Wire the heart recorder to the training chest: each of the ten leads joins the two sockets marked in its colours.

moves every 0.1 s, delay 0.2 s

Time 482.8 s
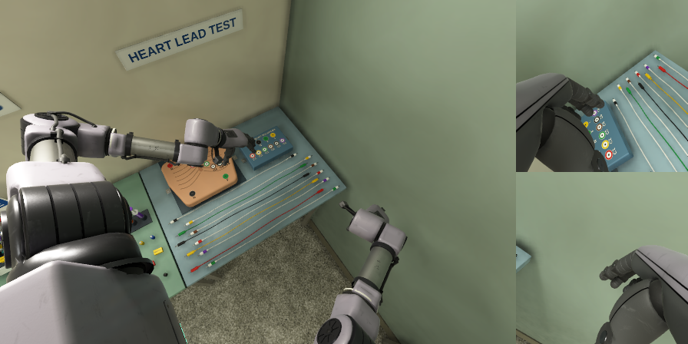C563 R595707306500600500586500552096t515488623i526605624m505606625r484606622l460602603e540625225 L484682358500600500414500448096t515512623i526395624m505394625r484394622l460398603e391603322 E559563

hold
R501500500
R504501498501501499500
R509501496502503497500
R514502492504505494500
R519502490505507492500
R522503486507508491500
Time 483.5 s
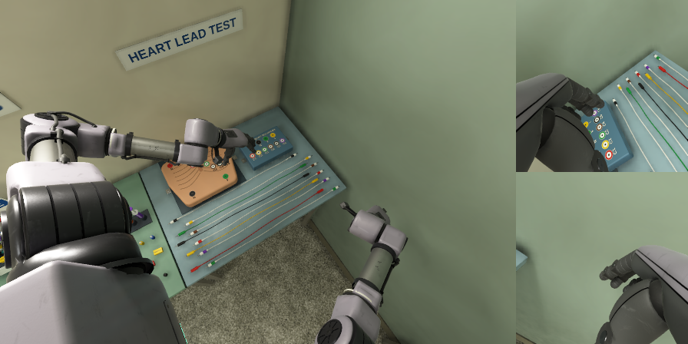C563 R597707305502600501587498550096t515488623i526605624m505606625r484606622l460602603e540626224 L484682358500600500414500448096t515512623i526395624m505394625r484394622l460398603e391603322 E559563

R527501485509509489500
R529501480510509487500
R530498478512507486500
R528497476514505485500
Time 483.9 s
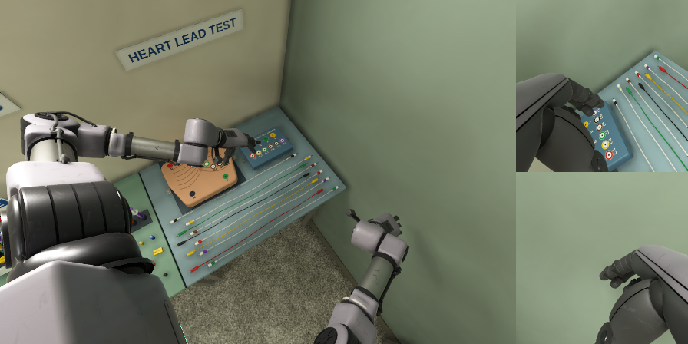C563 R607708300516598511590481539096t515488623i526605624m505606625r484606622l460602603e538630220 L484682358500600500414500448096t515512623i526395624m505394625r484394622l460398603e391603322 E559563

R525495475515503485500
R521492474516501486500
R516489474516497487500
R511480478516490487500
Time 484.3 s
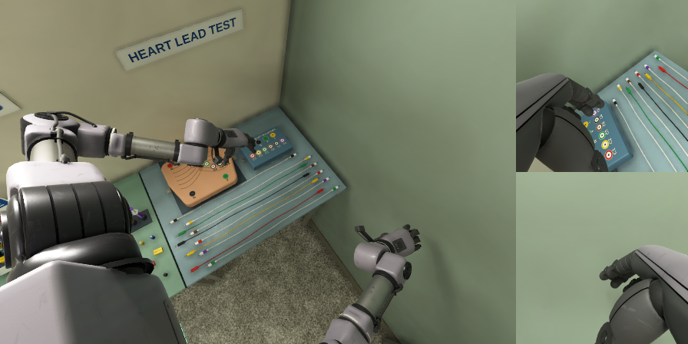C563 R620706291537589528586456525096t515488623i526605624m505606625r484606622l460602603e535637213 L484682358500600500414500448096t515512623i526395624m505394625r484394622l460398603e391603322 E559563

R504464486515483485500e484518474
R494453491511477485500e480517475
R483455491506474488500
R475462483500473492500
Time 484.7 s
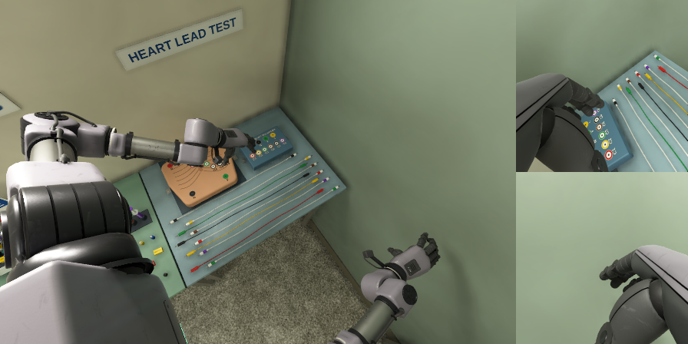C563 R626696283548570553571434524096t515488623i526605624m505606625r484606622l460602603e530645202 L484682358500600500414500448096t515512623i526395624m505394625r484394622l460398603e391603322 E559563

R469473475493475497500
R468483468487479502500
R469490460483484506500
R471494451479490508500
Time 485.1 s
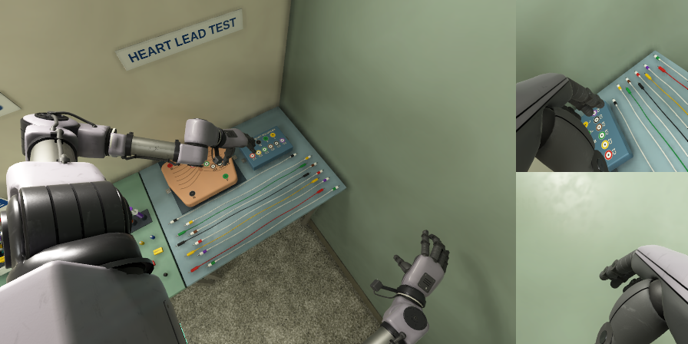C563 R615680276532566568550427547096t515488623i526605624m505606625r484606622l460602603e521651191 L484683358500600500414500448096t515512623i526395624m505394625r484394622l460398603e391603322 E559563

R474496446478496509500
R478495443477502510500
R481493441478507510500
R483490442480511510500
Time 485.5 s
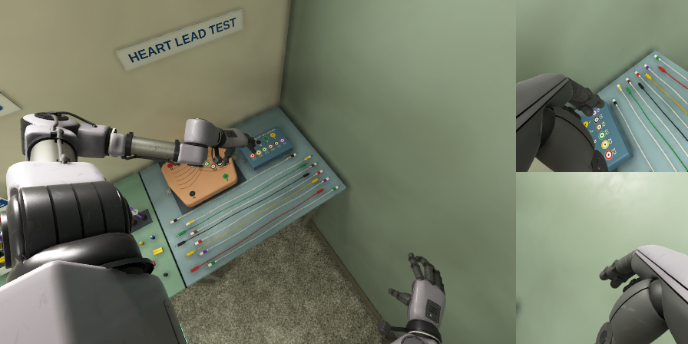C563 R602678255514586550547450573096t515488623i526605624m505606625r484606622l460602603e512654180 L484682359500600500414500448096t515512623i526395624m505394625r484394622l460398603e391603322 E559563

R484488444481514509500
R485487449484515507500
R486486454486515506500
R488487461489513504500
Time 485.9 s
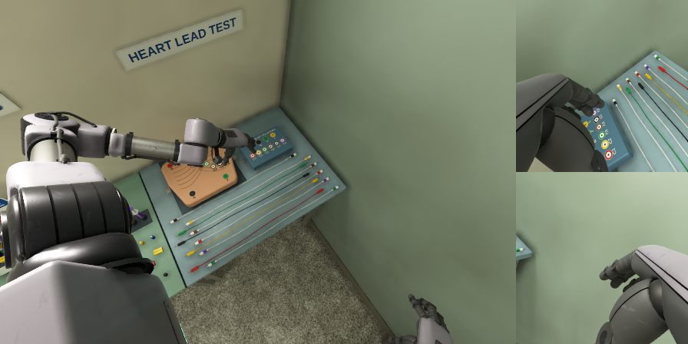C563 R595676232506597524561478576096t515488623i526605624m505606625r484606622l460602603e506655171 L484683358500600500414500448096t515512623i526395624m505394625r484394622l460398603e391603322 E559563

R490489470492511503500
R492492478494509502500
R496494488497506501500
R498497495
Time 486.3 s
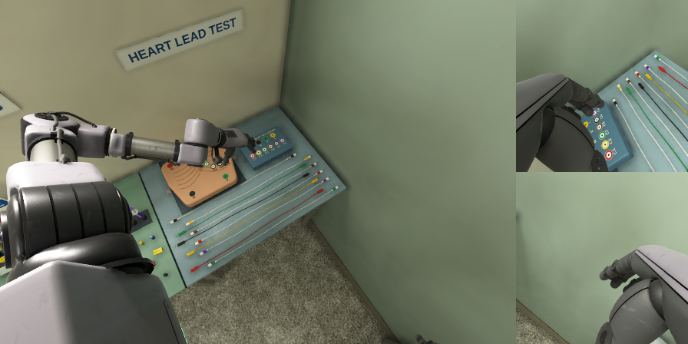C563 R588670211501600503579497562096t515488623i526605624m505606625r484606622l460602603e502655166 L484683358500600500414500448096t515512623i526395624m505394625r484394622l460398603e391603322 E559563

R499500499499500501500
hold
hold
hold
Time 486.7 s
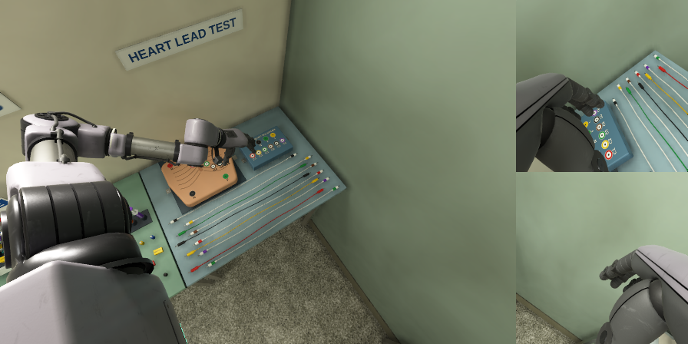C563 R587668207500600500582500557096t515488623i526605624m505606625r484606622l460602603e501655165 L484683358500600500414500448096t515512623i526395624m505394625r484394622l460398603e391603322 E559563

hold
Lr501513501l501503502
Lr503539494l505524506
Lr505560468l511555493
Lr503549451l512559464
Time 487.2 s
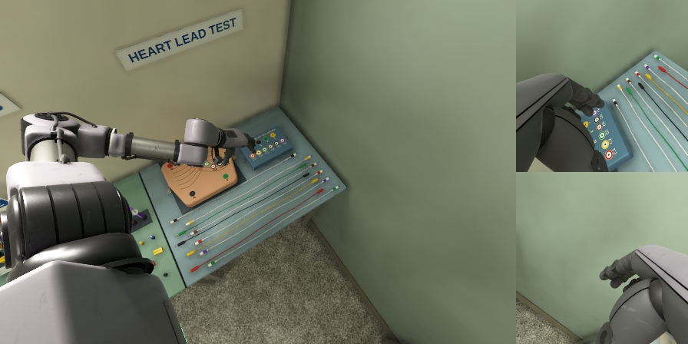C563 R587668207500600500582500558096t515488623i526605624m505606625r484606622l460602603e501655166 L484682358500600500414500448096t515512623i526395624m505394625r484397622l460399604e391603322 E559563

Lr501523454l506535452
Ll501508467
Ll500499489
Ll500499496
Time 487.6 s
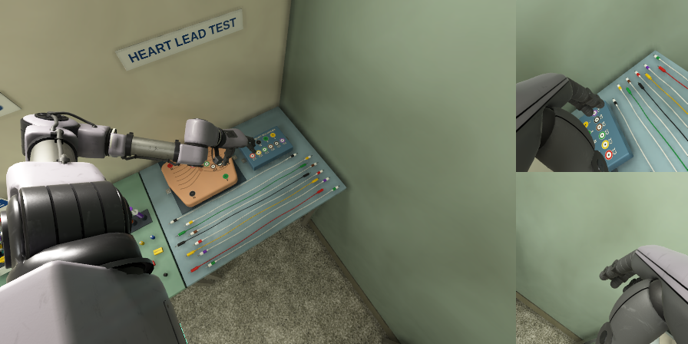C563 R587668207500600500582500558096t515488623i526605624m505606625r484606622l460602603e501655166 L484682358500600500414500448096t515512623i526395624m505394625r489460575l474464573e391603322 E559563

Lr500500499
Rr501487501l501497502
Rr503461494l505476506
Rr505440468l511445493
Rr503451451l512441464
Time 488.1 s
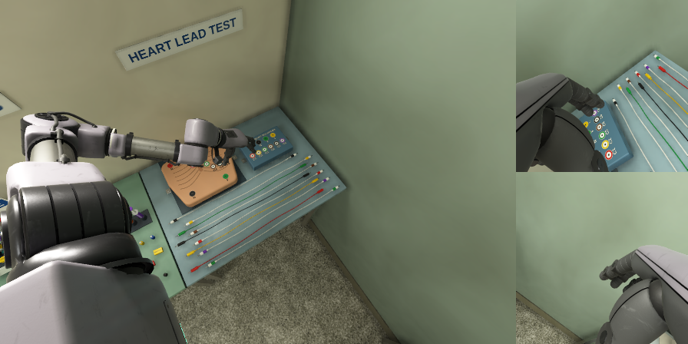C563 R587668207500600500582500558096t515488623i526605624m505606625r484606622l460602603e501655166 L484683358500600500414500448096t515512623i526395624m505394625r489460566l473462560e391603322 E559563

Rr501477454l506465452
Rl501492467
Rl500501489
Rt500501500i500499500m500499500l500501496 Lt500499500i500501500m500501500
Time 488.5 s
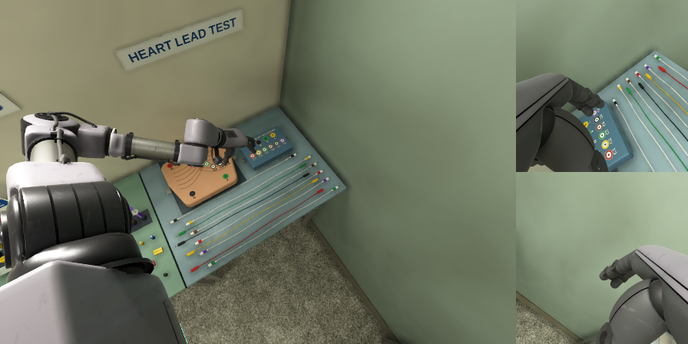C563 R587668207500600500582500558096t515488623i526605624m505606625r489540575l474536573e501655166 L484683358500600500414500448096t515512623i526395624m505394625r489460566l473462560e391603322 E559563

Rt500504501i500496501m500496500r500500499 L505496492500499500500t500496501i500504501m500504500
Rt500507501i499493501m500493500 L511491481500498500500t500493501i499507501m500507500
Rt500509501i499491501m500490500 L518486469500498500500t500491501i499509501m500510500
Rt500510500i499490500m500489500 L523482461500498500500t500490500i499510500m500511500
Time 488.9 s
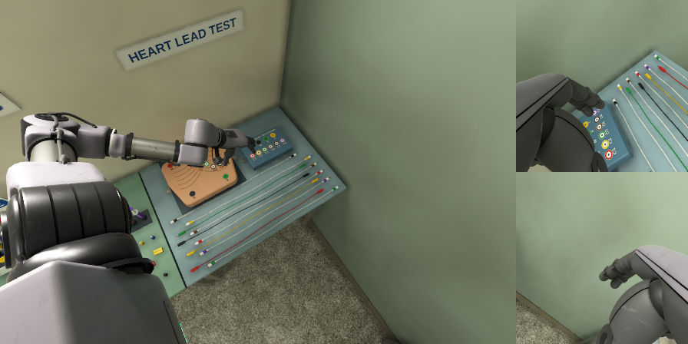C563 R587668208500600500582500558096t515489623i526603625m505605625r489540567l473538560e501655166 L484682357500600500415500448096t515511623i526397625m505395625r489460566l473462560e391604321 E559563

Rt500510500i499490500m500489500 L527480457500498500500t500490500i499510500m500511500
Rt500510500i499490500m500490500 L528479455500498500500t500489500i499510500m500510500
Rt500511500i499490500m500490500 L524481460500498500500t500489500i499510500m500510500
Rt500511500i499490500m500489500 L519485468499498501500t500489500i499510500m500511500
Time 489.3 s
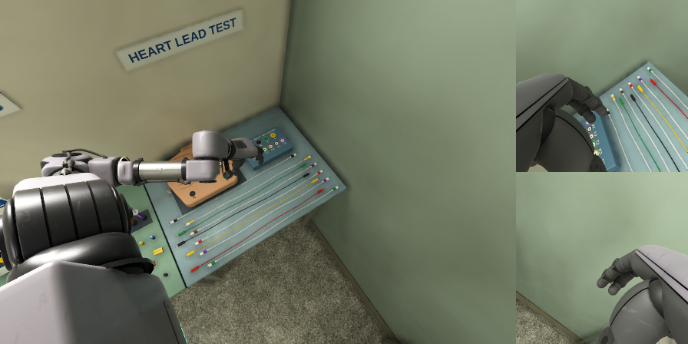C563 R587668207500600500582500558075t515502624i524591626m505592625r489540566l473538560e501655166 L494675342500600500417500445074t515498624i524409626m505409625r489460566l473462560e394625305 E559563

Rt500511500i499490500m500489500 L512491480499498501500t500489500i499510500m500511500
Rt500510500i499490500m500489500 Lt500490500i499510500m500511500
Rt500510500i499489500m500489500 Lt500490500i499511500m500511500
Rt500509500i499494500m500490500 Lt500491500i499507500
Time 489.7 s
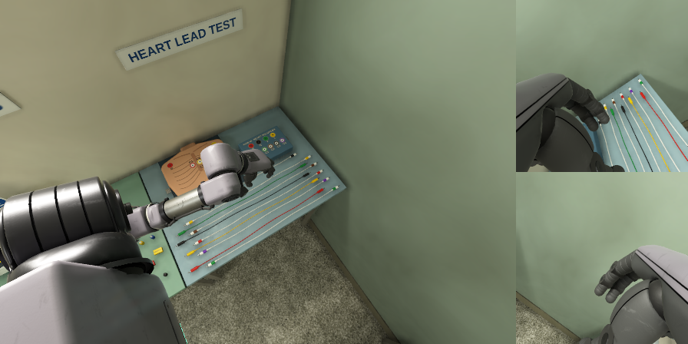C563 R587668207500600500582500558048t515515624i523578626m505578625r489540566l473538560e501655166 L502668328500600500418500442047t515485624i523422626m505422625r489460566l473462560e414647280 E559563

Rt500508500i499494500m500495500 L500500500t500492500i499507500m500505500
Rt500503500i500496500m500497500 Lt500497500m500504500
Ri500498500m500499500 Li500503499m500501499
Rt500506499i500495499m500495499r500500499l500500499 Lm500501500
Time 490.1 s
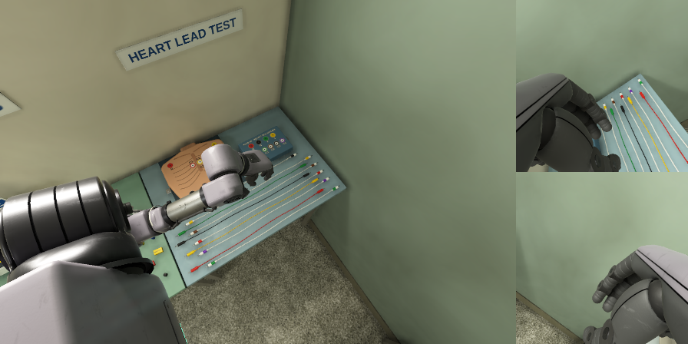C563 R587668207500600500582500558026t515526624i522568626m505566625r489540566l473538560e501655166 L502668328500600500418500442025t515473624i522433626m505433625r489460566l473462560e415648279 E559563

Rt500502500i500499500m500499500r500501500l500499500 Lt500498500i500501500m500501500 B500500503
Rm500501500r500500501l500500501 Lt501489497i500505499m500506499r500500498l500500498 B499500511
Rm500502500r500500501l500500501 Lt502480494i499509497m500509496r500500497 B499500521
Ri500501500 Lt500501500i500498500m500499500r500500501l500500501 B498501531
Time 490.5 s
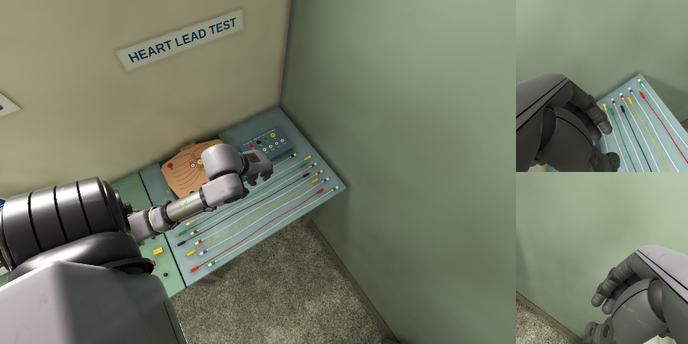C563 R587668208500600500582500558017t515531624i522563625m505563625r489540566l473538559e501655166 L502668328500600500419500442022t515472624i522436625m505435625r489460566l473462560e414648279 E559563

Lr500500502 B498501540
B497501548
Lm500498501 B497501557
B497501564
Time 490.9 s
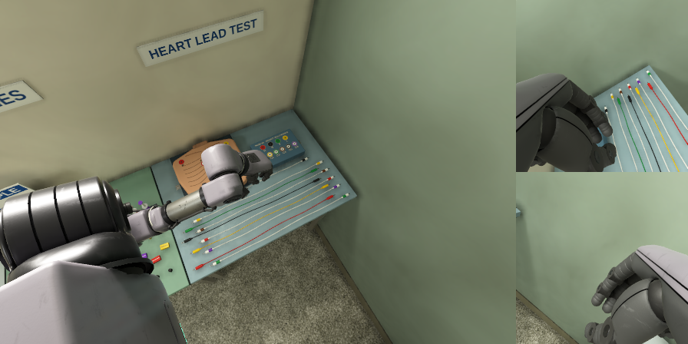C563 R583666209500600500581500558020t515529624i522564626m505564625r489540567l473537560e497653167 L497666329500600500419500442013t516466623i522438625m505438624r489460566l473462559e410646279 E559563

B496501569
B496501574
B496501577
B496502581
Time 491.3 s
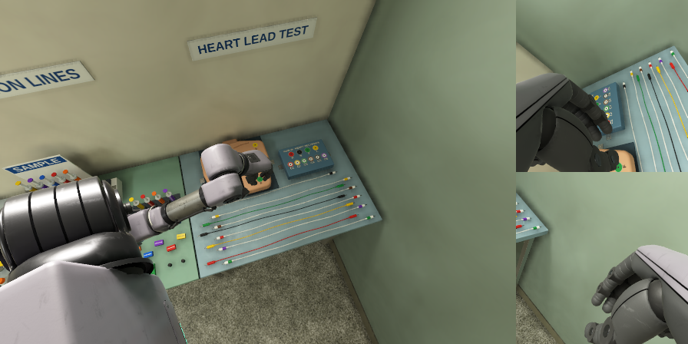C563 R588671212500600500580500560020t515529624i522565626m505564625r489540567l473538560e503658168 L500671330500600500420500440019t515470624i522436625m505436625r489460566l473462560e414650279 E559563

B495502581
B495501582
B496501579
B496501578
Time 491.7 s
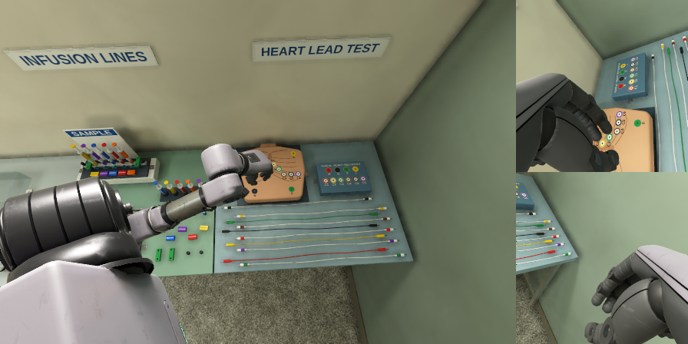C563 R586668211500600500580501560020t515529624i522565626m505564625r489540567l473538560e501655167 L497668329500600500420500440019t515470624i522436625m505436625r489460566l473462560e411648277 E559563

B496501572
B496501569
B496501563
B497501556
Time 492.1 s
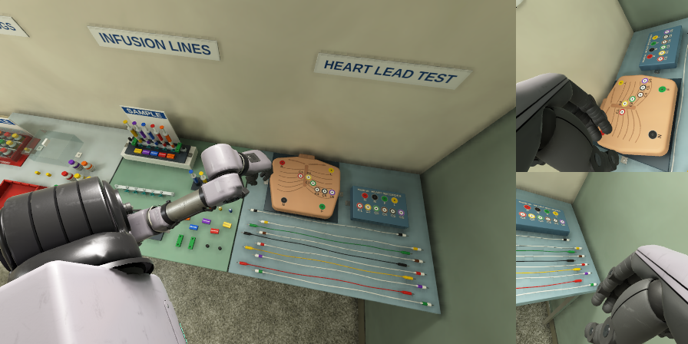C563 R590667208500600500582501557020t515529624i522565626m505564625r489540567l473538560e504654168 L506667329500600500418500443019t515470624i522436625m505436625r489460566l473462560e416647280 E559563

B498501547
B498501539
B498501528
B499501519
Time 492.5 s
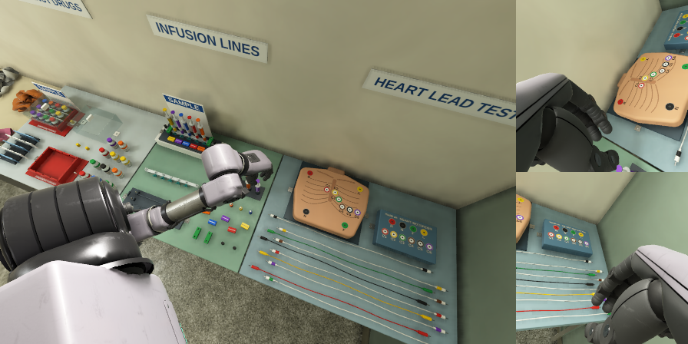C564 R583668209500600500581501558020t515529624i522565626m505564625r489540567l473538560e497654167 L497667329500600500419500442019t515470624i522436625m505436625r489460566l473462560e410647279 E559563

B500500510
B502497505
B506492507
B513485513
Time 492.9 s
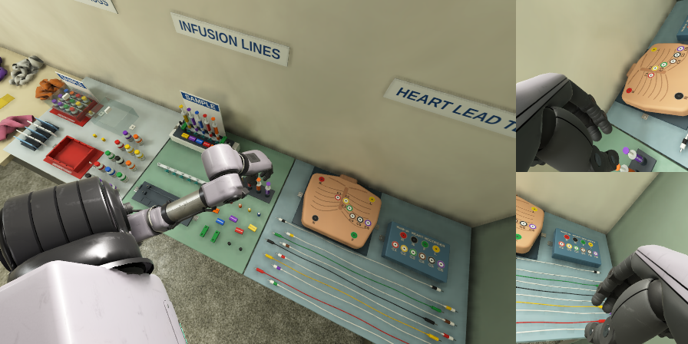C563 R581669209500600500582500557020t515529624i522565626m505564625r489540567l473538560e495656167 L497669329500600500418500442019t515470624i522436625m505436625r489460566l473462560e409649281 E559563

B519478521
B525471527
B530465533
R501499500 B535460538
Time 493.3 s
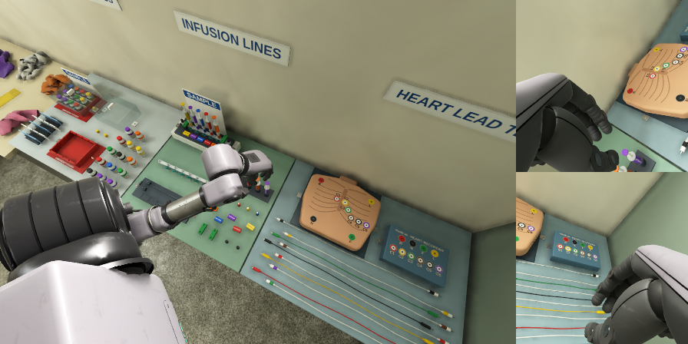C563 R584665205500600500582500557020t515529624i522565626m505564625r489540567l473537560e500652164 L500665326500600500418500443019t515470624i522436625m505436625r489460566l473462560e413645277 E559563

B540456543
B542454545
B545451548
B547448550
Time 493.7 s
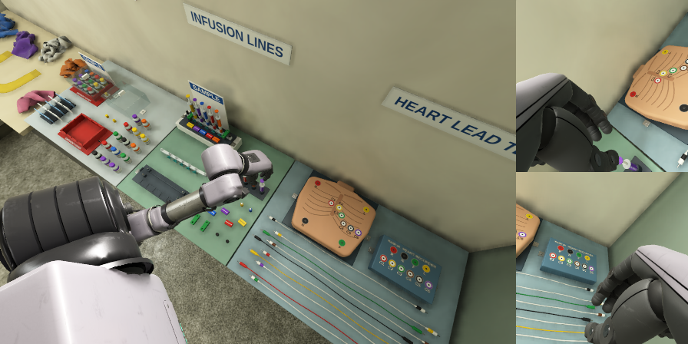C563 R590667209500600500581500558020t515529624i522565626m505564625r489540567l473538560e504653167 L504667329500600500419500442019t515470624i522436625m505436625r489460566l473462560e416646279 E559563

B547448550
B546450549
B545450549
B544451547
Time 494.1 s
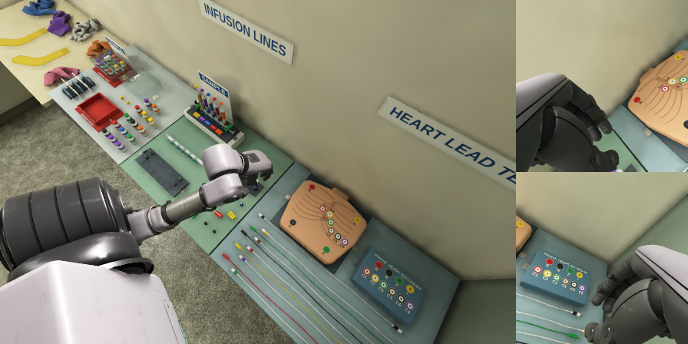C563 R590667209500600500581500559020t515529624i522565626m505564625r489540567l473538560e504654166 L502667328500600500420500441019t515470624i522436625m505436625r489460566l473462560e415646277 E559563

B540456543
B536460539
B531465534
B527469529
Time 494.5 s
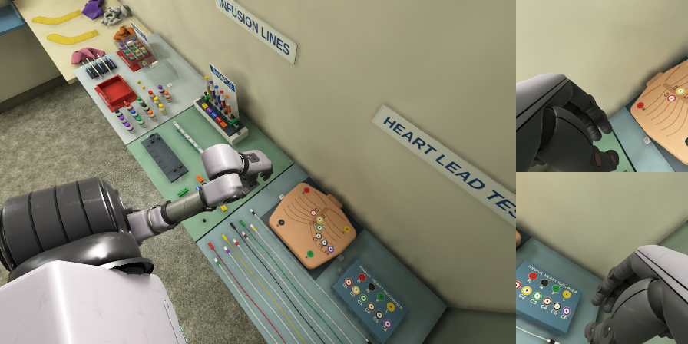C563 R588667209500600500582501558020t515529624i522565626m505564625r489540567l473538560e502654167 L502667329500600500419500442019t515470624i522436625m505436625r489460566l473462560e414646280 E559563

B522475523
B515483516
B508490510
hold
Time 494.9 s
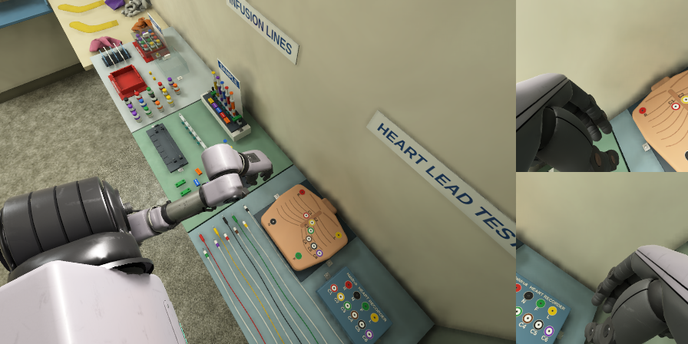C563 R586667207500600500581500558020t515529624i522565626m505564625r489540567l473538560e501654165 L501667327500600500419500442019t515470624i522436625m505436625r489460566l473462560e413647277 E559563

hold
hold
hold
hold
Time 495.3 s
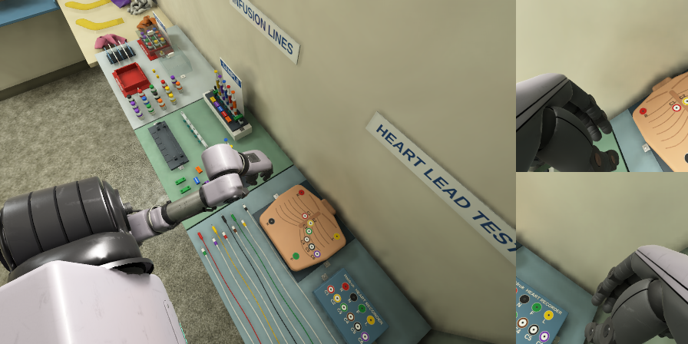C563 R583669205500600500582500557020t515529624i522565626m505564625r489540567l473538560e497656164 L499669326500600500418500443019t515470624i522436625m505436625r489460566l473462560e412649278 E559563

hold
E496500
E478502
E449505
E414509
E385512
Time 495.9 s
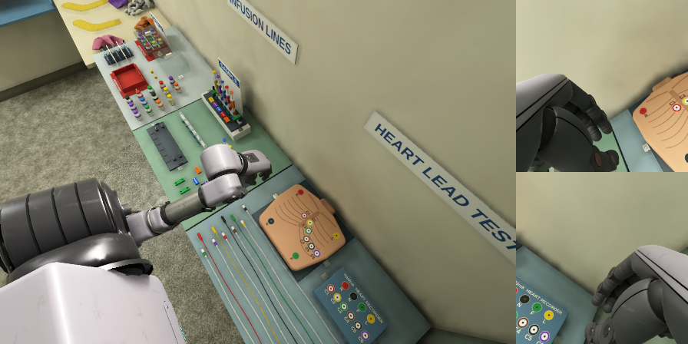C563 R584669206500600500582500558020t515529624i522565626m505564625r489540567l473538560e498656164 L499669326500600500418500442019t515470624i522436625m505436625r489460566l473462560e411649277 E558563

E367514
E363515
E376513
E400511
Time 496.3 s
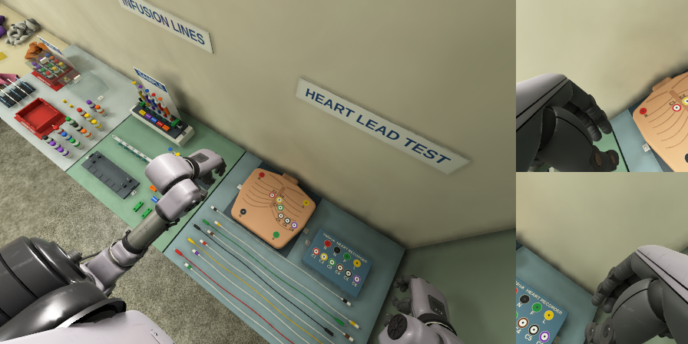C566 R589664238500600500556500583020t515529624i522565626m505564625r489540567l473538560e523651169 L466664320500600500444500417019t515470624i522436625m505436625r489460566l473462560e402644243 E533566

E436507
hold
hold
hold
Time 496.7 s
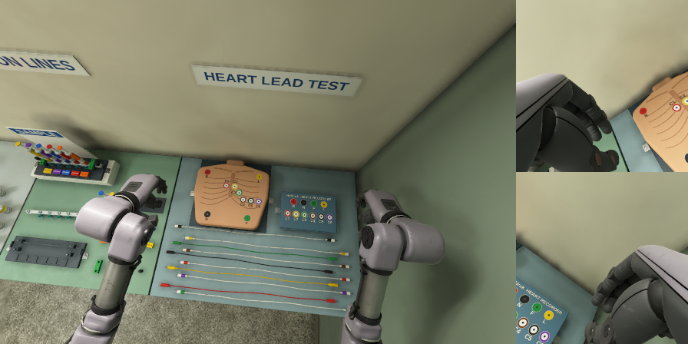C568 R579668287500600500506500600020t515529624i522565626m505564625r489540567l473538560e557655194 L432668296500600500494500400019t515470624i522436625m505436625r489460566l473462560e415648197 E507569

hold
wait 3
R500504500e500504500 L500504500e500504500
R500511500e500511500 L500511500e500511500
R500519500e500518499 L500519500e501518499
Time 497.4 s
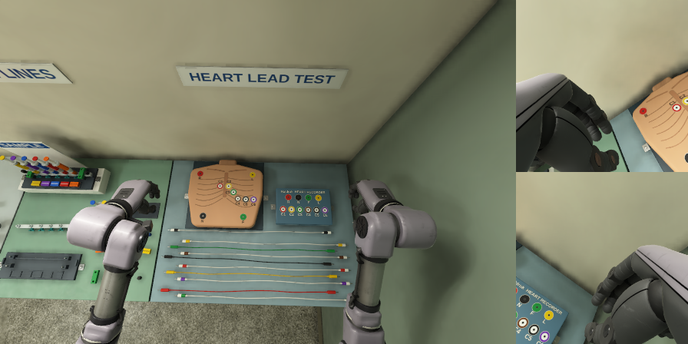C569 R571666290500600500500500600020t515529624i522565626m505564625r489540567l473538560e556653195 L424666289500600500501500400019t515470624i522436625m505436625r489460566l473462560e414646189 E504569

R500524500e500520498 L500524500e502521499
R500525500e500521498 L500525500e502521498
R500523499e500521499 L500523500e501521499
R500517500e500521501 L500517500e499520501
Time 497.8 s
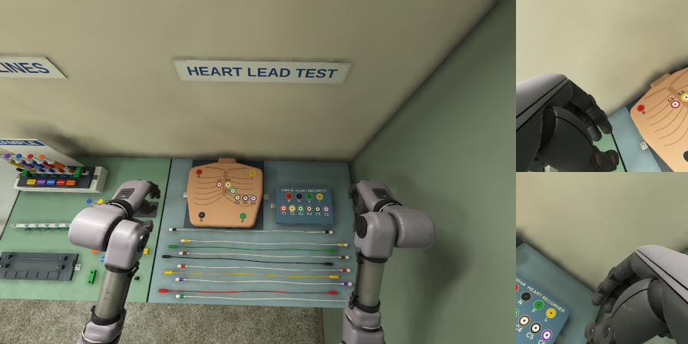C569 R576669288500600500501500600020t515529624i522565626m505564625r489540567l473538560e559654194 L428669289500600500499500400019t515470624i522436625m505436625r489460566l473462560e418648189 E504569

R500510500e500517503 L500510500e497516502
hold
hold
hold
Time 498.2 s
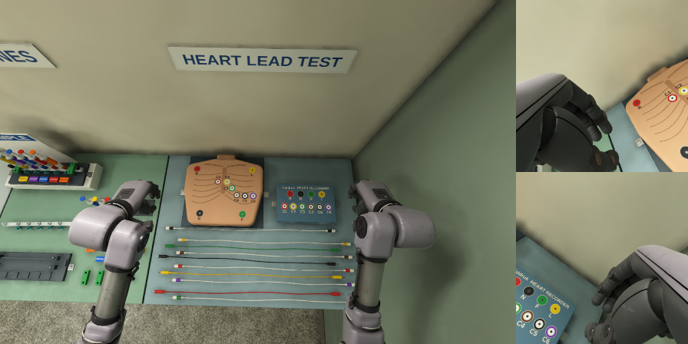C569 R567666293500600500500500600020t515529624i522565626m505564625r489540567l473538560e551653199 L419666293500600500500500400019t515470624i522436625m505436625r489460566l473462560e409646193 E504569

hold
R502502499500501498500t500501500i500498500 L499501499500500502500m500501500
R504504497501501494500t500502499i500498499 L498504498501499505500t500499500i500501500
R508511492501502489500t500509498i500495499m500497499r500500498l500500498 L498510494502498509500t501489497i500505499m500506498r500500498l500500498
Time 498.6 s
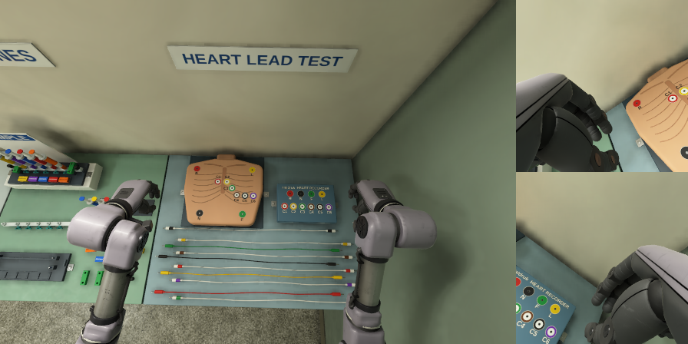C569 R567665293500600500500500600020t515529624i522565626m505564625r489540567l473537560e551652199 L419665293500600500500500400019t515470624i522436625m505436625r489460566l473462560e409645194 E504569

R511519486502504486500t499500500i500499500m500501500r500500499l500500499 L497518490502497514500t500501500i500499500m500501500r500500499l500500499
R514530479502505483500t500506499i500497499m500497499r500500499l500500499 L496529483502496517500t500491498i500504499m500505498r500500499l500500499
R516537474502505482500t500496501i500502500m500499501r500500501l500500501 L496538478502496518500t499505502i500499501m500498501r500500501l500500501
R516544470502505482500t500497501m500499501 L495545473502496519500t500497500i500502500m500502500l500500501
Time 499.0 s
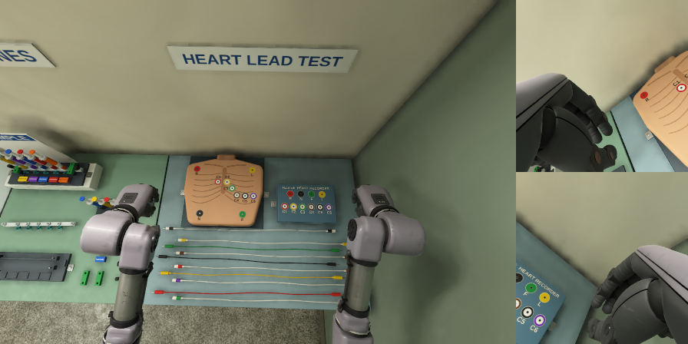C569 R569669291511599501503499600013t515534623i522561625m505563625r489540566l473538559e543651194 L418668292490600502502502400011t516465623i522439625m505439624r489460565l473462559e423648190 E504569

R515546470502504482500 L496549472503496519500t500505502i500498501m500497502
R511547471502504483500 L498549472503496518500i500499500m500498501
R508549470502504484500 L500552472503497517500
R506549470502504484500 L505552473503497516500
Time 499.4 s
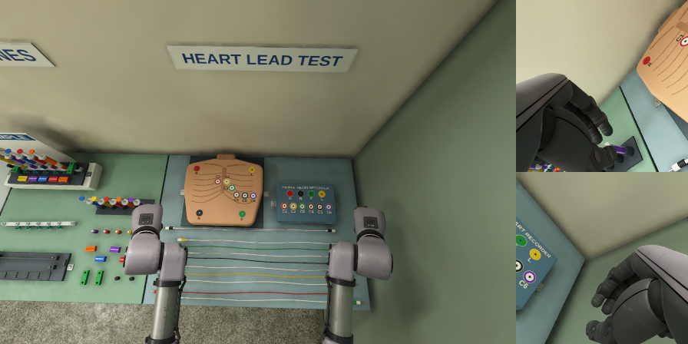C569 R577684280536593502510495599016t515532624i522562625m505563625r489540566l473538560e536647177 L415684282465594503507506400011t515465623i522439625m505440625r489460566l473462559e443644176 E504569

R503550472502504484500 L508552474502497516500
R502551474503504484500 L511552476502497517500
R501550476503504483500 L512549478503497517500
R500546481503504483500 L512544483503497516500
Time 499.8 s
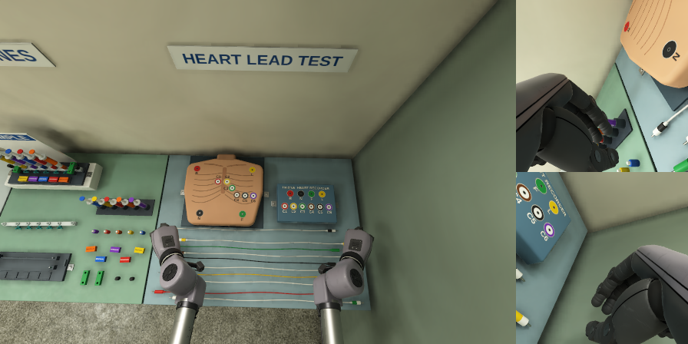C569 R581708265560580500514489598017t515531624i522563625m505563626r489540566l473538560e539643167 L415709269440580503511512401016t515468625i522438625m505437626r489460566l473462560e445641170 E504569

R498540486503504484500 L511537488503498515500
R497528493502502488500 L509526494502498511500
R497517497501501494500 L506515497501499506500
R498509498500501498500 L503508498
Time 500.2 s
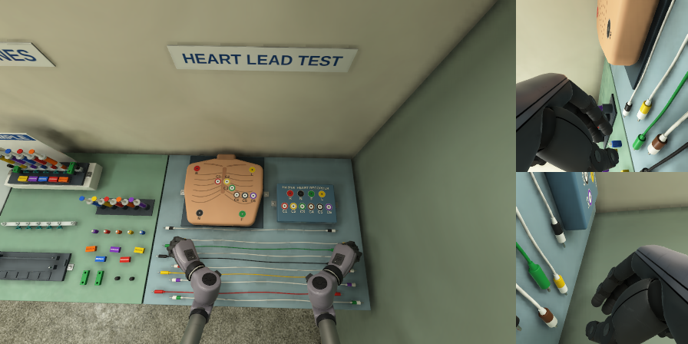C569 R582727257578562499517481597017t515531624i522563625m505563626r489540566l473538560e544646173 L420727261422562503511519403016t515468625i522437625m505437626r489460566l473462560e446645179 E504569

hold
hold
hold
R501506501 L500507500
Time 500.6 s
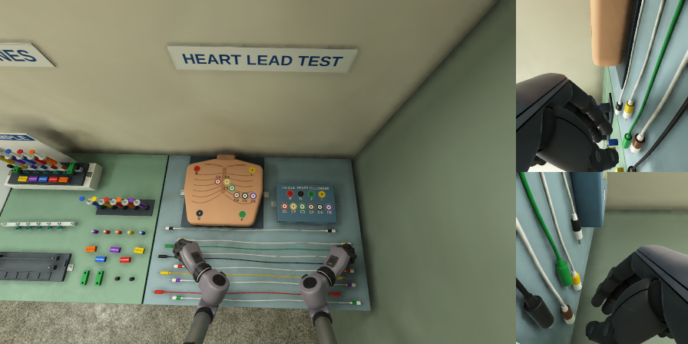C569 R581731256582557499516479596017t515531624i522563625m505563626r489540566l473538560e543648178 L421731260418557503511521403016t515468625i522437625m505437626r489460566l473462560e447647184 E504569

R501513501 L500514500
R501515501 L501515501
R501514500 L501513500
R500511500 L500511499
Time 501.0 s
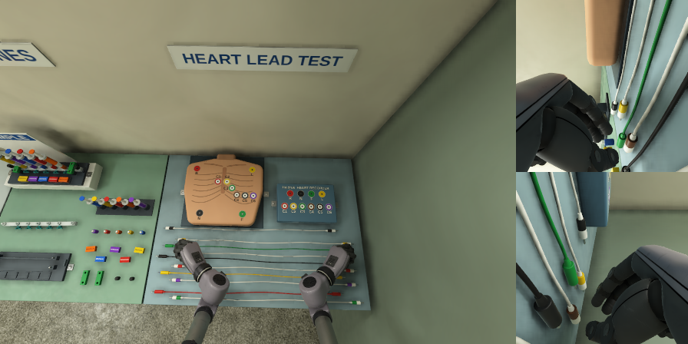C569 R581733256582558498516479596017t515531624i522563625m505563626r489540566l473538560e544649181 L421733260418558503511521403016t515468625i522437625m505437626r489460566l473462560e447648186 E504569

R500508500 L500509500
R500504501
L500502500
hold
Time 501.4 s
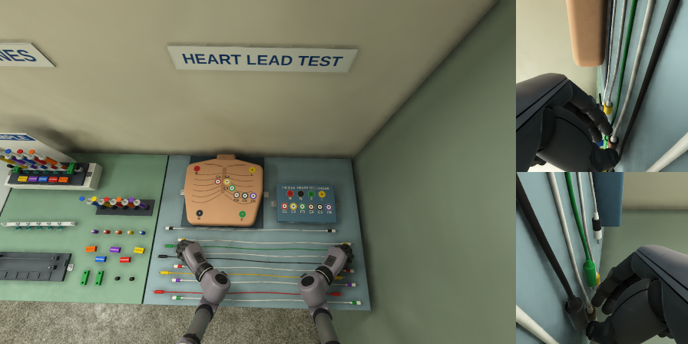C569 R582739256582558499516479596017t515531624i522563625m505563626r489540566l473538560e545650185 L421739260418557503511521403016t514468625i522437625m505437626r489460566l473462560e446649191 E504569

Lt502501500
hold
Lt503501500
R499501499t501499500 Lt504501500
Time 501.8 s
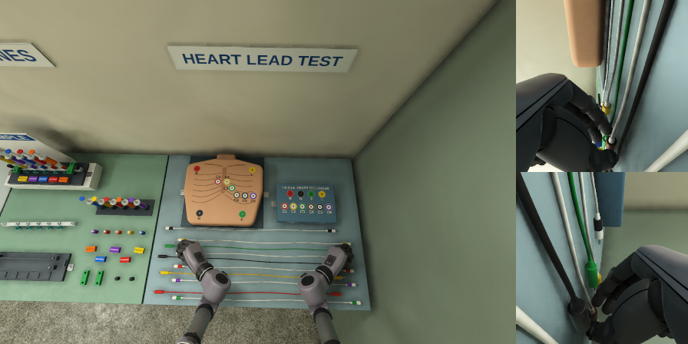C569 R582739256582558498516479596017t514531624i522563625m505563626r489540566l473538560e545650186 L421739260418558503511521403016t513468624i522437625m505437626r489460566l473462560e446649191 E504569

hold
Lt504501500
Rt502499500 Lt504501500
Lt505501500
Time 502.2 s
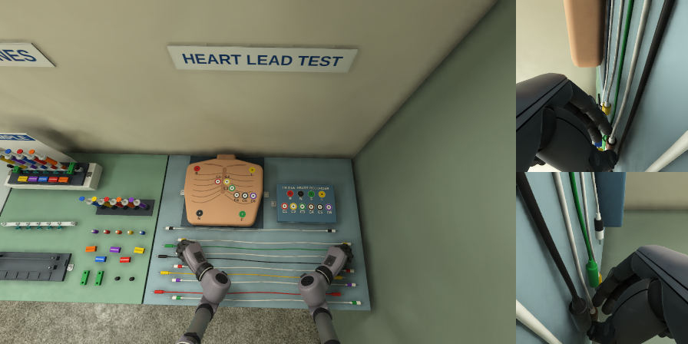C569 R582739256582558498516479596016t514532624i522563625m505563626r489540566l473538560e545650186 L421739260418557503511521403016t513469624i522438625m505437626r489460566l473462560e446649191 E504569

hold
Rt501502501i500498501m500496500 Lt502498501i500503500m500504500
Rt501503501i500496501m500495500 Lt501497501i500504500m500506500
Rt501504500i500495500m500494500 Li500504500m500506499
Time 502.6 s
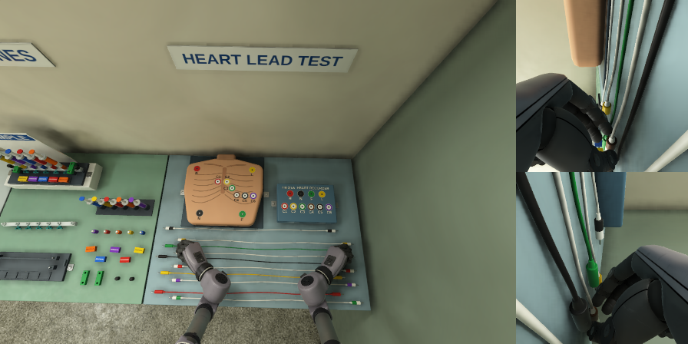C569 R581739256582558498516479596016t514532624i522563625m505563626r489540566l473538560e545650186 L421739260418557503511521403016t514469624i522438625m505437626r489460566l473462560e446649191 E504569

Rt501506500i499493500m500494500 Lt502495500i500505500m500506499
Rt501506500i499492499m500494500 Lt502494500i500505500m500506500
Rt500501500i500497499 Lt502494500i499505500
Rt501508497i500494497m500497498r500500499l500500499 Lt502499500i500501500m500505500
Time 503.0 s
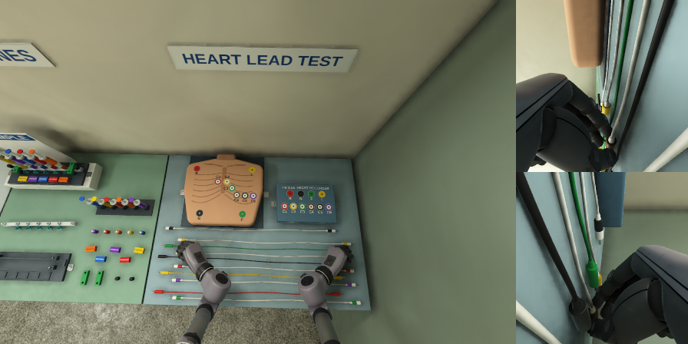C569 R581739256582558499516479596007t515535625i521559626m505556626r489540566l473538560e545650186 L421739260418558503511521403009t513467625i521442625m505444625r489460566l473462560e446649191 E504569

Rt502517493i499490496m500495496r500500497l500500497 L499501499t502493498i500504499m500502499
Rt503522491i499488495m500493495 Lt503485495i499508497m500506497r500500498l500500498
Ri499487495r500500497l500500497 Lt503485496r500500497
R500500500i499485495m500495498r500500497l500500498 L499500499t503486496r500500497l500500497
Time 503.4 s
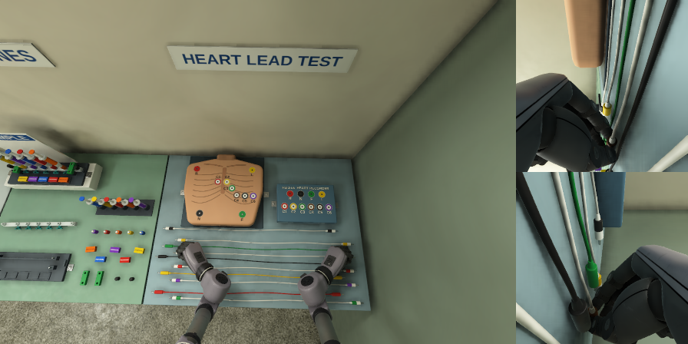C569 R581739256582558499516479596003t514537624i521558626m505552625r489540565l473538558e545650186 L421739261418557503511521403004t513466625i521444626m505448626r489460566l473462560e446649191 E504569

R500498500r500500497l500500498 L499498499t503485495i499509497m500507497r500500497
R500495500t505514495i499486495m500498499r500500497l500500498 L500496499t503484495r500500497l500500498
R501492500t504508497i499490496m500501500r500501497l500501498 L500492500t503484494i499511496m500503498r500500497l500500498
R501490501t504506499i499491497m500502501l500501498 L501489501500500499500t503489497i499509497m500501499r500500497l500500498
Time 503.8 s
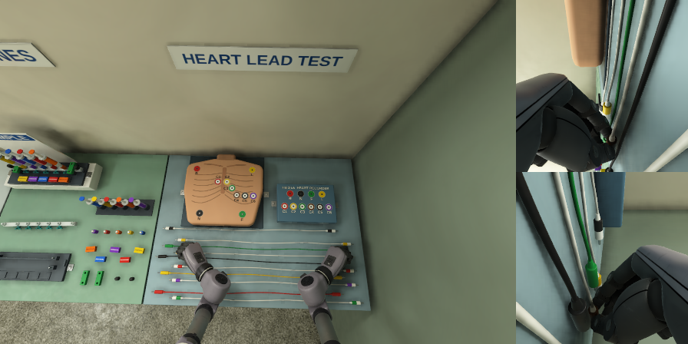C569 R581739256582558498516479596000t513540623i521558626m505548622r489540561l473538555e545650185 L421739260418558503511521403000t513463625i521443626m505452624r489460563l473462557e446649191 E504569

R500487503500500501500t503507498r500501498l500501498 L502484504499501498500r500499497l500500498
R499483507500500504500r500501498l500501498 L500478510498502494500l500499498
R499475511500500510500t502509497 L497471517496503488500r500499498l500499498
R498470516500499515500 L494467523495504484500
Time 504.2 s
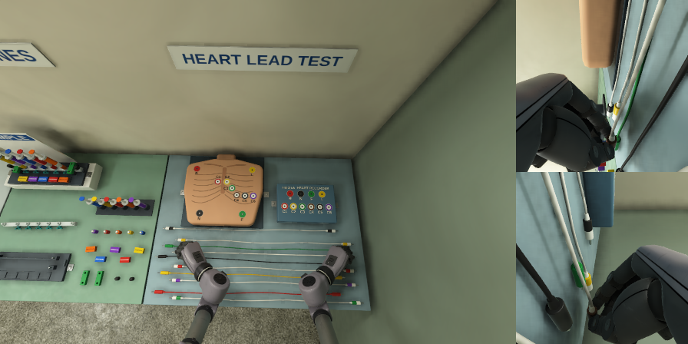C569 R581735256581558498517479596001t515538624i521558626m505549623r488541558l473538553e544649181 L422735261419559503511520403000t513462624i521442626m505452624r489460559l473462554e447648186 E504569

R496468521500499517500t502510497m500499500r500501499l500501499 L493466528495505483500t503487496i499510497m500502499r500499499l500499498
R495470525501500518500t503511496i499490496m500498499 L494469532495506483500t503485494i499511496m500503498r500498499
R494472528501500519500t503514496i499488496 L495472535495506483500t503483494i499513496m500504498l500499499
R493476528500500519500t503516494i499487495m500497498 L501476536495505482500t503481493i499514495m500505497
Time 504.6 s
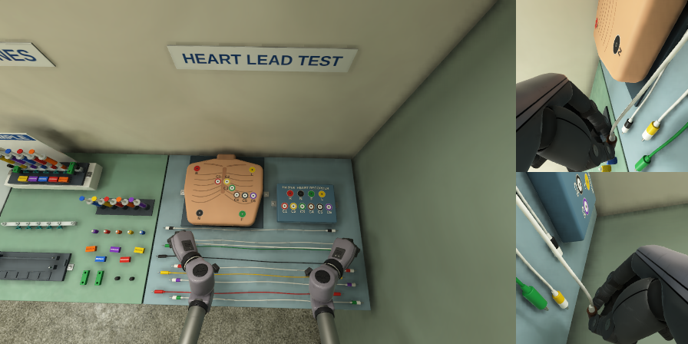C569 R580723263568573498520484597001t514538624i521558626m505550623r488542556l472540551e542646173 L420722270434575502509511401000t513462625i521442627m505452624r488458556l473461552e446644177 E504569

R491480528500500519500t503517493i499486495m500497498 L508480535494505482500t504480492i499515494m500506497
R488484529500500519500t504518493i499485494m500496498 L517483535494505482500t504479491
R486488527500499519500i499484494 L524486533494506483500i499516494m500507497
R484491527500499520500t504518493m500496498 L529489532494506482500
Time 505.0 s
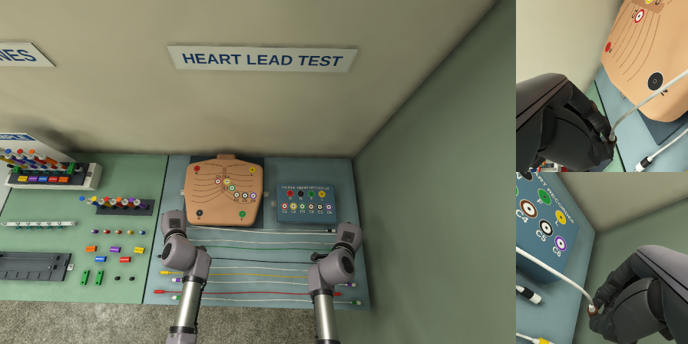C569 R576713275544590499524489596000t514539624i521558626m505548622r488543556l472540550e537647177 L421711285457590501502502400000t513461624i521442627m505453623r488457556l472460551e447647183 E504569

R482493527500500520500i499483494 L532491531494505482500
R481496526500500520500 L535494529494505482500
R481499523500500520500 L537497527494505481500
R483501521500499520500 L536500524494505481500
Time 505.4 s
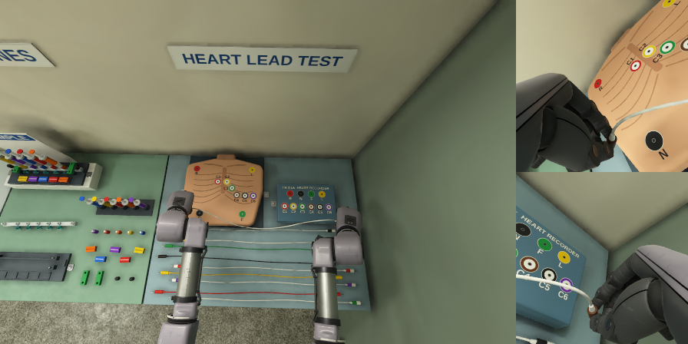C569 R569710285520598500525495597000t514539624i521558626m505547622r488543556l472540550e536649186 L432707297478597496494495400000t513460624i521442627m505453624r488457556l472460551e449650198 E504569

R485503519500499520500 L534502521494505481500
R488506516500500520500 L532504518494505482500
R489509514500500520500 L529507516494505482500
R491510512500500520500 L525509513494505481500
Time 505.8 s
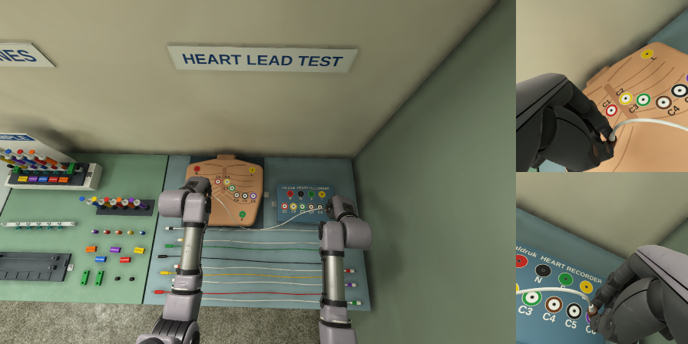C569 R560710296488599500524503597000t514539624i521558627m505547622r488543556l472540550e541651194 L451706309507599487483488402000t513460624i521442627m505453624r488457556l472460551e449652212 E504569

R493511509500500520500 L521510510494505481500
R495513506500500519500 L518513508494505482500
R497514505501500517500 L516515506495504483500
R498514503501500513500 L514515504496503486500
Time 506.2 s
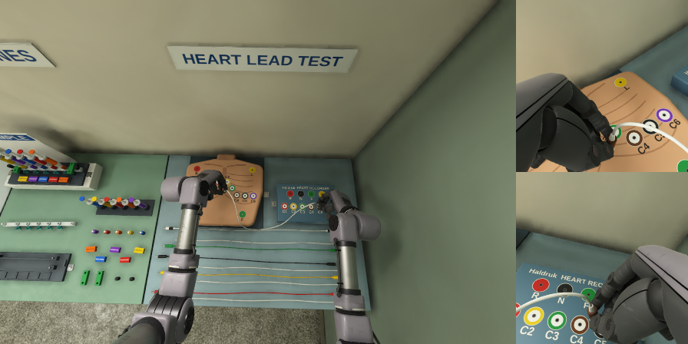C569 R554714302459591500522510597000t514539624i521558627m505547622r488543556l472540550e551652200 L463709315532592476471486405000t513460624i521442627m505453624r488457556l472460551e445651224 E504569

R498513501500501507500 L512515501497502492500
R498510501t505515495i499484494m500497499 L509512500
R498505500t504509497i499487495m500500501 L504507499t505482494i499515495m500505497
Rt504507498i499489496m500501501 L501502499t504488497i499512496m500502499
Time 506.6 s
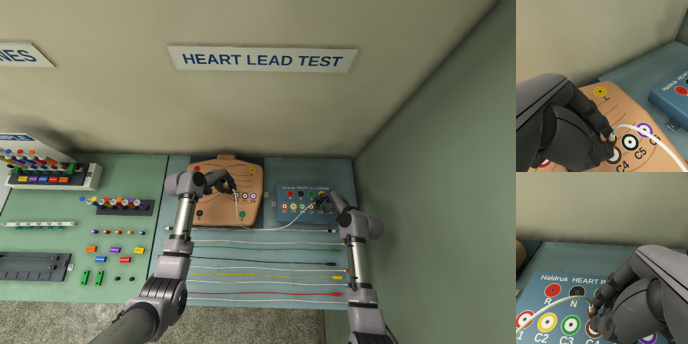C569 R552718303444583500520513597000t514539624i521558627m505547622r488543556l472540550e558652203 L470714316547583469463486408000t513460624i521442627m505453624r488457556l472460551e441650232 E504569

L500501500500499499500t503490497i499511496m500501499
Rt503510497 L500500500i499510496
L500500500500500500500
Lt503488496
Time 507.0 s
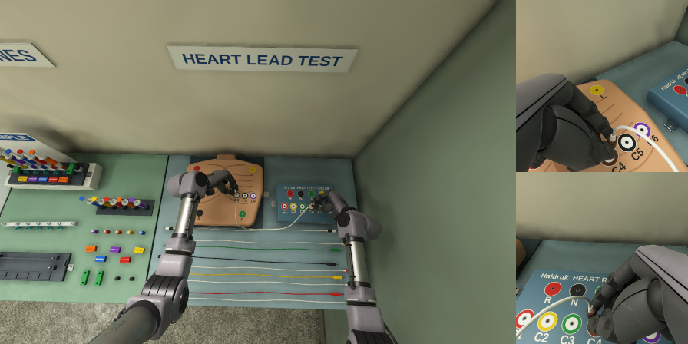C569 R552720303443582501520513597000t515537624i521557626m505548623r488543556l472540550e557652204 L472716316548582469463486408000t513462625i521443627m505453624r488457556l472460551e442650233 E504569

L500500500
hold
R501503501501499501500 L500503500500500499500
R502507501503500503500 L500506501
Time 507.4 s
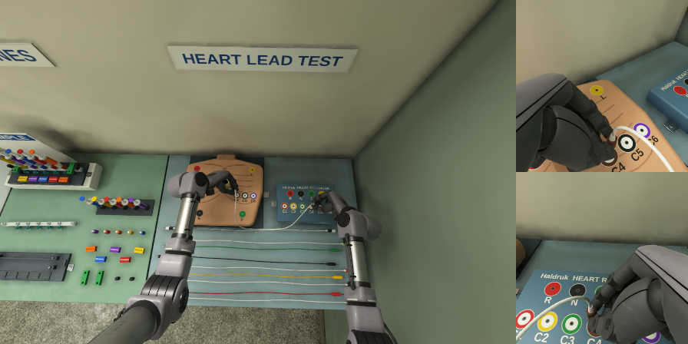C569 R552720303443582501520513597000t515537624i521557626m505548623r488543556l472540550e557652204 L472716316548582469463486408000t514462625i521442626m505453624r488457556l472460551e442650233 E504569

R502506501503500503500 L499506501500499498500
R502503501502500502500 L499503501
R501500502502500501500 L499501500500500499500
hold
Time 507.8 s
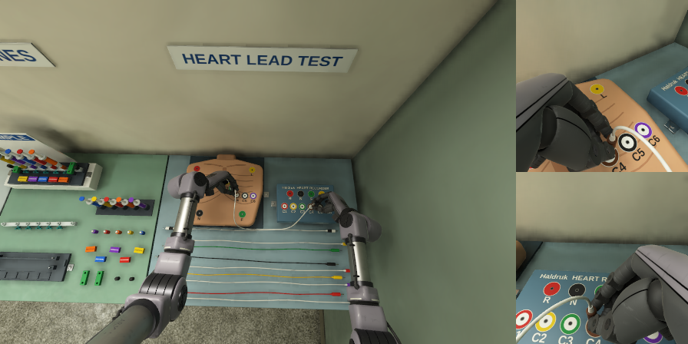C569 R552722304441580503520511597000t515537624i521557626m505548623r488543556l472540550e559652204 L472718317550581469464487408000t514462625i521442626m505453624r488457556l472460551e441650234 E504569

R500502500 L500502500
R500504499 L500504500
R500505500 L500505500
R500506500 L500505500
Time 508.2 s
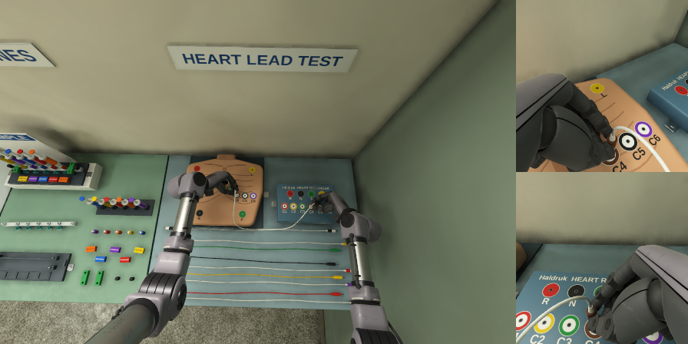C569 R552723304440580504520510598000t515537624i521557626m505548623r488543556l472540550e560652205 L472719317551580469463487408000t514462625i521442626m505453624r488457556l472460551e440649234 E504569

R500505500 L500505500
R500505498t502510497 L500505499
Rt502512496i499489496m500499499 L500504498t502487496i499511497m500502499
Rt502515495i499488495m500498499 L500502498t502485495i499512496m500503498
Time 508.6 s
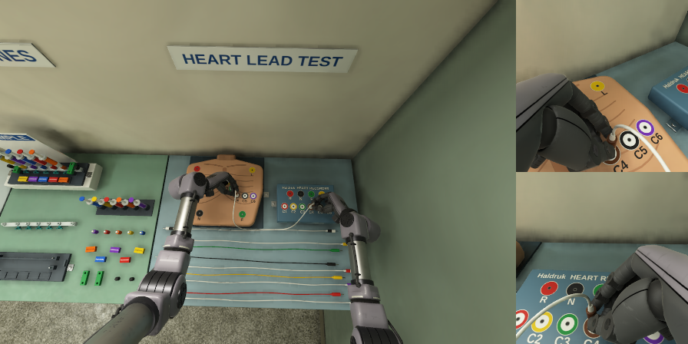C569 R552724304440580504520509598000t515537624i521557626m505548623r488543556l472540550e560652206 L472721317551580469463488408000t514462625i521442626m505453624r488457556l472460551e440649235 E504569

R499502499t502517495i499486495m500497499 Lt503483494i499513496m500504498
Rt503519493i499485494m500497498 Lt503481493i499514495m500505497
Rt503520492i499484494m500496498 Lt504479491i499516494m500506496
Lt504478491
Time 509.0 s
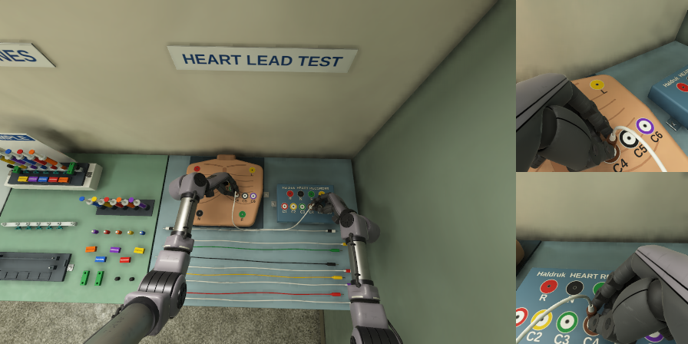C569 R552725304440580504520509598000t515538624i521557626m505547623r488543556l472540550e560652206 L472721317551580469463488408000t513461625i521442627m505453624r488457556l472460551e440649235 E504569

R500500500i499483493 Lm500507497
Lm500506497
hold
hold
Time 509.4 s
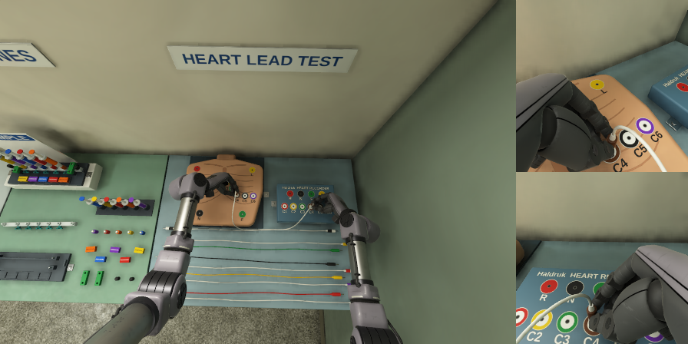C569 R552725304440580504520510598000t514539624i521558626m505546622r488543556l472540550e560652206 L472721317551580469463488408000t513460624i521442627m505454623r488457556l472460551e440649235 E504569

hold
Rt502510497i499491497m500499499 Lt502489496i499509497m500503498
R499501499t501500500i500499500m500499500 Lt500499500i500501500m500501500
Rt500499500i500501500m500501500 Lt500501500i500499500m500499500
Lt500501500m500498500
R500501499t500500499i500501500m500502500 Li500499500
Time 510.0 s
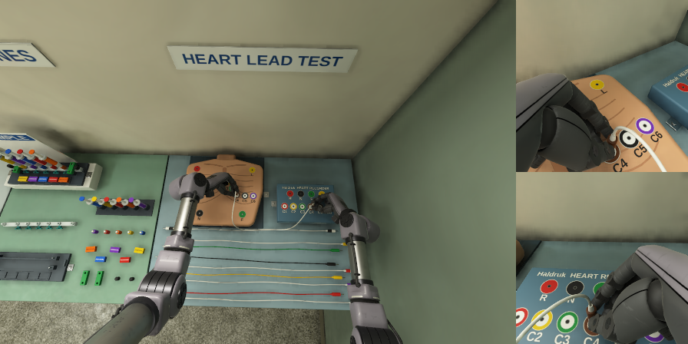C569 R552725304440580504520510598000t515537625i521559627m505546622r488543556l472540550e559652206 L472721317551580469463488408000t513462625i521441627m505453624r488457556l472460551e440649235 E504569

Rt500499500m500502500 L500500500i500499500
Rt500495499i500504499m500506500 Lt500504499i500495499m500495500
Rt500494500m500510502r500498505l500499504 Lt501507499m500489501r500502504l500501504
Rt500496500i500501499m500510502r500497506l501498506 Lt501506500i500499499r500501505l501502505
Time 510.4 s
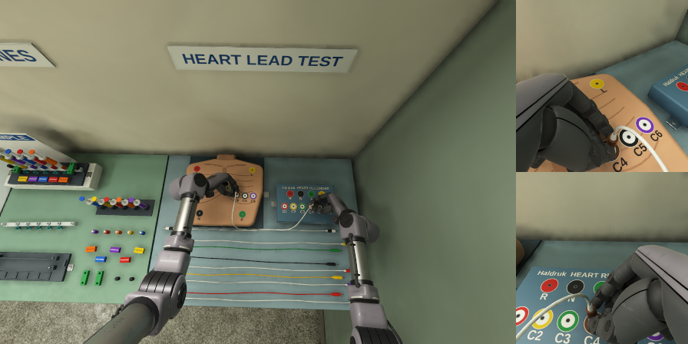C569 R552725304440580504520510598003t515536624i522560627m505548622r488543556l472540550e559652206 L472721316551580469463487408002t513463625i522440627m505452623r488457556l472460551e440649235 E504569

Rt500500501m500507502r500498508l501498506 Lt501502500m500493501r500501505l501502506
Rl500499504 Lt501499500i500502499m500497501r500501505l500501504
Ri500499500r500500504l500500503 Lr500501505l500500503
Ri500499500m500501501l500500502 Li500501500r500501504l500500502
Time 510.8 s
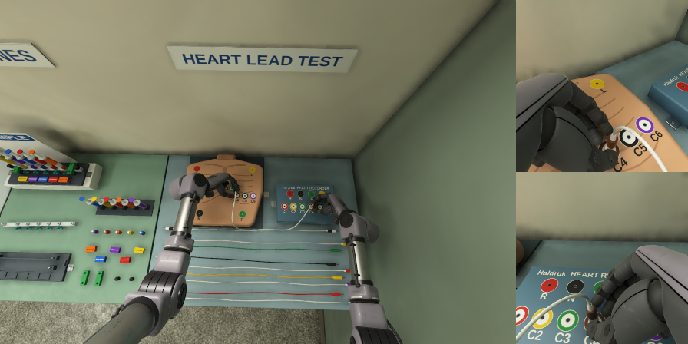C569 R552725304440580504520510598014t515532624i522562626m505559624r489540562l473538556e559652206 L472721316551580469463487408015t514469624i522438626m505441624r488458560l473462556e440649235 E504569

L500499500
R499496500 L500497500
R498491500 L501493500
R497490500 L503491499
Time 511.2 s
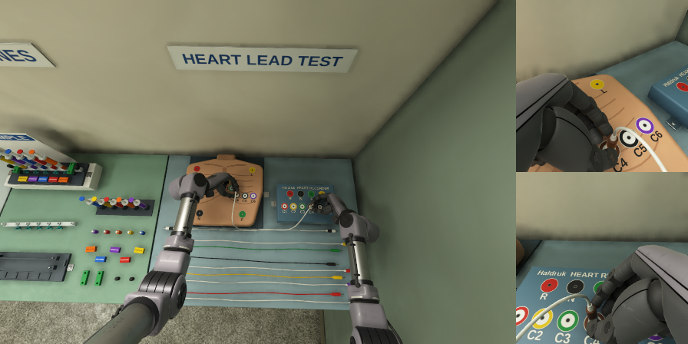C569 R552725304440580504520510598013t515533625i522561626m505561625r489540566l473538559e559652206 L472721316551580469464488408013t515468624i522439626m505440625r489460566l473463559e440649235 E504569

R496491501 L505491499
R496494501 L504494499
R498497500
L501500500
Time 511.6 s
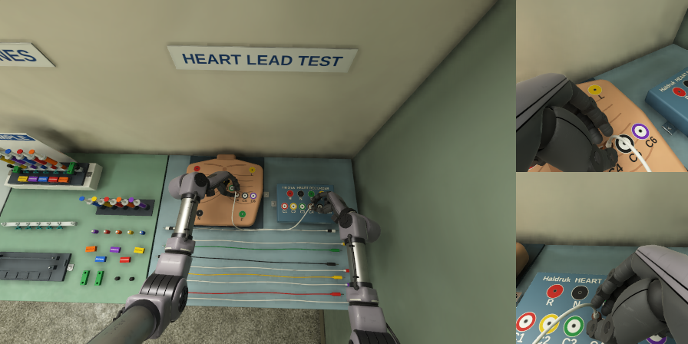C569 R551721304440580504520510598013t515533625i522561626m505561626r489540566l473538559e558652204 L473717316551581469464488408013t515468624i522439626m505440625r489460566l473463559e441650233 E504569

hold
hold
hold
hold
R500500501
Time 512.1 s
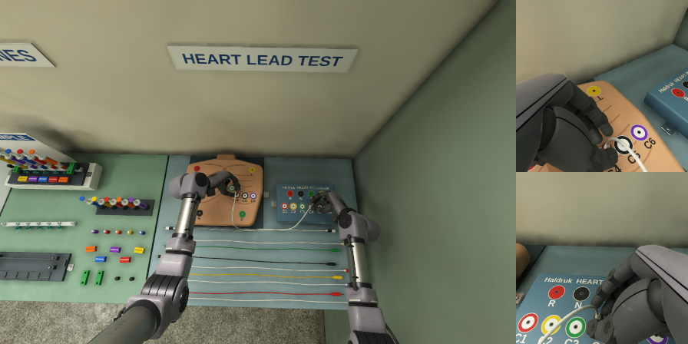C569 R550721304440580504520510598013t515533625i522561626m505561626r489540566l473538559e558652204 L473717316551580469463487408013t515468624i522439626m505440625r489460566l473463559e442650233 E504569

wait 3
R500501500t500505500i500496500m500496500 Lt500498500i500505499m500503500
Rt500506500i499494500m500494500 L500501500t500496500i499506499m500505500
Rt500506500i499494500m500494500 Lm500505500
Rt500504500i499494500m500499500 Lt500497500i500504500m500505500
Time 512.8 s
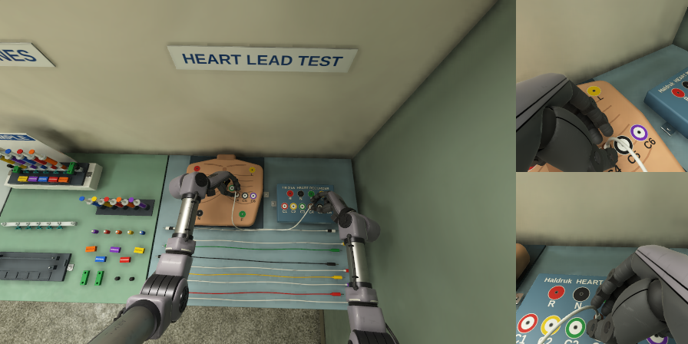C569 R550721304440580504520510598011t515534625i522560626m505560626r489540566l473538559e558652204 L473717316551580469463488408012t515467624i522440625m505440625r489460566l473463559e442650233 E504569

R500501500t501509498i500495499m500495498 Lt500497501i500503501m500505500
R500502499t502522491i499489495m500488494r500500498l500500498 L500501499t500501500i500504500m500500499
R499505497t504532485i499484493m500482491r500500497 L500505497i500505500m500499499
R498508495t504529487i499486494m500483492r500500497l500500497 L499508495i500506499
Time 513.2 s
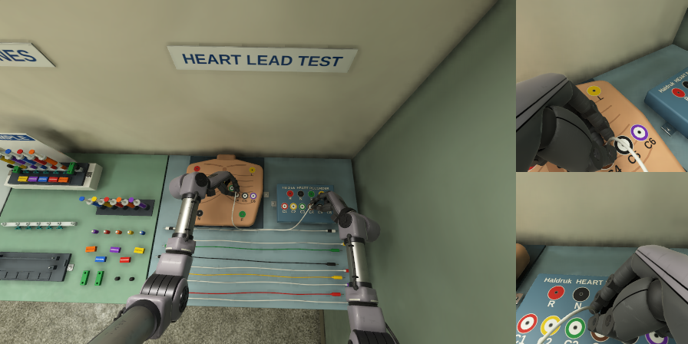C569 R550721304440580504520510598003t515538625i521554626m505557626r489540566l473538559e558652204 L473717316551580469463488408004t515464624i521446625m505445626r489460566l473463559e442650233 E504569

R497511493t504529486i499486494r500500497 L499509495t500491498i500503498m500504499
R497512492t505532483i499484492m500481490r500500497l500500498 L498510493500500500500t502478493i499508496m500510496r500500498l500500498
R497512492t505534482m500480489r500500497l500500498 L499511492t502477492i499508496m500510496r500500497
R497512491r500500497l500500498 L499512491t502476491i499509495m500511495l500500497
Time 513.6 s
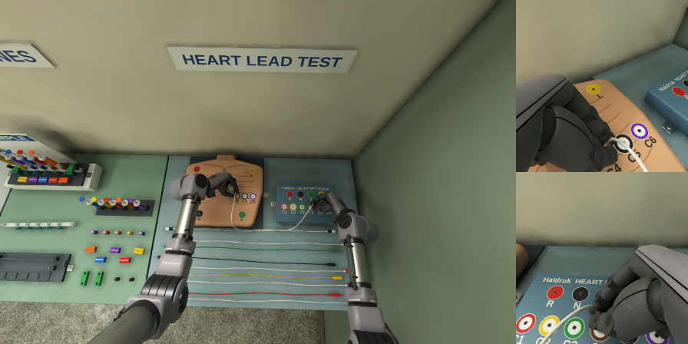C569 R550722304440580505520509598000t515540625i521552625m505557626r489540562l473538556e558652204 L473719316551580469463488408003t515466624i521450625m505445625r489460566l473463559e441650233 E504569

Rr500501497l500501498 L499511491t502475490i499510495m500512494r500500497
R497512490 Lt502474490i499511495r500500497l500500498
Rr500501498l500501498 L499509490
Lt502472488i499512494m500514493r500499498l500499498
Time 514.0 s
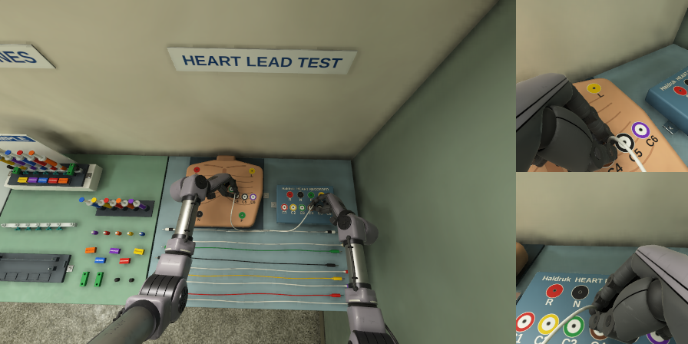C569 R550723304440580506520508598000t515540624i521551625m505556626r489540558l473538554e558652203 L473720316551580470464489407001t516464624i521451625m505446625r489460562l473462556e441650232 E504569

R497511491t505534483m500481490r500501499 Li499510495r500499498
R497508493t503524489i499491496m500487493r500500502l500500501 L499507493t501480492i500506497m500509495r500500501l500499500
R498505495t501506496i500503499m500498497r500499505l500499505 L500504495t500495498i501494500m500500498r500501504l500501503
R498503497t501493500i501511501m500505499r500499505l501498506 L500502497t499505500i501489500m500494499r500501506l500501505
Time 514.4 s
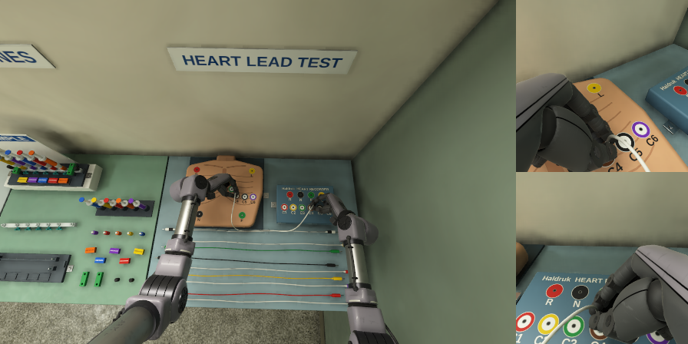C569 R550723304440580506520508598000t515540624i521551625m505556626r488542556l473539552e558652203 L473720316551581470464489407001t516463624i521449625m505445626r488459559l473462554e441650232 E504569

R499501499t500490501i501511501m500505500r500499506l500499506 L500501499t499508501i501489500m500494500r500501505
R500499501t500489502i501510501m500505501r500499505 L501499501t499509501i501491500m500494500r500500503
R500497502t500495500i500503500 L500496503t499504500i500497500m500497500l500500501
R501497502m500501500r500500502 L497488502501500504500m500499500
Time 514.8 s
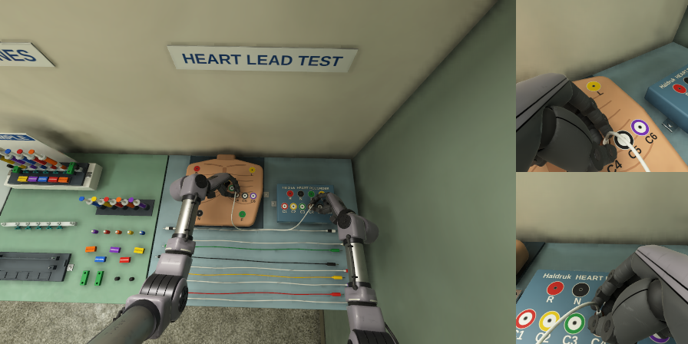C569 R550723303440580505520509598007t515538624i521558625m505560625r489541561l473537557e558652204 L473720316551580470463488408008t516464624i521441625m505441625r489460564l473463558e441650233 E504569

R501497501 L492480499502499508500t500499500i500501500m500501500
R502496500i500499500m500499500 L486477494503499512500i500501500
R503494499 L480479490504498517500
R504491498 L475484486504498519500
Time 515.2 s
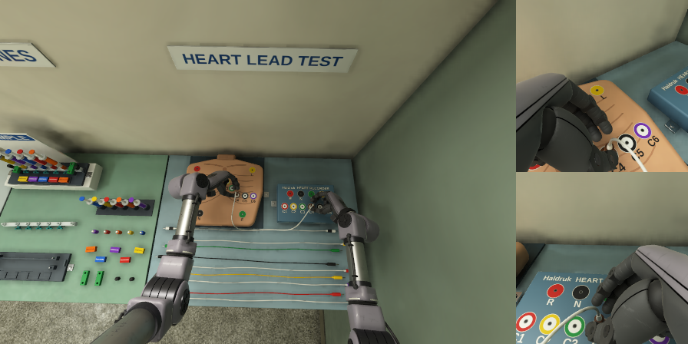C569 R551722304440580504520510598018t515530624i522564625m505563625r489540566l473538559e558652204 L472715316546584471465487407018t515470624i522436625m505437625r489460566l473463559e443650230 E504569

R505488498 L472490482504498519500
R504486498 L467496479504498519500
R503484499 L464500475504498519500
R503483499 L461503472504499520500
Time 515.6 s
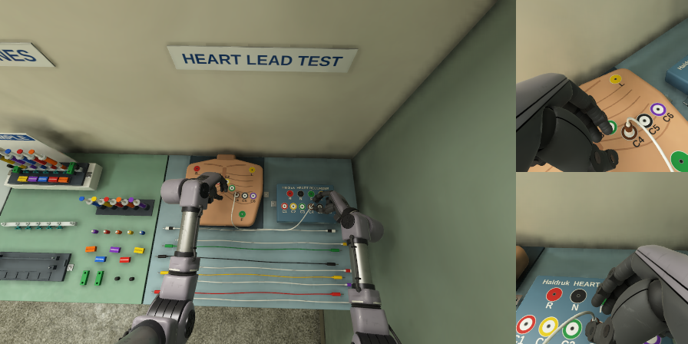C569 R552718304440580504520510598017t515531624i522563625m505563626r489540566l473538559e560652203 L460708311524595478471485405017t515469624i522437625m505437625r489460566l473463559e446652219 E504569

R502484498 L460505471504499519500
R501484498 L460508470504498519500
R499483498 L459510470504498520500
R498483499 L460511470504498520500
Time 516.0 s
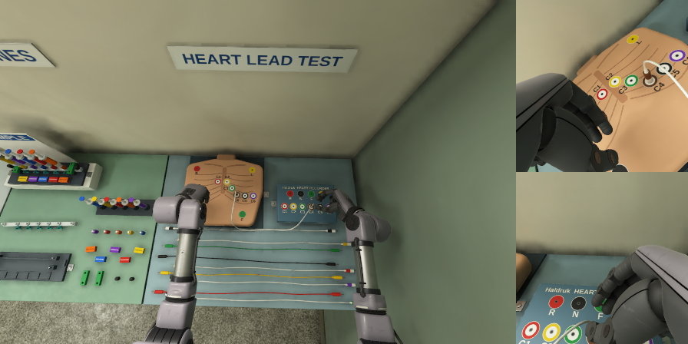C569 R554711303440580504520510598017t515531624i522563625m505563626r489540566l473538559e561651200 L443709300497599484479484404017t515469624i522437625m505437625r489460566l473463559e446652205 E504569

R497483499 L461512470504498519500
R495484498 L464514471504499519500
R494486498 L465515472504498520500
R493494499 L469516474505498520500
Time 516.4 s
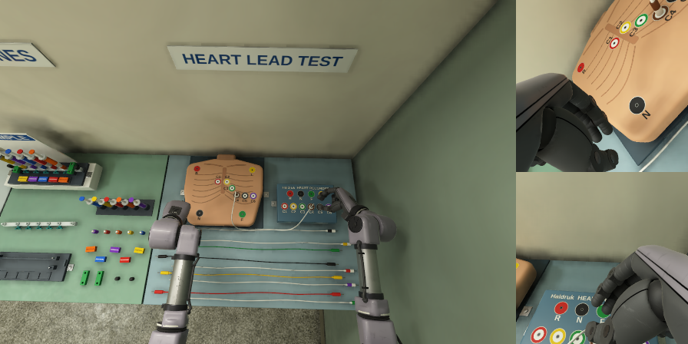C569 R553704302440580504520510598017t515531624i522563625m505563626r489540566l473538559e562651197 L427712288473596489485485402017t515469624i522437625m505437625r489460566l473463559e443649190 E504569

R493503500 L473517478505498519500
R496508500 L477518481504498520500
R498508500 L483518486504499519500
R500505500 L490518490504499516500
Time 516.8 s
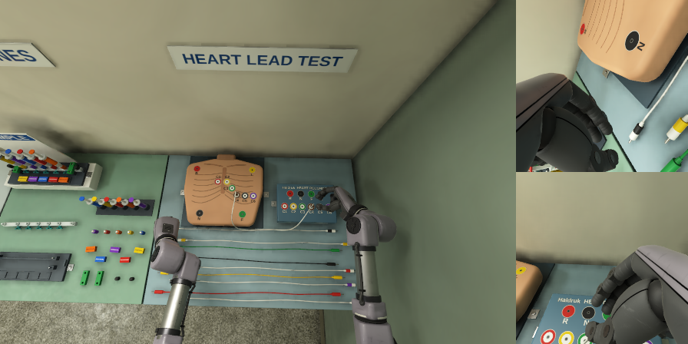C569 R550701302440580504520510598017t515531624i522563625m505563626r489540566l473538559e559651196 L410719276444583494493488401017t515469624i522437625m505437625r489460566l473463559e438646181 E504569

R500504500 L494514495503499511500
L498508499502499506500
hold
hold
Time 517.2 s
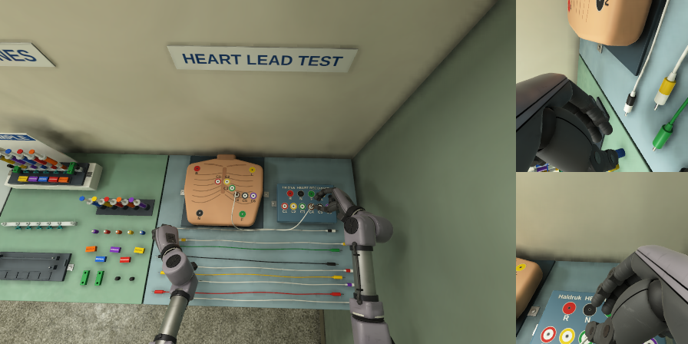C569 R550703302440580504520510598017t515531624i522563625m505563626r489540566l473538559e558651196 L404726271427568497497492400017t515469624i522437625m505437625r489460566l473463559e435647182 E504569

L500500500
Li501492500
Li501491501
Li501486502
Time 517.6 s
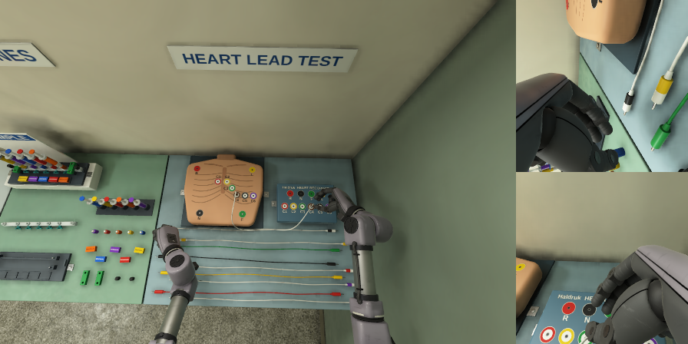C569 R550703302440580504520510598017t515531624i522563625m505563626r489540566l473538559e558651197 L404726272426567497498493400017t515469624i522437625m505437625r489460566l473463559e435647182 E504569

Li501486501
Li501486500
Li501486499
Li501486499
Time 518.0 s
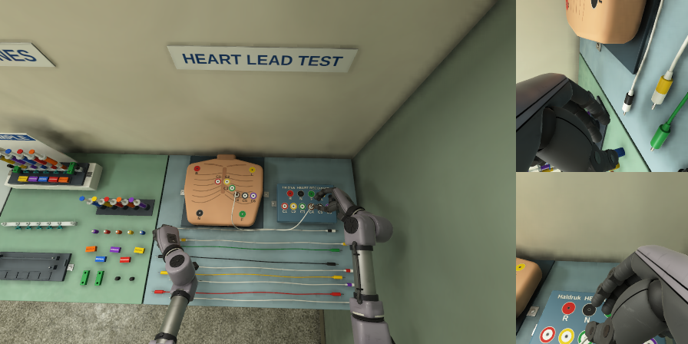C569 R550703302440580504520510598017t515531624i522563625m505563626r489540566l473538559e558651197 L404726272426567497498493400024t515469624i523422627m505437625r489460566l473463559e435647182 E504569

Li501486498
Li501487497
Li501490497
Li501493498
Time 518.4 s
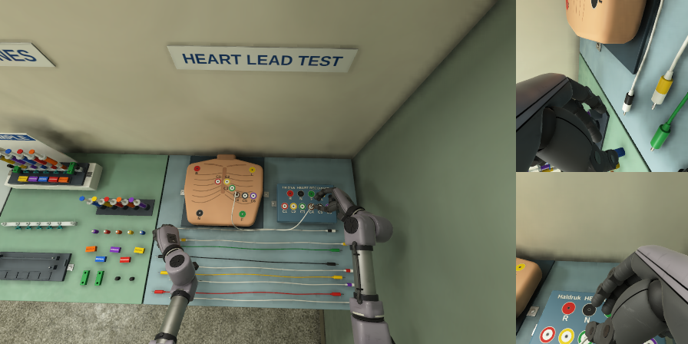C569 R550703302440580504520510598017t515531624i522563625m505563626r489540566l473538559e558651197 L404726272426567497498493400035t515469624i525401625m505437625r489460566l473463559e435647182 E504569

hold
hold
L500501499500501501500i500498500
L501502498500502501500
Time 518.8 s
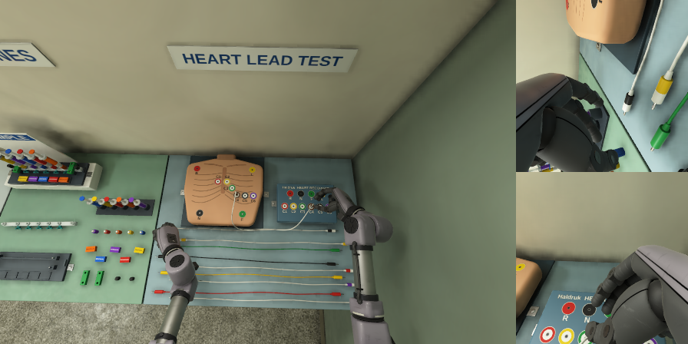C569 R550703302440580504520510598017t515531624i522563625m505563626r489540566l473538559e558651197 L404726272426567497498493400039t515469624i526393623m505437625r489460566l473463559e435647182 E504569

L501505498i500497499
L500507500i501495498
L500509501
L500512500
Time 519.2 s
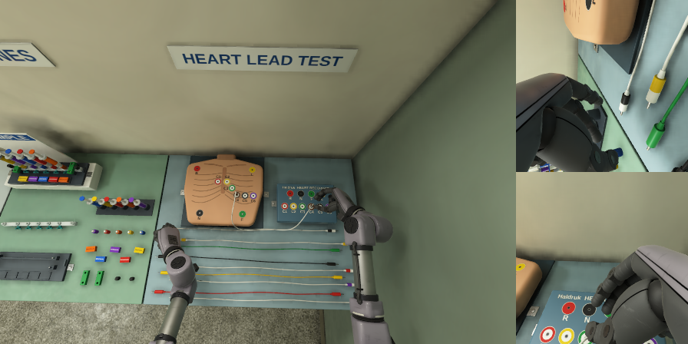C569 R550703302440580504520510598017t515531624i522563625m505563626r489540566l473538559e558651197 L404728271425566498496493400041t515469624i526390622m505437625r489460566l473463559e435647182 E504569

L500514499
L500514500
L500512501
L500510500
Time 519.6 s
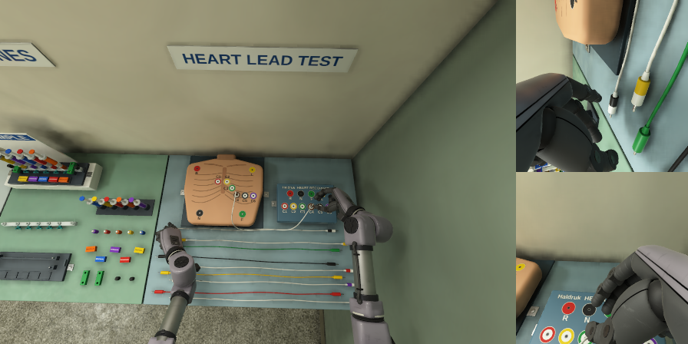C569 R550703302440580504520510598017t515531624i522563625m505563626r489540566l473538559e558651197 L404733271425566498496493400043t515469624i527386621m505437625r489460566l473463559e434648185 E504569

L500505497
L500502495
L500500492
L500500491
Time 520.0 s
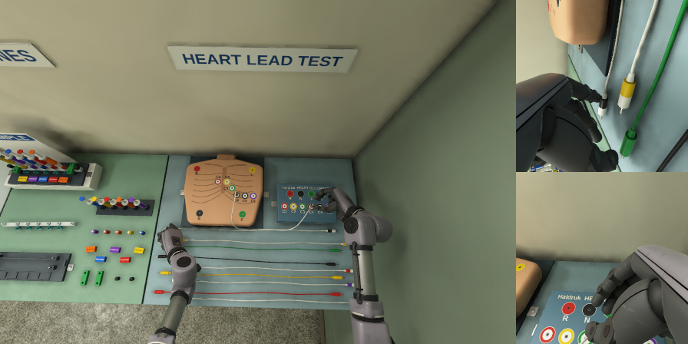C569 R550703302440580504520510598017t515531624i522563625m505563626r489540566l473538559e558651197 L404736270425566498496493400043t515469624i527386621m505437625r489460566l473463559e434649187 E504569

L500500491
L499498493
L499494496i500501500
L500489499
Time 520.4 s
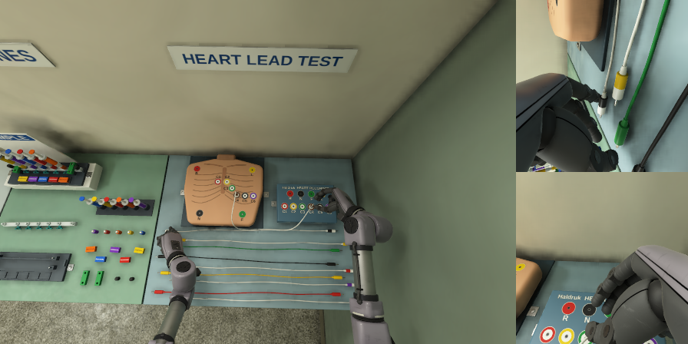C569 R550703302440580504520510598017t515531624i522563625m505563626r489540566l473538559e558651197 L404736267425566498496493400043t515469624i527385620m505437625r489460566l473463559e434648185 E504569

L501484501
L500482502
L500488501i500501501
hold
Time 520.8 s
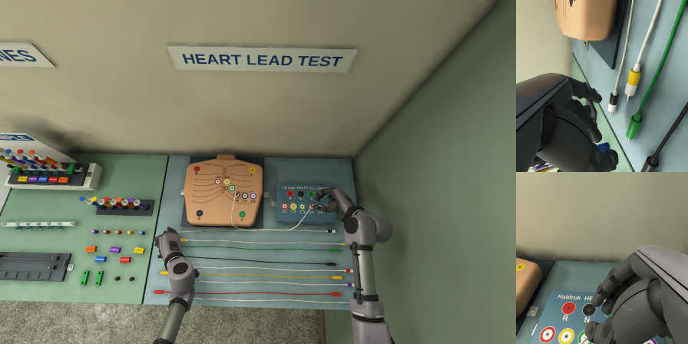C569 R550703302440580504520510598017t515531624i522563625m505563626r489540566l473538559e558651197 L404731267425567498496493400042t515469624i527386621m505437625r489460566l473463559e434646181 E504569

Li500499500
hold
hold
Li499508503
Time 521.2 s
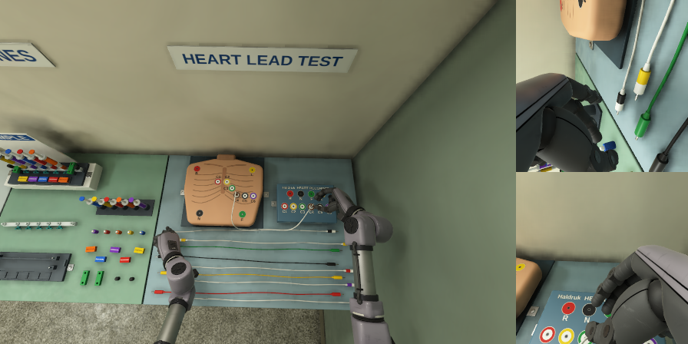C569 R550703302440580504520510598017t515531624i522563625m505563626r489540566l473538559e558651197 L404729267425566498496493400042t515469624i527386621m505437625r489460566l473463559e434646179 E504569

Li499507503
Li499514505
Li499514504
Li499514503
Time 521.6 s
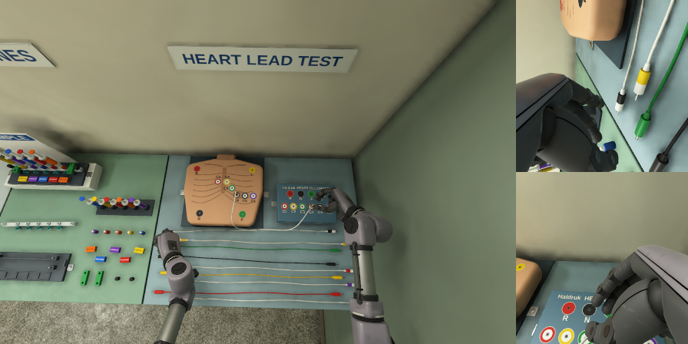C569 R550703302440580504520510598017t515531624i522563625m505563626r489540566l473538559e558651197 L404729267425566498496493400038t515469624i526394624m505437625r489460566l473463559e434646179 E504569

Li499515502
Li499515501
Li499514500
Li499511499
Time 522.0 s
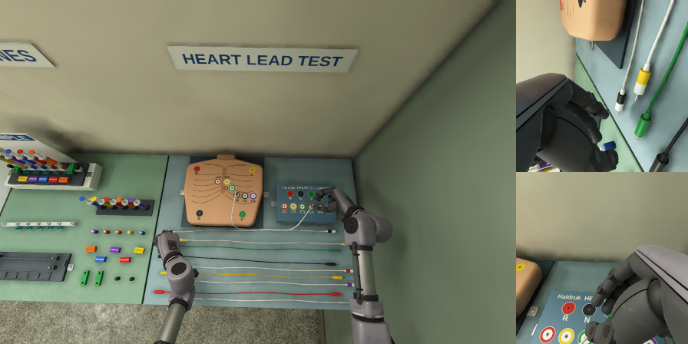C569 R550703302440580504520510598017t515531624i522563625m505563626r489540566l473538559e558651197 L404729267425566498496493400028t515469624i524414629m505437625r489460566l473463559e434646179 E504569

Li499508499
Li499507499
Li499506498
R500500500500500499500 Li499508497
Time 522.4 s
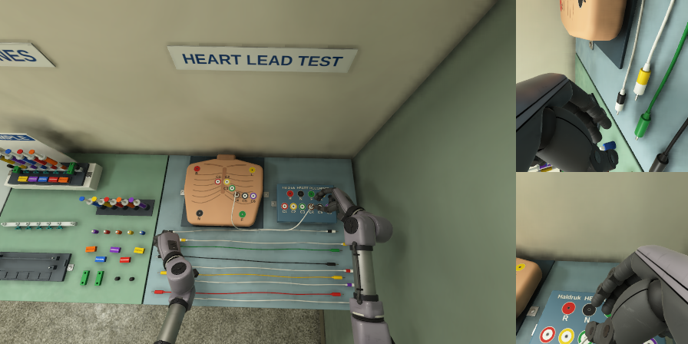C569 R550703302440580504520510598017t515531624i522563625m505563626r489540566l473538559e558651197 L404729267425566498496493400021t515469624i523429628m505437625r489460566l473463559e434646179 E504569

R501500499500499495500 L500499500
R502500497499498490500 L499497500
R503501494498497485500 L500495500501500500500
R505502491498497482500 L500494501502499500500
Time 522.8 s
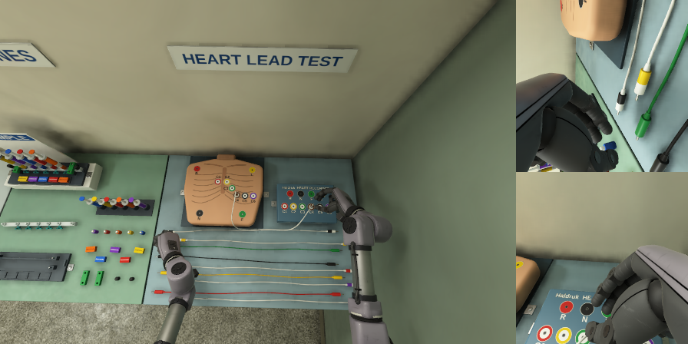C569 R550703301444583504519509598017t515531624i522563625m505563626r489540566l473538559e557652197 L404729267425566498496493400017t515469624i522437625m505437625r489460566l473463559e434646179 E504569

R507503488498497481500 L501492502503499501500
R509504486498496481500 L501491504504499502500
R511506484498496480500 L502491505504499502500
R512507482498497480500 L503492508505499502500
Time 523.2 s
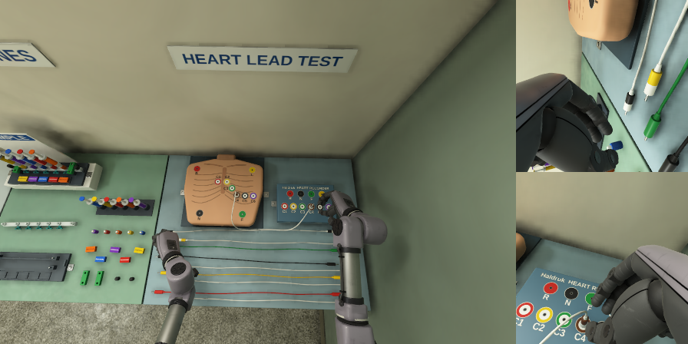C569 R554705297467594499517507598017t515531624i522563625m505563626r489540566l473538559e549652195 L404726268425566500497496400016t515469624i522438625m505437625r489460566l473463559e435645178 E504569

R513508480498497481500 L503493510505499502500
R514509479498496481500 L503495511505499502500
R515511479498496480500 L504499512506498502500
R515511479498496480500 L504502512506498502500
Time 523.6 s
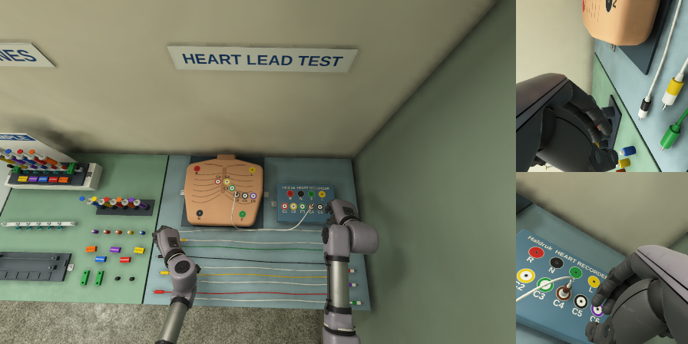C569 R560708289495600495513505599017t515531624i522563625m505563626r489540566l473538559e541651190 L405722271423563503499503400016t515469624i522438625m505437625r489460566l473463559e435646179 E504569

R516512479498497481500 L503504512505499502500
R516513479498497481500 L503506511505499501500
R514514480498497481500 L503510510505499501500
R511515480498496480500 L503512508505499502500
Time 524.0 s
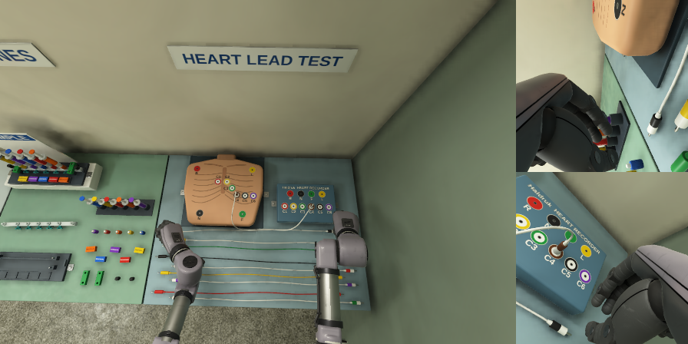C569 R567712281521598493510505599017t515531624i522563625m505563626r489540566l473538559e536649184 L407723276421561506501511401016t515469624i522438625m505437625r489460566l473463559e436648184 E504569

R508515482499496480500 L502512506504499502500
R504516485499496481500 L501512503503499501500
R499517488498497481500 L500511502503499500500
R495516491498497481500 L500508501
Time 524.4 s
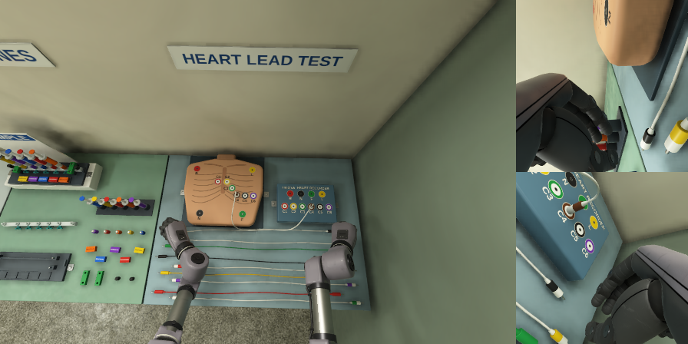C569 R573718273548587492506505600017t515531624i522563625m505563626r489540566l473538559e534647178 L408727279419558509502518402016t515469624i522438625m505437625r489460566l473463559e437650191 E504569

R491516495499497484500 L500505501501500500500
R490515497499497487500 L501504500
R494508499500498493500
R498502500500499498500
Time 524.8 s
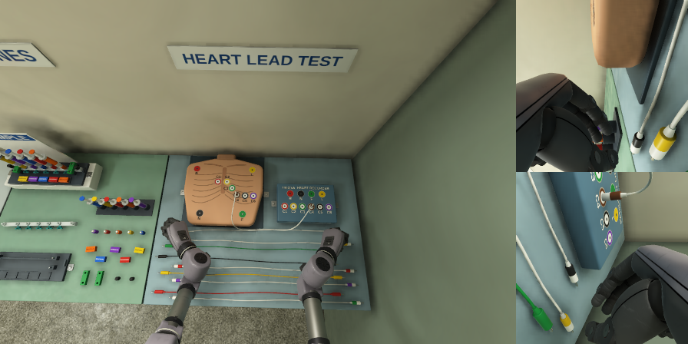C569 R571725268571570493503507600017t515531624i522563625m505563626r489540566l473538559e534647179 L408731280419558510503521402016t515469624i522438625m505437625r489460566l473463559e437650195 E504569

L500500500
hold
Ri501507500
Ri501509501
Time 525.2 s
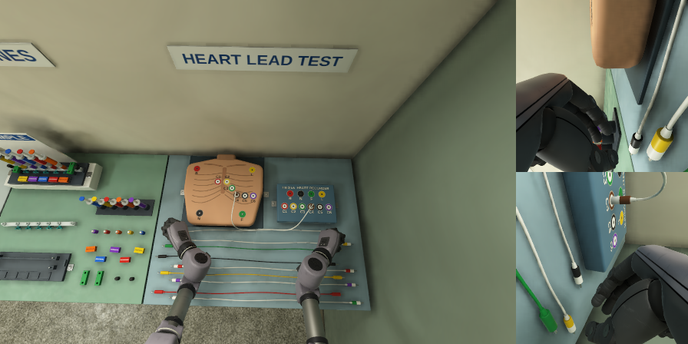C569 R571726268574567494502507600017t515531624i522563625m505563626r489540566l473538559e534647180 L408731280419558510503521402016t515469624i522438625m505437625r489460566l473463559e437651195 E504569

Ri501514502
Ri501514501
Ri501514501
Ri501514500
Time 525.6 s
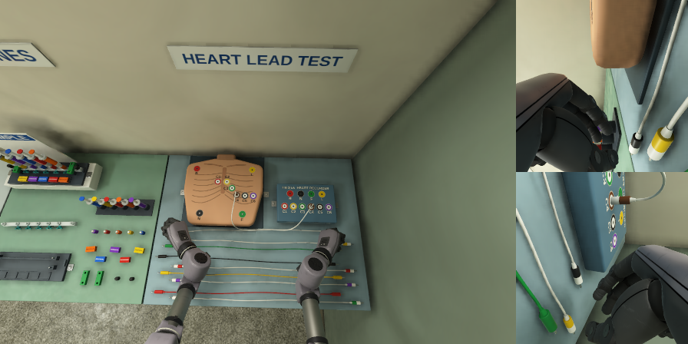C569 R571726268574567494502507600024t515531624i523575627m505563626r489540566l473538559e534647180 L408731280419558510503521402016t515469624i522438625m505437625r489460566l473463559e437651195 E504569

Ri501514499
Ri501514498
Ri501514497
Rt500501500i501514496
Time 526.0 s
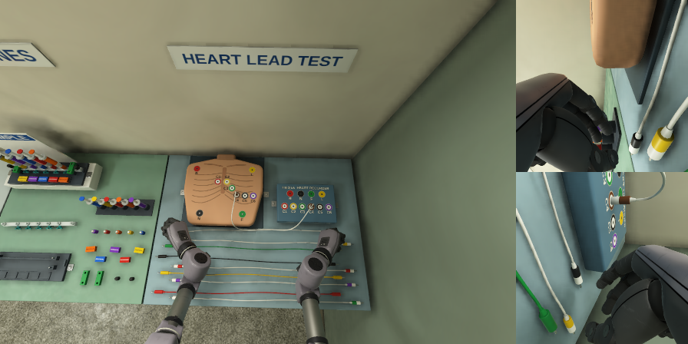C569 R571726268574567494502507600033t515530624i525594627m505563626r489540566l473538559e534647180 L408731280419558510503521402016t515469624i522438625m505437625r489460566l473463559e437651195 E504569

Ri501511496
Ri501508497
Ri501505498
hold
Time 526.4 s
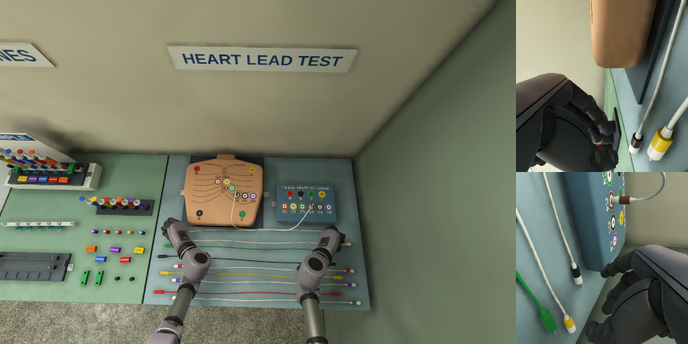C569 R571726268574567494502507600041t515531624i526610622m505563626r489540566l473538559e534647180 L408731280419558510503521402016t515469624i522438625m505437625r489460566l473463559e437651195 E504569

R502501500500499500500
R503502500
R502504500500499500500
R500506500
R500510500
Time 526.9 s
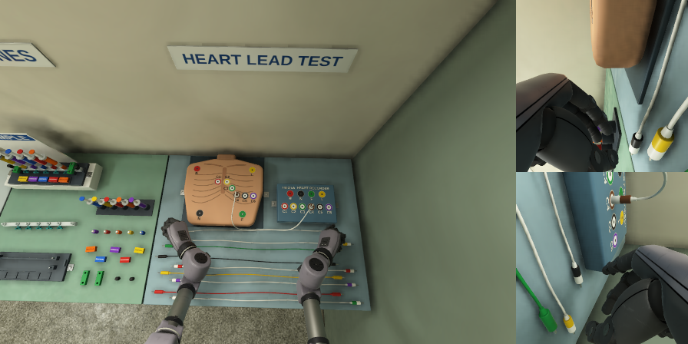C569 R571727268574567494501507600042t515531624i527614621m505563626r489540566l473538559e535648180 L408731280419558510503521402016t515469624i522438625m505437625r489460566l473463559e437651195 E504569

R500512500
R500513500
R500513500
R500512500
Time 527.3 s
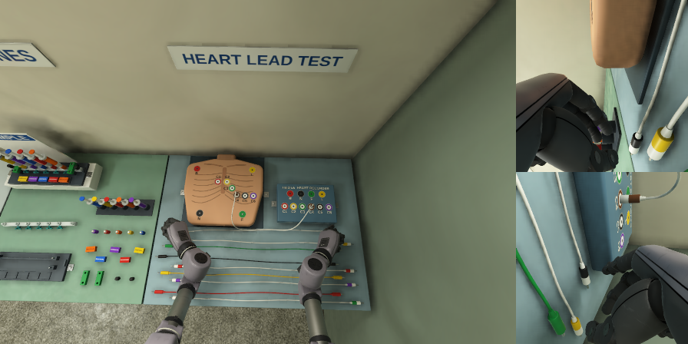C569 R571731268574567495501507600042t515531624i527614621m505563626r489540566l473538559e537648182 L408731280419558510503521402016t515469624i522438625m505437625r489460566l473463559e437651195 E504569

R500509499
R500505497
R500502495
R500501492
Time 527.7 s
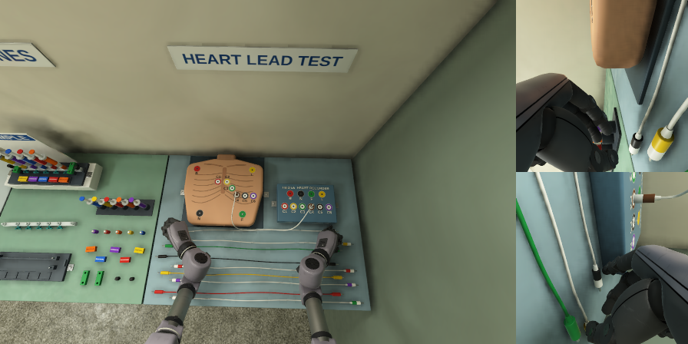C569 R571735268574567495501507600042t515531624i527614621m505563626r489540566l473538559e538649184 L408731280419558510503521402016t515469624i522438625m505437625r489460566l473463559e437651195 E504569

R500500491
R500499491
R499498493
R499494496
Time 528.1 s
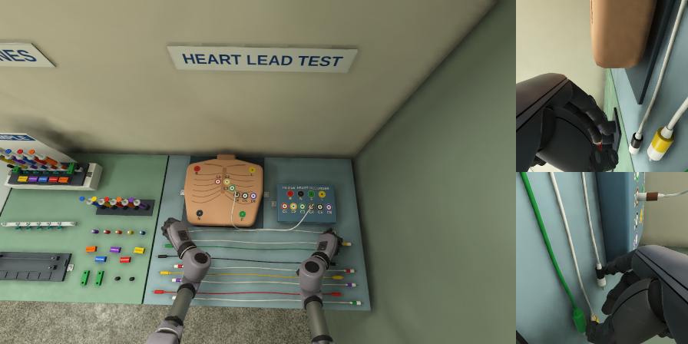C569 R571736265574567495501507600042t515531624i527614621m505563626r489540566l473538559e538649182 L408731280419558510503521402016t515469624i522438625m505437625r489460566l473463559e437651195 E504569

R500489499
R500484501
R500483502
R500488501
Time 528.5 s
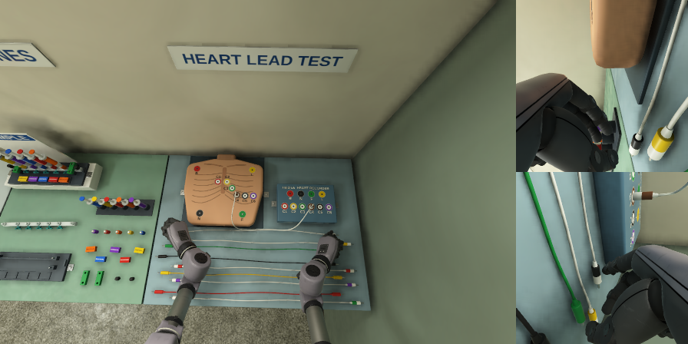C569 R571733263574567495501507600042t515531624i527614621m505563626r489540566l473538559e537648179 L408731280419558510503521402016t515469624i522438625m505437625r489460566l473463559e437651195 E504569

hold
hold
hold
Ri499492504
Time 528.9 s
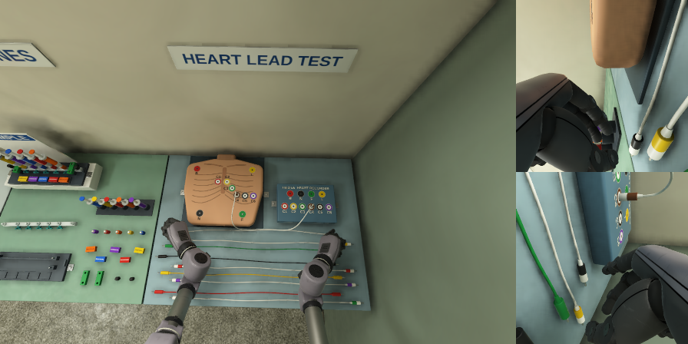C569 R571728264574567495501507600042t515531624i527614621m505563626r489540566l473538559e536647177 L408731280419558510503521402016t515469624i522438625m505437625r489460566l473463559e437651195 E504569

Ri499489505
Ri499486505
Ri499486504
Ri499486503
Ri499486502
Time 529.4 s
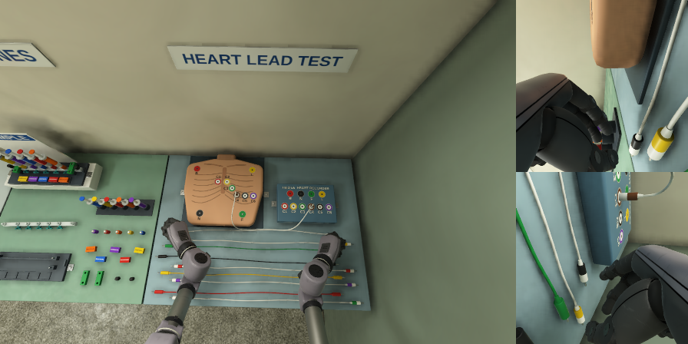C569 R571728264574567495501507600038t515531624i526605624m505563626r489540566l473538559e536647177 L408731280419558510503521402016t515469624i522438625m505437625r489460566l473463559e437651195 E504569

Ri499491501
hold
hold
R498489504504500499500i502521496 L500491500
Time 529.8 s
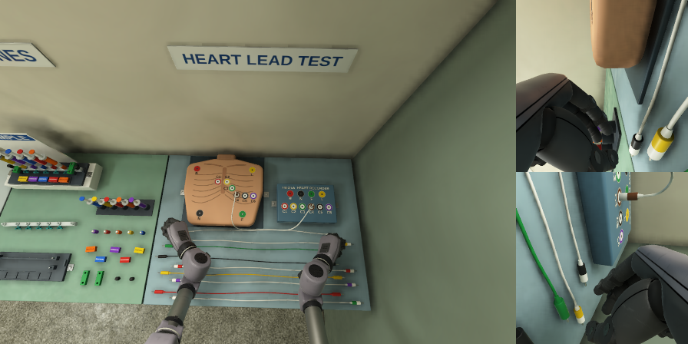C569 R571729264574567495501507600025t515531624i523580629m505563626r489540566l473538559e536647177 L408731280419558510503521402016t515469624i522438625m505437625r489460566l473463559e437651195 E504569

R496481511509500497500i502518496 L500483500
R493488523514500495500i501510496 L500487499
R491503532516500495500i500501497 L500497500
R492516528514500496500i500498498 L500508501
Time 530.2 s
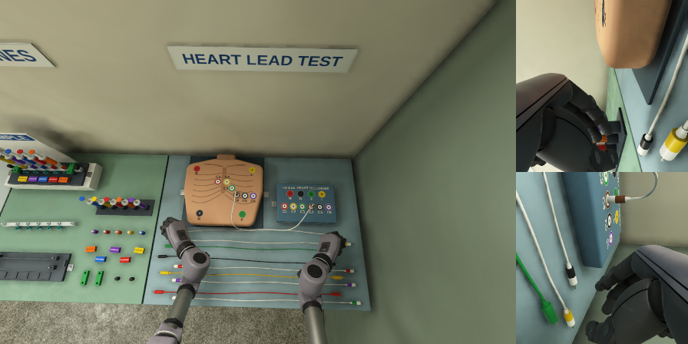C569 R570724266576566499501501600031t515531624i524591628m505563626r489540566l473538559e535646176 L408728280419558510503521402016t515469624i522438625m505437625r489460566l473463559e437650192 E504569

R495524515510500497500i500496499 L500516500
R498518505505500499500i499493500 L500512500
R500507502502500500500t500497501i499491500 L500505500
Ri499490500
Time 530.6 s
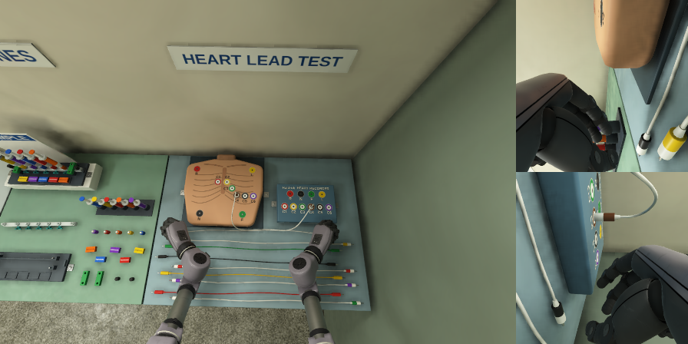C569 R567729277580559511500481598031t515531624i525591626m505563626r489540566l473538559e538650188 L408730280419558510503521402016t515469624i522438625m505437625r489460566l473463559e437650194 E504569

Rt500498500i499488500
hold
Ri499489500
Rt500499500i499489500
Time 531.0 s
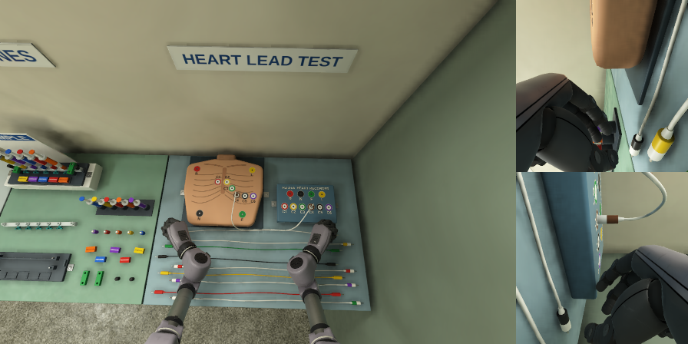C569 R567730278580558513500478597031t515529625i524586625m505563626r489540566l473538559e539651190 L408731280419558510503521402016t515469624i522438625m505437625r489460566l473463559e437651195 E504569

hold
Rt500499500
hold
Rt500499500i499489499
hold
hold
Ri499488499
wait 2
Ri499492500
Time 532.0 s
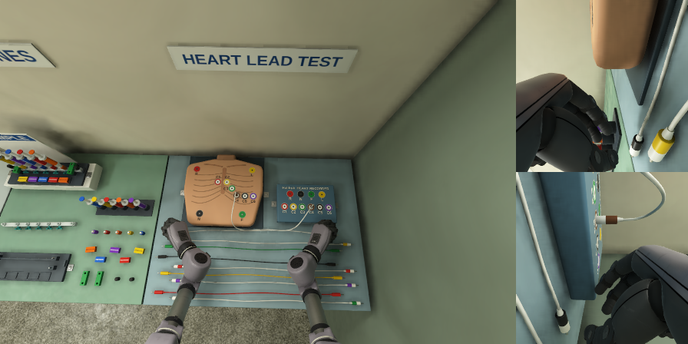C569 R567730278580558514500477597030t515527624i524581626m505563626r489540566l473538559e539651190 L408731280419558510503521402016t515469624i522438625m505437625r489460566l473463559e437651195 E504569

hold
Ri500496500
Rt500502500i500499500m500499500
R500502500500501500500t500499500i500499500m500500499 L500502500500499500500
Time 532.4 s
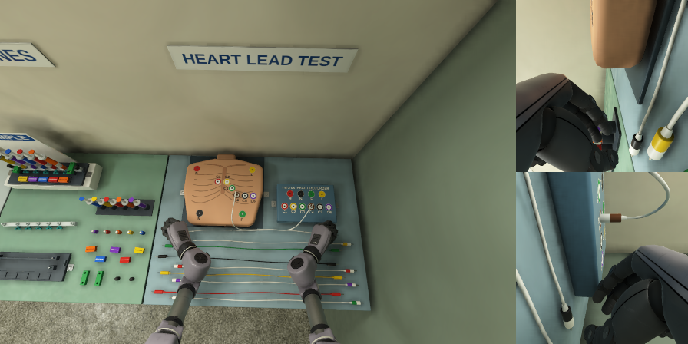C569 R567731277580559512500479598023t515527624i522567626m505563626r489540566l473538560e539651190 L408731280419558510503521402016t515469624i522438625m505437625r489460566l473463559e437651195 E504569

R501509500500505499500t500503500i500497500 L500508500500496501500
R501514501500507499500t501510498i500495499m500496499r500500499l500500499 L500514500500493501500
R501515502500507499500t500501500i500499500m500501501r500500499l500499500 L500515501500493500500
R501513501499506499500t500499500i500499500m500501500r500501500l500500501 L500513500499494500500
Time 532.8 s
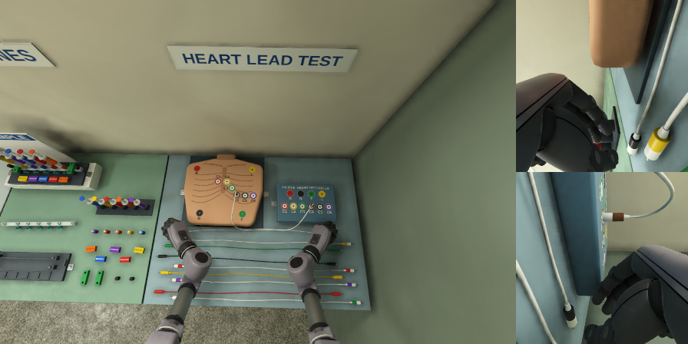C569 R567733277581558510503479598021t515528624i522565625m505562625r489540566l473538560e539651193 L408733280418557508505521402016t515469624i522438625m505437625r489460566l473463559e437651197 E504569

R500511500t499498501m500502501r500500501l500500501 L500511500
R499508500 L500508500
R500504499
R500501500500500500500t501500500
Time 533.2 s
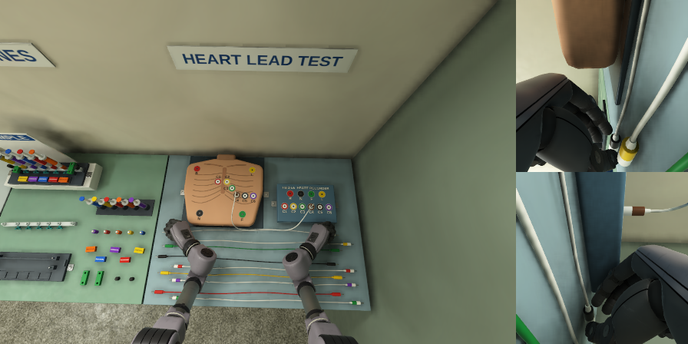C569 R568738277582557503511479597017t515530624i522563625m505562625r489540566l473537560e539652202 L408738280418557501513521403016t515469624i522438625m505437625r489460566l473463559e439652206 E504569

hold
Lt502501500
Rt501502500i500498500m500497499 Lt501499500m500502500
Rt501505500i500495500m500494499 Lt501496500i500503500m500504500
Lm500505500
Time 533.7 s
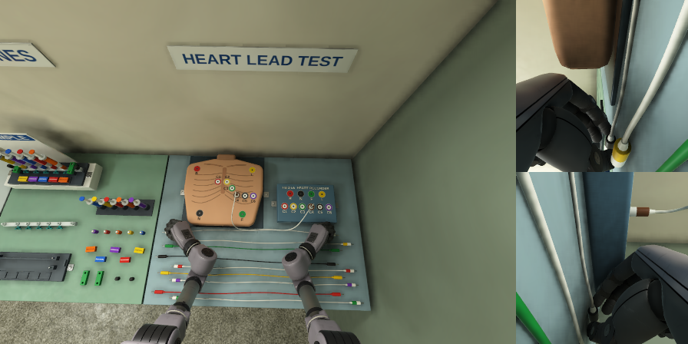C569 R568739277582557503511480597016t514531624i522562625m505562626r489540566l473537560e539652204 L408739280418557501513520403016t514468624i522438625m505438625r489460566l473463559e439652207 E504569

Rt501505500i499495500m500495500 Lt501496500i500504500m500505500
Rt501504500i499494499m500496500 Lt501496500i500504500m500505500
Rt501499500i500499499m500496500 Li500505500m500505500
Ri500499499m500495500 Lt500501500i500501500m500505500
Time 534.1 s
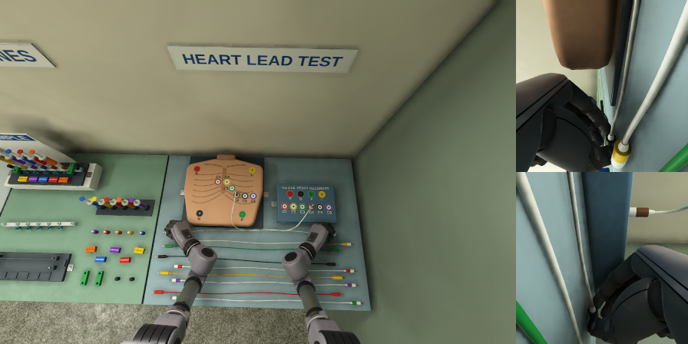C569 R568739278582557503511479597007t515536624i521559626m505556625r489540566l473537560e539652204 L408739280418557501513521403008t515464624i522440625m505443625r489460566l473463559e439652207 E504569

Rt501507498i500494499m500499499r500500499l500500499 Lt501496499i500503499m500501499
Rt502516495i499490497m500496497r500500497l500500497 Lt502487495i499507497m500504497r500500497l500500498
Rt502523492i499487496m500493495 Lt503479492i499510496m500507495
Ri499486495r500500497l500500497 Lt502480492i499511496m500508496r500500497l500500497
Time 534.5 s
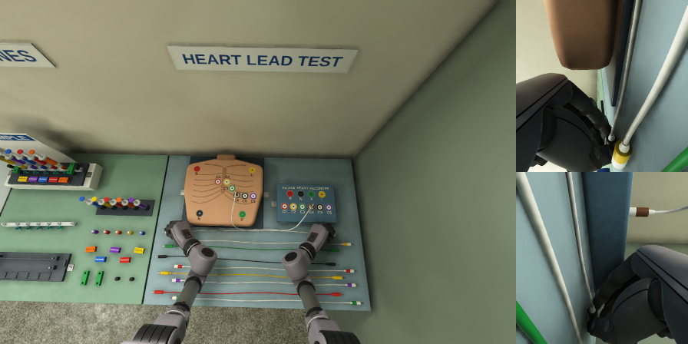C569 R568739278582557503511479597004t515536624i521558626m505552625r489540566l473537559e539652204 L408739280418557501513521403005t515463624i521441625m505446625r489460566l473463559e439652207 E504569

R500499499t504518493i499485494m500496498r500500497l500500498 L500499499i499512496r500500497
R501496499i499484494r500500497l500500498 L500496500t504484494i499513495r500500497l500500498
R501493500t505514495i499485495m500498499r500500497l500500498 L500493500t504489496i499512496m500502499r500500497l500500498
R500491500t504507498i499489496m500501501r500501497l500500498 L500490500500500499500t503495499i499509497m500499501r500499497l500500498
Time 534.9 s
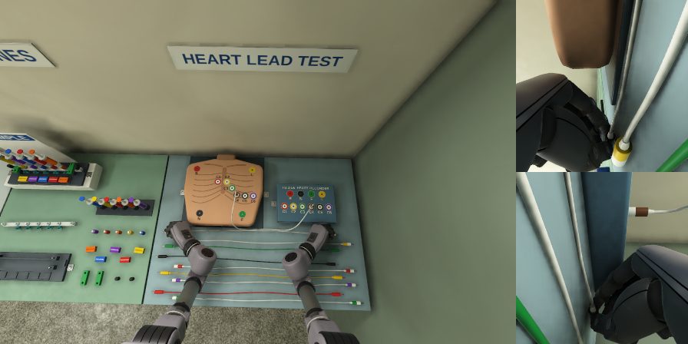C569 R568739277582557503511480597000t513540624i521559626m505549622r489540562l473537556e539652203 L408739280418557501513520403000t513459623i522440626m505451622r489460562l473463556e439652206 E504569

R498490500500500501500t504506498l500501498 L500487501500501498500t502496499i499508498l500499498
R498487501500500503500t503507498i499490496m500501501r500501497l500501498 L501483502499501495500r500499497l500499498
R500483502501501507500t503509497i499491497r500501498l500501498 L503478505497503490500t502493498r500499498l500499498
R504478504501502512500 L507473508495504486500t502492498m500501500l500499498
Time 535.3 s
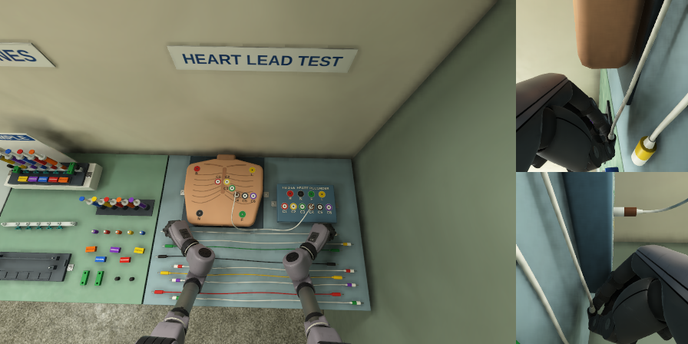C569 R567735277581559503511480597001t514537624i521557626m505549623r488541558l473538553e538651199 L408734280419559501513520403001t514461624i522441626m505450623r488459558l473462554e439652201 E504569

R508473506502502516500 L510470512495505483500t502490497i499509497r500499499
R511471509502501518500r500501499l500501499 L514470516495505483500t503487496i499510497m500503499r500499499l500499499
R513470511502501519500t503512496i499489496m500499499 L516470519495506483500t503486495i499512496m500503498l500499499
R513470513502502519500t503514496i499488496m500498499l500501499 L519471522495506482500t503484494i499513495m500504498
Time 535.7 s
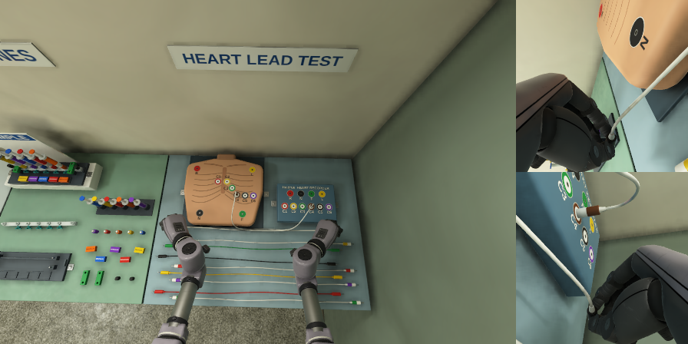C569 R568727279571571502516481597001t515538624i521558626m505550623r488542557l473539552e536650188 L411725283432573501511511401000t514461624i522441626m505451623r488458556l472461552e440649190 E504569

R511473514502502519500t503516494i499487495m500497498l500501500 L520473523495505482500t503483493i499515494m500504497
R507476515502502519500t503517493i499486494m500497498 L522475524494505482500t504482493
R501479515501502519500t504519492i499484494m500496498 L524479523494506483500m500505498
R495481515501502519500 L527481523494506482500
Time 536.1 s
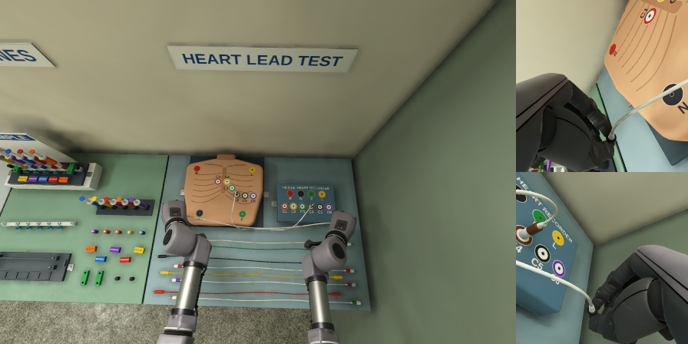C569 R573714285544590504524484596000t514539624i521558626m505548622r488543556l472540551e536649184 L421712293457590499504501400000t514460624i521441626m505452622r488457556l472460551e446649190 E504569

R489483516501502519500 L529483523494505482500t504484494i499514495m500503499
R486486515501502519500t504517494 L531485521494505482500t504482493i499515495m500504498
R486489515501502520500t504512496i499486495m500499500 L534487520494506481500
R489492514501501520500t504509498i499488496m500501501 L536490520495506481500t504481492i499516494
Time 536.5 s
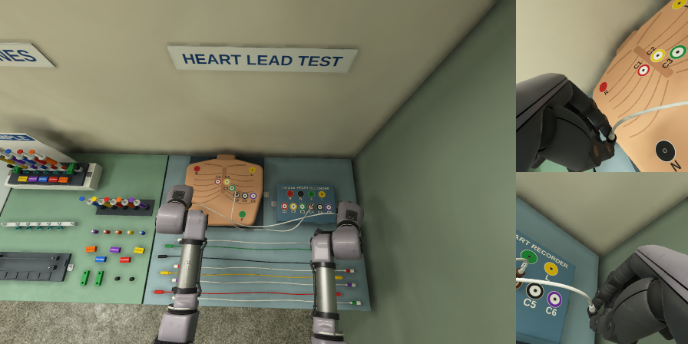C569 R569706291518598505530490595000t514540624i521558626m505547622r488543556l472540551e536650187 L433704303481598494495493400000t514460624i521441626m505453623r488457556l472460551e449651200 E504569

R492495513502501520500i499489496m500502501 L536494518495505482500
R495497511502502519500t503512496i499488496m500501500 L537497515494505482500
R496501510501502519500t503515494i499487495m500499499 L536499514494505482500
R497504509501502520500t503516494m500498499 L534502513494505481500
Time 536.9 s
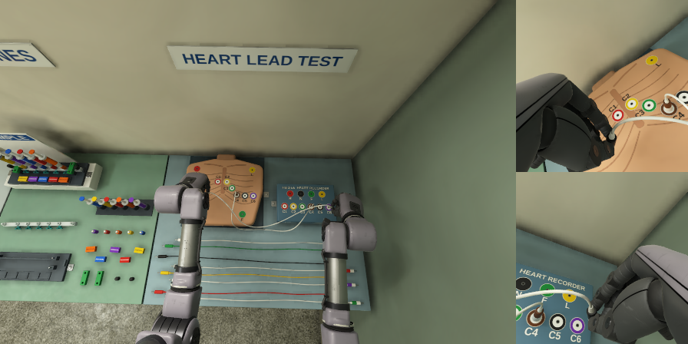C569 R564703297489599507534497594000t515538625i521558626m505549623r488543556l472540551e541651192 L450700310507599487483488402000t514460624i521441626m505453623r488457556l472460551e450651212 E504569

R499507507502502520500t504514495 L531506511494505481500
R499510506502502520500t504516494i499486494m500498499 L528509508494505482500
R500514505502502520500t504518493i499485494m500497498 L526512506494505482500
R501520504501501518500t504519492i499484493 L524517506495504483500
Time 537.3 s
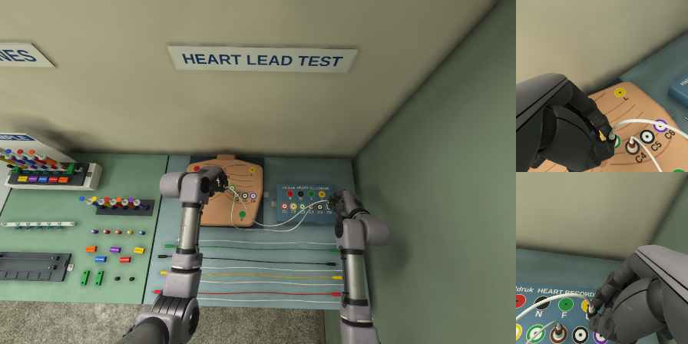C569 R562705301461592510537505593000t514539624i521558626m505548622r488543556l472540551e552652194 L466701315531592477472485405000t514460624i521441626m505453623r488457556l472460551e448651222 E504569

R501528502501501510500 L525527504497502489500
R500531501t505519493m500497499 L526534502499501495500
R499524500i499483494 L519529500
R500514500 L510518499
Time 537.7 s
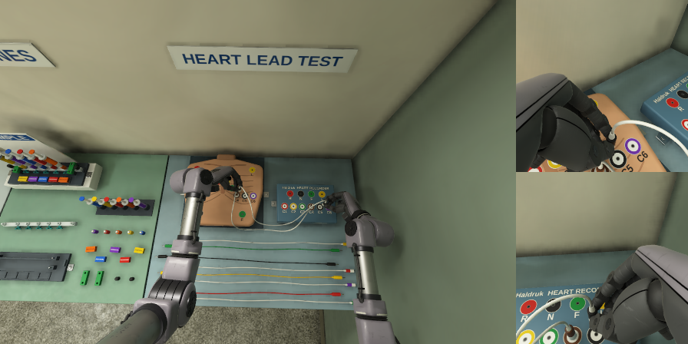C569 R561713303444582512536511592000t514539624i521558626m505547622r488543556l472540551e561651197 L476708317547583469464486408000t514460624i521441626m505453623r488457556l472460551e446650231 E504569

R500506500t504515495i499485495m500499500 L503508499500499500500t504482494
Rt503508498i499488496m500502501 Lt503489496i499513495m500501499
Rt503507498i499489496 Lt503493498i499511496m500499500
hold
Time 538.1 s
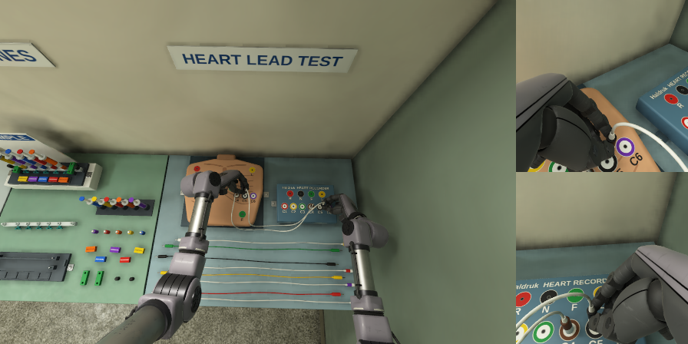C569 R561720303444582513537511592000t514539624i521558626m505547622r488543556l472540551e561651199 L482716317548582469463486408000t514460624i521441626m505453623r488457556l472460551e449649233 E504569

Rt503510497m500501500 Li499510496
R500501500 L499502499t503491497i499509497
R500503501 L498505498500500499500
R500505501501500500500 L496507497500500498500
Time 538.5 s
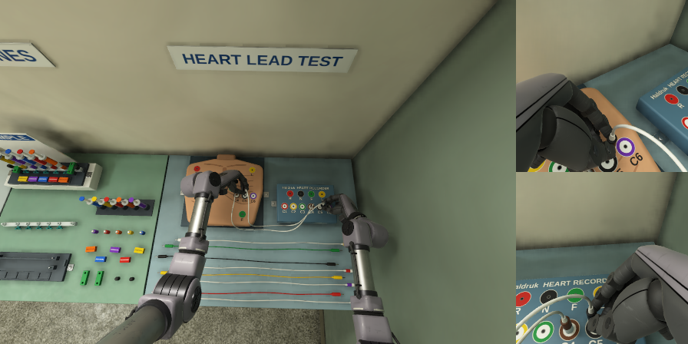C569 R561720303444582513537511592001t515537625i521557626m505549623r488543556l472540551e560651199 L482716317548582469464486408000t515461624i521442626m505452623r488457556l472460551e449649233 E504569

L496505498
R500501500501500500500 L497502498501500499500t501490496i499508497
R501500501
R501501500 L499501499
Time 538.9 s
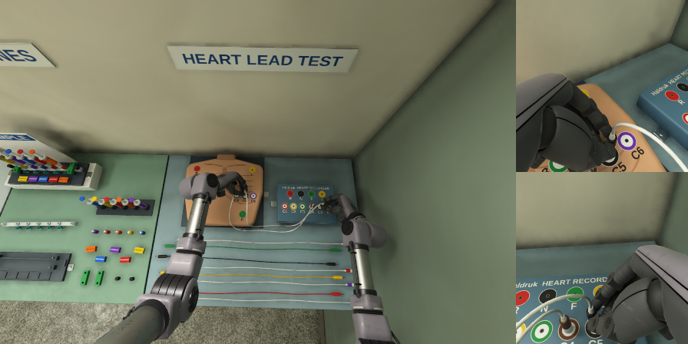C569 R561722303444582513537510592001t515537625i521557626m505549623r488543556l472540551e560651200 L481718316549581469463487408000t515461624i521441626m505452623r488457556l472460551e448649233 E504569

R500503500 L500502500
R500505500 L500504500
R500505500 L500505500
R500505500 L500506500
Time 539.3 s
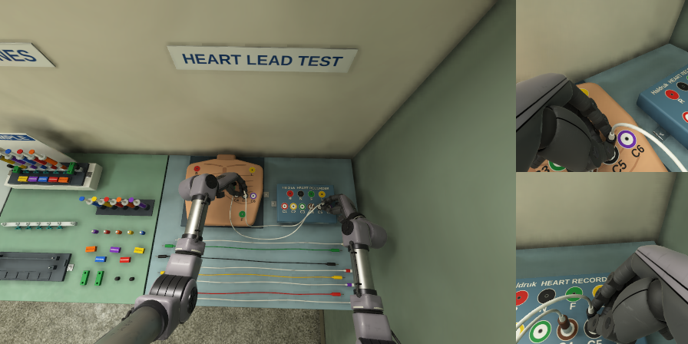C569 R561723303444582514537510593001t515537625i521557626m505549623r488543556l472540551e561651200 L480719316550581470463488408000t514461624i521441626m505452623r488457556l472460551e447649233 E504569

R500505499 L500506499t502490497m500501500
R499505498 L499505498t502488496i499510497m500502499
Rt503513496i499489496m500499500 L499505497t502486496i499511497m500503499
Rt503515495i499488495m500498499 Lt502484494i499512496m500504498
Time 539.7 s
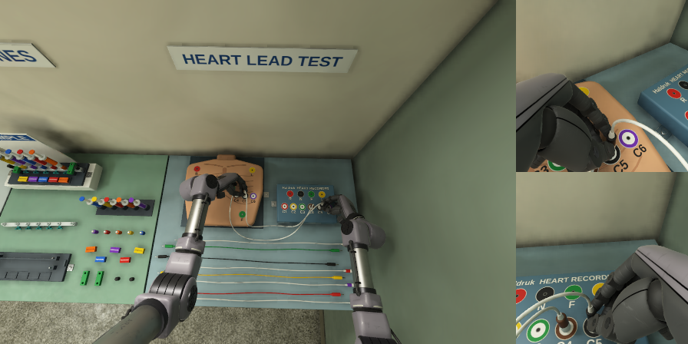C569 R561724303444582514537509593001t515537625i521557626m505549623r488543556l472540551e560651201 L480721316550581470463489408000t515460624i522441626m505452623r488457556l472460551e447649234 E504569

Rt503517494i499487495m500497499 Lt502482493i499514495m500504498
Rt503519493i499485494m500497498 Lt503480492i499515495m500505497
Rt502512496i499490496m500498499 Lt503481493i499514495
Rt501502499i500498499m500501500 Lt502489496i499510497m500499500r500501503l500501503
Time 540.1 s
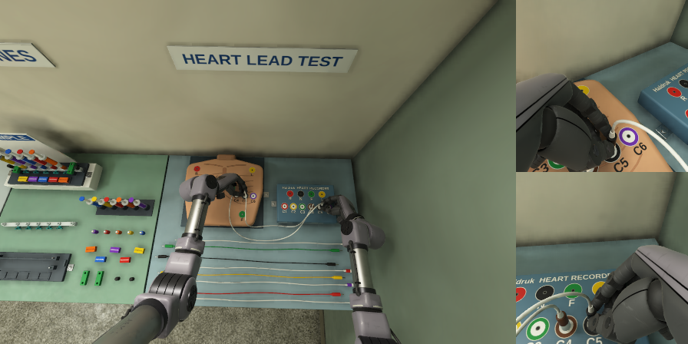C569 R561725303444582514537509593000t515538625i521557626m505547622r488543556l472540551e560652201 L480721316550581470463488408000t515459624i522441626m505453623r488457556l472460551e447649234 E504569

Rt500499500i500501500m500502501 L500501499t501501499i500503498m500491502r500501506l500501505
R500501500t500499500 Lt500508501i500499499m500487503r500502509l500501506
Rt500499500m500502500 Lt500508501r500502507l500501505
Rt500499500i500501500m500502500 L500499500t500507501l500501504
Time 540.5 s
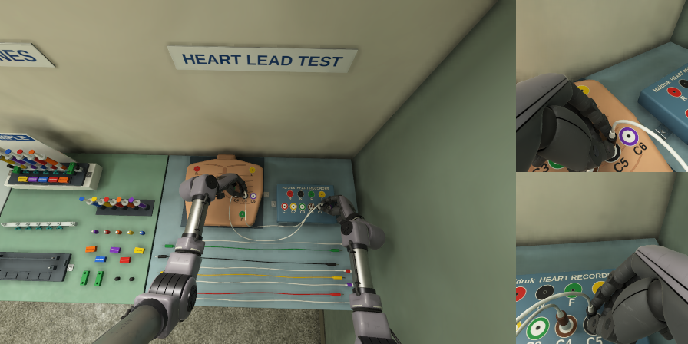C569 R561725303444582514537509593002t515537625i521559626m505548622r488543556l472540551e560652201 L480721316550581470463488408002t515461624i522440626m505447624r488458560l473461554e447649234 E504569

R499498500t501496500i500504500m500504500 L500497501t500503500
R498493500t501495500i500504499m500508501r500499504l500499503 L501493500t500501500r500500501
R497490501t500497500i500502499m500508502r500498506l500499504 L502490499t500499500
R497491501t500500499i500499499m500507502r500497507l500499504 L504490499
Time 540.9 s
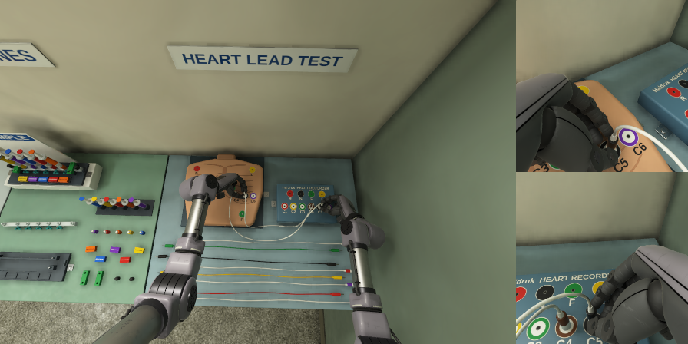C569 R561725303444582514537510593006t515535625i522560626m505551622r488543556l472540551e560651201 L480721316550581470463488408013t515468625i522439626m505440626r489460565l473462559e447649234 E504569

R496494501t500501500r500499505l500499504 L505492499
R497497501i500499500m500502501r500500504l500499504
Rl500499503 L501499500
Rl500499502
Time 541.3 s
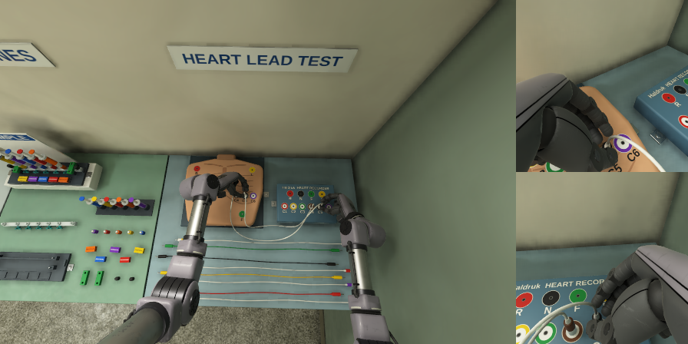C569 R559721304444582514537510593013t515533624i522561625m505560625r489540564l473539557e559652200 L482717315550581470463488408013t515467625i522439626m505439626r489460566l473462559e448649232 E504569

Rr500500501
Rt500503500i500498500m500498500 Lt500497500i500503500m500504500
Rt500506500i500495500m500495500 L500501500t500494500i499506500m500506500
R500501500 Lm500506500
Rt500506500i500495500m500495500 L500501500t500494500i499506500m500506500
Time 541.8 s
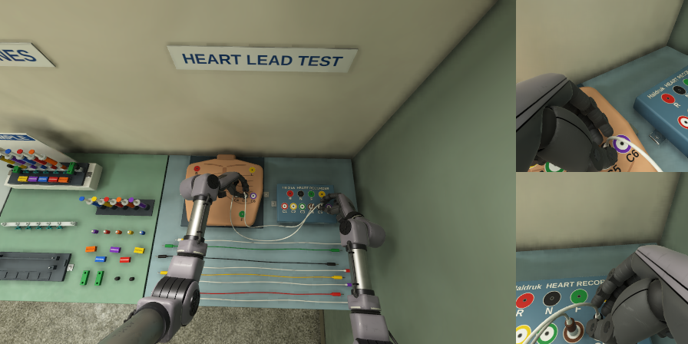C569 R559721304444582514537510593011t515534625i522560625m505559625r489540566l473537559e559652200 L482717315550581470463488408009t515466625i522441626m505442626r489460566l473462559e448649232 E504569

Rt500501500i500495500m500500499 Lt500500499i499506500m500501499
Ri500495500m500500499 Lt500500499i499507499
R500503499i499494500 L500502499t500493498i500503499m500505498
R499506497t500506498i500498499m500498499 L500506497t502480494i499508496m500511496r500500498l500500499
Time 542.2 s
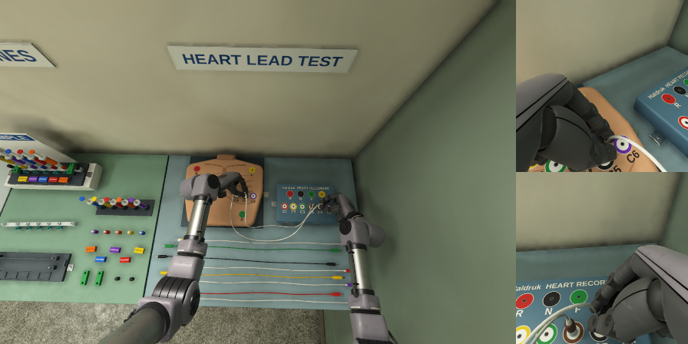C569 R559721304444582514537509593003t515537625i521554626m505557625r489540566l473537559e559652200 L482717315550581470463488408003t515464625i521448626m505444626r489460566l473462559e448649232 E504569

R499508496t502519493i499493496m500493497r500500498l500500499 L499509496t503471489i499511494m500514493r500500497l500500497
R498510494t503531486i499487493m500487494r500500497l500500497 L499511493t504467486i499512494m500515492r500500497
R498511494t504535482i499484492m500484492r500500497 L499513491t505464483i499514492m500517490r500500497l500500498
R497512492t504534483r500500497l500500498 L499514489t505464482i499516492m500519490r500500497l500500498
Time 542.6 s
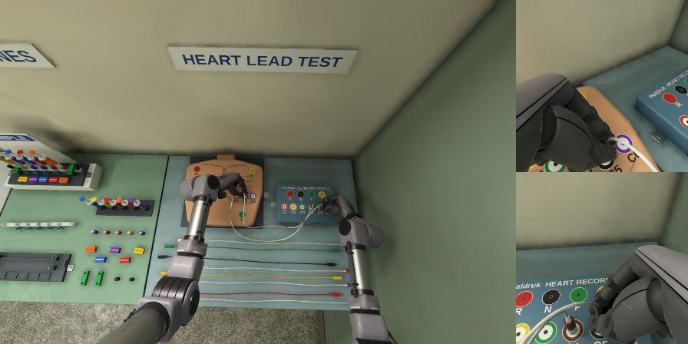C569 R559722304444582514537509593000t516539624i521552625m505557625r489540565l473538559e559652200 L482718316550581470463489408000t515463625i521451625m505446626r489460564l473462557e448649232 E504569

R497510492r500500497l500500498 L500512490m500520489r500500497l500500498
R497511492r500500497l500500498 Lr500500497l500500498
L499511490r500499497l500499498
Rr500501497l500501498
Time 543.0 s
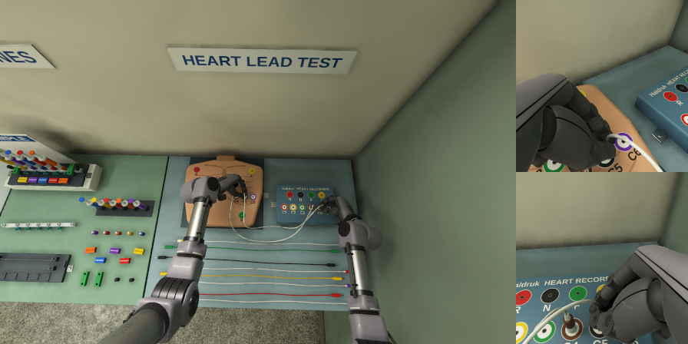C569 R559724303444582515537508593000t516541624i521552625m505558625r489540561l473538556e559652199 L482720315551581471463490407000t515461625i521450625m505445626r489460561l473462555e448650231 E504569

Lr500499498l500499498
R497510492t503531484i499486493m500484492r500500498l500500498 L499510490t504466483i499515493m500519490
R498507494t501520491i499493497m500490495r500499502l500499501 L499507493t503477490i500506496m500511494r500500502l500501501
R498504496t500501498i500505500m500499499r500499506l500499505 L500505495t501496497i501493500m500500497r500501505l500501505
R499502498t499490501i501511501m500504500r500499508 L500502497t500507499i501486501m500494499r500501508
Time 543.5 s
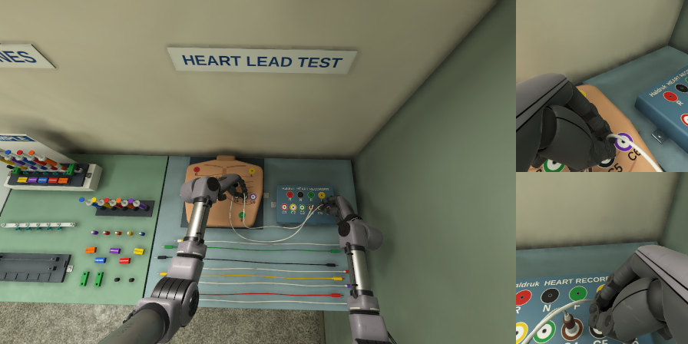C569 R559724303444582515537508593000t516541624i521551625m505558625r488541558l473538553e559652199 L482719315551581471463490407000t515461625i521450625m505445626r488459557l473461552e448650231 E504569

R499501500t499489501i501511501m500504501l500500504 L500500499t500509500i501488501m500494500l500501505
R500499501t499489501i501509501m500504501r500500503l500500503 L501498501t499510501m500494500r500500504
R500496502t499496500i500502500m500503500 L500495503t500504501i500499500m500497501
R502494501m500501500 L496490502500500501500m500499500
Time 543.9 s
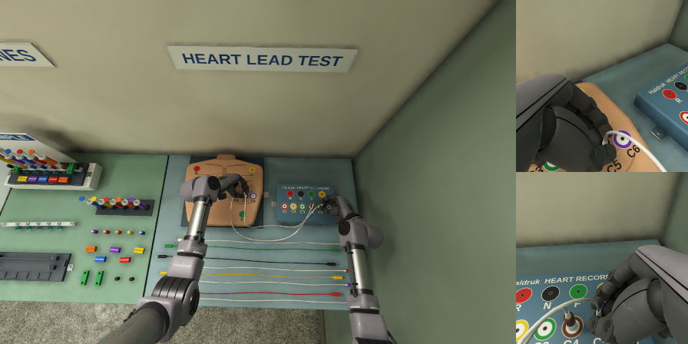C569 R559723303444582514537509593012t515534624i522561625m505561625r489540565l473537558e559652200 L482719315550581470463488408012t515466624i522438625m505439625r489460564l473462557e448649232 E504569

R502490499500500499500t500501500 L489484499501499503500t500499500m500501500
R503483496499500496500i500499500m500499500 L481477494502497508500
R503478493499500492500 L474474489504496514500
R505477489499499488500 L469478482505496517500
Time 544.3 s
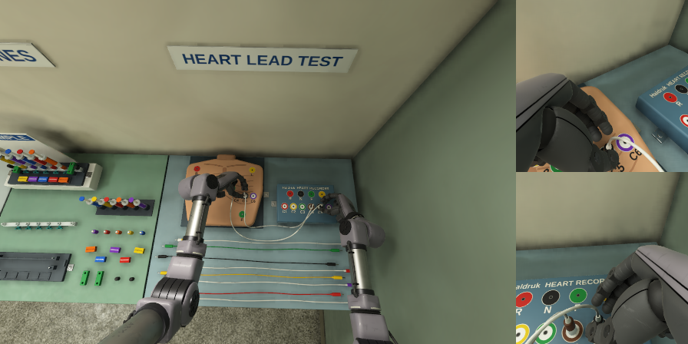C569 R560721304444582514537509593019t515530624i522563625m505564626r489540566l473537560e559652200 L480715315549582471464488407018t515470624i522437625m505436625r489460566l473463559e448650230 E504569

R506478482498499485500 L463484475505495518500
R507484475498499483500 L461493469505495517500
R508490469498499481500 L461498465505495517500
R509496462497499480500 L460502460505495517500
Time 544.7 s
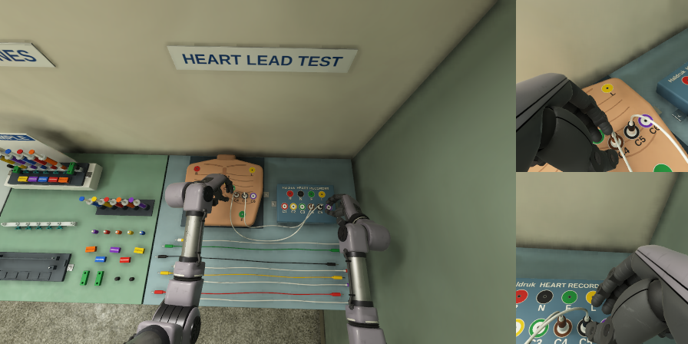C569 R562711298459590511537505593018t515531624i522563625m505563626r489540566l473537560e555651192 L466706309530593480473488404017t515469624i522437625m505437625r489460566l473463559e450651215 E504569

R510501458497499481500 L462505458505496517500
R510504455498499481500 L463507458504496516500
R510507452498499481500 L466509458504496515500
R509510450498499480500 L466510457504496515500
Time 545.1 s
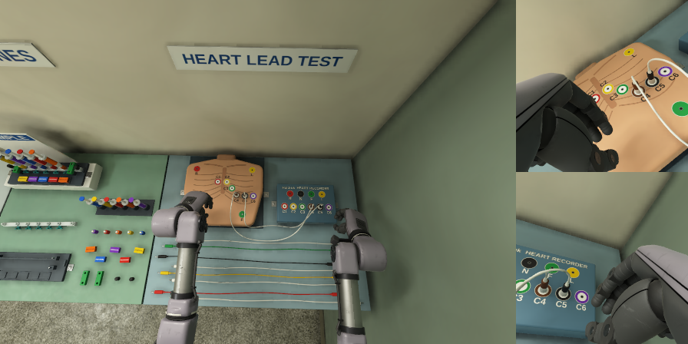C569 R567709283486599508536498593018t515531624i522563625m505563625r489540566l473537560e547648178 L448706293507599489483490402017t515469624i522437625m505437625r489460566l473463559e449650195 E504569

R510512448497499480500 L468511455504496515500
R510513447497499480500 L470511454505495516500
R510513449498499480500 L473512453505495516500
R509514451498499481500 L478513452504495516500
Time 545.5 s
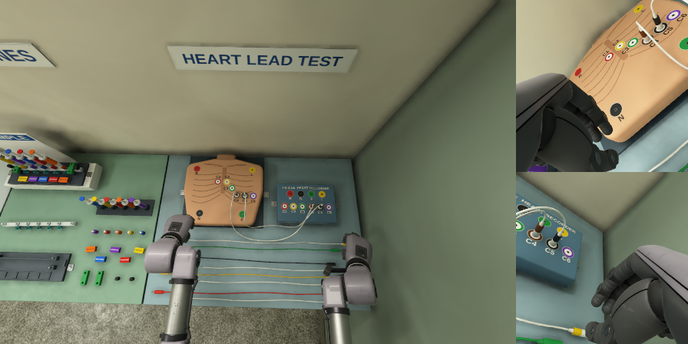C569 R572712264511599505534492594018t515531624i522563625m505563625r489540566l473537560e541641162 L434709277489599494491493401017t515469624i522437625m505437625r489460566l473463559e446644176 E504569

R507515453498499482500 L482514452504495516500
R506514460498499484500 L489514456505496515500
R505513466498499485500 L492514459505497514500
R506514468498499484500 L494515460505496515500
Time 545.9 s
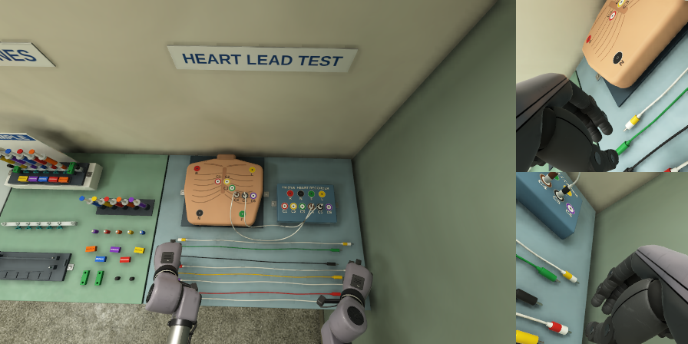C569 R578718240542591501529486595018t515531624i522563625m505563625r489540566l473537560e545633149 L421715254464593499500499400017t515469624i522437625m505437625r489460566l473463559e445634159 E504569

R506516468498499482500 L496517460505495516500
R505517470498499482500 L500518460506495517500
R503517476498499483500 L503518464506495518500
R501515484498499485500 L506518471506495518500
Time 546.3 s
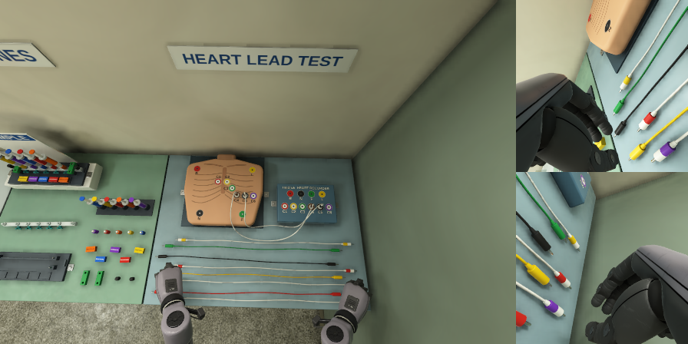C569 R581722227560580499525482595018t515531624i522563625m505563625r489540566l473537560e547631147 L418720239446584502505505400017t515469624i522437625m505437625r489460566l473463559e439628152 E504569

R501512491498499488500 L509517479506495517500
R500510495499500491500 L511515486504496514500
R501508498499500495500 L511512493502497509500
R500506500499500498500 L507508497501498504500
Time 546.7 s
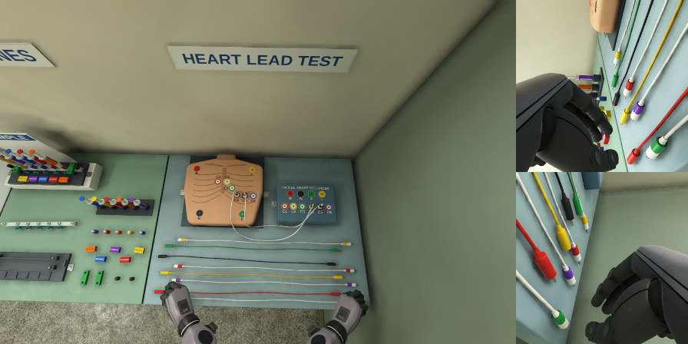C569 R582729217579562499518479596018t515531624i522563625m505563625r489540566l473537560e546635152 L419728223424565504510518402017t515469624i522437625m505437625r489460566l473463559e444632157 E504569

L503504499
hold
L500500500500500500500
hold
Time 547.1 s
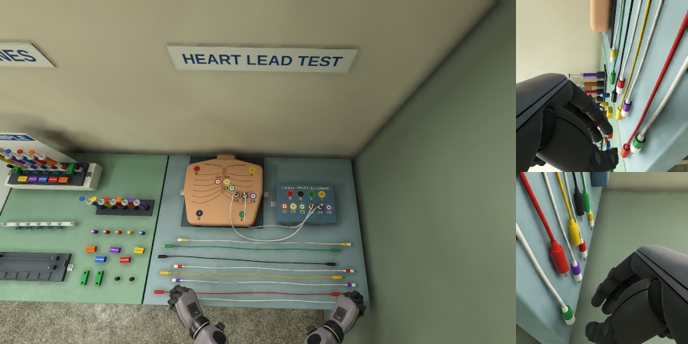C569 R583731217582558498517479596018t515531624i522563625m505563625r489540566l473537560e546637155 L422731221418558503511521403017t515469624i522437625m505437625r489460566l473463559e447636162 E504569

hold
R500507500 L500507500
R501513500500500499500 L501514500
R502515501 L501516500
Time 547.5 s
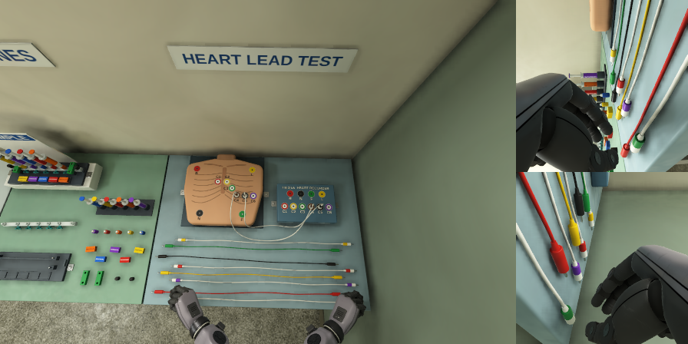C569 R583731216582558498517479596018t515531624i522563625m505563625r489540566l473537560e546637155 L422731221418558503511521403017t515469624i522437625m505437625r489460566l473463559e447636162 E504569

R501513501500499500500 L501515499
R500511500 L500512499
R500509499500500500500 L500508500
L500505500
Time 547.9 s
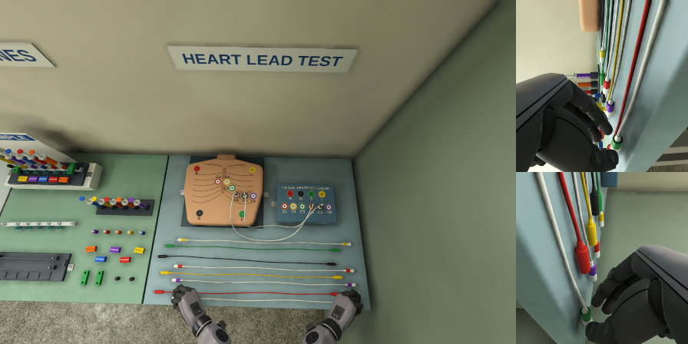C569 R583737217582557499516479596018t515531624i522563625m505563625r489540566l473537560e547640160 L423737221418558503511521403017t515469624i522437625m505437625r489460566l473463559e446640168 E504569

hold
R501501500
Rt502500500
Rt502501500i500498500m500498500 Lt502499500i500502500m500501500
Rt502504500i499495500m500495500 Lt501496500i500505500m500505500
Ri499494500m500495500
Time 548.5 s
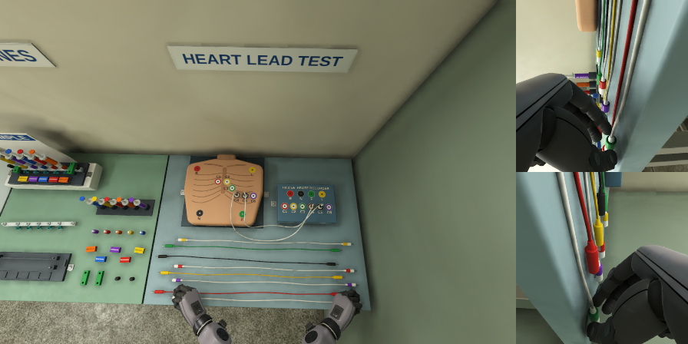C569 R583739217582557499516479596017t513531624i522563625m505563625r489540566l473537560e547642163 L423739221418557503511521403016t514469624i522437625m505437625r489460566l473463559e446641171 E504569

Rt501504500i499493499m500494499 Lt501496500m500505500
Rt501504500i499492499m500494500 L500502498499500500500t501496500i500501499m500505500
Rt500504500i499492499m500495500 Lm500505500
Rt500499500i500498499m500495500 Lt500496500m500505500
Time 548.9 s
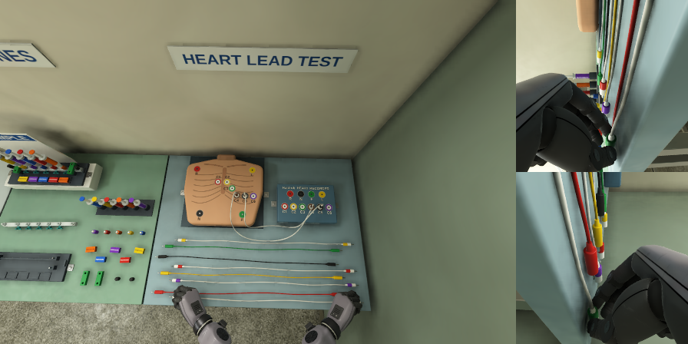C569 R583739217582557499516479596008t515535624i521559626m505556625r489540566l473537560e547642163 L423739221418557504511522403008t515465624i522440626m505443625r489460566l473463559e446641171 E504569

Rt501507497i499494497m500498498r500500499l500500499 Lt500498499i500503499m500501499
Rt502516495i499490496m500496497r500500497l500500497 Lt501489496i499507498m500505497r500500498l500499499
R500501498t503523491i499487495m500493495 Lt502482493i499511497m500509495r500500497l500500497
Rt503520492r500500497l500500497 Lt503480492i499513496m500510495r500500497
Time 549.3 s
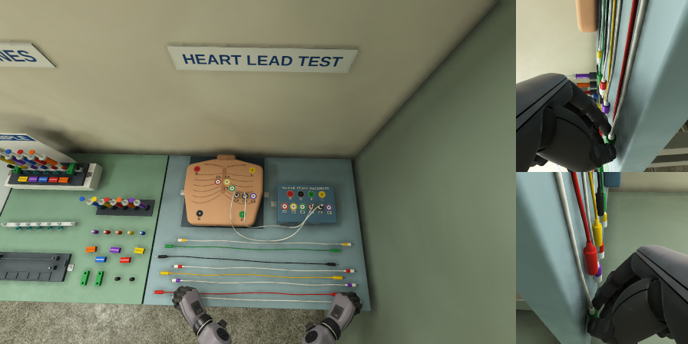C569 R583739217582557499516479596005t515535624i521557626m505552625r489540566l473537560e547642163 L423739221418557504511522403006t515463624i522439625m505445626r489460566l473463559e446641171 E504569

R500499499t504517493i499484494m500495498r500500497l500500498 L500500498t503483493m500506497r500500497l500500498
R500497499r500500497l500500498 L500498499r500500497l500500498
R500494499t504513495i499485495m500498499r500500497l500500498 L500495499r500500497l500500498
R500491500t504507498i499489496m500501500r500501497l500500498 L499491500t503487495i499512496m500503499r500500497l500500498
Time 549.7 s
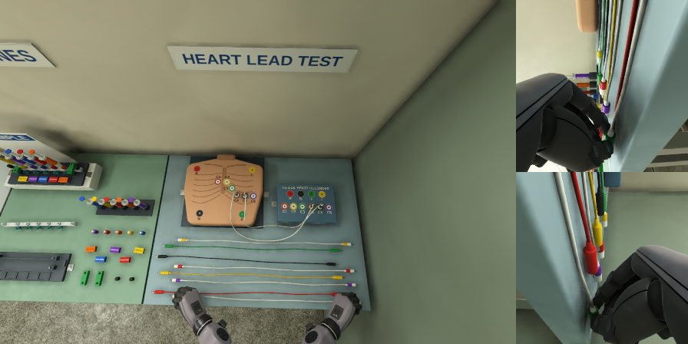C569 R583739217582557499516479596000t513540623i521558626m505548622r489540561l473537556e547641162 L423739221418557503511521403000t514458623i522439626m505451622r489460562l473462556e446641171 E504569

R499490503t503505499i499490497m500502501r500501497l500501498 L498488503499501499500t502493498i499508498m500500501r500499497l500499498
R498489505500500501500l500501498 L496485508499501498500t502495499i499507498r500499497l500499498
R495484511499499504500t503508498i499491497r500501498 L494476518497502494500l500499498
R492476517498498508500l500501499 L494467527495504488500t502493498i499508498r500499498
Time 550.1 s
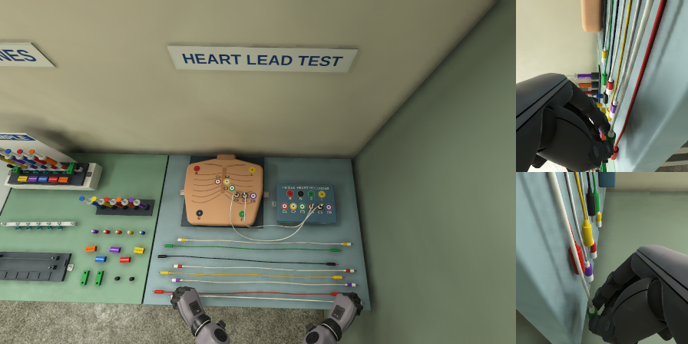C569 R583735217582557499516479596001t514537624i521557626m505549623r488541557l473538553e547640159 L422735222419558503511520403000t514459623i522439626m505450624r488459558l473462553e446639166 E504569

R489469525497496512500 L496462535494506485500t501492497l500499499
R487464531496495516500t502509497r500502499l500501499 L497462541494507484500t501490497i499509498m500502499r500498499
R488464536496495517500 L495465545495507485500t502488495i499510497m500503498r500499500l500499499
R489467537496495516500t502511496i499490496m500499499r500501500l500501499 L491469544495506486500t503485494i499511496m500504498l500499499
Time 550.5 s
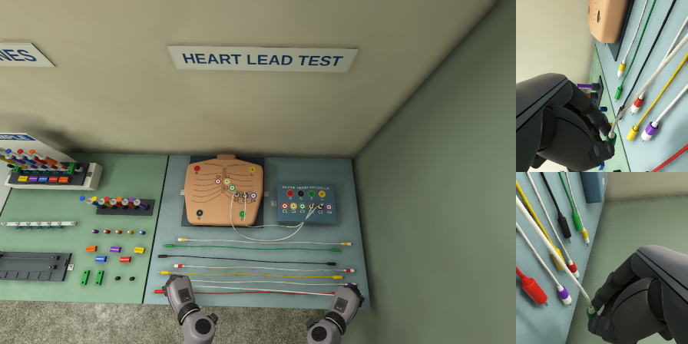C569 R579726224575566499516484598002t515537624i521557626m505549623r488542556l473539552e545634151 L421724232428570502508512401000t514460624i522440626m505450624r488458556l473461552e445631155 E504569

R494472536497496514500t503513496i499489496m500498499 L489474541495505487500t503483493i499512495m500505497
R501477533497496513500t503515495i499488496m500497499 L491479538496504489500t503482492i499513495m500506497
R504480532497496513500t504517494i499486495m500497499 L495481537495504489500
R501481534496496514500t504518493i499484494m500496498 L504482539494505488500
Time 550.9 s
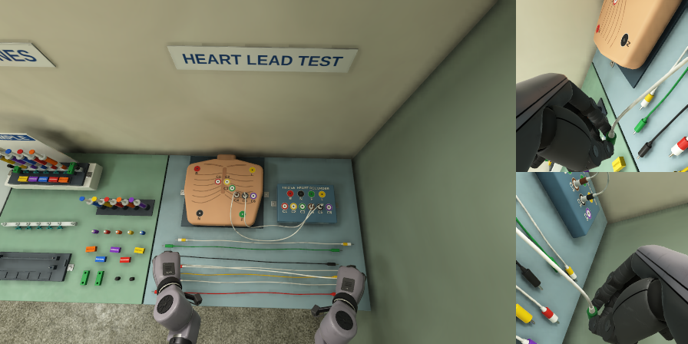C569 R574712241555584499511494599000t514538624i521557626m505548623r488543556l472540551e539631148 L418710252448585502500502400000t514459623i522440626m505452623r488457556l472460551e444631155 E504569

R496482538496496515500 L513483541494506487500i499514495
R490483542495495517500t504519493i499483494m500496498 L522484544494506486500
R485486542495494518500 L527486544493506486500
R481488542495494518500 L531488543493506485500
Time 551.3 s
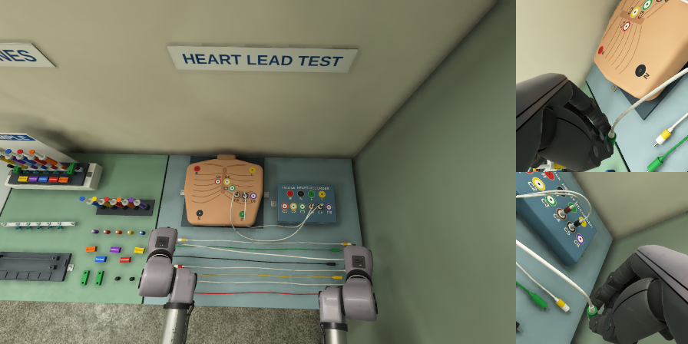C569 R573704256535594497506501600000t514539624i521558627m505547622r488543556l472540551e535637157 L421702269464593498492495400000t514458623i522440626m505452623r488457556l472460551e445639166 E504569

R480490542495494518500i498482493m500496498 L534489542494506485500
R479494540495495518500 L535492541494506485500
R479497539495495519500 L536494542493506484500
R479501536495495519500 L533496541493506483500
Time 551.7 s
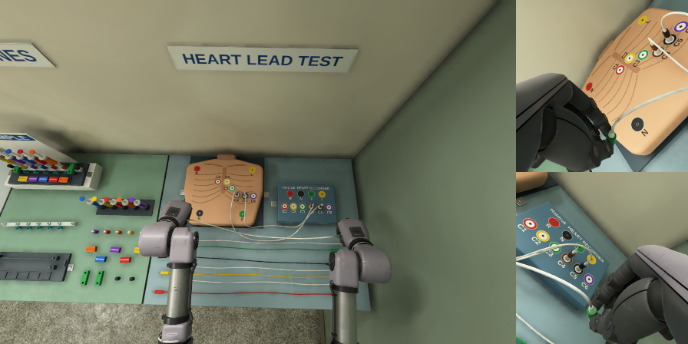C569 R564699274510599492495508600000t514539624i521557627m505546622r488543556l472540551e540646174 L436697288485598492481489402000t514458623i522440626m505452623r488457556l472460551e448648187 E504569

R481504534495495519500 L530499539493506482500
R483507530494495519500 L526504536492506483500
R485510528495495519500 L524507534492506483500
R487513525495496519500 L521509530493506482500
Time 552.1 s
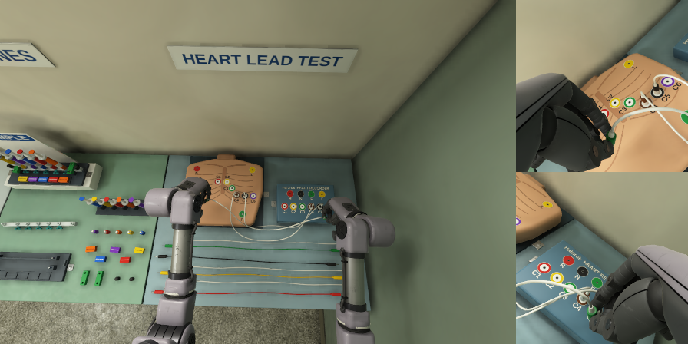C569 R554700289484598485484513598000t514539624i521557627m505546622r488543556l472540551e548652193 L451696304508598481469485406000t514458623i522440626m505452623r488457556l472460551e447652209 E504569

R489516521495496518500 L516512526493506482500
R490521518495496517500 L513515523493506483500
R491526518496497516500 L511517521493505483500
R492530514497498511500 L510526517494504486500
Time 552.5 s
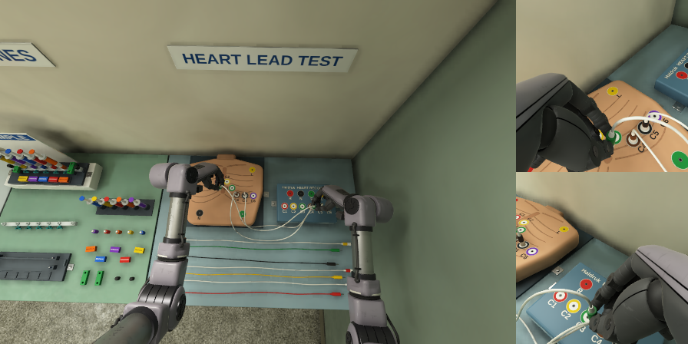C569 R547705299460589476473514595000t514539624i521557627m505546622r488543556l472540551e558652208 L460700317529590469455484412000t514458623i522440626m505452623r488457556l472460551e440651229 E504569

R493532509 L510537515497502492500
R494527504 L508536509499500497500
R497519501 L505527503
R499510499t503520492i499484494 L501516500
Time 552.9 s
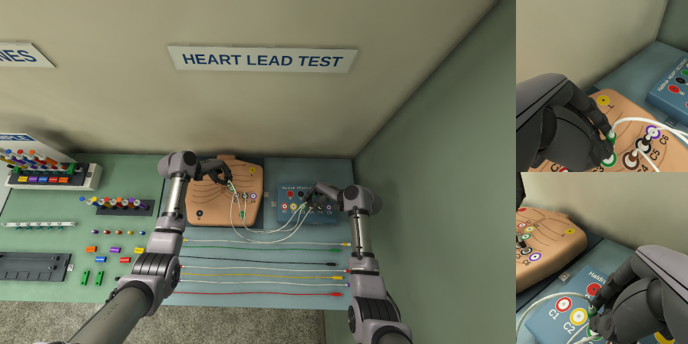C569 R543717305450582471468514594000t514539624i521557627m505546622r488543556l472540551e560650221 L466711324542582460447486416000t514458623i522440626m505452623r488457556l472460551e437646245 E504569

Rt503514496i499487496m500499500 Lt504483493
Rt502509497i499489496m500501501 Lt503490496i499510496m500502499
Lt502494498i499508497m500499500
Rt502511497 Li499508498
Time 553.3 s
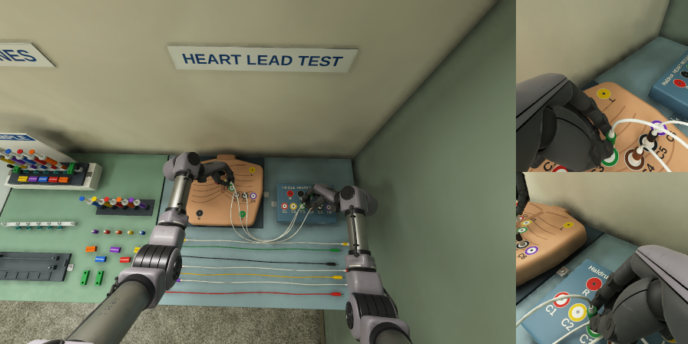C569 R543720305450582471468514594000t514539624i521558627m505547623r488543556l472540551e559650223 L467716324542582461448486416000t514458623i522440626m505452623r488457556l472460551e438644249 E504569

R500503501500501501500 L500503499501500498500
R501506502501501503500 L499508499502499496500t502492498m500501500
R501505502502501504500 L498507499502499496500
R502502501 L499503499501499497500
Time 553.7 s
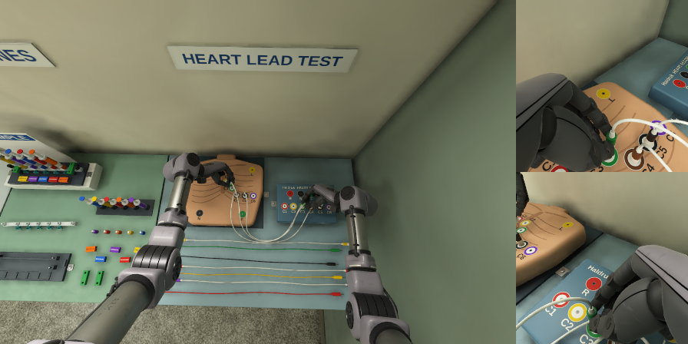C569 R543721305449581472469513594000t514538625i521557627m505547623r488543556l472540551e559650223 L467717324544581462448488416000t514460623i522440626m505451623r488457556l472460551e437644249 E504569

R501502500 L500502499
R501504500 L500504500
R500505501 L500505501
R500505501 L500505501
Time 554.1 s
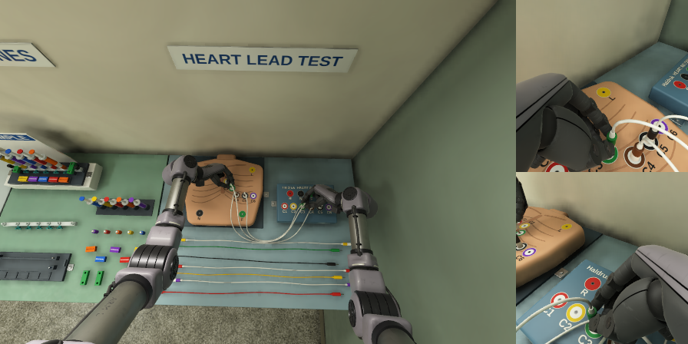C569 R543722305447580474469511595000t514538625i521557627m505547623r488543556l472540551e560649224 L467719323547580463448491415000t515460624i522440626m505451624r488457556l472460551e436644249 E504569

R500506499t502513495i499488496m500498499 L500505499
R500506497t502515495i499487496m500497499 L500506497t501491496
R500505497t502517494i499485495m500497498 Lt501488496i499510497m500502499
Rt502518493i499484494m500496498 L499504497t501487495i499511496m500503498
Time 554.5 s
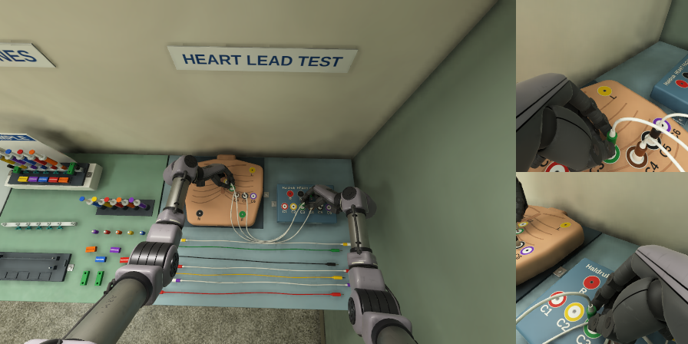C569 R543724306446580474469510595000t515538624i521558627m505547623r488543556l472540551e560649225 L467721324547580463448492415000t515460624i522440626m505451624r488457556l472460551e436643251 E504569

Rt502521492i499482494m500495498 Lt501493498i500505498m500503499
Rt503522491i498482493m500495497 L500500500t500495498m500503499
Lt501492497i500505498m500504498
Ri498481493m500495497 Lt501489496i500506498m500505498
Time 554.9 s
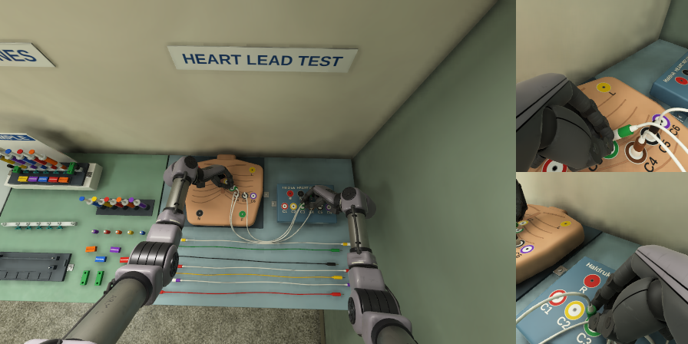C569 R543725305446580474469510595000t515539624i521558627m505545623r488543556l472540551e560649225 L466722323547580463448491415000t516456623i521446624m505450624r488457556l472460551e436643251 E504569

Lt501488495i499507498m500506497
Rm500496498 Lt501487495
Rt502516494i499486495m500500499r500499502l500500502 Lt502486494i499508497m500507497
Rt501505498i500495497m500508502r500499505l500499504 Lt501492497i500505498m500504498r500499498l500499499
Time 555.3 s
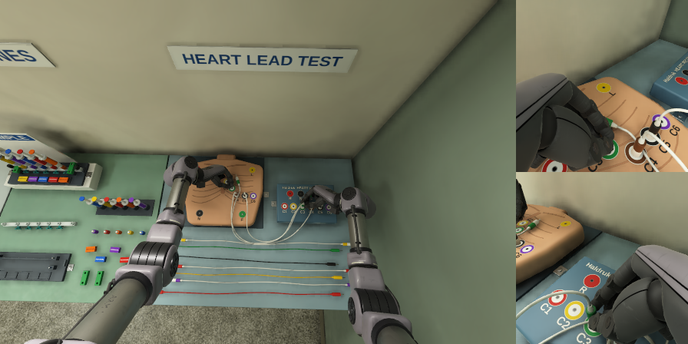C569 R543725305446580474469510595000t515539624i521558627m505545622r488543556l472540551e560649225 L467722323547580463448491415000t516455623i521446625m505451624r488457556l472460551e436643251 E504569

Rt500495500i500502498m500514503r500497508l501497506 Lt500501500i500500499m500499500
Rt500494500i500503498m500513502r500499506l501498506 Lt499502500i500499500r500500501l500500501
R500500500t500494500m500508501r500499505l500499505 Lr500502504l500502503
Rt500495500 Li500501500r500502504l500502503
Lr500501503l500501503
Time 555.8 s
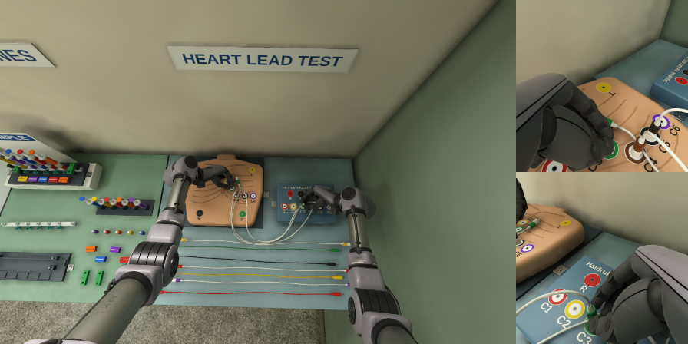C569 R543725305447580474469511595006t515537624i522559626m505555625r489541562l473538556e560649225 L467722323547580463448491415000t516456623i521445625m505450624r488456554l472459550e436643251 E504569

Lr500501502
Li500501500
Rt500501500 Lt500498500m500501500r500500501
Ri500498500m500498500 Lt499499500
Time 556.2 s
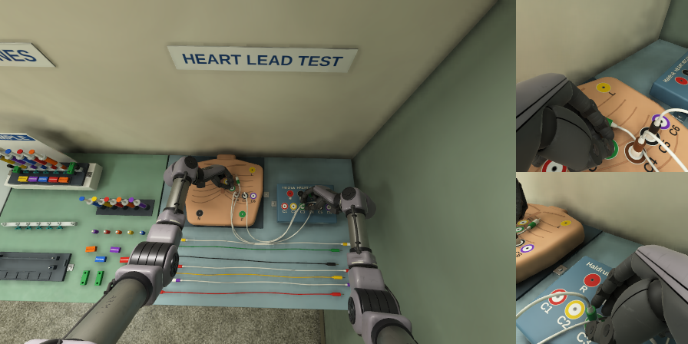C569 R543725305447580474469511595015t515531624i522561625m505560625r489540566l473538560e560649225 L467722323547580463448491415000t515457623i521445625m505450624r488459560l473461554e436643251 E504569

Rt500505500i500495500m500496500
R500501500m500495500
Rt500504500i500495500m500495500
Rt499500500i500499500m500495500
Rm500495500 Ll500501501
R500502499m500495500
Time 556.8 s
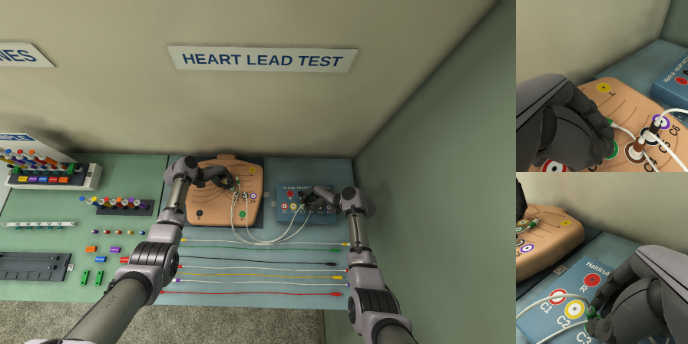C569 R543725305447580474469511595008t515534624i521557626m505556625r489540566l473538560e560649225 L467722323547580463448491415000t515457623i521445625m505450624r488459560l473461554e436643251 E504569

R500505498m500495500
R500507496t500503499i500498499m500499499
R500508494t501514496i499492498m500495497r500500499l500500498
R499508494t503525490i499485495m500491494r500500497
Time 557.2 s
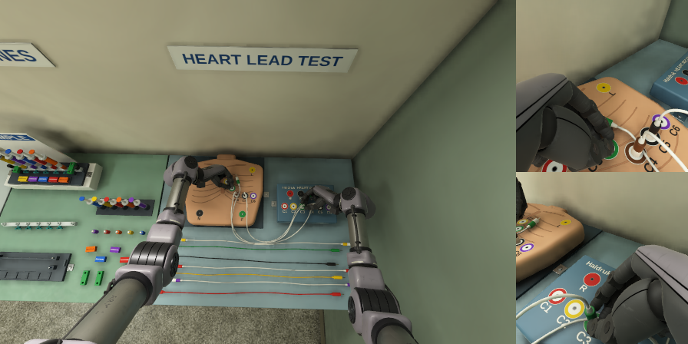C569 R543726305447580474469510595005t515534624i521557626m505550626r489540566l473538560e560649226 L467722323547580463448491415000t515457623i521445625m505450624r488459560l473462555e436643251 E504569

R499508494t504531485i498480492m500487492l500500497
R499509493r500500497
Rr500500497l500500498
Rl500500498
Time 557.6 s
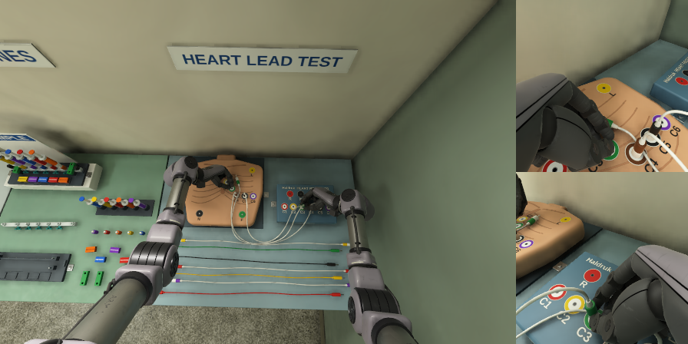C569 R543727304446580474469510595000t515540623i521559626m505545622r489540563l473538558e560649225 L467722323547580463448491415000t515457623i521445625m505450624r488459560l473462555e436643251 E504569

Ri498478491m500490494r500500497l500500498
hold
R499505493t504527487i498479491m500491494l500500498
R499495494t502518493i499485494m500498498r500500501l500500501
R500483495t501501499i500496497m500511501r500500505l500500504
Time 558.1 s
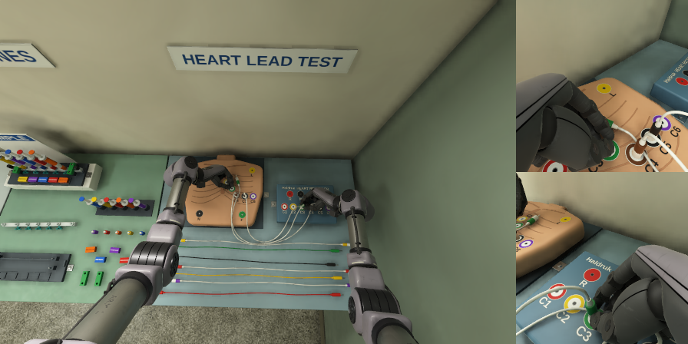C569 R543728304446580475470510595000t515541622i521559627m505544622r489540559l473538555e560649225 L467722324547580463448491415000t515457623i521445625m505450624r488459560l473462555e436643251 E504569

R501467500t500490502i500502499m500517503r500499506l500500505
R503460505t500487502i500501498m500514502r500500506l500500504
R504477506m500509502r500500504
R503497505t500496501i500502500r500500502
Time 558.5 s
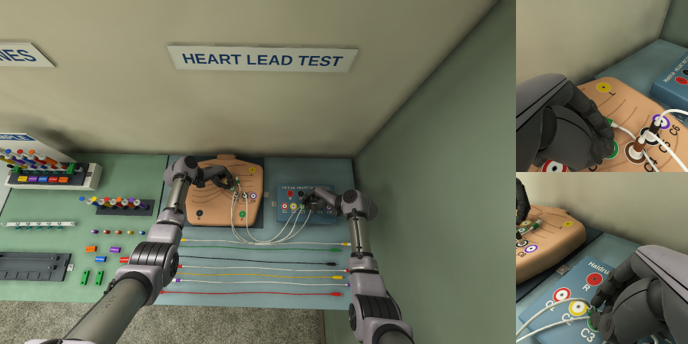C569 R543723303447580474470511595000t515542622i522561626m505551623r489540562l473537557e561650221 L466722323547580463448491415000t515457623i521445625m505450624r488459560l473462555e436643251 E504569

R497509501
R492511499r500500499
R491511497
R494509498
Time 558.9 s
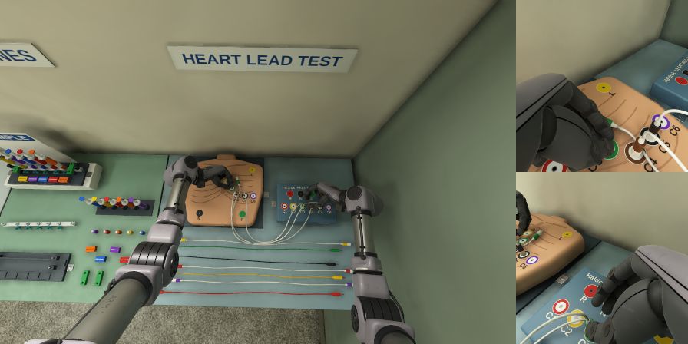C569 R544716305447580474469511595017t515531624i522563625m505563625r489540567l473537559e561650221 L467722323547580463448491415000t515457623i521445625m505450624r488459560l473462555e436643251 E504569

R498507499
R500505500
hold
hold
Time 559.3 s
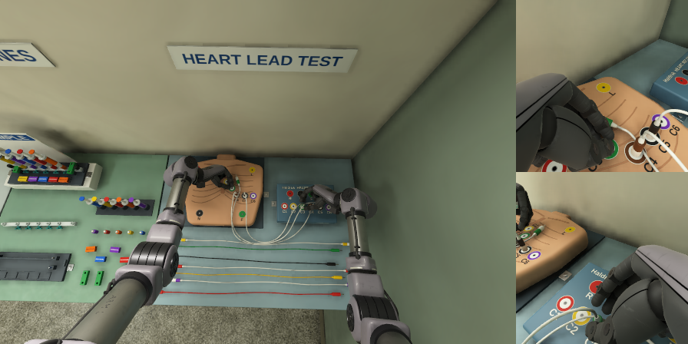C569 R541720305446580474469511595017t515531625i522563625m505563625r489540566l473537559e559650222 L467722323547580463448491415000t515457623i521445625m505450624r488459560l473462555e436643251 E504569

hold
hold
R500500500
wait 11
Rt500501500
Rt501508498i500497499m500496499l500500499
Rt500502500i500499500m500498500l500501500
Rt500504499i500498500m500498499l500501500
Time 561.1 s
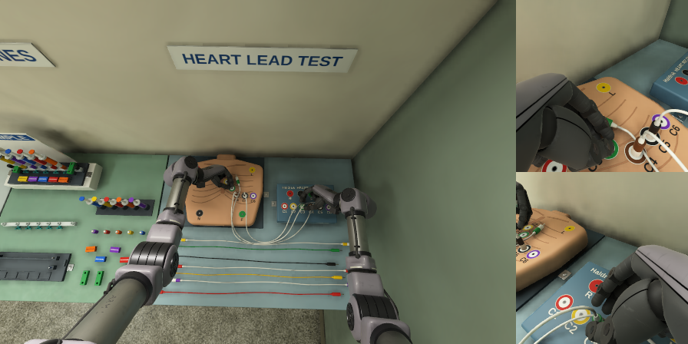C569 R541721305447580474469511595017t515531624i522563625m505563625r489540566l473537559e559650222 L467722323547580463448491415000t515457623i521445625m505450624r488459560l473462555e436643251 E504569

Rt501512496i500494498m500495497r500500498l500500498
Rt500499500i500501500m500501500r500500501l500499500
Rt500495502i500501501m500502502r500500501
R500499500t499492502
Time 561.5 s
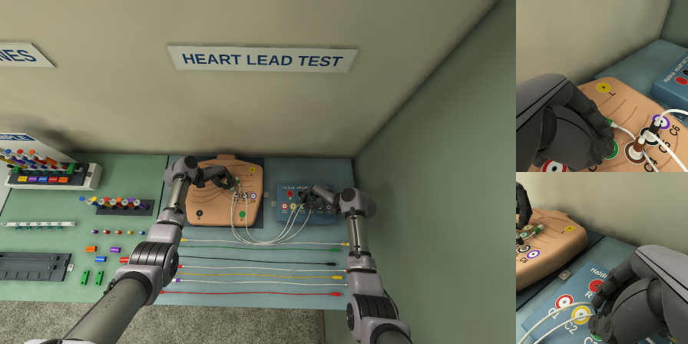C569 R541721305447580474469511595003t515540622i521558624m505559624r489540565l473538558e559650222 L467722323547580463448491415000t515457623i521445625m505450624r488459560l473462555e436643251 E504569

Rt500496501
Rt500499500
hold
hold
Rt500504500i500496500m500495500
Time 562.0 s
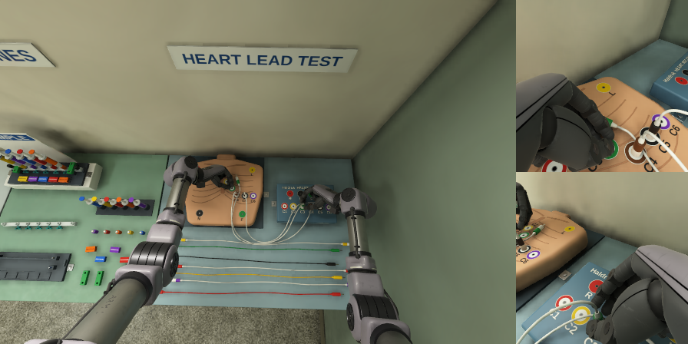C569 R541721305447580474469511595013t515533624i522561626m505561626r489540566l473537559e559650222 L467722323547580463448491415000t515457623i521445625m505450624r488459560l473462555e436643251 E504569

R500501500t500505500i499494500m500494500
Rt500505500i499494500m500494499
Rt500505500i499494500m500494499
Rt500505499i500497499m500497499
R500501499t501515495i499492497m500491496r500500497l500501498
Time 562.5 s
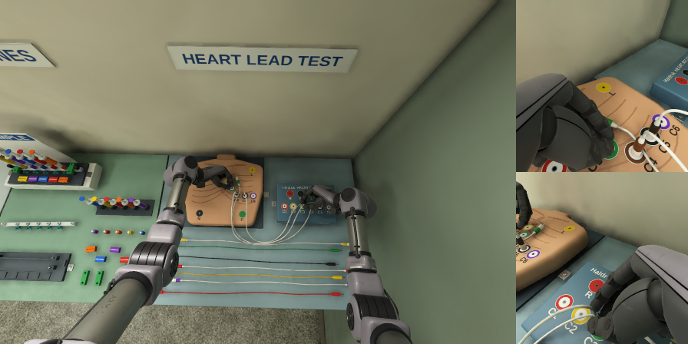C569 R541721305447580474469511595004t515537625i521556626m505556626r489540566l473537559e559650222 L467722323547580463448491415000t515457623i521445625m505450624r488459560l473462555e436643251 E504569

R500504498t503524490i499487495m500486493l500500497
R501507496t503525489i499487495m500485493r500500497
R501510494t504528488i499486494m500484492r500500497l500500498
R500511492t504530485i499484492m500482490r500500497l500500498
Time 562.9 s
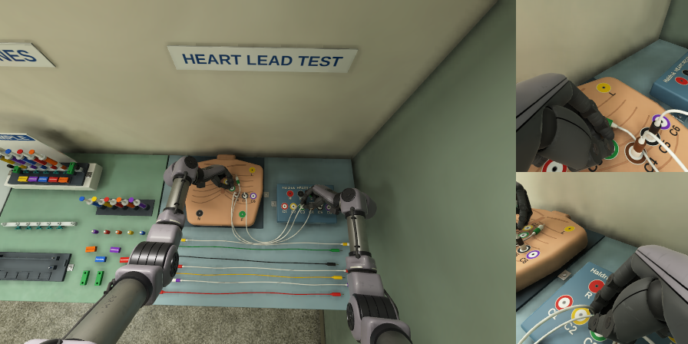C569 R541721305446580474469510595000t515539624i521553625m505555626r489540564l473538557e559650222 L467722323547580463448491415000t515457623i521445625m505450624r488459560l473462555e436643251 E504569

R499512491t505533484i499482492m500480489r500500497l500500498
R499512491r500500497l500500498
R499510491t506532484l500501498
Rr500501498l500501498
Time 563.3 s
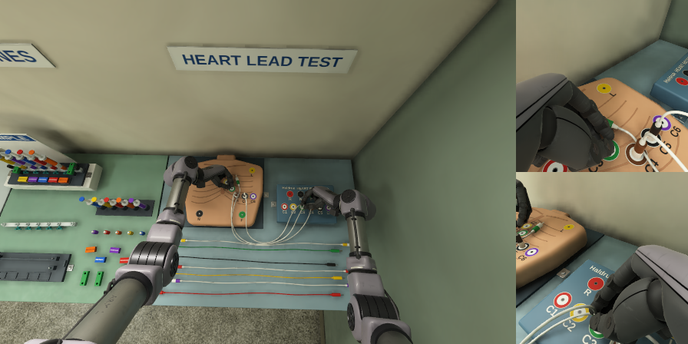C569 R542723304446580475469509595000t514540624i521553625m505557627r489540560l473537555e559650222 L467722324547580463448491415000t515457623i521445625m505450624r488459560l473462555e436643251 E504569

hold
hold
R499507493t505528486i499484493m500481490l500501500 L500499498502502501500t499500500m500499500r500500501
R499504495t503514494i500495497m500491494r500499503l500500503 L501497498504505502500t499505501i500497500m500494501r500501503l500500502
R499502497t502497499i501506499m500502497r500499506l500499505 L503494499506509504500t499510501i501494500m500489501r500501505l500501504
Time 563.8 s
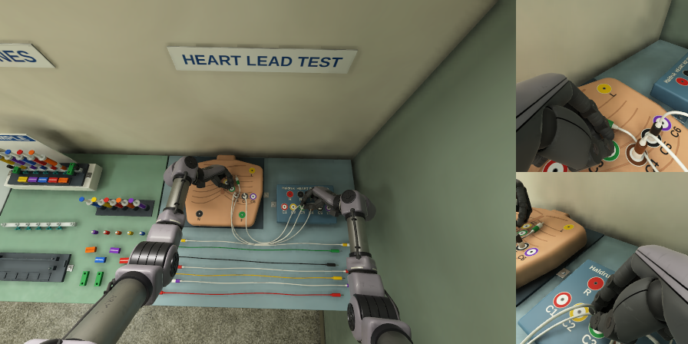C569 R542723304446580475469509595000t514541624i521553626m505557627r488541558l473538552e560650222 L467722324547581463448492415000t515457623i521445625m505450624r488459560l473462555e436643251 E504569

R500500499t501490501i501509500m500505498r500498507l500498506 L505490501509512506500t499511501i501493500m500489501r500501505
R500499501t501489501i501509500m500505499r500500506l500499504 L507487504511514507500
R500498502m500504500 L508487505511515507500t501503500l500500501
R501496502t500497500i500502500m500502500r500501501 L509488506511515507500t501501500
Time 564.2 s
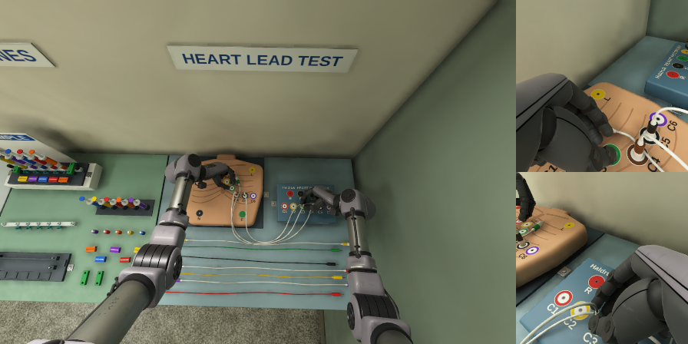C569 R542723304446580474469510595006t515538623i521558625m505560625r489539563l473537557e559650222 L467719324538586466439496421010t514466624i522440625m505441625r489460565l473463559e438644250 E504569

R502495502i500499500m500499500 L510488505511515506500
R504492501t500501500i500499500m500499500 L510490505511514506500
R505487501 L510492506511514507500
R506482501 L509496506511514507500
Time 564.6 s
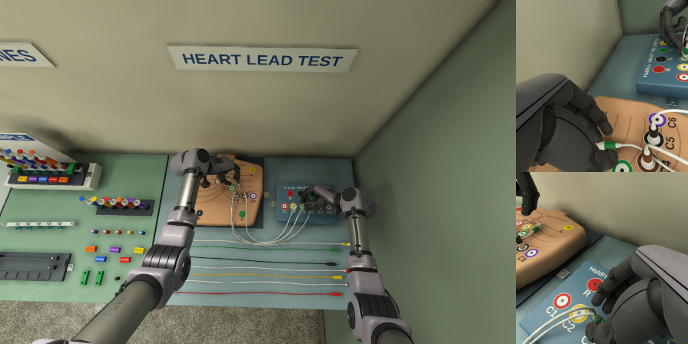C569 R542721305447580474469511595018t515530624i522563625m505563625r489540566l473537559e560650223 L471714327520595476421501438016t515469624i522438625m505438626r489460566l473463559e443644249 E504569

R505479501 L509499505511515507500
R503477500 L507504503511515506500
R502476499 L506509502511513506500
R500476497 L503511500508510505500
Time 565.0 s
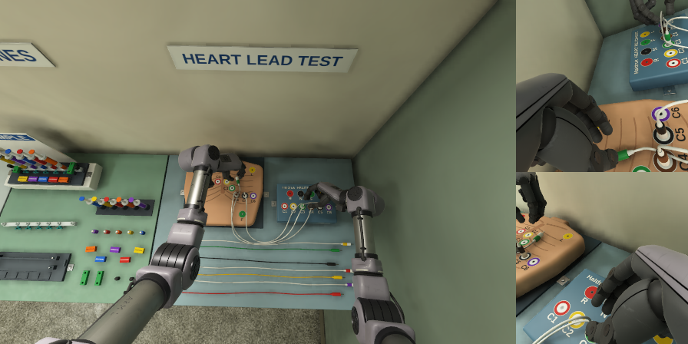C569 R545713305447580474469511595017t515531624i522563625m505563625r489540566l473537559e562650220 L474713330507599490410502457016t515469624i522438625m505438626r489460566l473463559e448643250 E504569

R497476497 L501510499505506503500
R494478496 L500506500502503501500
R492483494
R493495495 L500500500500500500500
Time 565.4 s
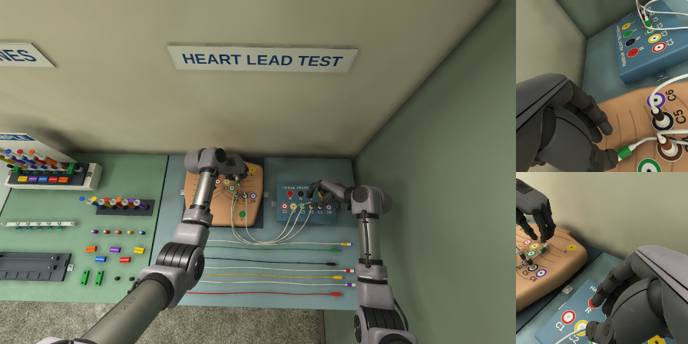C569 R544703304447580474469511595017t515531624i522563625m505563625r489540566l473537559e563650216 L475717330500600500405500469016t515469624i522438625m505438626r489460566l473463559e451642250 E504569

R495507497 L500500500
R497510498
R499507499
hold
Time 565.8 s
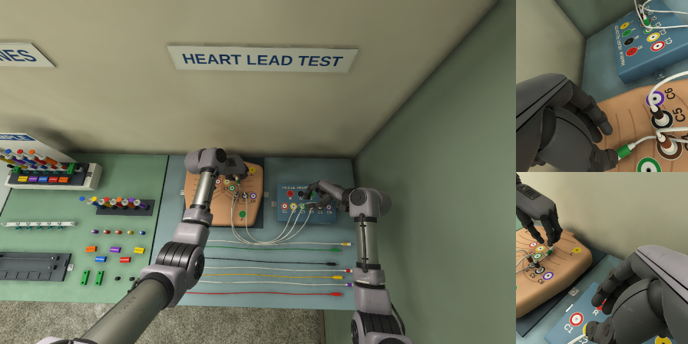C569 R542701302447580474469511595017t515531624i522563625m505563625r489540566l473537559e561651214 L475717330500600500405500470016t515469624i522438625m505438626r489460566l473463559e451642251 E504569

hold
hold
L500507500500501500500
L499514500
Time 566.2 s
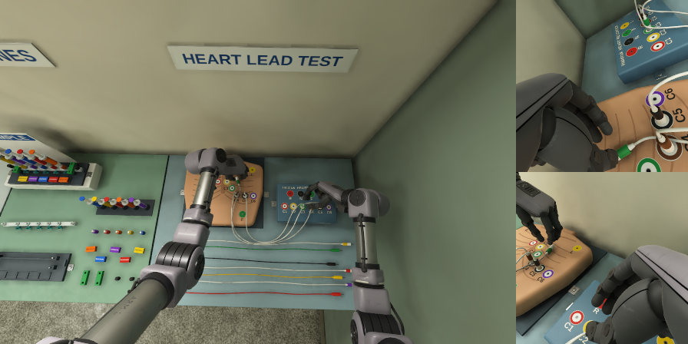C569 R542703302446580474469511595017t515531624i522563625m505563625r489540566l473537559e561651214 L475717330500600500405500470016t515469624i522438625m505438626r489460566l473463559e451642251 E504569

L499515500500501500500
L499513500
L499511500501501500500
L499509500
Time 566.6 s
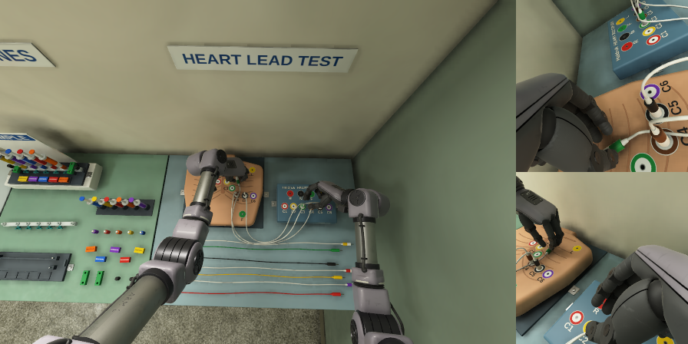C569 R542703302447580474469511595017t515531624i522563625m505563625r489540566l473537559e561651214 L475722330500600500404500471016t515469624i522438625m505438626r489460566l473463559e451641253 E504569

L499505500500500500500
hold
hold
Lt500498500i500501500m500502500
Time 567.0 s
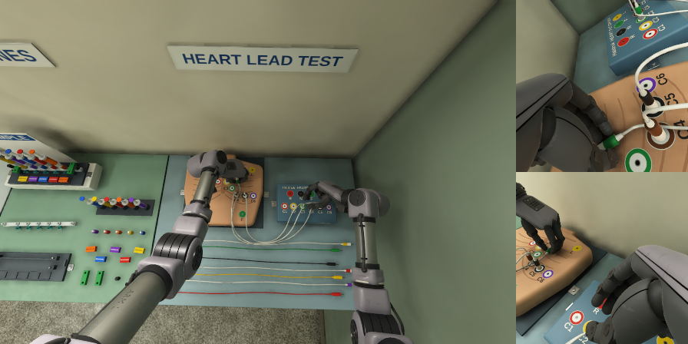C569 R542703302447580474469511595017t515531624i522563625m505563625r489540566l473537559e561651214 L475725330500600500404500472016t515469624i522438625m505438626r489460566l473463559e450640255 E504569

Lt500495500i500504500m500506500
hold
Lt500495500i500504500m500506500
Lt500499500i500504500m500501500
Lt500498499i500501500m500502499
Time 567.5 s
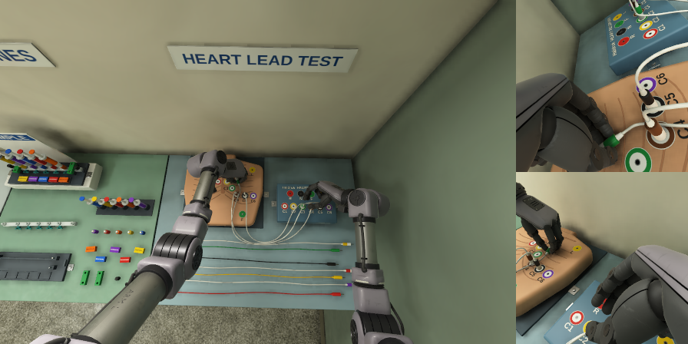C569 R541703302447580474469511595017t515531624i522563625m505563625r489540566l473537559e561651214 L475725330500600500404500471009t515466625i522441625m505442626r489460566l473463559e450640255 E504569

Lt501489496i500503498m500505497r500500499l500500499
Lt502481493i499507497m500509495r500500497l500500497
Lt502476491i499510496m500512494
L501498499r500500497l500500497
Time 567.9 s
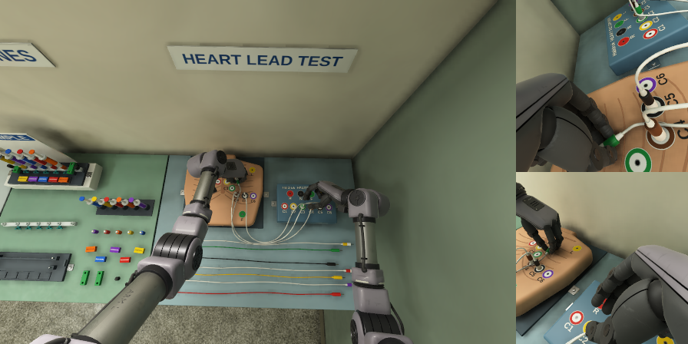C569 R542703302447580474469511595017t515531624i522563625m505563625r489540566l473537559e561651214 L475725330500600500404500471008t515465624i521442625m505443626r489460566l473463559e450640255 E504569

L502496497r500500497l500500498
L502494496i499511496r500500497l500500498
L502492495r500500497l500500498
L502489493
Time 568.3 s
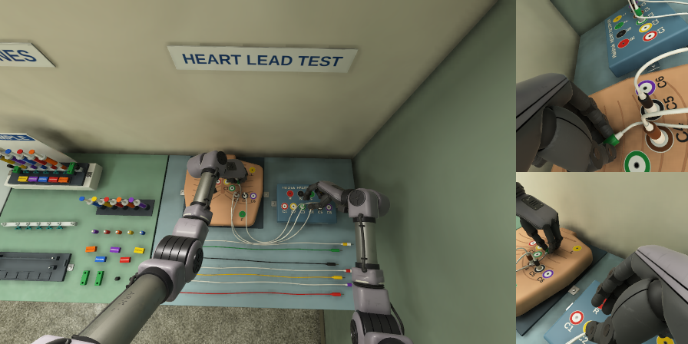C569 R542703302447580474469511595017t515531624i522563625m505563625r489540566l473537559e561651214 L475724329500600500404500471005t515463624i521442625m505444625r489460561l473463555e450640254 E504569

L502489492t503479491r500499497l500499498
L501494495
L501498499
Lt502479492r500499499l500499499
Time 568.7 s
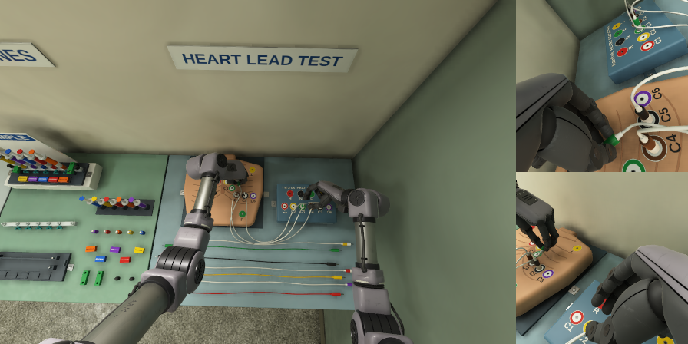C569 R542703302447580474469511595017t515531624i522563625m505563625r489540566l473537559e561651214 L476720327500600500404500471005t515463624i521442625m505444625r488459558l473462553e451643248 E504569

hold
L500498500
L498491497500499500500r500499499l500499499
L495484493500497500500
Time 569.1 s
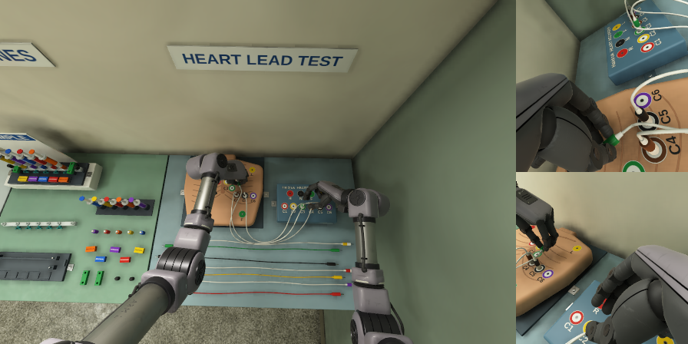C569 R542703302447580474469511595017t515531624i522563625m505563625r489540566l473537559e561651214 L476720326500600500404500471005t515463624i521442625m505444625r488458557l472461552e452643248 E504569

L488481482500490500500
L480482472500484500500
L473489460499482500500
L469496455499482500500
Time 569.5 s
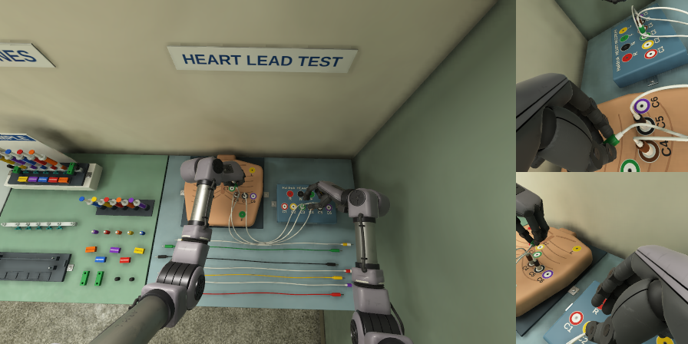C569 R542703302446580474469511595017t515531624i522563625m505563625r489540566l473537559e561651214 L474714323500600500406500465005t515463624i521442625m505444625r488457556l472460551e451647240 E504569

L468502453500483500500
L467507453500484500500
L467510453500485500500
L468512454500485500500
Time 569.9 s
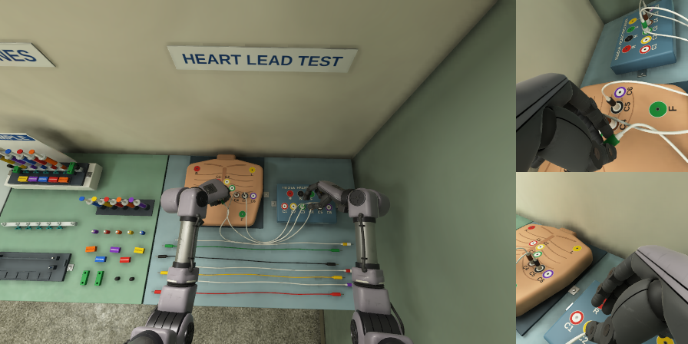C569 R542703302446580474469511595017t515531624i522563625m505563625r489540566l473537559e561651214 L460711303500600500420500440005t515463624i521442625m505444625r488457556l472460551e446652214 E504569

L470515455500485500500
L470518456499485500500
L471522458499485500500
L472526460500484501500
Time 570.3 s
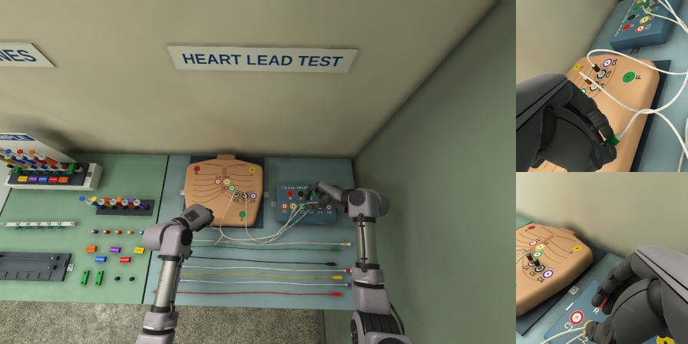C569 R542703302446580474469511595017t515531624i522563625m505563625r489540566l473537559e561651214 L448716285500600500434500425005t515464624i521442625m505444625r488457556l472460551e436650191 E504569

L476530464500483501500
L479533469500483500500
L486530479500489500500
L493524489500495501500
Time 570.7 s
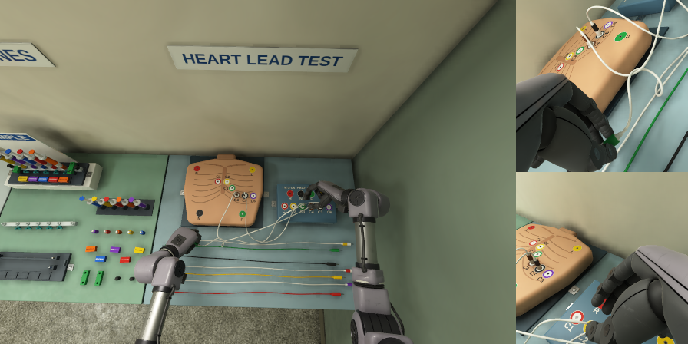C569 R542703302446580474469511595017t515531624i522563625m505563625r489540566l473537559e561651214 L435729267500600499457500410005t515464624i521442625m505444625r488457556l472460551e429644176 E504569

L497517497
L499510499
L500504501
L501501500
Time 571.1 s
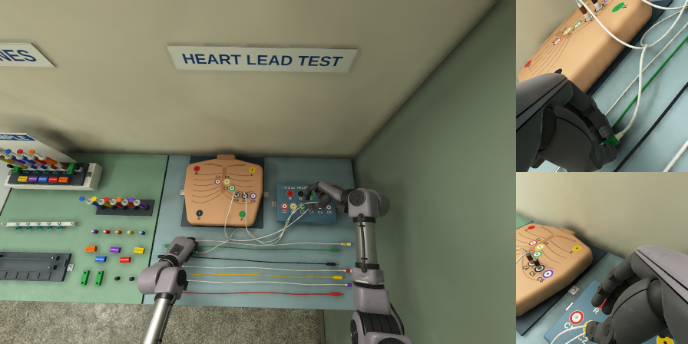C569 R542703302447580474469511595017t515531624i522563625m505563625r489540566l473537559e561651214 L432738262500600500464500407005t515464624i521442625m505444625r488457556l472460551e429643175 E504569

Lt502477491
hold
Lt502478491
Lt502484494i499507497m500507496r500501502l500501502
Lt501496498i500500499m500499498r500501505l501502505
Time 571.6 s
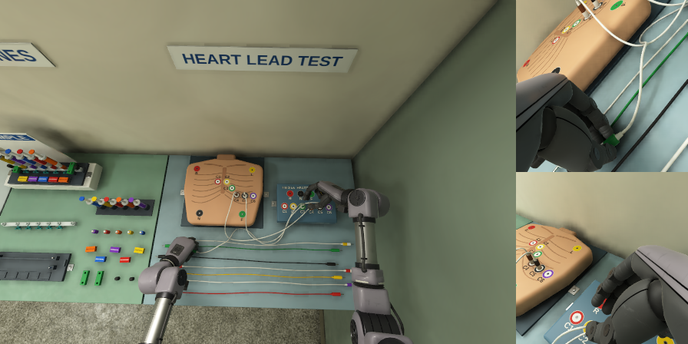C569 R542703302447580474469511595017t515531624i522563625m505563625r489540566l473537559e561651214 L432739262500600499464499407005t515463624i521442625m505444625r488457556l472460551e429644175 E504569

Lt500505500i500496500m500494500r500503507l501502506
Lt500506500i500496500m500494500r500502507l500502506
Lt500506501i500496501m500495501r500501505l500500504
L500499500t500503501i500498501m500498501r500500503
L500494500t500501500
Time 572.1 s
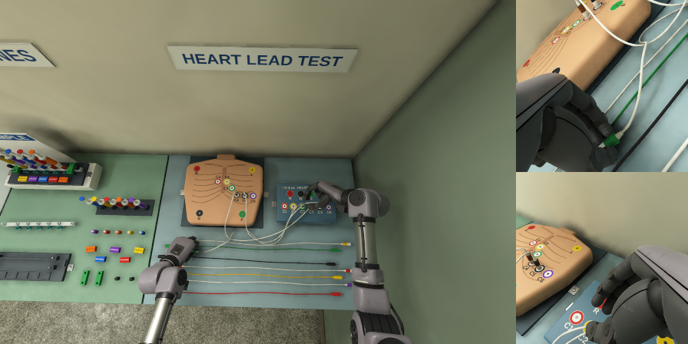C569 R542703302447580474469511595017t515531624i522563625m505563625r489540566l473537559e561651214 L432739262500600499464499407013t515467624i522439625m505439625r489460563l473463557e429644175 E504569

L500488500t500499500
L500479500
L500474500
L499482500
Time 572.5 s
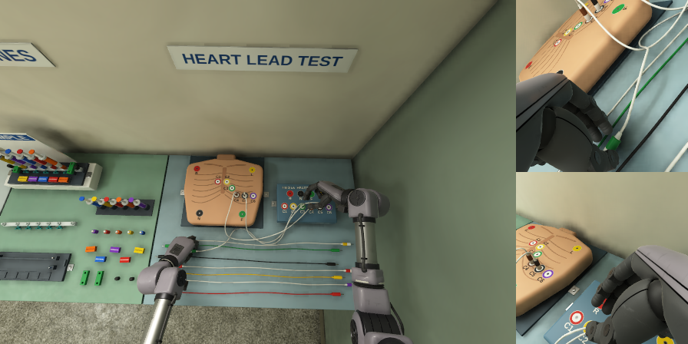C569 R542703302447580474469511595017t515531624i522563625m505563625r489540566l473537559e561651214 L432737262500600499463499407018t515470625i522437626m505437626r489460566l473462559e429643174 E504569

hold
L500499500
hold
L500500500
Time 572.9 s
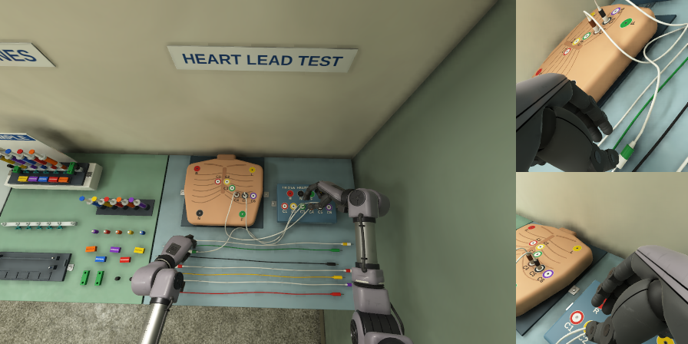C569 R542703302446580474469511595017t515531624i522563625m505563625r489540566l473537559e561651214 L432729262500600499464499407017t515469625i522437626m505437626r489460566l473462559e428641171 E504569

hold
hold
hold
hold
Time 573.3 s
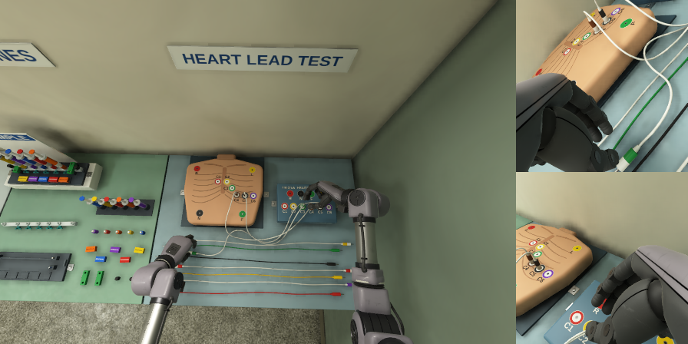C569 R542703302447580474469511595017t515531624i522563625m505563625r489540566l473537559e561651214 L432729262500600499464499407017t515469625i522437626m505437626r489460566l473462559e428641171 E504569

hold
hold
L500496500502500502500
L499492499504499505500
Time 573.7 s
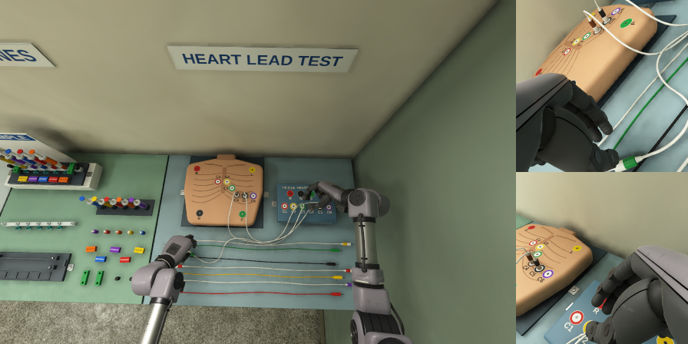C569 R542703302447580474469511595017t515531624i522563625m505563625r489540566l473537559e561651214 L432729262500600499463499407017t515469625i522437626m505437626r489460566l473462559e428641171 E504569

L500490498506498510500
L499489497508497514500
L500489496510497516500
L499492495510497516500
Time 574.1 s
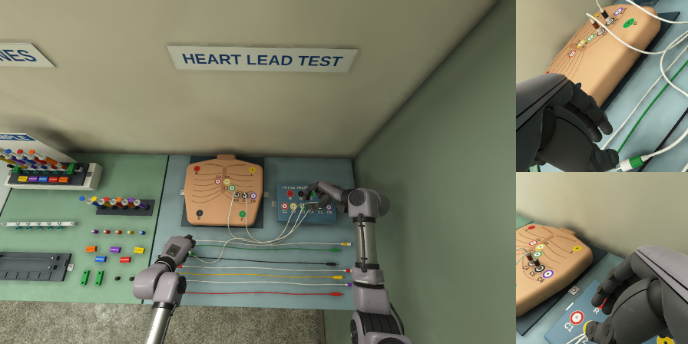C569 R541703302446580474469511595017t515531624i522563625m505563625r489540566l473537559e561651214 L431726262492600505465501406017t515469625i522437626m505437626r489460566l473462559e432640168 E504569

L500495496508498512500
L501498498505499508500
L498498500504499507500
L500499499503499506500
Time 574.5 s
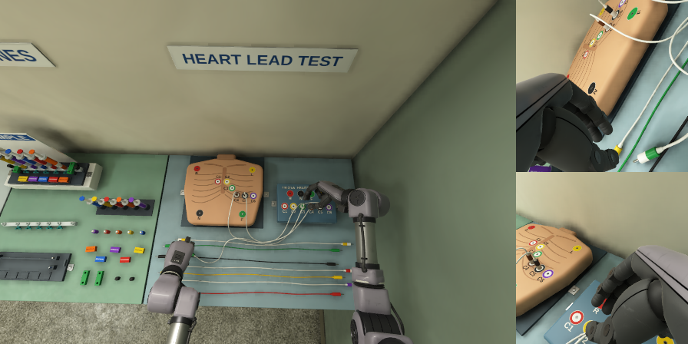C569 R542703302447580474469511595017t515531624i522563625m505563625r489540566l473537559e561651214 L430722261471594517468507406017t515469625i522437626m505437626r489460566l473462559e444636162 E504569

L502500498503500505500
L502499499504500505500
L502501497505499506500
L502503496506499508500
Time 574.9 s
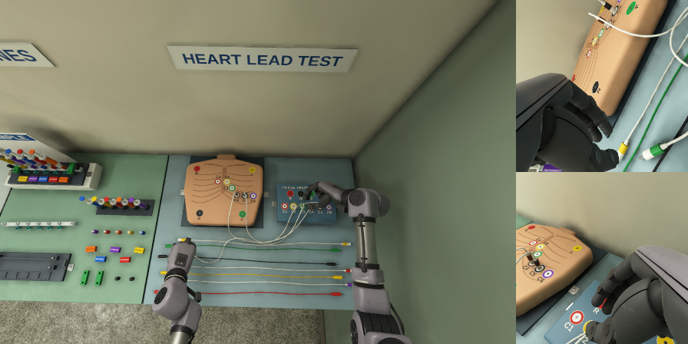C569 R542703302447580474469511595017t515531624i522563625m505563625r489540566l473537559e561651214 L430721261462590520468508406017t515469625i522437626m505437626r489460566l473462559e441636161 E504569

L503503497507499510500
L503505497508498512500
L504509496509497514500
L504513497510498515500
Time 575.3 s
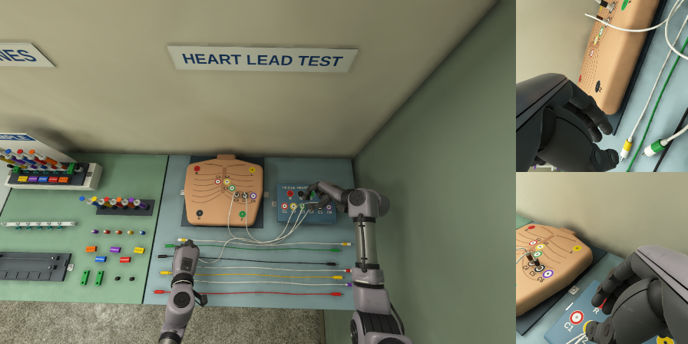C569 R541703302447580474469511595017t515531624i522563625m505563625r489540566l473537559e561651214 L430722259451583527468512406017t515469625i522437626m505437626r489460566l473462559e434636161 E504569

L504516498510498515500
L504516498508498513500
L503514499506499509500
L501509500503500505500
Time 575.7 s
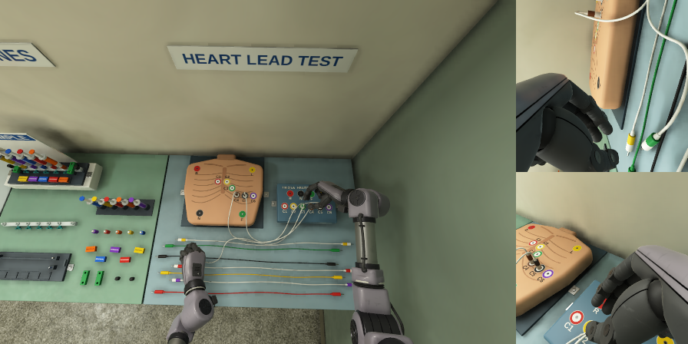C569 R542703302447580474469511595017t515531624i522563625m505563625r489540566l473537559e561651214 L431726258435568534469518407017t515469625i522437626m505437626r489460566l473462559e438639166 E504569

L500504500
hold
hold
L500501500
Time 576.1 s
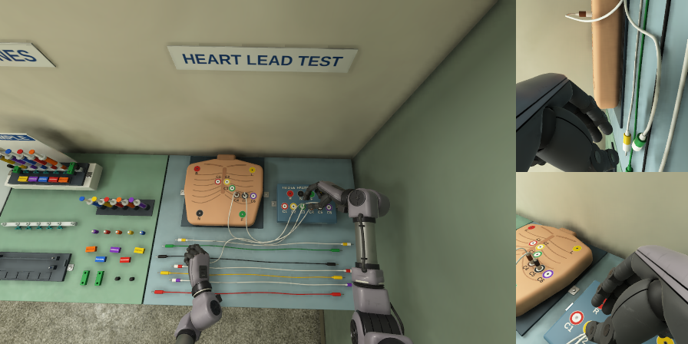C569 R542703302447580474469511595017t515531624i522563625m505563625r489540566l473537559e561651214 L432730258428557538468521408017t515469625i522437626m505437626r489460566l473462559e440642172 E504569

L500508501500499500500
L500514501
L501516501500499500500
L500515500
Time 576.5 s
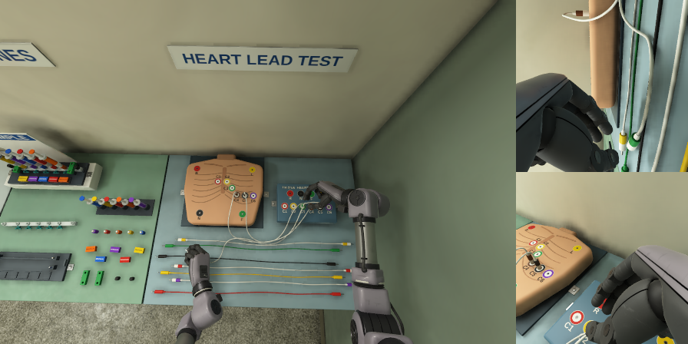C569 R542703302447580474469511595017t515531624i522563625m505563625r489540566l473537559e561651214 L432733258427557538469521407017t515469625i522437626m505437626r489460566l473462559e440643173 E504569

L500513500
L500510500500499500500
hold
L500502500
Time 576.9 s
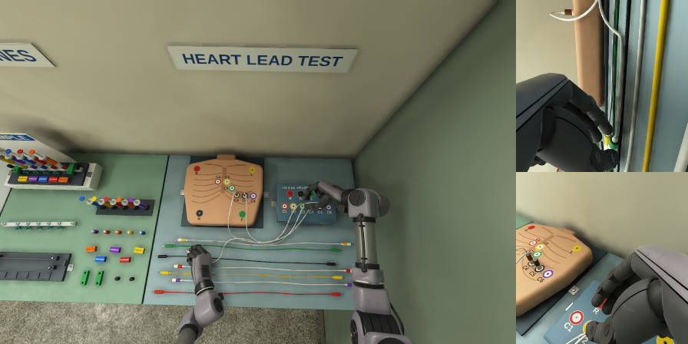C569 R542703302447580474469511595017t515531624i522563625m505563625r489540566l473537559e561651214 L432738258427557537469521407017t515469625i522437626m505437626r489460566l473462559e440646179 E504569

hold
L500501500
Lt502498500i500503500m500503500
Lt502495500i499506499m500506499
Li499507499m500506499
Lt501495500i499507500m500506500
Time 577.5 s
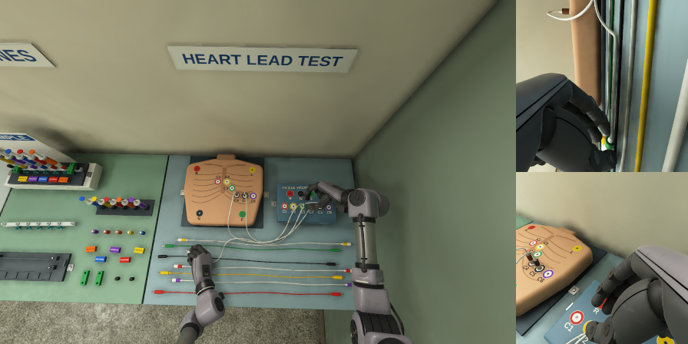C569 R541703302447580474469511595017t515531624i522563625m505563625r489540566l473537559e561651214 L432739258427557537470521407016t513469624i522437626m505437626r489460566l473462559e440646181 E504569

Lt501495500i499506500m500505500
Lt501497500i500502499m500505500
Lt501500500m500505500
Lm500505500
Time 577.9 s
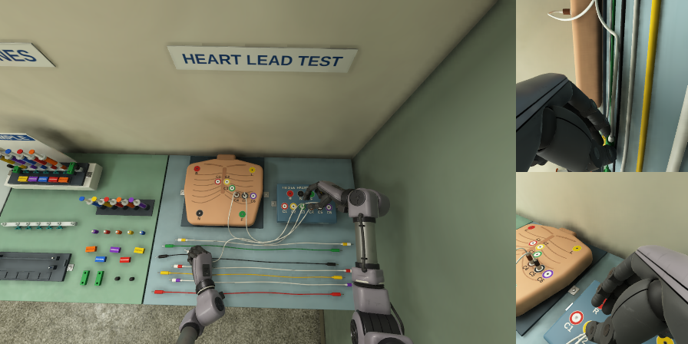C569 R542703302447580474469511595017t515531624i522563625m505563625r489540566l473537559e561651214 L432739258427557537470522407006t514464625i521441627m505445626r489460566l473462559e440646181 E504569

Lm500506499
Lt500493498i500502499m500502499
Lt501485495i499506498m500505497r500500498l500500498
L500502499499500499500t502477492i499510497m500508495r500500497
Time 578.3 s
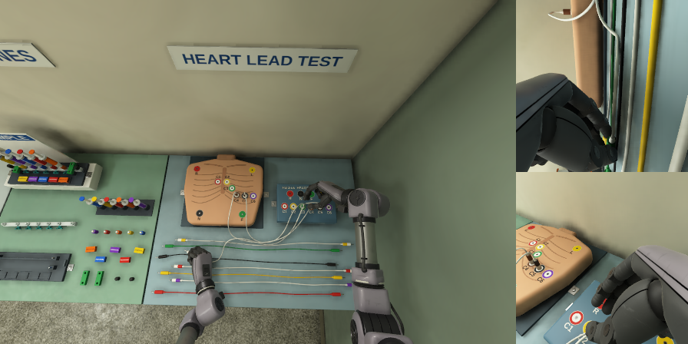C569 R542703302447580474469511595017t515531624i522563625m505563625r489540566l473537559e561651214 L432739259427557537470522407005t515466625i521442625m505449626r489460566l473462559e440646181 E504569

L500502499t503476490i499511496m500510494r500500497l500500497
L500499499t504479492r500500497
L500497499m500506497r500500497l500500498
L500494500t504483494i499511497m500504498r500500497l500500498
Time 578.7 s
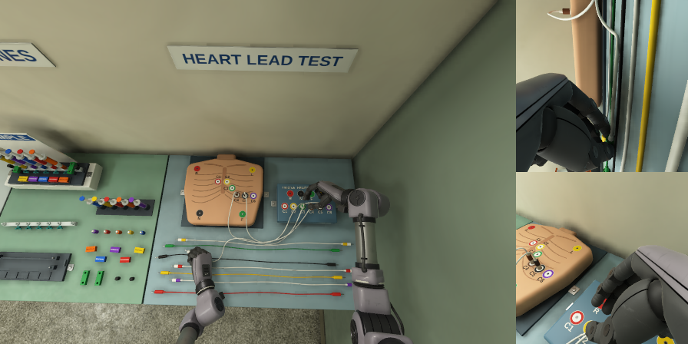C569 R541703302447580474469511595017t515531624i522563625m505563625r489540566l473537559e561651214 L432739258427557537470521407000t513460624i521442626m505453623r489460563l473462557e440646181 E504569

L499491500t503489496i499508497m500502499r500500497l500500498
L494487502499500498500t502492498i499507498m500501500r500499497l500499498
L488482505497501495500t502492497l500499498
L483475512493502491500t502491497r500499498l500499498
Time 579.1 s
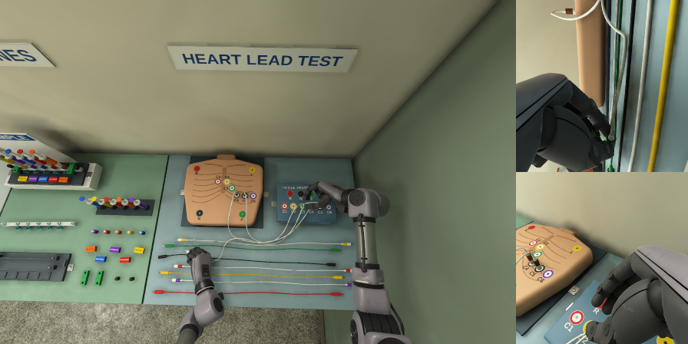C569 R542703302447580474469511595017t515531624i522563625m505563625r489540566l473537559e561651214 L432737258427558537470521407000t514460624i521441626m505453624r489460559l473462555e440645178 E504569

L483471518490502488500t502490497m500502499r500499499l500499498
L489472521491502487500t502488496i499509497m500503498r500499499
L494476522493502488500t502486495i499510497m500504498r500498499l500499499
L496479522493502490500t503484494i499511496m500505497
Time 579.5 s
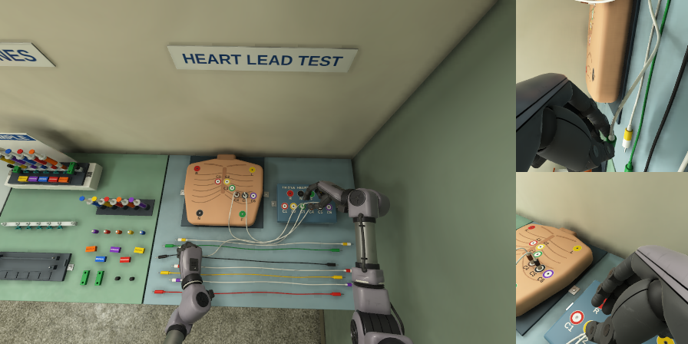C569 R541703302446580474469511595017t515531624i522563625m505563625r489540566l473537559e561651214 L426727263436570531471515406000t514461624i521441626m505452624r488459557l472461552e434641169 E504569

L498482520494502492500t503482493i499512496m500506497
L500486517495501493500t503480492i499513495m500507496
L500488515496500494500t504479491
L501489515496500495500i499514495
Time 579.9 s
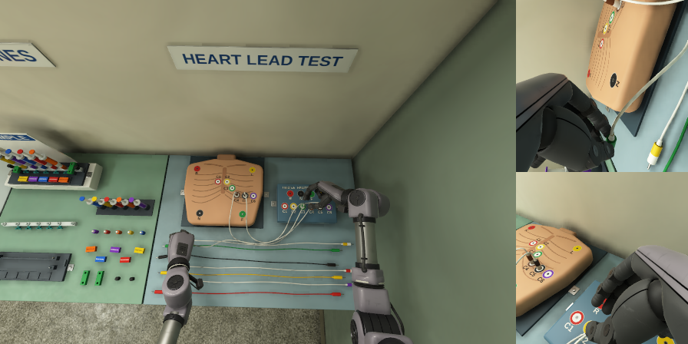C569 R542703302446580474469511595017t515531624i522563625m505563625r489540566l473537559e561651214 L425719272449582525469510405000t514460624i521441626m505453624r488457556l472460551e436640168 E504569

L503489517495500494500
L509486525492501491500
L516481535489503487500
R500500501 L523479540488504485500
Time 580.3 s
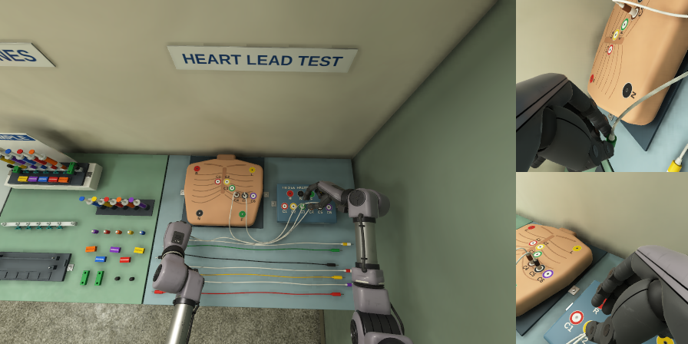C569 R542703302447580474469511595017t515531624i522563625m505563625r489540566l473537559e561651214 L425714278457588521470508405000t514459624i521441626m505453624r488457556l472460551e444642172 E504569

L527480540488503484500
L529483539488503484500
L528485538488503484500
L527489537488503483500
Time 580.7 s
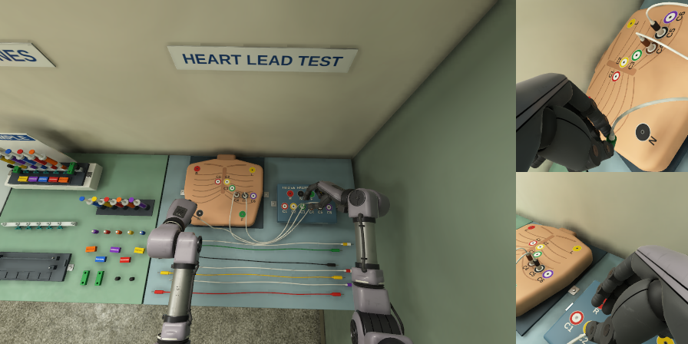C569 R541703302447580474469511595017t515531624i522563625m505563625r489540566l473537559e561651214 L433707291474596509466500406000t514459624i521441626m505453624r488457556l472460551e446649189 E504569

L527492534488502483500
L525495531489502484500
L523498527489503484500
L520501524489503484500
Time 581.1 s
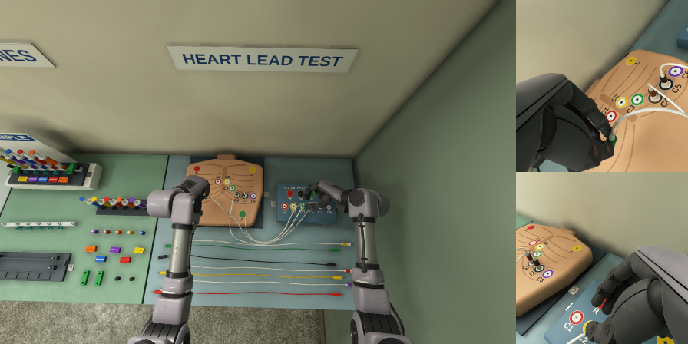C569 R541703302447580474469511595017t515531624i522563625m505563625r489540566l473537559e561651214 L448701309501600490461492408000t514459624i521441626m505453624r488457556l472460551e444652212 E504569

L518504522489502484500
L515508518489502484500t503480492
L513512515489502484500
L513521512491502487500
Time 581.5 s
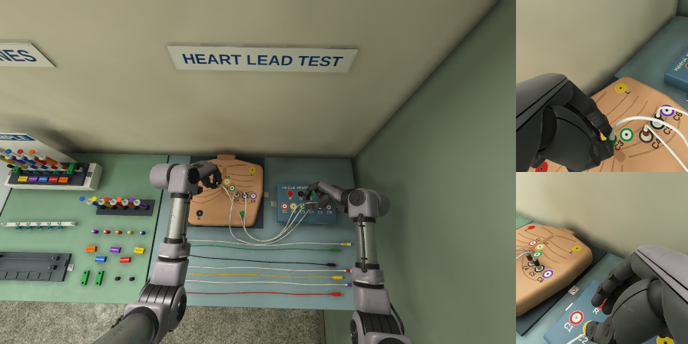C569 R541703302447580474469511595017t515531624i522563625m505563625r489540566l473537559e561651214 L457701318520595476455487412000t514459624i521441626m505453624r488457556l472460551e440650231 E504569

L514530510493502490500
L512531505
L507526502499499498500
L504516499500499500500
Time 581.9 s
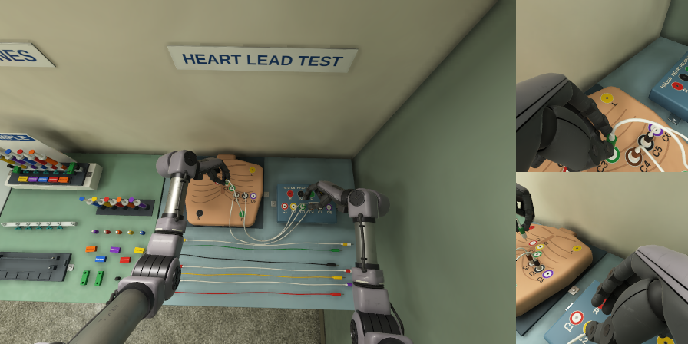C569 R542703302447580474469511595017t515531624i522563625m505563625r489540566l473537559e561651214 L465709324539583460448484416000t514459624i521441626m505453624r488457556l472460551e437645246 E504569

L501506499
Lt503483493i499513495m500506497
Lt502489497i499510497m500503499
Lt502492497i499509497m500501499
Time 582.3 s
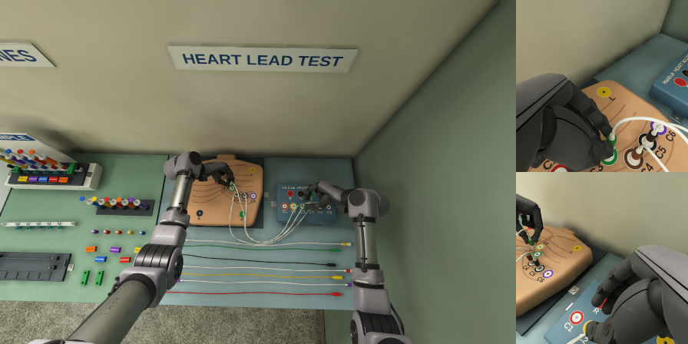C569 R542703302447580474469511595017t515531624i522563625m505563625r489540566l473537559e561651214 L467716324541582459449484416000t514459624i521441626m505453624r488457556l472460551e438644250 E504569

L500503500501500497500i499508497
L499505501502500494500m500502499
L498504501502500495500t501490497
L499502501502500497500
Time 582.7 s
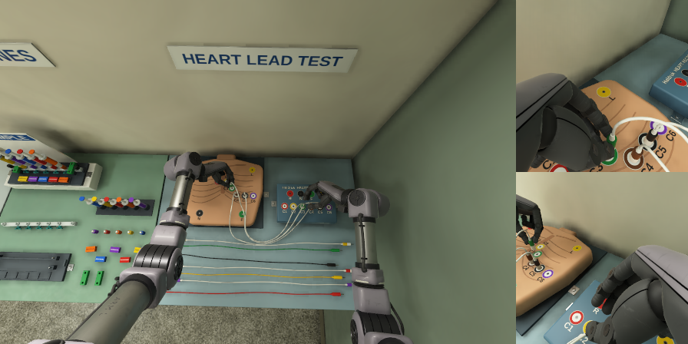C569 R542703302447580474469511595017t515531624i522563625m505563625r489540566l473537559e561651214 L467717324542581460448485416000t514461624i521441626m505453624r488457556l472460551e438644250 E504569

L500503500501500498500
L500504499
L500505500
L500505500
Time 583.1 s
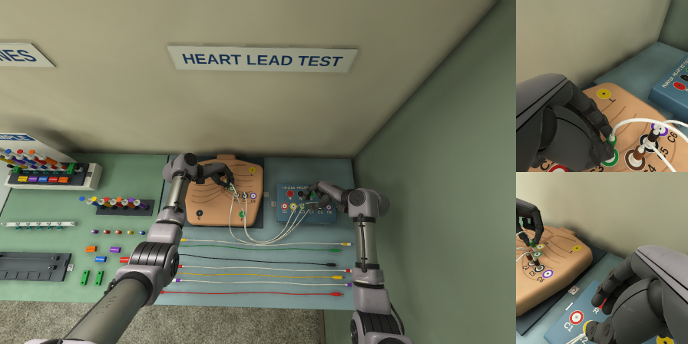C569 R542703302447580474469511595017t515531624i522563625m505563625r489540566l473537559e561651214 L467718324546580462448490415000t513461624i521441626m505453624r488457556l472460551e436643251 E504569

L500506499t502489496
L500506497t502486495i499509497m500503498
Lt502485495i499510497m500504498
Lt502486495i499506498m500506497
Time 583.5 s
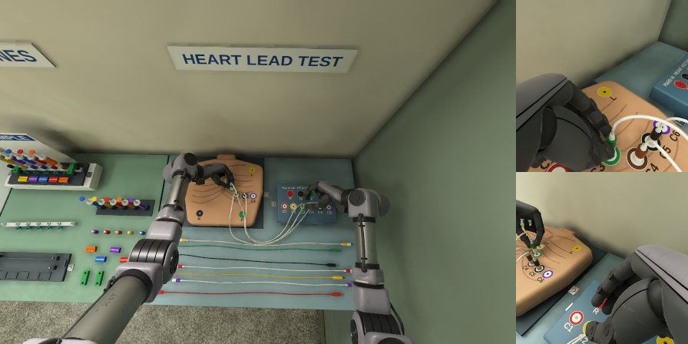C569 R541703302447580474469511595017t515531624i522563625m505563625r489540566l473537559e561651214 L467720325547580462447490415000t514461624i521441626m505453624r488457556l472460551e436642253 E504569

L500500501t502484494i499507498m500507496
Lt503482492i499508497m500508495
hold
hold
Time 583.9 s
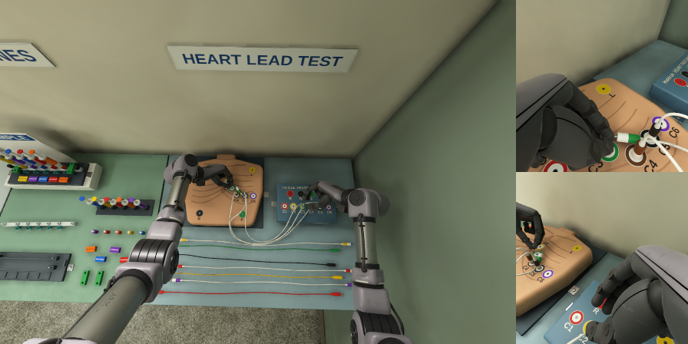C569 R542703302447580474469511595017t515531624i522563625m505563625r489540566l473537559e561651214 L467721324547580462448490415000t515456623i521447624m505452624r488457556l472460551e436642253 E504569

L501498500502501501500t502489495i500505498m500503498r500501502l500501501
L501496500503503502500t500502499i500497499m500493500r500501505l500501504
L504492498506507504500t500512501i501491501m500486501r500503507l501503506
L507487498509510507500t500514501i501491501m500487501r500501506l501502506
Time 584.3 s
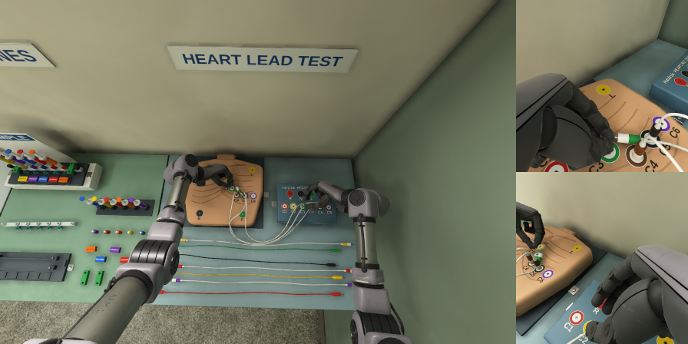C569 R542703302447580474469511595017t515531624i522563625m505563625r489540566l473537559e561651214 L467721324546581463447491416000t515456623i521447625m505451624r488457557l472461552e436642252 E504569

L511484497511511508500t500510502r500501505l500501505
L513483497511512508500
L513485497512513508500r500501502
L513490498512513509500
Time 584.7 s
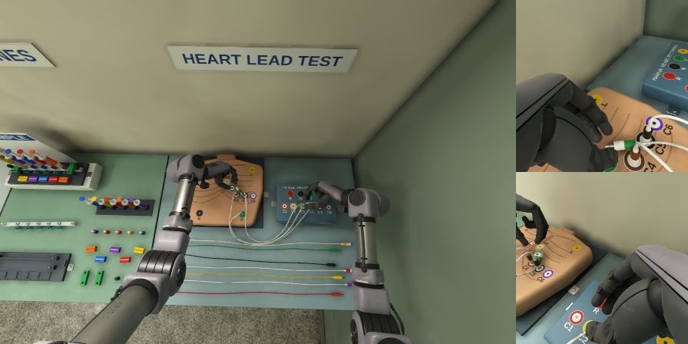C569 R542703302447580474469511595017t515531624i522563625m505563625r489540566l473537559e561651214 L469716323534588467437495422015t515468624i522438625m505438625r489459564l473463558e440645246 E504569

L512499497511513508500
L510506498510512508500
L505510498508508506500
L503511498505505503500
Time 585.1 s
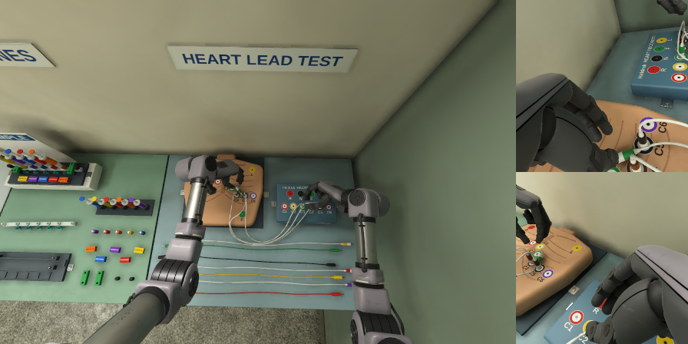C569 R542703302447580474469511595017t515531624i522563625m505563625r489540566l473537559e561651214 L474713323517596479424499435017t515469625i522437625m505437625r489460566l473463560e448647241 E504569

L500508499502502501500
hold
hold
hold
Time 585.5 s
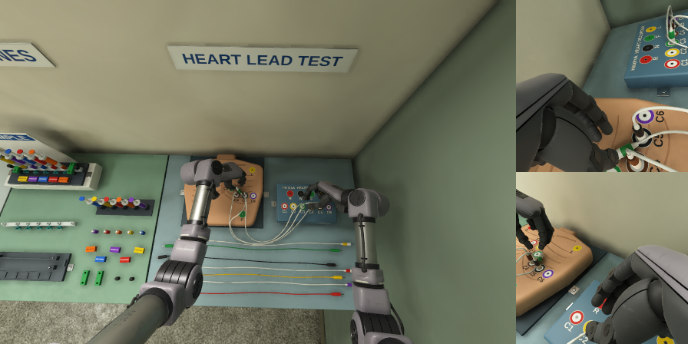C569 R542703302447580474469511595017t515531624i522563625m505563625r489540566l473537559e561651214 L475717322510598486419500442017t515469625i522437625m505437625r489460566l473463560e450647241 E504569

L500507500
L501513500500501500500
L501515500
L500513501
L499511500
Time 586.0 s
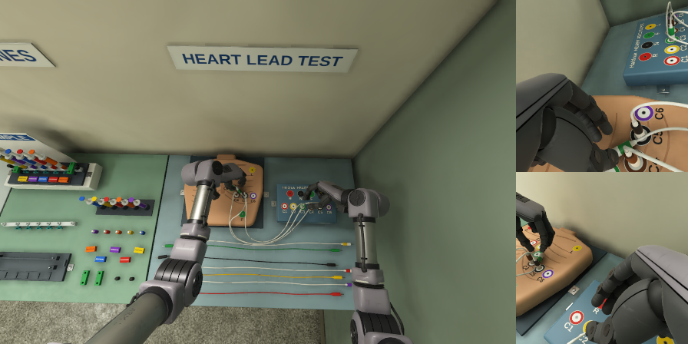C569 R542703302447580474469511595017t515531624i522563625m505563625r489540566l473537559e561651214 L475720322510598485418500442017t515469625i522437625m505437625r489460566l473463560e450646242 E504569

L500508500
L500505500
hold
hold
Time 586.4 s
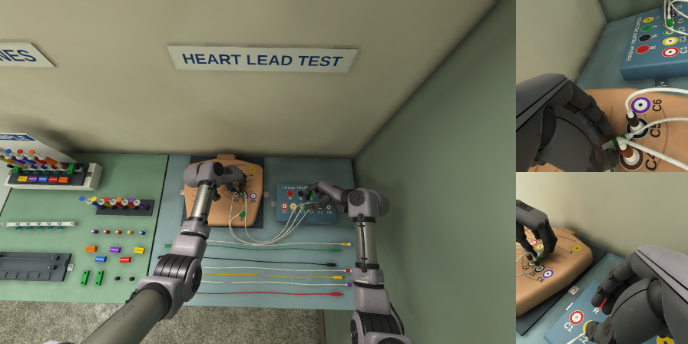C569 R542703302447580474469511595017t515531624i522563625m505563625r489540566l473537559e561651214 L475724322510598485418500443017t515469625i522437625m505437625r489460566l473463560e449645244 E504569

hold
Lt500496500i500504500m500503501
Lt500494500i499505500m500504501
Lt500494500i499506500m500505500
Lt500494500i499506500m500506500
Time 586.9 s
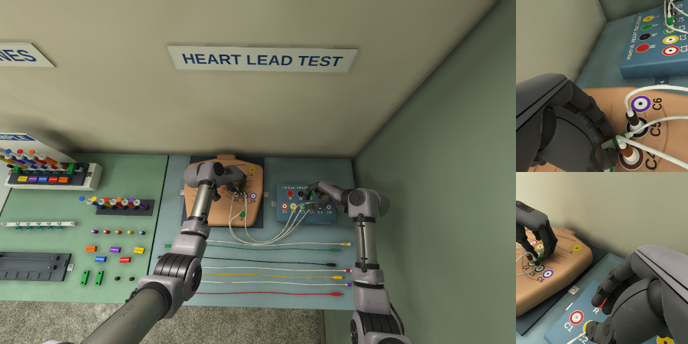C569 R542703302447580474469511595017t515531624i522563625m505563625r489540566l473537559e561651214 L475725323510598486418500443013t515467625i522439626m505438626r489460566l473463560e449645244 E504569

Lt500499500i500502500m500506500
Lt500494498i500503499m500502499l500500499
Lt501490496i500504498m500502497r500500498l500500498
Lt501488496i500506498m500504497
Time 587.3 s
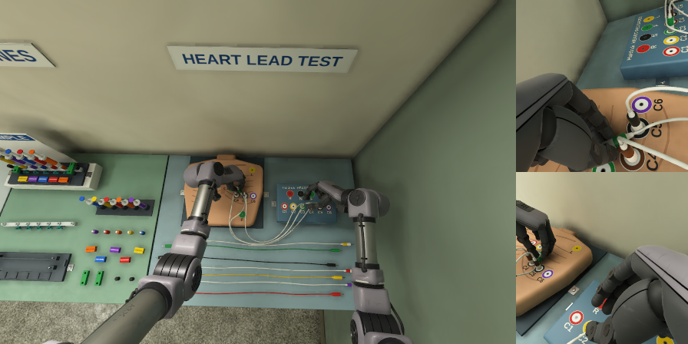C569 R542703302447580474469511595017t515531624i522563625m505563625r489540566l473537559e561651214 L475724323510598486418500443006t515465625i521443626m505443626r489460566l473463560e449645244 E504569

L500500500t501490497m500505498r500500497l500500498
L500498500t501491498l500499498
L500495500r500499498
L499492501m500504499r500499498l500499498
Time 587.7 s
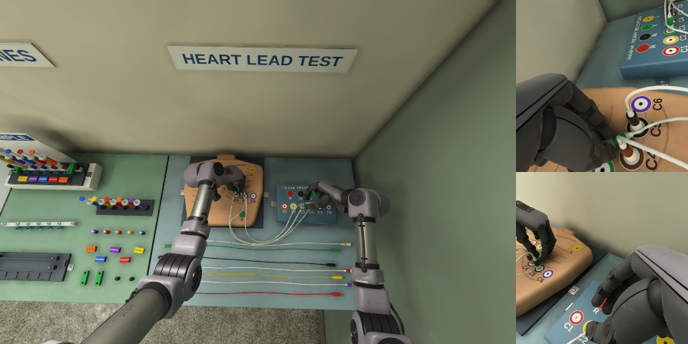C569 R542703302447580474469511595017t515531624i522563625m505563625r489540566l473537559e561651214 L475724323510598486418500443004t515462624i521443626m505443625r489460563l473463557e449645244 E504569

L499490502
L499489501
L500491501t501494498i500503499m500502499r500500499
L500496500t501493497i500504499m500502499
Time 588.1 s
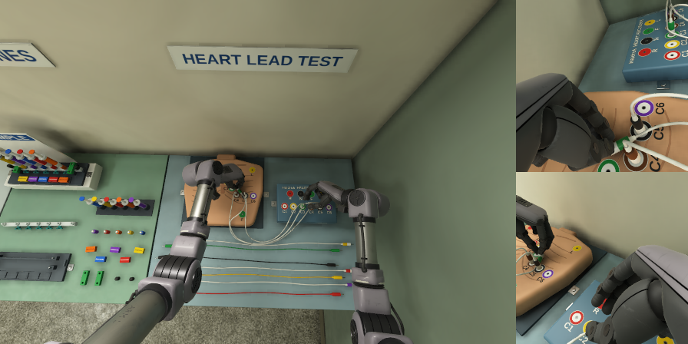C569 R542703302447580474469511595017t515531624i522563625m505563625r489540566l473537559e561651214 L475721323510598486418500442000t515457624i521447625m505447624r489459561l473461555e449646243 E504569

Lt501492497i500505499m500503499l500500499
Lt501491497i500506498m500503499
Lt501491497r500499499
L501500499503504502500t501494497i500504498m500501499r500499500
L503501496508510504500t501503500i500497500m500495501r500501503l500501503
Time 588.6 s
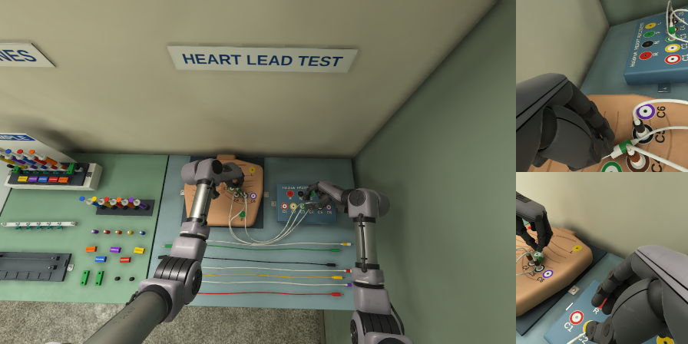C569 R542703302447580474469511595017t515531624i522563625m505563625r489540566l473537559e561651214 L475719323510598486418500443000t515456623i521447625m505448624r489459560l473461554e450646243 E504569

L504502495510513505500t500511501i501492500m500490501r500501505l500501505
L504503495510513506500t500512501i501491500m500490501r500501505
L502502497507509504500m500494501
Ll500500501
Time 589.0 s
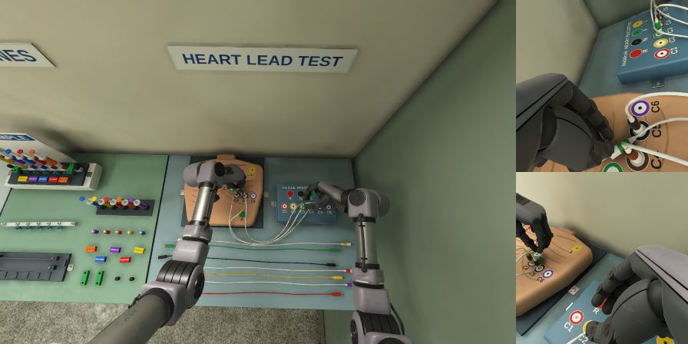C569 R542703302447580474469511595017t515531624i522563625m505563625r489540566l473537559e561651214 L475720322504600494412501453001t515460623i521444625m505443624r489460563l473462557e451646240 E504569

L500503501
L500509500500500500500
L500511500
L500510500
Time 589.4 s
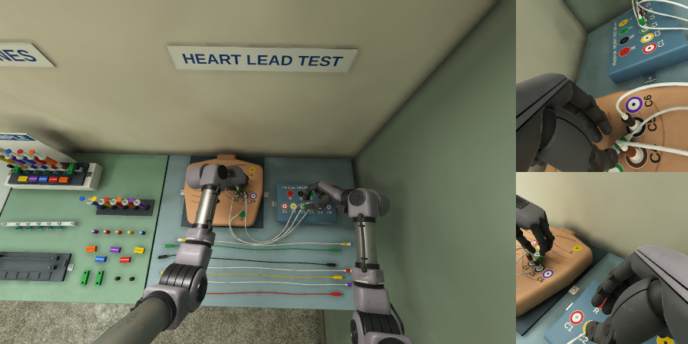C569 R541703302447580474469511595017t515531624i522563625m505563625r489540566l473537559e561651214 L476720321500600500408500460016t515468624i522437625m505437625r489460566l473462559e453647239 E504569

L500507501
L500505500
L500503499
hold
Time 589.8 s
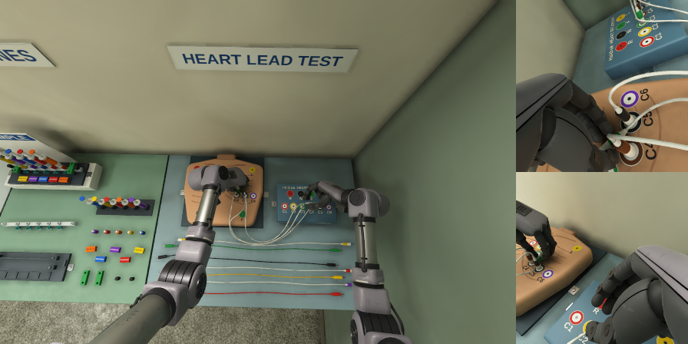C569 R542703302447580474469511595017t515531624i522563625m505563625r489540566l473537559e561651214 L476725322500600500408500460016t515469624i522437625m505437625r489460566l473462559e452646241 E504569

Lt500501501
hold
Lm500501500
L500502499t500497500i500503500m500504500
Lt500495500m500505500
Li500504500m500505500
Lt499494500i500504501m500505500
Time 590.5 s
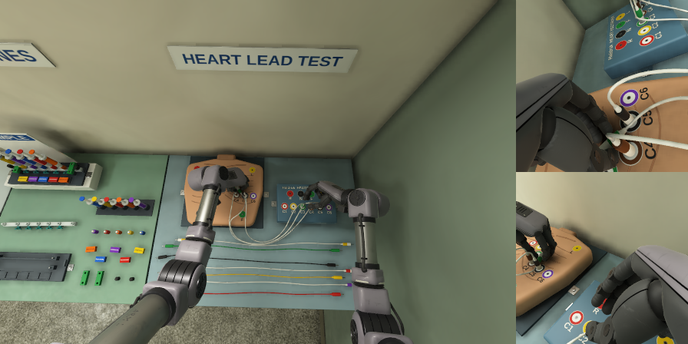C569 R542703302447580474469511595017t515531624i522563625m505563625r489540566l473537559e561651214 L476725322500600500408500460016t515468624i522437625m505438625r489460566l473462559e452646241 E504569

Lt499493500m500505500
Lt499496499i500501500m500501500
Lt501487495i500504497m500504497r500500499l500500499
Lt502479492i499508496m500508495r500500497l500500497
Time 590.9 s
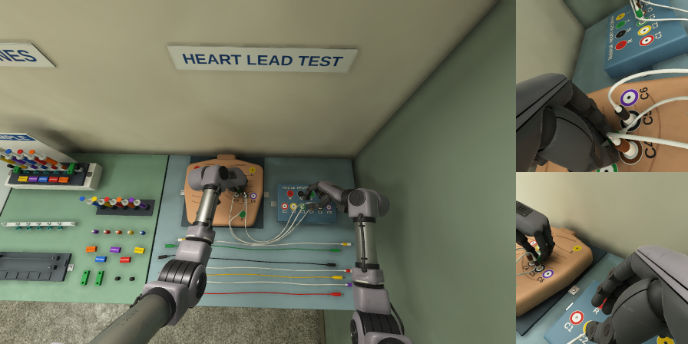C569 R541703302446580474469511595017t515531624i522563625m505563625r489540566l473537559e561651214 L476725322500600500408500460008t515466626i521441626m505444626r489460566l473462559e452646241 E504569

Lt503475490i499511496m500511494
Lr500500497l500500498
L501501499r500500497l500500498
L501500499l500500498
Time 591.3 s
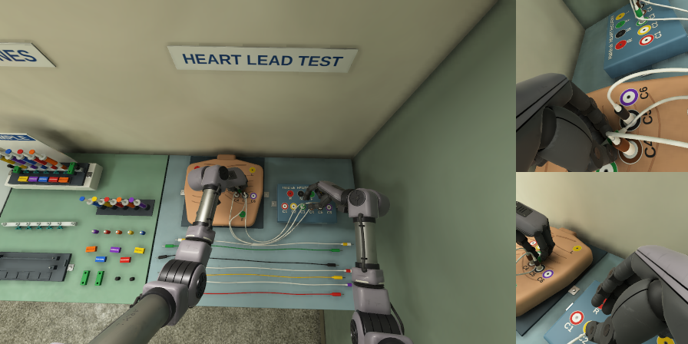C569 R541703302446580474469511595017t515531624i522563625m505563625r489540566l473537559e561651214 L476725322500600500408500460006t515464625i521442625m505445625r489460563l473462557e452646241 E504569

L501497500r500500497l500500498
L500495500
L499493501t502477491i499511496r500499497l500499498
L499492500
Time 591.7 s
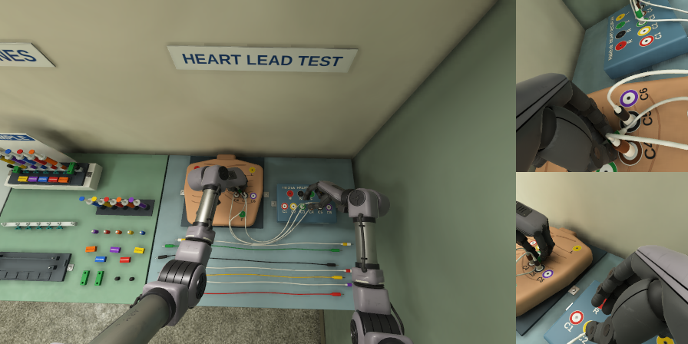C569 R542703302447580474469511595017t515531624i522563625m505563625r489540566l473537559e561651214 L476725322500600500408500460005t515464624i521442625m505445625r489460560l473462555e452646241 E504569

L500491501
L500491501r500499499l500499498
L500493501
hold
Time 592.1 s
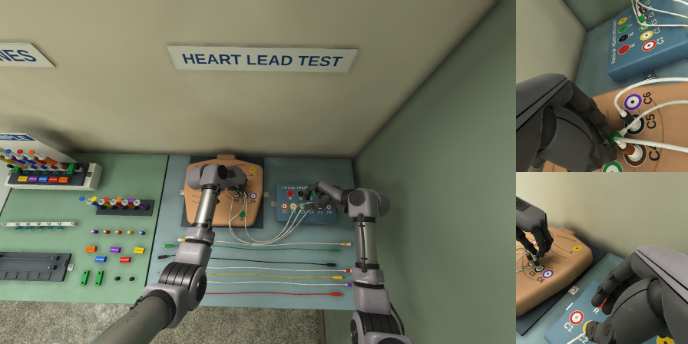C569 R542703302447580474469511595017t515531624i522563625m505563625r489540566l473537559e561651214 L476721322500600500408500460005t515464624i521442625m505445625r488459557l473461553e452647239 E504569

L500500500
hold
hold
L498495499
L496487498
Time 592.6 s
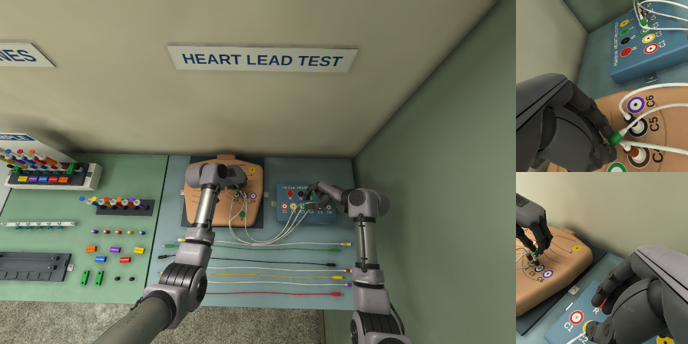C569 R542703302447580474469511595017t515531624i522563625m505563625r489540566l473537559e561651214 L476720322500600500408500460005t515464624i521442625m505445625r488458556l472461551e453647239 E504569

L489480489500495500500
L481476478500488500500
L474482465500484500500
L469493458499484500500
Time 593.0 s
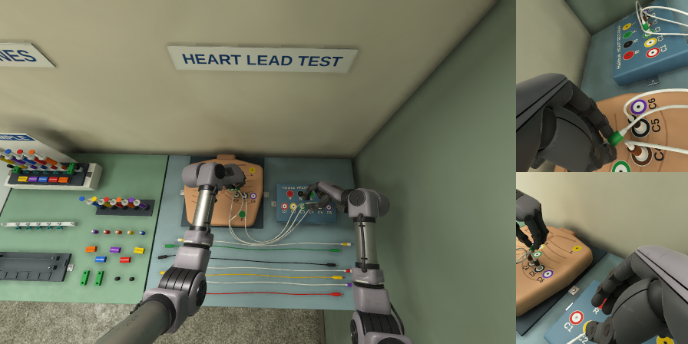C569 R542703302446580474469511595017t515531624i522563625m505563625r489540566l473537559e561651214 L473714320500600500410500457005t515464624i521442625m505445625r488458556l472461551e452648235 E504569

L467503455499485500500
L467509454500485500500
L468513454500486500500
L469515455500488500500
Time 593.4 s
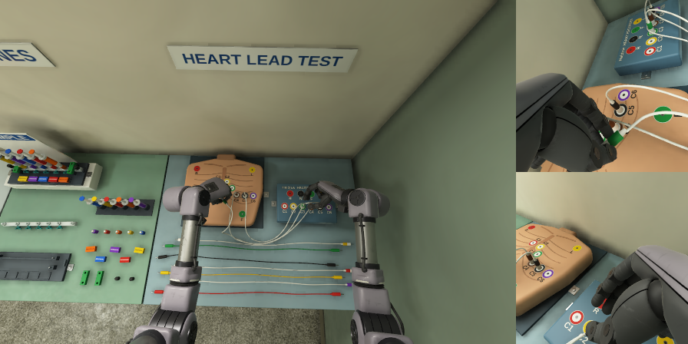C569 R542703302446580474469511595017t515531624i522563625m505563625r489540566l473537559e561651214 L461710304500600500422500438005t515464624i521442625m505445625r488458556l472461551e447652212 E504569

L469518456500487500500
L469520456500487500500
L470522458500487500500
L470525458500486500500t504477491r500499499l500499500
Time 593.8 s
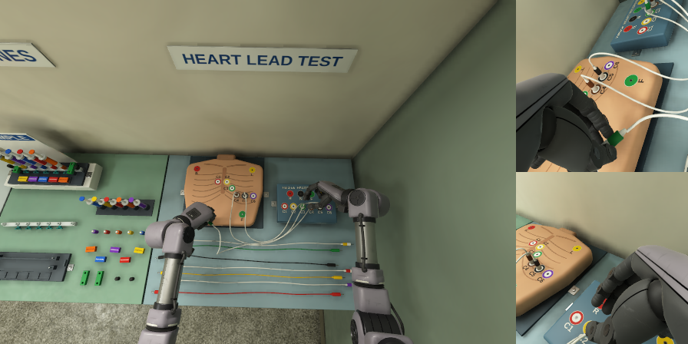C569 R541703302446580474469511595017t515531624i522563625m505563625r489540566l473537559e561651214 L447716285500600500436500423005t515464624i521442625m505445625r488458556l472461551e436649190 E504569

L474528463500485501500
L478531467500484501500
L485528477500489500500
L491523487500495500500
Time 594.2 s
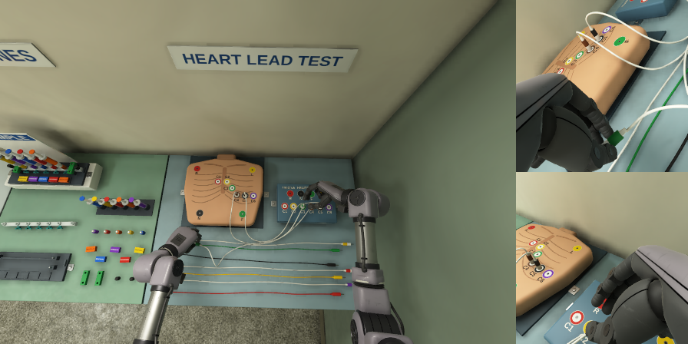C569 R541703302446580474469511595017t515531624i522563625m505563625r489540566l473537559e561651214 L435727267500600500453500412005t516464624i521442625m505445625r488457556l472460551e428643175 E504569

L496515497500498501500
L500510500
L501505500
hold
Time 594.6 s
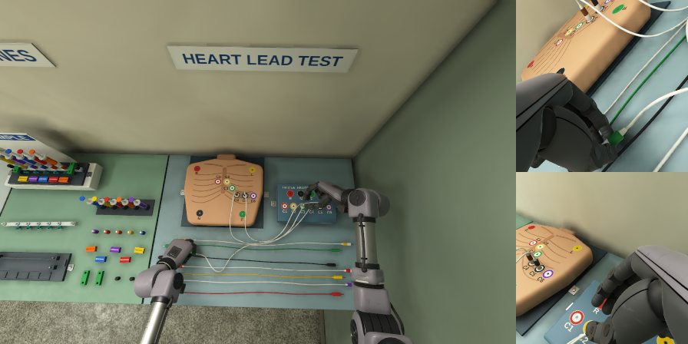C569 R541703302446580474469511595017t515531624i522563625m505563625r489540566l473537559e561651214 L430736260500600500463501407005t516464624i521442625m505445625r488457555l472460551e427642173 E504569

hold
hold
Lt502485495i499508497m500507497
Lt500496499i500502499m500502499
Lt500501500i500499500m500499500
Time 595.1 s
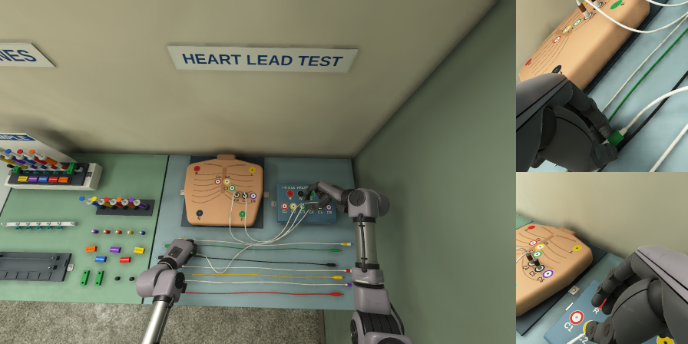C569 R542703302447580474469511595017t515531624i522563625m505563625r489540566l473537559e561651214 L430738260500600500463500407005t516464624i521442625m505445625r488457555l472460551e428643174 E504569

hold
Li500499500m500499500
Lt500500499i500499500
Lt500503500i500496500m500496500
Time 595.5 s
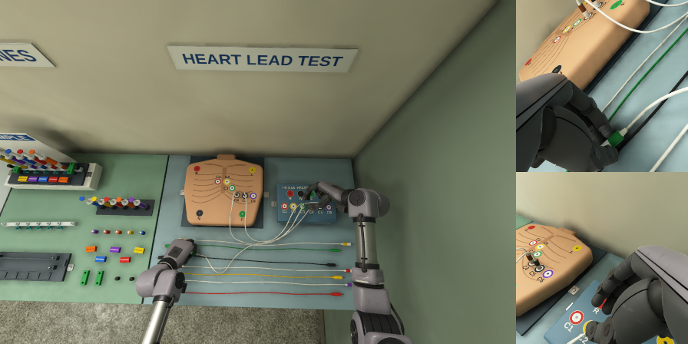C569 R542703302447580474469511595017t515531624i522563625m505563625r489540566l473537559e561651214 L430738260500600500463500407009t516466625i522441625m505443625r488457555l472460551e428643174 E504569

Lt500505500
Lt500503500m500496500r500501503l500501502
Lm500497500r500502506l500501504
L500498500r500503507l500501504
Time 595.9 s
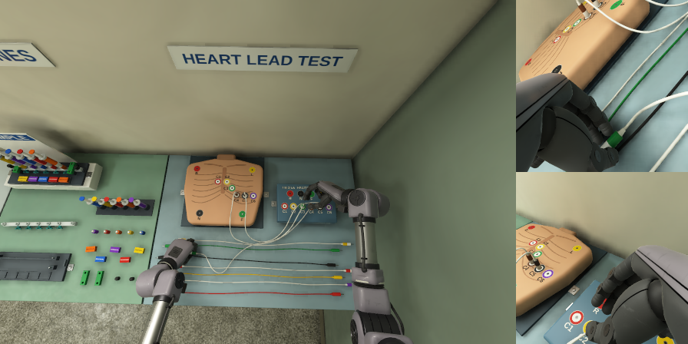C569 R542703302447580474469511595017t515531624i522563625m505563625r489540566l473537559e561651214 L430738260500600500463500407015t516469625i522438625m505440625r488457555l472460551e428643174 E504569

L500493500t499499500i500501500r500502506l500501505
L500486500r500501504l500501504
L500477500r500500503l500501503
L500475500l500501502
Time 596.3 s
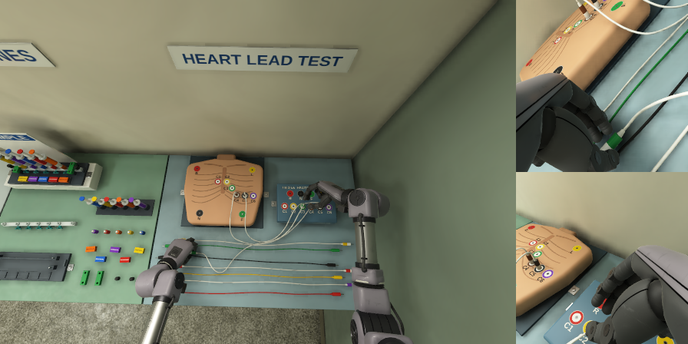C569 R542703302447580474469511595017t515531624i522563625m505563625r489540566l473537559e561651214 L430737260500600500463500407017t515470624i522437625m505437625r489460563l473461556e428642173 E504569

L500484500
L500495500
hold
hold
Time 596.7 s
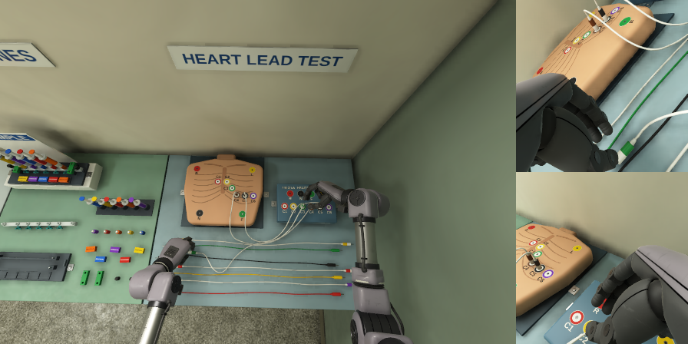C569 R542703302446580474469511595017t515531624i522563625m505563625r489540566l473537559e561651214 L430728260500600500463500407016t515469624i522438625m505437625r489460566l473463559e427640169 E504569

L500497500501499502500
L499494500502498504500
L499492499503495509500
L499490500505493513500
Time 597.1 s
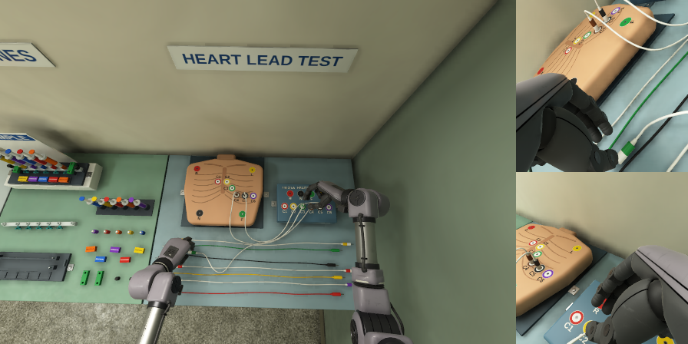C569 R541703302446580474469511595017t515531624i522563625m505563625r489540566l473537559e561651214 L430728260499600501464500407016t515469624i522438625m505437625r489460566l473463559e427640168 E504569

L500490500506492515500
L498492499506491516500
L498495500506492515500
L499497500505494513500
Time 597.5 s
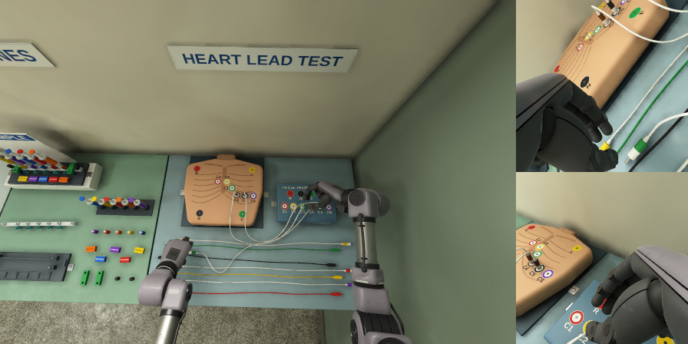C569 R542703302447580474469511595017t515531624i522563625m505563625r489540566l473537559e561651214 L429724260482598506473501404016t515469624i522438625m505437625r489460566l473463559e438638165 E504569

L500498500505495512500
L500500500505494513500
L501501500505494513500
L500503501506493513500
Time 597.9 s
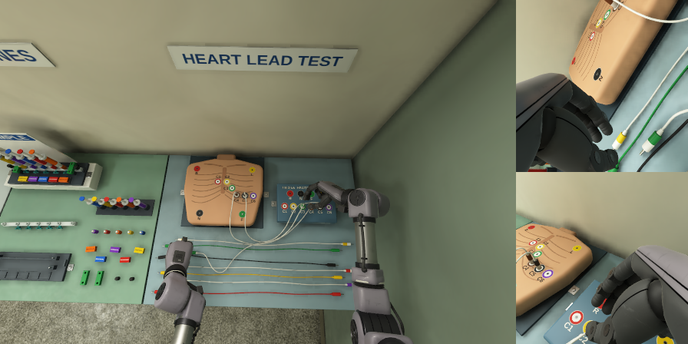C569 R542703302447580474469511595017t515531624i522563625m505563625r489540566l473537559e561651214 L428722260462592510483504402016t515469624i522438625m505437625r489460566l473463559e444637163 E504569

L500505500507492515500
L500508501507492516500
L502511501507492516500
L503514501506492515500
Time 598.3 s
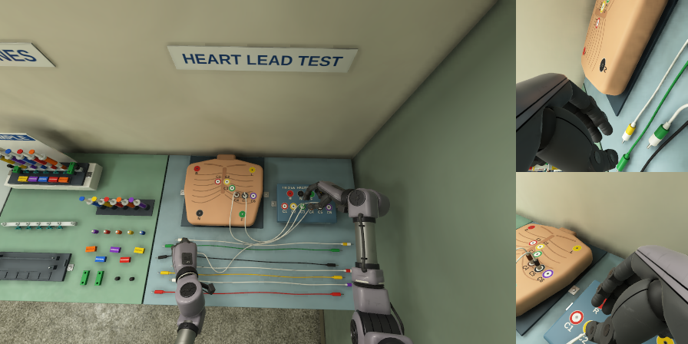C569 R541703302447580474469511595017t515531624i522563625m505563625r489540566l473537559e561651214 L427723260443581512492509401016t515469624i522438625m505437625r489460566l473463559e444638166 E504569

L504516500506492515500
L505514501505494512500
L505512501503496508500
L504508500501498504500
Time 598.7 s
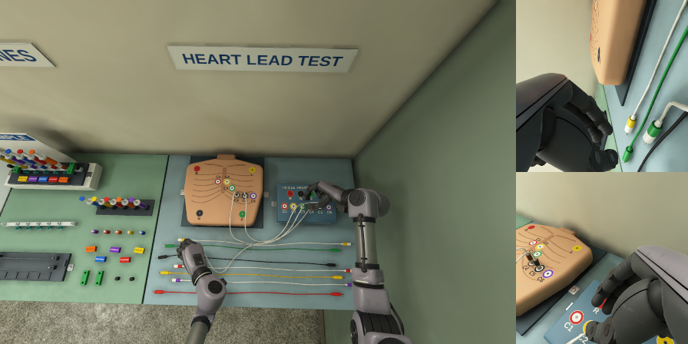C569 R542703302447580474469511595017t515531624i522563625m505563625r489540566l473537559e561651214 L427728260424564511501518402016t515469624i522438625m505437625r489460566l473463559e448644176 E504569

L501503499500499501500
L500501499
hold
hold
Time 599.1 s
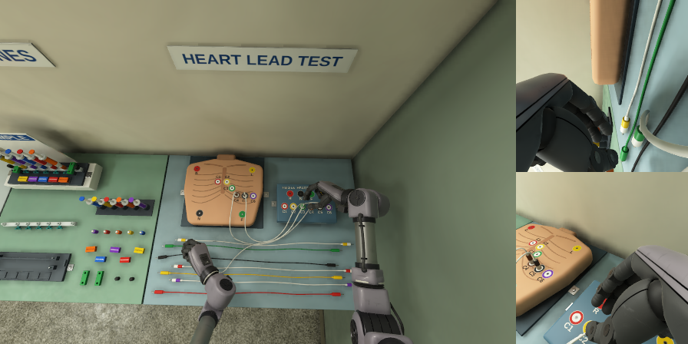C569 R542703302447580474469511595017t515531624i522563625m505563625r489540566l473537559e561651214 L429731260419557510503521402016t515469624i522438625m505437625r489460566l473463559e450646182 E504569

L503504500
L509511500
L511515500500499500500
L510514501
L506512500
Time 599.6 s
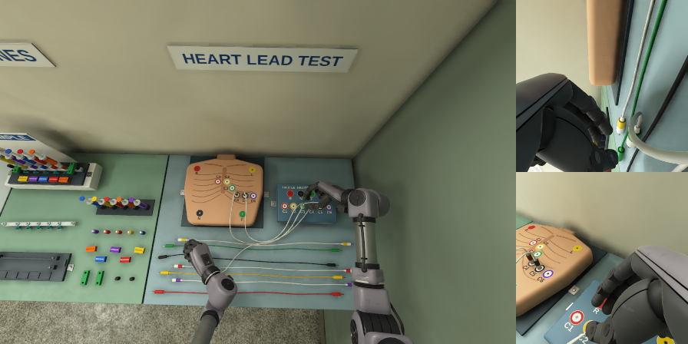C569 R541703302447580474469511595017t515531624i522563625m505563625r489540566l473537559e561651214 L430734260419558509503521402016t515469624i522438625m505437625r489460566l473463559e450647185 E504569

L503510500
L500507500
hold
Lt502501500i500499500
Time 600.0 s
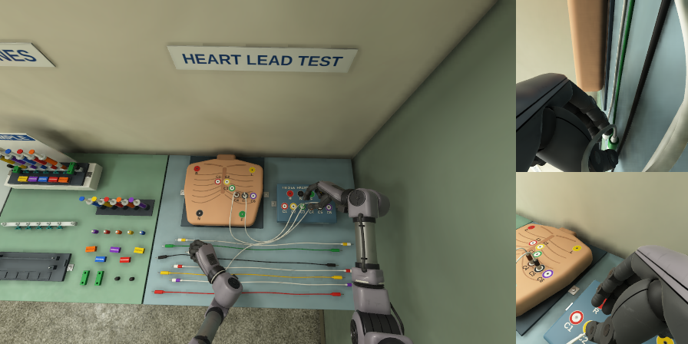C569 R542703302447580474469511595017t515531624i522563625m505563625r489540566l473537559e561651214 L433739260419557509504521402016t515469624i522438625m505437625r489460566l473463559e451649191 E504569

hold
Lt503501500
hold
Lt504501501
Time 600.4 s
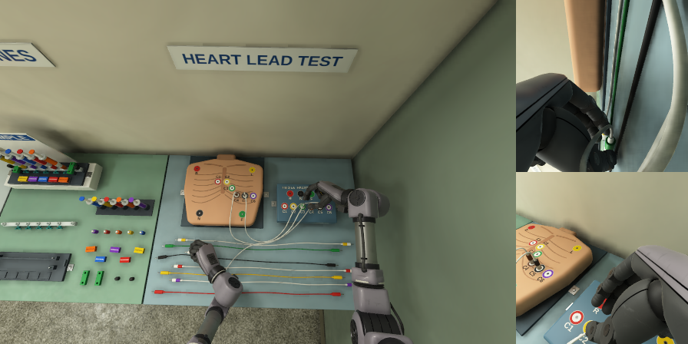C569 R541703302447580474469511595017t515531624i522563625m505563625r489540566l473537559e561651214 L433739260419557509504521402016t513469624i522438625m505437625r489460566l473463559e451649192 E504569

hold
hold
Lt504500501m500501500
Lt502497500i500503500m500504500
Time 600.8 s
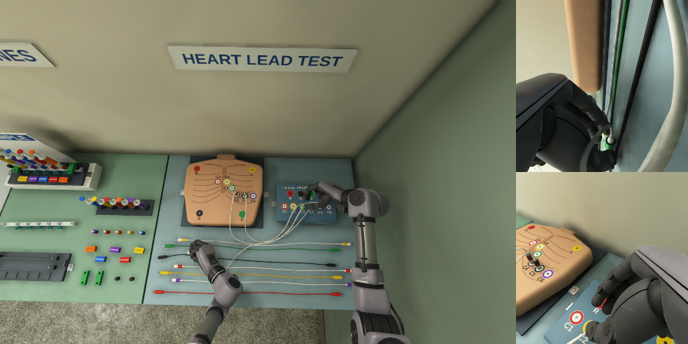C569 R542703302447580474469511595017t515531624i522563625m505563625r489540566l473537559e561651214 L433739260419557509504521402016t513468624i522437625m505437625r489460566l473463559e451649192 E504569

Lt502495500i500505500m500505500
Lt502494500m500505500
Lt501495500i499506500m500505500
Lt501495500i499507500m500505500
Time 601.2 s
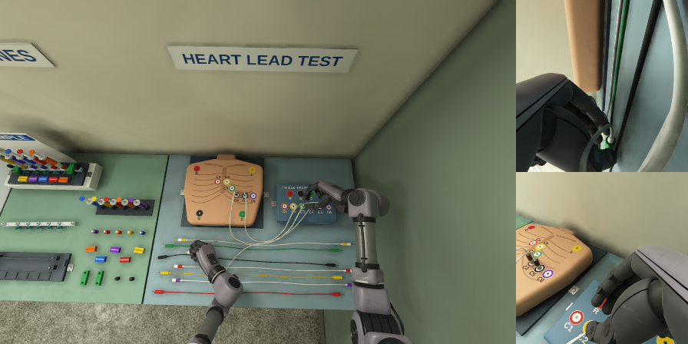C569 R542703302447580474469511595017t515531624i522563625m505563625r489540566l473537559e561651214 L433739260419557509504521402012t514467625i522438626m505441625r489460566l473463559e452649192 E504569

Lt501499500i500502499m500506500
L499502498m500506500
Lt501495499i499506498m500501499
Lt502488496i499509498m500504497r500500499l500500499
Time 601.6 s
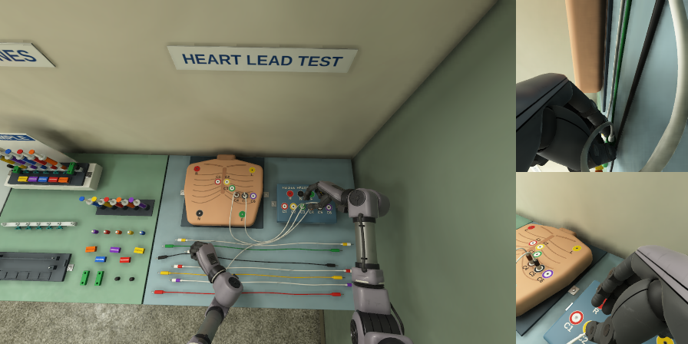C569 R542703302447580474469511595017t515531624i522563625m505563625r489540566l473537559e561651214 L433739261419557509504522402005t514463625i521441627m505447626r489460566l473463559e451649192 E504569

Lt502487496i499509498r500500497l500500498
L499501498t502487496i499510498l500500497
L499499498t502486496i499510497m500505498r500500497
L499496498t502486495i499511496m500505498r500500497l500500498
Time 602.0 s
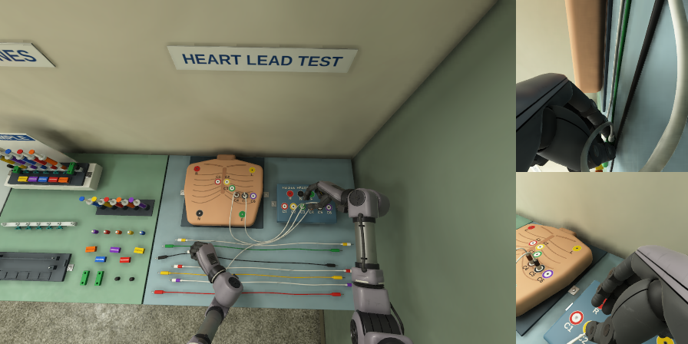C569 R542703302447580474469511595017t515531624i522563625m505563625r489540566l473537559e561651214 L433739261419557509504521402002t514462625i521442626m505448625r489460565l473463558e452649192 E504569

L499493500t503485495i499512496l500499498
L496490501t503486495r500500497l500500498
L491487501499500498500t503489497i499510497m500501500l500500498
L484482505497502494500r500499497l500499498
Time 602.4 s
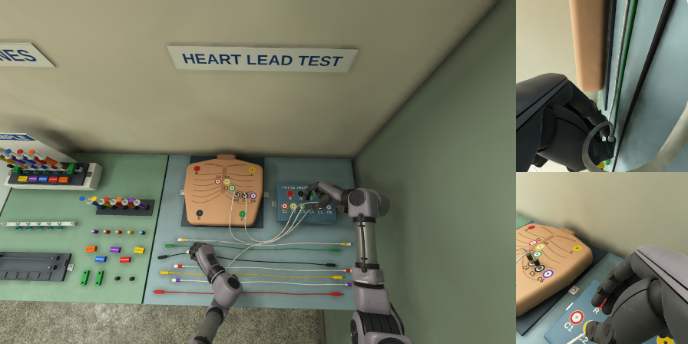C569 R542703302446580474469511595017t515531624i522563625m505563625r489540566l473537559e561651214 L433737260419558509504521402000t513461624i521442627m505451624r489460561l473462555e452648190 E504569

L478476511495504489500m500501499l500499498
L477471518493506485500l500499498
L480469524493506484500t503486495i499511496m500502498r500499499
L485469528493506484500t504484494i499513495m500503498l500499499
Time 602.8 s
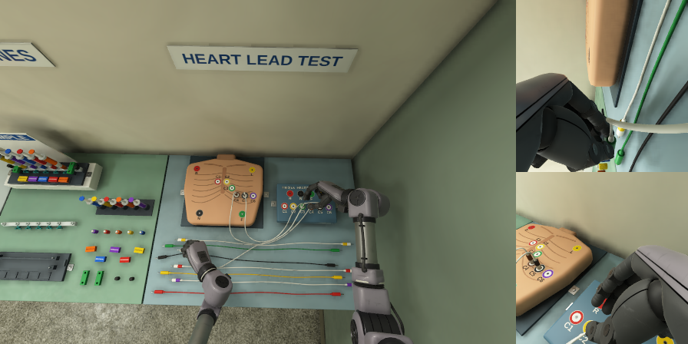C569 R542703302446580474469511595017t515531624i522563625m505563625r489540566l473537559e561651214 L427730263425565508504516401000t513461625i521442627m505451624r488459557l473461553e448645179 E504569

L490472530493505485500t504482493i499514495m500504498r500499499
L496475531494505486500t504480492i499515495m500506498r500499499l500499499
L503477533494505485500t505478491i499517494m500506497
L510478535493506484500
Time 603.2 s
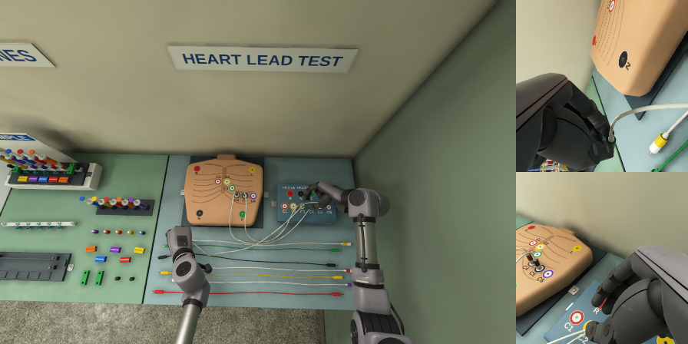C569 R541703302446580474469511595017t515531624i522563625m505563625r489540566l473537559e561651214 L421718274443582506497505400000t513460624i521442627m505451623r488458556l472460551e445644175 E504569

L518479537492507484500m500506496
L524481537491507483500t505478491m500506497
L529482536491507482500
L529484536492506483500
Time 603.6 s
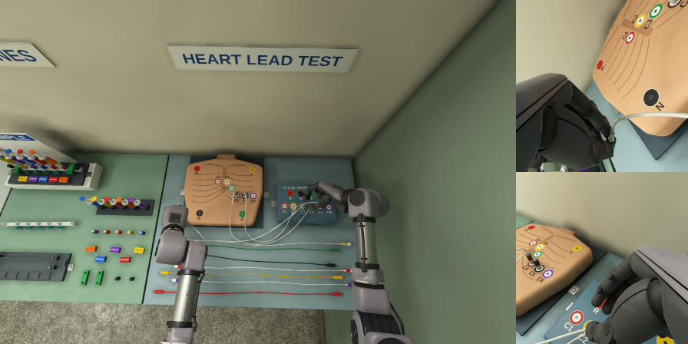C569 R541703302446580474469511595017t515531624i522563625m505563625r489540566l473537559e561651214 L425709288464593501489497401000t513460624i521442627m505452623r488457556l472460551e447648186 E504569

L529487533492506483500
L528490531492506483500
L528493530492506482500
L526496528492506483500
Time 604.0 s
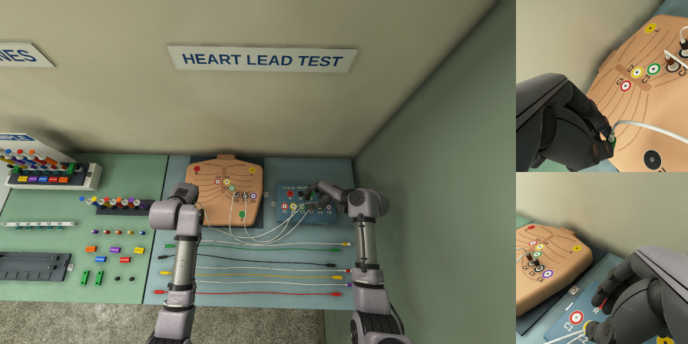C569 R542703302447580474469511595017t515531624i522563625m505563625r489540566l473537559e561651214 L439702303488599492477489403000t513460624i521442627m505452623r488457556l472460551e446652205 E504569

L524499525492506483500
L521502522492505483500
L519505518492505483500
L517507516492506482500
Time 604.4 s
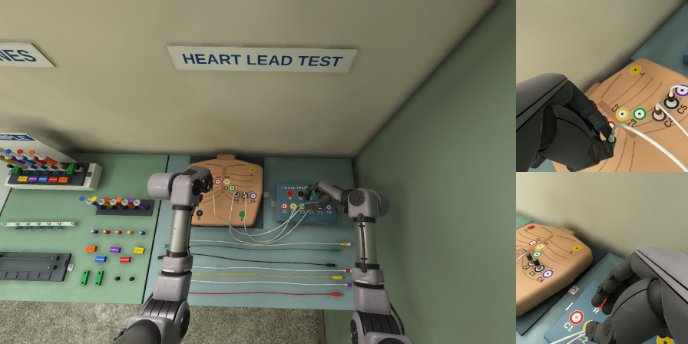C569 R542703302447580474469511595017t515531624i522563625m505563625r489540566l473537559e561651214 L451700315512597480465485408000t513460624i521442627m505452623r488457556l472460551e442651223 E504569

L514511514492506482500
L513516512493505484500
L515526508495503489500
L516533506497501493500
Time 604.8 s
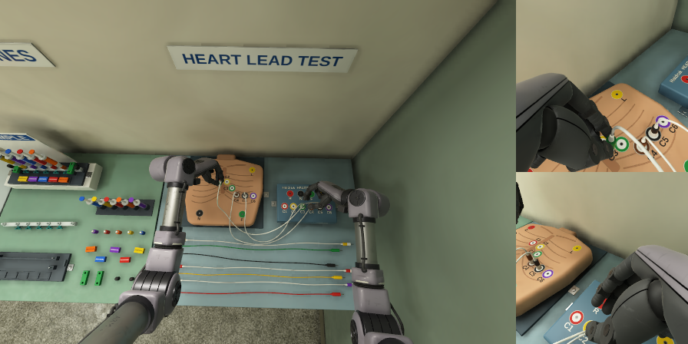C569 R541703302447580474469511595017t515531624i522563625m505563625r489540566l473537559e561651214 L460703322533588466453485413000t513460624i521442627m505452623r488457556l472460551e436648238 E504569

L512530503
L506520501
L502509499
L501503499t504482493i499515494m500504498
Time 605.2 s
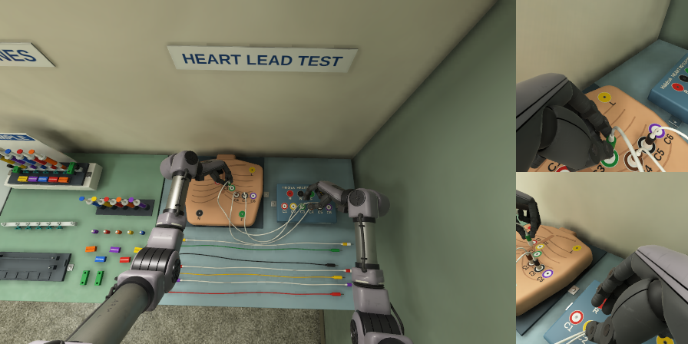C569 R542703302447580474469511595017t515531624i522563625m505563625r489540566l473537559e561651214 L466714324542581460448486416000t513460624i521442627m505452623r488457556l472460551e437644248 E504569

Lt504488496i499512496m500501499r500499500
Lt504489497
L500501500500500499500i499511497m500501500
L500502500502500497500t503488496
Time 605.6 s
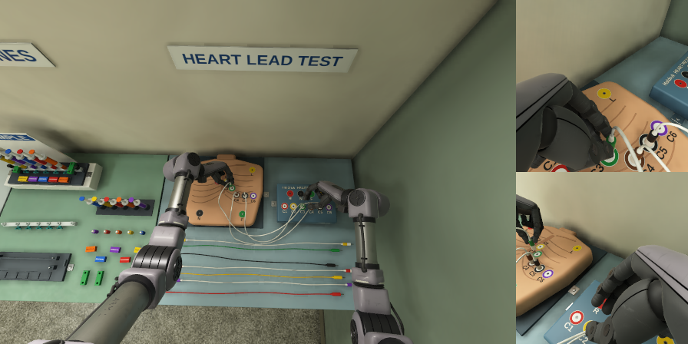C569 R542703302447580474469511595017t515531624i522563625m505563625r489540566l473537559e561651214 L467716324542582461448486415000t513460624i521442627m505452623r488457556l472460551e438644249 E504569

L499502500503500496500
L499502499502500497500
hold
L500503500500500499500
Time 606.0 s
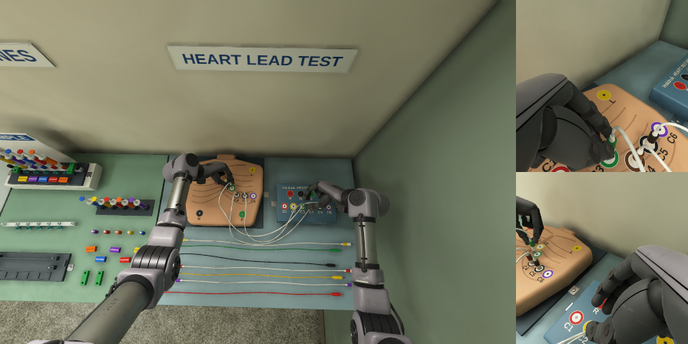C569 R542703302447580474469511595017t515531624i522563625m505563625r489540566l473537559e561651214 L467717324545581463448490415000t513461625i521442627m505451624r488457556l472460551e436644249 E504569

L500505499
L499505499
L500505499
Li499511496
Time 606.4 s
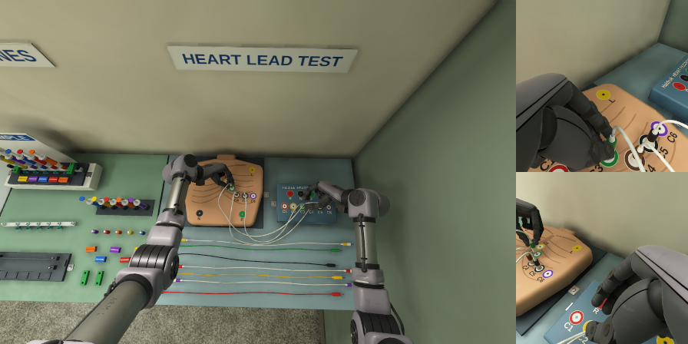C569 R542703302447580474469511595017t515531624i522563625m505563625r489540566l473537559e561651214 L467718324546581463448492415000t513461625i521442627m505452624r488456556l472460551e436644250 E504569

L500502498t503486495i499512495m500502498
Lt503483494i499513495m500503498
Lt503481493i499514495m500504498
Lt504479491i499515494m500505497
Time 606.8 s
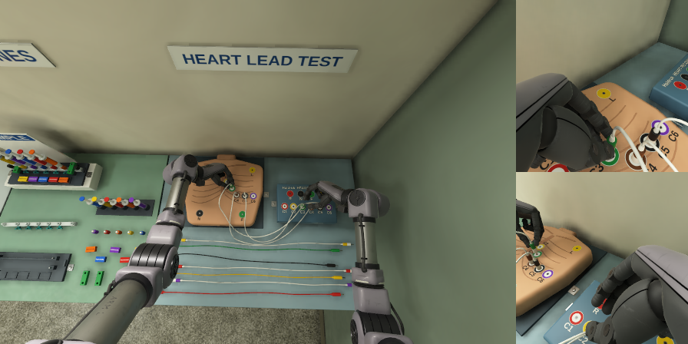C569 R542703302447580474469511595017t515531624i522563625m505563625r489540566l473537559e561651214 L467719324547580463448492415000t513461625i521442627m505452624r488456556l472460551e436644250 E504569

L500502499t504477491i499516494m500506497
L500502500498500500500i499517494
L500502501497500500500
L500503500t504478491
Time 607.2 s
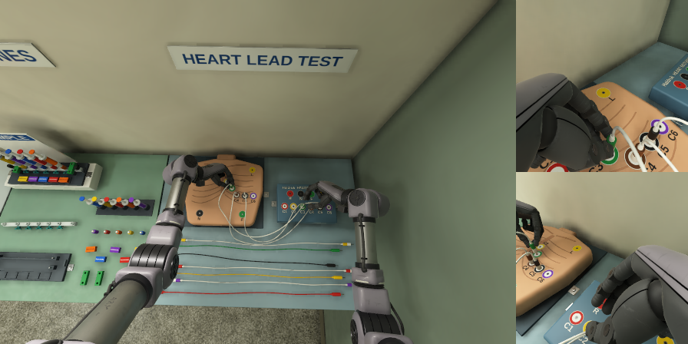C569 R542703302447580474469511595017t515531624i522563625m505563625r489540566l473537559e561651214 L467719324547580463448492415000t513460624i521442627m505452623r488456556l472460551e436644250 E504569

L500504498499500500500
hold
hold
hold
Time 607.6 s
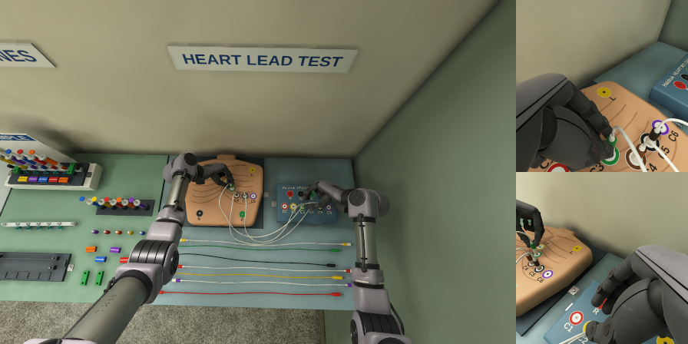C569 R542703302447580474469511595017t515531624i522563625m505563625r489540566l473537559e561651214 L467719324547579461448490415000t513460624i521442627m505452623r488457556l472460551e436642252 E504569

L500503497501500501500
L501504496502500501500
L501504496
hold
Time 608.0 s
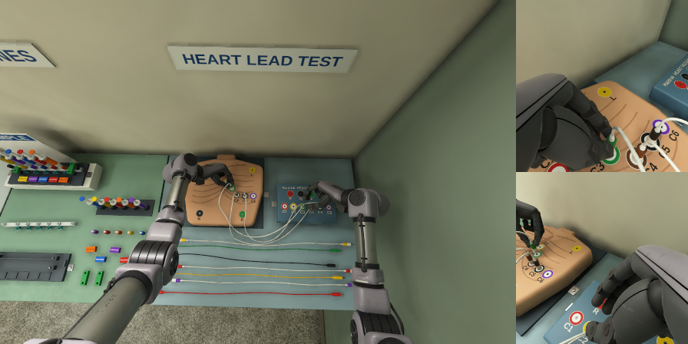C569 R541703302446580474469511595017t515531624i522563625m505563625r489540566l473537559e561651214 L467719324547580462448490415000t513460624i521442627m505452623r488456556l472460551e436643252 E504569

L500503498
hold
hold
hold
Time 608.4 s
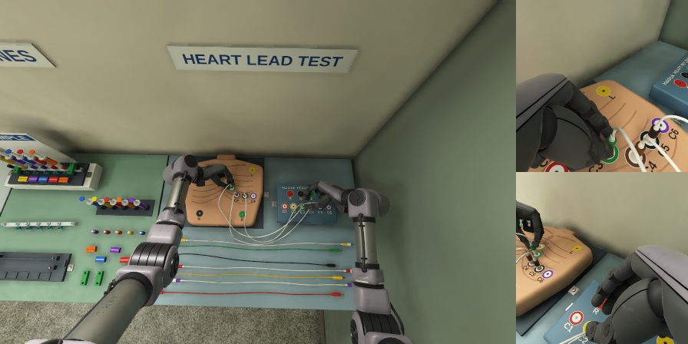C569 R542703302447580474469511595017t515531624i522563625m505563625r489540566l473537559e561651214 L467720324547580463448491415000t513460624i521442627m505452623r488456556l472460551e436643251 E504569

L500502498t502489496i499509497m500503498
L500501499t500501500i500501500m500501500
Li500499500m500499500
hold
L500500500t500500499i500499500m500498500
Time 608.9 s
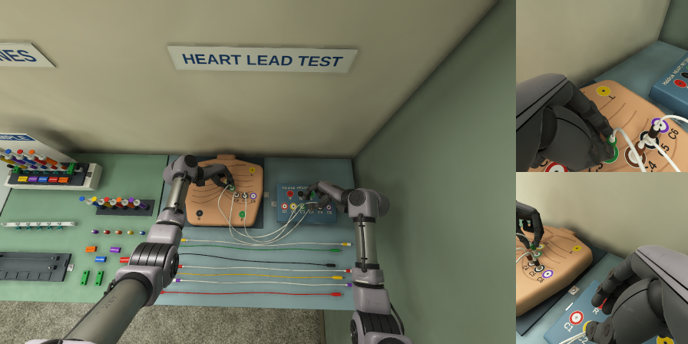C569 R542703302447580474469511595017t515531624i522563625m505563625r489540566l473537559e561651214 L467720324547580463448491415000t513462625i521441627m505452624r488456556l472460551e436643251 E504569

L501498500t500501500
L502495500t500505500i500496499m500495500
L502493500t501507500i500496498m500491501r500502504l500501504
L503494500t502505500i500499498m500491501r500501505l501503505
L505495499t502501500i500501499m500493502r500501505l501502506
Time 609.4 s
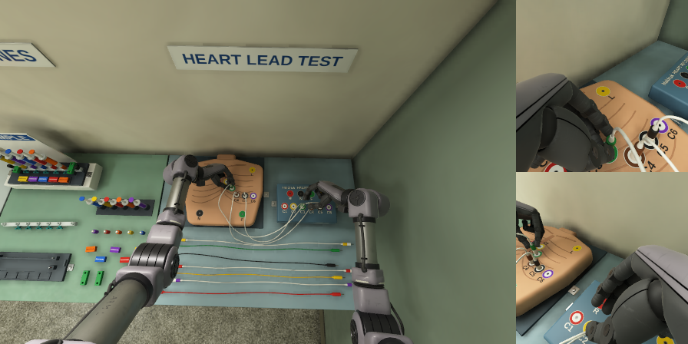C569 R542703302447580474469511595017t515531624i522563625m505563625r489540566l473537559e561651214 L467719324546580462448491415004t513463624i522439627m505449624r488456556l472460551e436644250 E504569

Li500502500m500497501r500501505l500501505
Lr500501504
Li500501500r500502504l500500502
hold
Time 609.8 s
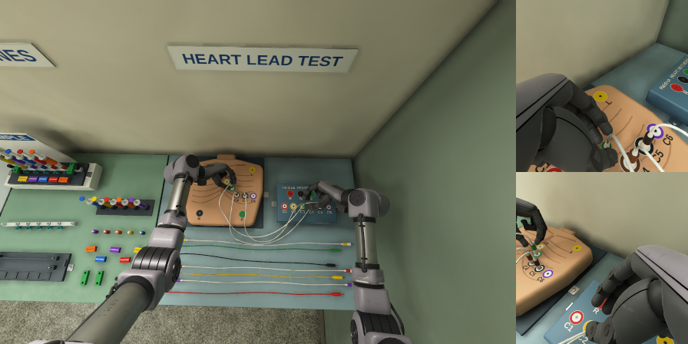C569 R542703302447580474469511595017t515531624i522563625m505563625r489540566l473537559e561651214 L468717323546580463448491415013t515467624i522438625m505440625r488458562l473463557e437644248 E504569

Lt500498500i500502500m500502500
Lt500495500i499505500m500505500
L500501500t500495500i499505500m500505500
Lt500495500i499506500m500505500
Lt500500499i499506500m500501500
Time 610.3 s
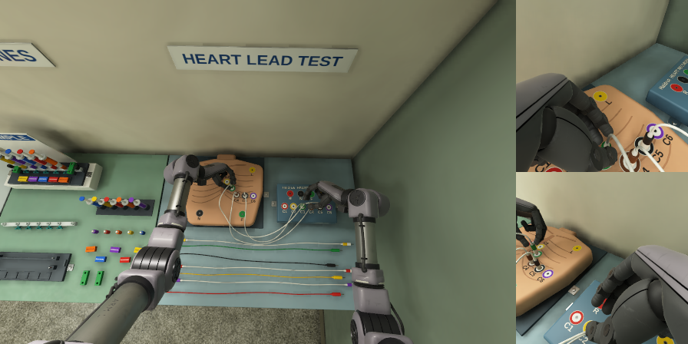C569 R542703302447580474469511595017t515531624i522563625m505563625r489540566l473537559e561651214 L468717323546580462448491415011t515466624i522440626m505441625r489460566l473462559e437644248 E504569

L500501500t500494498i500503499m500503498
Lt502480493i499509496m500510495r500499498l500500498
L500504498t504470487i499514493m500515492r500500497
L499508496t503476490i499511495m500513494r500500497l500500497
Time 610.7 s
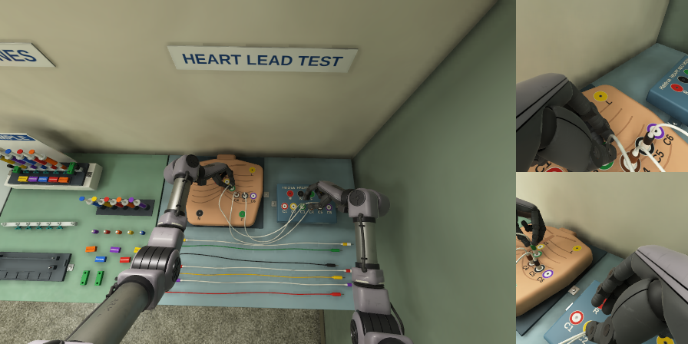C569 R542703302447580474469511595017t515531624i522563625m505563625r489540566l473537559e561651214 L468717324546580463448491415002t515463624i521447626m505444625r489460566l473462559e437644249 E504569

L499511493500500500500t503475489i499512495m500514493r500500497
L498512491t504473487i499513494m500516492r500500497l500500498
L499513490t504470485i499515493m500517491r500500497l500500498
L499514490t504469484i499516492m500518490r500500497l500500498
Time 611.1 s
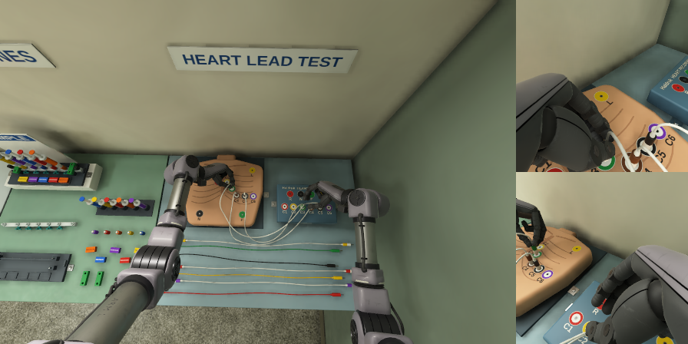C569 R541703302447580474469511595017t515531624i522563625m505563625r489540566l473537559e561651214 L468718324547580463448492415000t515460624i521447625m505444626r489460562l473462556e437644249 E504569

Lr500499497l500499498
Lm500519490l500499498
hold
Lr500499499l500499498
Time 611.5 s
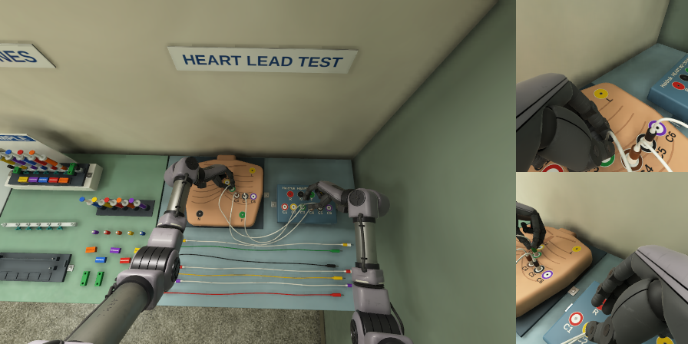C569 R542703302447580474469511595017t515531624i522563625m505563625r489540566l473537559e561651214 L468720323547580464448493415000t515459623i521447625m505443626r488459558l473462553e436644248 E504569

Li499515493
R502500497500501497500 L500508493t503478490i499510496m500513493r500500501l500500501
R504500496501502494500 L500505495t501496498i500499499m500503497r500501505l500501505
R505501493502503490500 L500502497t500508501i501491501m500495499r500501505l501502506
R507502492504504486500 L501500499t500511501i501491500m500495499r500501506l500501505
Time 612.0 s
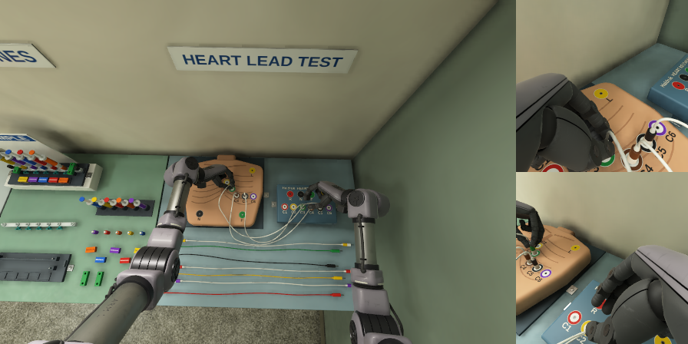C569 R542703302449582475471511595017t515531624i522563625m505563625r489540566l473537559e560651213 L468719323547580464448492415000t515459623i521447625m505442626r488459558l473461552e436644248 E504569

R510503489504505483500 L501499500t500511501i501491500m500495500r500501505l500500504
R512504486504505482500 L500496501t500505500i500497500
R514505484504505481500 L497486502501499502500t500501500m500499500r500500502l500500501
R516507482504505481500 L494477500502498506500t500499500m500501500
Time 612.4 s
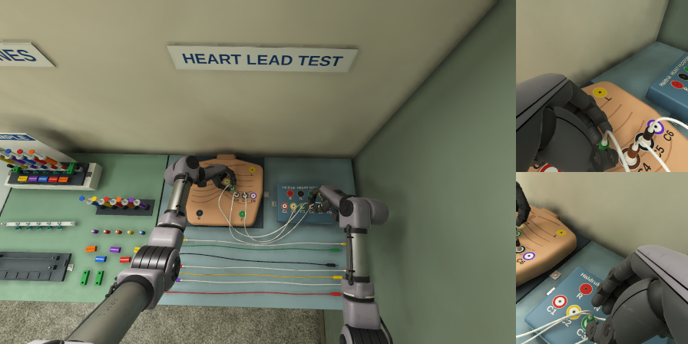C569 R546704299463591481478511597017t515531624i522563625m505563625r489540566l473537559e554652207 L468719323547580463448491415016t515469624i522437625m505437625r489460564l473463558e437644249 E504569

R518509480504505481500 L492472496504497511500i500501500
R520510478504505481500 L489474492505495514500
R521511476504505481500 L484480488506493516500
R521513476504505481500 L480489484507493517500
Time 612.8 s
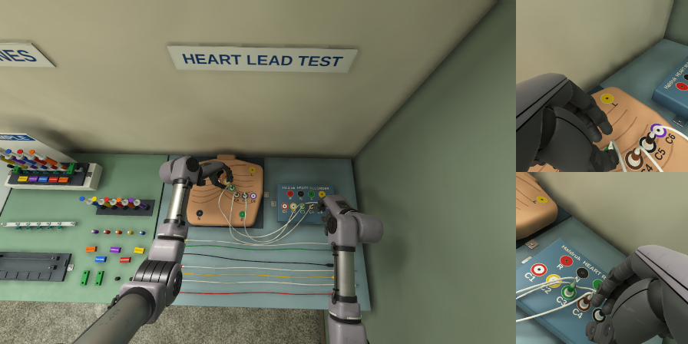C569 R553707292487599488488510599017t515531624i522563625m505563625r489540566l473537559e545652196 L466711323540585467451489414017t515469624i522437625m505437625r489460566l473462560e438647241 E504569

R522514476505505480500 L479495480507493518500
R521514476505505481500 L477500476506493517500
R519515476504506481500 L474503473506493517500
R516516477504506481500 L473507472506494517500
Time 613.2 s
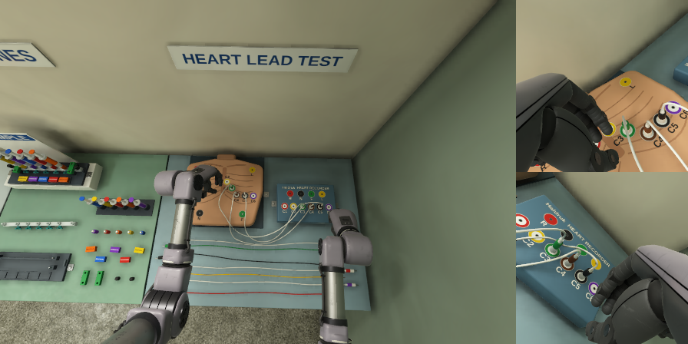C569 R565712281518598496500504600017t515531624i522563625m505563625r489540566l473537559e539649184 L456705316518596481465488407017t515469624i522437625m505437625r489460566l473462559e442651225 E504569

R512516478504505481500 L472509470507494518500
R508517478504505481500 L471511468507493518500
R503517481504505481500 L471513467506493518500
R499518484505505481500 L471514468506493518500
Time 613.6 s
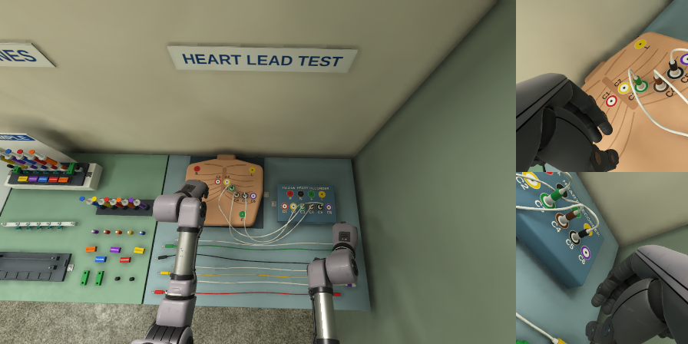C569 R572717273541591498508499600017t515531624i522563625m505563625r489540566l473537559e536646176 L444707305498599490476489403017t515469624i522437625m505437625r489460566l473462559e446652208 E504569

R497518485505505481500 L471515467507493518500
R496517488505504482500 L472516467507494518500
R494516492505504483500 L473517467506493518500
R492515495504504484500 L475517470506493517500
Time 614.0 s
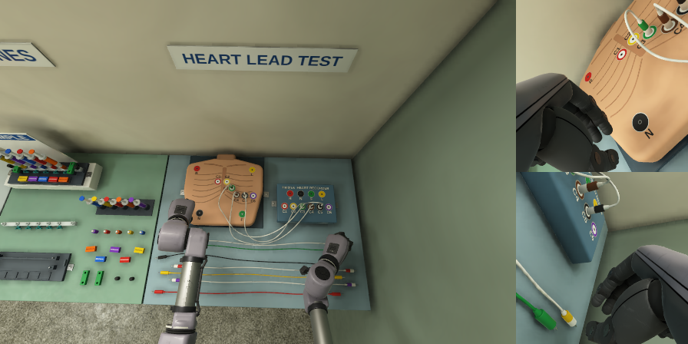C569 R573724265564577499514490599017t515531624i522563625m505563625r489540566l473537559e537646174 L431713292473596498489494401017t515469624i522437625m505437625r489460566l473462559e448649191 E504569

R492513498503503488500 L477517472507494518500
R492509500502502493500 L479517474507494517500
R496505500 L482518475507493517500
L484518479507493518500
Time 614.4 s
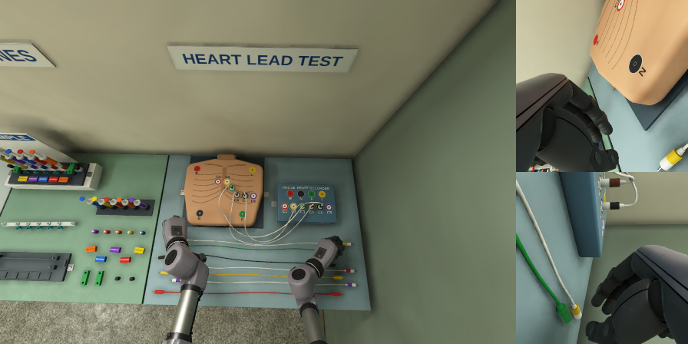C569 R570731262581559499516480597017t515531624i522563625m505563625r489540566l473537559e537648182 L418720277446584503500503400017t515469624i522437625m505437625r489460566l473462559e444646180 E504569

R500500500 L488518483507493518500
R500500500500500500500 L491517488507494516500
L494516493506495513500
L497513496504496510500
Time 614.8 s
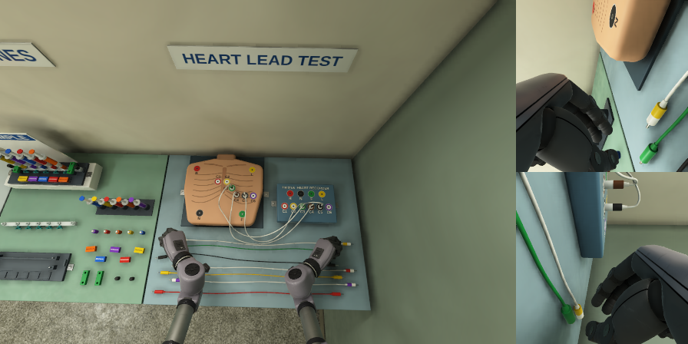C569 R570731262582558499516479596017t515531624i522563625m505563625r489540566l473537559e536649184 L411727269426567504508515401017t515469624i522437625m505437625r489460566l473462559e439646180 E504569

L500507498502498505500
L500503499
hold
L500500501
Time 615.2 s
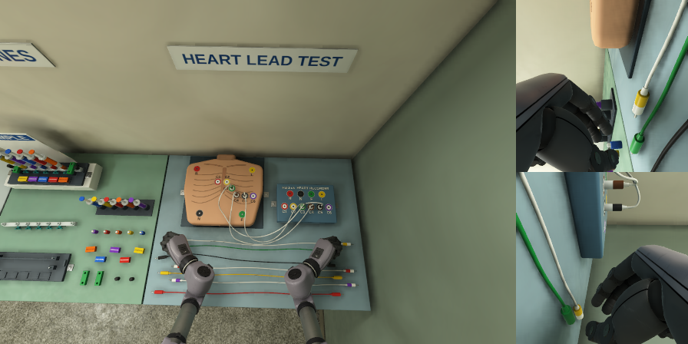C569 R569731262582558499516479596017t515531624i522563625m505563625r489540566l473537559e536649184 L409731267418558504510521403017t515469624i522437625m505437625r489460566l473462559e439649187 E504569

hold
hold
R501506500 L501507500500499501500
R501513501 L501513500500498501500
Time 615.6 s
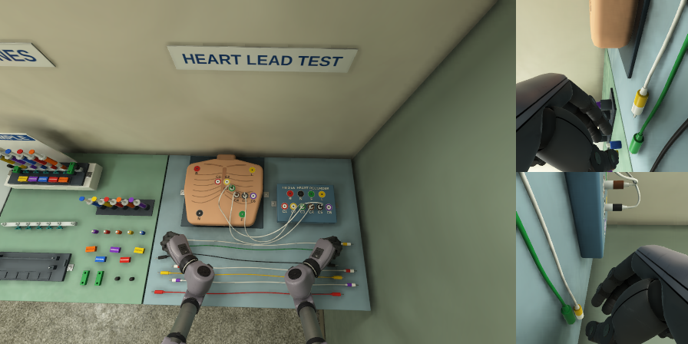C569 R569731262582558499516479596017t515531624i522563625m505563625r489540566l473537559e536649184 L409731267419558504510521403017t515469624i522437625m505437625r489460566l473462559e439649187 E504569

R501515502500499500500 L502515500500497500500
R500514500 L501513500
R501511499 L501511499
R501508500 L500508500
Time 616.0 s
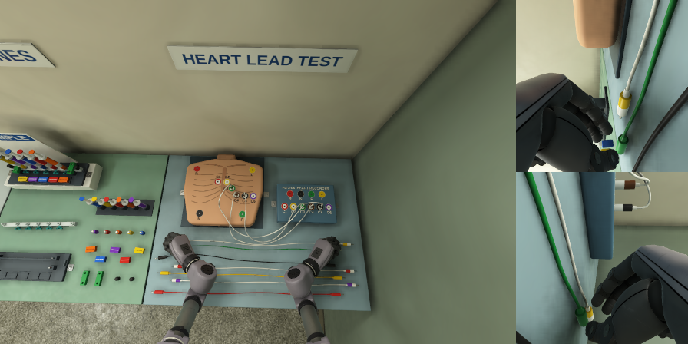C569 R570736263582557499515479597017t515531624i522563625m505563625r489540566l473537559e538650188 L410737267418557501513521403017t515469624i522437625m505437625r489460566l473462559e440650192 E504569

L500505501
L500502500
R500501499
hold
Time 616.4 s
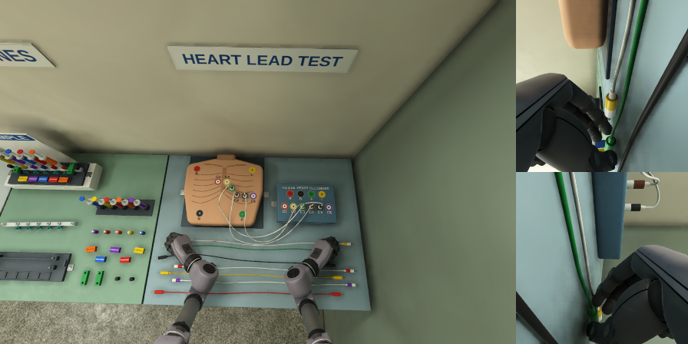C569 R570739263582557499515479597017t514531624i522563625m505563625r489540566l473537559e539651192 L410739267418557501513521403017t513469624i522437625m505437625r489460566l473462559e440651196 E504569

Lt502500501
Rt502499501 Lt503500501
Rt502500501i500498500m500499500 Lt502500500i500501500m500501500
Rt501503500i500495500m500495500 Lt502496500i500505500m500504500
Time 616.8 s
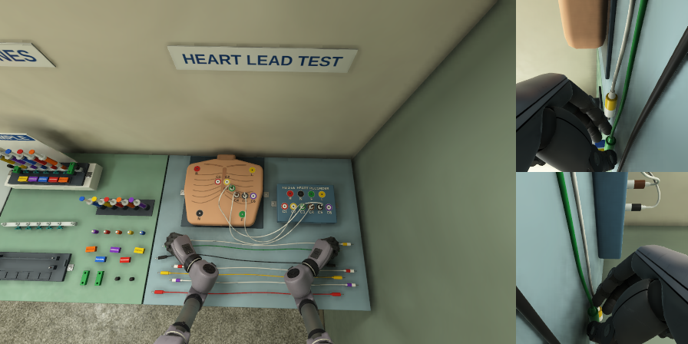C569 R570739262582558499515479597016t514532624i522563625m505563625r489540566l473537559e539651192 L410739267418557501514521403016t513469624i522437625m505437625r489460566l473462559e440651196 E504569

Rt501505500i499495500 Lt502495500m500504500
Rt501505500i499494500m500495500 Li499505500m500505500
Rt501504500i499493499m500495500 L500501499500500500500t501495500i499506499m500505500
Rt501499500i500498499m500495500 Lt500497500i499507499m500505500
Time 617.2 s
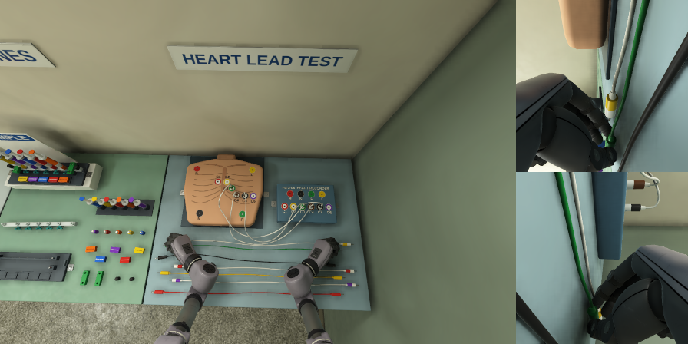C569 R570739263582558499515479597009t514535624i522560626m505558625r489540566l473537559e539651192 L410739267418557501513521403009t514465624i522440626m505441625r489460566l473462559e440651196 E504569

Rm500495500 Lt500501500i500502499m500505500
Rt501506498i500494498m500499499 Lt501498499i500503499m500501500
R500501499t501512497i499492498m500498498r500500498l500501499 Lt502489497i499506498m500502499r500500499l500500499
Rt501511497r500500497l500500498 Lt501490497r500500497l500500498
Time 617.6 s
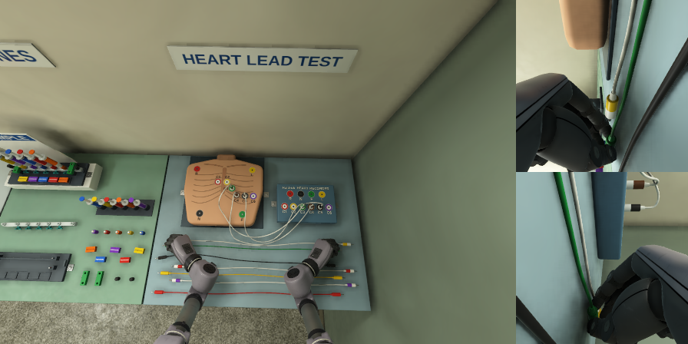C569 R570739263582557500515479597006t515535625i521558625m505553625r489540566l473537559e539651192 L410739267418557501513521403006t514465625i521442626m505447625r489460566l473462559e440651196 E504569

Rt502511497i499492498m500497499r500500497l500500497 Lt501490497i499507498m500503498l500500497
R500499499i499491497m500498499r500500497 L499500498r500500497
R500497499t503512496i499490496m500498499r500500497l500501498 L499497498t502490497i499509497m500504498r500500497l500500498
R501494500t503513496i499488496m500498499l500501498 L500494499t502489497i499510497l500499498
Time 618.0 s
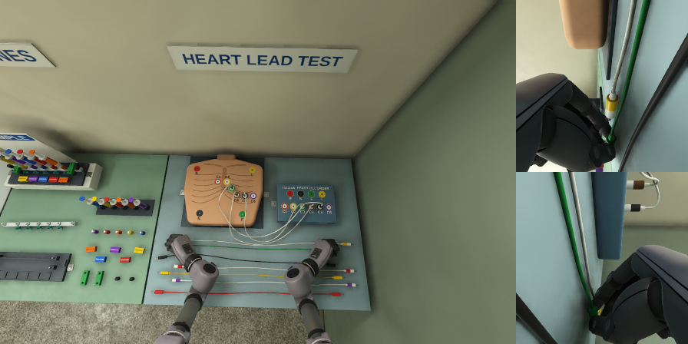C569 R570739263582558499515479597002t514537624i521558626m505551624r489540563l473537556e539651192 L410739267418557501513521403003t514462624i521441626m505447624r489460563l473462557e440651196 E504569

R500491500t503511497i499490497m500499500r500501497l500500498 L500491501r500499497l500500498
R500489501t503509497m500501500l500501498 L501487502500500498500t502492498i499509497m500499500l500500498
R499488503500500502500r500501497l500501498 L501483503499501496500r500499497l500499498
R500483506500500506500l500501498 L502477506497503491500t503492497l500499498
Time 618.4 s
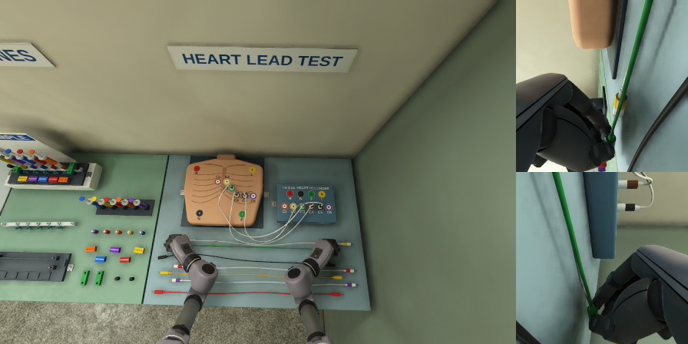C569 R570736263582558499515479597001t514538624i521558626m505549623r488541559l473538554e538650189 L410736267418558501514521403001t514461624i521441626m505450623r489459560l473462555e440650193 E504569

R502477510500500511500r500501498l500501498 L503471509495504486500r500499498l500499498
R506472514500500515500 L505468511495505484500t503490497i499509497m500501500r500499498
R510468519500500518500r500501499l500501499 L507467514495506483500t503488496i499510496m500502499l500499499
R512468523501500519500t503511497i499489496m500499500 L509468516495506483500t503486495i499511496m500503499r500499499
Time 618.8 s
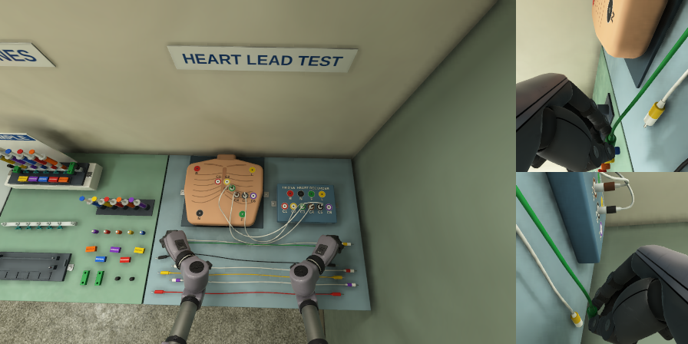C569 R570728266574567499518482597002t514537624i521558626m505550623r488542557l472540551e536648182 L411726270429570500512513402001t514462624i521442626m505449623r488458557l473461552e440647183 E504569

R513469527501500519500t503513496i499488496m500498500 L511470518495505482500t504484494i499513495l500499499
R510472529501500519500t503515495i499487495m500497499 L513473518495505482500t504483494i499514495m500503499
R505475530500500519500t503517494i499486495 L515475518495505483500t504481493i499515494m500504498
R497478531500499519500t504519493i499485494m500497498 L519478517495506483500
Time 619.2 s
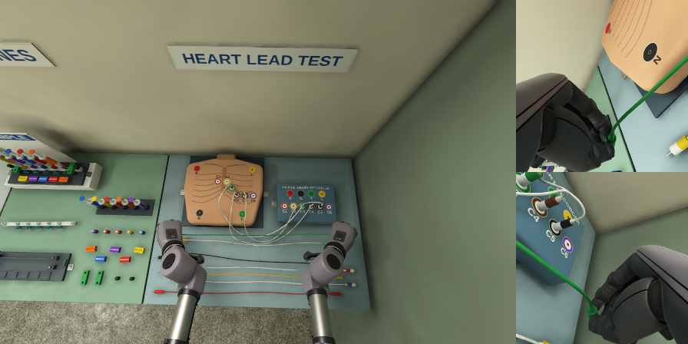C569 R575716276552585500522486597000t514538624i521558626m505549623r488543556l472540551e536647178 L416714276450586500507504400000t514461624i521441626m505451623r488457556l472460551e443644177 E504569

R490480532500499519500t504520492i499484493m500497498 L523481517494506482500i499516494m500504498
R486483532500500520500i499483493m500496498 L527482517494506481500t505481493
R485486531499500520500t505516494i499484494m500498499 L530485517494506482500
R485489530499499520500t505514495i499485495m500499500 L533488515494506481500
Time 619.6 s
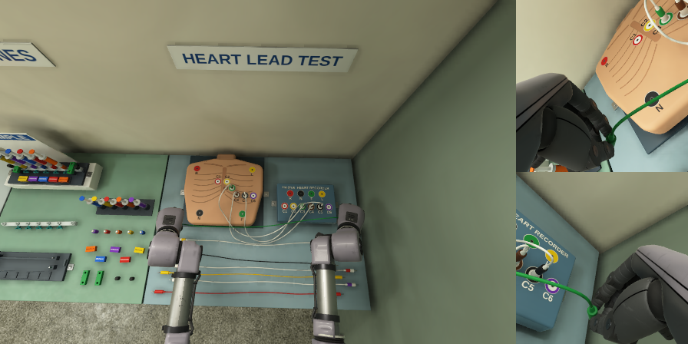C569 R573708288529596501524492597000t514539624i521558626m505548622r488543556l472540551e536649186 L424705283471595497499496400000t514460624i521441626m505452622r488457556l472460551e446646181 E504569

R486491528500499520500t505516494i499484494m500498499 L534491514494505482500i499517493
R486495526500500520500t504518493i499483493 L535494512494505482500
R489498524500500520500t504519493i499482493m500497498 L537498512494505481500
R490502521500500520500 L535501511494505481500
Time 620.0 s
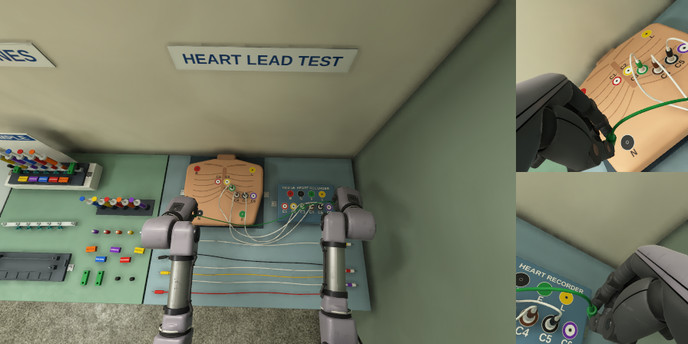C569 R564702302496600500524500597000t514539624i521558627m505547622r488543556l472540551e540652198 L441700290499599489487489401000t514460624i521441626m505452622r488457556l472460551e448649191 E504569

R491504518500500520500 L534503509494505482500
R493508516500500519500 L531506508494505482500
R494511514500500520500 L529510507494505481500
R494516512501500520500 L525513506494505481500
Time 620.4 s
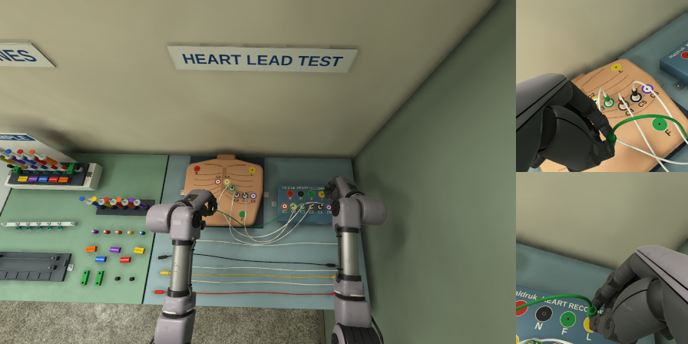C569 R559703310471596500523507597000t514539624i521557627m505547622r488543556l472540551e549652207 L456699294521596482477487404000t514460624i521441626m505452622r488457556l472460551e448651200 E504569

R495521509501500518500 L524517505494505483500
R496528507500501511500 L526526504496503488500
R496532505 L528534503498501493500
R496526502500500501500 L521530500
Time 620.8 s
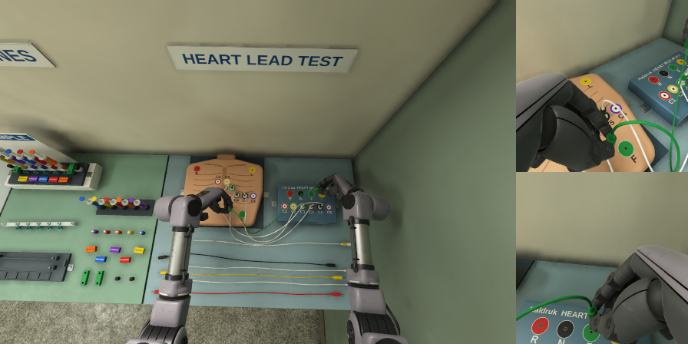C569 R555710316444583500520513597000t514539624i521557627m505547622r488543556l472540551e559651213 L470705296545584470464486408000t514460624i521441626m505453622r488457556l472460551e443652208 E504569

R497518500 L513522499
L505511499t503479491i499515495
Rt505513496i499485494m500500501 Lt503485495i499512497m500501500
R500500500t504507498i499488496m500502502 Lt502491497i499509497m500498501
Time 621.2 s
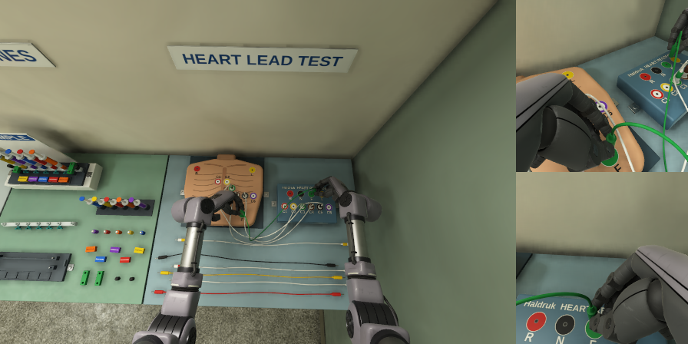C569 R554720317442582500520513597000t514539624i521557627m505547622r488543556l472540551e559651218 L478716296548582469463486408000t514460624i521441626m505453622r488457556l472460551e447652212 E504569

Rm500502501 L500500500i499510497m500499501
Lt502490497
Rt503510497i499489496 Lm500501500
R499501500
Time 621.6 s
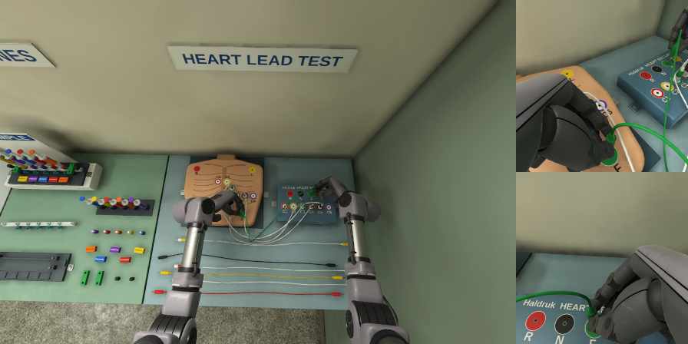C569 R554720317442582500520513597001t515537625i521557626m505549623r488543556l472540551e558651219 L478717296548582469464487408000t514460624i521441627m505451623r488457556l472460551e448652212 E504569

R500504501502500500500 L500503500500500498500
R500507501503501500500 L499505501500500497500
R500506501503501501500 L498504501500500498500
R500503500 L499502501500500499500
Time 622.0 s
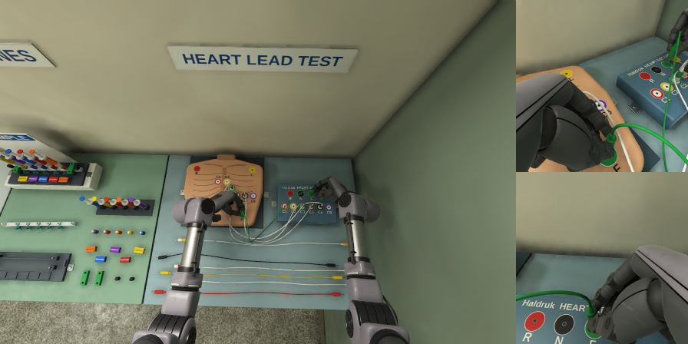C569 R554721317442582501520512597001t515537625i521557626m505549623r488543556l472540551e558651219 L478717297549581469464487408000t513460624i521441627m505451624r488457556l472460551e447652212 E504569

R501503500501500500500 L501503500
R500505500 L501505500
R499505500 L500505499
R500504499 L500504499
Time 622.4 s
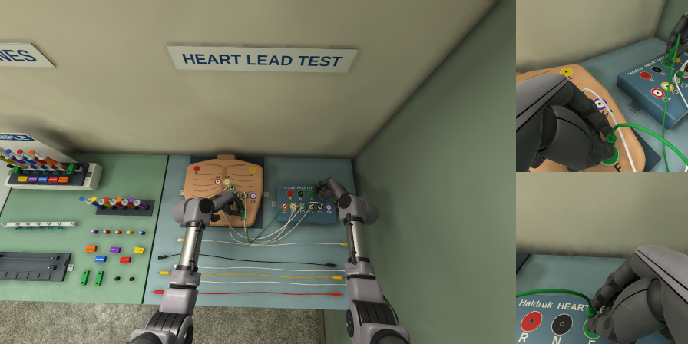C569 R554723317442581504520509597001t515537625i521557626m505549623r488543556l472540551e559650219 L478719297551580469463488408000t513460624i521441627m505451624r488457556l472460551e446652213 E504569

R500504498 L500504498
Rt502512496i499488495m500499499 Lt503487496i499512496m500502499
Rt502515495i499487495m500498499 Lt503485495i499513496m500503499
Rt502517494i499486495m500497499 Lt503483493i499514495m500504498
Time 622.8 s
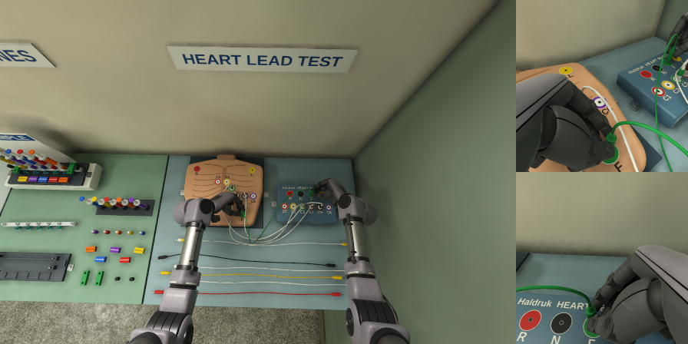C569 R554724318442581505520509597001t516537625i521557626m505549623r488543556l472540551e559650219 L478720297551580469463488408000t514461624i521441627m505451624r488457556l472460551e446652214 E504569

Rt503518493i499485494m500497499 Lt503481493i499515495m500504498
Rt503521492i499483493m500497498 Lt503478491i499517494m500505497
R500502498501500500500 L499502498500500499500
R500503497502500501500t503520493 L499503497501500497500m500505497
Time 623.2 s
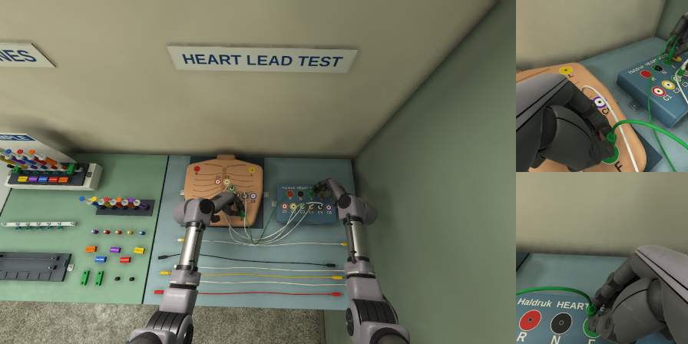C569 R554724318442581505520509597000t515538624i521557626m505547622r488543556l472540551e559650219 L478720297551580469463488408000t514460624i521441627m505452623r488457556l472460551e446652214 E504569

L499503497
R500504497 L499503498
hold
L500503498
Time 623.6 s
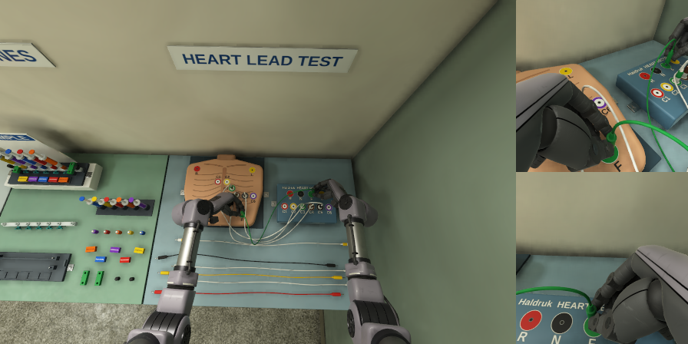C569 R554724317441580506520507598000t515538624i521557626m505546621r488543556l472540551e559650219 L478720296553579470463490408000t514459624i521441627m505453623r488457556l472460551e444652213 E504569

hold
hold
hold
R499504497501500500500 L499504497501500500500
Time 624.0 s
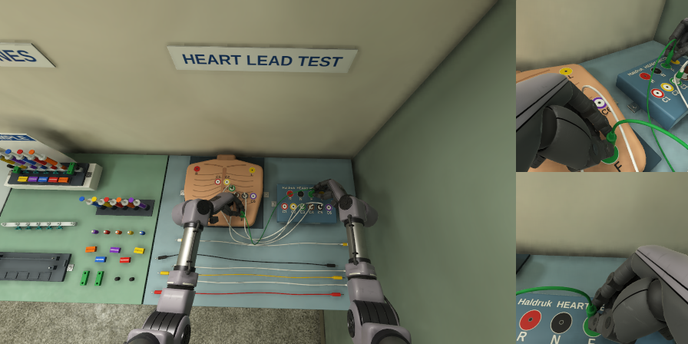C569 R554724317441580506520507598000t515539624i521557626m505546621r488543556l472540551e559650219 L478720297553579470463490408000t514459624i521441627m505453623r488457556l472460551e444652213 E504569

R499504497502500499500 L499504496502500499500
L499504496
R499504498
R500503498 L500504498
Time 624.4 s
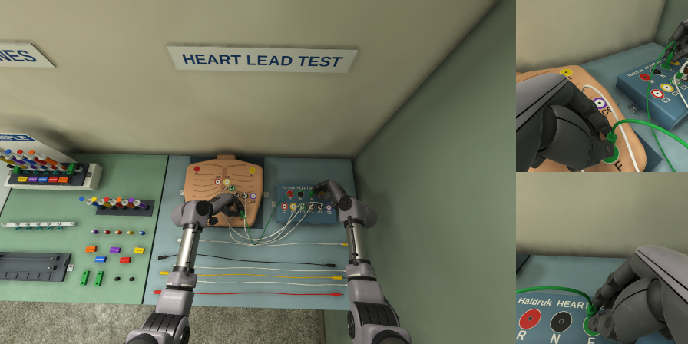C569 R554725317441581508521505598000t515539624i521557626m505546621r488543556l472540551e559651218 L478720296554579472463492407000t514459624i521441627m505453623r488457556l472460551e444652213 E504569

L500505497
hold
R500503498
hold
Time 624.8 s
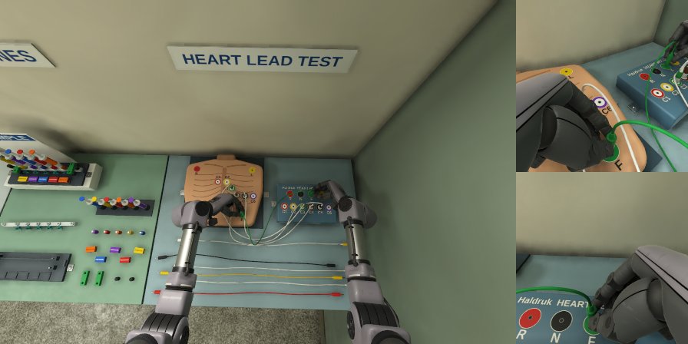C569 R553725317441581508521505598000t515539624i521557626m505546621r488543556l472540551e559651218 L478721296554579472463493407000t514459624i521441627m505453623r488457556l472460551e443652212 E504569

hold
Rt504518493i498482492
Rt502509497i499490497m500499500 Lt504481492i499516494m500503498r500500501l500500501
R500502499t500501500i500500501m500500501 L500502498t502492496i499509496m500497500r500502504l500501504
R500501499t500499500i500501500m500501500 L500501499t502503500i500501498m500490502r500502508l501502506
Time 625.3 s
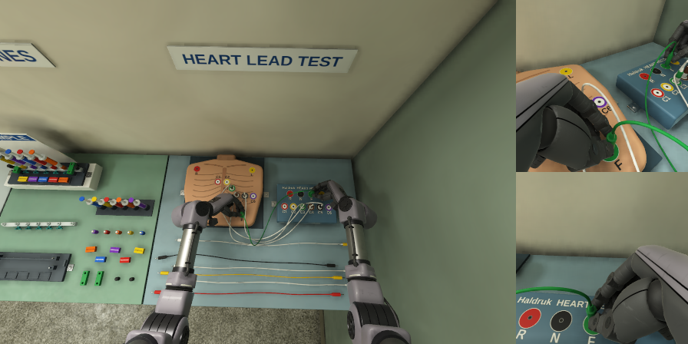C569 R554725317441581508521505598000t515538624i521557626m505546621r488543556l472540551e559651218 L478721296554579472463493407000t514459624i521441627m505453623r488457556l472460551e443652212 E504569

R500500499 Lt501508500i500499498m500488502r500500507l500501505
Rt500499500i500500499m500502500 L500500500t502508501i500499499m500491502r500501506l500501504
R500499501t500499500i500501499m500502500 L500499500l500501503
R499496501t500495499i500504499m500506500 L501496501t500502500
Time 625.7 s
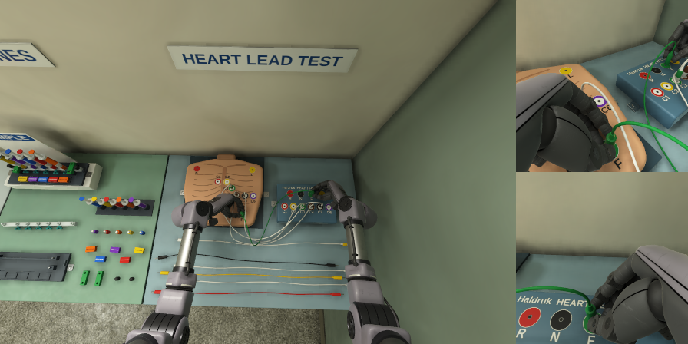C569 R554725317442581508521505598002t515537625i522560627m505547621r488543556l472540551e559651218 L478721296554579472463492407009t515464624i522439625m505442625r489459564l473461557e443652213 E504569

R499491501t500495500m500509502r500498505l500499504 L502493500
R497490501t500497500i500501500m500509503r500499505l501497505 L503491500t500499500
R496492501i500499500m500507503r500499505l501498506 L505492500t500499500
R496495501t500501500r500499505l500499504 L504495501
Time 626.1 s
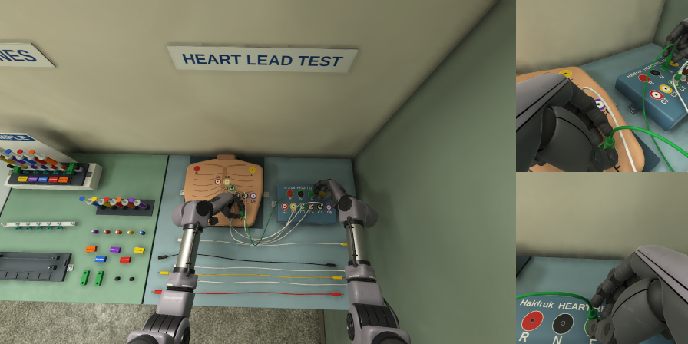C569 R553722317442581508521505598012t515532624i522563626m505555623r488541559l472539553e559651217 L478719296554579472463492407013t515468624i522439625m505440625r489460566l473462559e444652212 E504569

Ri500499499r500499505l500500503
Rl500500502
hold
Rm500501500
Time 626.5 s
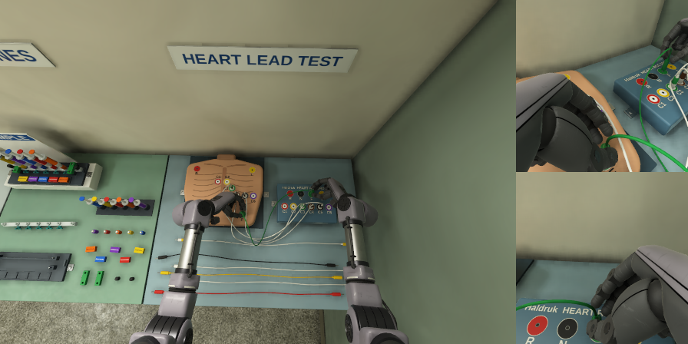C569 R552721317442581508521505598013t515533624i522561625m505560625r489540565l473538558e558651216 L479717296554579472463492407013t515467624i522439625m505440625r489460566l473462559e446652212 E504569

Rt500504500i500497500m500497500 L501501500t500497500i500503500m500503500
R500501500t500505500i500496500m500496500 Lt500495500i500505500m500505500
Rt500505500i500496500m500496500 L500501500i500505500
Rt500505500i500496500m500495500 Lt500495500i499505500m500505500
R499501500t500502500i500496500m500495500 L500501500t500501500i499505500m500500499
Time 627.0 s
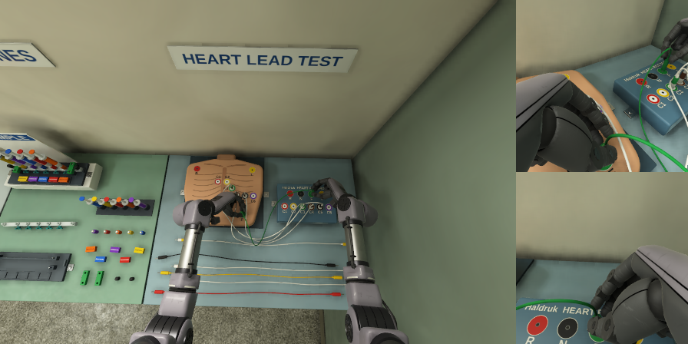C569 R552721317442581508521505598006t515537625i521558625m505557625r489540566l473538559e558651216 L480717296554579472463492407006t515464624i521442625m505443625r489460566l473462559e446652212 E504569

Rt500500499i500496500m500501500 Li499506500m500499500
R499503499t500500499i500495500m500501499 L500503499i499506499
R499507497t500503499i500498500m500498499 L500506497t500497499i500503499m500501500
R499509495t501515495i500494497m500492497r500500499l500500499 L500508495t501485495i500506497m500507497r500500499l500500499
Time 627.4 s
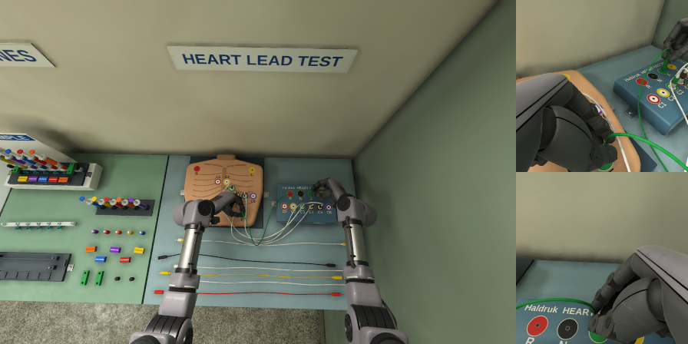C569 R552721318442581508521505598003t515537625i521554626m505556626r489540566l473538559e558651216 L480718296554579472463492407004t515465625i521448626m505443625r489460566l473462559e446652212 E504569

R499511494t502521493i499492496m500490496r500500497l500500497 L500509494t501484495r500500497l500500498
R498513493t501517495i500494497m500491497 L500510493t500484495l500500497
R497513492t500517494i499493497m500490496r500500497l500500498 L499511492t500484495i499507498m500507497r500500497
R497514491t500517494r500500497l500501498 L499512492t499483494i499507497r500499497l500499498
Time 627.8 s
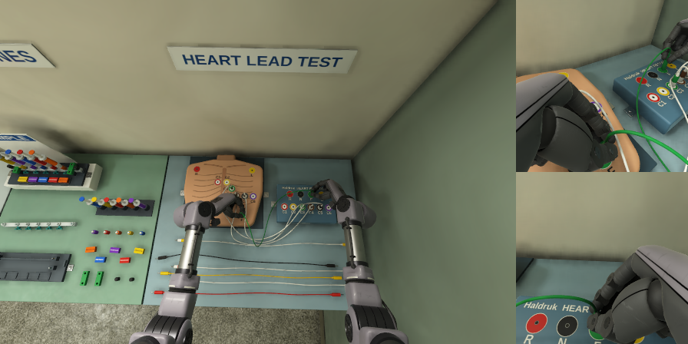C569 R552723317441581509521505598001t517539624i521554625m505556626r489540564l473538558e558651216 L480719296555579472463493407001t517463624i521450625m505444625r489460565l473462558e445652211 E504569

Rt500518493i499491496m500488494r500501498 L498511492t499482493i499508496m500508496
R497510492t500519492i499490496r500501498l500501498
Rt500520492m500487494 Lt499480492i499509496m500509496r500499499l500499499
Rt500521491i499489496m500487493
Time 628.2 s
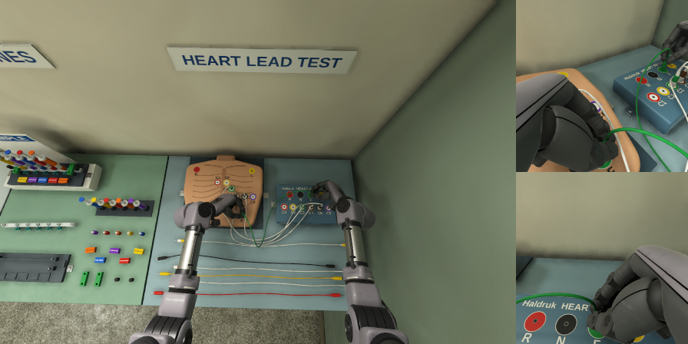C569 R552724317442581509521504598001t517540624i521555625m505557627r489541561l473539555e558651216 L480720296555579472463493407000t518462624i521450625m505444625r489459561l473462555e445652211 E504569

Lt500479492i499511496r500500498l500500498
R497509493t500519492i499490496m500488494 L499506494t500482493i499509497m500509496r500500499l500500499
R498506495t499508496i500497498m500495496r500499502l500499502 L500504495t498492497i500500499m500503498r500501502l500501502
R499503497t498495499i500505499m500502498r500499505l500499504 L500502497t497504500i501491500m500497500r500501505l500501505
R500501499t498490501i501507500m500505499r500499506l500499505 L500501498t497508500i501486501m500495500r500501506
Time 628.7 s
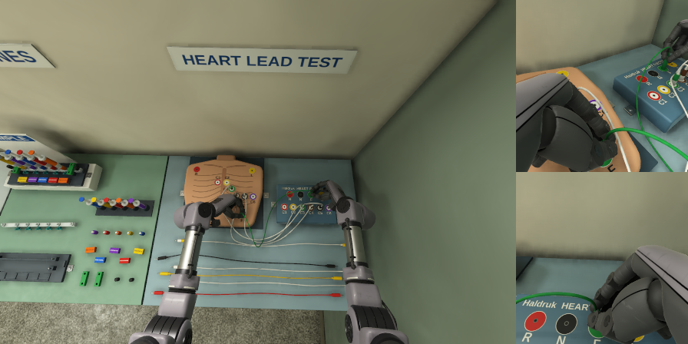C569 R552724317442581509521504598001t517541624i521555625m505557627r488541560l473539554e558651216 L480720296555579472463493407000t518461624i521449625m505443625r488459559l473461554e445652211 E504569

R500499501t498489502i501507501m500505500 L500500500t497509500i501488500m500495500l500501503
R500498502i501506501 L501498501t498507501i501494500
R501494501t499498500i500502500m500501500 L498492502t500502501i500499500r500500501l500500501
R502490500i500499500 L494484501501499502500i500501500
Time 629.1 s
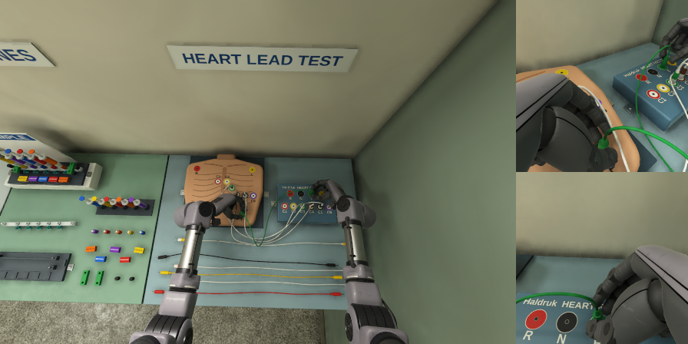C569 R552723317442581508521506598017t515531625i522563625m505563625r489540566l473538559e558651217 L480720296554579472463492407017t515469624i522436625m505437625r489460565l473463559e446652212 E504569

R503483498500500496500 L486476500502498507500m500501500
R505474496500500490500t500501500 L479470499503496512500i500501500
R507471492499501486500 L472472498504495516500
R509476488499501483500 L468480496505495518500
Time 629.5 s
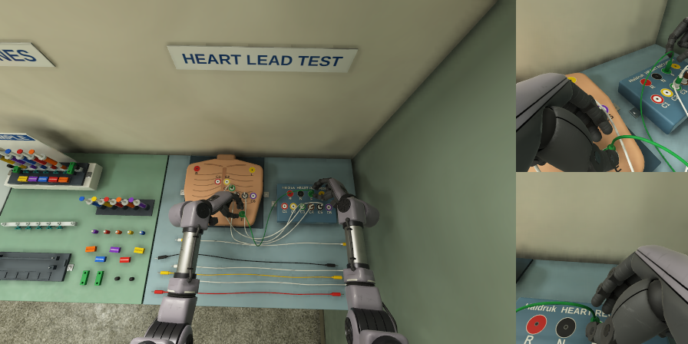C569 R553718316445583508521505598018t515530624i522563626m505563625r489540566l473538559e558651215 L476712296549583475466492406018t515470625i522437625m505437625r489460566l473462559e446652209 E504569

R511484484499501481500 L466489494505495519500
R511491481499501480500 L464496492505495519500
R512497478499501480500 L463502490505495518500
R512502476499501480500 L462506489505494518500
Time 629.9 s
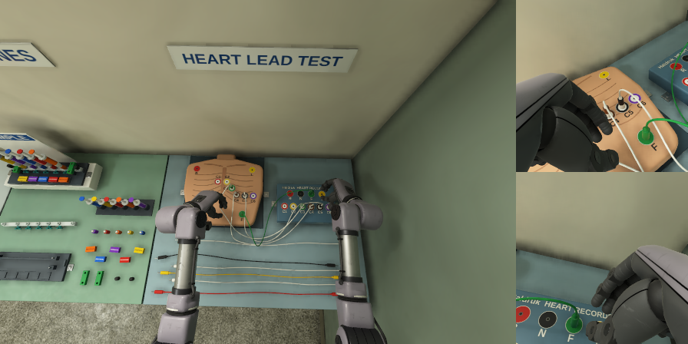C569 R558709311468595507523500597017t515531624i522563626m505563625r489540566l473538559e551652206 L461705294527595484476491403017t515470625i522437625m505437625r489460566l473462560e449651200 E504569

R513506474499501480500 L463508488505494519500
R513509472499501480500 L463510487505495520500
R514510471498501480500 L465513486505495519500
R514512471498501480500 L466515485505494519500
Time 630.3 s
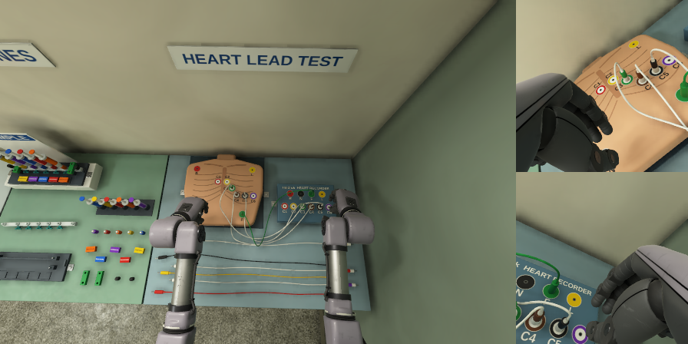C569 R565710300497600506524495597017t515531624i522563626m505563625r489540566l473538559e544652197 L444707290502600493486493401017t515470625i522437625m505437625r489460566l473462560e448649192 E504569

R513513472499501481500 L470515485505494519500
R513514471499501480500 L473516485506495520500
R512515471499501480500 L477517485505495520500
R511515474499501480500 L483518485505495519500
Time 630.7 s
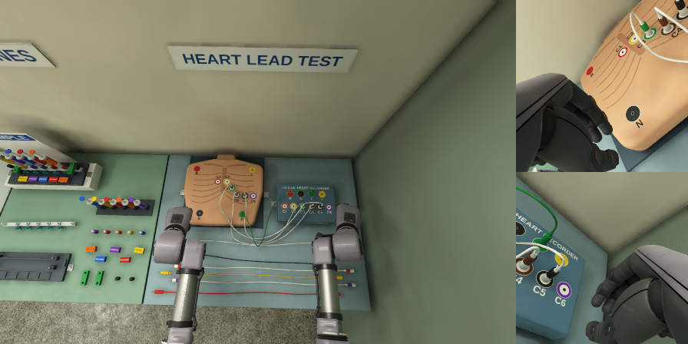C569 R572714288526597504524490597017t515531624i522563626m505563625r489540566l473538559e539650187 L429712284476597499496498400017t515470625i522437625m505437625r489460566l473462560e448647184 E504569

R511516476499501480500 L488518487505495518500
R510517477499501480500 L491518486505495518500
R508517480499501480500 L493518488506495518500
R507517483499501480500 L496518490506495518500
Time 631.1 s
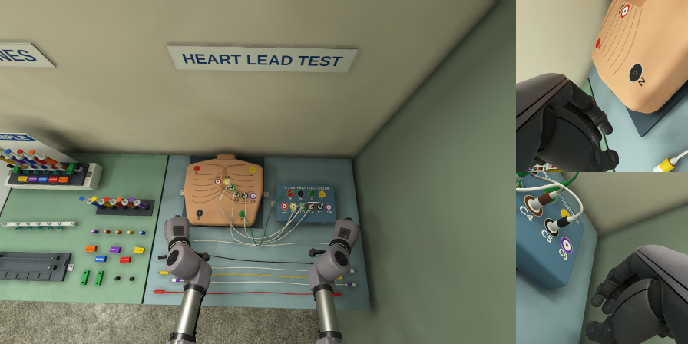C569 R578721276553585501522485597017t515531624i522563626m505563625r489540566l473538559e540648180 L421719278450587502504505400017t515470625i522437625m505437625r489460566l473462560e446645180 E504569

R505517487500501482500 L499518492506495518500
R504516491500501483500 L503518494505494518500
R502513495499500487500 L505517495504495516500
R500511498499500491500 L507515498504497512500
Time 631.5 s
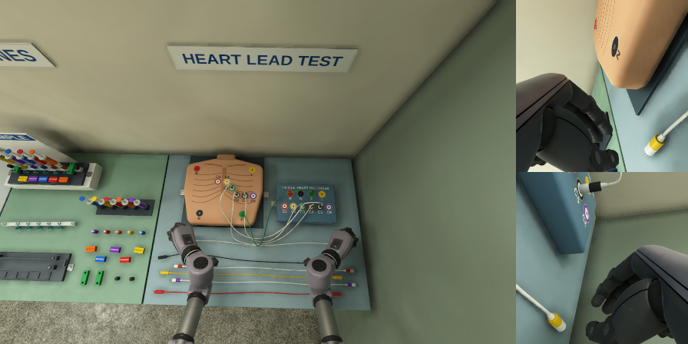C569 R581728269574567499518480596017t515531624i522563626m505563625r489540566l473538559e543649182 L419727274428570504509515401017t515470625i522437625m505437625r489460566l473462560e444647183 E504569

R500508499500500496500 L506510499502498507500
L504505500
L502501500500500500500
hold
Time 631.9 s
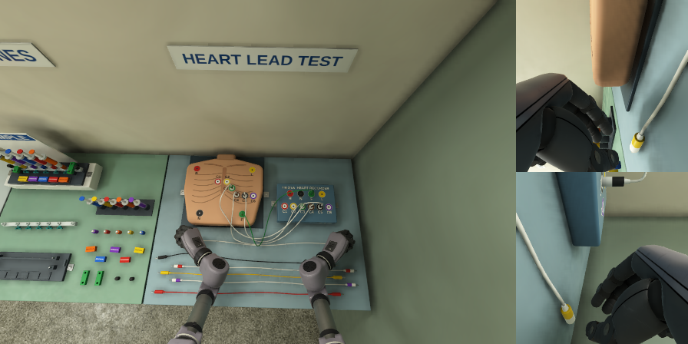C569 R582731268582557499516479596017t515531624i522563626m505563625r489540566l473538559e544651188 L421731273418557503511521403017t515470625i522437625m505437625r489460566l473462560e447650193 E504569

hold
R500507500 L500507500
R500513500499500499500 L500513499
R500515501 L500515499
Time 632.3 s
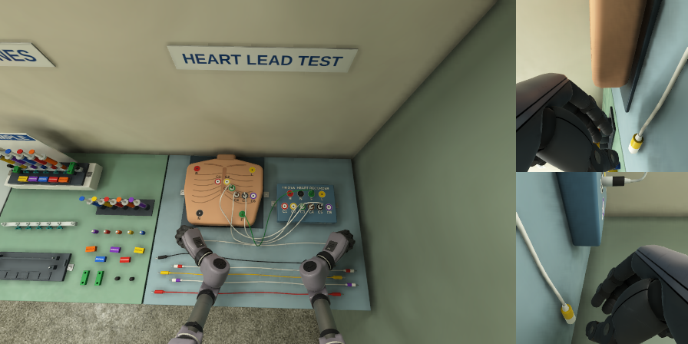C569 R582731268582558499516479596017t515531624i522563626m505563625r489540566l473538559e544651188 L421732273418558504511521403017t515470625i522437625m505437625r489460566l473462560e447650193 E504569

R499513501500501500500 L500514499
R499511500 L500511500
R499509500 L499508500
hold
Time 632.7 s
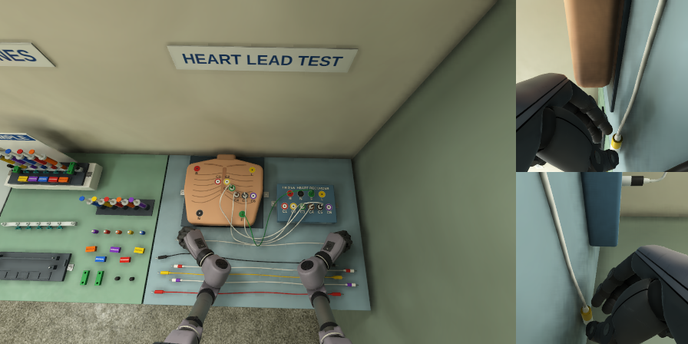C569 R582738268582557498517479596017t515531624i522563626m505563625r489540566l473538559e545652194 L422738272418558504511521403017t515470625i522437625m505437625r489460566l473462560e446651198 E504569

L500502500
Rt502500500
Rt502499500 Lt503500500
Rt502502500i500497500m500498500 Lt502497500i500502500m500501501
Rt502505500i499494500m500495500 Lt502494500i499505500m500504501
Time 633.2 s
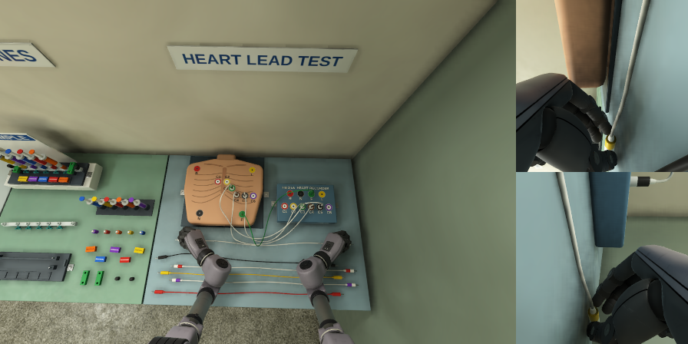C569 R581739268582557498517479596017t514531624i522563626m505563625r489540566l473538559e545652196 L421739272418557503511521403017t513469625i522437625m505437625r489460566l473462560e446651201 E504569

Rm500495500 Li499506500m500505500
Rt501505500i499492499m500495500 Lt501494500i499507500m500506500
Rt500504500i499492499m500495500 Lt501495500i499508499m500506500
R500502498t500499500i500497499m500495500 Lt501500500i500503499m500506500
Rm500495500 Lt501497499i500506498m500501499
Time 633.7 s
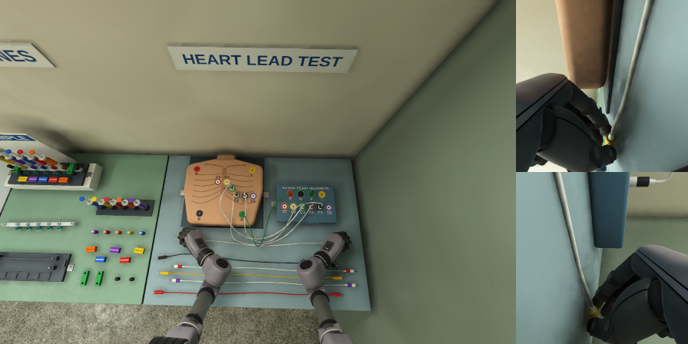C569 R581739269582557498517479596008t515535624i521559626m505558625r489540566l473538559e545652196 L422739273418558504511521403007t514464625i522440626m505443626r489460566l473462560e446651201 E504569

Rt501507498i499493498m500498499 Lt501489496i499509497m500503497r500500499l500500499
Rt502516495i499488497m500496497r500500498l500500498 Lt502481493i499513496m500506496r500500497l500500497
Rr500500497 Lt503477491i499516494m500508495
Rt502515496i499488496r500500497l500500497 Lt504480492m500506497r500500497l500500498
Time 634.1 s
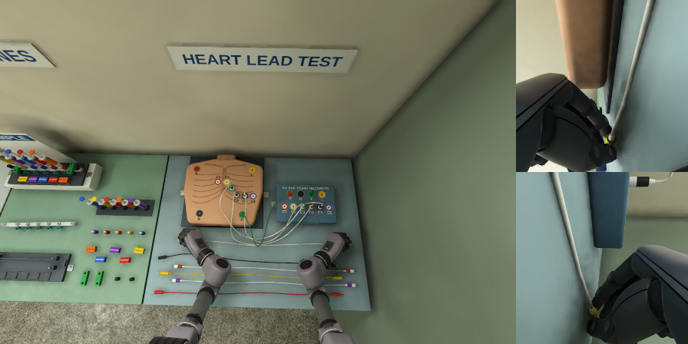C569 R582739269582557498517479596006t514534625i521558626m505553626r489540566l473538559e545652196 L421739273418557504511521403005t515464625i521442626m505446625r489460566l473462559e446651201 E504569

R500500498t503514496i499486495m500498499r500500497 L499500498r500500497l500500498
R501498498t504515495i499485494m500497499r500500497l500500498 L499498498t505482493l500500498
R501495499t504516494i499483494m500496498r500500497l500500498 L500495498t505485494i499516494m500502499r500500497l500500498
R500491500t504511497i499487496m500499500r500500497l500500498 L500491500t504491498i499512496m500499501l500499498
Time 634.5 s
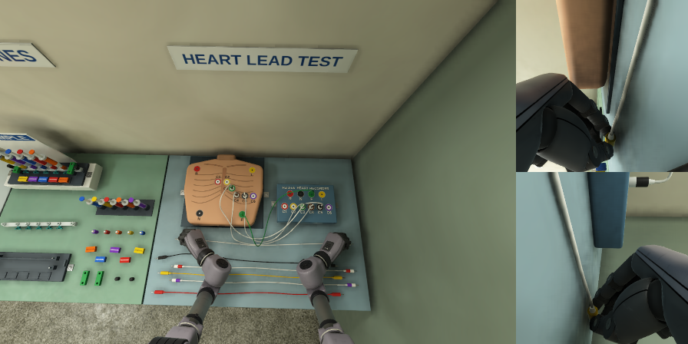C569 R581739269582557498517479596000t513539624i521558627m505550623r489540563l473538556e545652196 L422739273418558504511521403000t513460624i521441627m505451622r489460562l473462556e446651201 E504569

R499487501499499502500t504509498i499488496m500501501r500501497l500501498 L500487501500500499500t504493498i499511496m500498501r500499497l500499498
R499483502498498505500l500501498 L500483502499500497500l500499498
R499478504496496509500t503510497r500501498l500501498 L502478506497502492500r500499498l500499498
R498474508495495513500t503511496r500501498 L502471511496504488500t503490497r500499498
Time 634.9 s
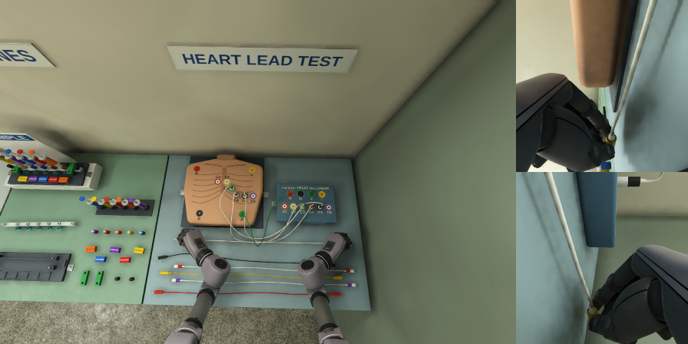C569 R581735268581558498517480597000t514538625i521557627m505549623r489540558l473538554e544651191 L421735272419558503511521403001t514462624i521442627m505450623r488459558l473461553e447650196 E504569

R496471512495494516500t503513496r500501499l500501499 L498467517495505484500t503489497r500499499l500499499
R494471515495493517500t503515495i499487496m500499499r500501499 L494466523495505483500t503487495i499511496m500502499r500499499
R492472518495493517500t503516494i499486495m500498498l500501499 L493467529495505483500t503484495i499512496
R490473520494494517500t504518493i499484494m500497498r500501500 L495469532495505483500t504483494i499514495m500503499
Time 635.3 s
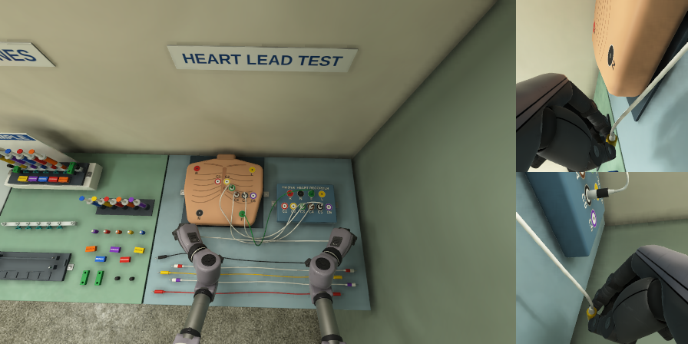C569 R580725271569572499513490599001t514537625i521557627m505549623r488542556l472539552e542649180 L422725276430572503509513401001t514462625i521442626m505450623r488458556l472460551e447647185 E504569

R488476521494494517500t505519493i499483493m500496498 L502473534495505483500t504482493i499515494m500503498
R485478522493493517500t505521492i499482493m500496498 L510476534494505482500t504481492i499517493m500504498
R482481522493493517500 L518479534494506482500
R477482524494493518500 L522480535494506482500i498518493
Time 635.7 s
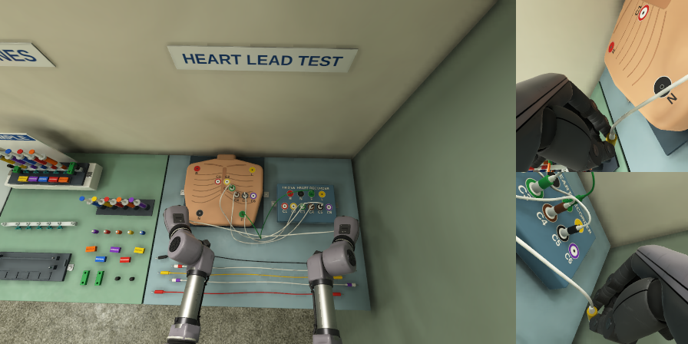C569 R575714280548587498505500600000t513539624i521557627m505548622r488543556l472540551e537648181 L421712290451587501504504400000t514461624i521441627m505452622r488457556l472460551e448648188 E504569

R475485523494493518500t505520492 L525483534494506482500
R474487522493493518500 L526485532494506482500
R473489522493493518500 L527487532494505481500
R473491522493493518500 L526490531494505481500
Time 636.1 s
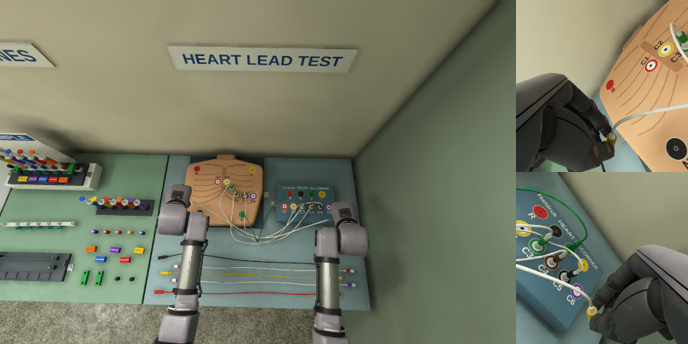C569 R565707289525597494493508599000t514539624i521557627m505547622r488543556l472540551e536650191 L431704304476597497495495400000t514460624i521442626m505452622r488457556l472460551e449651202 E504569

R475494519493494518500 L524494527494505481500
R477497518494494517500 L523497525494505482500
R478501516494494517500 L521500522494505482500
R480503515493494518500 L519503521494505481500
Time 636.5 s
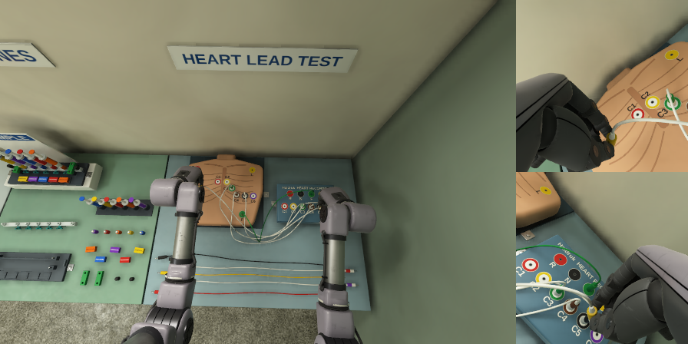C569 R554703297504599487481513597000t514539624i521557627m505547622r488543556l472540551e539652204 L442700316499600490486490401000t514460624i521442626m505452622r488457555l472460551e445652219 E504569

R482506513493494519500 L516506518494505481500
R485509512493494518500 L514509515494505482500
R488512510493494517500i498481492 L512512512494504482500
R489515508494494517500 L510516511494504483500
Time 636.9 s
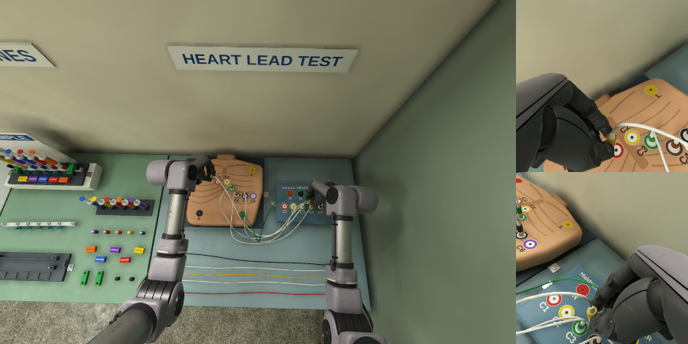C569 R544703304480595477468516593000t514539624i521557627m505547622r488543556l472540551e546651215 L452700325524595480475487404000t514460624i521442626m505452622r488457555l472460551e438650232 E504569

R489525506495496514500 L510527508496503487500t506481493
R489533506497498509500 L511535506498501493500
R492532503498499504500 L508531502499500497500
R495523501 L504520500
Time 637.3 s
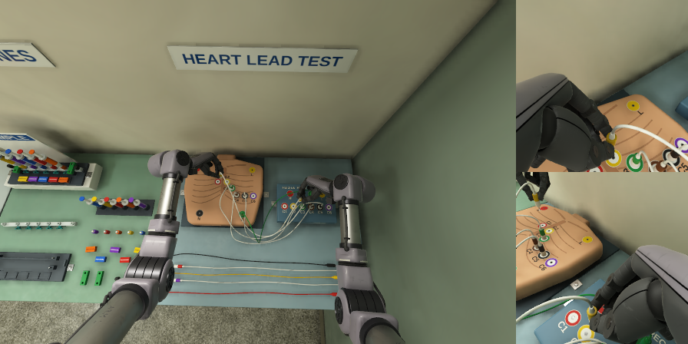C569 R536710308459584465454514588000t514539624i521557627m505547622r488543556l472540551e553649227 L459707330546583469464486408000t514460624i521442627m505453622r488457555l472460551e433646244 E504569

R498513500t504522491i499483493m500496498 L501511500
Rt503519493i499484494m500498499 Lt504488495i499516494m500500501
Rt503512496i499488496m500501501 Lt503493498i499513496m500497502
Rt503510497i499489496m500502501
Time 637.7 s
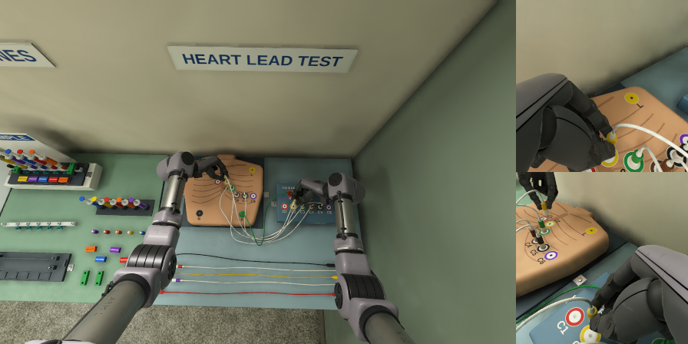C569 R533720308456582463453514587000t513539624i521557627m505547622r488543556l472540551e553647233 L461716331548582468463486408000t515460624i521442627m505453622r488457555l472460551e435644250 E504569

L500500499i499512496
Lt503489497i499511496
hold
hold
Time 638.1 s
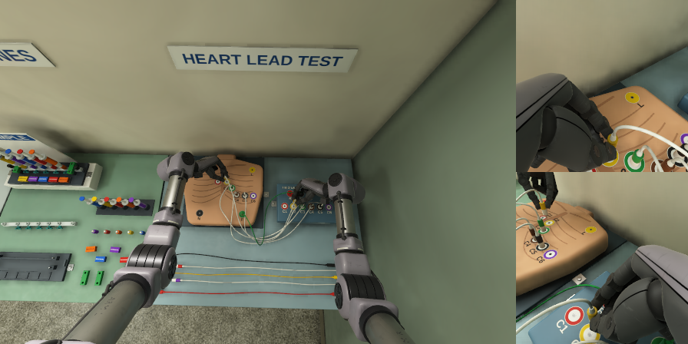C569 R534720309456582463453514587000t513538624i521557627m505549623r488543556l472540551e553647233 L461716331548582469463486408002t515463625i521443626m505450623r488457555l472460551e435644250 E504569

R500503497499500501500 L500504501500499499500
R500506494 L499508501500499498500
R501505494499500500500 L499506501500500498500
R500502495
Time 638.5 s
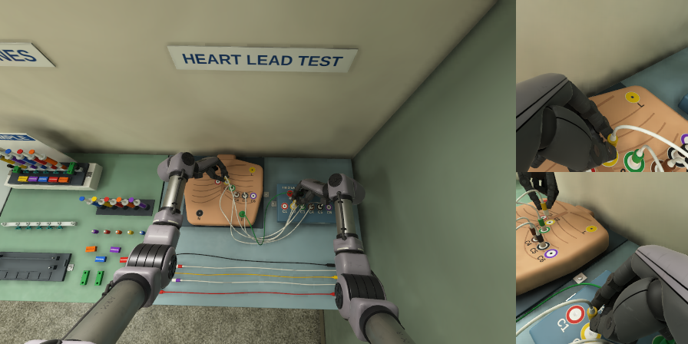C569 R534721308456582463453514587000t513538624i521557627m505549623r488543556l472540551e553647233 L461717331549582469464487408001t515463625i521443626m505450624r488457555l472460551e435644250 E504569

R500500498499500500500 L500500501500500499500
hold
R500502500 L499502501
R500505499 L500505500
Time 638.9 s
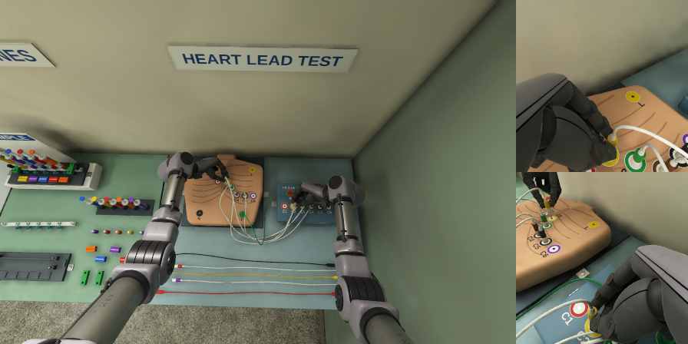C569 R534722306456581462453515587000t513538624i521557627m505549623r488543556l472540551e553648232 L461719331551580469463487408001t515463625i521443626m505450624r488457555l472460551e434642252 E504569

R500506499 L500506499
R500505498 L500505499
hold
Rt503513496i499487496m500499500 Lt502488496m500501499
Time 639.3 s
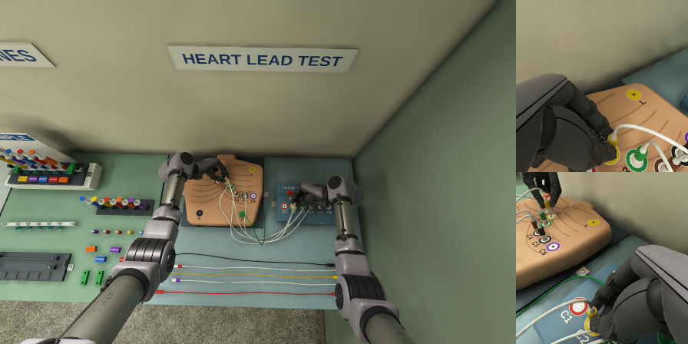C569 R534723306456581462453515587000t513538624i521557627m505549623r488543556l472540551e553647233 L461720331551580469463488408001t515463625i521443626m505450624r488457555l472460551e434642253 E504569

Rt503515495i499486496m500498499 Lt502486495i499512495m500502499
Rt503517494i499485495m500497499 Lt503484495i499513495m500502499
Rt504520493i499484494m500496498 Lt503483494i499515494m500503499
R500502498t504523491i499482493m500495497 Lt504480492i499517493m500503498
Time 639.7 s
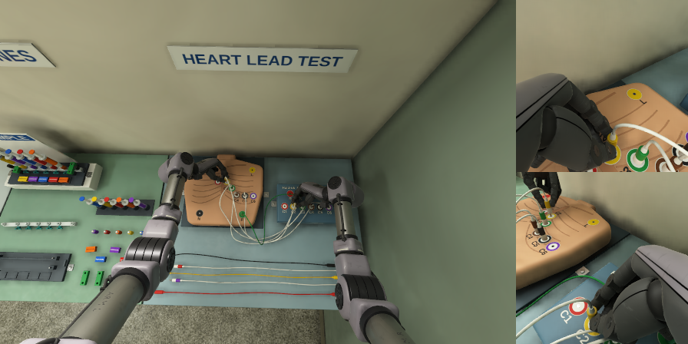C569 R534724306456581462453515587000t513539624i521557627m505548623r488543556l472540551e553647233 L461721331551580469463488408000t515462625i521443626m505451623r488457555l472460551e434642253 E504569

R500502498500500501500 L501502497502500500500t504479492m500503498
R500503498 L501502496504500500500
Lt504480492
R500503497 L500503498502500500500
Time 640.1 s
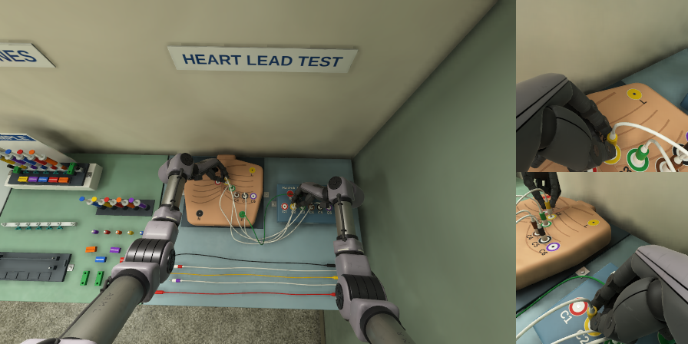C569 R534724306455581462453514587000t513539624i521557627m505547622r488543556l472540551e553647233 L461721331551581471463489408000t515461624i521443626m505453622r488457555l472460551e434642253 E504569

L500503498
R500504497 L500504497
hold
hold
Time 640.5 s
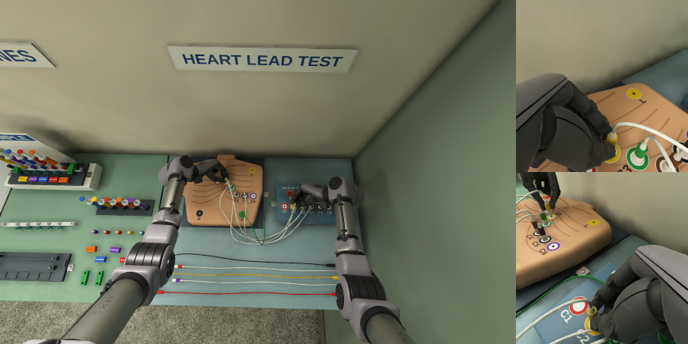C569 R534724306455581462453514587000t513540624i521557627m505547622r488543556l472540551e553647233 L461721330551582473463492407000t515461624i521442626m505453622r488457555l472460551e434643251 E504569

hold
L500500499
hold
hold
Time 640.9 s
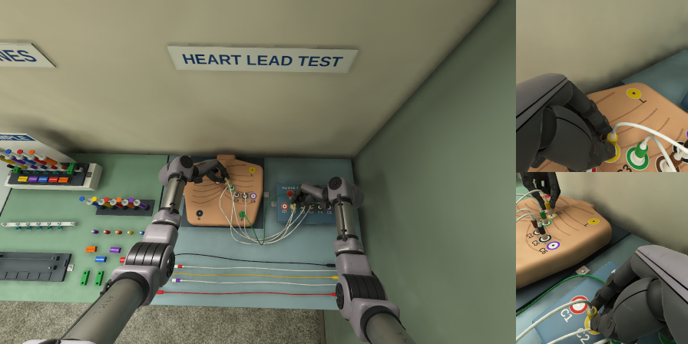C569 R534724306455581462453514587000t513540624i521557627m505547622r488543556l472540551e553647233 L461721331551582473463492407000t515461624i521442626m505453622r488457555l472460551e434643251 E504569

hold
R500501499 Lt503484494i499516494
Rt504517493i499486494m500499499r500499501l500500501 Lt501493498i499507498m500501500
R500500499t503506497i500495497m500506501r500499505l500499504 Lt500501500i500499500m500499500
Rt502496500i500502499m500512503r500497509l501498508
R500500500t502493501i500503499m500511503 Lm500499500
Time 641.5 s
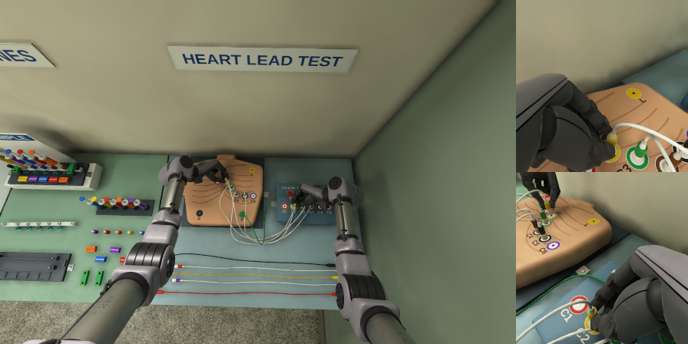C569 R534724306455581462453515587000t513540624i521557627m505547622r488543556l472540551e553647233 L461721330551582473463492407000t514461624i521442627m505453622r488457555l472460551e434643251 E504569

R500498501t503493501i500502499r500499505l500499506 L500499500t500501500i500500499m500498500
R499495500t502494500l500499504 L501494500t500502500i500498500m500497500
R498492498t501496500i500500499m500501500 L502490500t501505499i500495499m500493501r500501502l500501502
R497491498t500498500 L504489500i500498499m500491502r500501505l500501504
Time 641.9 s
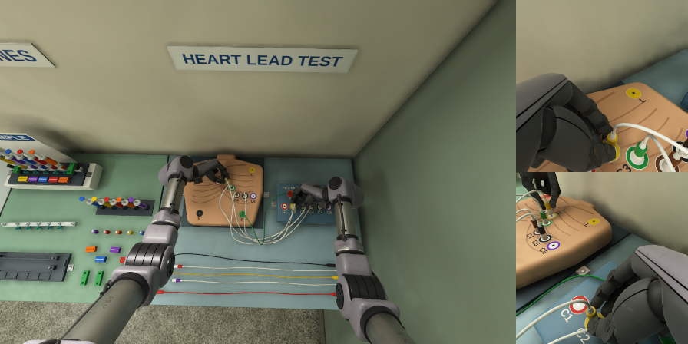C569 R534724306455581462453515587011t515534625i522561626m505560625r489540565l473538559e553647233 L461721330551582473463492407002t514463625i522440627m505452622r488457555l472460551e434643250 E504569

R497493499t499501500l500500499 L505492499t501503500i500500499m500492503r500501505l500501504
R498496499t499502500l500500498 L504496500t500500501i500502500r500501506l500501505
R499499499 Lm500497502r500501505l500501504
Lt500499500r500501504l500501503
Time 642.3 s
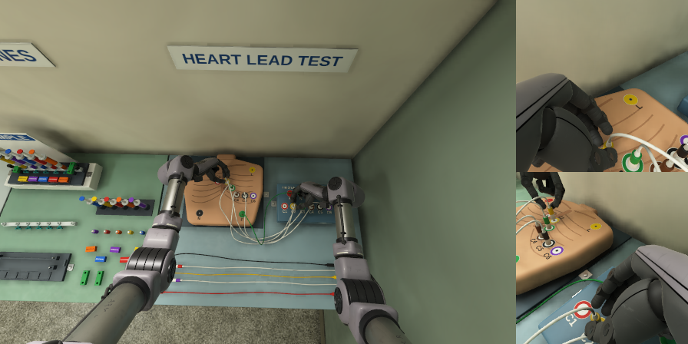C569 R533721305455581462453515587015t516531624i522561625m505560625r489540566l473537561e552648230 L462717330551582473463492407013t515468624i522437625m505443624r488459560l473461555e434645248 E504569

hold
R500500500t500502500m500498500 Lt500497500i500503500m500502500r500500502l500500501
Rt500505500i500497501m500495500 Lt500495500i499506500m500506500r500500501
R500501500t500505500m500495500 L500501500t500495500i499506500
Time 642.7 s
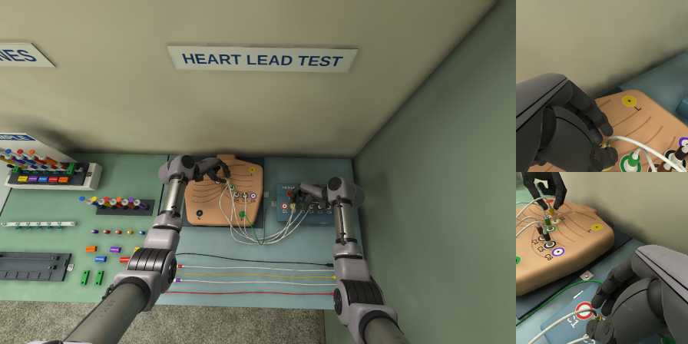C569 R532720305455581462453515587013t515533624i522561625m505560625r489540566l473537560e552648230 L463717330551582473463492407012t515467624i522439626m505440626r489460565l473462559e434645248 E504569

Rt500505500i500495500m500495500 Lt500495500i499507500m500506500
R500501500i499493500 Lt500494498i500504498m500504498
Rt500500499m500500499 Lt502480493i499511496m500511495r500500498l500500498
R500502499i499493499m500500499 L500502499t504468485i499516493m500517491r500500497
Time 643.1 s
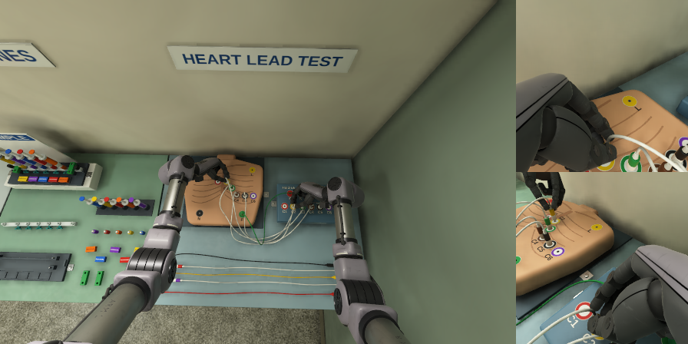C569 R532721305455581462453515587004t515537625i521557626m505556626r489540566l473537560e552648230 L463717330551582473463492407002t515463625i521446626m505445626r489460566l473462559e434645248 E504569

R500505498t500503499i500497499m500498499 L500505497r500500497l500500497
R501507496t501516495i499492496m500492497r500500499l500501499 L500508495t503474488i499512494m500515492r500500497
R501509494t503527490i499487494m500487494r500500497l500500497 L500511492t504472486i499514493m500516491r500500497l500500498
R501510492500500500500t505535483i499483492m500483491 L500513490t504469484i499515492m500518490r500500497l500500498
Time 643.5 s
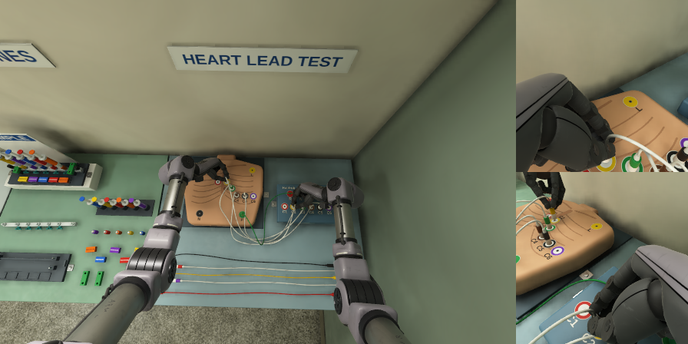C569 R532722305455581462453514587003t515536624i521552626m505555625r489540566l473537560e552648230 L463717331551582473463493407000t515460624i521448625m505445626r489460563l473462557e434645248 E504569

R500511491t505534483r500500497l500500497 L500514489498500501500t504467483i499516492r500500497l500500498
R500511490r500500497 L500512490m500519490r500499497l500499498
Rl500500498 L500512490r500499497l500499498
Rr500500497l500500498 Lm500519490l500499498
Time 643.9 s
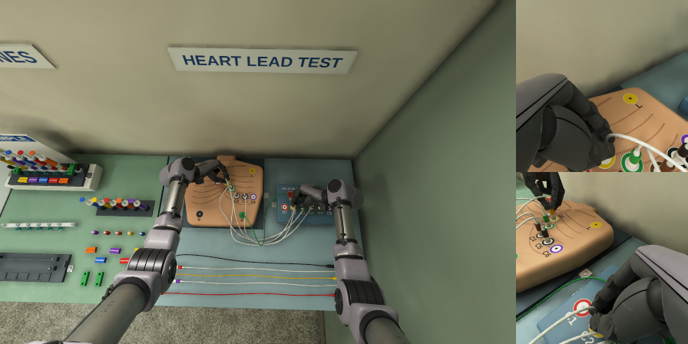C569 R533723305455581463453513587000t514540624i521552625m505557626r489540562l473537556e553648230 L463719330551582474464493407000t515460624i521449624m505444626r489460559l473462554e434645247 E504569

hold
R500508490r500501497l500501498 Lr500499499l500499498
Rt505531485 Lt505468484i499515493l500499499
R500506493t504522490i499489495m500487493r500500501l500500501 L500508492t503476489i499509496m500513493r500500502l500500501
R500504495t502505498i500502499m500497497r500499505l500499504 L500505494t501494497i500497499m500502497r500501505l501502505
R500502497t501493501i501512501m500505499r500499506l500499505 L500503496t500507500i501489501m500494499r500501505l501502506
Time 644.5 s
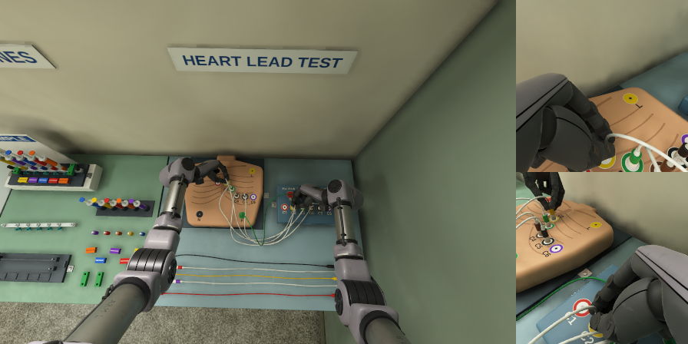C569 R533723305454581464453513587000t514540624i521552626m505557626r488541558l473538553e553648230 L463719330551582474464493407000t515460624i521449624m505444626r488458556l472460551e434645247 E504569

R500500499t501490501i501511500m500505499r500499506l500500505 L500501499t500510501i501489501m500494500r500501506l500502506
R499499500t500489501i501509500m500505500r500500504 L501498501t500511501i501490501m500494500r500501505l500500504
R500496502t500495500i500502499 L501495503t500505501i500497500r500501504
R502487502501501498500t500499500m500501500 L498490501500499501500t500501500m500499500
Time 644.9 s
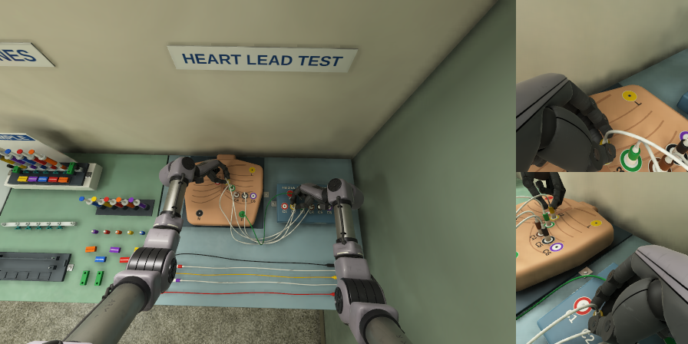C569 R533723304455581462453514587011t515535624i522561626m505561625r489540564l473537558e553648231 L462719329550582472463491407010t515465624i522440625m505439625r489459562l473463557e435644248 E504569

R505477500502502496500t500501500i500499500m500499500 L495483499501499503500t500499500m500501500
R508472495503503491500 L491477494503498508500i500501500
R512470492505505486500i500499500 L487474490504496514500m500501500
R516476486506507483500 L483478483505494517500
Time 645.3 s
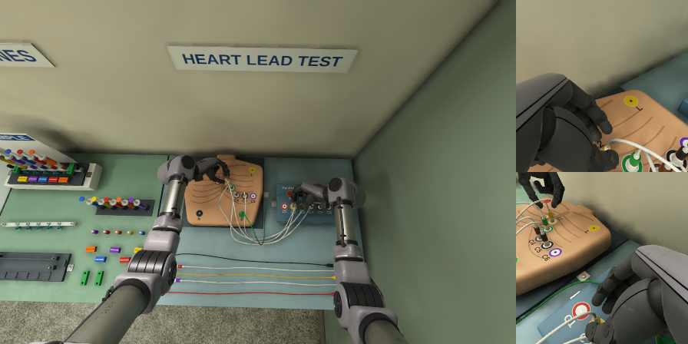C569 R534718305457583464454514588018t515530624i522564625m505563625r489540566l473538560e552649227 L462715330549583473464491407018t515470624i522436625m505436625r489460566l473462560e434646245 E504569

R518485482506507482500 L481486477505494518500
R520493478506506482500 L479493470505495518500
R522497475506506482500 L476498466505495519500
R523503471505506483500 L475504462504494518500
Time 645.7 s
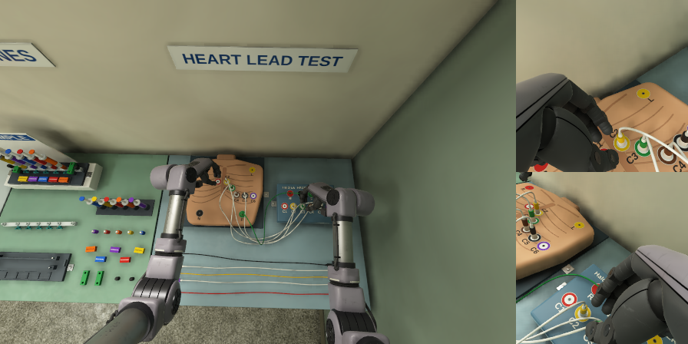C569 R541708300474593474466516593017t515531624i522563625m505563625r489540566l473538560e546652213 L454706324531594483474491404017t515469624i522437625m505437625r489460566l473462560e438651229 E504569

R525506469506507483500 L474507458505494518500
R526508467506507482500 L474510455505495518500
R526510464506506482500 L473512452505495519500
R525512464506506482500 L473513453505495519500
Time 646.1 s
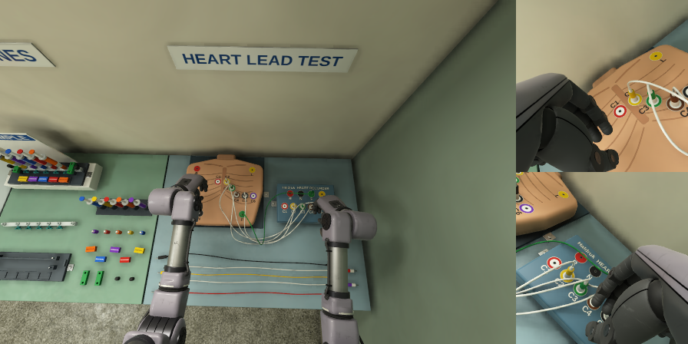C569 R552708289497599484480515597017t515531624i522563625m505563625r489540566l473538560e540651196 L443707309506599492485493401017t515469624i522437625m505437625r489460566l473462560e442652209 E504569

R526513463506506481500 L474514452505494519500
R525514463506507481500 L475516451505494519500
R524515463506507482500 L478517451505495519500
R521515465506506482500 L483517453505495518500
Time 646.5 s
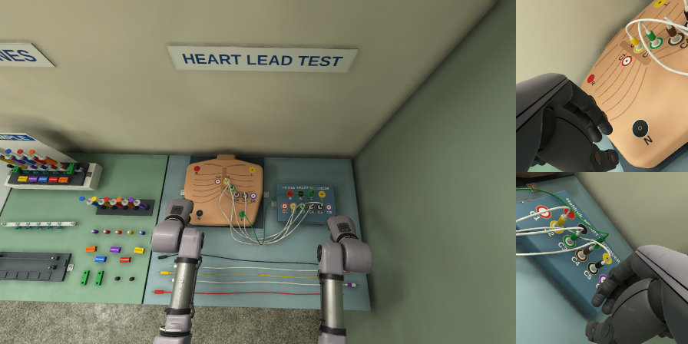C569 R563712276519598492491510599017t515531624i522563625m505563625r489540566l473538560e536647178 L432711292483598498493497400017t515469624i522437625m505437625r489460566l473462560e446648187 E504569

R518516467506506482500 L487517455504495518500
R514516471506506483500 L491518459504495517500
R512516473505505484500 L495519462505495517500
R510516475506505483500 L497519466505495517500
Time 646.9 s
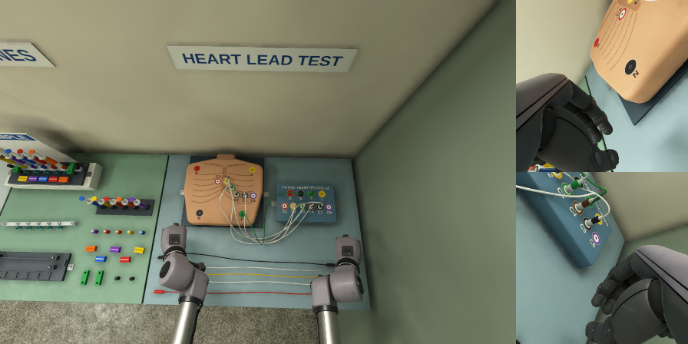C569 R574718260546589497504501600017t515531624i522563625m505563625r489540566l473538560e537642165 L421717269454589502502503400017t515469624i522437625m505437625r489460566l473462560e445642171 E504569

R509516478507506483500 L499518471505495517500
R507517482507506483500 L501518476506495518500
R505518485507506483500 L504518481506495518500
R502516491506505485500 L505515489504496514500
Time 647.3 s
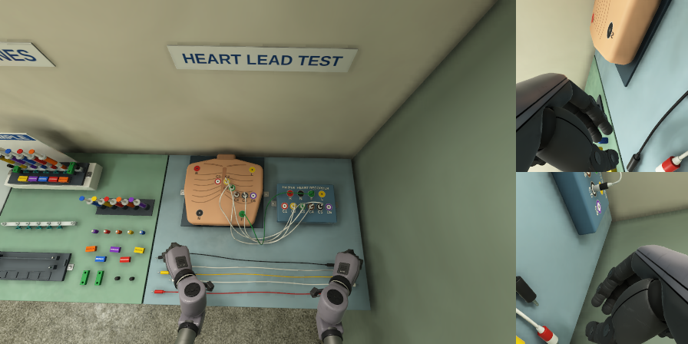C569 R579723250564577499511493599017t515531624i522563625m505563625r489540566l473538560e544641161 L419724256436577503508510401017t515469624i522437625m505437625r489460566l473462560e443639167 E504569

R499514496504504489500 L506512495503497509500
R498509499502503494500 L505508497
L502503499500499501500
hold
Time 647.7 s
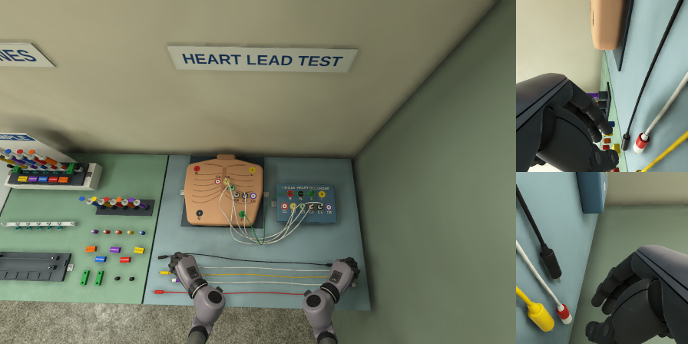C569 R581731244581559499516480597017t515531624i522563625m505563625r489540566l473538560e544644169 L420731248419558504511521403017t515469624i522437625m505437625r489460566l473462560e446643175 E504569

hold
R500507500 L501507500
R500513500500499501500 L501514500
R501514502 L501515501500501500500
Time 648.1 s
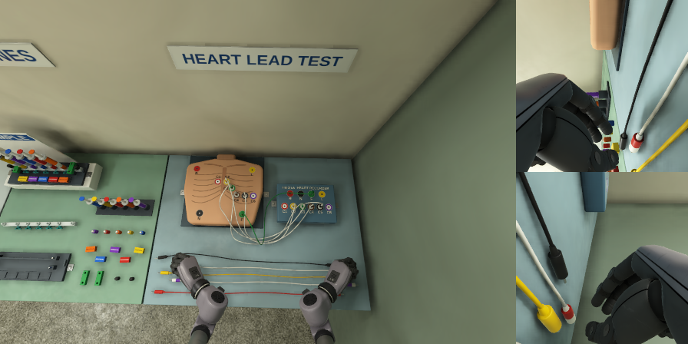C569 R581731244582557498517479596017t515531624i522563625m505563625r489540566l473538560e544645170 L421731248418557503511521403017t515469624i522437625m505437625r489460566l473462560e446644176 E504569

R501513501 L501513500
R500511500 L500511499
R500508500 L500509500
R500505500
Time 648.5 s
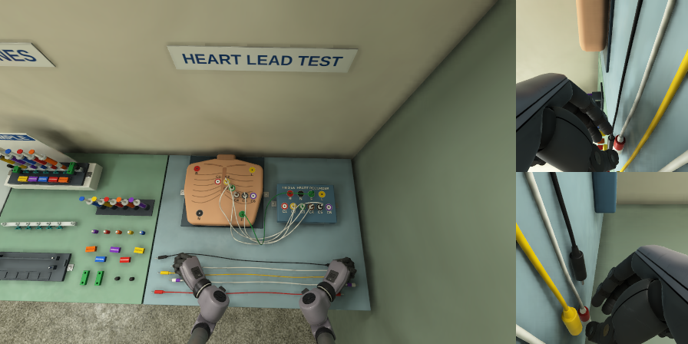C569 R581737244582558499516479596017t515531624i522563625m505563625r489540566l473538560e545647175 L421737248418557504510521403017t515469624i522437625m505437625r489460566l473462560e446646181 E504569

hold
hold
Rt502501500i500499500m500498500 Lt502499500i500501500m500501500
Rt502504500i500496500m500495500 Lt502495500i500505500m500505500
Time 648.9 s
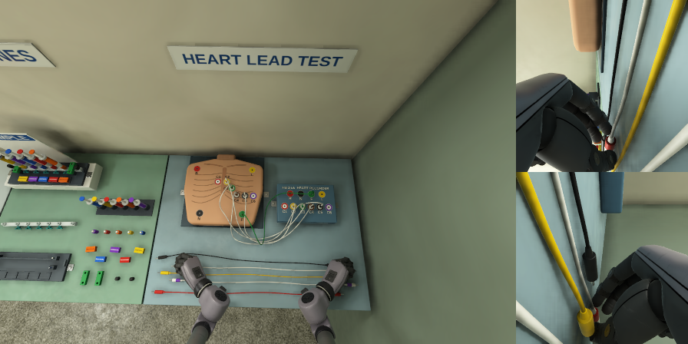C569 R581739244582558499516479596017t513531624i522563625m505563625r489540566l473538560e545648177 L421739248418557504510521403017t513469624i522437625m505437625r489460566l473462560e446647183 E504569

Rm500495500
Rt502504500i500495500m500495500 Lt502495500i499506500m500505500
Rt501504500i499495500m500495500 Lt501496500i499507499m500505500
Ri499494500m500495500 Lt500496500i499507499m500505500
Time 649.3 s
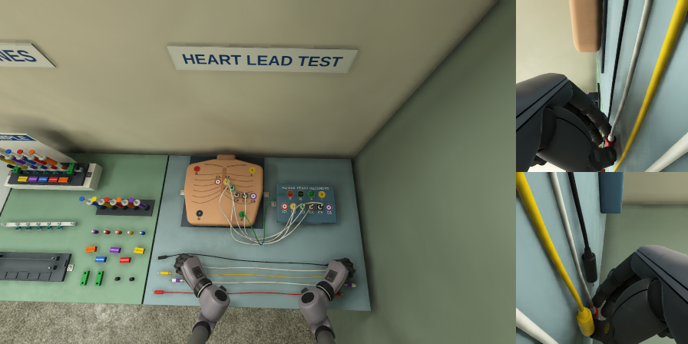C569 R581739244582558499516479596010t514534624i522561626m505558625r489540566l473538560e545648177 L421739248418557504510521403009t514465624i522439626m505442625r489460566l473462560e446647183 E504569

R501501498499500500500i499493499m500495500 Lt500501500i500503499m500505500
Rt501504498i500495498m500498498 Lt501496498i500505498m500501499
Rt502513496i499493497m500495497r500500497l500500498 Lt502488496i499509497m500504497r500499498l500500498
Rt503521492i499490496m500492495 Lt501490497i499507498m500502498r500500497
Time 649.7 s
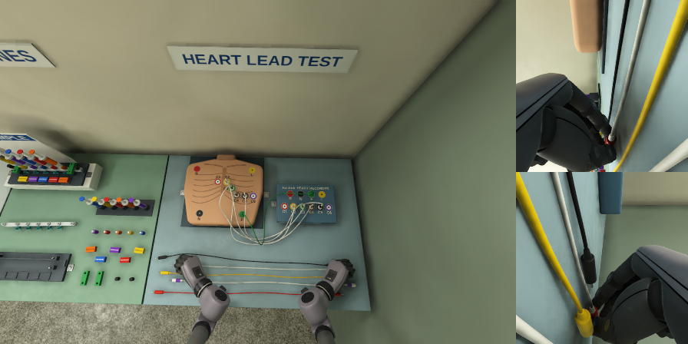C569 R581739244582558499516479596005t515536625i521558626m505553626r489540566l473538560e545648177 L421739249418557504510522403005t514465625i521441626m505447625r489460566l473462560e446647183 E504569

Ri499488495r500500497l500500497 Li499508498m500503499r500500497l500500497
R500500498i499486495m500494497r500500497 L499500498t502492498i499509497r500500497
R500498499l500500498 L499498499t503491497i499510496m500501499l500500498
R500494499t503513495i499486495m500497499r500500497l500500498 L499495499t503489497i499511496m500502499r500499498l500499498
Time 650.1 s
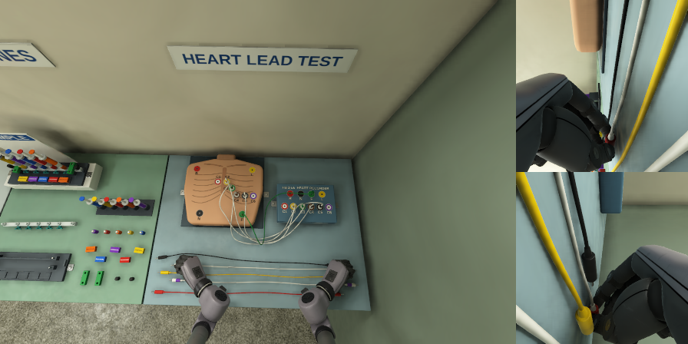C569 R581739244582558499516479596000t514540623i522559626m505548622r489540563l473538557e545648177 L421739248418557504510522403001t514462624i521441626m505449623r489460563l473462557e446647183 E504569

R500491501t502507498i499489497m500500501r500501497l500500498 L500491500t503488496i499511496m500502499r500499498l500499498
R499488504500499501500t502505499i499491497m500501501l500500498 L500489502t502492498i499509498m500500501r500499497l500499498
R497484507499499503500r500501497l500501498 L500486507499500498500i499509497l500499498
R495474514498498508500t502507498r500501498l500501498 L498477514498501493500r500499497l500499498
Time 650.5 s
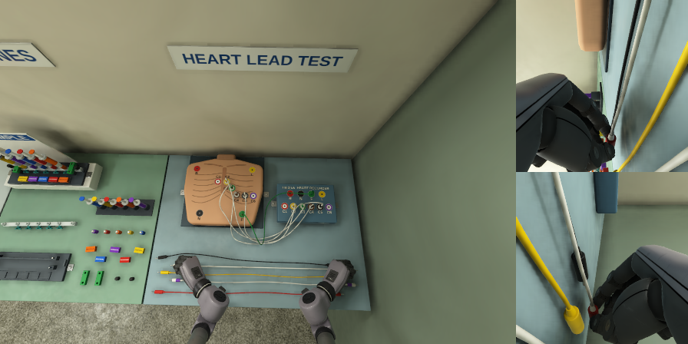C569 R581736244582558499516480597000t514539624i521559626m505548623r488541559l473538554e545647175 L421736248418558504510521403000t514461624i521442626m505451623r488459560l473461554e446646181 E504569

R493466521496497513500t503508497i499493497l500501498 L495468522497502488500l500499498
R492463525496495516500t503510497r500501499 L493463529497503484500
R492463529496495518500t503512496i499491497m500499499r500501499l500501499 L492460537497504482500t503489496i499510497m500501499r500499499
R495465529496495517500t503513495i499489496m500498498 L492462540497504482500t503487495i499511496m500502498l500500499
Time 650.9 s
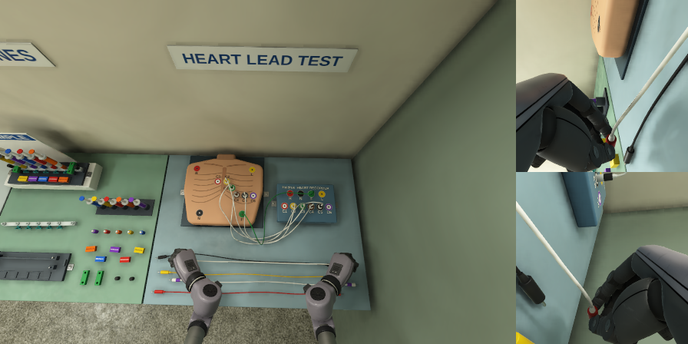C569 R578725251572569499515486598001t514538624i521558626m505549623r488542557l473539552e542643167 L420726255426568502511516402001t514462624i521442626m505450624r488458557l472460552e446642173 E504569

R498470528496495516500t503515494i499487495m500496497l500501499 L492467540497503484500t504484494i499513495m500503498
R499473529496495517500t503517494i499486495 L498469543496503483500t504483493i499514494m500503498
R498475531496495518500t503517493i499485494m500496498 L504472544496504482500t504481493i499515494m500504498
R490478532495494518500 L514475545496504481500
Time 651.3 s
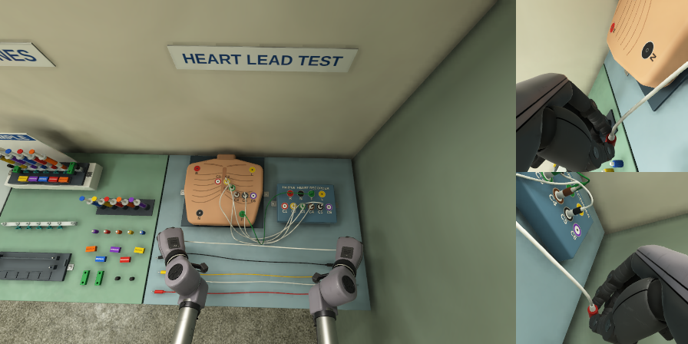C569 R576713261555583499511494599000t514539623i521559626m505548622r488543556l472540551e536642165 L417713269444583502510509401000t514461624i521442626m505451622r488457556l472460551e445641171 E504569

R481482531494494518500t504517493 L522479543495504482500i499516494
R473485531494494518500 L529481543495504482500
R471488531495495518500 L532484541495504481500
R469491529495495519500 L530488539495504481500
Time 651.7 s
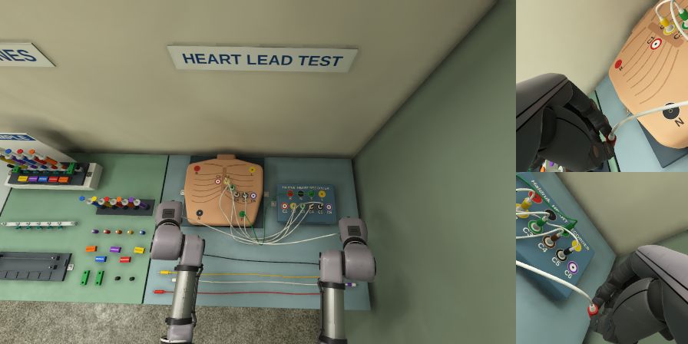C569 R570703277528596496502503600000t514540623i521559626m505547622r488543556l472540551e536646176 L425702291472596499504500400000t514460624i521441626m505452622r488457556l472460551e448647185 E504569

R467494529495495519500 L527492538496504481500
R467497528495495519500 L523495536496503481500
R467501526495495519500 L519498533496503481500
R470504524495495519500 L516503531496503481500
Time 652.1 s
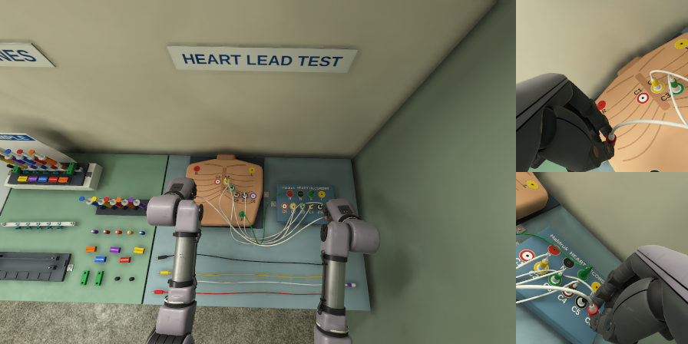C569 R557699288505599491493509599000t514540623i521559626m505547622r488543556l472540551e535650191 L438697305496600494498494400000t514460624i521441626m505452622r488457556l472460551e447651204 E504569

R471507522495495519500 L513506529495504480500
R474510520495495519500 L510509525495504480500
R476513519495495519500 L507512522496503481500
R481516516495496518500 L505516518496502481500
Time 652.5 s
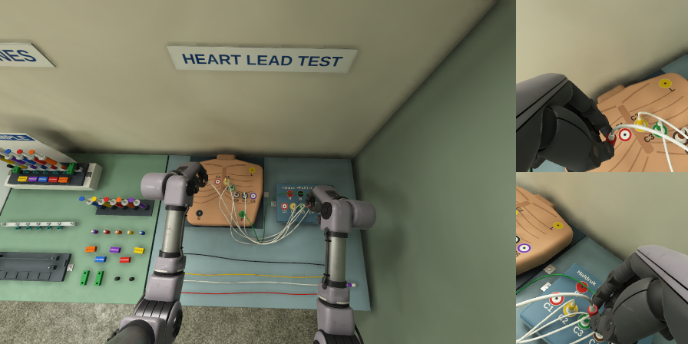C569 R540701299476595482481513597000t514540623i521559626m505547622r488543556l472540551e539652204 L447698320527595486489488401000t514460624i521441626m505452622r488457556l472460551e439652221 E504569

R483519514495496518500 L504519516496503481500
R482528512496497514500 L502528514497502486500
R482536511498499507500 L502536512498500494500
R485534507499500503500 L501533506499499498500t505482493i499517493
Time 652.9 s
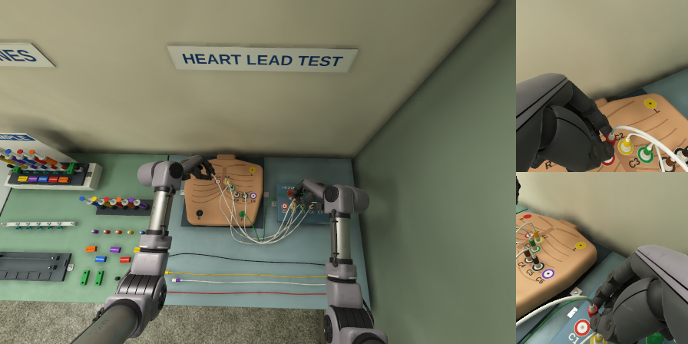C569 R531707306454585473470513594000t514540623i521559626m505547622r488543556l472540551e546651216 L451704328550584478480487403000t514460624i521441626m505452622r488457556l472460551e429649234 E504569

R491525503 L500523503
R496513500 L499512500
Rt504515495m500497499 Lt505487496i499515495m500501500
Rt504509497i499488496m500500501 Lt504493498i499512496m500498501
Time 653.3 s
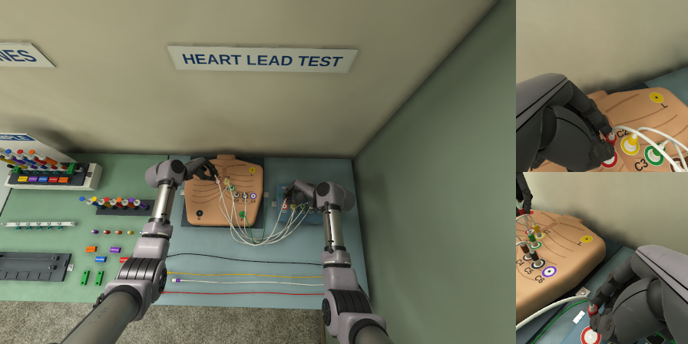C569 R525719308450582472468513594000t514540623i521559626m505547622r488543556l472540551e545650225 L452716331553581477480486403000t514460624i521442626m505452622r488457556l472460551e429646242 E504569

Rt503505499i499490497m500502501 Lt504493498i499511496
Rt503506498
Rm500501500 Lt502491497
Rt502508497i499491497
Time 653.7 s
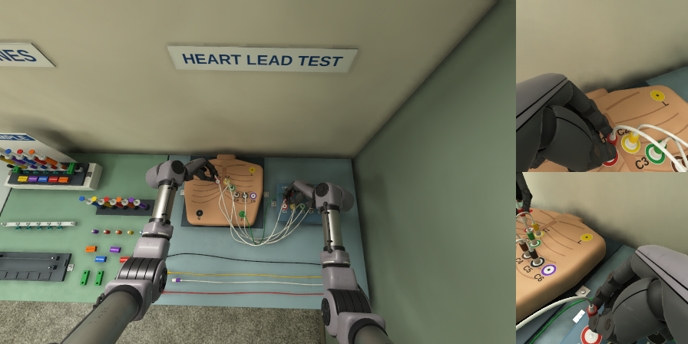C569 R525720308450582472469513594000t515538624i521558626m505548623r488543556l472540551e545650225 L451716330553582478480486403001t516463625i521442626m505451623r488457556l472460551e429646242 E504569

R500501500 L500501500
R501504497 L500504501501500499500
R502507495500500501500 L500506501
R502506494500501502500 L500505501502500499500
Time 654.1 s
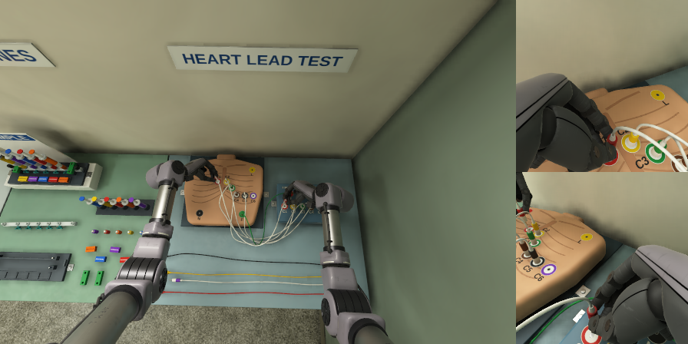C569 R525720308450582472469513594001t515538624i521558626m505549623r488543556l472540551e545650225 L451717330553582478480486403001t515463625i521443626m505451623r488457556l472460551e429646242 E504569

R501502496t501509497i499493497
R501500497 L500500501501500499500
R500500498
R500503499 L500502500
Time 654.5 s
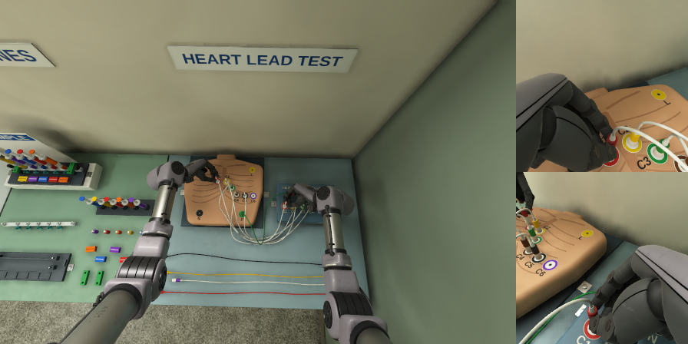C569 R525722306448581473469512594001t514538624i521558626m505549623r488543556l472540551e546650224 L452718331554581479480489403001t515463625i521443626m505451623r488457556l472460551e429646243 E504569

R500505499 L499505499
R501505499 L500506499
R501505499 L500505499
hold
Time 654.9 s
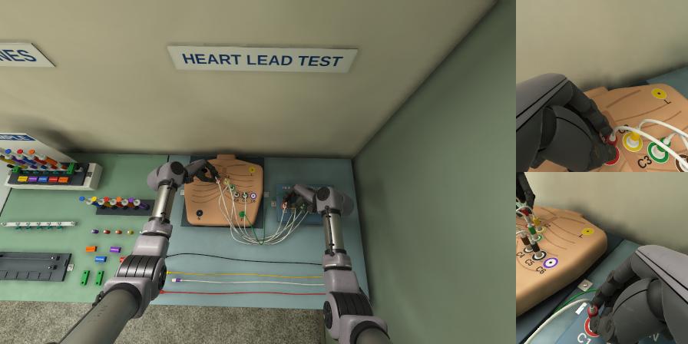C569 R525723306448581472469512594000t514538623i521558626m505549623r488543556l472540551e546650223 L451719331555581480480489403001t515463625i521443626m505451623r488457556l472460551e429646244 E504569

R500502499t502510497i499491498m500499500 Lt502489497m500501500
Rt502513496i499490497m500498499 Lt502487496i499510497
Rt503515495i499489496m500497498 Lt502484495i499512496m500502499
Rt503516494i499488496m500496498 Lt502483494i499513495m500503498
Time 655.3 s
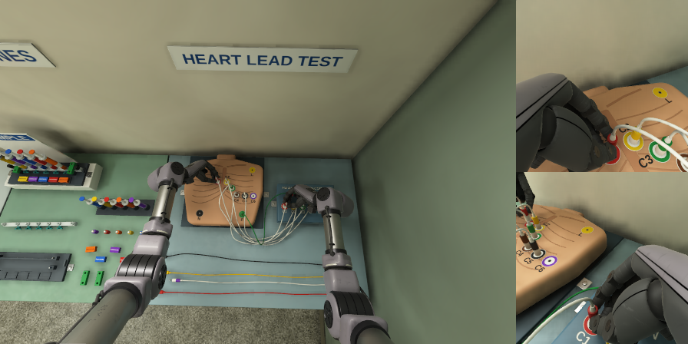C569 R525724306448581473469512594000t514538623i521558626m505549623r488543556l472540551e547650224 L451720331555581480480489403001t515463625i521443626m505451623r488457556l472460551e429646244 E504569

Rt503518493i499486495m500495498 Lt502482493i499515494m500503498
Rt503519493m500495498 Lt503481492i499517493m500504498
R499501498501500499500 L500502498502500499500
R498500498503500498500 L499501497503500498500
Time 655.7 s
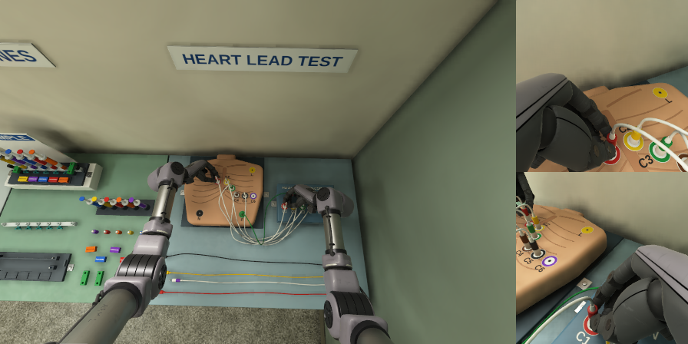C569 R525724306448581473469512594000t514540623i521559626m505547623r488543556l472540551e547650224 L451720331555581480480489403000t515461624i521442626m505453622r488457556l472460551e429646244 E504569

R498501497503500498500 L499502497503500498500
R499503498 L500503498
R500503499
R500503498 L500503498
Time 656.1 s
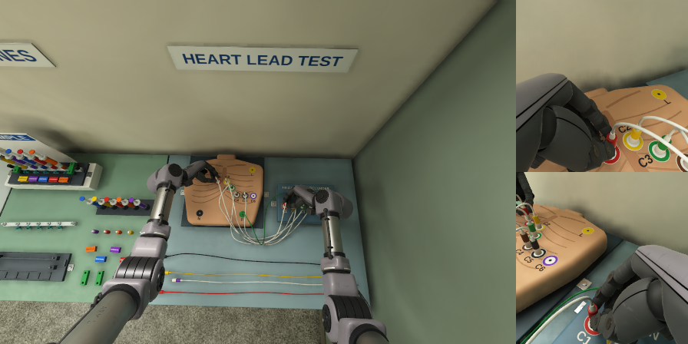C569 R525724305450583475470510595000t514540623i521559626m505547623r488543556l472540551e545650222 L451720331557581483480494402000t515461624i521442626m505454622r488457556l472460551e428646243 E504569

L500504498
R499503498 L500503498
hold
hold
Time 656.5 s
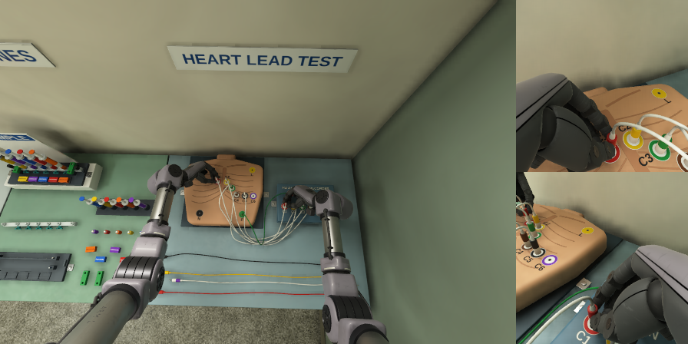C569 R525724305450583475470510595000t514540623i521559626m505547623r488543556l472540551e545650222 L451721330557581483480494402000t515461624i521442626m505454622r488457556l472460551e428646243 E504569

R500503498
hold
hold
hold
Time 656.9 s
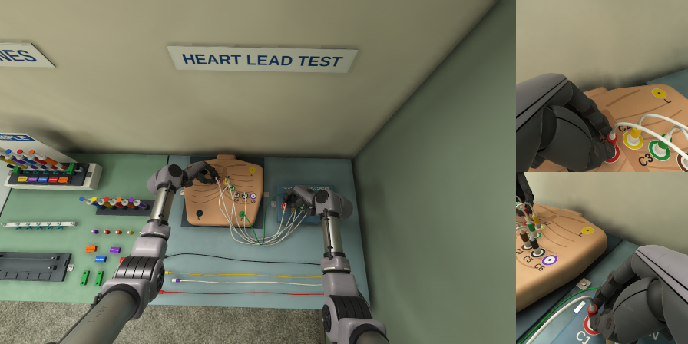C569 R525724305450583475470510595000t514540623i521559626m505547623r488543556l472540551e545650222 L451721330557581483480494402000t515461624i521442626m505454622r488457556l472460551e428646243 E504569

R500504497501500501500
hold
R500504497
hold
R500503498
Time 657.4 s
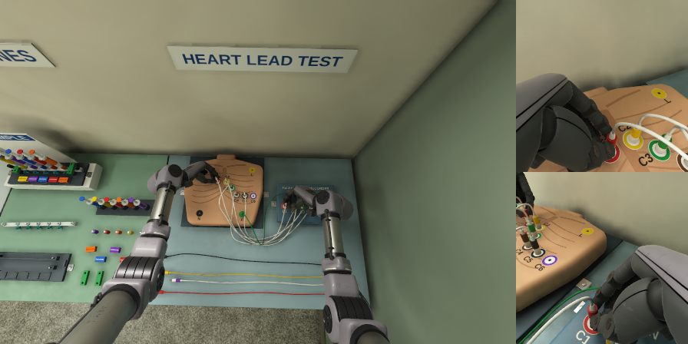C569 R525725305449583476470508595000t514540623i521559626m505547623r488543556l472540551e546651221 L451721330557581483480494402000t515461624i521442626m505454622r488457556l472460551e428646243 E504569

hold
hold
R500502499t504519492i499485494m500495497 Lt502486495i499514495m500502499
R500501499t503514495i499488496m500499499r500499502l500500502 L500501499t501494498i500506498m500501499
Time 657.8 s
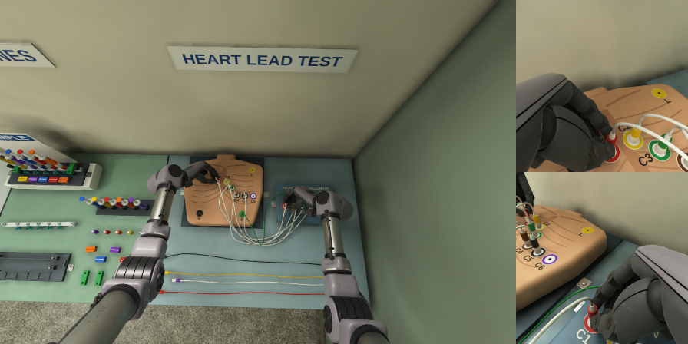C569 R525725305449583477470508595000t514540623i521559626m505547623r488543556l472540551e546651221 L451721330557581483480494402000t515461624i521442626m505454622r488457556l472460551e428646243 E504569

Rt502503499i500495498m500506501r500498506l501498505 Lt500501500i500499500m500499500
R500500499t501494501i500501499m500512502r500498506l500499506 L500500499
Rt501493501i500501499m500511502r500499506l500499505 Li500499500m500499500
R500499500t501493501i500501499r500499505l500499504 L500499500t500501500m500499500
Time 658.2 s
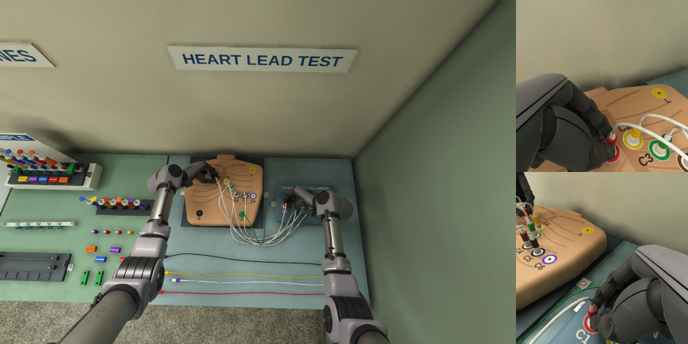C569 R525725305449583476470508595000t514540624i521559626m505548623r488542557l472540552e546651221 L451721330557581483480494402000t514462624i521441626m505454621r488457556l472460551e428646243 E504569

R499494500l500499503 L501495500t500503499i500498499m500497500
R498490500t500499500m500501500r500500502 L503490500t500505499i500496499m500496500
R496490500 L504490500t500504500
R495493500 L504493501t500502500i500499500m500495501r500501502l500501502
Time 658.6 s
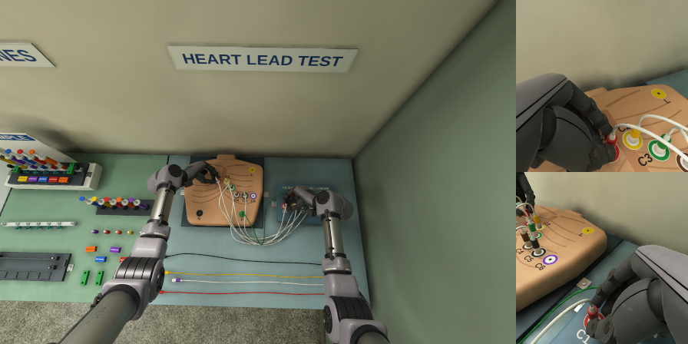C569 R525724305449583476469509595013t515532625i522561625m505560625r489540565l473538559e546651221 L451720330557581483480494402003t514464624i522439626m505452621r488457556l472460551e428646242 E504569

R496496500 L503496501t500499501m500495502r500501503l500501503
Lm500494502r500501503
Lm500495502
Li500501500m500498501r500501502l500501502
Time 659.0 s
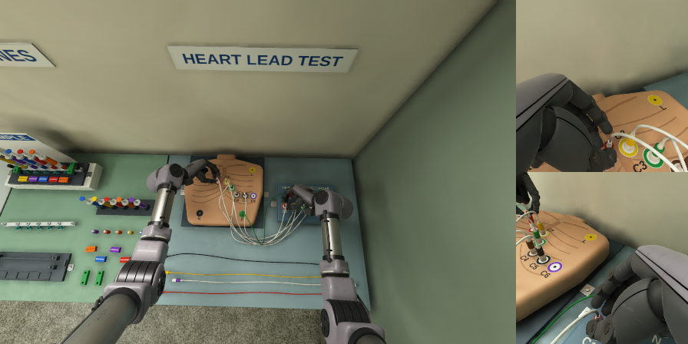C569 R523721305449583476470509595013t515533625i522561625m505560625r489540566l473538560e544651219 L453717331557581483480494402010t514467624i522436626m505446622r488458558l473461552e428647241 E504569

Rt500502500i500499500m500499500 L500500500t501499500i500503500m500498502r500502507l500501506
Rt500506500i500496500m500495500 Lt501495500i499506499m500502501
R500501500 L500501500i499507500m500503501
Rt500505500i500496500m500495500 Lt500496500i499506500m500505500l500500501
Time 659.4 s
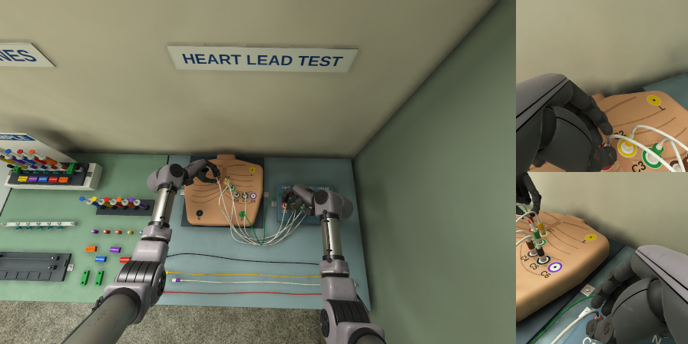C569 R523721305449583476470509595013t515533625i522561625m505560625r489540566l473538560e544651219 L453717330557581483480494402011t515466624i522438626m505442624r489459562l473462556e428647241 E504569

R500501500t500501500i500496500m500501500 L500501500t500501500i499505500m500500501
R500501500i500496500m500501499 Lt500495499i500503499m500503499
R500502500t500500499i500495500 L500502499t501484494i499508497m500508496r500500498l500500498
R499504498i500495500 L500505498t502475490i499512495m500512494r500500497
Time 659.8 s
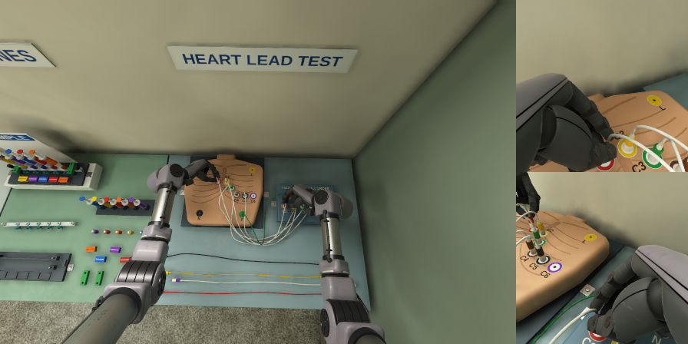C569 R523721305449583476469508595004t515537625i521556625m505557626r489540566l473538560e544651220 L453717330557581483480494402003t515463625i521445626m505444626r489460566l473462559e428647241 E504569

R499507496t500507498i500498499m500498500 L500508496t503474488i499512494m500513493r500500497l500500497
R499509494t502518494i499493496m500493497r500500498l500500498 L500511493t504472487i499514494m500515492r500500497
R500510493t503528488i499488494m500489495r500500497 L500513491t504470485i499515493m500516491r500500497l500500498
R501511492t503530486i499486493m500487493r500500497l500500497 L501513491t504469484i499516492m500517490r500500497l500500498
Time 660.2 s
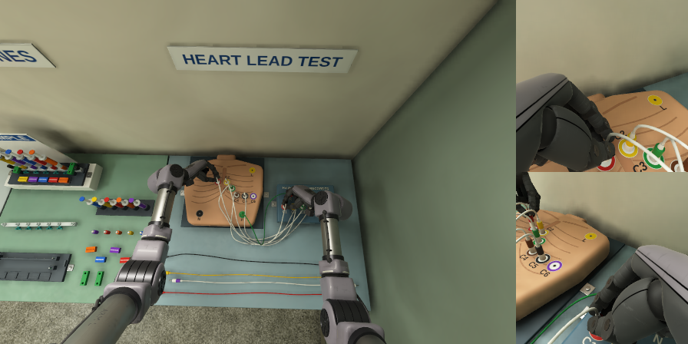C569 R523722305449583477470508595003t516537624i521552626m505557625r489540566l473538560e544651219 L453718331557581483480494402000t515460624i521447625m505444626r489460563l473462557e428647241 E504569

R500512491499499500500i499485493r500500497 L501512491r500500497l500500498
Rt502529486m500486493r500500497l500500498 Li499516493r500499497l500499498
R500509492t503529485i499485493m500484492r500500497l500500498
Lr500499498l500499498
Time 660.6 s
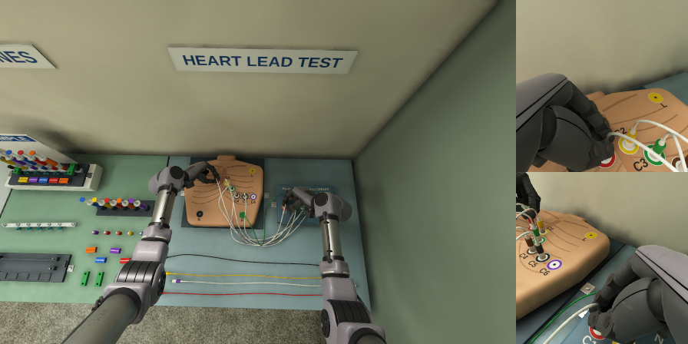C569 R523724304449583477469507595000t517541623i521552625m505558625r489540562l473538557e545651219 L453720330557581484480495402000t514459624i521447625m505443625r489460559l473462555e428647240 E504569

Rt503529485r500501497l500500498
R500507492 Lt505470485m500518491r500499499l500499498
R500505494t501520491i499491496m500488495r500500501l500501500 L501508493t503479490i499510495m500512493r500500502l500500501
R500503496t499503498i500502499m500497498r500499505l500500503 L501505495t502496498i500499499m500502498r500501505l500501504
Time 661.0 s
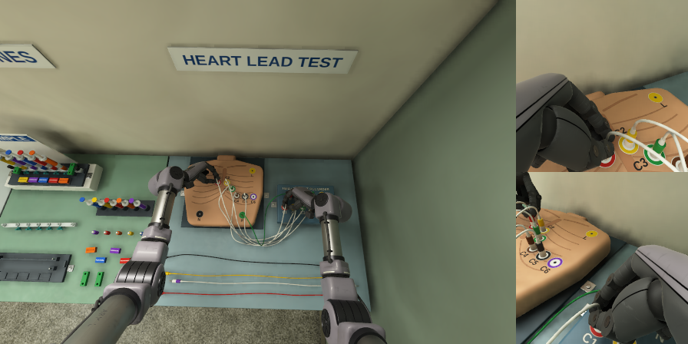C569 R523724304449583477469507595000t517542623i521552625m505559625r488541558l473538554e545651219 L453719330557581484480495402000t514459623i521447625m505443626r488459557l472461552e428647240 E504569

R500502498t499490501i501510501m500503500r500499508l500499505 L501503497t501509501i501491500m500495499r500501505l501502507
R500500499t498488501i501510500m500504500l500499505 L500500499t501511501i501491500m500495500r500501506
R499499500t498488502i501510501l500500503 L500498500t500512502i501492501m500495501r500501505l500501504
R499497501t499495501i500505501 L500496502t499505501i500497501
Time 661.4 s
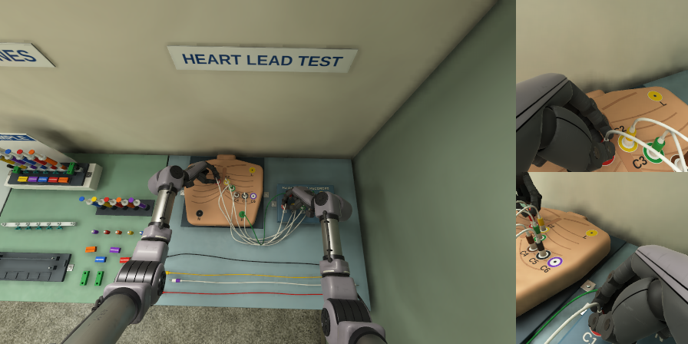C569 R524723304449583476469508595007t516538623i521558625m505561625r489540564l473537558e545651220 L453719330557581483479494402007t516463623i521441625m505440625r489459561l473462557e428647241 E504569

R502491501t500499500i500501500 L499491501t499501500m500499500r500500502
R507483500501501498500t500501500i500498500 L497484500500499502500t500498500i500501500m500501500
R513474497502503492500m500499500 L494477495501498508500
R518467493503504486500 L491473491502497514500
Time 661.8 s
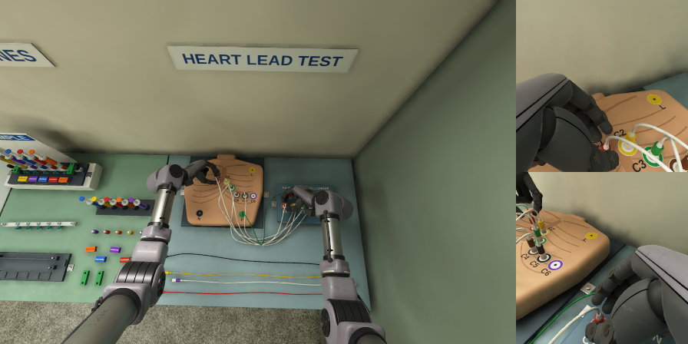C569 R524721304449583476469508595019t515530624i522564625m505563625r489540566l473537560e545651220 L453716330556581483480494402019t515470625i522436626m505437625r489460566l473463560e428647240 E504569

R523471488503505483500 L488476485503497517500
R526480484504506482500 L485483480504496518500
R528490480504506482500 L482492474504496519500
R530496476504506481500 L480498469503496519500
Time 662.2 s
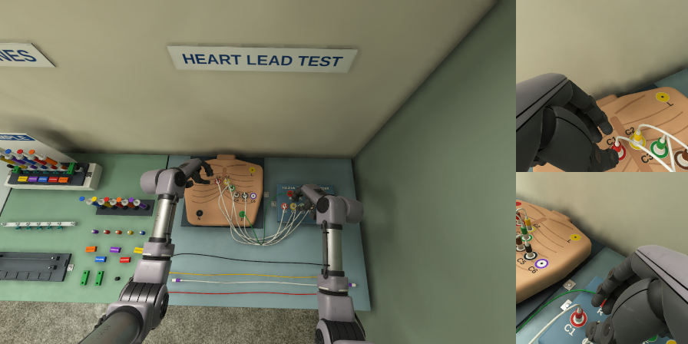C569 R533709301466592483477509597017t515530625i522563626m505562625r489540566l473537560e540652210 L447706326539591488486494401016t515469625i522437626m505438626r489460566l473463560e430650229 E504569

R532501473504505481500 L479503465503496519500
R533505470504505481500 L477507461504496520500
R534509468503506481500 L478510459504496519500
R533511467504506481500 L477512458503496519500
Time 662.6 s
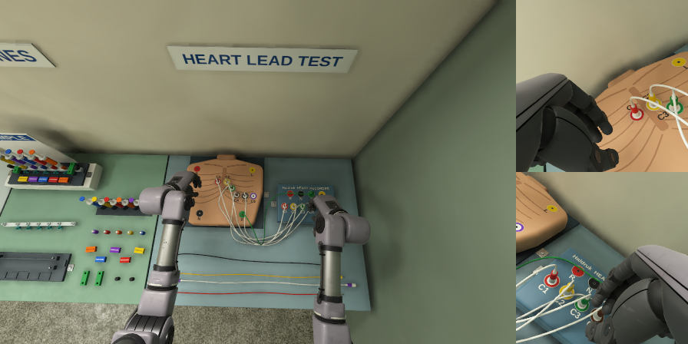C569 R545707293488599490487508599017t515530625i522563626m505562625r489540566l473537560e536651196 L439705315516598495493496400016t515469625i522437626m505438626r489460566l473463560e435652213 E504569

R531512466504505481500 L476514456503496520500
R530514465504506480500 L475515455503496520500
R527515466504506480500 L476516455504496520500
R521515467504506481500 L476517457504496520500
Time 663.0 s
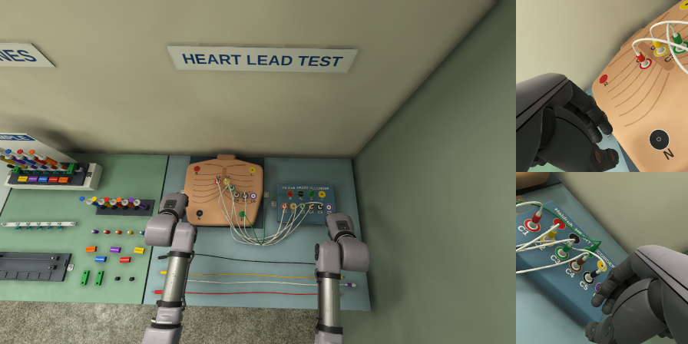C569 R562711277517598496499504600017t515530625i522563626m505562625r489540566l473537560e535648181 L426710295485599501500501400016t515469625i522437626m505438626r489460566l473463560e440650193 E504569

R513515469504506482500 L479517459503496518500
R506516471504505482500 L481517462503496518500
R501517474503504482500 L482517465503497518500
R498517476503505482500 L484518467503497518500
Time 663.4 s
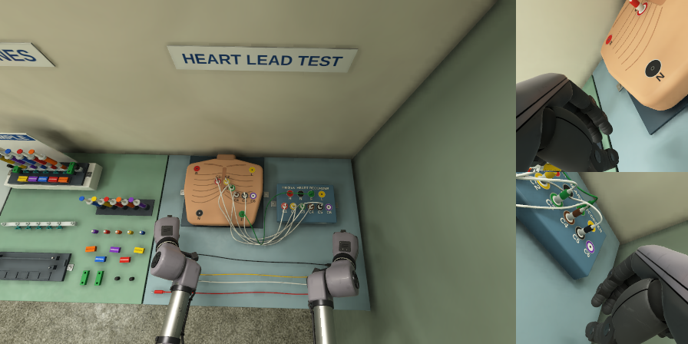C569 R571716265540592498508498600017t515530625i522563626m505562625r489540566l473537560e534643169 L417716279462592503505506400016t515469625i522437626m505438626r489460566l473463560e440645178 E504569

R494518479504505482500 L485519471504496518500
R492518481505505482500 L486519474504496519500
R490517486505505483500 L490517480504496518500
R488517490505505483500 L493517485504497517500
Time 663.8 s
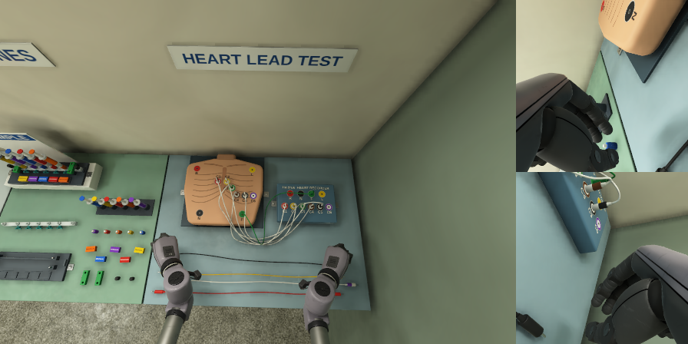C569 R570724254565576498514490598017t515530625i522563626m505562625r489540566l473537560e536642165 L408724263436576505509513401016t515469625i522437626m505438626r489460566l473463560e434642172 E504569

R487515495504504486500 L496515492503498513500
R488512498502503491500 L498512496502498509500
R492507500501502496500 L499507498
L500503499500499502500
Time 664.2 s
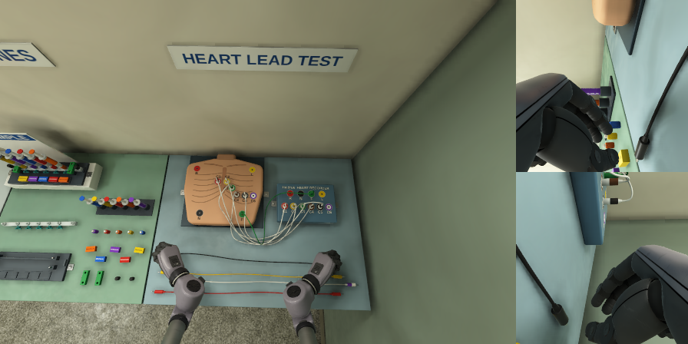C569 R566730250580559498517480596017t515530625i522563626m505562625r489540566l473537560e534645173 L404730257420560505509520402016t515469625i522437626m505438626r489460566l473463560e435645177 E504569

hold
hold
R500507499 L501507500500495499500
R500514498499500500500 L501514500500491499500
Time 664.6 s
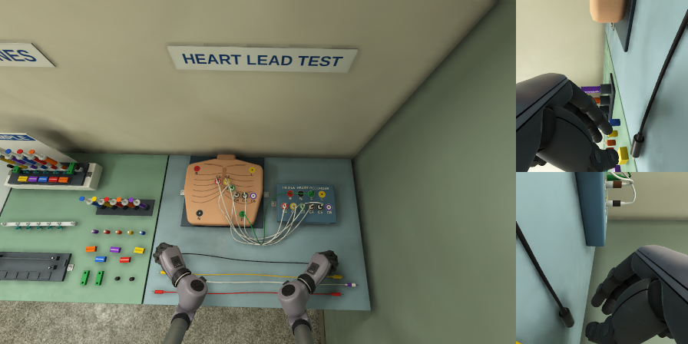C569 R564731250582558497518479596017t515530625i522563626m505562625r489540566l473537560e533646176 L404731257418557505509521403016t515469625i522437626m505438626r489460566l473463560e435646180 E504569

R501515499 L502516501500490499500
R499514499 L501514500499492500500
R499512498 L500511499
R500508500500500500500 L500508500
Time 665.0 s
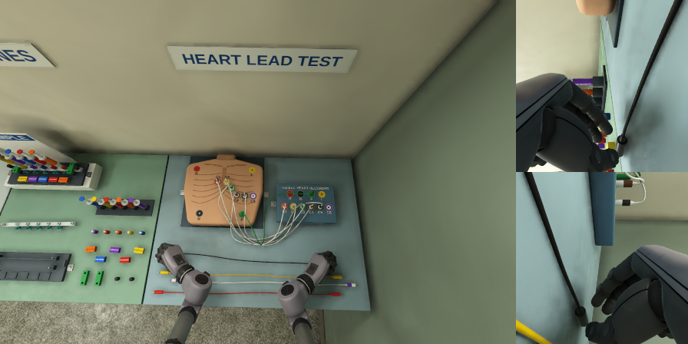C569 R564736249582557497518479596017t515530625i522563626m505562625r489540566l473537560e534647180 L405737257419558495521521404016t515469625i522437626m505438626r489460566l473463560e438648186 E504569

R500504500 L500504500
hold
Rt502501500 Lt502501500
Rt503501500
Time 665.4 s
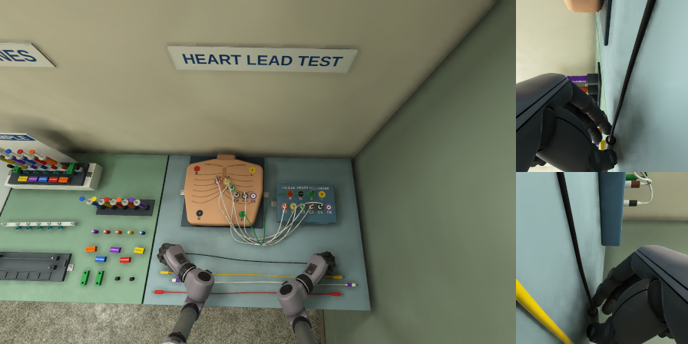C569 R564739249582557497518479596017t513530625i522563626m505562625r489540566l473537560e535649184 L405739257418557493522521405016t513468625i522437626m505438626r489460566l473463560e439650191 E504569

Rt502503500i500498500m500499500 Lt502498500i500503500m500502500
Rt502506500i499494500m500495500 Lt502495500i499506500m500506500
L500502499
Rt501506500i499493499m500495500 Lt501495500i499508499m500506500
Rt501505500i499492499m500495500 Lt501495500i499508499m500506500
Rt501500500i500496499m500495500 Lt501500500i499506499m500506500
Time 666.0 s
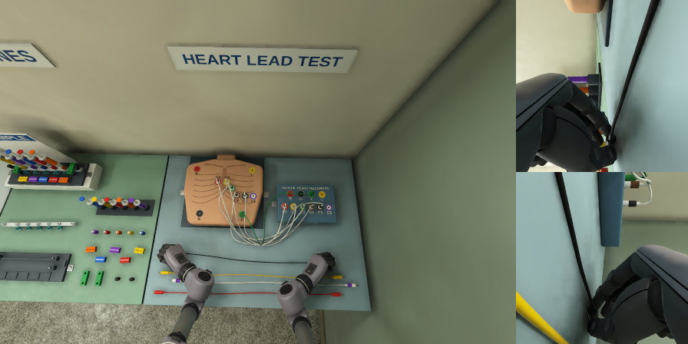C569 R564739249582557497518479596009t514535625i522560626m505559625r489540566l473537560e535649184 L405739257418557494522521405009t515465624i522440626m505442626r489460566l473463560e439650191 E504569

Rm500495500 Lt501493497i499507497m500503498r500500499l500500499
Rt501507498i499493498m500499499 Lt502484494i499511496m500505496r500500497l500500497
Rt502516495i499490497m500496497r500500498l500500498 Lt503478491i499513495m500508494
Rt502524491i499486495m500493495r500500497 Lt503480492r500500497l500500497
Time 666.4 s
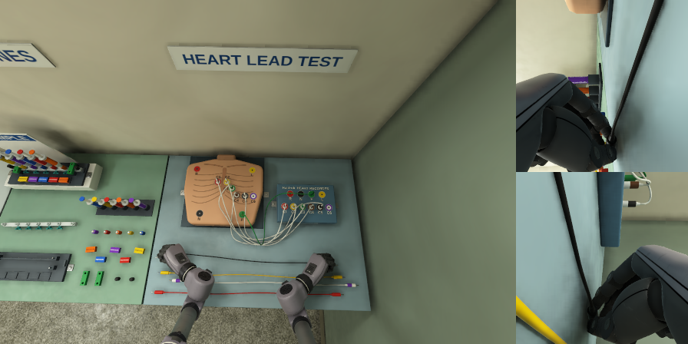C569 R564739249582557498518479596005t515535625i521558626m505553625r489540566l473537560e535649184 L405739257418557494522521405004t515463624i521442626m505447625r489460566l473463559e439650191 E504569

Rt503523491i499485494m500493496r500500497l500500497 Li499515494r500500497l500500498
R501500498t504520492r500500497 L500501498t504484494r500500497l500500498
R501498498i499484494r500500497l500500498 L500498498r500500497l500500498
R501495498i499482493r500500497l500500498 L500495498i499517494r500499497l500500498
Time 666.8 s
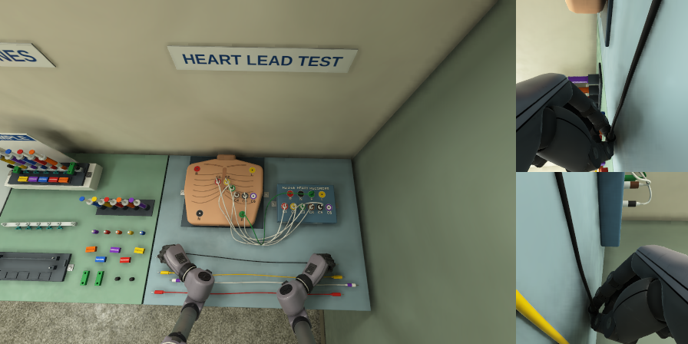C569 R564739249582557497518479596000t513541624i521559627m505549622r489540563l473537557e535649183 L405739257418557494522521405000t514460623i521441626m505452622r489460561l473463556e439650191 E504569

R500491500t505513496i499486495m500499500r500500497l500500498 L500492499t503489496i499513495m500501500l500499498
R503488503500499501500t504507498i499489496m500502501r500501497l500500498 L501490502500500499500t503495499i499510497m500498502r500499498l500499498
R507485506499499502500l500501498 L504487504500500498500r500499498
R512477512498498507500r500501498l500501498 L508482506499501494500t503493498m500499500l500499499
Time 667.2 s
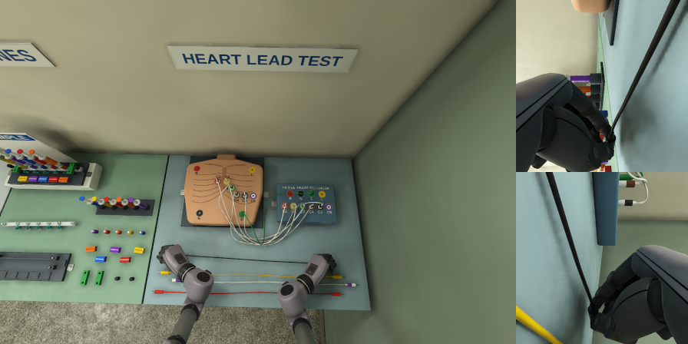C569 R564736249582558497518480596000t513540624i521559627m505549623r489540559l473537554e534648181 L405737257419558493523521405000t514461623i521441626m505451622r488459558l473462553e439649188 E504569

R514468519496497513500t503510497r500501498l500501498 L511475510498502490500t503491497i499508497r500499499l500499499
R515464524496495517500t503511497m500499500r500501499 L514471513498504486500
R516464529496495518500t504513495i499488496m500498499r500502499l500501499 L516469517498505483500t503489497i499509497m500501500r500499499l500499499
R516467531497495517500t504516495i499487496m500497499l500501499 L515471518498505483500t503487496i499511496m500502499l500499499
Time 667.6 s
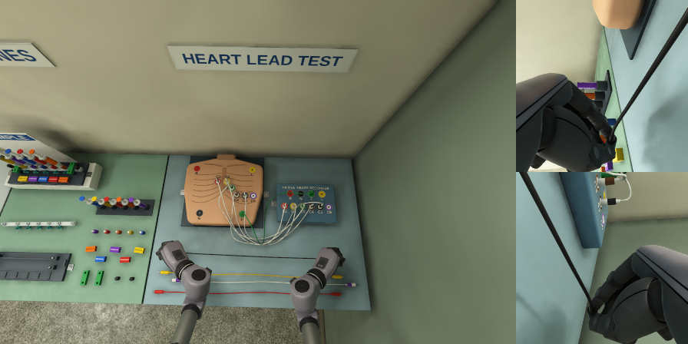C569 R568728254575566497517485597001t514539625i521558626m505551623r488541557l473538552e534644171 L408730259424565493523517404001t514463624i521442626m505450623r488458556l473461552e441646181 E504569

R514472531497495515500t504518493i499485495m500497498l500501499 L513474519498504484500t503485495i499513496m500503499
R510474533496495516500t504519492i499483494m500496498 L510476519498504484500t503484493i499514494m500504498
R502476535495495517500t504520492l500501500 L507478520497504483500t504482493i499516494m500504498
R490478538495494518500t505519492i499482493 L507480521497505482500
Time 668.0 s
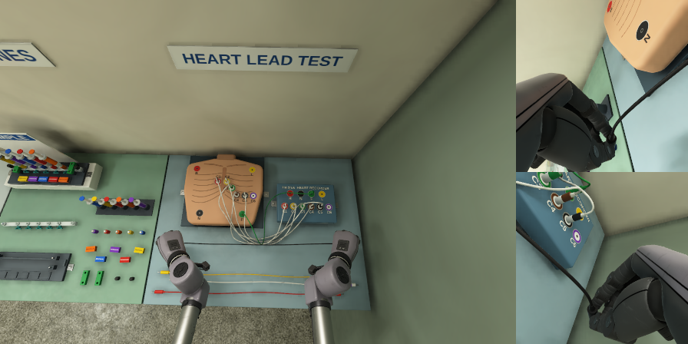C569 R574714266556583498512494599000t514540624i521559627m505549623r488543556l472540551e535644170 L415718266442582495520508402000t514461624i521441626m505451622r488457555l472460551e445643173 E504569

R481481539495494518500m500496498 L511483522497505481500t505482493
R475484539495495519500 L513486520497505481500i499516494m500504498
R472486538495495519500 L514489520497505481500
R470489537495494519500 L513491519497505481500
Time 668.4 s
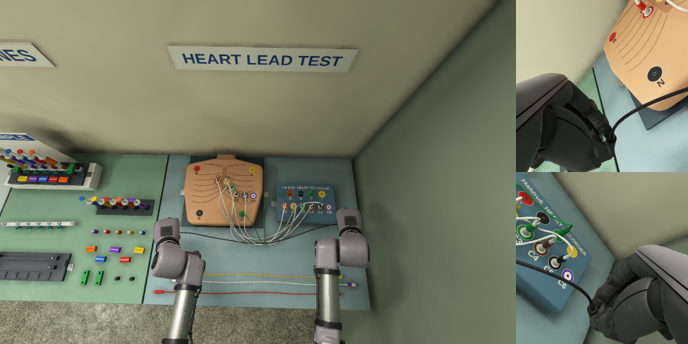C569 R569704284530595496503503600000t514540624i521559627m505548622r488543556l472540551e535648183 L421709276469595495513499401000t514461624i521442626m505453622r488457555l472460551e446644176 E504569

R470492536495494519500 L512493519497505481500
R473496533495495518500 L511496517496505481500
R476499532495495519500 L511498517496505480500
R481502529495495519500 L509500517497505480500
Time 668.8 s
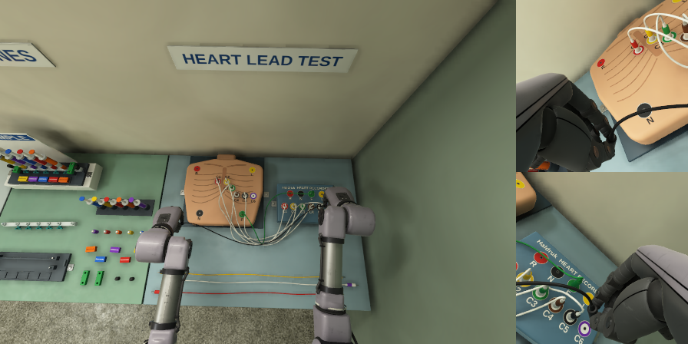C569 R556700299503599490493510599000t514540624i521559627m505548622r488543556l472540551e536651201 L427706284495600492504492400000t514461624i521442626m505453622r488457555l472460551e439647183 E504569

R486505525496495518500 L507503514497504481500
R489508522496496518500 L505505512497504481500
R491511520495496519500 L505507512497504481500
R494514518495495519500 L503508511497505481500
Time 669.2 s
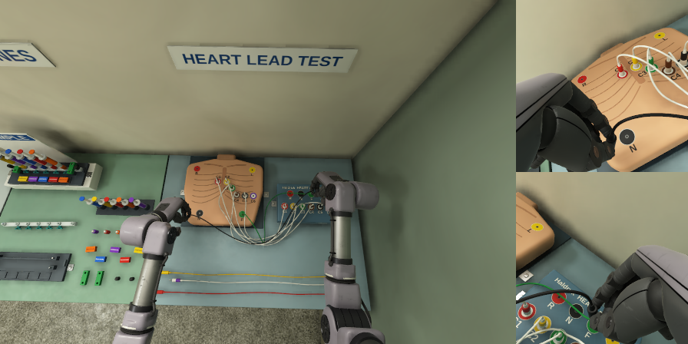C569 R547701310481597483483514598000t514540624i521559627m505548622r488543556l472541551e544651217 L432706290519597487495488401000t514461624i521442626m505453622r488457555l472460551e424649192 E504569

R497517516496495518500 L502510510497505481500
R498525513497497514500 L500513509497503484500
R498536512498499510500 L500518508498501488500
R499535507499500505500 L501519505499501494500
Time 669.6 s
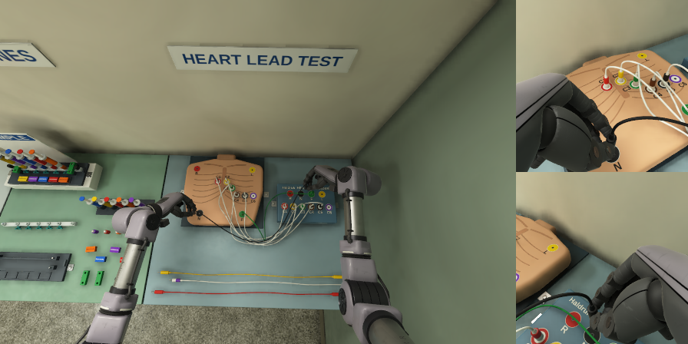C569 R543707319455585473470514594000t514540624i521559627m505548622r488543556l472541551e555648230 L435709295546586480482487403000t514461624i521442626m505453622r488457555l472460551e411647201 E504569

R501526502 L500516503
R501515500t505519493i498481493 L500510501i499517494m500502499
Rt505518493m500497499 Lt504489496i499514495m500499500
Rt505512496i499485494m500500501 Lt503493498i499511496m500498501
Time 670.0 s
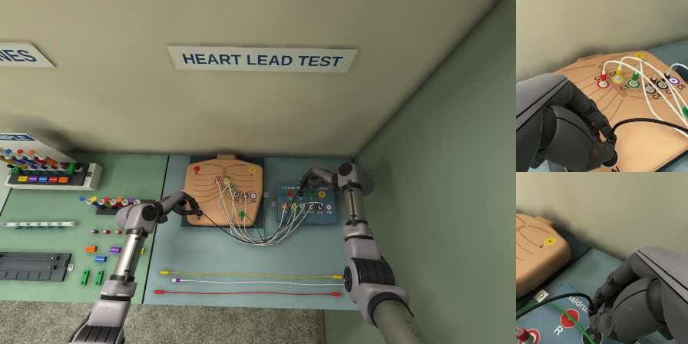C569 R542719321449581472468513594000t514540624i521559627m505548622r488543556l472541551e558643242 L435716297553582478480487403000t514461624i521442626m505453622r488457555l472460551e410648208 E504569

Rt504508497i499487495m500502501 L500501500
Rt504508498
Rt503510497i499488496 L500500500500500499500
Ri499489496
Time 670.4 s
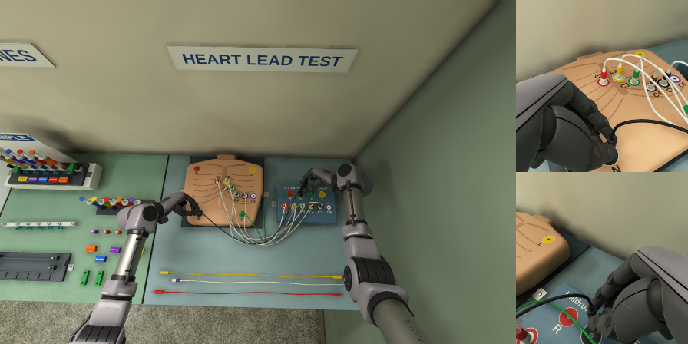C569 R542720321450582472469513594000t515538625i521558626m505549623r488543556l472541551e558643242 L435717297552582478480487403000t515463624i521443626m505452623r488457555l472460551e410648208 E504569

hold
R500496499
R500490498500500501500
R499488496
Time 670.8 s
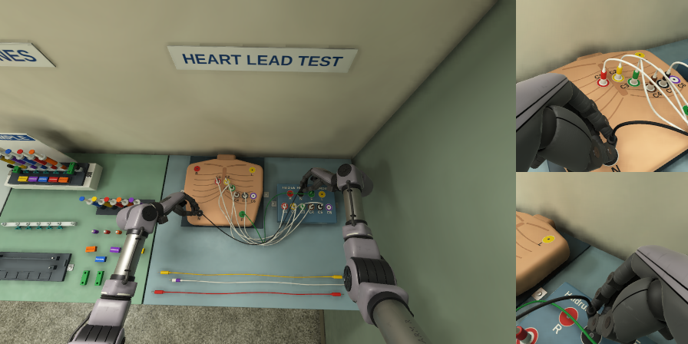C569 R542720321450582472469513594001t515537625i521557626m505549623r488543556l472541551e558643242 L435716297553582478480487403001t515463624i521443626m505452623r488457555l472460551e410648208 E504569

R498489494
R497493490
R497497487
R498503488
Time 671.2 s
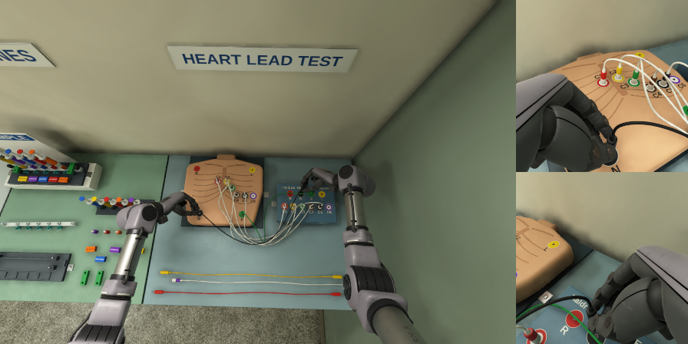C569 R541715319449582472469513594001t515537625i521557626m505549623r488543556l472541551e558645237 L435716297553582478480487403001t515463624i521443626m505452623r488457555l472460551e410648208 E504569

R498509491
R499513494
R500515497
R501513500
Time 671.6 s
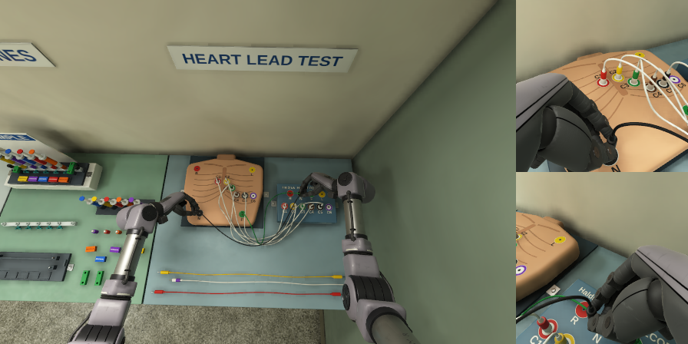C569 R541717315449581472469513594001t515537625i521557626m505549623r488543556l472541551e557647232 L435716297553582478480487403001t515463624i521443626m505452623r488457555l472460551e410648208 E504569

R502509503
R503505506
R504502509t501512496i499491497
R503500510
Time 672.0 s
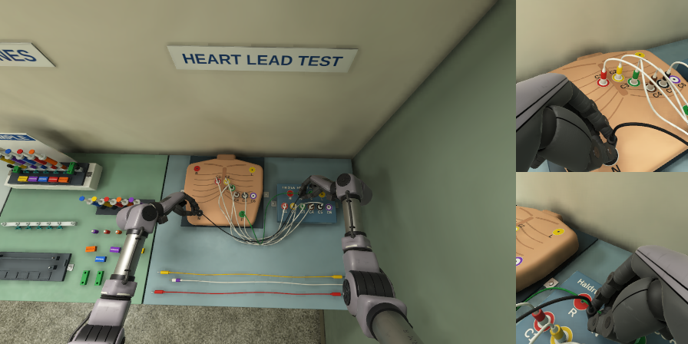C569 R541722315449581472469513594001t515537625i521557626m505549623r488543556l472541551e557646235 L435716297553582478480487403001t515463624i521443626m505452623r488457555l472460551e410648208 E504569

R503499510
R502499506
hold
hold
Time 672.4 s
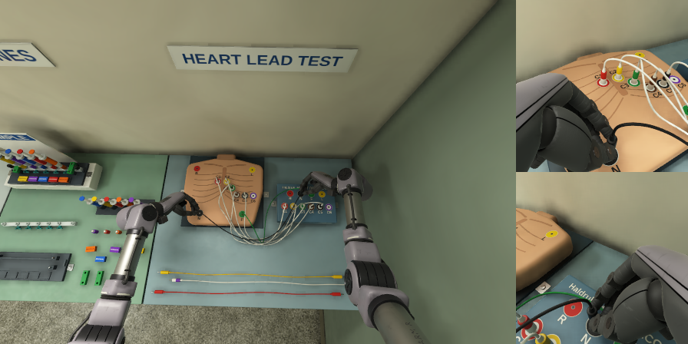C569 R542722319449581472469513594000t513538624i521558627m505550623r488543556l472541551e558644240 L435716297553582478480487403001t515463624i521443626m505452623r488457555l472460551e410648208 E504569

hold
R500500501499500499500 L499503501500499499500
R499500501497500499500 L499506502501499498500
hold
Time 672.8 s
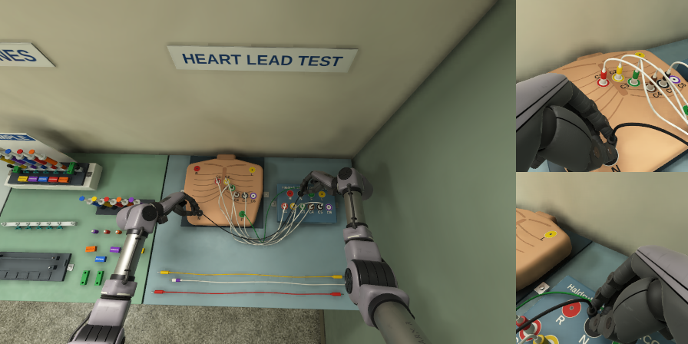C569 R542722319449581472469513594000t513538624i521558627m505550623r488543556l472541551e558644241 L435717297553582478480487403001t515463624i521443626m505452623r488457555l472460551e410648208 E504569

R500500500498500500500 L500502501
R500503499 L500503500
R500505500 L500505500
R500505499 L500505500
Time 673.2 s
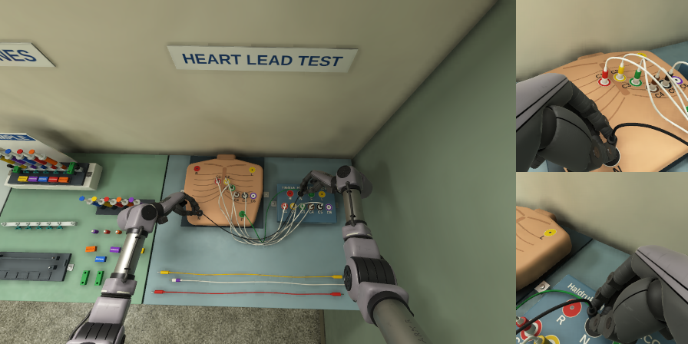C569 R542722319450581469469517594000t513538624i521558627m505550623r488543556l472541551e558643242 L435718298555581479480488403001t515463624i521443626m505452623r488457555l472460551e410648209 E504569

R500505498 L500505498
hold
Rt503512496i499490497 Lt502489497
Rt503515495i499489496m500499499 L500502499500500500500t502487496i499511496m500501500
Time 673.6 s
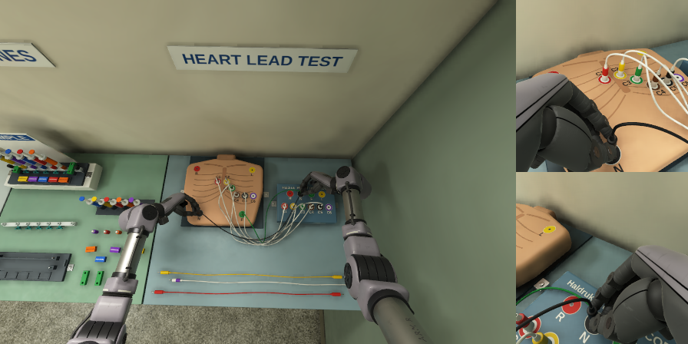C569 R542724319450581469469517594000t513539624i521558627m505550623r488543556l472541551e558642243 L435720298555581479480488403001t515463624i521443626m505452623r488457555l472460551e410648210 E504569

Rt503517494i499487496m500498499 Lt503485495i499512496m500502499
Rt504519493i499486495m500497499 Lt503482493i499514495m500503498
R500502498502500501500t504521492i499484494m500496498 L501501498502500501500t503480492i499515494m500504498
R501502497504500501500t504522491m500495498 L501501497503500502500i499516493
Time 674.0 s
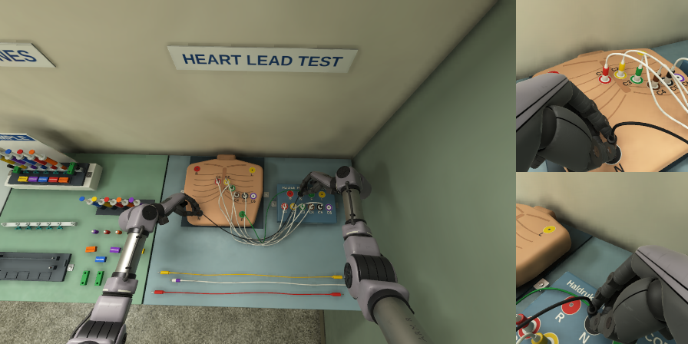C569 R542724319450581469469516594000t513540624i521558627m505549623r488543556l472541551e558642244 L435720298555581479480488403000t515462624i521442626m505452622r488457555l472460551e410648210 E504569

R501503496503500501500 L502502497t504481493
L501503498i499517494
hold
R500503498 L500503498
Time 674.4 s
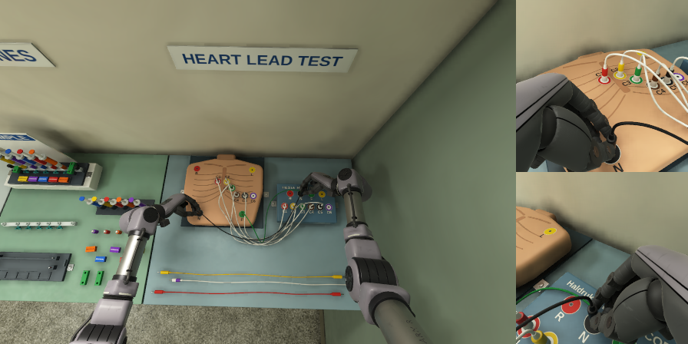C569 R543724318449581472469513594000t513540624i521558627m505548623r488543556l472541551e559643242 L435720297554582482481491402000t514461624i521442626m505454622r488457555l472460551e411648208 E504569

hold
hold
hold
L499502497502500499500
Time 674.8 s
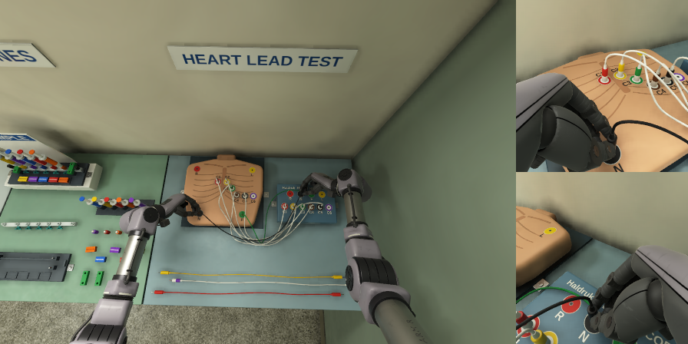C569 R542725318448581472469512594000t513540624i521558627m505548623r488543556l472541551e559643242 L435720298554582482481491402000t515461624i521442627m505454622r488457555l472460551e411648208 E504569

L499501497504500498500
L499502497
L500504497
hold
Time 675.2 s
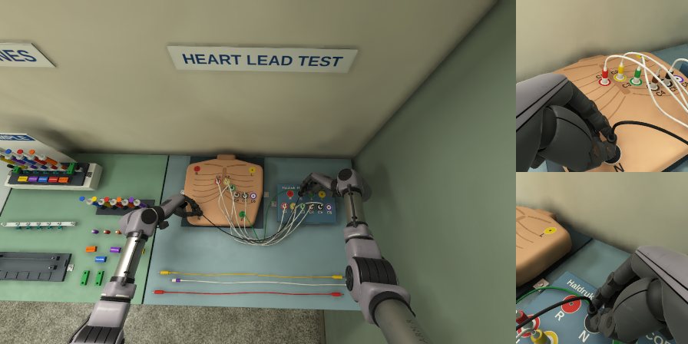C569 R542725318448581472469512594000t513540624i521558627m505548623r488543556l472541551e559643242 L435720297555582485480495402000t515461624i521442627m505454622r488457555l472460551e410648207 E504569

L500504497
hold
hold
L500503498
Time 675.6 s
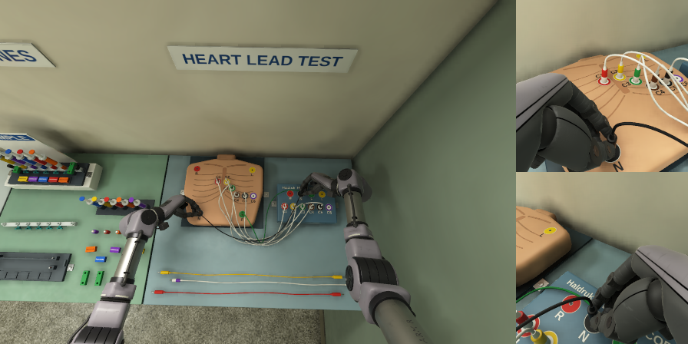C569 R542725318448581472469512594000t513540624i521558627m505548623r488543556l472541551e559643242 L435721297555582485480495402000t515461624i521442627m505454622r488457555l472460551e410647207 E504569

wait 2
R500501499 L500502499t503486495i499514495
Rt504515494i499488495m500500499r500499502l500499502 L500501499t501495499i500505499m500501500
R500500499t503502498i500496497m500507501r500497506l501497505 Lt500501500i500499500m500499500
Rt502494500i500501498m500512502r500498506l500499506 L500501499
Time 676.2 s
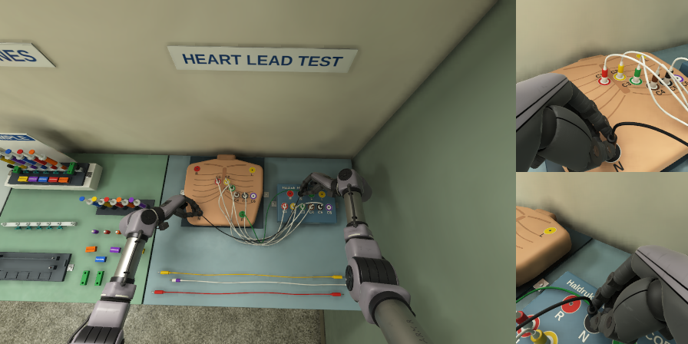C569 R542725318448581472469512594000t513540624i521558627m505548623r488543556l472541551e559643242 L435721297555582485480495402000t515461624i521442627m505454622r488457555l472460551e410648207 E504569

R500500500t502492501i500501499m500511503r500498507l500498506 L500500499i500499500m500499500
R500498501t502493501i500501499r500499505 L500499500t500501500m500498500
R499494501i500501500m500502501 L501495500t500503500i500498499m500497500
R498490500t500499500l500500501 L502492500t500506499i500496498m500491501r500501503l500501503
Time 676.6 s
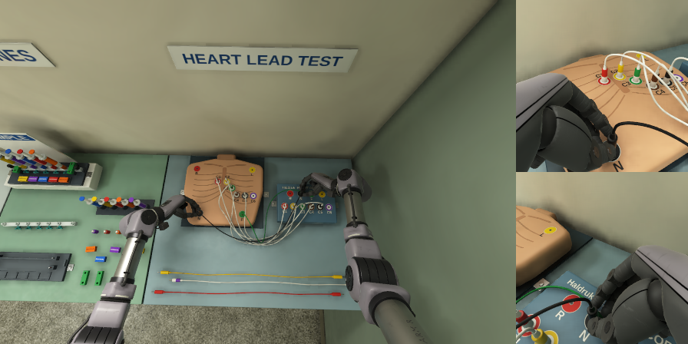C569 R542725318448581472469513594011t515534624i522560625m505560625r489540564l473538558e559643242 L435721297555582485480495402001t515462624i522439627m505452622r488457555l472460551e410647207 E504569

R496490499t500501500r500500501 L504492501t500505500i500498499m500490502r500501505l500501504
R496493499 L505494501t500502500i500500499m500492502r500501505l500501504
R497496499 L504496501i500502500m500496502r500501506l500501505
Lm500498501r500501505l500501504
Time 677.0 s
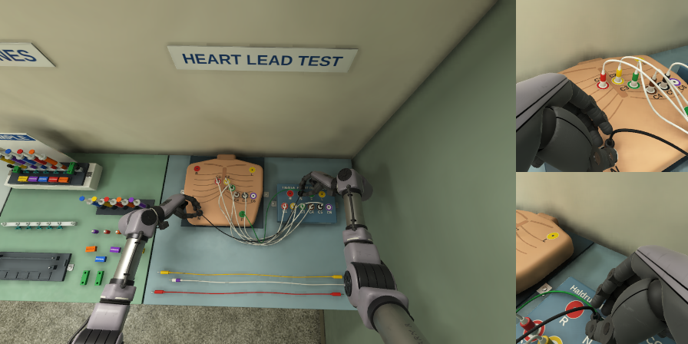C569 R541721318449581472469513594014t515532625i522561625m505561626r489540566l473537559e558644239 L436718297555582485480495402013t515468624i522437626m505443624r488458559l473461554e410647206 E504569

Li500501500r500501504l500501504
hold
Rt499502500i500498500m500498500 Lt500499500i500503499m500501500
R500501500t499505500i500495500m500495500 L500501500t500496500i499505500m500504500r500500501
Rt500505500m500494500
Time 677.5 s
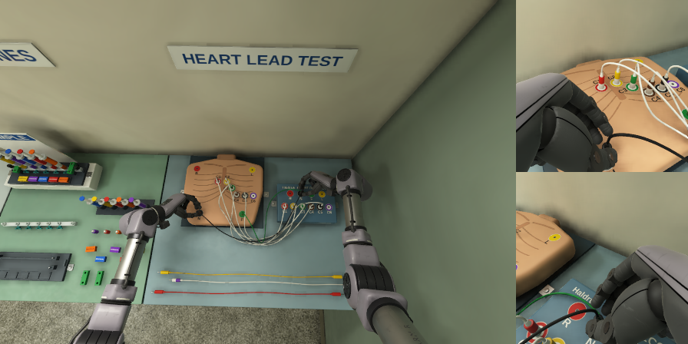C569 R541721318449581472469513594013t516533625i522561625m505561626r489540566l473537560e558645238 L437717297555582485480495402013t515467624i522439625m505440625r489460565l473462559e410648206 E504569

R500501501t500505500i500495500m500494500 L500501500t500496500i500504500m500504500
Rt500501500i500495500m500499500 Lt500496500i499506500m500504500
R500501500i499495500m500500499 Lt500501500m500505500
R500502499i499494500 L500502499t501494498i500503498m500502498
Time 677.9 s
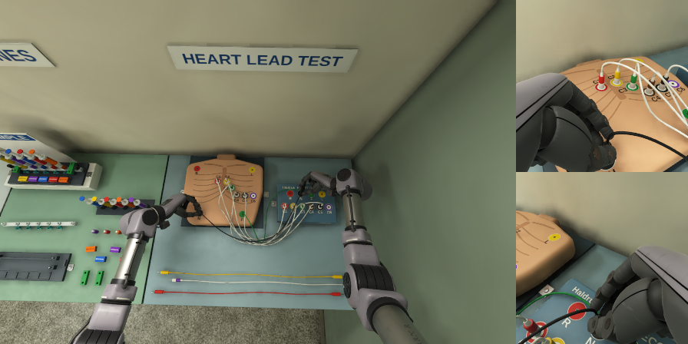C569 R541721318449581472469513594006t515536625i521557625m505557626r489540566l473537560e558645239 L437718297555582485480495402006t515464624i521443626m505444625r489460566l473462560e410648206 E504569

R499504497i499494499 L500505498t501491497m500502498r500500498l500500499
R499507495t501508497i500496498m500496498 L500507496t501487497i500502499m500504498r500500497l500500498
R499509494t502522492i499491496m500490496r500500498l500500498 L501509495i500505499m500506498r500500497l500500497
R500511493t504533485i499486493m500485493r500500497 L501511494t500489496i499507498m500507497r500500497
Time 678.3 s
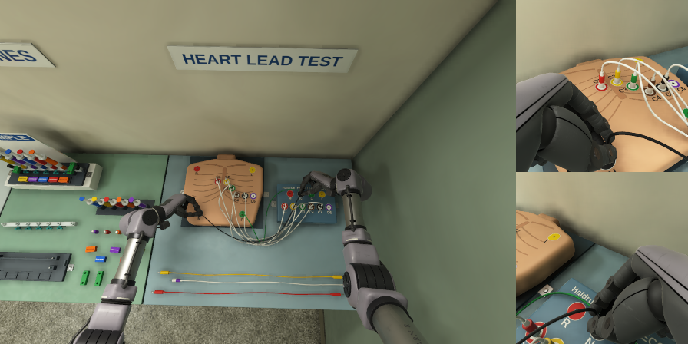C569 R541721318448581472469512594003t515536625i521551626m505556625r489540566l473537560e558645239 L437718297555582485480495402002t516463624i521447625m505445625r489460566l473462559e410648206 E504569

R500512491t504536483i499485492m500484492r500500497l500500497 L501512493t499490497i499506498l500499498
R500513490t504537482r500500497 L501513491t499493498i500504498m500505498
R499513489i499485492r500500497l500500498
Rt504534483i499484492m500482491r500500497l500500498 L501509492t499491497i500505498m500506498
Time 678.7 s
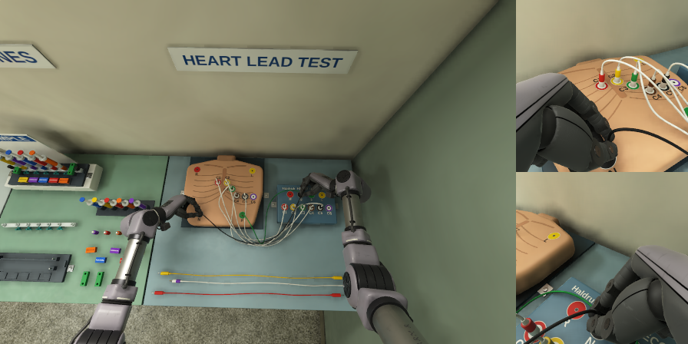C569 R541723318448581473469511594000t516537625i520548625m505555625r489540563l473537557e558645238 L437720297555582485480496402002t517462624i521446625m505444626r489460562l473462556e411648206 E504569

Lt499490496i499506498m500507497
Rr500501497l500500498 Lt499489496m500508497
R500508490m500482491 Lt499489497i499507498
R500506492t502524489i499491495m500488493r500500501l500501500 L501506494t499493498i500503499m500504498r500500501l500500501
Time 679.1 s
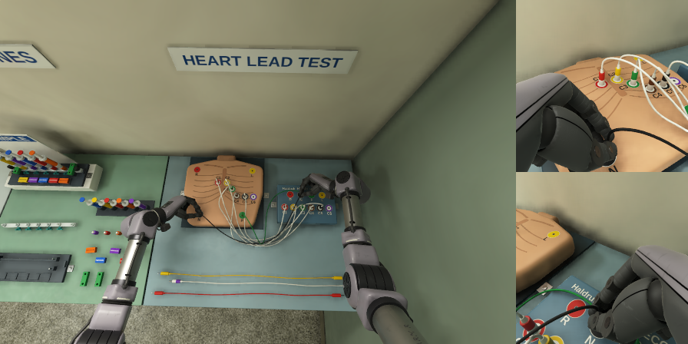C569 R541724318448581474469511594000t516539624i521549625m505557626r489540560l473537555e558645238 L437720297555582485480496402002t517462624i521446625m505444626r489460562l473461556e411648205 E504569

R500504495t500506497i500504499m500498497r500499505l500500504 L501504496t498501500i500496500m500498499r500500503l500501503
R500502497t499493500i501514502m500505500r500500507l500499505 L501502497t498507500i501492500m500494499r500500504l500501504
R500500500t499490501i501512501m500505500r500500506l500500505 L501501499t498508501i501492500m500494500
R499499501t499489501i501511500 L500499501t499508501i501493500m500495500
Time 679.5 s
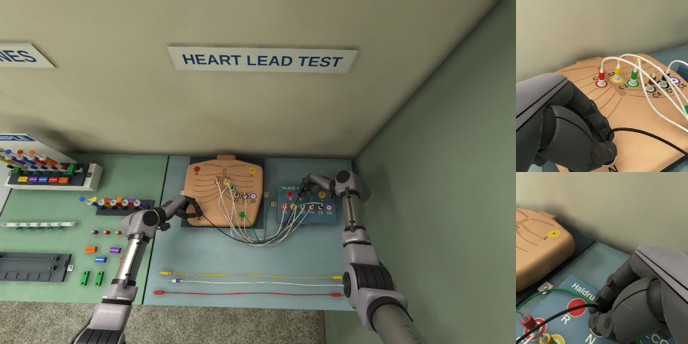C569 R541723317448581473469512594001t516540623i521553625m505559625r489540562l473537556e558645239 L437720297555582485480495402004t517462624i521444625m505442625r489460564l473462558e411648206 E504569

R499497502t500495500i500503499m500503500 L499496502t500503500i500497500m500498500
R501490501500500499500t500499500m500501500 L498491501i500499500
R504483499501501497500t500501500i500499500m500499500 L498486499500500502500t500499500i500501500
R507476494502502492500i500499500m500499500 L496478496501499507500m500501500
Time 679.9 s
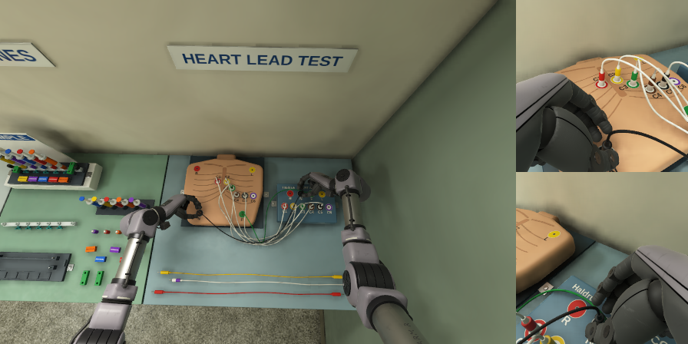C569 R541722318449581472469513594019t515530624i522564625m505564625r489540566l473538560e557644240 L437719297555582485480495402018t515470624i522436625m505437625r489460566l473462560e411648206 E504569

R509473489503504486500t500501500 L494472493502497513500
R511477481504505483500 L493475488503496517500
R513484475505505482500 L494483484504496518500
R516491469504505482500 L494491478504495518500
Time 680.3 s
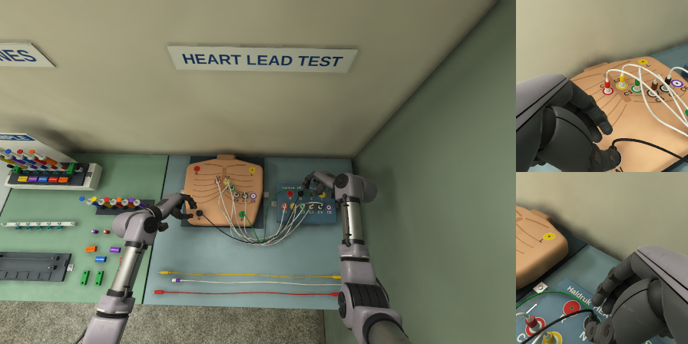C569 R544712315461589477475513596017t515531624i522563625m505563625r489540566l473538560e555649228 L434709295544589488484494401017t515469625i522437625m505438625r489460566l473462560e410647199 E504569

R517496464504505482500 L493497474503495519500
R518501459504505482500 L494503471503496519500
R519505456505505481500 L494506469503496519500
R520508452504505481500 L493509466503496519500
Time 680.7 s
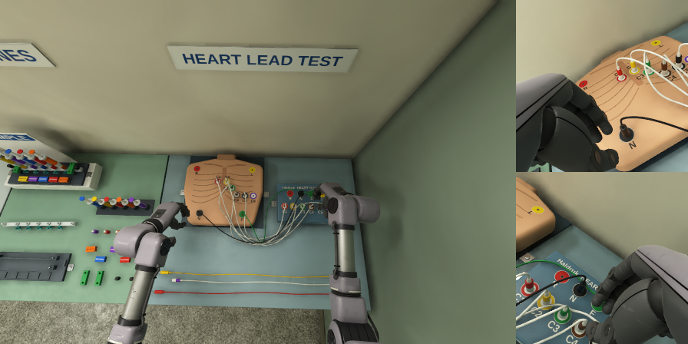C569 R552709301484598486486512598017t515531624i522563625m505563625r489540566l473538560e547652209 L430706286519598495492497400017t515469625i522437625m505438625r489460566l473462560e419646186 E504569

R520509450504505481500 L493512464503495519500
R521511449504505481500 L494514462503495520500
R520512448504505481500 L494515461503496520500
R518512452504505482500 L495515464503496518500
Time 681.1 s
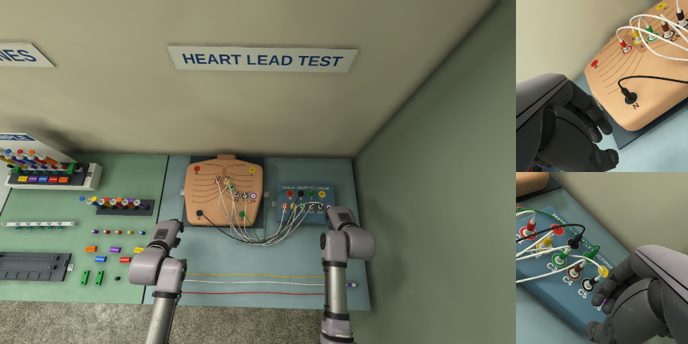C569 R562711282511599493497507600017t515531624i522563625m505563625r489540566l473538560e540650187 L426709272491600500500500400017t515469625i522437625m505438625r489460566l473462560e435642171 E504569

R517513454504505483500 L495515466503496518500
R515513456504505483500 L497515469503497517500
R514513459504504484500 L498516471503497516500
R511514462504504485500 L498516473503497516500
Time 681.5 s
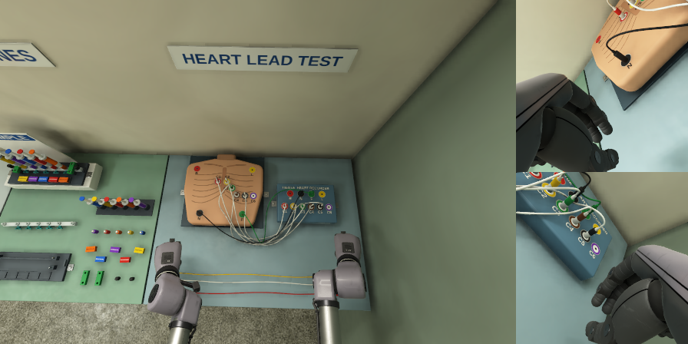C569 R571716261535594497506501600017t515531624i522563625m505563625r489540566l473538560e535643168 L422715257465593503505505400016t515469625i522437625m505438625r489460566l473462560e444635161 E504569

R511514463504504484500 L498516474503497516500
R511515464504504483500 L498516475504496517500
R510516467505505482500 L498517477504496518500
R508516473505505482500 L500518482503496518500
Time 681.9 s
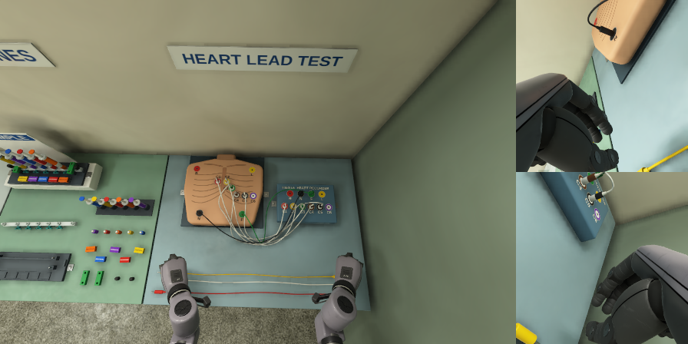C569 R576721247553585498511495599017t515531624i522563625m505563625r489540566l473538560e541637156 L421721246446584504508510401016t515469625i522437625m505438625r489460566l473462560e442632157 E504569

R505517479505504483500 L501517486503496517500
R503516485505504484500 L502516490503496515500
R501514491504504488500 L502513495502497511500
R500510497502502493500 L501510499501499506500
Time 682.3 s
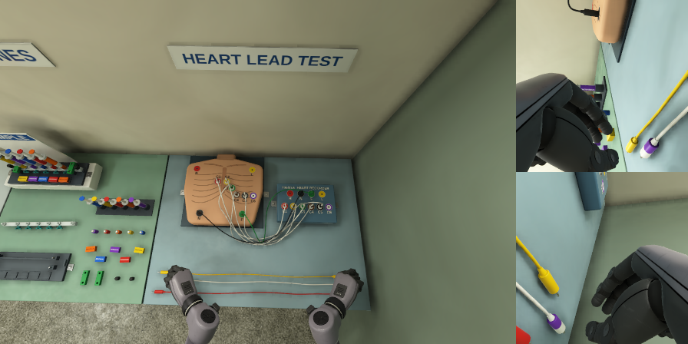C569 R580728233576565499515483597017t515531624i522563625m505563625r489540566l473538560e545638156 L420728237423564504510519402016t515469625i522437625m505438625r489460566l473462560e444636162 E504569

R500506499 L501506499
R500502499
hold
hold
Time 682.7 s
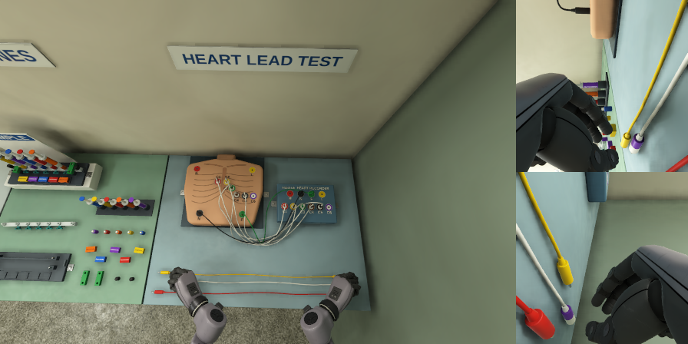C569 R581731231582558499516479596017t515531624i522563625m505563625r489540566l473538560e544641162 L420732236418557504510521403016t515469625i522437625m505438625r489460566l473462560e446640169 E504569

R500507500 L500506500
R500513501500500499500 L501513500
R500515502 L501515501500499500500
R500513501 L501514500
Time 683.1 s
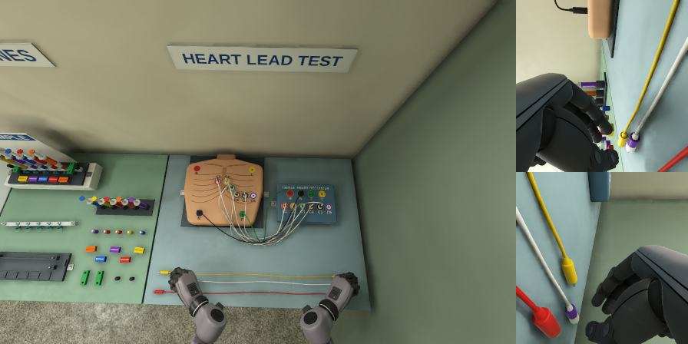C569 R581733231582558499516479597017t515531624i522563625m505563625r489540566l473538560e544642163 L420733236418558504511521403016t515469625i522437625m505438625r489460566l473462560e446641170 E504569

R501511500 L501511499
R500508500 L500508499
R500504500 L500505500
R500502499
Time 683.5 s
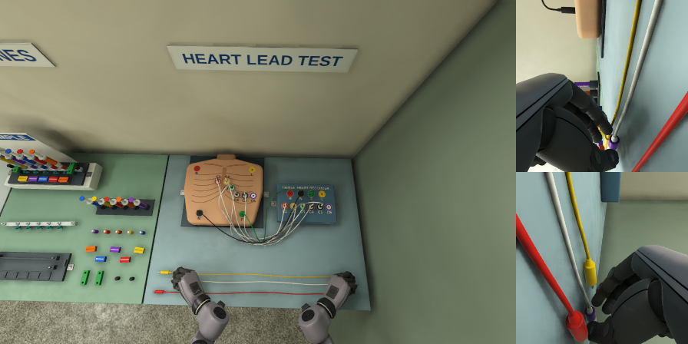C569 R581738231582557499516479596017t515531624i522563625m505563625r489540566l473538560e545645169 L421738236418558503511521403016t515469625i522437625m505438625r489460566l473462560e445644176 E504569

hold
hold
Rt502500500i500499500m500499500 Lt502499500i500501500m500502500
Rt501503500i500496500m500495500 Lt502495500i500504500m500505500
Lm500505500
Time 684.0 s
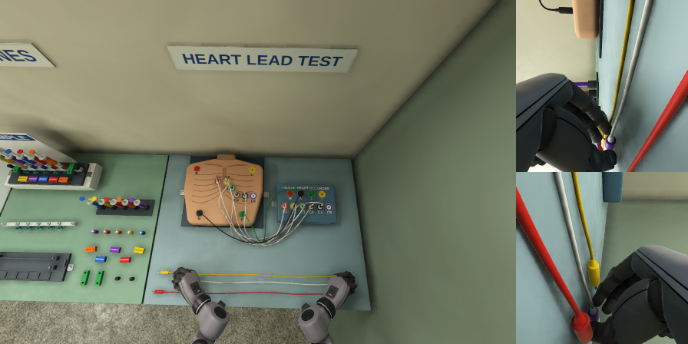C569 R581739232582557499516479596016t514532624i522563625m505563625r489540566l473538560e545645170 L421739236418558503511521403016t513468624i522437625m505438625r489460566l473462560e445644177 E504569

Rt501503500i500495500m500495500 Lt502495500i500505500m500505500
Rt501503500i500495500m500495500 L499501499t501495500i499506500m500505500
R500501499t501503501i499494500m500495500 L499501498499500500500i499506500m500505500
Rt500503500i499493499m500495500 Lt500501500i500502499m500505500
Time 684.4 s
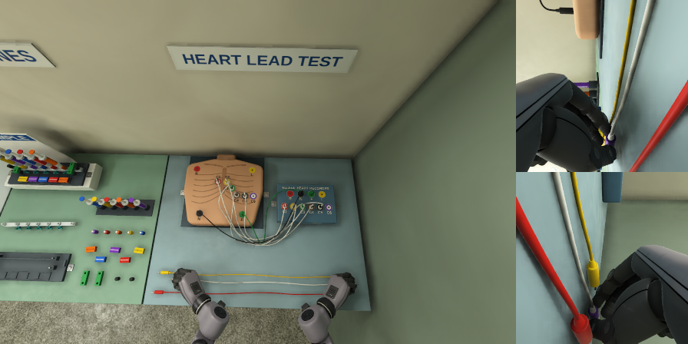C569 R581739232582557499516479596009t514535624i522560626m505557625r489540566l473538560e545645170 L421739236418558503511521403007t515464624i522439626m505444625r489460566l473462560e445644177 E504569

Rt501503499i500496498m500499499 Lt501495498i500505498m500502498
Rt502511496i499493497m500496497r500500498l500500498 Lt501489496i499508497m500504497r500500498l500500498
Rt503519493i499490496m500493496r500500497 Lt501490497i499506498m500503498r500500497
R500501498t502520492i499487495m500492496r500500497l500500497 Li499507498l500500497
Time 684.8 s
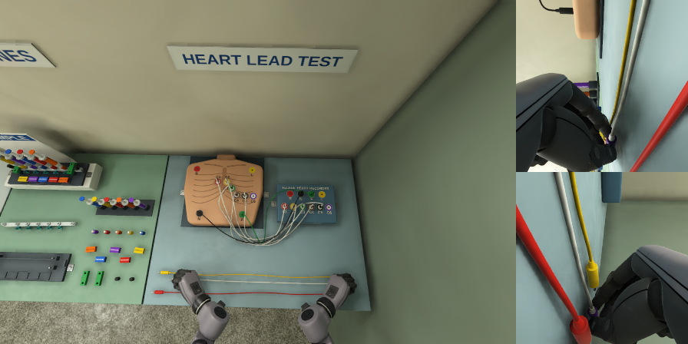C569 R581739232582557499516479596005t515536624i521558626m505553625r489540566l473538560e545645170 L421739236418557503511521403004t515463624i521441626m505447625r489460566l473462560e445644176 E504569

R500499498i499486495r500500497 L500500499t502491497i499508497r500500497
R500497499i499484494m500496498r500500497l500500498 L500497499t503490497i499510497m500501499l500500498
R500494499t504513495i499486495m500498499r500500497l500500498 L500494499t503489497m500502499r500499498l500499498
R500491501t503506498i499489496m500501500r500500497l500500498 L499490501t503488496i499511497r500499498l500500498
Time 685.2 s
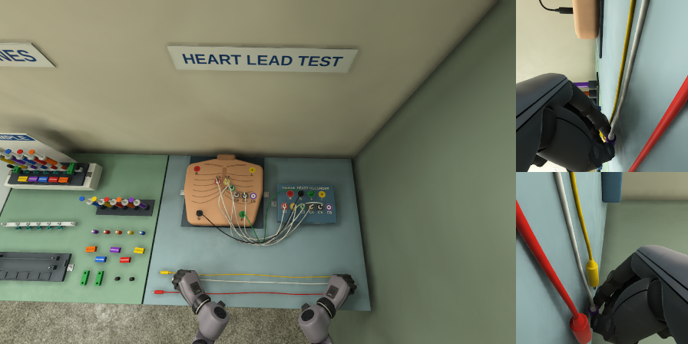C569 R581739232582557499516479596000t513540623i521559626m505548622r489540562l473538557e545645170 L421739236418557503511521403001t514461624i521441626m505450624r489460562l473462556e445644176 E504569

R498489503500500501500t503504499i499490497m500502501r500501497l500500498 L497483507499501497500t502492498i499509497m500500501r500499497l500500498
R495487506500501502500r500501497l500501498 L495475514498502494500t502493498l500499498
R491479512501502506500t502507498i499491497l500501498 L495468521496504490500m500500499r500499497l500499498
R488471519502502511500i499492497r500501498l500501498 L496464528494506486500t503491497i499508497m500500499l500499498
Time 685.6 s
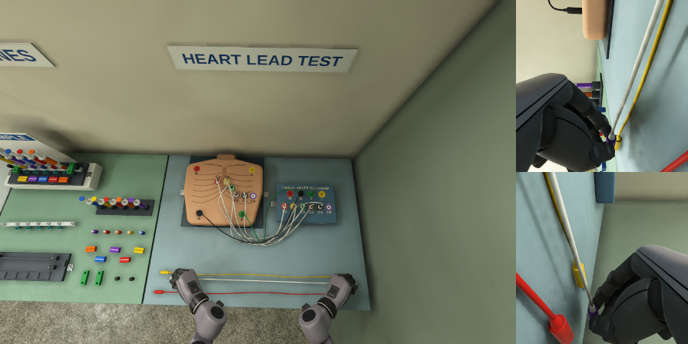C569 R580735232581558499516479596001t514538624i521558626m505549623r488541558l473538554e544643166 L420733238420560503511519402001t514461624i521441626m505450624r488458559l473462554e445642171 E504569

R488466525503502516500 L495463533493507484500t503489496i499509497m500501499
R490464530504502518500 L493464538493507483500t503487495i499510496m500502499l500499499
R496467532504502517500r500501500l500501499 L493468539494506484500t503486495i499512496m500503499
R503471531504503516500t502511497m500499500 L493472538495506486500t503484494i499513495m500503498l500499499
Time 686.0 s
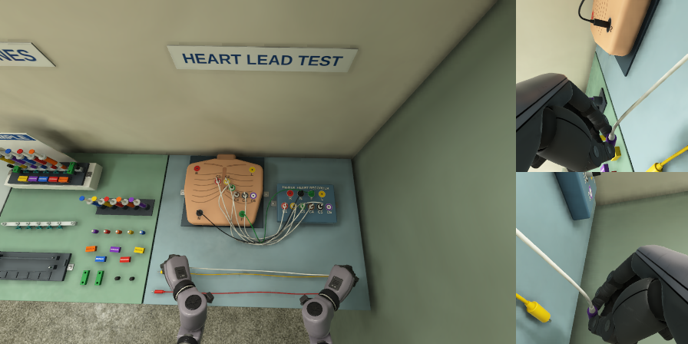C569 R575723241569572498523480595002t514537624i521558626m505550623r488542556l473539552e539639159 L418719250435576502506507400000t514461624i521441626m505450623r488458556l472461552e444635161 E504569

R508473532503503516500t502509497 L498475538495506486500t504483493i499514494m500504498
R510474534503503517500t503511496i499491497m500498499 L506476541494506485500t504482493i499515494
R507476537504503518500t503513496i499489497m500498499 L519478543492506483500m500504498
R502479537504503519500t503515495i499488496m500497499 L528481542492507483500t504482493
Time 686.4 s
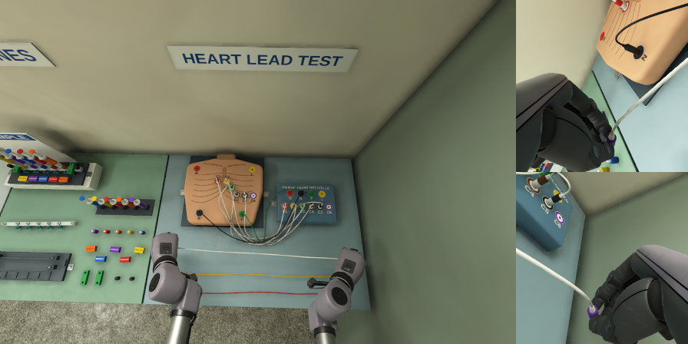C569 R576711255549587500532483593001t514538624i521558626m505549623r488543556l472540551e536638159 L417707266454589501498500400000t514460624i521441626m505452622r488458556l472460551e444638165 E504569

R495482537503503519500t503516494i499486495m500497498 L534483542492508483500
R489486536503503519500t503517493i499485494m500496498 L536486540493507483500
R486490535503503519500t503514495i499486495m500498499 L538488539493507482500
R486493534503503519500t503512495i499488495m500499499 L539491537492507482500
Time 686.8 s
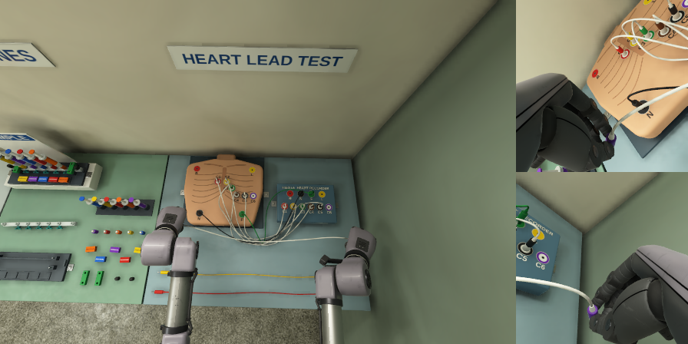C569 R575703271523597503540487591000t514539624i521558626m505548622r488543556l472540551e536643168 L430700284477597494486490401000t514460624i521441626m505453622r488458556l472460551e448646182 E504569

R489495531504503519500t504514495i499487495m500498499 L539495534492506483500
R493498529504503519500t504516493i499486494m500497498 L540498531493506483500
R497502525503503519500t504517493i499485494 L541502528493506482500
R500505523503503519500t504518493i499484494m500496498 L540504526493506483500
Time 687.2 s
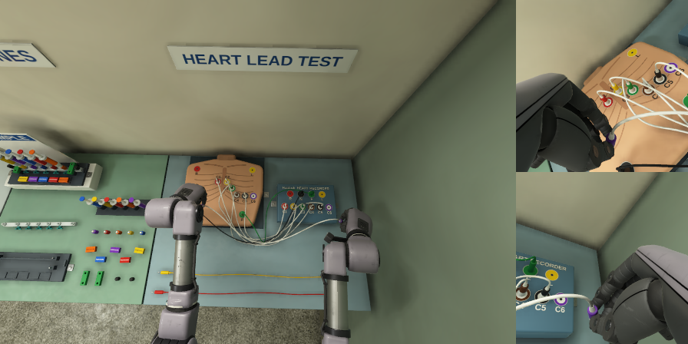C569 R568700285495599509547495588000t514539623i521558626m505548622r488543556l472540551e538648180 L448696299501599484473485405000t514460624i521441626m505453622r488458556l472460551e450651203 E504569

R502508520504503519500 L538507523493506483500
R503511518504504519500 L536510520492506482500
R503515515503503519500 L532513517493506483500
R504518514504503520500 L530516516493506483500
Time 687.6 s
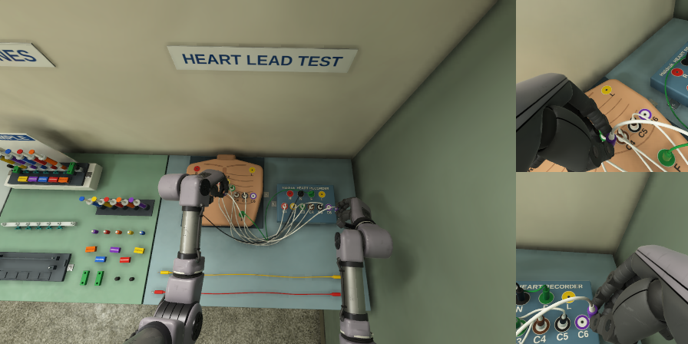C569 R567702295468594514551504586000t514539623i521558626m505547622r488543556l472540551e550651187 L467698310524593473459484410000t514460624i521441626m505453622r488458556l472460551e451651220 E504569

R507524511503503515500 L532523513494505486500
R508534509501502508500 L534531510496502491500
R507533506 L531534506498500496500
R505524503 L526532502
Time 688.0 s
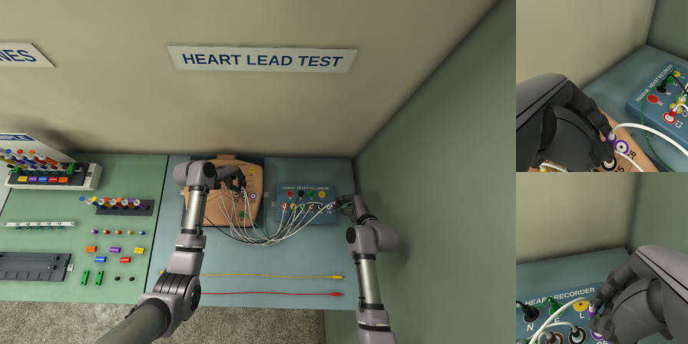C569 R568711301447582520552513584000t514539623i521558626m505547622r488543556l472540551e562650192 L481705316540583461448486416000t514460624i521441626m505453622r488458556l472460551e449649234 E504569

R502512500 L514522500
Rt504515495i499485495m500498499 L505511499
Rt503508498i499488496m500501501
R500500500t503506498i499490496m500502501 Lt504489496i499513495m500501500r500499499
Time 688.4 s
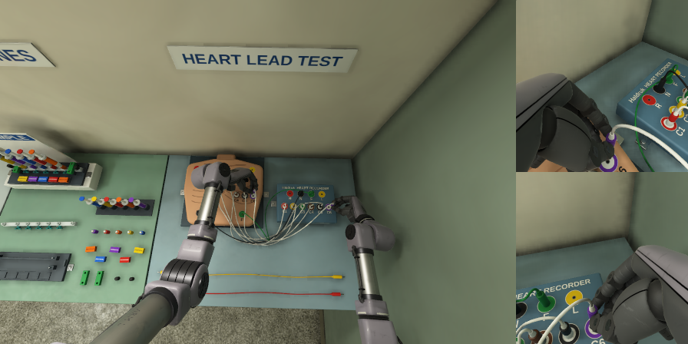C569 R570720302446582520552514584000t514539623i521558626m505547622r488543556l472540551e563651197 L490716317542582460448486416000t514460624i521441626m505453622r488458556l472460551e454646241 E504569

Rt503508498 Lt504494498i499510496m500498501
Ri499491497 Li499510497
hold
Li499509497
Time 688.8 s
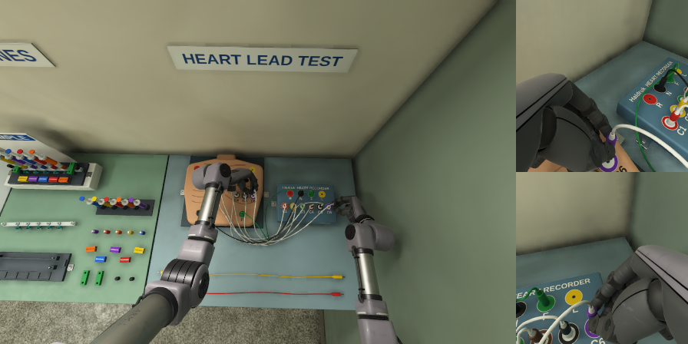C569 R570720302446582520552514584001t515537624i521557626m505548623r488543556l472540551e563651197 L490717317542582461448486416000t515462624i521442626m505452623r488457555l472460551e454646241 E504569

hold
R500503500 L499503499501500499500
R500507501500500501500 L497506498501500498500
R500506501 L495506498501500498500
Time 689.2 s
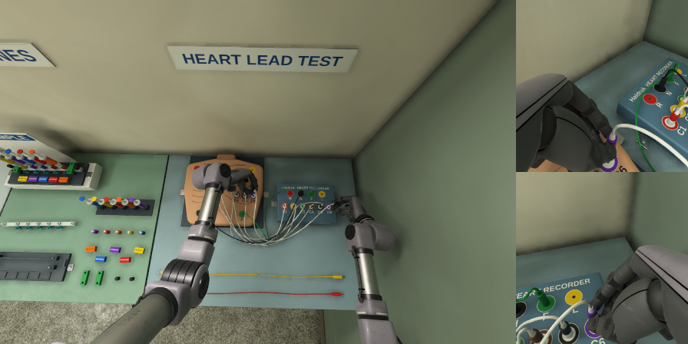C569 R570720302446582520552514584001t515537624i521558626m505549623r488543556l472540551e563651197 L490717317542582461448486416001t515462624i521442626m505451623r488457555l472460551e454646241 E504569

L497503499501500498500t501490497i499507498
L498501498
hold
R500502500 L499502500
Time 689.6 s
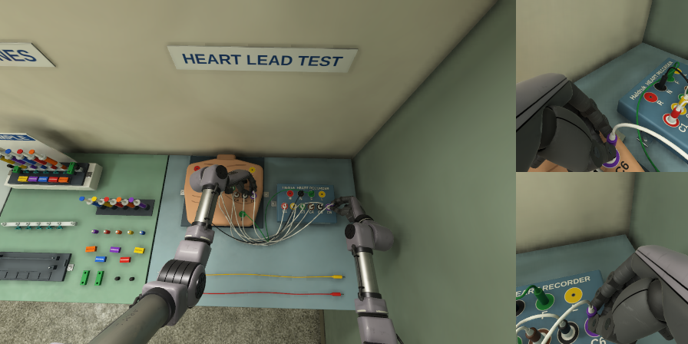C569 R570722303446582520552514584001t515537624i521558626m505549623r488543556l472540551e563651198 L489718316545581462448489415001t515462624i521442626m505451623r488457555l472460551e452646241 E504569

R500505500 L500505500
R500506500500500501500 L500506499
R499505499 L499505499
L499504499t502490497
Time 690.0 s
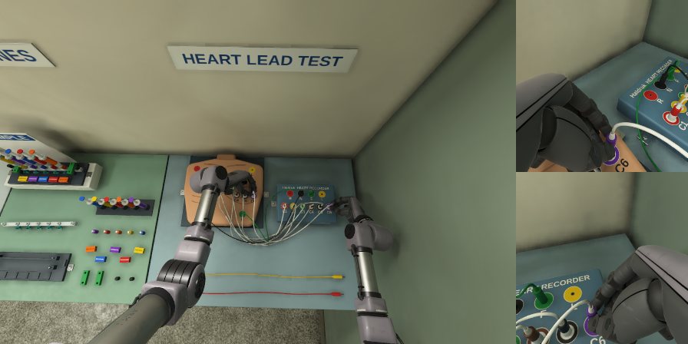C569 R570723303446582520552514584001t515537624i521558626m505549623r488543556l472540551e563651199 L489719316545581462448489415000t514461624i521441626m505450623r488457555l472460551e451646241 E504569

R499502499t502510497m500499500 Lt502488496i499510497m500502500
Rt502512495i499489496m500498499 Lt502486495i499511496m500503499
Rt502514495i499488496m500497499 Lt502484494i499512496m500504498
Rt503516494i499487495m500497498 Lt502481493i499514495m500504498
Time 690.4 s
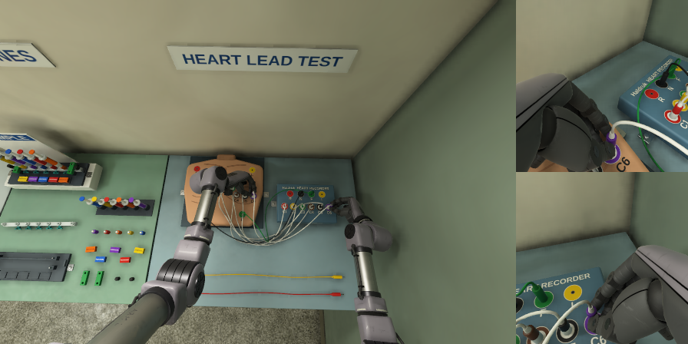C569 R570724303445581520552514584000t515538624i521558626m505548623r488543556l472540551e563651199 L489721316545581462448489415000t515461624i521441626m505451623r488457555l472460551e451646241 E504569

Rt503518493i499486494m500497498 Lt503480492i499514495m500504498
Rt504519492i499485494m500496498 Lt503480492
R500500499501500499500t504518494i499486495m500497499 L500501497503500499500i499515495
Rt503511496i499489496m500500501 L500500496506500498500m500504498
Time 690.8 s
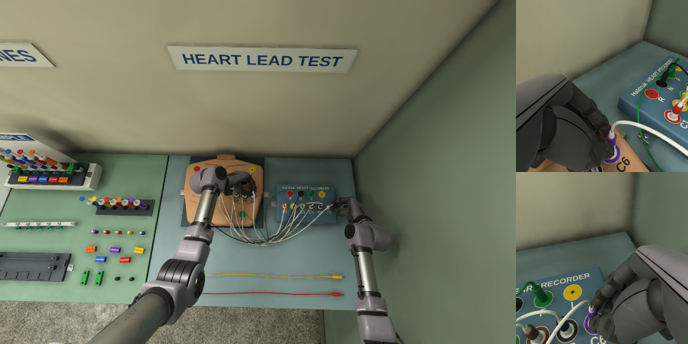C569 R570724302445581520552514584000t514538624i521557626m505547622r488543556l472540551e563651199 L489720316545581462448489415000t514460624i521441626m505452623r488457555l472460551e451646241 E504569

R499501499t502507498i499490497m500502501 L500501496
L500502498502500499500
R499502499t502509498
R499503498 L500503498
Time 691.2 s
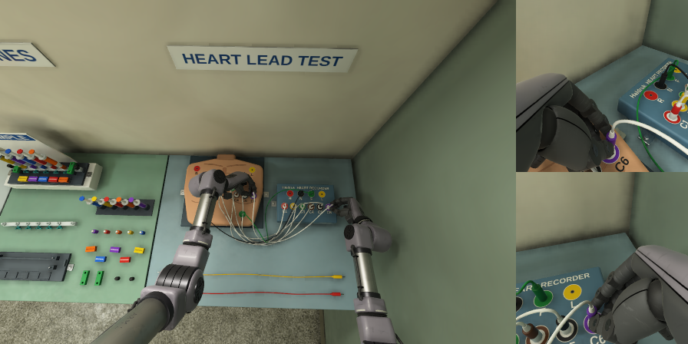C569 R570724302446581521552513584000t514538624i521558626m505547623r488543556l472540551e563651199 L489720315546582467448495415000t514459623i522440627m505452623r488457555l472460551e451647238 E504569

Rt503511496m500499499 L500503498
R500503499t503513495i499489496m500498499 L500503498
Rt503515494i499488495m500497498
Rt503517494i499486495
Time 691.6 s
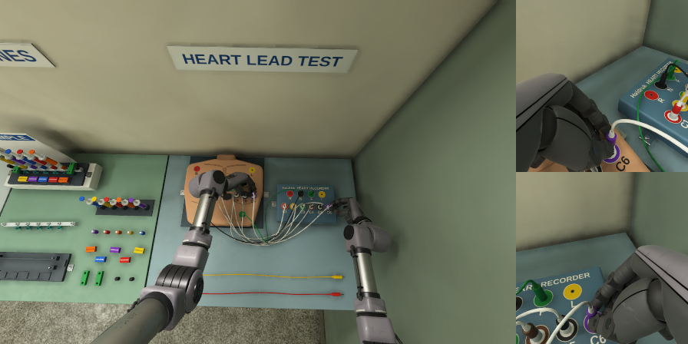C569 R570725302446581521552513584000t514538624i521558626m505548623r488543556l472540551e562651199 L489721315546582467448496415000t514459623i522440627m505452623r488457555l472460551e450647238 E504569

Rt504518493i499485494m500496498
Rt504519492
Ri499484493m500496498 L500500499
Ri499484494
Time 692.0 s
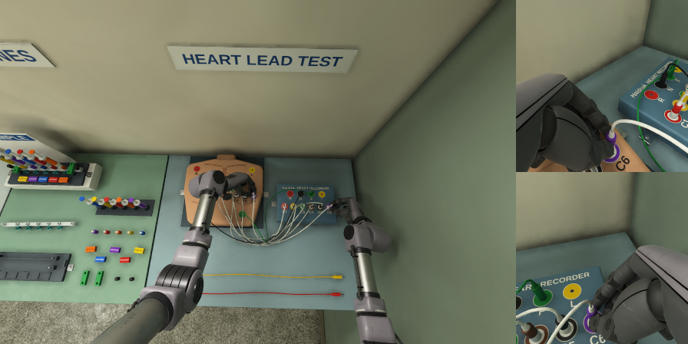C569 R570725302446581521552513584000t514539624i521558626m505546622r488543556l472540551e562651199 L489721315546582467448496415000t514459623i522440627m505452623r488457555l472460551e450647238 E504569

hold
hold
Rt503517493 Lt503480492i499516494m500505497
R499501499t502508497i499492497m500498499 Lt503483493i499514494m500503498r500501501l500500501
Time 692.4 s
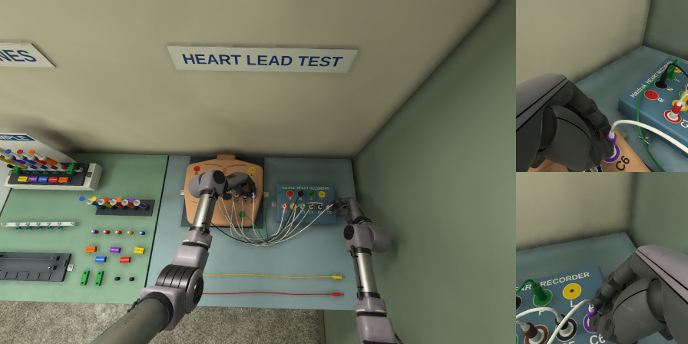C569 R570725302446581521552513584000t515539623i521558626m505546622r488543556l472540551e562651199 L489721315546582467448495415000t514459623i522440627m505452623r488457555l472460551e450647238 E504569

Rt501500500i500501500m500501500 L500501499t502494498i499508497m500496501r500502505l500501504
R500500500t501500500 Lt501505500i500501498m500489502r500504507l501502506
Rt500500499i500501500m500501500 L500500500t501508501i500499499m500488502r500501506l500501506
Rt500499500m500501500 Lt501508501r500500506l500501504
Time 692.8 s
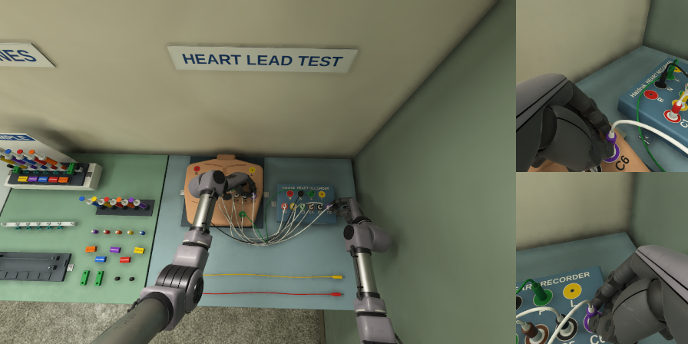C569 R570725302446581521552513584000t515538624i521559627m505547622r488543556l472540551e562651199 L489721315546582467448495415000t514459624i522440626m505450623r488458559l472461553e450647238 E504569

R500498501i500501500m500502500 L500499500t501506501r500500504l500501503
R500494501t500496500i500504499m500505500 L501494500t500504500
R499490501t500496500 L502490499t500503500
R497490502t500497500i500503500m500504501r500500501l500500501 L504490499t500501500
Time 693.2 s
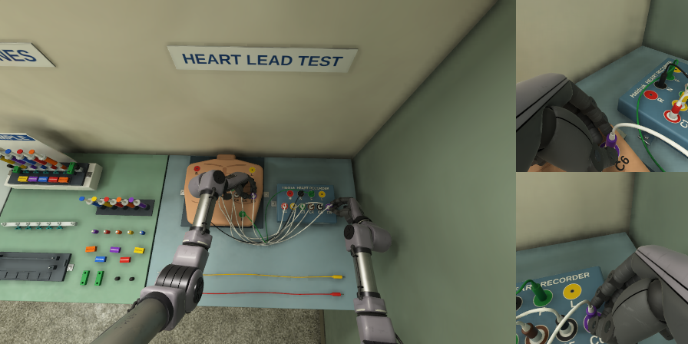C569 R570725302446581521552513584003t515536624i522560627m505548622r488543556l472540551e563651199 L489721315546582467448495415013t515467625i522439625m505439625r489459565l473462559e451647238 E504569

R496493503t500499500i500499500m500507502r500499505l500499504 L504493500t500498500
Rm500507503r500497506l501498505 L503496501
Rm500506502r500499505l500499504
Rt500500501m500503501r500499503l500499503
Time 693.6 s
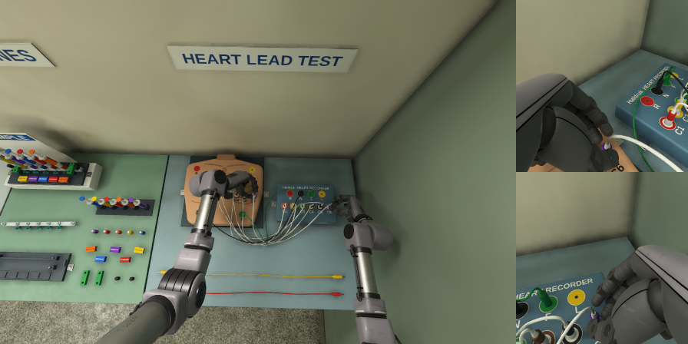C569 R569721303446581521552513584011t515533624i522563626m505556623r488542559l473539554e562651198 L490717315546582467448495415014t515468625i522439625m505439625r489460566l473462559e452648236 E504569

Ri500499500r500500503l500499503
hold
Rt500502500i500497499m500499500r500500503l500500502 Lt500498500i500502500m500501500
Rt500505500i499494500m500496501 L500501500t500495500i499505500m500505500
R500501500t500506500 Li499506500
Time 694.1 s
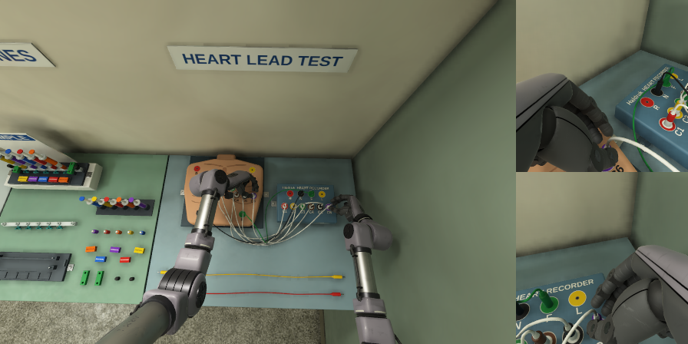C569 R569721303446581521552513584013t515533625i522561626m505560625r489540565l473537559e562651198 L490717315546582467448495415013t515467624i522439625m505439625r489460566l473462559e452648236 E504569

Rt500505500i500495500m500495500 L500501500t500495500i499506500m500505500
Rt500505500i499494500m500494500 Lt500495500i499506500m500505500
Rt501506498i500496499m500496498r500500499 Lt500495498i500503499m500502499
R499502500t502519493i499489496m500489495r500500497l500500498 L500501499t501482493i499510496m500509496r500500498l500500498
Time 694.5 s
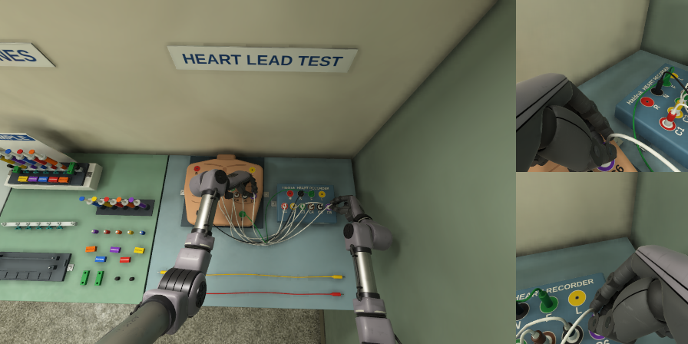C569 R569721303446581521552513584003t515538625i521555626m505556626r489540566l473538559e562651198 L491717315546582467448495415003t515463625i521446626m505444626r489460566l473462559e452648236 E504569

R498505498t504531486i499483492m500483491 L499505497t503471487i499516493m500514492r500500497
R498508496t505535483i499483491m500482490r500500497l500500497 L499509496t504469486i499517493m500516492r500500497l500500497
R497511493t506537482i499483492m500482490r500500497 L498511493t505467484i499518492m500518491r500500497
R496513492t507537482r500500497l500500498 L498512491t505467483m500518490r500500497l500500498
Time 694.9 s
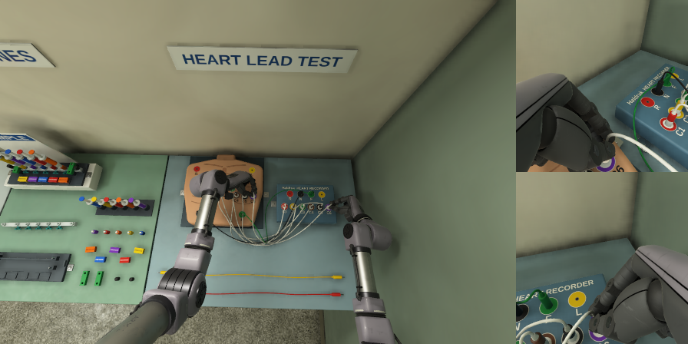C569 R569721304446581521552513584000t513538625i521550625m505554626r489540564l473538558e562651198 L491718315547582468448496415000t515460624i521448625m505444626r489460564l473462558e452648236 E504569

R496513492m500480489r500500497l500500498 L498514490r500500497l500500498
R496514492r500501497l500500498 L498512491m500519490r500500497l500500498
R495514491
Rr500501497l500501498 L498512490r500499497l500499498
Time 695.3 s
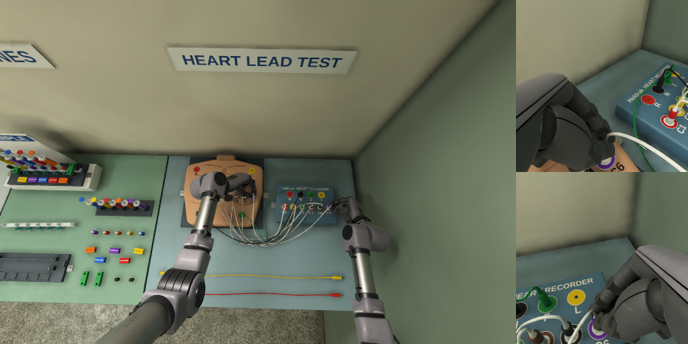C569 R569723303446581522552511585000t510542624i521551626m505555627r489540560l473538555e561651198 L490719315547582468448497415000t515460624i521449625m505444626r489460560l473462555e451648236 E504569

hold
hold
R496510494t508530486i499484493m500483490 L498508492t504470485i499515493m500517491r500499500
R497506496t507514494i500497498m500492494r500499504l500499502 L499505495t502485493i500504497m500507495r500501504l500501502
R498503497t505496499i501509500m500503497r500499508l500499505 L500503497t500503499i501490501m500497499r500500507l500501505
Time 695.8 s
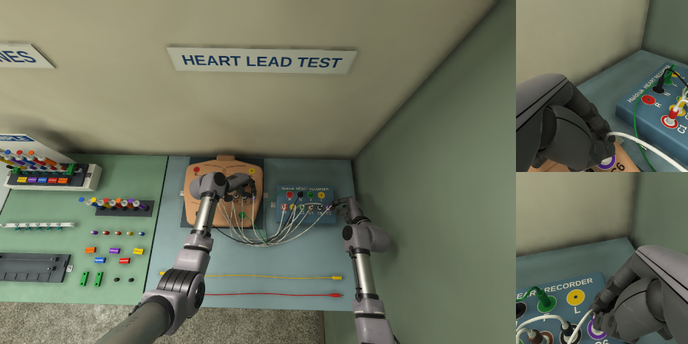C569 R569723303446581522552511584000t510542624i521551626m505555627r488542556l473539553e561651198 L490719315547582469448497415000t515460624i521449625m505444626r488459557l473462553e451648235 E504569

R499500499t505489500i501509499m500507498r500499508 L501500498t500509501i501487501m500494500r500500507
R500498501t504488501i501510499m500507499r500500506l500500505 L501499500t500511501i501489500m500494500r500501506l500500505
R502496502i501506500m500505501 L500496501500500501500i500496499m500495500r500501503
R503493500500500499500t500497501i500502501m500501501r500500501 L492487502501499502500t500503500m500498500
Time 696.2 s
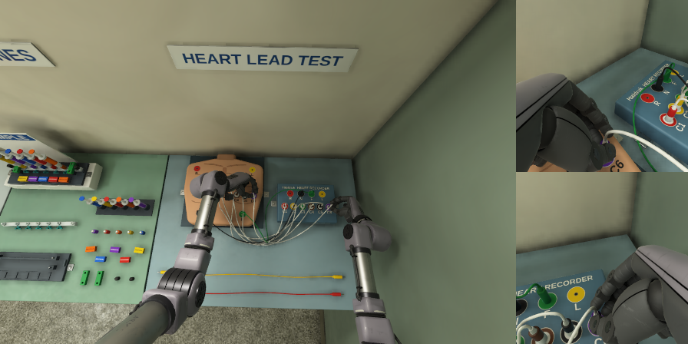C569 R569722303446581521552513584009t515536623i522559625m505560624r489540564l473538557e562651198 L490719314546582467448496415011t515465624i522439626m505439625r489459564l473463557e452648236 E504569

R502489498500499496500t499500500i500499500 L482478500501498505500i500501500m500500501
R502486494499498492500t499501500 L471475496503496510500t500499500m500501500
R502485490497498488500 L464476491505494514500
R502485484497498484500 L459482484506493517500
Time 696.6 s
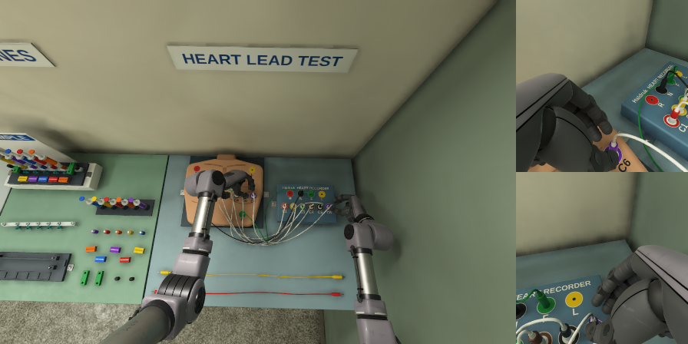C569 R570719303449584520552511585018t515530624i522563625m505563626r489540566l473538560e562651197 L485712315542586470450494414018t515470624i522437625m505436626r489460566l473462560e452649233 E504569

R501488479497498482500 L456489480506493518500
R500492475496497481500 L456496475506493517500
R500495473496497480500 L455500470506493517500
R499498469496497481500 L456504466506493517500
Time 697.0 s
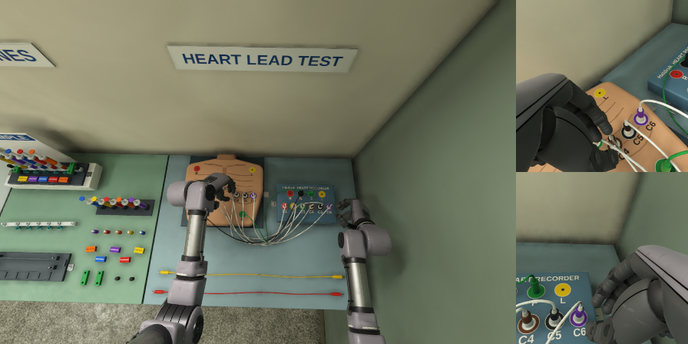C569 R572713295470594515551503586017t515531624i522563625m505563626r489540566l473538560e557651190 L467706309523596482461492408017t515469624i522437625m505437625r489460566l473462560e451651218 E504569

R498501466496497481500 L458507464506493518500
R497504464496497481500 L460509462506493517500
R497506463497497481500 L461510461506493517500
R497508462497497481500 L462512460506493517500
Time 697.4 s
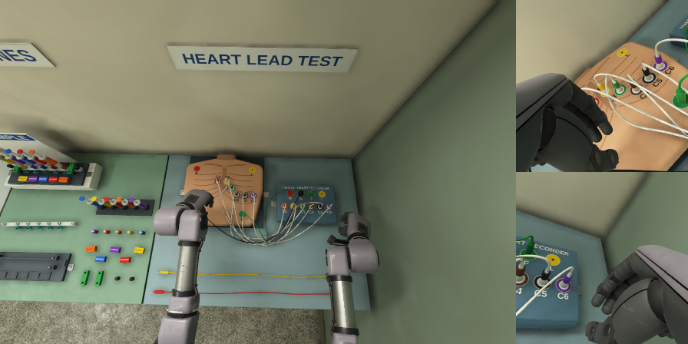C569 R572713281497600508547494588017t515531624i522563625m505563626r489540566l473538560e546649180 L447707295500600492474492404017t515469624i522437625m505437625r489460566l473462560e449651199 E504569

R497510462496497480500 L464513459505493517500
R496511463496497481500 L466514459505493517500
R496512464496497481500 L468515458506493517500
R496513466497497482500 L472516459506493517500
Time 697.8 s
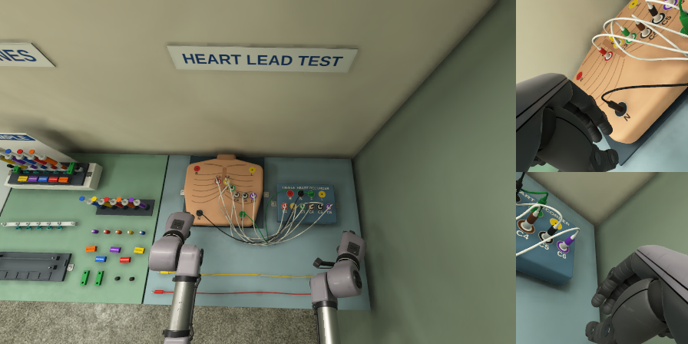C569 R572715267522597503541488590017t515531624i522563625m505563626r489540566l473538560e537644169 L432711280479598498484495401017t515469624i522437625m505437625r489460566l473462560e447645180 E504569

R496513469497497482500 L475516461506493517500
R496513472497497482500 L479516464506493516500
R496515473497497482500 L480517466506494516500
R496516476496497482500 L482518468506493517500
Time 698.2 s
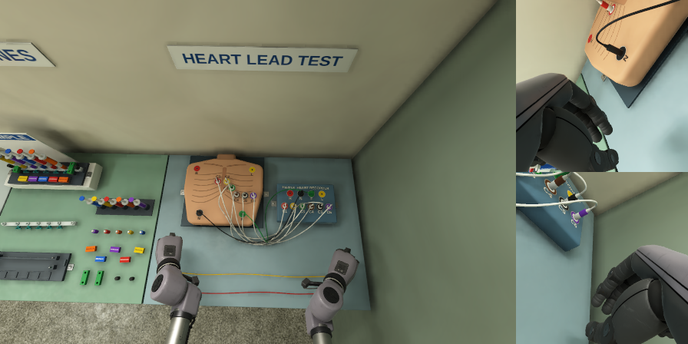C569 R571720252547588500533482593017t515531624i522563625m505563626r489540566l473538560e536639161 L419717263456590502496500400017t515469624i522437625m505437625r489460566l473462560e442639166 E504569

R497516480496497482500 L484518472507493517500
R497515486497497482500 L489517477507493517500
R496514489497497485500 L492517481507493516500
R496512494497498489500 L498517487506494514500
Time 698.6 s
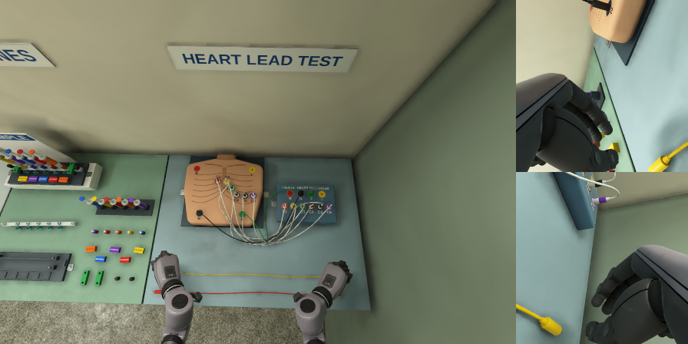C569 R570726241570572498524480595017t515531624i522563625m505563626r489540566l473538560e536639161 L410724249435576504505509401017t515469624i522437625m505437625r489460566l473462560e435636162 E504569

R497510497498499493500 L502516492505495512500
R498506500 L503510497503497507500
R499503500500500499500 L503505499501498503500
hold
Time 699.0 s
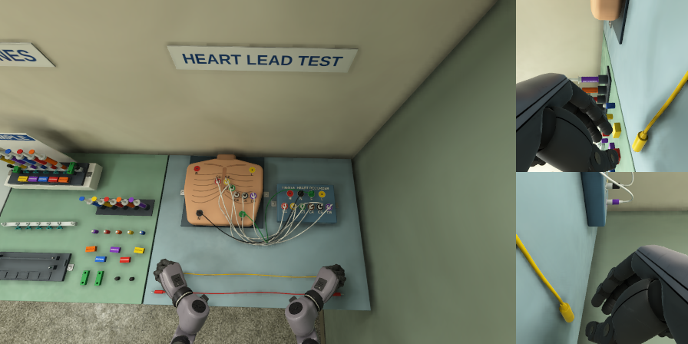C569 R569731238582558498517479596017t515531624i522563625m505563626r489540566l473538560e536643167 L408731242419558504510521403017t515469624i522437625m505437625r489460566l473462560e437641169 E504569

L500500500499500500500
hold
hold
R500505500 L500505500
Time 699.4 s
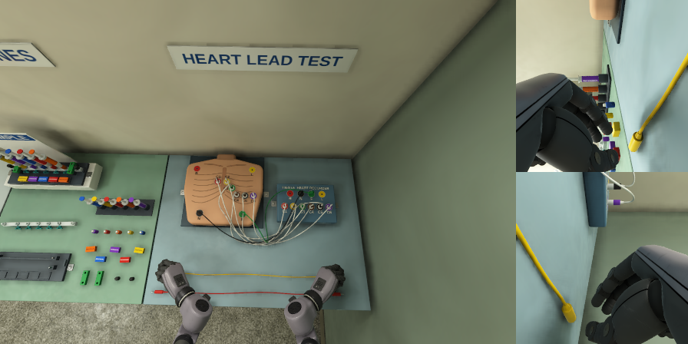C569 R569732238582558498517479596017t515531624i522563625m505563626r489540566l473538560e536643168 L409731242418557503511521403017t515469624i522437625m505437625r489460566l473462560e438642171 E504569

R501511501499499500500 L500511500
R501514502 L500514501
R501514502500499500500 L501514501
R500512501 L501512501
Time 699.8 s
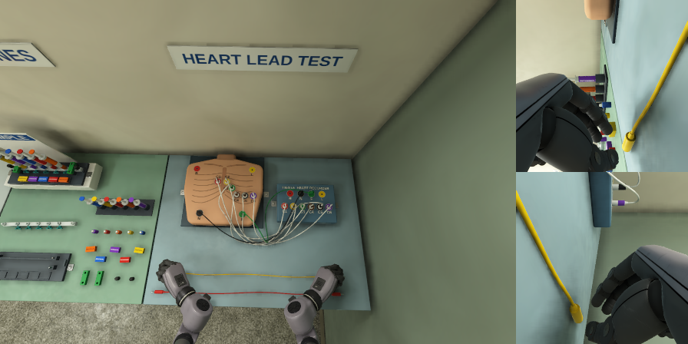C569 R569735238582558498516480597017t515531624i522563625m505563626r489540566l473538560e537644169 L408734242418557503511521403017t515469624i522437625m505437625r489460566l473462560e438643173 E504569

R501509501 L500510500
R500506500 L500506500
hold
L500501500
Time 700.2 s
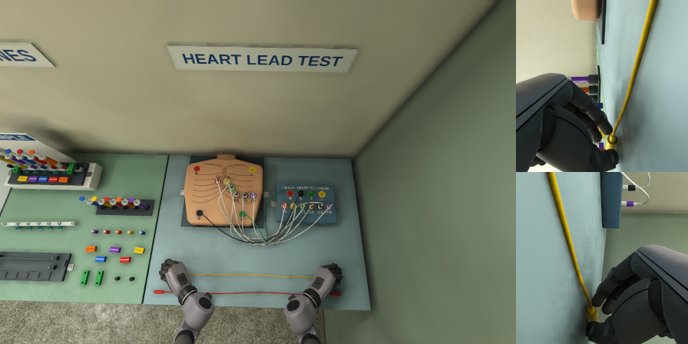C569 R569739238582557499516479597017t515531624i522563625m505563626r489540566l473538560e538646174 L409739243418557503511521403017t515469624i522437625m505437625r489460566l473462560e438645178 E504569

Rt502500500
Rm500499500
Rt502503500i500497500m500495499 Lt502497500i500503500m500504500
Rt502504500i500496500 Li500504500
Ri500496500m500495500 Lt501496500i500505500m500505500
Rt501504501i500495500m500496501 Lt501497500i499505500m500505500
Ri499494500m500496501 Lt501497500i499506499m500505500
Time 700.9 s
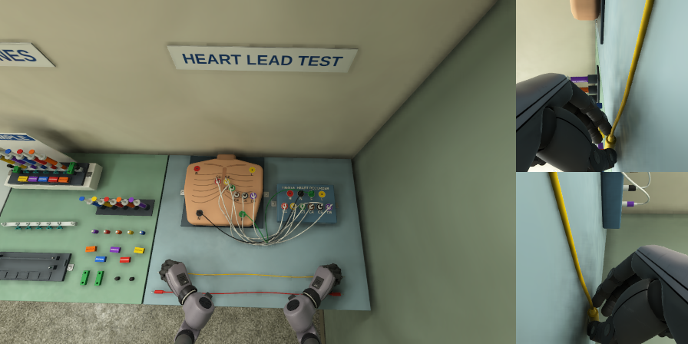C569 R569739239582557499516479597012t514533624i522561625m505559625r489540566l473538560e538647175 L409739243418557503511521403012t514467624i522439625m505440625r489460566l473462560e438646179 E504569

Rt501504500i499493500m500495500 Lt500497500i499507499m500505500
Ri500496499m500498499 Lt500501500i500502499m500505500
Rt501511496i499493497m500496497r500500499l500500498 Lt501495498i500505498m500501499l500500499
Rt502519493i499490496m500493496r500500497 Lt502486496i499508497m500504497r500500497l500500497
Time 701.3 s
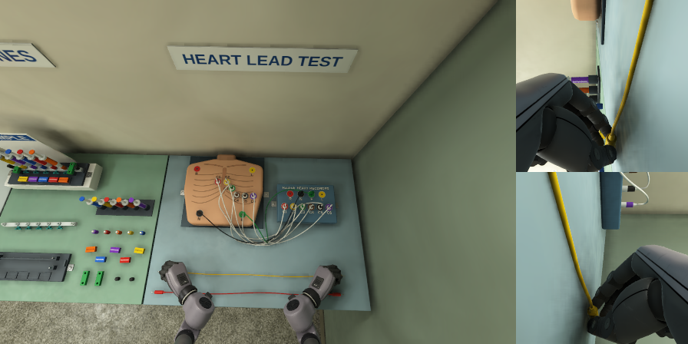C569 R569739239582557499516479596006t514536625i521559627m505554626r489540566l473538560e538647175 L409739243418557503511521403006t515464624i521441626m505446625r489460566l473462560e438646179 E504569

Rt503522491i499487495m500491496l500500497 Lt503479492i499512496m500508495
R500500498t504519492i499485494m500494497r500500497 L500500499r500500497l500500497
R500498498t504518493m500495497r500500497l500500498 L500498499i499515494r500500497l500500498
R500495499t504517494i499484494l500500498 L500495500t503485494i499515494l500500498
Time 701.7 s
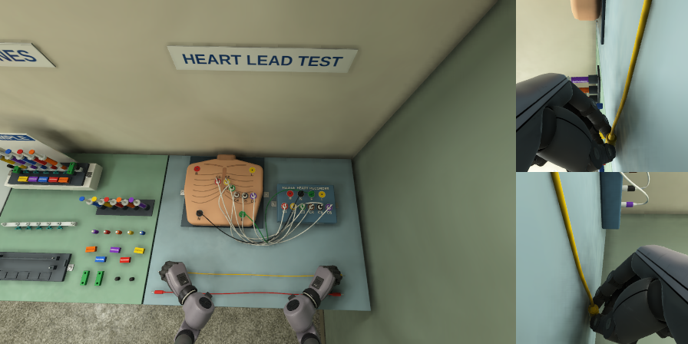C569 R569739239582557499516479596000t513540624i521559626m505549623r489540564l473538558e538647175 L409739243418557503511521403002t515462624i521442626m505448624r489460564l473462558e438646179 E504569

R500492500t503511497i499488496m500499500r500500497l500500498 L500492500t502492498i499513496m500501500r500500497l500500498
R500490502t503506498i499490497m500501501l500500498 L502487503500500499500t502496499i499510497m500498501r500499497l500500498
R499488505500500501500t503507498r500501497l500501498 L505483508500500497500l500499498
R501480513501501505500r500501497l500501498 L511475518499501493500t503493498i499508497r500499498l500499498
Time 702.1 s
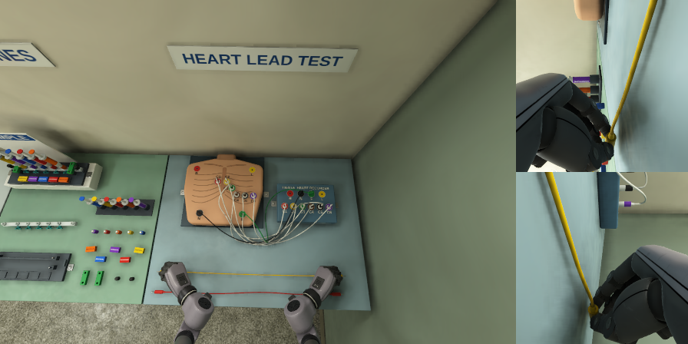C569 R569737239582558499516479597000t513540624i521559626m505548623r489540560l473538555e538645173 L409737243418557503511521403000t514461623i521441626m505452622r489460560l473462555e438645177 E504569

R506469521502502510500i499491497l500501498 L516467529498501487500r500499498l500499498
R512462528503502515500 L518463537498502483500
R515461532503503517500t503511496m500499499r500501499l500501499 L516465542498502483500t502491497m500501500r500499499l500499499
R516462536504503518500t503510497l500501499 L508468546498502483500t502490497i499508497r500499499
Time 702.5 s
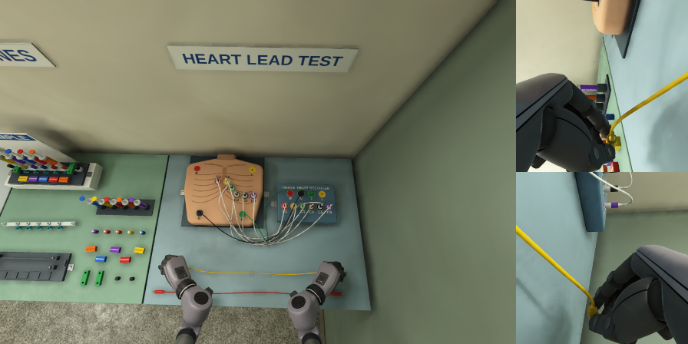C569 R570728244577564498519480596001t514538624i521558626m505549624r488541557l473539552e536642166 L413727250425566502512517402001t514463624i521443626m505450623r488459557l473461552e441641169 E504569

R516464538504503518500t503511496i499490496r500501499 L501472550499502483500t503488496i499510496m500502499l500499499
R513468539504503519500t503513496i499488496m500498499r500501500 L500475552498502483500t503487495i499511496
R509472539504503519500t503515494i499487495m500497498 L505479552498502483500t503485494i499512495m500503498
R504476540504504519500t503517493i499486495m500496498 L514483552498502483500t504483494i499513495m500504498
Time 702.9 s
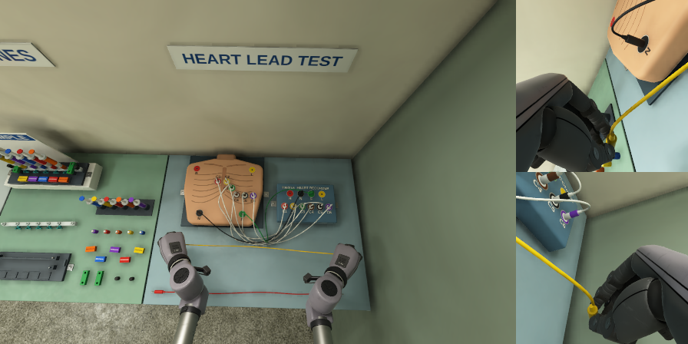C569 R576713258557582499528481594000t514539624i521559626m505549623r488542556l472540551e536641164 L418714269445584502513511402000t514462624i521442626m505451623r488457556l472460551e445642171 E504569

R497480540503504518500t504519493i499485494m500496498 L520486549497502483500t504482493i499514494
R490484540503503519500i499484494m500496498 L524488549497502483500
R485487539503503519500t504515495i499486495m500498499 L527490548498502483500i499515494
R482490537503503519500t503510497i499489496m500500501 L530494545498502483500
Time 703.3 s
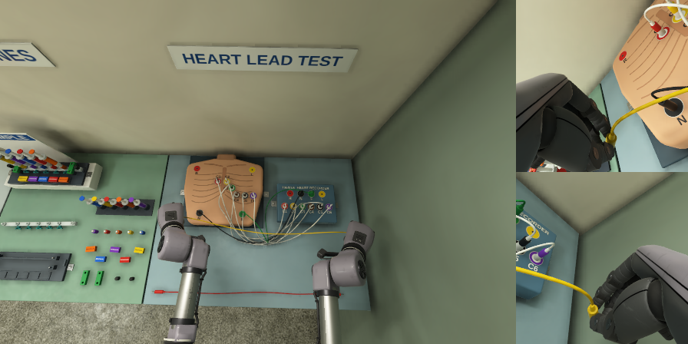C569 R577704273535594502537484592000t514540624i521559626m505548622r488543556l472540551e536646174 L422707289465594501513506401000t514461623i521442626m505453622r488457556l472460550e448648188 E504569

R481493535503503519500t503512496i499487496m500499500 L532496543497502483500
R479498534504503519500t503510497i499489496m500499500 L535497542497502482500
R478501533504503519500t503513496i499488496m500498499 L537498542498502481500
R481504528503503520500t504515494i499487495m500497498 L538502538498502481500
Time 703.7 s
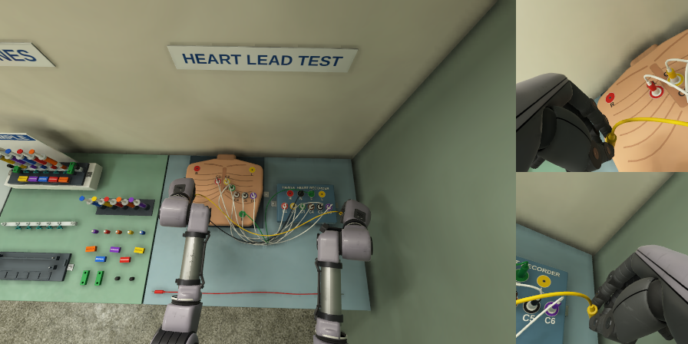C569 R568699292504600506545493589000t514539624i521559626m505548623r488543556l472540551e536650188 L437704311492600498510498401000t514461623i521442626m505453622r488457556l472460550e450651208 E504569

R487507526503503520500t504518493i499486495m500497498 L539504536497502481500
R494510524504504519500t504520492i499485494m500496497 L540506533497502481500
R499512520504504519500i499484494 L538508528498501481500
R503516516504503519500m500496498 L536511524498501480500
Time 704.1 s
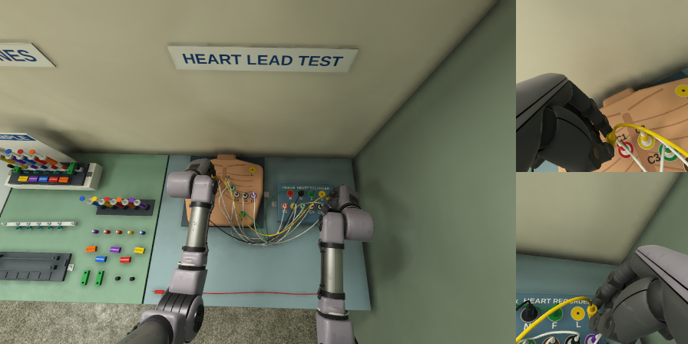C569 R559700305476596512549502587000t514539624i521559626m505547623r488543556l472540551e539652199 L455704328520598493505492400000t514461623i521442626m505453622r488457556l472460550e451650226 E504569

R507519514504503519500i499483493 L533513521498502480500
R511527512503502514500 L533516518498501484500
R515535510501501506500 L536520515499500489500
R515533506 L534520510500500494500
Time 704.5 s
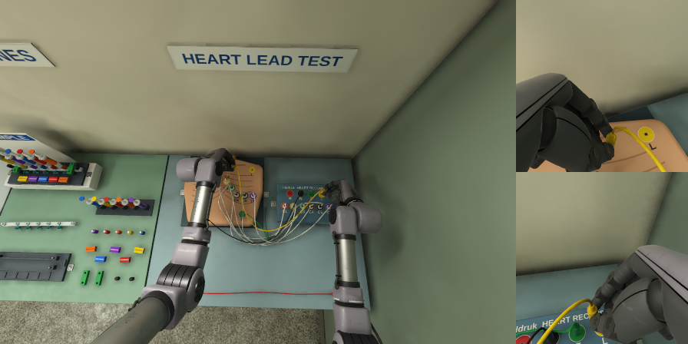C569 R559706313451585519552511585000t514540624i521558626m505547622r488543556l472540551e551652204 L472708339547588489499488401000t514461623i521442626m505453622r488457556l472460550e451646240 E504569

R510524502 L525517505500500497500
R505512499 L514511500
Rt504516495i499486495m500498499 Lt505484494
R500501500t504509497i499489496m500501500 L500501500t505490497i499512496m500501500
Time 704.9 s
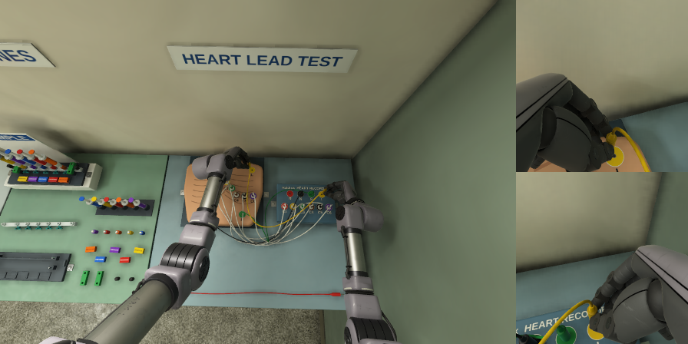C569 R564718316446582520552514585000t514539624i521558626m505547622r488543556l472540551e557652210 L485714343556582487497487401000t514461623i521442626m505453622r488457556l472460550e454641251 E504569

Rt503508498m500501501 Lt504494499i499510497m500498501
hold
L500500500
Rt503510497i499490497 Lt502491497i499509497
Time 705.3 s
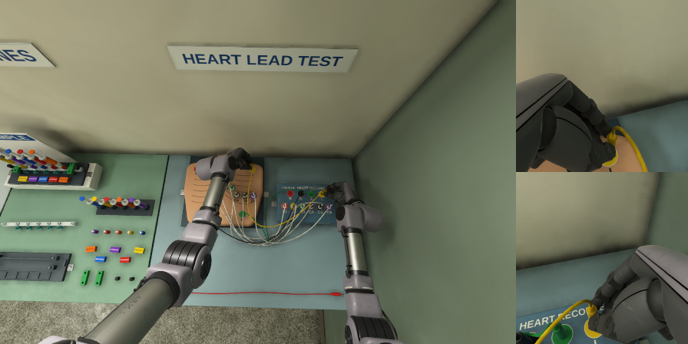C569 R564720316446582520552513585000t515538625i521558626m505548623r488543556l472540551e557652211 L487716343556582487497487401000t515462624i521442626m505452623r488457556l472460550e455641251 E504569

hold
R500502500500501501500 L500503501
R500506501499501502500 L499508502499500501500
R500506502498500502500 L499507502
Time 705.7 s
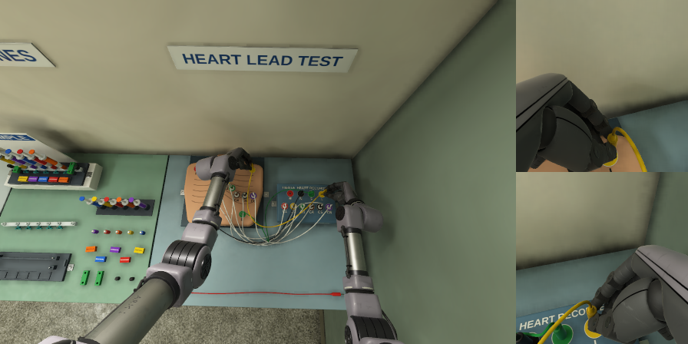C569 R564720316447582520552513584000t515538625i521558626m505548623r488543556l472540551e557652211 L487716343556582488497487401001t515463624i521443626m505451623r488457556l472460550e455641251 E504569

R500503502499500502500
R500503500 L500502500
R500504499500500500500 L499505499
R500505500 L499506500
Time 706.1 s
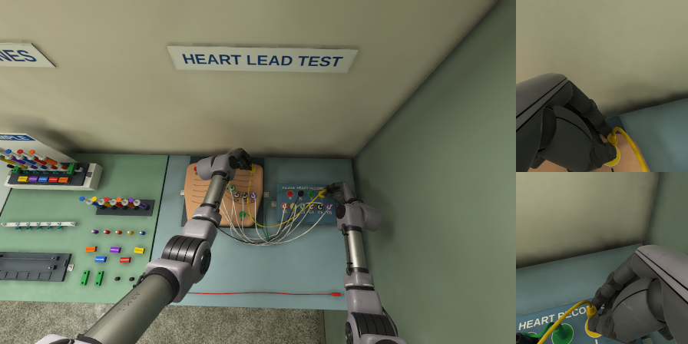C569 R564722316444581519552516584000t515538625i521558626m505548623r488543556l472540551e558651213 L487719344556582487497486401001t515463624i521443626m505451623r488457556l472460550e455640254 E504569

R500505499 L500505499
R500504499 L501503499
Rt501511496 L500503498
Rt501513496i499489496m500499499 Lt502489496i499510496m500501499
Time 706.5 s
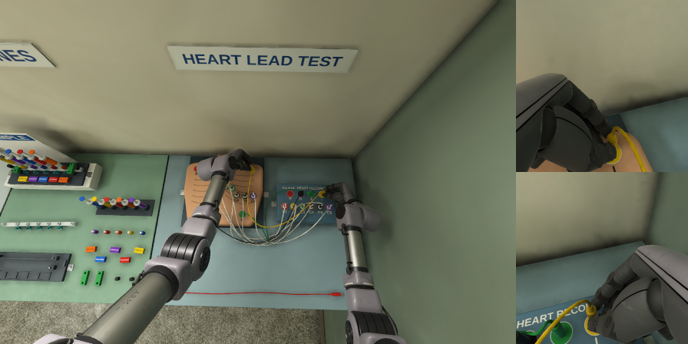C569 R564724316444581519552516584000t515538625i521558626m505548623r488543556l472540551e558651213 L487720344556582487497486401001t515463624i521443626m505451623r488457556l472460550e455639255 E504569

Rt502515494i499488495m500498498 Lt502487496i499511496m500502499
Rt503517494i499486495m500497498 Lt502485494i499513495m500503498
R499501499t503520492i499485494m500496498 Lt502483494i499514495m500504499
R499501499501500499500t503521492i499484494m500496498 L501501498502500502500t503481493i499515494m500504498
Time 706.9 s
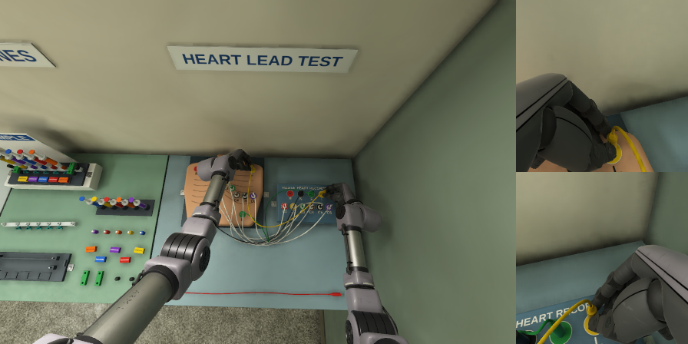C569 R564724316444581519552516584000t514538625i521558626m505547623r488543556l472540551e558651213 L487721344556582487497486401000t515462624i521443626m505452622r488457556l472460550e455639255 E504569

R498500498502500498500 L502500497504500503500t503482493
Rt504520492m500496498 L502501496504500502500i499516494
R499502498501500499500t504519493 L500502497
R500503499t503512496i499487495m500499500 L500503498
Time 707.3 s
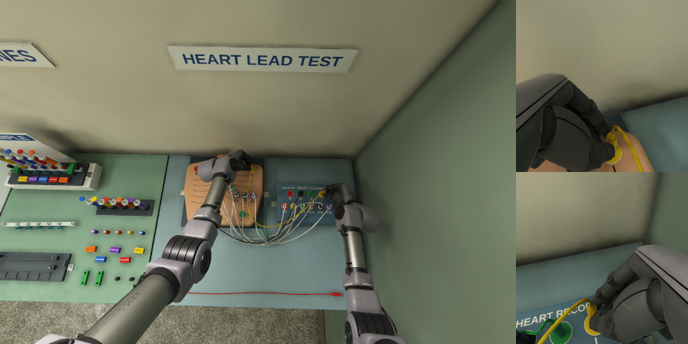C569 R564724316445581520552514584000t514540624i521558626m505546622r488543556l472540551e557652212 L487721343554584489498489401000t514461624i521442626m505454622r488457556l472460550e456640253 E504569

L500504498
R499503498t503514495i499486495m500499499 L500504498
R499503498t503517494i499485494m500497498
R499504498t503519493i499484494
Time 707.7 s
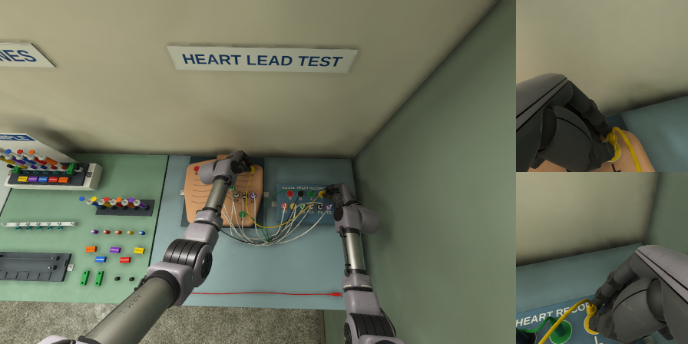C569 R564724316446581521552513584000t514539624i521558626m505547623r488543556l472540551e557652212 L487721343553584491498491400000t514461624i521443626m505454622r488457556l472460550e456640252 E504569

Rt504520492m500496498
hold
Rt504520492i499483493
R500500499
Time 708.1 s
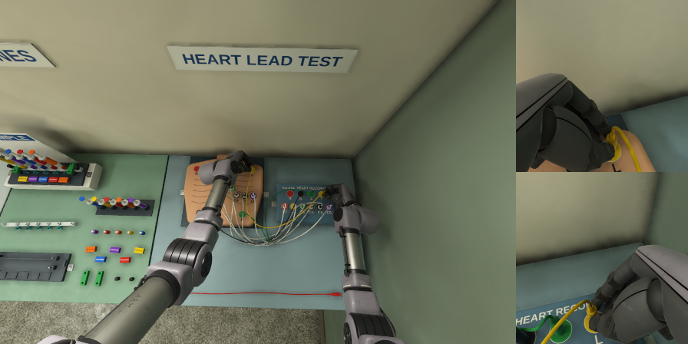C569 R564725316446581521552513584000t514539624i521558626m505546622r488543556l472540551e557652212 L487721343553584491498491400000t514461624i521443626m505454622r488457556l472460550e456640252 E504569

hold
hold
hold
hold
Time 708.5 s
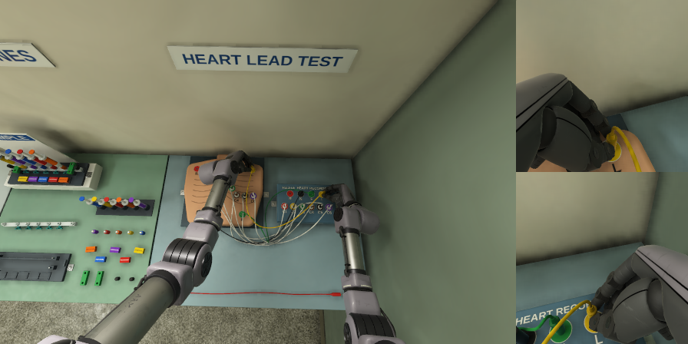C569 R564725316446581521552513584000t514539624i521558626m505546622r488543556l472540551e557652212 L487721343553584491498491400000t514461624i521443626m505454622r488457556l472460550e456640252 E504569

Rt502510497i499491497m500498499 Lt502491497i499509497m500501499
R500501500t500499500i500499500m500499500 Lt501500500i500501500m500501500
Ri500501500m500501500 L500501499t500501500i500499500m500499500
R500500500 L500500499
Rt500500499i500501500m500502500 Lt499500500i500499500m500498500
R500499500t500499500i500501500m500502500 L501499500t500501500m500498500
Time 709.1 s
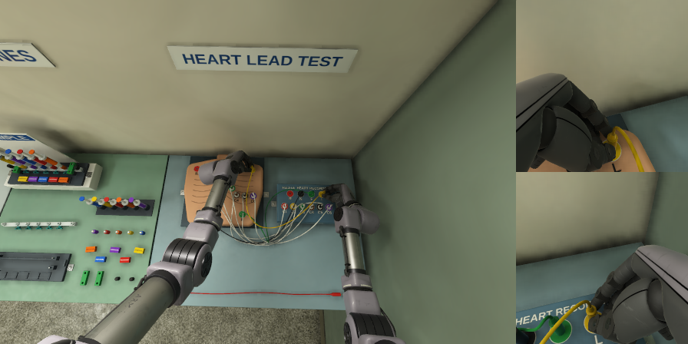C569 R564725316446581521552513584000t514537625i521559627m505546622r488543556l472540551e557652212 L487722343553584491498491400001t514463624i521441627m505454622r488457556l472460550e456640252 E504569

R500494501t500495500i500504500m500506501 L502494501t500504499i500496499m500496500
R499490502t500494500i500503499m500510502r500498504l500499504 L502489501t500505499
R498490503t501497500i500501499m500510502r500497507l501498505 L503489501t500503500
R497493502i500499499m500507502r500497507l501498506 L504492501t500501501i500499500m500494502r500501504l500501503
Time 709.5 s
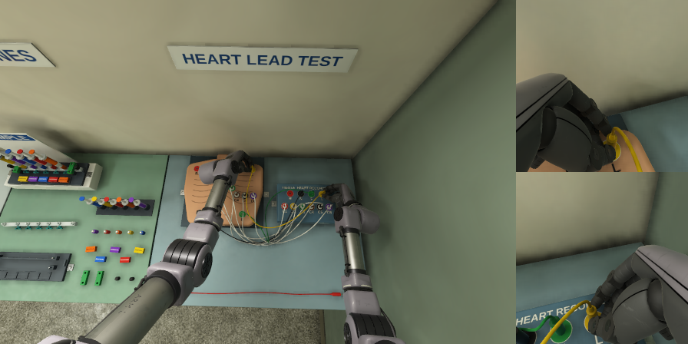C569 R564724316446581521552513584005t514536624i522561627m505549622r488543556l472540551e557652212 L487720343553584491498491400004t514464624i522439626m505451622r488457556l472460550e456641252 E504569

R498496502i500498500r500499505l500499504 L503496501t501499501i500502500m500493503r500502506l500501504
Rt500501500r500500503l500500503 L502499500m500493503r500501505l500501504
Ri500499500m500501500r500500502 Lr500501504l500501504
Lr500501503l500501504
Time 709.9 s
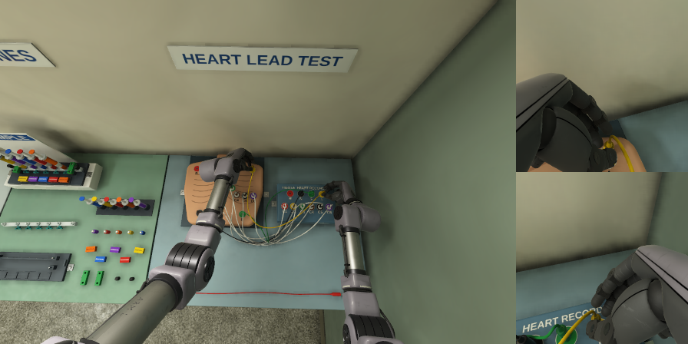C569 R563721317446582521552513584013t515532624i522562626m505559625r489540564l473537558e556652212 L489717343553584491498491400011t514467624i522437626m505445623r488459559l473461553e457641250 E504569

Rt500502500i500497500m500498500r500500501 Lt500499500i500503499m500501500r500501504l500501504
Rt500505500i499494500m500495500 L500501500t500495500i499506499m500504500
R500501500t500505500i499494500 Li500505500
Rt500505500i499493499m500495500 Lt500496500i500504500m500504500
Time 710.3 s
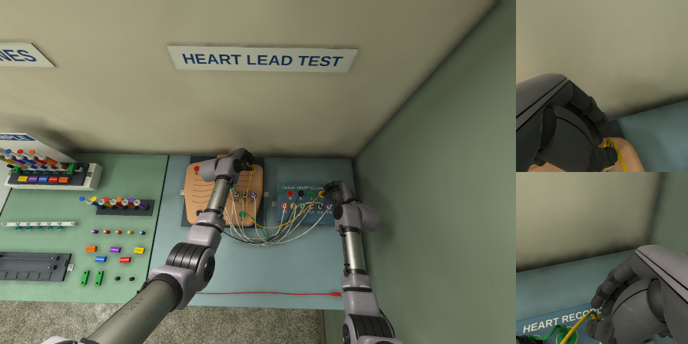C569 R563721317446581521552513584012t515533624i522561626m505560625r489540566l473538559e556652212 L489717343553584491498491400011t515466624i522439626m505441625r489460564l473462557e457641250 E504569

R500501500t500501500m500498500 L500501500t500501500i500504500m500499500
Rt501511497i499494498m500495498r500500499 Li500505500m500499500
R499502499t502523491i499489496m500489495r500500497l500500498 Li500504500
R499505498t503526489i499487495m500488494 L499505498i500505500
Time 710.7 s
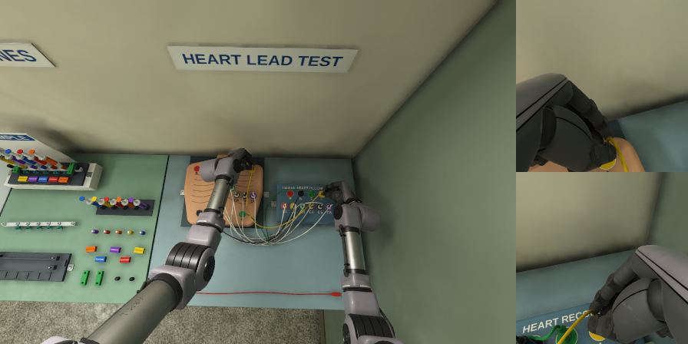C569 R563721317446581521552513584003t515537625i521553626m505555626r489540566l473538559e556652212 L489717343553584491498491400004t515463625i521445625m505444625r489460566l473462559e457641250 E504569

R498509496t503526488i499487494m500487493r500500497l500500497 L499509496t501493498i500503499m500503499
R497512493t504528487i499485493m500485492r500500497 L499510494t501485495i500506497m500507497r500500498l500500498
R496514491t505531485i499483492m500483491l500500498 L499512492t502477491i499509495m500509495r500500497
R496515491t506532484i499482492m500482490r500500497l500500498 L499513491t502475489i499512494m500511494r500500497l500500497
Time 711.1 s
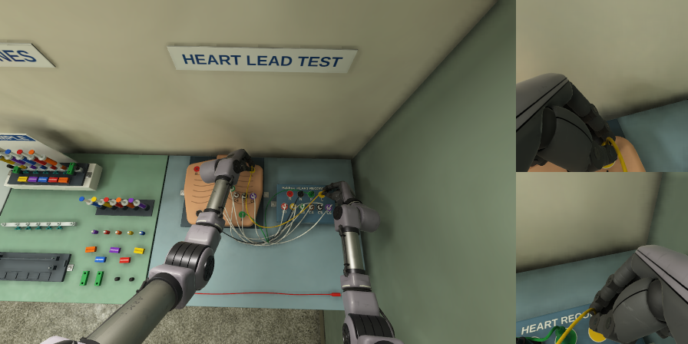C569 R563721317446581522552512584000t514539624i521552626m505556626r489540563l473538557e556652212 L489718343554584491498491400004t515465625i521449626m505443625r489460566l473462559e457641250 E504569

R496513492l500500498 L499512491t503473488i499514494m500513493r500500497
R495513491r500501497l500501498 L499512490t503471486i499515493m500515492r500500497l500500498
Lt503470485i499516492m500516492r500500497l500500498
Rr500501498l500501498 Lr500499497l500500498
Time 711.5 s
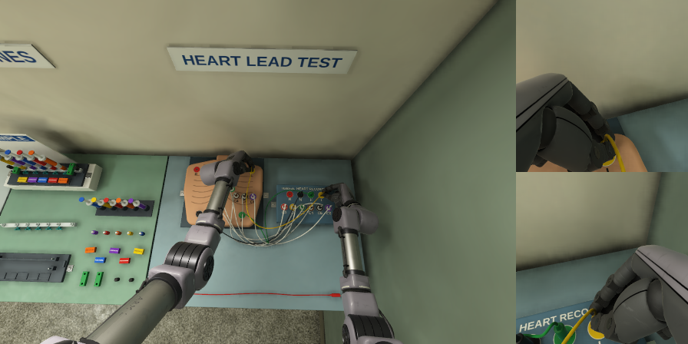C569 R563723317446581523553511584000t512540624i521552625m505556626r489540559l473538554e556652211 L489720343554584492498492400000t516461623i521449625m505443625r489460562l473462556e457641250 E504569

Lr500499497l500499498
Rr500501499 L499511490i499515493
R496509493t505523490i499489495m500488493r500500502l500500501 L499508492t502479491i499509496m500511495r500501501l500500501
R498506495t503505497i500502499m500499497r500499505l500499505 L499505494t500495498i500497499m500501498r500501505l500501504
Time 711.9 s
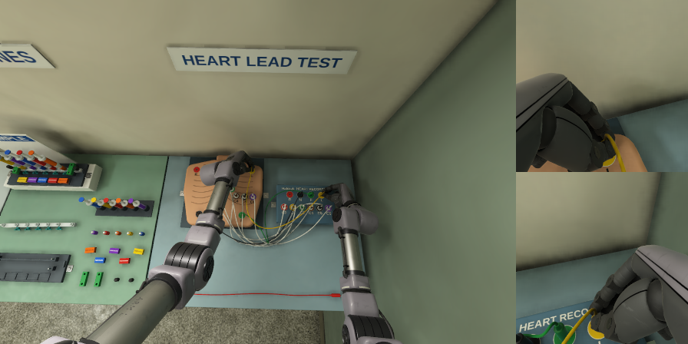C569 R563723317446581523553511584000t513540624i521552625m505556626r488541557l473539552e556652211 L489720343554584493498492400000t516461623i521449625m505443625r488459559l473462554e457641250 E504569

R499503498t503492500i501510500m500506499r500499505l500499507 L500503496t499507501i501489501m500495500r500501508l500501505
R500500499t502490501i501511500m500506500r500499506l500499506 L500501499t499509501i501489500m500494500l500500505
R500498501t501489502i501509500m500506501r500500505 L500499501t498510502i501490501m500495501
R501496502t500495501i500504500m500502500r500500504 L499496502t499505501l500500501
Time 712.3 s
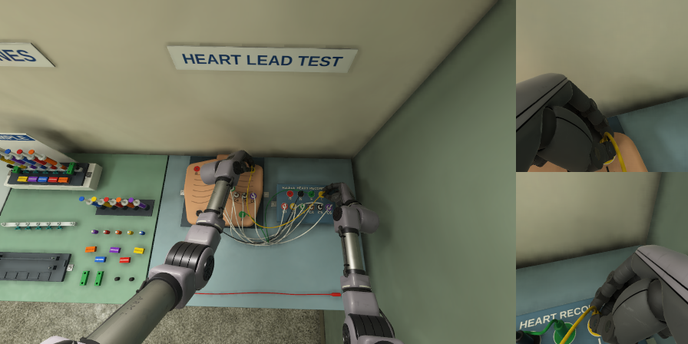C569 R563723316446581521552513584007t515537623i521558625m505559625r489540561l473538558e556652212 L489720343553584491498491400007t516463623i521442625m505440625r489460564l473463558e457641250 E504569

R502495501t500499500i500499500 L493494501501500501500t500501500i500499500m500500501
R503494499500500499500t500501500 L484493498501500503500i500502500m500501500
R503492496499499496500i500499500 L470490493501499508500
R503490494499499494500 L459487487501498513500
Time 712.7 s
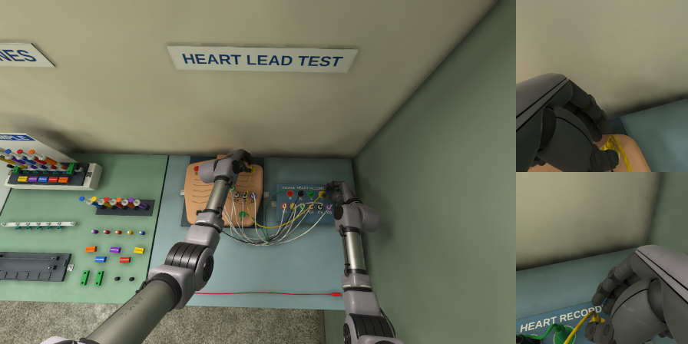C569 R564721317446582521552513584018t515530624i522563625m505563625r489540566l473538559e557652212 L487718343552585492498491400019t515469624i522435625m505436626r489460566l473463560e457641250 E504569

R502490491498499491500 L455488479501498515500
R503489487498498489500 L455490472501498516500
R503489481497498486500 L457492466502498516500
R504490474497497484500 L460494462502498516500
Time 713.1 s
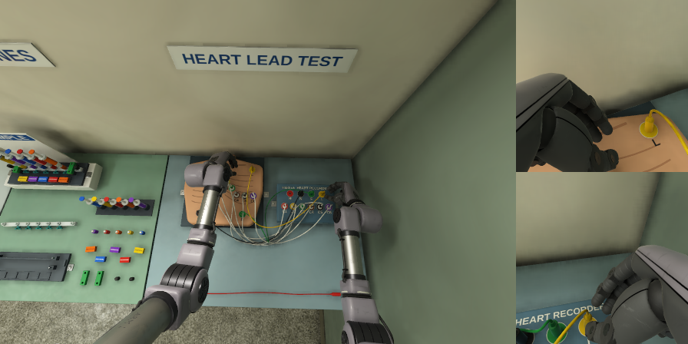C569 R565718314453586519552510585017t515531625i522563625m505563625r489540566l473538559e555652208 L472714338539592494501493400017t515469624i522437625m505437625r489460566l473463559e454647238 E504569

R503493467497497482500 L463496458501498515500
R503496461497497482500 L466497457501498514500
R502499455496497481500 L467499455501499514500
R502501451496497481500 L469500454501499514500
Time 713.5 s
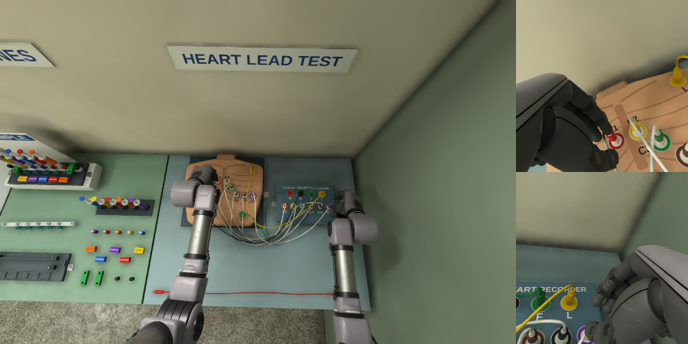C569 R568714304474596514550501586017t515531625i522563625m505563625r489540566l473538559e549652198 L454711323517599498506496400017t515469624i522437625m505437626r489460566l473463559e451651220 E504569

R501503450496497481500 L471502453501498513500
R501505447496497481500 L473503452501498513500
R500508446497497481500 L474505452501498513500
R500510445497497481500 L475506452501498513500
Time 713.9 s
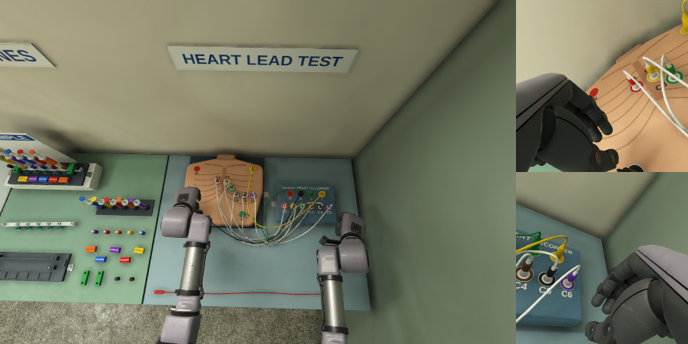C569 R570714280505600507545492589017t515531625i522563625m505563625r489540566l473538559e540649181 L437711300495600500509500400017t515469624i522437625m505437625r489460566l473463559e450651199 E504569

R498511446496497481500 L476507451501499513500
R496512447496497482500 L477508451501499513500
R494514449496497482500 L478510451502498514500
R493515451497496481500 L479511449502498514500
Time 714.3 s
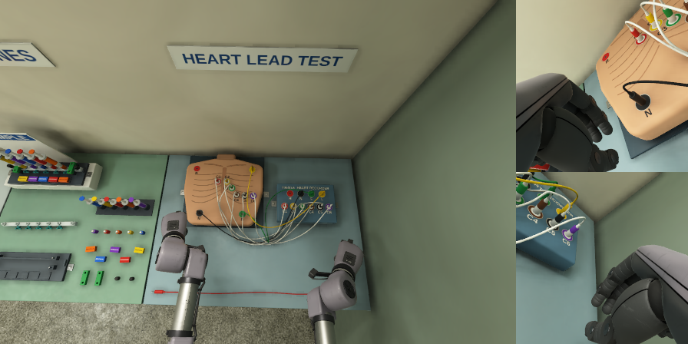C569 R571717256533594502538485591017t515531625i522563625m505563625r489540566l473538559e535641163 L426713279475597501511504401017t515469624i522437625m505437625r489460566l473463559e447645180 E504569

R493516455497496481500 L479512448501498514500
R494516461496497482500 L480513451501498514500
R494515468496497482500 L481515452502498515500
R494514474497497484500 L481516451502498516500
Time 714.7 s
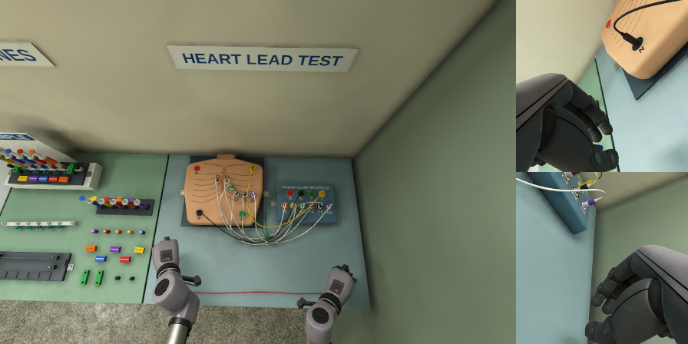C569 R569723236558582499528480594017t515531625i522563625m505563625r489540566l473538559e536634153 L416717257456590502513509401017t515469624i522437625m505437625r489460566l473463559e441637164 E504569

R494513481497497486500 L482518452502498518500
R495512487497498487500 L485519456503498519500
R496510492498498490500 L490519466503497518500
R497508495499499492500 L495519473502497517500
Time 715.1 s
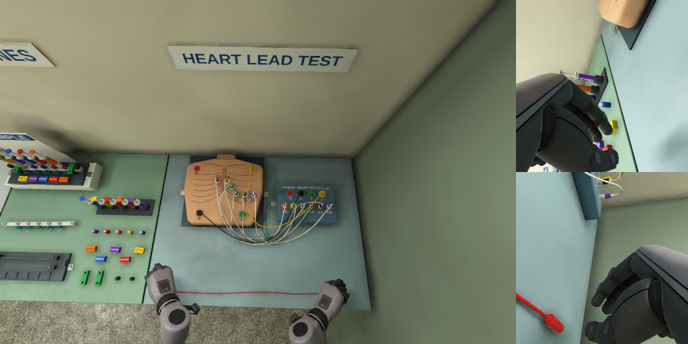C569 R567728225575566499520479596017t515531625i522563625m505563625r489540566l473538559e535635154 L407724236435576503513515402017t515469624i522437625m505437625r489460566l473463559e433632156 E504569

R498507498499499495500 L500516484501498513500
R498506500 L503512492501499508500
L502507498500499504500
L501503499
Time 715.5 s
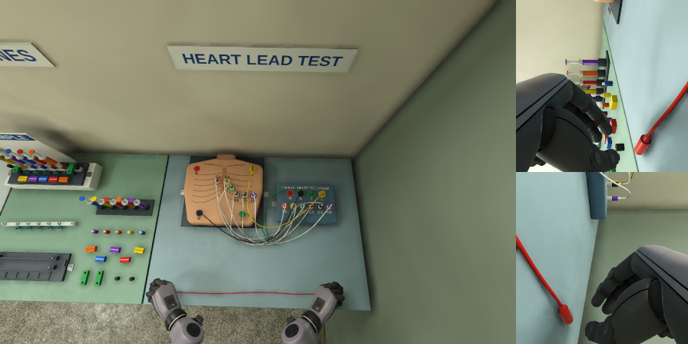C569 R566731224582558500515479596017t515531625i522563625m505563625r489540566l473538559e535638159 L405730226419559503512521403017t515469624i522437625m505437625r489460566l473463559e435636161 E504569

hold
hold
R500507500500500499500 L500506500
R500513500 L501513499
R500514501499499500500 L501515500
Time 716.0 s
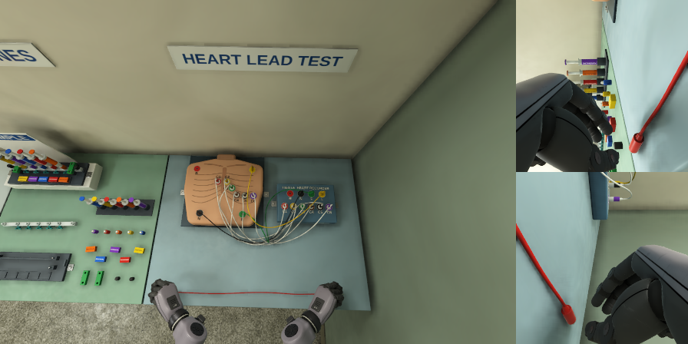C569 R566731224582558499516479597017t515531625i522563625m505563625r489540566l473538559e535639160 L405731226418557502512521403017t515469624i522437625m505437625r489460566l473463559e436637163 E504569

R501513500 L501513500
R501511500 L500511499
R500509501 L500509500
R500505500500500500500
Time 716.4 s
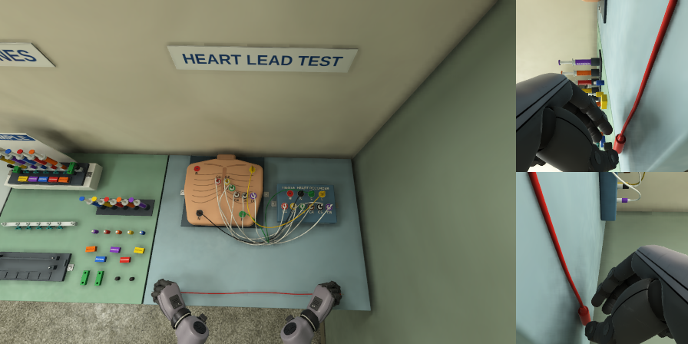C569 R566736224582557500514480597017t515531625i522563625m505563625r489540566l473538559e536642165 L406736226418557502512521403017t515469624i522437625m505437625r489460566l473463559e436640168 E504569

L500502500
hold
hold
Rt502503500i500497500m500497500 Lt502498501i500504500m500504500
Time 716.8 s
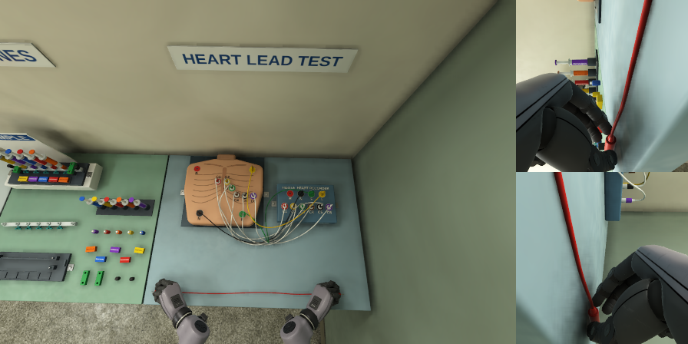C569 R566739224582557500514480597017t514531624i522563625m505563625r489540566l473538559e537643167 L406739226418557502512521403017t513469624i522437625m505437625r489460566l473463559e436642171 E504569

Rt502505500i500495500m500496500 Lt502496501i500505500m500505500
Rm500496500 Lt502495500i499506500m500505500
Rt501505500i499494500m500496500 Lt502493500i499507500m500506500
Rt500504500i499493499m500496500 Lt501494500i499508499m500505500
Rt500499500i499494499m500496500 Lt500499500i500504499m500506500
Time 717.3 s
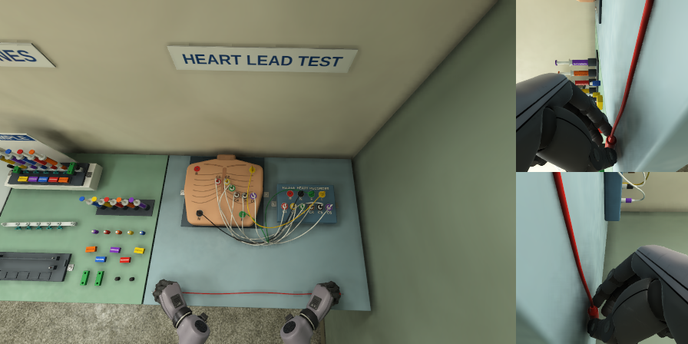C569 R566739224582557500514479597010t515535624i522561626m505559625r489540566l473538559e537643167 L406739226418557502512521403010t514466625i522439626m505442626r489460566l473463559e436642171 E504569

Ri500498499m500495500 Lt501494498i499507498m500502499
Rm500495500 Lt502486495i499511496m500505497r500499498l500500498
Rt501506498i500495498m500499499 Lt502488496i499509497m500503497r500500497
Rt501510497i499493498m500499498r500500498l500500499 Li499510496m500504497r500500497l500500497
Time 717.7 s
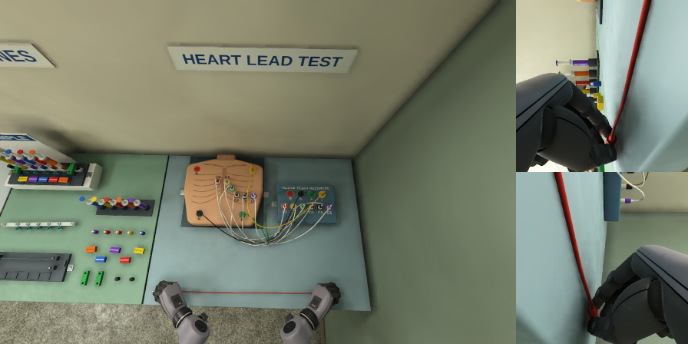C569 R566739224582557500514479597007t514535625i521559626m505554625r489540566l473538559e537643167 L406739226418557503512521403005t514464625i521442627m505447626r489460566l473463559e436642171 E504569

R500501498t501510497m500498498r500500497l500500498 L499501497t502488496i499511496m500503499r500500497
R500499498t501510498i499492498r500500497l500500497 L499499498i499513496l500500498
R500496499t502509497i499491497r500500497 L499496498t503487495i499514495m500502499r500499498l500499498
R500492499t502510497i499490496m500499499r500500497l500500498 L500493499t504486495i499514495m500502499r500499498
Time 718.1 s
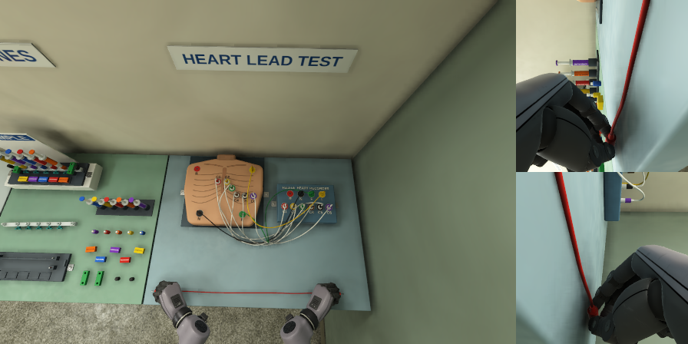C569 R566739224582557500514479597003t514538624i521559626m505552623r489540565l473538558e537643167 L406739226418557503512521403001t514461624i521441627m505450623r489460562l473463556e436642171 E504569

R501489502m500499500r500500497l500500498 L502489502500500499500t503489497i499512496m500501500r500499497l500499498
R502486505500500501500t502508498i499491497r500500497l500500498 L505485507500500498500t503491498i499511497m500499501l500499498
R504479513499499505500t503508498r500501497l500500498 L509478515500500495500r500499497l500499498
R506470521497497511500l500501498 L514470526501499489500l500499498
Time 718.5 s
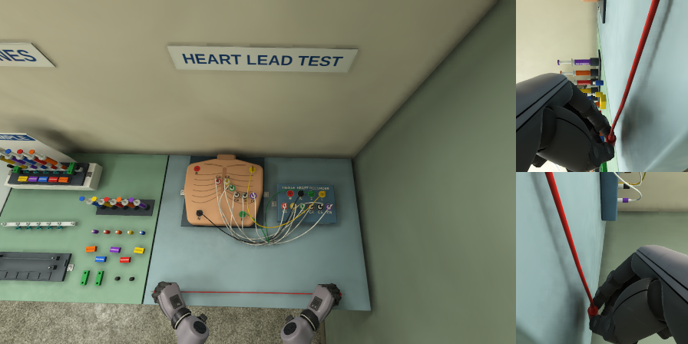C569 R566736224582557500514480597001t514538624i521558626m505550623r489540561l473538556e536641164 L406736226419558502512521403000t513462624i521442627m505451623r488459559l473462554e436640167 E504569

R508463529496496516500r500501498l500501498 L517466535501499485500t503490497r500499498
R510461536495495518500t503511497i499490497r500501498l500501498 L517466542501499483500
R512464538496495517500t503513495i499489496m500499499 L513471544502500484500
R514471535497495514500t503515495i499488496m500498499r500501499l500501499 L508477541502500487500
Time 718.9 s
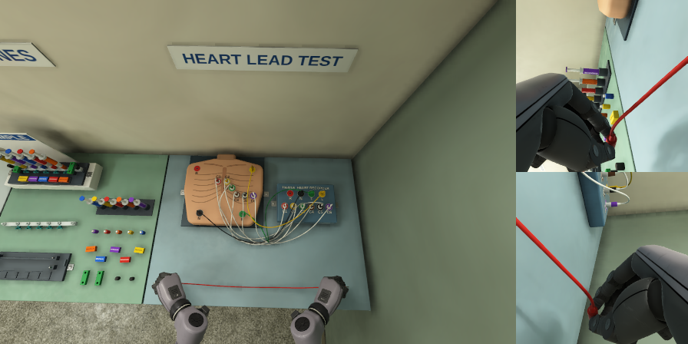C569 R568725232573569499514486598001t514538624i521558626m505550623r488541558l473538553e536635154 L411725236428569501516519403001t514462625i521442627m505450624r488458556l472460552e439634160 E504569

R516476531497496513500t503516494i499486495m500497498 L505481537501499489500l500499499
R514479531497497512500t504517493i499485494m500496498l500501499 L503484536501499489500
R509480534497497513500t504518493i499484494 L501485540501499489500t504489496i499511496m500501499
R502482536496496514500i499483494m500496498 L500485542501499488500t504490497i499510496
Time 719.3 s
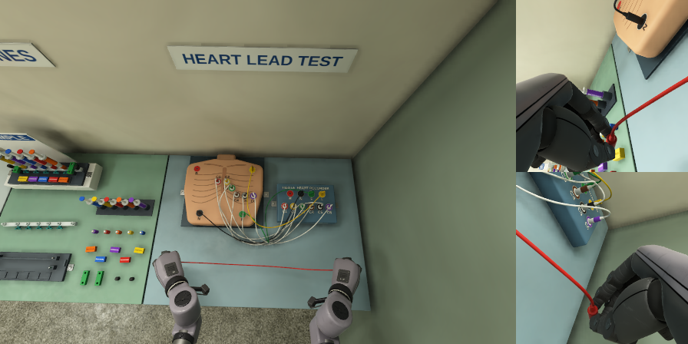C569 R573713247555584499510494599000t514539624i521559626m505549622r488543556l472539551e536634153 L416715253444583502521516404001t514462625i521442627m505450624r488457556l472460551e443635161 E504569

R492483540495495515500 L504486546500499487500t504488496i499512496
R481484544495495517500 L508487550500499485500t503486495i499513495m500501499
R473486548495495519500 L513487554501499484500t503483494i499514495m500502499
R470488546495494519500 L515489553501499484500t504482493i499515494m500503499
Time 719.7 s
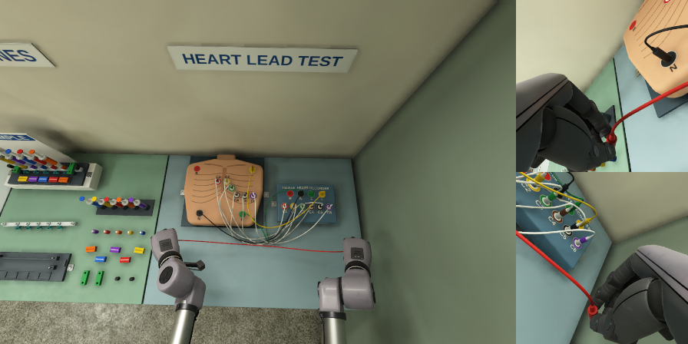C569 R574705262537593498504501600000t514540624i521558626m505548622r488543556l472540551e536641164 L418709271460592502525513404001t514462625i521442627m505451623r488457556l472459551e446641170 E504569

R469491543495494518500 L515492552500499484500t505480492i499516493m500504498
R468495542494495518500 L511494553501499483500t505479492i499517493
R469498540494496519500 L508495553501499482500t505480492
R471501537495496519500 L507498553501499481500
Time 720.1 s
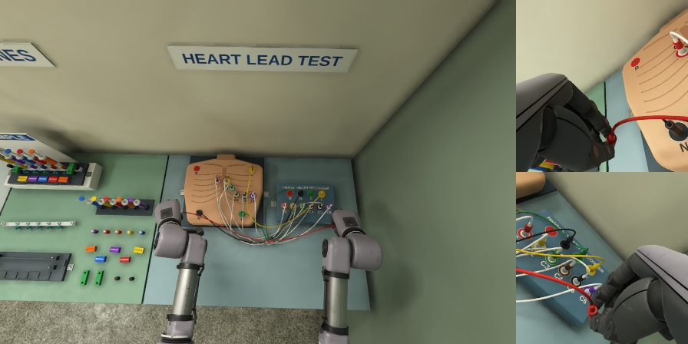C569 R560700282511599493495508600000t514540624i521558627m505548622r488543556l472540551e535649184 L425705294483598503529508405000t514461624i521442627m505452622r488457556l472459551e446649190 E504569

R474504534495495518500 L505500551501499481500
R475508532495495519500 L503502547501499480500
R478511528495496519500 L501504542501499480500
R481513524495496519500t505519493i499483493 L500507537501498480500
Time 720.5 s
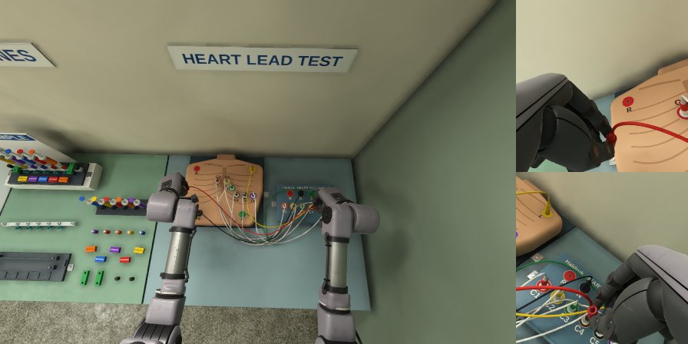C569 R546700298485598485484513598000t514540624i521558627m505548622r488543556l472540551e539652204 L429704317510599504531501405000t514461624i521442627m505453622r488457556l472459551e438652211 E504569

R484516521495495519500 L499509533501498480500
R486520519496496518500 L498511529501499481500
R486530515497498512500 L496516524501499483500
R484538514498499507500 L494520522501498485500
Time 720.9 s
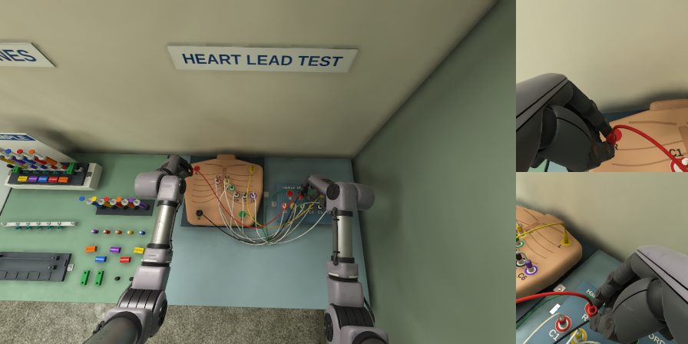C569 R536704309460588476473514595000t514539624i521558626m505548622r488543556l472540551e547651219 L430706334539592505532492406000t514461624i521442627m505453622r488457556l472459551e429650227 E504569

R486533509499500503500 L493520515501498491500
R493522503 L494519508
R498513498 L498513502
Rt505516494i499484494m500498499 L499505500500500500500
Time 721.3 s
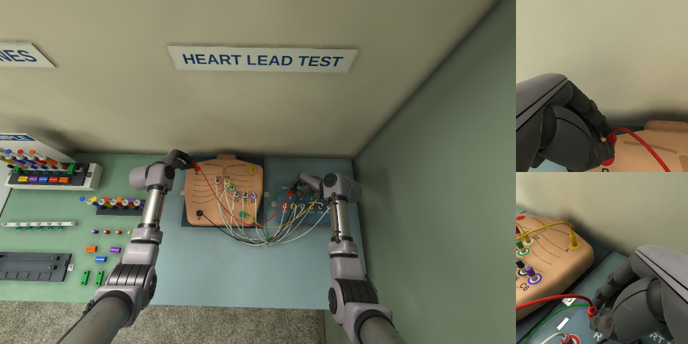C569 R530716314450582471468513594000t514539624i521558626m505548622r488543556l472540551e549648231 L429712343556582507531487406000t514461624i521442627m505453622r488457556l472459551e423646240 E504569

Rt505509497i499487495m500501501 Lt505484494i499516494m500501499
Rt505507498i499488496m500502501 Lt505490497i499513496m500499501
Rt504508498 Lt504492498i499512496m500498501
Ri499489496
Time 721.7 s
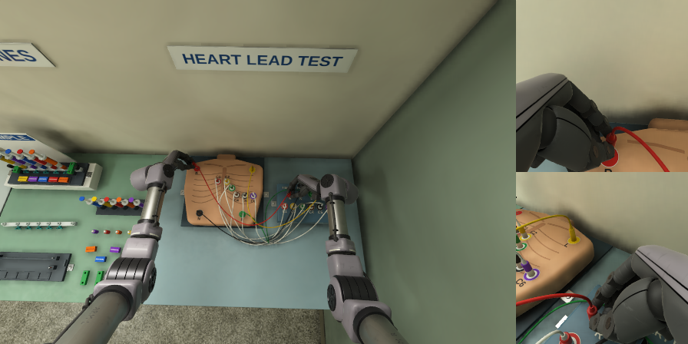C569 R529720314450582472469513594000t514539624i521558626m505548622r488543556l472540551e549648232 L428716344557582507531487406000t514461624i521442627m505453622r488457556l472459551e423645242 E504569

Rt502510497
Lt503490497i499511496
R502502503 L500502500
R504506507501500501500 L500505500501500500500
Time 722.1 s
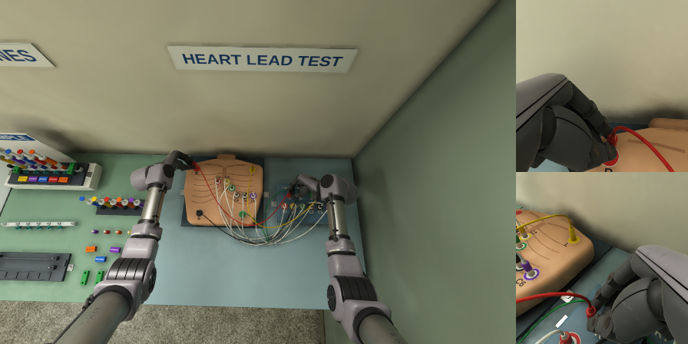C569 R529720314450582472469513594002t516537625i521557626m505549623r488543556l472540551e549648232 L428716344557582507531487406001t515463625i521443627m505451623r488457556l472459551e423645242 E504569

R506506510502500501500 L501506501
R505503508502500501500t501512496i499492497m500499500 L501503501501500499500
R504500507 L500501500501500499500
R503500505501500500500
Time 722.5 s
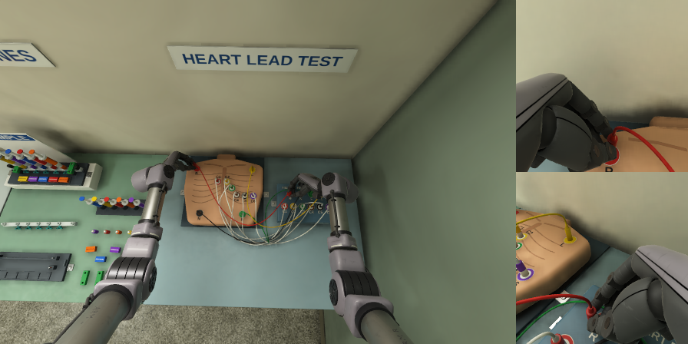C569 R530722317449582473468512594002t515537625i521557626m505550623r488543556l472540551e550646236 L428718344557582508531487406001t515463625i521443627m505451623r488457556l472459551e423645243 E504569

R502500504
hold
R500501501 L500501500
R500504500 L500504500
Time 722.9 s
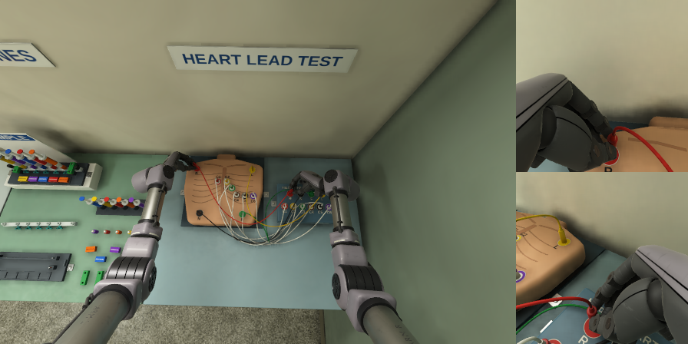C569 R532722319449582474468510594000t514538624i521558626m505549623r488543556l472540551e552645238 L428718344558581509531488406001t515463625i521443627m505451623r488457556l472459551e423645243 E504569

R501505500 L500505500
R501505499 L500505500
R500506498500500500500t502513496i499490497m500499500 L500504499
Rt502515495i499489496m500498499
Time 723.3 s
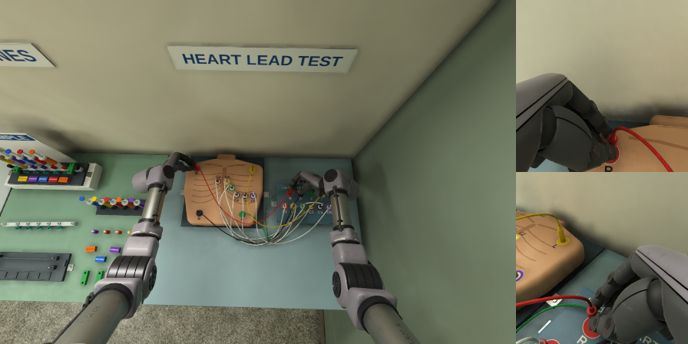C569 R532723320449582474469510594000t514538624i521558626m505549623r488543556l472540551e552645239 L428720344558581509531488406001t515463625i521443627m505451623r488457556l472459551e423645244 E504569

Rt502516494i499488496m500497499 L501502498500500500500t501487496i499511496m500501500
Rt502513495i499492497m500496498 L501502498t501485494i499512495m500502499
Rt502514494m500495497 Lt502483494i499513495
Rt502515494i499491497l500500501 Lt503482493i499515494m500503498
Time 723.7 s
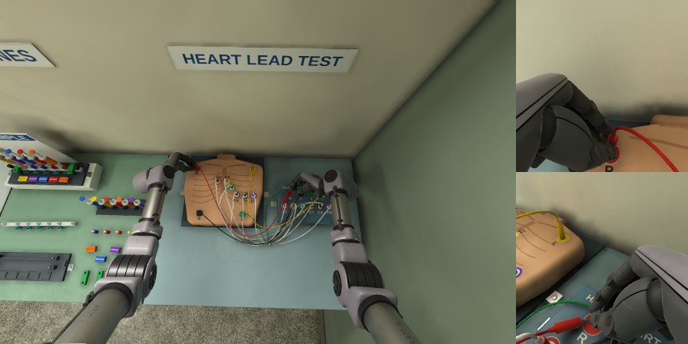C569 R532724319449582474469510594000t515543623i521552625m505550623r488543556l472540551e552645240 L428720344558581509531488406001t515463625i521443626m505451623r488457556l472459551e423645244 E504569

Rt502516493i499491496m500494497 Lt504481493i499516494m500503498
Rt502517493i499490496 Lt504480492i499517493m500503498
Rm500494497
Rl500500499
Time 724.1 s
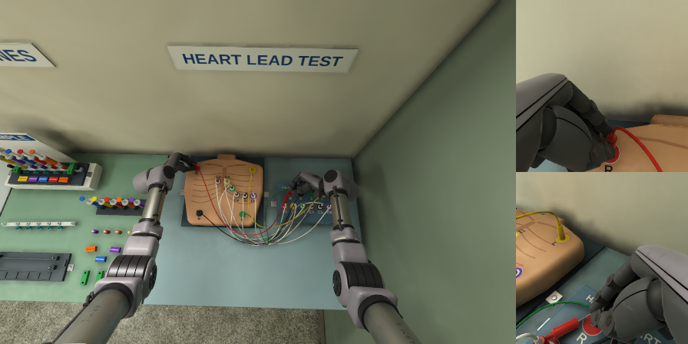C569 R532724319449582474469510594000t515544623i521552625m505549623r488543556l472540551e552645240 L428720344558581509531489406000t514462624i521443626m505453622r488457556l472459551e423645244 E504569

L500502499500500500500
L500502498501500500500
hold
L501502499
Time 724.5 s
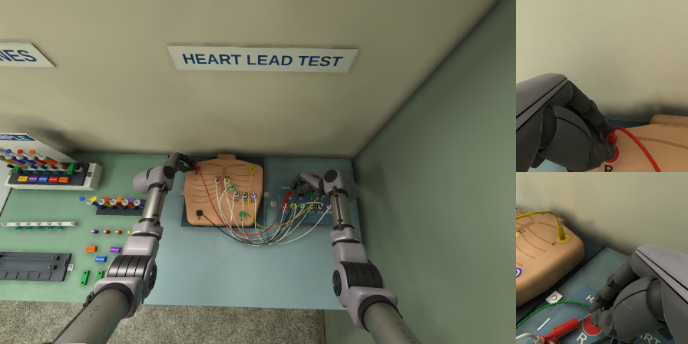C569 R532724319449582474469510594000t515544623i521552625m505549623r488543556l472540551e552645240 L428720344558581509531489406000t514461624i521443626m505453621r488457556l472459551e423645244 E504569

hold
hold
L500500500
hold
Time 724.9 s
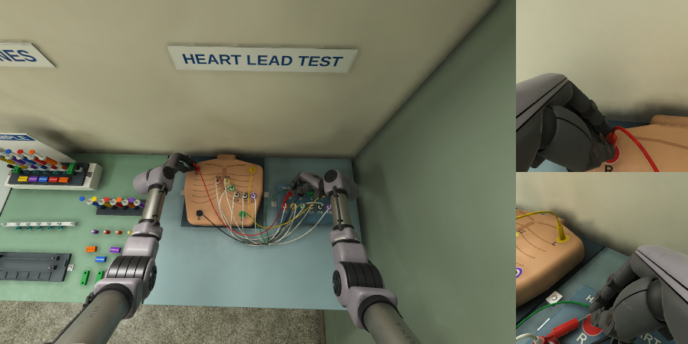C569 R532724319449582474469510594000t515544623i521552625m505549623r488543556l472540551e552645240 L428720344558581510531490406000t514461624i521443626m505453621r488457556l472459551e423645243 E504569

hold
hold
hold
L501501499501500501500t504483494i499516494m500501500
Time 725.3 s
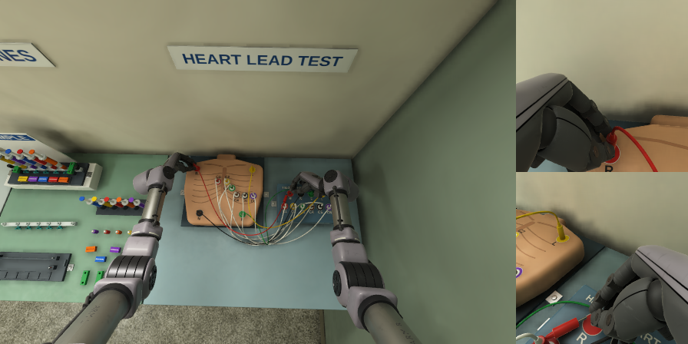C569 R532724319449582474469510594000t515544623i521552625m505549623r488543556l472540551e552645240 L428720344558581510531489406000t514461624i521443626m505453621r488457556l472459551e423645244 E504569

L501502498t504490497i499513495m500498501
L501503498501500501500t503491498i499512496
L501504498t503489496i499513495m500499500
L501505498t503485495i499514495m500501500
L501506498t503483494m500502499
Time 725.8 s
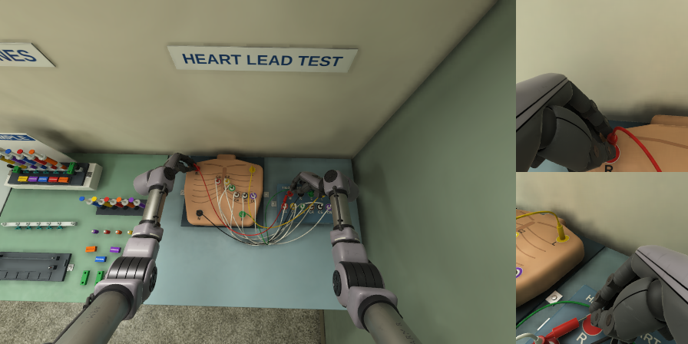C569 R532724319449582474469510594000t515544623i521552625m505549623r488543556l472540551e552645240 L428720344557581511531491405000t515462625i521443626m505452622r488457556l472459551e423645243 E504569

Lt503481493i499515494m500503499
L501503498t504480492i499517493m500504498
hold
hold
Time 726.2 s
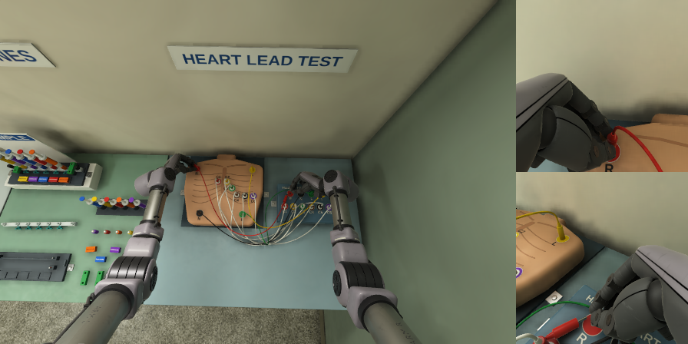C569 R532724319449582474469510594000t515544623i521552625m505549623r488543556l472540551e552645240 L428721344557581512531491405000t515462624i521443626m505452622r488457556l472459551e424645243 E504569

L501502499t503485495i499513495m500501499
Lt501495499i500505499m500501500
L501501499t500501500i500499500m500499500
hold
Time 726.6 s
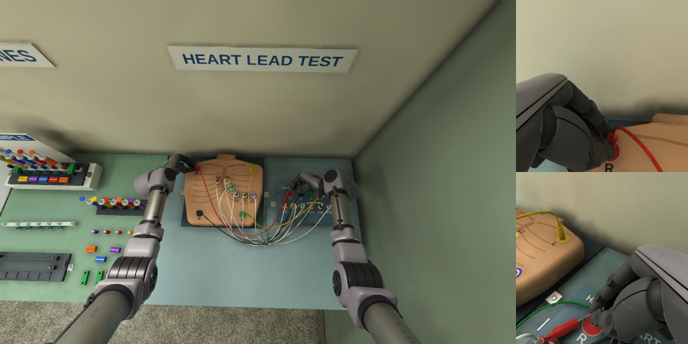C569 R532724319449582474469510594000t515544623i521552625m505549623r488543556l472540551e552645240 L428721344557581511531491405000t514461624i521443626m505454622r488457556l472459551e424645243 E504569

L500501499m500499500
L500499500t500501500i500500499m500498500
L501495501t500503499i500498499m500496500
L502490501t500506499i500496499m500492501r500501503l500501502
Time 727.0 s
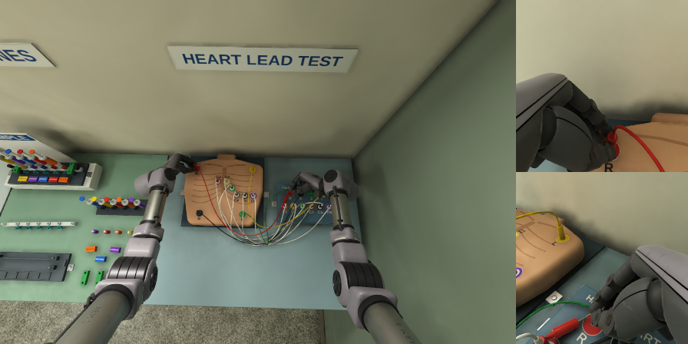C569 R532724319449582474469510594000t515544623i521552625m505549623r488543556l472540551e552645240 L429721344557582511531491405001t514463624i522440627m505453622r488457556l472459551e424645243 E504569

L503490502t501504500i500497500m500491503r500502506l500501504
L504492503t501502501i500500499m500492503r500503507l500501505
Lt500499501i500502500r500501506l500501505
Lt500499500m500497501r500500504l500501504
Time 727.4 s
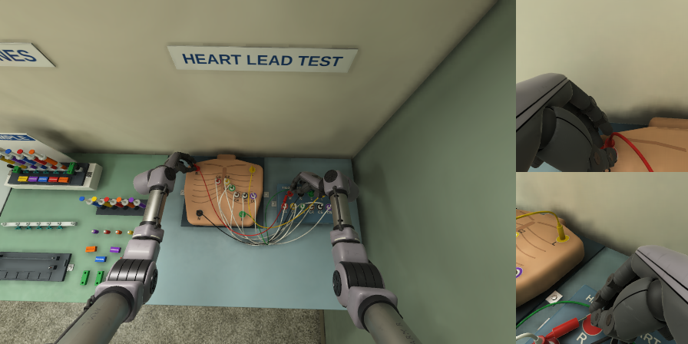C569 R532724319449582474469510594000t515544623i521552625m505549623r488543556l472540551e552645240 L429718344557582511531491405012t514468624i522437626m505445623r488459559l472460553e424646242 E504569

Li500501500r500500503l500501503
L500500500l500501502
Lt500498500i500503500m500501500
Lt500495500i500505500m500505500
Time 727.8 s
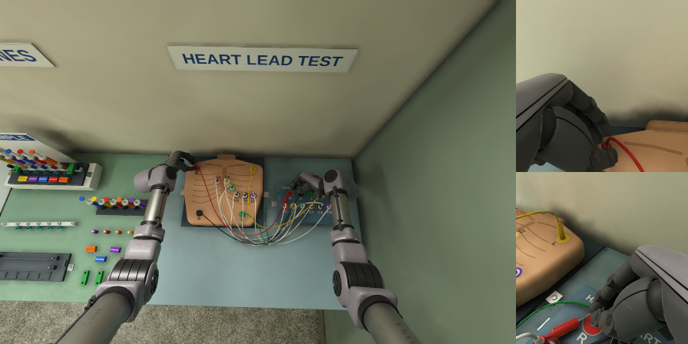C569 R532724319449582474469510594000t515544623i521552625m505549623r488543556l472540551e552645240 L430717345557582511531491405013t515467624i522439625m505440625r489460565l473462558e424646242 E504569

L500501500i500505500
Lt500495500i499506500m500505500
L500501500t500501500i499506500m500501500
Lt501494498i500503499m500503499
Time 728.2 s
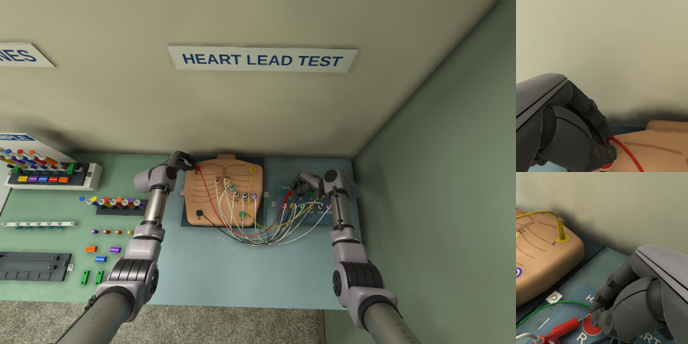C569 R532724319449582474469510594000t515544623i521552625m505549623r488543556l472540551e552645240 L430717345557582511531491405005t515464624i521444626m505443625r489460566l473462559e424646242 E504569

L500502499t502481492i499507495m500509495r500499498l500500498
L501505498t503470486i499513493m500515492r500500497
L502509496t503476490i499511495m500512494r500500497l500500497
L503512493t503475489i499512495m500514493r500500497
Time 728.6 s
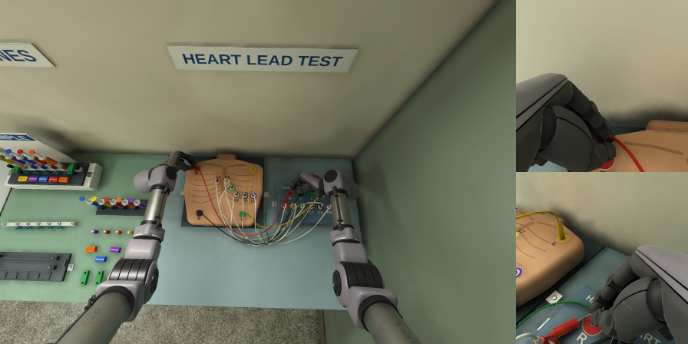C569 R532724319449582474469510594000t515544623i521552625m505549623r488543556l472540551e552645240 L430718345557582511531491405000t515461624i521448624m505444625r489460565l473462558e424646242 E504569

L504515491t504472487i499513494m500516492r500500497l500500498
L504516490t504469485i499515493m500517491r500500497l500500498
L504514492r500500497l500500498
L503514491r500499497l500499498
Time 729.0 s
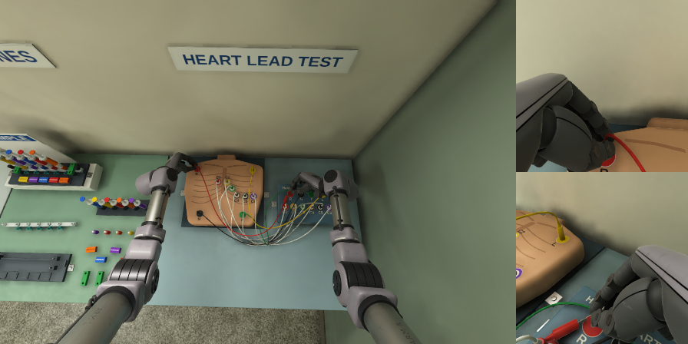C569 R532724319449582474469510594000t515544623i521552625m505549623r488543556l472540551e552645240 L430720344557582512532492405000t515460623i521448624m505443626r489460561l473462556e425646242 E504569

Ll500499498
hold
Lr500499498l500499498
R501499497 L503513491t503470485r500499499
R502494496502497498500t502509496i500494498m500498499r500499502l500499502 L503510493t501478490i499508496m500512494r500500501l500500501
R505487495504494496500t501497500i500503500m500507501r500499505l500499504 L502506495t499495498i500497500m500502498r500501505l500501504
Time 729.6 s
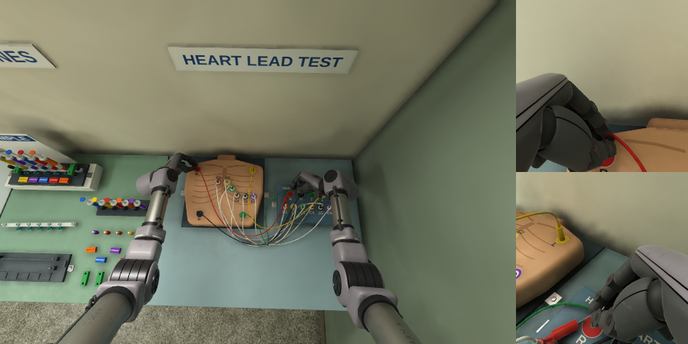C569 R532724320449582474469510594000t515544623i521552625m505549623r488543556l472540551e552645240 L430720344557581513532493405000t517460624i521449624m505444625r488459557l473461552e425646241 E504569

R511479491506490493500t500488501i501510500m500513502r500497507l501497506 L501504497t499507501i501490501m500495500r500503507l500501506
R517475486508487491500t500488501m500512502r500498507l501498506 L501501499t499510501i501490501m500494500r500502507
R522474483509486490500r500499505l500499505 L501500501t498511502i501491501r500500505l500501504
R526477481509485491500t500495501r500500503 L500497502t499506500m500497500
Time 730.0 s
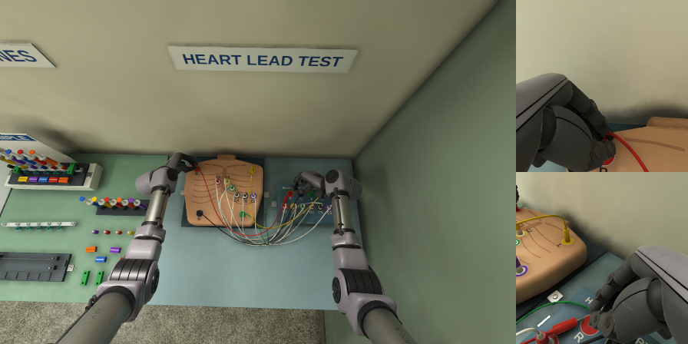C569 R534719318456586475461507592000t515541623i521556625m505556624r489541561l473538555e552647235 L430720344557582512531492405003t516460623i521444625m505442625r489460561l473462555e425646242 E504569

R528482481508485491500 L498492501t500501500i500499500m500499500
R527487480508486491500 L498487498i500501500m500501500
R524491482508486491500 L502478496i500502500m500501500
R521493484509486491500 L509470496
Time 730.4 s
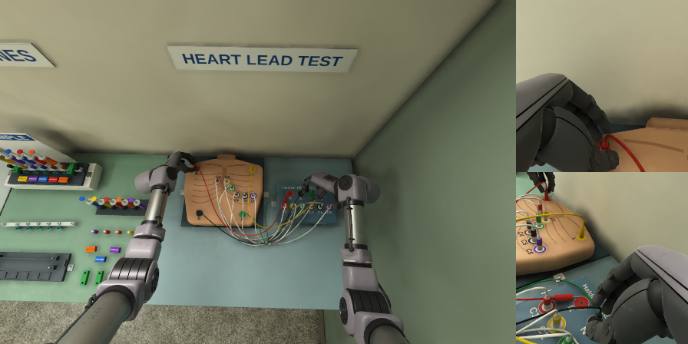C569 R545709310474595480443502582017t515531624i522563625m505563625r489540566l473537559e556650224 L430718344557582511531491405019t515470624i522436626m505436625r489460566l473462559e424646242 E504569

R513496491507488492500 L522469496
R506499495505491494500 L534474496
L542479497
R501501499 L545484498
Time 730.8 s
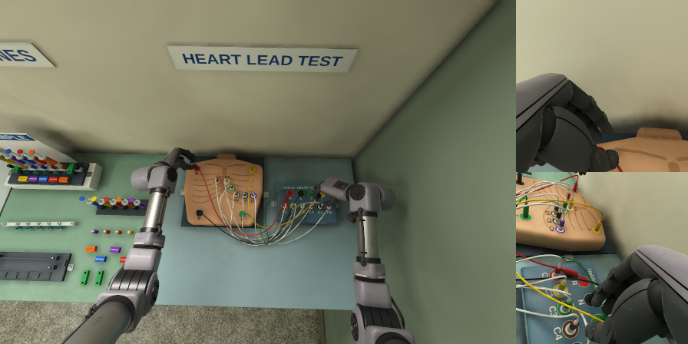C569 R554706304489599488430501571017t515531625i522563625m505563625r489540566l473537560e561650217 L432709343557582511532491406017t515469624i522437626m505437625r489460566l473462559e426648235 E504569

L543488499
R500500500500500500500 L538491499
L528494499
L518498499
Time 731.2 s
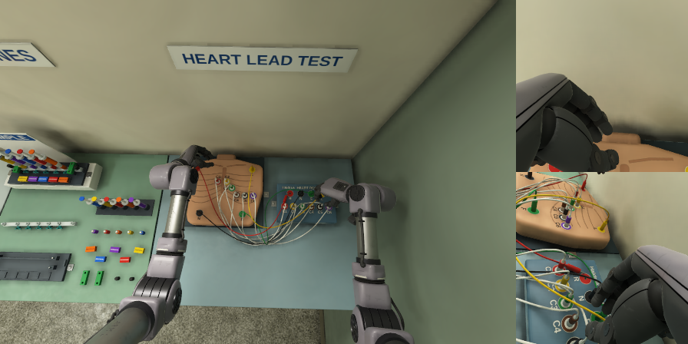C569 R555706304493599491426501567017t515531625i522563625m505563625r489540566l473537560e561651216 L450700342557582511532491406017t515469624i522437626m505437625r489460566l473462559e439650232 E504569

L508499500
hold
hold
hold
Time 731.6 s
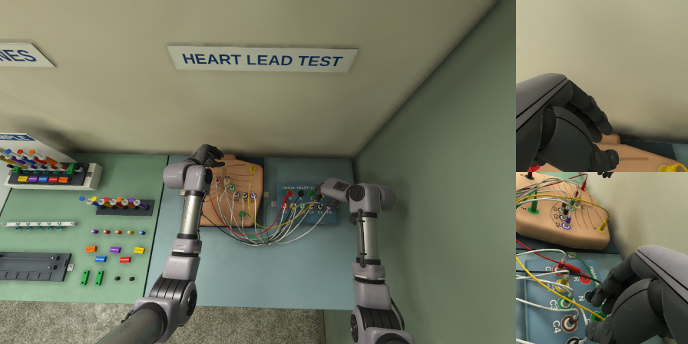C569 R555706304493599491426501567017t515531625i522563625m505563625r489540566l473537560e561651216 L461698341557582511532491406017t515469624i522437626m505437625r489460566l473462559e447650231 E504569

B500504503
B501516513
B502532524
B503544533
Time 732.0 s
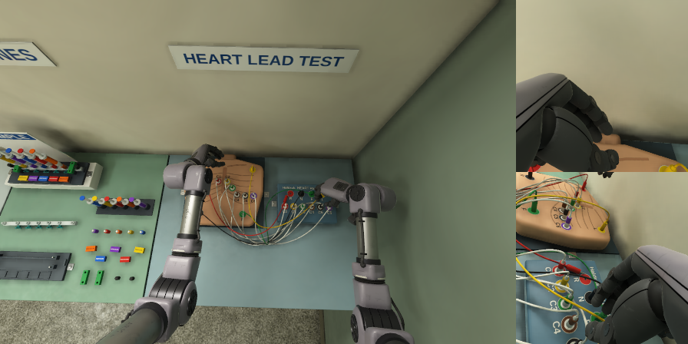C569 R559706301494599491426501567017t515531625i522563625m505563625r489540566l473537560e565651213 L465698338557581511531491405017t515469624i522437626m505437625r489460566l473462559e451650228 E504569

B503548536
R499500500 B503542532
B502528522
B501511509
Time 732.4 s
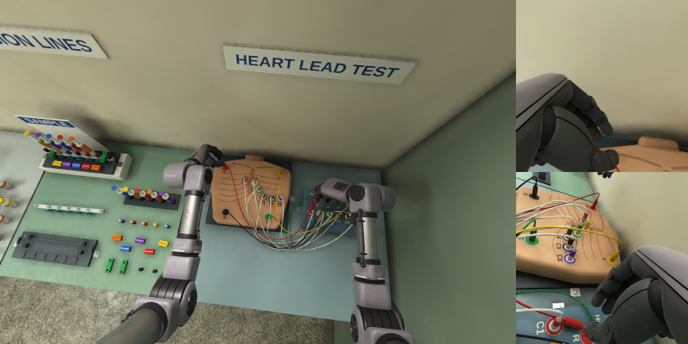C568 R557706305493599490424501565017t515531625i522563625m505563625r489540566l473537560e568650216 L461697340556582513534491406017t515469624i522437626m505437625r489460566l473462559e453649230 E504569

hold
L503501500
hold
hold
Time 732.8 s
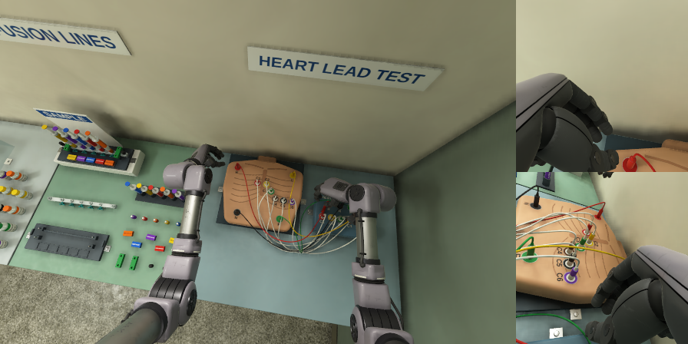C569 R561705302493599491426501567017t515531625i522563625m505563625r489540566l473537560e567650214 L467697339557581511531491405017t515469624i522437626m505437625r489460566l473462559e452649230 E504569

hold
R501500500
R503502499500496500500
R507506498499492501500
R514518497499489502500
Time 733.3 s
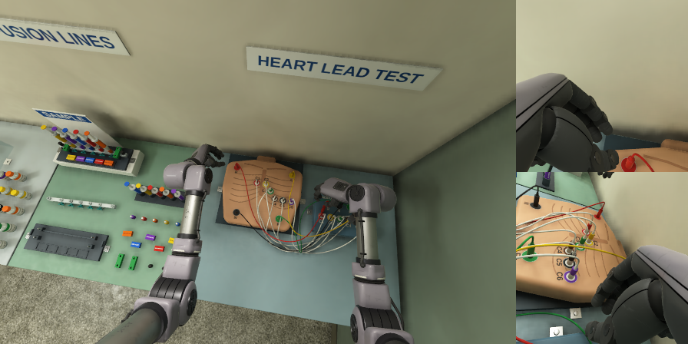C569 R561705302493599491426501567017t515531625i522563625m505563625r489540566l473537560e567650214 L467697340557582511531491405017t515469624i522437626m505437625r489460566l473462559e453649230 E504569

R518529496499487502500
R513531496499490501500
R505525498500494501500
R501515499
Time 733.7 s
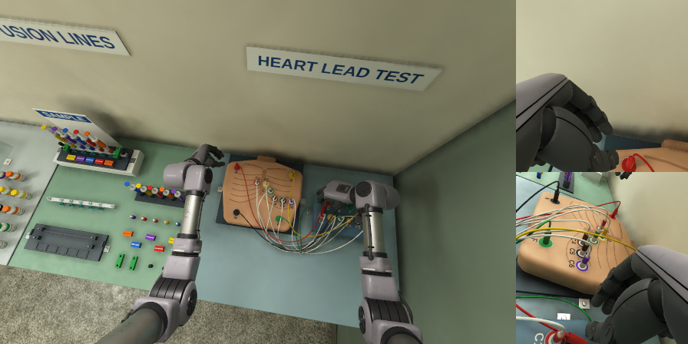C569 R566713300493599488416500555017t515531625i522563625m505563625r489540566l473537560e572648219 L467697340557582511531491405017t515469624i522437626m505437625r489460566l473462559e453649230 E504569

R500505500500499500500
hold
R500500500
hold
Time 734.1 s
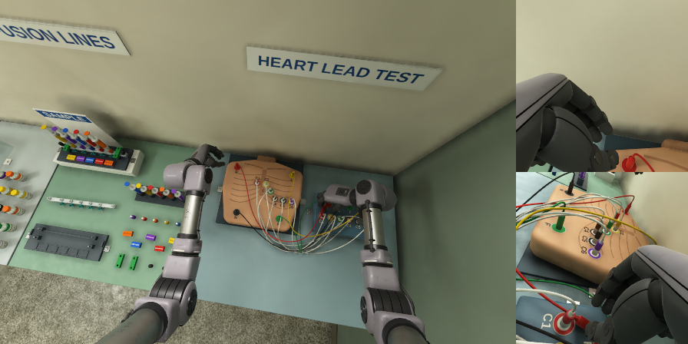C569 R568720299492599488413500550017t515531625i522563625m505563625r489540566l473537560e573647223 L467697340557582511531491405017t515469624i522437626m505437625r489460566l473462559e453649230 E504569

hold
hold
R501500500
hold
hold
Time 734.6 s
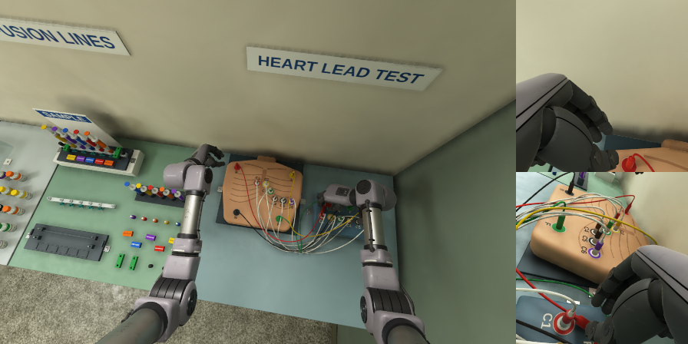C569 R568720299493599488413500550017t515531625i522563625m505563625r489540566l473537560e573647223 L467697340557582511531491405017t515469624i522437626m505437625r489460566l473462559e453649230 E504569

hold
R499507501
R499513501499499500500
R499515501
R500514501499499500500
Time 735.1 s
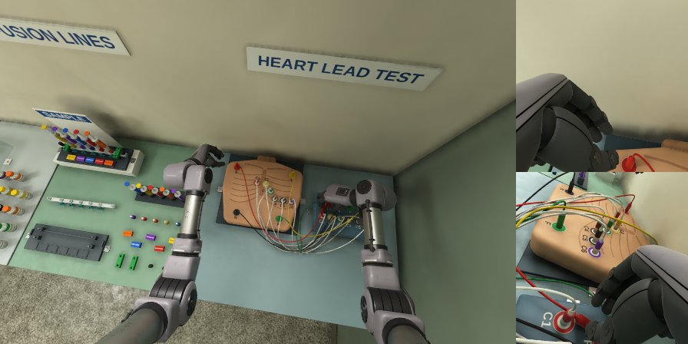C569 R568721300493599487413500550017t515531625i522563625m505563625r489540566l473537560e573647224 L467697340557582511531491405017t515469624i522437626m505437625r489460566l473462559e453649230 E504569

R500511500
R500508500
R500504500
hold
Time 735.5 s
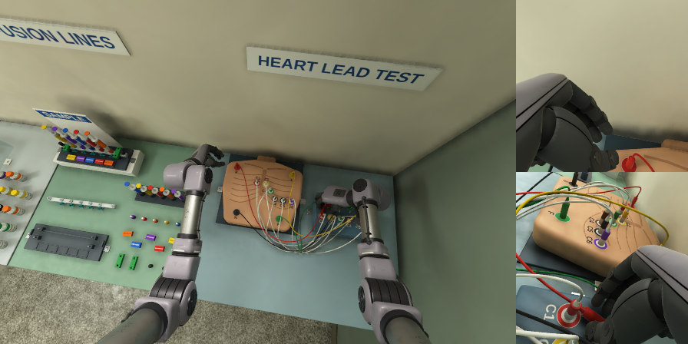C569 R568727300493599486413500549017t515531625i522563625m505563625r489540566l473537560e572646229 L467697340557582511531491405017t515469624i522437626m505437625r489460566l473462559e453649230 E504569

R500501499500500500500
hold
Rt500503500i500498500m500499501
Rt500507500i500495500m500496501
R501501499m500496500
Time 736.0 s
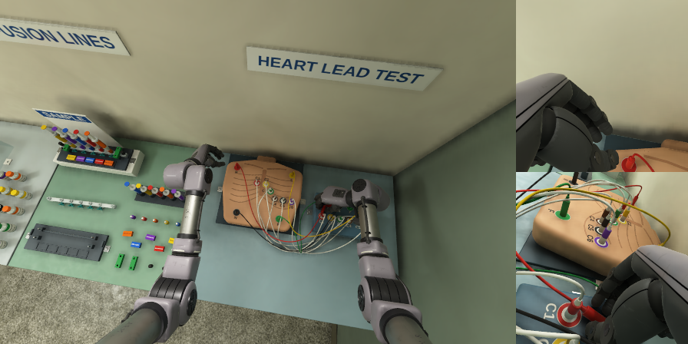C569 R568728300492599486413500549017t515531625i522563625m505562625r489540566l473537560e571645229 L467697340557582511531491405017t515469624i522437626m505437625r489460566l473462559e453649230 E504569

Rt500506500i500495500m500495500
Rt500502500i500499500m500499500
R501502499t501510496i500495498m500496498r500500499l500500499
Rt502519492i499492496m500492496r500500497l500500497
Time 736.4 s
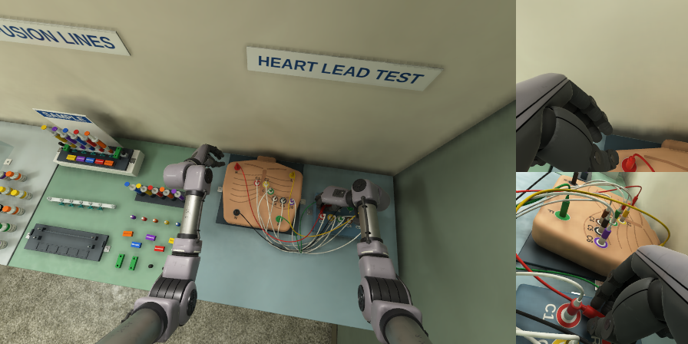C569 R568728300492599486413500549009t515535625i522559626m505559625r489540566l473537560e572645229 L467697340557582511531491405017t515469624i522437626m505437625r489460566l473462559e453649230 E504569

Rt503524490i499488495m500489495
Rt503522491r500500497l500500497
R501499499r500500497l500500498
R502497499r500500497l500500498
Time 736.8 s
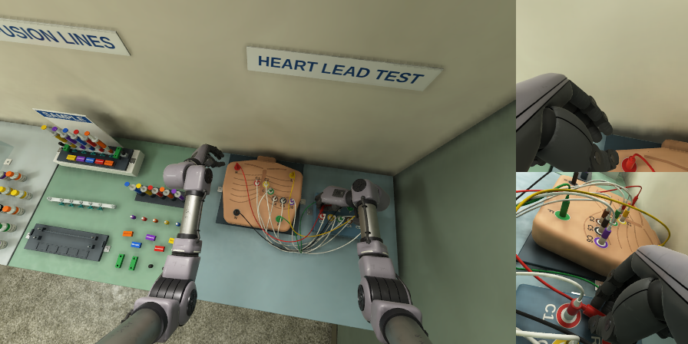C569 R567728300492599486413500549006t515538624i521559625m505559625r489540564l473537558e571645229 L467697340557582511531491405017t515469624i522437626m505437625r489460566l473462559e453649230 E504569

R501494499r500500497l500500498
R500491500
R500489500r500501497l500501498
R500489500
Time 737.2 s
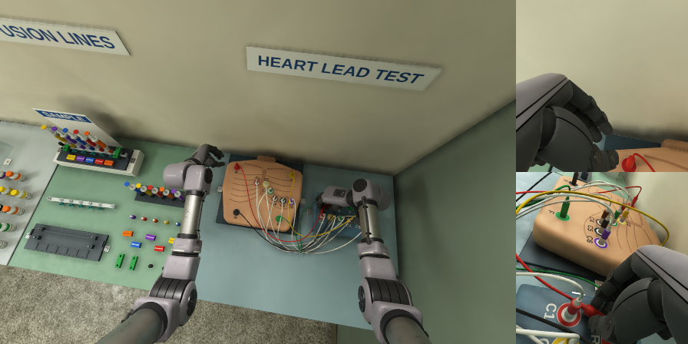C569 R568727300492599486413500549006t515538624i521558625m505558625r489540560l473537554e572646228 L467697340557582511531491405017t515469624i522437626m505437625r489460566l473462559e453649230 E504569

hold
Rr500501499l500501499
hold
R500499501
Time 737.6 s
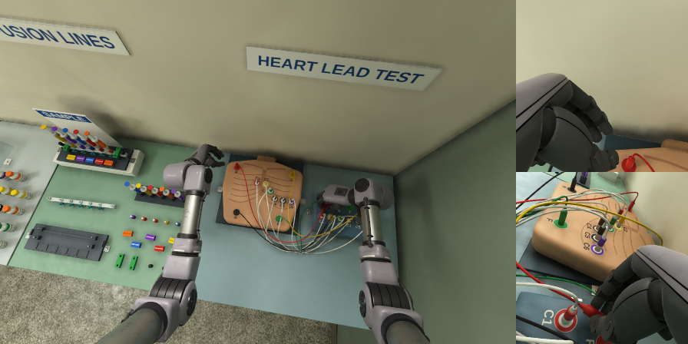C569 R568723300493599486413500549006t515538624i521558625m505558625r488541557l473538553e572646226 L467697340557582511531491405017t515469624i522437626m505437625r489460566l473462559e453649230 E504569

R500498500r500502499l500501499
R500491499
R499483498
R499473496
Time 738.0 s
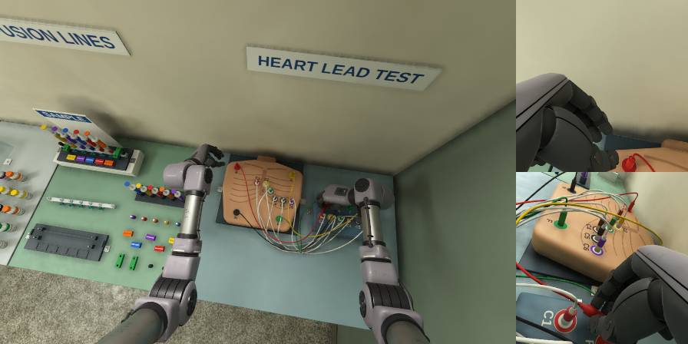C569 R568722300492599486413500549006t515538624i521558625m505558625r488542556l472539552e572646226 L467697340557582511531491405017t515469624i522437626m505437625r489460566l473462559e453649230 E504569

R498466493
R499465486500503500500
R500471477501507499500
R500480465501512498500
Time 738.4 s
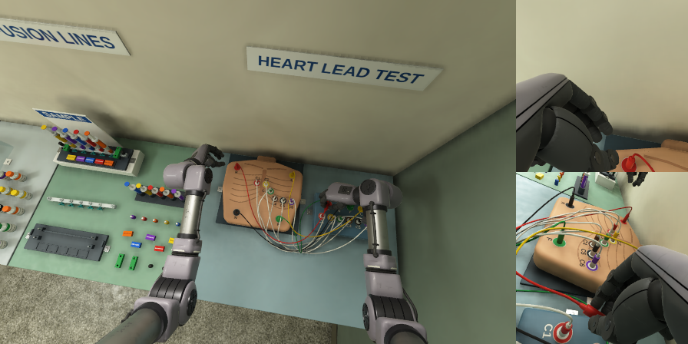C569 R567709298493599487413500549006t515538624i521558625m505558625r488543556l472540551e574648220 L467697340557582511531491405017t515469624i522437626m505437625r489460566l473462559e453649230 E504569

R501491458501515498500
R502501454502517497500
R503510452502518496500
R503518452502519497500
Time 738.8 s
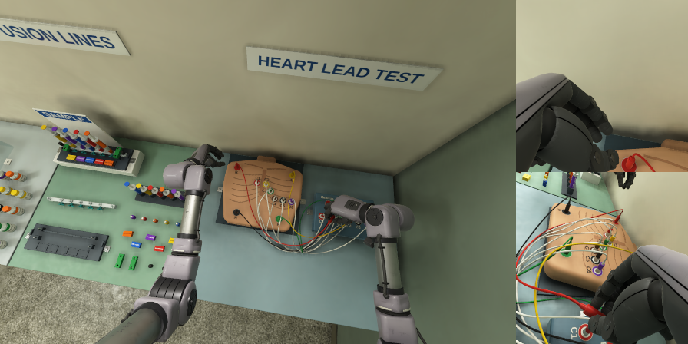C569 R567702282494599490424502564006t515538624i521558625m505558625r488543556l472540551e577648198 L467697340557581511531491405017t515469624i522437626m505437625r489460566l473462559e453649230 E504569

R504524454502519497500
R504530456503519496500
R504534460503519496500
R503536466502519496500
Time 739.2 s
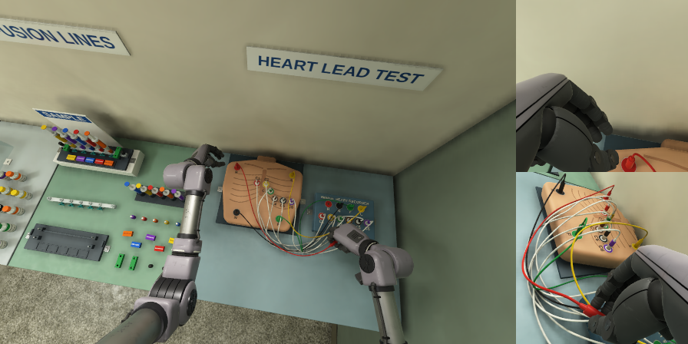C569 R569710263497600494445503583006t515538624i521558625m505558625r488543556l472540551e575643172 L467697340557581511531491405017t515469624i522437626m505437625r489460566l473462559e452649230 E504569

R502537472502519495500
R500534479502518495500
R500532484502519496500
R500527491502518496500
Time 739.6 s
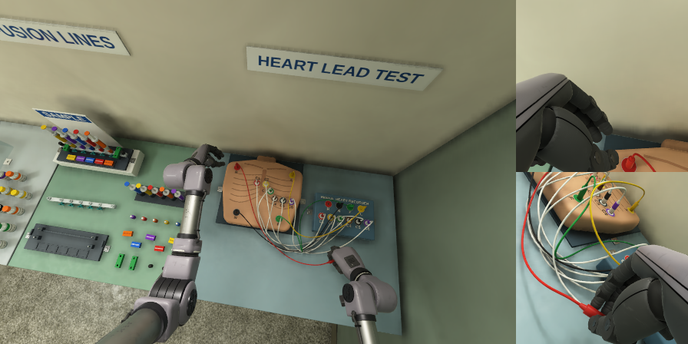C569 R570726249502600498471502596006t515538624i521558625m505558625r488543556l472540551e564639158 L467697340557582511531491405017t515469624i522437626m505437625r489460566l473462559e453649230 E504569

R499522495502515496500
R498517499502509497500
R499511501
R500505501
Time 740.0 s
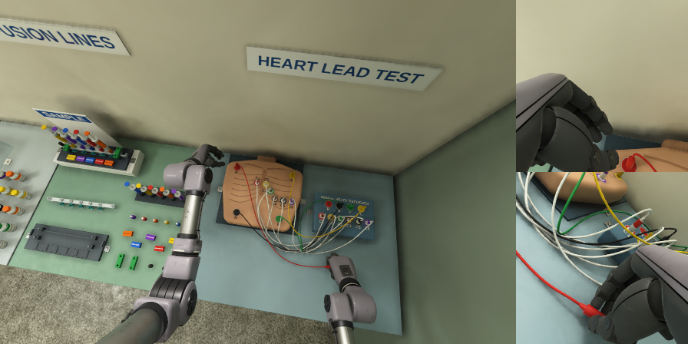C569 R570736245506600500494500600006t515538624i521558625m505558625r488543556l472540551e553640158 L467697340557582511531491405017t515469624i522437626m505437625r489460566l473462559e453649230 E504569

hold
hold
hold
Rt502511496i499494498m500494497
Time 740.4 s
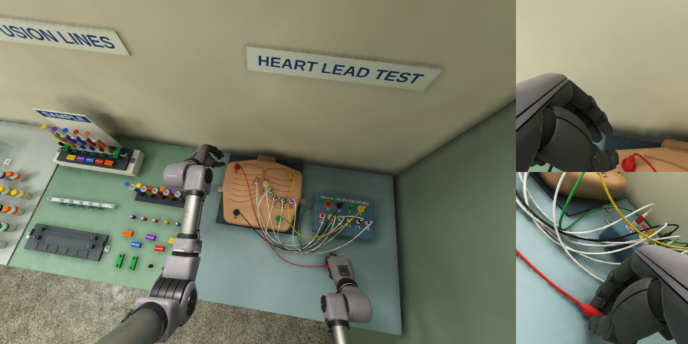C569 R570738245507600501495500600006t515538624i521558625m505558625r488543556l472540551e552641160 L467697340557582511531491405017t515469624i522437626m505437625r489460566l473462559e453649230 E504569

Rt501500500i500499500m500499500
Rt500499500i500501500m500501500
hold
Rt500500499i500501500m500501500
Ri500502500m500502500
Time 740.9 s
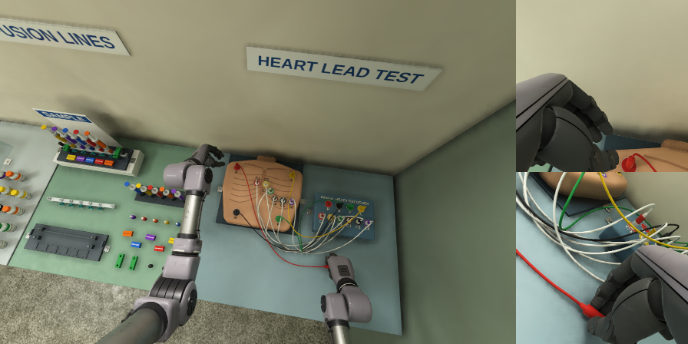C569 R570738245507600500495500600009t515535624i522559625m505559625r488543556l472540551e552641160 L467697340557582511531491405017t515469624i522437626m505437625r489460566l473462559e453649230 E504569

Rt500498500i500504500m500503500
Rt500497500i500505500
Rt500498500
Ri500503500
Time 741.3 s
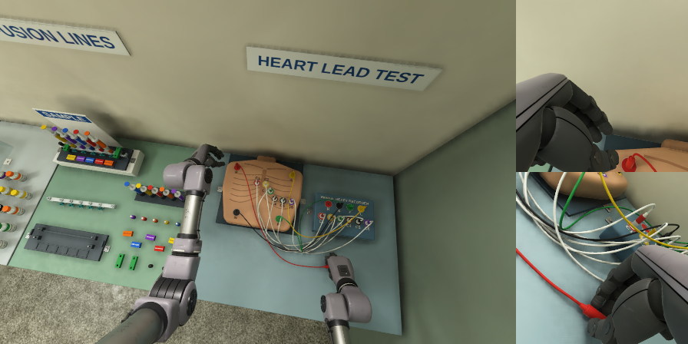C569 R570738245507600500495500600012t515535624i522561625m505561625r488543556l472540551e552641160 L467697340557582511531491405017t515469624i522437626m505437625r489460566l473462559e453649230 E504569

R500497500
R500492500
R500484500t500499501i500499501r500498504l500499503
R500475500i500498501r500499505l500499504
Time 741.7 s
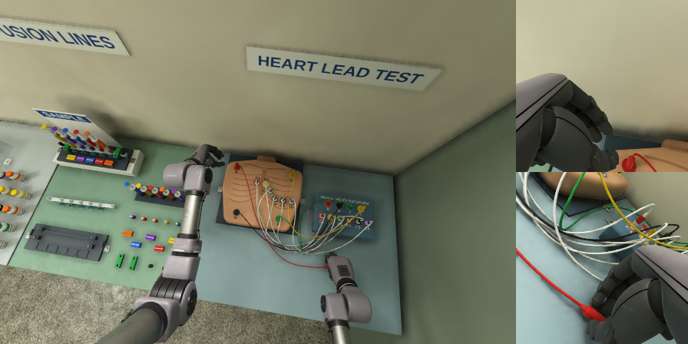C569 R570738245507600500495500600016t515533624i522565625m505563625r488543556l472540551e552640160 L467697340557582511531491405017t515469624i522437626m505437625r489460566l473462559e453649230 E504569

R500476500t500499500i500498500r500499505l500499505
R500488500r500499505l500499505
Rr500499505
Rr500499504l500499503
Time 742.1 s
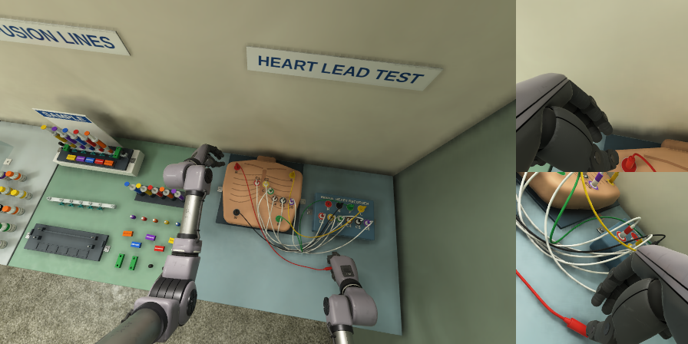C569 R570729245507600500495500600016t515532625i522563626m505563625r488542560l473539555e551638155 L467697340557582511531491405017t515469624i522437626m505437625r489460566l473462559e453649230 E504569

Rr500499502
Rr500499501
R500497500500501498500
R499491500502502493500
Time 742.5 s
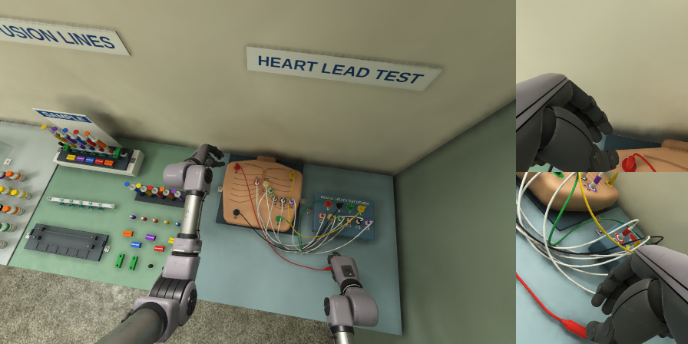C569 R570728245507600500495500600016t515531624i522563625m505563625r489541565l473538559e551638155 L467697340557582511531491405017t515469624i522437626m505437625r489460566l473462559e453649230 E504569

R498489499503502489500
R497490498503502487500
R498491498503502486500
R498493499504502486500
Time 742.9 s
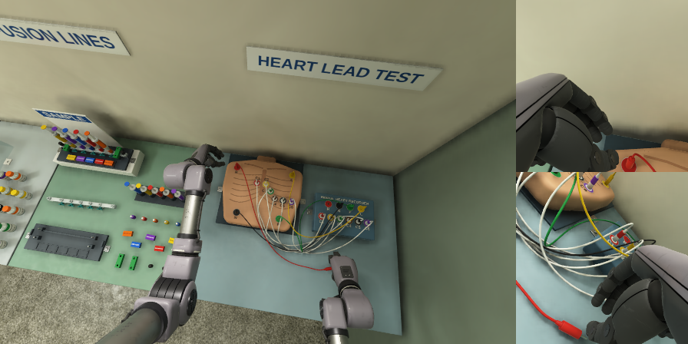C569 R570725245516599502497498600016t515531624i522563625m505563625r489540566l473537560e546636154 L467697340557582511531491405017t515469624i522437626m505437625r489460566l473462559e453649230 E504569

R497495499504502487500
R496497498503501489500
R497499498503502488500
R497501498504502484500
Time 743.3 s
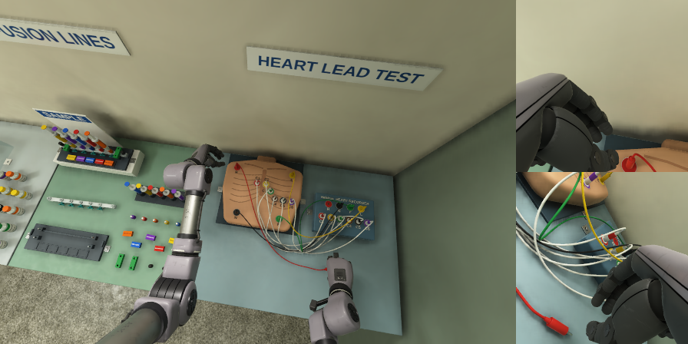C569 R570722245534594505500494600017t515531624i522563625m505563625r489540566l473537560e542634152 L467697340557582511531491405017t515469624i522437626m505437625r489460566l473462559e453649230 E504569

R496503498505502482500
R496507498505503482500
R496511499505503482500
R496515499505502482500
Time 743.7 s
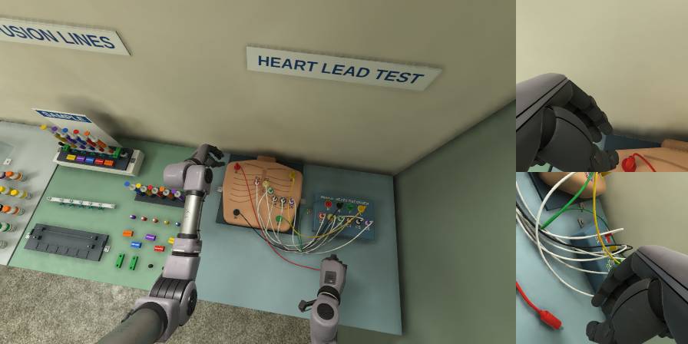C569 R569722243556582508501489599017t515531624i522563625m505563625r489540566l473537560e543635152 L467697340557582511531491405017t515469624i522437626m505437625r489460566l473462559e453649230 E504569

R497518499505502483500
R498519500504502486500
R499514501502501491500
hold
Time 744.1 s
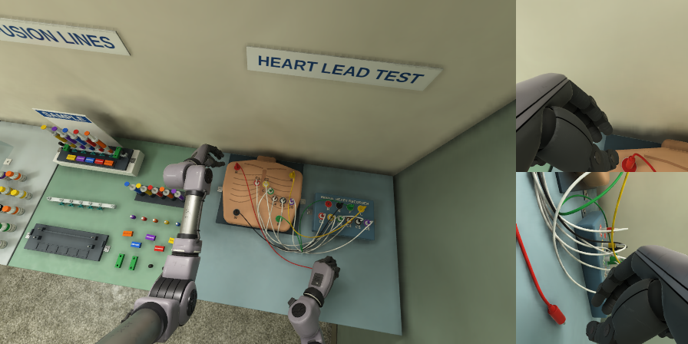C569 R568727243576564511501481598017t515531624i522563625m505563625r489540566l473537560e542640160 L467697340557582511531491405017t515469624i522437626m505437625r489460566l473462559e453649230 E504569

R500501499
hold
hold
hold
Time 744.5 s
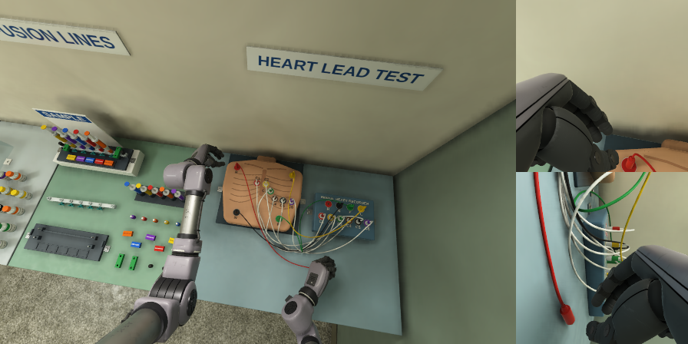C569 R568731243581557512500479598017t515531624i522563625m505563625r489540566l473537560e542643166 L467697340557582511531491405017t515469624i522437626m505437625r489460566l473462559e453649230 E504569

R500507500
R500514500
R500515501
R500513501
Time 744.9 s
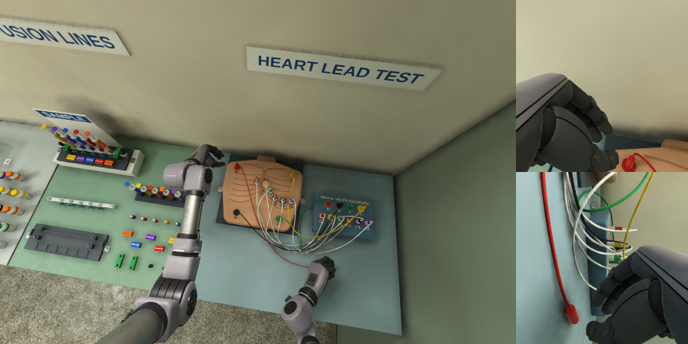C569 R568733243581558512501479598017t515531624i522563625m505563625r489540566l473537560e542643167 L467697340557582511531491405017t515469624i522437626m505437625r489460566l473462559e453649230 E504569

R500511500
R500509500
R500505500
hold
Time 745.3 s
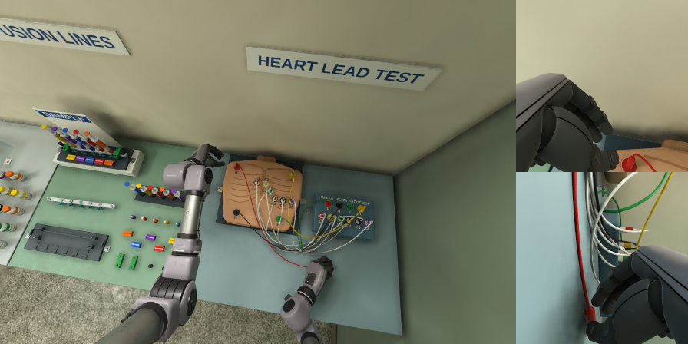C569 R568738243581557512501479598017t515531624i522563625m505563625r489540566l473537560e543645172 L467697340557582511531491405017t515469624i522437626m505437625r489460566l473462559e453649230 E504569

Rt502499501
hold
Rt502500501i500499501m500498500
Rt502504500i500496500m500495500
Rt502506500i500495500m500495500
Ri499493500m500495500
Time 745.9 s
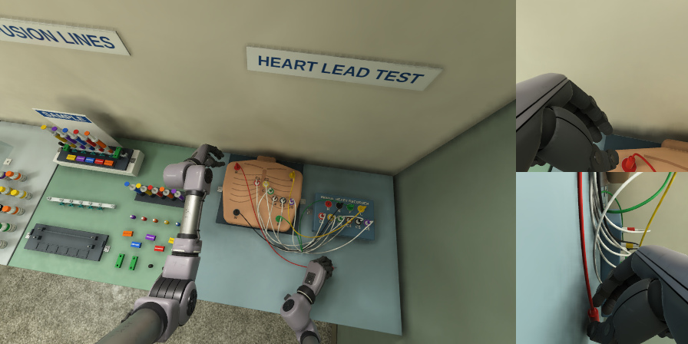C569 R568738243581557512501479598015t513532625i522562626m505562625r489540566l473537560e543646173 L467697340557582511531491405017t515469624i522437626m505437625r489460566l473462559e453649230 E504569

Rt501505500m500495500
Rt501500500i500496499m500495500
Rt500501500i500496499
Rt501509497i499491497m500497498r500500499l500500499
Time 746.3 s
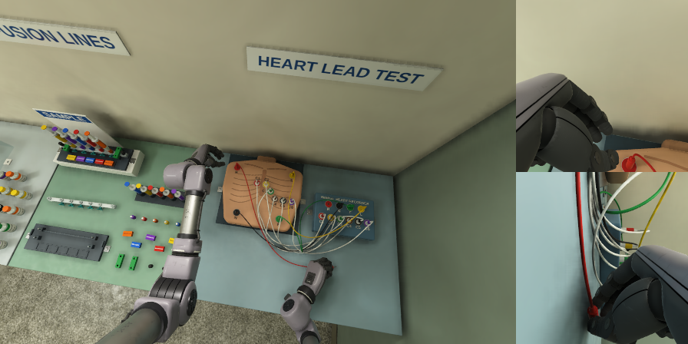C569 R568738244581557512501479598006t515536625i521559627m505555626r489540566l473537560e543646173 L467697340557582511531491405017t515469624i522437626m505437625r489460566l473462559e453649230 E504569

Rt501512496i499490497m500497497r500500497l500500498
Rm500497498l500500497
Ri499490497r500500497
R500500498t503510497i499489496m500498500r500500497l500500498
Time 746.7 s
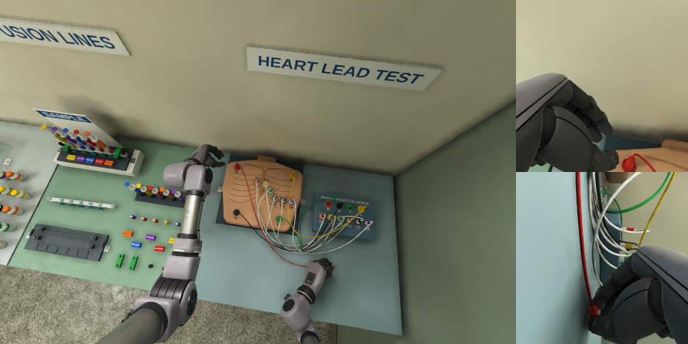C569 R568738244581557512501479598002t514538624i521558626m505551623r489540564l473537558e543646173 L467697340557582511531491405017t515469624i522437626m505437625r489460566l473462559e453649230 E504569

R500498498t504511497i499488496m500498499l500501498
R500495499t504513496i499487496r500501498
R501491501t504514495i499487495m500498498r500501498l500501498
R503486502499500502500t503509497i499489496m500501500r500501497l500501498
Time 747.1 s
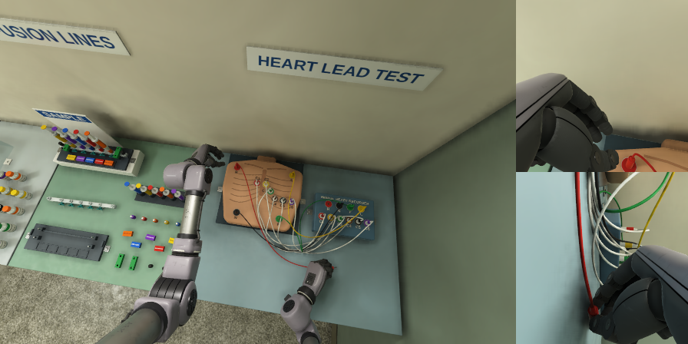C569 R568738243581558512501479598000t514538624i521558627m505549623r489540561l473538555e543646173 L467697340557582511531491405017t515469624i522437626m505437625r489460566l473462559e453649230 E504569

R507482502498500506500l500501498
R511475508497499511500r500501498l500501498
R514469514496498515500r500501498l500501498
R514466520496497517500t503510497m500499500
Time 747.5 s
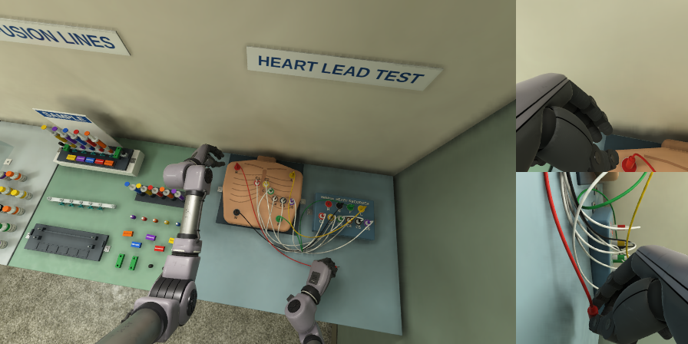C569 R570732244577563510502482598001t514538624i521558626m505550623r488541558l472539553e543643166 L467697340557582511531491405017t515469624i522437626m505437625r489460566l473462559e453649230 E504569

R513468524496497517500t504513496i499487496m500498500r500501499
R511473525496498515500t504516495i499486495m500497499
R509478523497499513500t504518493i499485494m500497498
R508480522497499511500t504519493i499483494m500496498
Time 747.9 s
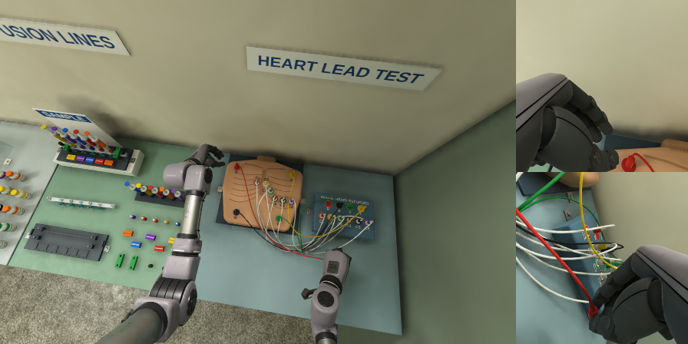C569 R575718253559581508502489599000t514538624i521558627m505549623r488543556l472540551e545638157 L467697340557581511531491405017t515469624i522437626m505437625r489460566l473462559e453649230 E504569

R508481523497499511500t505520492i499483493
R506482526496499513500i498482493m500496498
R504482529495498514500
R503483533495497516500
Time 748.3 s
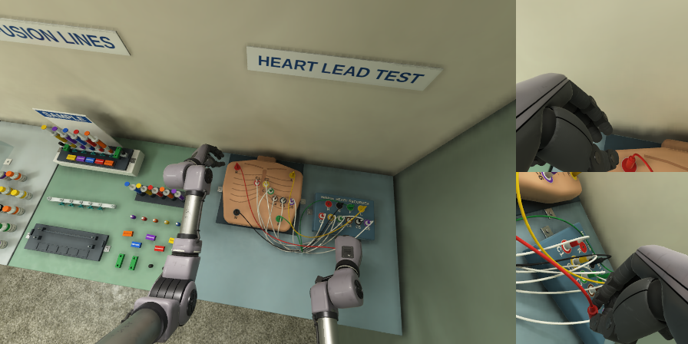C569 R578710263543590506502492600000t514539624i521558627m505548622r488543556l472540551e541640161 L467697340557582511531491405017t515469624i522437626m505437625r489460566l473462559e453649230 E504569

R503484536495497518500
R503487536494497519500
R502489536494497519500
R502491534494498519500
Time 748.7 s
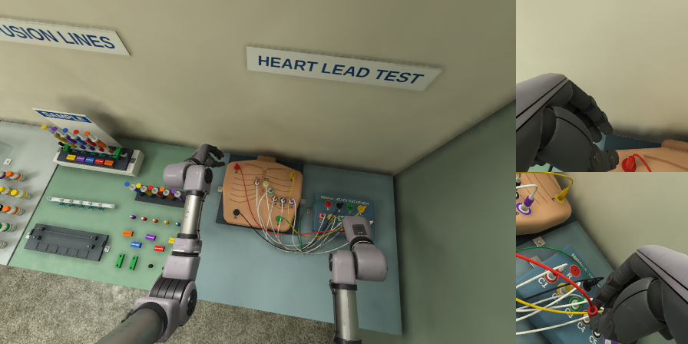C569 R579704275523597502499498600000t514539624i521558627m505547622r488543556l472540551e550646173 L467697340557582511531491405017t515469624i522437626m505437625r489460566l473462559e453649230 E504569

R501495530495498519500
R502499529495497520500
R502503525495497519500
R502507523495498519500
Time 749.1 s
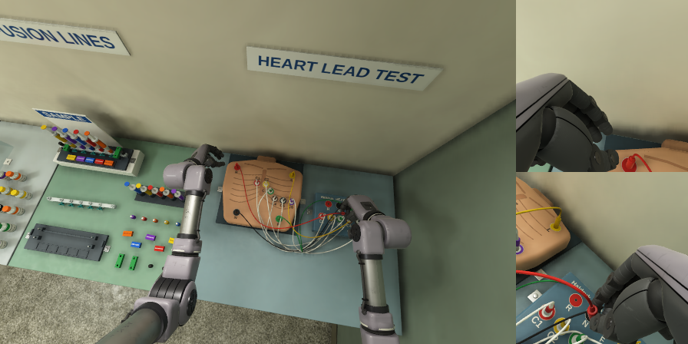C569 R579700291492599493493506600000t514539624i521558627m505547622r488543556l472540551e568650189 L467697340557582511531491405017t515469624i522437626m505437625r489460566l473462559e453649230 E504569

R501510519495498519500
R501513516495498519500
R501516514495498518500
R499525511496498515500
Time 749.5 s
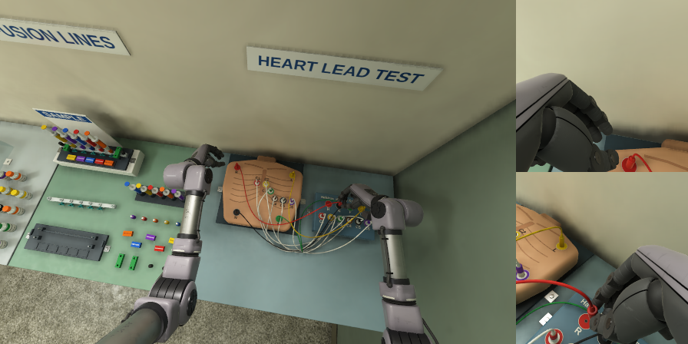C569 R578704300464592484486511598000t514539624i521558627m505547622r488543556l472540551e581647203 L467697340557582511531491405017t515469624i522437626m505437625r489460566l473462559e453649230 E504569

R498532510497499511500
R496532505498500506500
R497525502
R499514500
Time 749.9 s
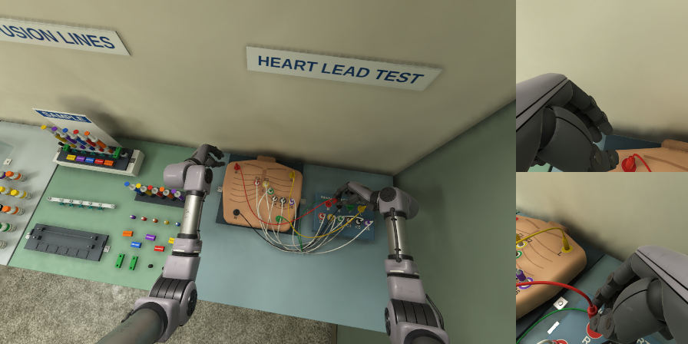C569 R577714304447582478481514597000t514539624i521558627m505547622r488543556l472540551e584645217 L467697340557582511531491405017t515469624i522437626m505437625r489460566l473462559e453649230 E504569

R500505500t506517494m500498499
Rt506510497i499486495m500501501l500500499
Rt505508498i499487496m500502502
Rm500502501
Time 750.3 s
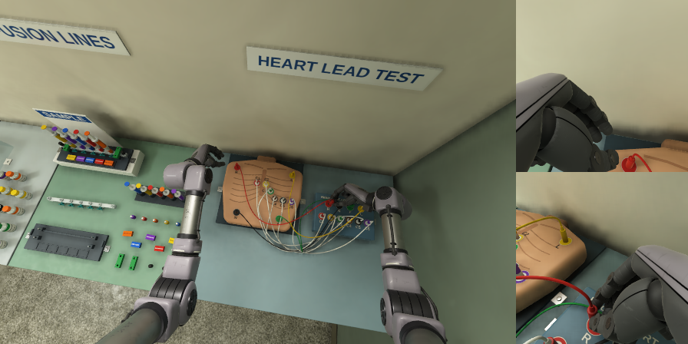C569 R577719304447582478482514597000t514539624i521558627m505547622r488543556l472540551e582644222 L467697340557582511531491405017t515469624i522437626m505437625r489460566l473462559e453649230 E504569

Rt502510497i499488496
R500500500501500501500
R500504501502500502500
R501507502504500502500
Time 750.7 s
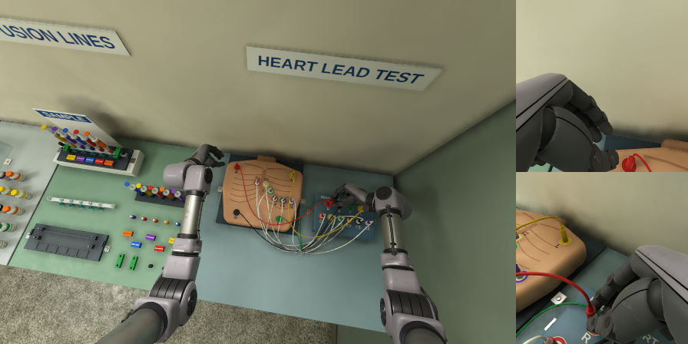C569 R577719304447582478482514597002t516537625i521557627m505549623r488543556l472540550e582645222 L467697340557582511531491405017t515469624i522437626m505437625r489460566l473462559e453649230 E504569

R501505502504500502500
R501502501503500502500
Rt500513496i499490497m500499500
R500500501501501501500
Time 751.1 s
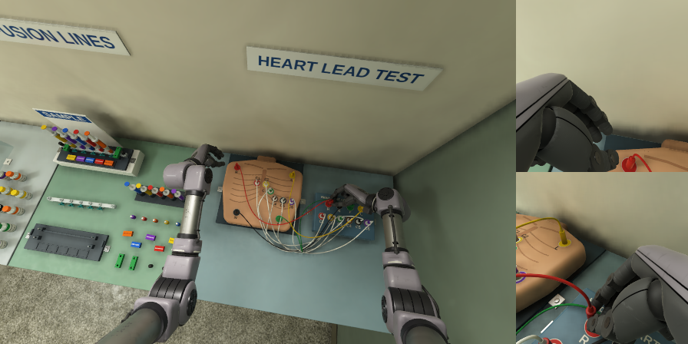C569 R577721305444581482481508598002t516537625i521557627m505549623r488543556l472540550e583644223 L467697340557582511531491405017t515469624i522437626m505437625r489460566l473462559e453649230 E504569

R500502501
R500505500
R500505499
R500505498t503513496i499488496m500498499
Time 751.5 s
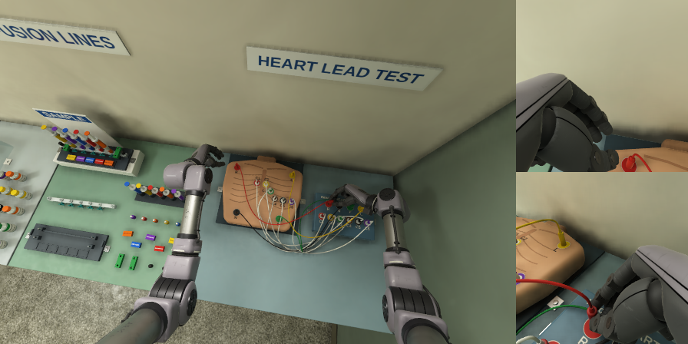C569 R577722305443581484482507598000t513538625i521558627m505549624r488543556l472540550e584644224 L467697340557582511531491405017t515469624i522437626m505437625r489460566l473462559e453649230 E504569

R499505497t503515495i499487496
Rt503517494i499486495m500497498
Rt503519493i499485494m500496498
Rt503521492i499484494m500495498
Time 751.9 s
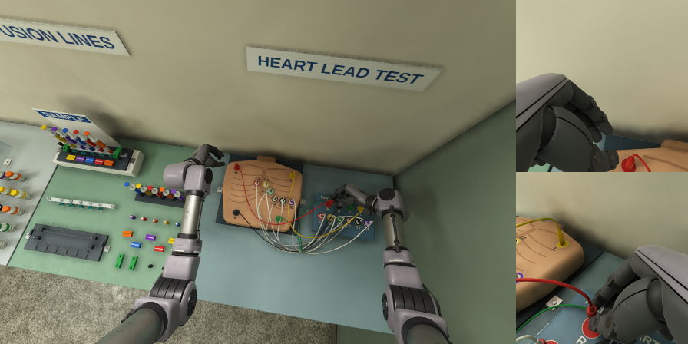C569 R577723306443581484482506598000t514539625i521558627m505548623r488543556l472540550e584643225 L467697340557582511531491405017t515469624i522437626m505437625r489460566l473462559e453649230 E504569

Rt504523491i499483494m500495498
hold
R499502499
R500500499t504523491m500495497
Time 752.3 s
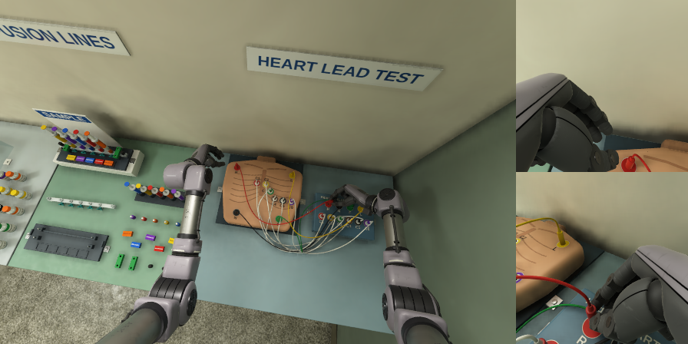C569 R577723306443581484482506598000t514540624i521557627m505547623r488543556l472540550e584643225 L467697340557582511531491405017t515469624i522437626m505437625r489460566l473462559e453649230 E504569

R501497500
R501494500
R500492500t503516494i499485495m500498499
R500493500t503511496i499488496m500499500
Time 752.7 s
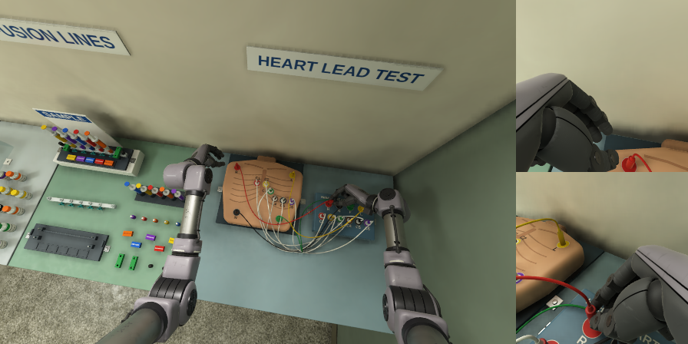C569 R577722306443581484482507598000t513540624i521558627m505547623r488543556l472540550e584643224 L467697340557582511531491405017t515469624i522437626m505437625r489460566l473462559e453649230 E504569

R500496500
Rm500499500
hold
hold
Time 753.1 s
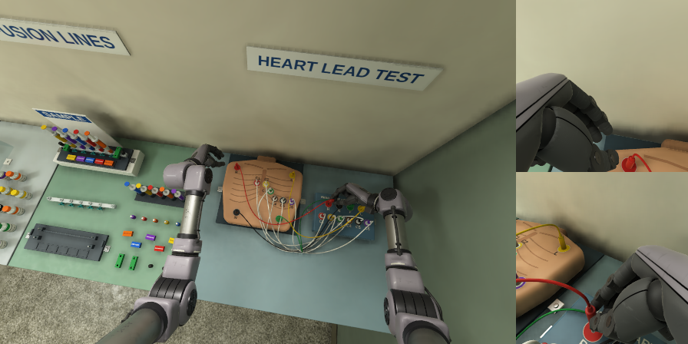C569 R577719306443581484482507598000t513539625i521557627m505548624r488543556l472540550e584644222 L467697340557582511531491405017t515469624i522437626m505437625r489460566l473462559e453649230 E504569

R500503500498500500500
R499507500497500501500
R499506500497499501500
R499504500497499500500
hold
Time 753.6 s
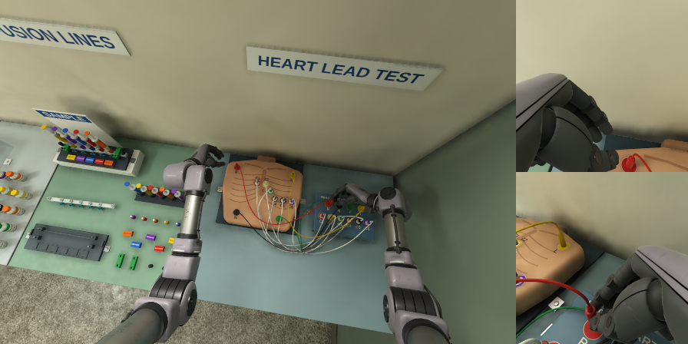C569 R577720305443580482482509598000t513539625i521557627m505548624r488543556l472540550e584643224 L467697340557582511531491405017t515469624i522437626m505437625r489460566l473462559e453649230 E504569

hold
hold
hold
hold
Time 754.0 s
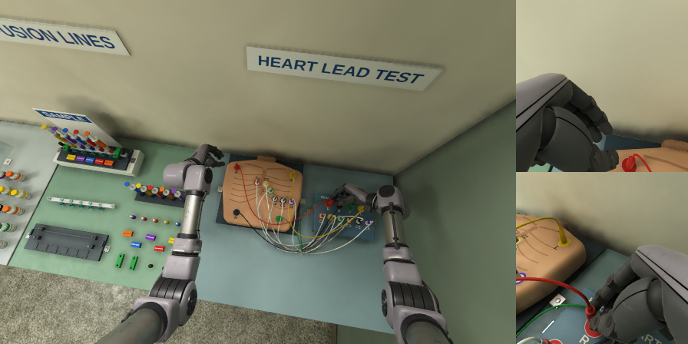C569 R577722305443579479481512597000t513539625i521557627m505548624r488543556l472540550e583643226 L467697340557582511531491405017t515469624i522437626m505437625r489460566l473462559e453649230 E504569

R500501501
R501502501
R501502501
R500502500
R500503500
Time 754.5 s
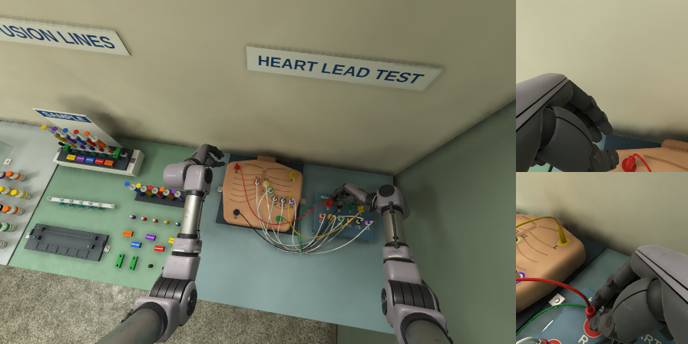C569 R577722306443579479481512597000t513539625i521557627m505548624r488543556l472540550e583643227 L467697340557582511531491405017t515469624i522437626m505437625r489460566l473462559e453649230 E504569

R500503500
R500502500
R500502499
R499503499t503515496i499487496m500498499
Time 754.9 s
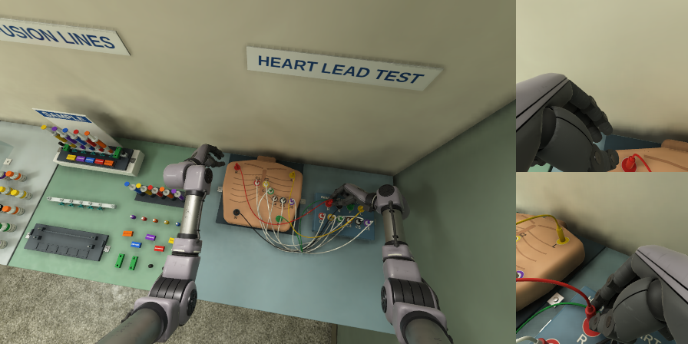C569 R577723306443579479481512597000t514539625i521557627m505548624r488543556l472540550e583642228 L467697340557582511531491405017t515469624i522437626m505437625r489460566l473462559e453649230 E504569

R500500500t503517494i499486495m500497498
Rt503518494i499485495
Rm500496498
hold
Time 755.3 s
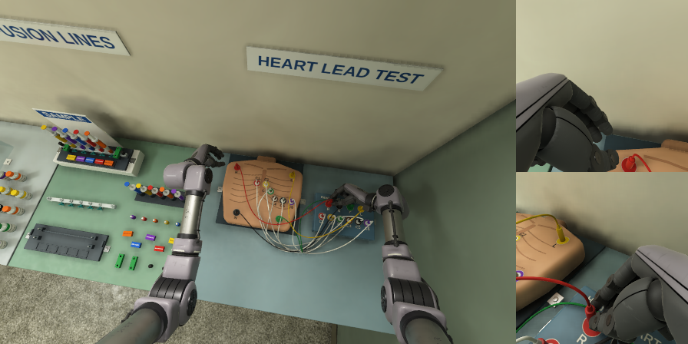C569 R577723306443579479481512597000t514540625i521557627m505547623r488543556l472540550e583642228 L467697340557582511531491405017t515469624i522437626m505437625r489460566l473462559e453649230 E504569

hold
hold
R500500498503500500500t502514495i499487495m500499499
R500501497504500499500t502512496i499487496
R500502497503501500500
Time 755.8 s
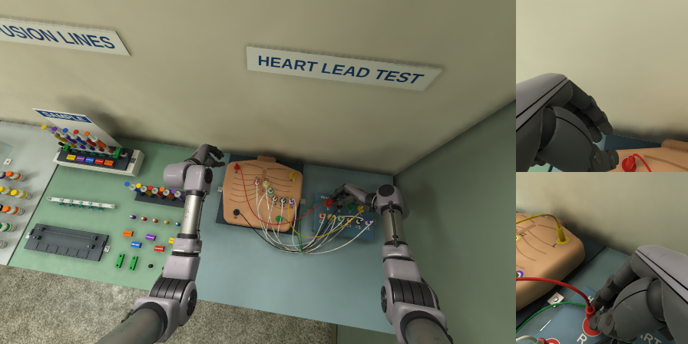C569 R577723306443579479481512597000t514540625i521557627m505547623r488543556l472540550e583642228 L467697340557582511531491405017t515469624i522437626m505437625r489460566l473462559e453649230 E504569

R499502499t503514496
R499503498500500500500t503516495i499486495m500497499
Rt503518493i499485494m500496498
Rt503521492i499484494m500495497
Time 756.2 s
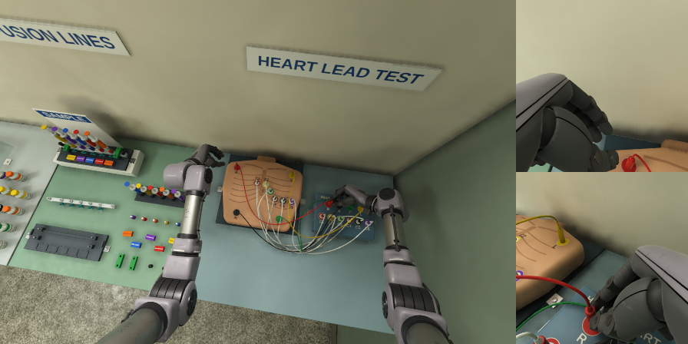C569 R577724305443580483482507598000t513539625i521557627m505548623r488543556l472540550e583643225 L467697340557582511531491405017t515469624i522437626m505437625r489460566l473462559e453649230 E504569

R499503499t504522491i499482494m500494497
Rt504524490i498481493
Rm500494497
hold
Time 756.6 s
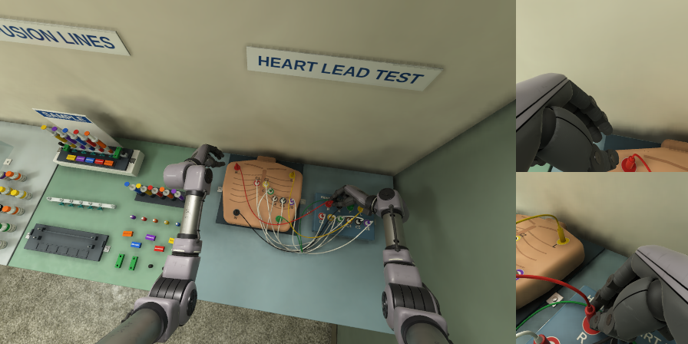C569 R577724305443580483482508598000t514540625i521557627m505547623r488543556l472540550e583643226 L467697340557582511531491405017t515469624i522437626m505437625r489460566l473462559e453649230 E504569

Rl500500501
R499501499t503517493i499487495m500499498r500499502l500499502
Rt502503498i500499499m500507501r500499505l500499504
R500500499t502494500i500503498m500513502r500496507l501497506
Rt502492500i500504498m500512502r500498508l501498506
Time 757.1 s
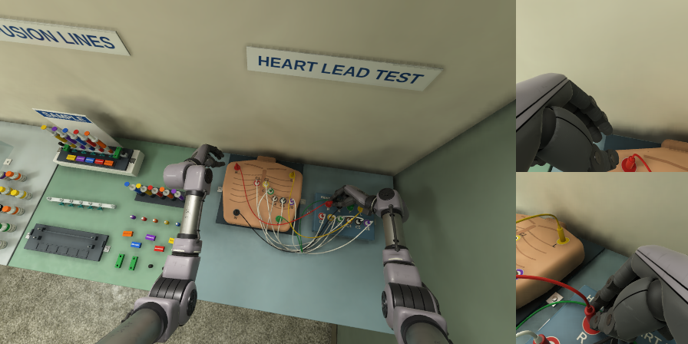C569 R577724305443581483482508598000t513540625i521557627m505547623r488543556l472540551e583643226 L467697340557582511531491405017t515469624i522437626m505437625r489460566l473462559e453649230 E504569

R501499500t502492500i500503498m500507501l500499505
R500498500t501494500
R499494500t500496500i500501500
R497491500i500499500
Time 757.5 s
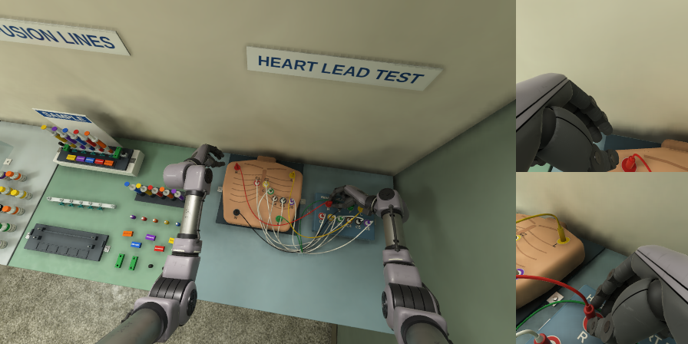C569 R577724305443580483482508598010t515535624i522560625m505559625r489540564l473537558e583643225 L467697340557582511531491405017t515469624i522437626m505437625r489460566l473462559e453649230 E504569

R495491499t499500500
R494492499t499502500
R496496499
Rt500502500
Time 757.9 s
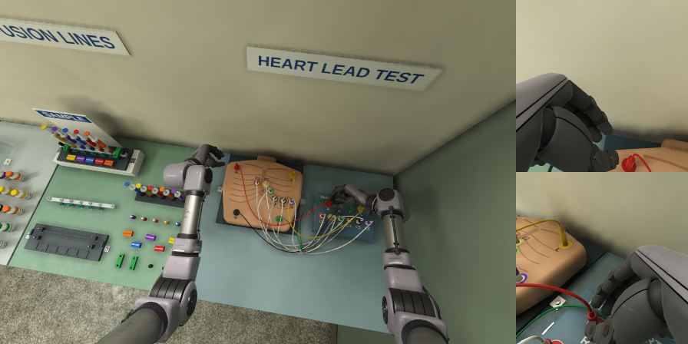C569 R576721305443581483482508598016t516530624i522561625m505560625r489540566l473537559e583644222 L467697340557582511531491405017t515469624i522437626m505437625r489460566l473462559e453649230 E504569

hold
hold
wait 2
R499500501
hold
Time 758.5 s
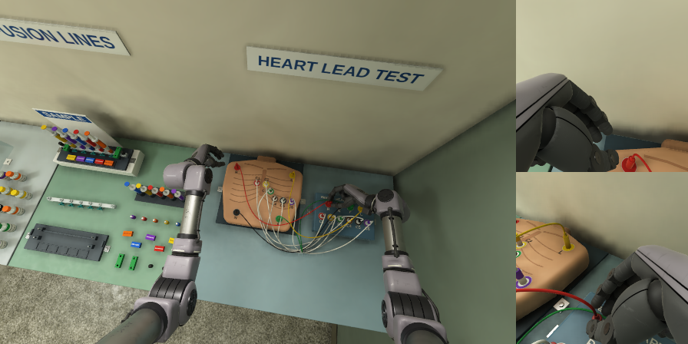C569 R575720305443580483482508598013t515533624i522561625m505560625r489540566l473537559e583645221 L467697340557582511531491405017t515469624i522437626m505437625r489460566l473462559e453649230 E504569

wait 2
Rt500501500m500499500
R500501500t500504500i500496500m500495500
hold
Rt500504500i500496500m500495500
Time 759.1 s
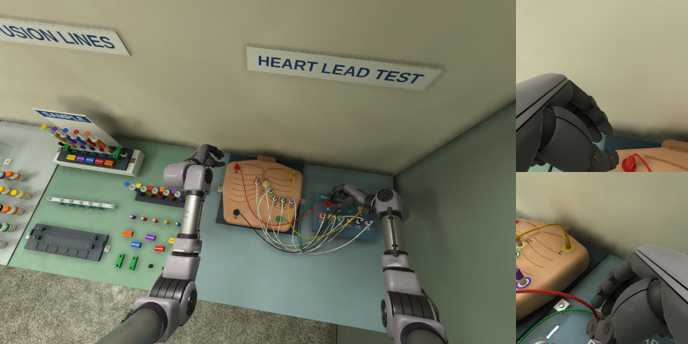C569 R575720305443580483482508598012t515533624i522560625m505560625r489540566l473537559e583645221 L467697340557582511531491405017t515469624i522437626m505437625r489460566l473462559e453649230 E504569

Rt500504500i500496500m500495500
R500501500t500499500i500496500m500500499
R500505498i500496500m500500499
R499508496i500495500
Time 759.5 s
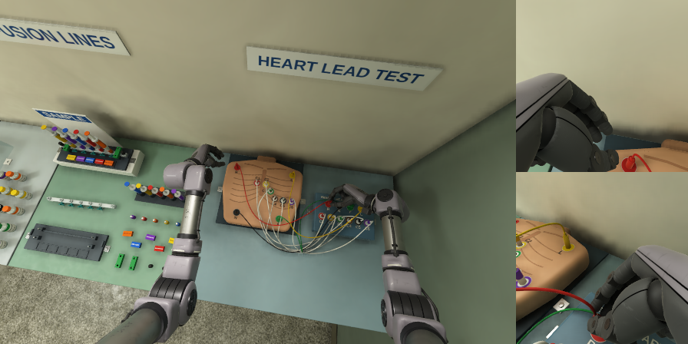C569 R575720305443580483482508598004t515536625i521556625m505555626r489540566l473537559e583645222 L467697340557582511531491405017t515469624i522437626m505437625r489460566l473462559e453649230 E504569

R499509495t500502499i500499500
R499509495t500509498i500498499m500497499r500500499l500500499
R499511493r500500498l500500498
R498512492
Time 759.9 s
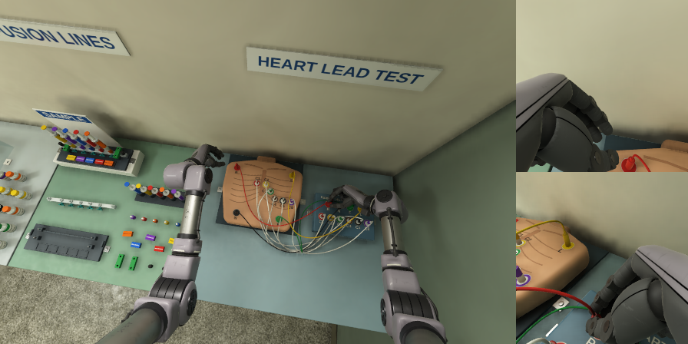C569 R575721304443580483482507598005t516534624i521552626m505555625r489540566l473537559e583645222 L467697340557582511531491405017t515469624i522437626m505437625r489460566l473462559e453649230 E504569

Rr500500498
R497511492t499509497i500496498m500496498l500501499
Rt499510497i500495498r500501498
Rt499511497i500494498m500495498l500501499
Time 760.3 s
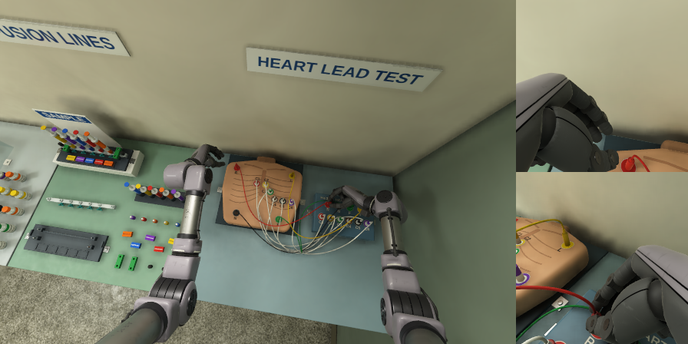C569 R577721305443580484481507598004t517536624i521554626m505556625r489540563l473537558e585643222 L470696340557581511531491405017t515469624i522437626m505437625r489460566l473462559e455647230 E504569

Rt499512496m500494497l500500499
R497510493
R497511494t500514495i499492497m500493497r500500499l500500499
R497511495
R497509495t500515494i499491496m500491496r500500499l500500499
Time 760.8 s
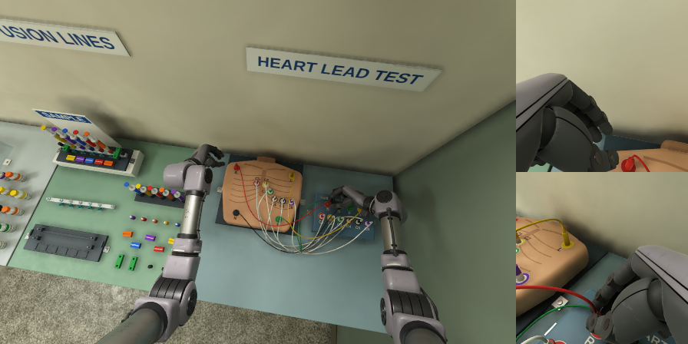C569 R575722304443580484482507598003t517537624i521555626m505557625r489541562l473538556e582644222 L467697340557581511531491405017t515469624i522437626m505437625r489460566l473462559e452649230 E504569

R497509495
R497509496
hold
Rt500517494r500500499l500501499
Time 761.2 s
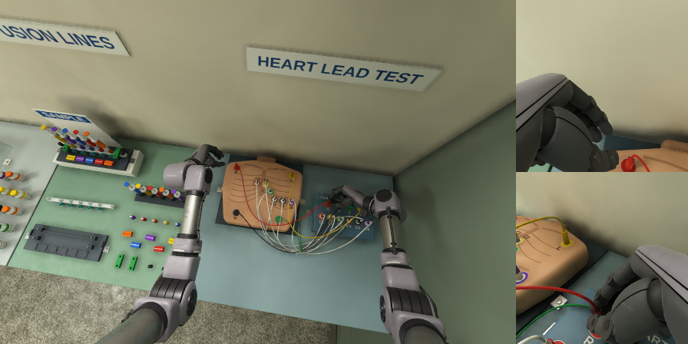C569 R575723305443580484482507598003t517537624i521554625m505556625r489541561l473538555e582644224 L467697340557581511531491405017t515469624i522437626m505437625r489460566l473462559e452649230 E504569

Rt500519494i499491497m500491496
Rt501520493
Rt500515495i499493498m500493497
R497507496t500505498i500497499m500497499
R498505497t500499500i500500499m500500499
R498503497i500501500m500501500
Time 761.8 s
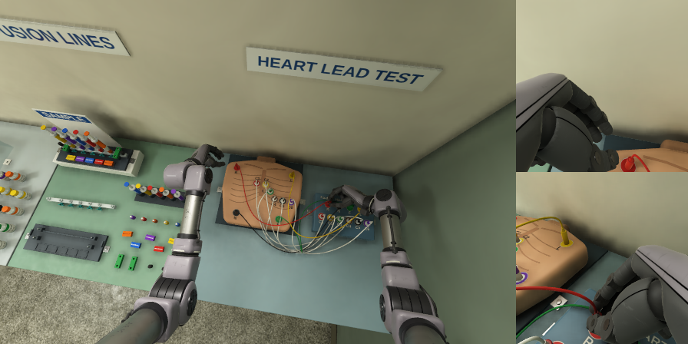C569 R575723305443580483481507598003t517537624i521554625m505556625r488541560l473539554e582644224 L467697340557581511531491405017t515469624i522437626m505437625r489460566l473462559e452649230 E504569

R498502498t500499500i500501500m500502500
R499501499i500501500m500502500
R499500500t500497500i500503500m500504500
R500499500t500496500i500505500m500505500
R500498500m500503500
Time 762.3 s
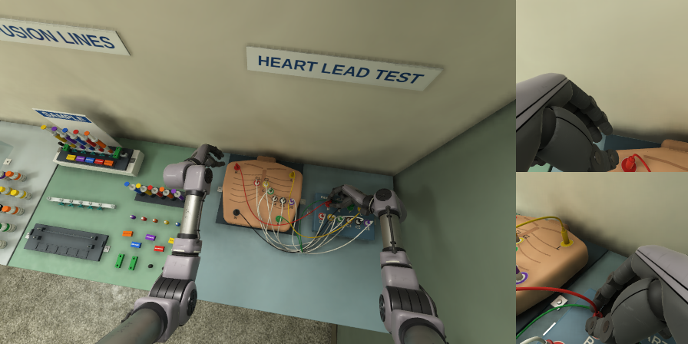C569 R575723305443580483482508598007t517535624i521555625m505558625r488541560l473539554e582644224 L467697340557582511531491405017t515469624i522437626m505437625r489460566l473462559e453649230 E504569

R500497500t499499500i500504500m500502500r500500503l500499502
R500496500i500503500r500499504l500499504
R500495499t499500500r500499505l500499504
R500495499t499500500l500499503
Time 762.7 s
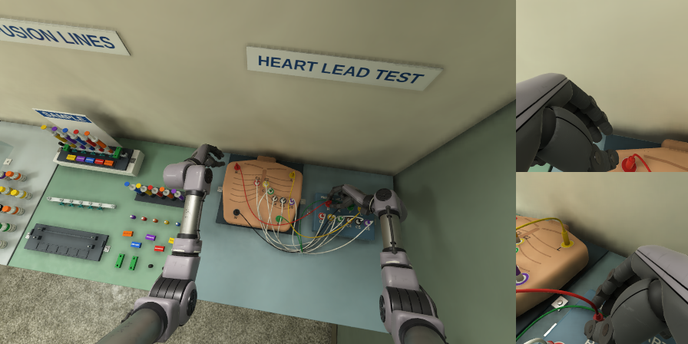C569 R574722305443580483482508598015t517531624i522560625m505562625r489541560l473539554e582644223 L467697340557582511531491405017t515469624i522437626m505437625r489460566l473462559e453649230 E504569

hold
Rr500500501
hold
hold
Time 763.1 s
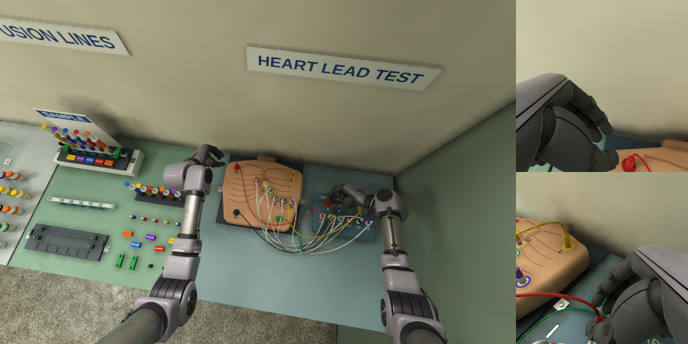C569 R574720305443581483482508598016t515531624i522562625m505562625r489540565l473537559e583644222 L467697340557582511531491405017t515469624i522437626m505437625r489460566l473462559e453649230 E504569

R502497498501501497500t500496500i500504500m500504500 Lt500503500i500496500m500497500
R505492495502502493500t500495500i500505500m500505500 Lt500504500i500495500m500495500
R513483487502503488500 Lm500496500
R521474481503504484500
R527468475504504484500
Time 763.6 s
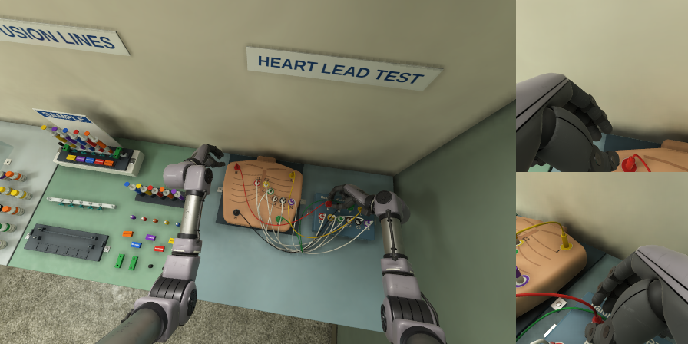C569 R576719304447583485483507598022t515528624i522565625m505566625r489540566l473537559e583646217 L467697340557582511531491405022t515472624i522434625m505435625r489460566l473462559e453649230 E504569

R530465472504504484500
R531464472504504484500
R531464472503504484500
R529468474503504484500
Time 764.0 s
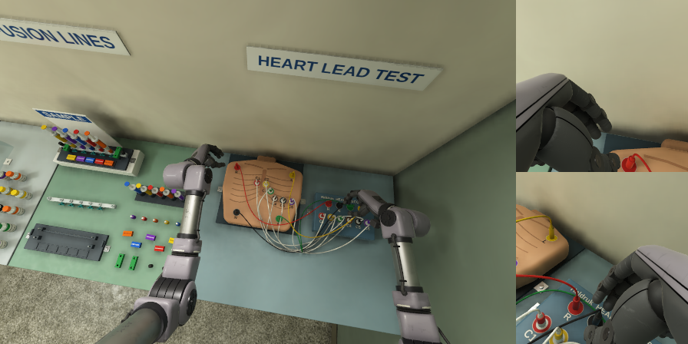C569 R587706295468594492491505599026t515526624i522567625m505567625r489540566l473537559e589644197 L467697340557581511531491405026t515473624i522433626m505433625r489460566l473462559e453649230 E504569

R525472477504504483500
R516482484503504487500
R507492493502503491500
R503497498
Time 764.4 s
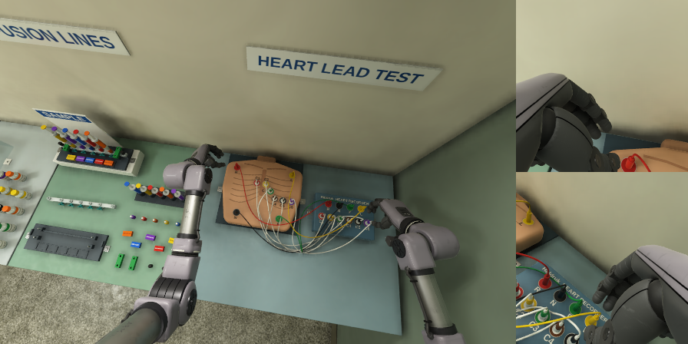C569 R599694285488599498497502600026t515526624i522567625m505567625r489540566l473537559e600635179 L467697340557581511531491405026t515473624i522433626m505433625r489460566l473462559e452649230 E504569

R501500499500500498500
hold
hold
hold
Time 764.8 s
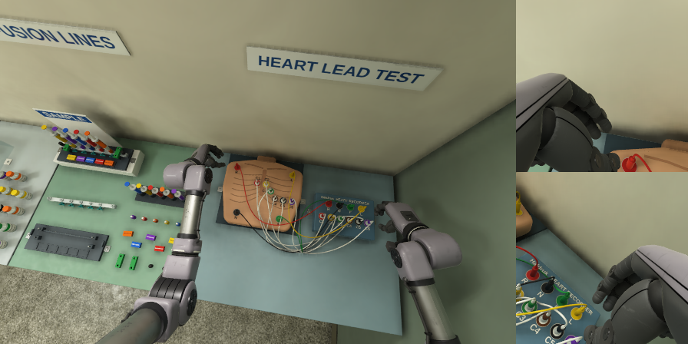C569 R602690282500600501501499600026t515526624i522567625m505567625r489540566l473537559e599635176 L467697340557582511531491405026t515473624i522433626m505433625r489460566l473462559e453649230 E504569

hold
hold
hold
hold
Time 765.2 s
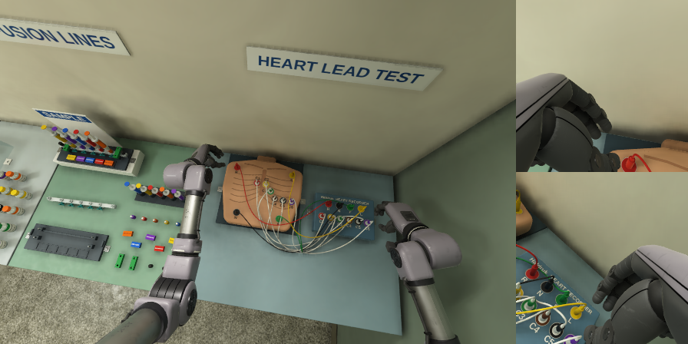C569 R602690282500600500501500600026t515526624i522567625m505567625r489540566l473537559e599635176 L467697340557582511531491405026t515473624i522433626m505433625r489460566l473462559e453649230 E504569

hold
hold
hold
hold
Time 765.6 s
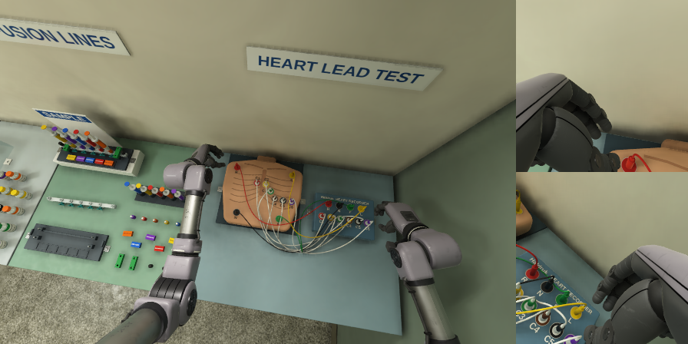C569 R602690282500600500501500600026t515526624i522567625m505567625r489540566l473537559e599635176 L467697340557582511531491405026t515473624i522433626m505433625r489460566l473462559e453649230 E504569

done
